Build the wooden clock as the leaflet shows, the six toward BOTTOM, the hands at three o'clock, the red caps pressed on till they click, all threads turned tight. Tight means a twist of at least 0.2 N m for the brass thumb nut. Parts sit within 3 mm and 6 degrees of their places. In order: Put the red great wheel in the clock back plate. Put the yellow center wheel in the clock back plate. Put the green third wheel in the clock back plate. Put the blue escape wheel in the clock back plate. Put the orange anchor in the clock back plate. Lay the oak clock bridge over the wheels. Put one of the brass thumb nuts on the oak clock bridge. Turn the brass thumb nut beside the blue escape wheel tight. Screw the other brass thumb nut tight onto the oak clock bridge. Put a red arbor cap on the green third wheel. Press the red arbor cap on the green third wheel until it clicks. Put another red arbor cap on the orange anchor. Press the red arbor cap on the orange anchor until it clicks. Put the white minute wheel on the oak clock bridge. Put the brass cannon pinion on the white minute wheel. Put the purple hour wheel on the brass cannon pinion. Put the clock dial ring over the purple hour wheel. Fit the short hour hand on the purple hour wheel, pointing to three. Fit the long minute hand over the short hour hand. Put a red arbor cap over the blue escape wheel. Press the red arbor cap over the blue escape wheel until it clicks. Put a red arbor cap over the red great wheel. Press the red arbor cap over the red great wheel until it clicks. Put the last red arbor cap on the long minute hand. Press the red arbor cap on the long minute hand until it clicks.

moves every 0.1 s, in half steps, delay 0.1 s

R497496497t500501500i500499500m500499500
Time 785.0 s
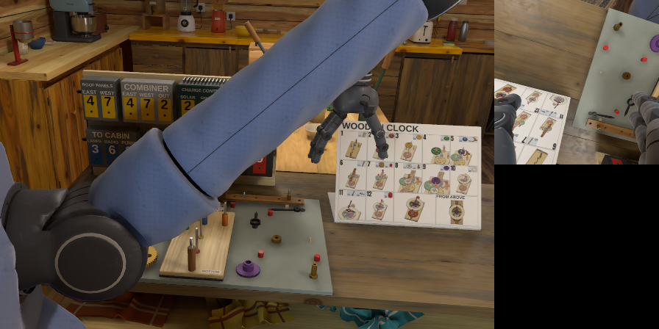C523 R568608528500600500401500485152t500408677i515590678m485590678e555497418

Rt500509500i500491500m500491500
R497494497t500512500i500488500m500488500
Rt500511500i500489500m500489500
R499494499t500509499i500490499m500490499
Rt500507500i500489500m500489500
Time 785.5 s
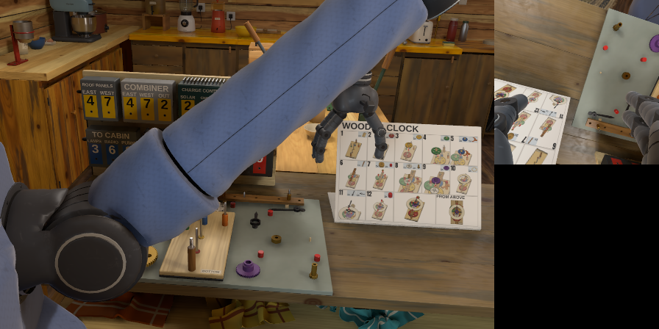C523 R568607528500600500401500485136t500419677i515579679m485579679e555497418

Rt500506500i500489500m500489500
R498496496t500506500i500489500m500489500
Rt500507500i500489500m500489500
Rt500507500i500489500m500489500
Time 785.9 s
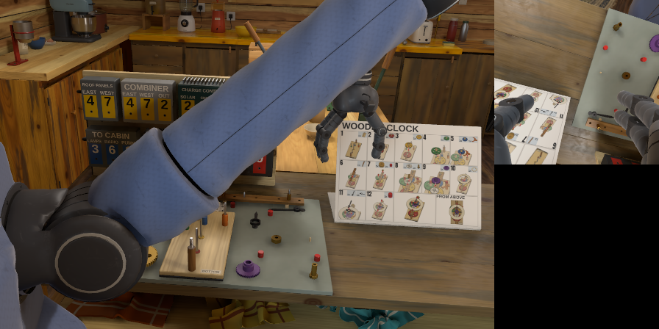C523 R568607528500600500401500485118t500427677i515568678m485568678e555497418

R496494496t500508500i500489500m500489500
R496492493t500508500i500489500m500489500
R497494494t500509500i500488500m500488500
Rt500509500i500488500m500488500
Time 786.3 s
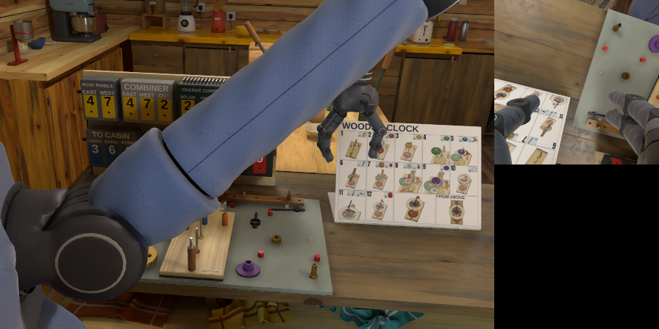C523 R568607528500600500401500485097t500435677i515555678m485555678e555497417

Rt500509500i500488500m500488500
Rt500509500i500488500m500488500
Rt500510500i500488500m500488500
Rt500511500i500489500m500489500
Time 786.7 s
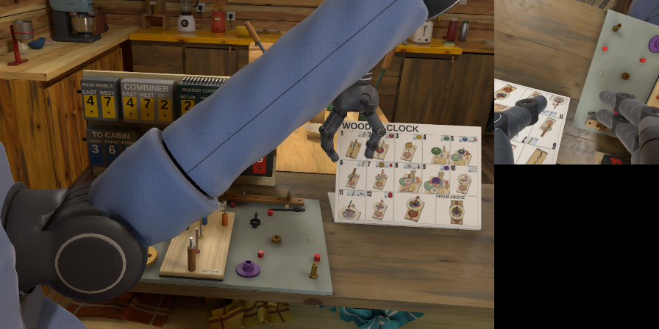C523 R568607527500600500401500485070t500447677i515539678m485539678e555497417

Rt500512500i500494500m500494500
R497492497t500512500i500496500m500496500
R497484497t500513500e503494506
R497474497t500503499i500496499m500496499e504482507
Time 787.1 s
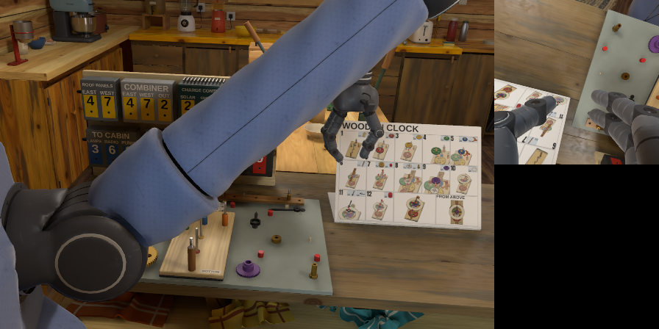C523 R568606527500600500401500485046t500461677i515530678m485530678e554497417

R497462497t500509497i500492498m500492498e503470508
R497454497t500504499i500498499m500498499e502464507
R499444499t500503500i500502500m500502500e499460507
R499446499e499462507
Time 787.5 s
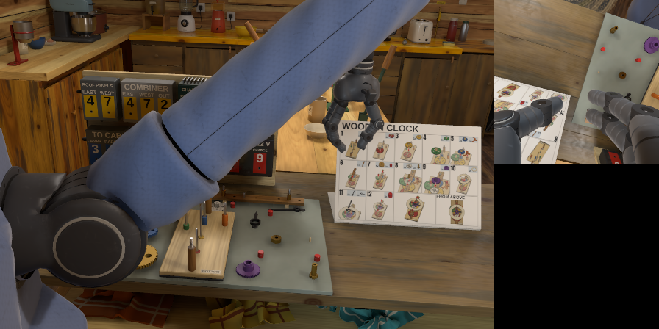C523 R567600527500600500401500485033t500469676i515525677m485525677e554490417

R497456497i500503501m500503501e502466507
R498460496e503468508
R500456497e502466507
R499456499e502466507
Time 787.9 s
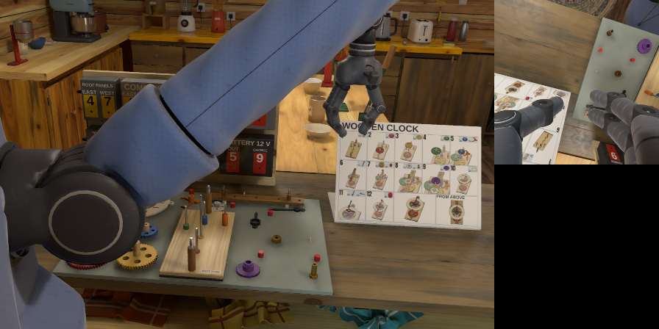C523 R567590527500600500401500485035t500470676i515528678m485528678e554481417

R497460497e504468507
R497460497e504466507
R497456497e503464508
R497456497e503466508
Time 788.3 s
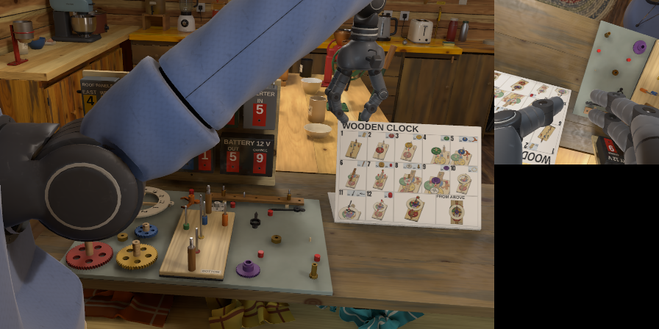C523 R568581527500600500401500485036t500470676i515528678m485528678e554472417

R497454497e502464507
R497456497e502464507
R497456497e503466508
R498456496e504466507
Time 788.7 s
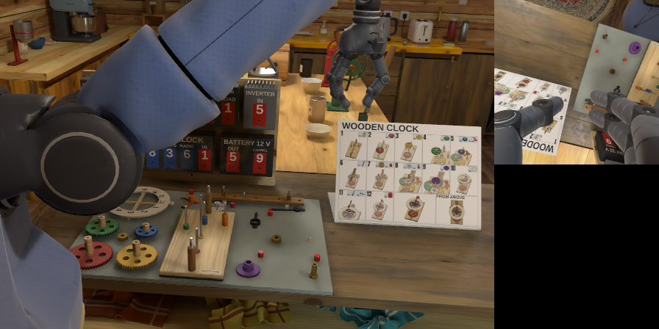C523 R567571527500600500401500485036t500470676i515528678m485528678e554462417

R498456496e504464507
R497460497e506466508
R497468497e507472510
R497478497e505484510
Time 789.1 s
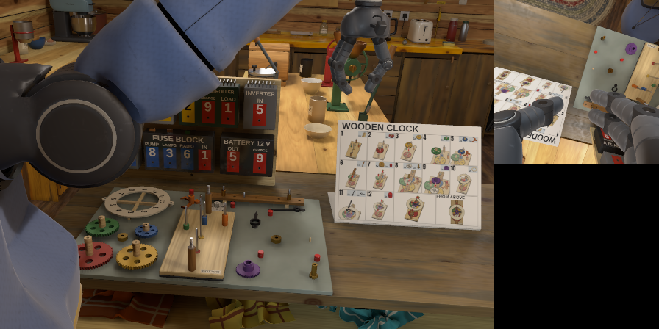C523 R568564527500600500401500485036t500470676i515528678m485528678e554454417

hold
hold
hold
hold
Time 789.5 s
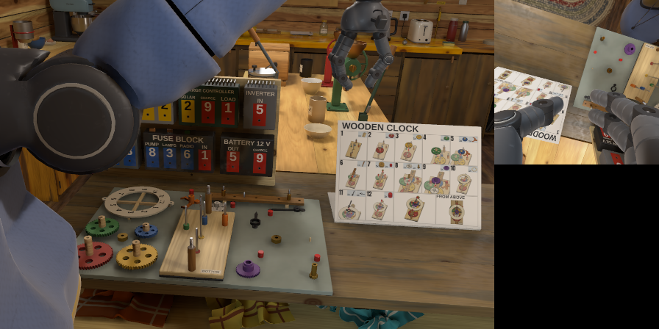C523 R568561527500600500401500485036t500470676i515528678m485528678e555451417

hold
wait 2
R500498497
R501498496
R501498493501502501500
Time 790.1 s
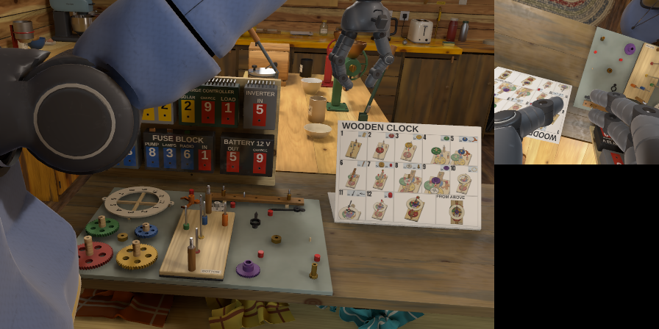C523 R568561527500600500401500485036t500470676i515528678m485528678e555451417

hold
R501498493501502501500
R503498491
R504500490501502501500
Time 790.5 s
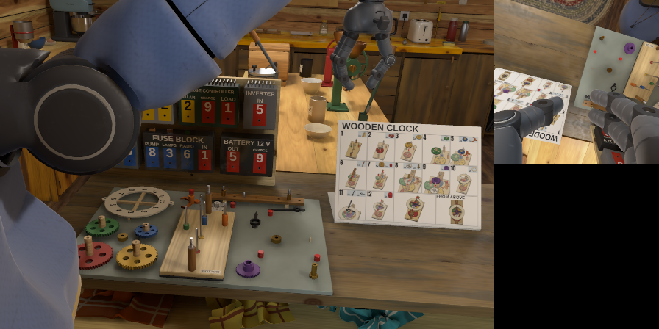C523 R569561526499600501401499487036t500470676i515528678m485528678e556452416

R504500490501502501500
R504500490503504503500
R504500490
R505502489503502503500
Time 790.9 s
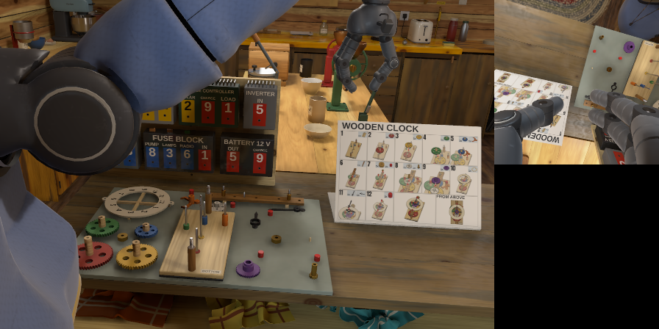C523 R570562525497600502401498489036t500470676i515528678m485528678e558454413

R504504490503504503500
R505504489503504503500
R507502490503504503500
R505504489503504503500e511514491
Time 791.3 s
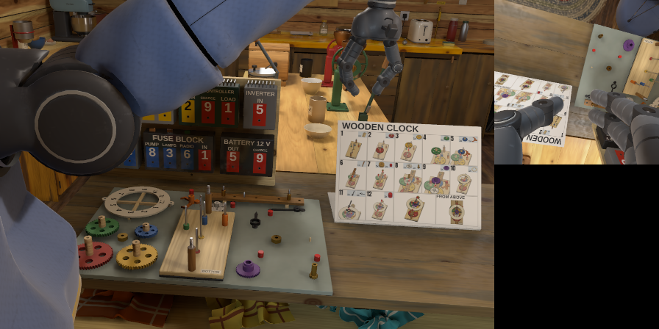C523 R572563523495600504400495491036t500470676i515528678m485528678e561457409

R504508487503504503500e512516490
R504508487503504503500e517520488
R505508489503504506500e519524488
R504510487503506506500
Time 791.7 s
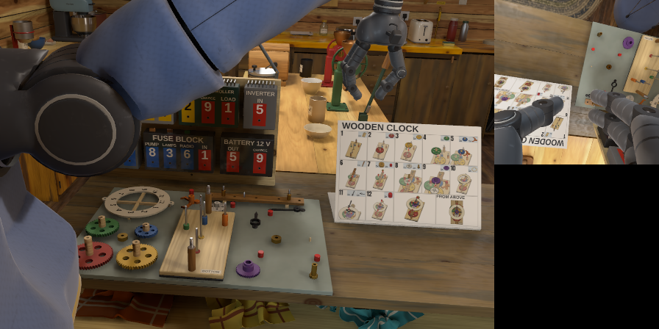C523 R573565522493600506400494494036t500470676i515528678m485528678e563459406

R504510487504506504500
R503512489504504504500
R503512489503504506500
R501512490503504506500
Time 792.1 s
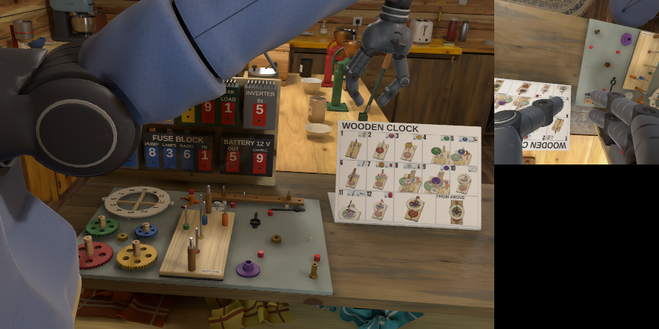C523 R574569519489599510401489498036t500470676i515528678m485528678e567464401

R498516490504506507500
R497516492504506507500
R498516490504504507500
R496516493504504507500
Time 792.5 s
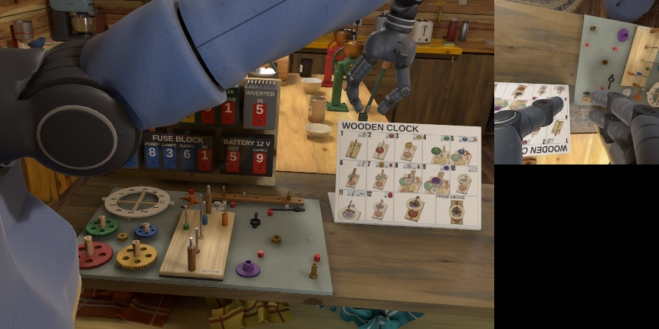C523 R574573518484598513401484501036t500470676i515528678m485528678e571470397

R493520493504504507500e522542491
R490518496504504507500e522544491
R489520497504504507500e521544492
R487520499504504507500e520542494
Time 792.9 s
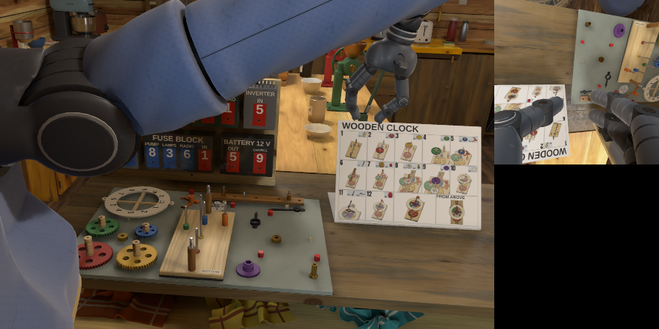C523 R573578517479596517402478504036t500470676i515528678m485528678e575478393

R486522500503504508500e520544497
R484522502503504508500e520546497
R480522503503504508500e517544497
R479520505505504510500e517548497
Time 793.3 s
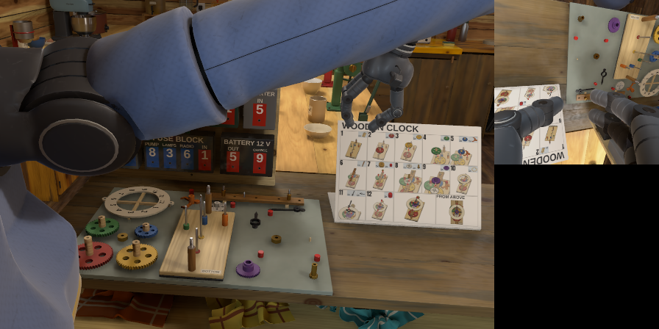C523 R570583518474594520404472506036t500470676i515528678m485528678e579486390

R475520506505502510500e518552498
R473520508506502508500e517550502
R471520511504502507500e514546505
R468520514503502508500e514548505
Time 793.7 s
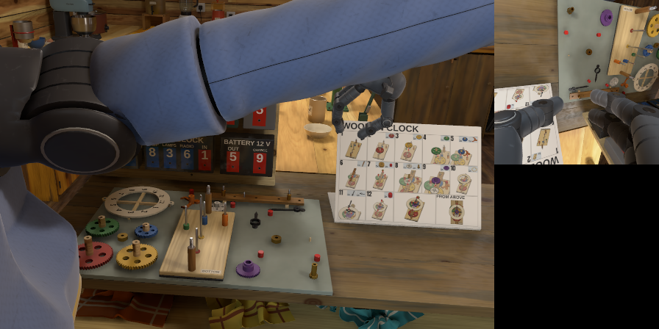C523 R565588521468592524406466507036t500470676i515528678m485528678e583496389

R465520517505502510500e513550510
R462516517505502510500e512546508
R459516517505500510500e510548512
R455516518505500510500e510552515
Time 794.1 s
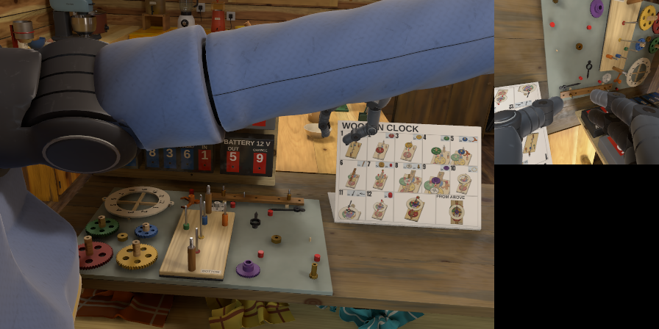C523 R559593524463589527409460508036t500470676i515528678m485528678e585506390

R454514520503500508500e510550515
R451514520503500508500e506544522
R445514520502500510500e506544522
R443510520502498510500e506546522
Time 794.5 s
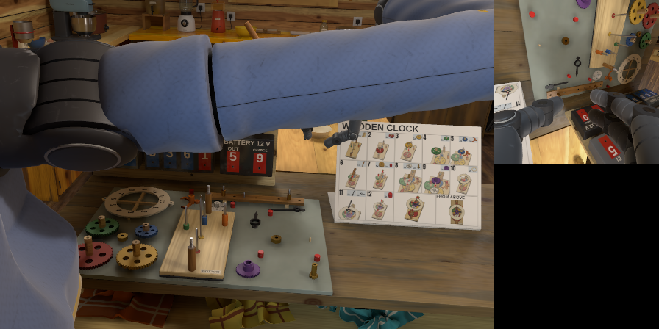C523 R547597530456585529412453507036t500470676i515528678m485528678e587516393

R438508521502498510500e504542528
R437508523502498510500e502540530
R436506524502498510500e501536531
R434502523502498507500e501534531
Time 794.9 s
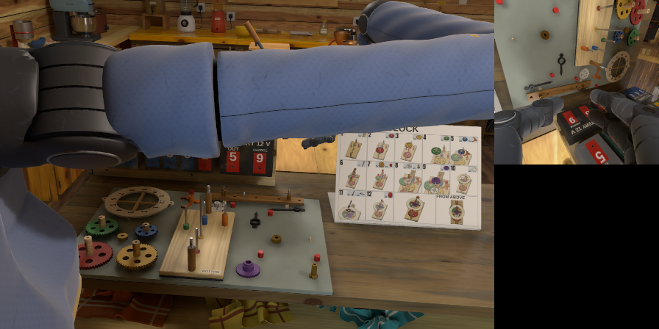C523 R536599535450582529415447505036t500470676i515528678m485528678e588525399

R433500522502498507500e498534534
R430496522502496507500e498530537
R428494520502496507500e497528538
R425494518499496507500
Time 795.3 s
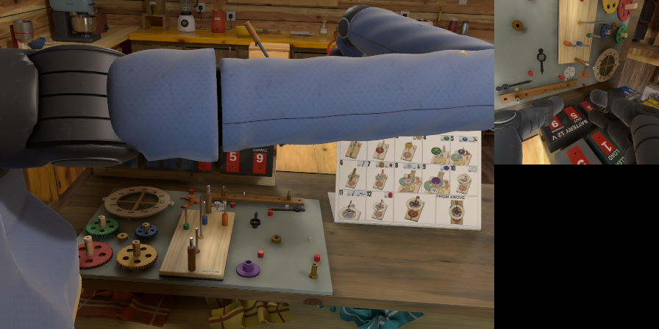C523 R521600540445579529418442503036t500470676i515528678m485528678e588532406

R423494515499496507500
R421496511497496506500
R418494508497496506500
R417494504496494504500e490514543
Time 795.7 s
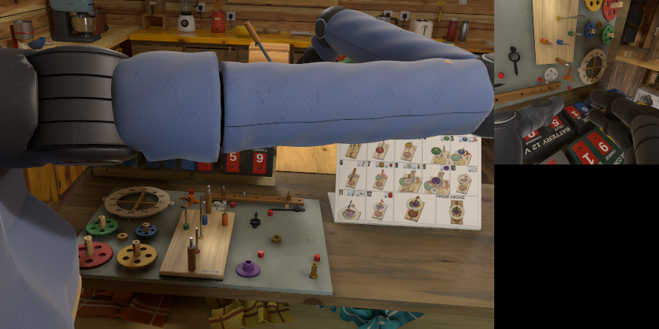C523 R502599544440576525422438501036t500470676i515528678m485528678e586538416

R419494498494494503500e488508544
R419492495494494503500e488506541
R422494489493494502500e488502541
R425492486494494500500e488502541
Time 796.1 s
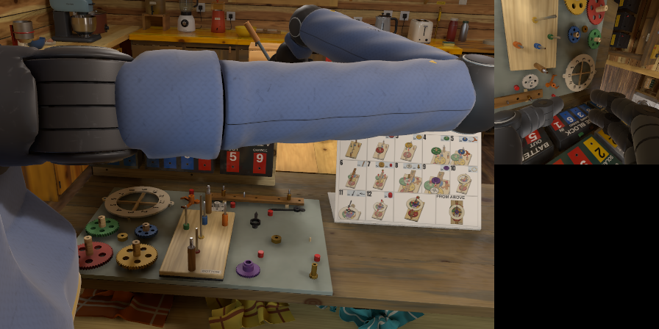C523 R485599544438576520423436501036t500470676i515528678m485528678e584540426

R425492484494492500500e487494540
R430494481493492499500e486494541
R433490481494492497500e484490540
R436492478494494497500e485490536
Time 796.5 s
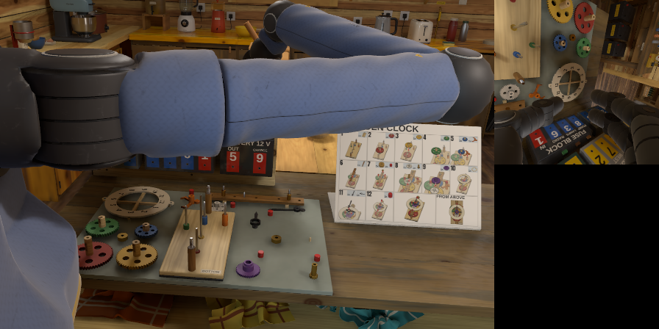C523 R469598541437577513422437500036t500470676i515528678m485528678e581539435

R440490476494494497500e485486533
R444492475494494497500e484488532
R446490476496492496500e487484534
R450492474496494493500e481480534
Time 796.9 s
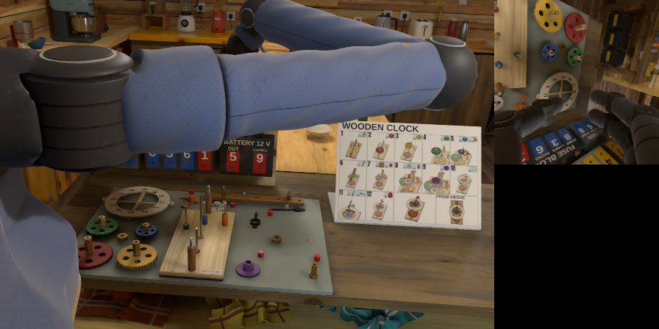C523 R456597536439579507421439498036t500470676i515528678m485528678e578536443

R453490474496494493500e487478531
R457492473496494493500e482478530
R460492473496494493500e485472527
R464492471496496493500e482472525
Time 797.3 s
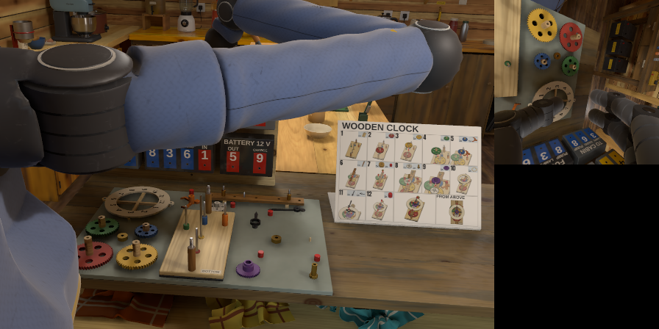C523 R447596531443582501418443497036t500470676i515528678m485528678e574531451

R468490473497496492500e484472523
R471492472497496492500e486472520
R474492472497496492500e485468519
R477492475497498489500e482464522
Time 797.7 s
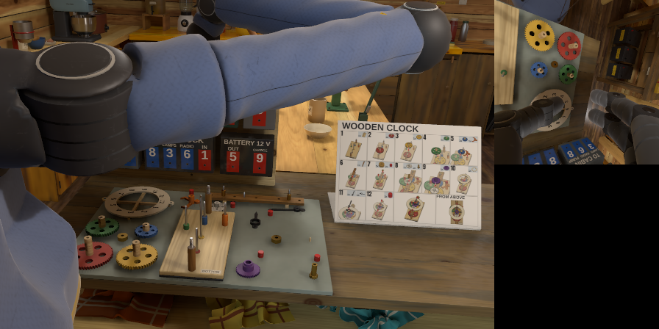C523 R440595525448585498415448496036t500470676i515528678m485528678e570524457

R478492474497498489500e485466519
R481494474498498490500e488470513
R487494473498498490500e488466510
R489494473498498490500e485464510
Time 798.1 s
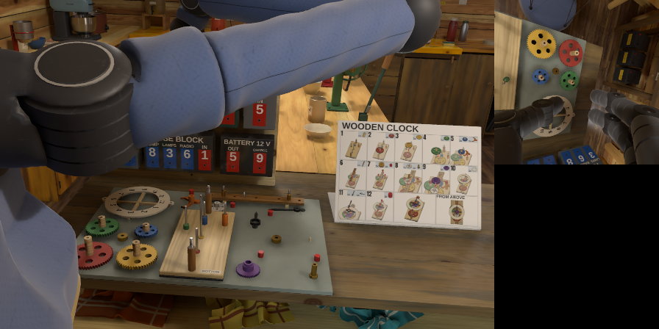C523 R437594520455589496411455495036t500470676i515528678m485528678e566516461

R492492476498498490500e487466507
R494492478498500490500e485466507
R495494476500500489500e487464505
R497494477500500489500e485464505
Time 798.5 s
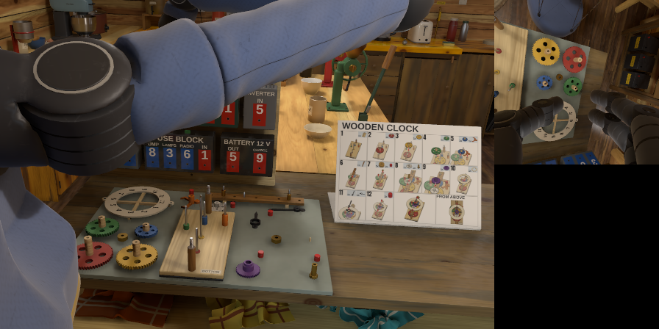C523 R436593515462592494408461495036t500470676i515528678m485528678e563507464

R501494479500500489500e486466503
R504494479500502489500e489468500
R504494479500502489500e489466500
R504494482500502489500e489468500
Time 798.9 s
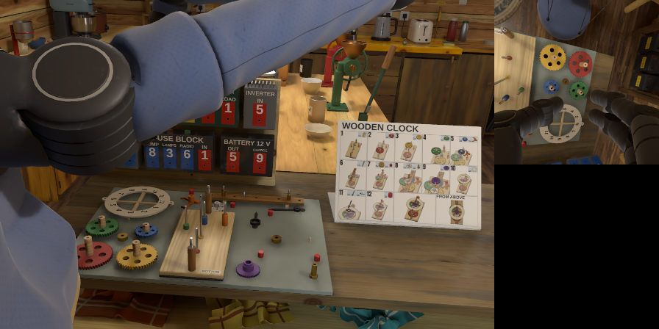C523 R436593512468595495405468496036t500470676i515528678m485528678e559499465

R505492483500502489500e489466497
R508494483501502490500e489468495
R508492483501502490500e493470493
R508492483500502492500e490470493
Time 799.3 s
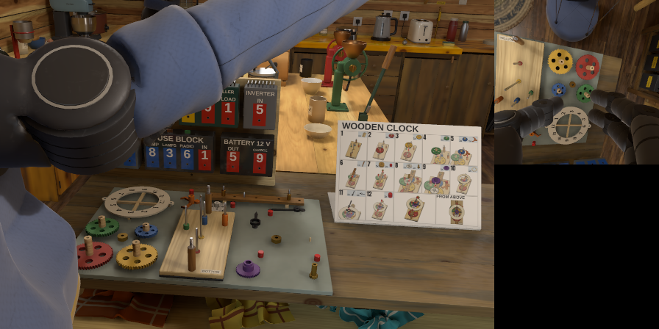C523 R438592508476597495403475497036t500470676i515528678m485528678e556491465

R509494484500502492500e490472493
R511494486501502490500e493474493
R511492486501502490500e493476493
R511492486500504492500e493476490
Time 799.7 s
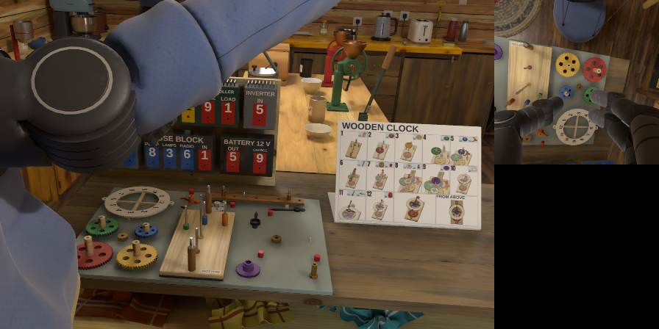C523 R441591505483598496401483499036t500470676i515528678m485528678e553483464

R511492486500504492500e494476492
R511494488501502493500e491478492
R511494488501502493500e495480490
R511492488501504493500e495482490
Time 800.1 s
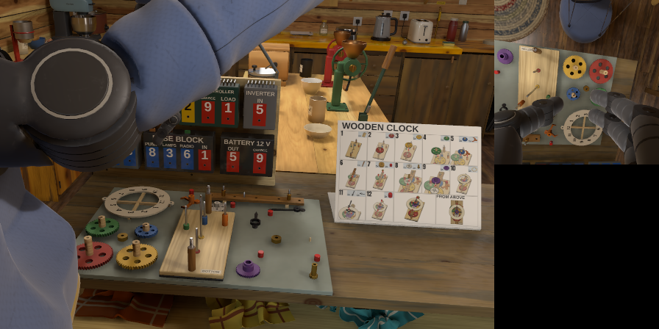C523 R444590503488599497401488501036t500470676i515528678m485528678e551477462

R510492490501504493500e497484492
R510494490501502493500e497486492
R510494490501502493500e497486492
R510494490503502494500e498486490
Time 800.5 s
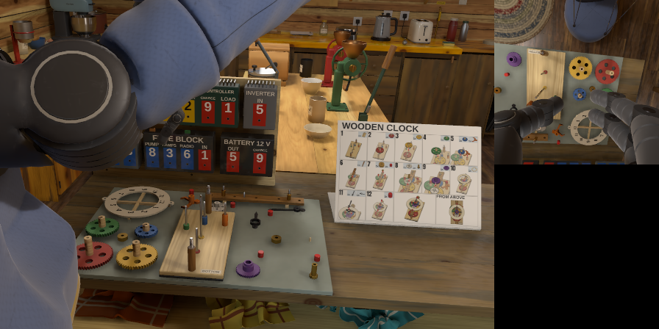C523 R447589501493600498400493504036t500470676i515528678m485528678e549472460

R508492491501502496500e500488489
R507494493501502496500e500492492
R506494494501502496500e500494494
R506494494501502496500e500494494
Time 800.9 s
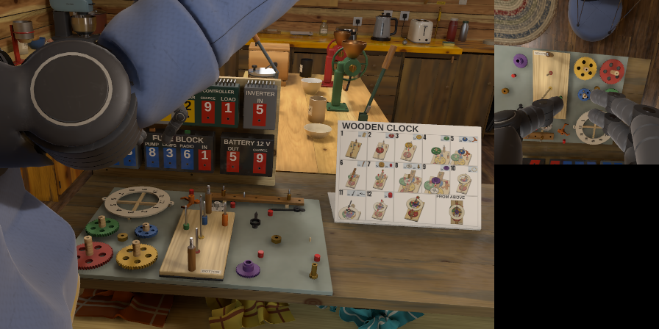C523 R450588500496600499400496505036t500470676i515528678m485528678e548468458

R504496493500502497500e501496493
R504496493500502497500
R504496493
R503496494500500497500
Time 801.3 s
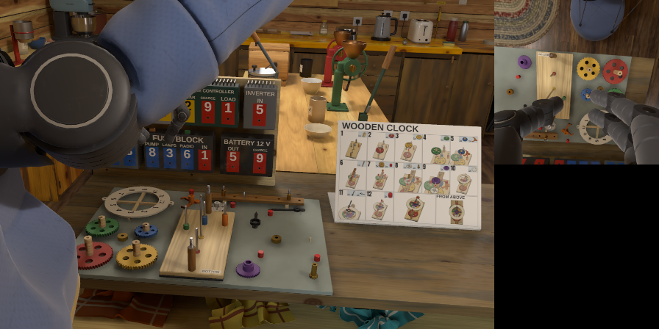C523 R451588499498600499400498507036t500470676i515528678m485528678e547466457

R501496496
R498496496501502499500
R497496497
hold
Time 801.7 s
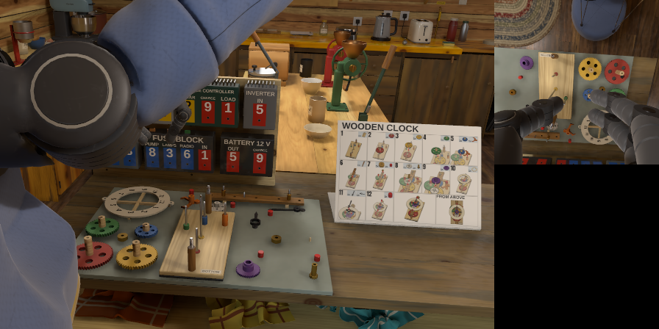C523 R452588498499600500400499507036t500470676i515528678m485528678e547466457

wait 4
R497498497
hold
hold
hold
R496498499e501500499
R493498502500498500500 B500500498
R487498505 B499500495
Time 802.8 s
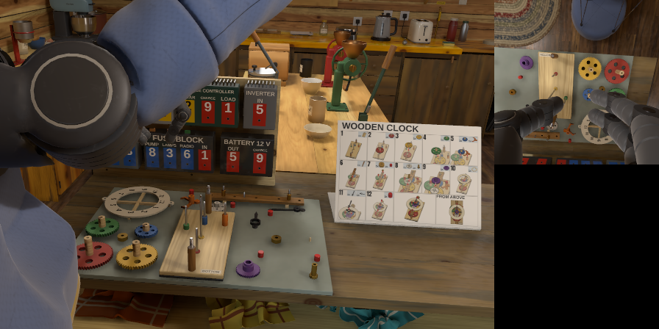C523 R452588499499600500400499507036t500470676i515528678m485528678e546465457

R485498505500496500500 B499501492
R480496506 B498501490
R476496511500496500500 B498501488
R473496513500494500500 B498501487
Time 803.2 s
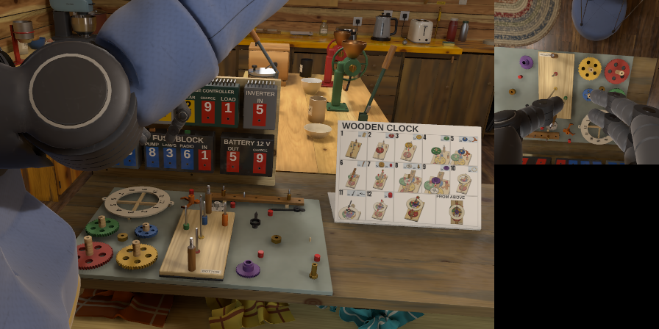C523 R451588499500600499400500507036t500470676i515528678m485528678e545464456

R469498515500494500500 B498501485
R468498516500494500500 B497501483
R465498517501492501500e471490522 B497501481
R461496518501492501500e468488525 B497501480
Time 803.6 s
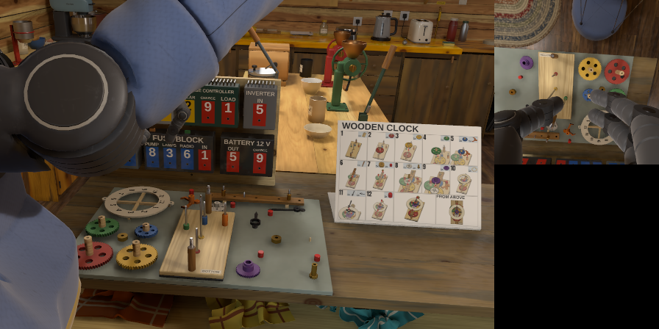C523 R451588499500600499400500507036t500470676i515528678m485528678e543461454

R459496519500492500500 B497502479
R458498524500490500500 B496502478
R455498524501490501500 B496502477
R454496522503492500500 B496501477
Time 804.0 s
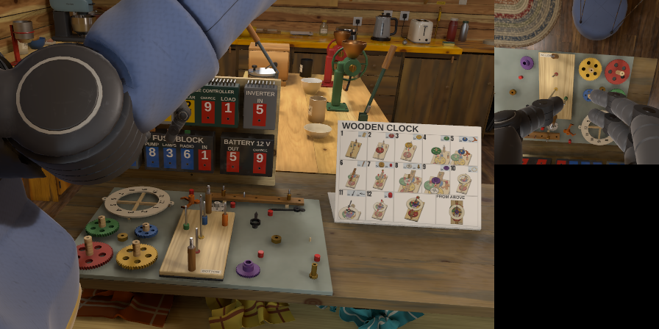C523 R451588499500600499400500507036t500470676i515528678m485528678e539458450

R457496522501492499500e464492532 B496501477
R457496522500490500500e464492529 B496502477
R455496524501490501500e467496529 B497502476
R455496524501492501500e470498532 B497502477
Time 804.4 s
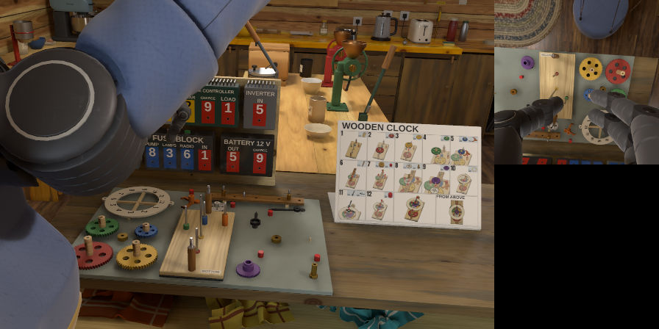C523 R452588499500600499400500507036t500470676i515528678m485528678e536455446

R457498522500492500500e471498530 B496502478
R459498519500492500500e471500530 B496501479
R461496518501492501500e475500526 B497501480
R465498519501492501500 B497502481
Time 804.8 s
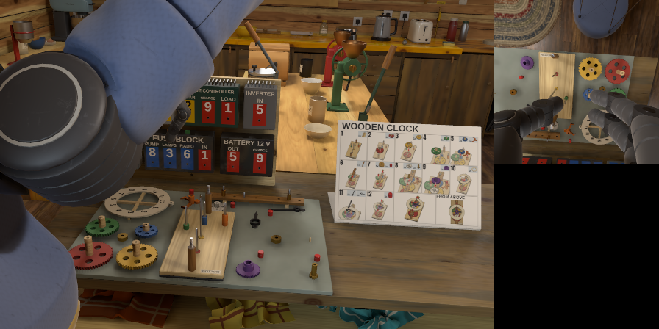C523 R451588499500600499400500507036t500470676i515528678m485528678e533454442

R467500518500492500500 B497502482
R468498516500494500500 B498501484
R472496512500494500500 B498501486
R478496509 B498501488
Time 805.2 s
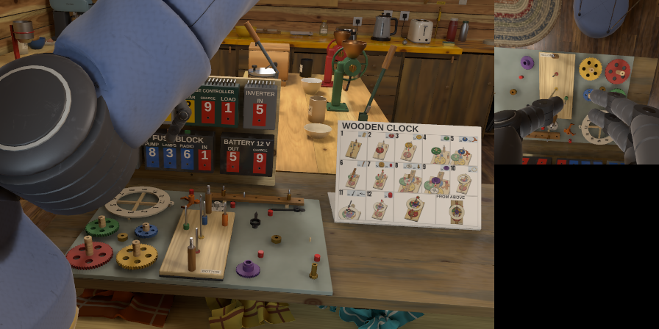C523 R452588499500600499400500507036t500470676i515528678m485528678e531453439

R482496508501496501500 B498500490
R483498506 B499500493
R489498503 B499501495
R492498503
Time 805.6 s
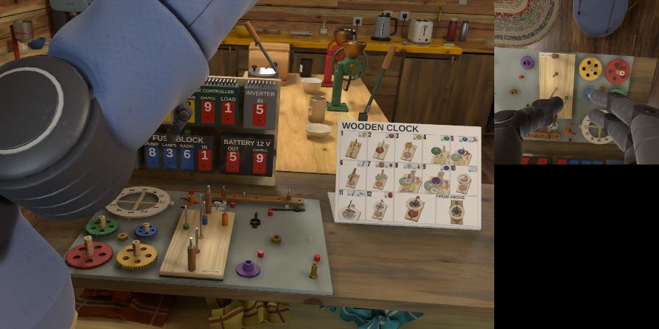C523 R452587498499600500400499507036t500470676i515528678m485528678e531453436

hold
hold
hold
R486512498
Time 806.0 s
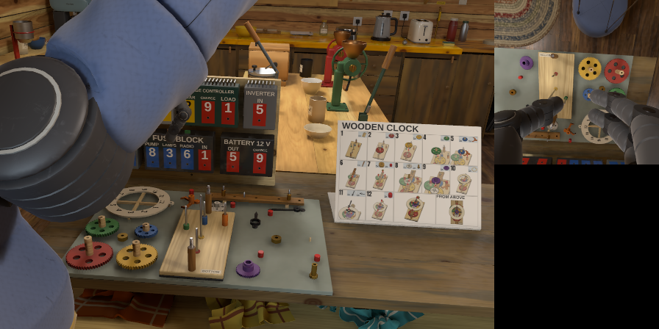C523 R452588499499600500400499508036t500470676i515528678m485528678e530453436

R470530497
R459546497500498500500
R450558497500498503500e482534549
R443568496e476540557
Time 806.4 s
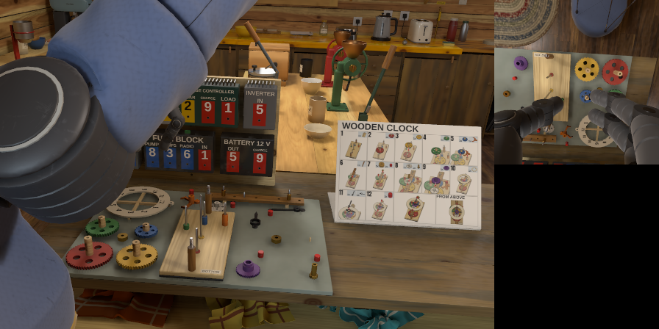C523 R448592498499600500400499508036t500470676i515528678m485528678e527456442

R438576493500498503500e469548564
R435580493502498504500e464554567
R433580495e464556567
R433580495502498504500e459560566
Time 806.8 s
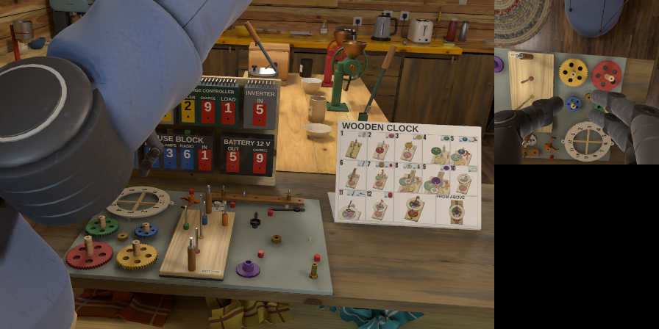C523 R434611498497600499400497506036t500470676i515528678m485528678e519465457

R433580495e459562563
R438576496502498504500e456564558
R439574495
R448564494
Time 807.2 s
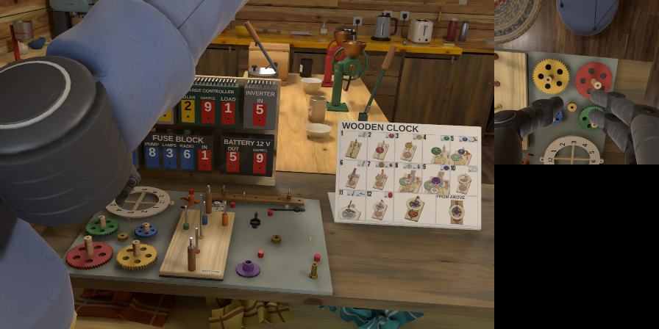C523 R419629497495600499400495505036t500470676i515528678m485528678e508478471

R455554496501498501500
R466538498
R477526498e488524516
R487512496500500503500e497512506
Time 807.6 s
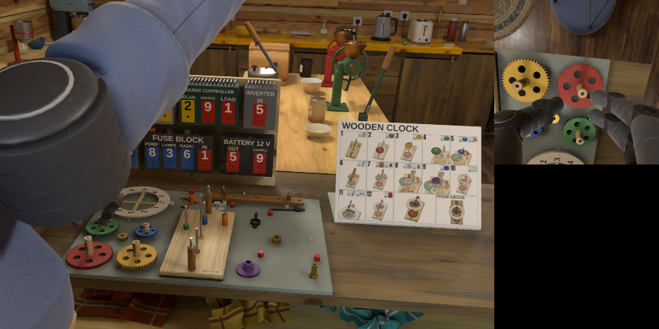C523 R410641496494600499400494504036t500470676i515528678m485528678e500488480

R494502497
hold
hold
hold
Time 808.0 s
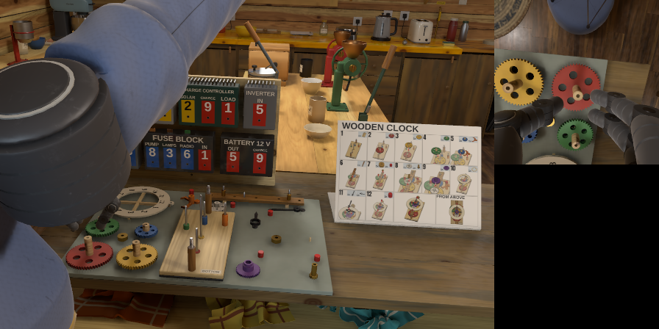C523 R408643496493600499400493504036t500470676i515528678m485528678e499490481

R496512499t500503500i500496500m500496500
R496526499t500504500i500495500m500495500
R497536497i500495500m500495500
R497538497t500504501i500495500m500495500
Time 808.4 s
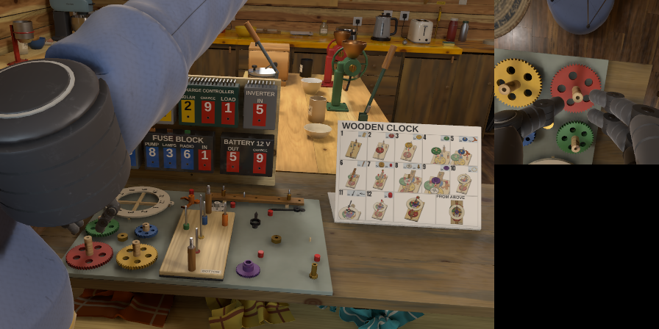C523 R408646496493600499400493504031t500472676i515526678m485526678e498492482

R496532499503500500500t500504501i500495500m500495500
R496524499t500504500i500495500m500495500e495518509
Rt500506500i500495500m500495500
R497500497t500506500i500495500m500495500
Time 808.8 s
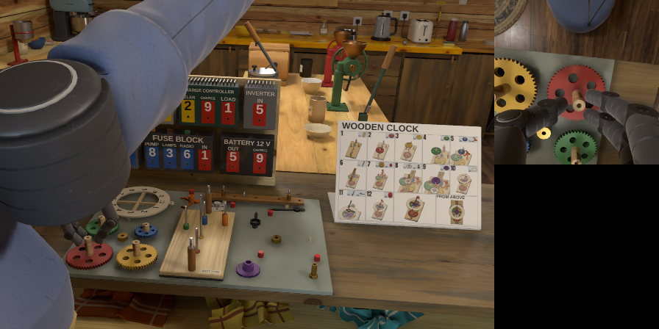C523 R408654496493600500400493504021t500477677i515520678m485520678e497498484

Rt500505500i500495500m500495500
R499498499t500505500i500495500m500495500
Rt500505500i500495500m500495500
Rt500505500i500495500m500495500
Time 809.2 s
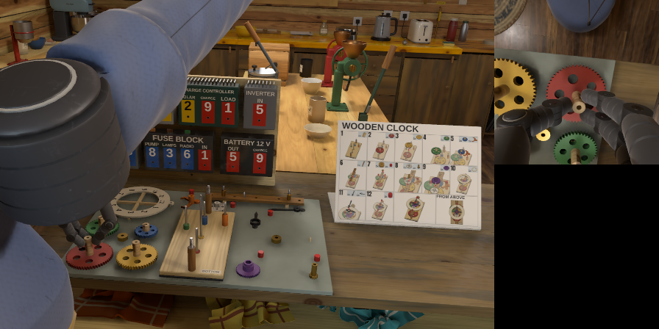C523 R408654496493600500400493504010t500483677i515515678m485515678e497498484

Rt500500499i500494500m500500499
Rt500499499i500494499
Rt500504498i500497498m500496498
R499488499t500507498i500497498m500495499
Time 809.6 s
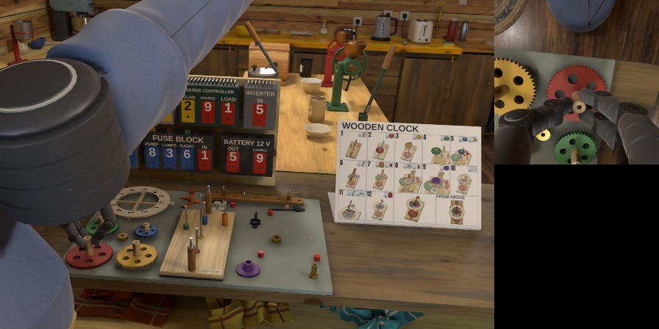C523 R408654496493600500400493504006t500484677i515512679m485513678e497498484

R499474499i500499498
R496456499i500498499
R499442499
R514430497e526448470
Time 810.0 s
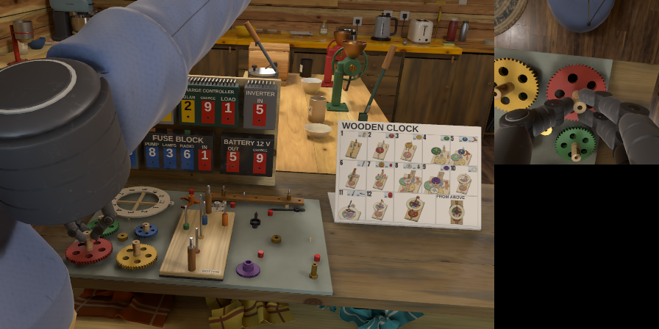C523 R408649496493600501400493504004t500485677i515512678m485512678e498494483

R534424499e541442459
R562436501t500506498i500496498e567454450
R588454500m500495498e583470444
R599466500499502499500e589480441
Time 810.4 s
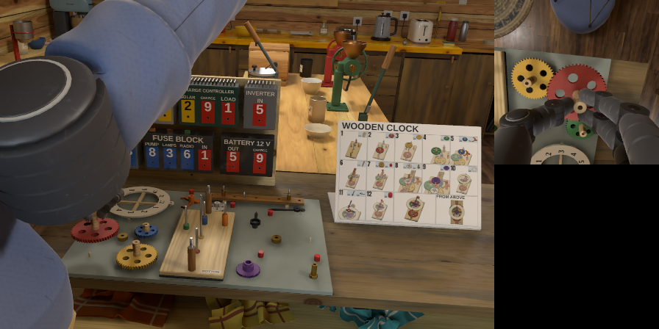C523 R413636496493600501400493504004t500485677i515512678m485513678e507483474

R599470500e586482438
R599470500499502499500e582482434
R598468502e577482433
R598468502500502500500e576484429
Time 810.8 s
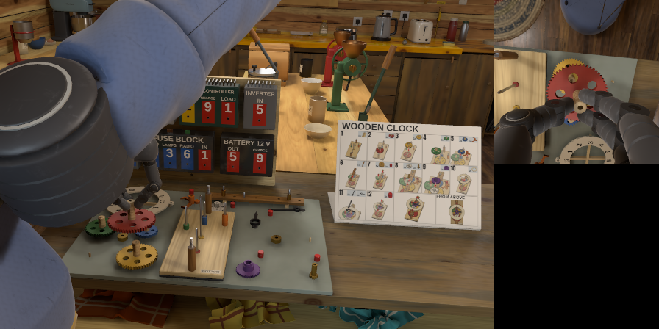C523 R439628497493600501400493505004t500486677i515512678m485512678e526478460

R599470500e576498429
R599476500e594536430
R593490500500502497500e602578439
R574514501e585596460
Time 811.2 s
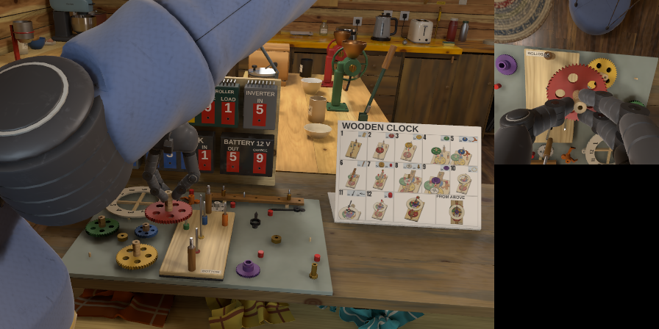C523 R458622497492600501400492506004t500486677i515512678m485512678e545478443

R550536500e555582480
R521540501
R503530500
R497514497
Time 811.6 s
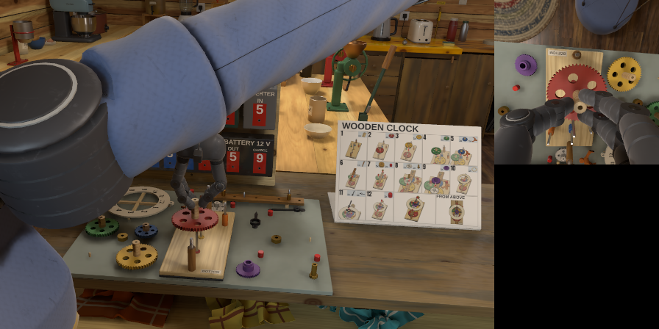C523 R474628498492600501401492507004t500486677i515512678m485512678e557494438

R497504497
hold
hold
hold
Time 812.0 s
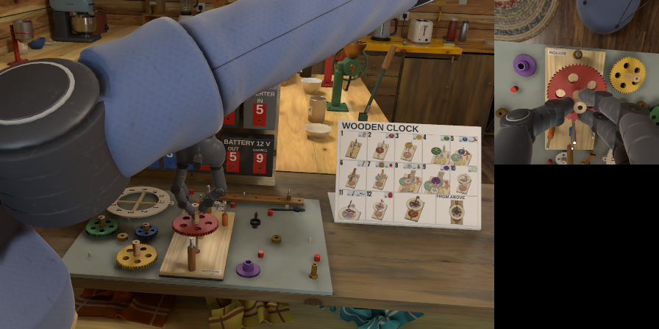C523 R474631497493600501400493507004t500486677i515512678m485512678e557496438

R499500499503502500500
R500504497506502500500
R501506496506500500500
R500508497
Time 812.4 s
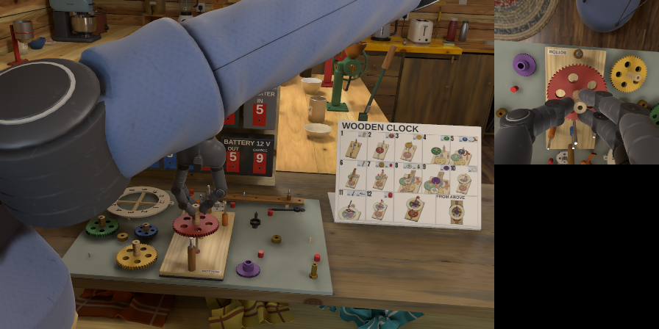C523 R474631497493600503401493507004t500486677i515512678m485512678e558497437

R500508497
R499508499
R499506499
R499506499
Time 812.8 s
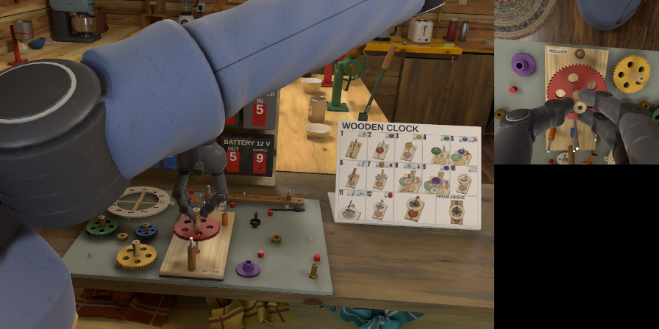C523 R474634497493600504401493507004t500486677i515512678m485512678e559498437

R499504499
hold
hold
R496514499
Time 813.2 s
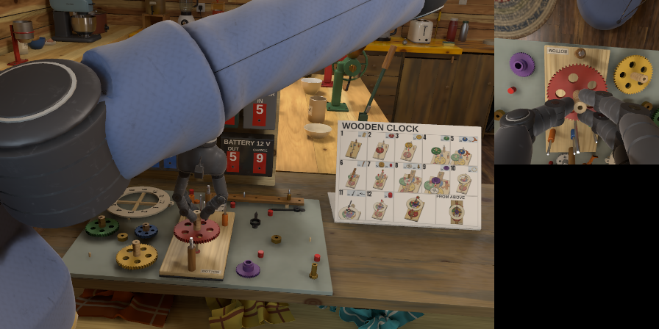C523 R474635497493600504401493507004t500486677i515512678m485512678e559499438

R496530499e513540504
R499544499e518562504
R499550499
R497544497
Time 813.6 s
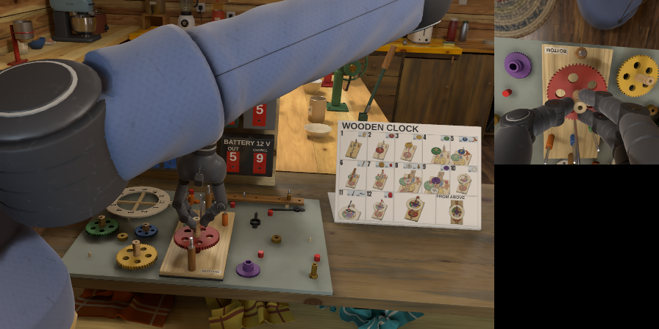C523 R474641497493600504401493507004t500486677i515512678m485512678e560507439

R496528499
R496512499
hold
R499498499
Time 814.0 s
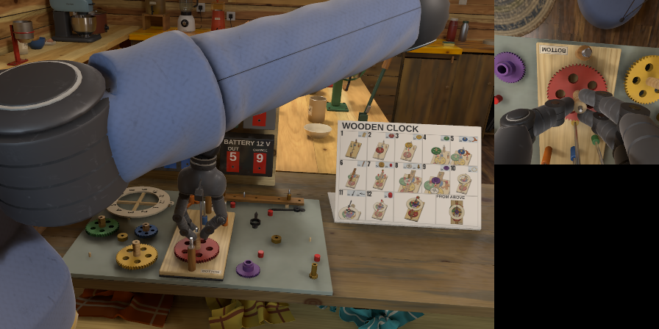C523 R474649497493600504401493507003t500486677i515512678m485512678e560512441

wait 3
Rt500504498i500497499m500497499
Rt500500499i500502499m500501499
Rt500494500i500506500m500506500
Rt500493500i500508500m500508500
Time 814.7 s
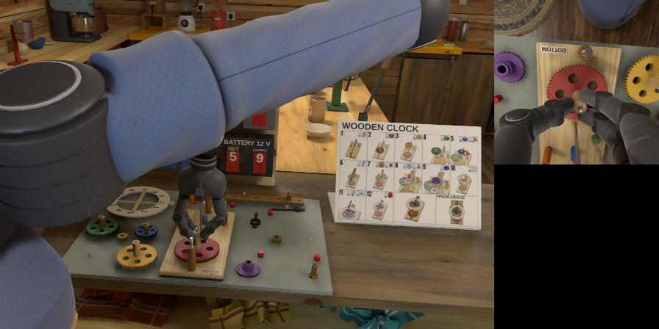C523 R474649497493600504401493507005t500485676i515513677m485513678e560512441

Rt500493501i500508501m500508501
Rt500497500
Ri500502500m500502500
hold
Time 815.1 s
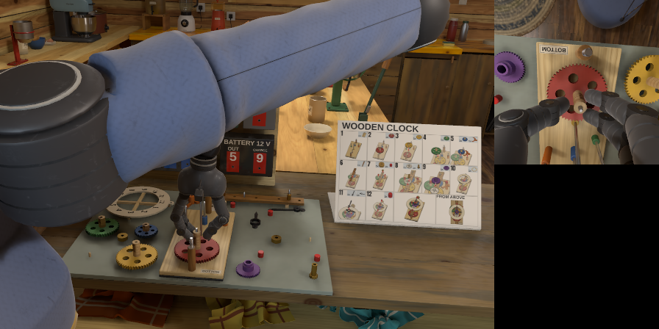C523 R474649497493600504401493507019t500479676i515520678m485521678e560512441

Ri500499500m500499500
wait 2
R496478499t500491500i500508500m500508500
R491458497
R477440495e493464496
R462432494
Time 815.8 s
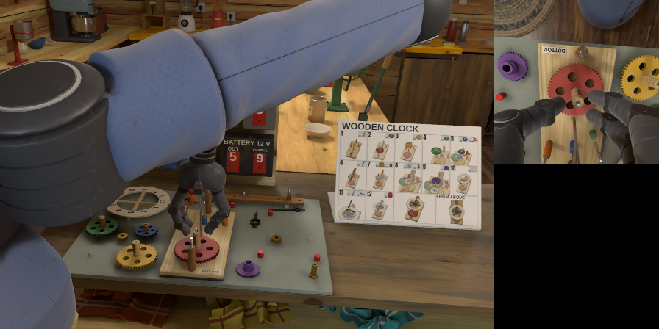C523 R473643497493600504401493507032t500471676i515526678m485526678e560510440

R443428493499498499500
R430430489497498500500
R422430489497498500500e458456529
R422430489497498500500e456452529
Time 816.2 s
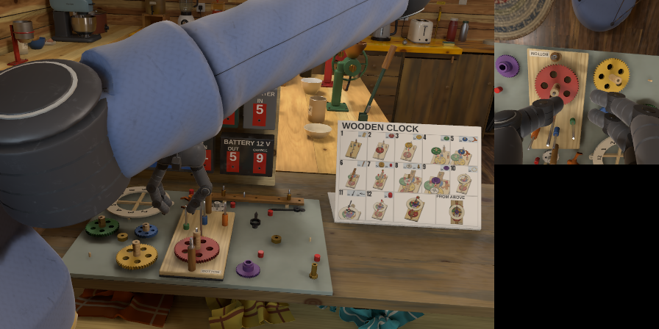C523 R463630496493600504400493506036t500470676i515528678m485528678e555500444

R418432488497498500500e451456531
R418446488496498502500e451466534
R429492491496498502500
R443544493497498500500
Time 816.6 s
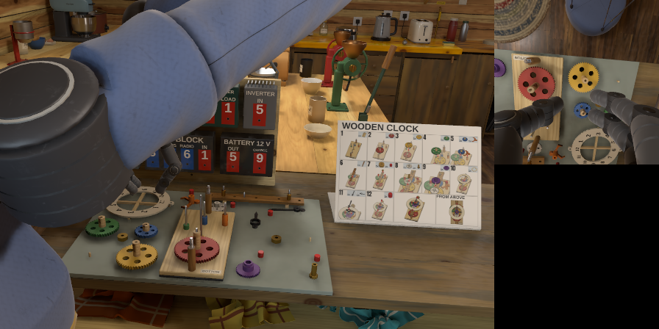C523 R443616493493600501400493505036t500470676i515528678m485528678e543490451

R469580495
R490588499e494562530
R500580497e501556520
R498564496e502550516
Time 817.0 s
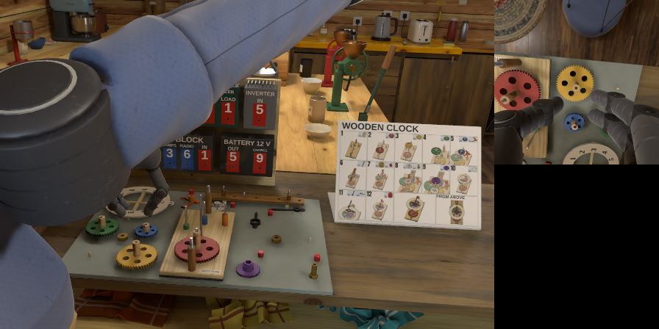C523 R438633493493600500400493504036t500470676i515528678m485528678e537499461

R497548497e503540511
R496534499
R496516499
hold
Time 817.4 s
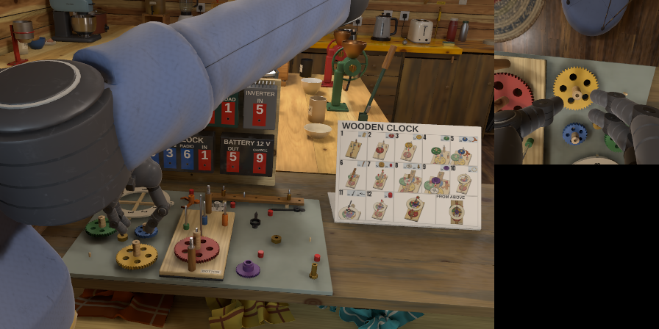C523 R438643493493600500400493504036t500470676i515528678m485528678e536507465

hold
hold
R499496499
hold
hold
R499498499
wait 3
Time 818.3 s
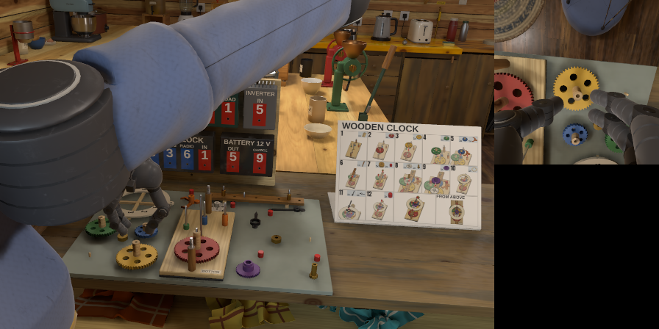C523 R438643493493600500400493504036t500470676i515528678m485528678e536507465

R499512499t500504500i500495500m500495500
R499526499
R496536499t500504500i500495500m500495500
R496536499t500504500i500495500m500495500
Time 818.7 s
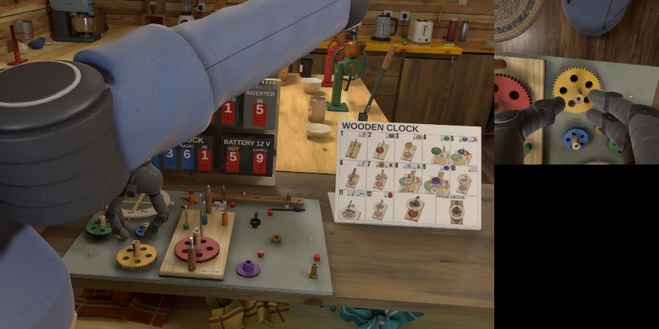C523 R438647493493600500400493504029t500473676i515524678m485525678e536510466

R497532497t500504500i500495500m500495500e496522507
R497522497t500504500i500495500m500495500
R499510499500500500500t500504500i500495500m500495500
R499502499t500504500i500495500m500495500
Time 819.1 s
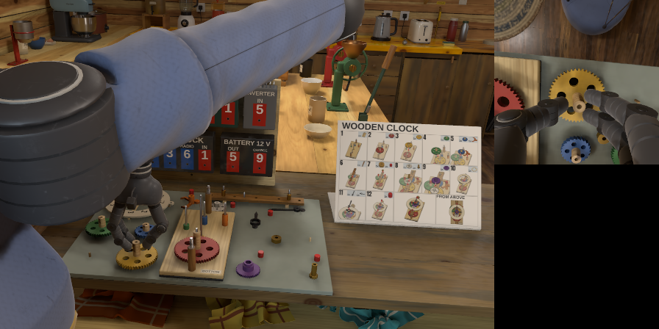C523 R438654492493600500400493504019t500478676i515519678m485519678e535514468

Rt500504500i500495500m500495500
Rt500504500i500495500m500494500
Rt500504500i500495500m500494500
Rt500504500i500495500m500494500
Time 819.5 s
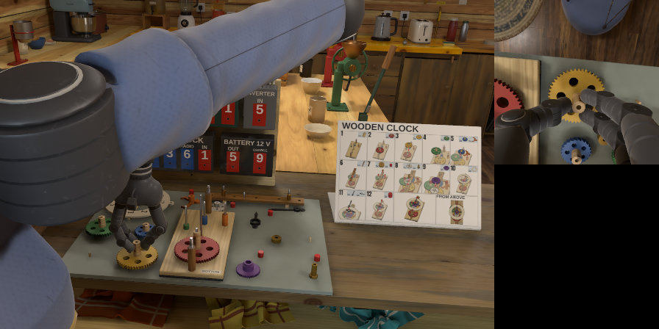C523 R438654493493600500400493504009t500482676i515514678m485514678e535515468

Rt500499501i500495500m500494500
Rt500501500i500497499m500498499
Rt500503498m500497498
Rt500506498i500496498m500496498
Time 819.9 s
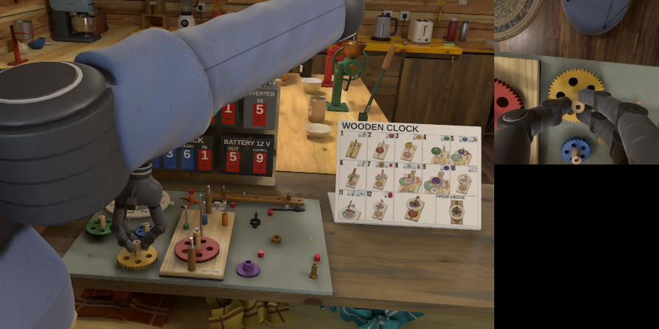C523 R438654493493600500400493504006t500482677i515511679m485510679e535515468

Rt500506498m500496498
R496500499m500495498
hold
hold
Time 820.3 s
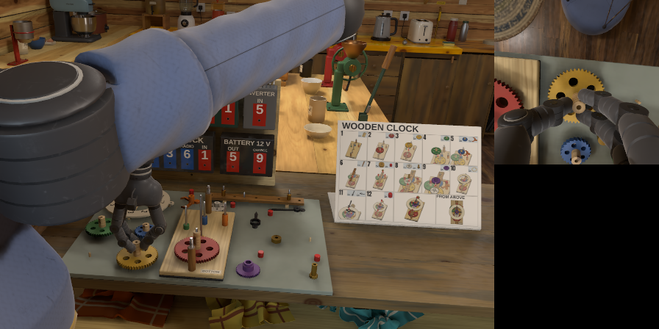C523 R438654493493600500400493504004t500484676i515511678m485510678e535515468

R499498499
hold
R499492499
R497482497
R497466497
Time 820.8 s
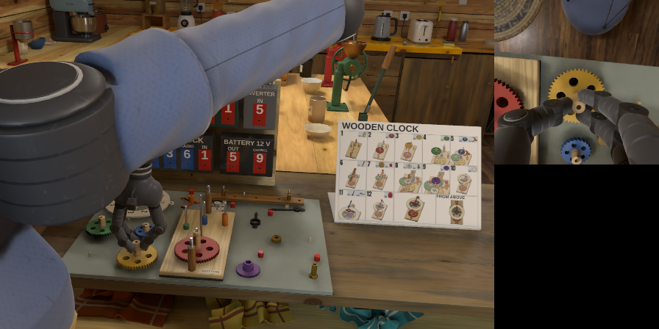C523 R438654493493600500400493504004t500484677i515511678m485510678e535515468

R499450499
R503430503
R513416507e519444468
R527412515e526440458
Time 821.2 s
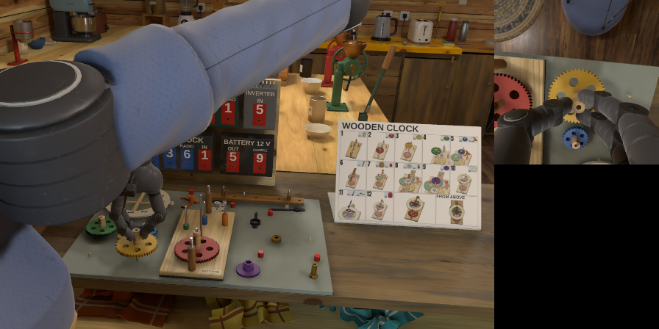C523 R438646493493600500400493504004t500484677i515511678m485510678e537508465

R546414527e537448449
R562428537499502499500e541462448
R575442543e545474446
R580454546499502501500e541482448
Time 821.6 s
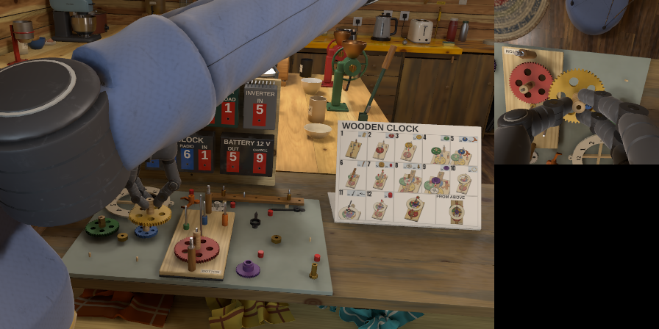C523 R446628497493600500400493504004t500484677i515511678m485510678e544496454

R579456547500502500500
R573464542
R562472537500502497500
R547486528
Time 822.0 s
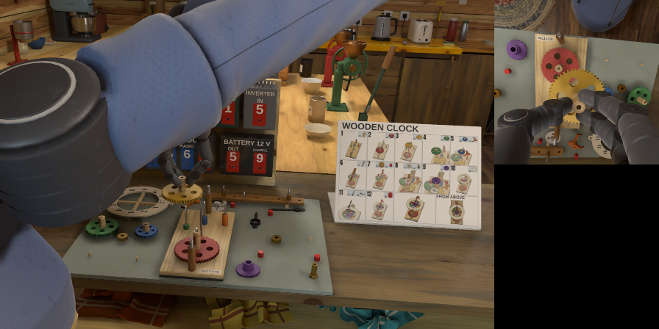C523 R467617509492600500400492506004t500484677i515511678m485510678e552492444

R532500519500502500500
R519506509
hold
hold
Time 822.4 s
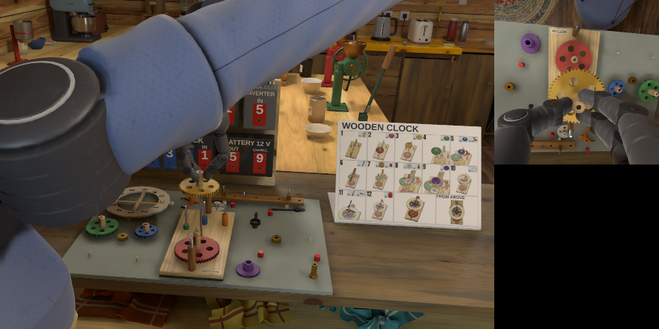C523 R475617514492600499401492507004t500484677i515511678m485510678e554494441

hold
hold
hold
R496496499
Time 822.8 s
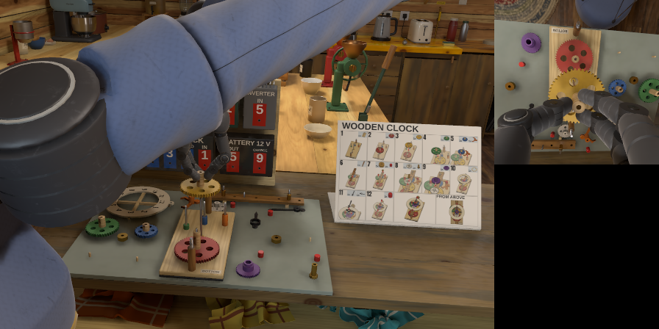C523 R475617514492600500401492507004t500484677i515511678m485510678e554493441

hold
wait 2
R496500499500500497500
R497504500498500496500
R499508499498500496500
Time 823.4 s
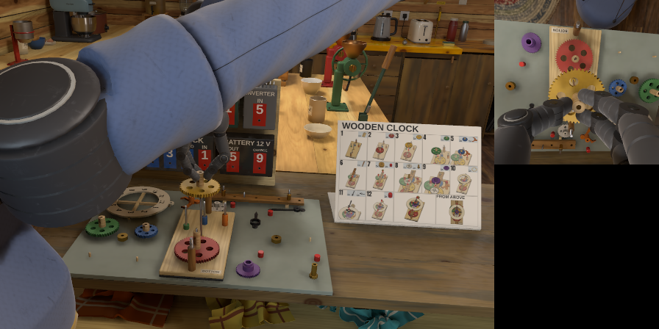C523 R475617514493600500400494507004t500484677i515511678m485510678e554493442

R499508499e493500507
R499508499e496502504
R499506499
R497506497
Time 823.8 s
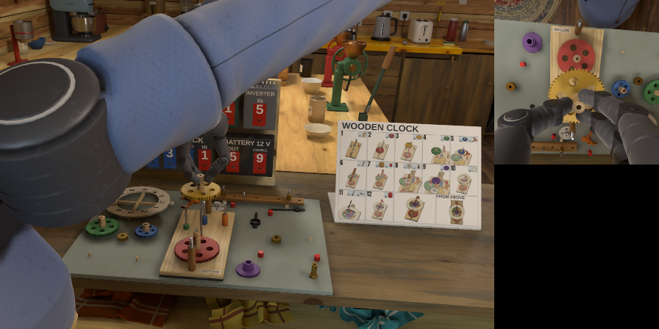C523 R475620514495600499400495507004t500484677i515511678m485510678e552493444

R497506497
R497506497
hold
hold
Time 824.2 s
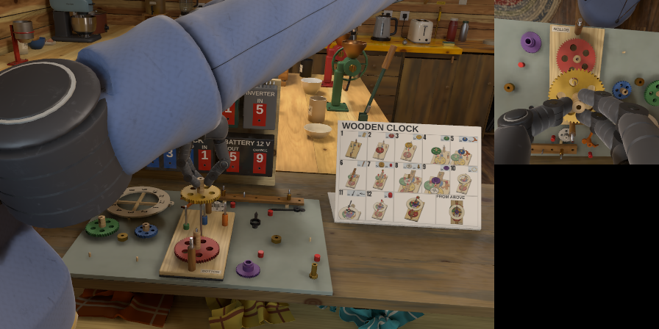C523 R475621514495600499400495507004t500484677i515511678m485510678e552494444

R497500500
R497510500
R499524499
R499540499
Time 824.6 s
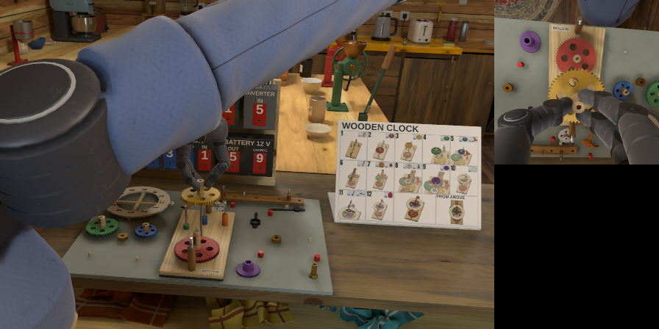C523 R475623514495600499400495507004t500484677i515511678m485510678e552495445

R497554497
R497566497e498540520
R499570499e494540521
R499564499
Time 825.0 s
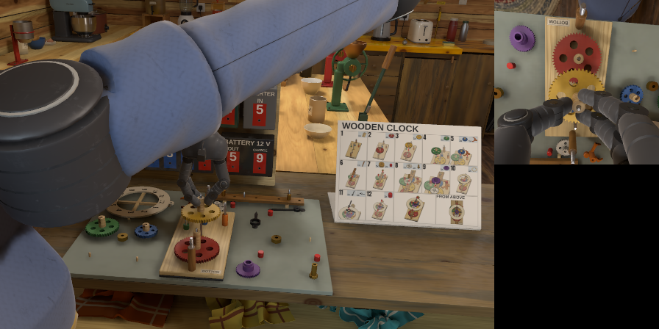C523 R475637514495600499400495507004t500484677i515511678m485509678e552502448

R499552499
R499538499
R499526499i500497499m500497499
R497512500501500499500t500503499m500498499
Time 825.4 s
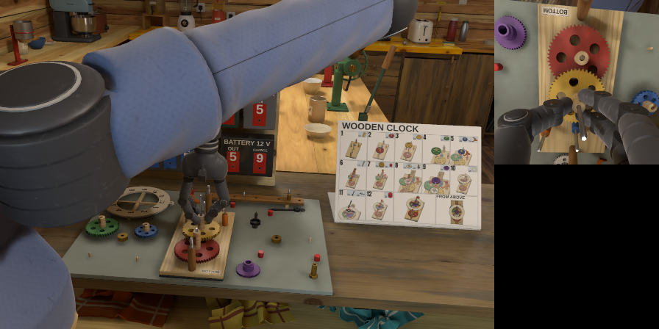C523 R475648514495600499400495507004t500484677i515511678m485509678e551509451

hold
Rt500504499
Rm500497499
R499498499
Rt500502499i500499499m500500499
Rt500498499i500505499m500506500
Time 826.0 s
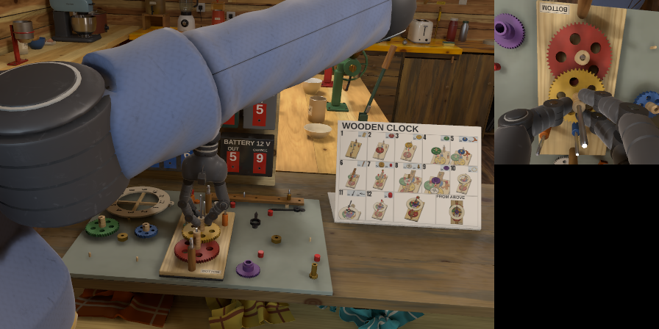C523 R475649514495600499400495507004t500484677i515511678m485509678e551510452

Rt500495500i500508500m500510500
Rt500495500i500509500m500510501
Ri500507500m500508500
Ri500503500m500503500
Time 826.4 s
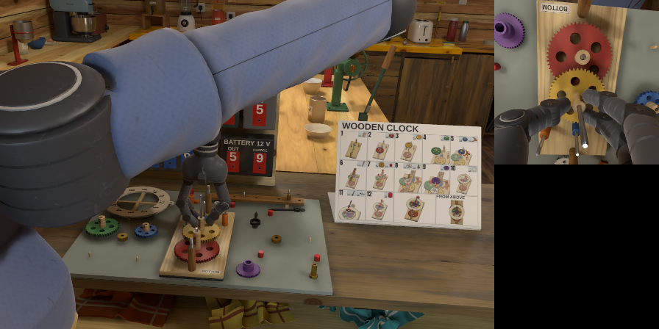C523 R475649514495600499400495507017t500479677i515519678m485518678e551511452

hold
Ri500499500
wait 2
R497478497t500491500i500508500m500508500
R497458497
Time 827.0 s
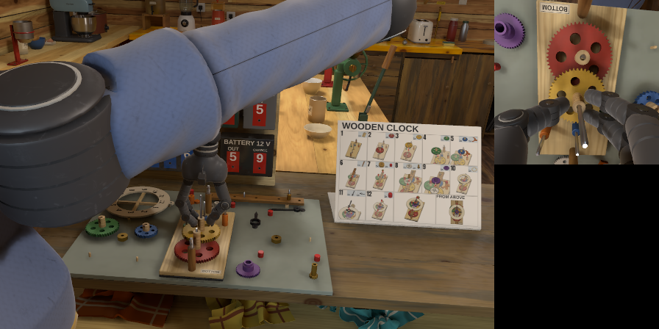C523 R475649514495600499400495507019t500478677i515520678m485520678e551511452

R496440499e501464487
R497426500
R496412499
R496402499e502452477
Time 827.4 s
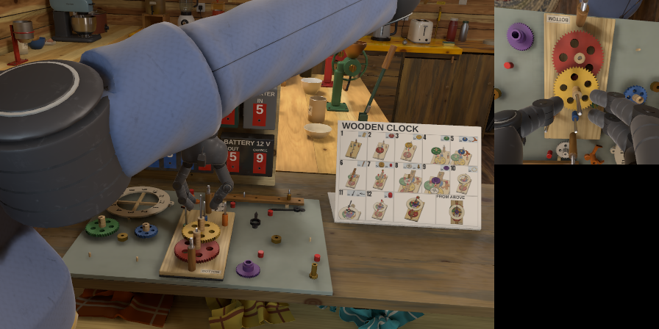C523 R475635514495600500400495507036t500470677i515528678m485528678e552503449

R486404500e493448485
R468414502e483456498
R438454507e467478526
R413496514499498501500e450498552
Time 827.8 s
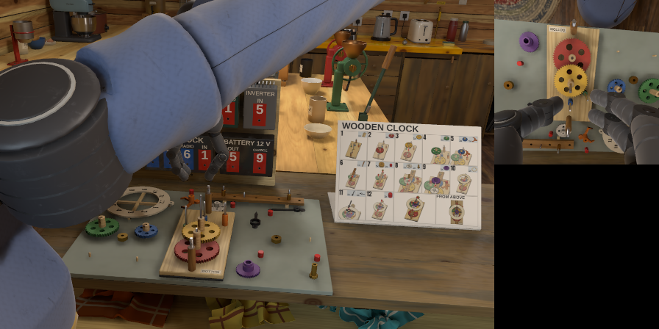C523 R471616515495600500400495507036t500470677i515528678m485528678e550492445

R401520517
R401526514500498500500
R403526513e439518561
R404526511501498501500e441520557
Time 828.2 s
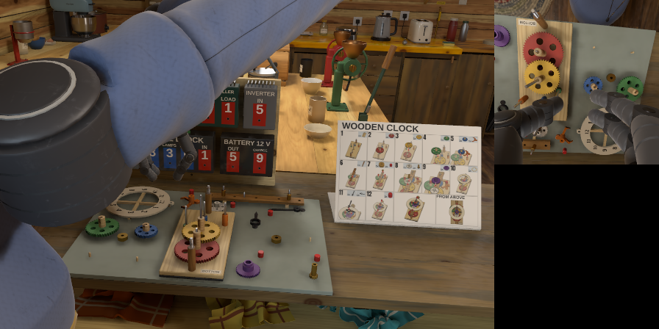C523 R450621518495600499400495506036t500470677i515528678m485528678e538493458

R403526513e439526555
R403528513e438528554
R401528514503498503500e435528551
R404530514e432526549
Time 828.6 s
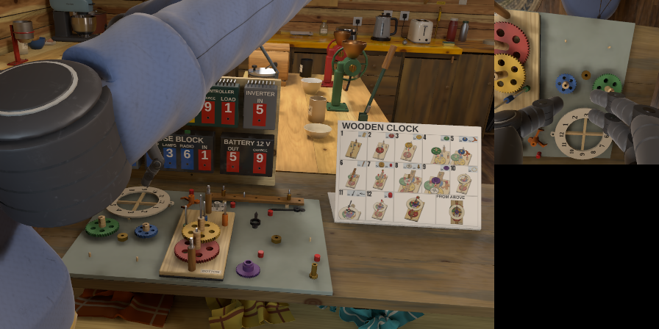C523 R432626521495600499400495505036t500470677i515528678m485528678e523497471

R414538512
R427546510
R446554504
R465552502
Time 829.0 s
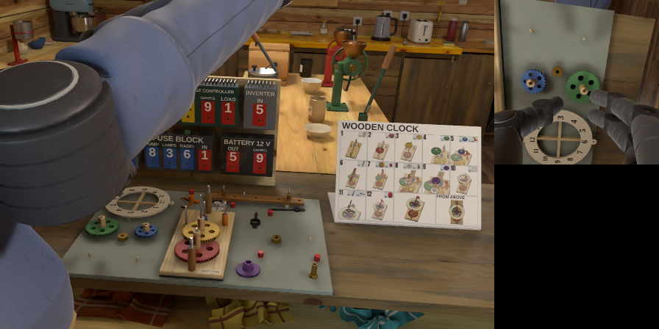C523 R411637524494600499400494504036t500470677i515528678m485528678e508503481

R483544500501498501500
R493532499e496522507
R499514499
R497502497
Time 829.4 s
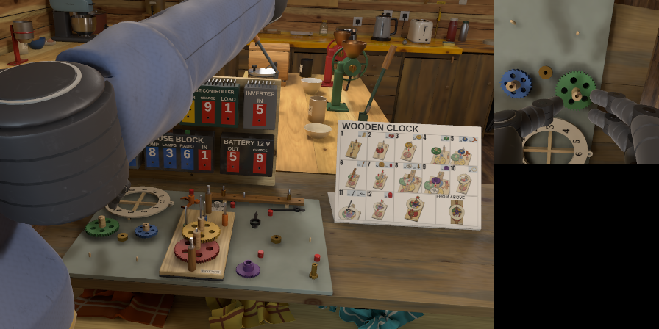C523 R408646525493600500400493504036t500470677i515528678m485528678e503510485

hold
hold
R497512500t500504500i500496500m500496500
R497528500t500505500i500495500
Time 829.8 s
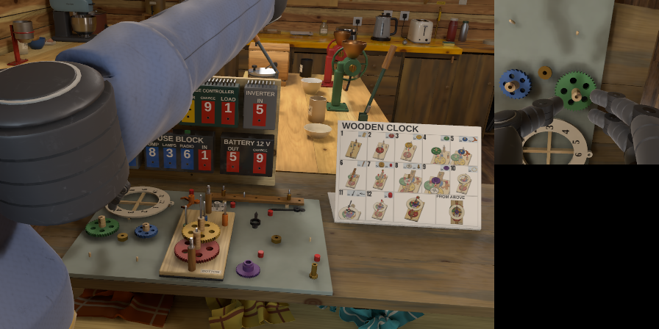C523 R408646525493600500400493503036t500470677i515528678m485528678e503511485

R499536499t500505500m500496500
R499536499t500505500i500495500m500496500
R497532500t500505500i500495500m500496500
R499524499t500505500m500496500
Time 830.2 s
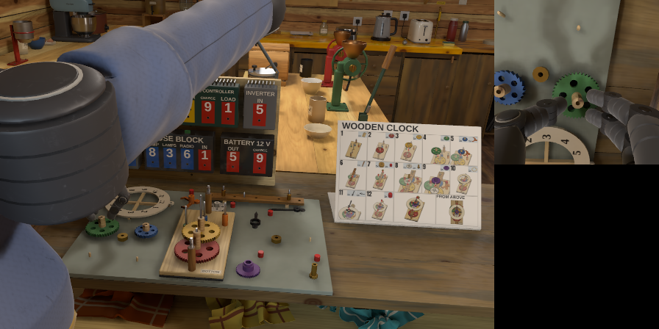C523 R408654525493600500400493503024t500476676i515523678m485523678e502516487

R499510499t500505500i500495500m500496500
Rt500505500i500495500m500496500
R497498497t500505500m500496500
Rt500505500i500495500m500496500
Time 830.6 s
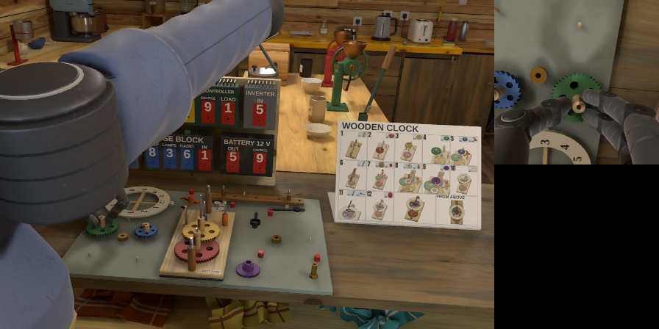C523 R408657525493600500400493504013t500482676i515517678m485519678e502519487

Rt500505500i500495500m500496500
Rt500499500i500495500m500496500
Rt500499500i500495500m500500501
Ri500495500m500501500
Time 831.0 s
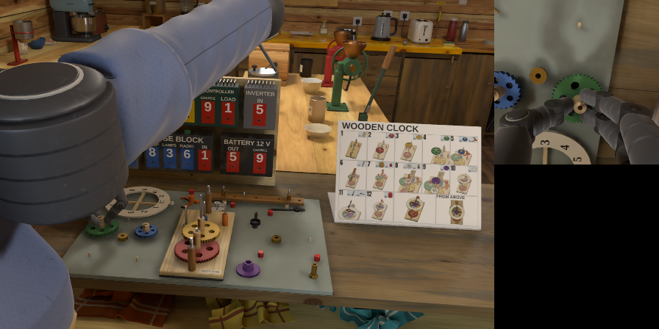C523 R408657525493600500400493504007t500484677i515513678m485515678e502519487

Rt500502500i500499500m500499500
Rt500505498i500498498m500496498
Rt500506498i500498498
Ri500497499m500495499
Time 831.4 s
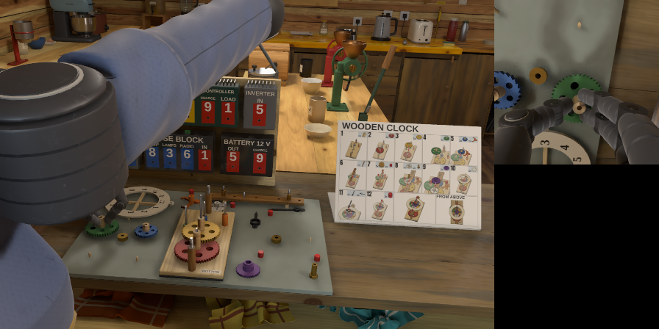C523 R408657525493600500400493504006t500484677i515511678m485515678e502519487

Rt500504499m500497499
hold
Rm500497499
R499496499
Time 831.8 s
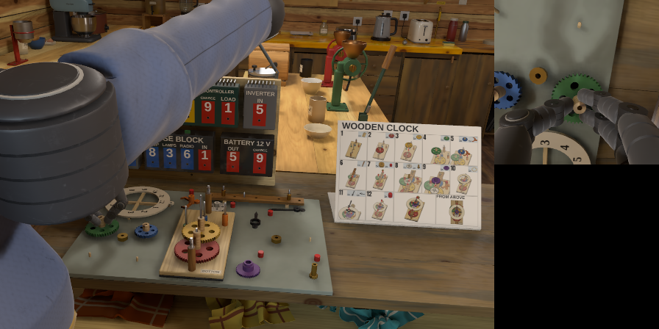C523 R408657525493600500400493504005t500485677i515510678m485515678e502519487

R499486499e501492499
R499474499500502500500e504482496
R507460498e511476491
R521450498e526472484
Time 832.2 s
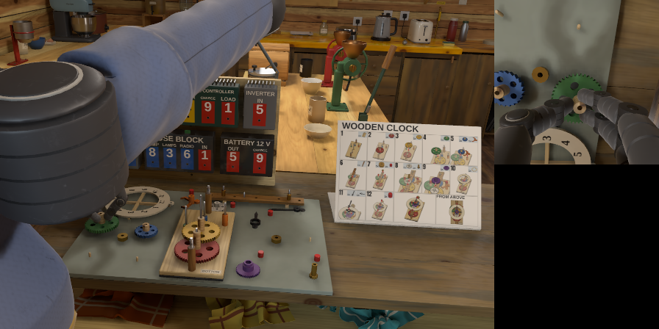C523 R408654525493600500400493504005t500485677i515510678m485515678e502516487

R551450499e547470473
R578456496500502500500e570472461
R592462496e579474454
R598462496e581476450
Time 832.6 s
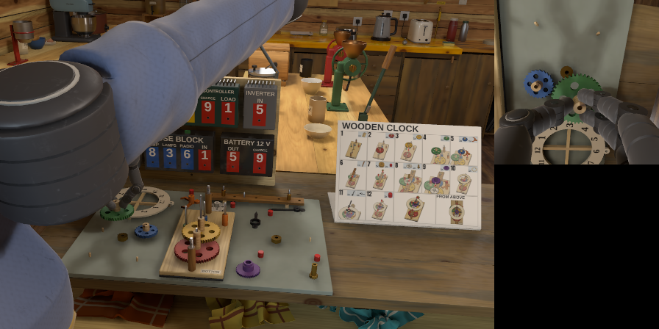C523 R422643525493600501400493505005t500485677i515510678m485515678e513509481

R600464496500502500500e579478446
R598464496e575480444
R595466496500502500500e569482444
R592466499e562482446
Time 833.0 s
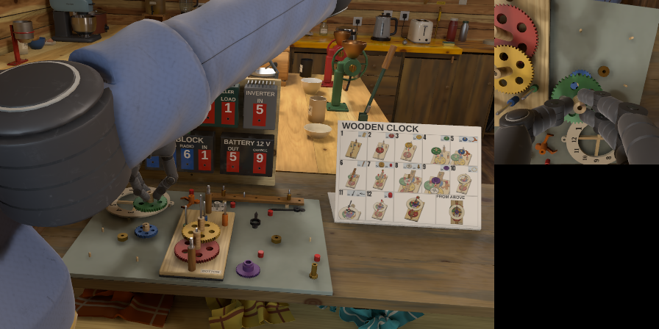C523 R444636524492600501401492506005t500485677i515510678m485515678e530504468

R582474498500502500500e554490452
R568484495e543496461
R548496496
R530506498
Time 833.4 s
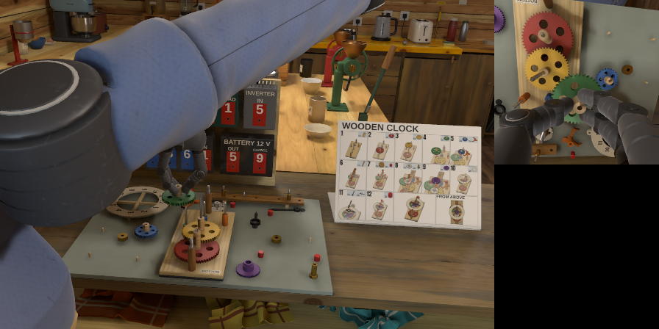C523 R462632524491600501401491507005t500485677i515510678m485515678e543500457

R511506500
R501502499
hold
hold
R499496499
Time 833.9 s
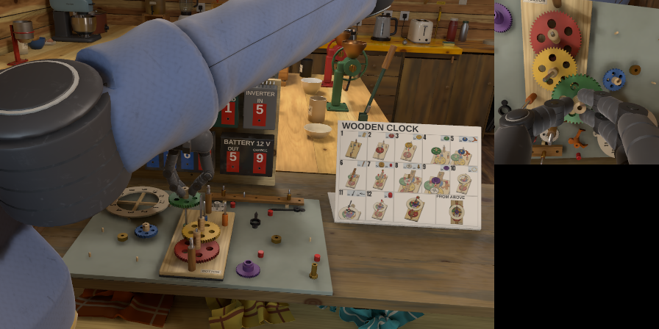C523 R465633524492600501401492507005t500485677i515510678m485515678e545501455

R500502500499502499500
R499506501
R497508500
R497506497
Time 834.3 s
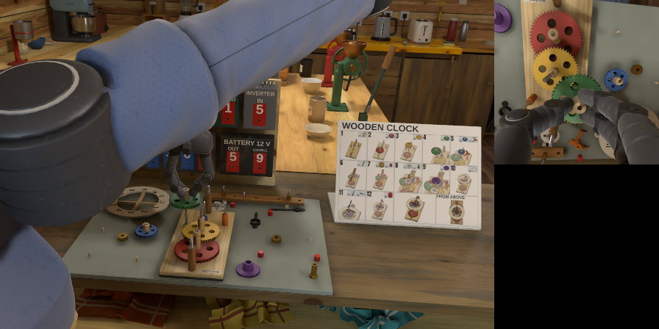C523 R465634524492600501401492508005t500485677i515510678m485515678e544502456

R497506497
R499506499
R499506499
R496506499
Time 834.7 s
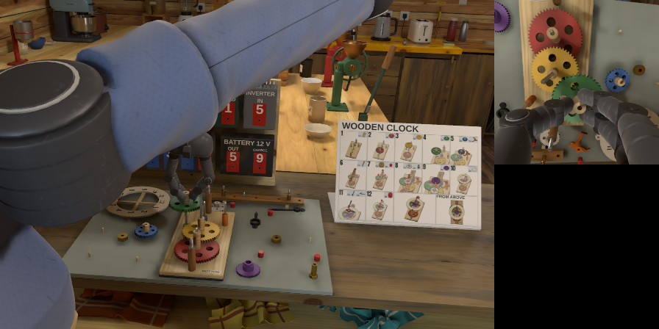C523 R465637524492600501401492508005t500485677i515510678m485515678e544503456

hold
hold
hold
R499510499
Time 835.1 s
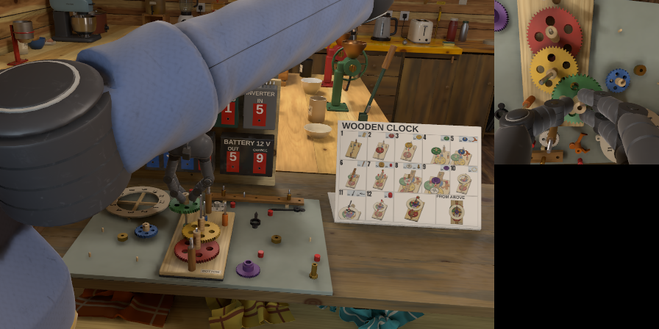C523 R465637524492600501401492508005t500485677i515510678m485515678e544504457

R499526499
R499536499e495522511
R499540499
R497534497
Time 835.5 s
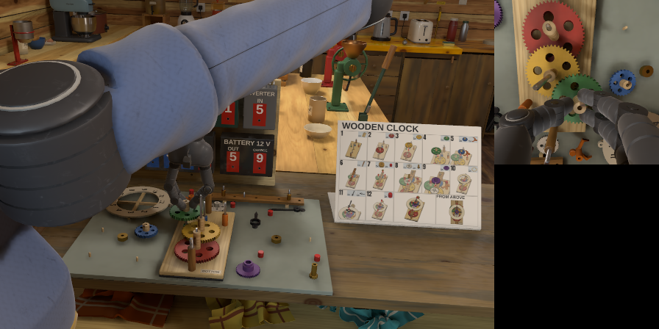C523 R465644524492600500401492508005t500485677i515510678m485515678e544507458

R497524497
R499510499
hold
hold
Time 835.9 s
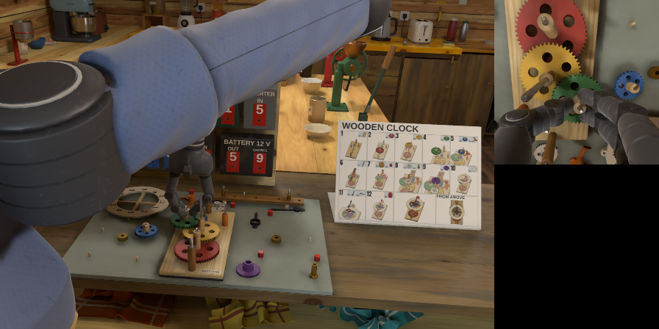C523 R465649524492600501401492508005t500485677i515510678m485515678e543511459

R496498499i500498499
Rt500501499i500501499m500499499
Rt500497500i500506500m500503500
Rt500494500i500509500m500505500
Rt500494500i500509500m500505500
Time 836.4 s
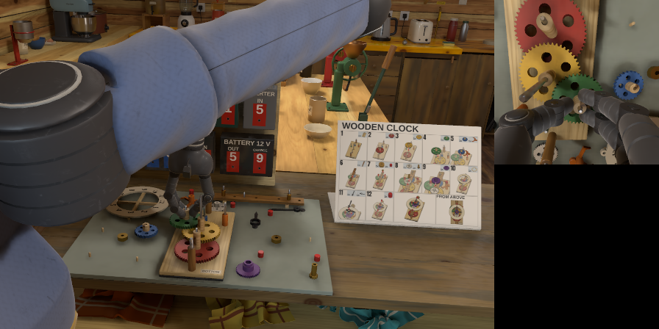C523 R465649524492600501401492508007t500484677i515512678m485515678e543511460

hold
hold
Ri500501500
hold
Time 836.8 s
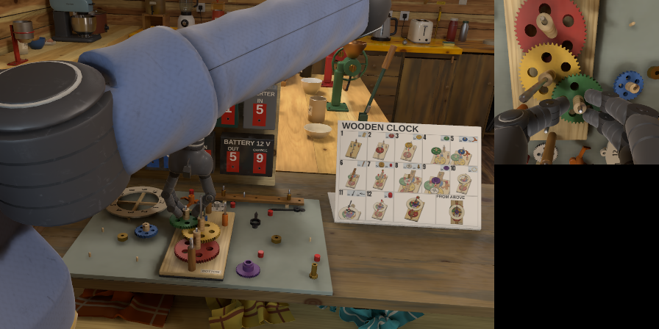C523 R465649524492600501401492508019t500479677i515520678m485520678e543511460

hold
R496478499t500491500i500508500m500508500
R491460497
R482444496500506500500t500493500
R469436495499510499500e489468500
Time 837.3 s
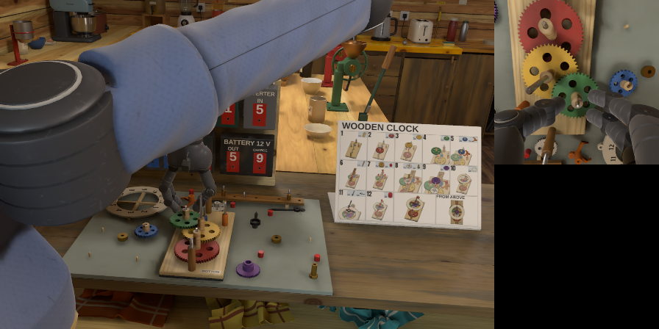C523 R464644524492600501401492509033t500471677i515526678m485526678e544508459

R456426494499514499500e478460506
R446420493499516499500e478458506
R446414493499518499500e476456505
R445414492499518499500
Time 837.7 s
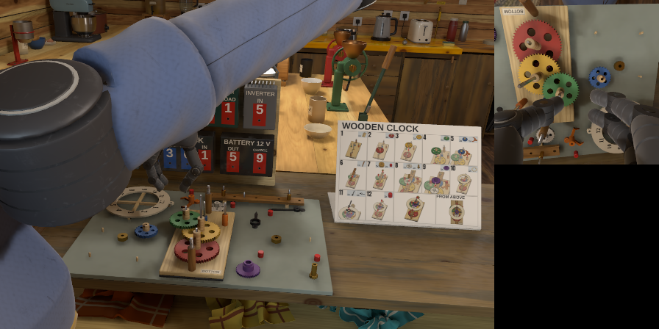C523 R456630523493600501402493518035t500470677i515528678m485528678e540500459

R443416493500518500500
R445428492500518500500
R449476493499516499500e471490519
R455532493497512500500e470520532
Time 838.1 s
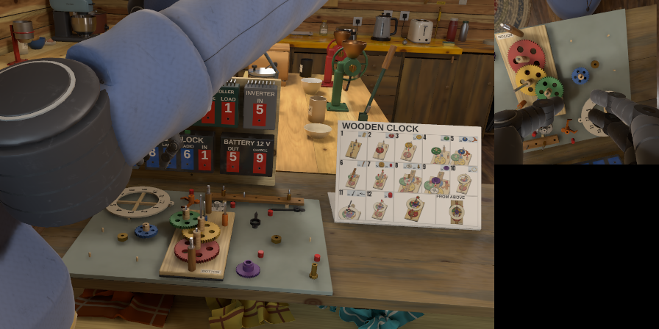C523 R443611522493600503406493533035t500470677i515528678m485528678e534491460

R473574496499508501500e488548530
R492590500e498560526
R500592497
R498586496
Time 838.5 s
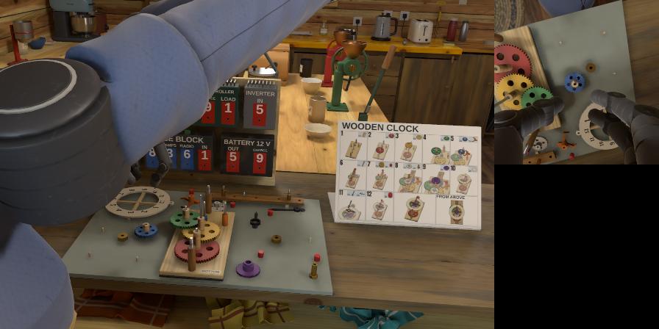C523 R438628521493600501408493538035t500470677i515528678m485528678e530498467

R497574497
R497560500501500499500e493542516
R496546499e495528511
R497532497
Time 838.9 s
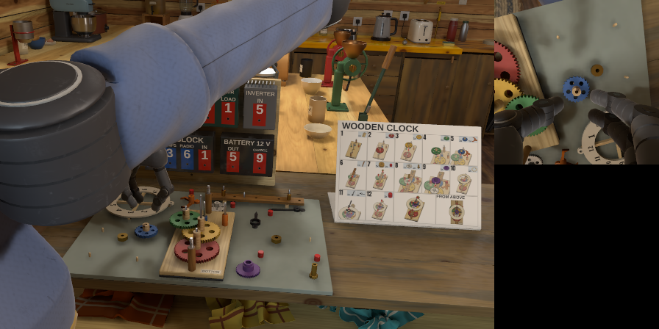C523 R438644521494600501408494538035t500470677i515528678m485528678e529509471

R500514497
hold
hold
R496496499
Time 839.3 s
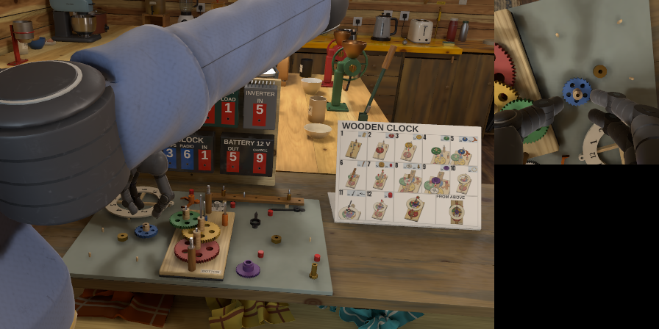C523 R438647521494600502408493538035t500470677i515528678m485528678e528512472

R496500499t500504500i500496500m500496500
R497512500t500505500m500495500
R497526500t500505500i500496500m500495500
R496534499t500505500i500496500m500495500
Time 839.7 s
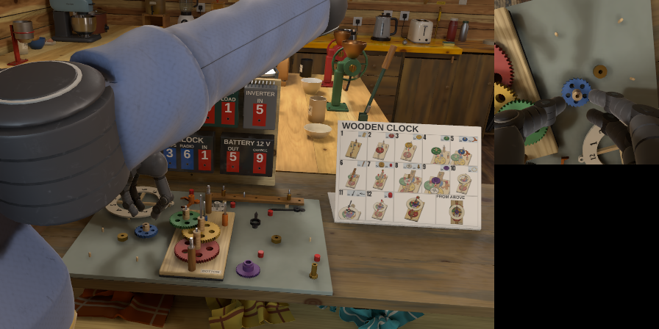C523 R438649521494600502408493538029t500474677i515525678m485525678e528512472

R496538499t500505500i500496500m500495500
R499532499t500505500i500496500m500495500
R499524499t500505500i500496500m500495500e500514503
R497510497t500505500i500496500m500495500
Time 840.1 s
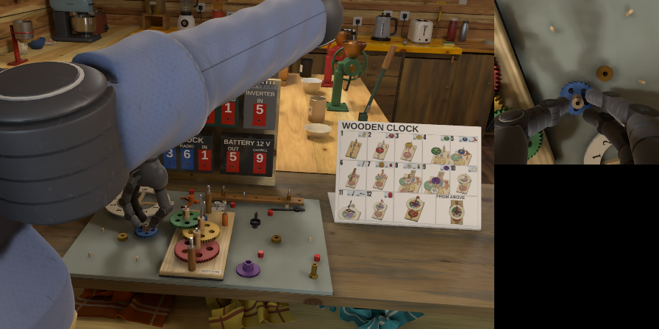C523 R438656521494600502408493538019t500479677i515522678m485520678e527518474

R497500497t500505500i500496500m500495500
Rt500505500i500496500m500495500
Rt500505500i500496500m500495500
Rt500501500i500496500m500495500
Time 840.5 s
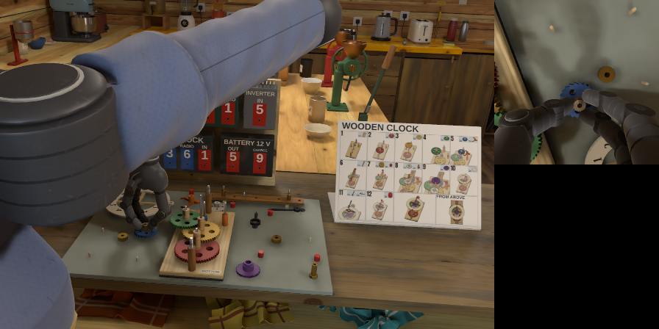C523 R438658521494600502408493538008t500485677i515517678m485514678e527519474

Rt500499500i500495501m500500499
Rt500502499i500501500m500498499
Rt500506498i500499499m500497499
Rm500496499
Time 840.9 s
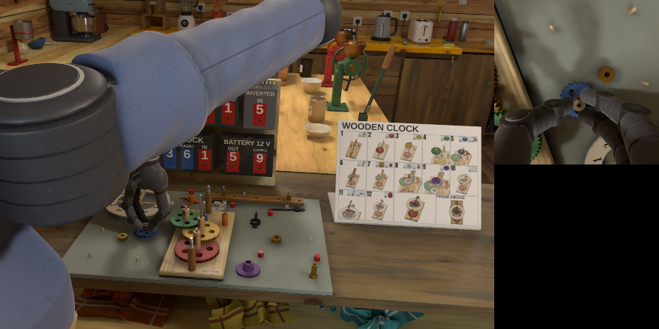C523 R438658521494600502408493538007t500484677i515514679m485513678e527519474

Ri500498499
hold
hold
R496488499
R496476499
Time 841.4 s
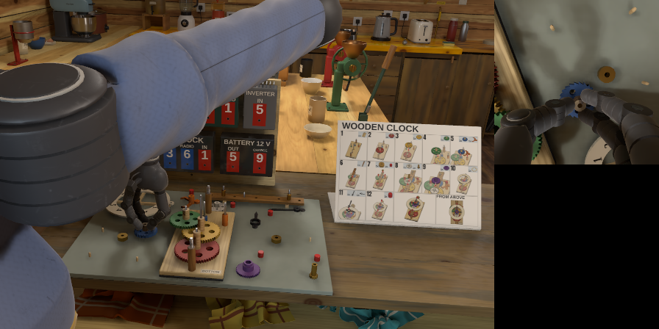C523 R438658521494600502408493538005t500486677i515515678m485513678e527519474

R499462499i500497499
R501450499m500495498
R508434500
R517424502e525454474
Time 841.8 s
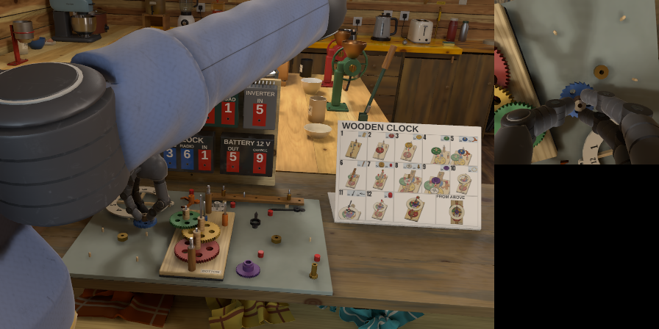C523 R438649521494600502408493538005t500486677i515515678m485513678e528514472

R538426509501502501500e534454464
R561434514t500505498e544462456
R578454519499502501500e550478453
R587472522499502501500e551492455
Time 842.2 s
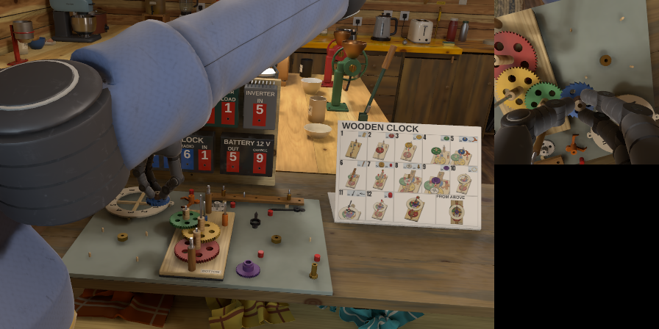C523 R449634524493600503408492539005t500486677i515515678m485513678e535504465

R587486522e548500458
R583492520500502500500e540500464
R570496517500502500500
R556500514
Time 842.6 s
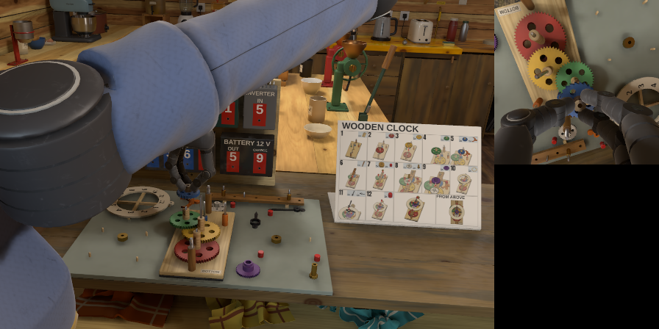C523 R466632528491600503409491540005t500486677i515515678m485513678e545503455

R538508509501502499500
R524512506
R510508501
hold
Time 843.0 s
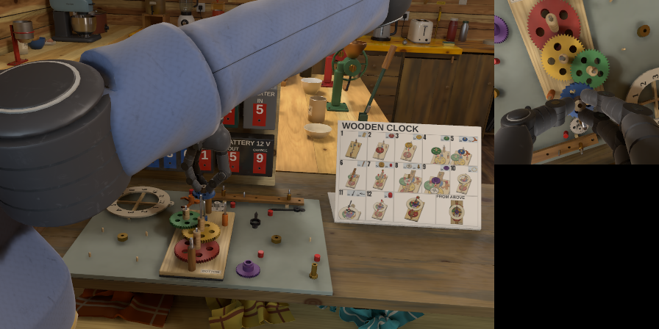C523 R476634531491600503409491541005t500486677i515515678m485513678e549505452

hold
hold
R497498497
R497502497
R497508497501500501500
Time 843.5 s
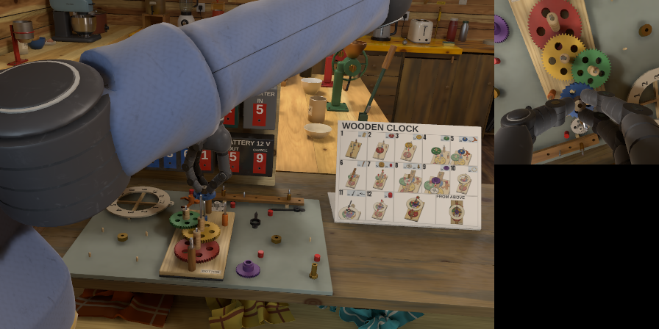C523 R477634531492600503409491541005t500486677i515515678m485513678e550505452

R497508497
R497508497
R499506499
R499506499
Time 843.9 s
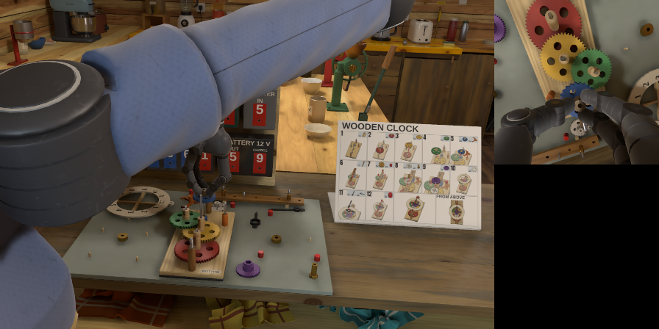C523 R476637530491600504409490541005t500486677i515515678m485513678e550507452

R499506499
R497506497
R496504499
hold
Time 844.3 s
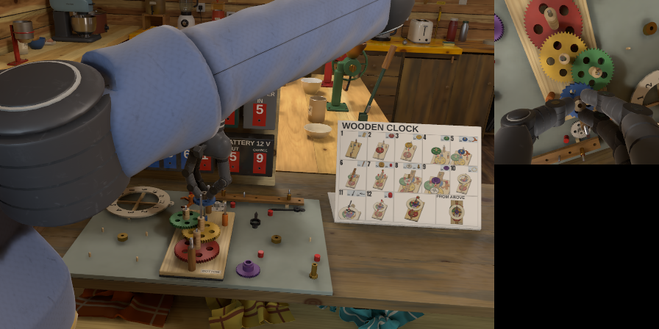C523 R476639530491600504409490541005t500486677i515515678m485513678e550508452

hold
R499498499
R499508499
R499518499e496510507
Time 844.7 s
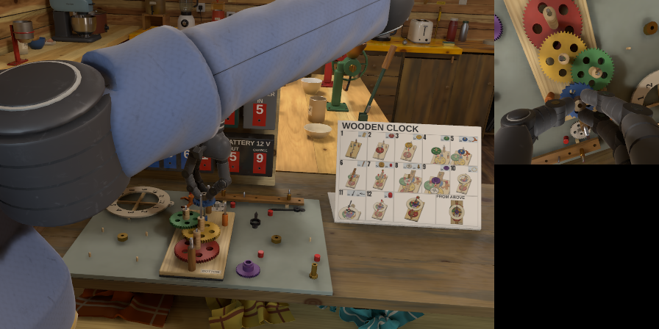C523 R476639531491600504409490541005t500486677i515515678m485513678e550508452

R497526497
R496528499
R499524499
R499518499
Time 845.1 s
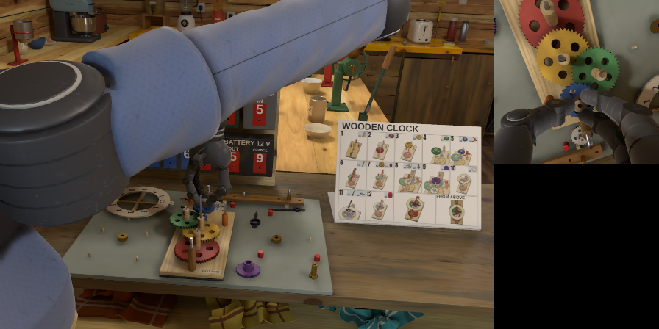C523 R476645530491600504409490541005t500486677i515515678m485513678e549511454

hold
R496500499
hold
hold
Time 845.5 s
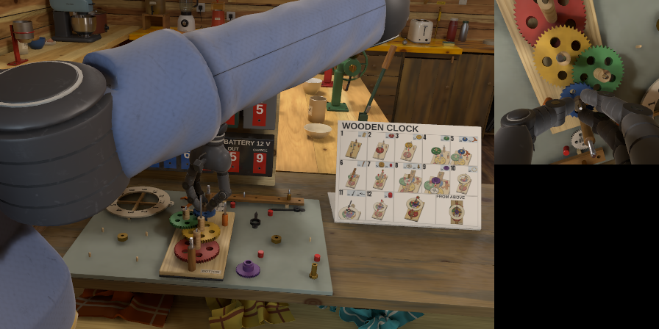C523 R476648531491600504409490541005t500486677i515515678m485513678e549513454

Rt500503499m500497499
Rt500501500i500499500m500499500
Rt500499500i500501500m500501500
Rt500498500i500502500m500502500
Rt500497500i500504500m500504500
Rt500496500i500505500m500505500
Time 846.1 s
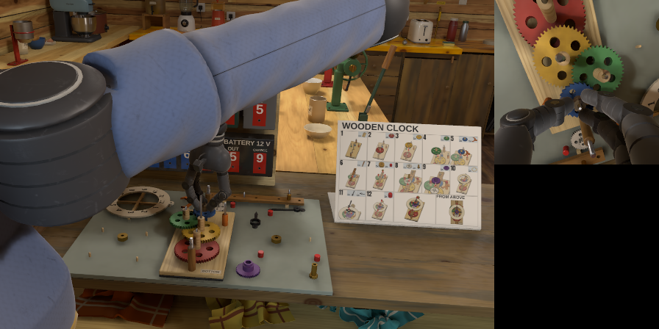C523 R476648531491600504409490541007t500485677i515515678m485514679e549513454

Rt500494500i500505500m500506500
Ri500502500m500504500
hold
hold
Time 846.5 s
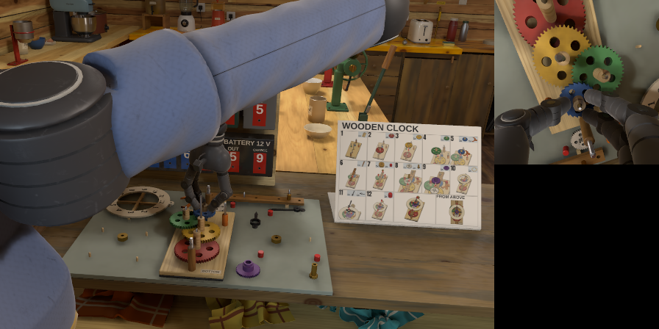C523 R476648531491600504409490541018t500479677i515520678m485520678e549513454

hold
hold
R499480499t500492500i500508500m500508500
R499460499
R496444504e496470496
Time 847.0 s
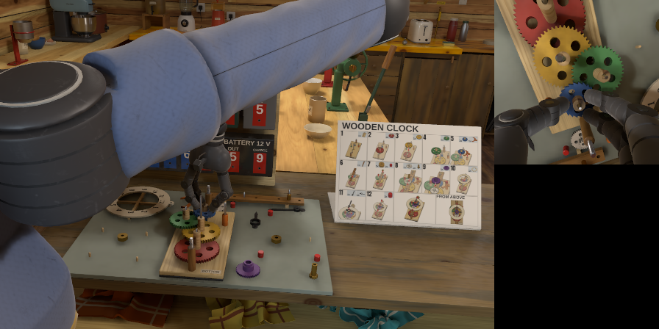C523 R476646531491600504409490541022t500477677i515521678m485521679e550512454

R491438516500502497500
R480448544499504499500
R471464572499506499500i500501500
R467480584499508499500e435496557
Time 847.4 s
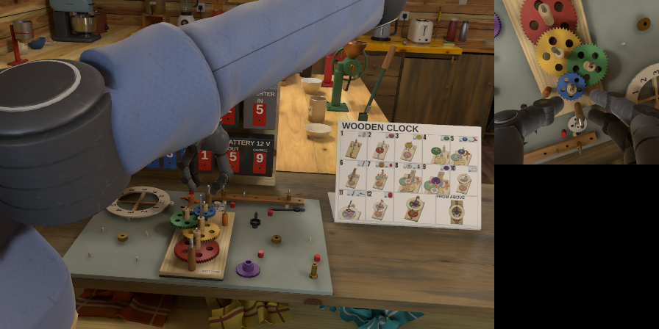C523 R475635536491600504410490542035t500470677i515528678m485528679e546506455

R464488590500508497500
R464494590500508497500
R467504584500508497500
R472528570501508499500
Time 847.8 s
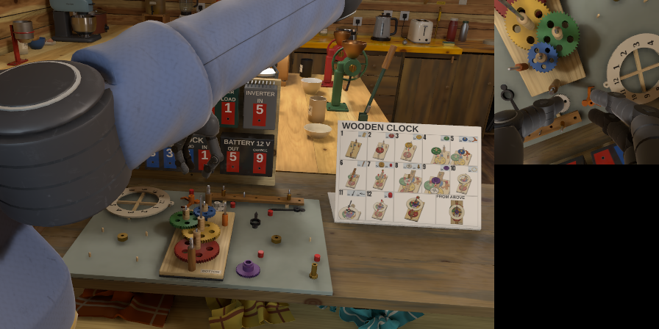C523 R469632553493600503412492547035t500470677i515528678m485528679e531506468

R480552553
R488560530501502499500e465544531
R495556511e479534519
R496542502
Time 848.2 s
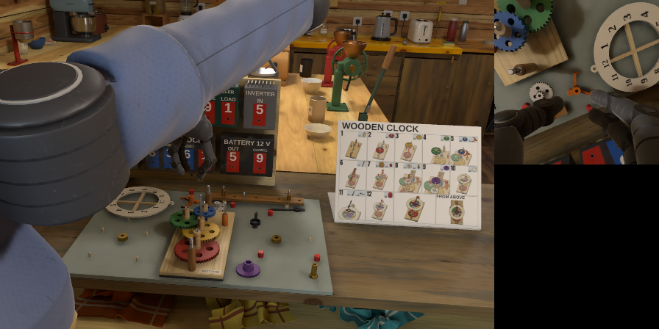C523 R464641567493600502414493551035t500470677i515529678m485528679e520513477

R500530497
R500514497
hold
hold
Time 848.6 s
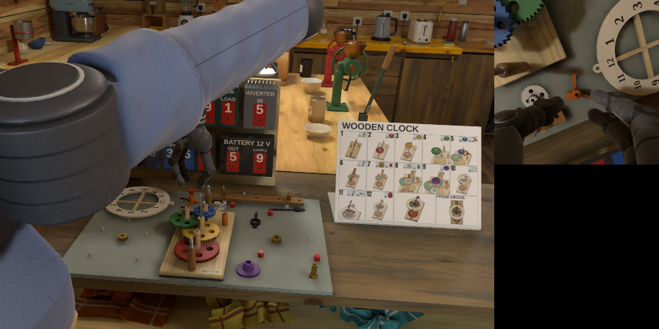C523 R463649568494600503414493551035t500470677i515529678m485528679e519517479

hold
R497512497501502499500t500506500i500495500m500494500
R497526497
R499536499t500506500i500495500m500494500
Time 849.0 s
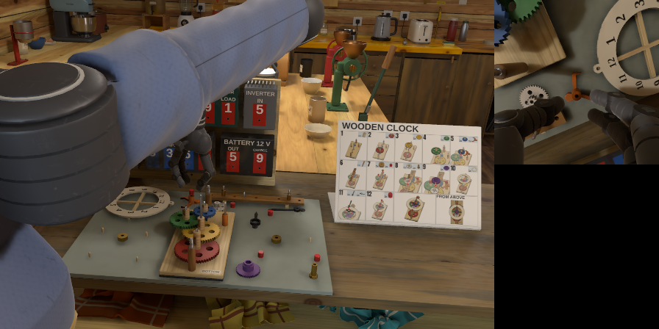C523 R463651568494600503415493551034t500471677i515528678m485528679e520518479

R499536501t500506500i500495500m500494500
R499532499t500506500i500495500m500494500
R497522497t500506500i500495500m500494500
R497510497t500506500i500495500m500493500
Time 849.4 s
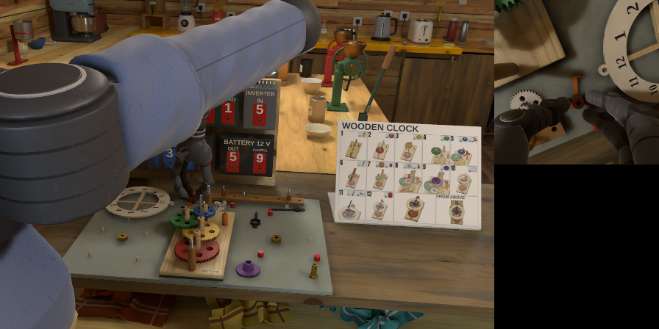C523 R464660568494600503415494552017t500480677i515521678m485519679e519524480

Rt500506500i500495500m500494500
Rt500506499i500495500m500493499
Rt500506499i500495500m500493499
Rt500500499i500500499m500493499
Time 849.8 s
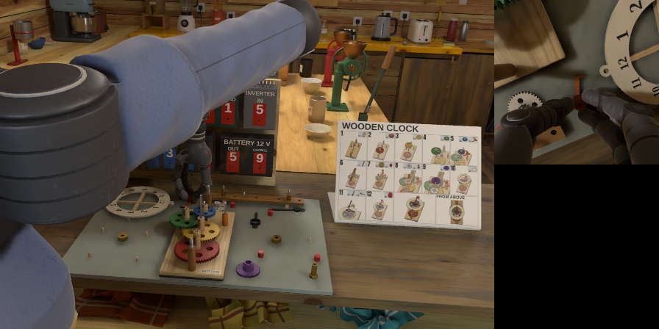C523 R463661568494600503415493552007t500486677i515517678m485513679e519525480

Rt500504499i500498499m500497499
Rt500506497i500496498m500497498
Rm500499499
Ri500494499m500498499
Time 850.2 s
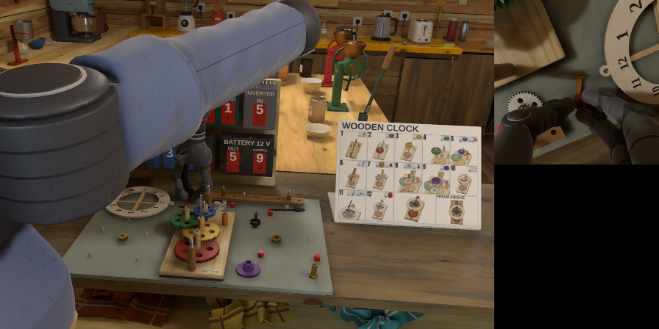C523 R463661568494600503415493552003t500487676i515516678m485509678e519525480

R497486497i500494498
R499474499t500504499
R499458499i500495498m500499499e500478497
R499444499t500503499e503470494
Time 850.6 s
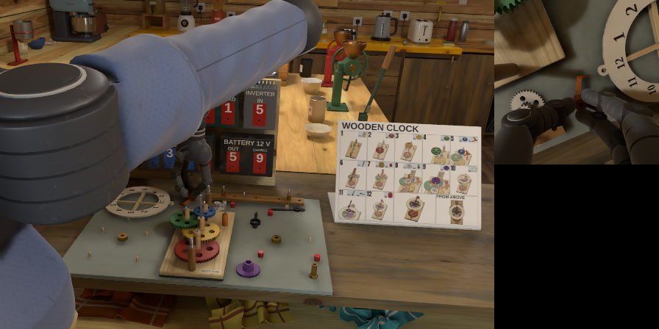C523 R463658568494600504415493552002t500488676i515516678m485509678e519524479

R498428496i500496499e505464491
R500418492500502500500e505454489
R511410480
R524416463500502500500t500504498i500495498m500499500
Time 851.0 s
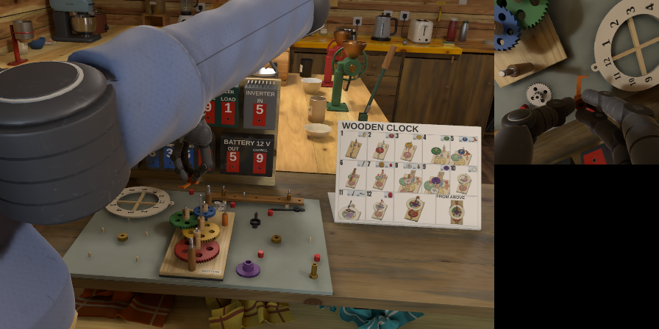C523 R464642567494600504415493552003t500487676i515516679m485509677e521514477

R539438441500504500500t500504499
R549466425499506499500
R556490418499506499500i500494498e569492444
R556502415499506499500t500505498e569496442
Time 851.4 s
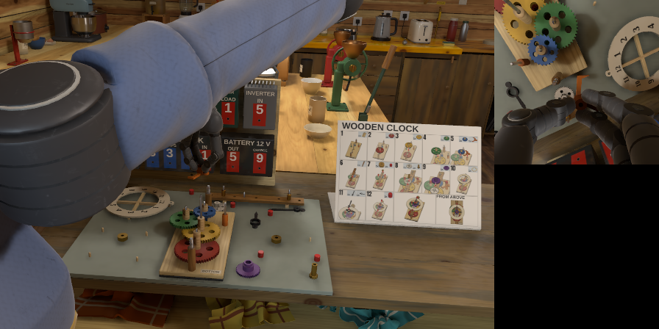C523 R474631554495600505417493555003t500488677i515516678m485510678e534506466

R553506418e568504440
R550508424500504500500t500504498i500495498e559506443
R543512434500506500500t500503499
R535512445
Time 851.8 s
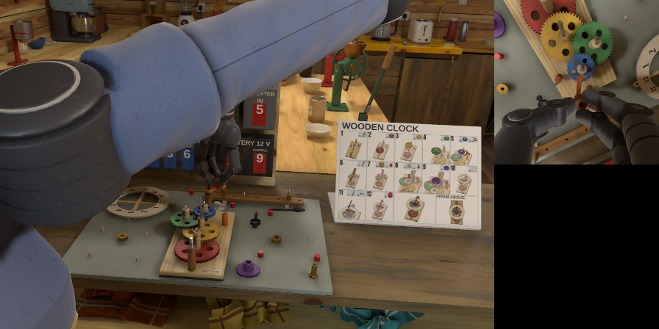C523 R486633537495600506419493558002t500488677i515516678m485510678e549505452

R524516463499502499500m500499500
R512518478
R504510490
hold
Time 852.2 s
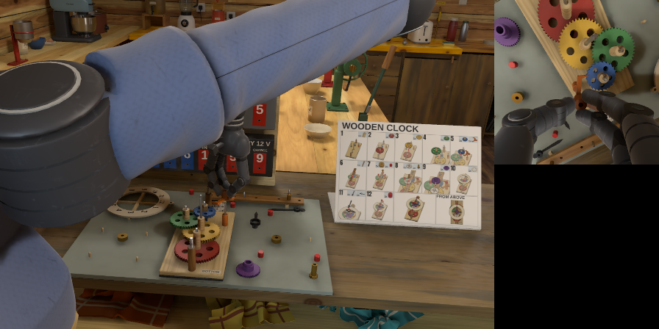C523 R491637530496600506420493559003t500487677i515516678m485509678e556507445

R497496497
hold
R497498497
R496502499496504502500
R496506499493506502500
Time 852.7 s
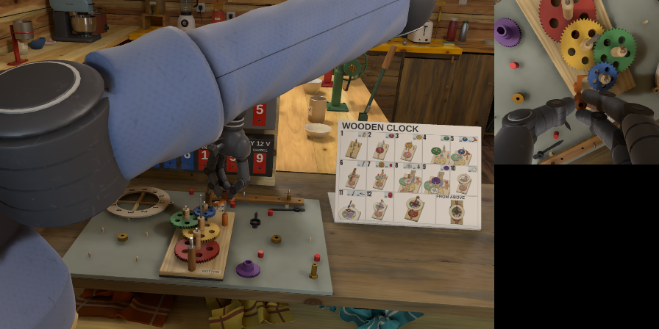C523 R491637529496600506420493559003t500487677i515516678m485509678e556507445

R497508500
R497508497
R497506497
R497504497
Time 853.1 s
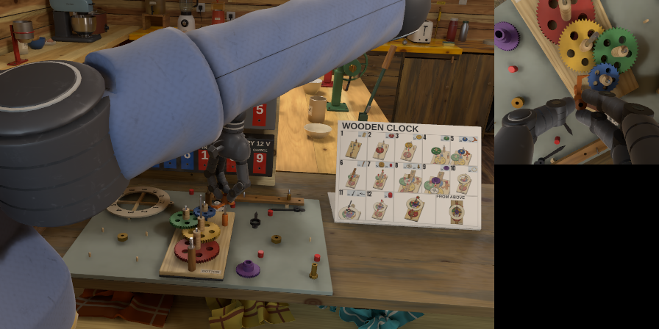C523 R491639529495600503421495562003t500487677i515516678m485509678e555509447

R497506497
R497506500
R497504500
hold
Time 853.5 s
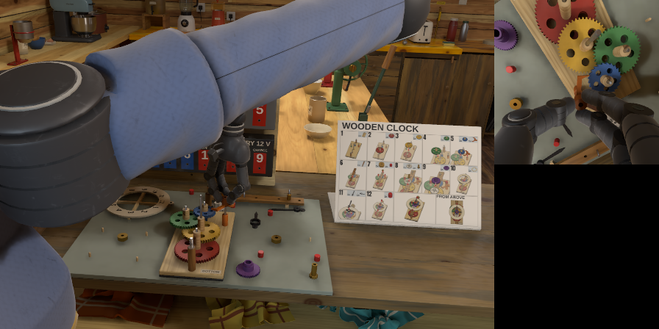C523 R491641529495600503421495562003t500487677i515516678m485509678e555510447

hold
Rt500504498m500501500
R497498497
R497510497
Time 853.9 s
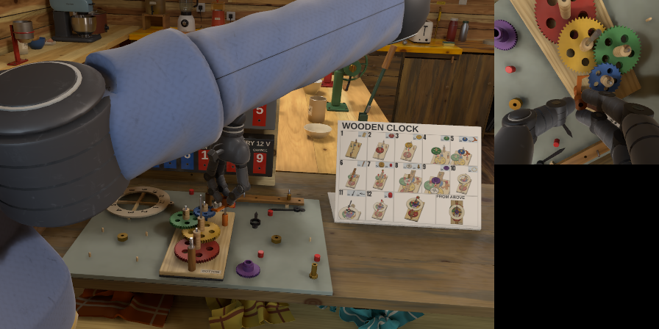C523 R491641529495600503421495562003t500488677i515516678m485510678e555510447

R499522499e499516507
R499526499e499518507
R496522499e496512507
R497512497e500512503
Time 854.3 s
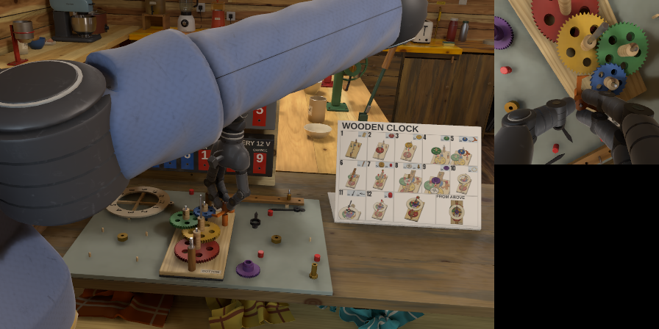C523 R491646529495600503421495562003t500488676i515516678m485510678e555512448

Rm500499500e503510500
hold
hold
Ri500496499
Rt500501500i500499500
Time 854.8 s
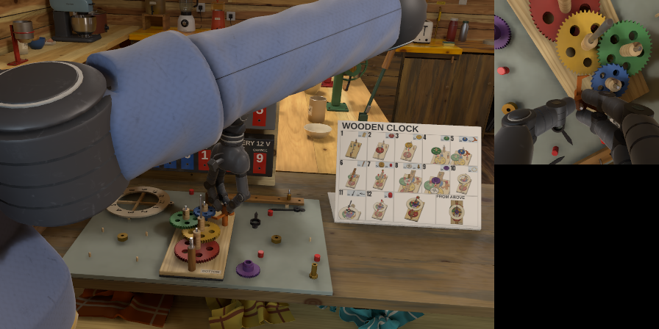C523 R491648529495600503421495562003t500488676i515516678m485510678e555513449

Rt500499500i500501500m500501500
Rt500498500i500502500m500503500
Rt500496500i500503500m500504500
Rt500495500i500505500m500505500
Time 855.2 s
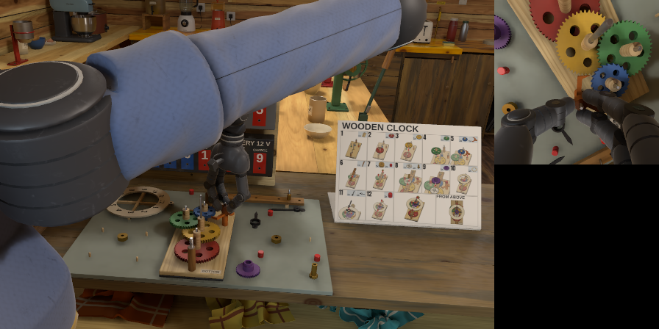C523 R491647529495600503421495562005t500486677i515517678m485510678e555513449

Rt500493500i500507500m500510500
Rm500510500
Ri500501500m500509500
Ri500497500m500502500
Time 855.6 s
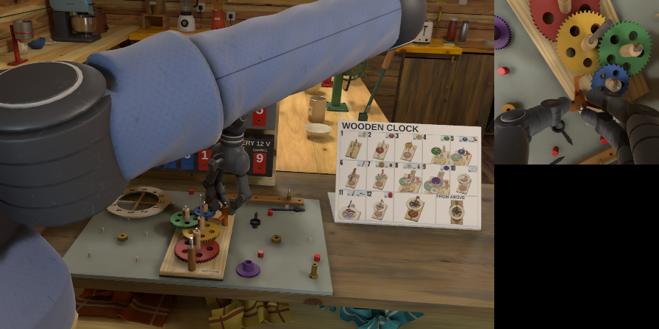C523 R491647529495600503421495562016t500481677i515522678m485517678e555513449

Rm500499500
hold
hold
hold
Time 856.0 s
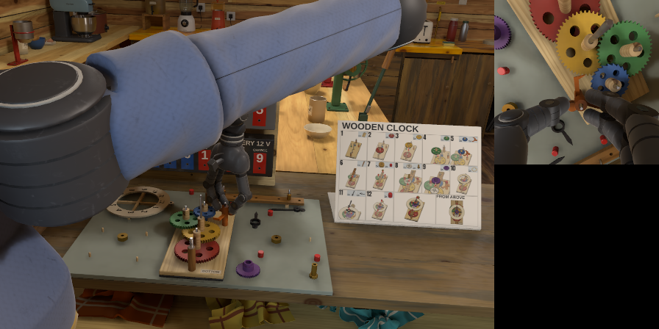C523 R491648529495600503421495562020t500479677i515521678m485521678e555513449

R494498500501500501500t500505500i500494500m500496500
R493498502
R494498500501500501500t500505500m500496500
Rt500505500i500494500m500496500
Rt500502500i500494500m500496500
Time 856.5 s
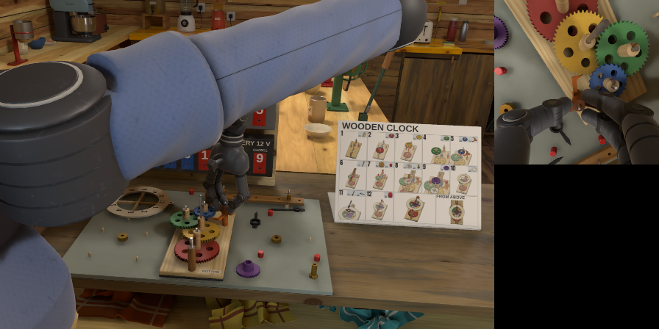C523 R490648529494600503421494562012t500483677i515516678m485518678e555514448

Rt500499500i500494500m500496501
Ri500494499m500496500
Rt500504499i500498499m500500499
Rt500508497i500498498m500499498
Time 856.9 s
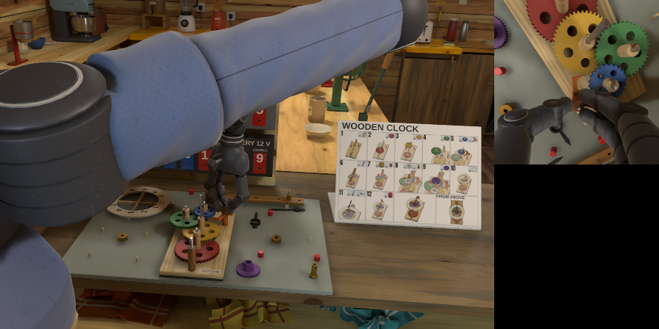C523 R490648529494600504422493562007t500482677i515511679m485514679e555514448

Rm500499499
Ri500497498
Ri500496498m500497499
R497496500501504499500
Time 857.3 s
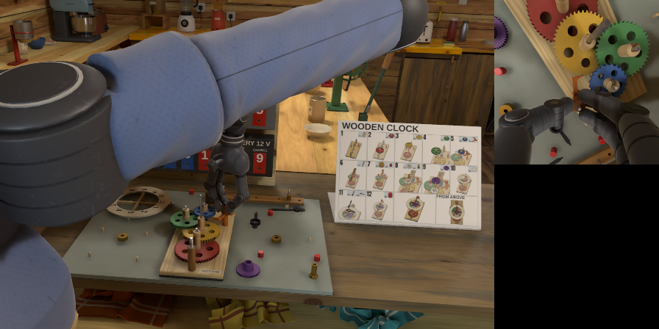C523 R490648529494600504422493562005t500485676i515511678m485514678e555514448

R496496499501514499500
R496496499500520500500
R496496499500520500500
R496498499500514500500
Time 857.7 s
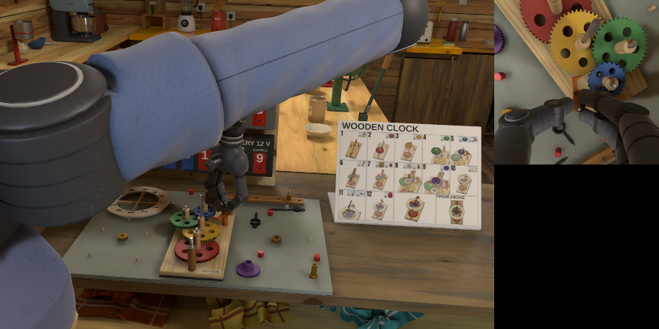C523 R490648529495600504426493567005t500485676i515511678m485514677e555515448

hold
R497496500500502500500
hold
hold
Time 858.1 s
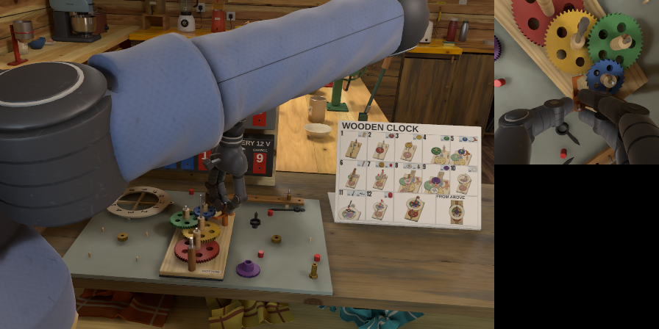C523 R490648529495600504432493573005t500485676i515511678m485513677e556515448

Rt500504498i500497499m500499499
Rt500500499i500502500m500502500
Rt500495500i500507500m500505501
Rt500494500i500509500m500506501
Rt500494501i500509501m500506501
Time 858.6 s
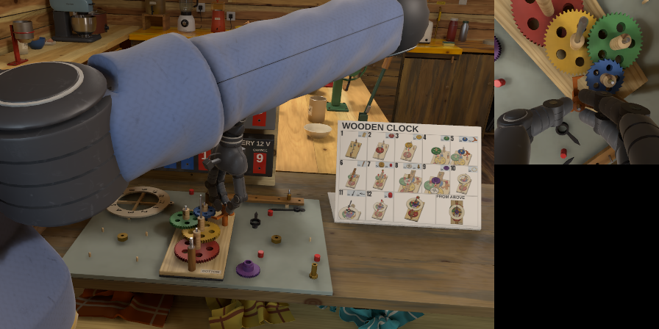C523 R490648529495600504432493573008t500483676i515513678m485515677e556515448

Rt500497500i500505500m500503500
Rt500499500i500502500
hold
hold
R497480497t500495500i500505500m500505500e500488497
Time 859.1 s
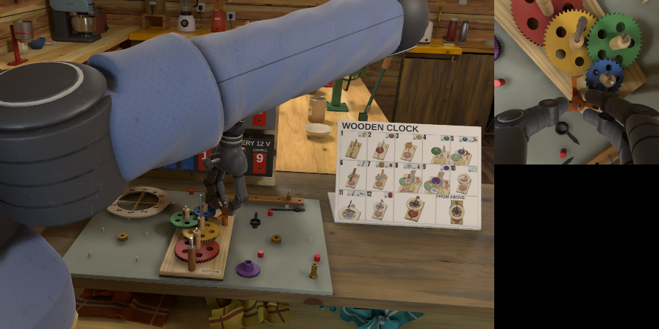C523 R490648530495600505432493573019t500478676i515521678m485520678e556515448

R499460499t500487500i500513500m500514500
R500442506500504500500t500481500i500519500m500520500
R506434514500510500500m500516500
R517436535499520499500e487476507
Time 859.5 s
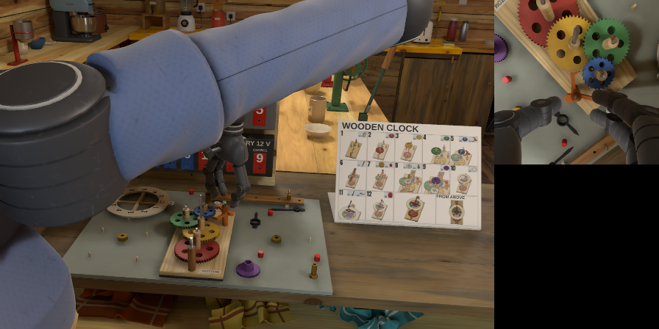C523 R490639531495600505434493575047t500464677i515534678m485534678e556511447

R524446559496532499500e477482522
R532468577496542499500e467494535
R538492582496546499500
R540502585496548499500
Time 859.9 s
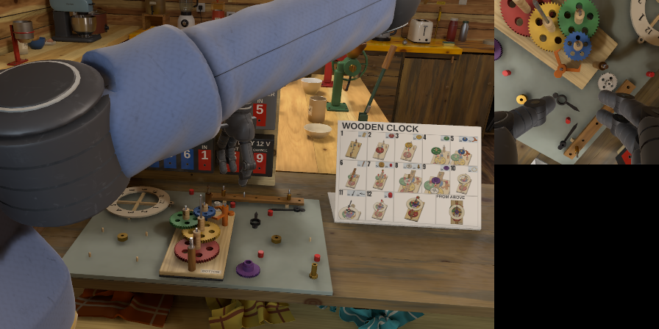C523 R497630544496600503455495589059t500459676i515540678m485540678e552507450

R539506584497548497500
R539514584498548496500e449534557
R536524581500544497500e446538557
R527544564500536497500e453550549
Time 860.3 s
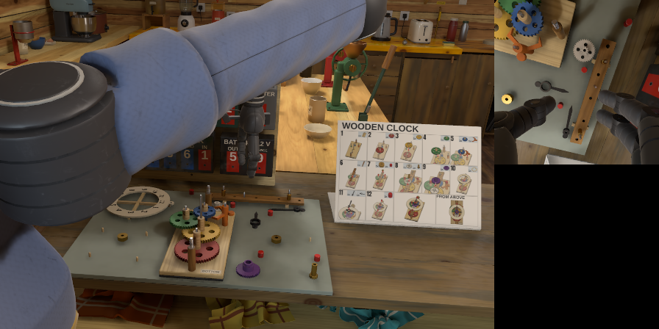C523 R506633563497600501490499599059t500459676i515540678m485540678e542512461

R520558546501526496500e461556541
R512562525501514496500e474550528
R504556507503506497500e488546516
R500544500e495538509
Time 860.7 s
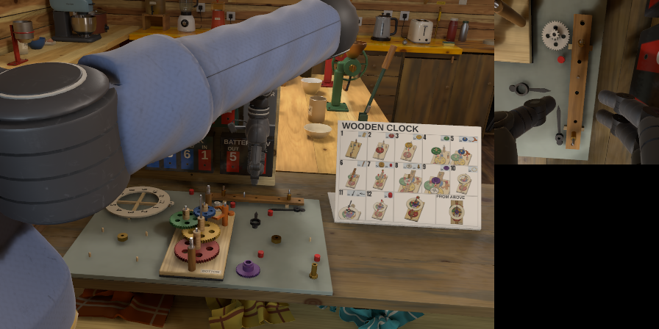C523 R511646572499600500507500600059t500459676i515540678m485540678e534522470

R499532499e492526509
R496514499
hold
R497498497500500500500
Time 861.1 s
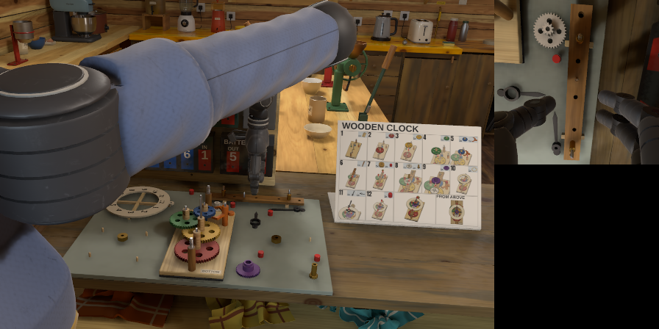C523 R511652572499600501507499600059t500459676i515540678m485540678e533526471

hold
Rt500504500i500496500m500496500
R499510499t500505500i500495500m500495500
R500526497
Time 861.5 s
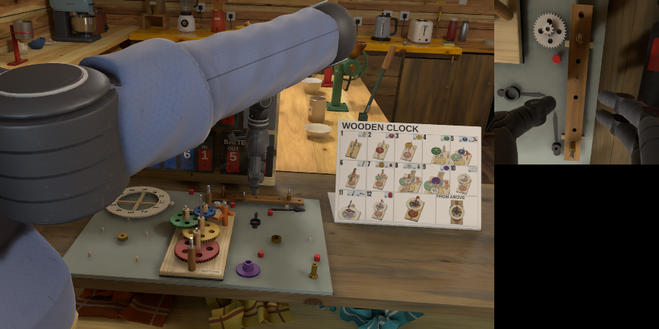C523 R511652572499600501507499600058t500459676i515540678m485540678e533526471

R500536497t500505500i500495500m500495500
R500536497t500505500i500495500m500495500
R497530497t500505500i500495500m500495500
R497522497t500505500i500495500m500495500
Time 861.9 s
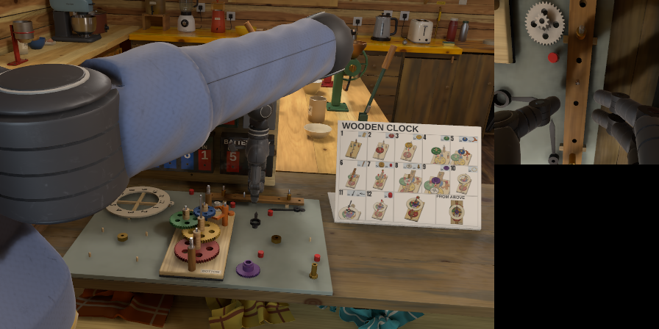C523 R511660572499600500507500600046t500465676i515534678m485534678e533531471

R499508499t500505500i500495500m500495500
Rt500505500i500495500m500495500
Rt500505500i500495500m500495500
Rt500505500i500496500m500496500
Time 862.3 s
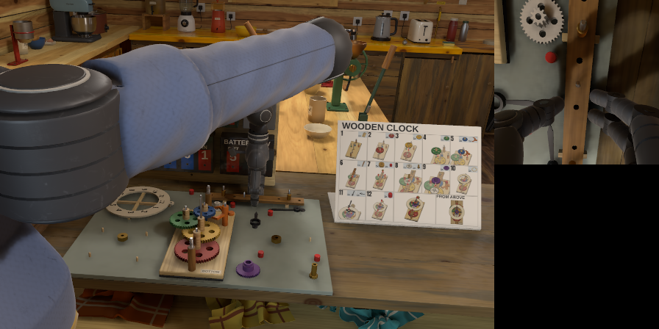C523 R511663572499600501507499600034t500471676i515528678m485528678e533533472

Rt500501500i500500501m500500501
R497498497t500503499i500498499m500498499
Rt500506497i500495498m500495498
Rt500509497i500493498m500493498
hold
R499496499
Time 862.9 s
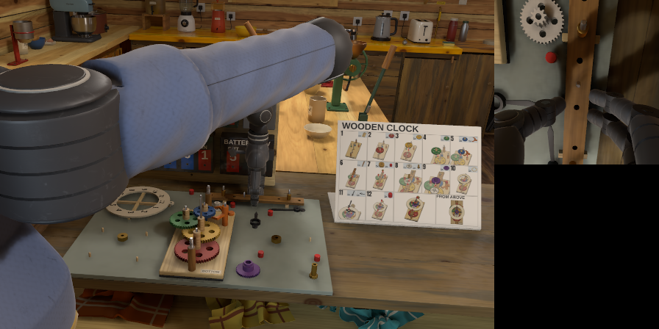C523 R511663572499600501507499600030t500473676i515526678m485526678e533533472

R499494499
R497486497i500493498m500493498
R497476497
R499460499
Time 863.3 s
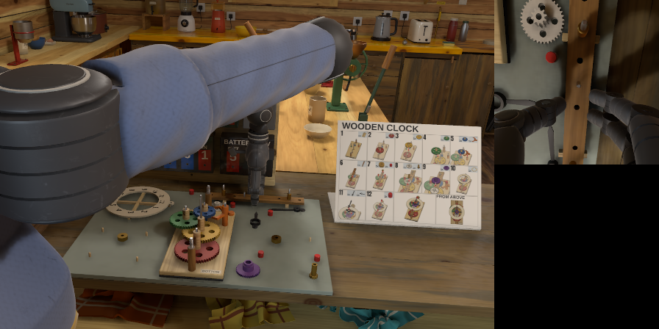C523 R511662572499600501507499600030t500474676i515526678m485526678e533533471

R496444499e497472500
R496426496500498500500e500462497
R493416490500494500500e503458494
R484412476499484501500e508446486
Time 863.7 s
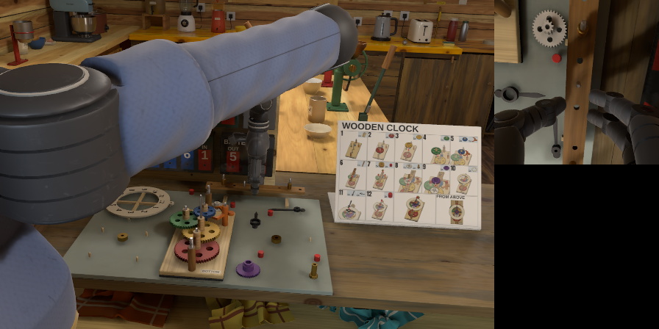C523 R511651572499600501507499600029t500474676i515526678m485526678e534526470

R475416460499472501500e515446478
R466430446499462499500
R463450437499454499500
R460466435499450499500
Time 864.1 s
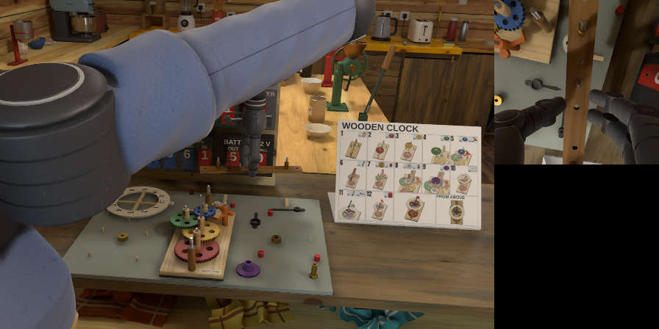C523 R506634564499600501487499599029t500474676i515526678m485526678e539513464

R457478435499452501500e518470475
R459482436499452501500e516474477
R459482436499450499500e515478478
R459482433499450499500e514480480
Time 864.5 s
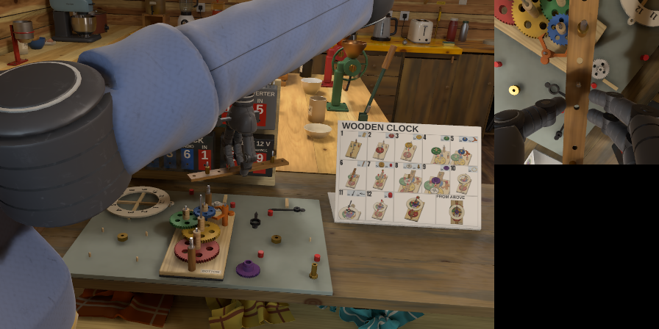C523 R498629551499600501452498588029t500474676i515526678m485526678e545505457

R457482435499452501500e514480480
R457480435499452501500
R459480436499452501500
R459480436497452500500
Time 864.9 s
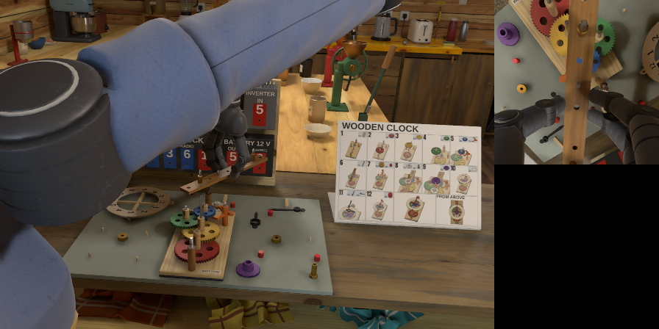C523 R489625536499600501423498564029t500474676i515526678m485526678e548499451

R457482435499452499500e505480486
R459486439500454500500e507482484
R462490442499456501500e504484487
R467500447497462500500
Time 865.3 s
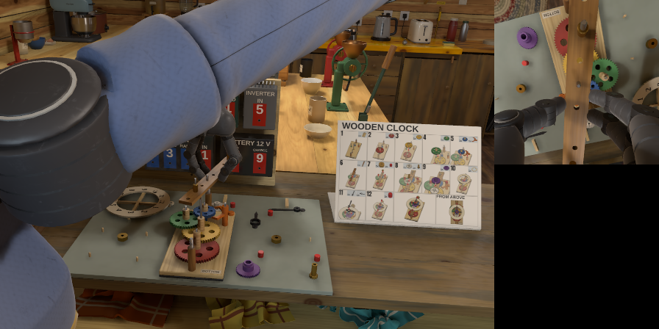C523 R480622523499600502405499532029t500474676i515526678m485526678e550494447

R473510458500468500500
R481522474500480500500
R490524485499490501500
R494514494
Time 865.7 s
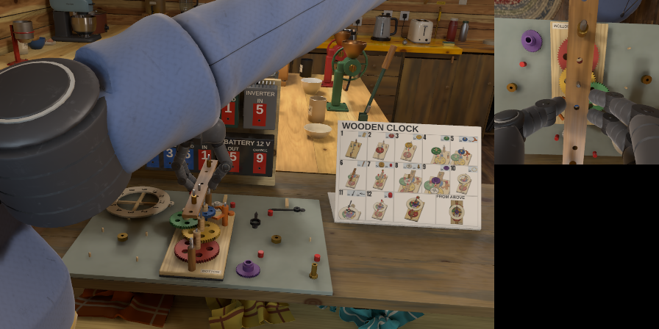C523 R475625514499600501400499509029t500474676i515526678m485526678e550494447

R497502497
hold
hold
hold
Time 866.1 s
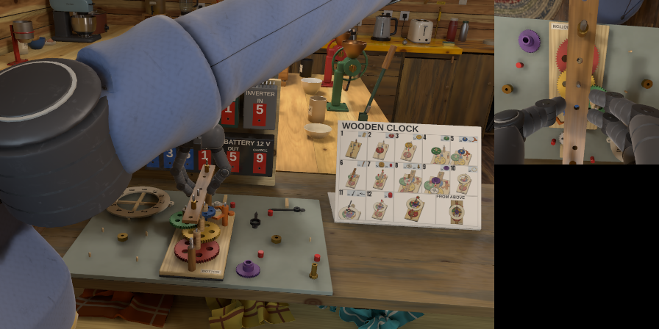C523 R474627513498600501400498508029t500474676i515526678m485526678e550495447

R499502499
R498506496499498499500
R498508496
R499506499500500500500
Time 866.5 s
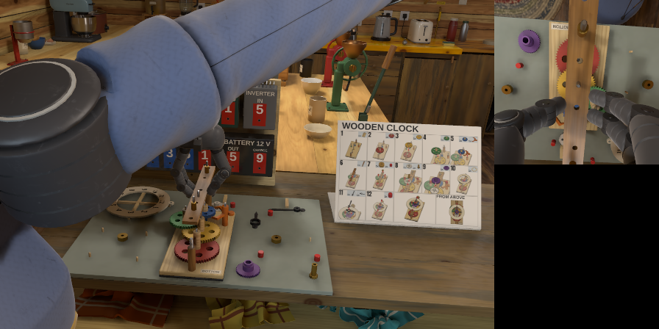C523 R474627513499600501400498507029t500474676i515526678m485526678e550496447

R499506499
R497506497
R497506497
R496506499
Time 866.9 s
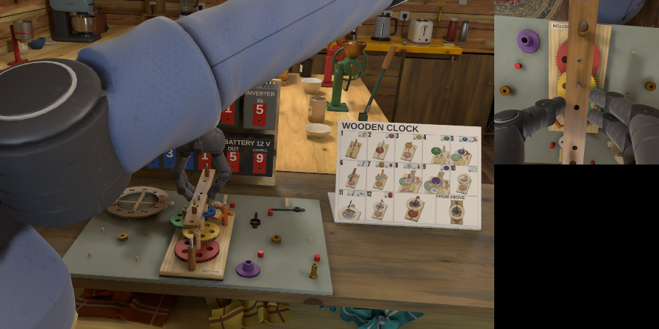C523 R475630513499600500400499507029t500474676i515526678m485526678e550497448

hold
hold
R499496499
hold
hold
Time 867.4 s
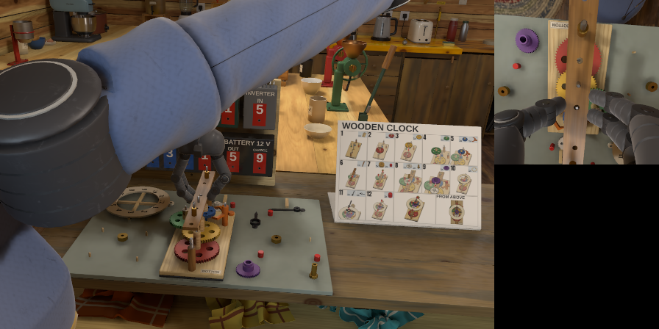C523 R475631513499600500400499507029t500474676i515526678m485526678e550498448

hold
R496510499
R497522497e497514509
R499526499
R497522500
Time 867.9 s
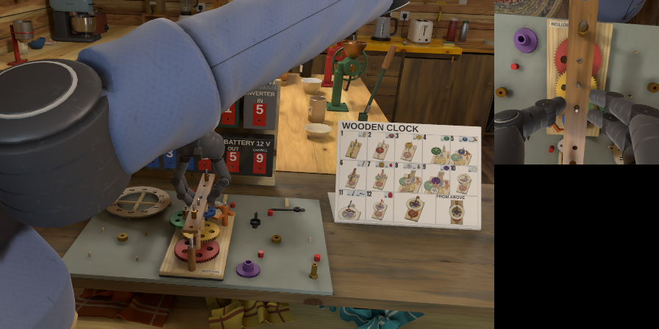C523 R474634513499600500400499507029t500474676i515526678m485526678e550499449

R497512497
hold
R497496497
hold
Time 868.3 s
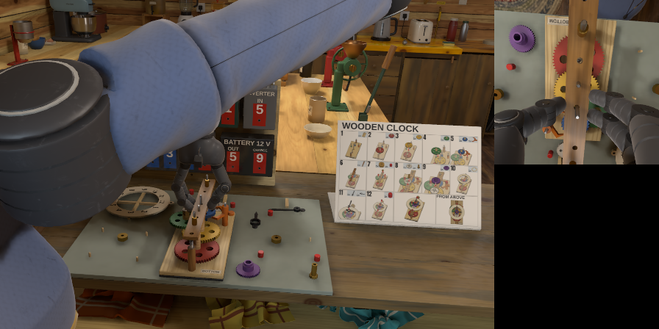C523 R475637513499600500400499507029t500474676i515526678m485526678e550501450

hold
R497500500
R497504500
R496506499
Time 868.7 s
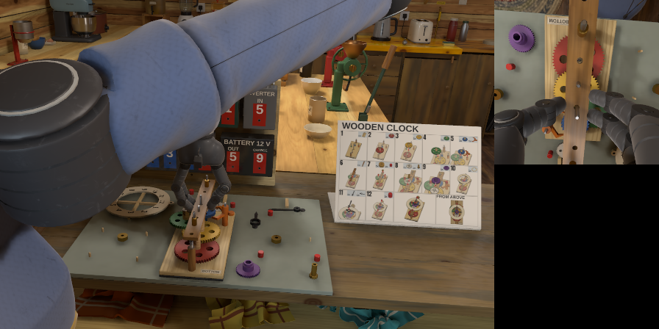C523 R474638513499600500400499507029t500474676i515526678m485526678e550502450

R497506497
R497506497
R499506499
R499506499
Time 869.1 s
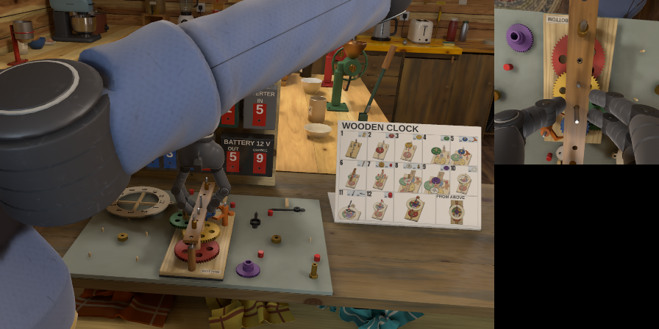C523 R474640513499600500400499507029t500474676i515526678m485526678e550503451

R499506499
R497506497
R496506499
R497506500
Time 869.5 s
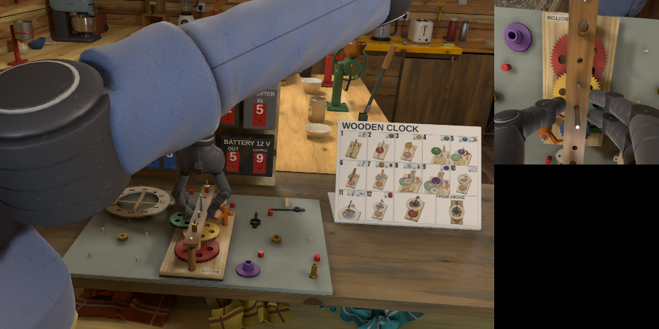C523 R474642513499600500400499507029t500474676i515526678m485526678e550504451

R499506499
R497506497
R497506497
hold
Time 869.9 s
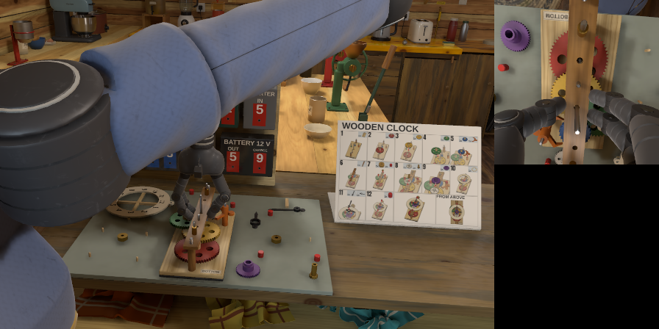C523 R474644513499600500400499507029t500474676i515526678m485526678e550506452

hold
hold
Rt500504499i500496499m500496499
Rt500499500i500499500m500499500
Rt500498500i500502500m500502500
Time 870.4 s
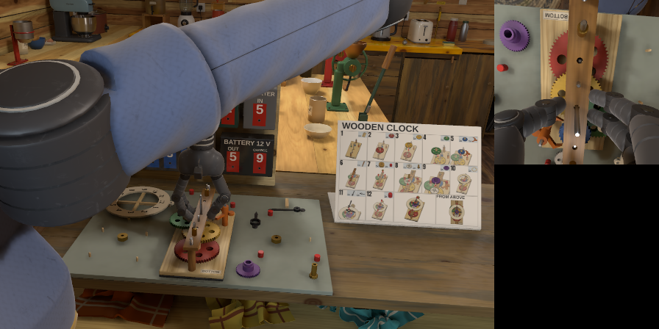C523 R474645513499600500400499507030t500473676i515526678m485526678e550506452

Rt500498500i500503500m500503500
Rt500497500i500505500m500505500
Rt500497500
Rt500497500i500503500m500503500
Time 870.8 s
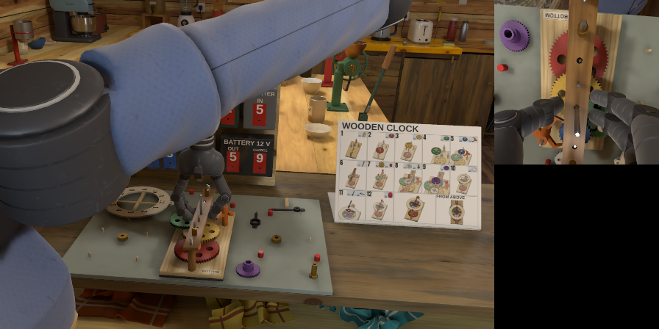C523 R474644513499600500400499507037t500470677i515529678m485529678e550506452

Rt500497500i500502500m500502500
hold
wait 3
R499480499m500501500e497488497
R499460499
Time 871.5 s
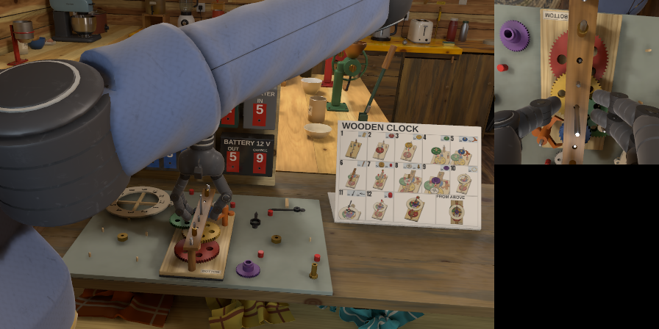C523 R474644513499600500400499507043t500467677i515532678m485532678e550506452

R496440499
R501428499499498499500
R518422501499488499500e511456471
R538430503500474500500e517460461
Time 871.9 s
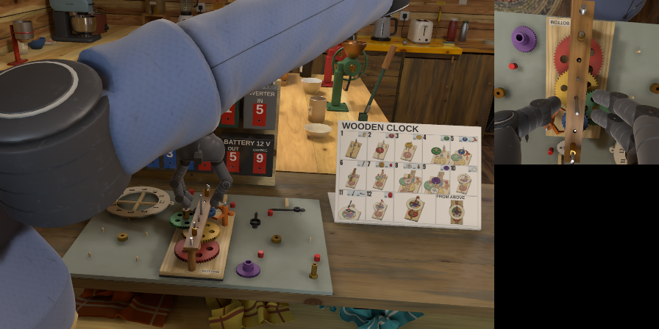C523 R474635513499600500400499507043t500467677i515532678m485533678e550499449

R562472507500460500500e524484463
R579518509500450500500e533516468
R585546509500446500500e542552473
R581554508501446499500e539558476
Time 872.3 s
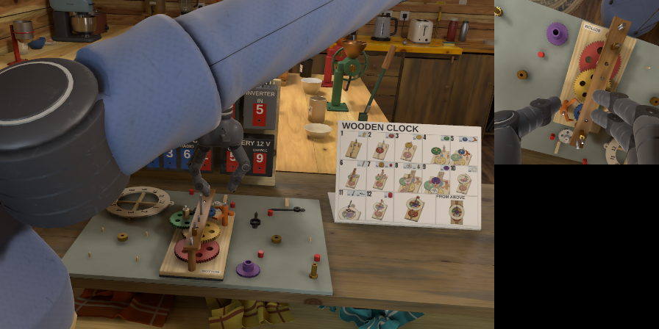C523 R485626514499600500401499483043t500467677i515532678m485533678e555495441

R579556506501448499500e531548479
R577554506503450497500e532556478
R574552507503452497500e531556479
R569548505501454499500e526554481
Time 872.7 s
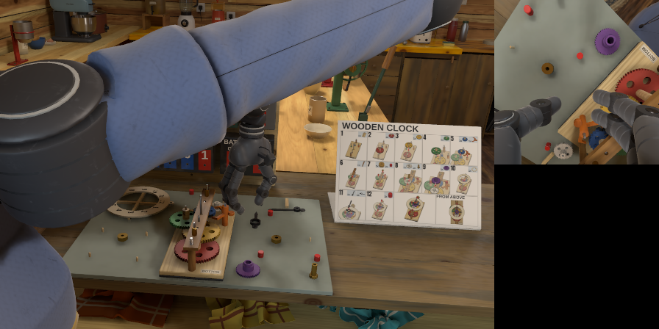C523 R506640517499600500418499442043t500466677i515532678m485533678e563506435

R561542505501460499500e524556484
R550534503501468499500
R537524502503474497500
R524516501503482497500
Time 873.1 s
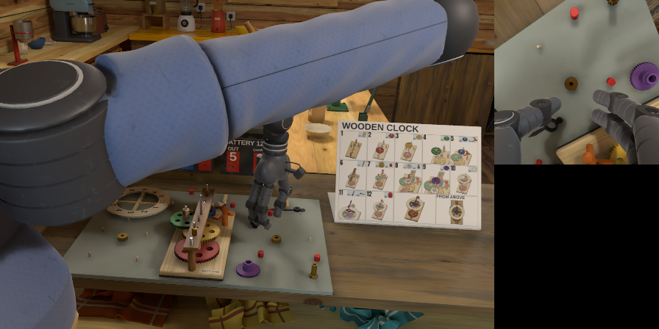C523 R519649518499600500437499422043t500466677i515532678m485533678e568516431

R510506501501490499500
hold
hold
hold
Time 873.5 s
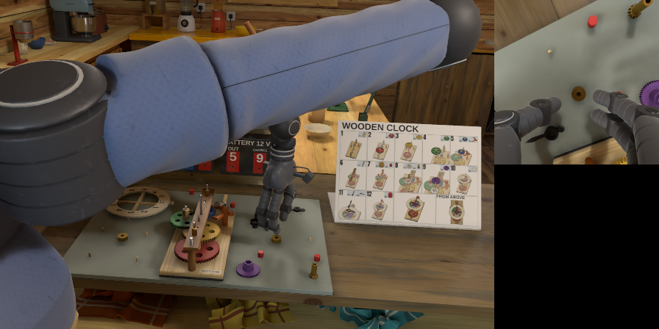C523 R524652518500600501447501415043t500466677i515532678m485533678e568517431

R497510497t500505500i500495500m500495500
R498526496
R500536497t500505500i500495500m500495500
R500538497501502499500t500505500i500495500m500495500
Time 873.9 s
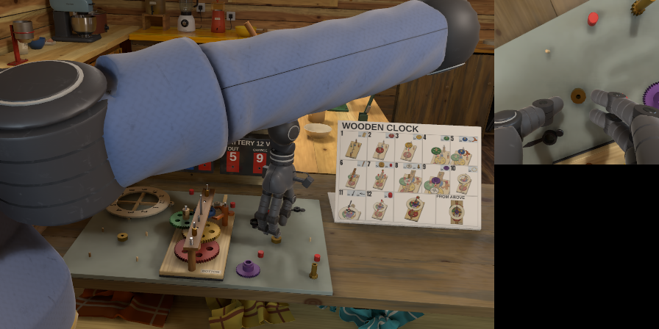C523 R524656518500600501447501415035t500471677i515528678m485529678e568519431

R499532499t500505500i500495500m500495500
R497522497t500505500i500495500m500495500
R497508497t500505500i500495500m500495500
Rt500505500i500495500m500495500
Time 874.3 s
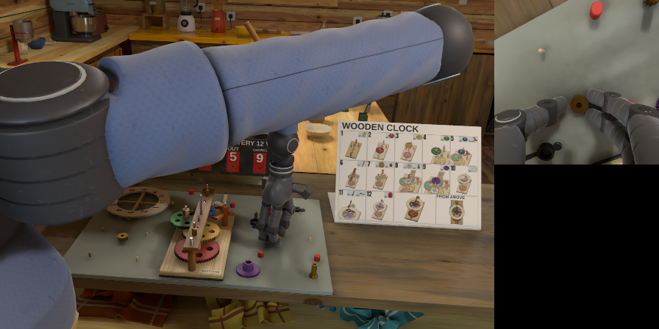C523 R524663518500600501446501416025t500476676i515523678m485524678e568523433

R499498499t500505500i500495500m500495500
Rt500505500i500495500m500495500
R499498499t500499500i500495500m500495500
Rt500502499i500498499m500498499
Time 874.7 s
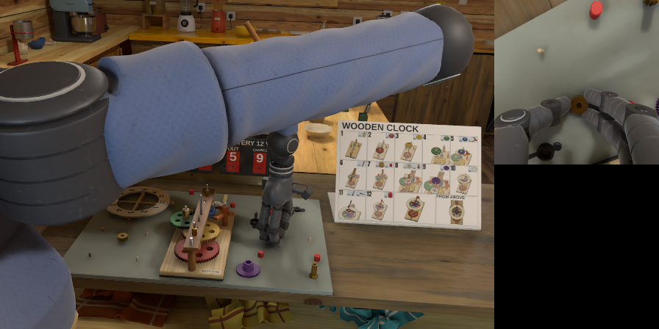C523 R524663518500600501446501416016t500480677i515520679m485520679e568523433

Rt500506498i500495498m500496498
Rt500511496i500494497m500495497
Ri500493497m500493497
hold
Rt500509497i500493498
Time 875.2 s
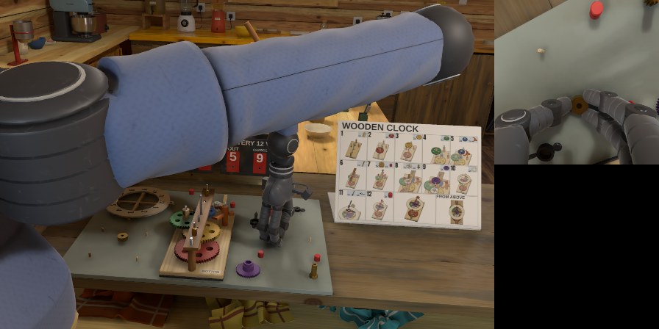C523 R524663518500600501446501416014t500482676i515518678m485519678e568523433

hold
R499494499
R497486497e494494506
R494476500500496500500
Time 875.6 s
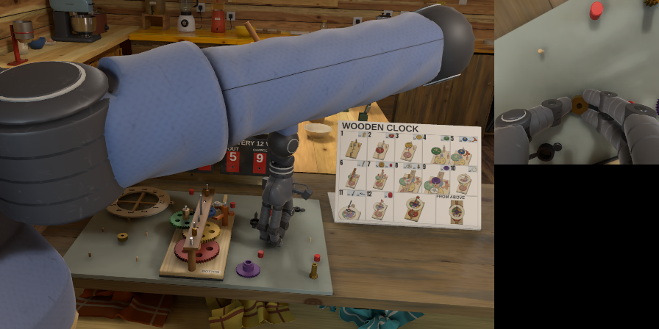C523 R524663518501600501446501416014t500482676i515518678m485519678e568523433

R486464506500484500500
R475460512499472499500
R462458519499458499500
R454462525499446499500e480500530
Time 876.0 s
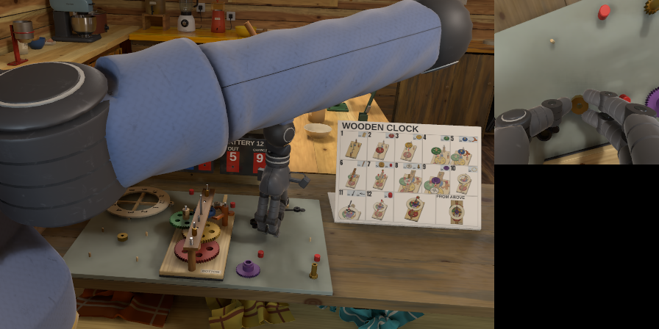C523 R521656520501600501460501408014t500482676i515518678m485519678e567518434

R450464527499438499500
R446466528499434501500
R443464531499434501500
R443464528500432500500
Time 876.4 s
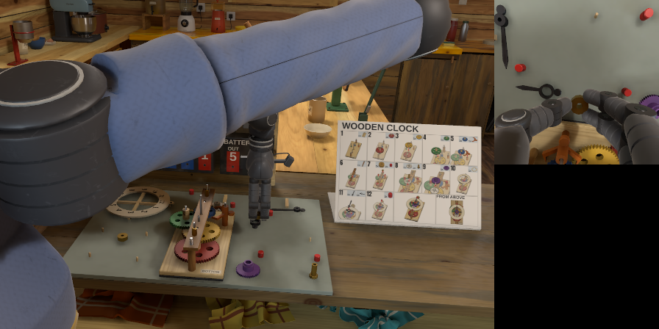C523 R510649527500600500507500400014t500482676i515518678m485519678e561515441

R443462528500432500500e459470541
R444462530500432500500e454468542
R444464530500432500500e450464541
R444464530499432501500e453470538
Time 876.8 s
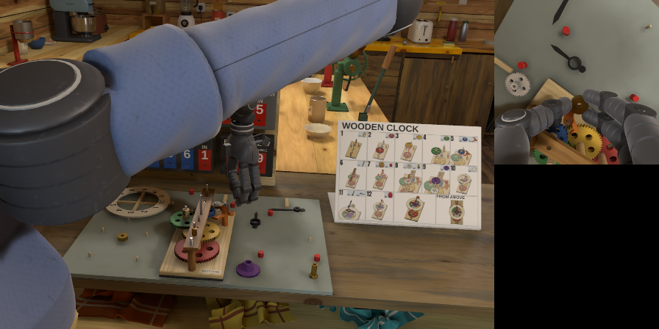C523 R498642533501600500555500417014t500482676i515518678m485519678e552508450

R444464530499432501500e449470540
R446466531500434500500e451474537
R446470528500434500500e467504532
R448474525500438500500e467508532
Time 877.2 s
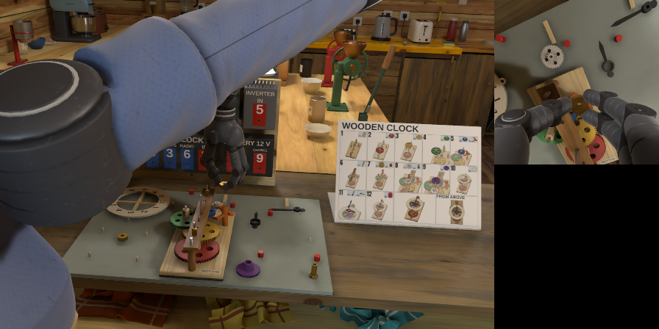C523 R486635540500600500589499455014t500482676i515518678m485519678e541500458

R457488522499446501500e467502529
R462500519500458500500e465500528
R475512512500472500500
R485518505500484500500
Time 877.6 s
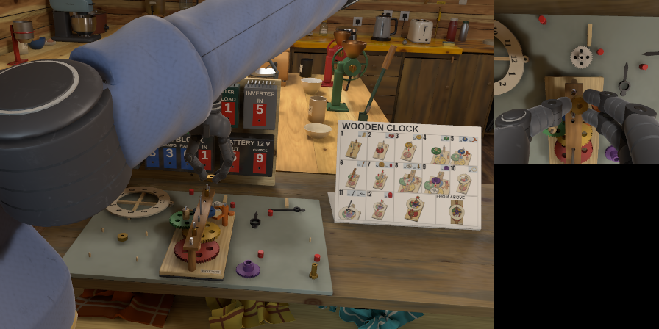C523 R477634546500600499600500491014t500482676i515518678m485519678e534500464

R494512500
R496502499501498501500
hold
R497496497
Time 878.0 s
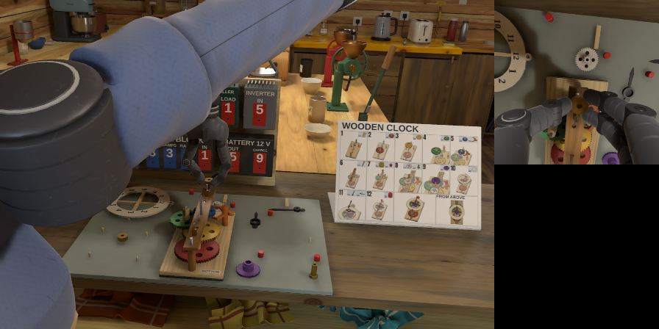C523 R476636546500600499600500496014t500482676i515518678m485519678e533501465

hold
R496502502501500499500
R494506503504498498500
R496506502504498498500
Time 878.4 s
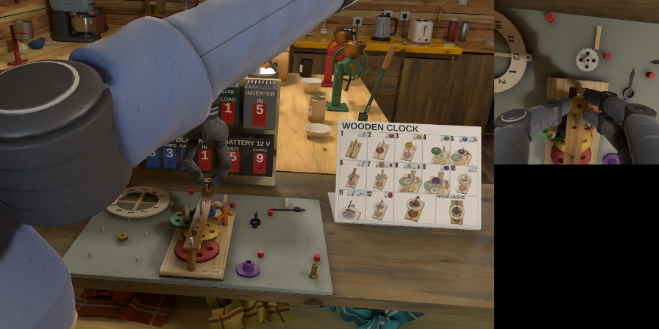C523 R476637546500600500600500496014t500482676i515518678m485519678e533501465

R499506499
R499506499
R499506499
R497506497
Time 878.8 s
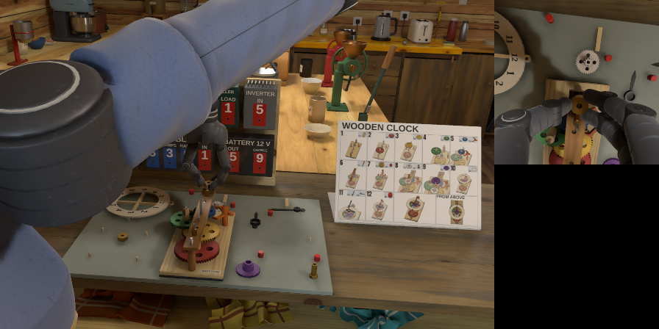C523 R476639547501600501600500497014t500482676i515518678m485519678e533502466

R497506497
R497504497
hold
hold
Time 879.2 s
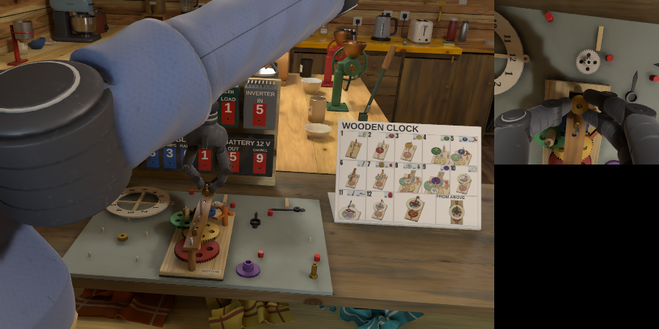C523 R476640547501600501600499497014t500482676i515518678m485519678e533503466

R499498499497500494500t500505498i500495499m500496499
R499498501495502490500t500501500i500499500m500499500
R499498501497512494500t500499500i500501500m500501500
R500498500500522497500t500498500i500503500m500503500
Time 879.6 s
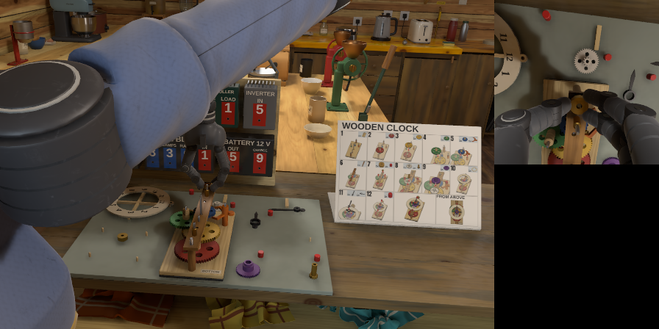C523 R476640547504600499600496495015t500481676i515518678m485519678e530503468

R501500499501526499500t500497500i500504500m500503500
R499498499501526499500m500503500
R497498500503526500500m500500499
R497496500503524500500m500499500
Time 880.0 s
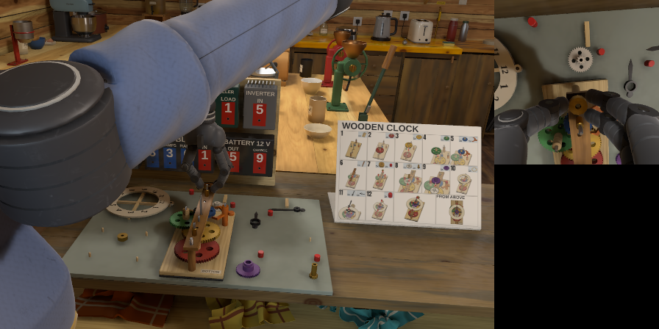C523 R476641547505600499597495476022t500478677i515522678m485522678e530505468

R497496497500514500500m500499500
R497496497
hold
hold
R497498497
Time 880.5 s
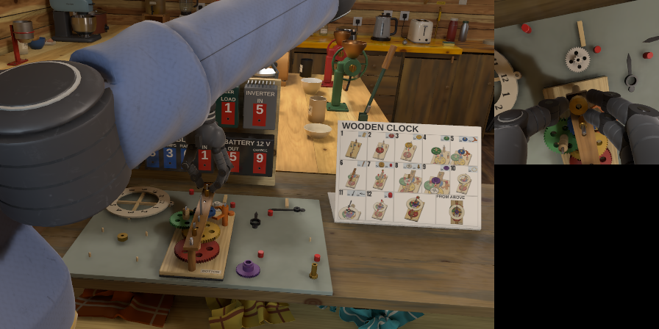C523 R476641547504600499595496468022t500478677i515522678m485521678e531506468

R497500497
R499502499
R499502499
R499502499
R497502497
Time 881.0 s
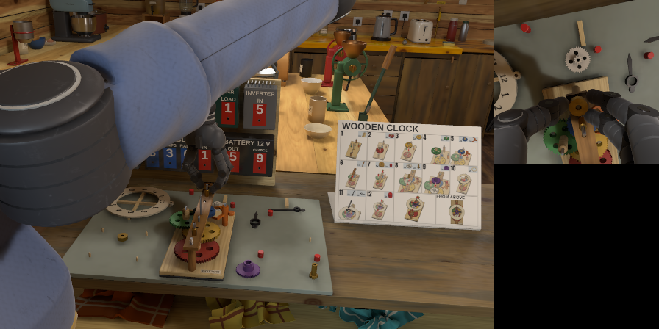C523 R476641547504600499595496468022t500478677i515522678m485521678e531506468

hold
R499496499
Rt500500499
hold
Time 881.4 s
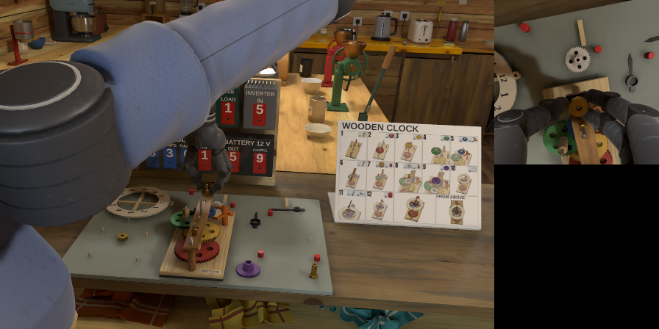C523 R476642547504600499595495468022t500478677i515522678m485521678e531507469

R497498497
hold
Rt500501500
Ri500499499
R500496497502500504500i500497499m500499500
R501494496503498508500t500504499i500495499m500496499
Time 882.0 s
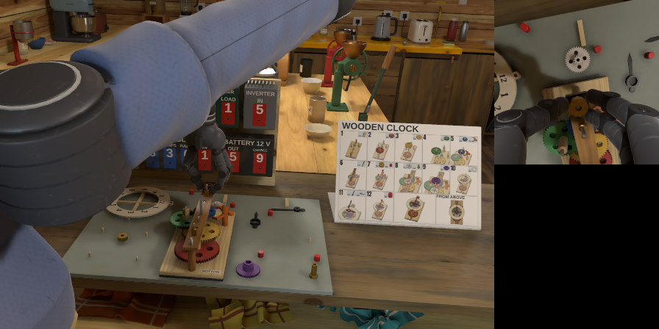C523 R476642547504600499595496468022t500478676i515522678m485521678e531507469

R501496496503472506500t500507497i500494498m500494498
R500496494501444501500t500500501i500501500m500501500
R492496479500454500500t500500501i500503501m500503501
R486496462
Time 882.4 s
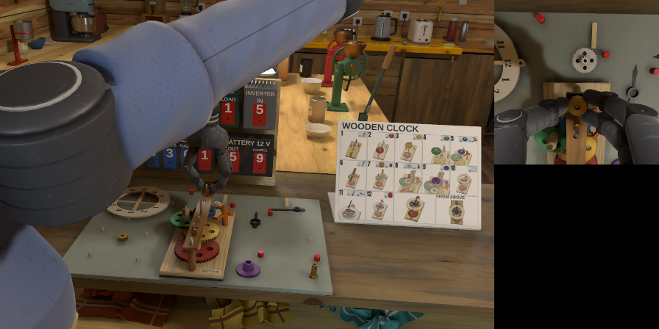C523 R477642546501600501600499492018t500478676i515519677m485518677e534506466

R502496469i500501501
R521498490i500497500
R516498518i500497499
R501498537
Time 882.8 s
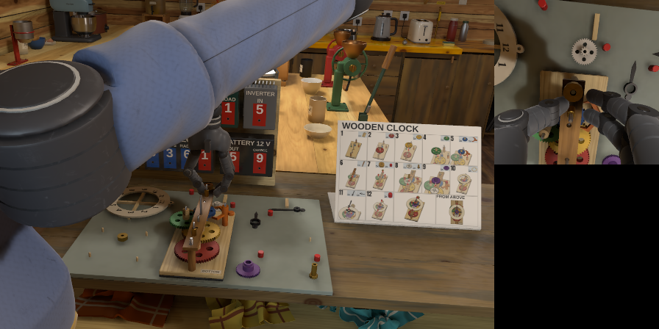C523 R479641542500600501600500496022t500477677i515523679m485521678e537505463

R498496545
R504496545t500505498
R495496531e476504519
R475496512t500506498e476498516
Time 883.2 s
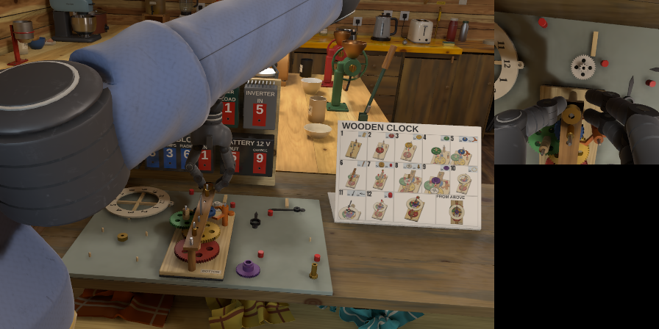C523 R479642550500600500600500496024t500474678i515521678m485521678e533506467

R468494484t500501499e493500504
R478494460t500499500m500499500e514504491
R490498449m500494499e525502482
R501498449m500492498
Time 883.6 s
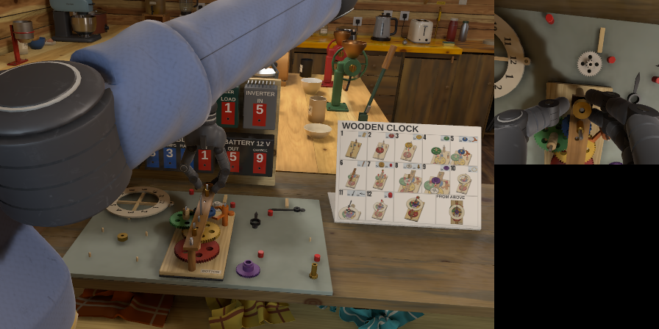C523 R475641548501600501600499496023t500478676i515521678m485527679e532505467

R513498466
R524498489i500493499m500499500
R516498515i500495499
R501498534i500499500
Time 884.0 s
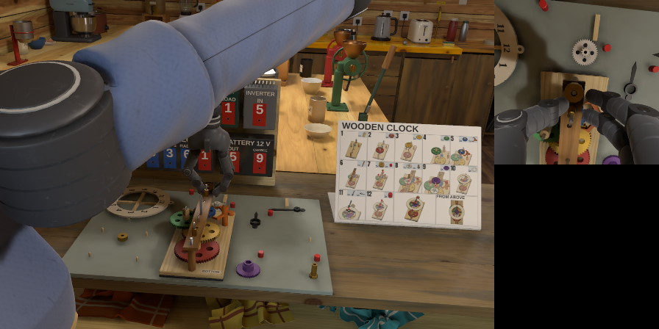C523 R479641542500600501600500496021t500477676i515521678m485520678e537504463

R498498545500500500500t500501500
R504498545t500504499
R495496531t500505499
R476496511t500505499
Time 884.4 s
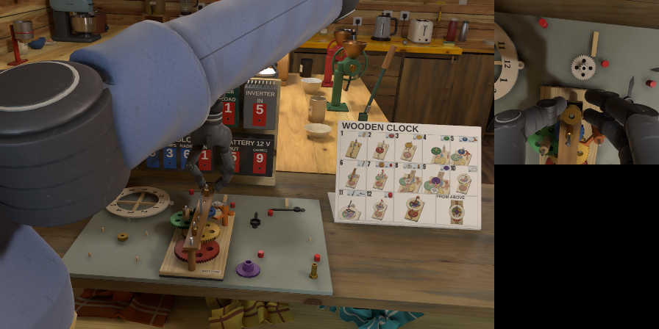C523 R479642551500600500600500496022t500476677i515521678m485521678e533506467

R470496482t500501500
R478496460
R489496448m500494498
R500498450m500492498
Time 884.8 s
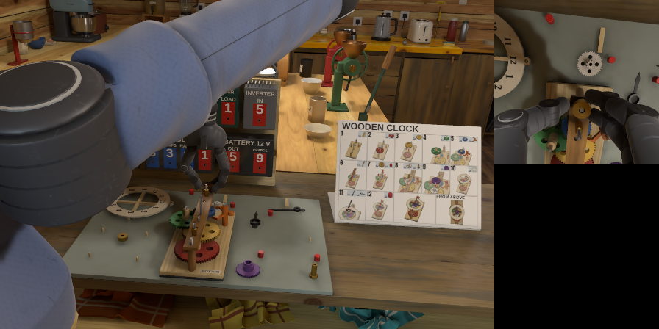C523 R475641547500600501600500496023t500478676i515522678m485526680e532505467

R513498466m500495498e522498482
R525498488i500493498m500499500
R516498515m500501500
R501500534
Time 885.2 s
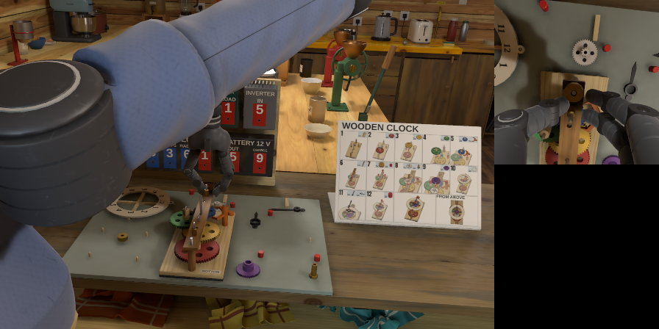C523 R479641542500600501600500496020t500478676i515521678m485520678e537504463

R498496545i500500501
R505496547i500501500
R494496530t500505499
R475496509
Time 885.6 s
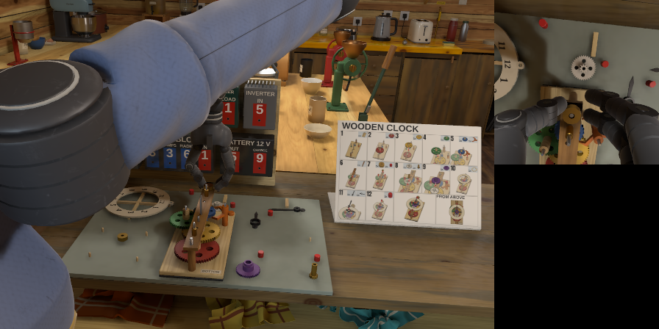C523 R479641551500600500600500496022t500476677i515521678m485521678e533506467

R471496484t500501500
R479496461
R490498447t500499500m500494499
R500498448m500492498
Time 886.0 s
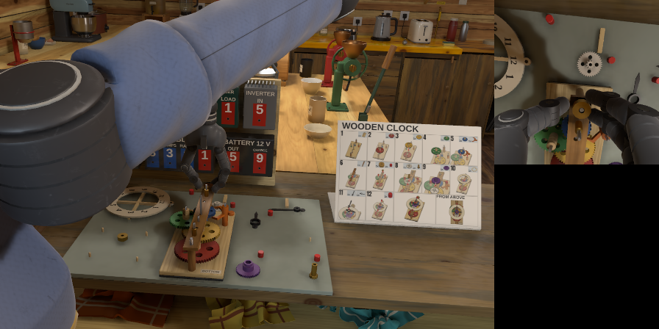C523 R475641547500600501600500496023t500478677i515523678m485526679e532505467

R513498466i500496499m500496499
R524498492i500493499m500499500e512500490
R516498518i500495499
R501498534i500498500m500501500
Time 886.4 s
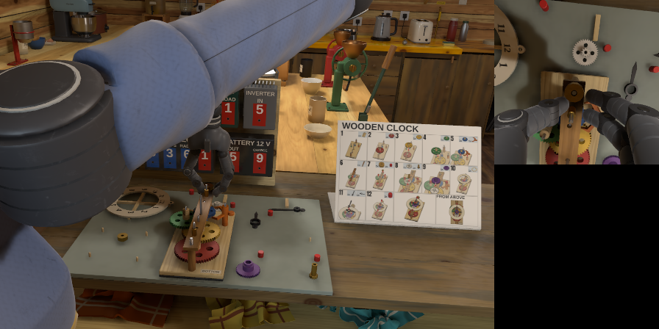C523 R478641542500600501600500496021t500478677i515522678m485520678e537504463

R498496542i500501500
R505498544t500504499i500501500
R495498531
R476496511t500505498
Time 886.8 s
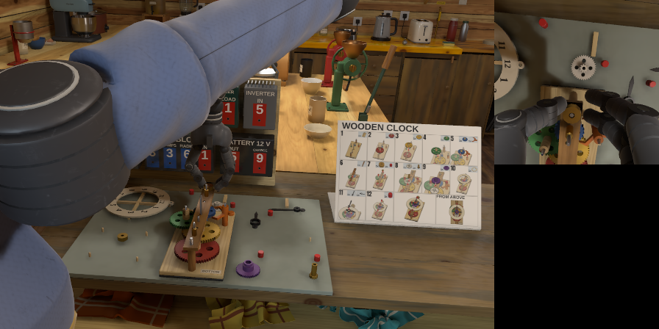C523 R479641550500600500600500496024t500475677i515521678m485521678e533506467

R470494482t500501499
R478496460m500499500
R490498447t500499501m500494499
R501498449m500492499
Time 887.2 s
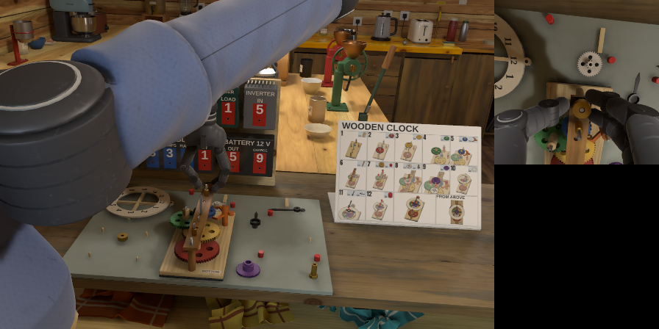C523 R475641548500600501600500496023t500478676i515521678m485527679e532505467

R513498466i500496499m500496499
R524498489i500493499m500499500
R517498517
R501498534i500498500m500501500e476502519
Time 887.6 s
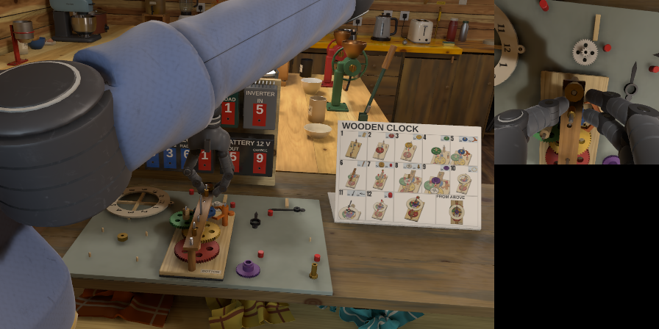C523 R479641542500600501600500496020t500478677i515521678m485520678e537505463

R489496529i500501500e475502520
R488496513i500501500
R492498500t500504498
hold
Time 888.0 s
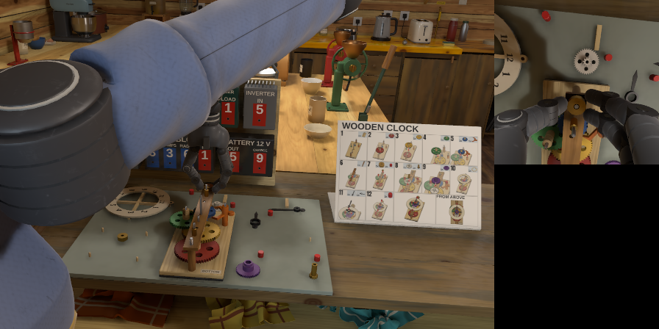C523 R477641547500600501600500496022t500476677i515521678m485521678e534505466

Rt500503499
hold
R500496500
R509496514
R515496531
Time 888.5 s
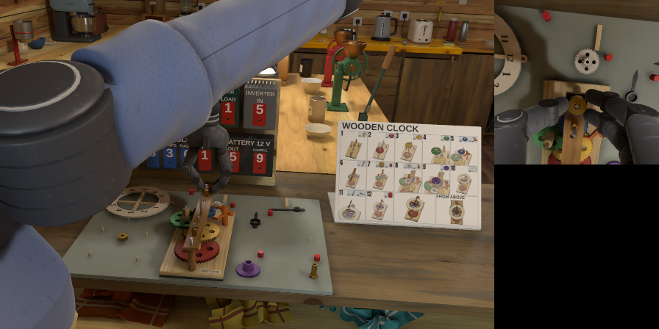C523 R477641547500600501600500496021t500477677i515521678m485521678e534505466

R501496528
R476498513
R470498485t500501500
R479496461t500499500
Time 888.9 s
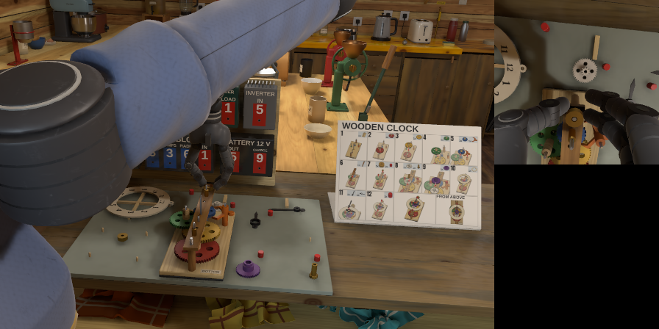C523 R478641552500600501600500496020t500479676i515521678m485521678e531506469

R490498447m500494499
R500498448m500492498
R515498464t500499500m500496499
R524498489i500493498
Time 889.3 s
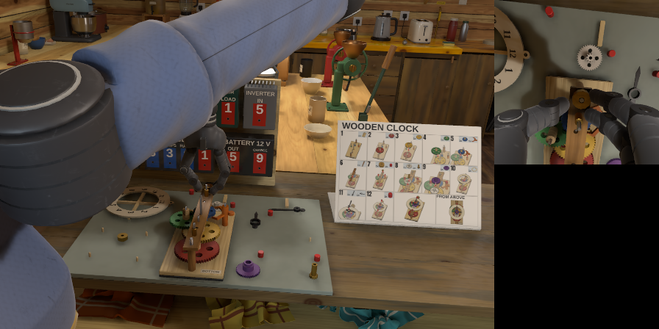C523 R475641543500600501600500496023t500478676i515527679m485521678e535505465

R516498518m500501500
R501498534i500499499
R500498544i500500501e472506523
R505498544t500504499e474506522
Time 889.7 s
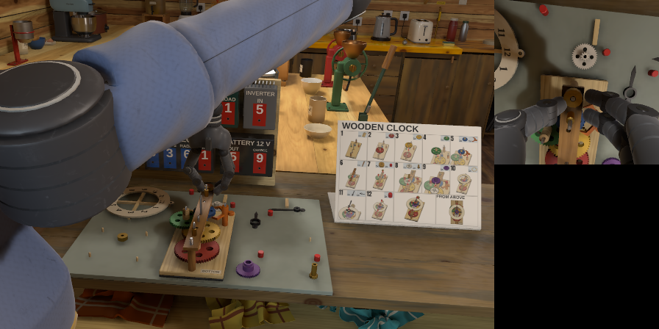C523 R478641545500600501600500496024t500474677i515520678m485521678e536506465

R494496530t500505499e476506519
R473496511t500505499
R471496484t500501500i500500499
R481496459
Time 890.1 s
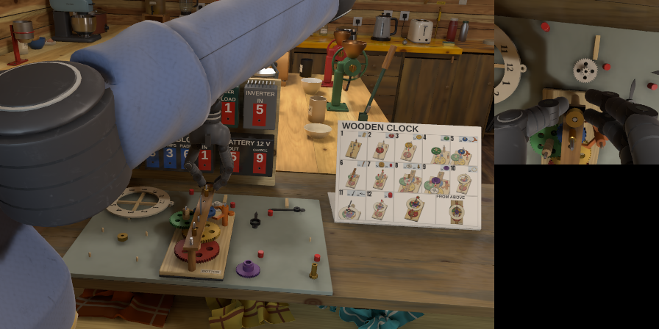C523 R477642552500600500600500496021t500478676i515521679m485523678e531506468

R490498447m500494499
R499498449m500492498
R513498466m500496499
R525498491i500493499m500499500
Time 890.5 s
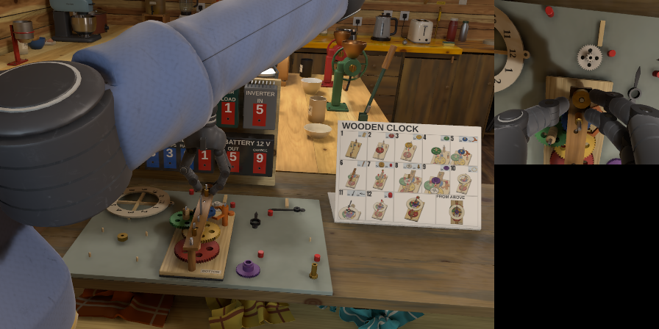C523 R475641544500600501600500496024t500478676i515526679m485522678e535505465

R517498517i500495499
R501498534i500499500
R500498544m500501500
R505498544
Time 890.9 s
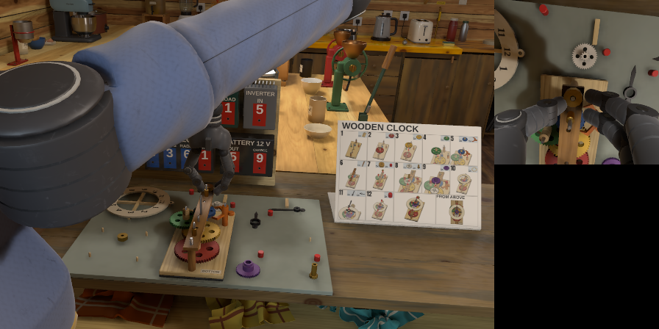C523 R478641544500600501600500496023t500475677i515520678m485520678e535505465

R495496531t500505499
R475496512
R470496482e490498507
R479496458t500499500m500499500
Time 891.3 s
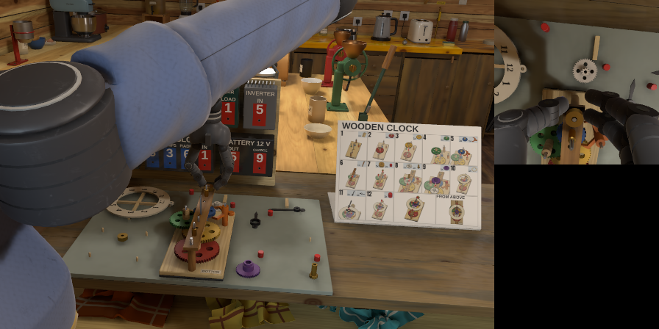C523 R478641552500600500600500496021t500477677i515521678m485521678e531506468

R490498447t500499500m500494499
R500498450m500492498
R513498466i500496499m500496499
R524498489i500493498m500499500
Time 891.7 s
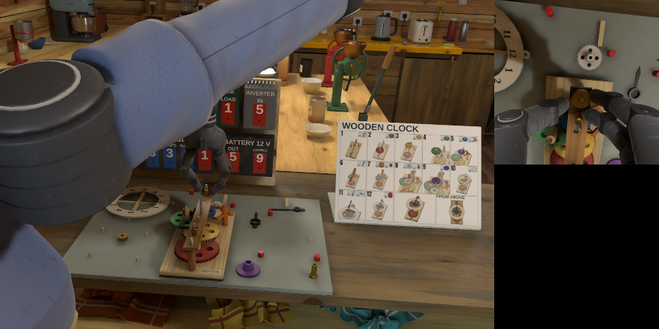C523 R475641543500600501600500496024t500477677i515527679m485521678e535505465

R517498517
R502498535i500499500m500501501
R500498544m500501500
R505498544t500504499
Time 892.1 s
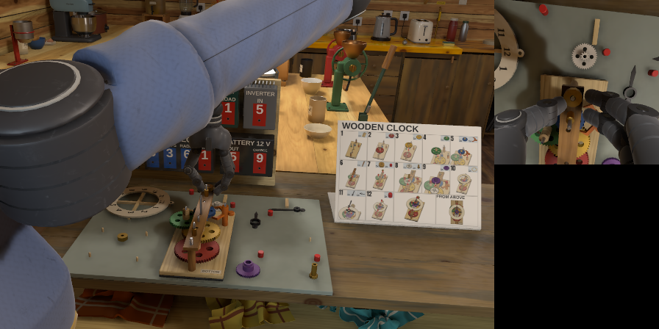C523 R478641545500600501600500496024t500474678i515520678m485521678e535505465

R494496530t500505499
R475496512t500506498
R470496482t500502499
R479496458t500499500
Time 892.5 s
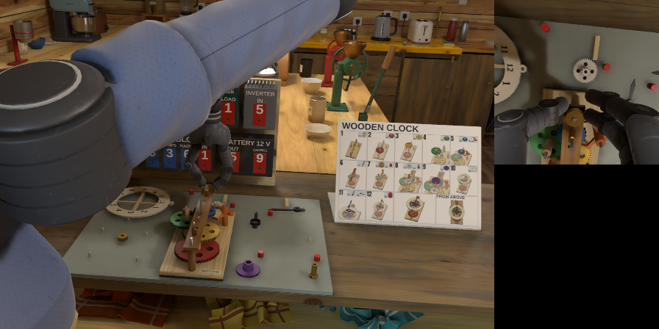C523 R477641552500600500600500496021t500478677i515521678m485522678e531506468

R490498447m500494499e522498482
R500498450m500492498e525498480
R513498466m500496499e521500484
R525498491i500493498m500499500
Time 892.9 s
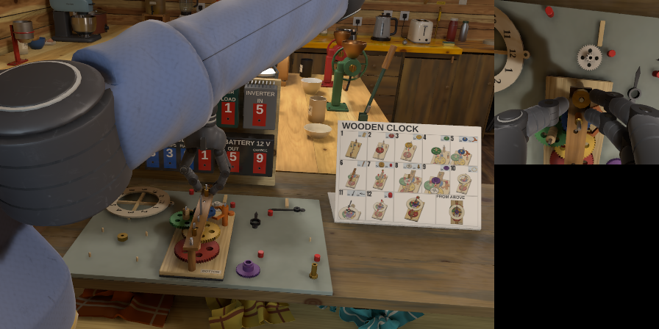C523 R475641543500600501600500496024t500477676i515527680m485521678e535505465

R517498517m500501500
R501498534
R497496544t500502500i500500501
R504496545i500501500
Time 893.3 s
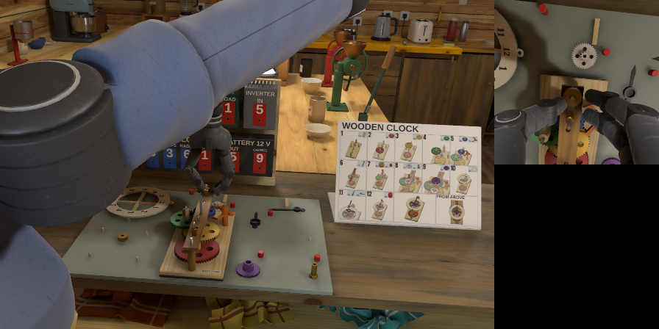C523 R478641545500600501600500496024t500474677i515520678m485521678e535505465

R495496531t500506498
R475496512t500505499
R470496482t500502499
R481496462t500499500m500499500
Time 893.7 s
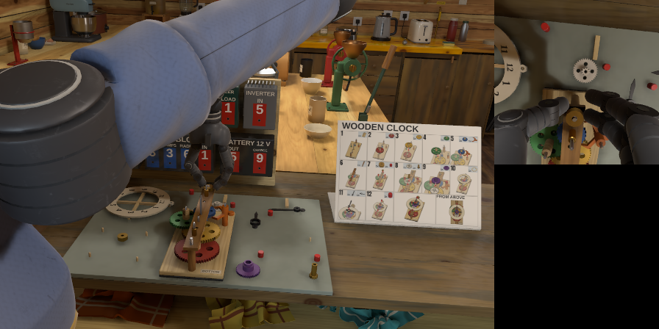C523 R478641552500600500600500496021t500478677i515521678m485521678e531506469

R496498466m500494499
R509496484m500492498
R510498495m500494498
Rm500498499
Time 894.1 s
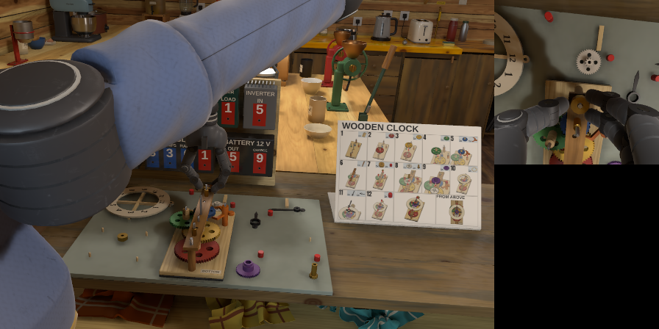C523 R476641547500600501600500496022t500478676i515521678m485523679e534505466

Rm500501500
hold
hold
Rt500501500
R500496497
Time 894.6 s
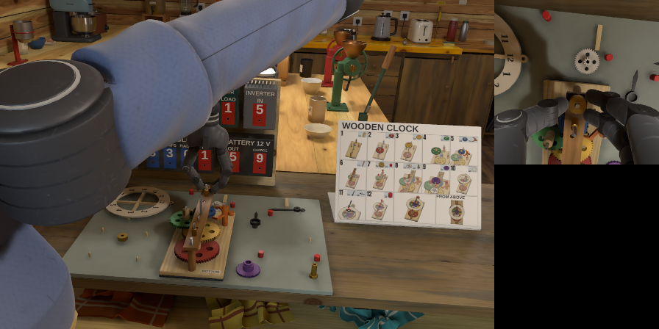C523 R477641547500600501600500496021t500477676i515521678m485521677e534506466

R501496499
hold
Rt500502500
Rt500503500
hold
R494498489
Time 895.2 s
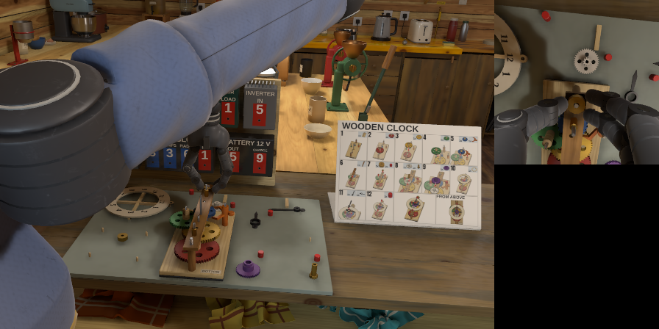C523 R477641547500600501600500496022t500476677i515521678m485521677e534505466

R488500469500498500500
R493500463t500503499
R512496481t500500499i500498500
R520496505i500496500
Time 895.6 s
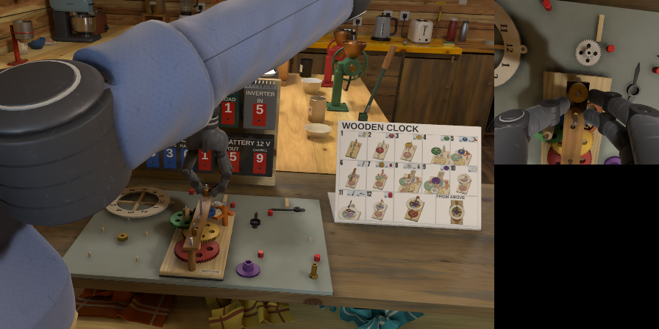C523 R477642541500600501600500497020t500479677i515523678m485521677e537505464

R509496528t500498500i500498500
R497498541
R501498551e467504526
R501498542t500506499e471502522
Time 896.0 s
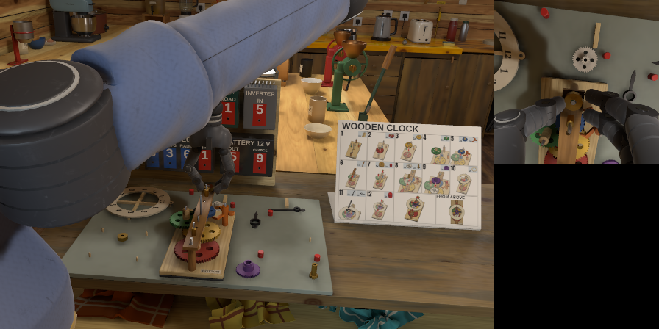C523 R478641546500600501600500497026t500472678i515521678m485521677e535506465

R484496523t500507499
R472494498t500504499
R475494471t500501500m500500501
R485496452t500499500
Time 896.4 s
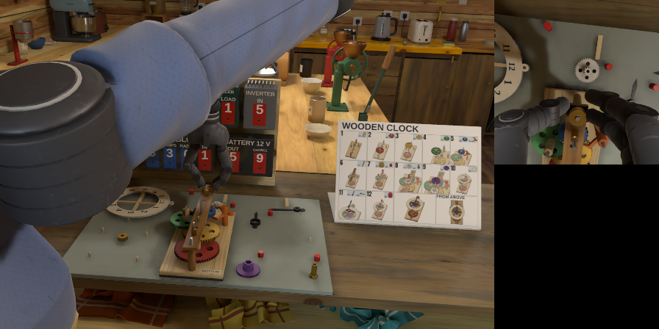C523 R476641551500600501600500497022t500479677i515521678m485525679e531506468

R494498445m500494499
R507498457m500495499
R521500475i500494498m500498499
R523498505i500494498
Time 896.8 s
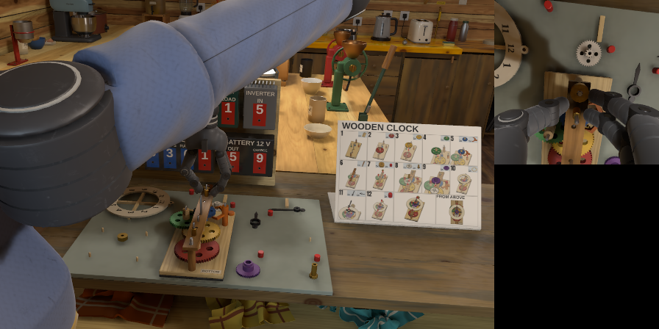C523 R477641542500600501600500497022t500478677i515523679m485521678e536505464

R508498527i500498499m500501500
R498498540m500501500
R503498549i500501500
R501498542t500506498
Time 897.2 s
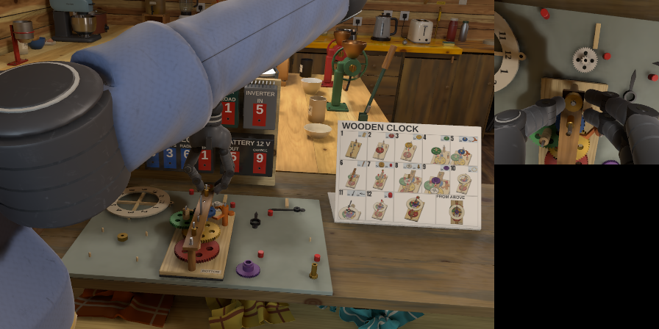C523 R478641547500600501600500497025t500473678i515520678m485521678e535506465

R485498522t500507498
R470496497t500503499
R474494470t500500501
R488496461t500499500
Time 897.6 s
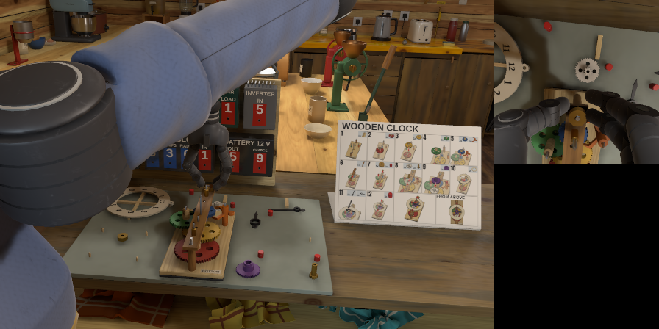C523 R476642551500600501600500497022t500479676i515521678m485526679e531506468

R504496476t500499500m500493498
R513498493m500493499
Rm500498500
hold
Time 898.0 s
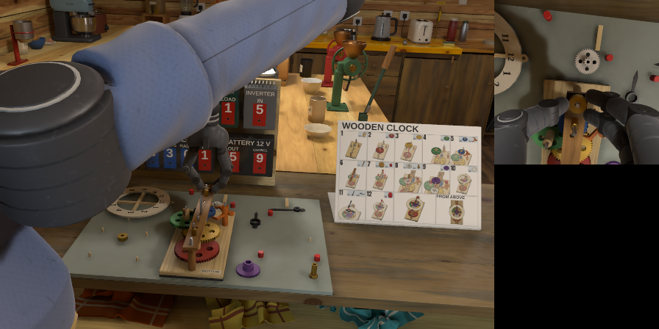C523 R477641547500600501600500497021t500477677i515521678m485520678e534506466

Rm500501500
hold
R497496497500500497500
R494498497503500491500
R493498499503482491500t500501500e475486515
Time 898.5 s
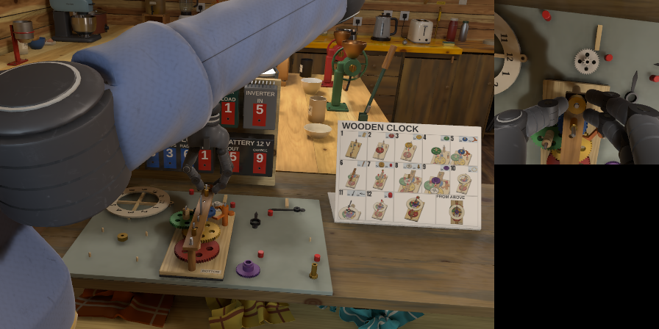C523 R477642547501600501600500497022t500477677i515521678m485521678e534506466

R493498499500446494500
R496496499497436497500
R500496497499464499500
R499496499500490500500
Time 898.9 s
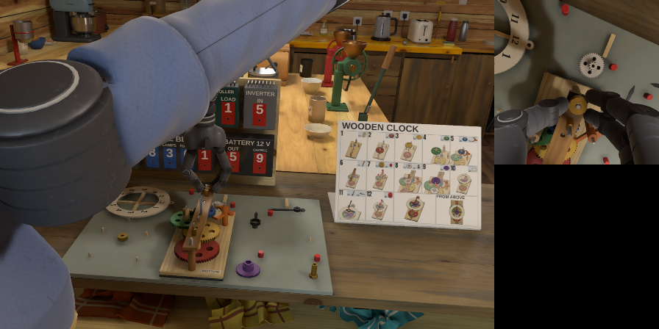C523 R476642547505600502596495527021t500477677i515521678m485521678e530501468

hold
hold
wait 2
R496496499
hold
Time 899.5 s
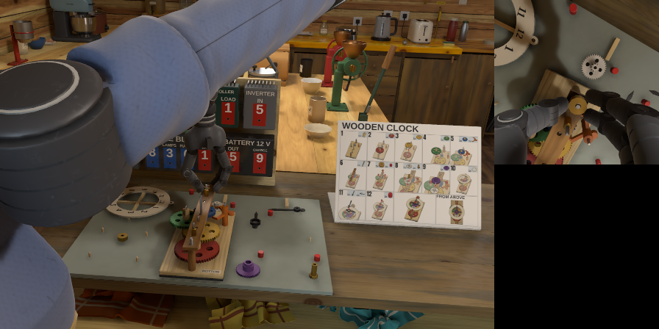C523 R476642547504600502595495531021t500477677i515521678m485521678e530501468

hold
Rt500504500i500497500m500497500
R497498500t500505500i500496500m500495500
Rt500501500
Ri500496501m500501500
Rt500503499i500500501m500498499
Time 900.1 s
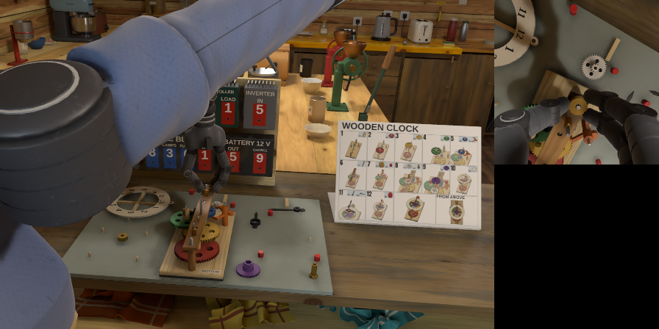C523 R476642547504600502595495531018t500479677i515519678m485520679e529501468

Rt500512496i500495498m500492497
R497498497t500519493i500489495m500486495
Rm500486495
Rm500485495
hold
Ri500492497
Rt500518492i500490496m500484494
Rt500520491i500488495m500482493
Rt500522490i500487495m500480493
R499496499500502500500
R499496499500512500500
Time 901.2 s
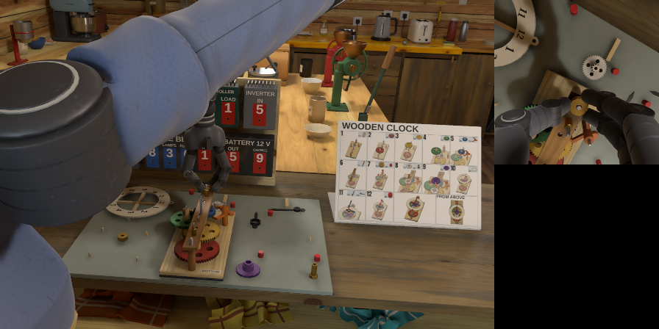C523 R476642547504600502595495531014t500481676i515515677m485519678e529501468

R499496499500522500500m500480492
R499496499500524500500
R499496499501526499500
R497496497501526499500
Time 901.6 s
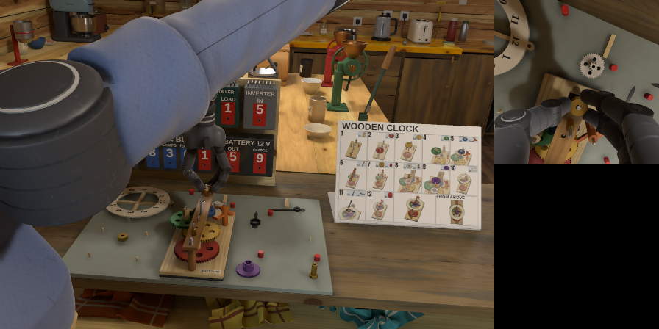C523 R476642547504600501598496519013t500481676i515514677m485520678e530502468

R498496496500526500500
R498496496500526500500
R498496496500526500500i500491496m500479491
R498496496500520500500
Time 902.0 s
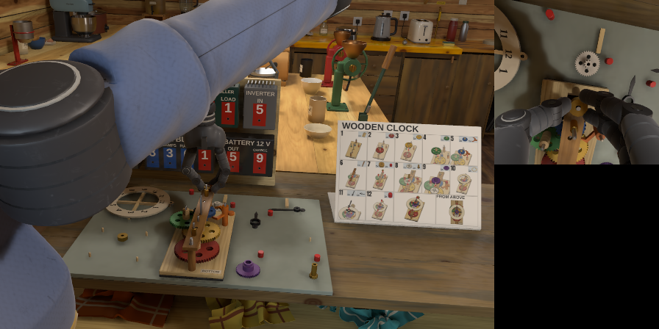C523 R476642548505600501600495501012t500482676i515513677m485520678e530504468

R497496494500514500500
R497496494500512500500
R497496494500510500500
R497496494500510500500i500492496m500477491
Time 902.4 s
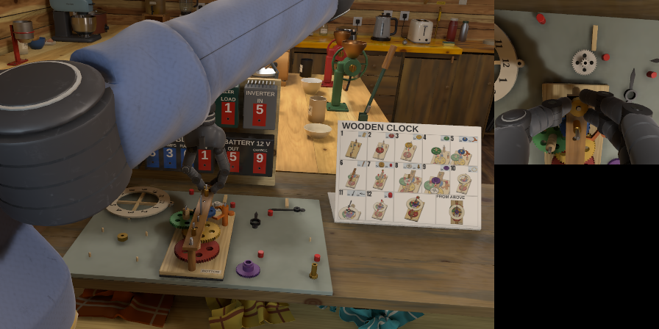C523 R476642548505600500599495490012t500482676i515513676m485521679e531506469

R497496497500498500500
hold
hold
hold
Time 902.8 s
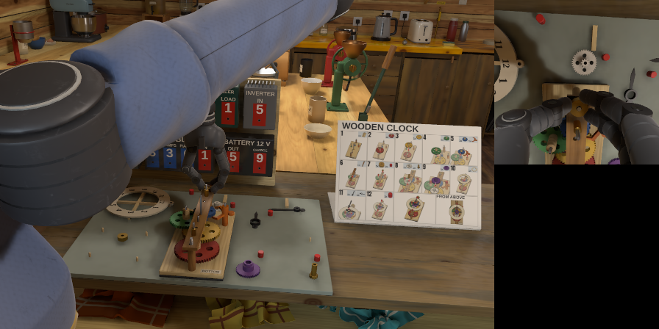C523 R476642548505600500599495490012t500483676i515513676m485521679e530506469

hold
Rt500513495i500495498m500484495
Rt500503499i500499500m500496499
Rt500499500i500501500m500501500
Rt500498500i500502500m500502500
Rt500497500i500504500m500503500
hold
Rm500502500
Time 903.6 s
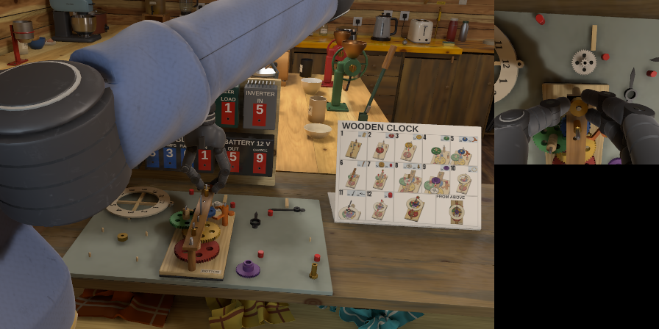C523 R476642548505600500599496489018t500479676i515516677m485524679e530506469

Ri500501499m500500499
hold
Rm500499500
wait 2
R498498496503500500500
R498498493503494500500
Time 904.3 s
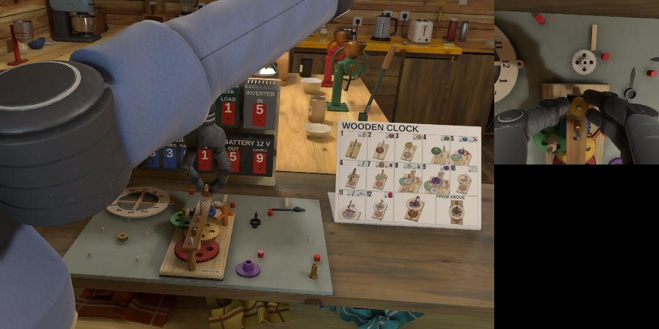C523 R476642548504600500599496489020t500478676i515518676m485524679e531506469

R498496493500462500500
R498496496499432499500
R497496497499448499500i500499501
hold
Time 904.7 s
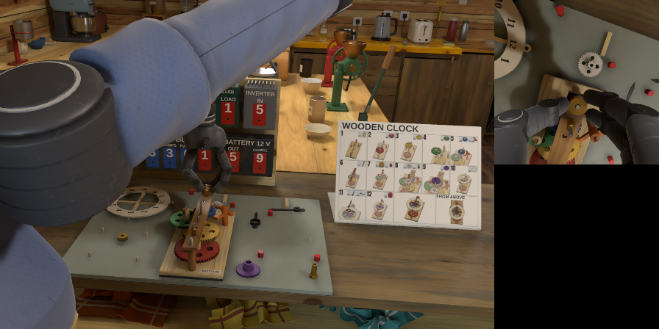C523 R476642547504600502598495521021t500478677i515518676m485524679e531503468

Rt500500499i500498500
R499498499500500500500
Ri500498499
Rt500499500i500502501m500494499
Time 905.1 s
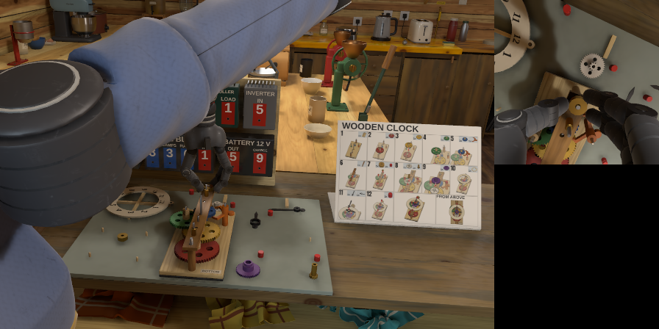C523 R476642547504600502597495524021t500477676i515518677m485524679e530503468

Rm500493499
hold
Rt500499501m500498500
Rt500506498i500495498m500494498
Rt500513495i500490496m500489496
Rt500517493i500487495m500486494
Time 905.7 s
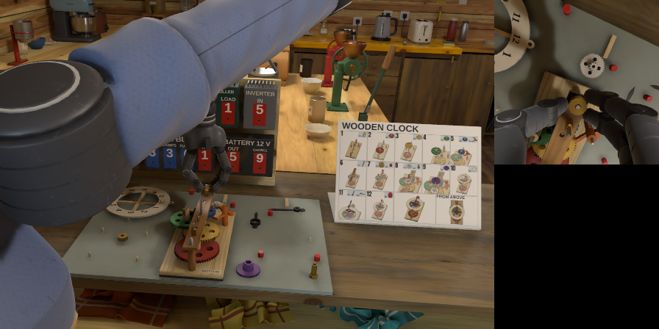C523 R476642547504600502597495524021t500476676i515520678m485520678e530503468

Rt500513495i500491497m500488495
Rt500512496
Ri500493498m500489496
hold
Ri500492498m500488496
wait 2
R497496497500510500500t500513495i500491497m500487495
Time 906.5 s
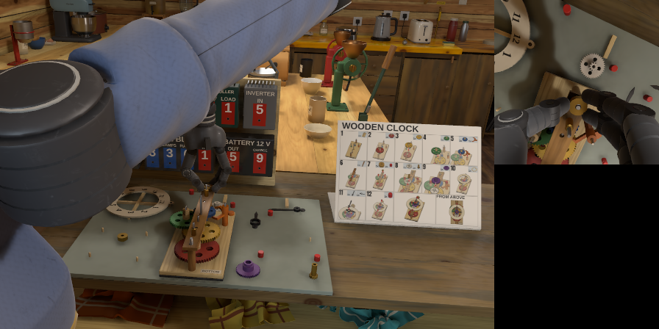C523 R476642547504600502597495524015t500480675i515516677m485519678e530503468

R497496497500522500500
R497496500500526500500t500514495i500490497m500486495
R496496499500528500500t500516494i500489496m500484494
R497496497500528500500t500518492i500489495m500482493
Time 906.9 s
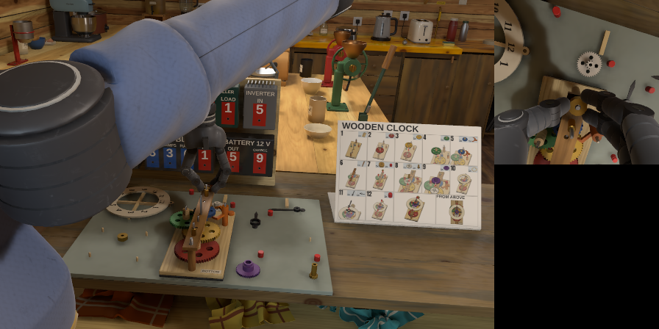C523 R476642547504600501599495509014t500480675i515515677m485519678e531504468

R497496497500526500500t500519492i500488495m500481492
R497496497500528500500t500518492m500480492
R497496497500526500500e499510504
R496496496500520500500
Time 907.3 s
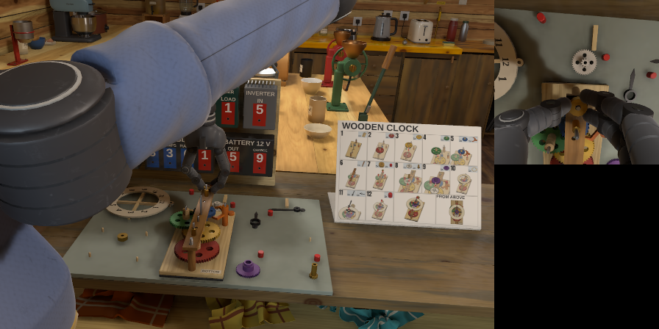C523 R476642547505600500599495489013t500481675i515513676m485520678e531506468

R497496497500494500500
Ri500491496m500477490
hold
hold
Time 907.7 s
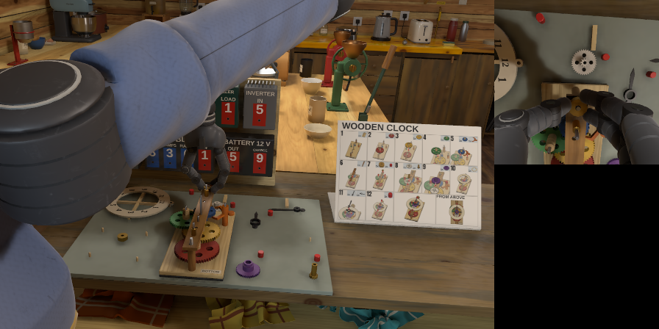C523 R476642547505600500599495491013t500481675i515513676m485520678e531506469

hold
Rt500512496i500494498m500486495
Rt500503499i500499499m500497499
Rt500499500i500501500m500501500
Rt500498500i500502500m500503500
Rt500498500i500502500
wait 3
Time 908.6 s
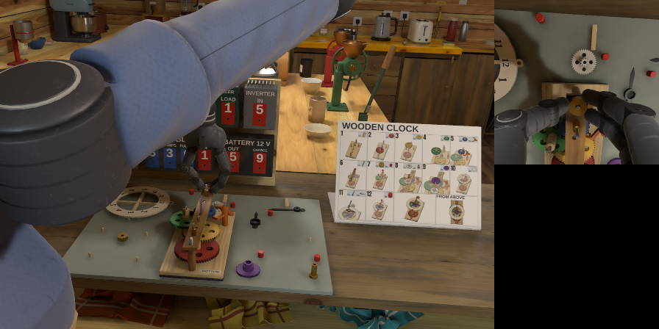C523 R476642547505600500599495490018t500478676i515516677m485523679e531506468

hold
Ri500500499
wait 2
R497496494503500500500
R496496493503494500500
R497496494500462500500i500499500
R497496497499436499500
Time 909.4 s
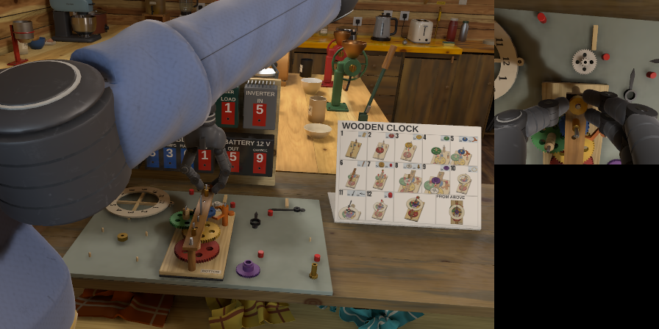C523 R476642547504600502600496496019t500478676i515517676m485523679e532506468

R496496499499452499500i500498500
R496496499
R499498499500496500500i500497500
Rt500502500
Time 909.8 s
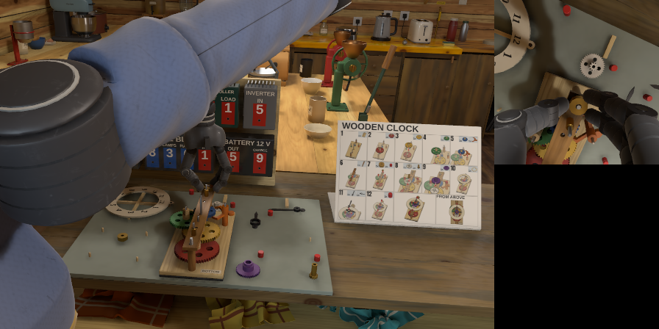C523 R476641547504600502597495523020t500478676i515518677m485523679e531503468

Ri500497500
Rt500498501i500501501m500494500
Ri500502501
R498496496m500494500
Rt500504499i500497499m500496498
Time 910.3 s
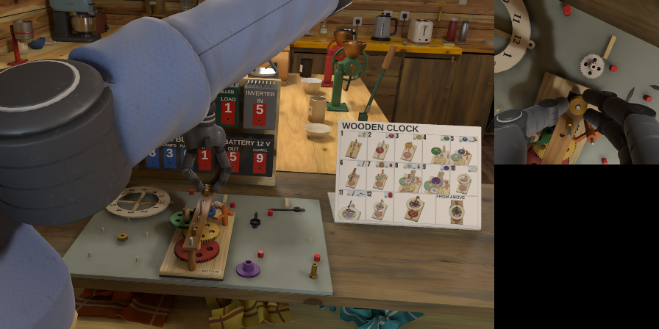C523 R476642547504600502597495524019t500477676i515518678m485520679e531503468

Rt500513496i500490497m500490496
R496498499t500520492i500484494m500485493
Rt500521491i500483493m500483493
Rt500521491i500483493m500482493
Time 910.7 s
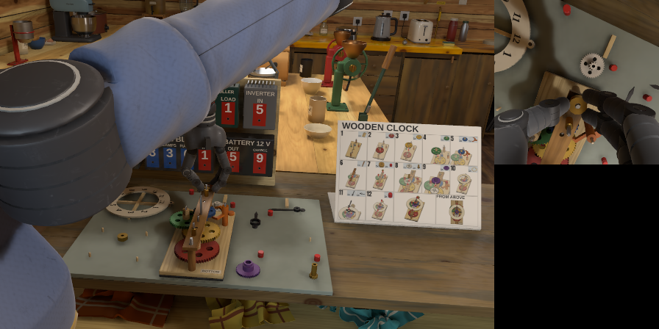C523 R476642547504600502597495524016t500479676i515517678m485518678e531503468

hold
Rt500520492
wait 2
R497496497500512500500
R499496499500522500500
R497496500500526500500
R496496499500528500500
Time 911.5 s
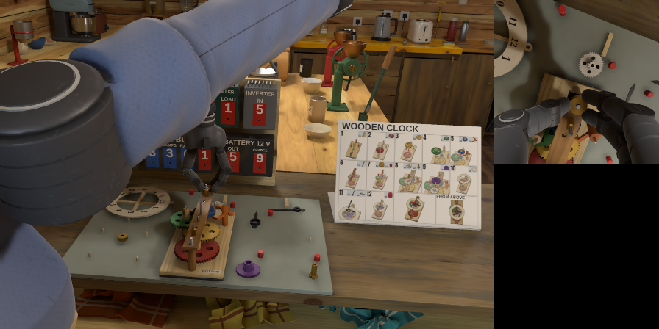C523 R476642547504600502599495516014t500480676i515516677m485518678e531504468

R497496497500528500500
R497496497500526500500
R497496497500526500500
R497496497500526500500
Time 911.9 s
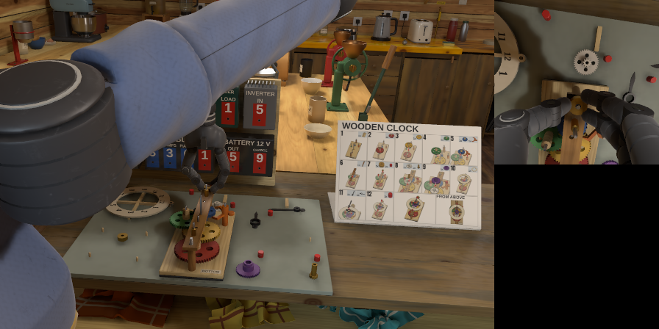C523 R476642547504600501600496498013t500481676i515515677m485518678e532506468

R497496497500526500500
R497496497500526500500
R497496497500520500500i500487495
R497496497500514500500
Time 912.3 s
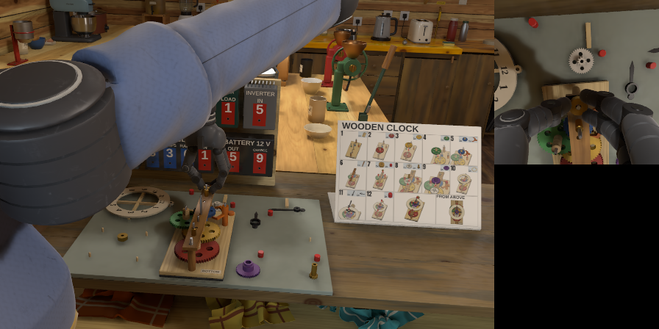C523 R476642547504600500597496477012t500481676i515513677m485518678e532508468

R497496497500498500500
hold
hold
hold
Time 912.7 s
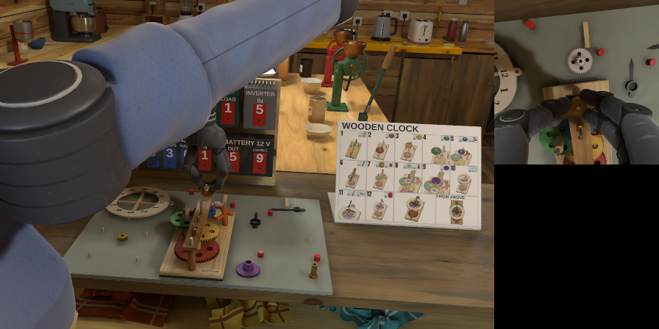C523 R476642547504600499597496475012t500481676i515513677m485518678e532508468

hold
R497496497501512499500
R497496497501524499500
R497496497500528500500i500489495m500481492
R497496497500526500500
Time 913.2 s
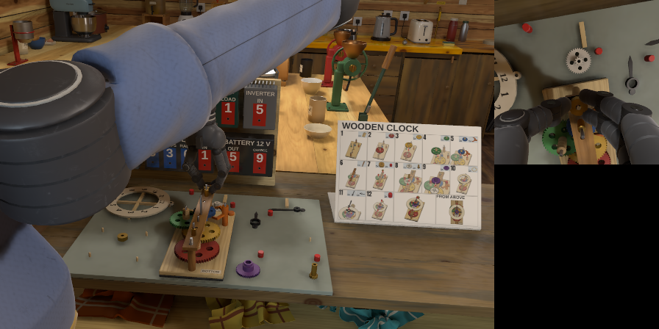C523 R476642548504600499594496468012t500481676i515512677m485519678e532509468

R497496497500498500500
hold
hold
hold
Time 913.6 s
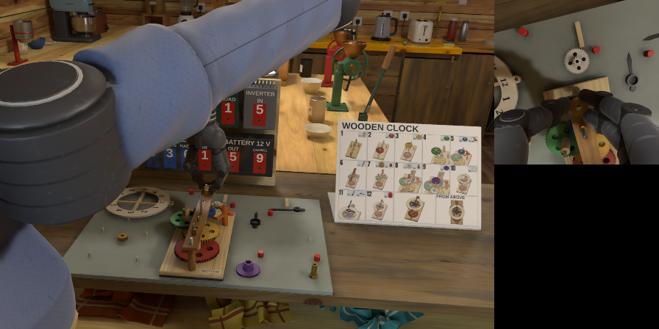C523 R476642548504600499593496464012t500481676i515512677m485519678e533510468

hold
Rt500516493i500492497m500482493
Rt500507498i500497499m500492498
Rt500499500i500501500m500501500
Rt500498500i500502500m500502500
R497498497t500497500i500503500m500503500
Ri500503500
Rm500502500
hold
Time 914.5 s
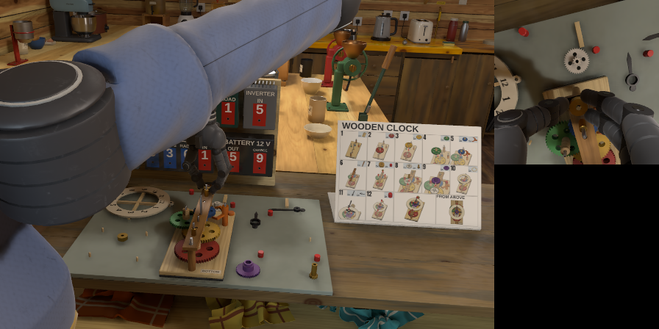C523 R477642548504600499593496464018t500478676i515514677m485522679e533510468

Rt500501500
Ri500501499
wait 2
R497496494504500498500
R497496492504494498500
R497496492501466499500i500499500
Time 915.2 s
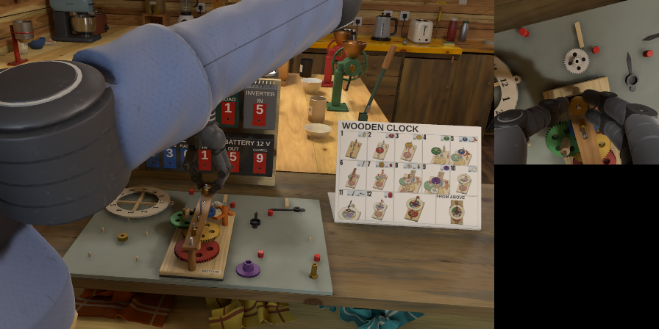C523 R476642547504600500593496464019t500478676i515517676m485523679e533510468

R496498496499436499500
R496496499496422499500
R496496499496426499500t500500499i500498500e485478505
R497496497499454499500i500497500
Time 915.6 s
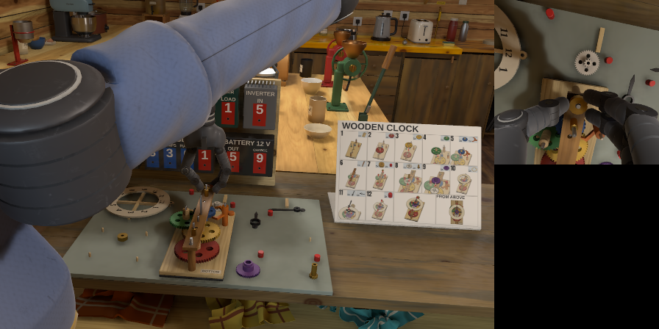C523 R476641547505600501599495510020t500478676i515518677m485523679e532506468

R499496499500484500500
Ri500496499
Ri500496499
Rt500498501i500500501m500494499
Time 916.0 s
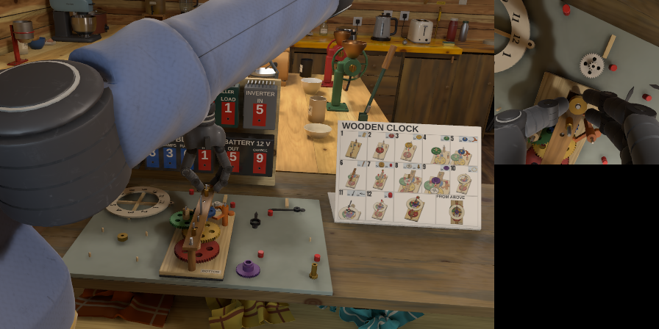C523 R476641547505600502597495524020t500477676i515517677m485523679e531504468

Ri500501501
R497498497t500498501m500494500
Ri500499500m500499500
Rt500508498i500493498m500494498
Rt500516494i500487495m500488495
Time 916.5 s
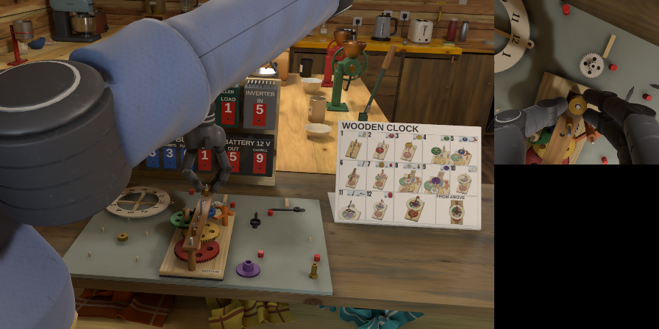C523 R476642547505600502597495523021t500476677i515518678m485520679e531504468

Rt500522491i500483493m500483493
Rt500519491
Rt500519492i500484494m500483494
Rm500482493
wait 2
R497496497501512501500
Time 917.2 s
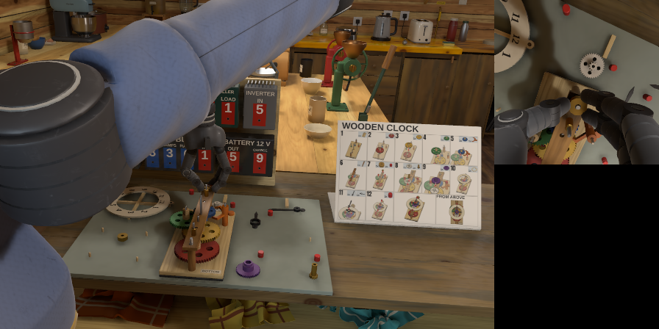C523 R476642547505600502597495524014t500480675i515514677m485518678e531504468

R497496497501522501500
R497496497500526500500
R496496499500526500500
R494496497500528500500
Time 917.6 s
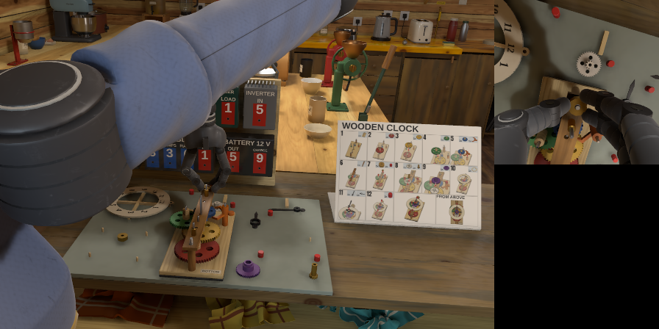C523 R476642547505600502599495511013t500480675i515513677m485518678e532505468

R496496496500528500500
R496496496499526501500
R496496496499526501500
R496496496500528500500t500518492i500488495m500480492
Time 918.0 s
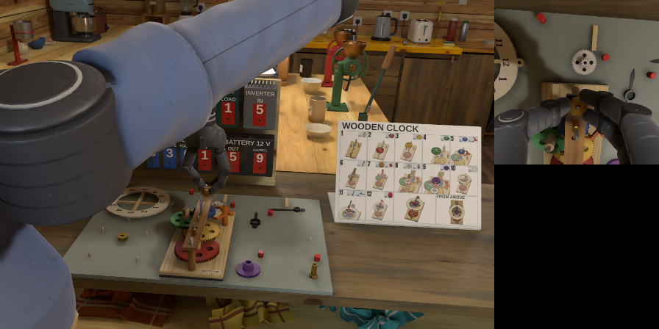C523 R476642547504600500600496491012t500481675i515512677m485519678e532507468

R496496496500528500500
R496496496500528500500
R496496496500526500500
R496496496500520500500
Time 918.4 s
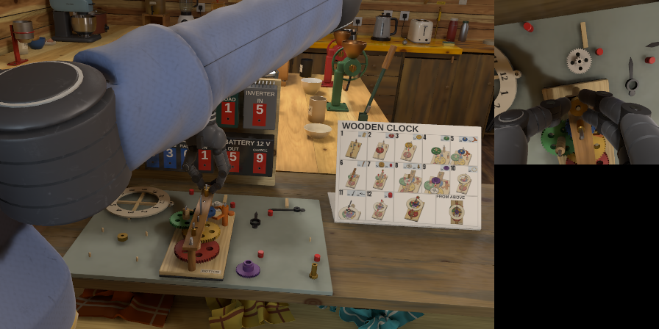C523 R477642548504600500596496472012t500481675i515511677m485519678e533510468

R496496496500514500500
R496496496500512500500
R496496496500512500500
R496496496500512500500
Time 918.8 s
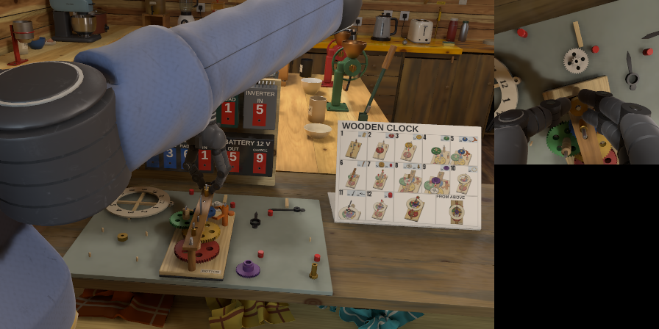C523 R477642548504600499592496461012t500481675i515511677m485519678e533511468

R496496496500510500500
hold
Ri500491496
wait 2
R497496497500500500500
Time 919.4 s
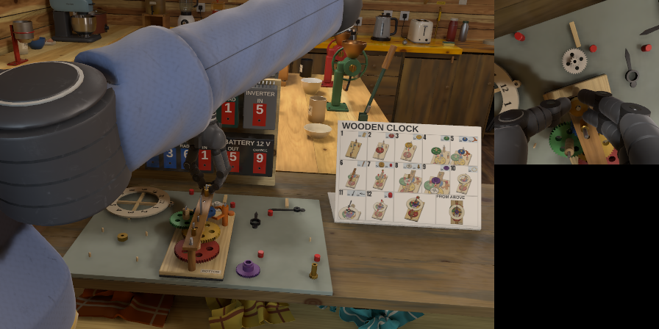C523 R477642548504600499590496457011t500481675i515511676m485519678e533511468

hold
hold
hold
R499498499500500500500
hold
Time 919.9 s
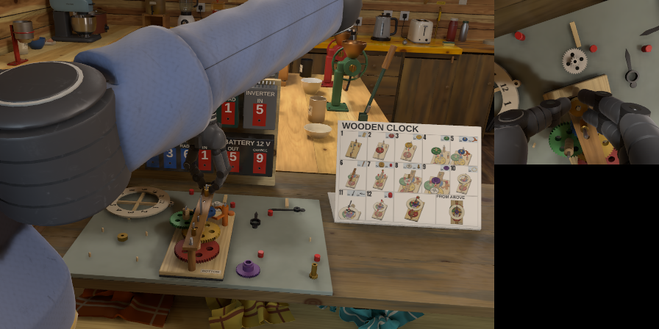C523 R477642548504600499590496458011t500481675i515511676m485519678e533511468

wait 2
Rt500513495i500494497m500485494
Rt500504499i500498500m500495499
Rt500499500i500501500m500501500
Rt500498500i500503500m500502500
R497498497t500498500i500503500m500502500
Rm500502500
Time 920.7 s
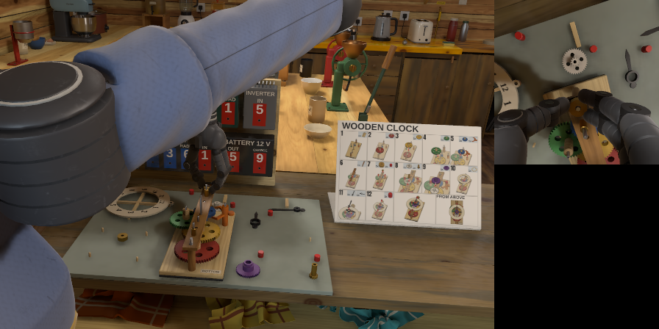C523 R477642548504600499590496458015t500478676i515512677m485521678e533511468

hold
Ri500501500
hold
Rm500501500
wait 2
R496478496500504500500t500495500i500507500m500506500
R494458494t500488500i500519500m500513500
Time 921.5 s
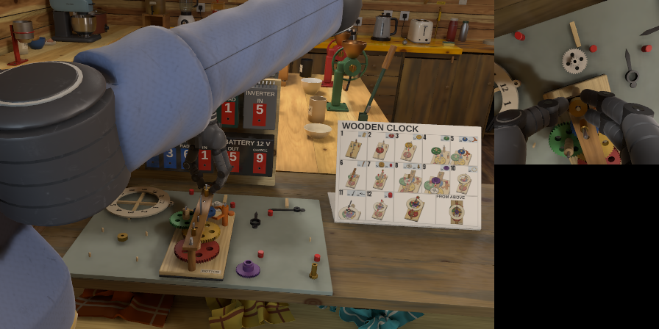C523 R477642548504600499590496457018t500477676i515514677m485522678e533511468

R494438494i500521500m500510500
R491432495500504500500t500493501i500513501m500506500
R471438484501520499500
R448456470501538499500i500500501e484470502
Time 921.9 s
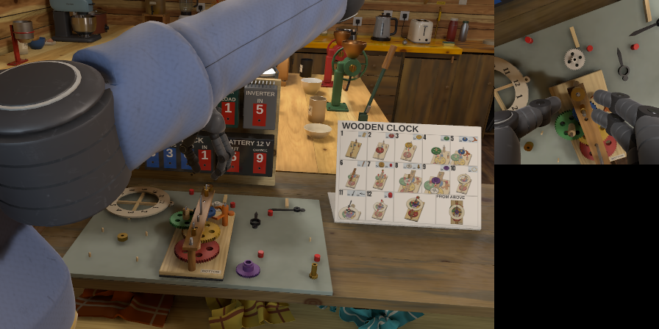C523 R475629547504600499588497453044t500466676i515533677m485533678e534505466

R431488459503554500500e478476509
R421518455503562500500e482508516
R418532453501564501500e488538522
R419534451503566503500e486544523
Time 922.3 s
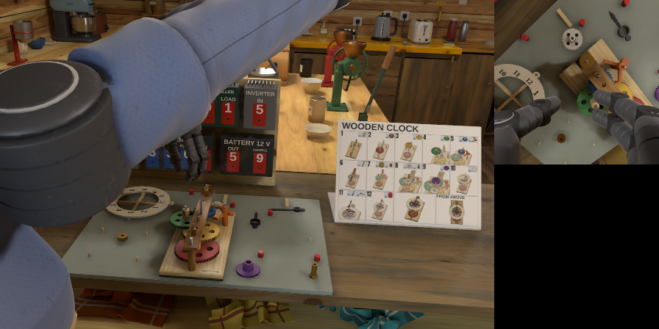C523 R460628538504600500562498421044t500466677i515533678m485533678e531502467

R421532453504566501500e475520523
R418532453503564503500e464510526
R417530454503564503500e470524526
R421534453503564503500e471540528
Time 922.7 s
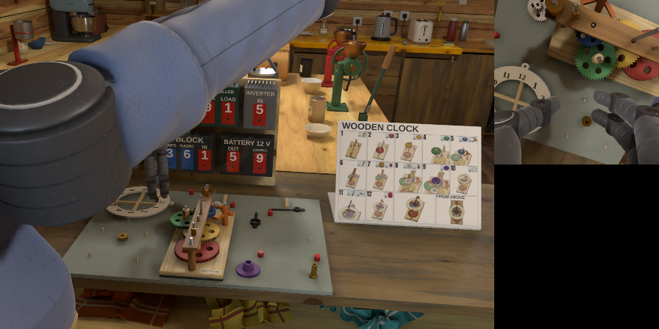C523 R445635529502600501522500403044t500466677i515533678m485533678e525506472

R425536454501560501500
R431538459501556501500
R444540469503544503500
R458540477502532504500
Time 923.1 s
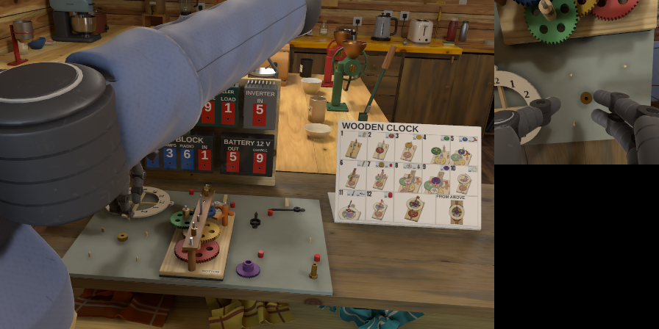C523 R427645519502600502473502404044t500466677i515533678m485533678e518515479

R476534485500518503500
R488528492500508500500
R496516496
hold
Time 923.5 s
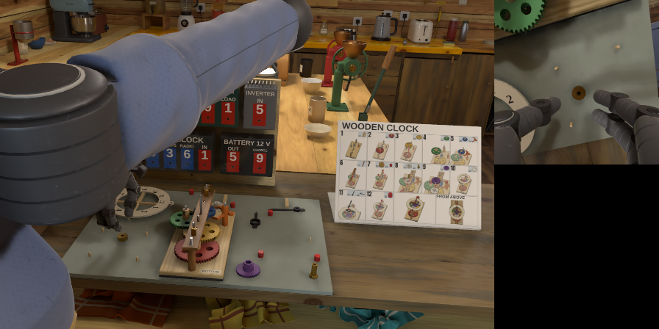C523 R422651516501600502461502408044t500466677i515533678m485533678e515522482

hold
R499510499t500504500i500496500m500496500
R499526499t500505500i500495500m500495500
R500538497t500505500i500495500
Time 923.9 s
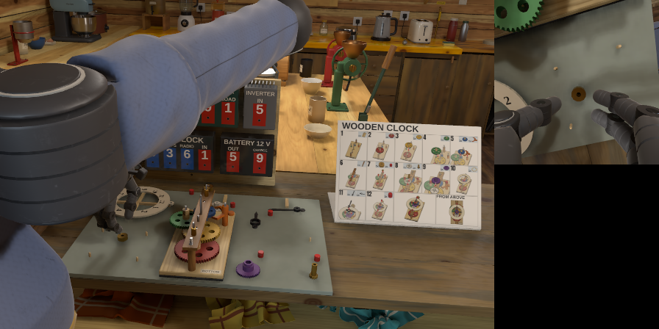C523 R422654516501600502461502408041t500468677i515532678m485531678e515524482

R500538497t500505500i500495500m500495500e500524503
R500532497t500505500i500495500m500495500
R499522499t500505500i500495500m500495500
R497512497t500505500i500495500m500495500
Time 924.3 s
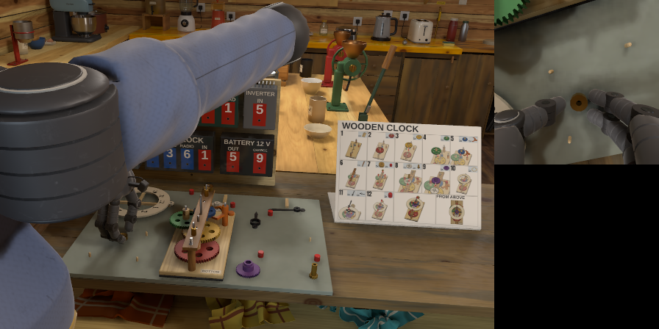C523 R423662516501600502461502408029t500474677i515526678m485525678e514529483

Rt500505500i500495500m500495500
R499498499t500505500i500495500m500496500
Rt500505500i500495500m500495500
Rt500505500i500495500m500495500
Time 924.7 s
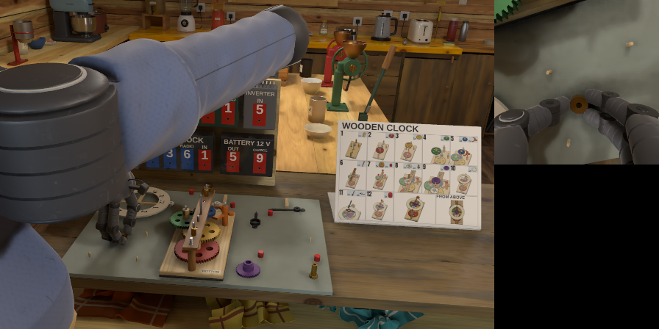C523 R423663516501600502461502408019t500480677i515520678m485521678e514530483

Rt500500499i500500499m500495500
Rt500499500m500494500
Rt500504499i500497499m500498499
Rt500509498i500494499m500496498
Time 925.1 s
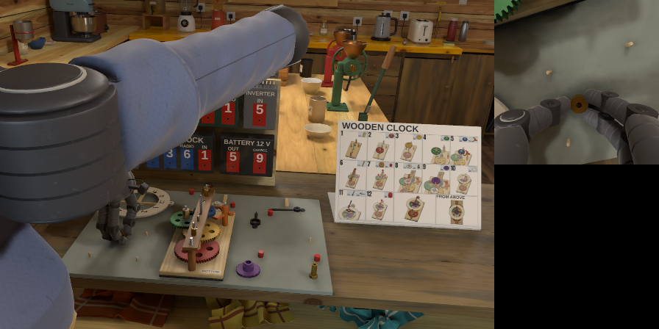C523 R423663516501600502461502408018t500480677i515520678m485519679e514530483

Rt500512496i500491498m500493497
Rt500511496i500491497m500492497
hold
R499496499i500491497
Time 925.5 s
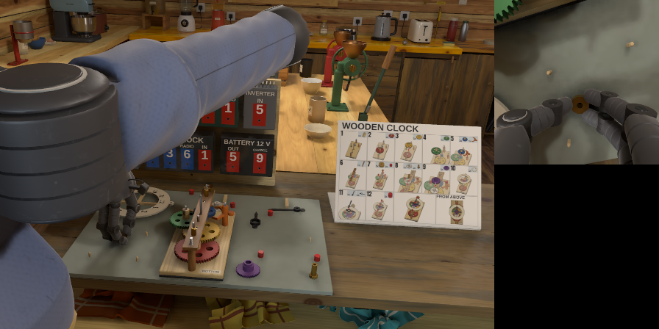C523 R423663516501600502461502408014t500483677i515519678m485519678e514530483

R499488499
R499476499
R497462497
R500448494500502500500
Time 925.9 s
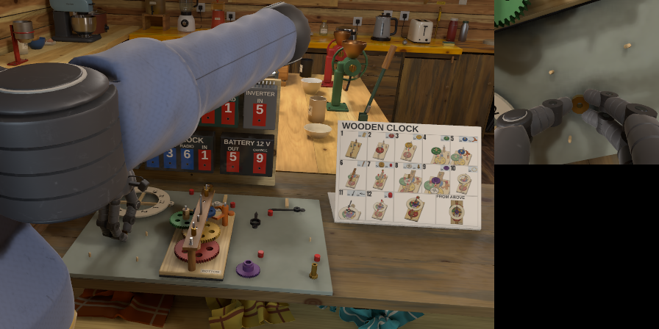C523 R423660516501600502461502408014t500483677i515519678m485519678e515528483

R511434488500508500500
R522424482500514500500e535452475
R539428468500526500500e540432466
R554438455500536500500e546430458
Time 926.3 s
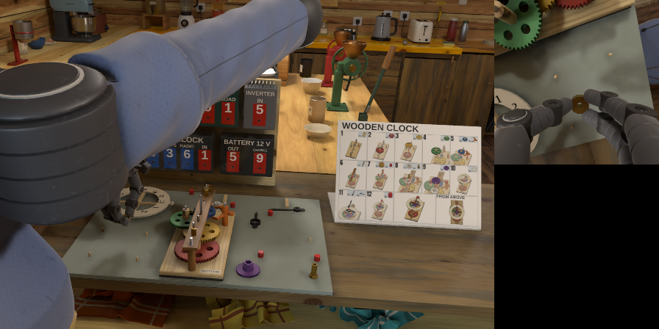C523 R426648514501600502456502410014t500483677i515519678m485519678e519520479

R566450447499544499500e565454449
R573466443497548500500e576484443
R576474443497550500500e580492438
R576478443499550499500e576496437
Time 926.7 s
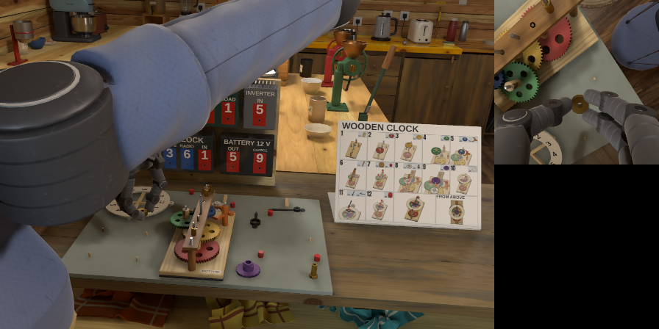C523 R442636502501600502427502432014t500483677i515519678m485519678e533509468

R576476440499552499500e577496430
R576476440499552499500e572474425
R573478443500548500500e559460423
R568484446499546499500e557476428
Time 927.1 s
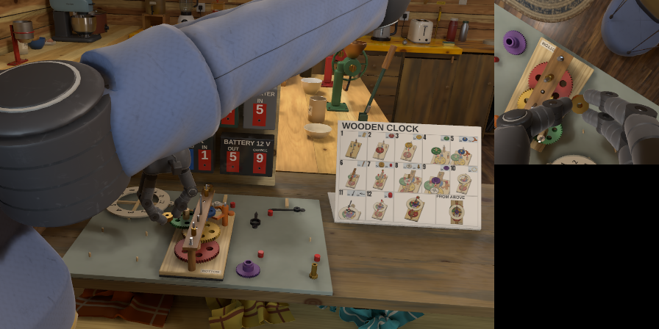C523 R460632489501600501406502465014t500483677i515519678m485519678e549506453

R557496455499540499500e552504439
R546510466499530499500e541518454
R528520479499518499500
R511524488499508499500
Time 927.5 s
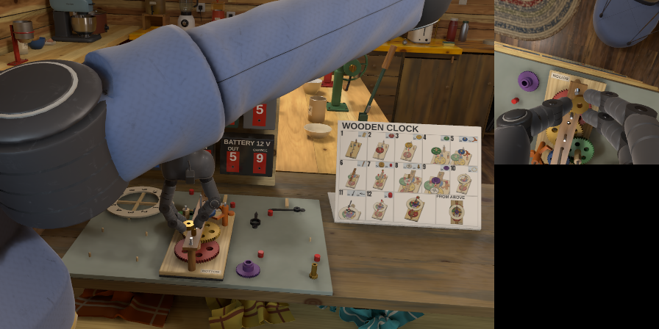C523 R472632480502600500400502491014t500483677i515519678m485519678e559504439

R501514496
hold
R497496497501500499500
hold
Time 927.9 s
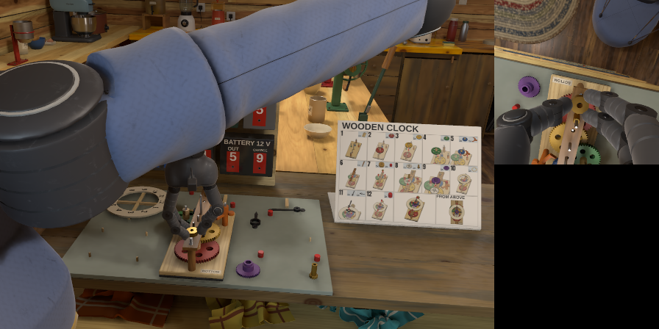C523 R473635480502600500400502493014t500483677i515519678m485519678e561506439

R497498497
hold
hold
R497500500497500503500
R496504502493500507500
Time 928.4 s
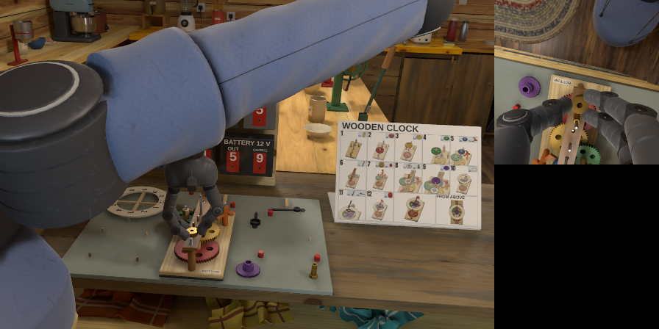C523 R473635479503600500400503493014t500483677i515519678m485519678e561506439

R496506502495500509500
R497506500
R498506496
R497506497
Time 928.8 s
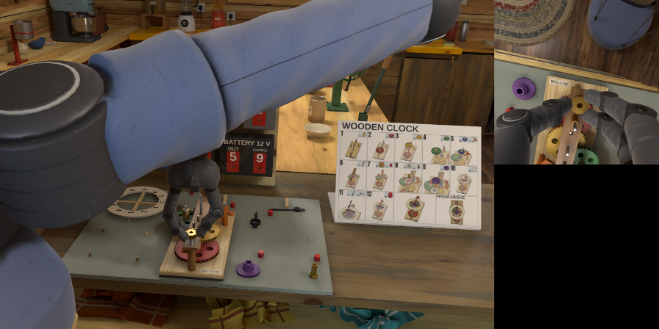C523 R473637480498600497400498493014t500483677i515519678m485519678e562509437

R496508499
R497508497
R499504499
R499500499
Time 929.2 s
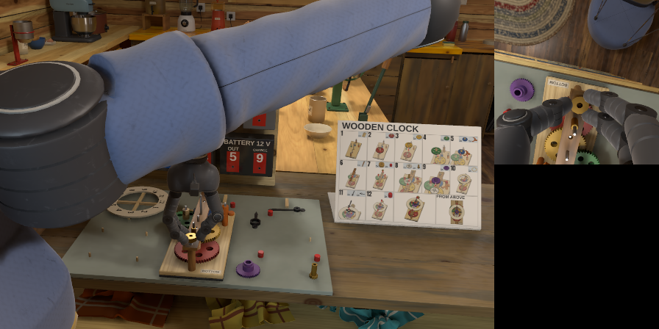C523 R473639480498600497400498493014t500483677i515519678m485519678e562510438

hold
hold
R491500497501500499500t500507497i500493498m500495498
R490504499504500498500t500502499i500498499m500498499
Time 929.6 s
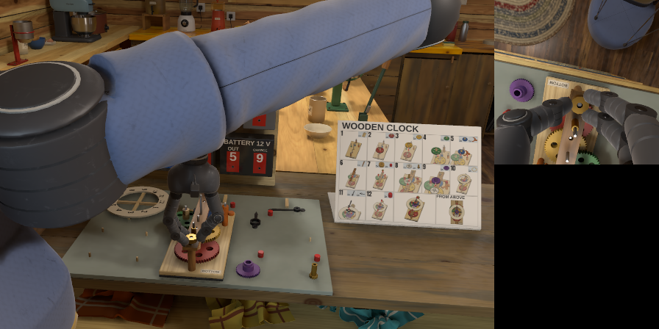C523 R473640480498600497400498493013t500483677i515519678m485518678e563511438

R495504517t500499500i500501500m500501500e499504504
R498502534t500499500i500504501m500504501e495500509
R484500529t500499500i500502500
R473500505m500502501
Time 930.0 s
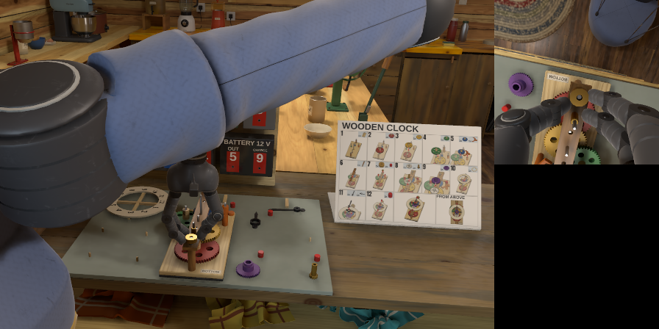C523 R472640483498600499400498493018t500481677i515524679m485518677e561510440

R482498478t500497500
R500496459i500498500
R501496449t500501499i500499500
R496496449t500505498
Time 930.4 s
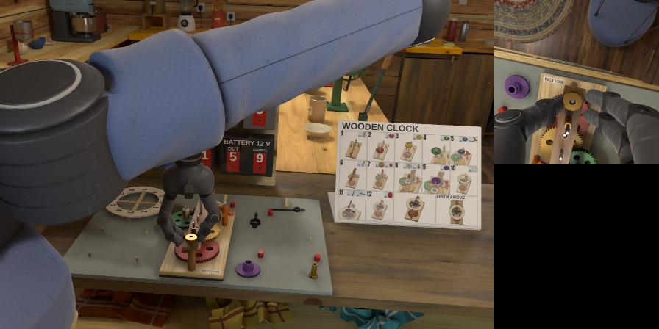C523 R470641479499600499400499493026t500472678i515522678m485521678e560510441

R506498467t500507498e518502475
R522498491t500506498
R520498519t500502500
R511498541t500499500m500499499
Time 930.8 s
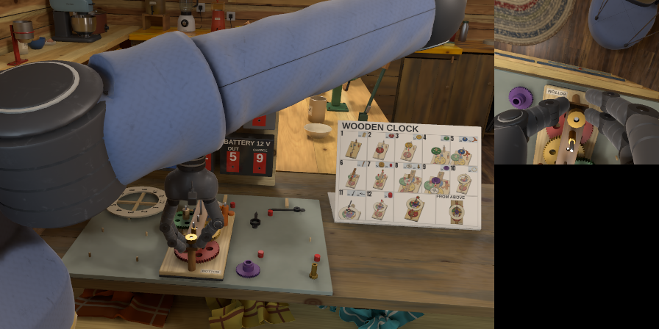C523 R473640475498600499400498493021t500479676i515521678m485524679e564511436

R500500550501502499500m500495498
R489498547m500493498
R477496528i500496499m500497499e478496526
R470498502i500493498m500499500
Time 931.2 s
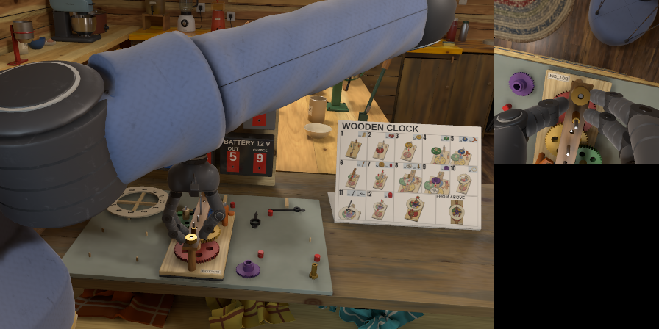C523 R472641484499600499400498494023t500478676i515526679m485521678e562511439

R481498476
R497496459i500499500m500501500
R500498450t500502500
R496498452t500506499
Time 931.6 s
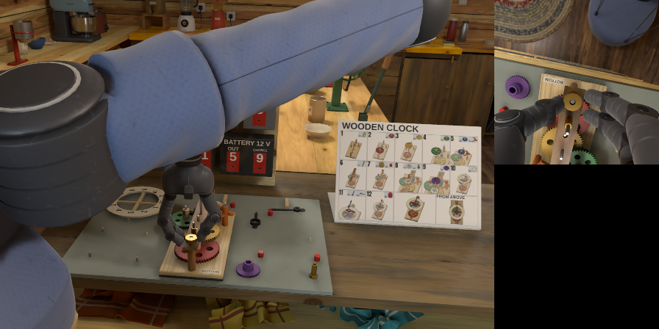C523 R470641479499600500400499494025t500472677i515520678m485521678e561510440

R508498469t500507499e518502475
R522498491t500506499
R520498519t500501500
R510498539t500499500
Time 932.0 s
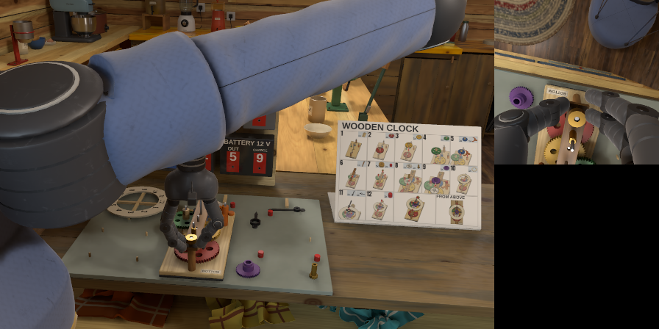C523 R472641474499600500400499494020t500479677i515521678m485523678e564511436

R499498551m500494499
R489498547m500492499
R477498528m500496499
R470498499i500494498m500499500e484496520
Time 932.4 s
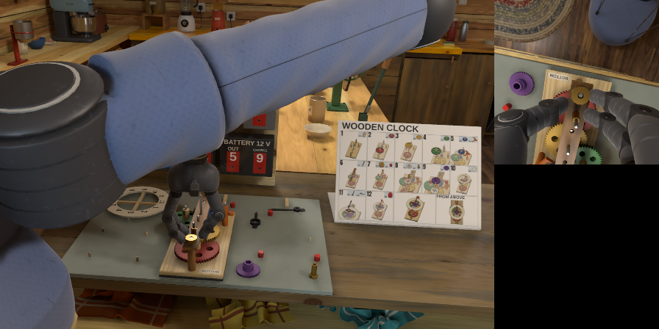C523 R472641484499600499400499494022t500478677i515525679m485520678e561511439

R482496475i500496499m500501500
R499496460i500499500
R500498450
R496498452t500505498
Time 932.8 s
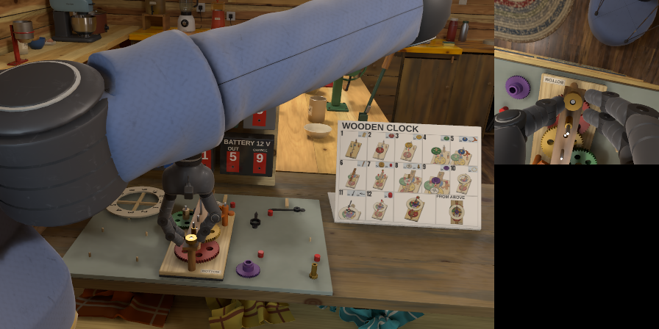C523 R470641479499600500400499494025t500473678i515521678m485520678e561510440

R506498470t500506498
R521498492t500506498
R522498518t500501500e512500481
R510498539
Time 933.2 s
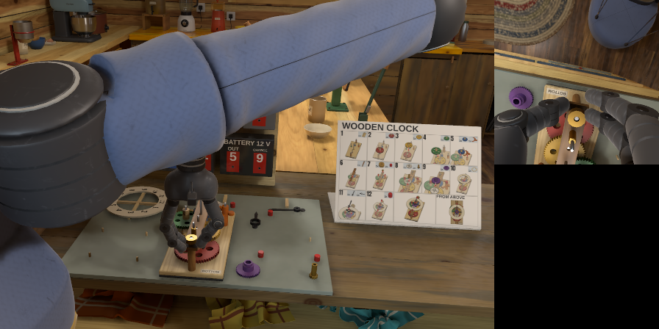C523 R472641474499600500400499494021t500478676i515521678m485522678e564511436

R499498551t500498501m500494499
R489498547m500493498
R477496528
R469498501i500494498m500499500
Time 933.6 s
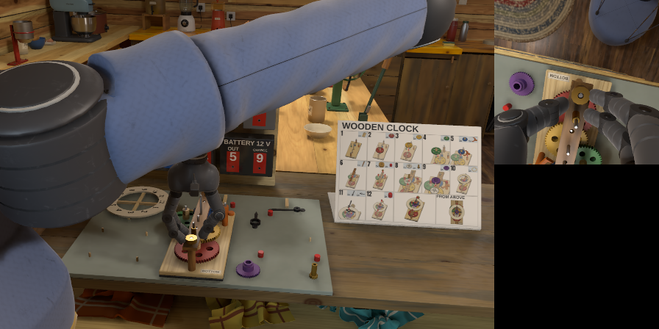C523 R472640484499600499400499494023t500478677i515525679m485521678e561511439

R481498476m500501500
R499498460i500499500e515500481
R501498449
R496498452t500506498
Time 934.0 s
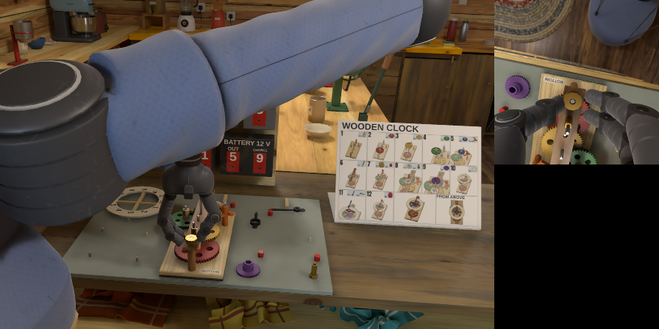C523 R470641481499600500400499494025t500473678i515521678m485521678e560510440

R506498470t500507498
R522498491t500506498
R522498518t500501500
R510498539
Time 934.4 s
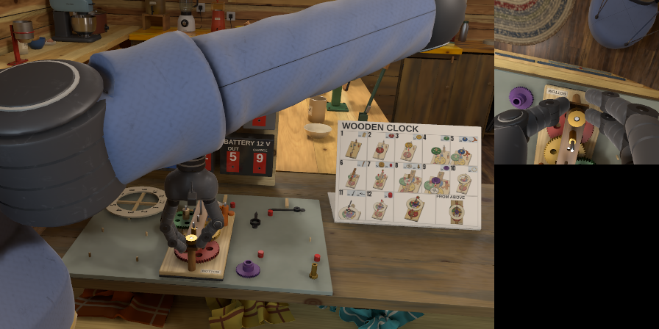C523 R473641474499600500400499494021t500479676i515521678m485525678e564511436

R499498551t500498501m500494499e486496517
R489498547m500492499e479492525
R475496529i500496499m500496500
R469498501i500494498m500499500
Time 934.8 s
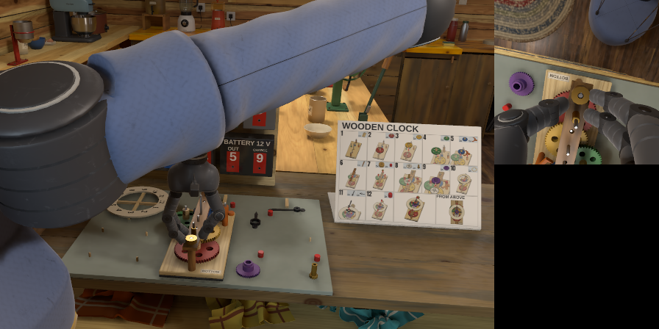C523 R472641484499600499400499494023t500478677i515525679m485520678e561510439

R482496475m500501500
R502496463i500499500
R509498470t500503499
R508498486
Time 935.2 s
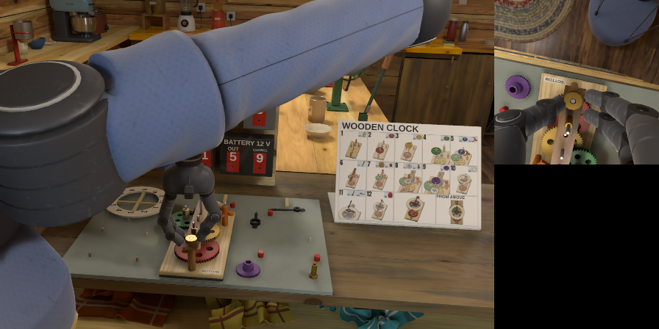C523 R470641480499600500400499494024t500473678i515521678m485521678e561510440

Rt500505498
Rt500504499
Rt500504499
R499496499
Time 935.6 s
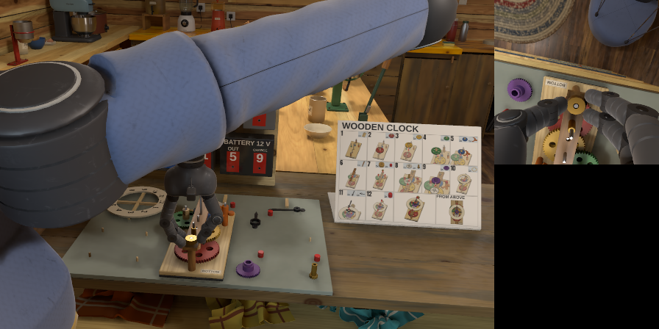C523 R471641479499600500400499494022t500476677i515521678m485521678e562511439

R497496494
R488498481t500504499
R483498465t500504498
R501498470t500505498
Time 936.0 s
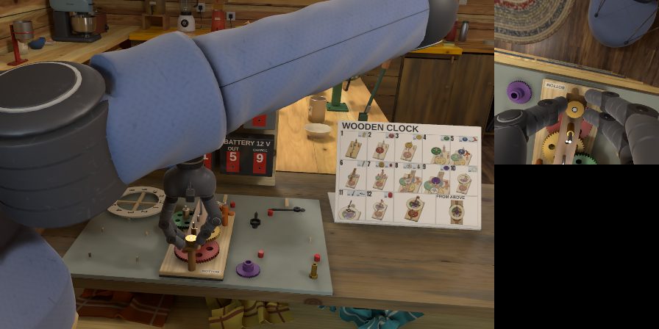C523 R471641477499600500400499494022t500476677i515521678m485521678e562511439

R519498488e523504470
R520498516t500501500e511496483
R510498539t500498501
R499498551t500497501m500494499
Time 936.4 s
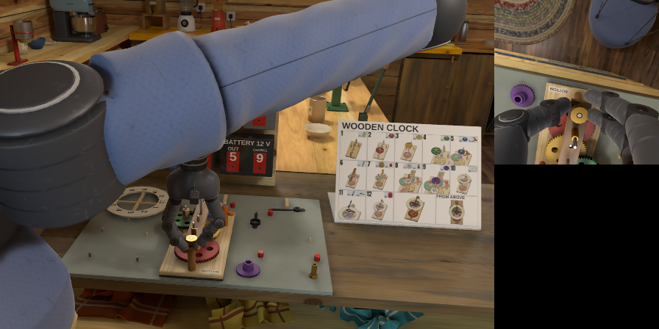C523 R473641477498600500400498493021t500480675i515521678m485527679e564511436

R489498547m500493498
R477498528
R470498499i500494498m500499500
R482496475m500501500
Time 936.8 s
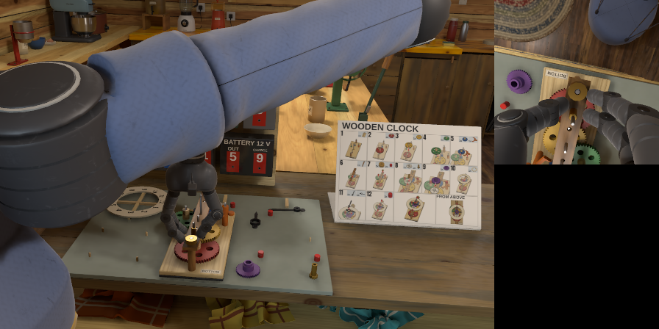C523 R470641484499600499400499494021t500478676i515522679m485520678e560511441

R499496460
R500498450i500501500e519502477
R496498452t500505499i500501500
R506498470t500507498
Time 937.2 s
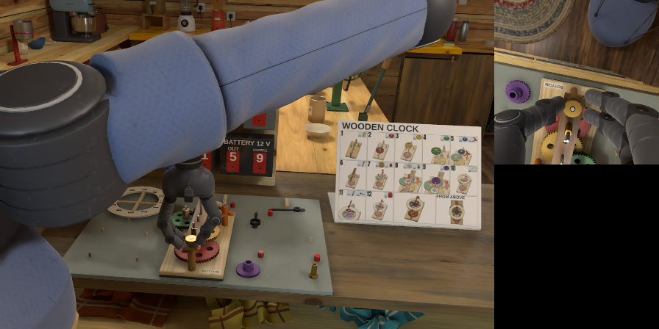C523 R470641477499600500400499494025t500473678i515521678m485521678e561511439

R522498491
R522498518t500501500
R510498539m500498500
R499498551m500494499e485498519
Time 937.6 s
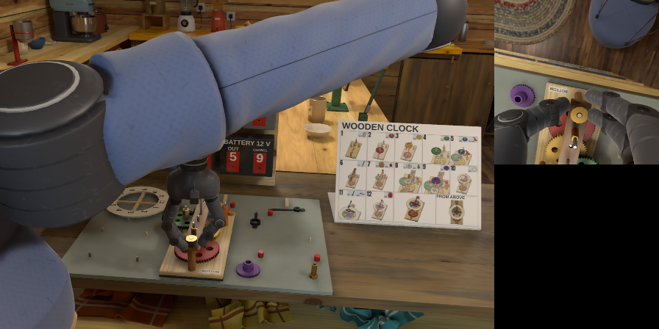C523 R473641477498600500400498493023t500479676i515521678m485527679e564511435

R489498547t500499500m500492498e478496526
R475498529i500496500m500496499e481498526
R469498501i500493499m500499500
R482496475
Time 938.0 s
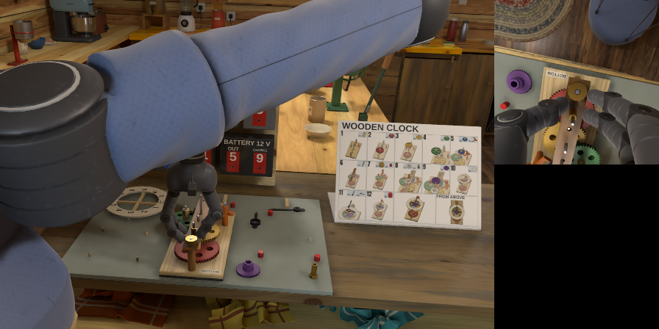C523 R470641484499600499400499494021t500478676i515523678m485520678e560510441

R499496460i500499499m500501500
R502498452m500501500
R496498452t500506499i500501500
R506498467
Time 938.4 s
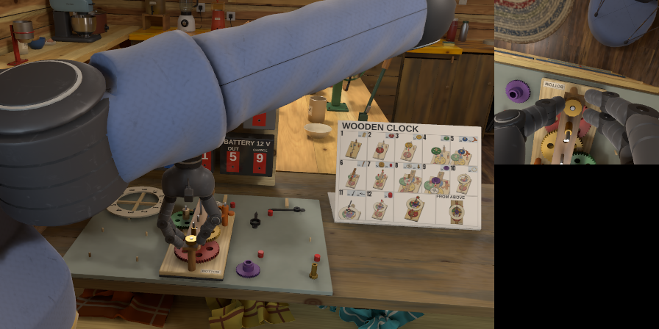C523 R470641477499600500400499494025t500473678i515520677m485521678e561511439

R522498491t500506498
R522498518t500501499e512500481
R510498539t500499500e499498501
R499498551m500494499e486498517
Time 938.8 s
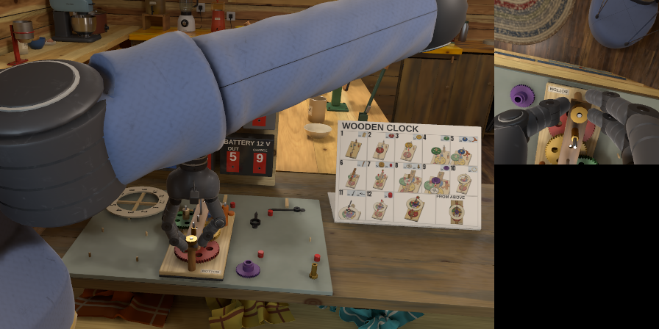C523 R473640477499600500400499493022t500479676i515521678m485527679e564511436

R489498547m500492498
R477496528i500496499m500496499
R469498501i500493498m500499500
R481498476
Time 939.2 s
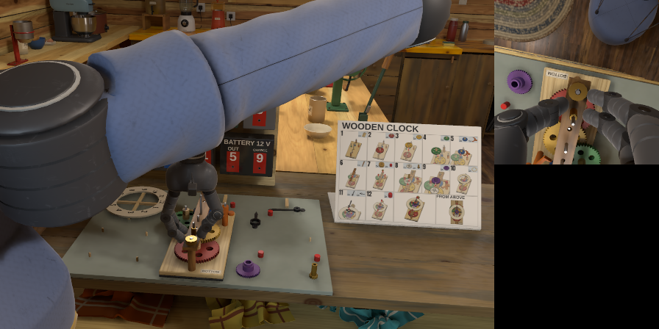C523 R471641484499600499400499494021t500478676i515523678m485520678e560511441

R499496460i500499500m500501500
R500498450
R496498452t500506499e515504481
R508498469e518502475
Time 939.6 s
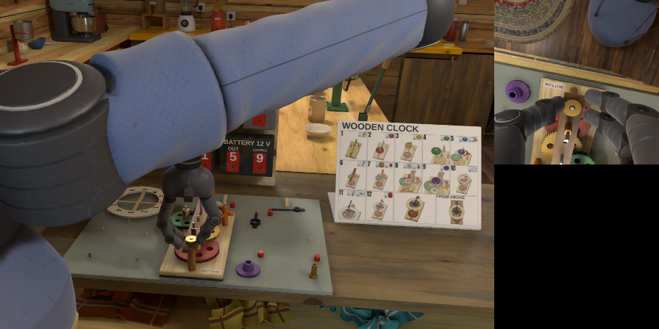C523 R470641478499600500400499494026t500472678i515521678m485521678e562511439

R522498491t500506498e522504468
R522498518t500501499e514504480
R510498539t500499500
R499498551m500494499
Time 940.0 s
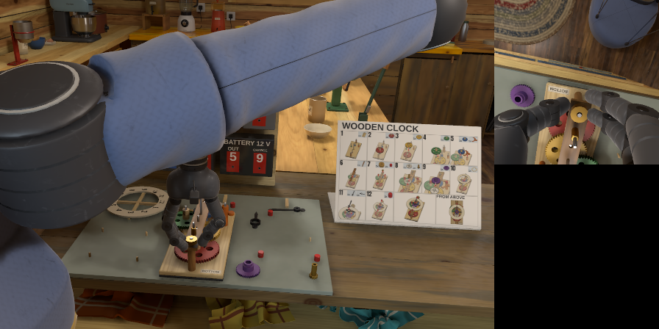C523 R473640477499600500400499493022t500479676i515521678m485527679e564511436

R489498547m500492499
R477498528m500496499
R469498501i500493498m500499500
R481498476i500496499m500501500
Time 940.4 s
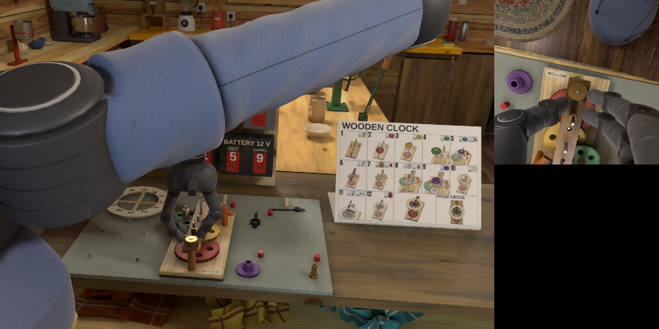C523 R470641484499600499400499494021t500478676i515523678m485520678e560511441

R499498460i500499500e515500481
R503498450
R496498449t500505499
R505498469t500507498
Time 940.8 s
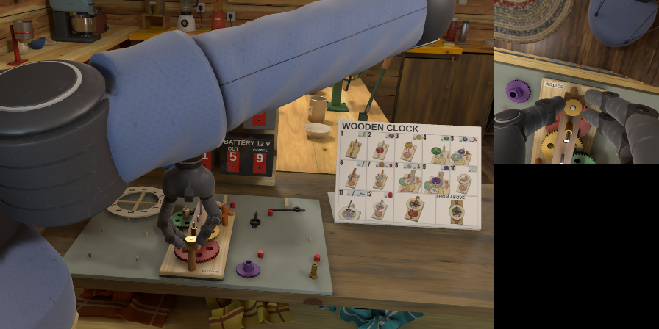C523 R470641477499600500400499494025t500473678i515521678m485520678e561510439

R521498492t500505499
R522498518t500501500
R511498535t500499500
R494498530m500495499e490496513
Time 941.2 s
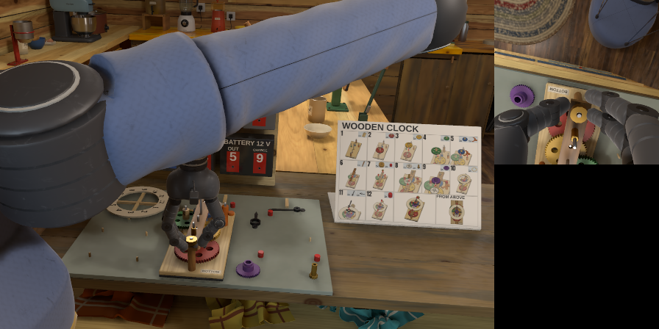C523 R473641477498600500400498493023t500479676i515521678m485527679e564512436

R482498510m500492498
hold
Rm500499500
R497496497
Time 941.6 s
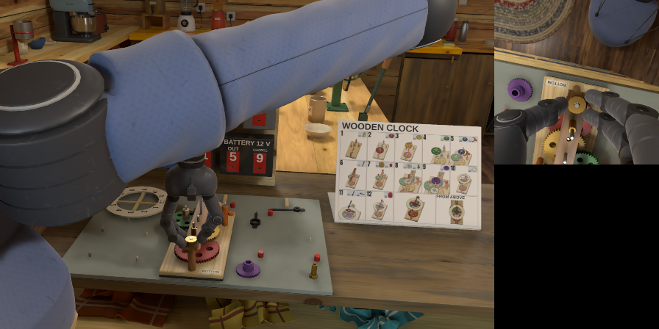C523 R472641479499600499400499494021t500477677i515521678m485520678e562511439

Rt500501500
R497498503
R501498520
R501496534
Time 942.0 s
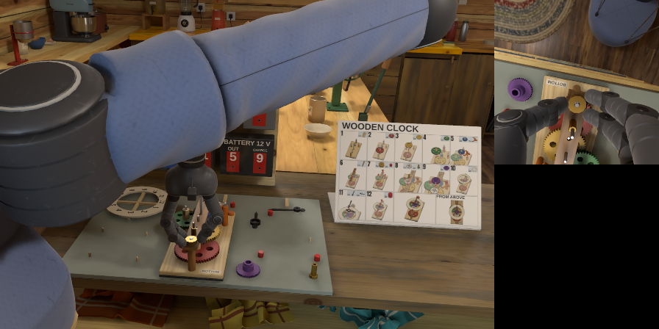C523 R472641480499600500400499494021t500477677i515521678m485521678e562511439

R486498523
R475498501
R482498475
R499498460e516502480
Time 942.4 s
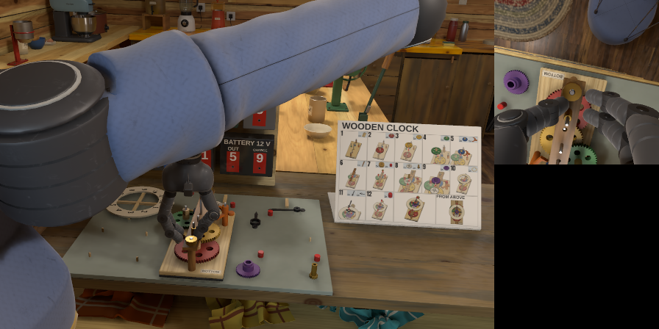C523 R469641483499600500400499494022t500477677i515521678m485521678e559511442

R501498449e516502477
R497498445t500505499e512504481
R508498466t500508498
R522498491t500507498
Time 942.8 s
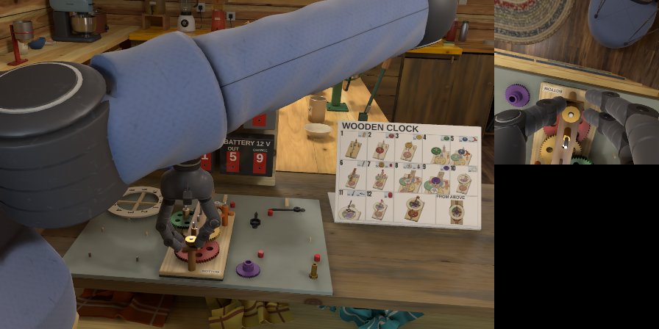C523 R470641474499600500400499493022t500476677i515521678m485521678e562510439

R522498518t500501500
R510498539
R499500551m500494498
R489498547t500499500m500492498
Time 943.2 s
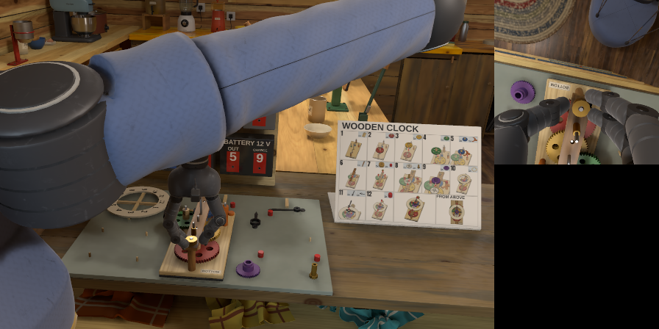C523 R473641479498600499400498493022t500479677i515522679m485525679e564511436

R475496526t500499500e478494526
R470498502i500494498m500499500
R481496476m500501500
R499496460i500499500
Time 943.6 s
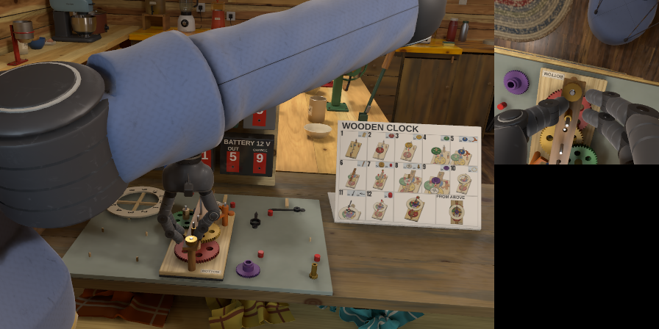C523 R470641484499600499400499494020t500478677i515522678m485519678e559510442

R500498450
R496498449t500506498
R506496467t500508498
R522498491t500507498
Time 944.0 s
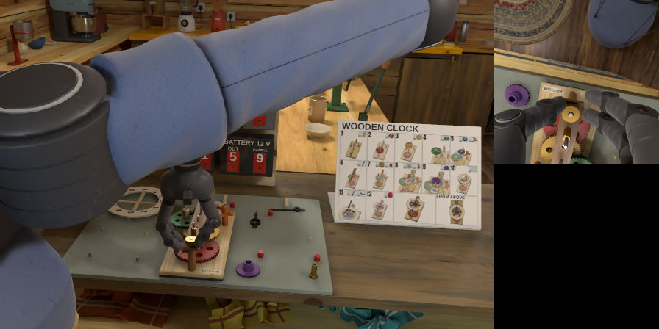C523 R470641474499600500400499494022t500476677i515521678m485521678e562511439

R522498518t500501500e511500483
R510498539
R499498551
R490498546m500493499
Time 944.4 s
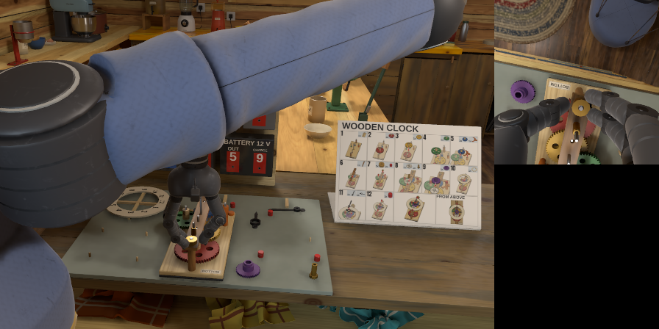C523 R473641479499600499400498493022t500479676i515522679m485525679e563511437

R477496528t500499500m500497499
R469498501i500494498m500499500
R480498475
R500496465m500501500e511500483
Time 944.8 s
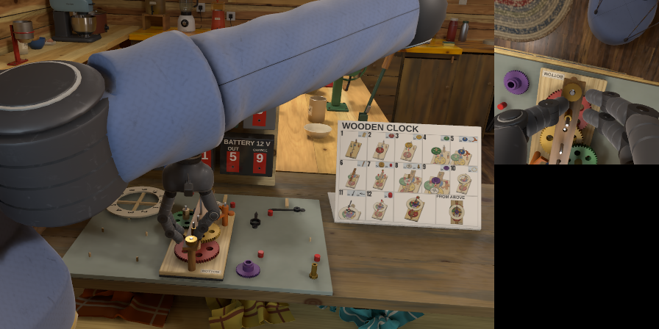C523 R469641484499600499400499494020t500478676i515522678m485520678e559511442

R510498469
R509498481t500505499
Rt500506499
Rt500505499
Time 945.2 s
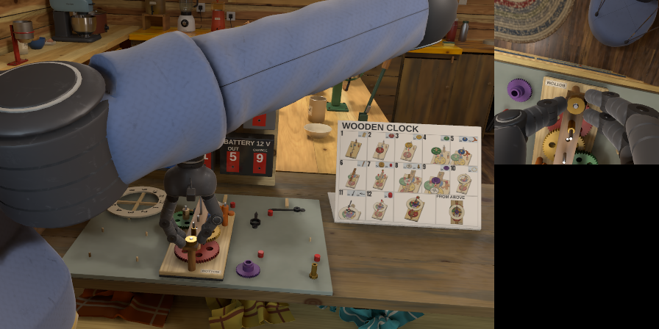C523 R471641479499600500400499494022t500476677i515521678m485521678e562511439

hold
R497498500
hold
R500498500499500504500t500504499
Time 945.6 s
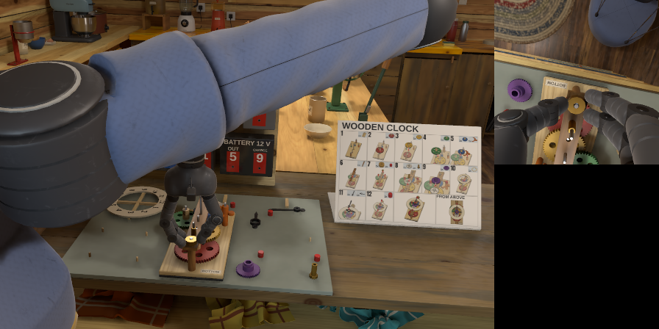C523 R471641479499600499400499494021t500477677i515521678m485521678e562511439

R501500501497494509500
R503500500499472507500
R499498499502452504500t500503499
R496498499501462501500t500502499e506498494
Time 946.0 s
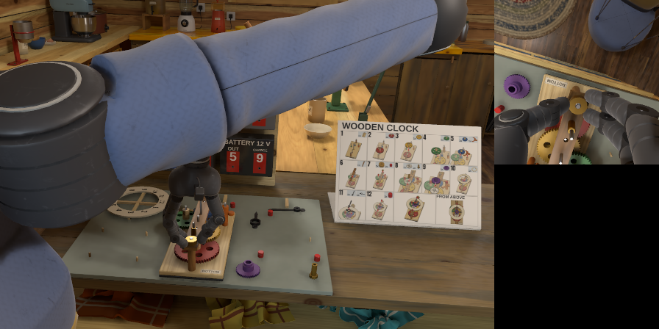C523 R472641479495600498402494480019t500479677i515521678m485521678e564512436

hold
Rt500502499
Rt500502499
Rt500501499i500496500m500496500
Rt500500501
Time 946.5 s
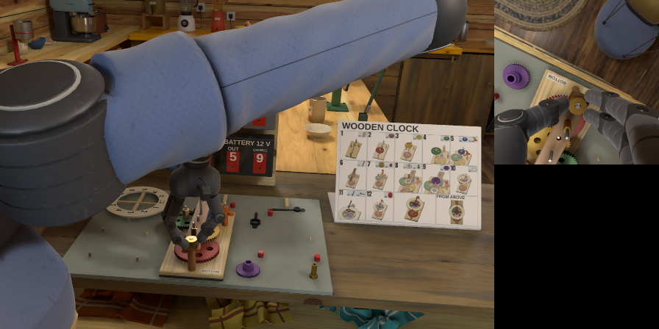C523 R472641479494600498405494468020t500478676i515521678m485521678e564512436

Ri500496500m500495500
Rt500499500i500495500m500501500
Rt500508497i500495498m500495498
Rt500517493i500490496m500489496
Rt500518493i500489495m500487495
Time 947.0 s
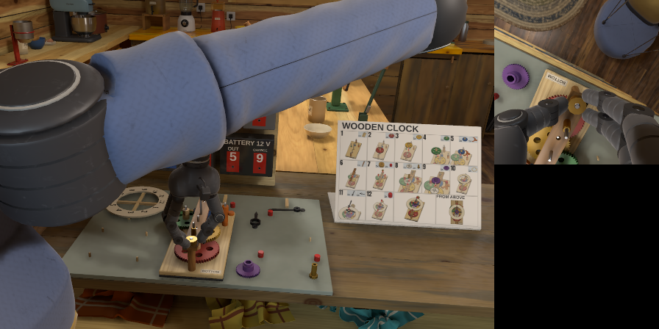C523 R472641479494600498405494469017t500478677i515516678m485519678e564512436

Rt500515494i500491496m500489496
Rt500515494i500490496m500488496
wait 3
R499496499501510499500
R497496497501522499500
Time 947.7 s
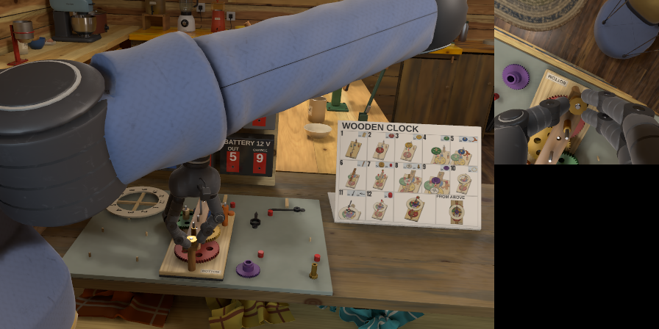C523 R472641479494600498405494469015t500479676i515516677m485518678e564512436

R497496497500526500500
R499496499500526500500t500517493i500489496m500486495
R499496499500526500500t500519492i500488495m500484494
R497496500499526499500t500521491i500487495m500482493
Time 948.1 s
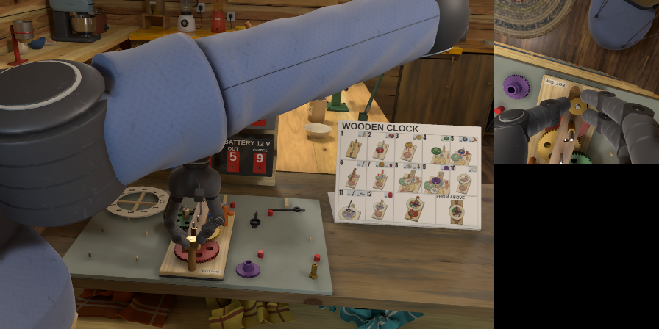C523 R472641479494600499401494488014t500480676i515515677m485518678e565513435

R497496500499526499500t500520491e504500496
R496496499500526500500
R497496497500526500500
R497496500500526500500
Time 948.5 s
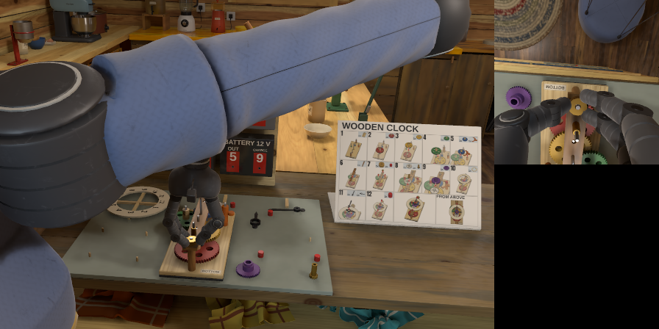C523 R472641479494600500400494508012t500481676i515513677m485518678e565513434

R497496500501526499500
R497496500501526499500
R497496500500526500500e503498494
R497496500500526500500
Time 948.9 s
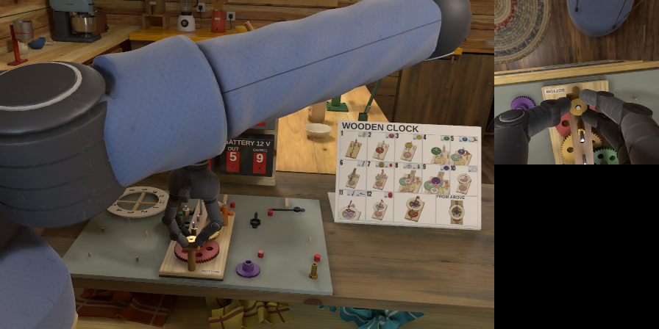C523 R472641479495600501404495526012t500481676i515513677m485518678e566514434

R497496500500520500500
R497496500500514500500
R497496500500510500500
R497496500500510500500
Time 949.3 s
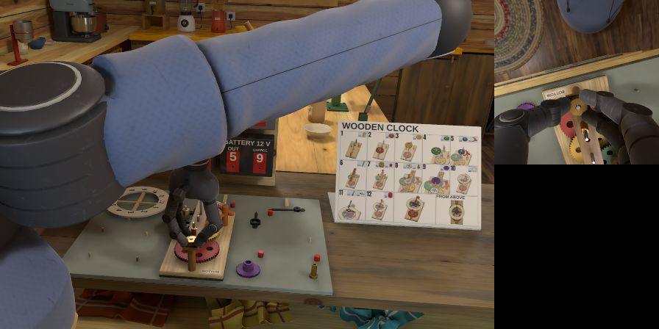C523 R472641479495600501408494538012t500481676i515512677m485518678e566514434

R497496500500510500500i500490496m500481492
R497496500499510499500
R497496500499510499500
R497496500500510500500
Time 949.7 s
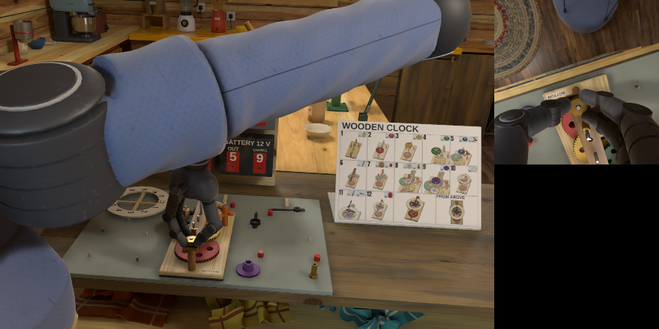C523 R472641479495600501410495544012t500481676i515512677m485518678e566514434

R497496500500510500500
R497496500501510499500
R497496500501510499500
R497496500500510500500
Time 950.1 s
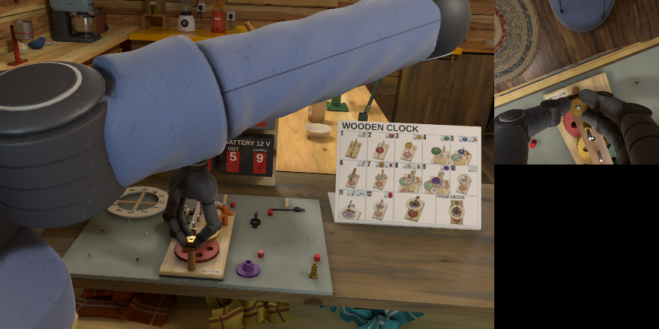C523 R472641478495600502413495549012t500481676i515512677m485518678e566514434

R499498499500498500500
hold
hold
hold
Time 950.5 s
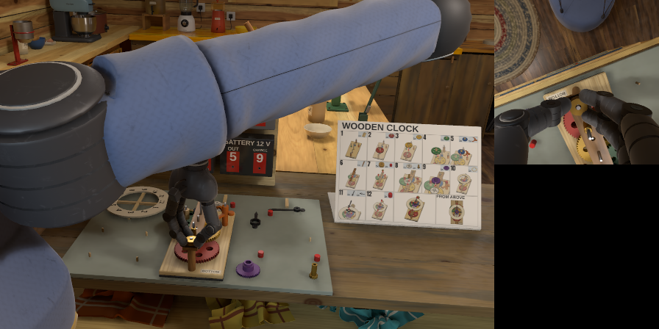C523 R472641478495600502413495548012t500481676i515513677m485518678e566514434

hold
Rt500515494i500493497m500485494
Rt500505498i500498499m500495498
Rt500499500i500501500m500501500
Rt500498500i500502500m500502500
Rt500497500i500503500m500502500
R497498500
Rt500498500m500501500
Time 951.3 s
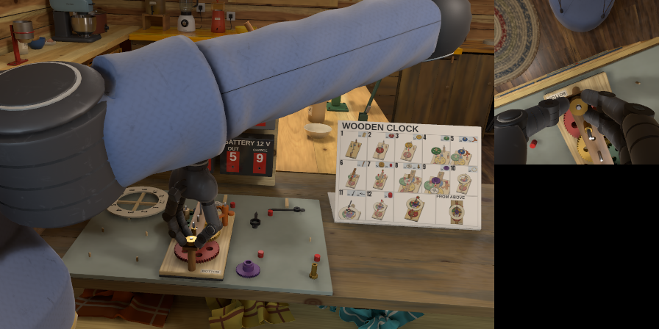C523 R472641478495600502413495549017t500478676i515515677m485521678e566514434

Rt500499500i500501500
Rt500501500m500501500
Rt500502500
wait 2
R497482497
R497468497
R496464499i500502500
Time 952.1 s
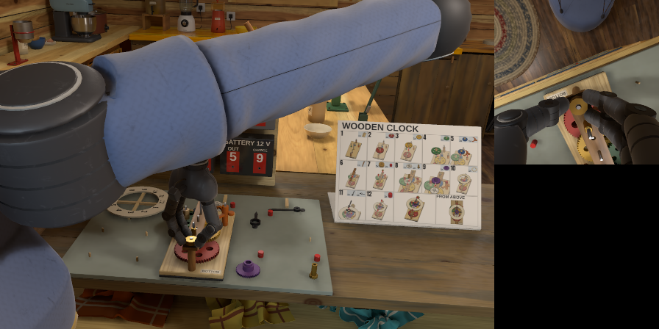C523 R472640479495600502413495549018t500478676i515517677m485522678e566514434

R497466497t500499500i500504500
R499478499t500498501i500505501
hold
R497498500
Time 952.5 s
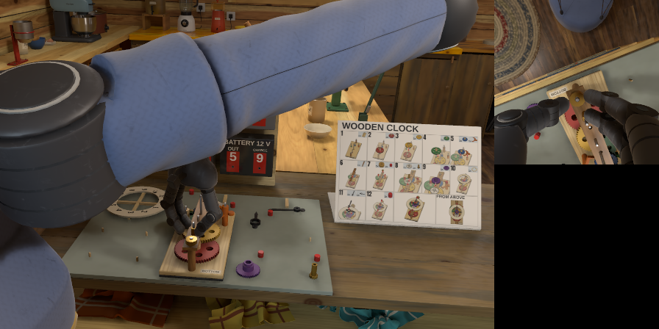C523 R472634478495600502413495549020t500478676i515520677m485522678e566510432

Rt500499500
Rt500499500i500501500m500501500
Rt500490503i500511503m500510503
Rt500471507i500532506m500528505
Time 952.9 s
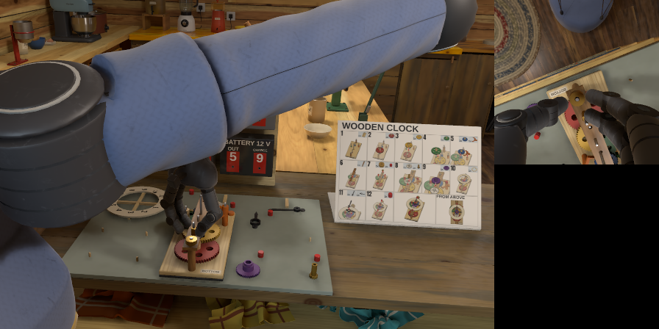C523 R472634479495600502413495549024t500476677i515522678m485523678e566510432

Rt500445504i500548504m500550504
Rt500445498i500555498m500551499
Rt500461494i500541494m500539495
Rt500480494i500524494m500525494
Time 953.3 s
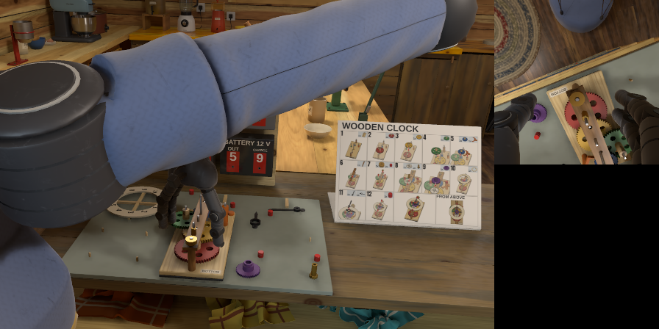C523 R472634479495600502413495549129t500422681i515574683m485572683e566510432

Rt500491497i500510497
hold
R497496497t500502499i500496500m500496500
R499492499t500511500i500488500m500488500
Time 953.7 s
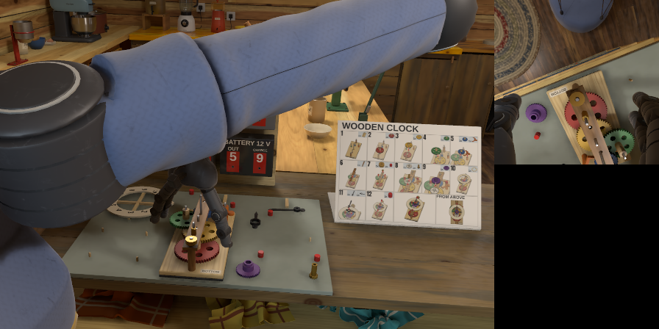C523 R472634479495600502413495549152t500408677i515590678m485590678e566510432

R500486500t500511500
R501484501500498500500t500511499i500490499m500490499e505490489
R506482503500496500500t500508499i500489499m500490499
R510484507501494499500t500507500i500489500m500489500
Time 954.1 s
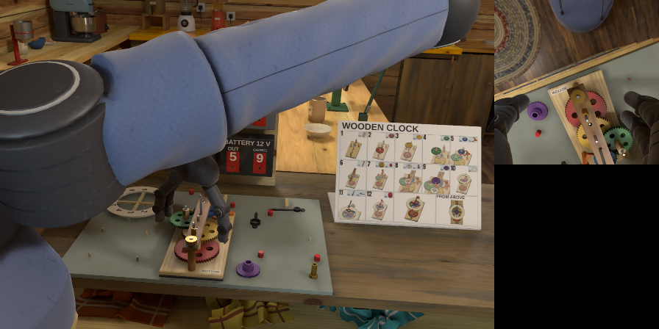C523 R472632479495600502413495549135t500420677i515578678m485577678e566509431

R514488508501492499500t500506500i500488500m500488500
R517490511499490499500t500506500i500487500m500488500
R522492512499490499500t500507500i500488500m500488500
R523494514501488499500t500508500i500488500m500488500
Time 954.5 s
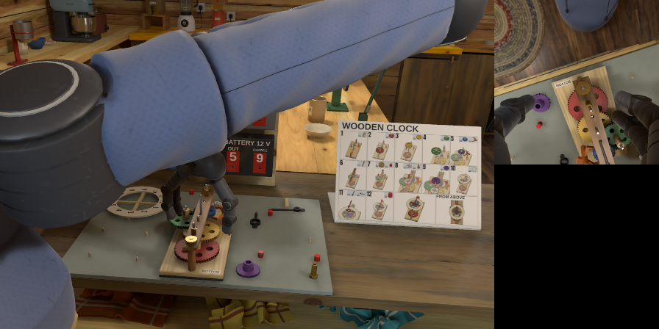C523 R477629481496600501410496542109t500430677i515561678m485562678e567507429

R524496515501488499500t500508500i500487500m500488500
R526498516501486499500t500509500i500488497m500488497
R527498518500486497500t500509500i500488491m500488492
R530498518500486497500t500510500i500487484m500488487
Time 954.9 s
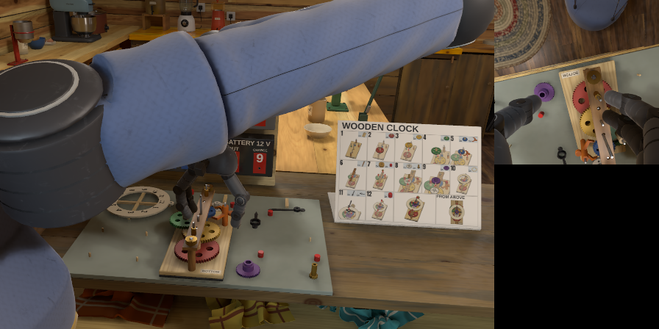C523 R483629485496600502406496533085t500439677i515546676m485547677e569508426

R532498519500484500500t500510500i500488485m500488485e507500484
R532498519500484500500t500510498i500489491m500489490
R530498520501484499500t500512490i500497496m500491494
R532500519500484497500t500512485i500497499m500498498
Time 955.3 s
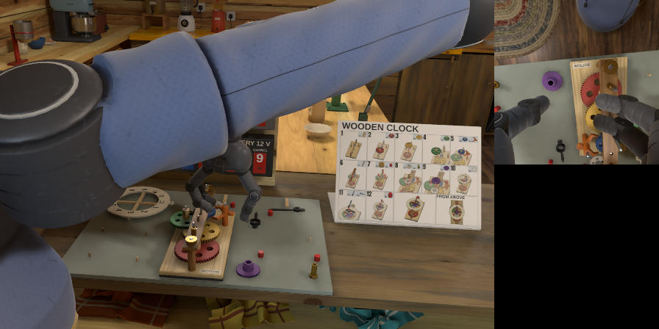C523 R490629490496600501402496522058t500451676i515531661m485532661e571507423

R530500518500484497500t500512484i500497499m500497499
R530498518501486499500t500510490m500498500
R530498518501486499500t500508495i500497500
R532500519500484497500t500500503i500499500m500499500
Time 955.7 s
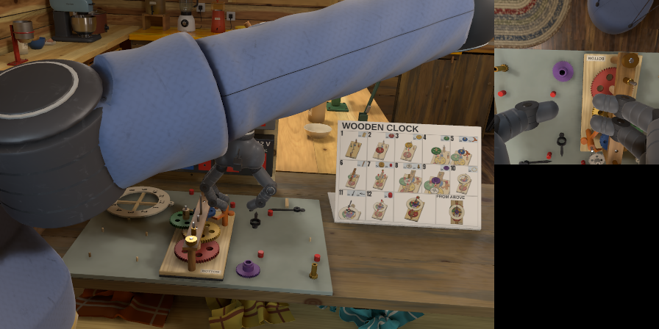C523 R498630494497600500401497510039t500467659i515529660m485528660e572508421

R529502519500484497500t500500503i500495499m500495499
R527506520501484499500t500499500i500499500m500499500e503504497
R527510518501486499500t500504497e503504497
R527516515501488499500i500502501e500506500
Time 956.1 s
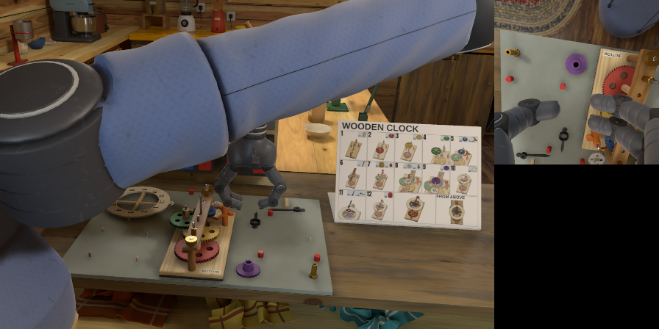C523 R504631498498600500400498499036t500467661i515526659m485526660e572508421

R523522514501488499500t500503499m500502500e501514501
R519526512501490499500m500501500e502518504
R514530508500492500500
R509532505
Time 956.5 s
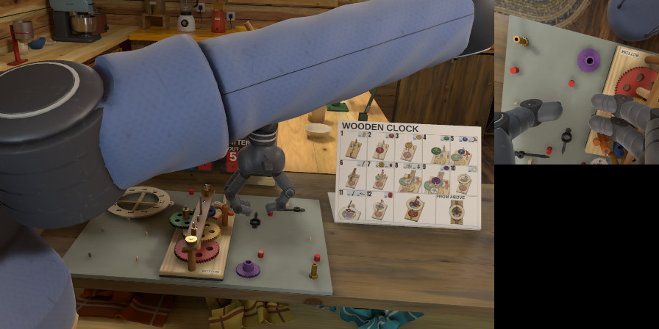C523 R510637502499600500401499489034t500471659i515527660m485527660e572510421

R504534501501498499500
R501532501501498499500
R500528500
R497526497
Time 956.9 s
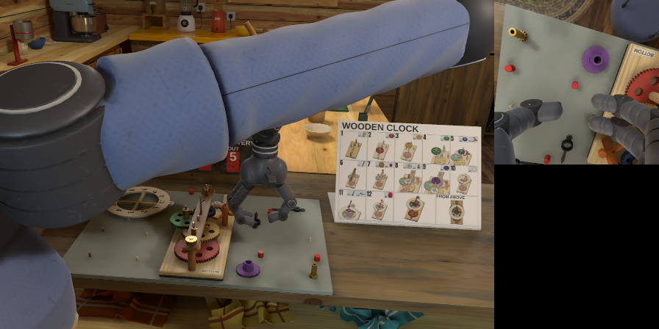C523 R512645503499600500401499487034t500471659i515527660m485527660e572514423

R497524497
R499522499e496512510
R499522499
R499518499
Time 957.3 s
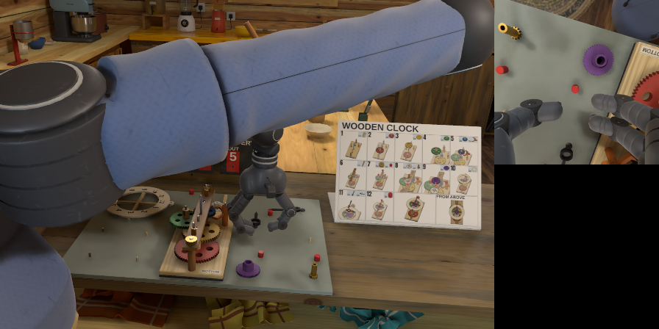C523 R512651503499600500401499487034t500471659i515527660m485527660e572517425

R498516496
R499512499
R499510499
R497508497
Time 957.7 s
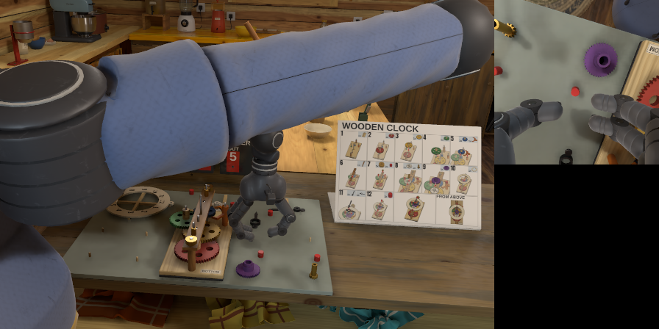C523 R512655503499600500401499487034t500471659i515527660m485527660e572519425

R496506499
R497502500
hold
hold
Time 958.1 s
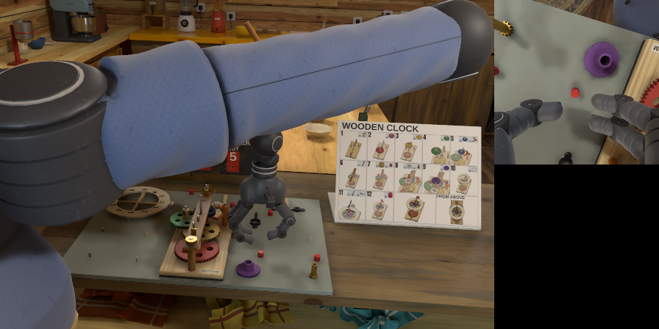C523 R512657503499600500401499487034t500471659i515527660m485527660e572520426

R497510497t500504500i500496500m500496500
R499526499t500505500i500495500m500495500e500532506
R499536499i500495500e503548503
R499538499t500503500i500495500m500495500e500542506
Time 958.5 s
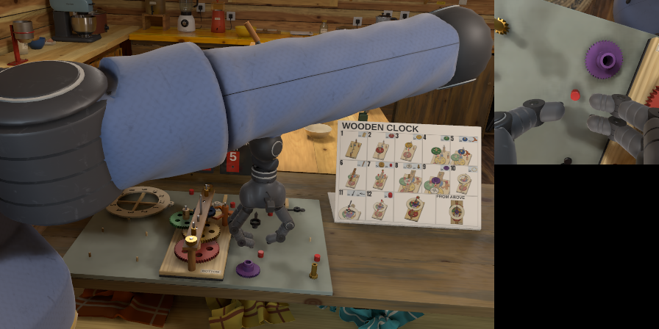C523 R512661502499600500401499487027t500475659i515524660m485524660e572523427

R499532499t500502500i500495500m500495500e500530503
R497520500501500499500t500503500i500495500m500495500
R497512497t500503500i500495500m500495500
Rt500504500i500495500m500495500
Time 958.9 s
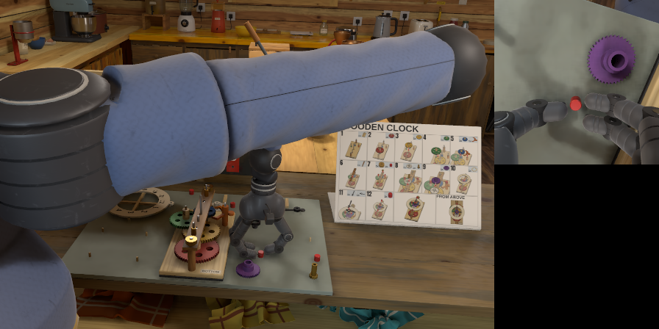C523 R512668503499600500401499487019t500477659i515519660m485519660e572529428

R497498497t500504500i500495500m500495500
Rt500504500i500495500m500495500
Rt500504500i500495500m500495500
Rt500499500i500499500m500495500
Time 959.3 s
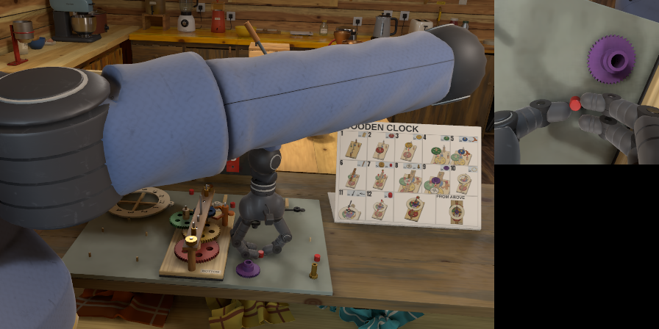C523 R512668503499600500401499487010t500481659i515514660m485514660e572530428

Rm500495500
Rt500501499i500498499m500500499
Rt500504498i500497498m500500499
Ri500497499
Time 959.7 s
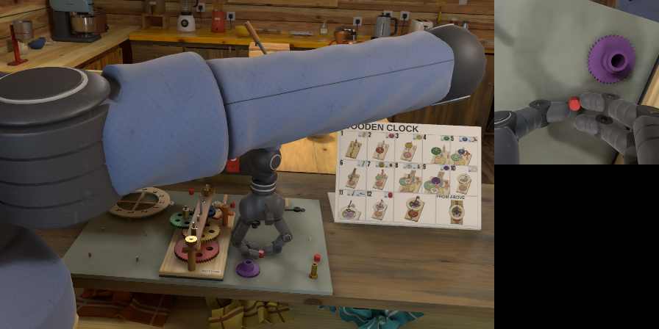C523 R512668503499600500401499487007t500481659i515513661m485509660e572529428

Rt500503499
hold
hold
R499486499
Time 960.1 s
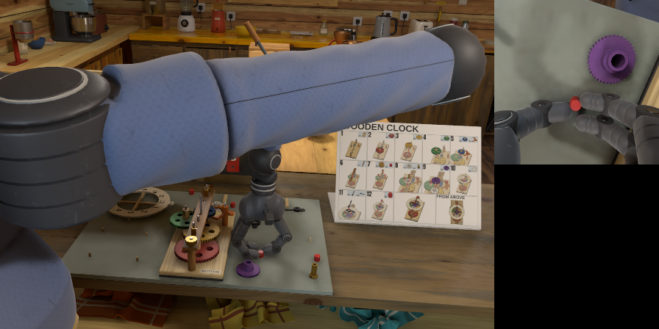C523 R512668503499600500401499487006t500483658i515513661m485509659e572530428

R499474499
R497458497
R496442499
R497424500
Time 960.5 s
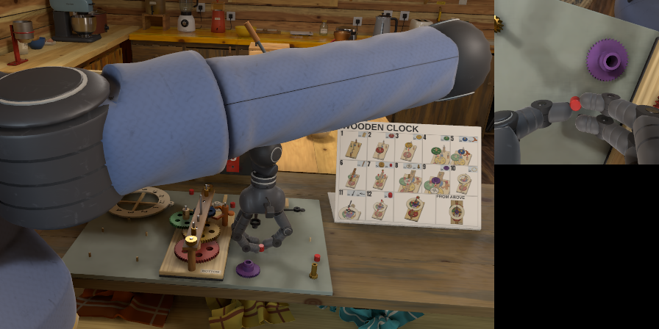C523 R512662502499600500401500487006t500483658i515513661m485509659e572527426

R496412499e504456484
R490402502497494500500
R478398509497488500500
R454412517497476500500
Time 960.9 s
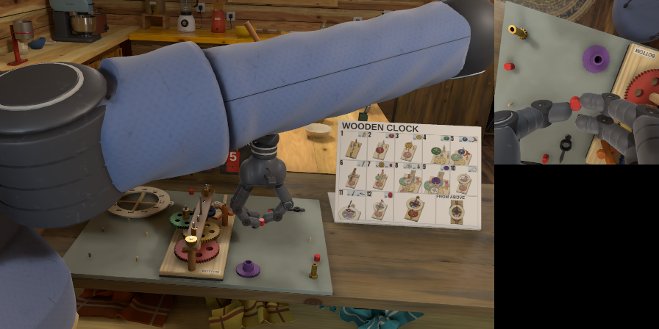C523 R511642503499600500401499484006t500483658i515513661m485509659e573518423

R433428527497462500500e464454546
R416454536497454500500e452460565
R405472539499448501500i500496498
R402484539499444501500
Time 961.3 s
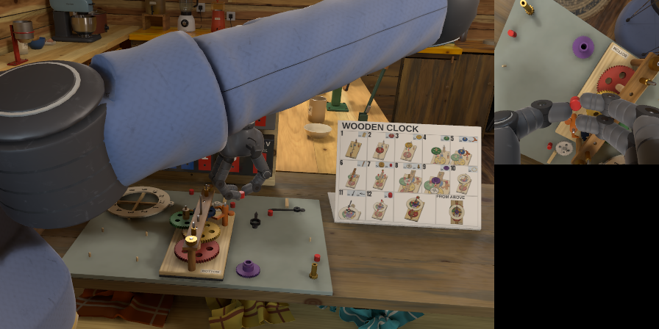C523 R496629510499600499410498456006t500483658i515513661m485509659e566508432

R403486538499444501500
R401488538497444503500e431482575
R403496538499446504500e431484570
R412518535500452503500e438506565
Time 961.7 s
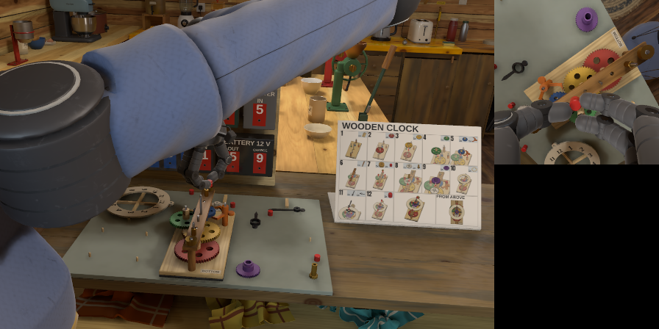C523 R475627519498600496437496423006t500483658i515513661m485509659e552504449

R430544527500462503500e448526558
R457558517500476503500
R480560506501488501500
R494550500
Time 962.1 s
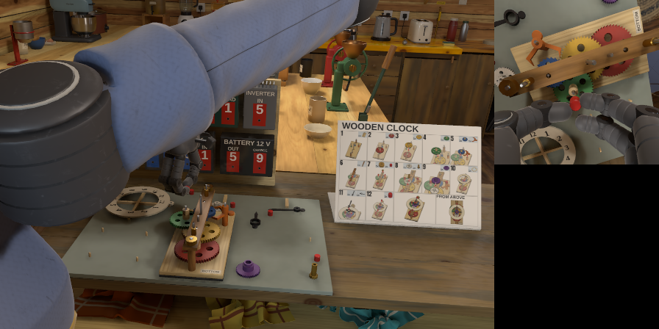C523 R462637524498600495458495409006t500483658i515513661m485509659e539507462

R499532499
R497516497
hold
hold
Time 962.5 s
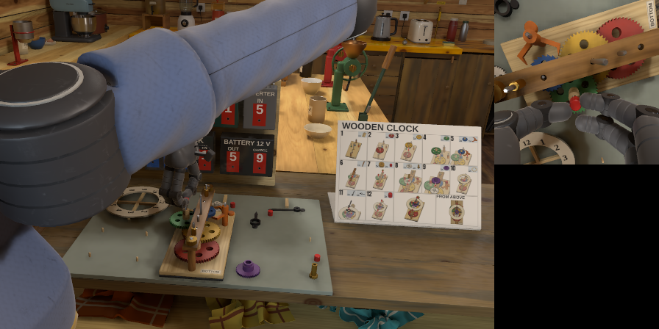C523 R461644524498600496459495409006t500483658i515513661m485509659e539512464

hold
hold
R500502500501500499500
R499506501501500496500
R497506500
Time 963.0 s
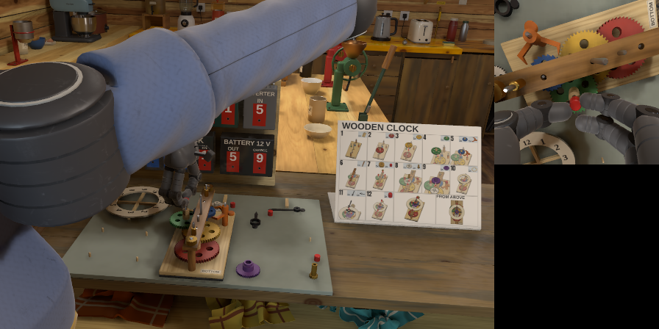C523 R462644524498600496459496409006t500483658i515513661m485509659e539513464

R496504499
R497504497
R499506499
R499506499
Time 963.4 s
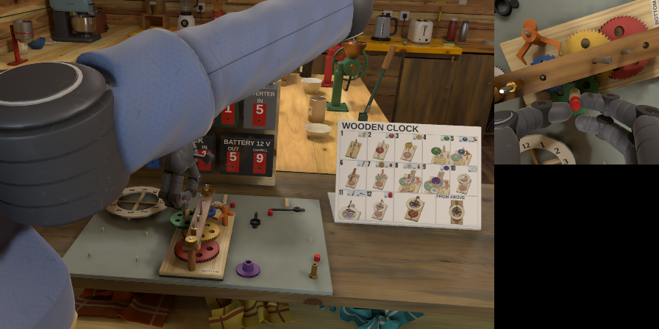C523 R461646525500600496459496409006t500483658i515513661m485509659e538513465

R497504497
R497502497
hold
hold
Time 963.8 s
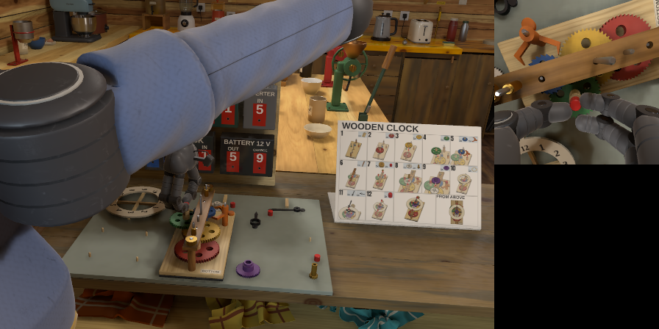C523 R462648525500600496459496409006t500483658i515513661m485509659e538514465

hold
Rt500501500i500498499
Rt500501500i500499500
Rt500498500i500502500m500502500
Rt500497500i500503500m500503500
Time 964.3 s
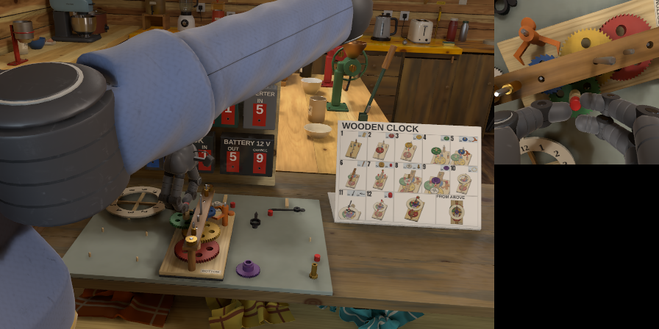C523 R462648525500600496459496409006t500483659i515513661m485509659e538514465

Rt500495500i500504500m500505500
Ri500504500
Rt500499500m500506501
Rt500501500i500502499
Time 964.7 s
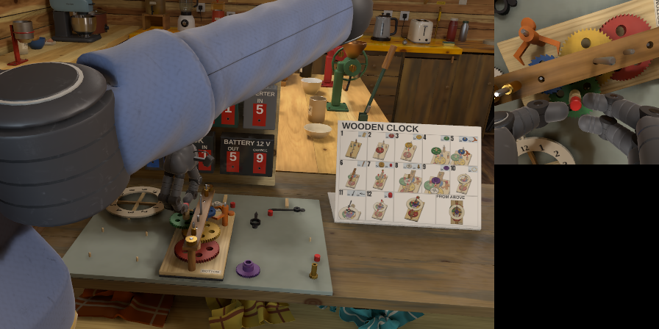C523 R462648525500600496459496409015t500478659i515517661m485514659e538514465

Rt500502500
hold
R499494499m500501500
R499486499
R497480497
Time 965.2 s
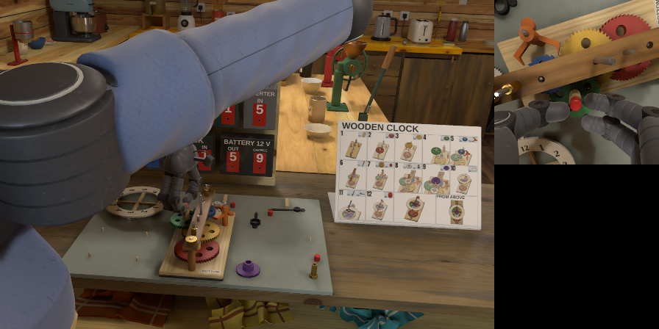C523 R462648525500600496459496409016t500480659i515519660m485518660e538514465

R497478494
R498480490503500500500
R498488482
R499496477504498498500e514496488
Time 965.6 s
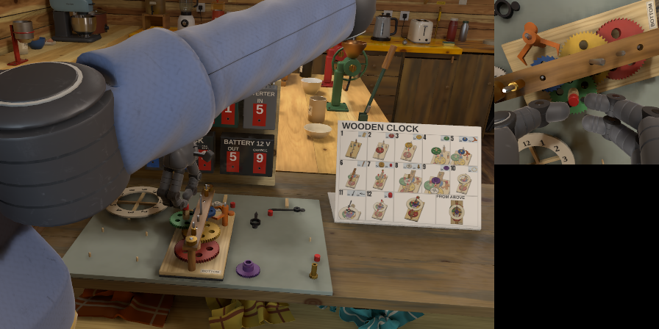C523 R462644524499600497459497409016t500480659i515519660m485518660e539512464

R498502482504498498500e511500491
R497506489503500500500e507506496
R497514494
R500516500
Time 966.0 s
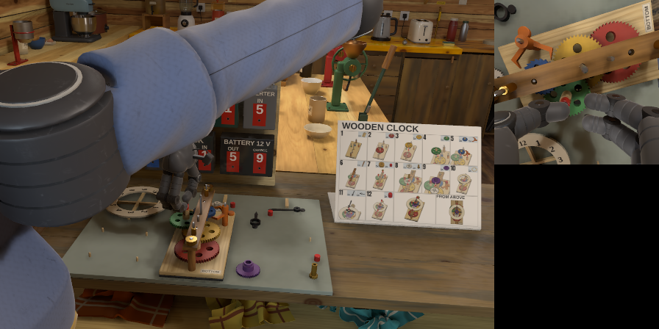C523 R462644520500600500459500409016t500480659i515519660m485518660e541512462

R500518500
R499518499
R498516496t500498504
Rt500497505
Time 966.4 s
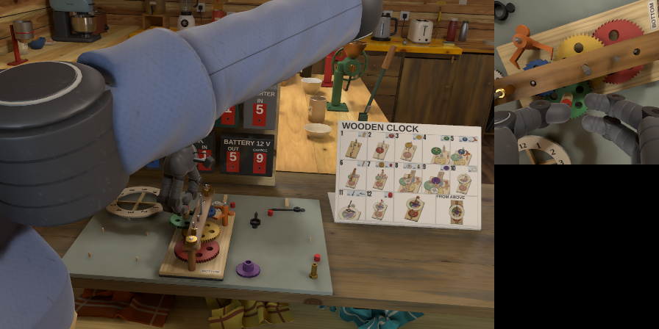C523 R462646521500600501459501409014t500482655i515519660m485518660e541513462

hold
Rt500496506
Rt500495507
Rt500495508
R497502494t500484508i500509500m500509500
R497484494t500481509
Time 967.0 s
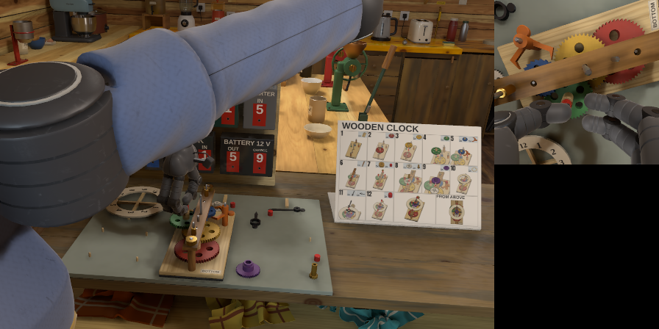C523 R462646521500600501459501409014t500482655i515519660m485518660e541513462

R499466510497504500500t500481507m500508500
R498452534497510500500t500486503
R496464560500518500500t500501497e475486518
R497500582500526500500t500507495e463510534
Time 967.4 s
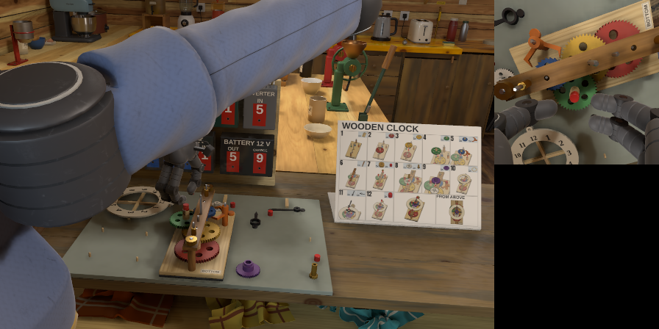C523 R462639526500600500454500411043t500462664i515527660m485527660e540510462

R497524596500532500500t500509496e452532545
R497534602500534500500
R498534600501532499500
R498534600501532499500
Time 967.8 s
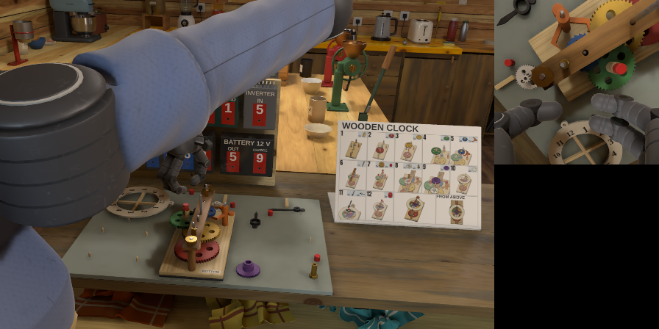C523 R462645547499600499435498424034t500471659i515528660m485527660e530514471

R496532598504530498500
R496532598504530498500e433544544
R495528589503528500500e429544543
R496524576504524498500e432538537
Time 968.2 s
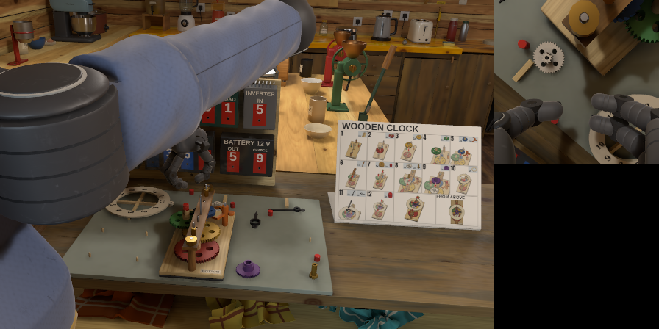C523 R462652569499600498419498441034t500471659i515528660m485527660e517524481

R497520558503520497500e446538528
R498512545504514498500e455528521
R499508524503508500500e468522514
R497502509
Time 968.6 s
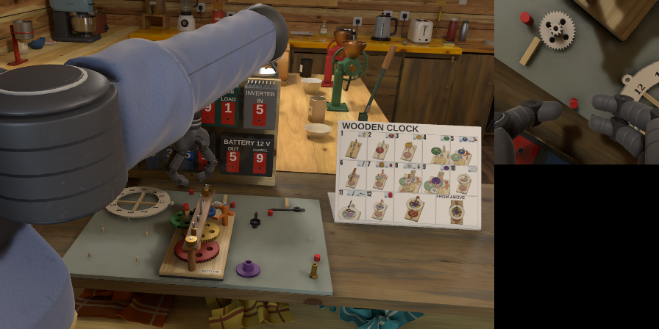C523 R462657581499600499412499453034t500471659i515528660m485527660e505530487

hold
R497496497501500499500
hold
R497506497t500503500i500495500m500495500
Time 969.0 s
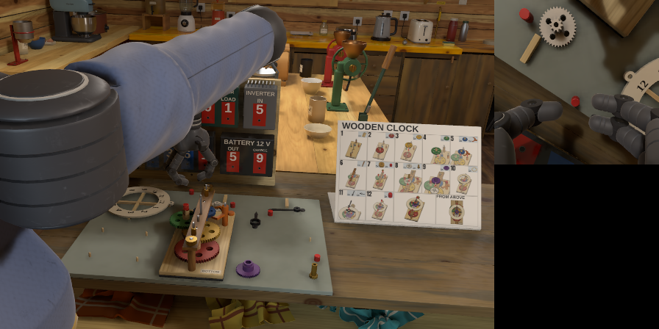C523 R462657582500600500412500453034t500471659i515528660m485527660e504531488

R499520499
R500532497t500503500i500495500m500495500
R498538496t500504499i500495500m500495500
R497534497i500495500m500495500
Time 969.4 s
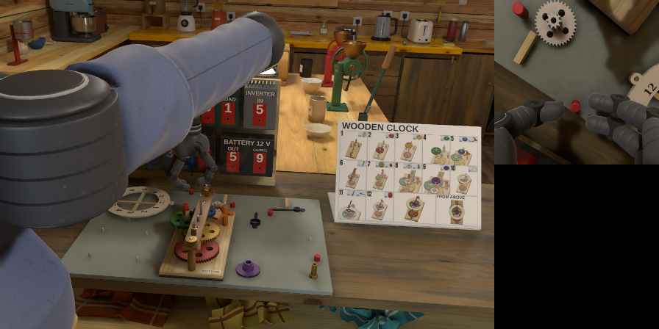C523 R462663582500600499412499453026t500474659i515523660m485522660e503534488

R497528497t500504500i500495500m500495500
R497516497t500503500i500495500m500495500
Rt500504500i500495500m500495500
Rt500504500i500495500m500495500
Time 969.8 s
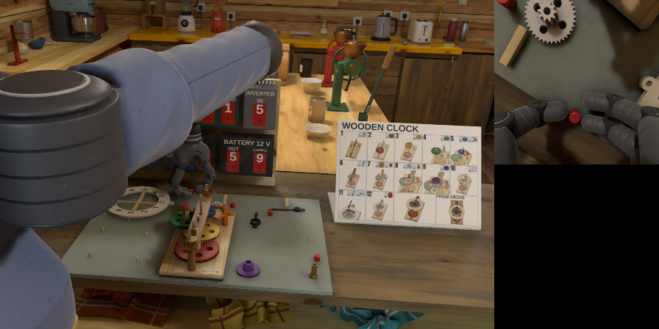C523 R462668581500600499412500453016t500478659i515517660m485517660e502538488

Rt500504500i500495500m500495500
Rt500504500i500495500m500495500
Rt500500499i500495500m500499500
Ri500495500m500501500
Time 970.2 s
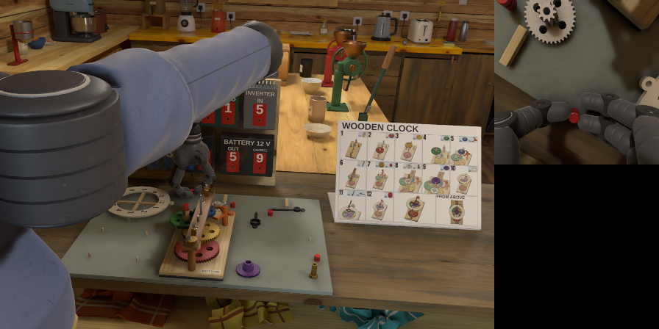C523 R462668581500600500412500453008t500482659i515511660m485512661e503538488

Rt500502499i500500499m500498499
Rt500503499i500501499
Ri500501499m500496498
hold
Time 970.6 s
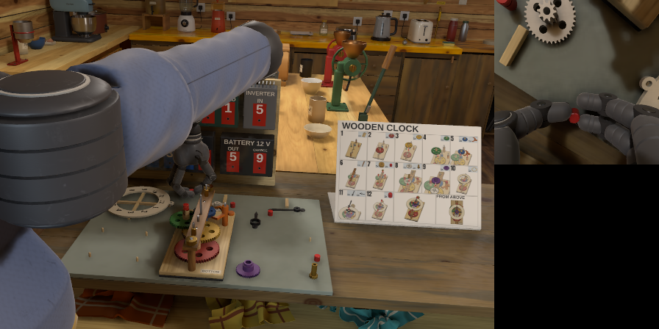C523 R462668581500600500412500453006t500482658i515510659m485513661e503538488

hold
Rm500497499
hold
hold
R497486497
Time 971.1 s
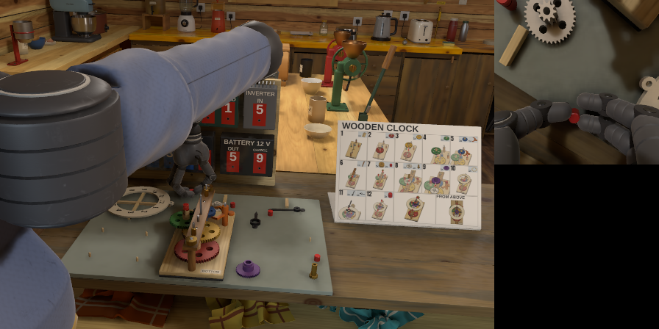C523 R462668581500600500412500453006t500482658i515510659m485512660e503538488

R497472497
R499454499
R500440497
R500424492
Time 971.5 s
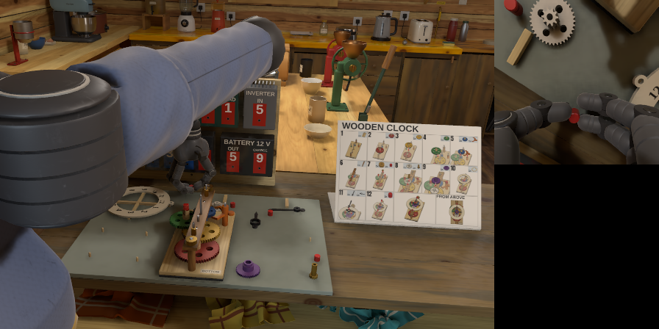C523 R462665581500600500412500453006t500482658i515510659m485512660e504535488

R505412483500496500500e517444488
R517410464500488500500
R528418444500480500500
R539442424499474501500
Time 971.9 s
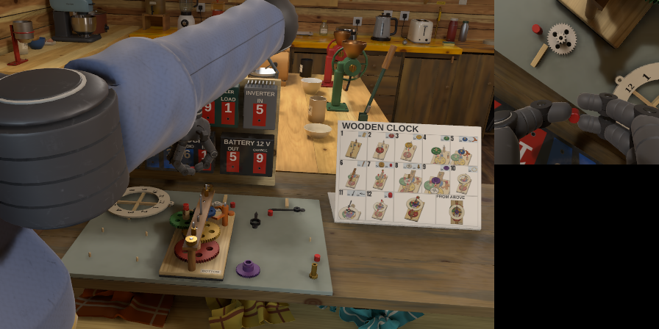C523 R464645578500600501414500450006t500482658i515510659m485512660e511522484

R546464411497468503500
R550480407497466503500
R551484405499466501500e582476437
R550484404499466501500e575474436
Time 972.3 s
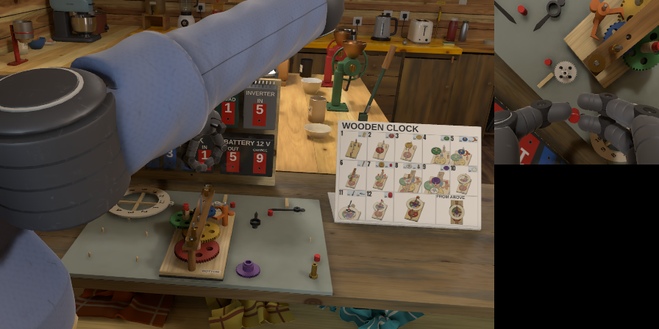C523 R472637562499600501425500434006t500482658i515510659m485512660e529513471

R547486404499466501500e576482431
R548492405500466503500e575492430
R547506410499470501500e562496437
R536526433499476501500
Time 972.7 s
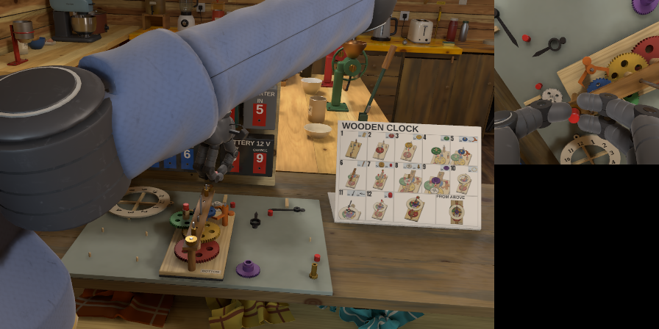C523 R485634539497600502447500415006t500482658i515510659m485512660e547508455

R521542457499484501500
R511544477497492500500
R501532490
R497516497500498500500
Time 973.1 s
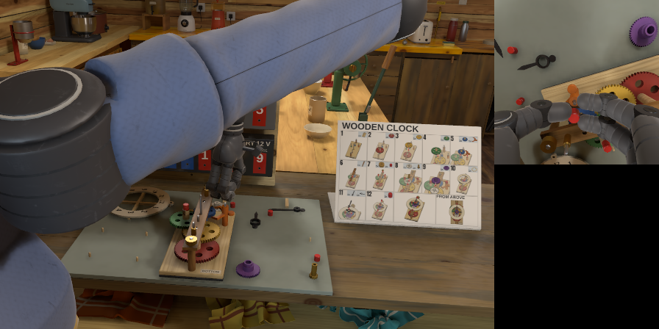C523 R491642529496600501458499409006t500482658i515510659m485512660e554511448

hold
hold
hold
hold
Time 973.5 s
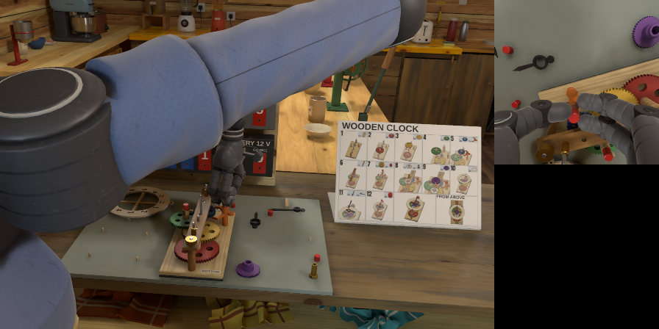C523 R491644528496600501459499409006t500482658i515510659m485512660e554512448

R499502499
R499506499499502499500
R499508499
R497506497500500500500
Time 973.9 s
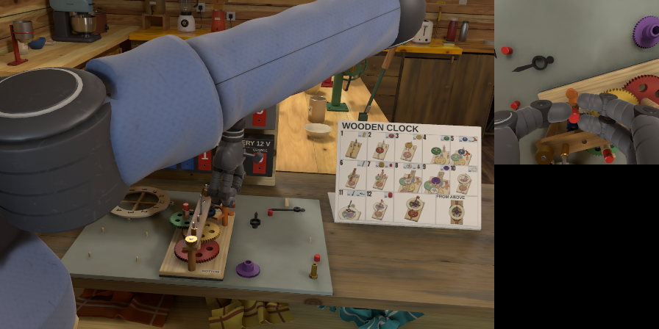C523 R491645528497600500458499409006t500482658i515510659m485512660e554513449

R497504497
R499504499
R497504500t500502500m500496498
R496504499
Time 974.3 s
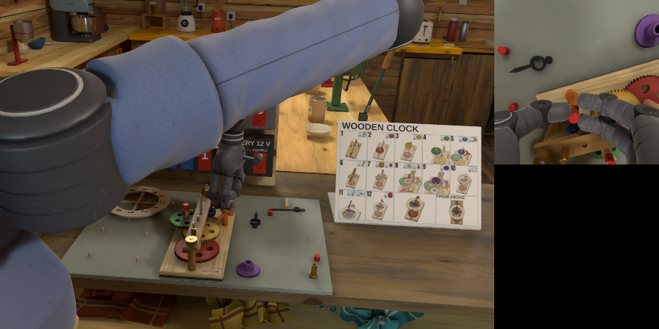C523 R491647528496600500458499409006t500482658i515510659m485512660e554514449

hold
R499498499
hold
hold
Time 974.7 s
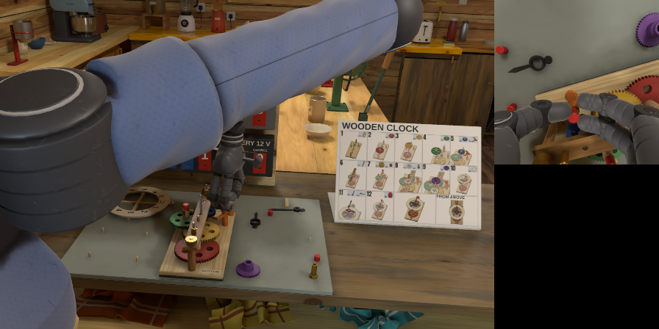C523 R491648528496600500458499409006t500482659i515510659m485512660e554514449

Rt500501499m500498499
Rt500501500m500499500
Rt500499500i500501500m500501500
Rt500498500i500503500m500502500
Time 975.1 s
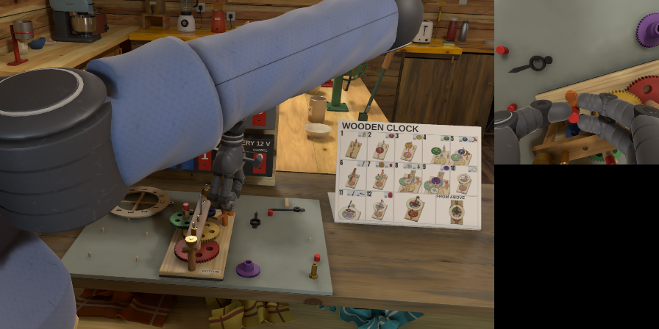C523 R491648528496600500458499409006t500482659i515510659m485512660e554514449

Rt500496500i500504500m500503500
Rt500496500i500505500m500504500
Ri500505500m500505500
Rt500501499i500505500
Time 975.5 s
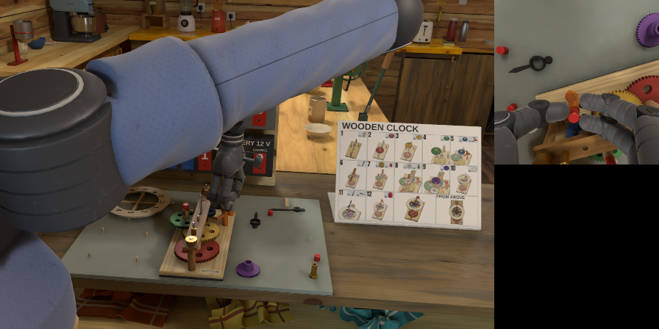C523 R491648528496600500458499409013t500478659i515513659m485515661e554514449

Rm500502499
Ri500502501
R497496497
R497490497t500501500
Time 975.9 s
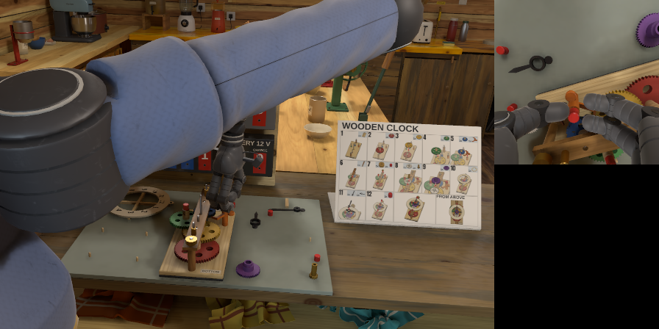C523 R491648528496600500458499409016t500479658i515518660m485518660e554514449

R497482497
R496478499
R493478496
R487484490500500497500
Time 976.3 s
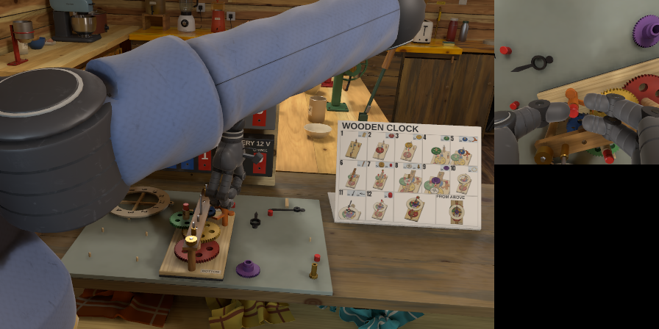C523 R491645528496600500458499409016t500480658i515518660m485518660e554513449

R483492486500500494500
R481500488500500494500e486496515
R484504491498500496500
R491510495
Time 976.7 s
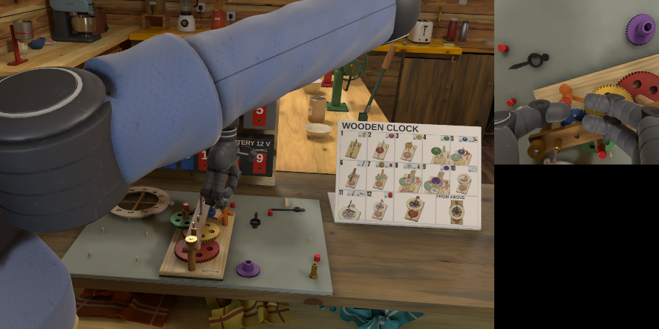C523 R488644526500600500458500409016t500480658i515518660m485518660e552511450

R497516497
R497520500m500501501
R496518499
R496518499t500498503
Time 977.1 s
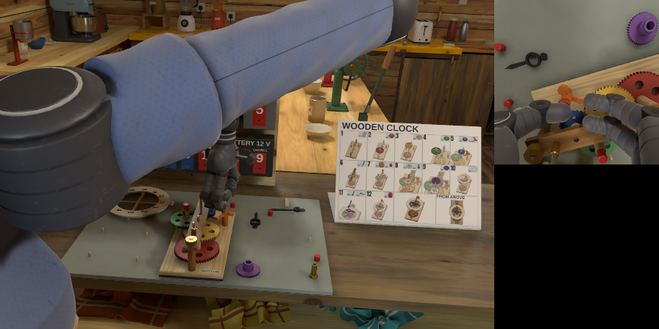C523 R488646526500600500459500409014t500482656i515518660m485519660e552512451

Rt500497504
R496514496t500497506
Rt500496507
Rm500499500
Rt500495508
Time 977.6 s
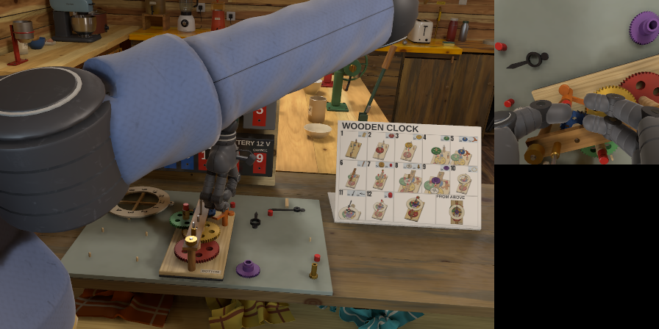C523 R488646526500600501459501409014t500483655i515518660m485519661e552513451

R496516496t500494508
R496520496t500493509
R496524496m500499499
R496524496t500492509
Rm500498499
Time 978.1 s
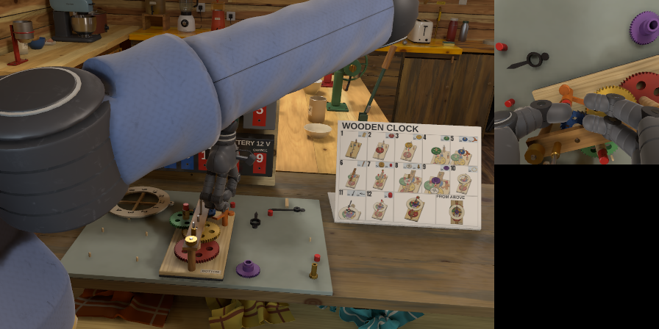C523 R488646526500600501459501409013t500483656i515518660m485519660e552513451

Rt500491510
Rt500490510m500499500
Rt500489511
Rt500488511
R496522496
R496506496t500487511
R494488497t500487511
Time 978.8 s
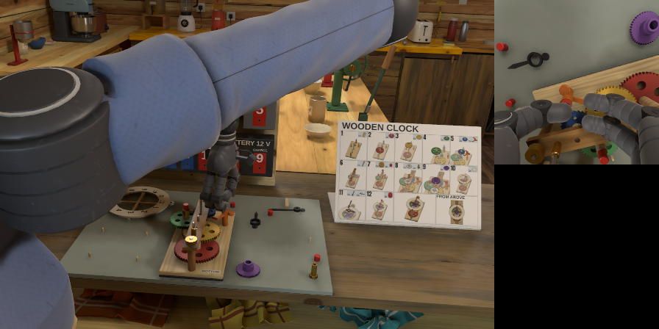C523 R488646526500600502459502409013t500483657i515518660m485518660e552513451

R496472499t500487510
R496462499t500490506m500501500e497480497
R496470496t500501498e496482499
Rt500508493
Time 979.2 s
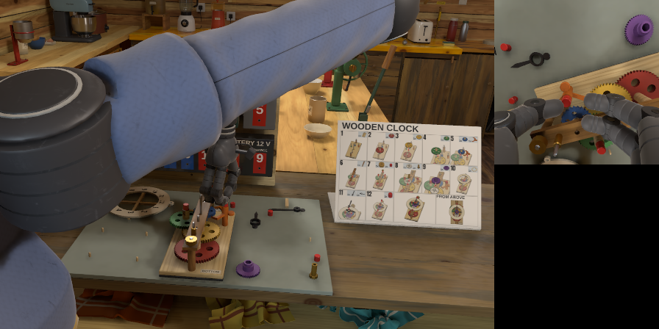C523 R488641526500600500459500409025t500470668i515518660m485517660e552510450

Rt500509492
Rt500507494
hold
hold
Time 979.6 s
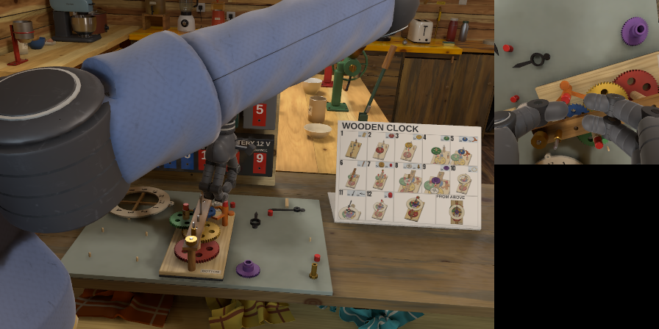C523 R487639526500600500458500409017t500478660i515518660m485518660e551508450

R497478503500506500500t500492500i500509500m500509501
R496460510501516499500t500490500i500510500m500510501
R494460524501534499500m500509500
R493474537500550500500
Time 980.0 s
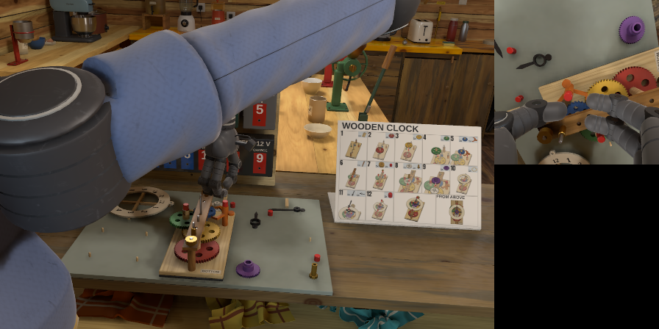C523 R487635527500600500453500412027t500474659i515524660m485524660e551507450

R493488548500562500500i500502500e477510528
R492500553500570500500
R490504554501572499500
R492504553501572499500
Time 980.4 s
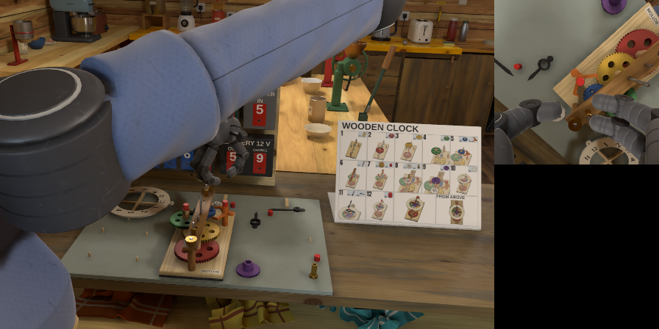C523 R486632536500600500424500435036t500470659i515528660m485528660e547508455

R492504553501574499500
R490506554501574499500e463512536
R490512554501572499500e454502539
R490518554501572499500e460518536
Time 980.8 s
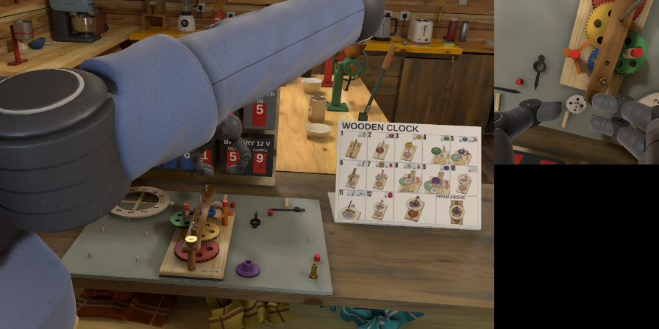C523 R485635549500600499400500493036t500470659i515528660m485528660e540513463

R491536550501570499500
R494552547501564499500
R497564533503544500500
R496564516503522500500
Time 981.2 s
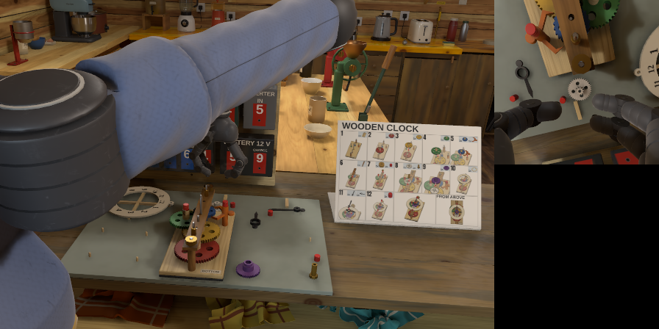C523 R484643561500600498410501544036t500470659i515528660m485528660e532520471

R496550504503510500500
R497534500e493522507
R497518497e496514504
Re497510503
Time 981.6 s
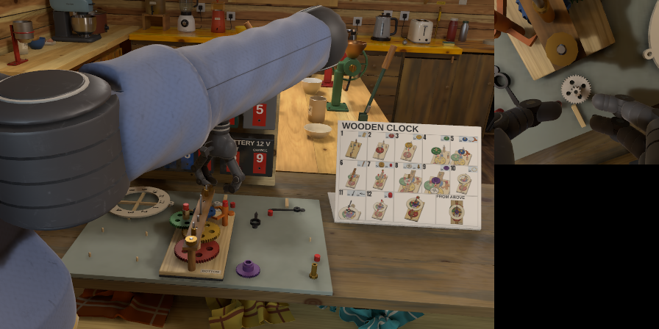C523 R483655564500600499416500554036t500470659i515528660m485528660e530528473

hold
hold
R499512499t500506500i500495500m500495500
R499526499
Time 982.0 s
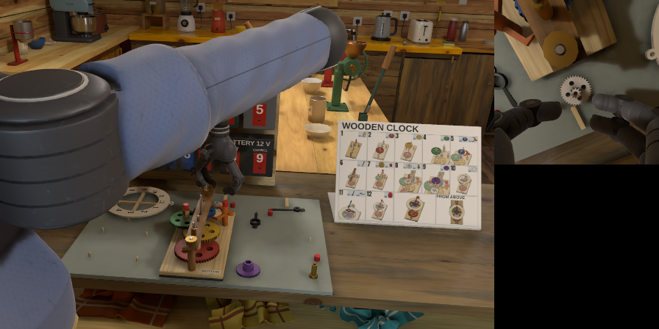C523 R483655564500600500416500554036t500470659i515528660m485528660e530529473

R497536497t500506500i500495500m500495500
R497538497501500499500i500495500m500495500
R499534499t500502500i500495500m500495500
R497522500503498500500t500502500i500495500m500495500
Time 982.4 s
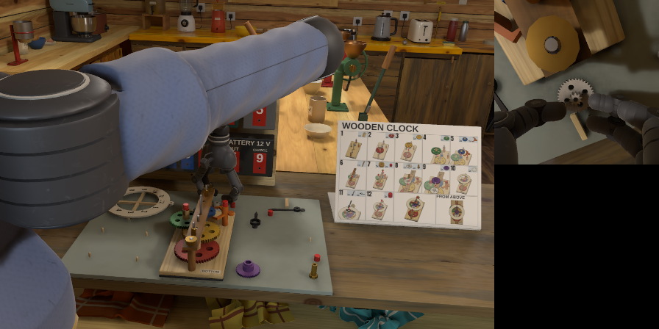C523 R483663564500600500416500554024t500476659i515523660m485523660e529534474

R497510497t500503500i500495500m500495500
Rt500504500i500495500m500495500
Rt500504500i500495500m500495500
Rt500504500i500495500m500495500
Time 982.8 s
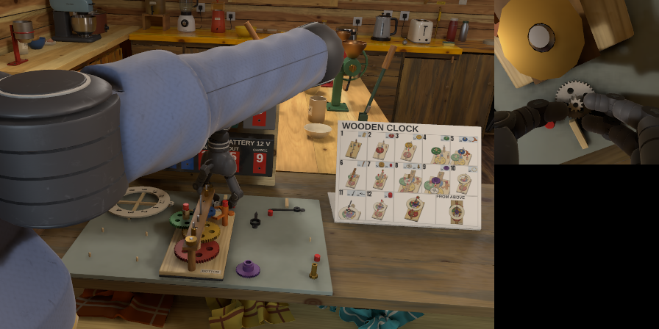C523 R483667564500600501415500553017t500478659i515518660m485518660e530536474

Rt500504500i500495500m500495500
Rt500504500i500495500m500495500
Rt500499499i500500499m500495500
Rt500500499i500499499m500498500
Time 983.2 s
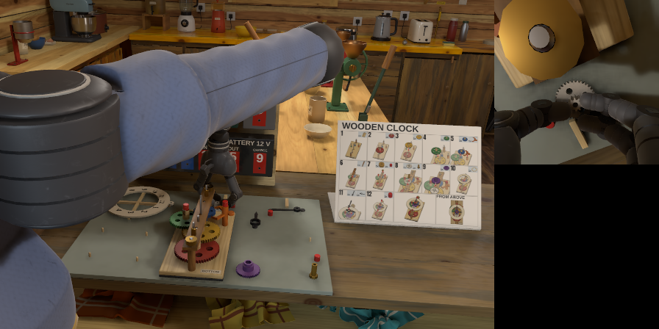C523 R483667564500600501415500553007t500483660i515513661m485511660e530536474

Rt500502498i500497498m500500499
R497488497
R497476497t500503499
R497458500e496476502
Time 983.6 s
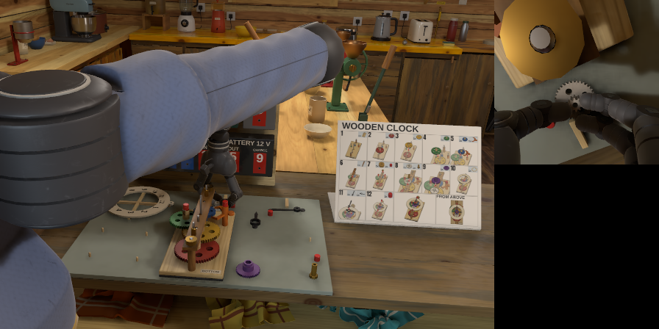C523 R483667564500600501415500553006t500482659i515513660m485509660e530535474

R499444499
R497426497
R496416493
R495406482499498499500
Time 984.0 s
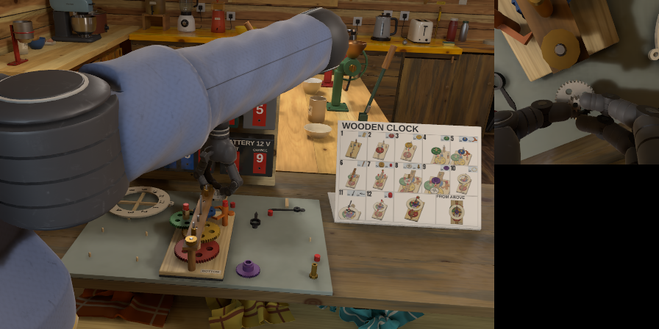C523 R483655564500600501415499553006t500483659i515513660m485510659e531528472

R492404468499496499500e514440480
R489412448500492500500e515418473
R485426428500488500500e526428464
R484440413499486499500e538454457
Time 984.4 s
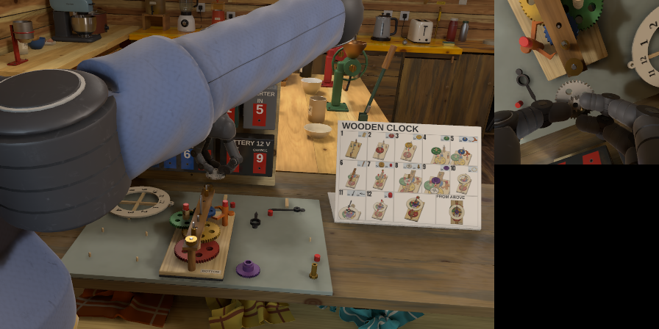C523 R482637559501600502414500551006t500483659i515513660m485510659e535513467

R482454406497486500500e537468458
R483462404497486500500
R482460406499486499500e536472457
R480460404499484499500e523446456
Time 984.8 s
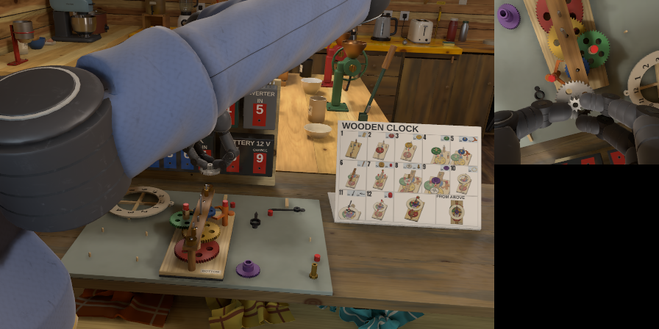C523 R479625540501600502409500542006t500483659i515513660m485510659e544504456

R479462403497484500500e520446456
R480478401497486500500e526472458
R482502409497486500500
R487540435497490500500
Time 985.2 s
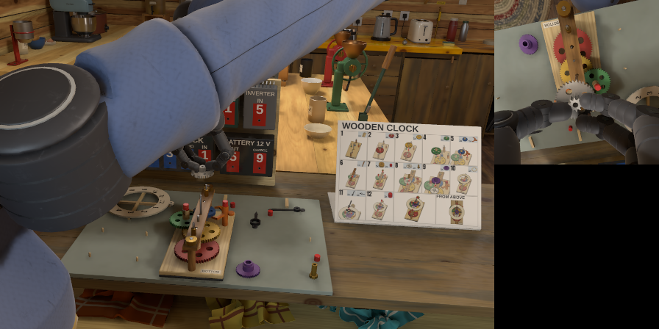C523 R475617516502600503405501530006t500483659i515513660m485510659e550493446

R492572465497494500500
R495580485e506548517
R497566494500498500500e510556512
R494546497
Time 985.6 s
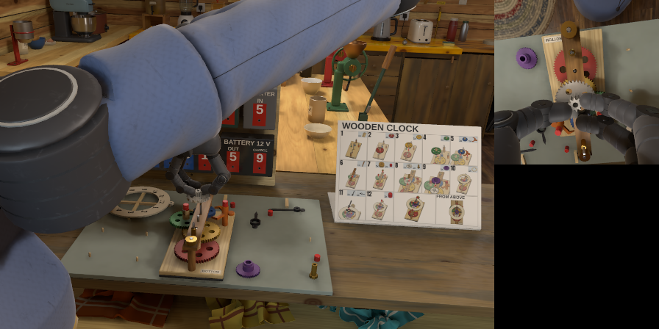C523 R474630507502600502403501525006t500483659i515513660m485510659e552501447

R496532496
R497512497
R499502499
hold
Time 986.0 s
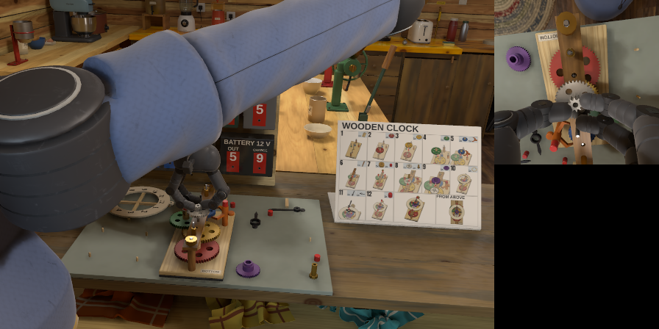C523 R473638507502600502403501525006t500483659i515513660m485510659e553507448

hold
R497498497
R497502497499500501500
R496506499497500503500
R496508499497500503500
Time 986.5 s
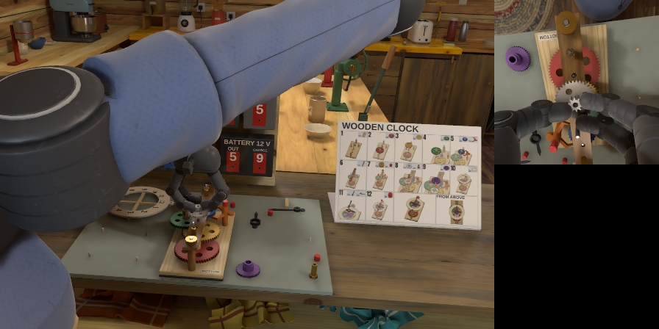C523 R473639507501600502403501525006t500483659i515513660m485510659e553508448

R497508497
R499508499
R499508499
R499508499
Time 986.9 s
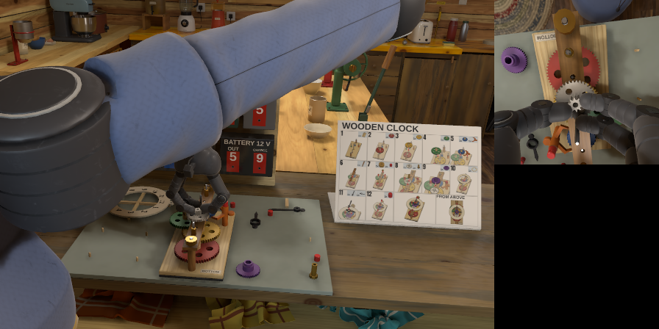C523 R473641507500600501403500525006t500483659i515513660m485510659e553510449

R499508499
R497508497
R497508497
hold
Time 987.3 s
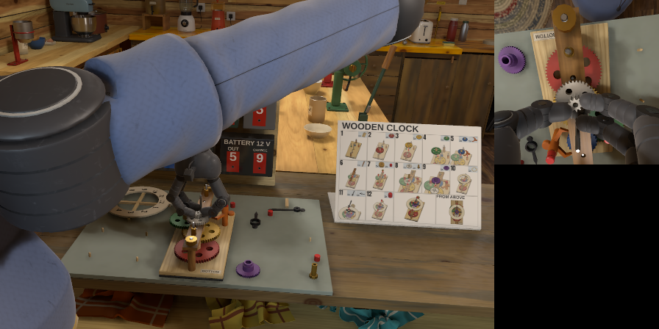C523 R473643507500600500403500525006t500483659i515513660m485510659e553512449

R497500500
hold
hold
hold
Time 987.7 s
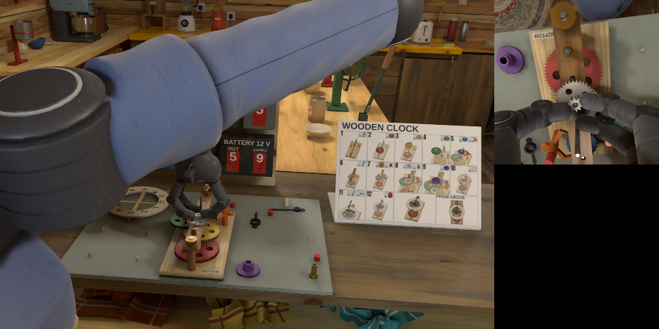C523 R473644507500600501403500525006t500483659i515513660m485510659e553512449

Rt500501500i500499500
Rt500499500i500501500
Rt500498500i500502500m500502500
Rt500496500i500503500m500504500
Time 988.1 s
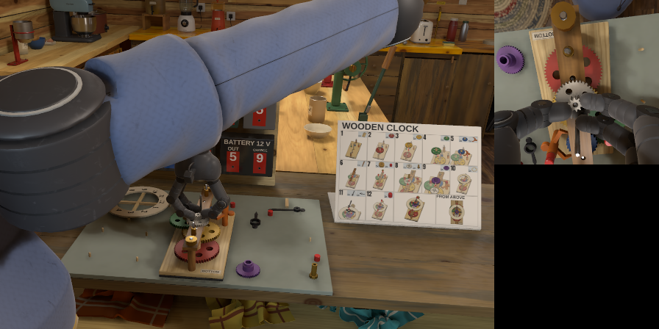C523 R473644507500600501403500525006t500483659i515513661m485510659e553512449

Rt500496500i500504500m500505500
Ri500505500m500506500
Rt500500499m500506501
Rt500501500
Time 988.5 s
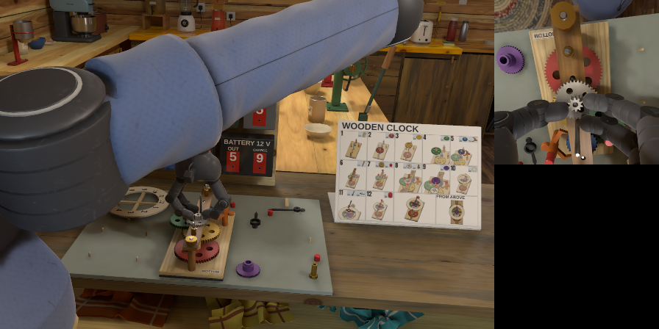C523 R473644507500600501403500525016t500478659i515518661m485515659e553512449

Rt500501500
hold
hold
R497478497t500494500i500506500m500507500
R497456497t500493500i500507500m500508500e501476490
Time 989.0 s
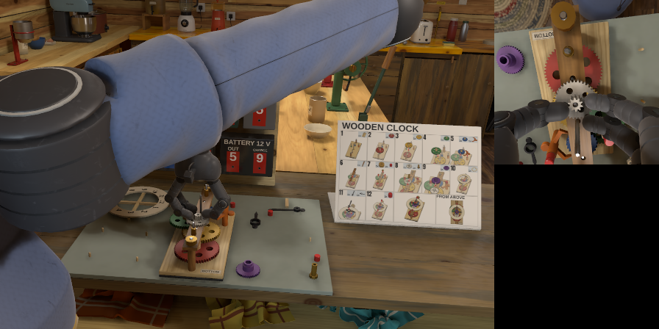C523 R473644507500600501403500525017t500479659i515519661m485519660e553512449

R497436497e504466484
R498424496e505460480
R506412494e508454471
R518414492e516458463
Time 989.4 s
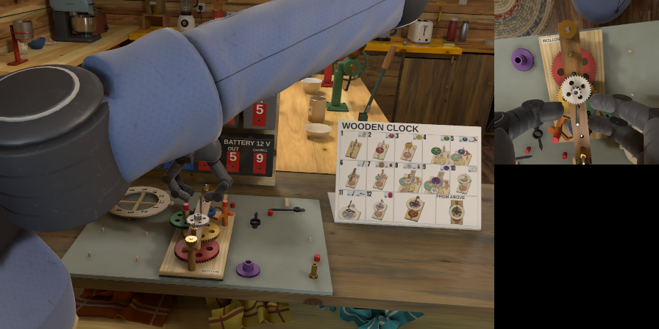C523 R473630507500600501403499525031t500473659i515526661m485526660e554505446

R548454482e534486450
R576502472e549514439
R590534466497500500500e556532435
R588540468e553536438
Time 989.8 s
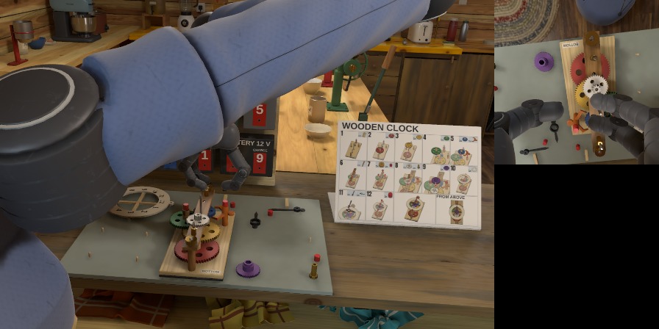C523 R486623502499600501403499524032t500472659i515526661m485526660e561500435

R585544468500498500500e549534436
R583544468
R584542467
R585542468499498499500
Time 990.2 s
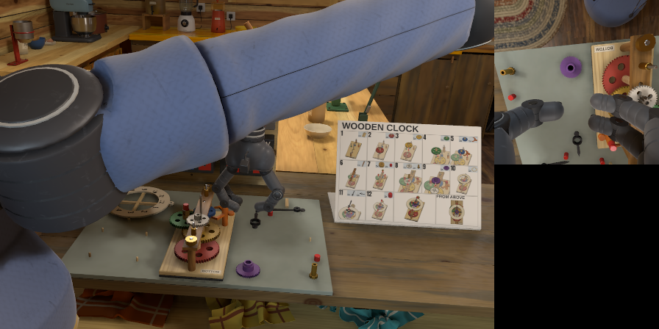C523 R506633496499600500403499523032t500472659i515526661m485526660e572507421

R587542469e536532435
R587542469e532530437
R581540470e530532440
R578538470501498499500e527532440
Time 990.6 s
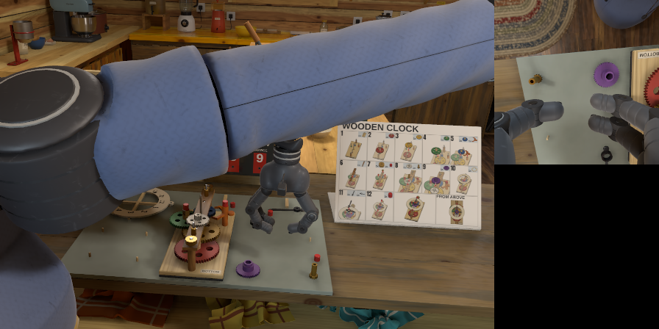C523 R523642490499600500403499523032t500472659i515526661m485526660e580515407

R566534474e520530453
R556526479e516524460
R541518483e512530470
R528512488500500500500e511534474
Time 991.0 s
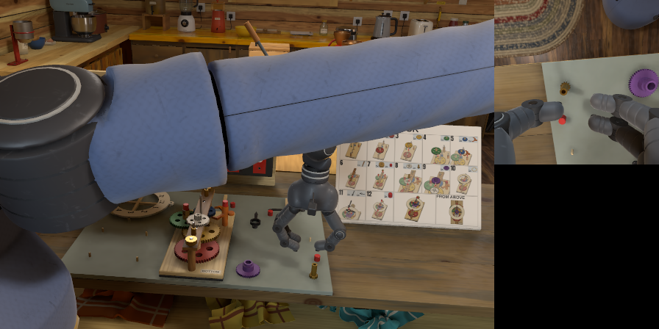C523 R539650484499600500402499522032t500472659i515526661m485526660e584520396

R514506494e505526489
hold
hold
hold
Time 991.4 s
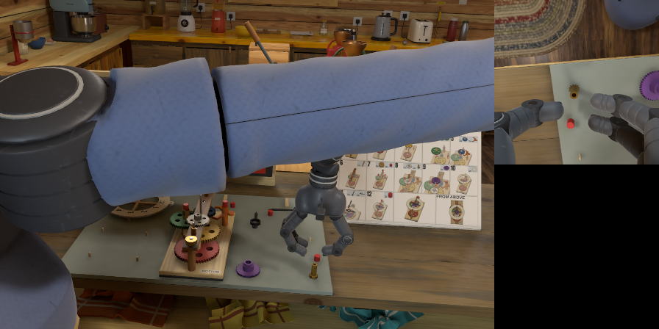C523 R543653483499600500402499522032t500472659i515526661m485526660e586525392

R499510499t500507500i500494499m500495500
R500526497
R500534497m500495500
R500536500t500503500i500495500m500495500
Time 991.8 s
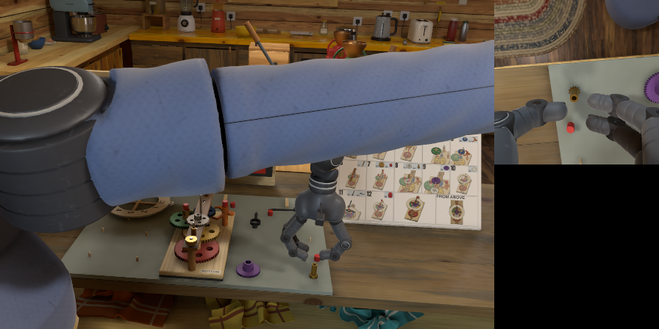C523 R543657483499600500402499522022t500478659i515522660m485523660e586526393

R500530500501500499500t500502500i500495500m500495500e500528506
R499520499i500495500m500495500e503532497
R498510496t500503500i500495500m500495500
Rt500504500i500495500m500495500
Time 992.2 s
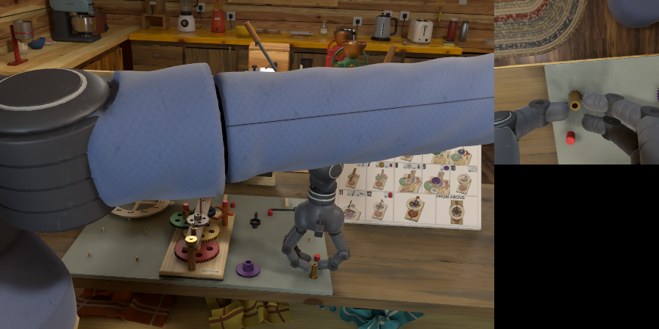C523 R543663483499600500402499522015t500480659i515517660m485518660e586531394

Rt500504500i500495500m500495500
Rt500504500i500495500m500495500
Rt500504499i500495500m500495500
Rt500499499i500501500m500495500
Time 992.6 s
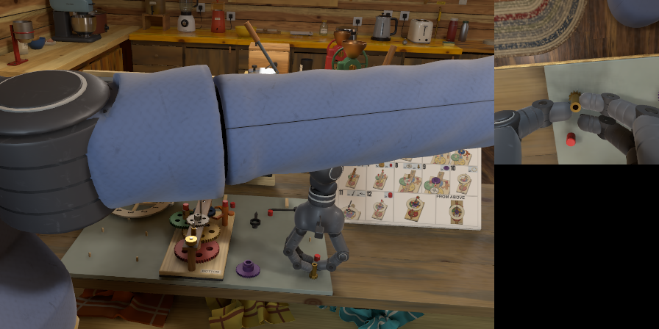C523 R544663483499600500402499522005t500484659i515512660m485512660e586532393

Rt500501499i500499499m500500499
Rt500502498i500497498m500500499
Ri500497499
hold
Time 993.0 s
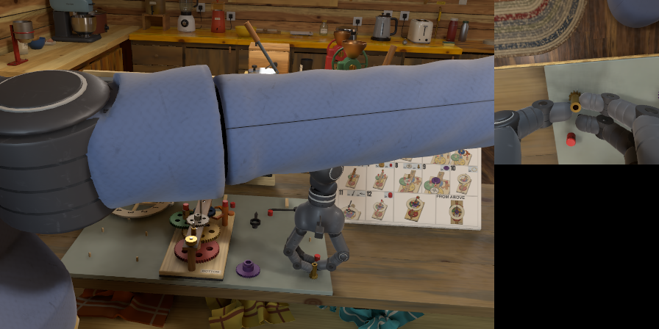C523 R544663483499600500402499522004t500484659i515512660m485510659e586532393

hold
hold
R496486499
R496472499
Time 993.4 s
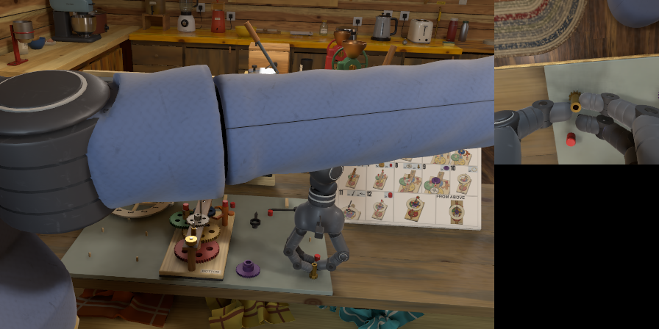C523 R544663483499600500402499522004t500484659i515512660m485510659e586532393

R489458503
R478448509
R454446520
R430448530e482474554
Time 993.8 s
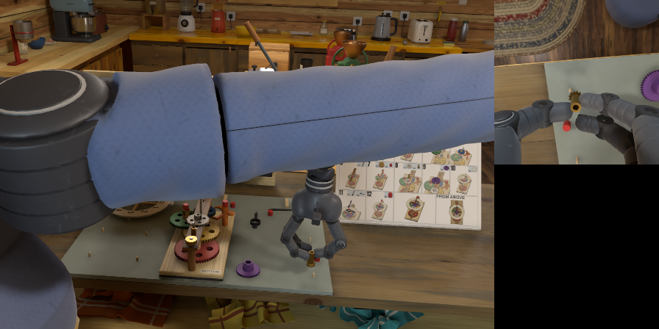C523 R540654484499600501402499522004t500484659i515512660m485510659e586529393

R416452539e474470571
R409454543499502501500
R406456541
R408454539
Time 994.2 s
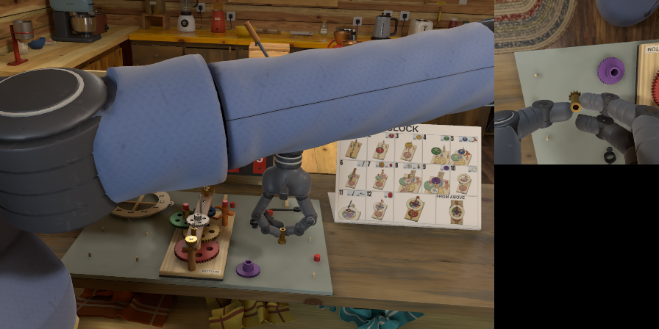C523 R522644493499600500403499523004t500484659i515512661m485510659e581523407

R408454539500502500500e461476576
R408454542e454456578
R408454542e447442576
R408454542499502501500e447452571
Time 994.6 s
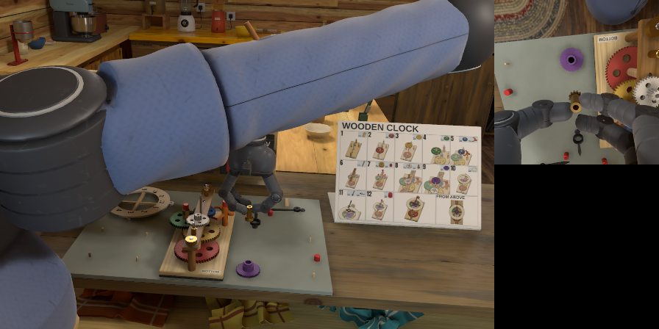C523 R502635503499600500403499523004t500484659i515512661m485510659e572516424

R411456539e449470565
R415460538e451478561
R426466532e456482552
R436476527t500502499i500496498e459474544
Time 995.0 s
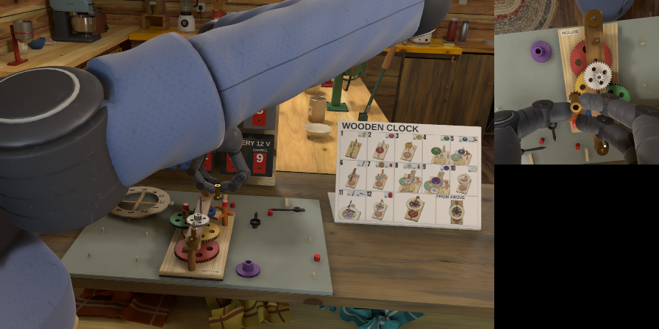C523 R483626512499600499403499524004t500484659i515512661m485510659e560507439

R454492520e464470532
R468502514e472480523
R485504505
hold
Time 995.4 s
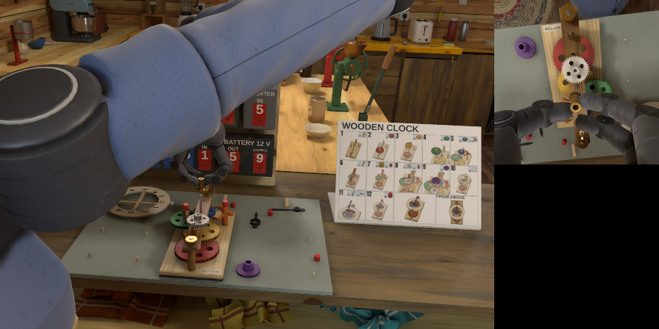C523 R474626516499600499403499524004t500484659i515512660m485510659e551501448

hold
hold
R496498499
R496502499501502501500
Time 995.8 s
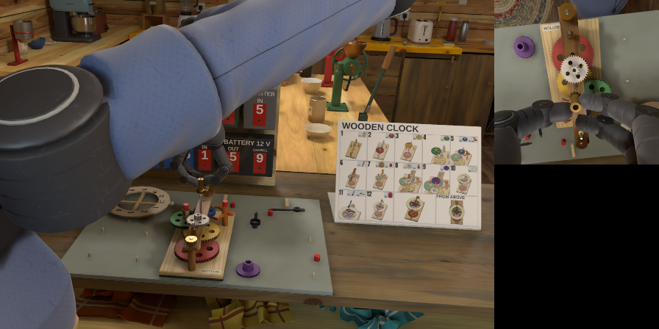C523 R474626516498600499403498524004t500484659i515512660m485510659e551501448

R499506499
R500508497
R499506499
R496506499
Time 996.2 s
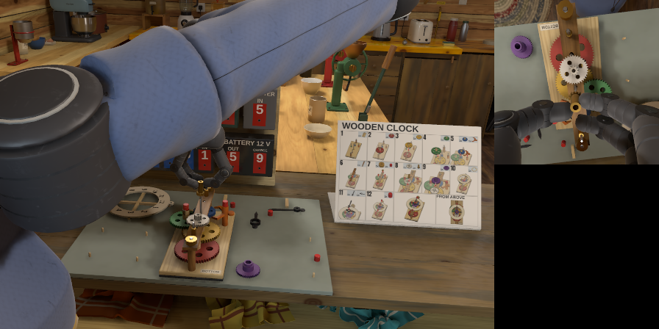C523 R474628516497600500403498525004t500484659i515512660m485510659e552502448

R496506499
R497506497
R499506499
hold
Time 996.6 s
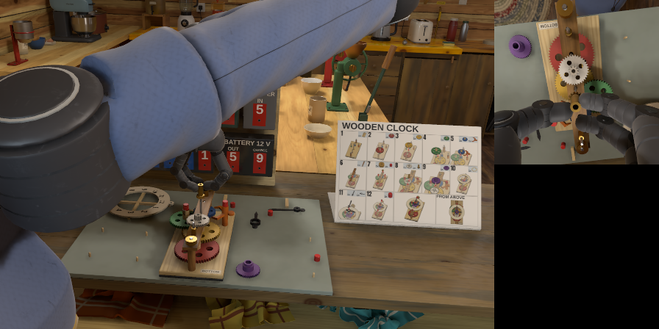C523 R474630516497600500403498525004t500484659i515512660m485510659e552503448

hold
R496498499
hold
R497498497
R497508497
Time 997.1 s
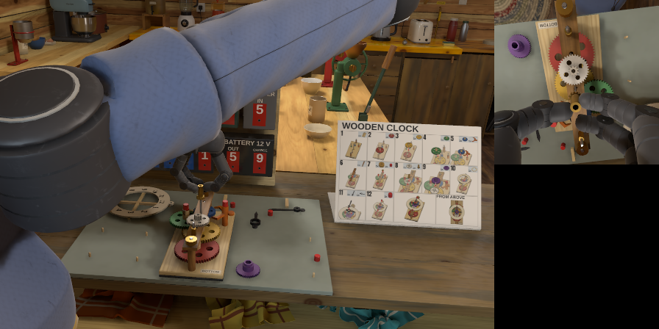C523 R474630516497600500403498525004t500484659i515512660m485510659e552504449

R497522497
R499534499
R499540499e499524510
R497534497
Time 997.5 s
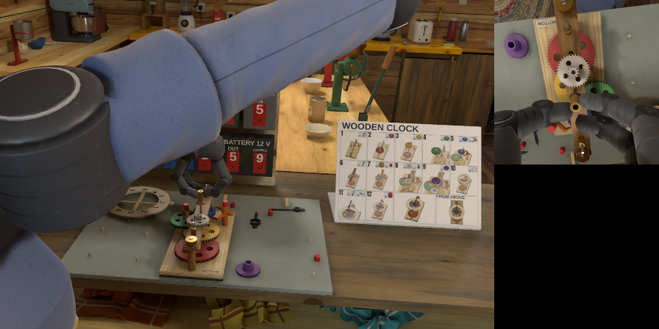C523 R474635516497600500403498525004t500484659i515512660m485510659e552507450

R497524497501500499500
R499510499
R499502499
hold
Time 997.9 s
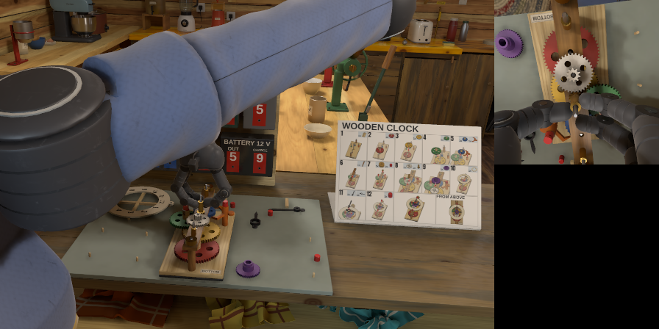C523 R474641516498600500403498525004t500484659i515512660m485510659e551510451

hold
Rt500501500i500497499
Ri500499499
Rt500499500i500501500m500501500
Rt500498500i500502500m500502500
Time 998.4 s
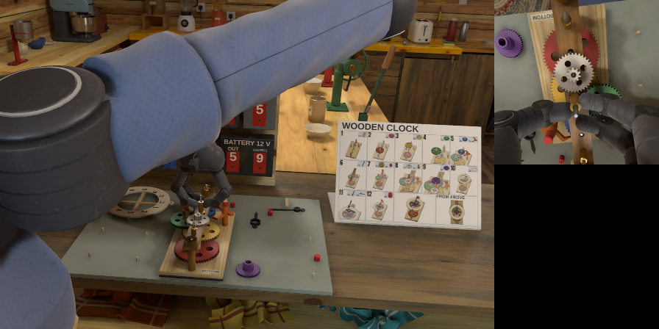C523 R474641516498600500403498525004t500484659i515512660m485510659e551510451

Rt500496500i500504500m500504500
Rt500496500i500504500m500504500
Rt500498500i500504500m500505500
Rm500504501
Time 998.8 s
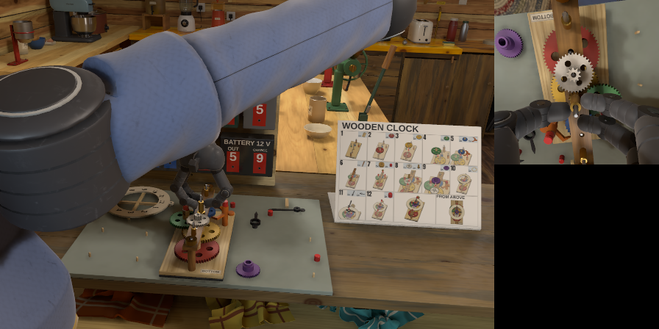C523 R474642516498600500403498525011t500480659i515515660m485513659e551510451

Rt500501500m500503501
hold
Rm500501500
Rm500501500
hold
R496494499t500498500i500503500m500504500
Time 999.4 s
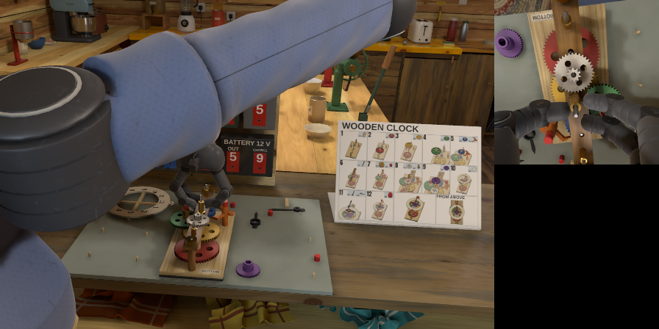C523 R474642516498600500403498525014t500481659i515517660m485517660e551510451

R496480499t500489500i500511500m500512500
R497464497t500485500i500516500m500516500
R499446499
R498432496e501462484
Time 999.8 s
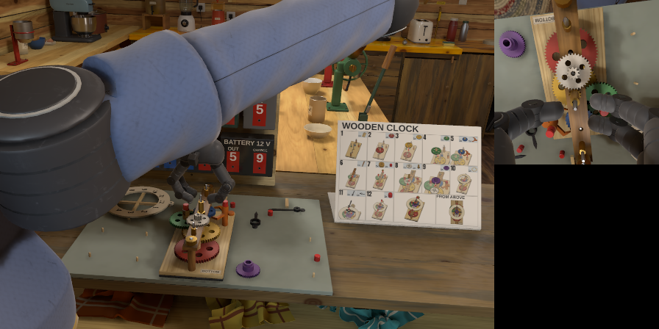C523 R474636516498600500403498525036t500470659i515528661m485529660e551508450

R508428486499512499500
R522432474499524499500
R539474459499538499500
R550524448497548500500
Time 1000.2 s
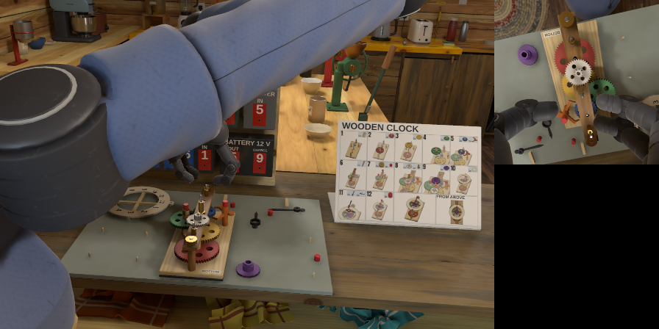C523 R478622512498600501407498537046t500465659i515534661m485533660e554500444

R552556445497552500500e550544453
R548564446500550500500e543542455
R545564449500548497500e544550456
R545562449499546499500e543554455
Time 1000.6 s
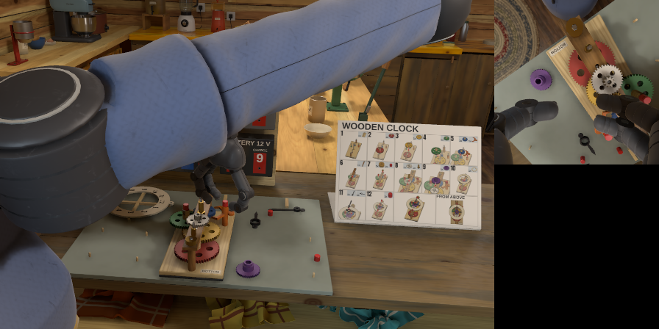C523 R490635501498600500428499569046t500465659i515534661m485534660e564508434

R542562449500544500500e538550454
R541560451500542500500e534542452
R537550458499538499500e527536460
R529540467499530499500
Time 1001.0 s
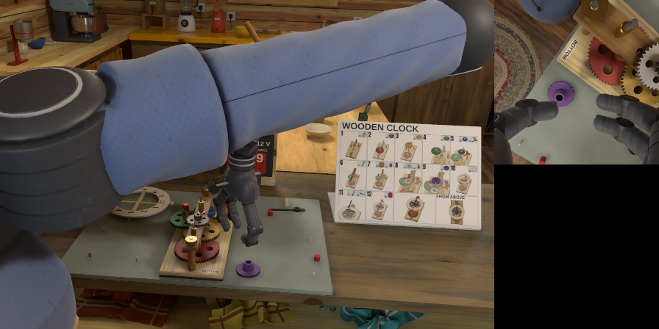C523 R500649490498600500455500589046t500465659i515534661m485534660e572517424

R521530475500522500500
R514520483501516499500
R505508489
R500502494500502500500
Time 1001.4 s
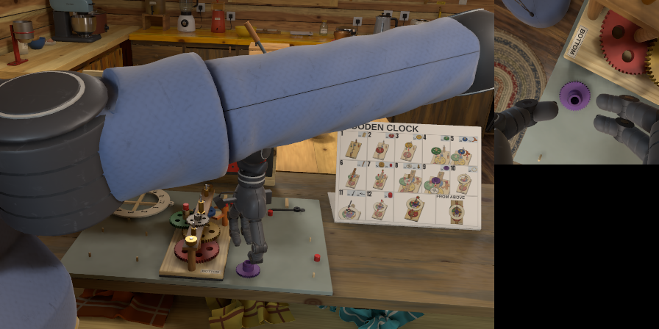C523 R504655485499600500469500595046t500465659i515534661m485534660e576523418

R499498499
hold
hold
hold
R499510499t500503500i500494500m500495500e499502507
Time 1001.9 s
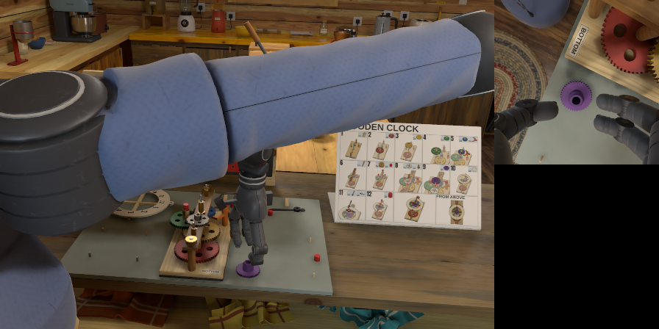C523 R504655485498600500469500595046t500465659i515534661m485534660e576523417

R499526499
R499536499501500499500t500503500m500495500
R498540496t500506500i500494500m500495500
R499530499i500494500m500495500
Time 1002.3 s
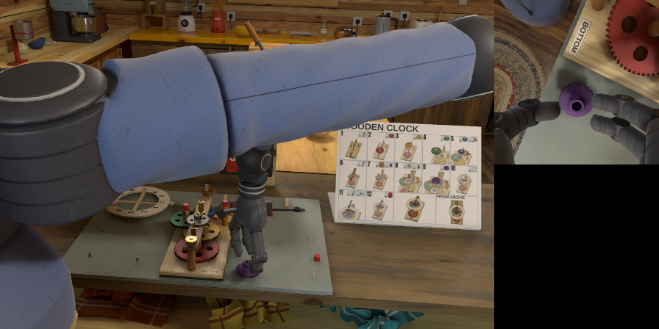C523 R505661485499600500469500595038t500468659i515529661m485529660e576525420

R497522497m500495500
R497508500t500503500i500494500m500495500
Rt500503500i500494500m500495500
Rt500503500i500494500m500495500
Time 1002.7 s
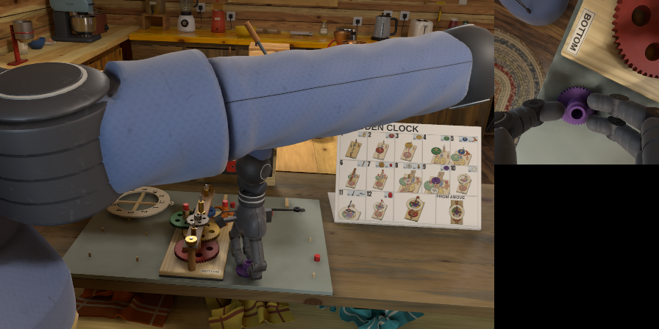C523 R505666485499600500469500595026t500474659i515522661m485523660e576529421

Rt500504499i500494499m500495500
Rt500504499i500494499m500495500
Rt500504500i500495500m500495500
Rt500499500i500501500m500495500
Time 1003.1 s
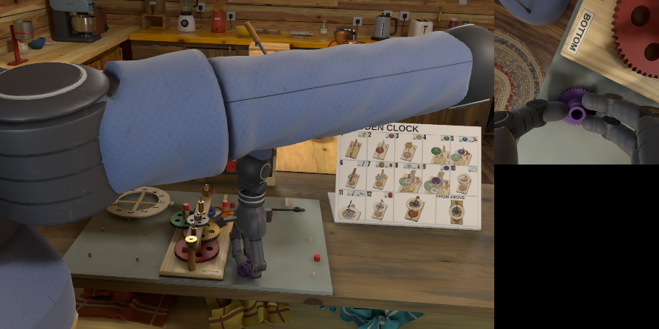C523 R505666485499600500469500595017t500477659i515515660m485517660e576529421

R497498497t500501499i500499499m500500499
Rt500502498i500498498m500499498
Ri500498499m500500499
R499492499m500498500
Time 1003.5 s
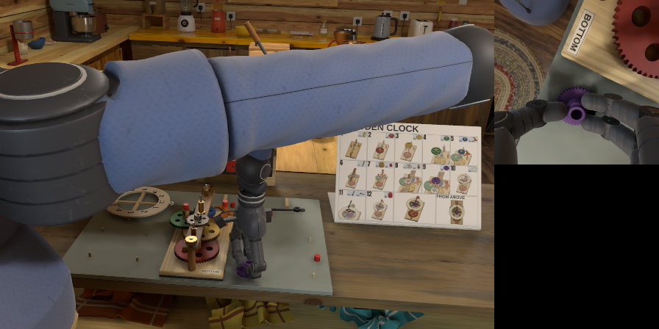C523 R505666485499600500469500595016t500477658i515515660m485517660e576529420

R499480499i500498500
R496464499e500480494
R494448500
R489432509500496500500
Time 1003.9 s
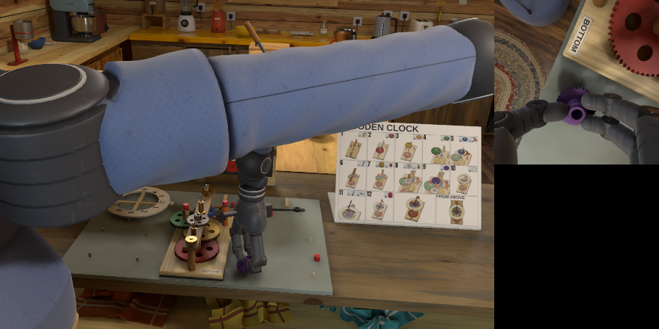C523 R505663485499600500469499595016t500477658i515515660m485516660e576526420

R478420518499492499500
R464416529499486499500e478454529
R450422544499478499500t500503500i500498499m500498499e467450546
R439428555500474500500e460458556
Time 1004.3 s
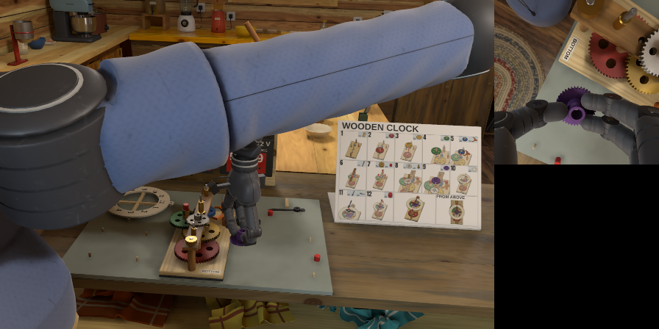C523 R499644490499600500462499592016t500477658i515515660m485516660e574518422

R434434558500470500500t500502500e452458562
R434438558500470500500
R434440558500472500500
R438450554500472500500
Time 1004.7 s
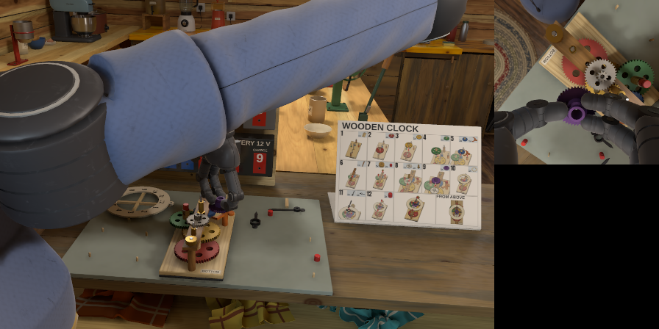C523 R487632502499600500444500583015t500478659i515515660m485516660e563507435

R445468547500476500500
R459490535500482500500e466492539
R475512520500488500500e481506526
R489518509e493512513
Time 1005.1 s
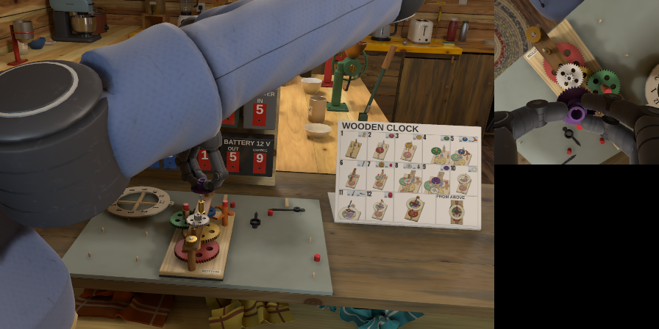C523 R475626513500600499429500571015t500478659i515515660m485516660e553502446

hold
hold
hold
hold
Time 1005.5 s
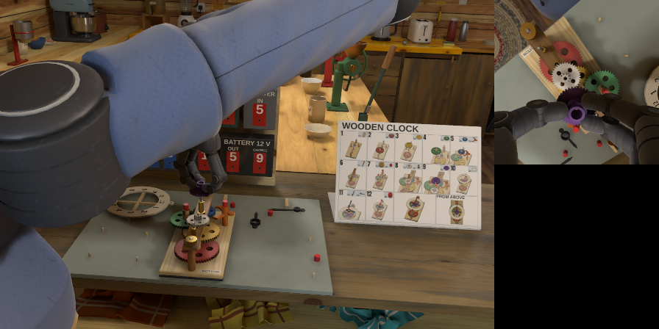C523 R474628514499600500429500570015t500478659i515515660m485516660e552503448

R496500499501500501500
R497504497503500503500
R498506496
R498508496
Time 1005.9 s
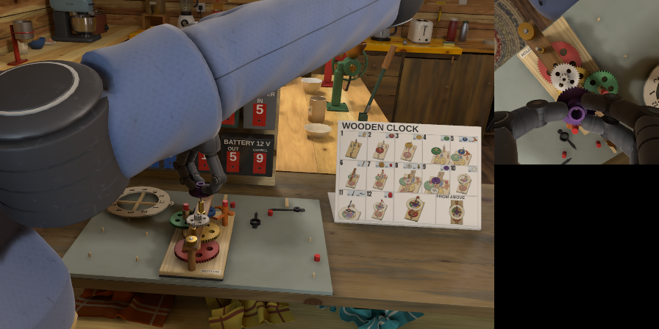C523 R474629514498600500429499570015t500478659i515515660m485516660e553504448

R497508497
R496508499
R497508500
R499510499
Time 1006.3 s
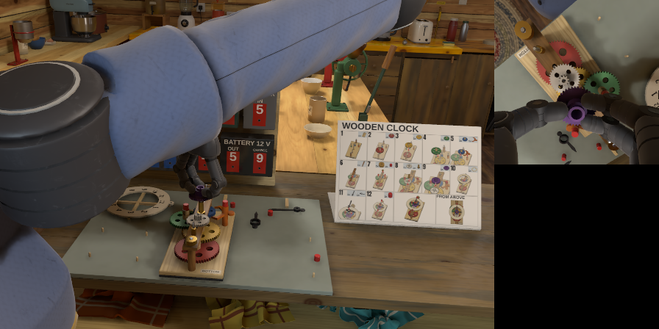C523 R474632514498600501429498570015t500478659i515515660m485516660e553506448

R497510497
R497508497
R499506499
R499504499
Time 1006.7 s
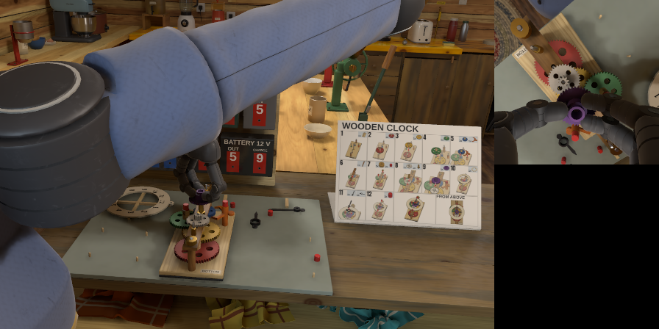C523 R474634514498600501429498570015t500478659i515515660m485516660e553507448

R497502497
R497502497
R497502500
R497502500
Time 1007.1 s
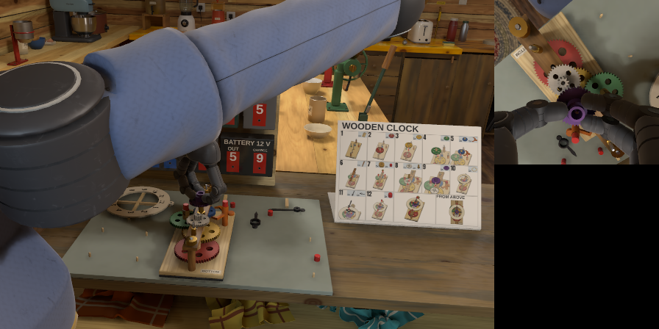C523 R474635513498600501429498570015t500478659i515515660m485516660e553508449

R497506497
R499498499t500502499
hold
hold
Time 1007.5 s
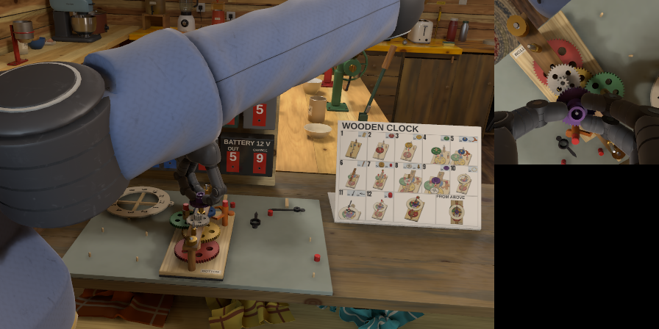C523 R474636514498600501429498570015t500478659i515515660m485516660e553509449

R497496497
hold
hold
R496498499500498506500
R496498499500498508500
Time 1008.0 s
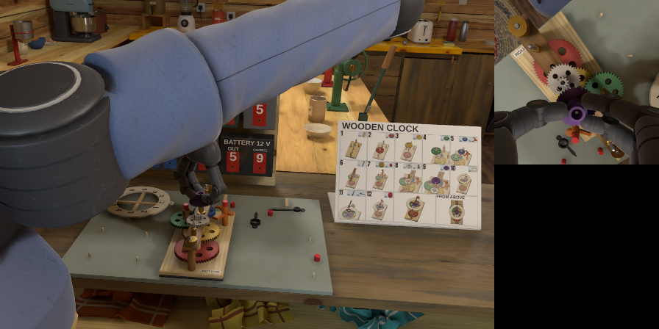C523 R474636514498600501429498570015t500478659i515515660m485516660e553509449

R497498497
R497498494500500503500
R497498494
R500496494
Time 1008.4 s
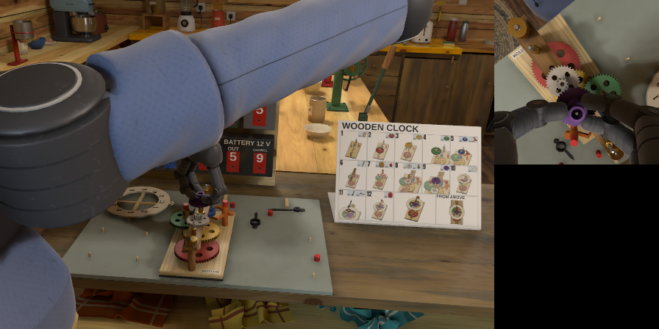C523 R474636513493600501428495570015t500478659i515515660m485517660e556510446

R501496496
R501498499m500497498
R501498501t500503499
R499498504t500502499
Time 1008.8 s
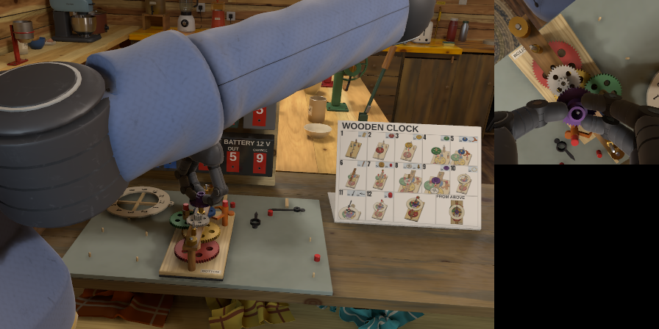C523 R474636513493600501428495570015t500478659i515515660m485517660e556510446

R494498503
R493496502m500498499
R493496499
R493496496
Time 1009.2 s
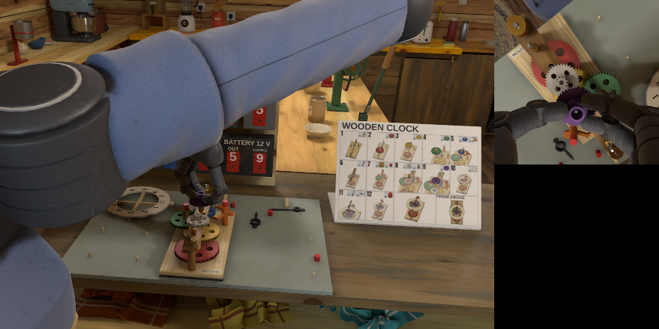C523 R474636514493600501428495570015t500478659i515515660m485516660e556510446

R497498494
hold
R500498497
hold
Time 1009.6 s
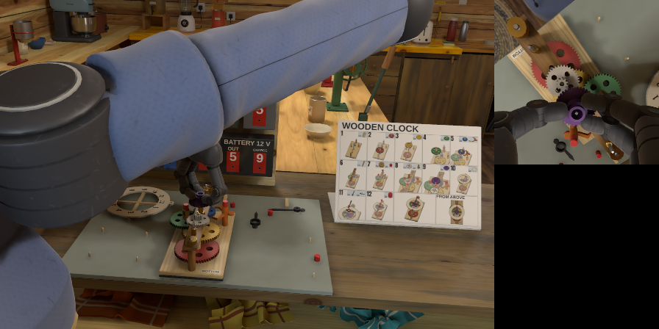C523 R474636514493600501428495570015t500478659i515515660m485516660e556511446

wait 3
R499498499503500500500
hold
R497500497
R497502497
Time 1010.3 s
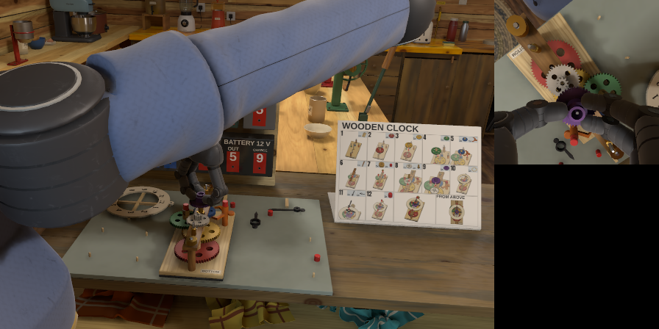C523 R474636514493600502428494569015t500478659i515515660m485516660e556511446

R499506499
R497508500
R497508500
R497508497
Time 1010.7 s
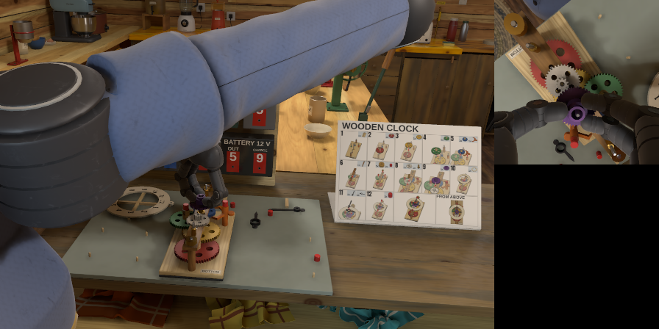C523 R474638514493600502428494570015t500478659i515515660m485516660e556512446

R497508497
R499508499
R499508499
R499508499
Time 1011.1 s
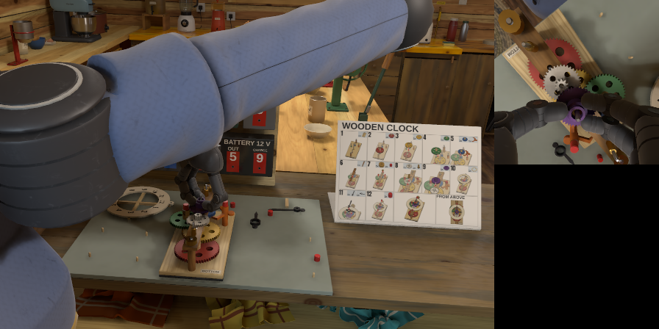C523 R474640514493600502428494569015t500478659i515515660m485516660e556514446

R497510500e500506503
R496506499e496500504
R497502497e500502500
Re501504499
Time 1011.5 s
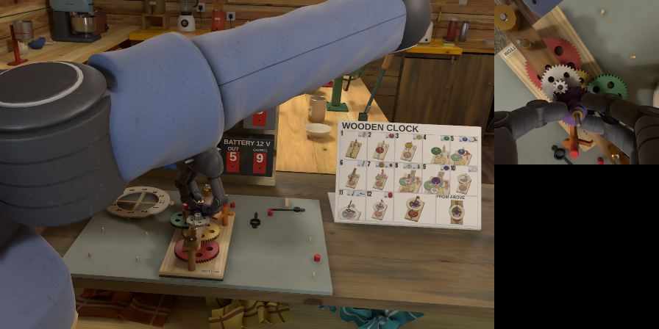C523 R474643514493600502428494570015t500478659i515515660m485516660e556514447

hold
hold
Rt500501500i500499500m500499500
Rt500500501i500499500m500499500
Rt500498500i500502500m500502500
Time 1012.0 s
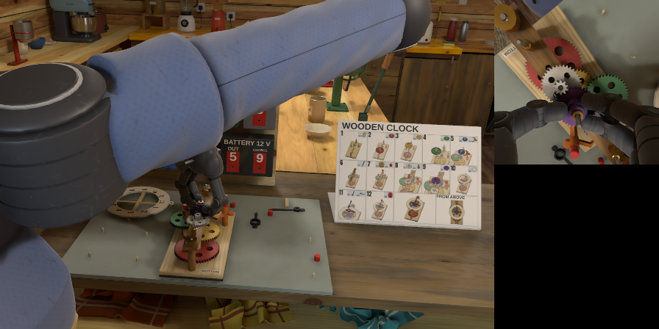C523 R474643514493600502428494570015t500478659i515515660m485516660e556514447

Rt500497500i500503500m500503500
Rt500496500i500505500m500505500
Rt500494501i500509500m500507500
Rt500496501i500507500
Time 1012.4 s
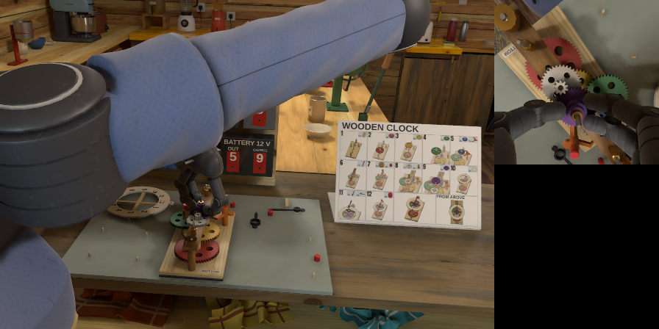C523 R474643514493600502428494570022t500474659i515518660m485520660e556514447

Rt500497501
Rt500498500
hold
hold
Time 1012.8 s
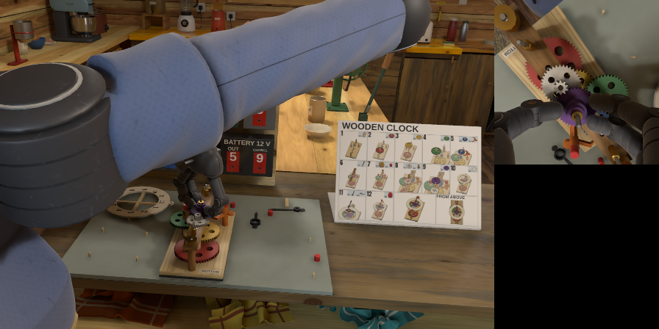C523 R474643514493600502428494569031t500471659i515524660m485524660e556514447

Rt500501500
hold
hold
hold
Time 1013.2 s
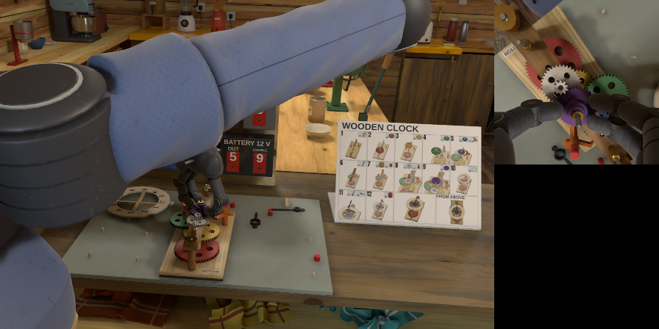C523 R474643514493600502428494570030t500472659i515524660m485525660e556514447

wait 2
R499482499
R499466499
R497454497t500502500
R497450497
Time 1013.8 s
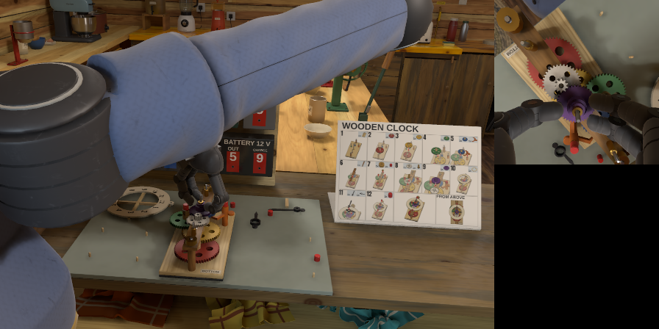C523 R474639514493600502428494569030t500472659i515524660m485525660e556512446

R496452499
R497460500
R499476499
hold
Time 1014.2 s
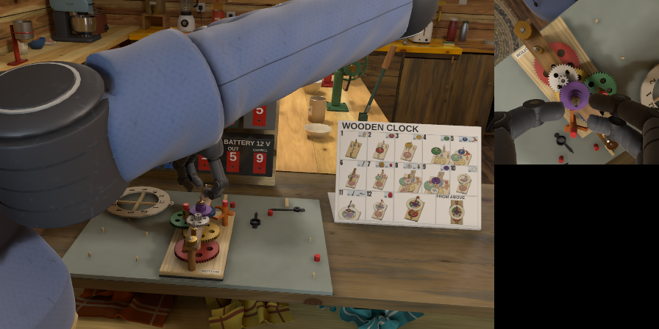C523 R474630514493600502428494569028t500474659i515524660m485525660e557508444

hold
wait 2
Rt500496503i500504503m500504503
Rt500475512i500525512m500525512
Rt500441512i500559513m500559513
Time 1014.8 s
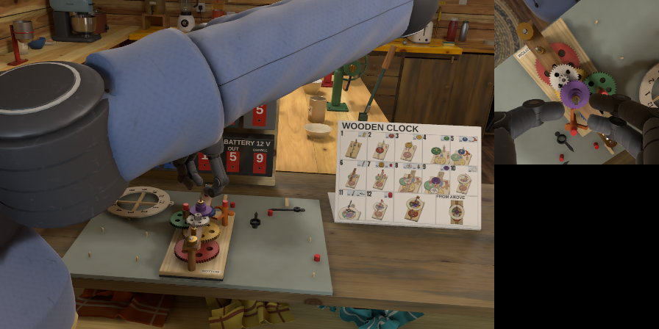C523 R474629514493600502428494569032t500472660i515526662m485526662e557507444

Rt500421499i500575503m500574503
Rt500431486i500565491m500565491
Ri500539487m500539487
Ri500521489m500520490
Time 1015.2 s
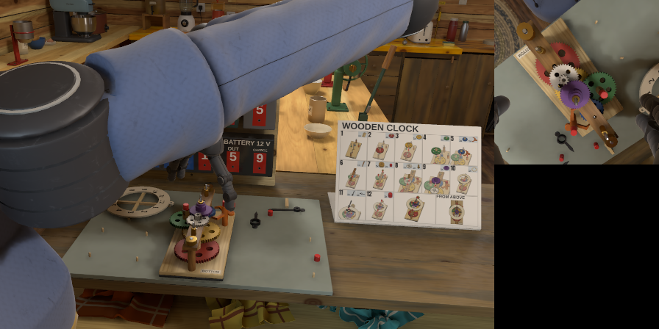C523 R474629514493600502428494569152t500398667i515597671m485596671e557507444

Ri500511494m500511494
Rt500498499
R494486500
R492470503e494482500
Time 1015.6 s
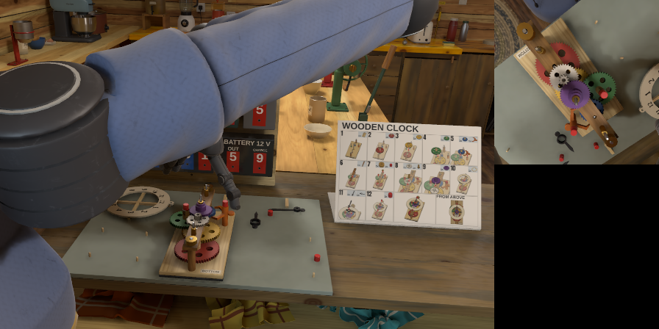C523 R474629514493600502428494569152t500381657i515618660m485618661e557507444

R479464516
R463468534499498499500
R443486551
R432506563500496497500
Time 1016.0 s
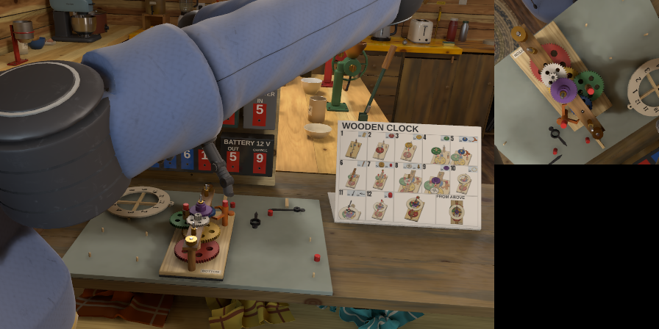C523 R469623519494600501428494569152t500381657i515619660m485619660e552503448

R427518568e428510573
R427518568501496499500e428510567
R427518568e424514566
R427518568504498498500
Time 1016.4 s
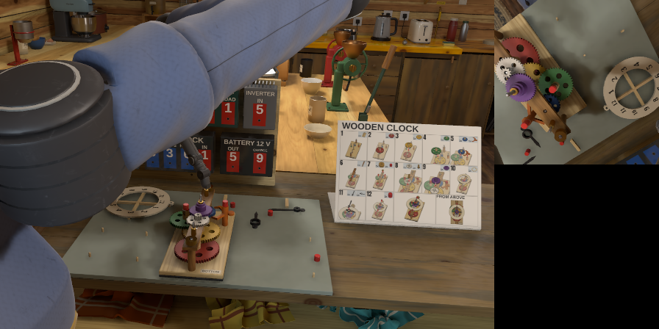C523 R453627534495600500426496567152t500381657i515619660m485619660e536504464

R427518568503496497500
R425520567
R424522569501496499500e412524555
R427528568e407524552
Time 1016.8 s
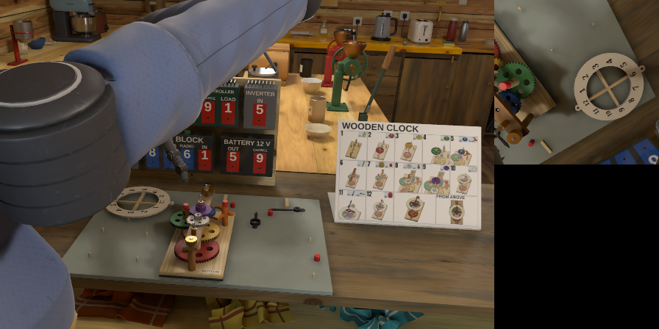C523 R437632550496600500424497565152t500381657i515619660m485619660e518508477

R437540561504496498500
R448556550
R464566532
R483566515
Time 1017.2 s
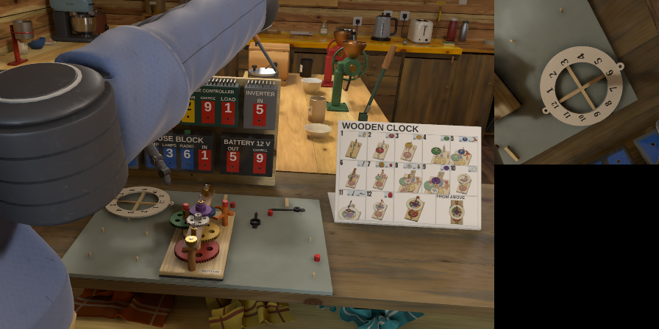C523 R424643563497600501423497563152t500381657i515619660m485619660e499515488

R494558503
R500542500e490530507
R499524499
hold
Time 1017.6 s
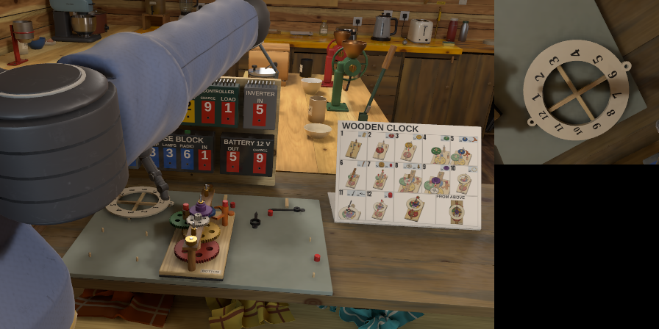C523 R423654564497600501423497563152t500381657i515619660m485619660e495523490

R497500497
hold
hold
hold
R499512499t500505504i500495502m500495502
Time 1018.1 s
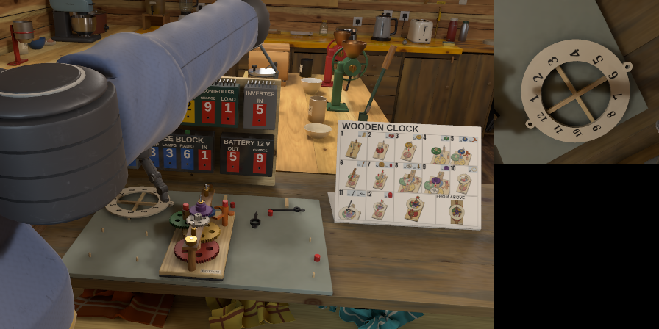C523 R423655564497600502423496563152t500381657i515619660m485619660e496524490

R499526499t500506505i500494503m500494503
R497536497499498499500m500494503
R499536499t500504504i500495503m500495504
R499532499t500503503i500495503m500495504
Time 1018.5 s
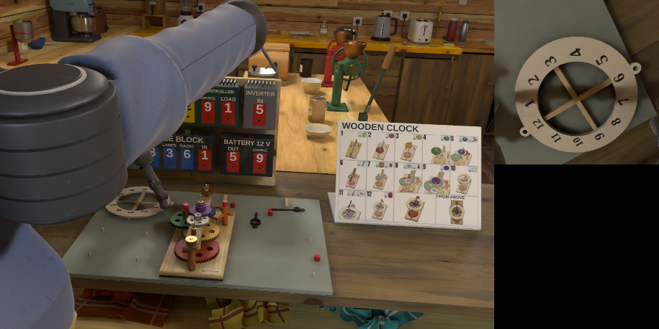C523 R423661564497600501422497563152t500386661i515613663m485612663e495528491

R498524496t500504504i500495504m500495504
R497510497t500505504i500494504m500493505
Rt500505504i500495504m500494504
Rt500506504i500495504m500494504
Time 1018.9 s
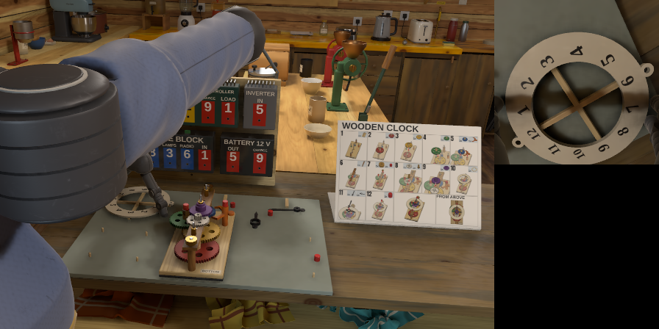C523 R423666564497600501422497563152t500391666i515607667m485606668e494532491

Rt500505504i500496504m500495504
R499498499t500505504i500495504m500495504
Rt500501500i500494504m500500499
Ri500492505
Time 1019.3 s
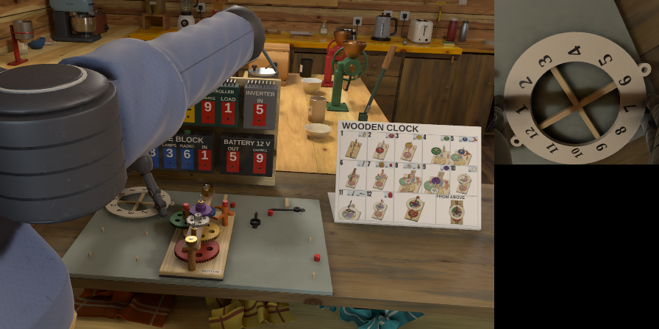C523 R423666564497600501422497563152t500394668i515603671m485603671e494531492

Rt500506504i500496502m500494503
Rt500511507i500494503m500492505
Rt500515508i500492503m500490506
R497498497
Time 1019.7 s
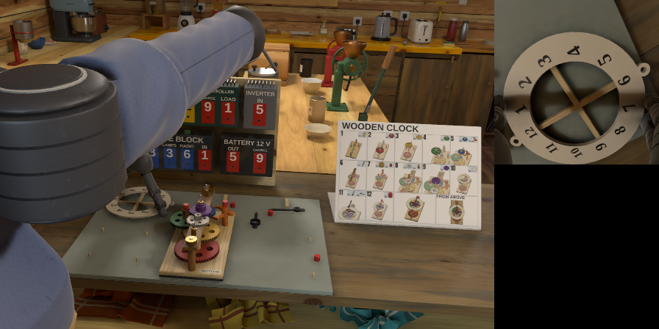C523 R423666564497600501422497563152t500394669i515601672m485601672e494531491

R497490497t500513506
R499478499e497490500
R499460499i500491504e499474499
R497442497
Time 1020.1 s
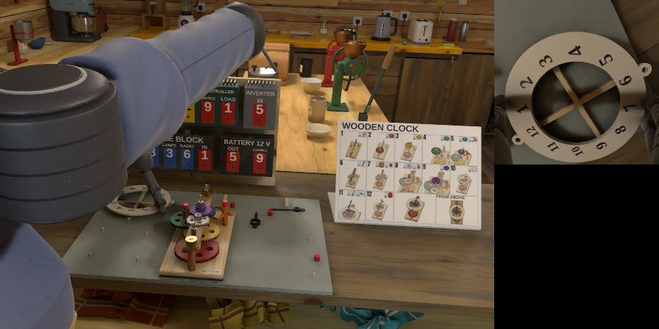C523 R424663564498600501422497563152t500397670i515602672m485602672e494530491

R498424496500498500500
R505414491500494500500
R518412478500482500500e525440482
R533412465499470499500
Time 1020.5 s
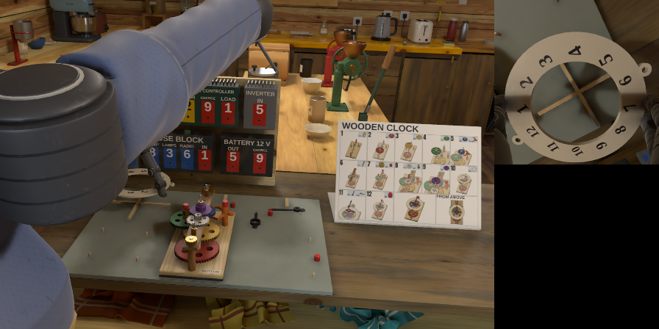C523 R425647563497600502420497560152t500397670i515602672m485602672e497520489

R543432452499460499500
R549452445499454499500
R554470443499452499500e553458465
R554480443499450499500
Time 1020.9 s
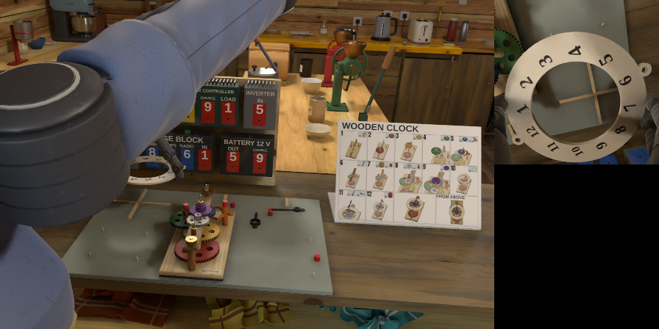C523 R435633552498600501405497532152t500397670i515602672m485602672e508506482

R554482443497450500500
R554480443497450500500
R554482443499452499500e548470460
R554482443499452499500e544468459
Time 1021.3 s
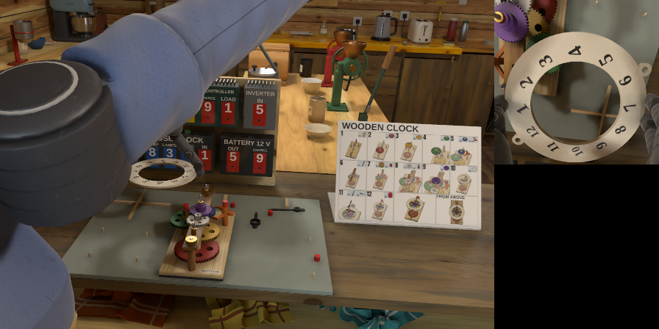C523 R446630542497600500400497498152t500397670i515602672m485602672e521498473

R552482442499450499500i500490504e547472456
R552480442500450500500e547474453
R552480445500452500500e548476452
R552484445497452500500
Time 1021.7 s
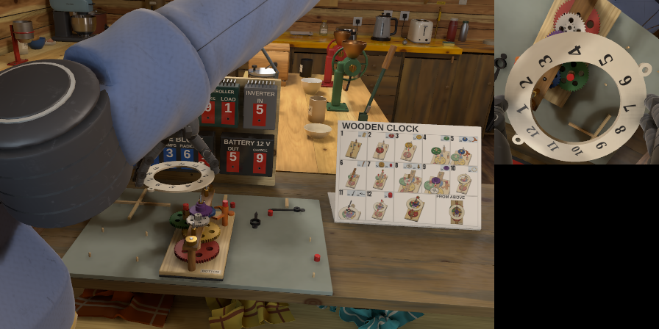C523 R460626528498600500410498457152t500397670i515601672m485602672e531490462

R551492446497452500500e555510456
R548504449499456499500e557526460
R540524458499464499500
R526536470500476500500
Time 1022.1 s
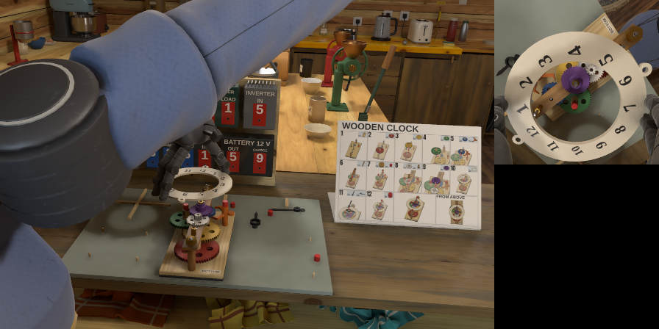C523 R471626516498600499430498428152t500397670i515601672m485602672e543490451

R511538483499486499500
R503530491
R497516497i500489505m500491504
hold
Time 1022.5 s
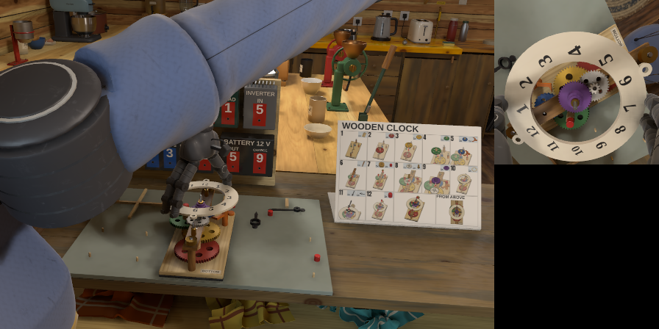C523 R474634513498600498437498422152t500397670i515601672m485602672e546495451

hold
hold
R499498499501500501500
R497500500503500503500
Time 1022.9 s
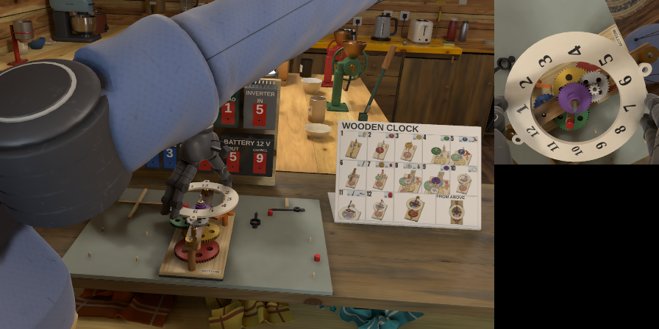C523 R474635513498600498437498422152t500396670i515601672m485602672e546495451

R497504500504500504500
R499506499
R499508499
R497508500
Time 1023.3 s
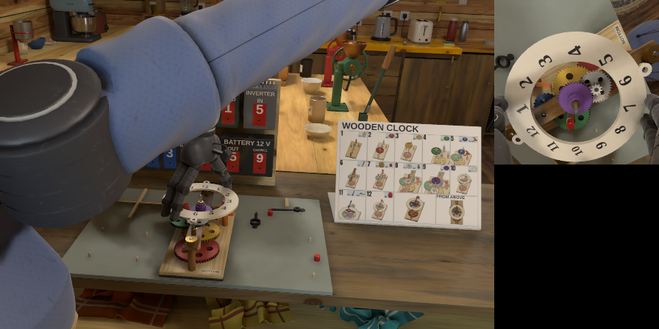C523 R474636514496600500437498422152t500396670i515601672m485602672e549497449

R497506500
R497506497
R497506497
R499508499
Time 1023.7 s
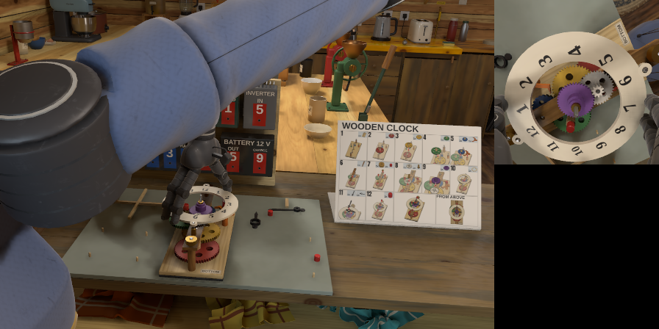C523 R474639514496600500437498422152t500396670i515601672m485602672e549499450

R499506499e508522500
Re510522498
R499500499
hold
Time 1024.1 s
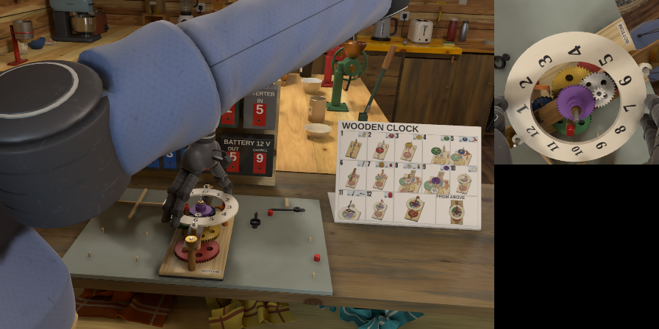C523 R474640514496600500437498422152t500396670i515601672m485602672e550501450

R496496499
Ri500488506m500492504
hold
Rt500505503i500494503m500496502
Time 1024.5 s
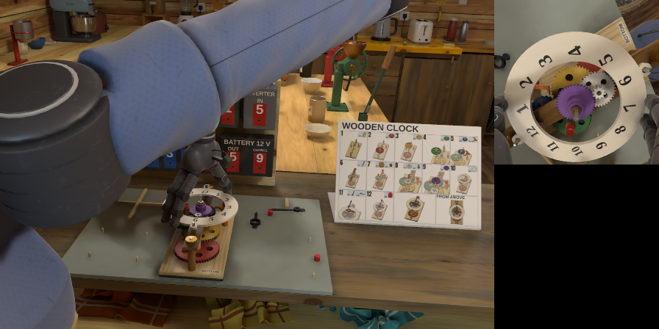C523 R474640514496600500437498422152t500396670i515601672m485602672e549502450

Rt500499500i500500499m500499500
Rt500498499i500502499m500501499
Rt500498498i500503498m500503498
Rt500497497i500504497m500504497
Rt500493494i500508494m500509493
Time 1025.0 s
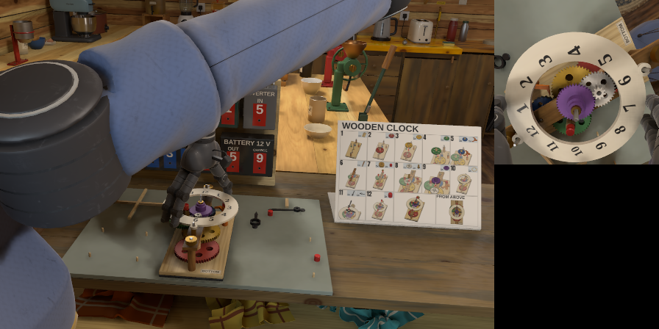C523 R474640514496600500437498422152t500394668i515603671m485603671e549502450

Rt500494495i500507494m500507494
Ri500505496
Rt500499499
hold
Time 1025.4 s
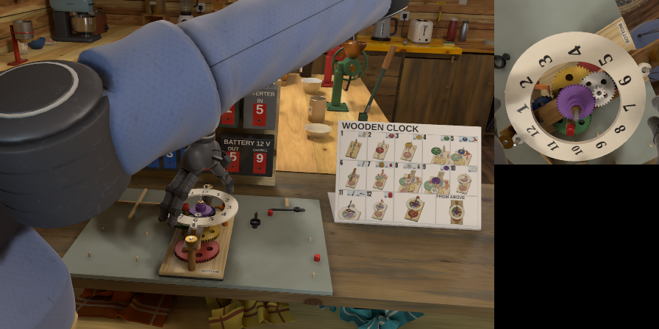C523 R474640514496600500437498422152t500388663i515610665m485611665e549502450

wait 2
R499484499
R499470499
R497460497
R497456497
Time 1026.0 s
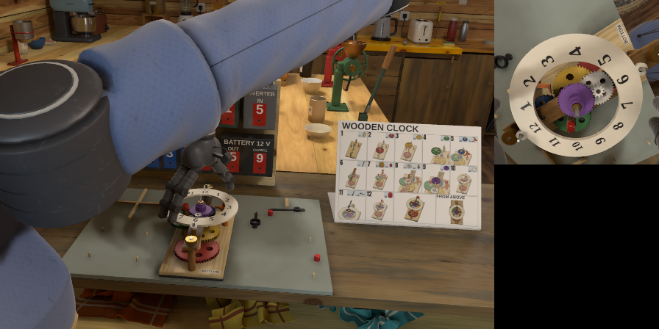C523 R474637514496600500437498422152t500388663i515610665m485611664e550500449

R497458497
R499464499e500480492
R497480500
hold
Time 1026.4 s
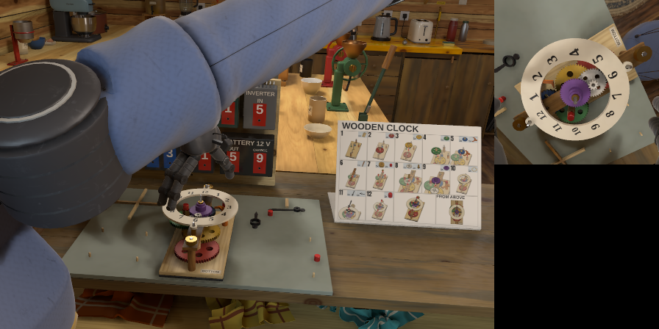C523 R474629514496600501437498422152t500388663i515610665m485611664e550495447

hold
hold
R497496497m500499500
Rt500503502i500497502m500497502
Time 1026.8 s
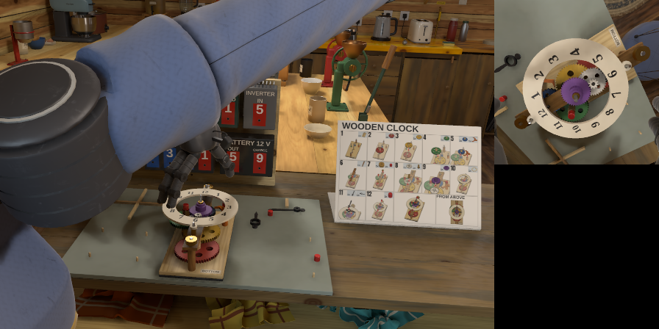C523 R474628514496600500437498422152t500388663i515610665m485611664e550495447

Rt500509507i500491507m500491507
Rt500516511i500484511m500485511
Rt500519512i500483511m500485511
Rt500513508i500487508m500487508
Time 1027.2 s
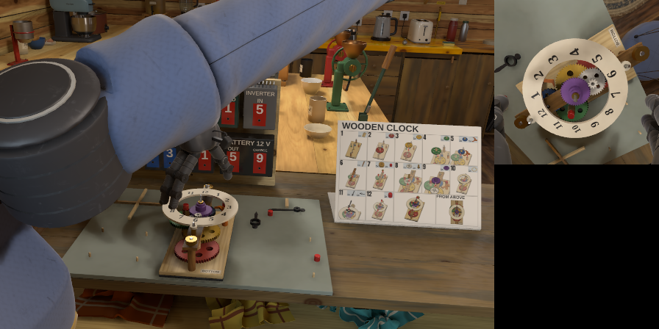C523 R474628514496600500437498422152t500395669i515604670m485604670e550495447

Rm500492505
hold
hold
R501494501500498500500t500504500i500495500m500495500
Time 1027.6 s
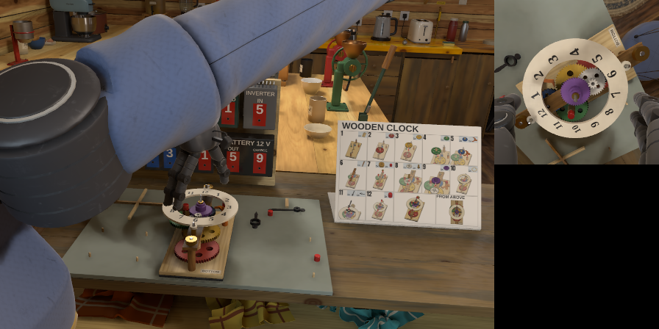C523 R474628514496600500437498422152t500408677i515591678m485592678e550495447

R506490503500496500500t500511500i500488500m500487500
R509490505500494500500t500511500i500488500
R512492508501494499500t500510500i500489500m500489500
R514496511501492499500t500508500i500489500m500489500
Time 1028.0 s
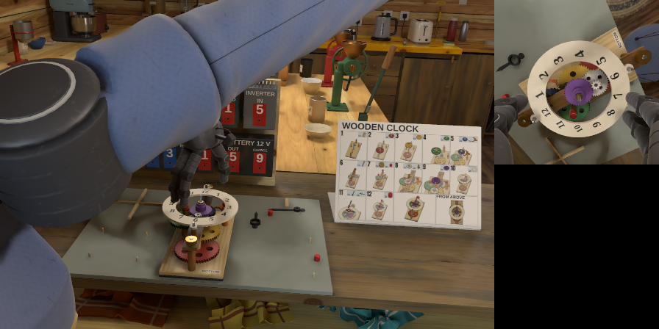C523 R476627515496600500440498420137t500419677i515579678m485579678e550494446

R516498512500490500500t500506500i500489500m500489500
R517498514500490500500t500506500i500489500m500489500
R519498515501490499500t500506500i500489500m500489500
R520498516501488499500t500507500i500489500m500489500
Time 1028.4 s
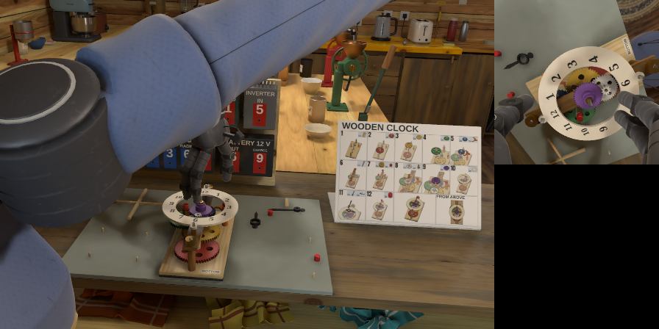C523 R480627518496600500446498416116t500427677i515566678m485566678e551494445

R523498519501488499500t500508500i500489500m500489500e506516500
R525500521500486497500t500508500i500489500m500489500e513532501
R527502520500486497500t500509500i500488500m500489500
R529502522501486499500t500509499i500488495m500488495
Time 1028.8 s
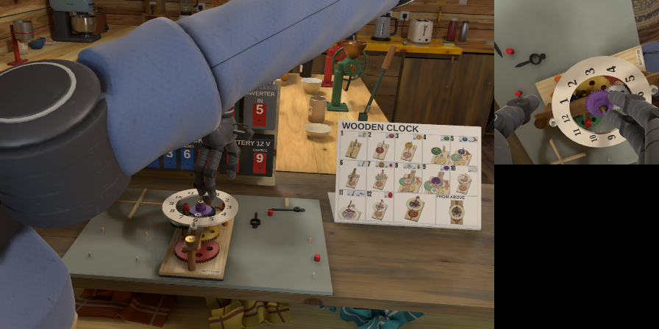C523 R486627523497600500455499411094t500436677i515553678m485553678e552497445

R530500523501484499500t500509500i500488490m500488490
R529500522500484500500t500509499i500487482m500488484
R528500523501486499500t500509499i500489486m500489486
R530500523501486499500t500511493i500497493m500497493
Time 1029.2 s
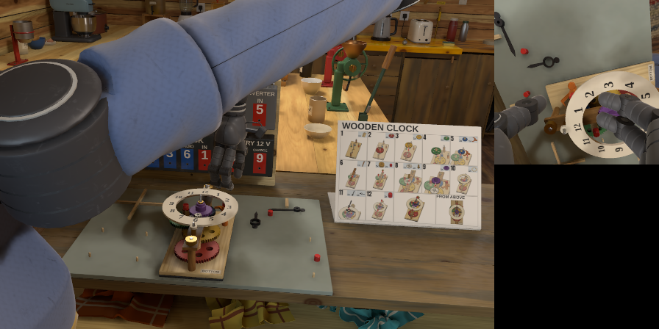C523 R493628528497600500465499406067t500447677i515536665m485537666e553498445

R530500523500484497500t500512488i500497498m500497497
R529502522500484497500t500513483m500498498
R528504523501486499500t500510490i500501499m500500499e502520507
R528506523501486499500t500502501i500498499m500497499e509536505
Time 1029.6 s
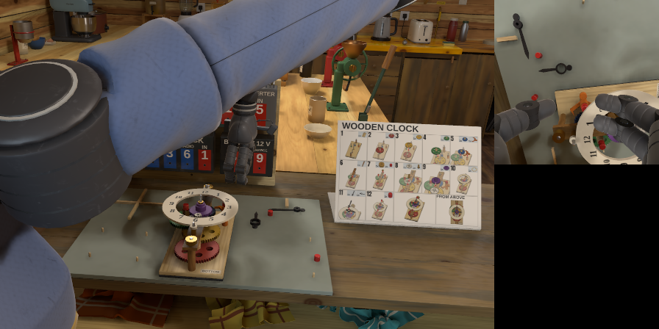C523 R499629533498600499475499403049t500461665i515533661m485533661e552498447

R527510520501486499500t500496504i500499500m500499500
R525518518501486499500t500501497
R522522518501488499500
R516526515501490499500t500502497i500499500m500499500
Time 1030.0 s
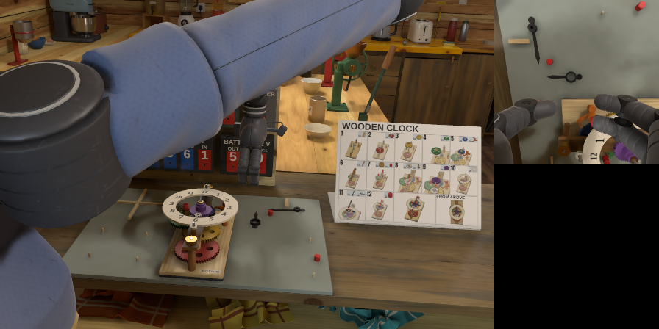C523 R507633538499600500487500401045t500464662i515532660m485532660e553503447

R514530511501492499500t500502499i500497499m500497499
R510534507500494500500t500499500i500500499m500499500
R504534504t500502498i500498499m500498499e500536511
R501532501501498499500t500501499i500502500m500502500e507550507
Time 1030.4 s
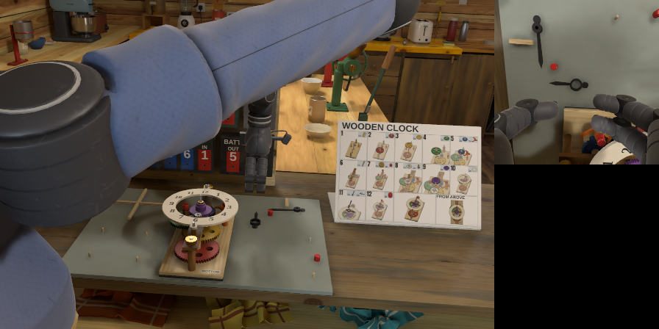C523 R510640541499600500492499400042t500466660i515530660m485530660e552507450

R501530499e506544506
R500528497e500530508
R497524500
R496524499
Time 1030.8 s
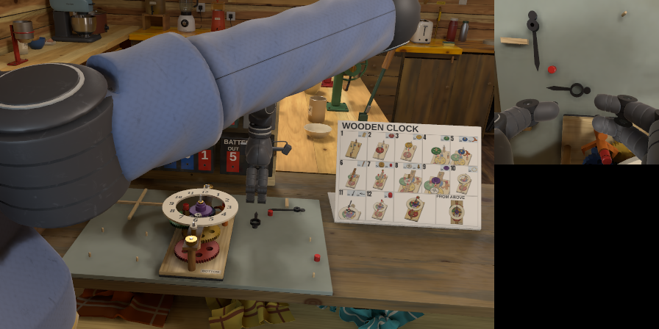C523 R511648541500600500493500400042t500467658i515531660m485532660e553514451

R497522497
R499518499
R499516499
R497514497
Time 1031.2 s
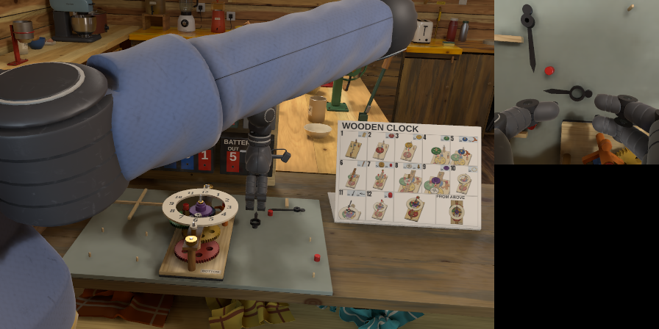C523 R511653541500600500493500400042t500467658i515532660m485532660e553518452

R497510497
R499508499
R497504500
R497502500
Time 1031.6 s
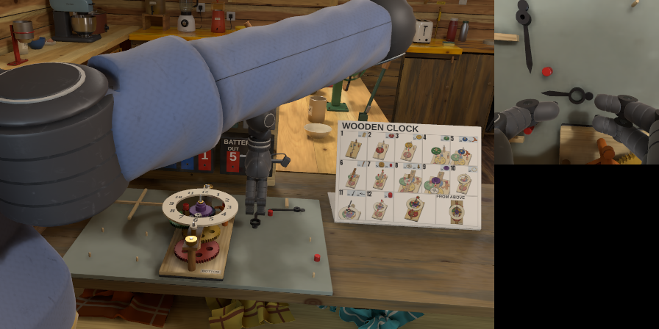C523 R511656541500600500493500400042t500467658i515532660m485532660e553520452

R499498499
hold
hold
R497510497t500505500i500496500m500496500
R497526497t500506500
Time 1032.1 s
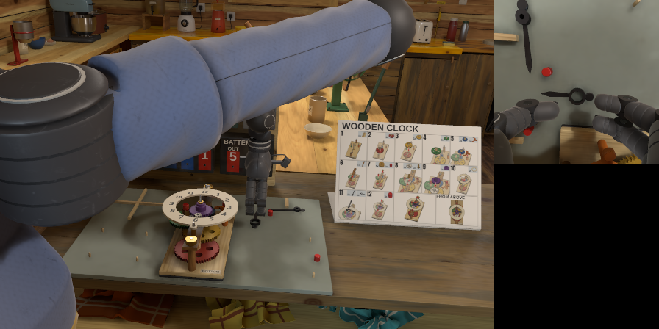C523 R511657541500600500493500400042t500467658i515532660m485532660e553520452

R497536497i500495500m500496500
R497536497t500503500i500496500m500496500
R497530497t500502500i500496500m500496500
R498522496t500502500i500496500m500496500
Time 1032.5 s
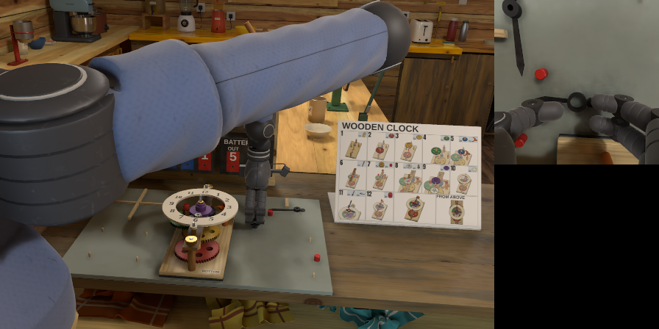C523 R510664541499600500493500400032t500472659i515527660m485527659e552525454

R500508497t500503500i500496501m500496501
Rt500503500i500496501m500496501
R499496499t500503500i500495500m500496500
Rt500503500i500495500m500495500
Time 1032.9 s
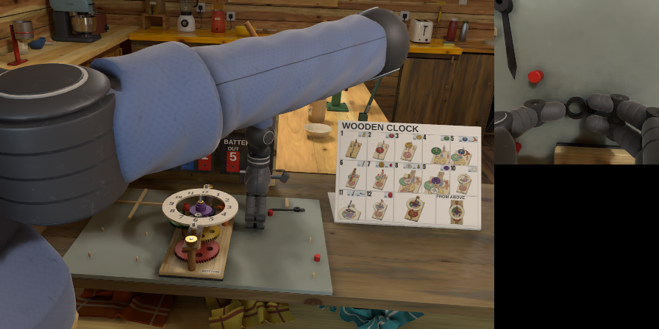C523 R511667541500600500493500400025t500475659i515522660m485523660e552527454

Rt500504500i500495500m500495500
Rt500504500i500495500m500495500
Rt500499500i500495500m500500499
Rt500501498i500499498m500498498
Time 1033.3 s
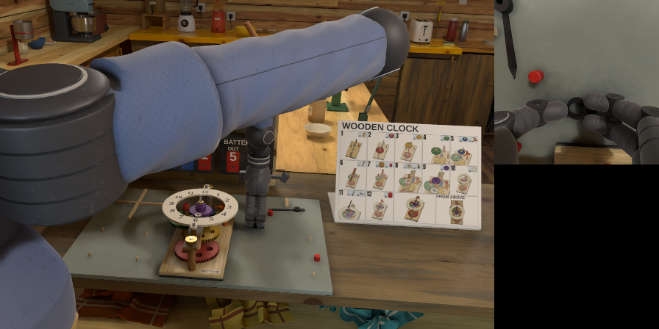C523 R511667541500600500493500400019t500477659i515518661m485520661e552527454

R497496500t500502498i500498498m500497498
R497488500i500500498m500498499
R499474499i500499499m500497499
R497456497i500499500e497478500
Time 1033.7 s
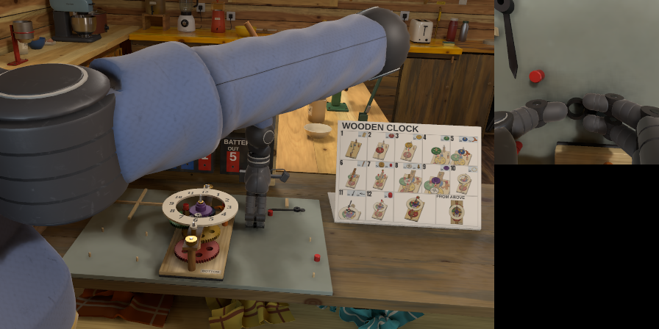C523 R511667541500600500493500400019t500477658i515517660m485520660e552526454

R497440497e497466497
R496422499
R493410496499504499500
R480406486499520499500
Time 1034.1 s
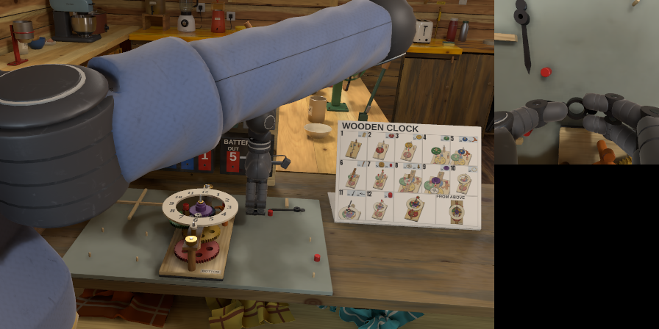C523 R511655541500600500493500400019t500477659i515517660m485519660e553519452

R465414475500538500500t500503499
R452436463500554500500i500498499e508482486
R444458455499566499500e505492491
R438472452497572500500e506508497
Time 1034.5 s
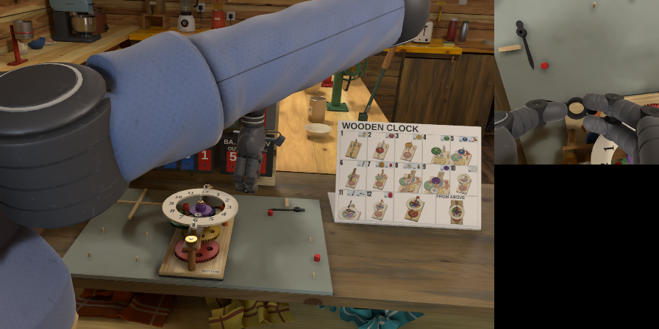C523 R504637536500600501467501405019t500477659i515517660m485519660e555511447

R438478452499572501500e506510497
R439478454500572500500e506510497
R439476454500572500500e500502500
R439478454500570500500e490476505
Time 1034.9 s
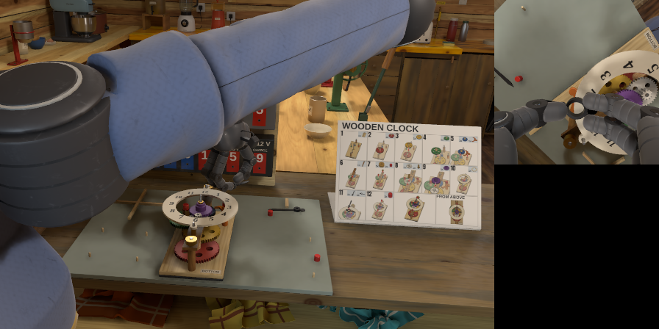C523 R491632526501600501423501436019t500477659i515517660m485519660e557512446

R442480456500566500500e486468506
R448484462499558501500e482464508
R458494469499548501500e485472507
R470502477499536501500
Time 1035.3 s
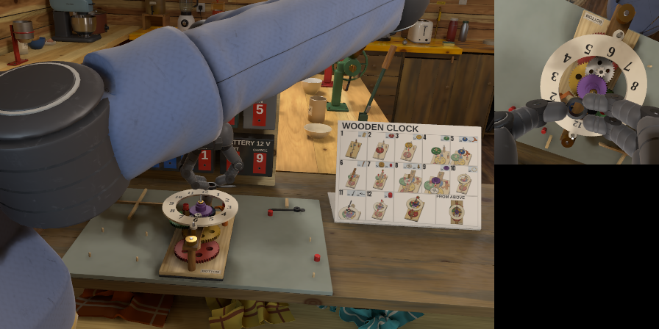C523 R479628517501600501402501481019t500477659i515517660m485519660e553505447

R480510484499524501500
R488506492
R496500496500502500500
hold
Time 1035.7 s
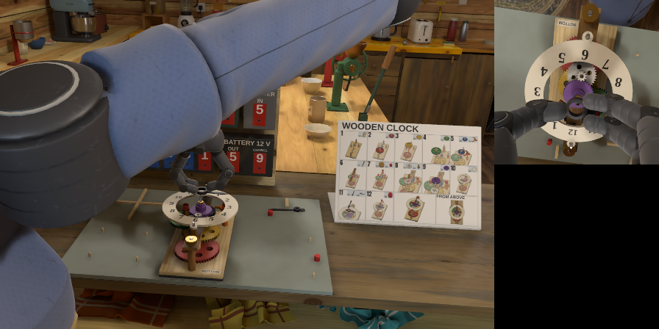C523 R475630514501600501400501500019t500477659i515517660m485519660e552504448

Rm500498500
hold
R496500499501502499500
R494508497503504494500
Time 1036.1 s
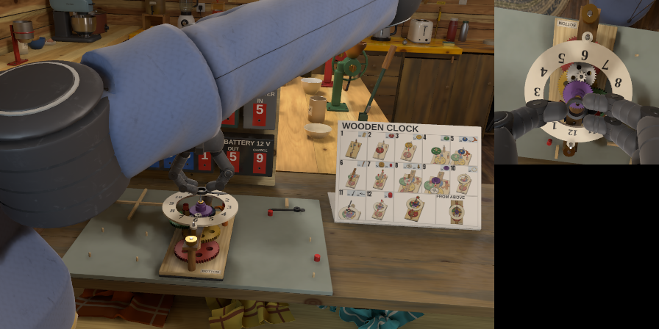C523 R475629513501600501400501500018t500477659i515517660m485520661e552504448

R494524497
R496534499
R499528499
R499514499
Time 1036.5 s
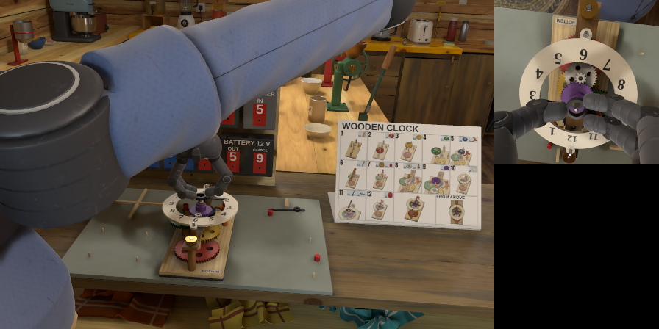C523 R474635513503600502400503502018t500477659i515517660m485520661e551507451

R497506497
R497504497
R496504499
R497504500
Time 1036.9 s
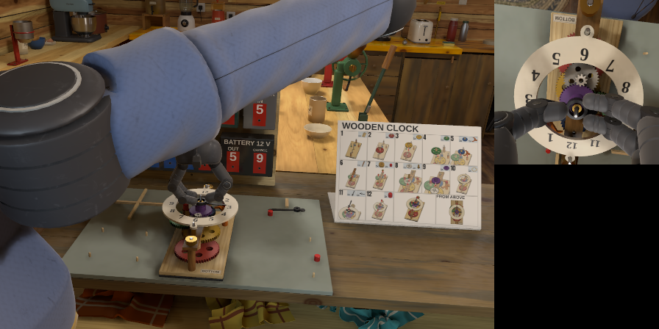C523 R474637513503600502400503502018t500477659i515517660m485520661e551509451

R499502501i500499500m500497499
R497498503
hold
R497498500
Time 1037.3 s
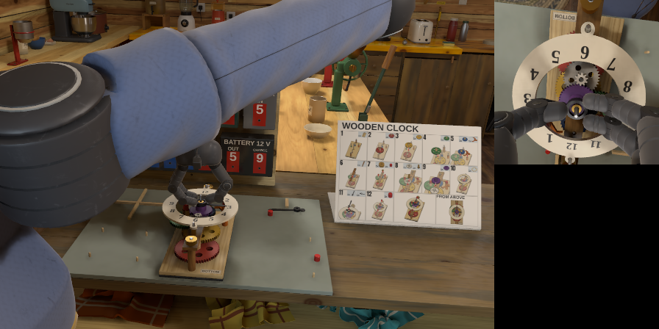C523 R474638514503600502400503502018t500477659i515517660m485519661e551509452

R497500497
R497502497
hold
hold
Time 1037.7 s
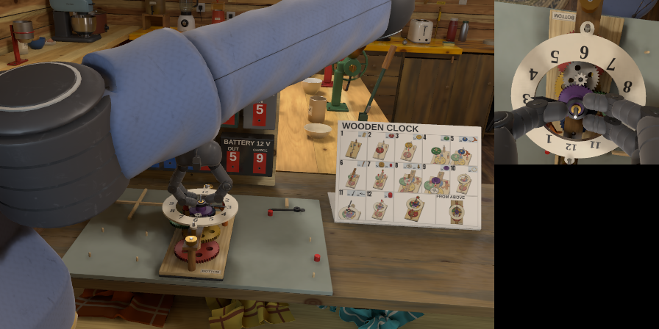C523 R474639514503600502400503502018t500477659i515517660m485519661e551510452

R497500497500492500500i500498499e501498499
R497498497500484500500
R499498499500488500500
hold
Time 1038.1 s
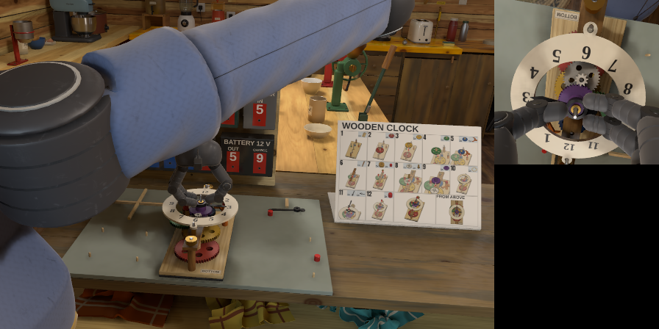C523 R474639514503600502400503496018t500477659i515517660m485519661e550509452

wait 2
Rt500501499i500499499m500498499
Rt500500499i500499500m500499500
Rt500498500i500502500m500502500
R497498497t500497500i500503500m500503500
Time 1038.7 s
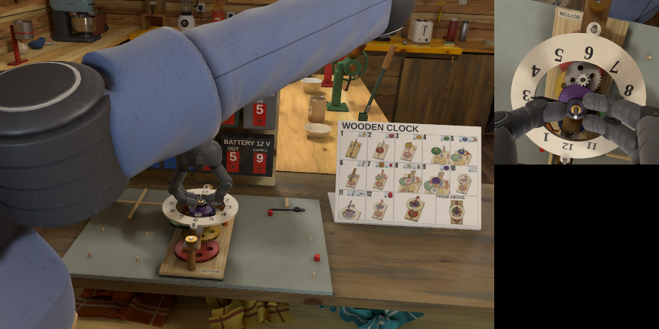C523 R474639514503600502400503494019t500477658i515517660m485519661e551509452

Rt500496500i500505500m500505500
Ri500507500m500506500
Rm500506500
hold
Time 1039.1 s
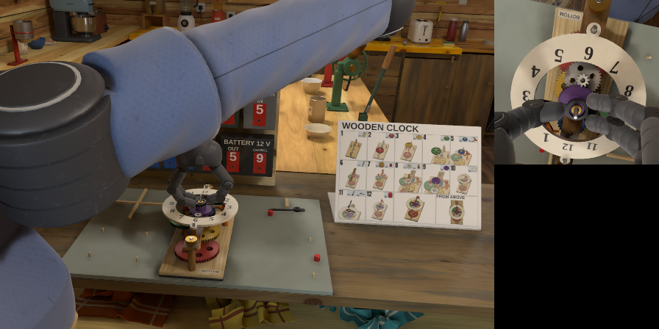C523 R474639514503600502400503494027t500473658i515523660m485524660e551509452

Rt500500501
Rm500500499
Rt500501500m500499500
hold
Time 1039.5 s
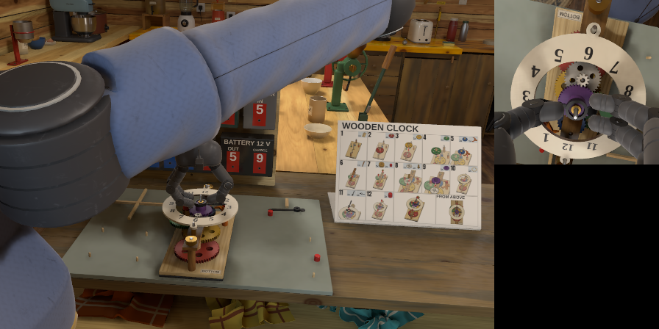C523 R474639514503600502400503494030t500473659i515525660m485526660e551509452

Rm500499500
hold
hold
hold
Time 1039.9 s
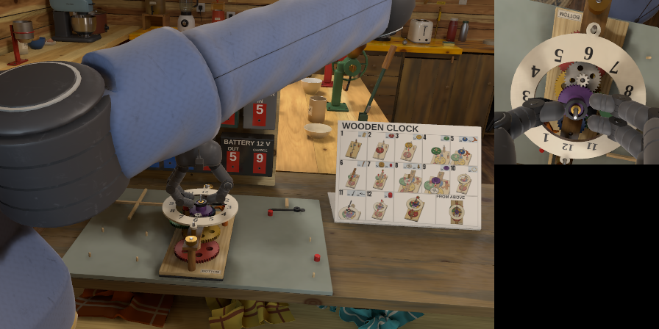C523 R474639514503600502400503494029t500473659i515525660m485525660e551509452

hold
R499478499t500496500i500504500m500504500
R500456500501498499500
R512444508499492499500
R527448520499484499500e507468481
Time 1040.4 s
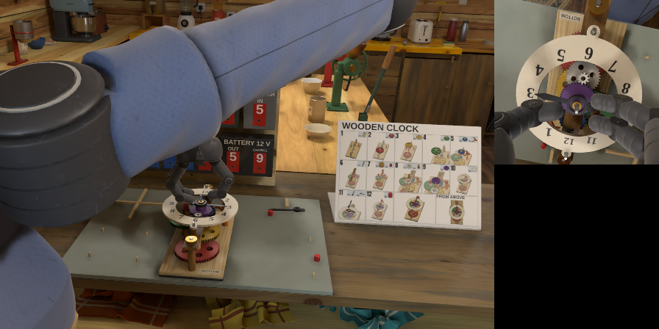C523 R474634514503600502400503493034t500471659i515528660m485528660e551506451

R552478538497474500500
R572510555497462500500
R581528560499458501500
R582530561500458500500e506516500
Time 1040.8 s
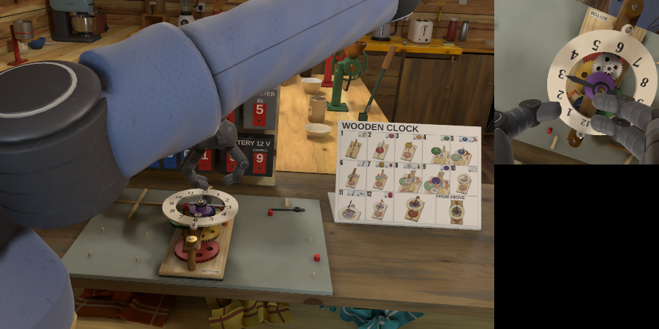C523 R486630522502600501403503474037t500469659i515529661m485529660e553503447

R581532557500458500500e499514507
R579530559500458500500e496516510
R581530557500458500500e495524514
R581530560501458499500e499544516
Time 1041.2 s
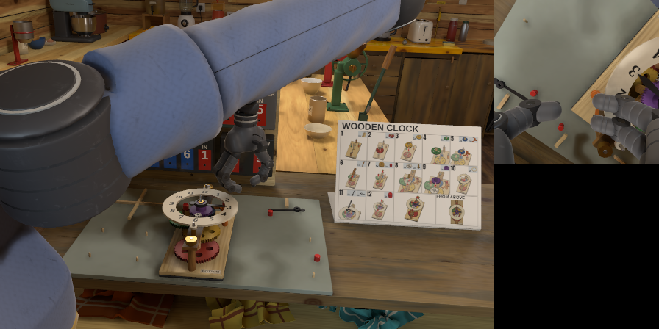C523 R502637534501600500415501448037t500469659i515529661m485529660e553506448

R581530560501458499500e496546518
R582534559500458500500e487542526
R577530559501460501500e485548527
R574530556503460500500e482546527
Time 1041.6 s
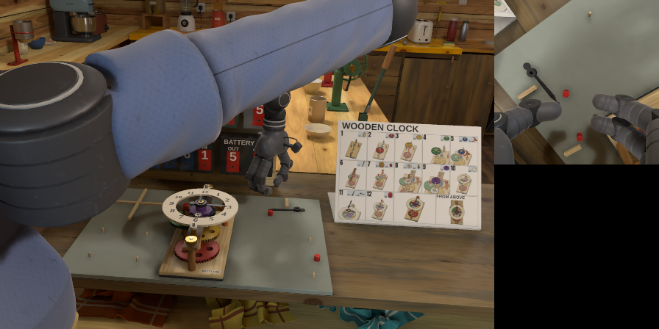C523 R523645549500600499438499421037t500469659i515529661m485529660e551513452

R563530546501466499500e475538532
R551528537501474499500e477542530
R533526526501482499500e486548520
R519526512501490499500e493544513
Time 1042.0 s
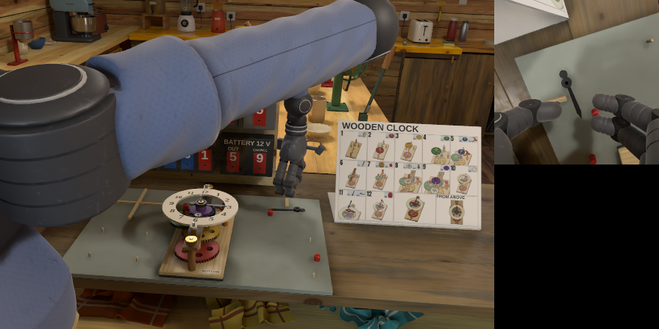C523 R537652559499600499461498408037t500469659i515529661m485529660e547521458

R507512504503496497500e495526509
Re493508507
R494496497
hold
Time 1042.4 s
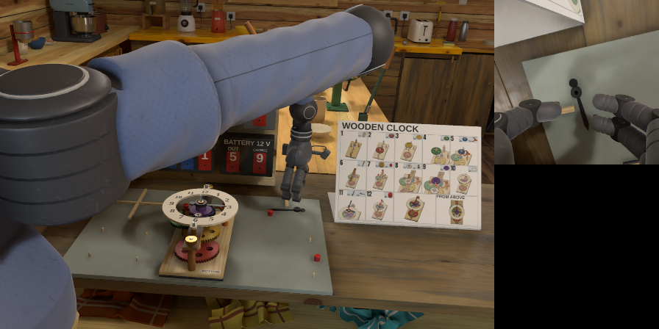C523 R541656561500600500465499406037t500469659i515529661m485529660e547526459

R497500497500500500500t500507500i500495500m500496500
R499512499m500495500
R497526500i500494500m500495500
R496536499t500503500i500494500m500495500
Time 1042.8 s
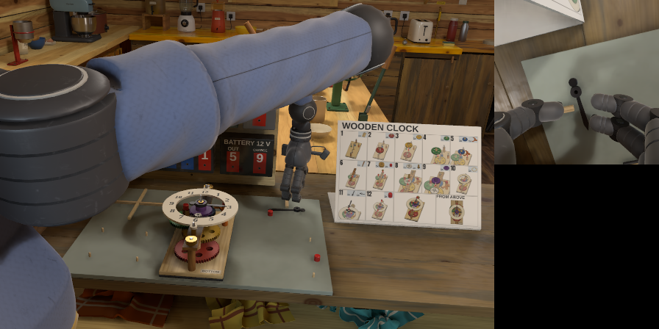C523 R540657561500600500465500406030t500474659i515526661m485527660e546526460

R497538497i500494500m500495500
R498532496t500501500i500494500m500495500
R497520497t500503500i500494500m500495500
R497508497t500503500i500494500m500495500
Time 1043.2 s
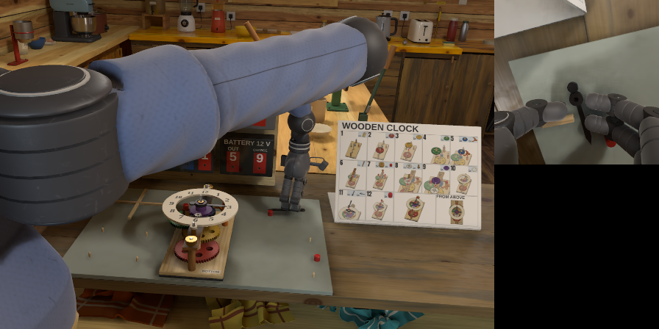C523 R540665561500600499465499406022t500477659i515520661m485522660e545532461

R497500497t500504500i500494500m500495500
Rt500504500i500494500m500495500
Rt500504500i500494500m500495500
Rt500499499i500499499m500495500
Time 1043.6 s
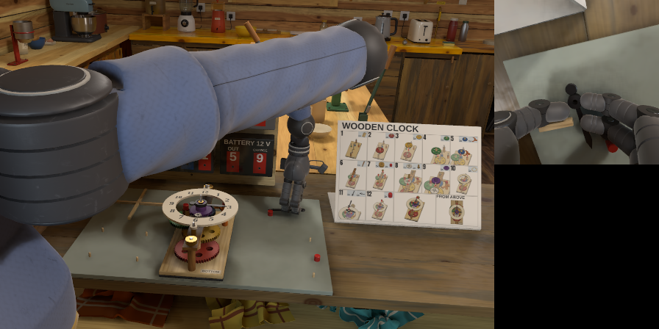C523 R540667561500600500465500406012t500480659i515514661m485516660e545533461

Rt500499499m500495500
Rm500495500
Rt500502499i500498499m500500499
Rt500504499i500497499m500500499
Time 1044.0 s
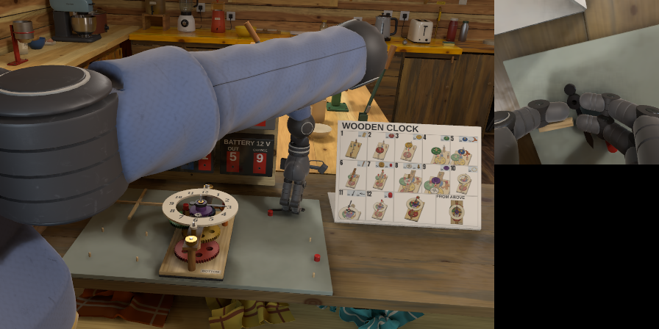C523 R540667561500600500465500406010t500479659i515513660m485510660e545533461

hold
Rt500504499i500496499
R499486499t500504498i500496498m500499500
R497474497
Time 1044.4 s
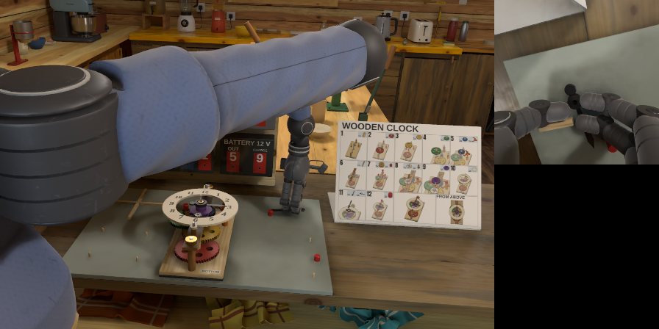C523 R540667561500600500465500406009t500480659i515513661m485510659e545533461

R493458496500502500500
R487446490500506500500
R474436481500518500500
R457434470499530501500
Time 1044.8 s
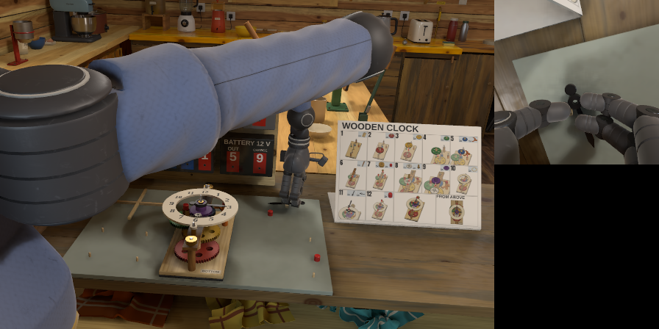C523 R539660560500600500463500407008t500481659i515514661m485509659e547528459

R441440458499542501500
R426452450497552500500e522486474
R421462444497558500500e519492477
R416462443499560501500e516492480
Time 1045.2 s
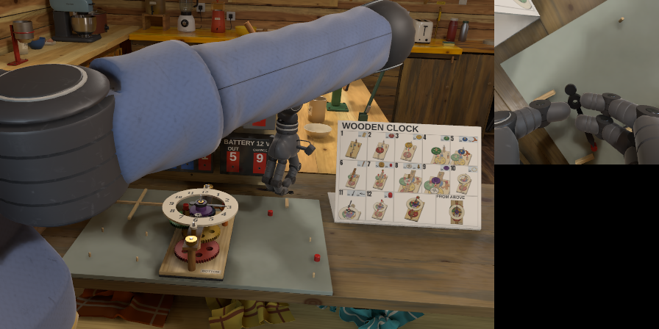C523 R527647552499600500437500422008t500481659i515514661m485509659e553523452

R419464443499560501500e509476484
R418466441497560500500e503480494
R416464443496560502500e498472496
R416466443497560503500e496468496
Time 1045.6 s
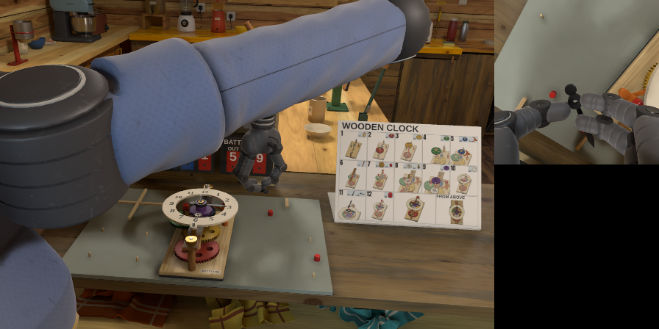C523 R510640540500600501409500458008t500481659i515514661m485509659e557518447

R418466441499560501500e498482496
R419466443499560501500e494478500
R422468446497558503500e486466506
R424470447497556503500e489478506
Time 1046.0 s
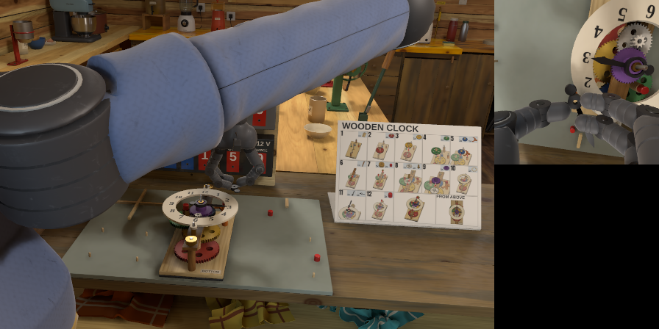C523 R492633528499600501400499502008t500481659i515514661m485509659e556511446

R431476454499550501500e494498506
R442486462497540500500e488488510
R460498473496528502500e483480512
R473506482499518501500e490488507
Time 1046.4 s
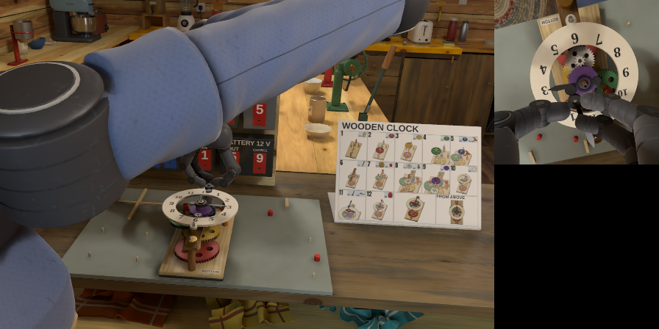C523 R478628518499600501408499539008t500481659i515514661m485509659e554506447

Re499498501
R494500494499502501500
hold
R499498499500500500500
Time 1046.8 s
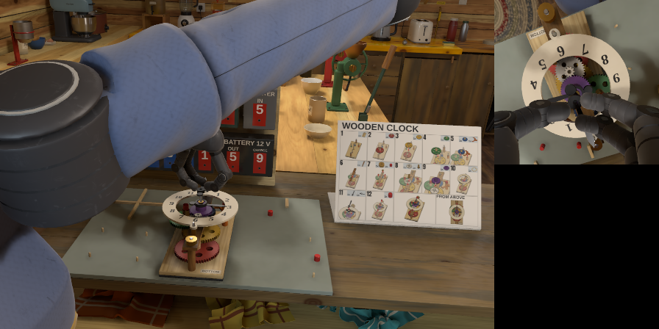C523 R475629516498600500411499546008t500481659i515514661m485509659e552504448

hold
R497502500502500504500
R499506501502500507500
R500508500
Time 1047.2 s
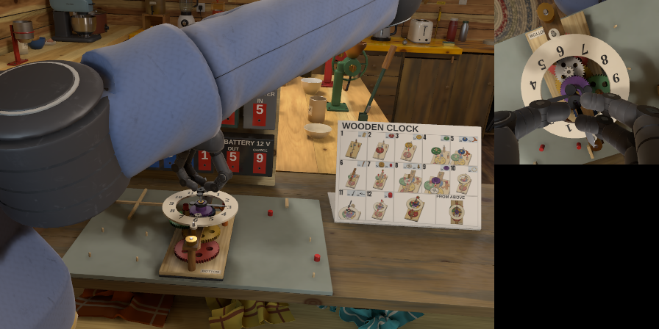C523 R475630516497600500411497546008t500481659i515514661m485509659e553505448

R499508499500500503500
R496506499
R497506497
R497508497
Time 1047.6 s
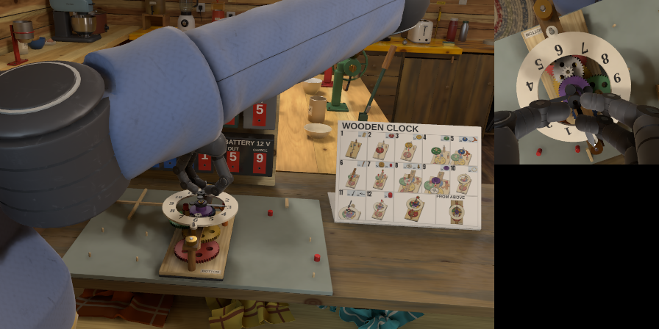C523 R475632516494600500412495547008t500481659i515514661m485509659e554507447

R497508497t500503499i500495497
R499506499
R499506499
R499508499
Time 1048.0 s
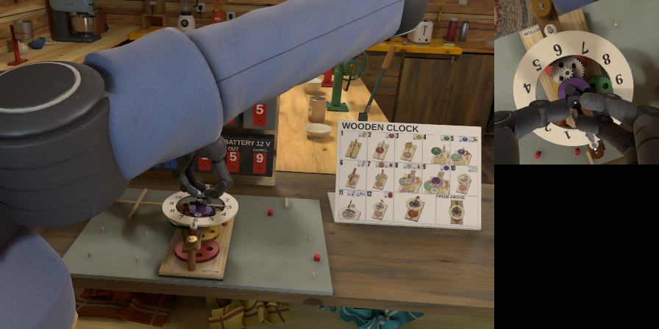C523 R475634516494600500412495546008t500481659i515514661m485509659e554508447

R499506499
R499502499
hold
hold
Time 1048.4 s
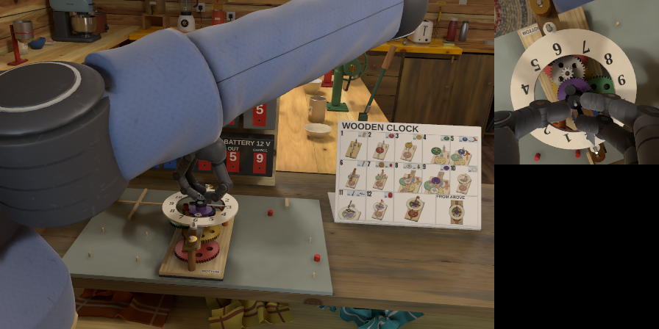C523 R475636516494600500412495546008t500481659i515514661m485509659e554509448

Rt500502499
Rt500501500i500498499
Rt500499500i500501500m500501500
Rt500498500i500502500m500502500
Rt500496500i500504500m500504500
R496498499t500495500i500507500m500510501
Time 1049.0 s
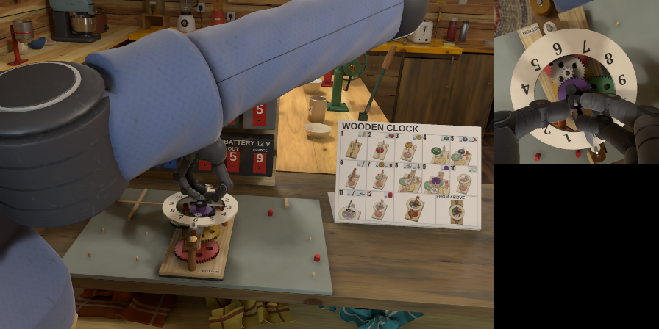C523 R475636516494600500412495547009t500480659i515514661m485510659e554509448

Rt500498499i500506499
Rt500500499i500504499
Ri500501499m500504500
Rt500501500
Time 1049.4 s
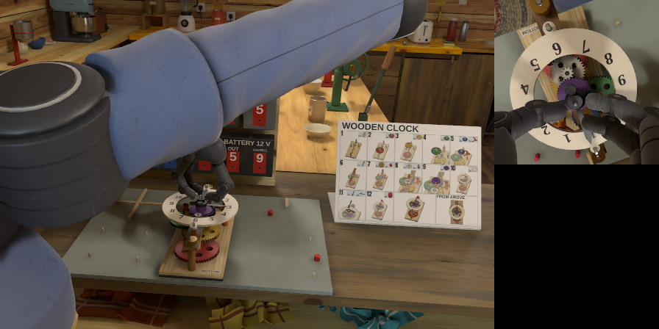C523 R475636516494600500412495547020t500477659i515521660m485519660e554509448

Rt500501500
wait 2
R500490503501490499500t500493500i500507500m500507500
R502482507503476500500
R503482514503462500500t500494500e494484500
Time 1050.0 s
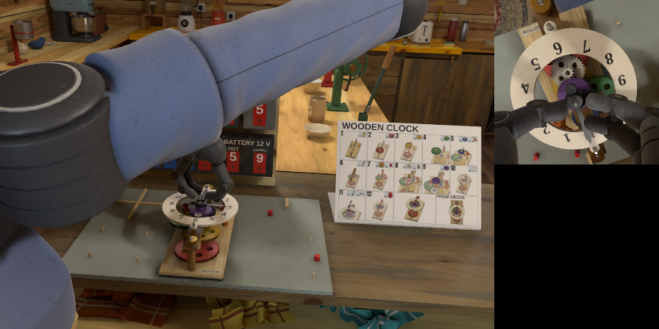C523 R475635517495600500410495544022t500477659i515521660m485522660e554509448

R506488520501450499500e487480507
R506488522503440497500e489486509
R509488525504434498500e487482507
R511490527504432498500
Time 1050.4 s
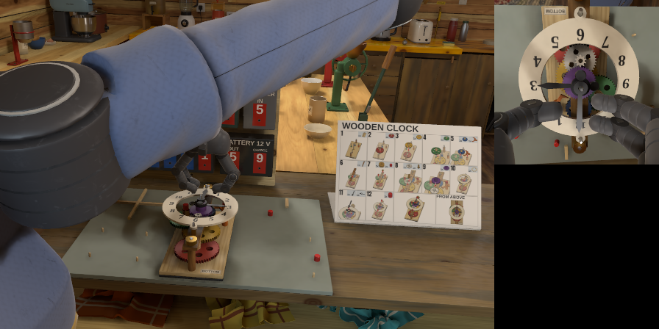C523 R477633521495600500400495509034t500471659i515527660m485527660e552505449

R509490525504430498500
R509490525503428500500
R509488528504428498500e482480510
R511488527504428498500e478476512
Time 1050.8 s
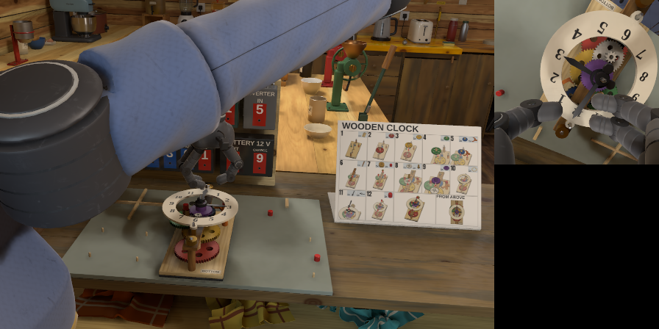C523 R480631527495600500410496457034t500471659i515528660m485527660e549501450

R509488525503430497500e483486512
R509490525503430497500e495512511
R511490527504428498500e496512510
R511492527503428500500e488496510
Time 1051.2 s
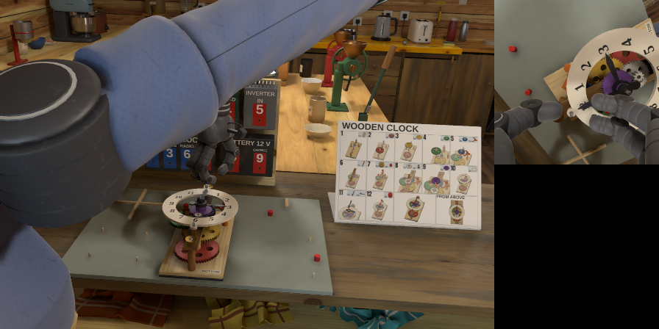C523 R482630532496600500440498420034t500471659i515528660m485527660e546498453

R509490525501430499500e482490513
R508488527503430497500e492510512
R508488527504428498500e493510510
R511490527504428498500
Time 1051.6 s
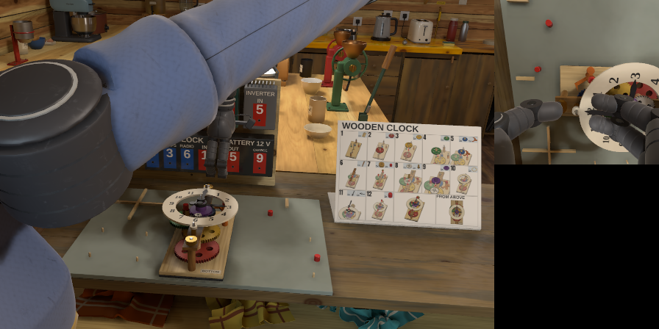C523 R485628539497600500496500400034t500471659i515528660m485527660e543497455

R511488527503430497500e488502513
R511488527501430499500e492514514
R509492525501430499500e486504515
R509490525503428500500e488504513
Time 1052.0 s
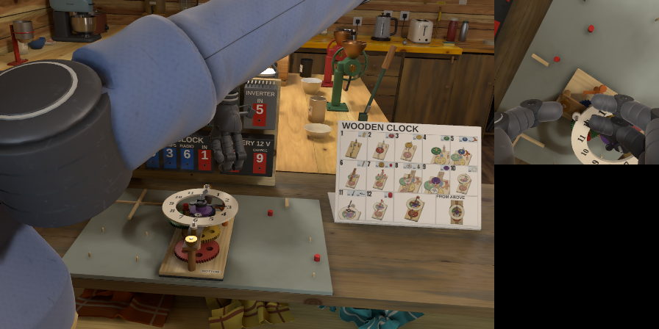C523 R488626545497600500543501410034t500471659i515528660m485527660e541497457

R508488527503428500500e490512513
R509492525501430499500
R509494525503430497500e483508517
R508496527503430497500e488514516
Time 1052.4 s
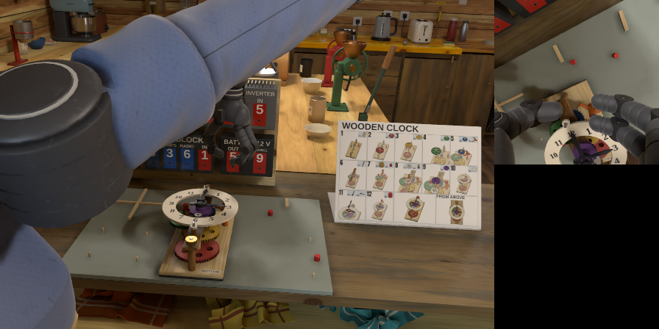C523 R490625551497600500583502445034t500471659i515528660m485527660e538496459

R511502527501430499500e483510517
R511506527501430499500e475500520
R509514525501430499500e471498522
R508536524501432499500e470510526
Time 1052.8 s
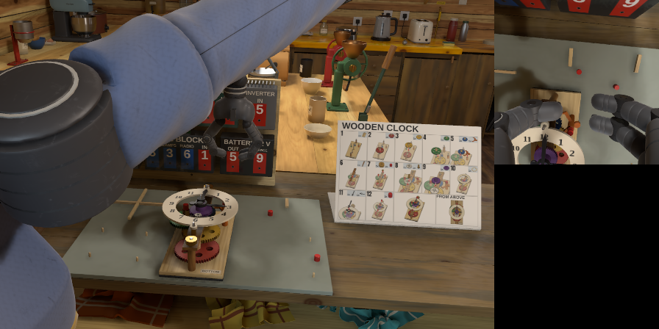C523 R493626557498600500600502496034t500471659i515528660m485527660e534497463

R508560521501440499500
R505580513501464499500
R502588504503488500500
R500582497
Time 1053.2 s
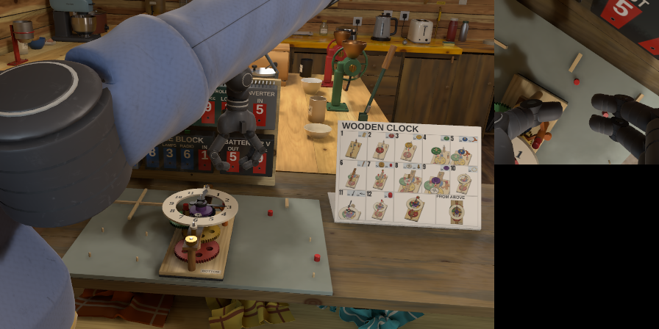C523 R495636562499600499591501542034t500471659i515528660m485528660e528501469

R500568497
R497548497
R497534497
R499516499
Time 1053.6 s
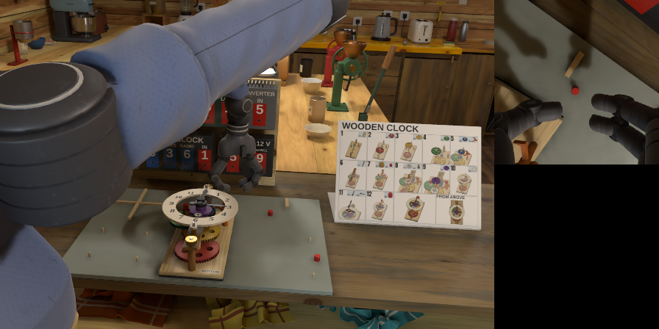C523 R496655563499600500590501544034t500471659i515528660m485528660e528511471

hold
hold
hold
R497510497t500507500i500495500m500495500
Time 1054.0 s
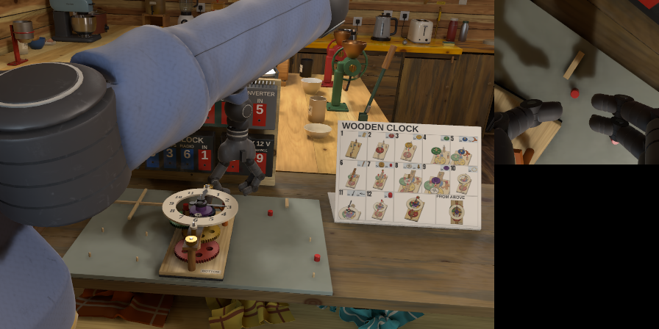C523 R496657563499600501590501543034t500471659i515528660m485528660e529513472

R497526497
R497536497500498497500i500495500m500495500
R497536500t500503500i500495500m500495500
R496532499i500495500m500495500
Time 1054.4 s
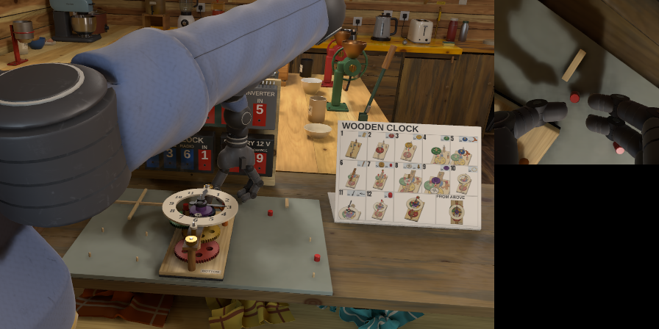C523 R496663562500600500590500544023t500477659i515523660m485523660e528516473

R497522497t500502500i500495500m500495500
R498508496t500503500i500495500m500495500
Rt500504500i500495500m500495500
Rt500504500i500495500m500495500
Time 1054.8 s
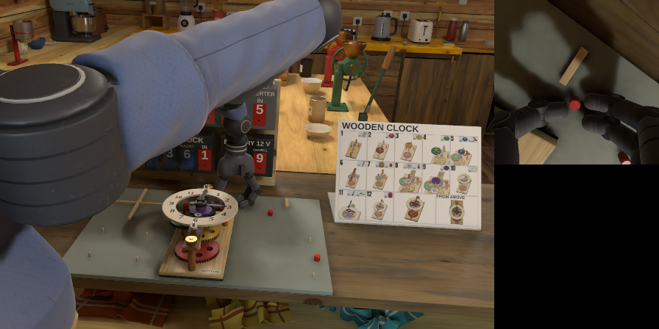C523 R496668562500600500590500544015t500480659i515517660m485517660e527519474

Rt500504500i500495500m500495500
Rt500504500i500495500m500495500
Rt500499500i500501500m500495500
Ri500501499m500495500
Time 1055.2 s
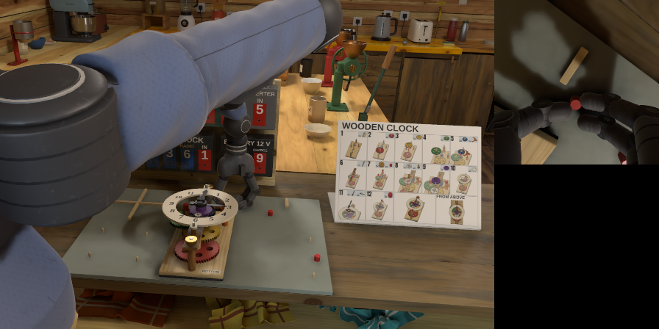C523 R496668562500600501590500544007t500483660i515513661m485511660e527519474

Rt500502499i500498499m500500499
Rt500504498i500496499m500501499
Rm500501499
hold
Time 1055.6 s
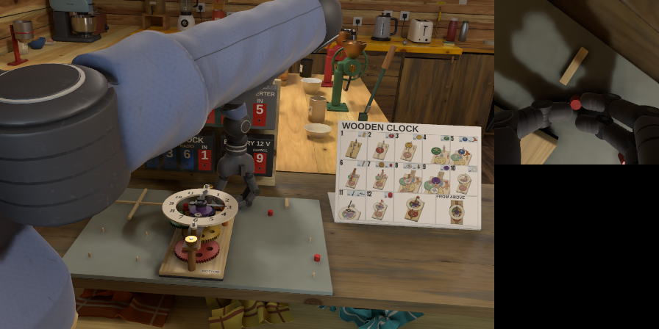C523 R496668562500600501590500544006t500483659i515514660m485510659e527519474

hold
R496488499
R496476499t500502499
R499460499
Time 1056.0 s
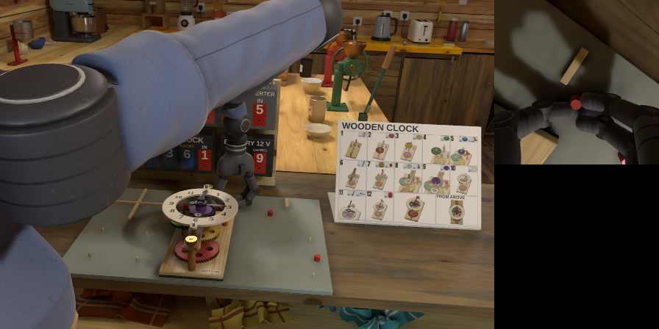C523 R495667562500600501590500544005t500484659i515514661m485510659e527519474

R499446499
R499430499
R496418496
R490408488500504500500
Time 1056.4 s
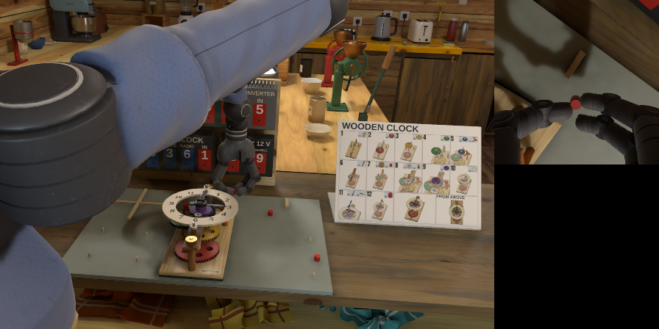C523 R495654562500600501590500544005t500484659i515514661m485510659e528512472

R481410476500510500500
R465428453499518499500
R450452433499526499500e516470477
R446468426499528499500
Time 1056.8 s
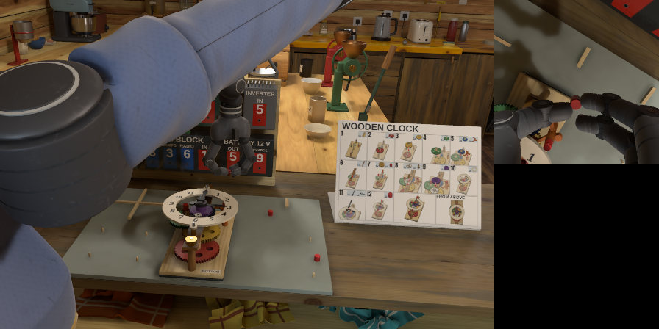C523 R490638555500600501594499535005t500484659i515514661m485510659e532501466

R447476428500528500500
R453484436500524500500
R460494446499520501500i500496498
R471504461497514500500
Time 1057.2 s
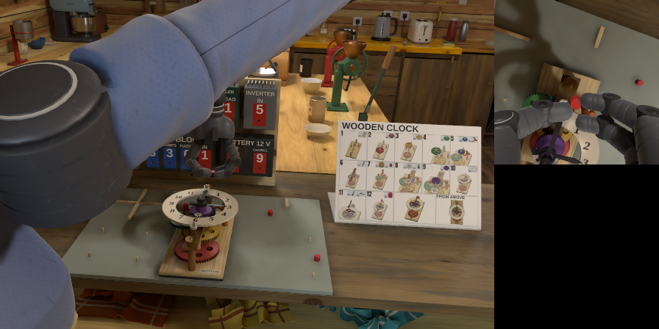C523 R480633541501600502599499516005t500484659i515513661m485510659e537497460

R481510476499510499500
R488508489
R494502494499500501500
hold
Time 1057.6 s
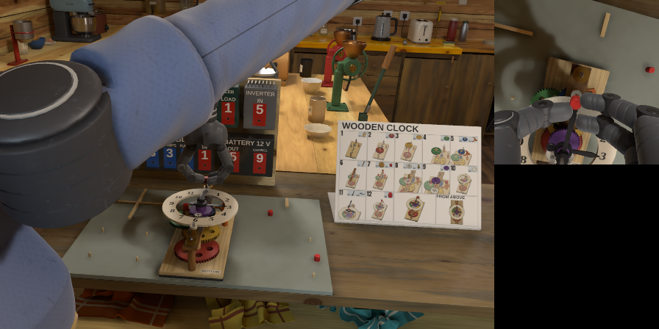C523 R476635536502600501600498510005t500483659i515513660m485510659e538498460

R500496497
hold
hold
R497500500
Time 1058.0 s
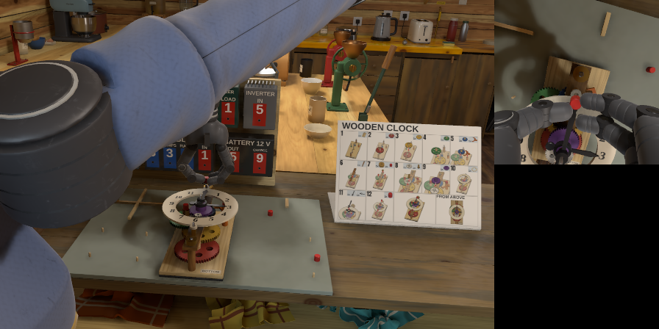C523 R477635536501600501599499510005t500484659i515513660m485510659e538498460

R499504499500500503500
R497506497
R499506499
R496506499
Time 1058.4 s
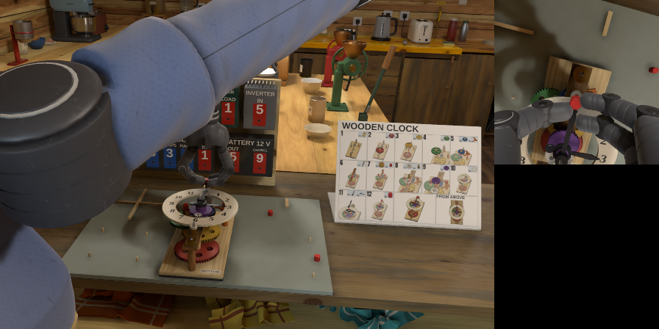C523 R477636536499600501599500510005t500484659i515513660m485510659e539499460

R497506497
R497504497
R499504499
R499504499
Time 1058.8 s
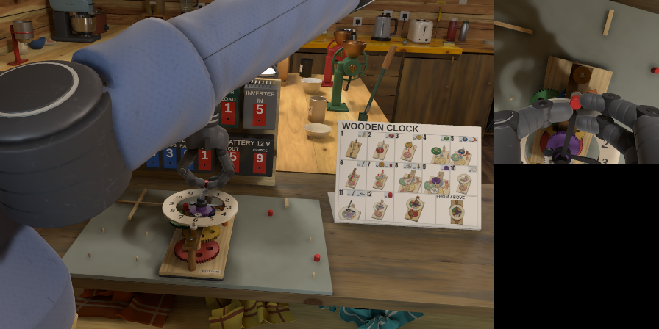C523 R477638536500600501599500510005t500484659i515513660m485510659e539500460

hold
hold
hold
Rt500501500i500498499
Rt500501500i500499500
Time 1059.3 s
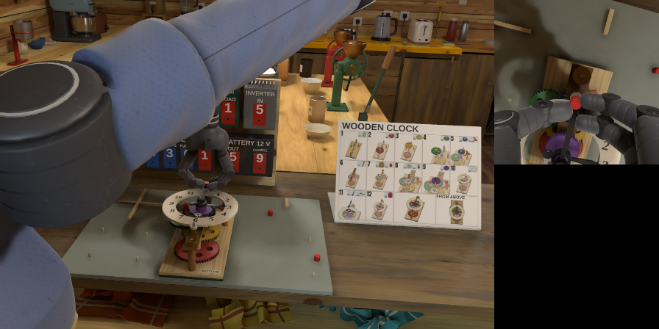C523 R477639536499600501599500510005t500483659i515513660m485510659e539501460

Rt500499500i500501500m500501500
Rt500497500i500503500m500503500
Rt500496500i500504500m500505500
Rt500496500i500504500m500505500
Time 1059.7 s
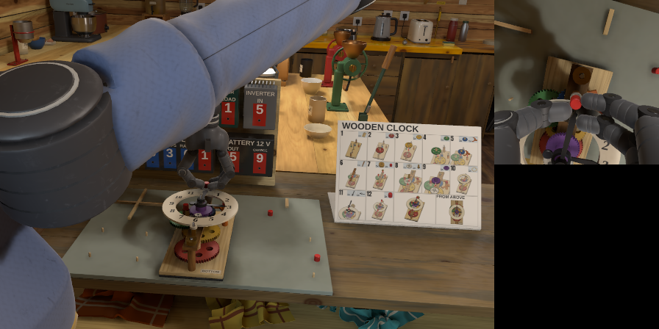C523 R477639536499600501599500510009t500482659i515515661m485511659e539501460

Rt500498500m500506501
Rt500500499
hold
Rm500502500
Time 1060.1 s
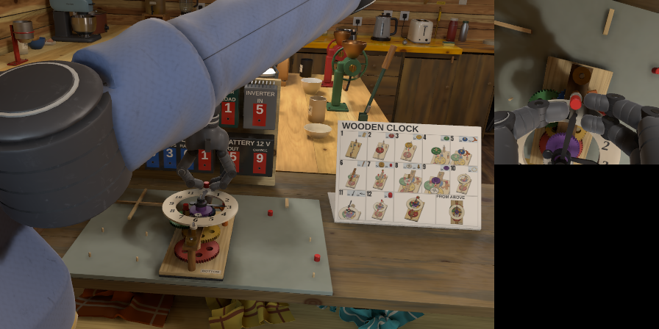C523 R477639536499600501599500510016t500479659i515518661m485517660e539501460

R496494499
R496488499
R499480499
R500478500
R503480503
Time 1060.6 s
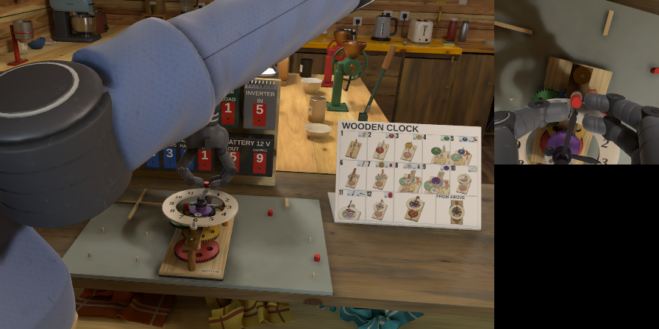C523 R477637536500600501599500510016t500480658i515518661m485518660e539500460

R512486508
R516492512
R514500511
R507506507499500499500
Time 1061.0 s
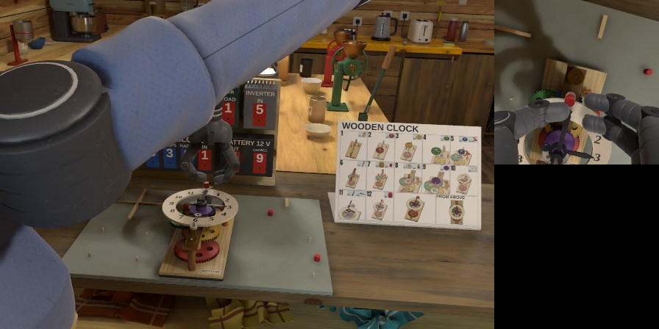C523 R479635538499600501599501510016t500480658i515518661m485518660e539499459

R500510500
R496512499e495508509
R496514499e496508507
R497518497t500500502
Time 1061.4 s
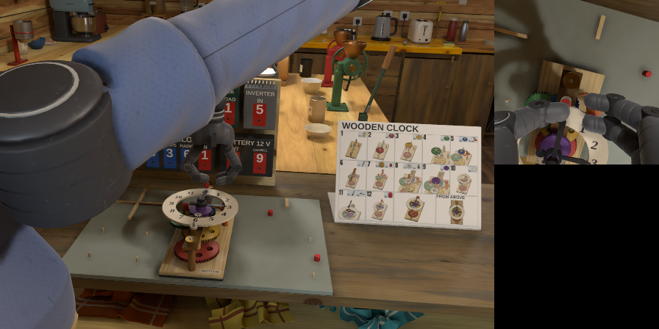C523 R480637539500600500599500510015t500480657i515518661m485518660e538499460

R499522499
R501524499t500498505
R503522497t500497506
R503520497500502497500t500496507
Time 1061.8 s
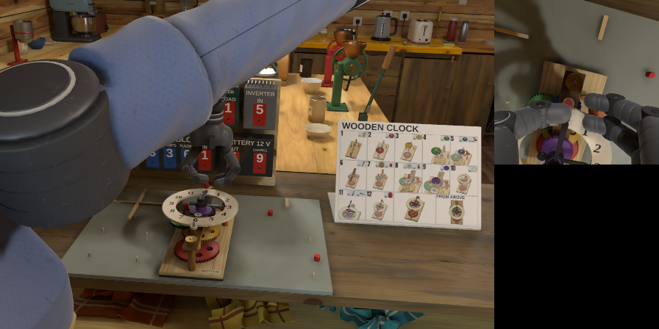C523 R479638539499600501599501510013t500482654i515518661m485518660e538500461

Rt500496508
Rt500495508
Rt500494509
Rt500494510
R503514497t500484510i500508499m500508500
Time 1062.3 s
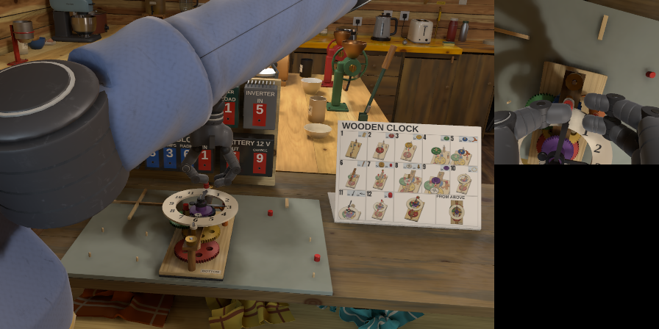C523 R479638539499600501599501510013t500483654i515518661m485518660e538501461

R503496497t500480510i500509499m500509500
R503472497t500478510
R496442496t500480508i500504500
R508432500501506499500t500492502
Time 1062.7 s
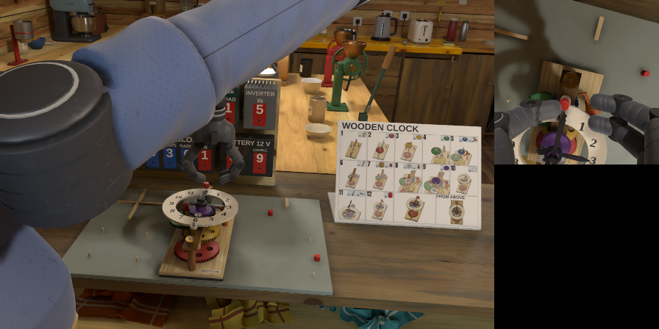C523 R481635539499600500600501510035t500469662i515526660m485526660e539499460

R544458509501516499500t500506495
R575496519500526500500t500510494
R590530527500532500500t500509495e532556492
R591548529500532500500e531568496
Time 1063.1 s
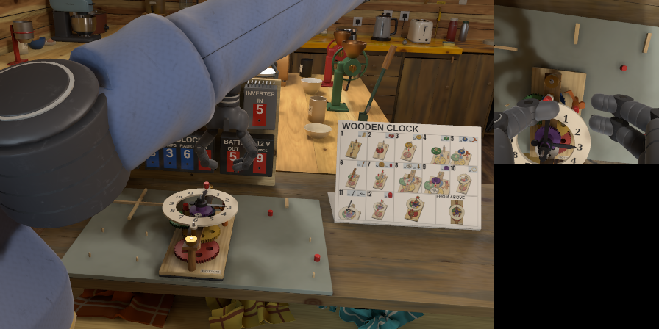C523 R492628542500600501600500495037t500468660i515527660m485527660e543496455

R590552527500532500500t500502499e525564499
R586550526501530499500
R577556521501526499500
R564564517501522499500
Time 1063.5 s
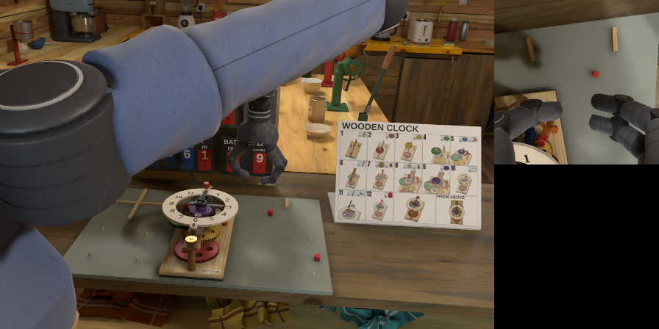C523 R512640549499600500596501472034t500471659i515527660m485527660e548508454

R544564512501516499500
R524558506503510497500
R509544503
R501530499501502499500
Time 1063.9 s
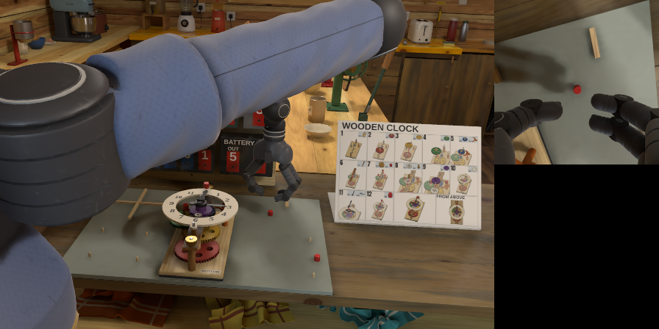C523 R521654551500600500593500462034t500471659i515527660m485527660e550518455

R499510499
hold
hold
R499512499t500505500i500495500m500495500
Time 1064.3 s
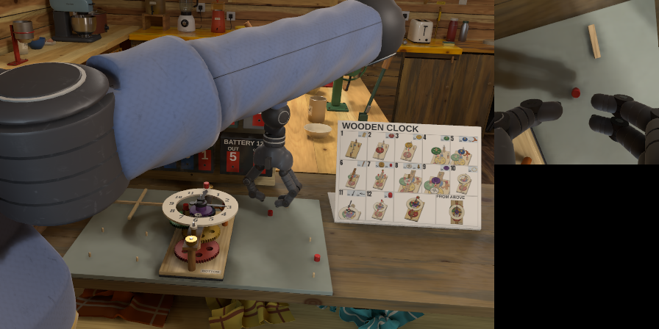C523 R521657551500600501592500462034t500471659i515527660m485527660e550521456

R499528499
R497538497
R497536497t500503499i500495500m500495500
R497530497t500503499i500495500m500495500
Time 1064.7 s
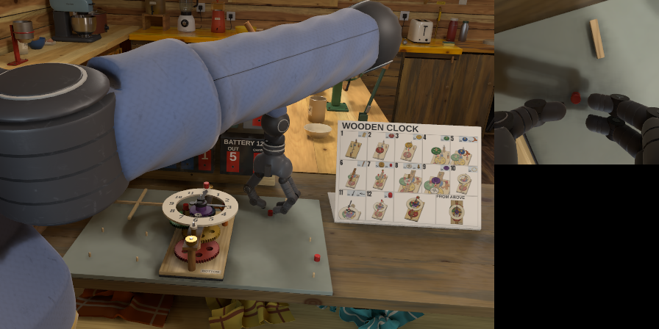C523 R521664551500600500592500462025t500475659i515523660m485523660e549524457

R497522497t500503500m500495500
Rt500503500i500495500m500495500
R499500499t500503500i500495500m500495500
Rt500504500i500495500m500495500
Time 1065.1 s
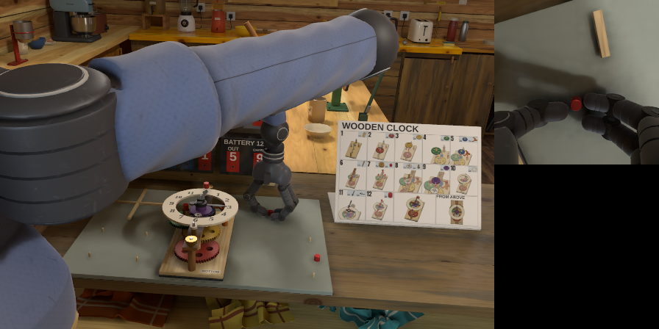C523 R521668551500600501592500462016t500479659i515517660m485517660e549528458

Rt500504500i500495500m500495500
Rt500504500i500495500m500495500
Rt500499500i500500501m500495500
Ri500501500m500495500
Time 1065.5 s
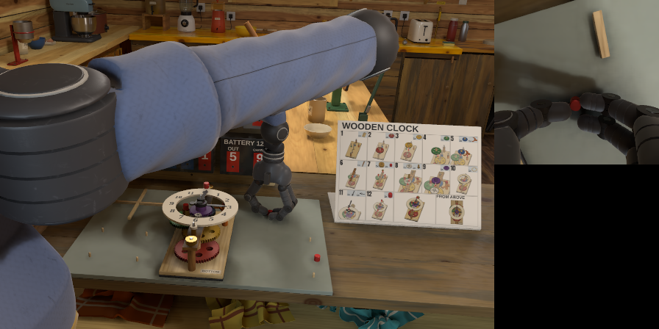C523 R521668551500600501592500462007t500482659i515513660m485511660e549528458

Rt500501499i500498499m500500499
Rt500503498m500501499
Rt500503499i500497499
Rt500503499i500497499
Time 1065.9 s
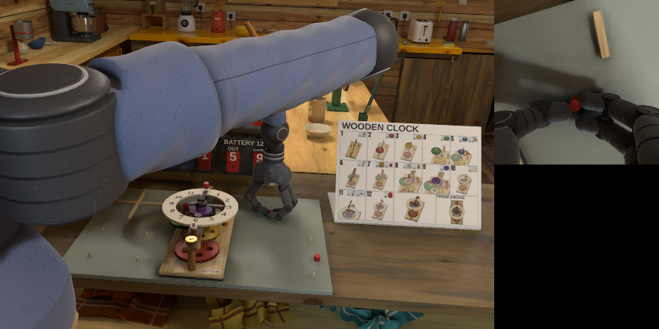C523 R521668551500600501592500462007t500482658i515513660m485510659e549528458

hold
Rm500499500
hold
hold
R497486497
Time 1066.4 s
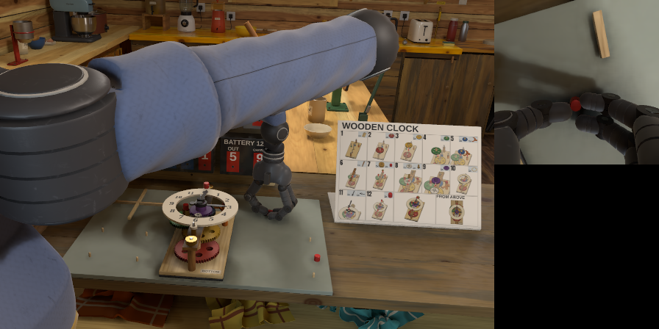C523 R521668551500600501592500462006t500483658i515513660m485509659e549528458

R497474497
R499456499e497478500
R499442499500498500500
R496424499
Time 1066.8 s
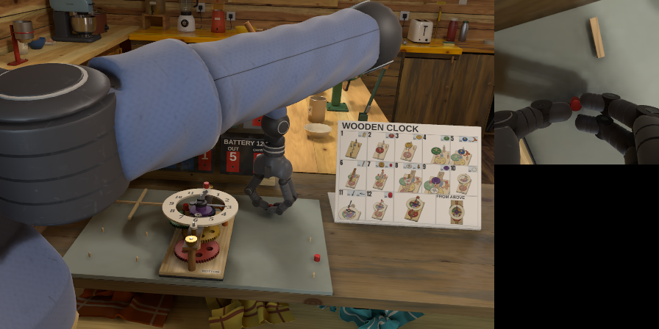C523 R521662551500600501592500462006t500483658i515513661m485509659e549524457

R493410496
R484408482
R471414464499502499500
R456440442
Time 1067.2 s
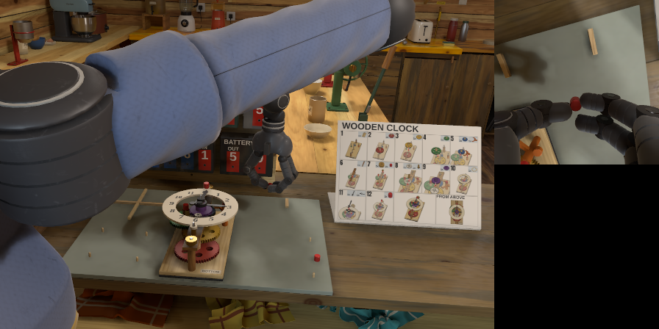C523 R519643549500600501593500462006t500483658i515513661m485509659e551514452

R441464425e518476473
R436480417499500499500
R434482415
R434484415496502499500
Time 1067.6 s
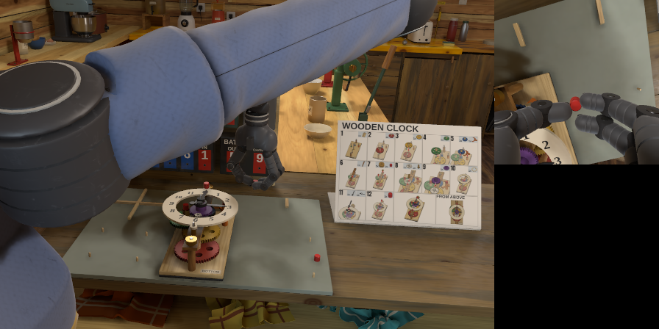C523 R507636533502600502592499462006t500483658i515513661m485509659e556507445

R435484414
R434484415499500499500e508490486
R434484415499500499500e505488489
R434484415497502500500e501492493
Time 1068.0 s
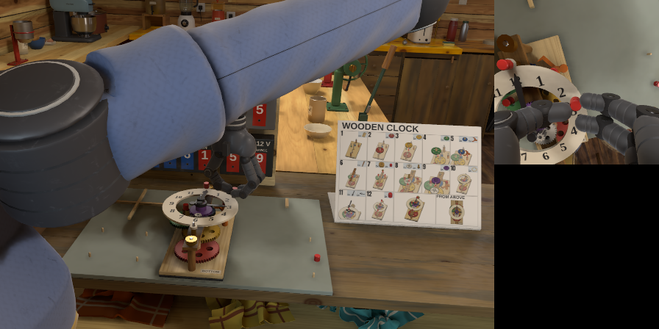C523 R493632514503600501592498461006t500483658i515513661m485509659e559505440

R434484415497502500500e503496494
R436486417e497494500
R438490420499502499500
R447504434
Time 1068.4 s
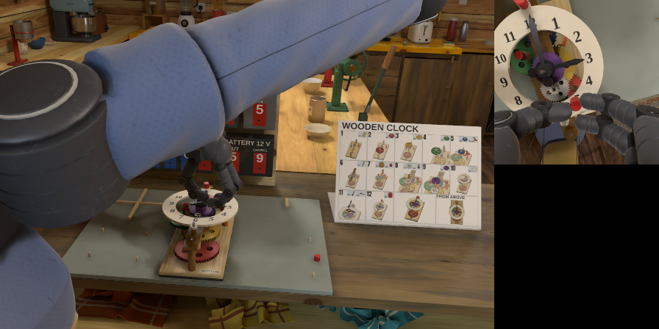C523 R481630498504600501592497460006t500483658i515513661m485509659e559502439

R456516447497500500500
R472524465
R485526483497500500500
R493516493
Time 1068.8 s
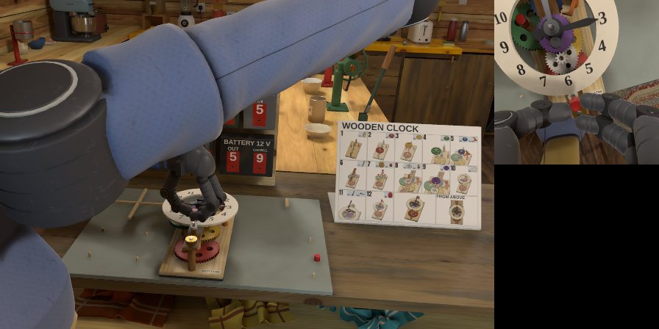C523 R472633487504600500591496459006t500483658i515513661m485509659e557503442

hold
hold
Rt500501500i500496498
R499498499
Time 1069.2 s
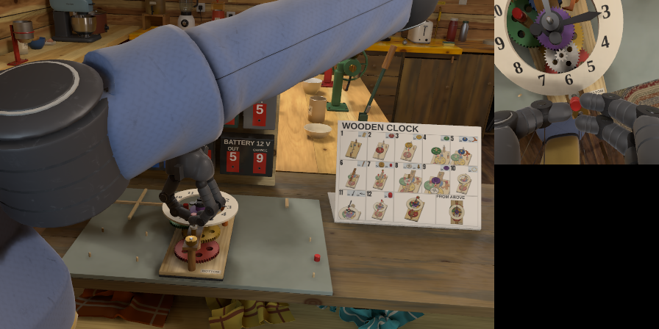C523 R472635486504600499591496459006t500483658i515513661m485509659e556505444

R497502500501500499500
R497506500
R496506499501500499500
R496506499
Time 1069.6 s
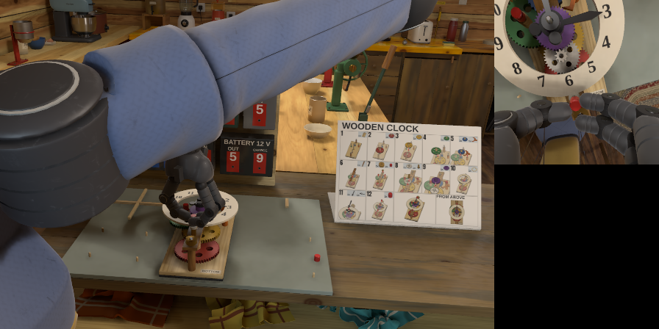C523 R472636487505600500591496459006t500482659i515513660m485509659e556505444

R497506497
R499504499
R499504499
R499504499e503502497
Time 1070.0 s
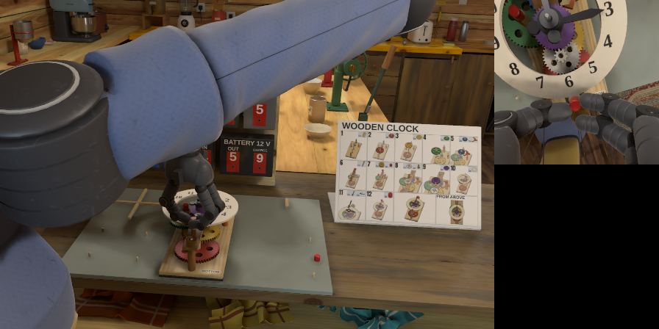C523 R472638487505600500591496459006t500482659i515513660m485509659e556507445

R497502497
hold
hold
hold
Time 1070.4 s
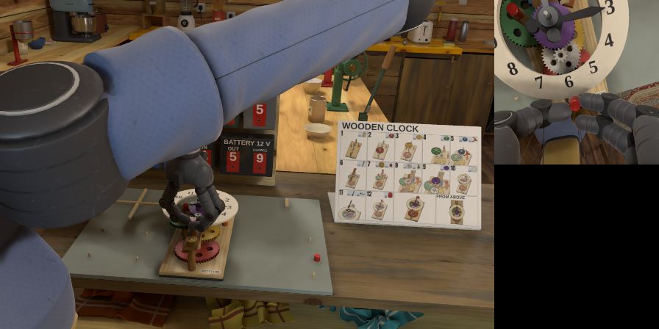C523 R472639486505600500591495459006t500482659i515512660m485509659e556506445

R497498500t500501500i500498499
Rt500501500i500499500
Rt500498500i500502500m500502500
Rt500497500i500503500m500503500
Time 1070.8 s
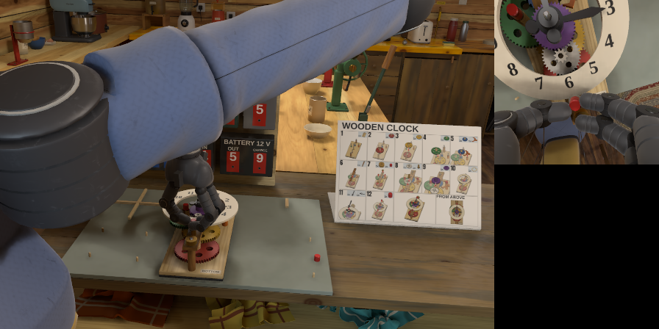C523 R472639487505600500591496459006t500482659i515513661m485509659e556506445

Rt500495500i500504500m500505500
Ri500504500
Rt500500499i500504500m500506501
Rm500505501
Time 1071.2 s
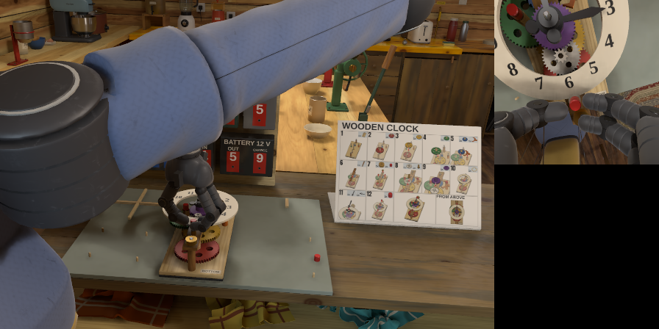C523 R472639487505600500591496459015t500477659i515517661m485514659e556506445

Rt500502500
hold
R497492497t500501500m500501500
R497486497
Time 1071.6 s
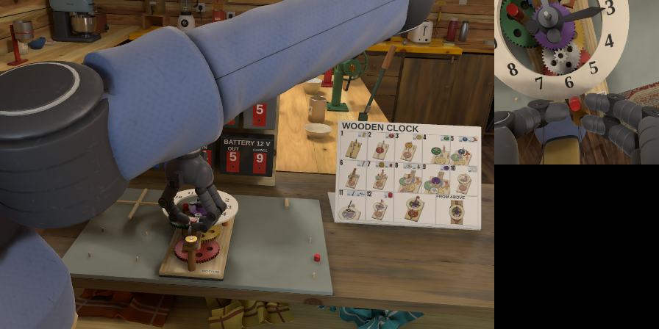C523 R472639487505600500591496459017t500479659i515519661m485518660e556506445

R499480499
R501478499
R507482498500500503500
R516488498500500506500
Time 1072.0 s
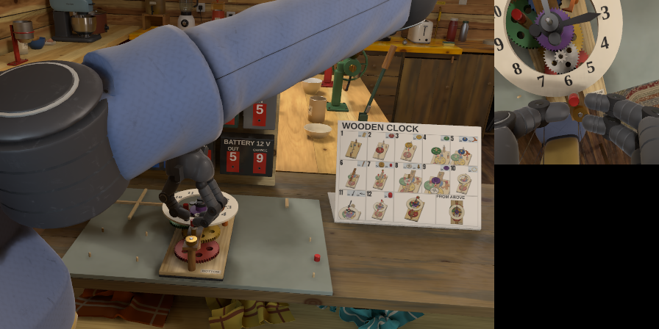C523 R472635487505600500591496459016t500480658i515519661m485518660e556505444

R518496498500500506500
R514502500500500506500
R506508500
R500512500
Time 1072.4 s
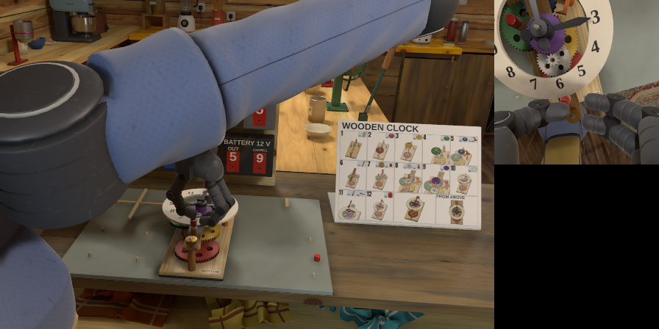C523 R476635487500600501591500459016t500480658i515519661m485518660e561506437

R497514500
R496516499t500500501
R499520499
R501522499t500497504
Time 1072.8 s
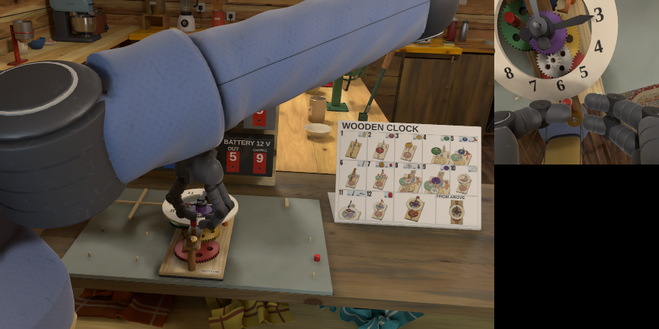C523 R475637487500600501591501460014t500482654i515519661m485518660e562508438

R501524499t500496506e500510506
R503522497499502499500t500496507
Rt500495508
Rt500494510
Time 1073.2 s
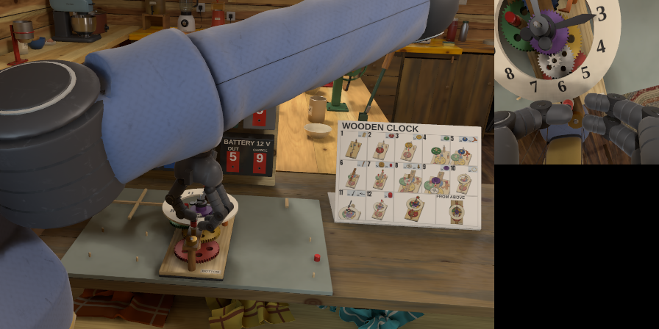C523 R475638487499600502591502459013t500483652i515519661m485518660e562508438

Rt500493511
Rt500492512
Rt500491512
R504510496t500479512i500509499m500509500
R503492497t500476512
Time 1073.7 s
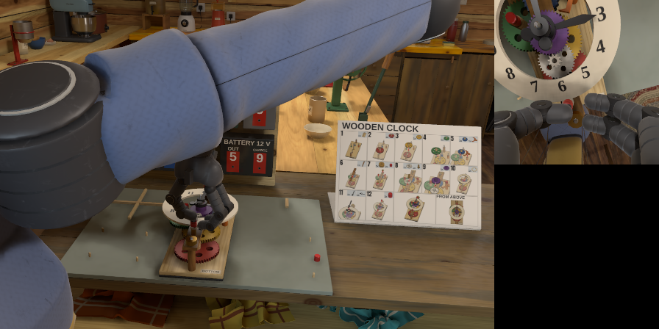C523 R475637487498600502591502459012t500483654i515519661m485518660e562508437

R501466499t500475511m500508500
R499436499t500479508i500503500
R517426500500504497500t500496500e509458467
R550438503500512497500t500509494
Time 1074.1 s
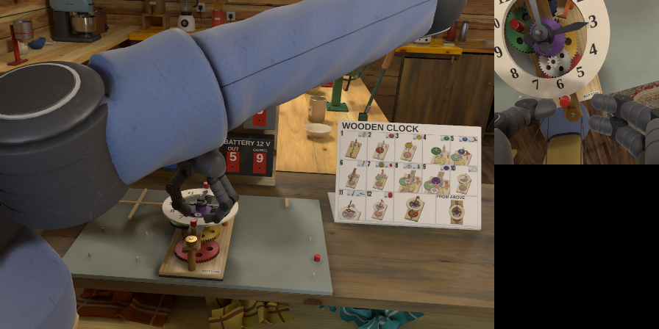C523 R477630487499600501591501459045t500459666i515527660m485527660e563504435

R577472506499516499500t500513493
R591516509499518501500
R592544513500520500500t500505497e538540451
R591552515500518497500e531534458
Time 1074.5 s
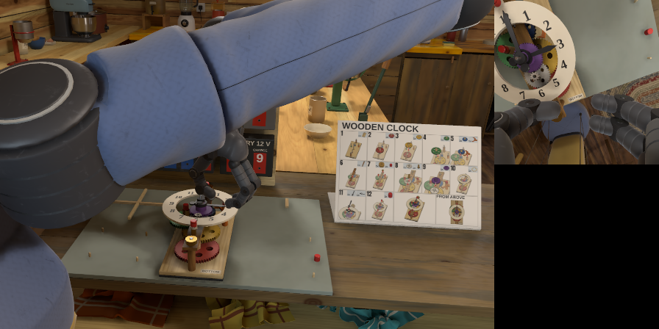C523 R492624489499600501586501449036t500469660i515527660m485527660e570503422

R588552512500518497500e529538461
R587552510501518499500e530538457
R589552510501518499500
R589550510501518499500
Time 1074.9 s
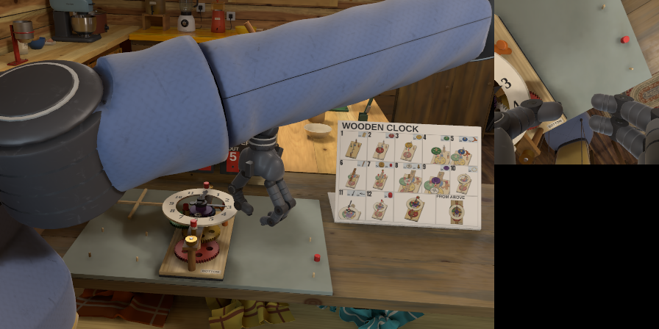C523 R512637492500600500578500438034t500471658i515527660m485527660e576511414

R589552510501520499500
R588552512501518499500
R580546512501516499500e511526483
R568536509501514499500e509520484
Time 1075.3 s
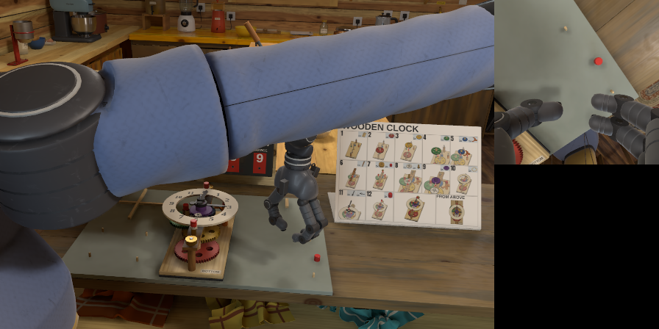C523 R533649494499600500569500427034t500471658i515527660m485527660e580519407

R551528504503510497500e507528490
R537520505503508497500e508534488
R523512502501506499500e508534488
Re503518497
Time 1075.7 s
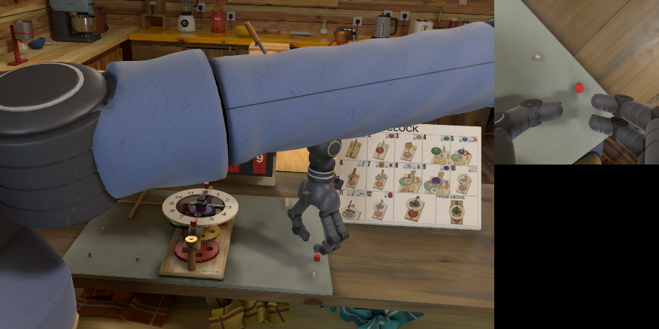C523 R545656496500600500563500422034t500471658i515527660m485527660e582524404

R499498499
hold
hold
hold
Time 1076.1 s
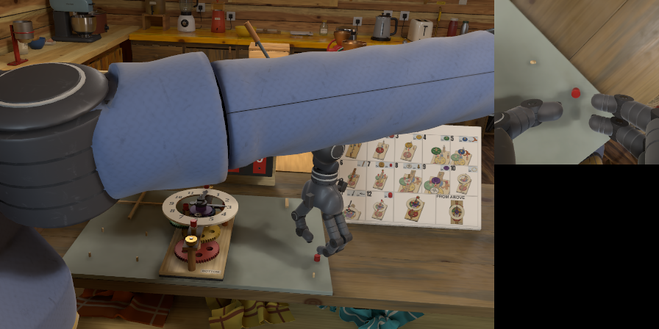C523 R547657496500600500561500421034t500471658i515527660m485527660e582526404

R499512499t500503500i500496500m500496500
R499526499t500504500i500495500m500495500
R497534497m500495500
R497536497t500503500i500495500m500495500
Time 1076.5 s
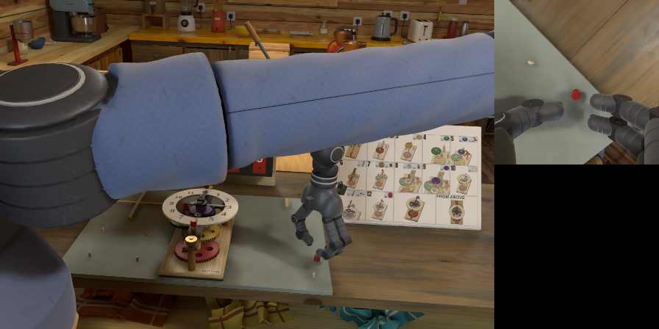C523 R547659496500600500561500421031t500472658i515526660m485526660e582527404

R497530497t500503500i500495500m500495500
R497522497t500503500m500495500
R499510499t500503500i500495500m500495500
R499500499t500504500i500495500m500495500
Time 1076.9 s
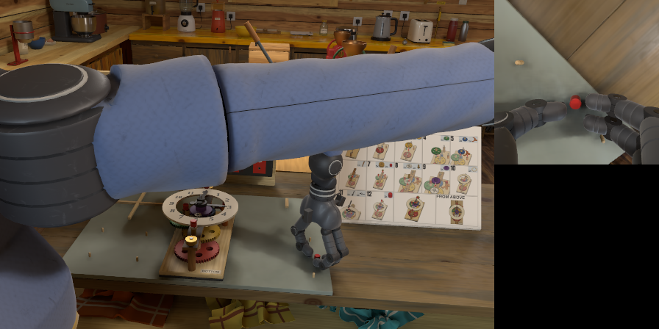C523 R547667496500600500561500421020t500477659i515519660m485519660e582530406

Rt500504500i500495500m500495500
Rt500504500i500495500m500495500
Rt500504500i500495500m500495500
Rt500504500i500495500m500495500
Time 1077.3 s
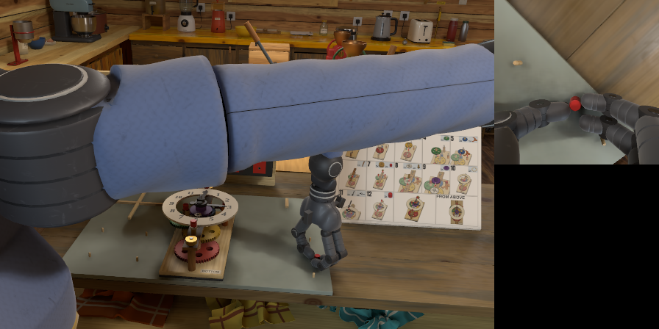C523 R547668496500600500561500421010t500481659i515514660m485513660e582531406

Rt500499500i500501500m500495500
Rt500501499i500499499m500500499
Rt500502498i500498498m500500499
R497488497
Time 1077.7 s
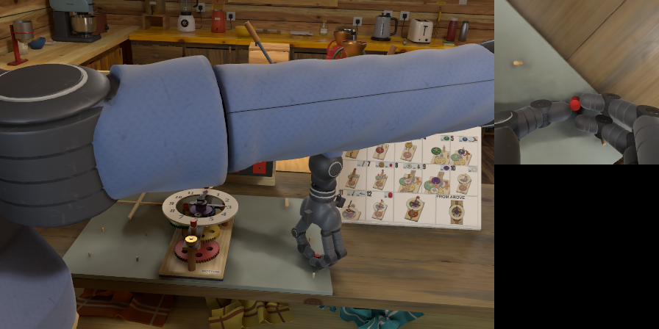C523 R547668496500600500561500421007t500482659i515513661m485509660e582531406

R496474499t500503499i500497499
R496458499
R492444500500502500500e500476494
R482432502500504500500i500496499
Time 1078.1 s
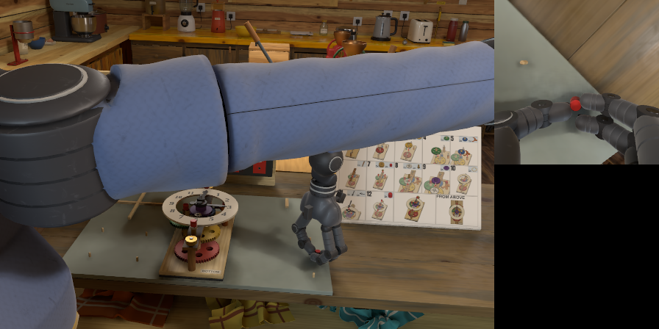C523 R547663496500600501561500421006t500483659i515513660m485509659e582529404

R466422507500508500500
R445424511499514499500
R425436515497520500500
R410450519499524501500e479480549
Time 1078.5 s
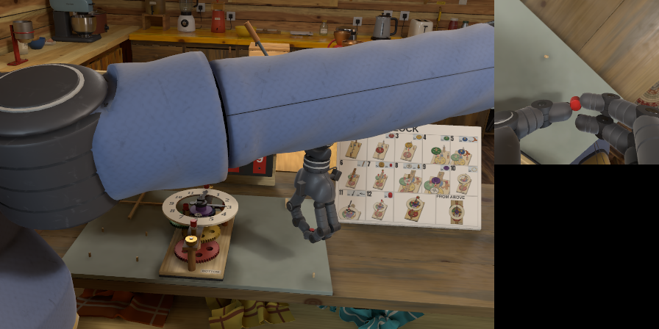C523 R542650497500600501557501418006t500483659i515513660m485509659e582523405

R404464520500526500500e475484556
R404470520500528500500e472488559
R403472518499528501500e472488556
R400470521500528503500e466490562
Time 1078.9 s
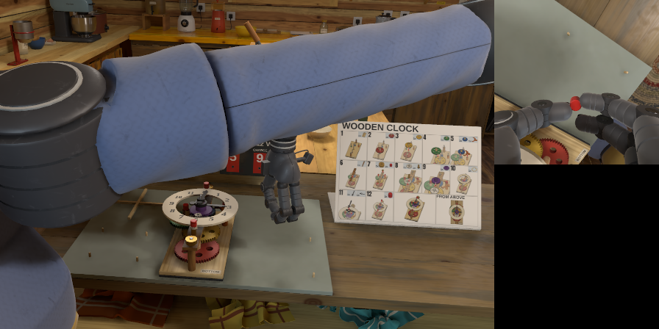C523 R520640502500600501538501408006t500483659i515513661m485509659e576518416

R399470520500526503500e459470563
R400470521500526500500e454458566
R401470520500528500500e455470562
R404472520500526503500e456484558
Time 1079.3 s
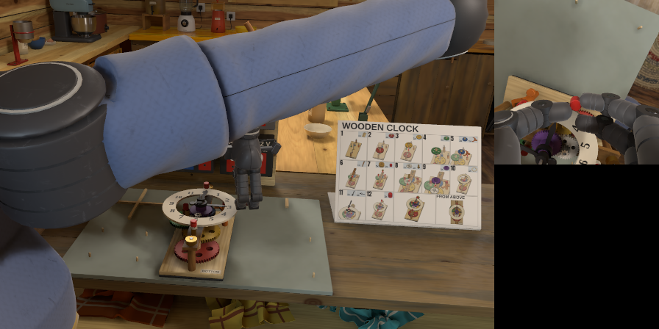C523 R499634507500600501518501402006t500483659i515513661m485509659e567511431

R411476518500524503500e458490553
R423482515501522501500
R434488512500518500500
R454500508499512501500
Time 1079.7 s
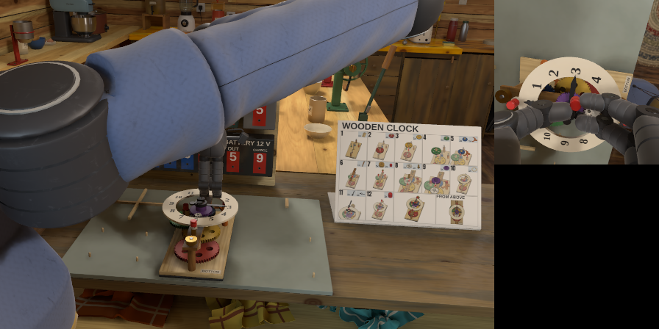C523 R479629511499600501499501400006t500483659i515513661m485509659e557507443

R469508506500508503500
R484506502501504501500
hold
hold
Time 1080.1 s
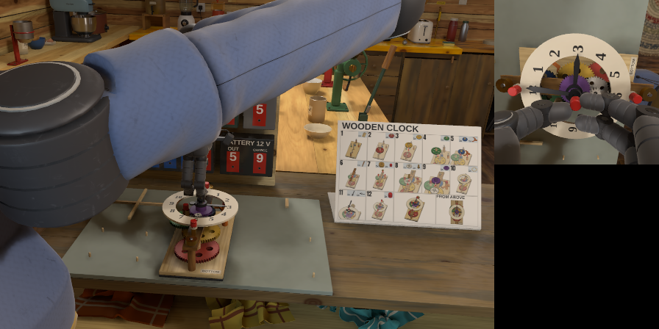C523 R472630513499600501493501400006t500483659i515513661m485509659e553509449

hold
R497500500499500499500
R499504501496500499500
R499508501
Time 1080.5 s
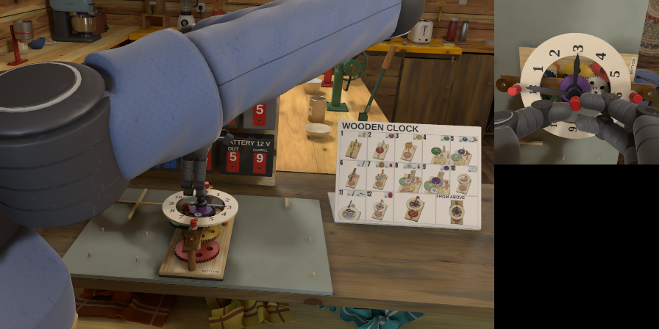C523 R472630513499600501493501400006t500483659i515513661m485509659e553509449

R499508499497500500500
R497506497
R497504497
R497504497
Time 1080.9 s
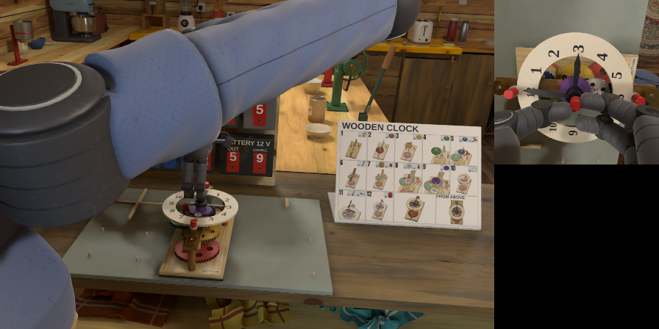C523 R472632514499600498492498400006t500483659i515513661m485509659e552510450

R497504500
R497504500
hold
hold
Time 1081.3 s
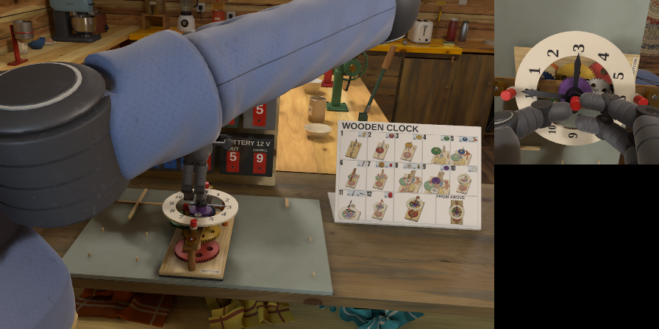C523 R472634514499600498492498400006t500483659i515513661m485509659e552511451

hold
Rt500501500i500498499
Rt500501500i500499500
Rt500499500i500501500m500502500
Rt500497500i500503500m500503500
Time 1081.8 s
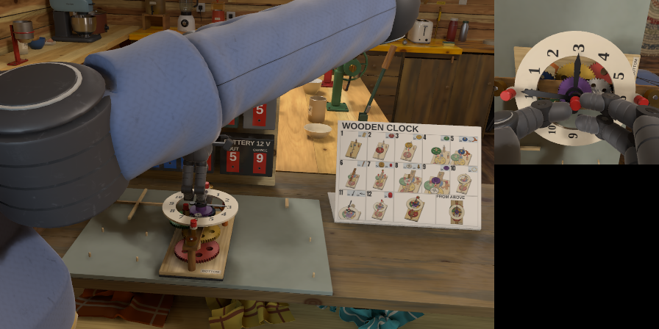C523 R472634514499600498492498400006t500482659i515513661m485509659e552511451

Rt500496500i500504500m500505500
Rt500496500i500504500
Rt500499499i500504499m500506500
Ri500502499
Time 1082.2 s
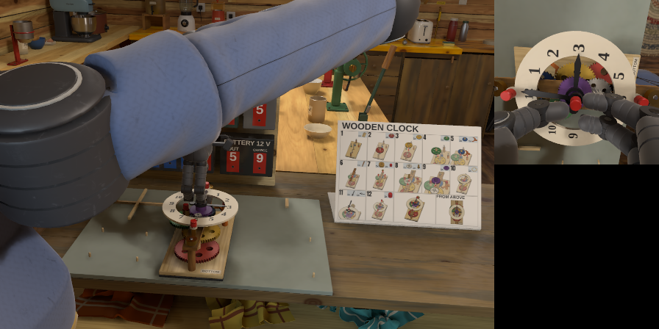C523 R472634514499600498492498400014t500478659i515517661m485514659e552511451

Rm500504501
Rt500501500
R497494497
R497486497
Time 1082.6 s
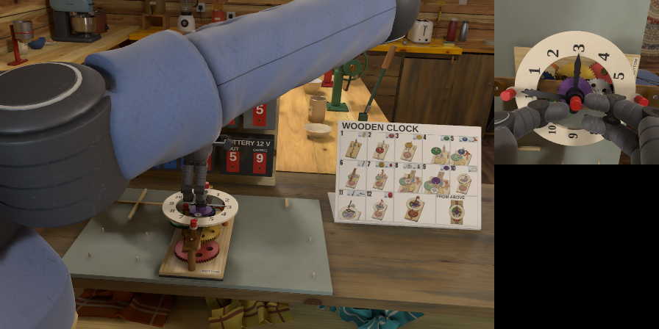C523 R472634514499600498492498400016t500479658i515519660m485518660e552511451

R497480497e498482496
R498478496e497472494
R500480492e500474492
R505488483501500499500e504478487
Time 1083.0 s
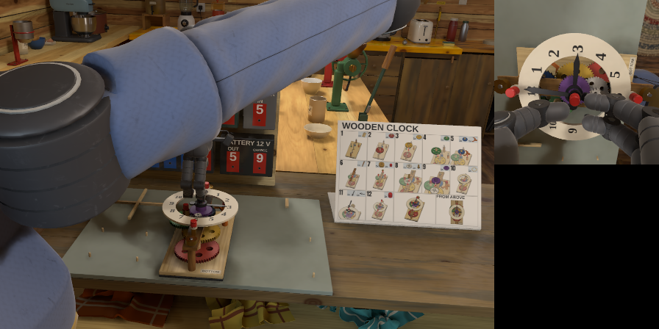C523 R472630513499600499493499400016t500480659i515518660m485518660e552507450

R506496479e508486486
R505500480501500499500
R501506487501500499500
R500512494
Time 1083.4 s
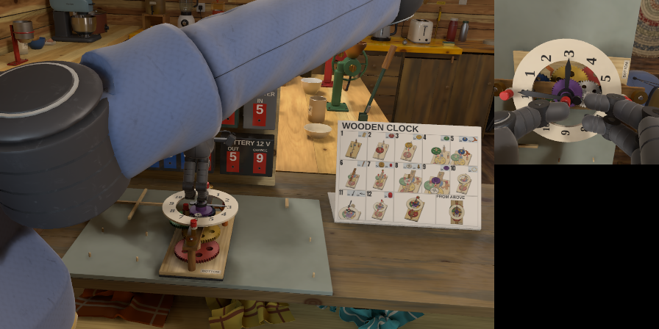C523 R474630509500600500493500400016t500480659i515519660m485518660e553503447

R499516499
R497516500
R499520499
R499524499t500498504
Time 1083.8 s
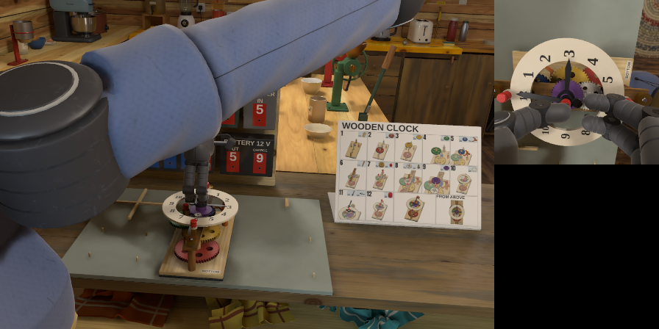C523 R474632510500600501492501400014t500482655i515519660m485518660e553505448

R500524497
Rt500496507
R498520493t500495508
Rt500493509
Rt500492510
Rt500491511
Rt500491512
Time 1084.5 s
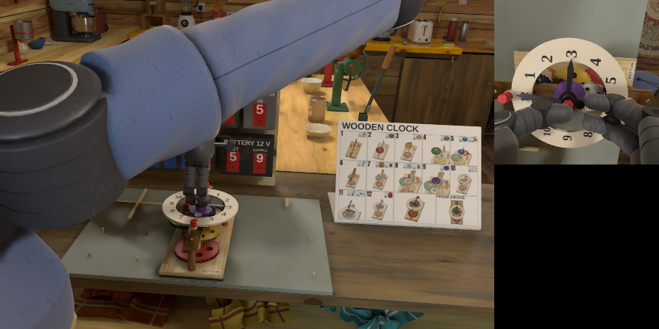C523 R474633511500600502492502400012t500484653i515519660m485518660e553505448

R498512493t500482513i500506500m500506500
R498498493t500480513
R493490502t500479512
R481490520t500480509
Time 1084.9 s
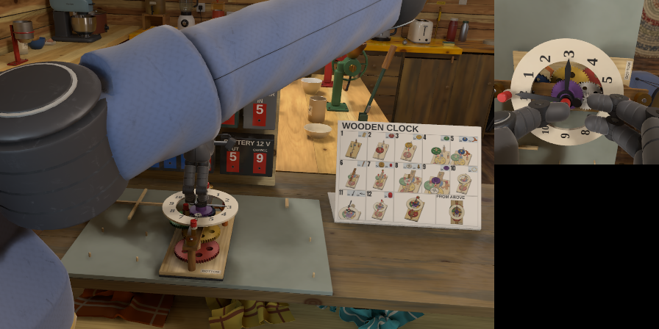C523 R474632510500600501493501400019t500480658i515522660m485522660e553505447

R475500526t500484506m500501500e474496528
R482514516t500502497
R492520503t500511493
R497520497t500512493
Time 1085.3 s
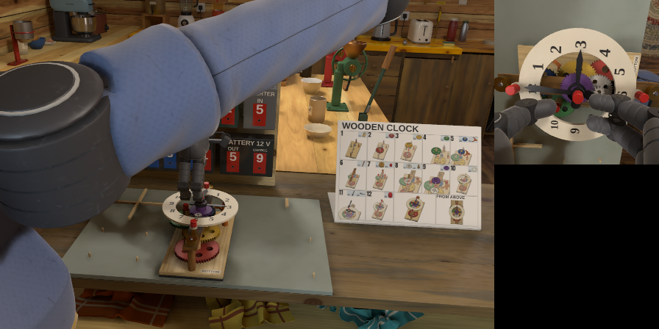C523 R471633514500600499492499400038t500464665i515524660m485524660e549504452

R498514496
R497510497t500503498
R497506500
R497502503
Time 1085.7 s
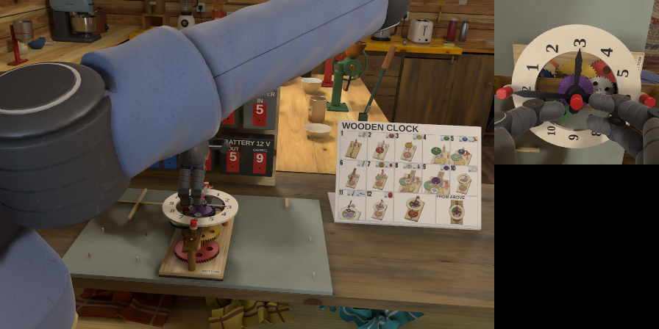C523 R471637514500600500492500400028t500473659i515524660m485524660e549507453

R497498503
R497496500
R497496500
R497494500
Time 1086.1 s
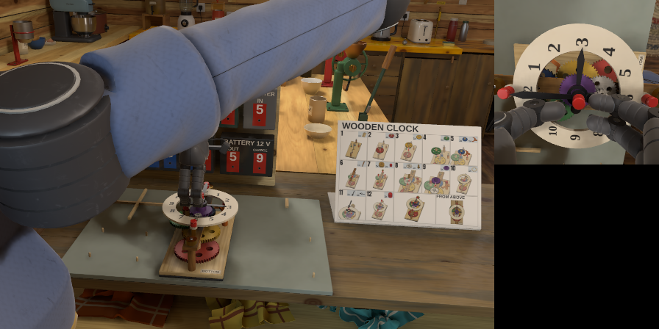C523 R471637514500600500493500400028t500474659i515524660m485524660e549507453

hold
hold
R499496499
hold
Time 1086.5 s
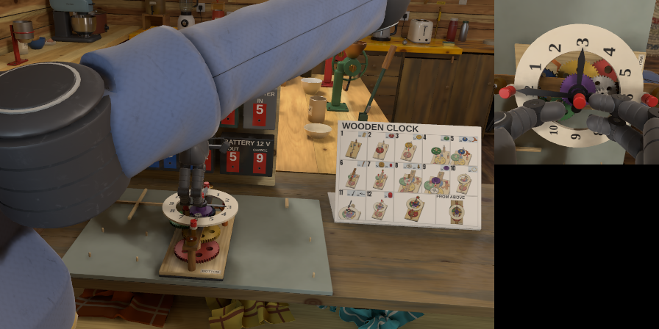C523 R471636515500600500493500400028t500474659i515524660m485524660e549507453

R497494500
hold
hold
R497496497
R499494499
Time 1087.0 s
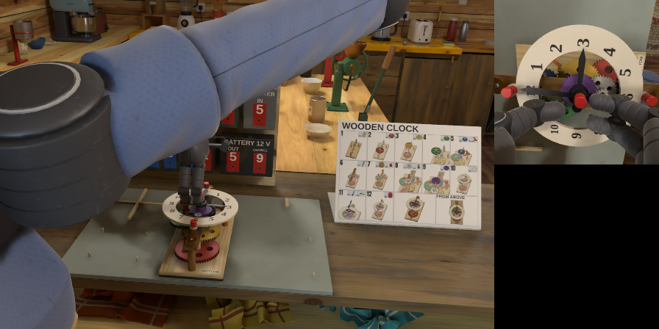C523 R471636515500600500493500400028t500474659i515524660m485524660e549507453

hold
R497492497
R496484496
R497468494
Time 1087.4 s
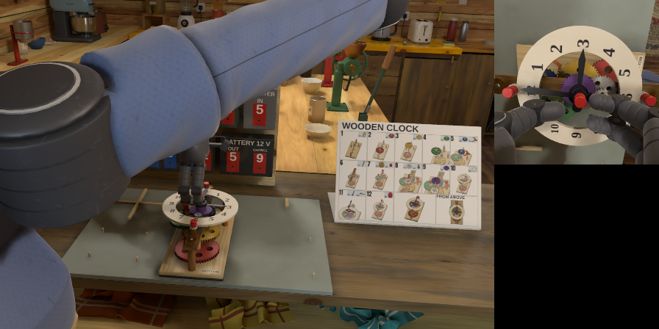C523 R471635515500600500493500400028t500474659i515524660m485524660e549506453

R497450494
R497450494e504474487
R496470496e500482494
R497492497
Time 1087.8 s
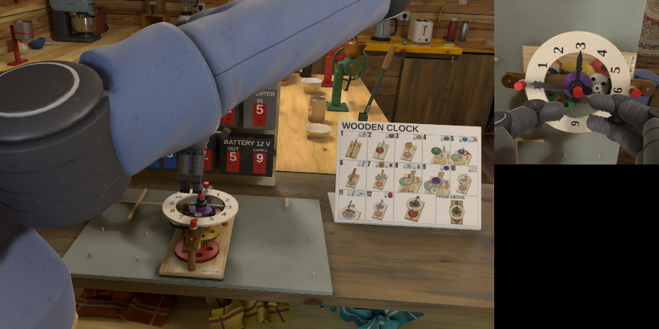C523 R471626514500600500493500400028t500474659i515524660m485524660e549501450

hold
hold
hold
R497478497t500496500i500504500m500504500
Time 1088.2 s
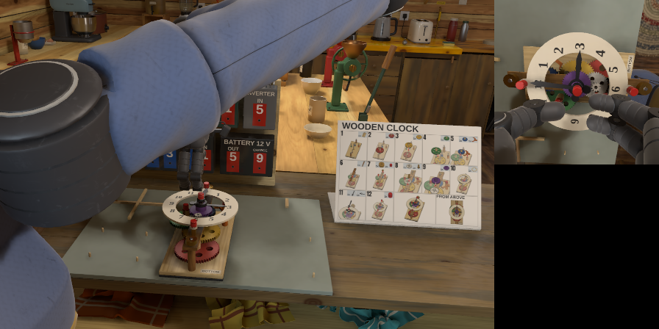C523 R471626514500600500493500400028t500474659i515524660m485524660e549500450

R496460496t500489502i500512503m500512503
R495444490t500486509i500520516m500520516
R494434483t500478517i500523517m500524517e504464479
R492426473t500473515i500526513m500526513e494434472
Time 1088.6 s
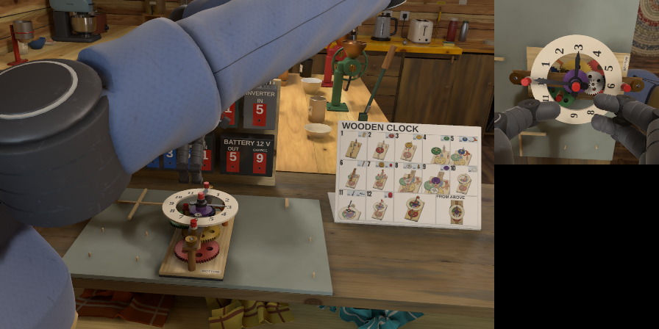C523 R470620514500600500493500400040t500468660i515531662m485531662e550497448

R489426462t500470509i500525505m500525505e493428466
R488436461t500471503i500523501m500523501e502452469
R489450462t500476500i500526500m500526500
R492464471t500479499i500523500m500523500
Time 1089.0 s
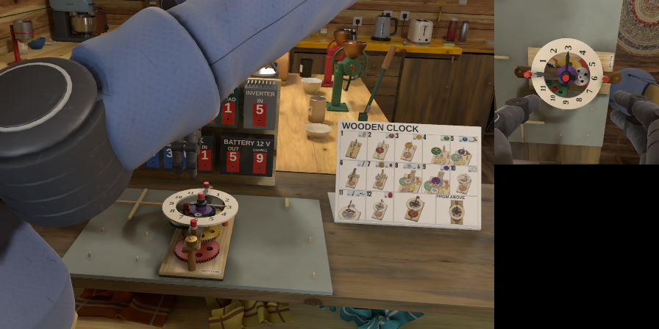C523 R469605508500600500493500400104t500436678i515562678m485562679e549483441

R494476480t500486500
R494486489i500508500m500509500
R494492494t500496500i500503500m500503500
hold
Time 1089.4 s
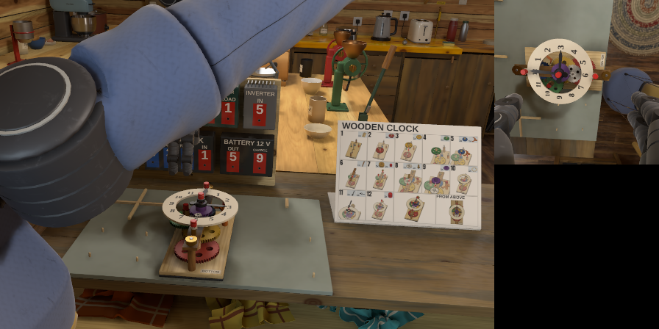C523 R468598502500600500493500400152t500410677i515589678m485589678e550480438

hold
hold
hold
hold
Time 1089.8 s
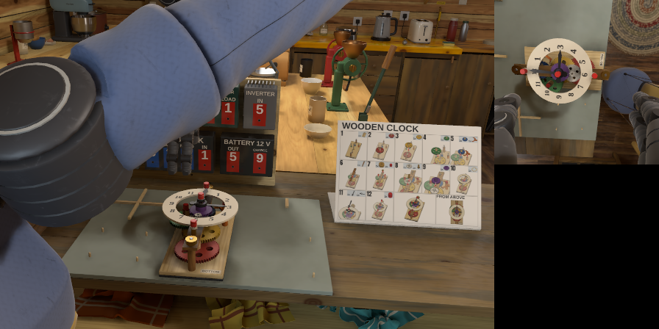C523 R468598502500600500493500400152t500408677i515591678m485591678e550480438

hold
hold
hold
hold
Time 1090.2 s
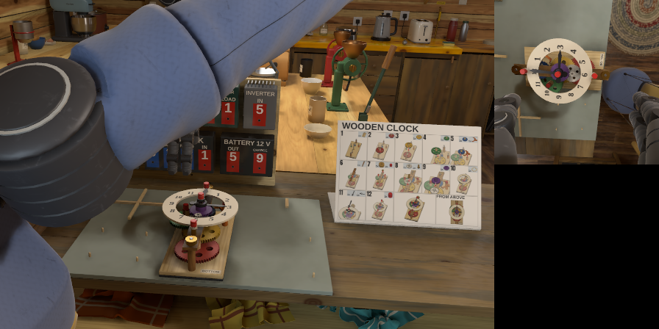C523 R468598502500600500493500400152t500408677i515591678m485591678e550480438

hold
hold
hold
hold
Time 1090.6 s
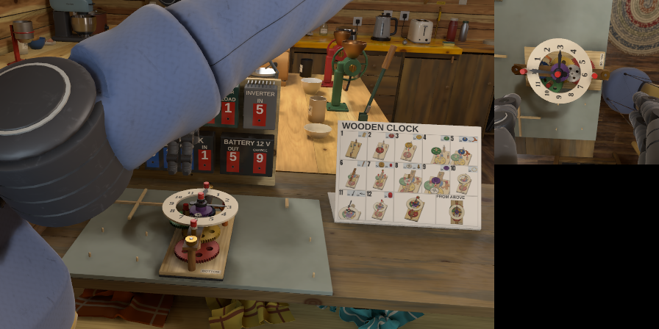C523 R468598502500600500493500400152t500408677i515591678m485591678e550480438

done
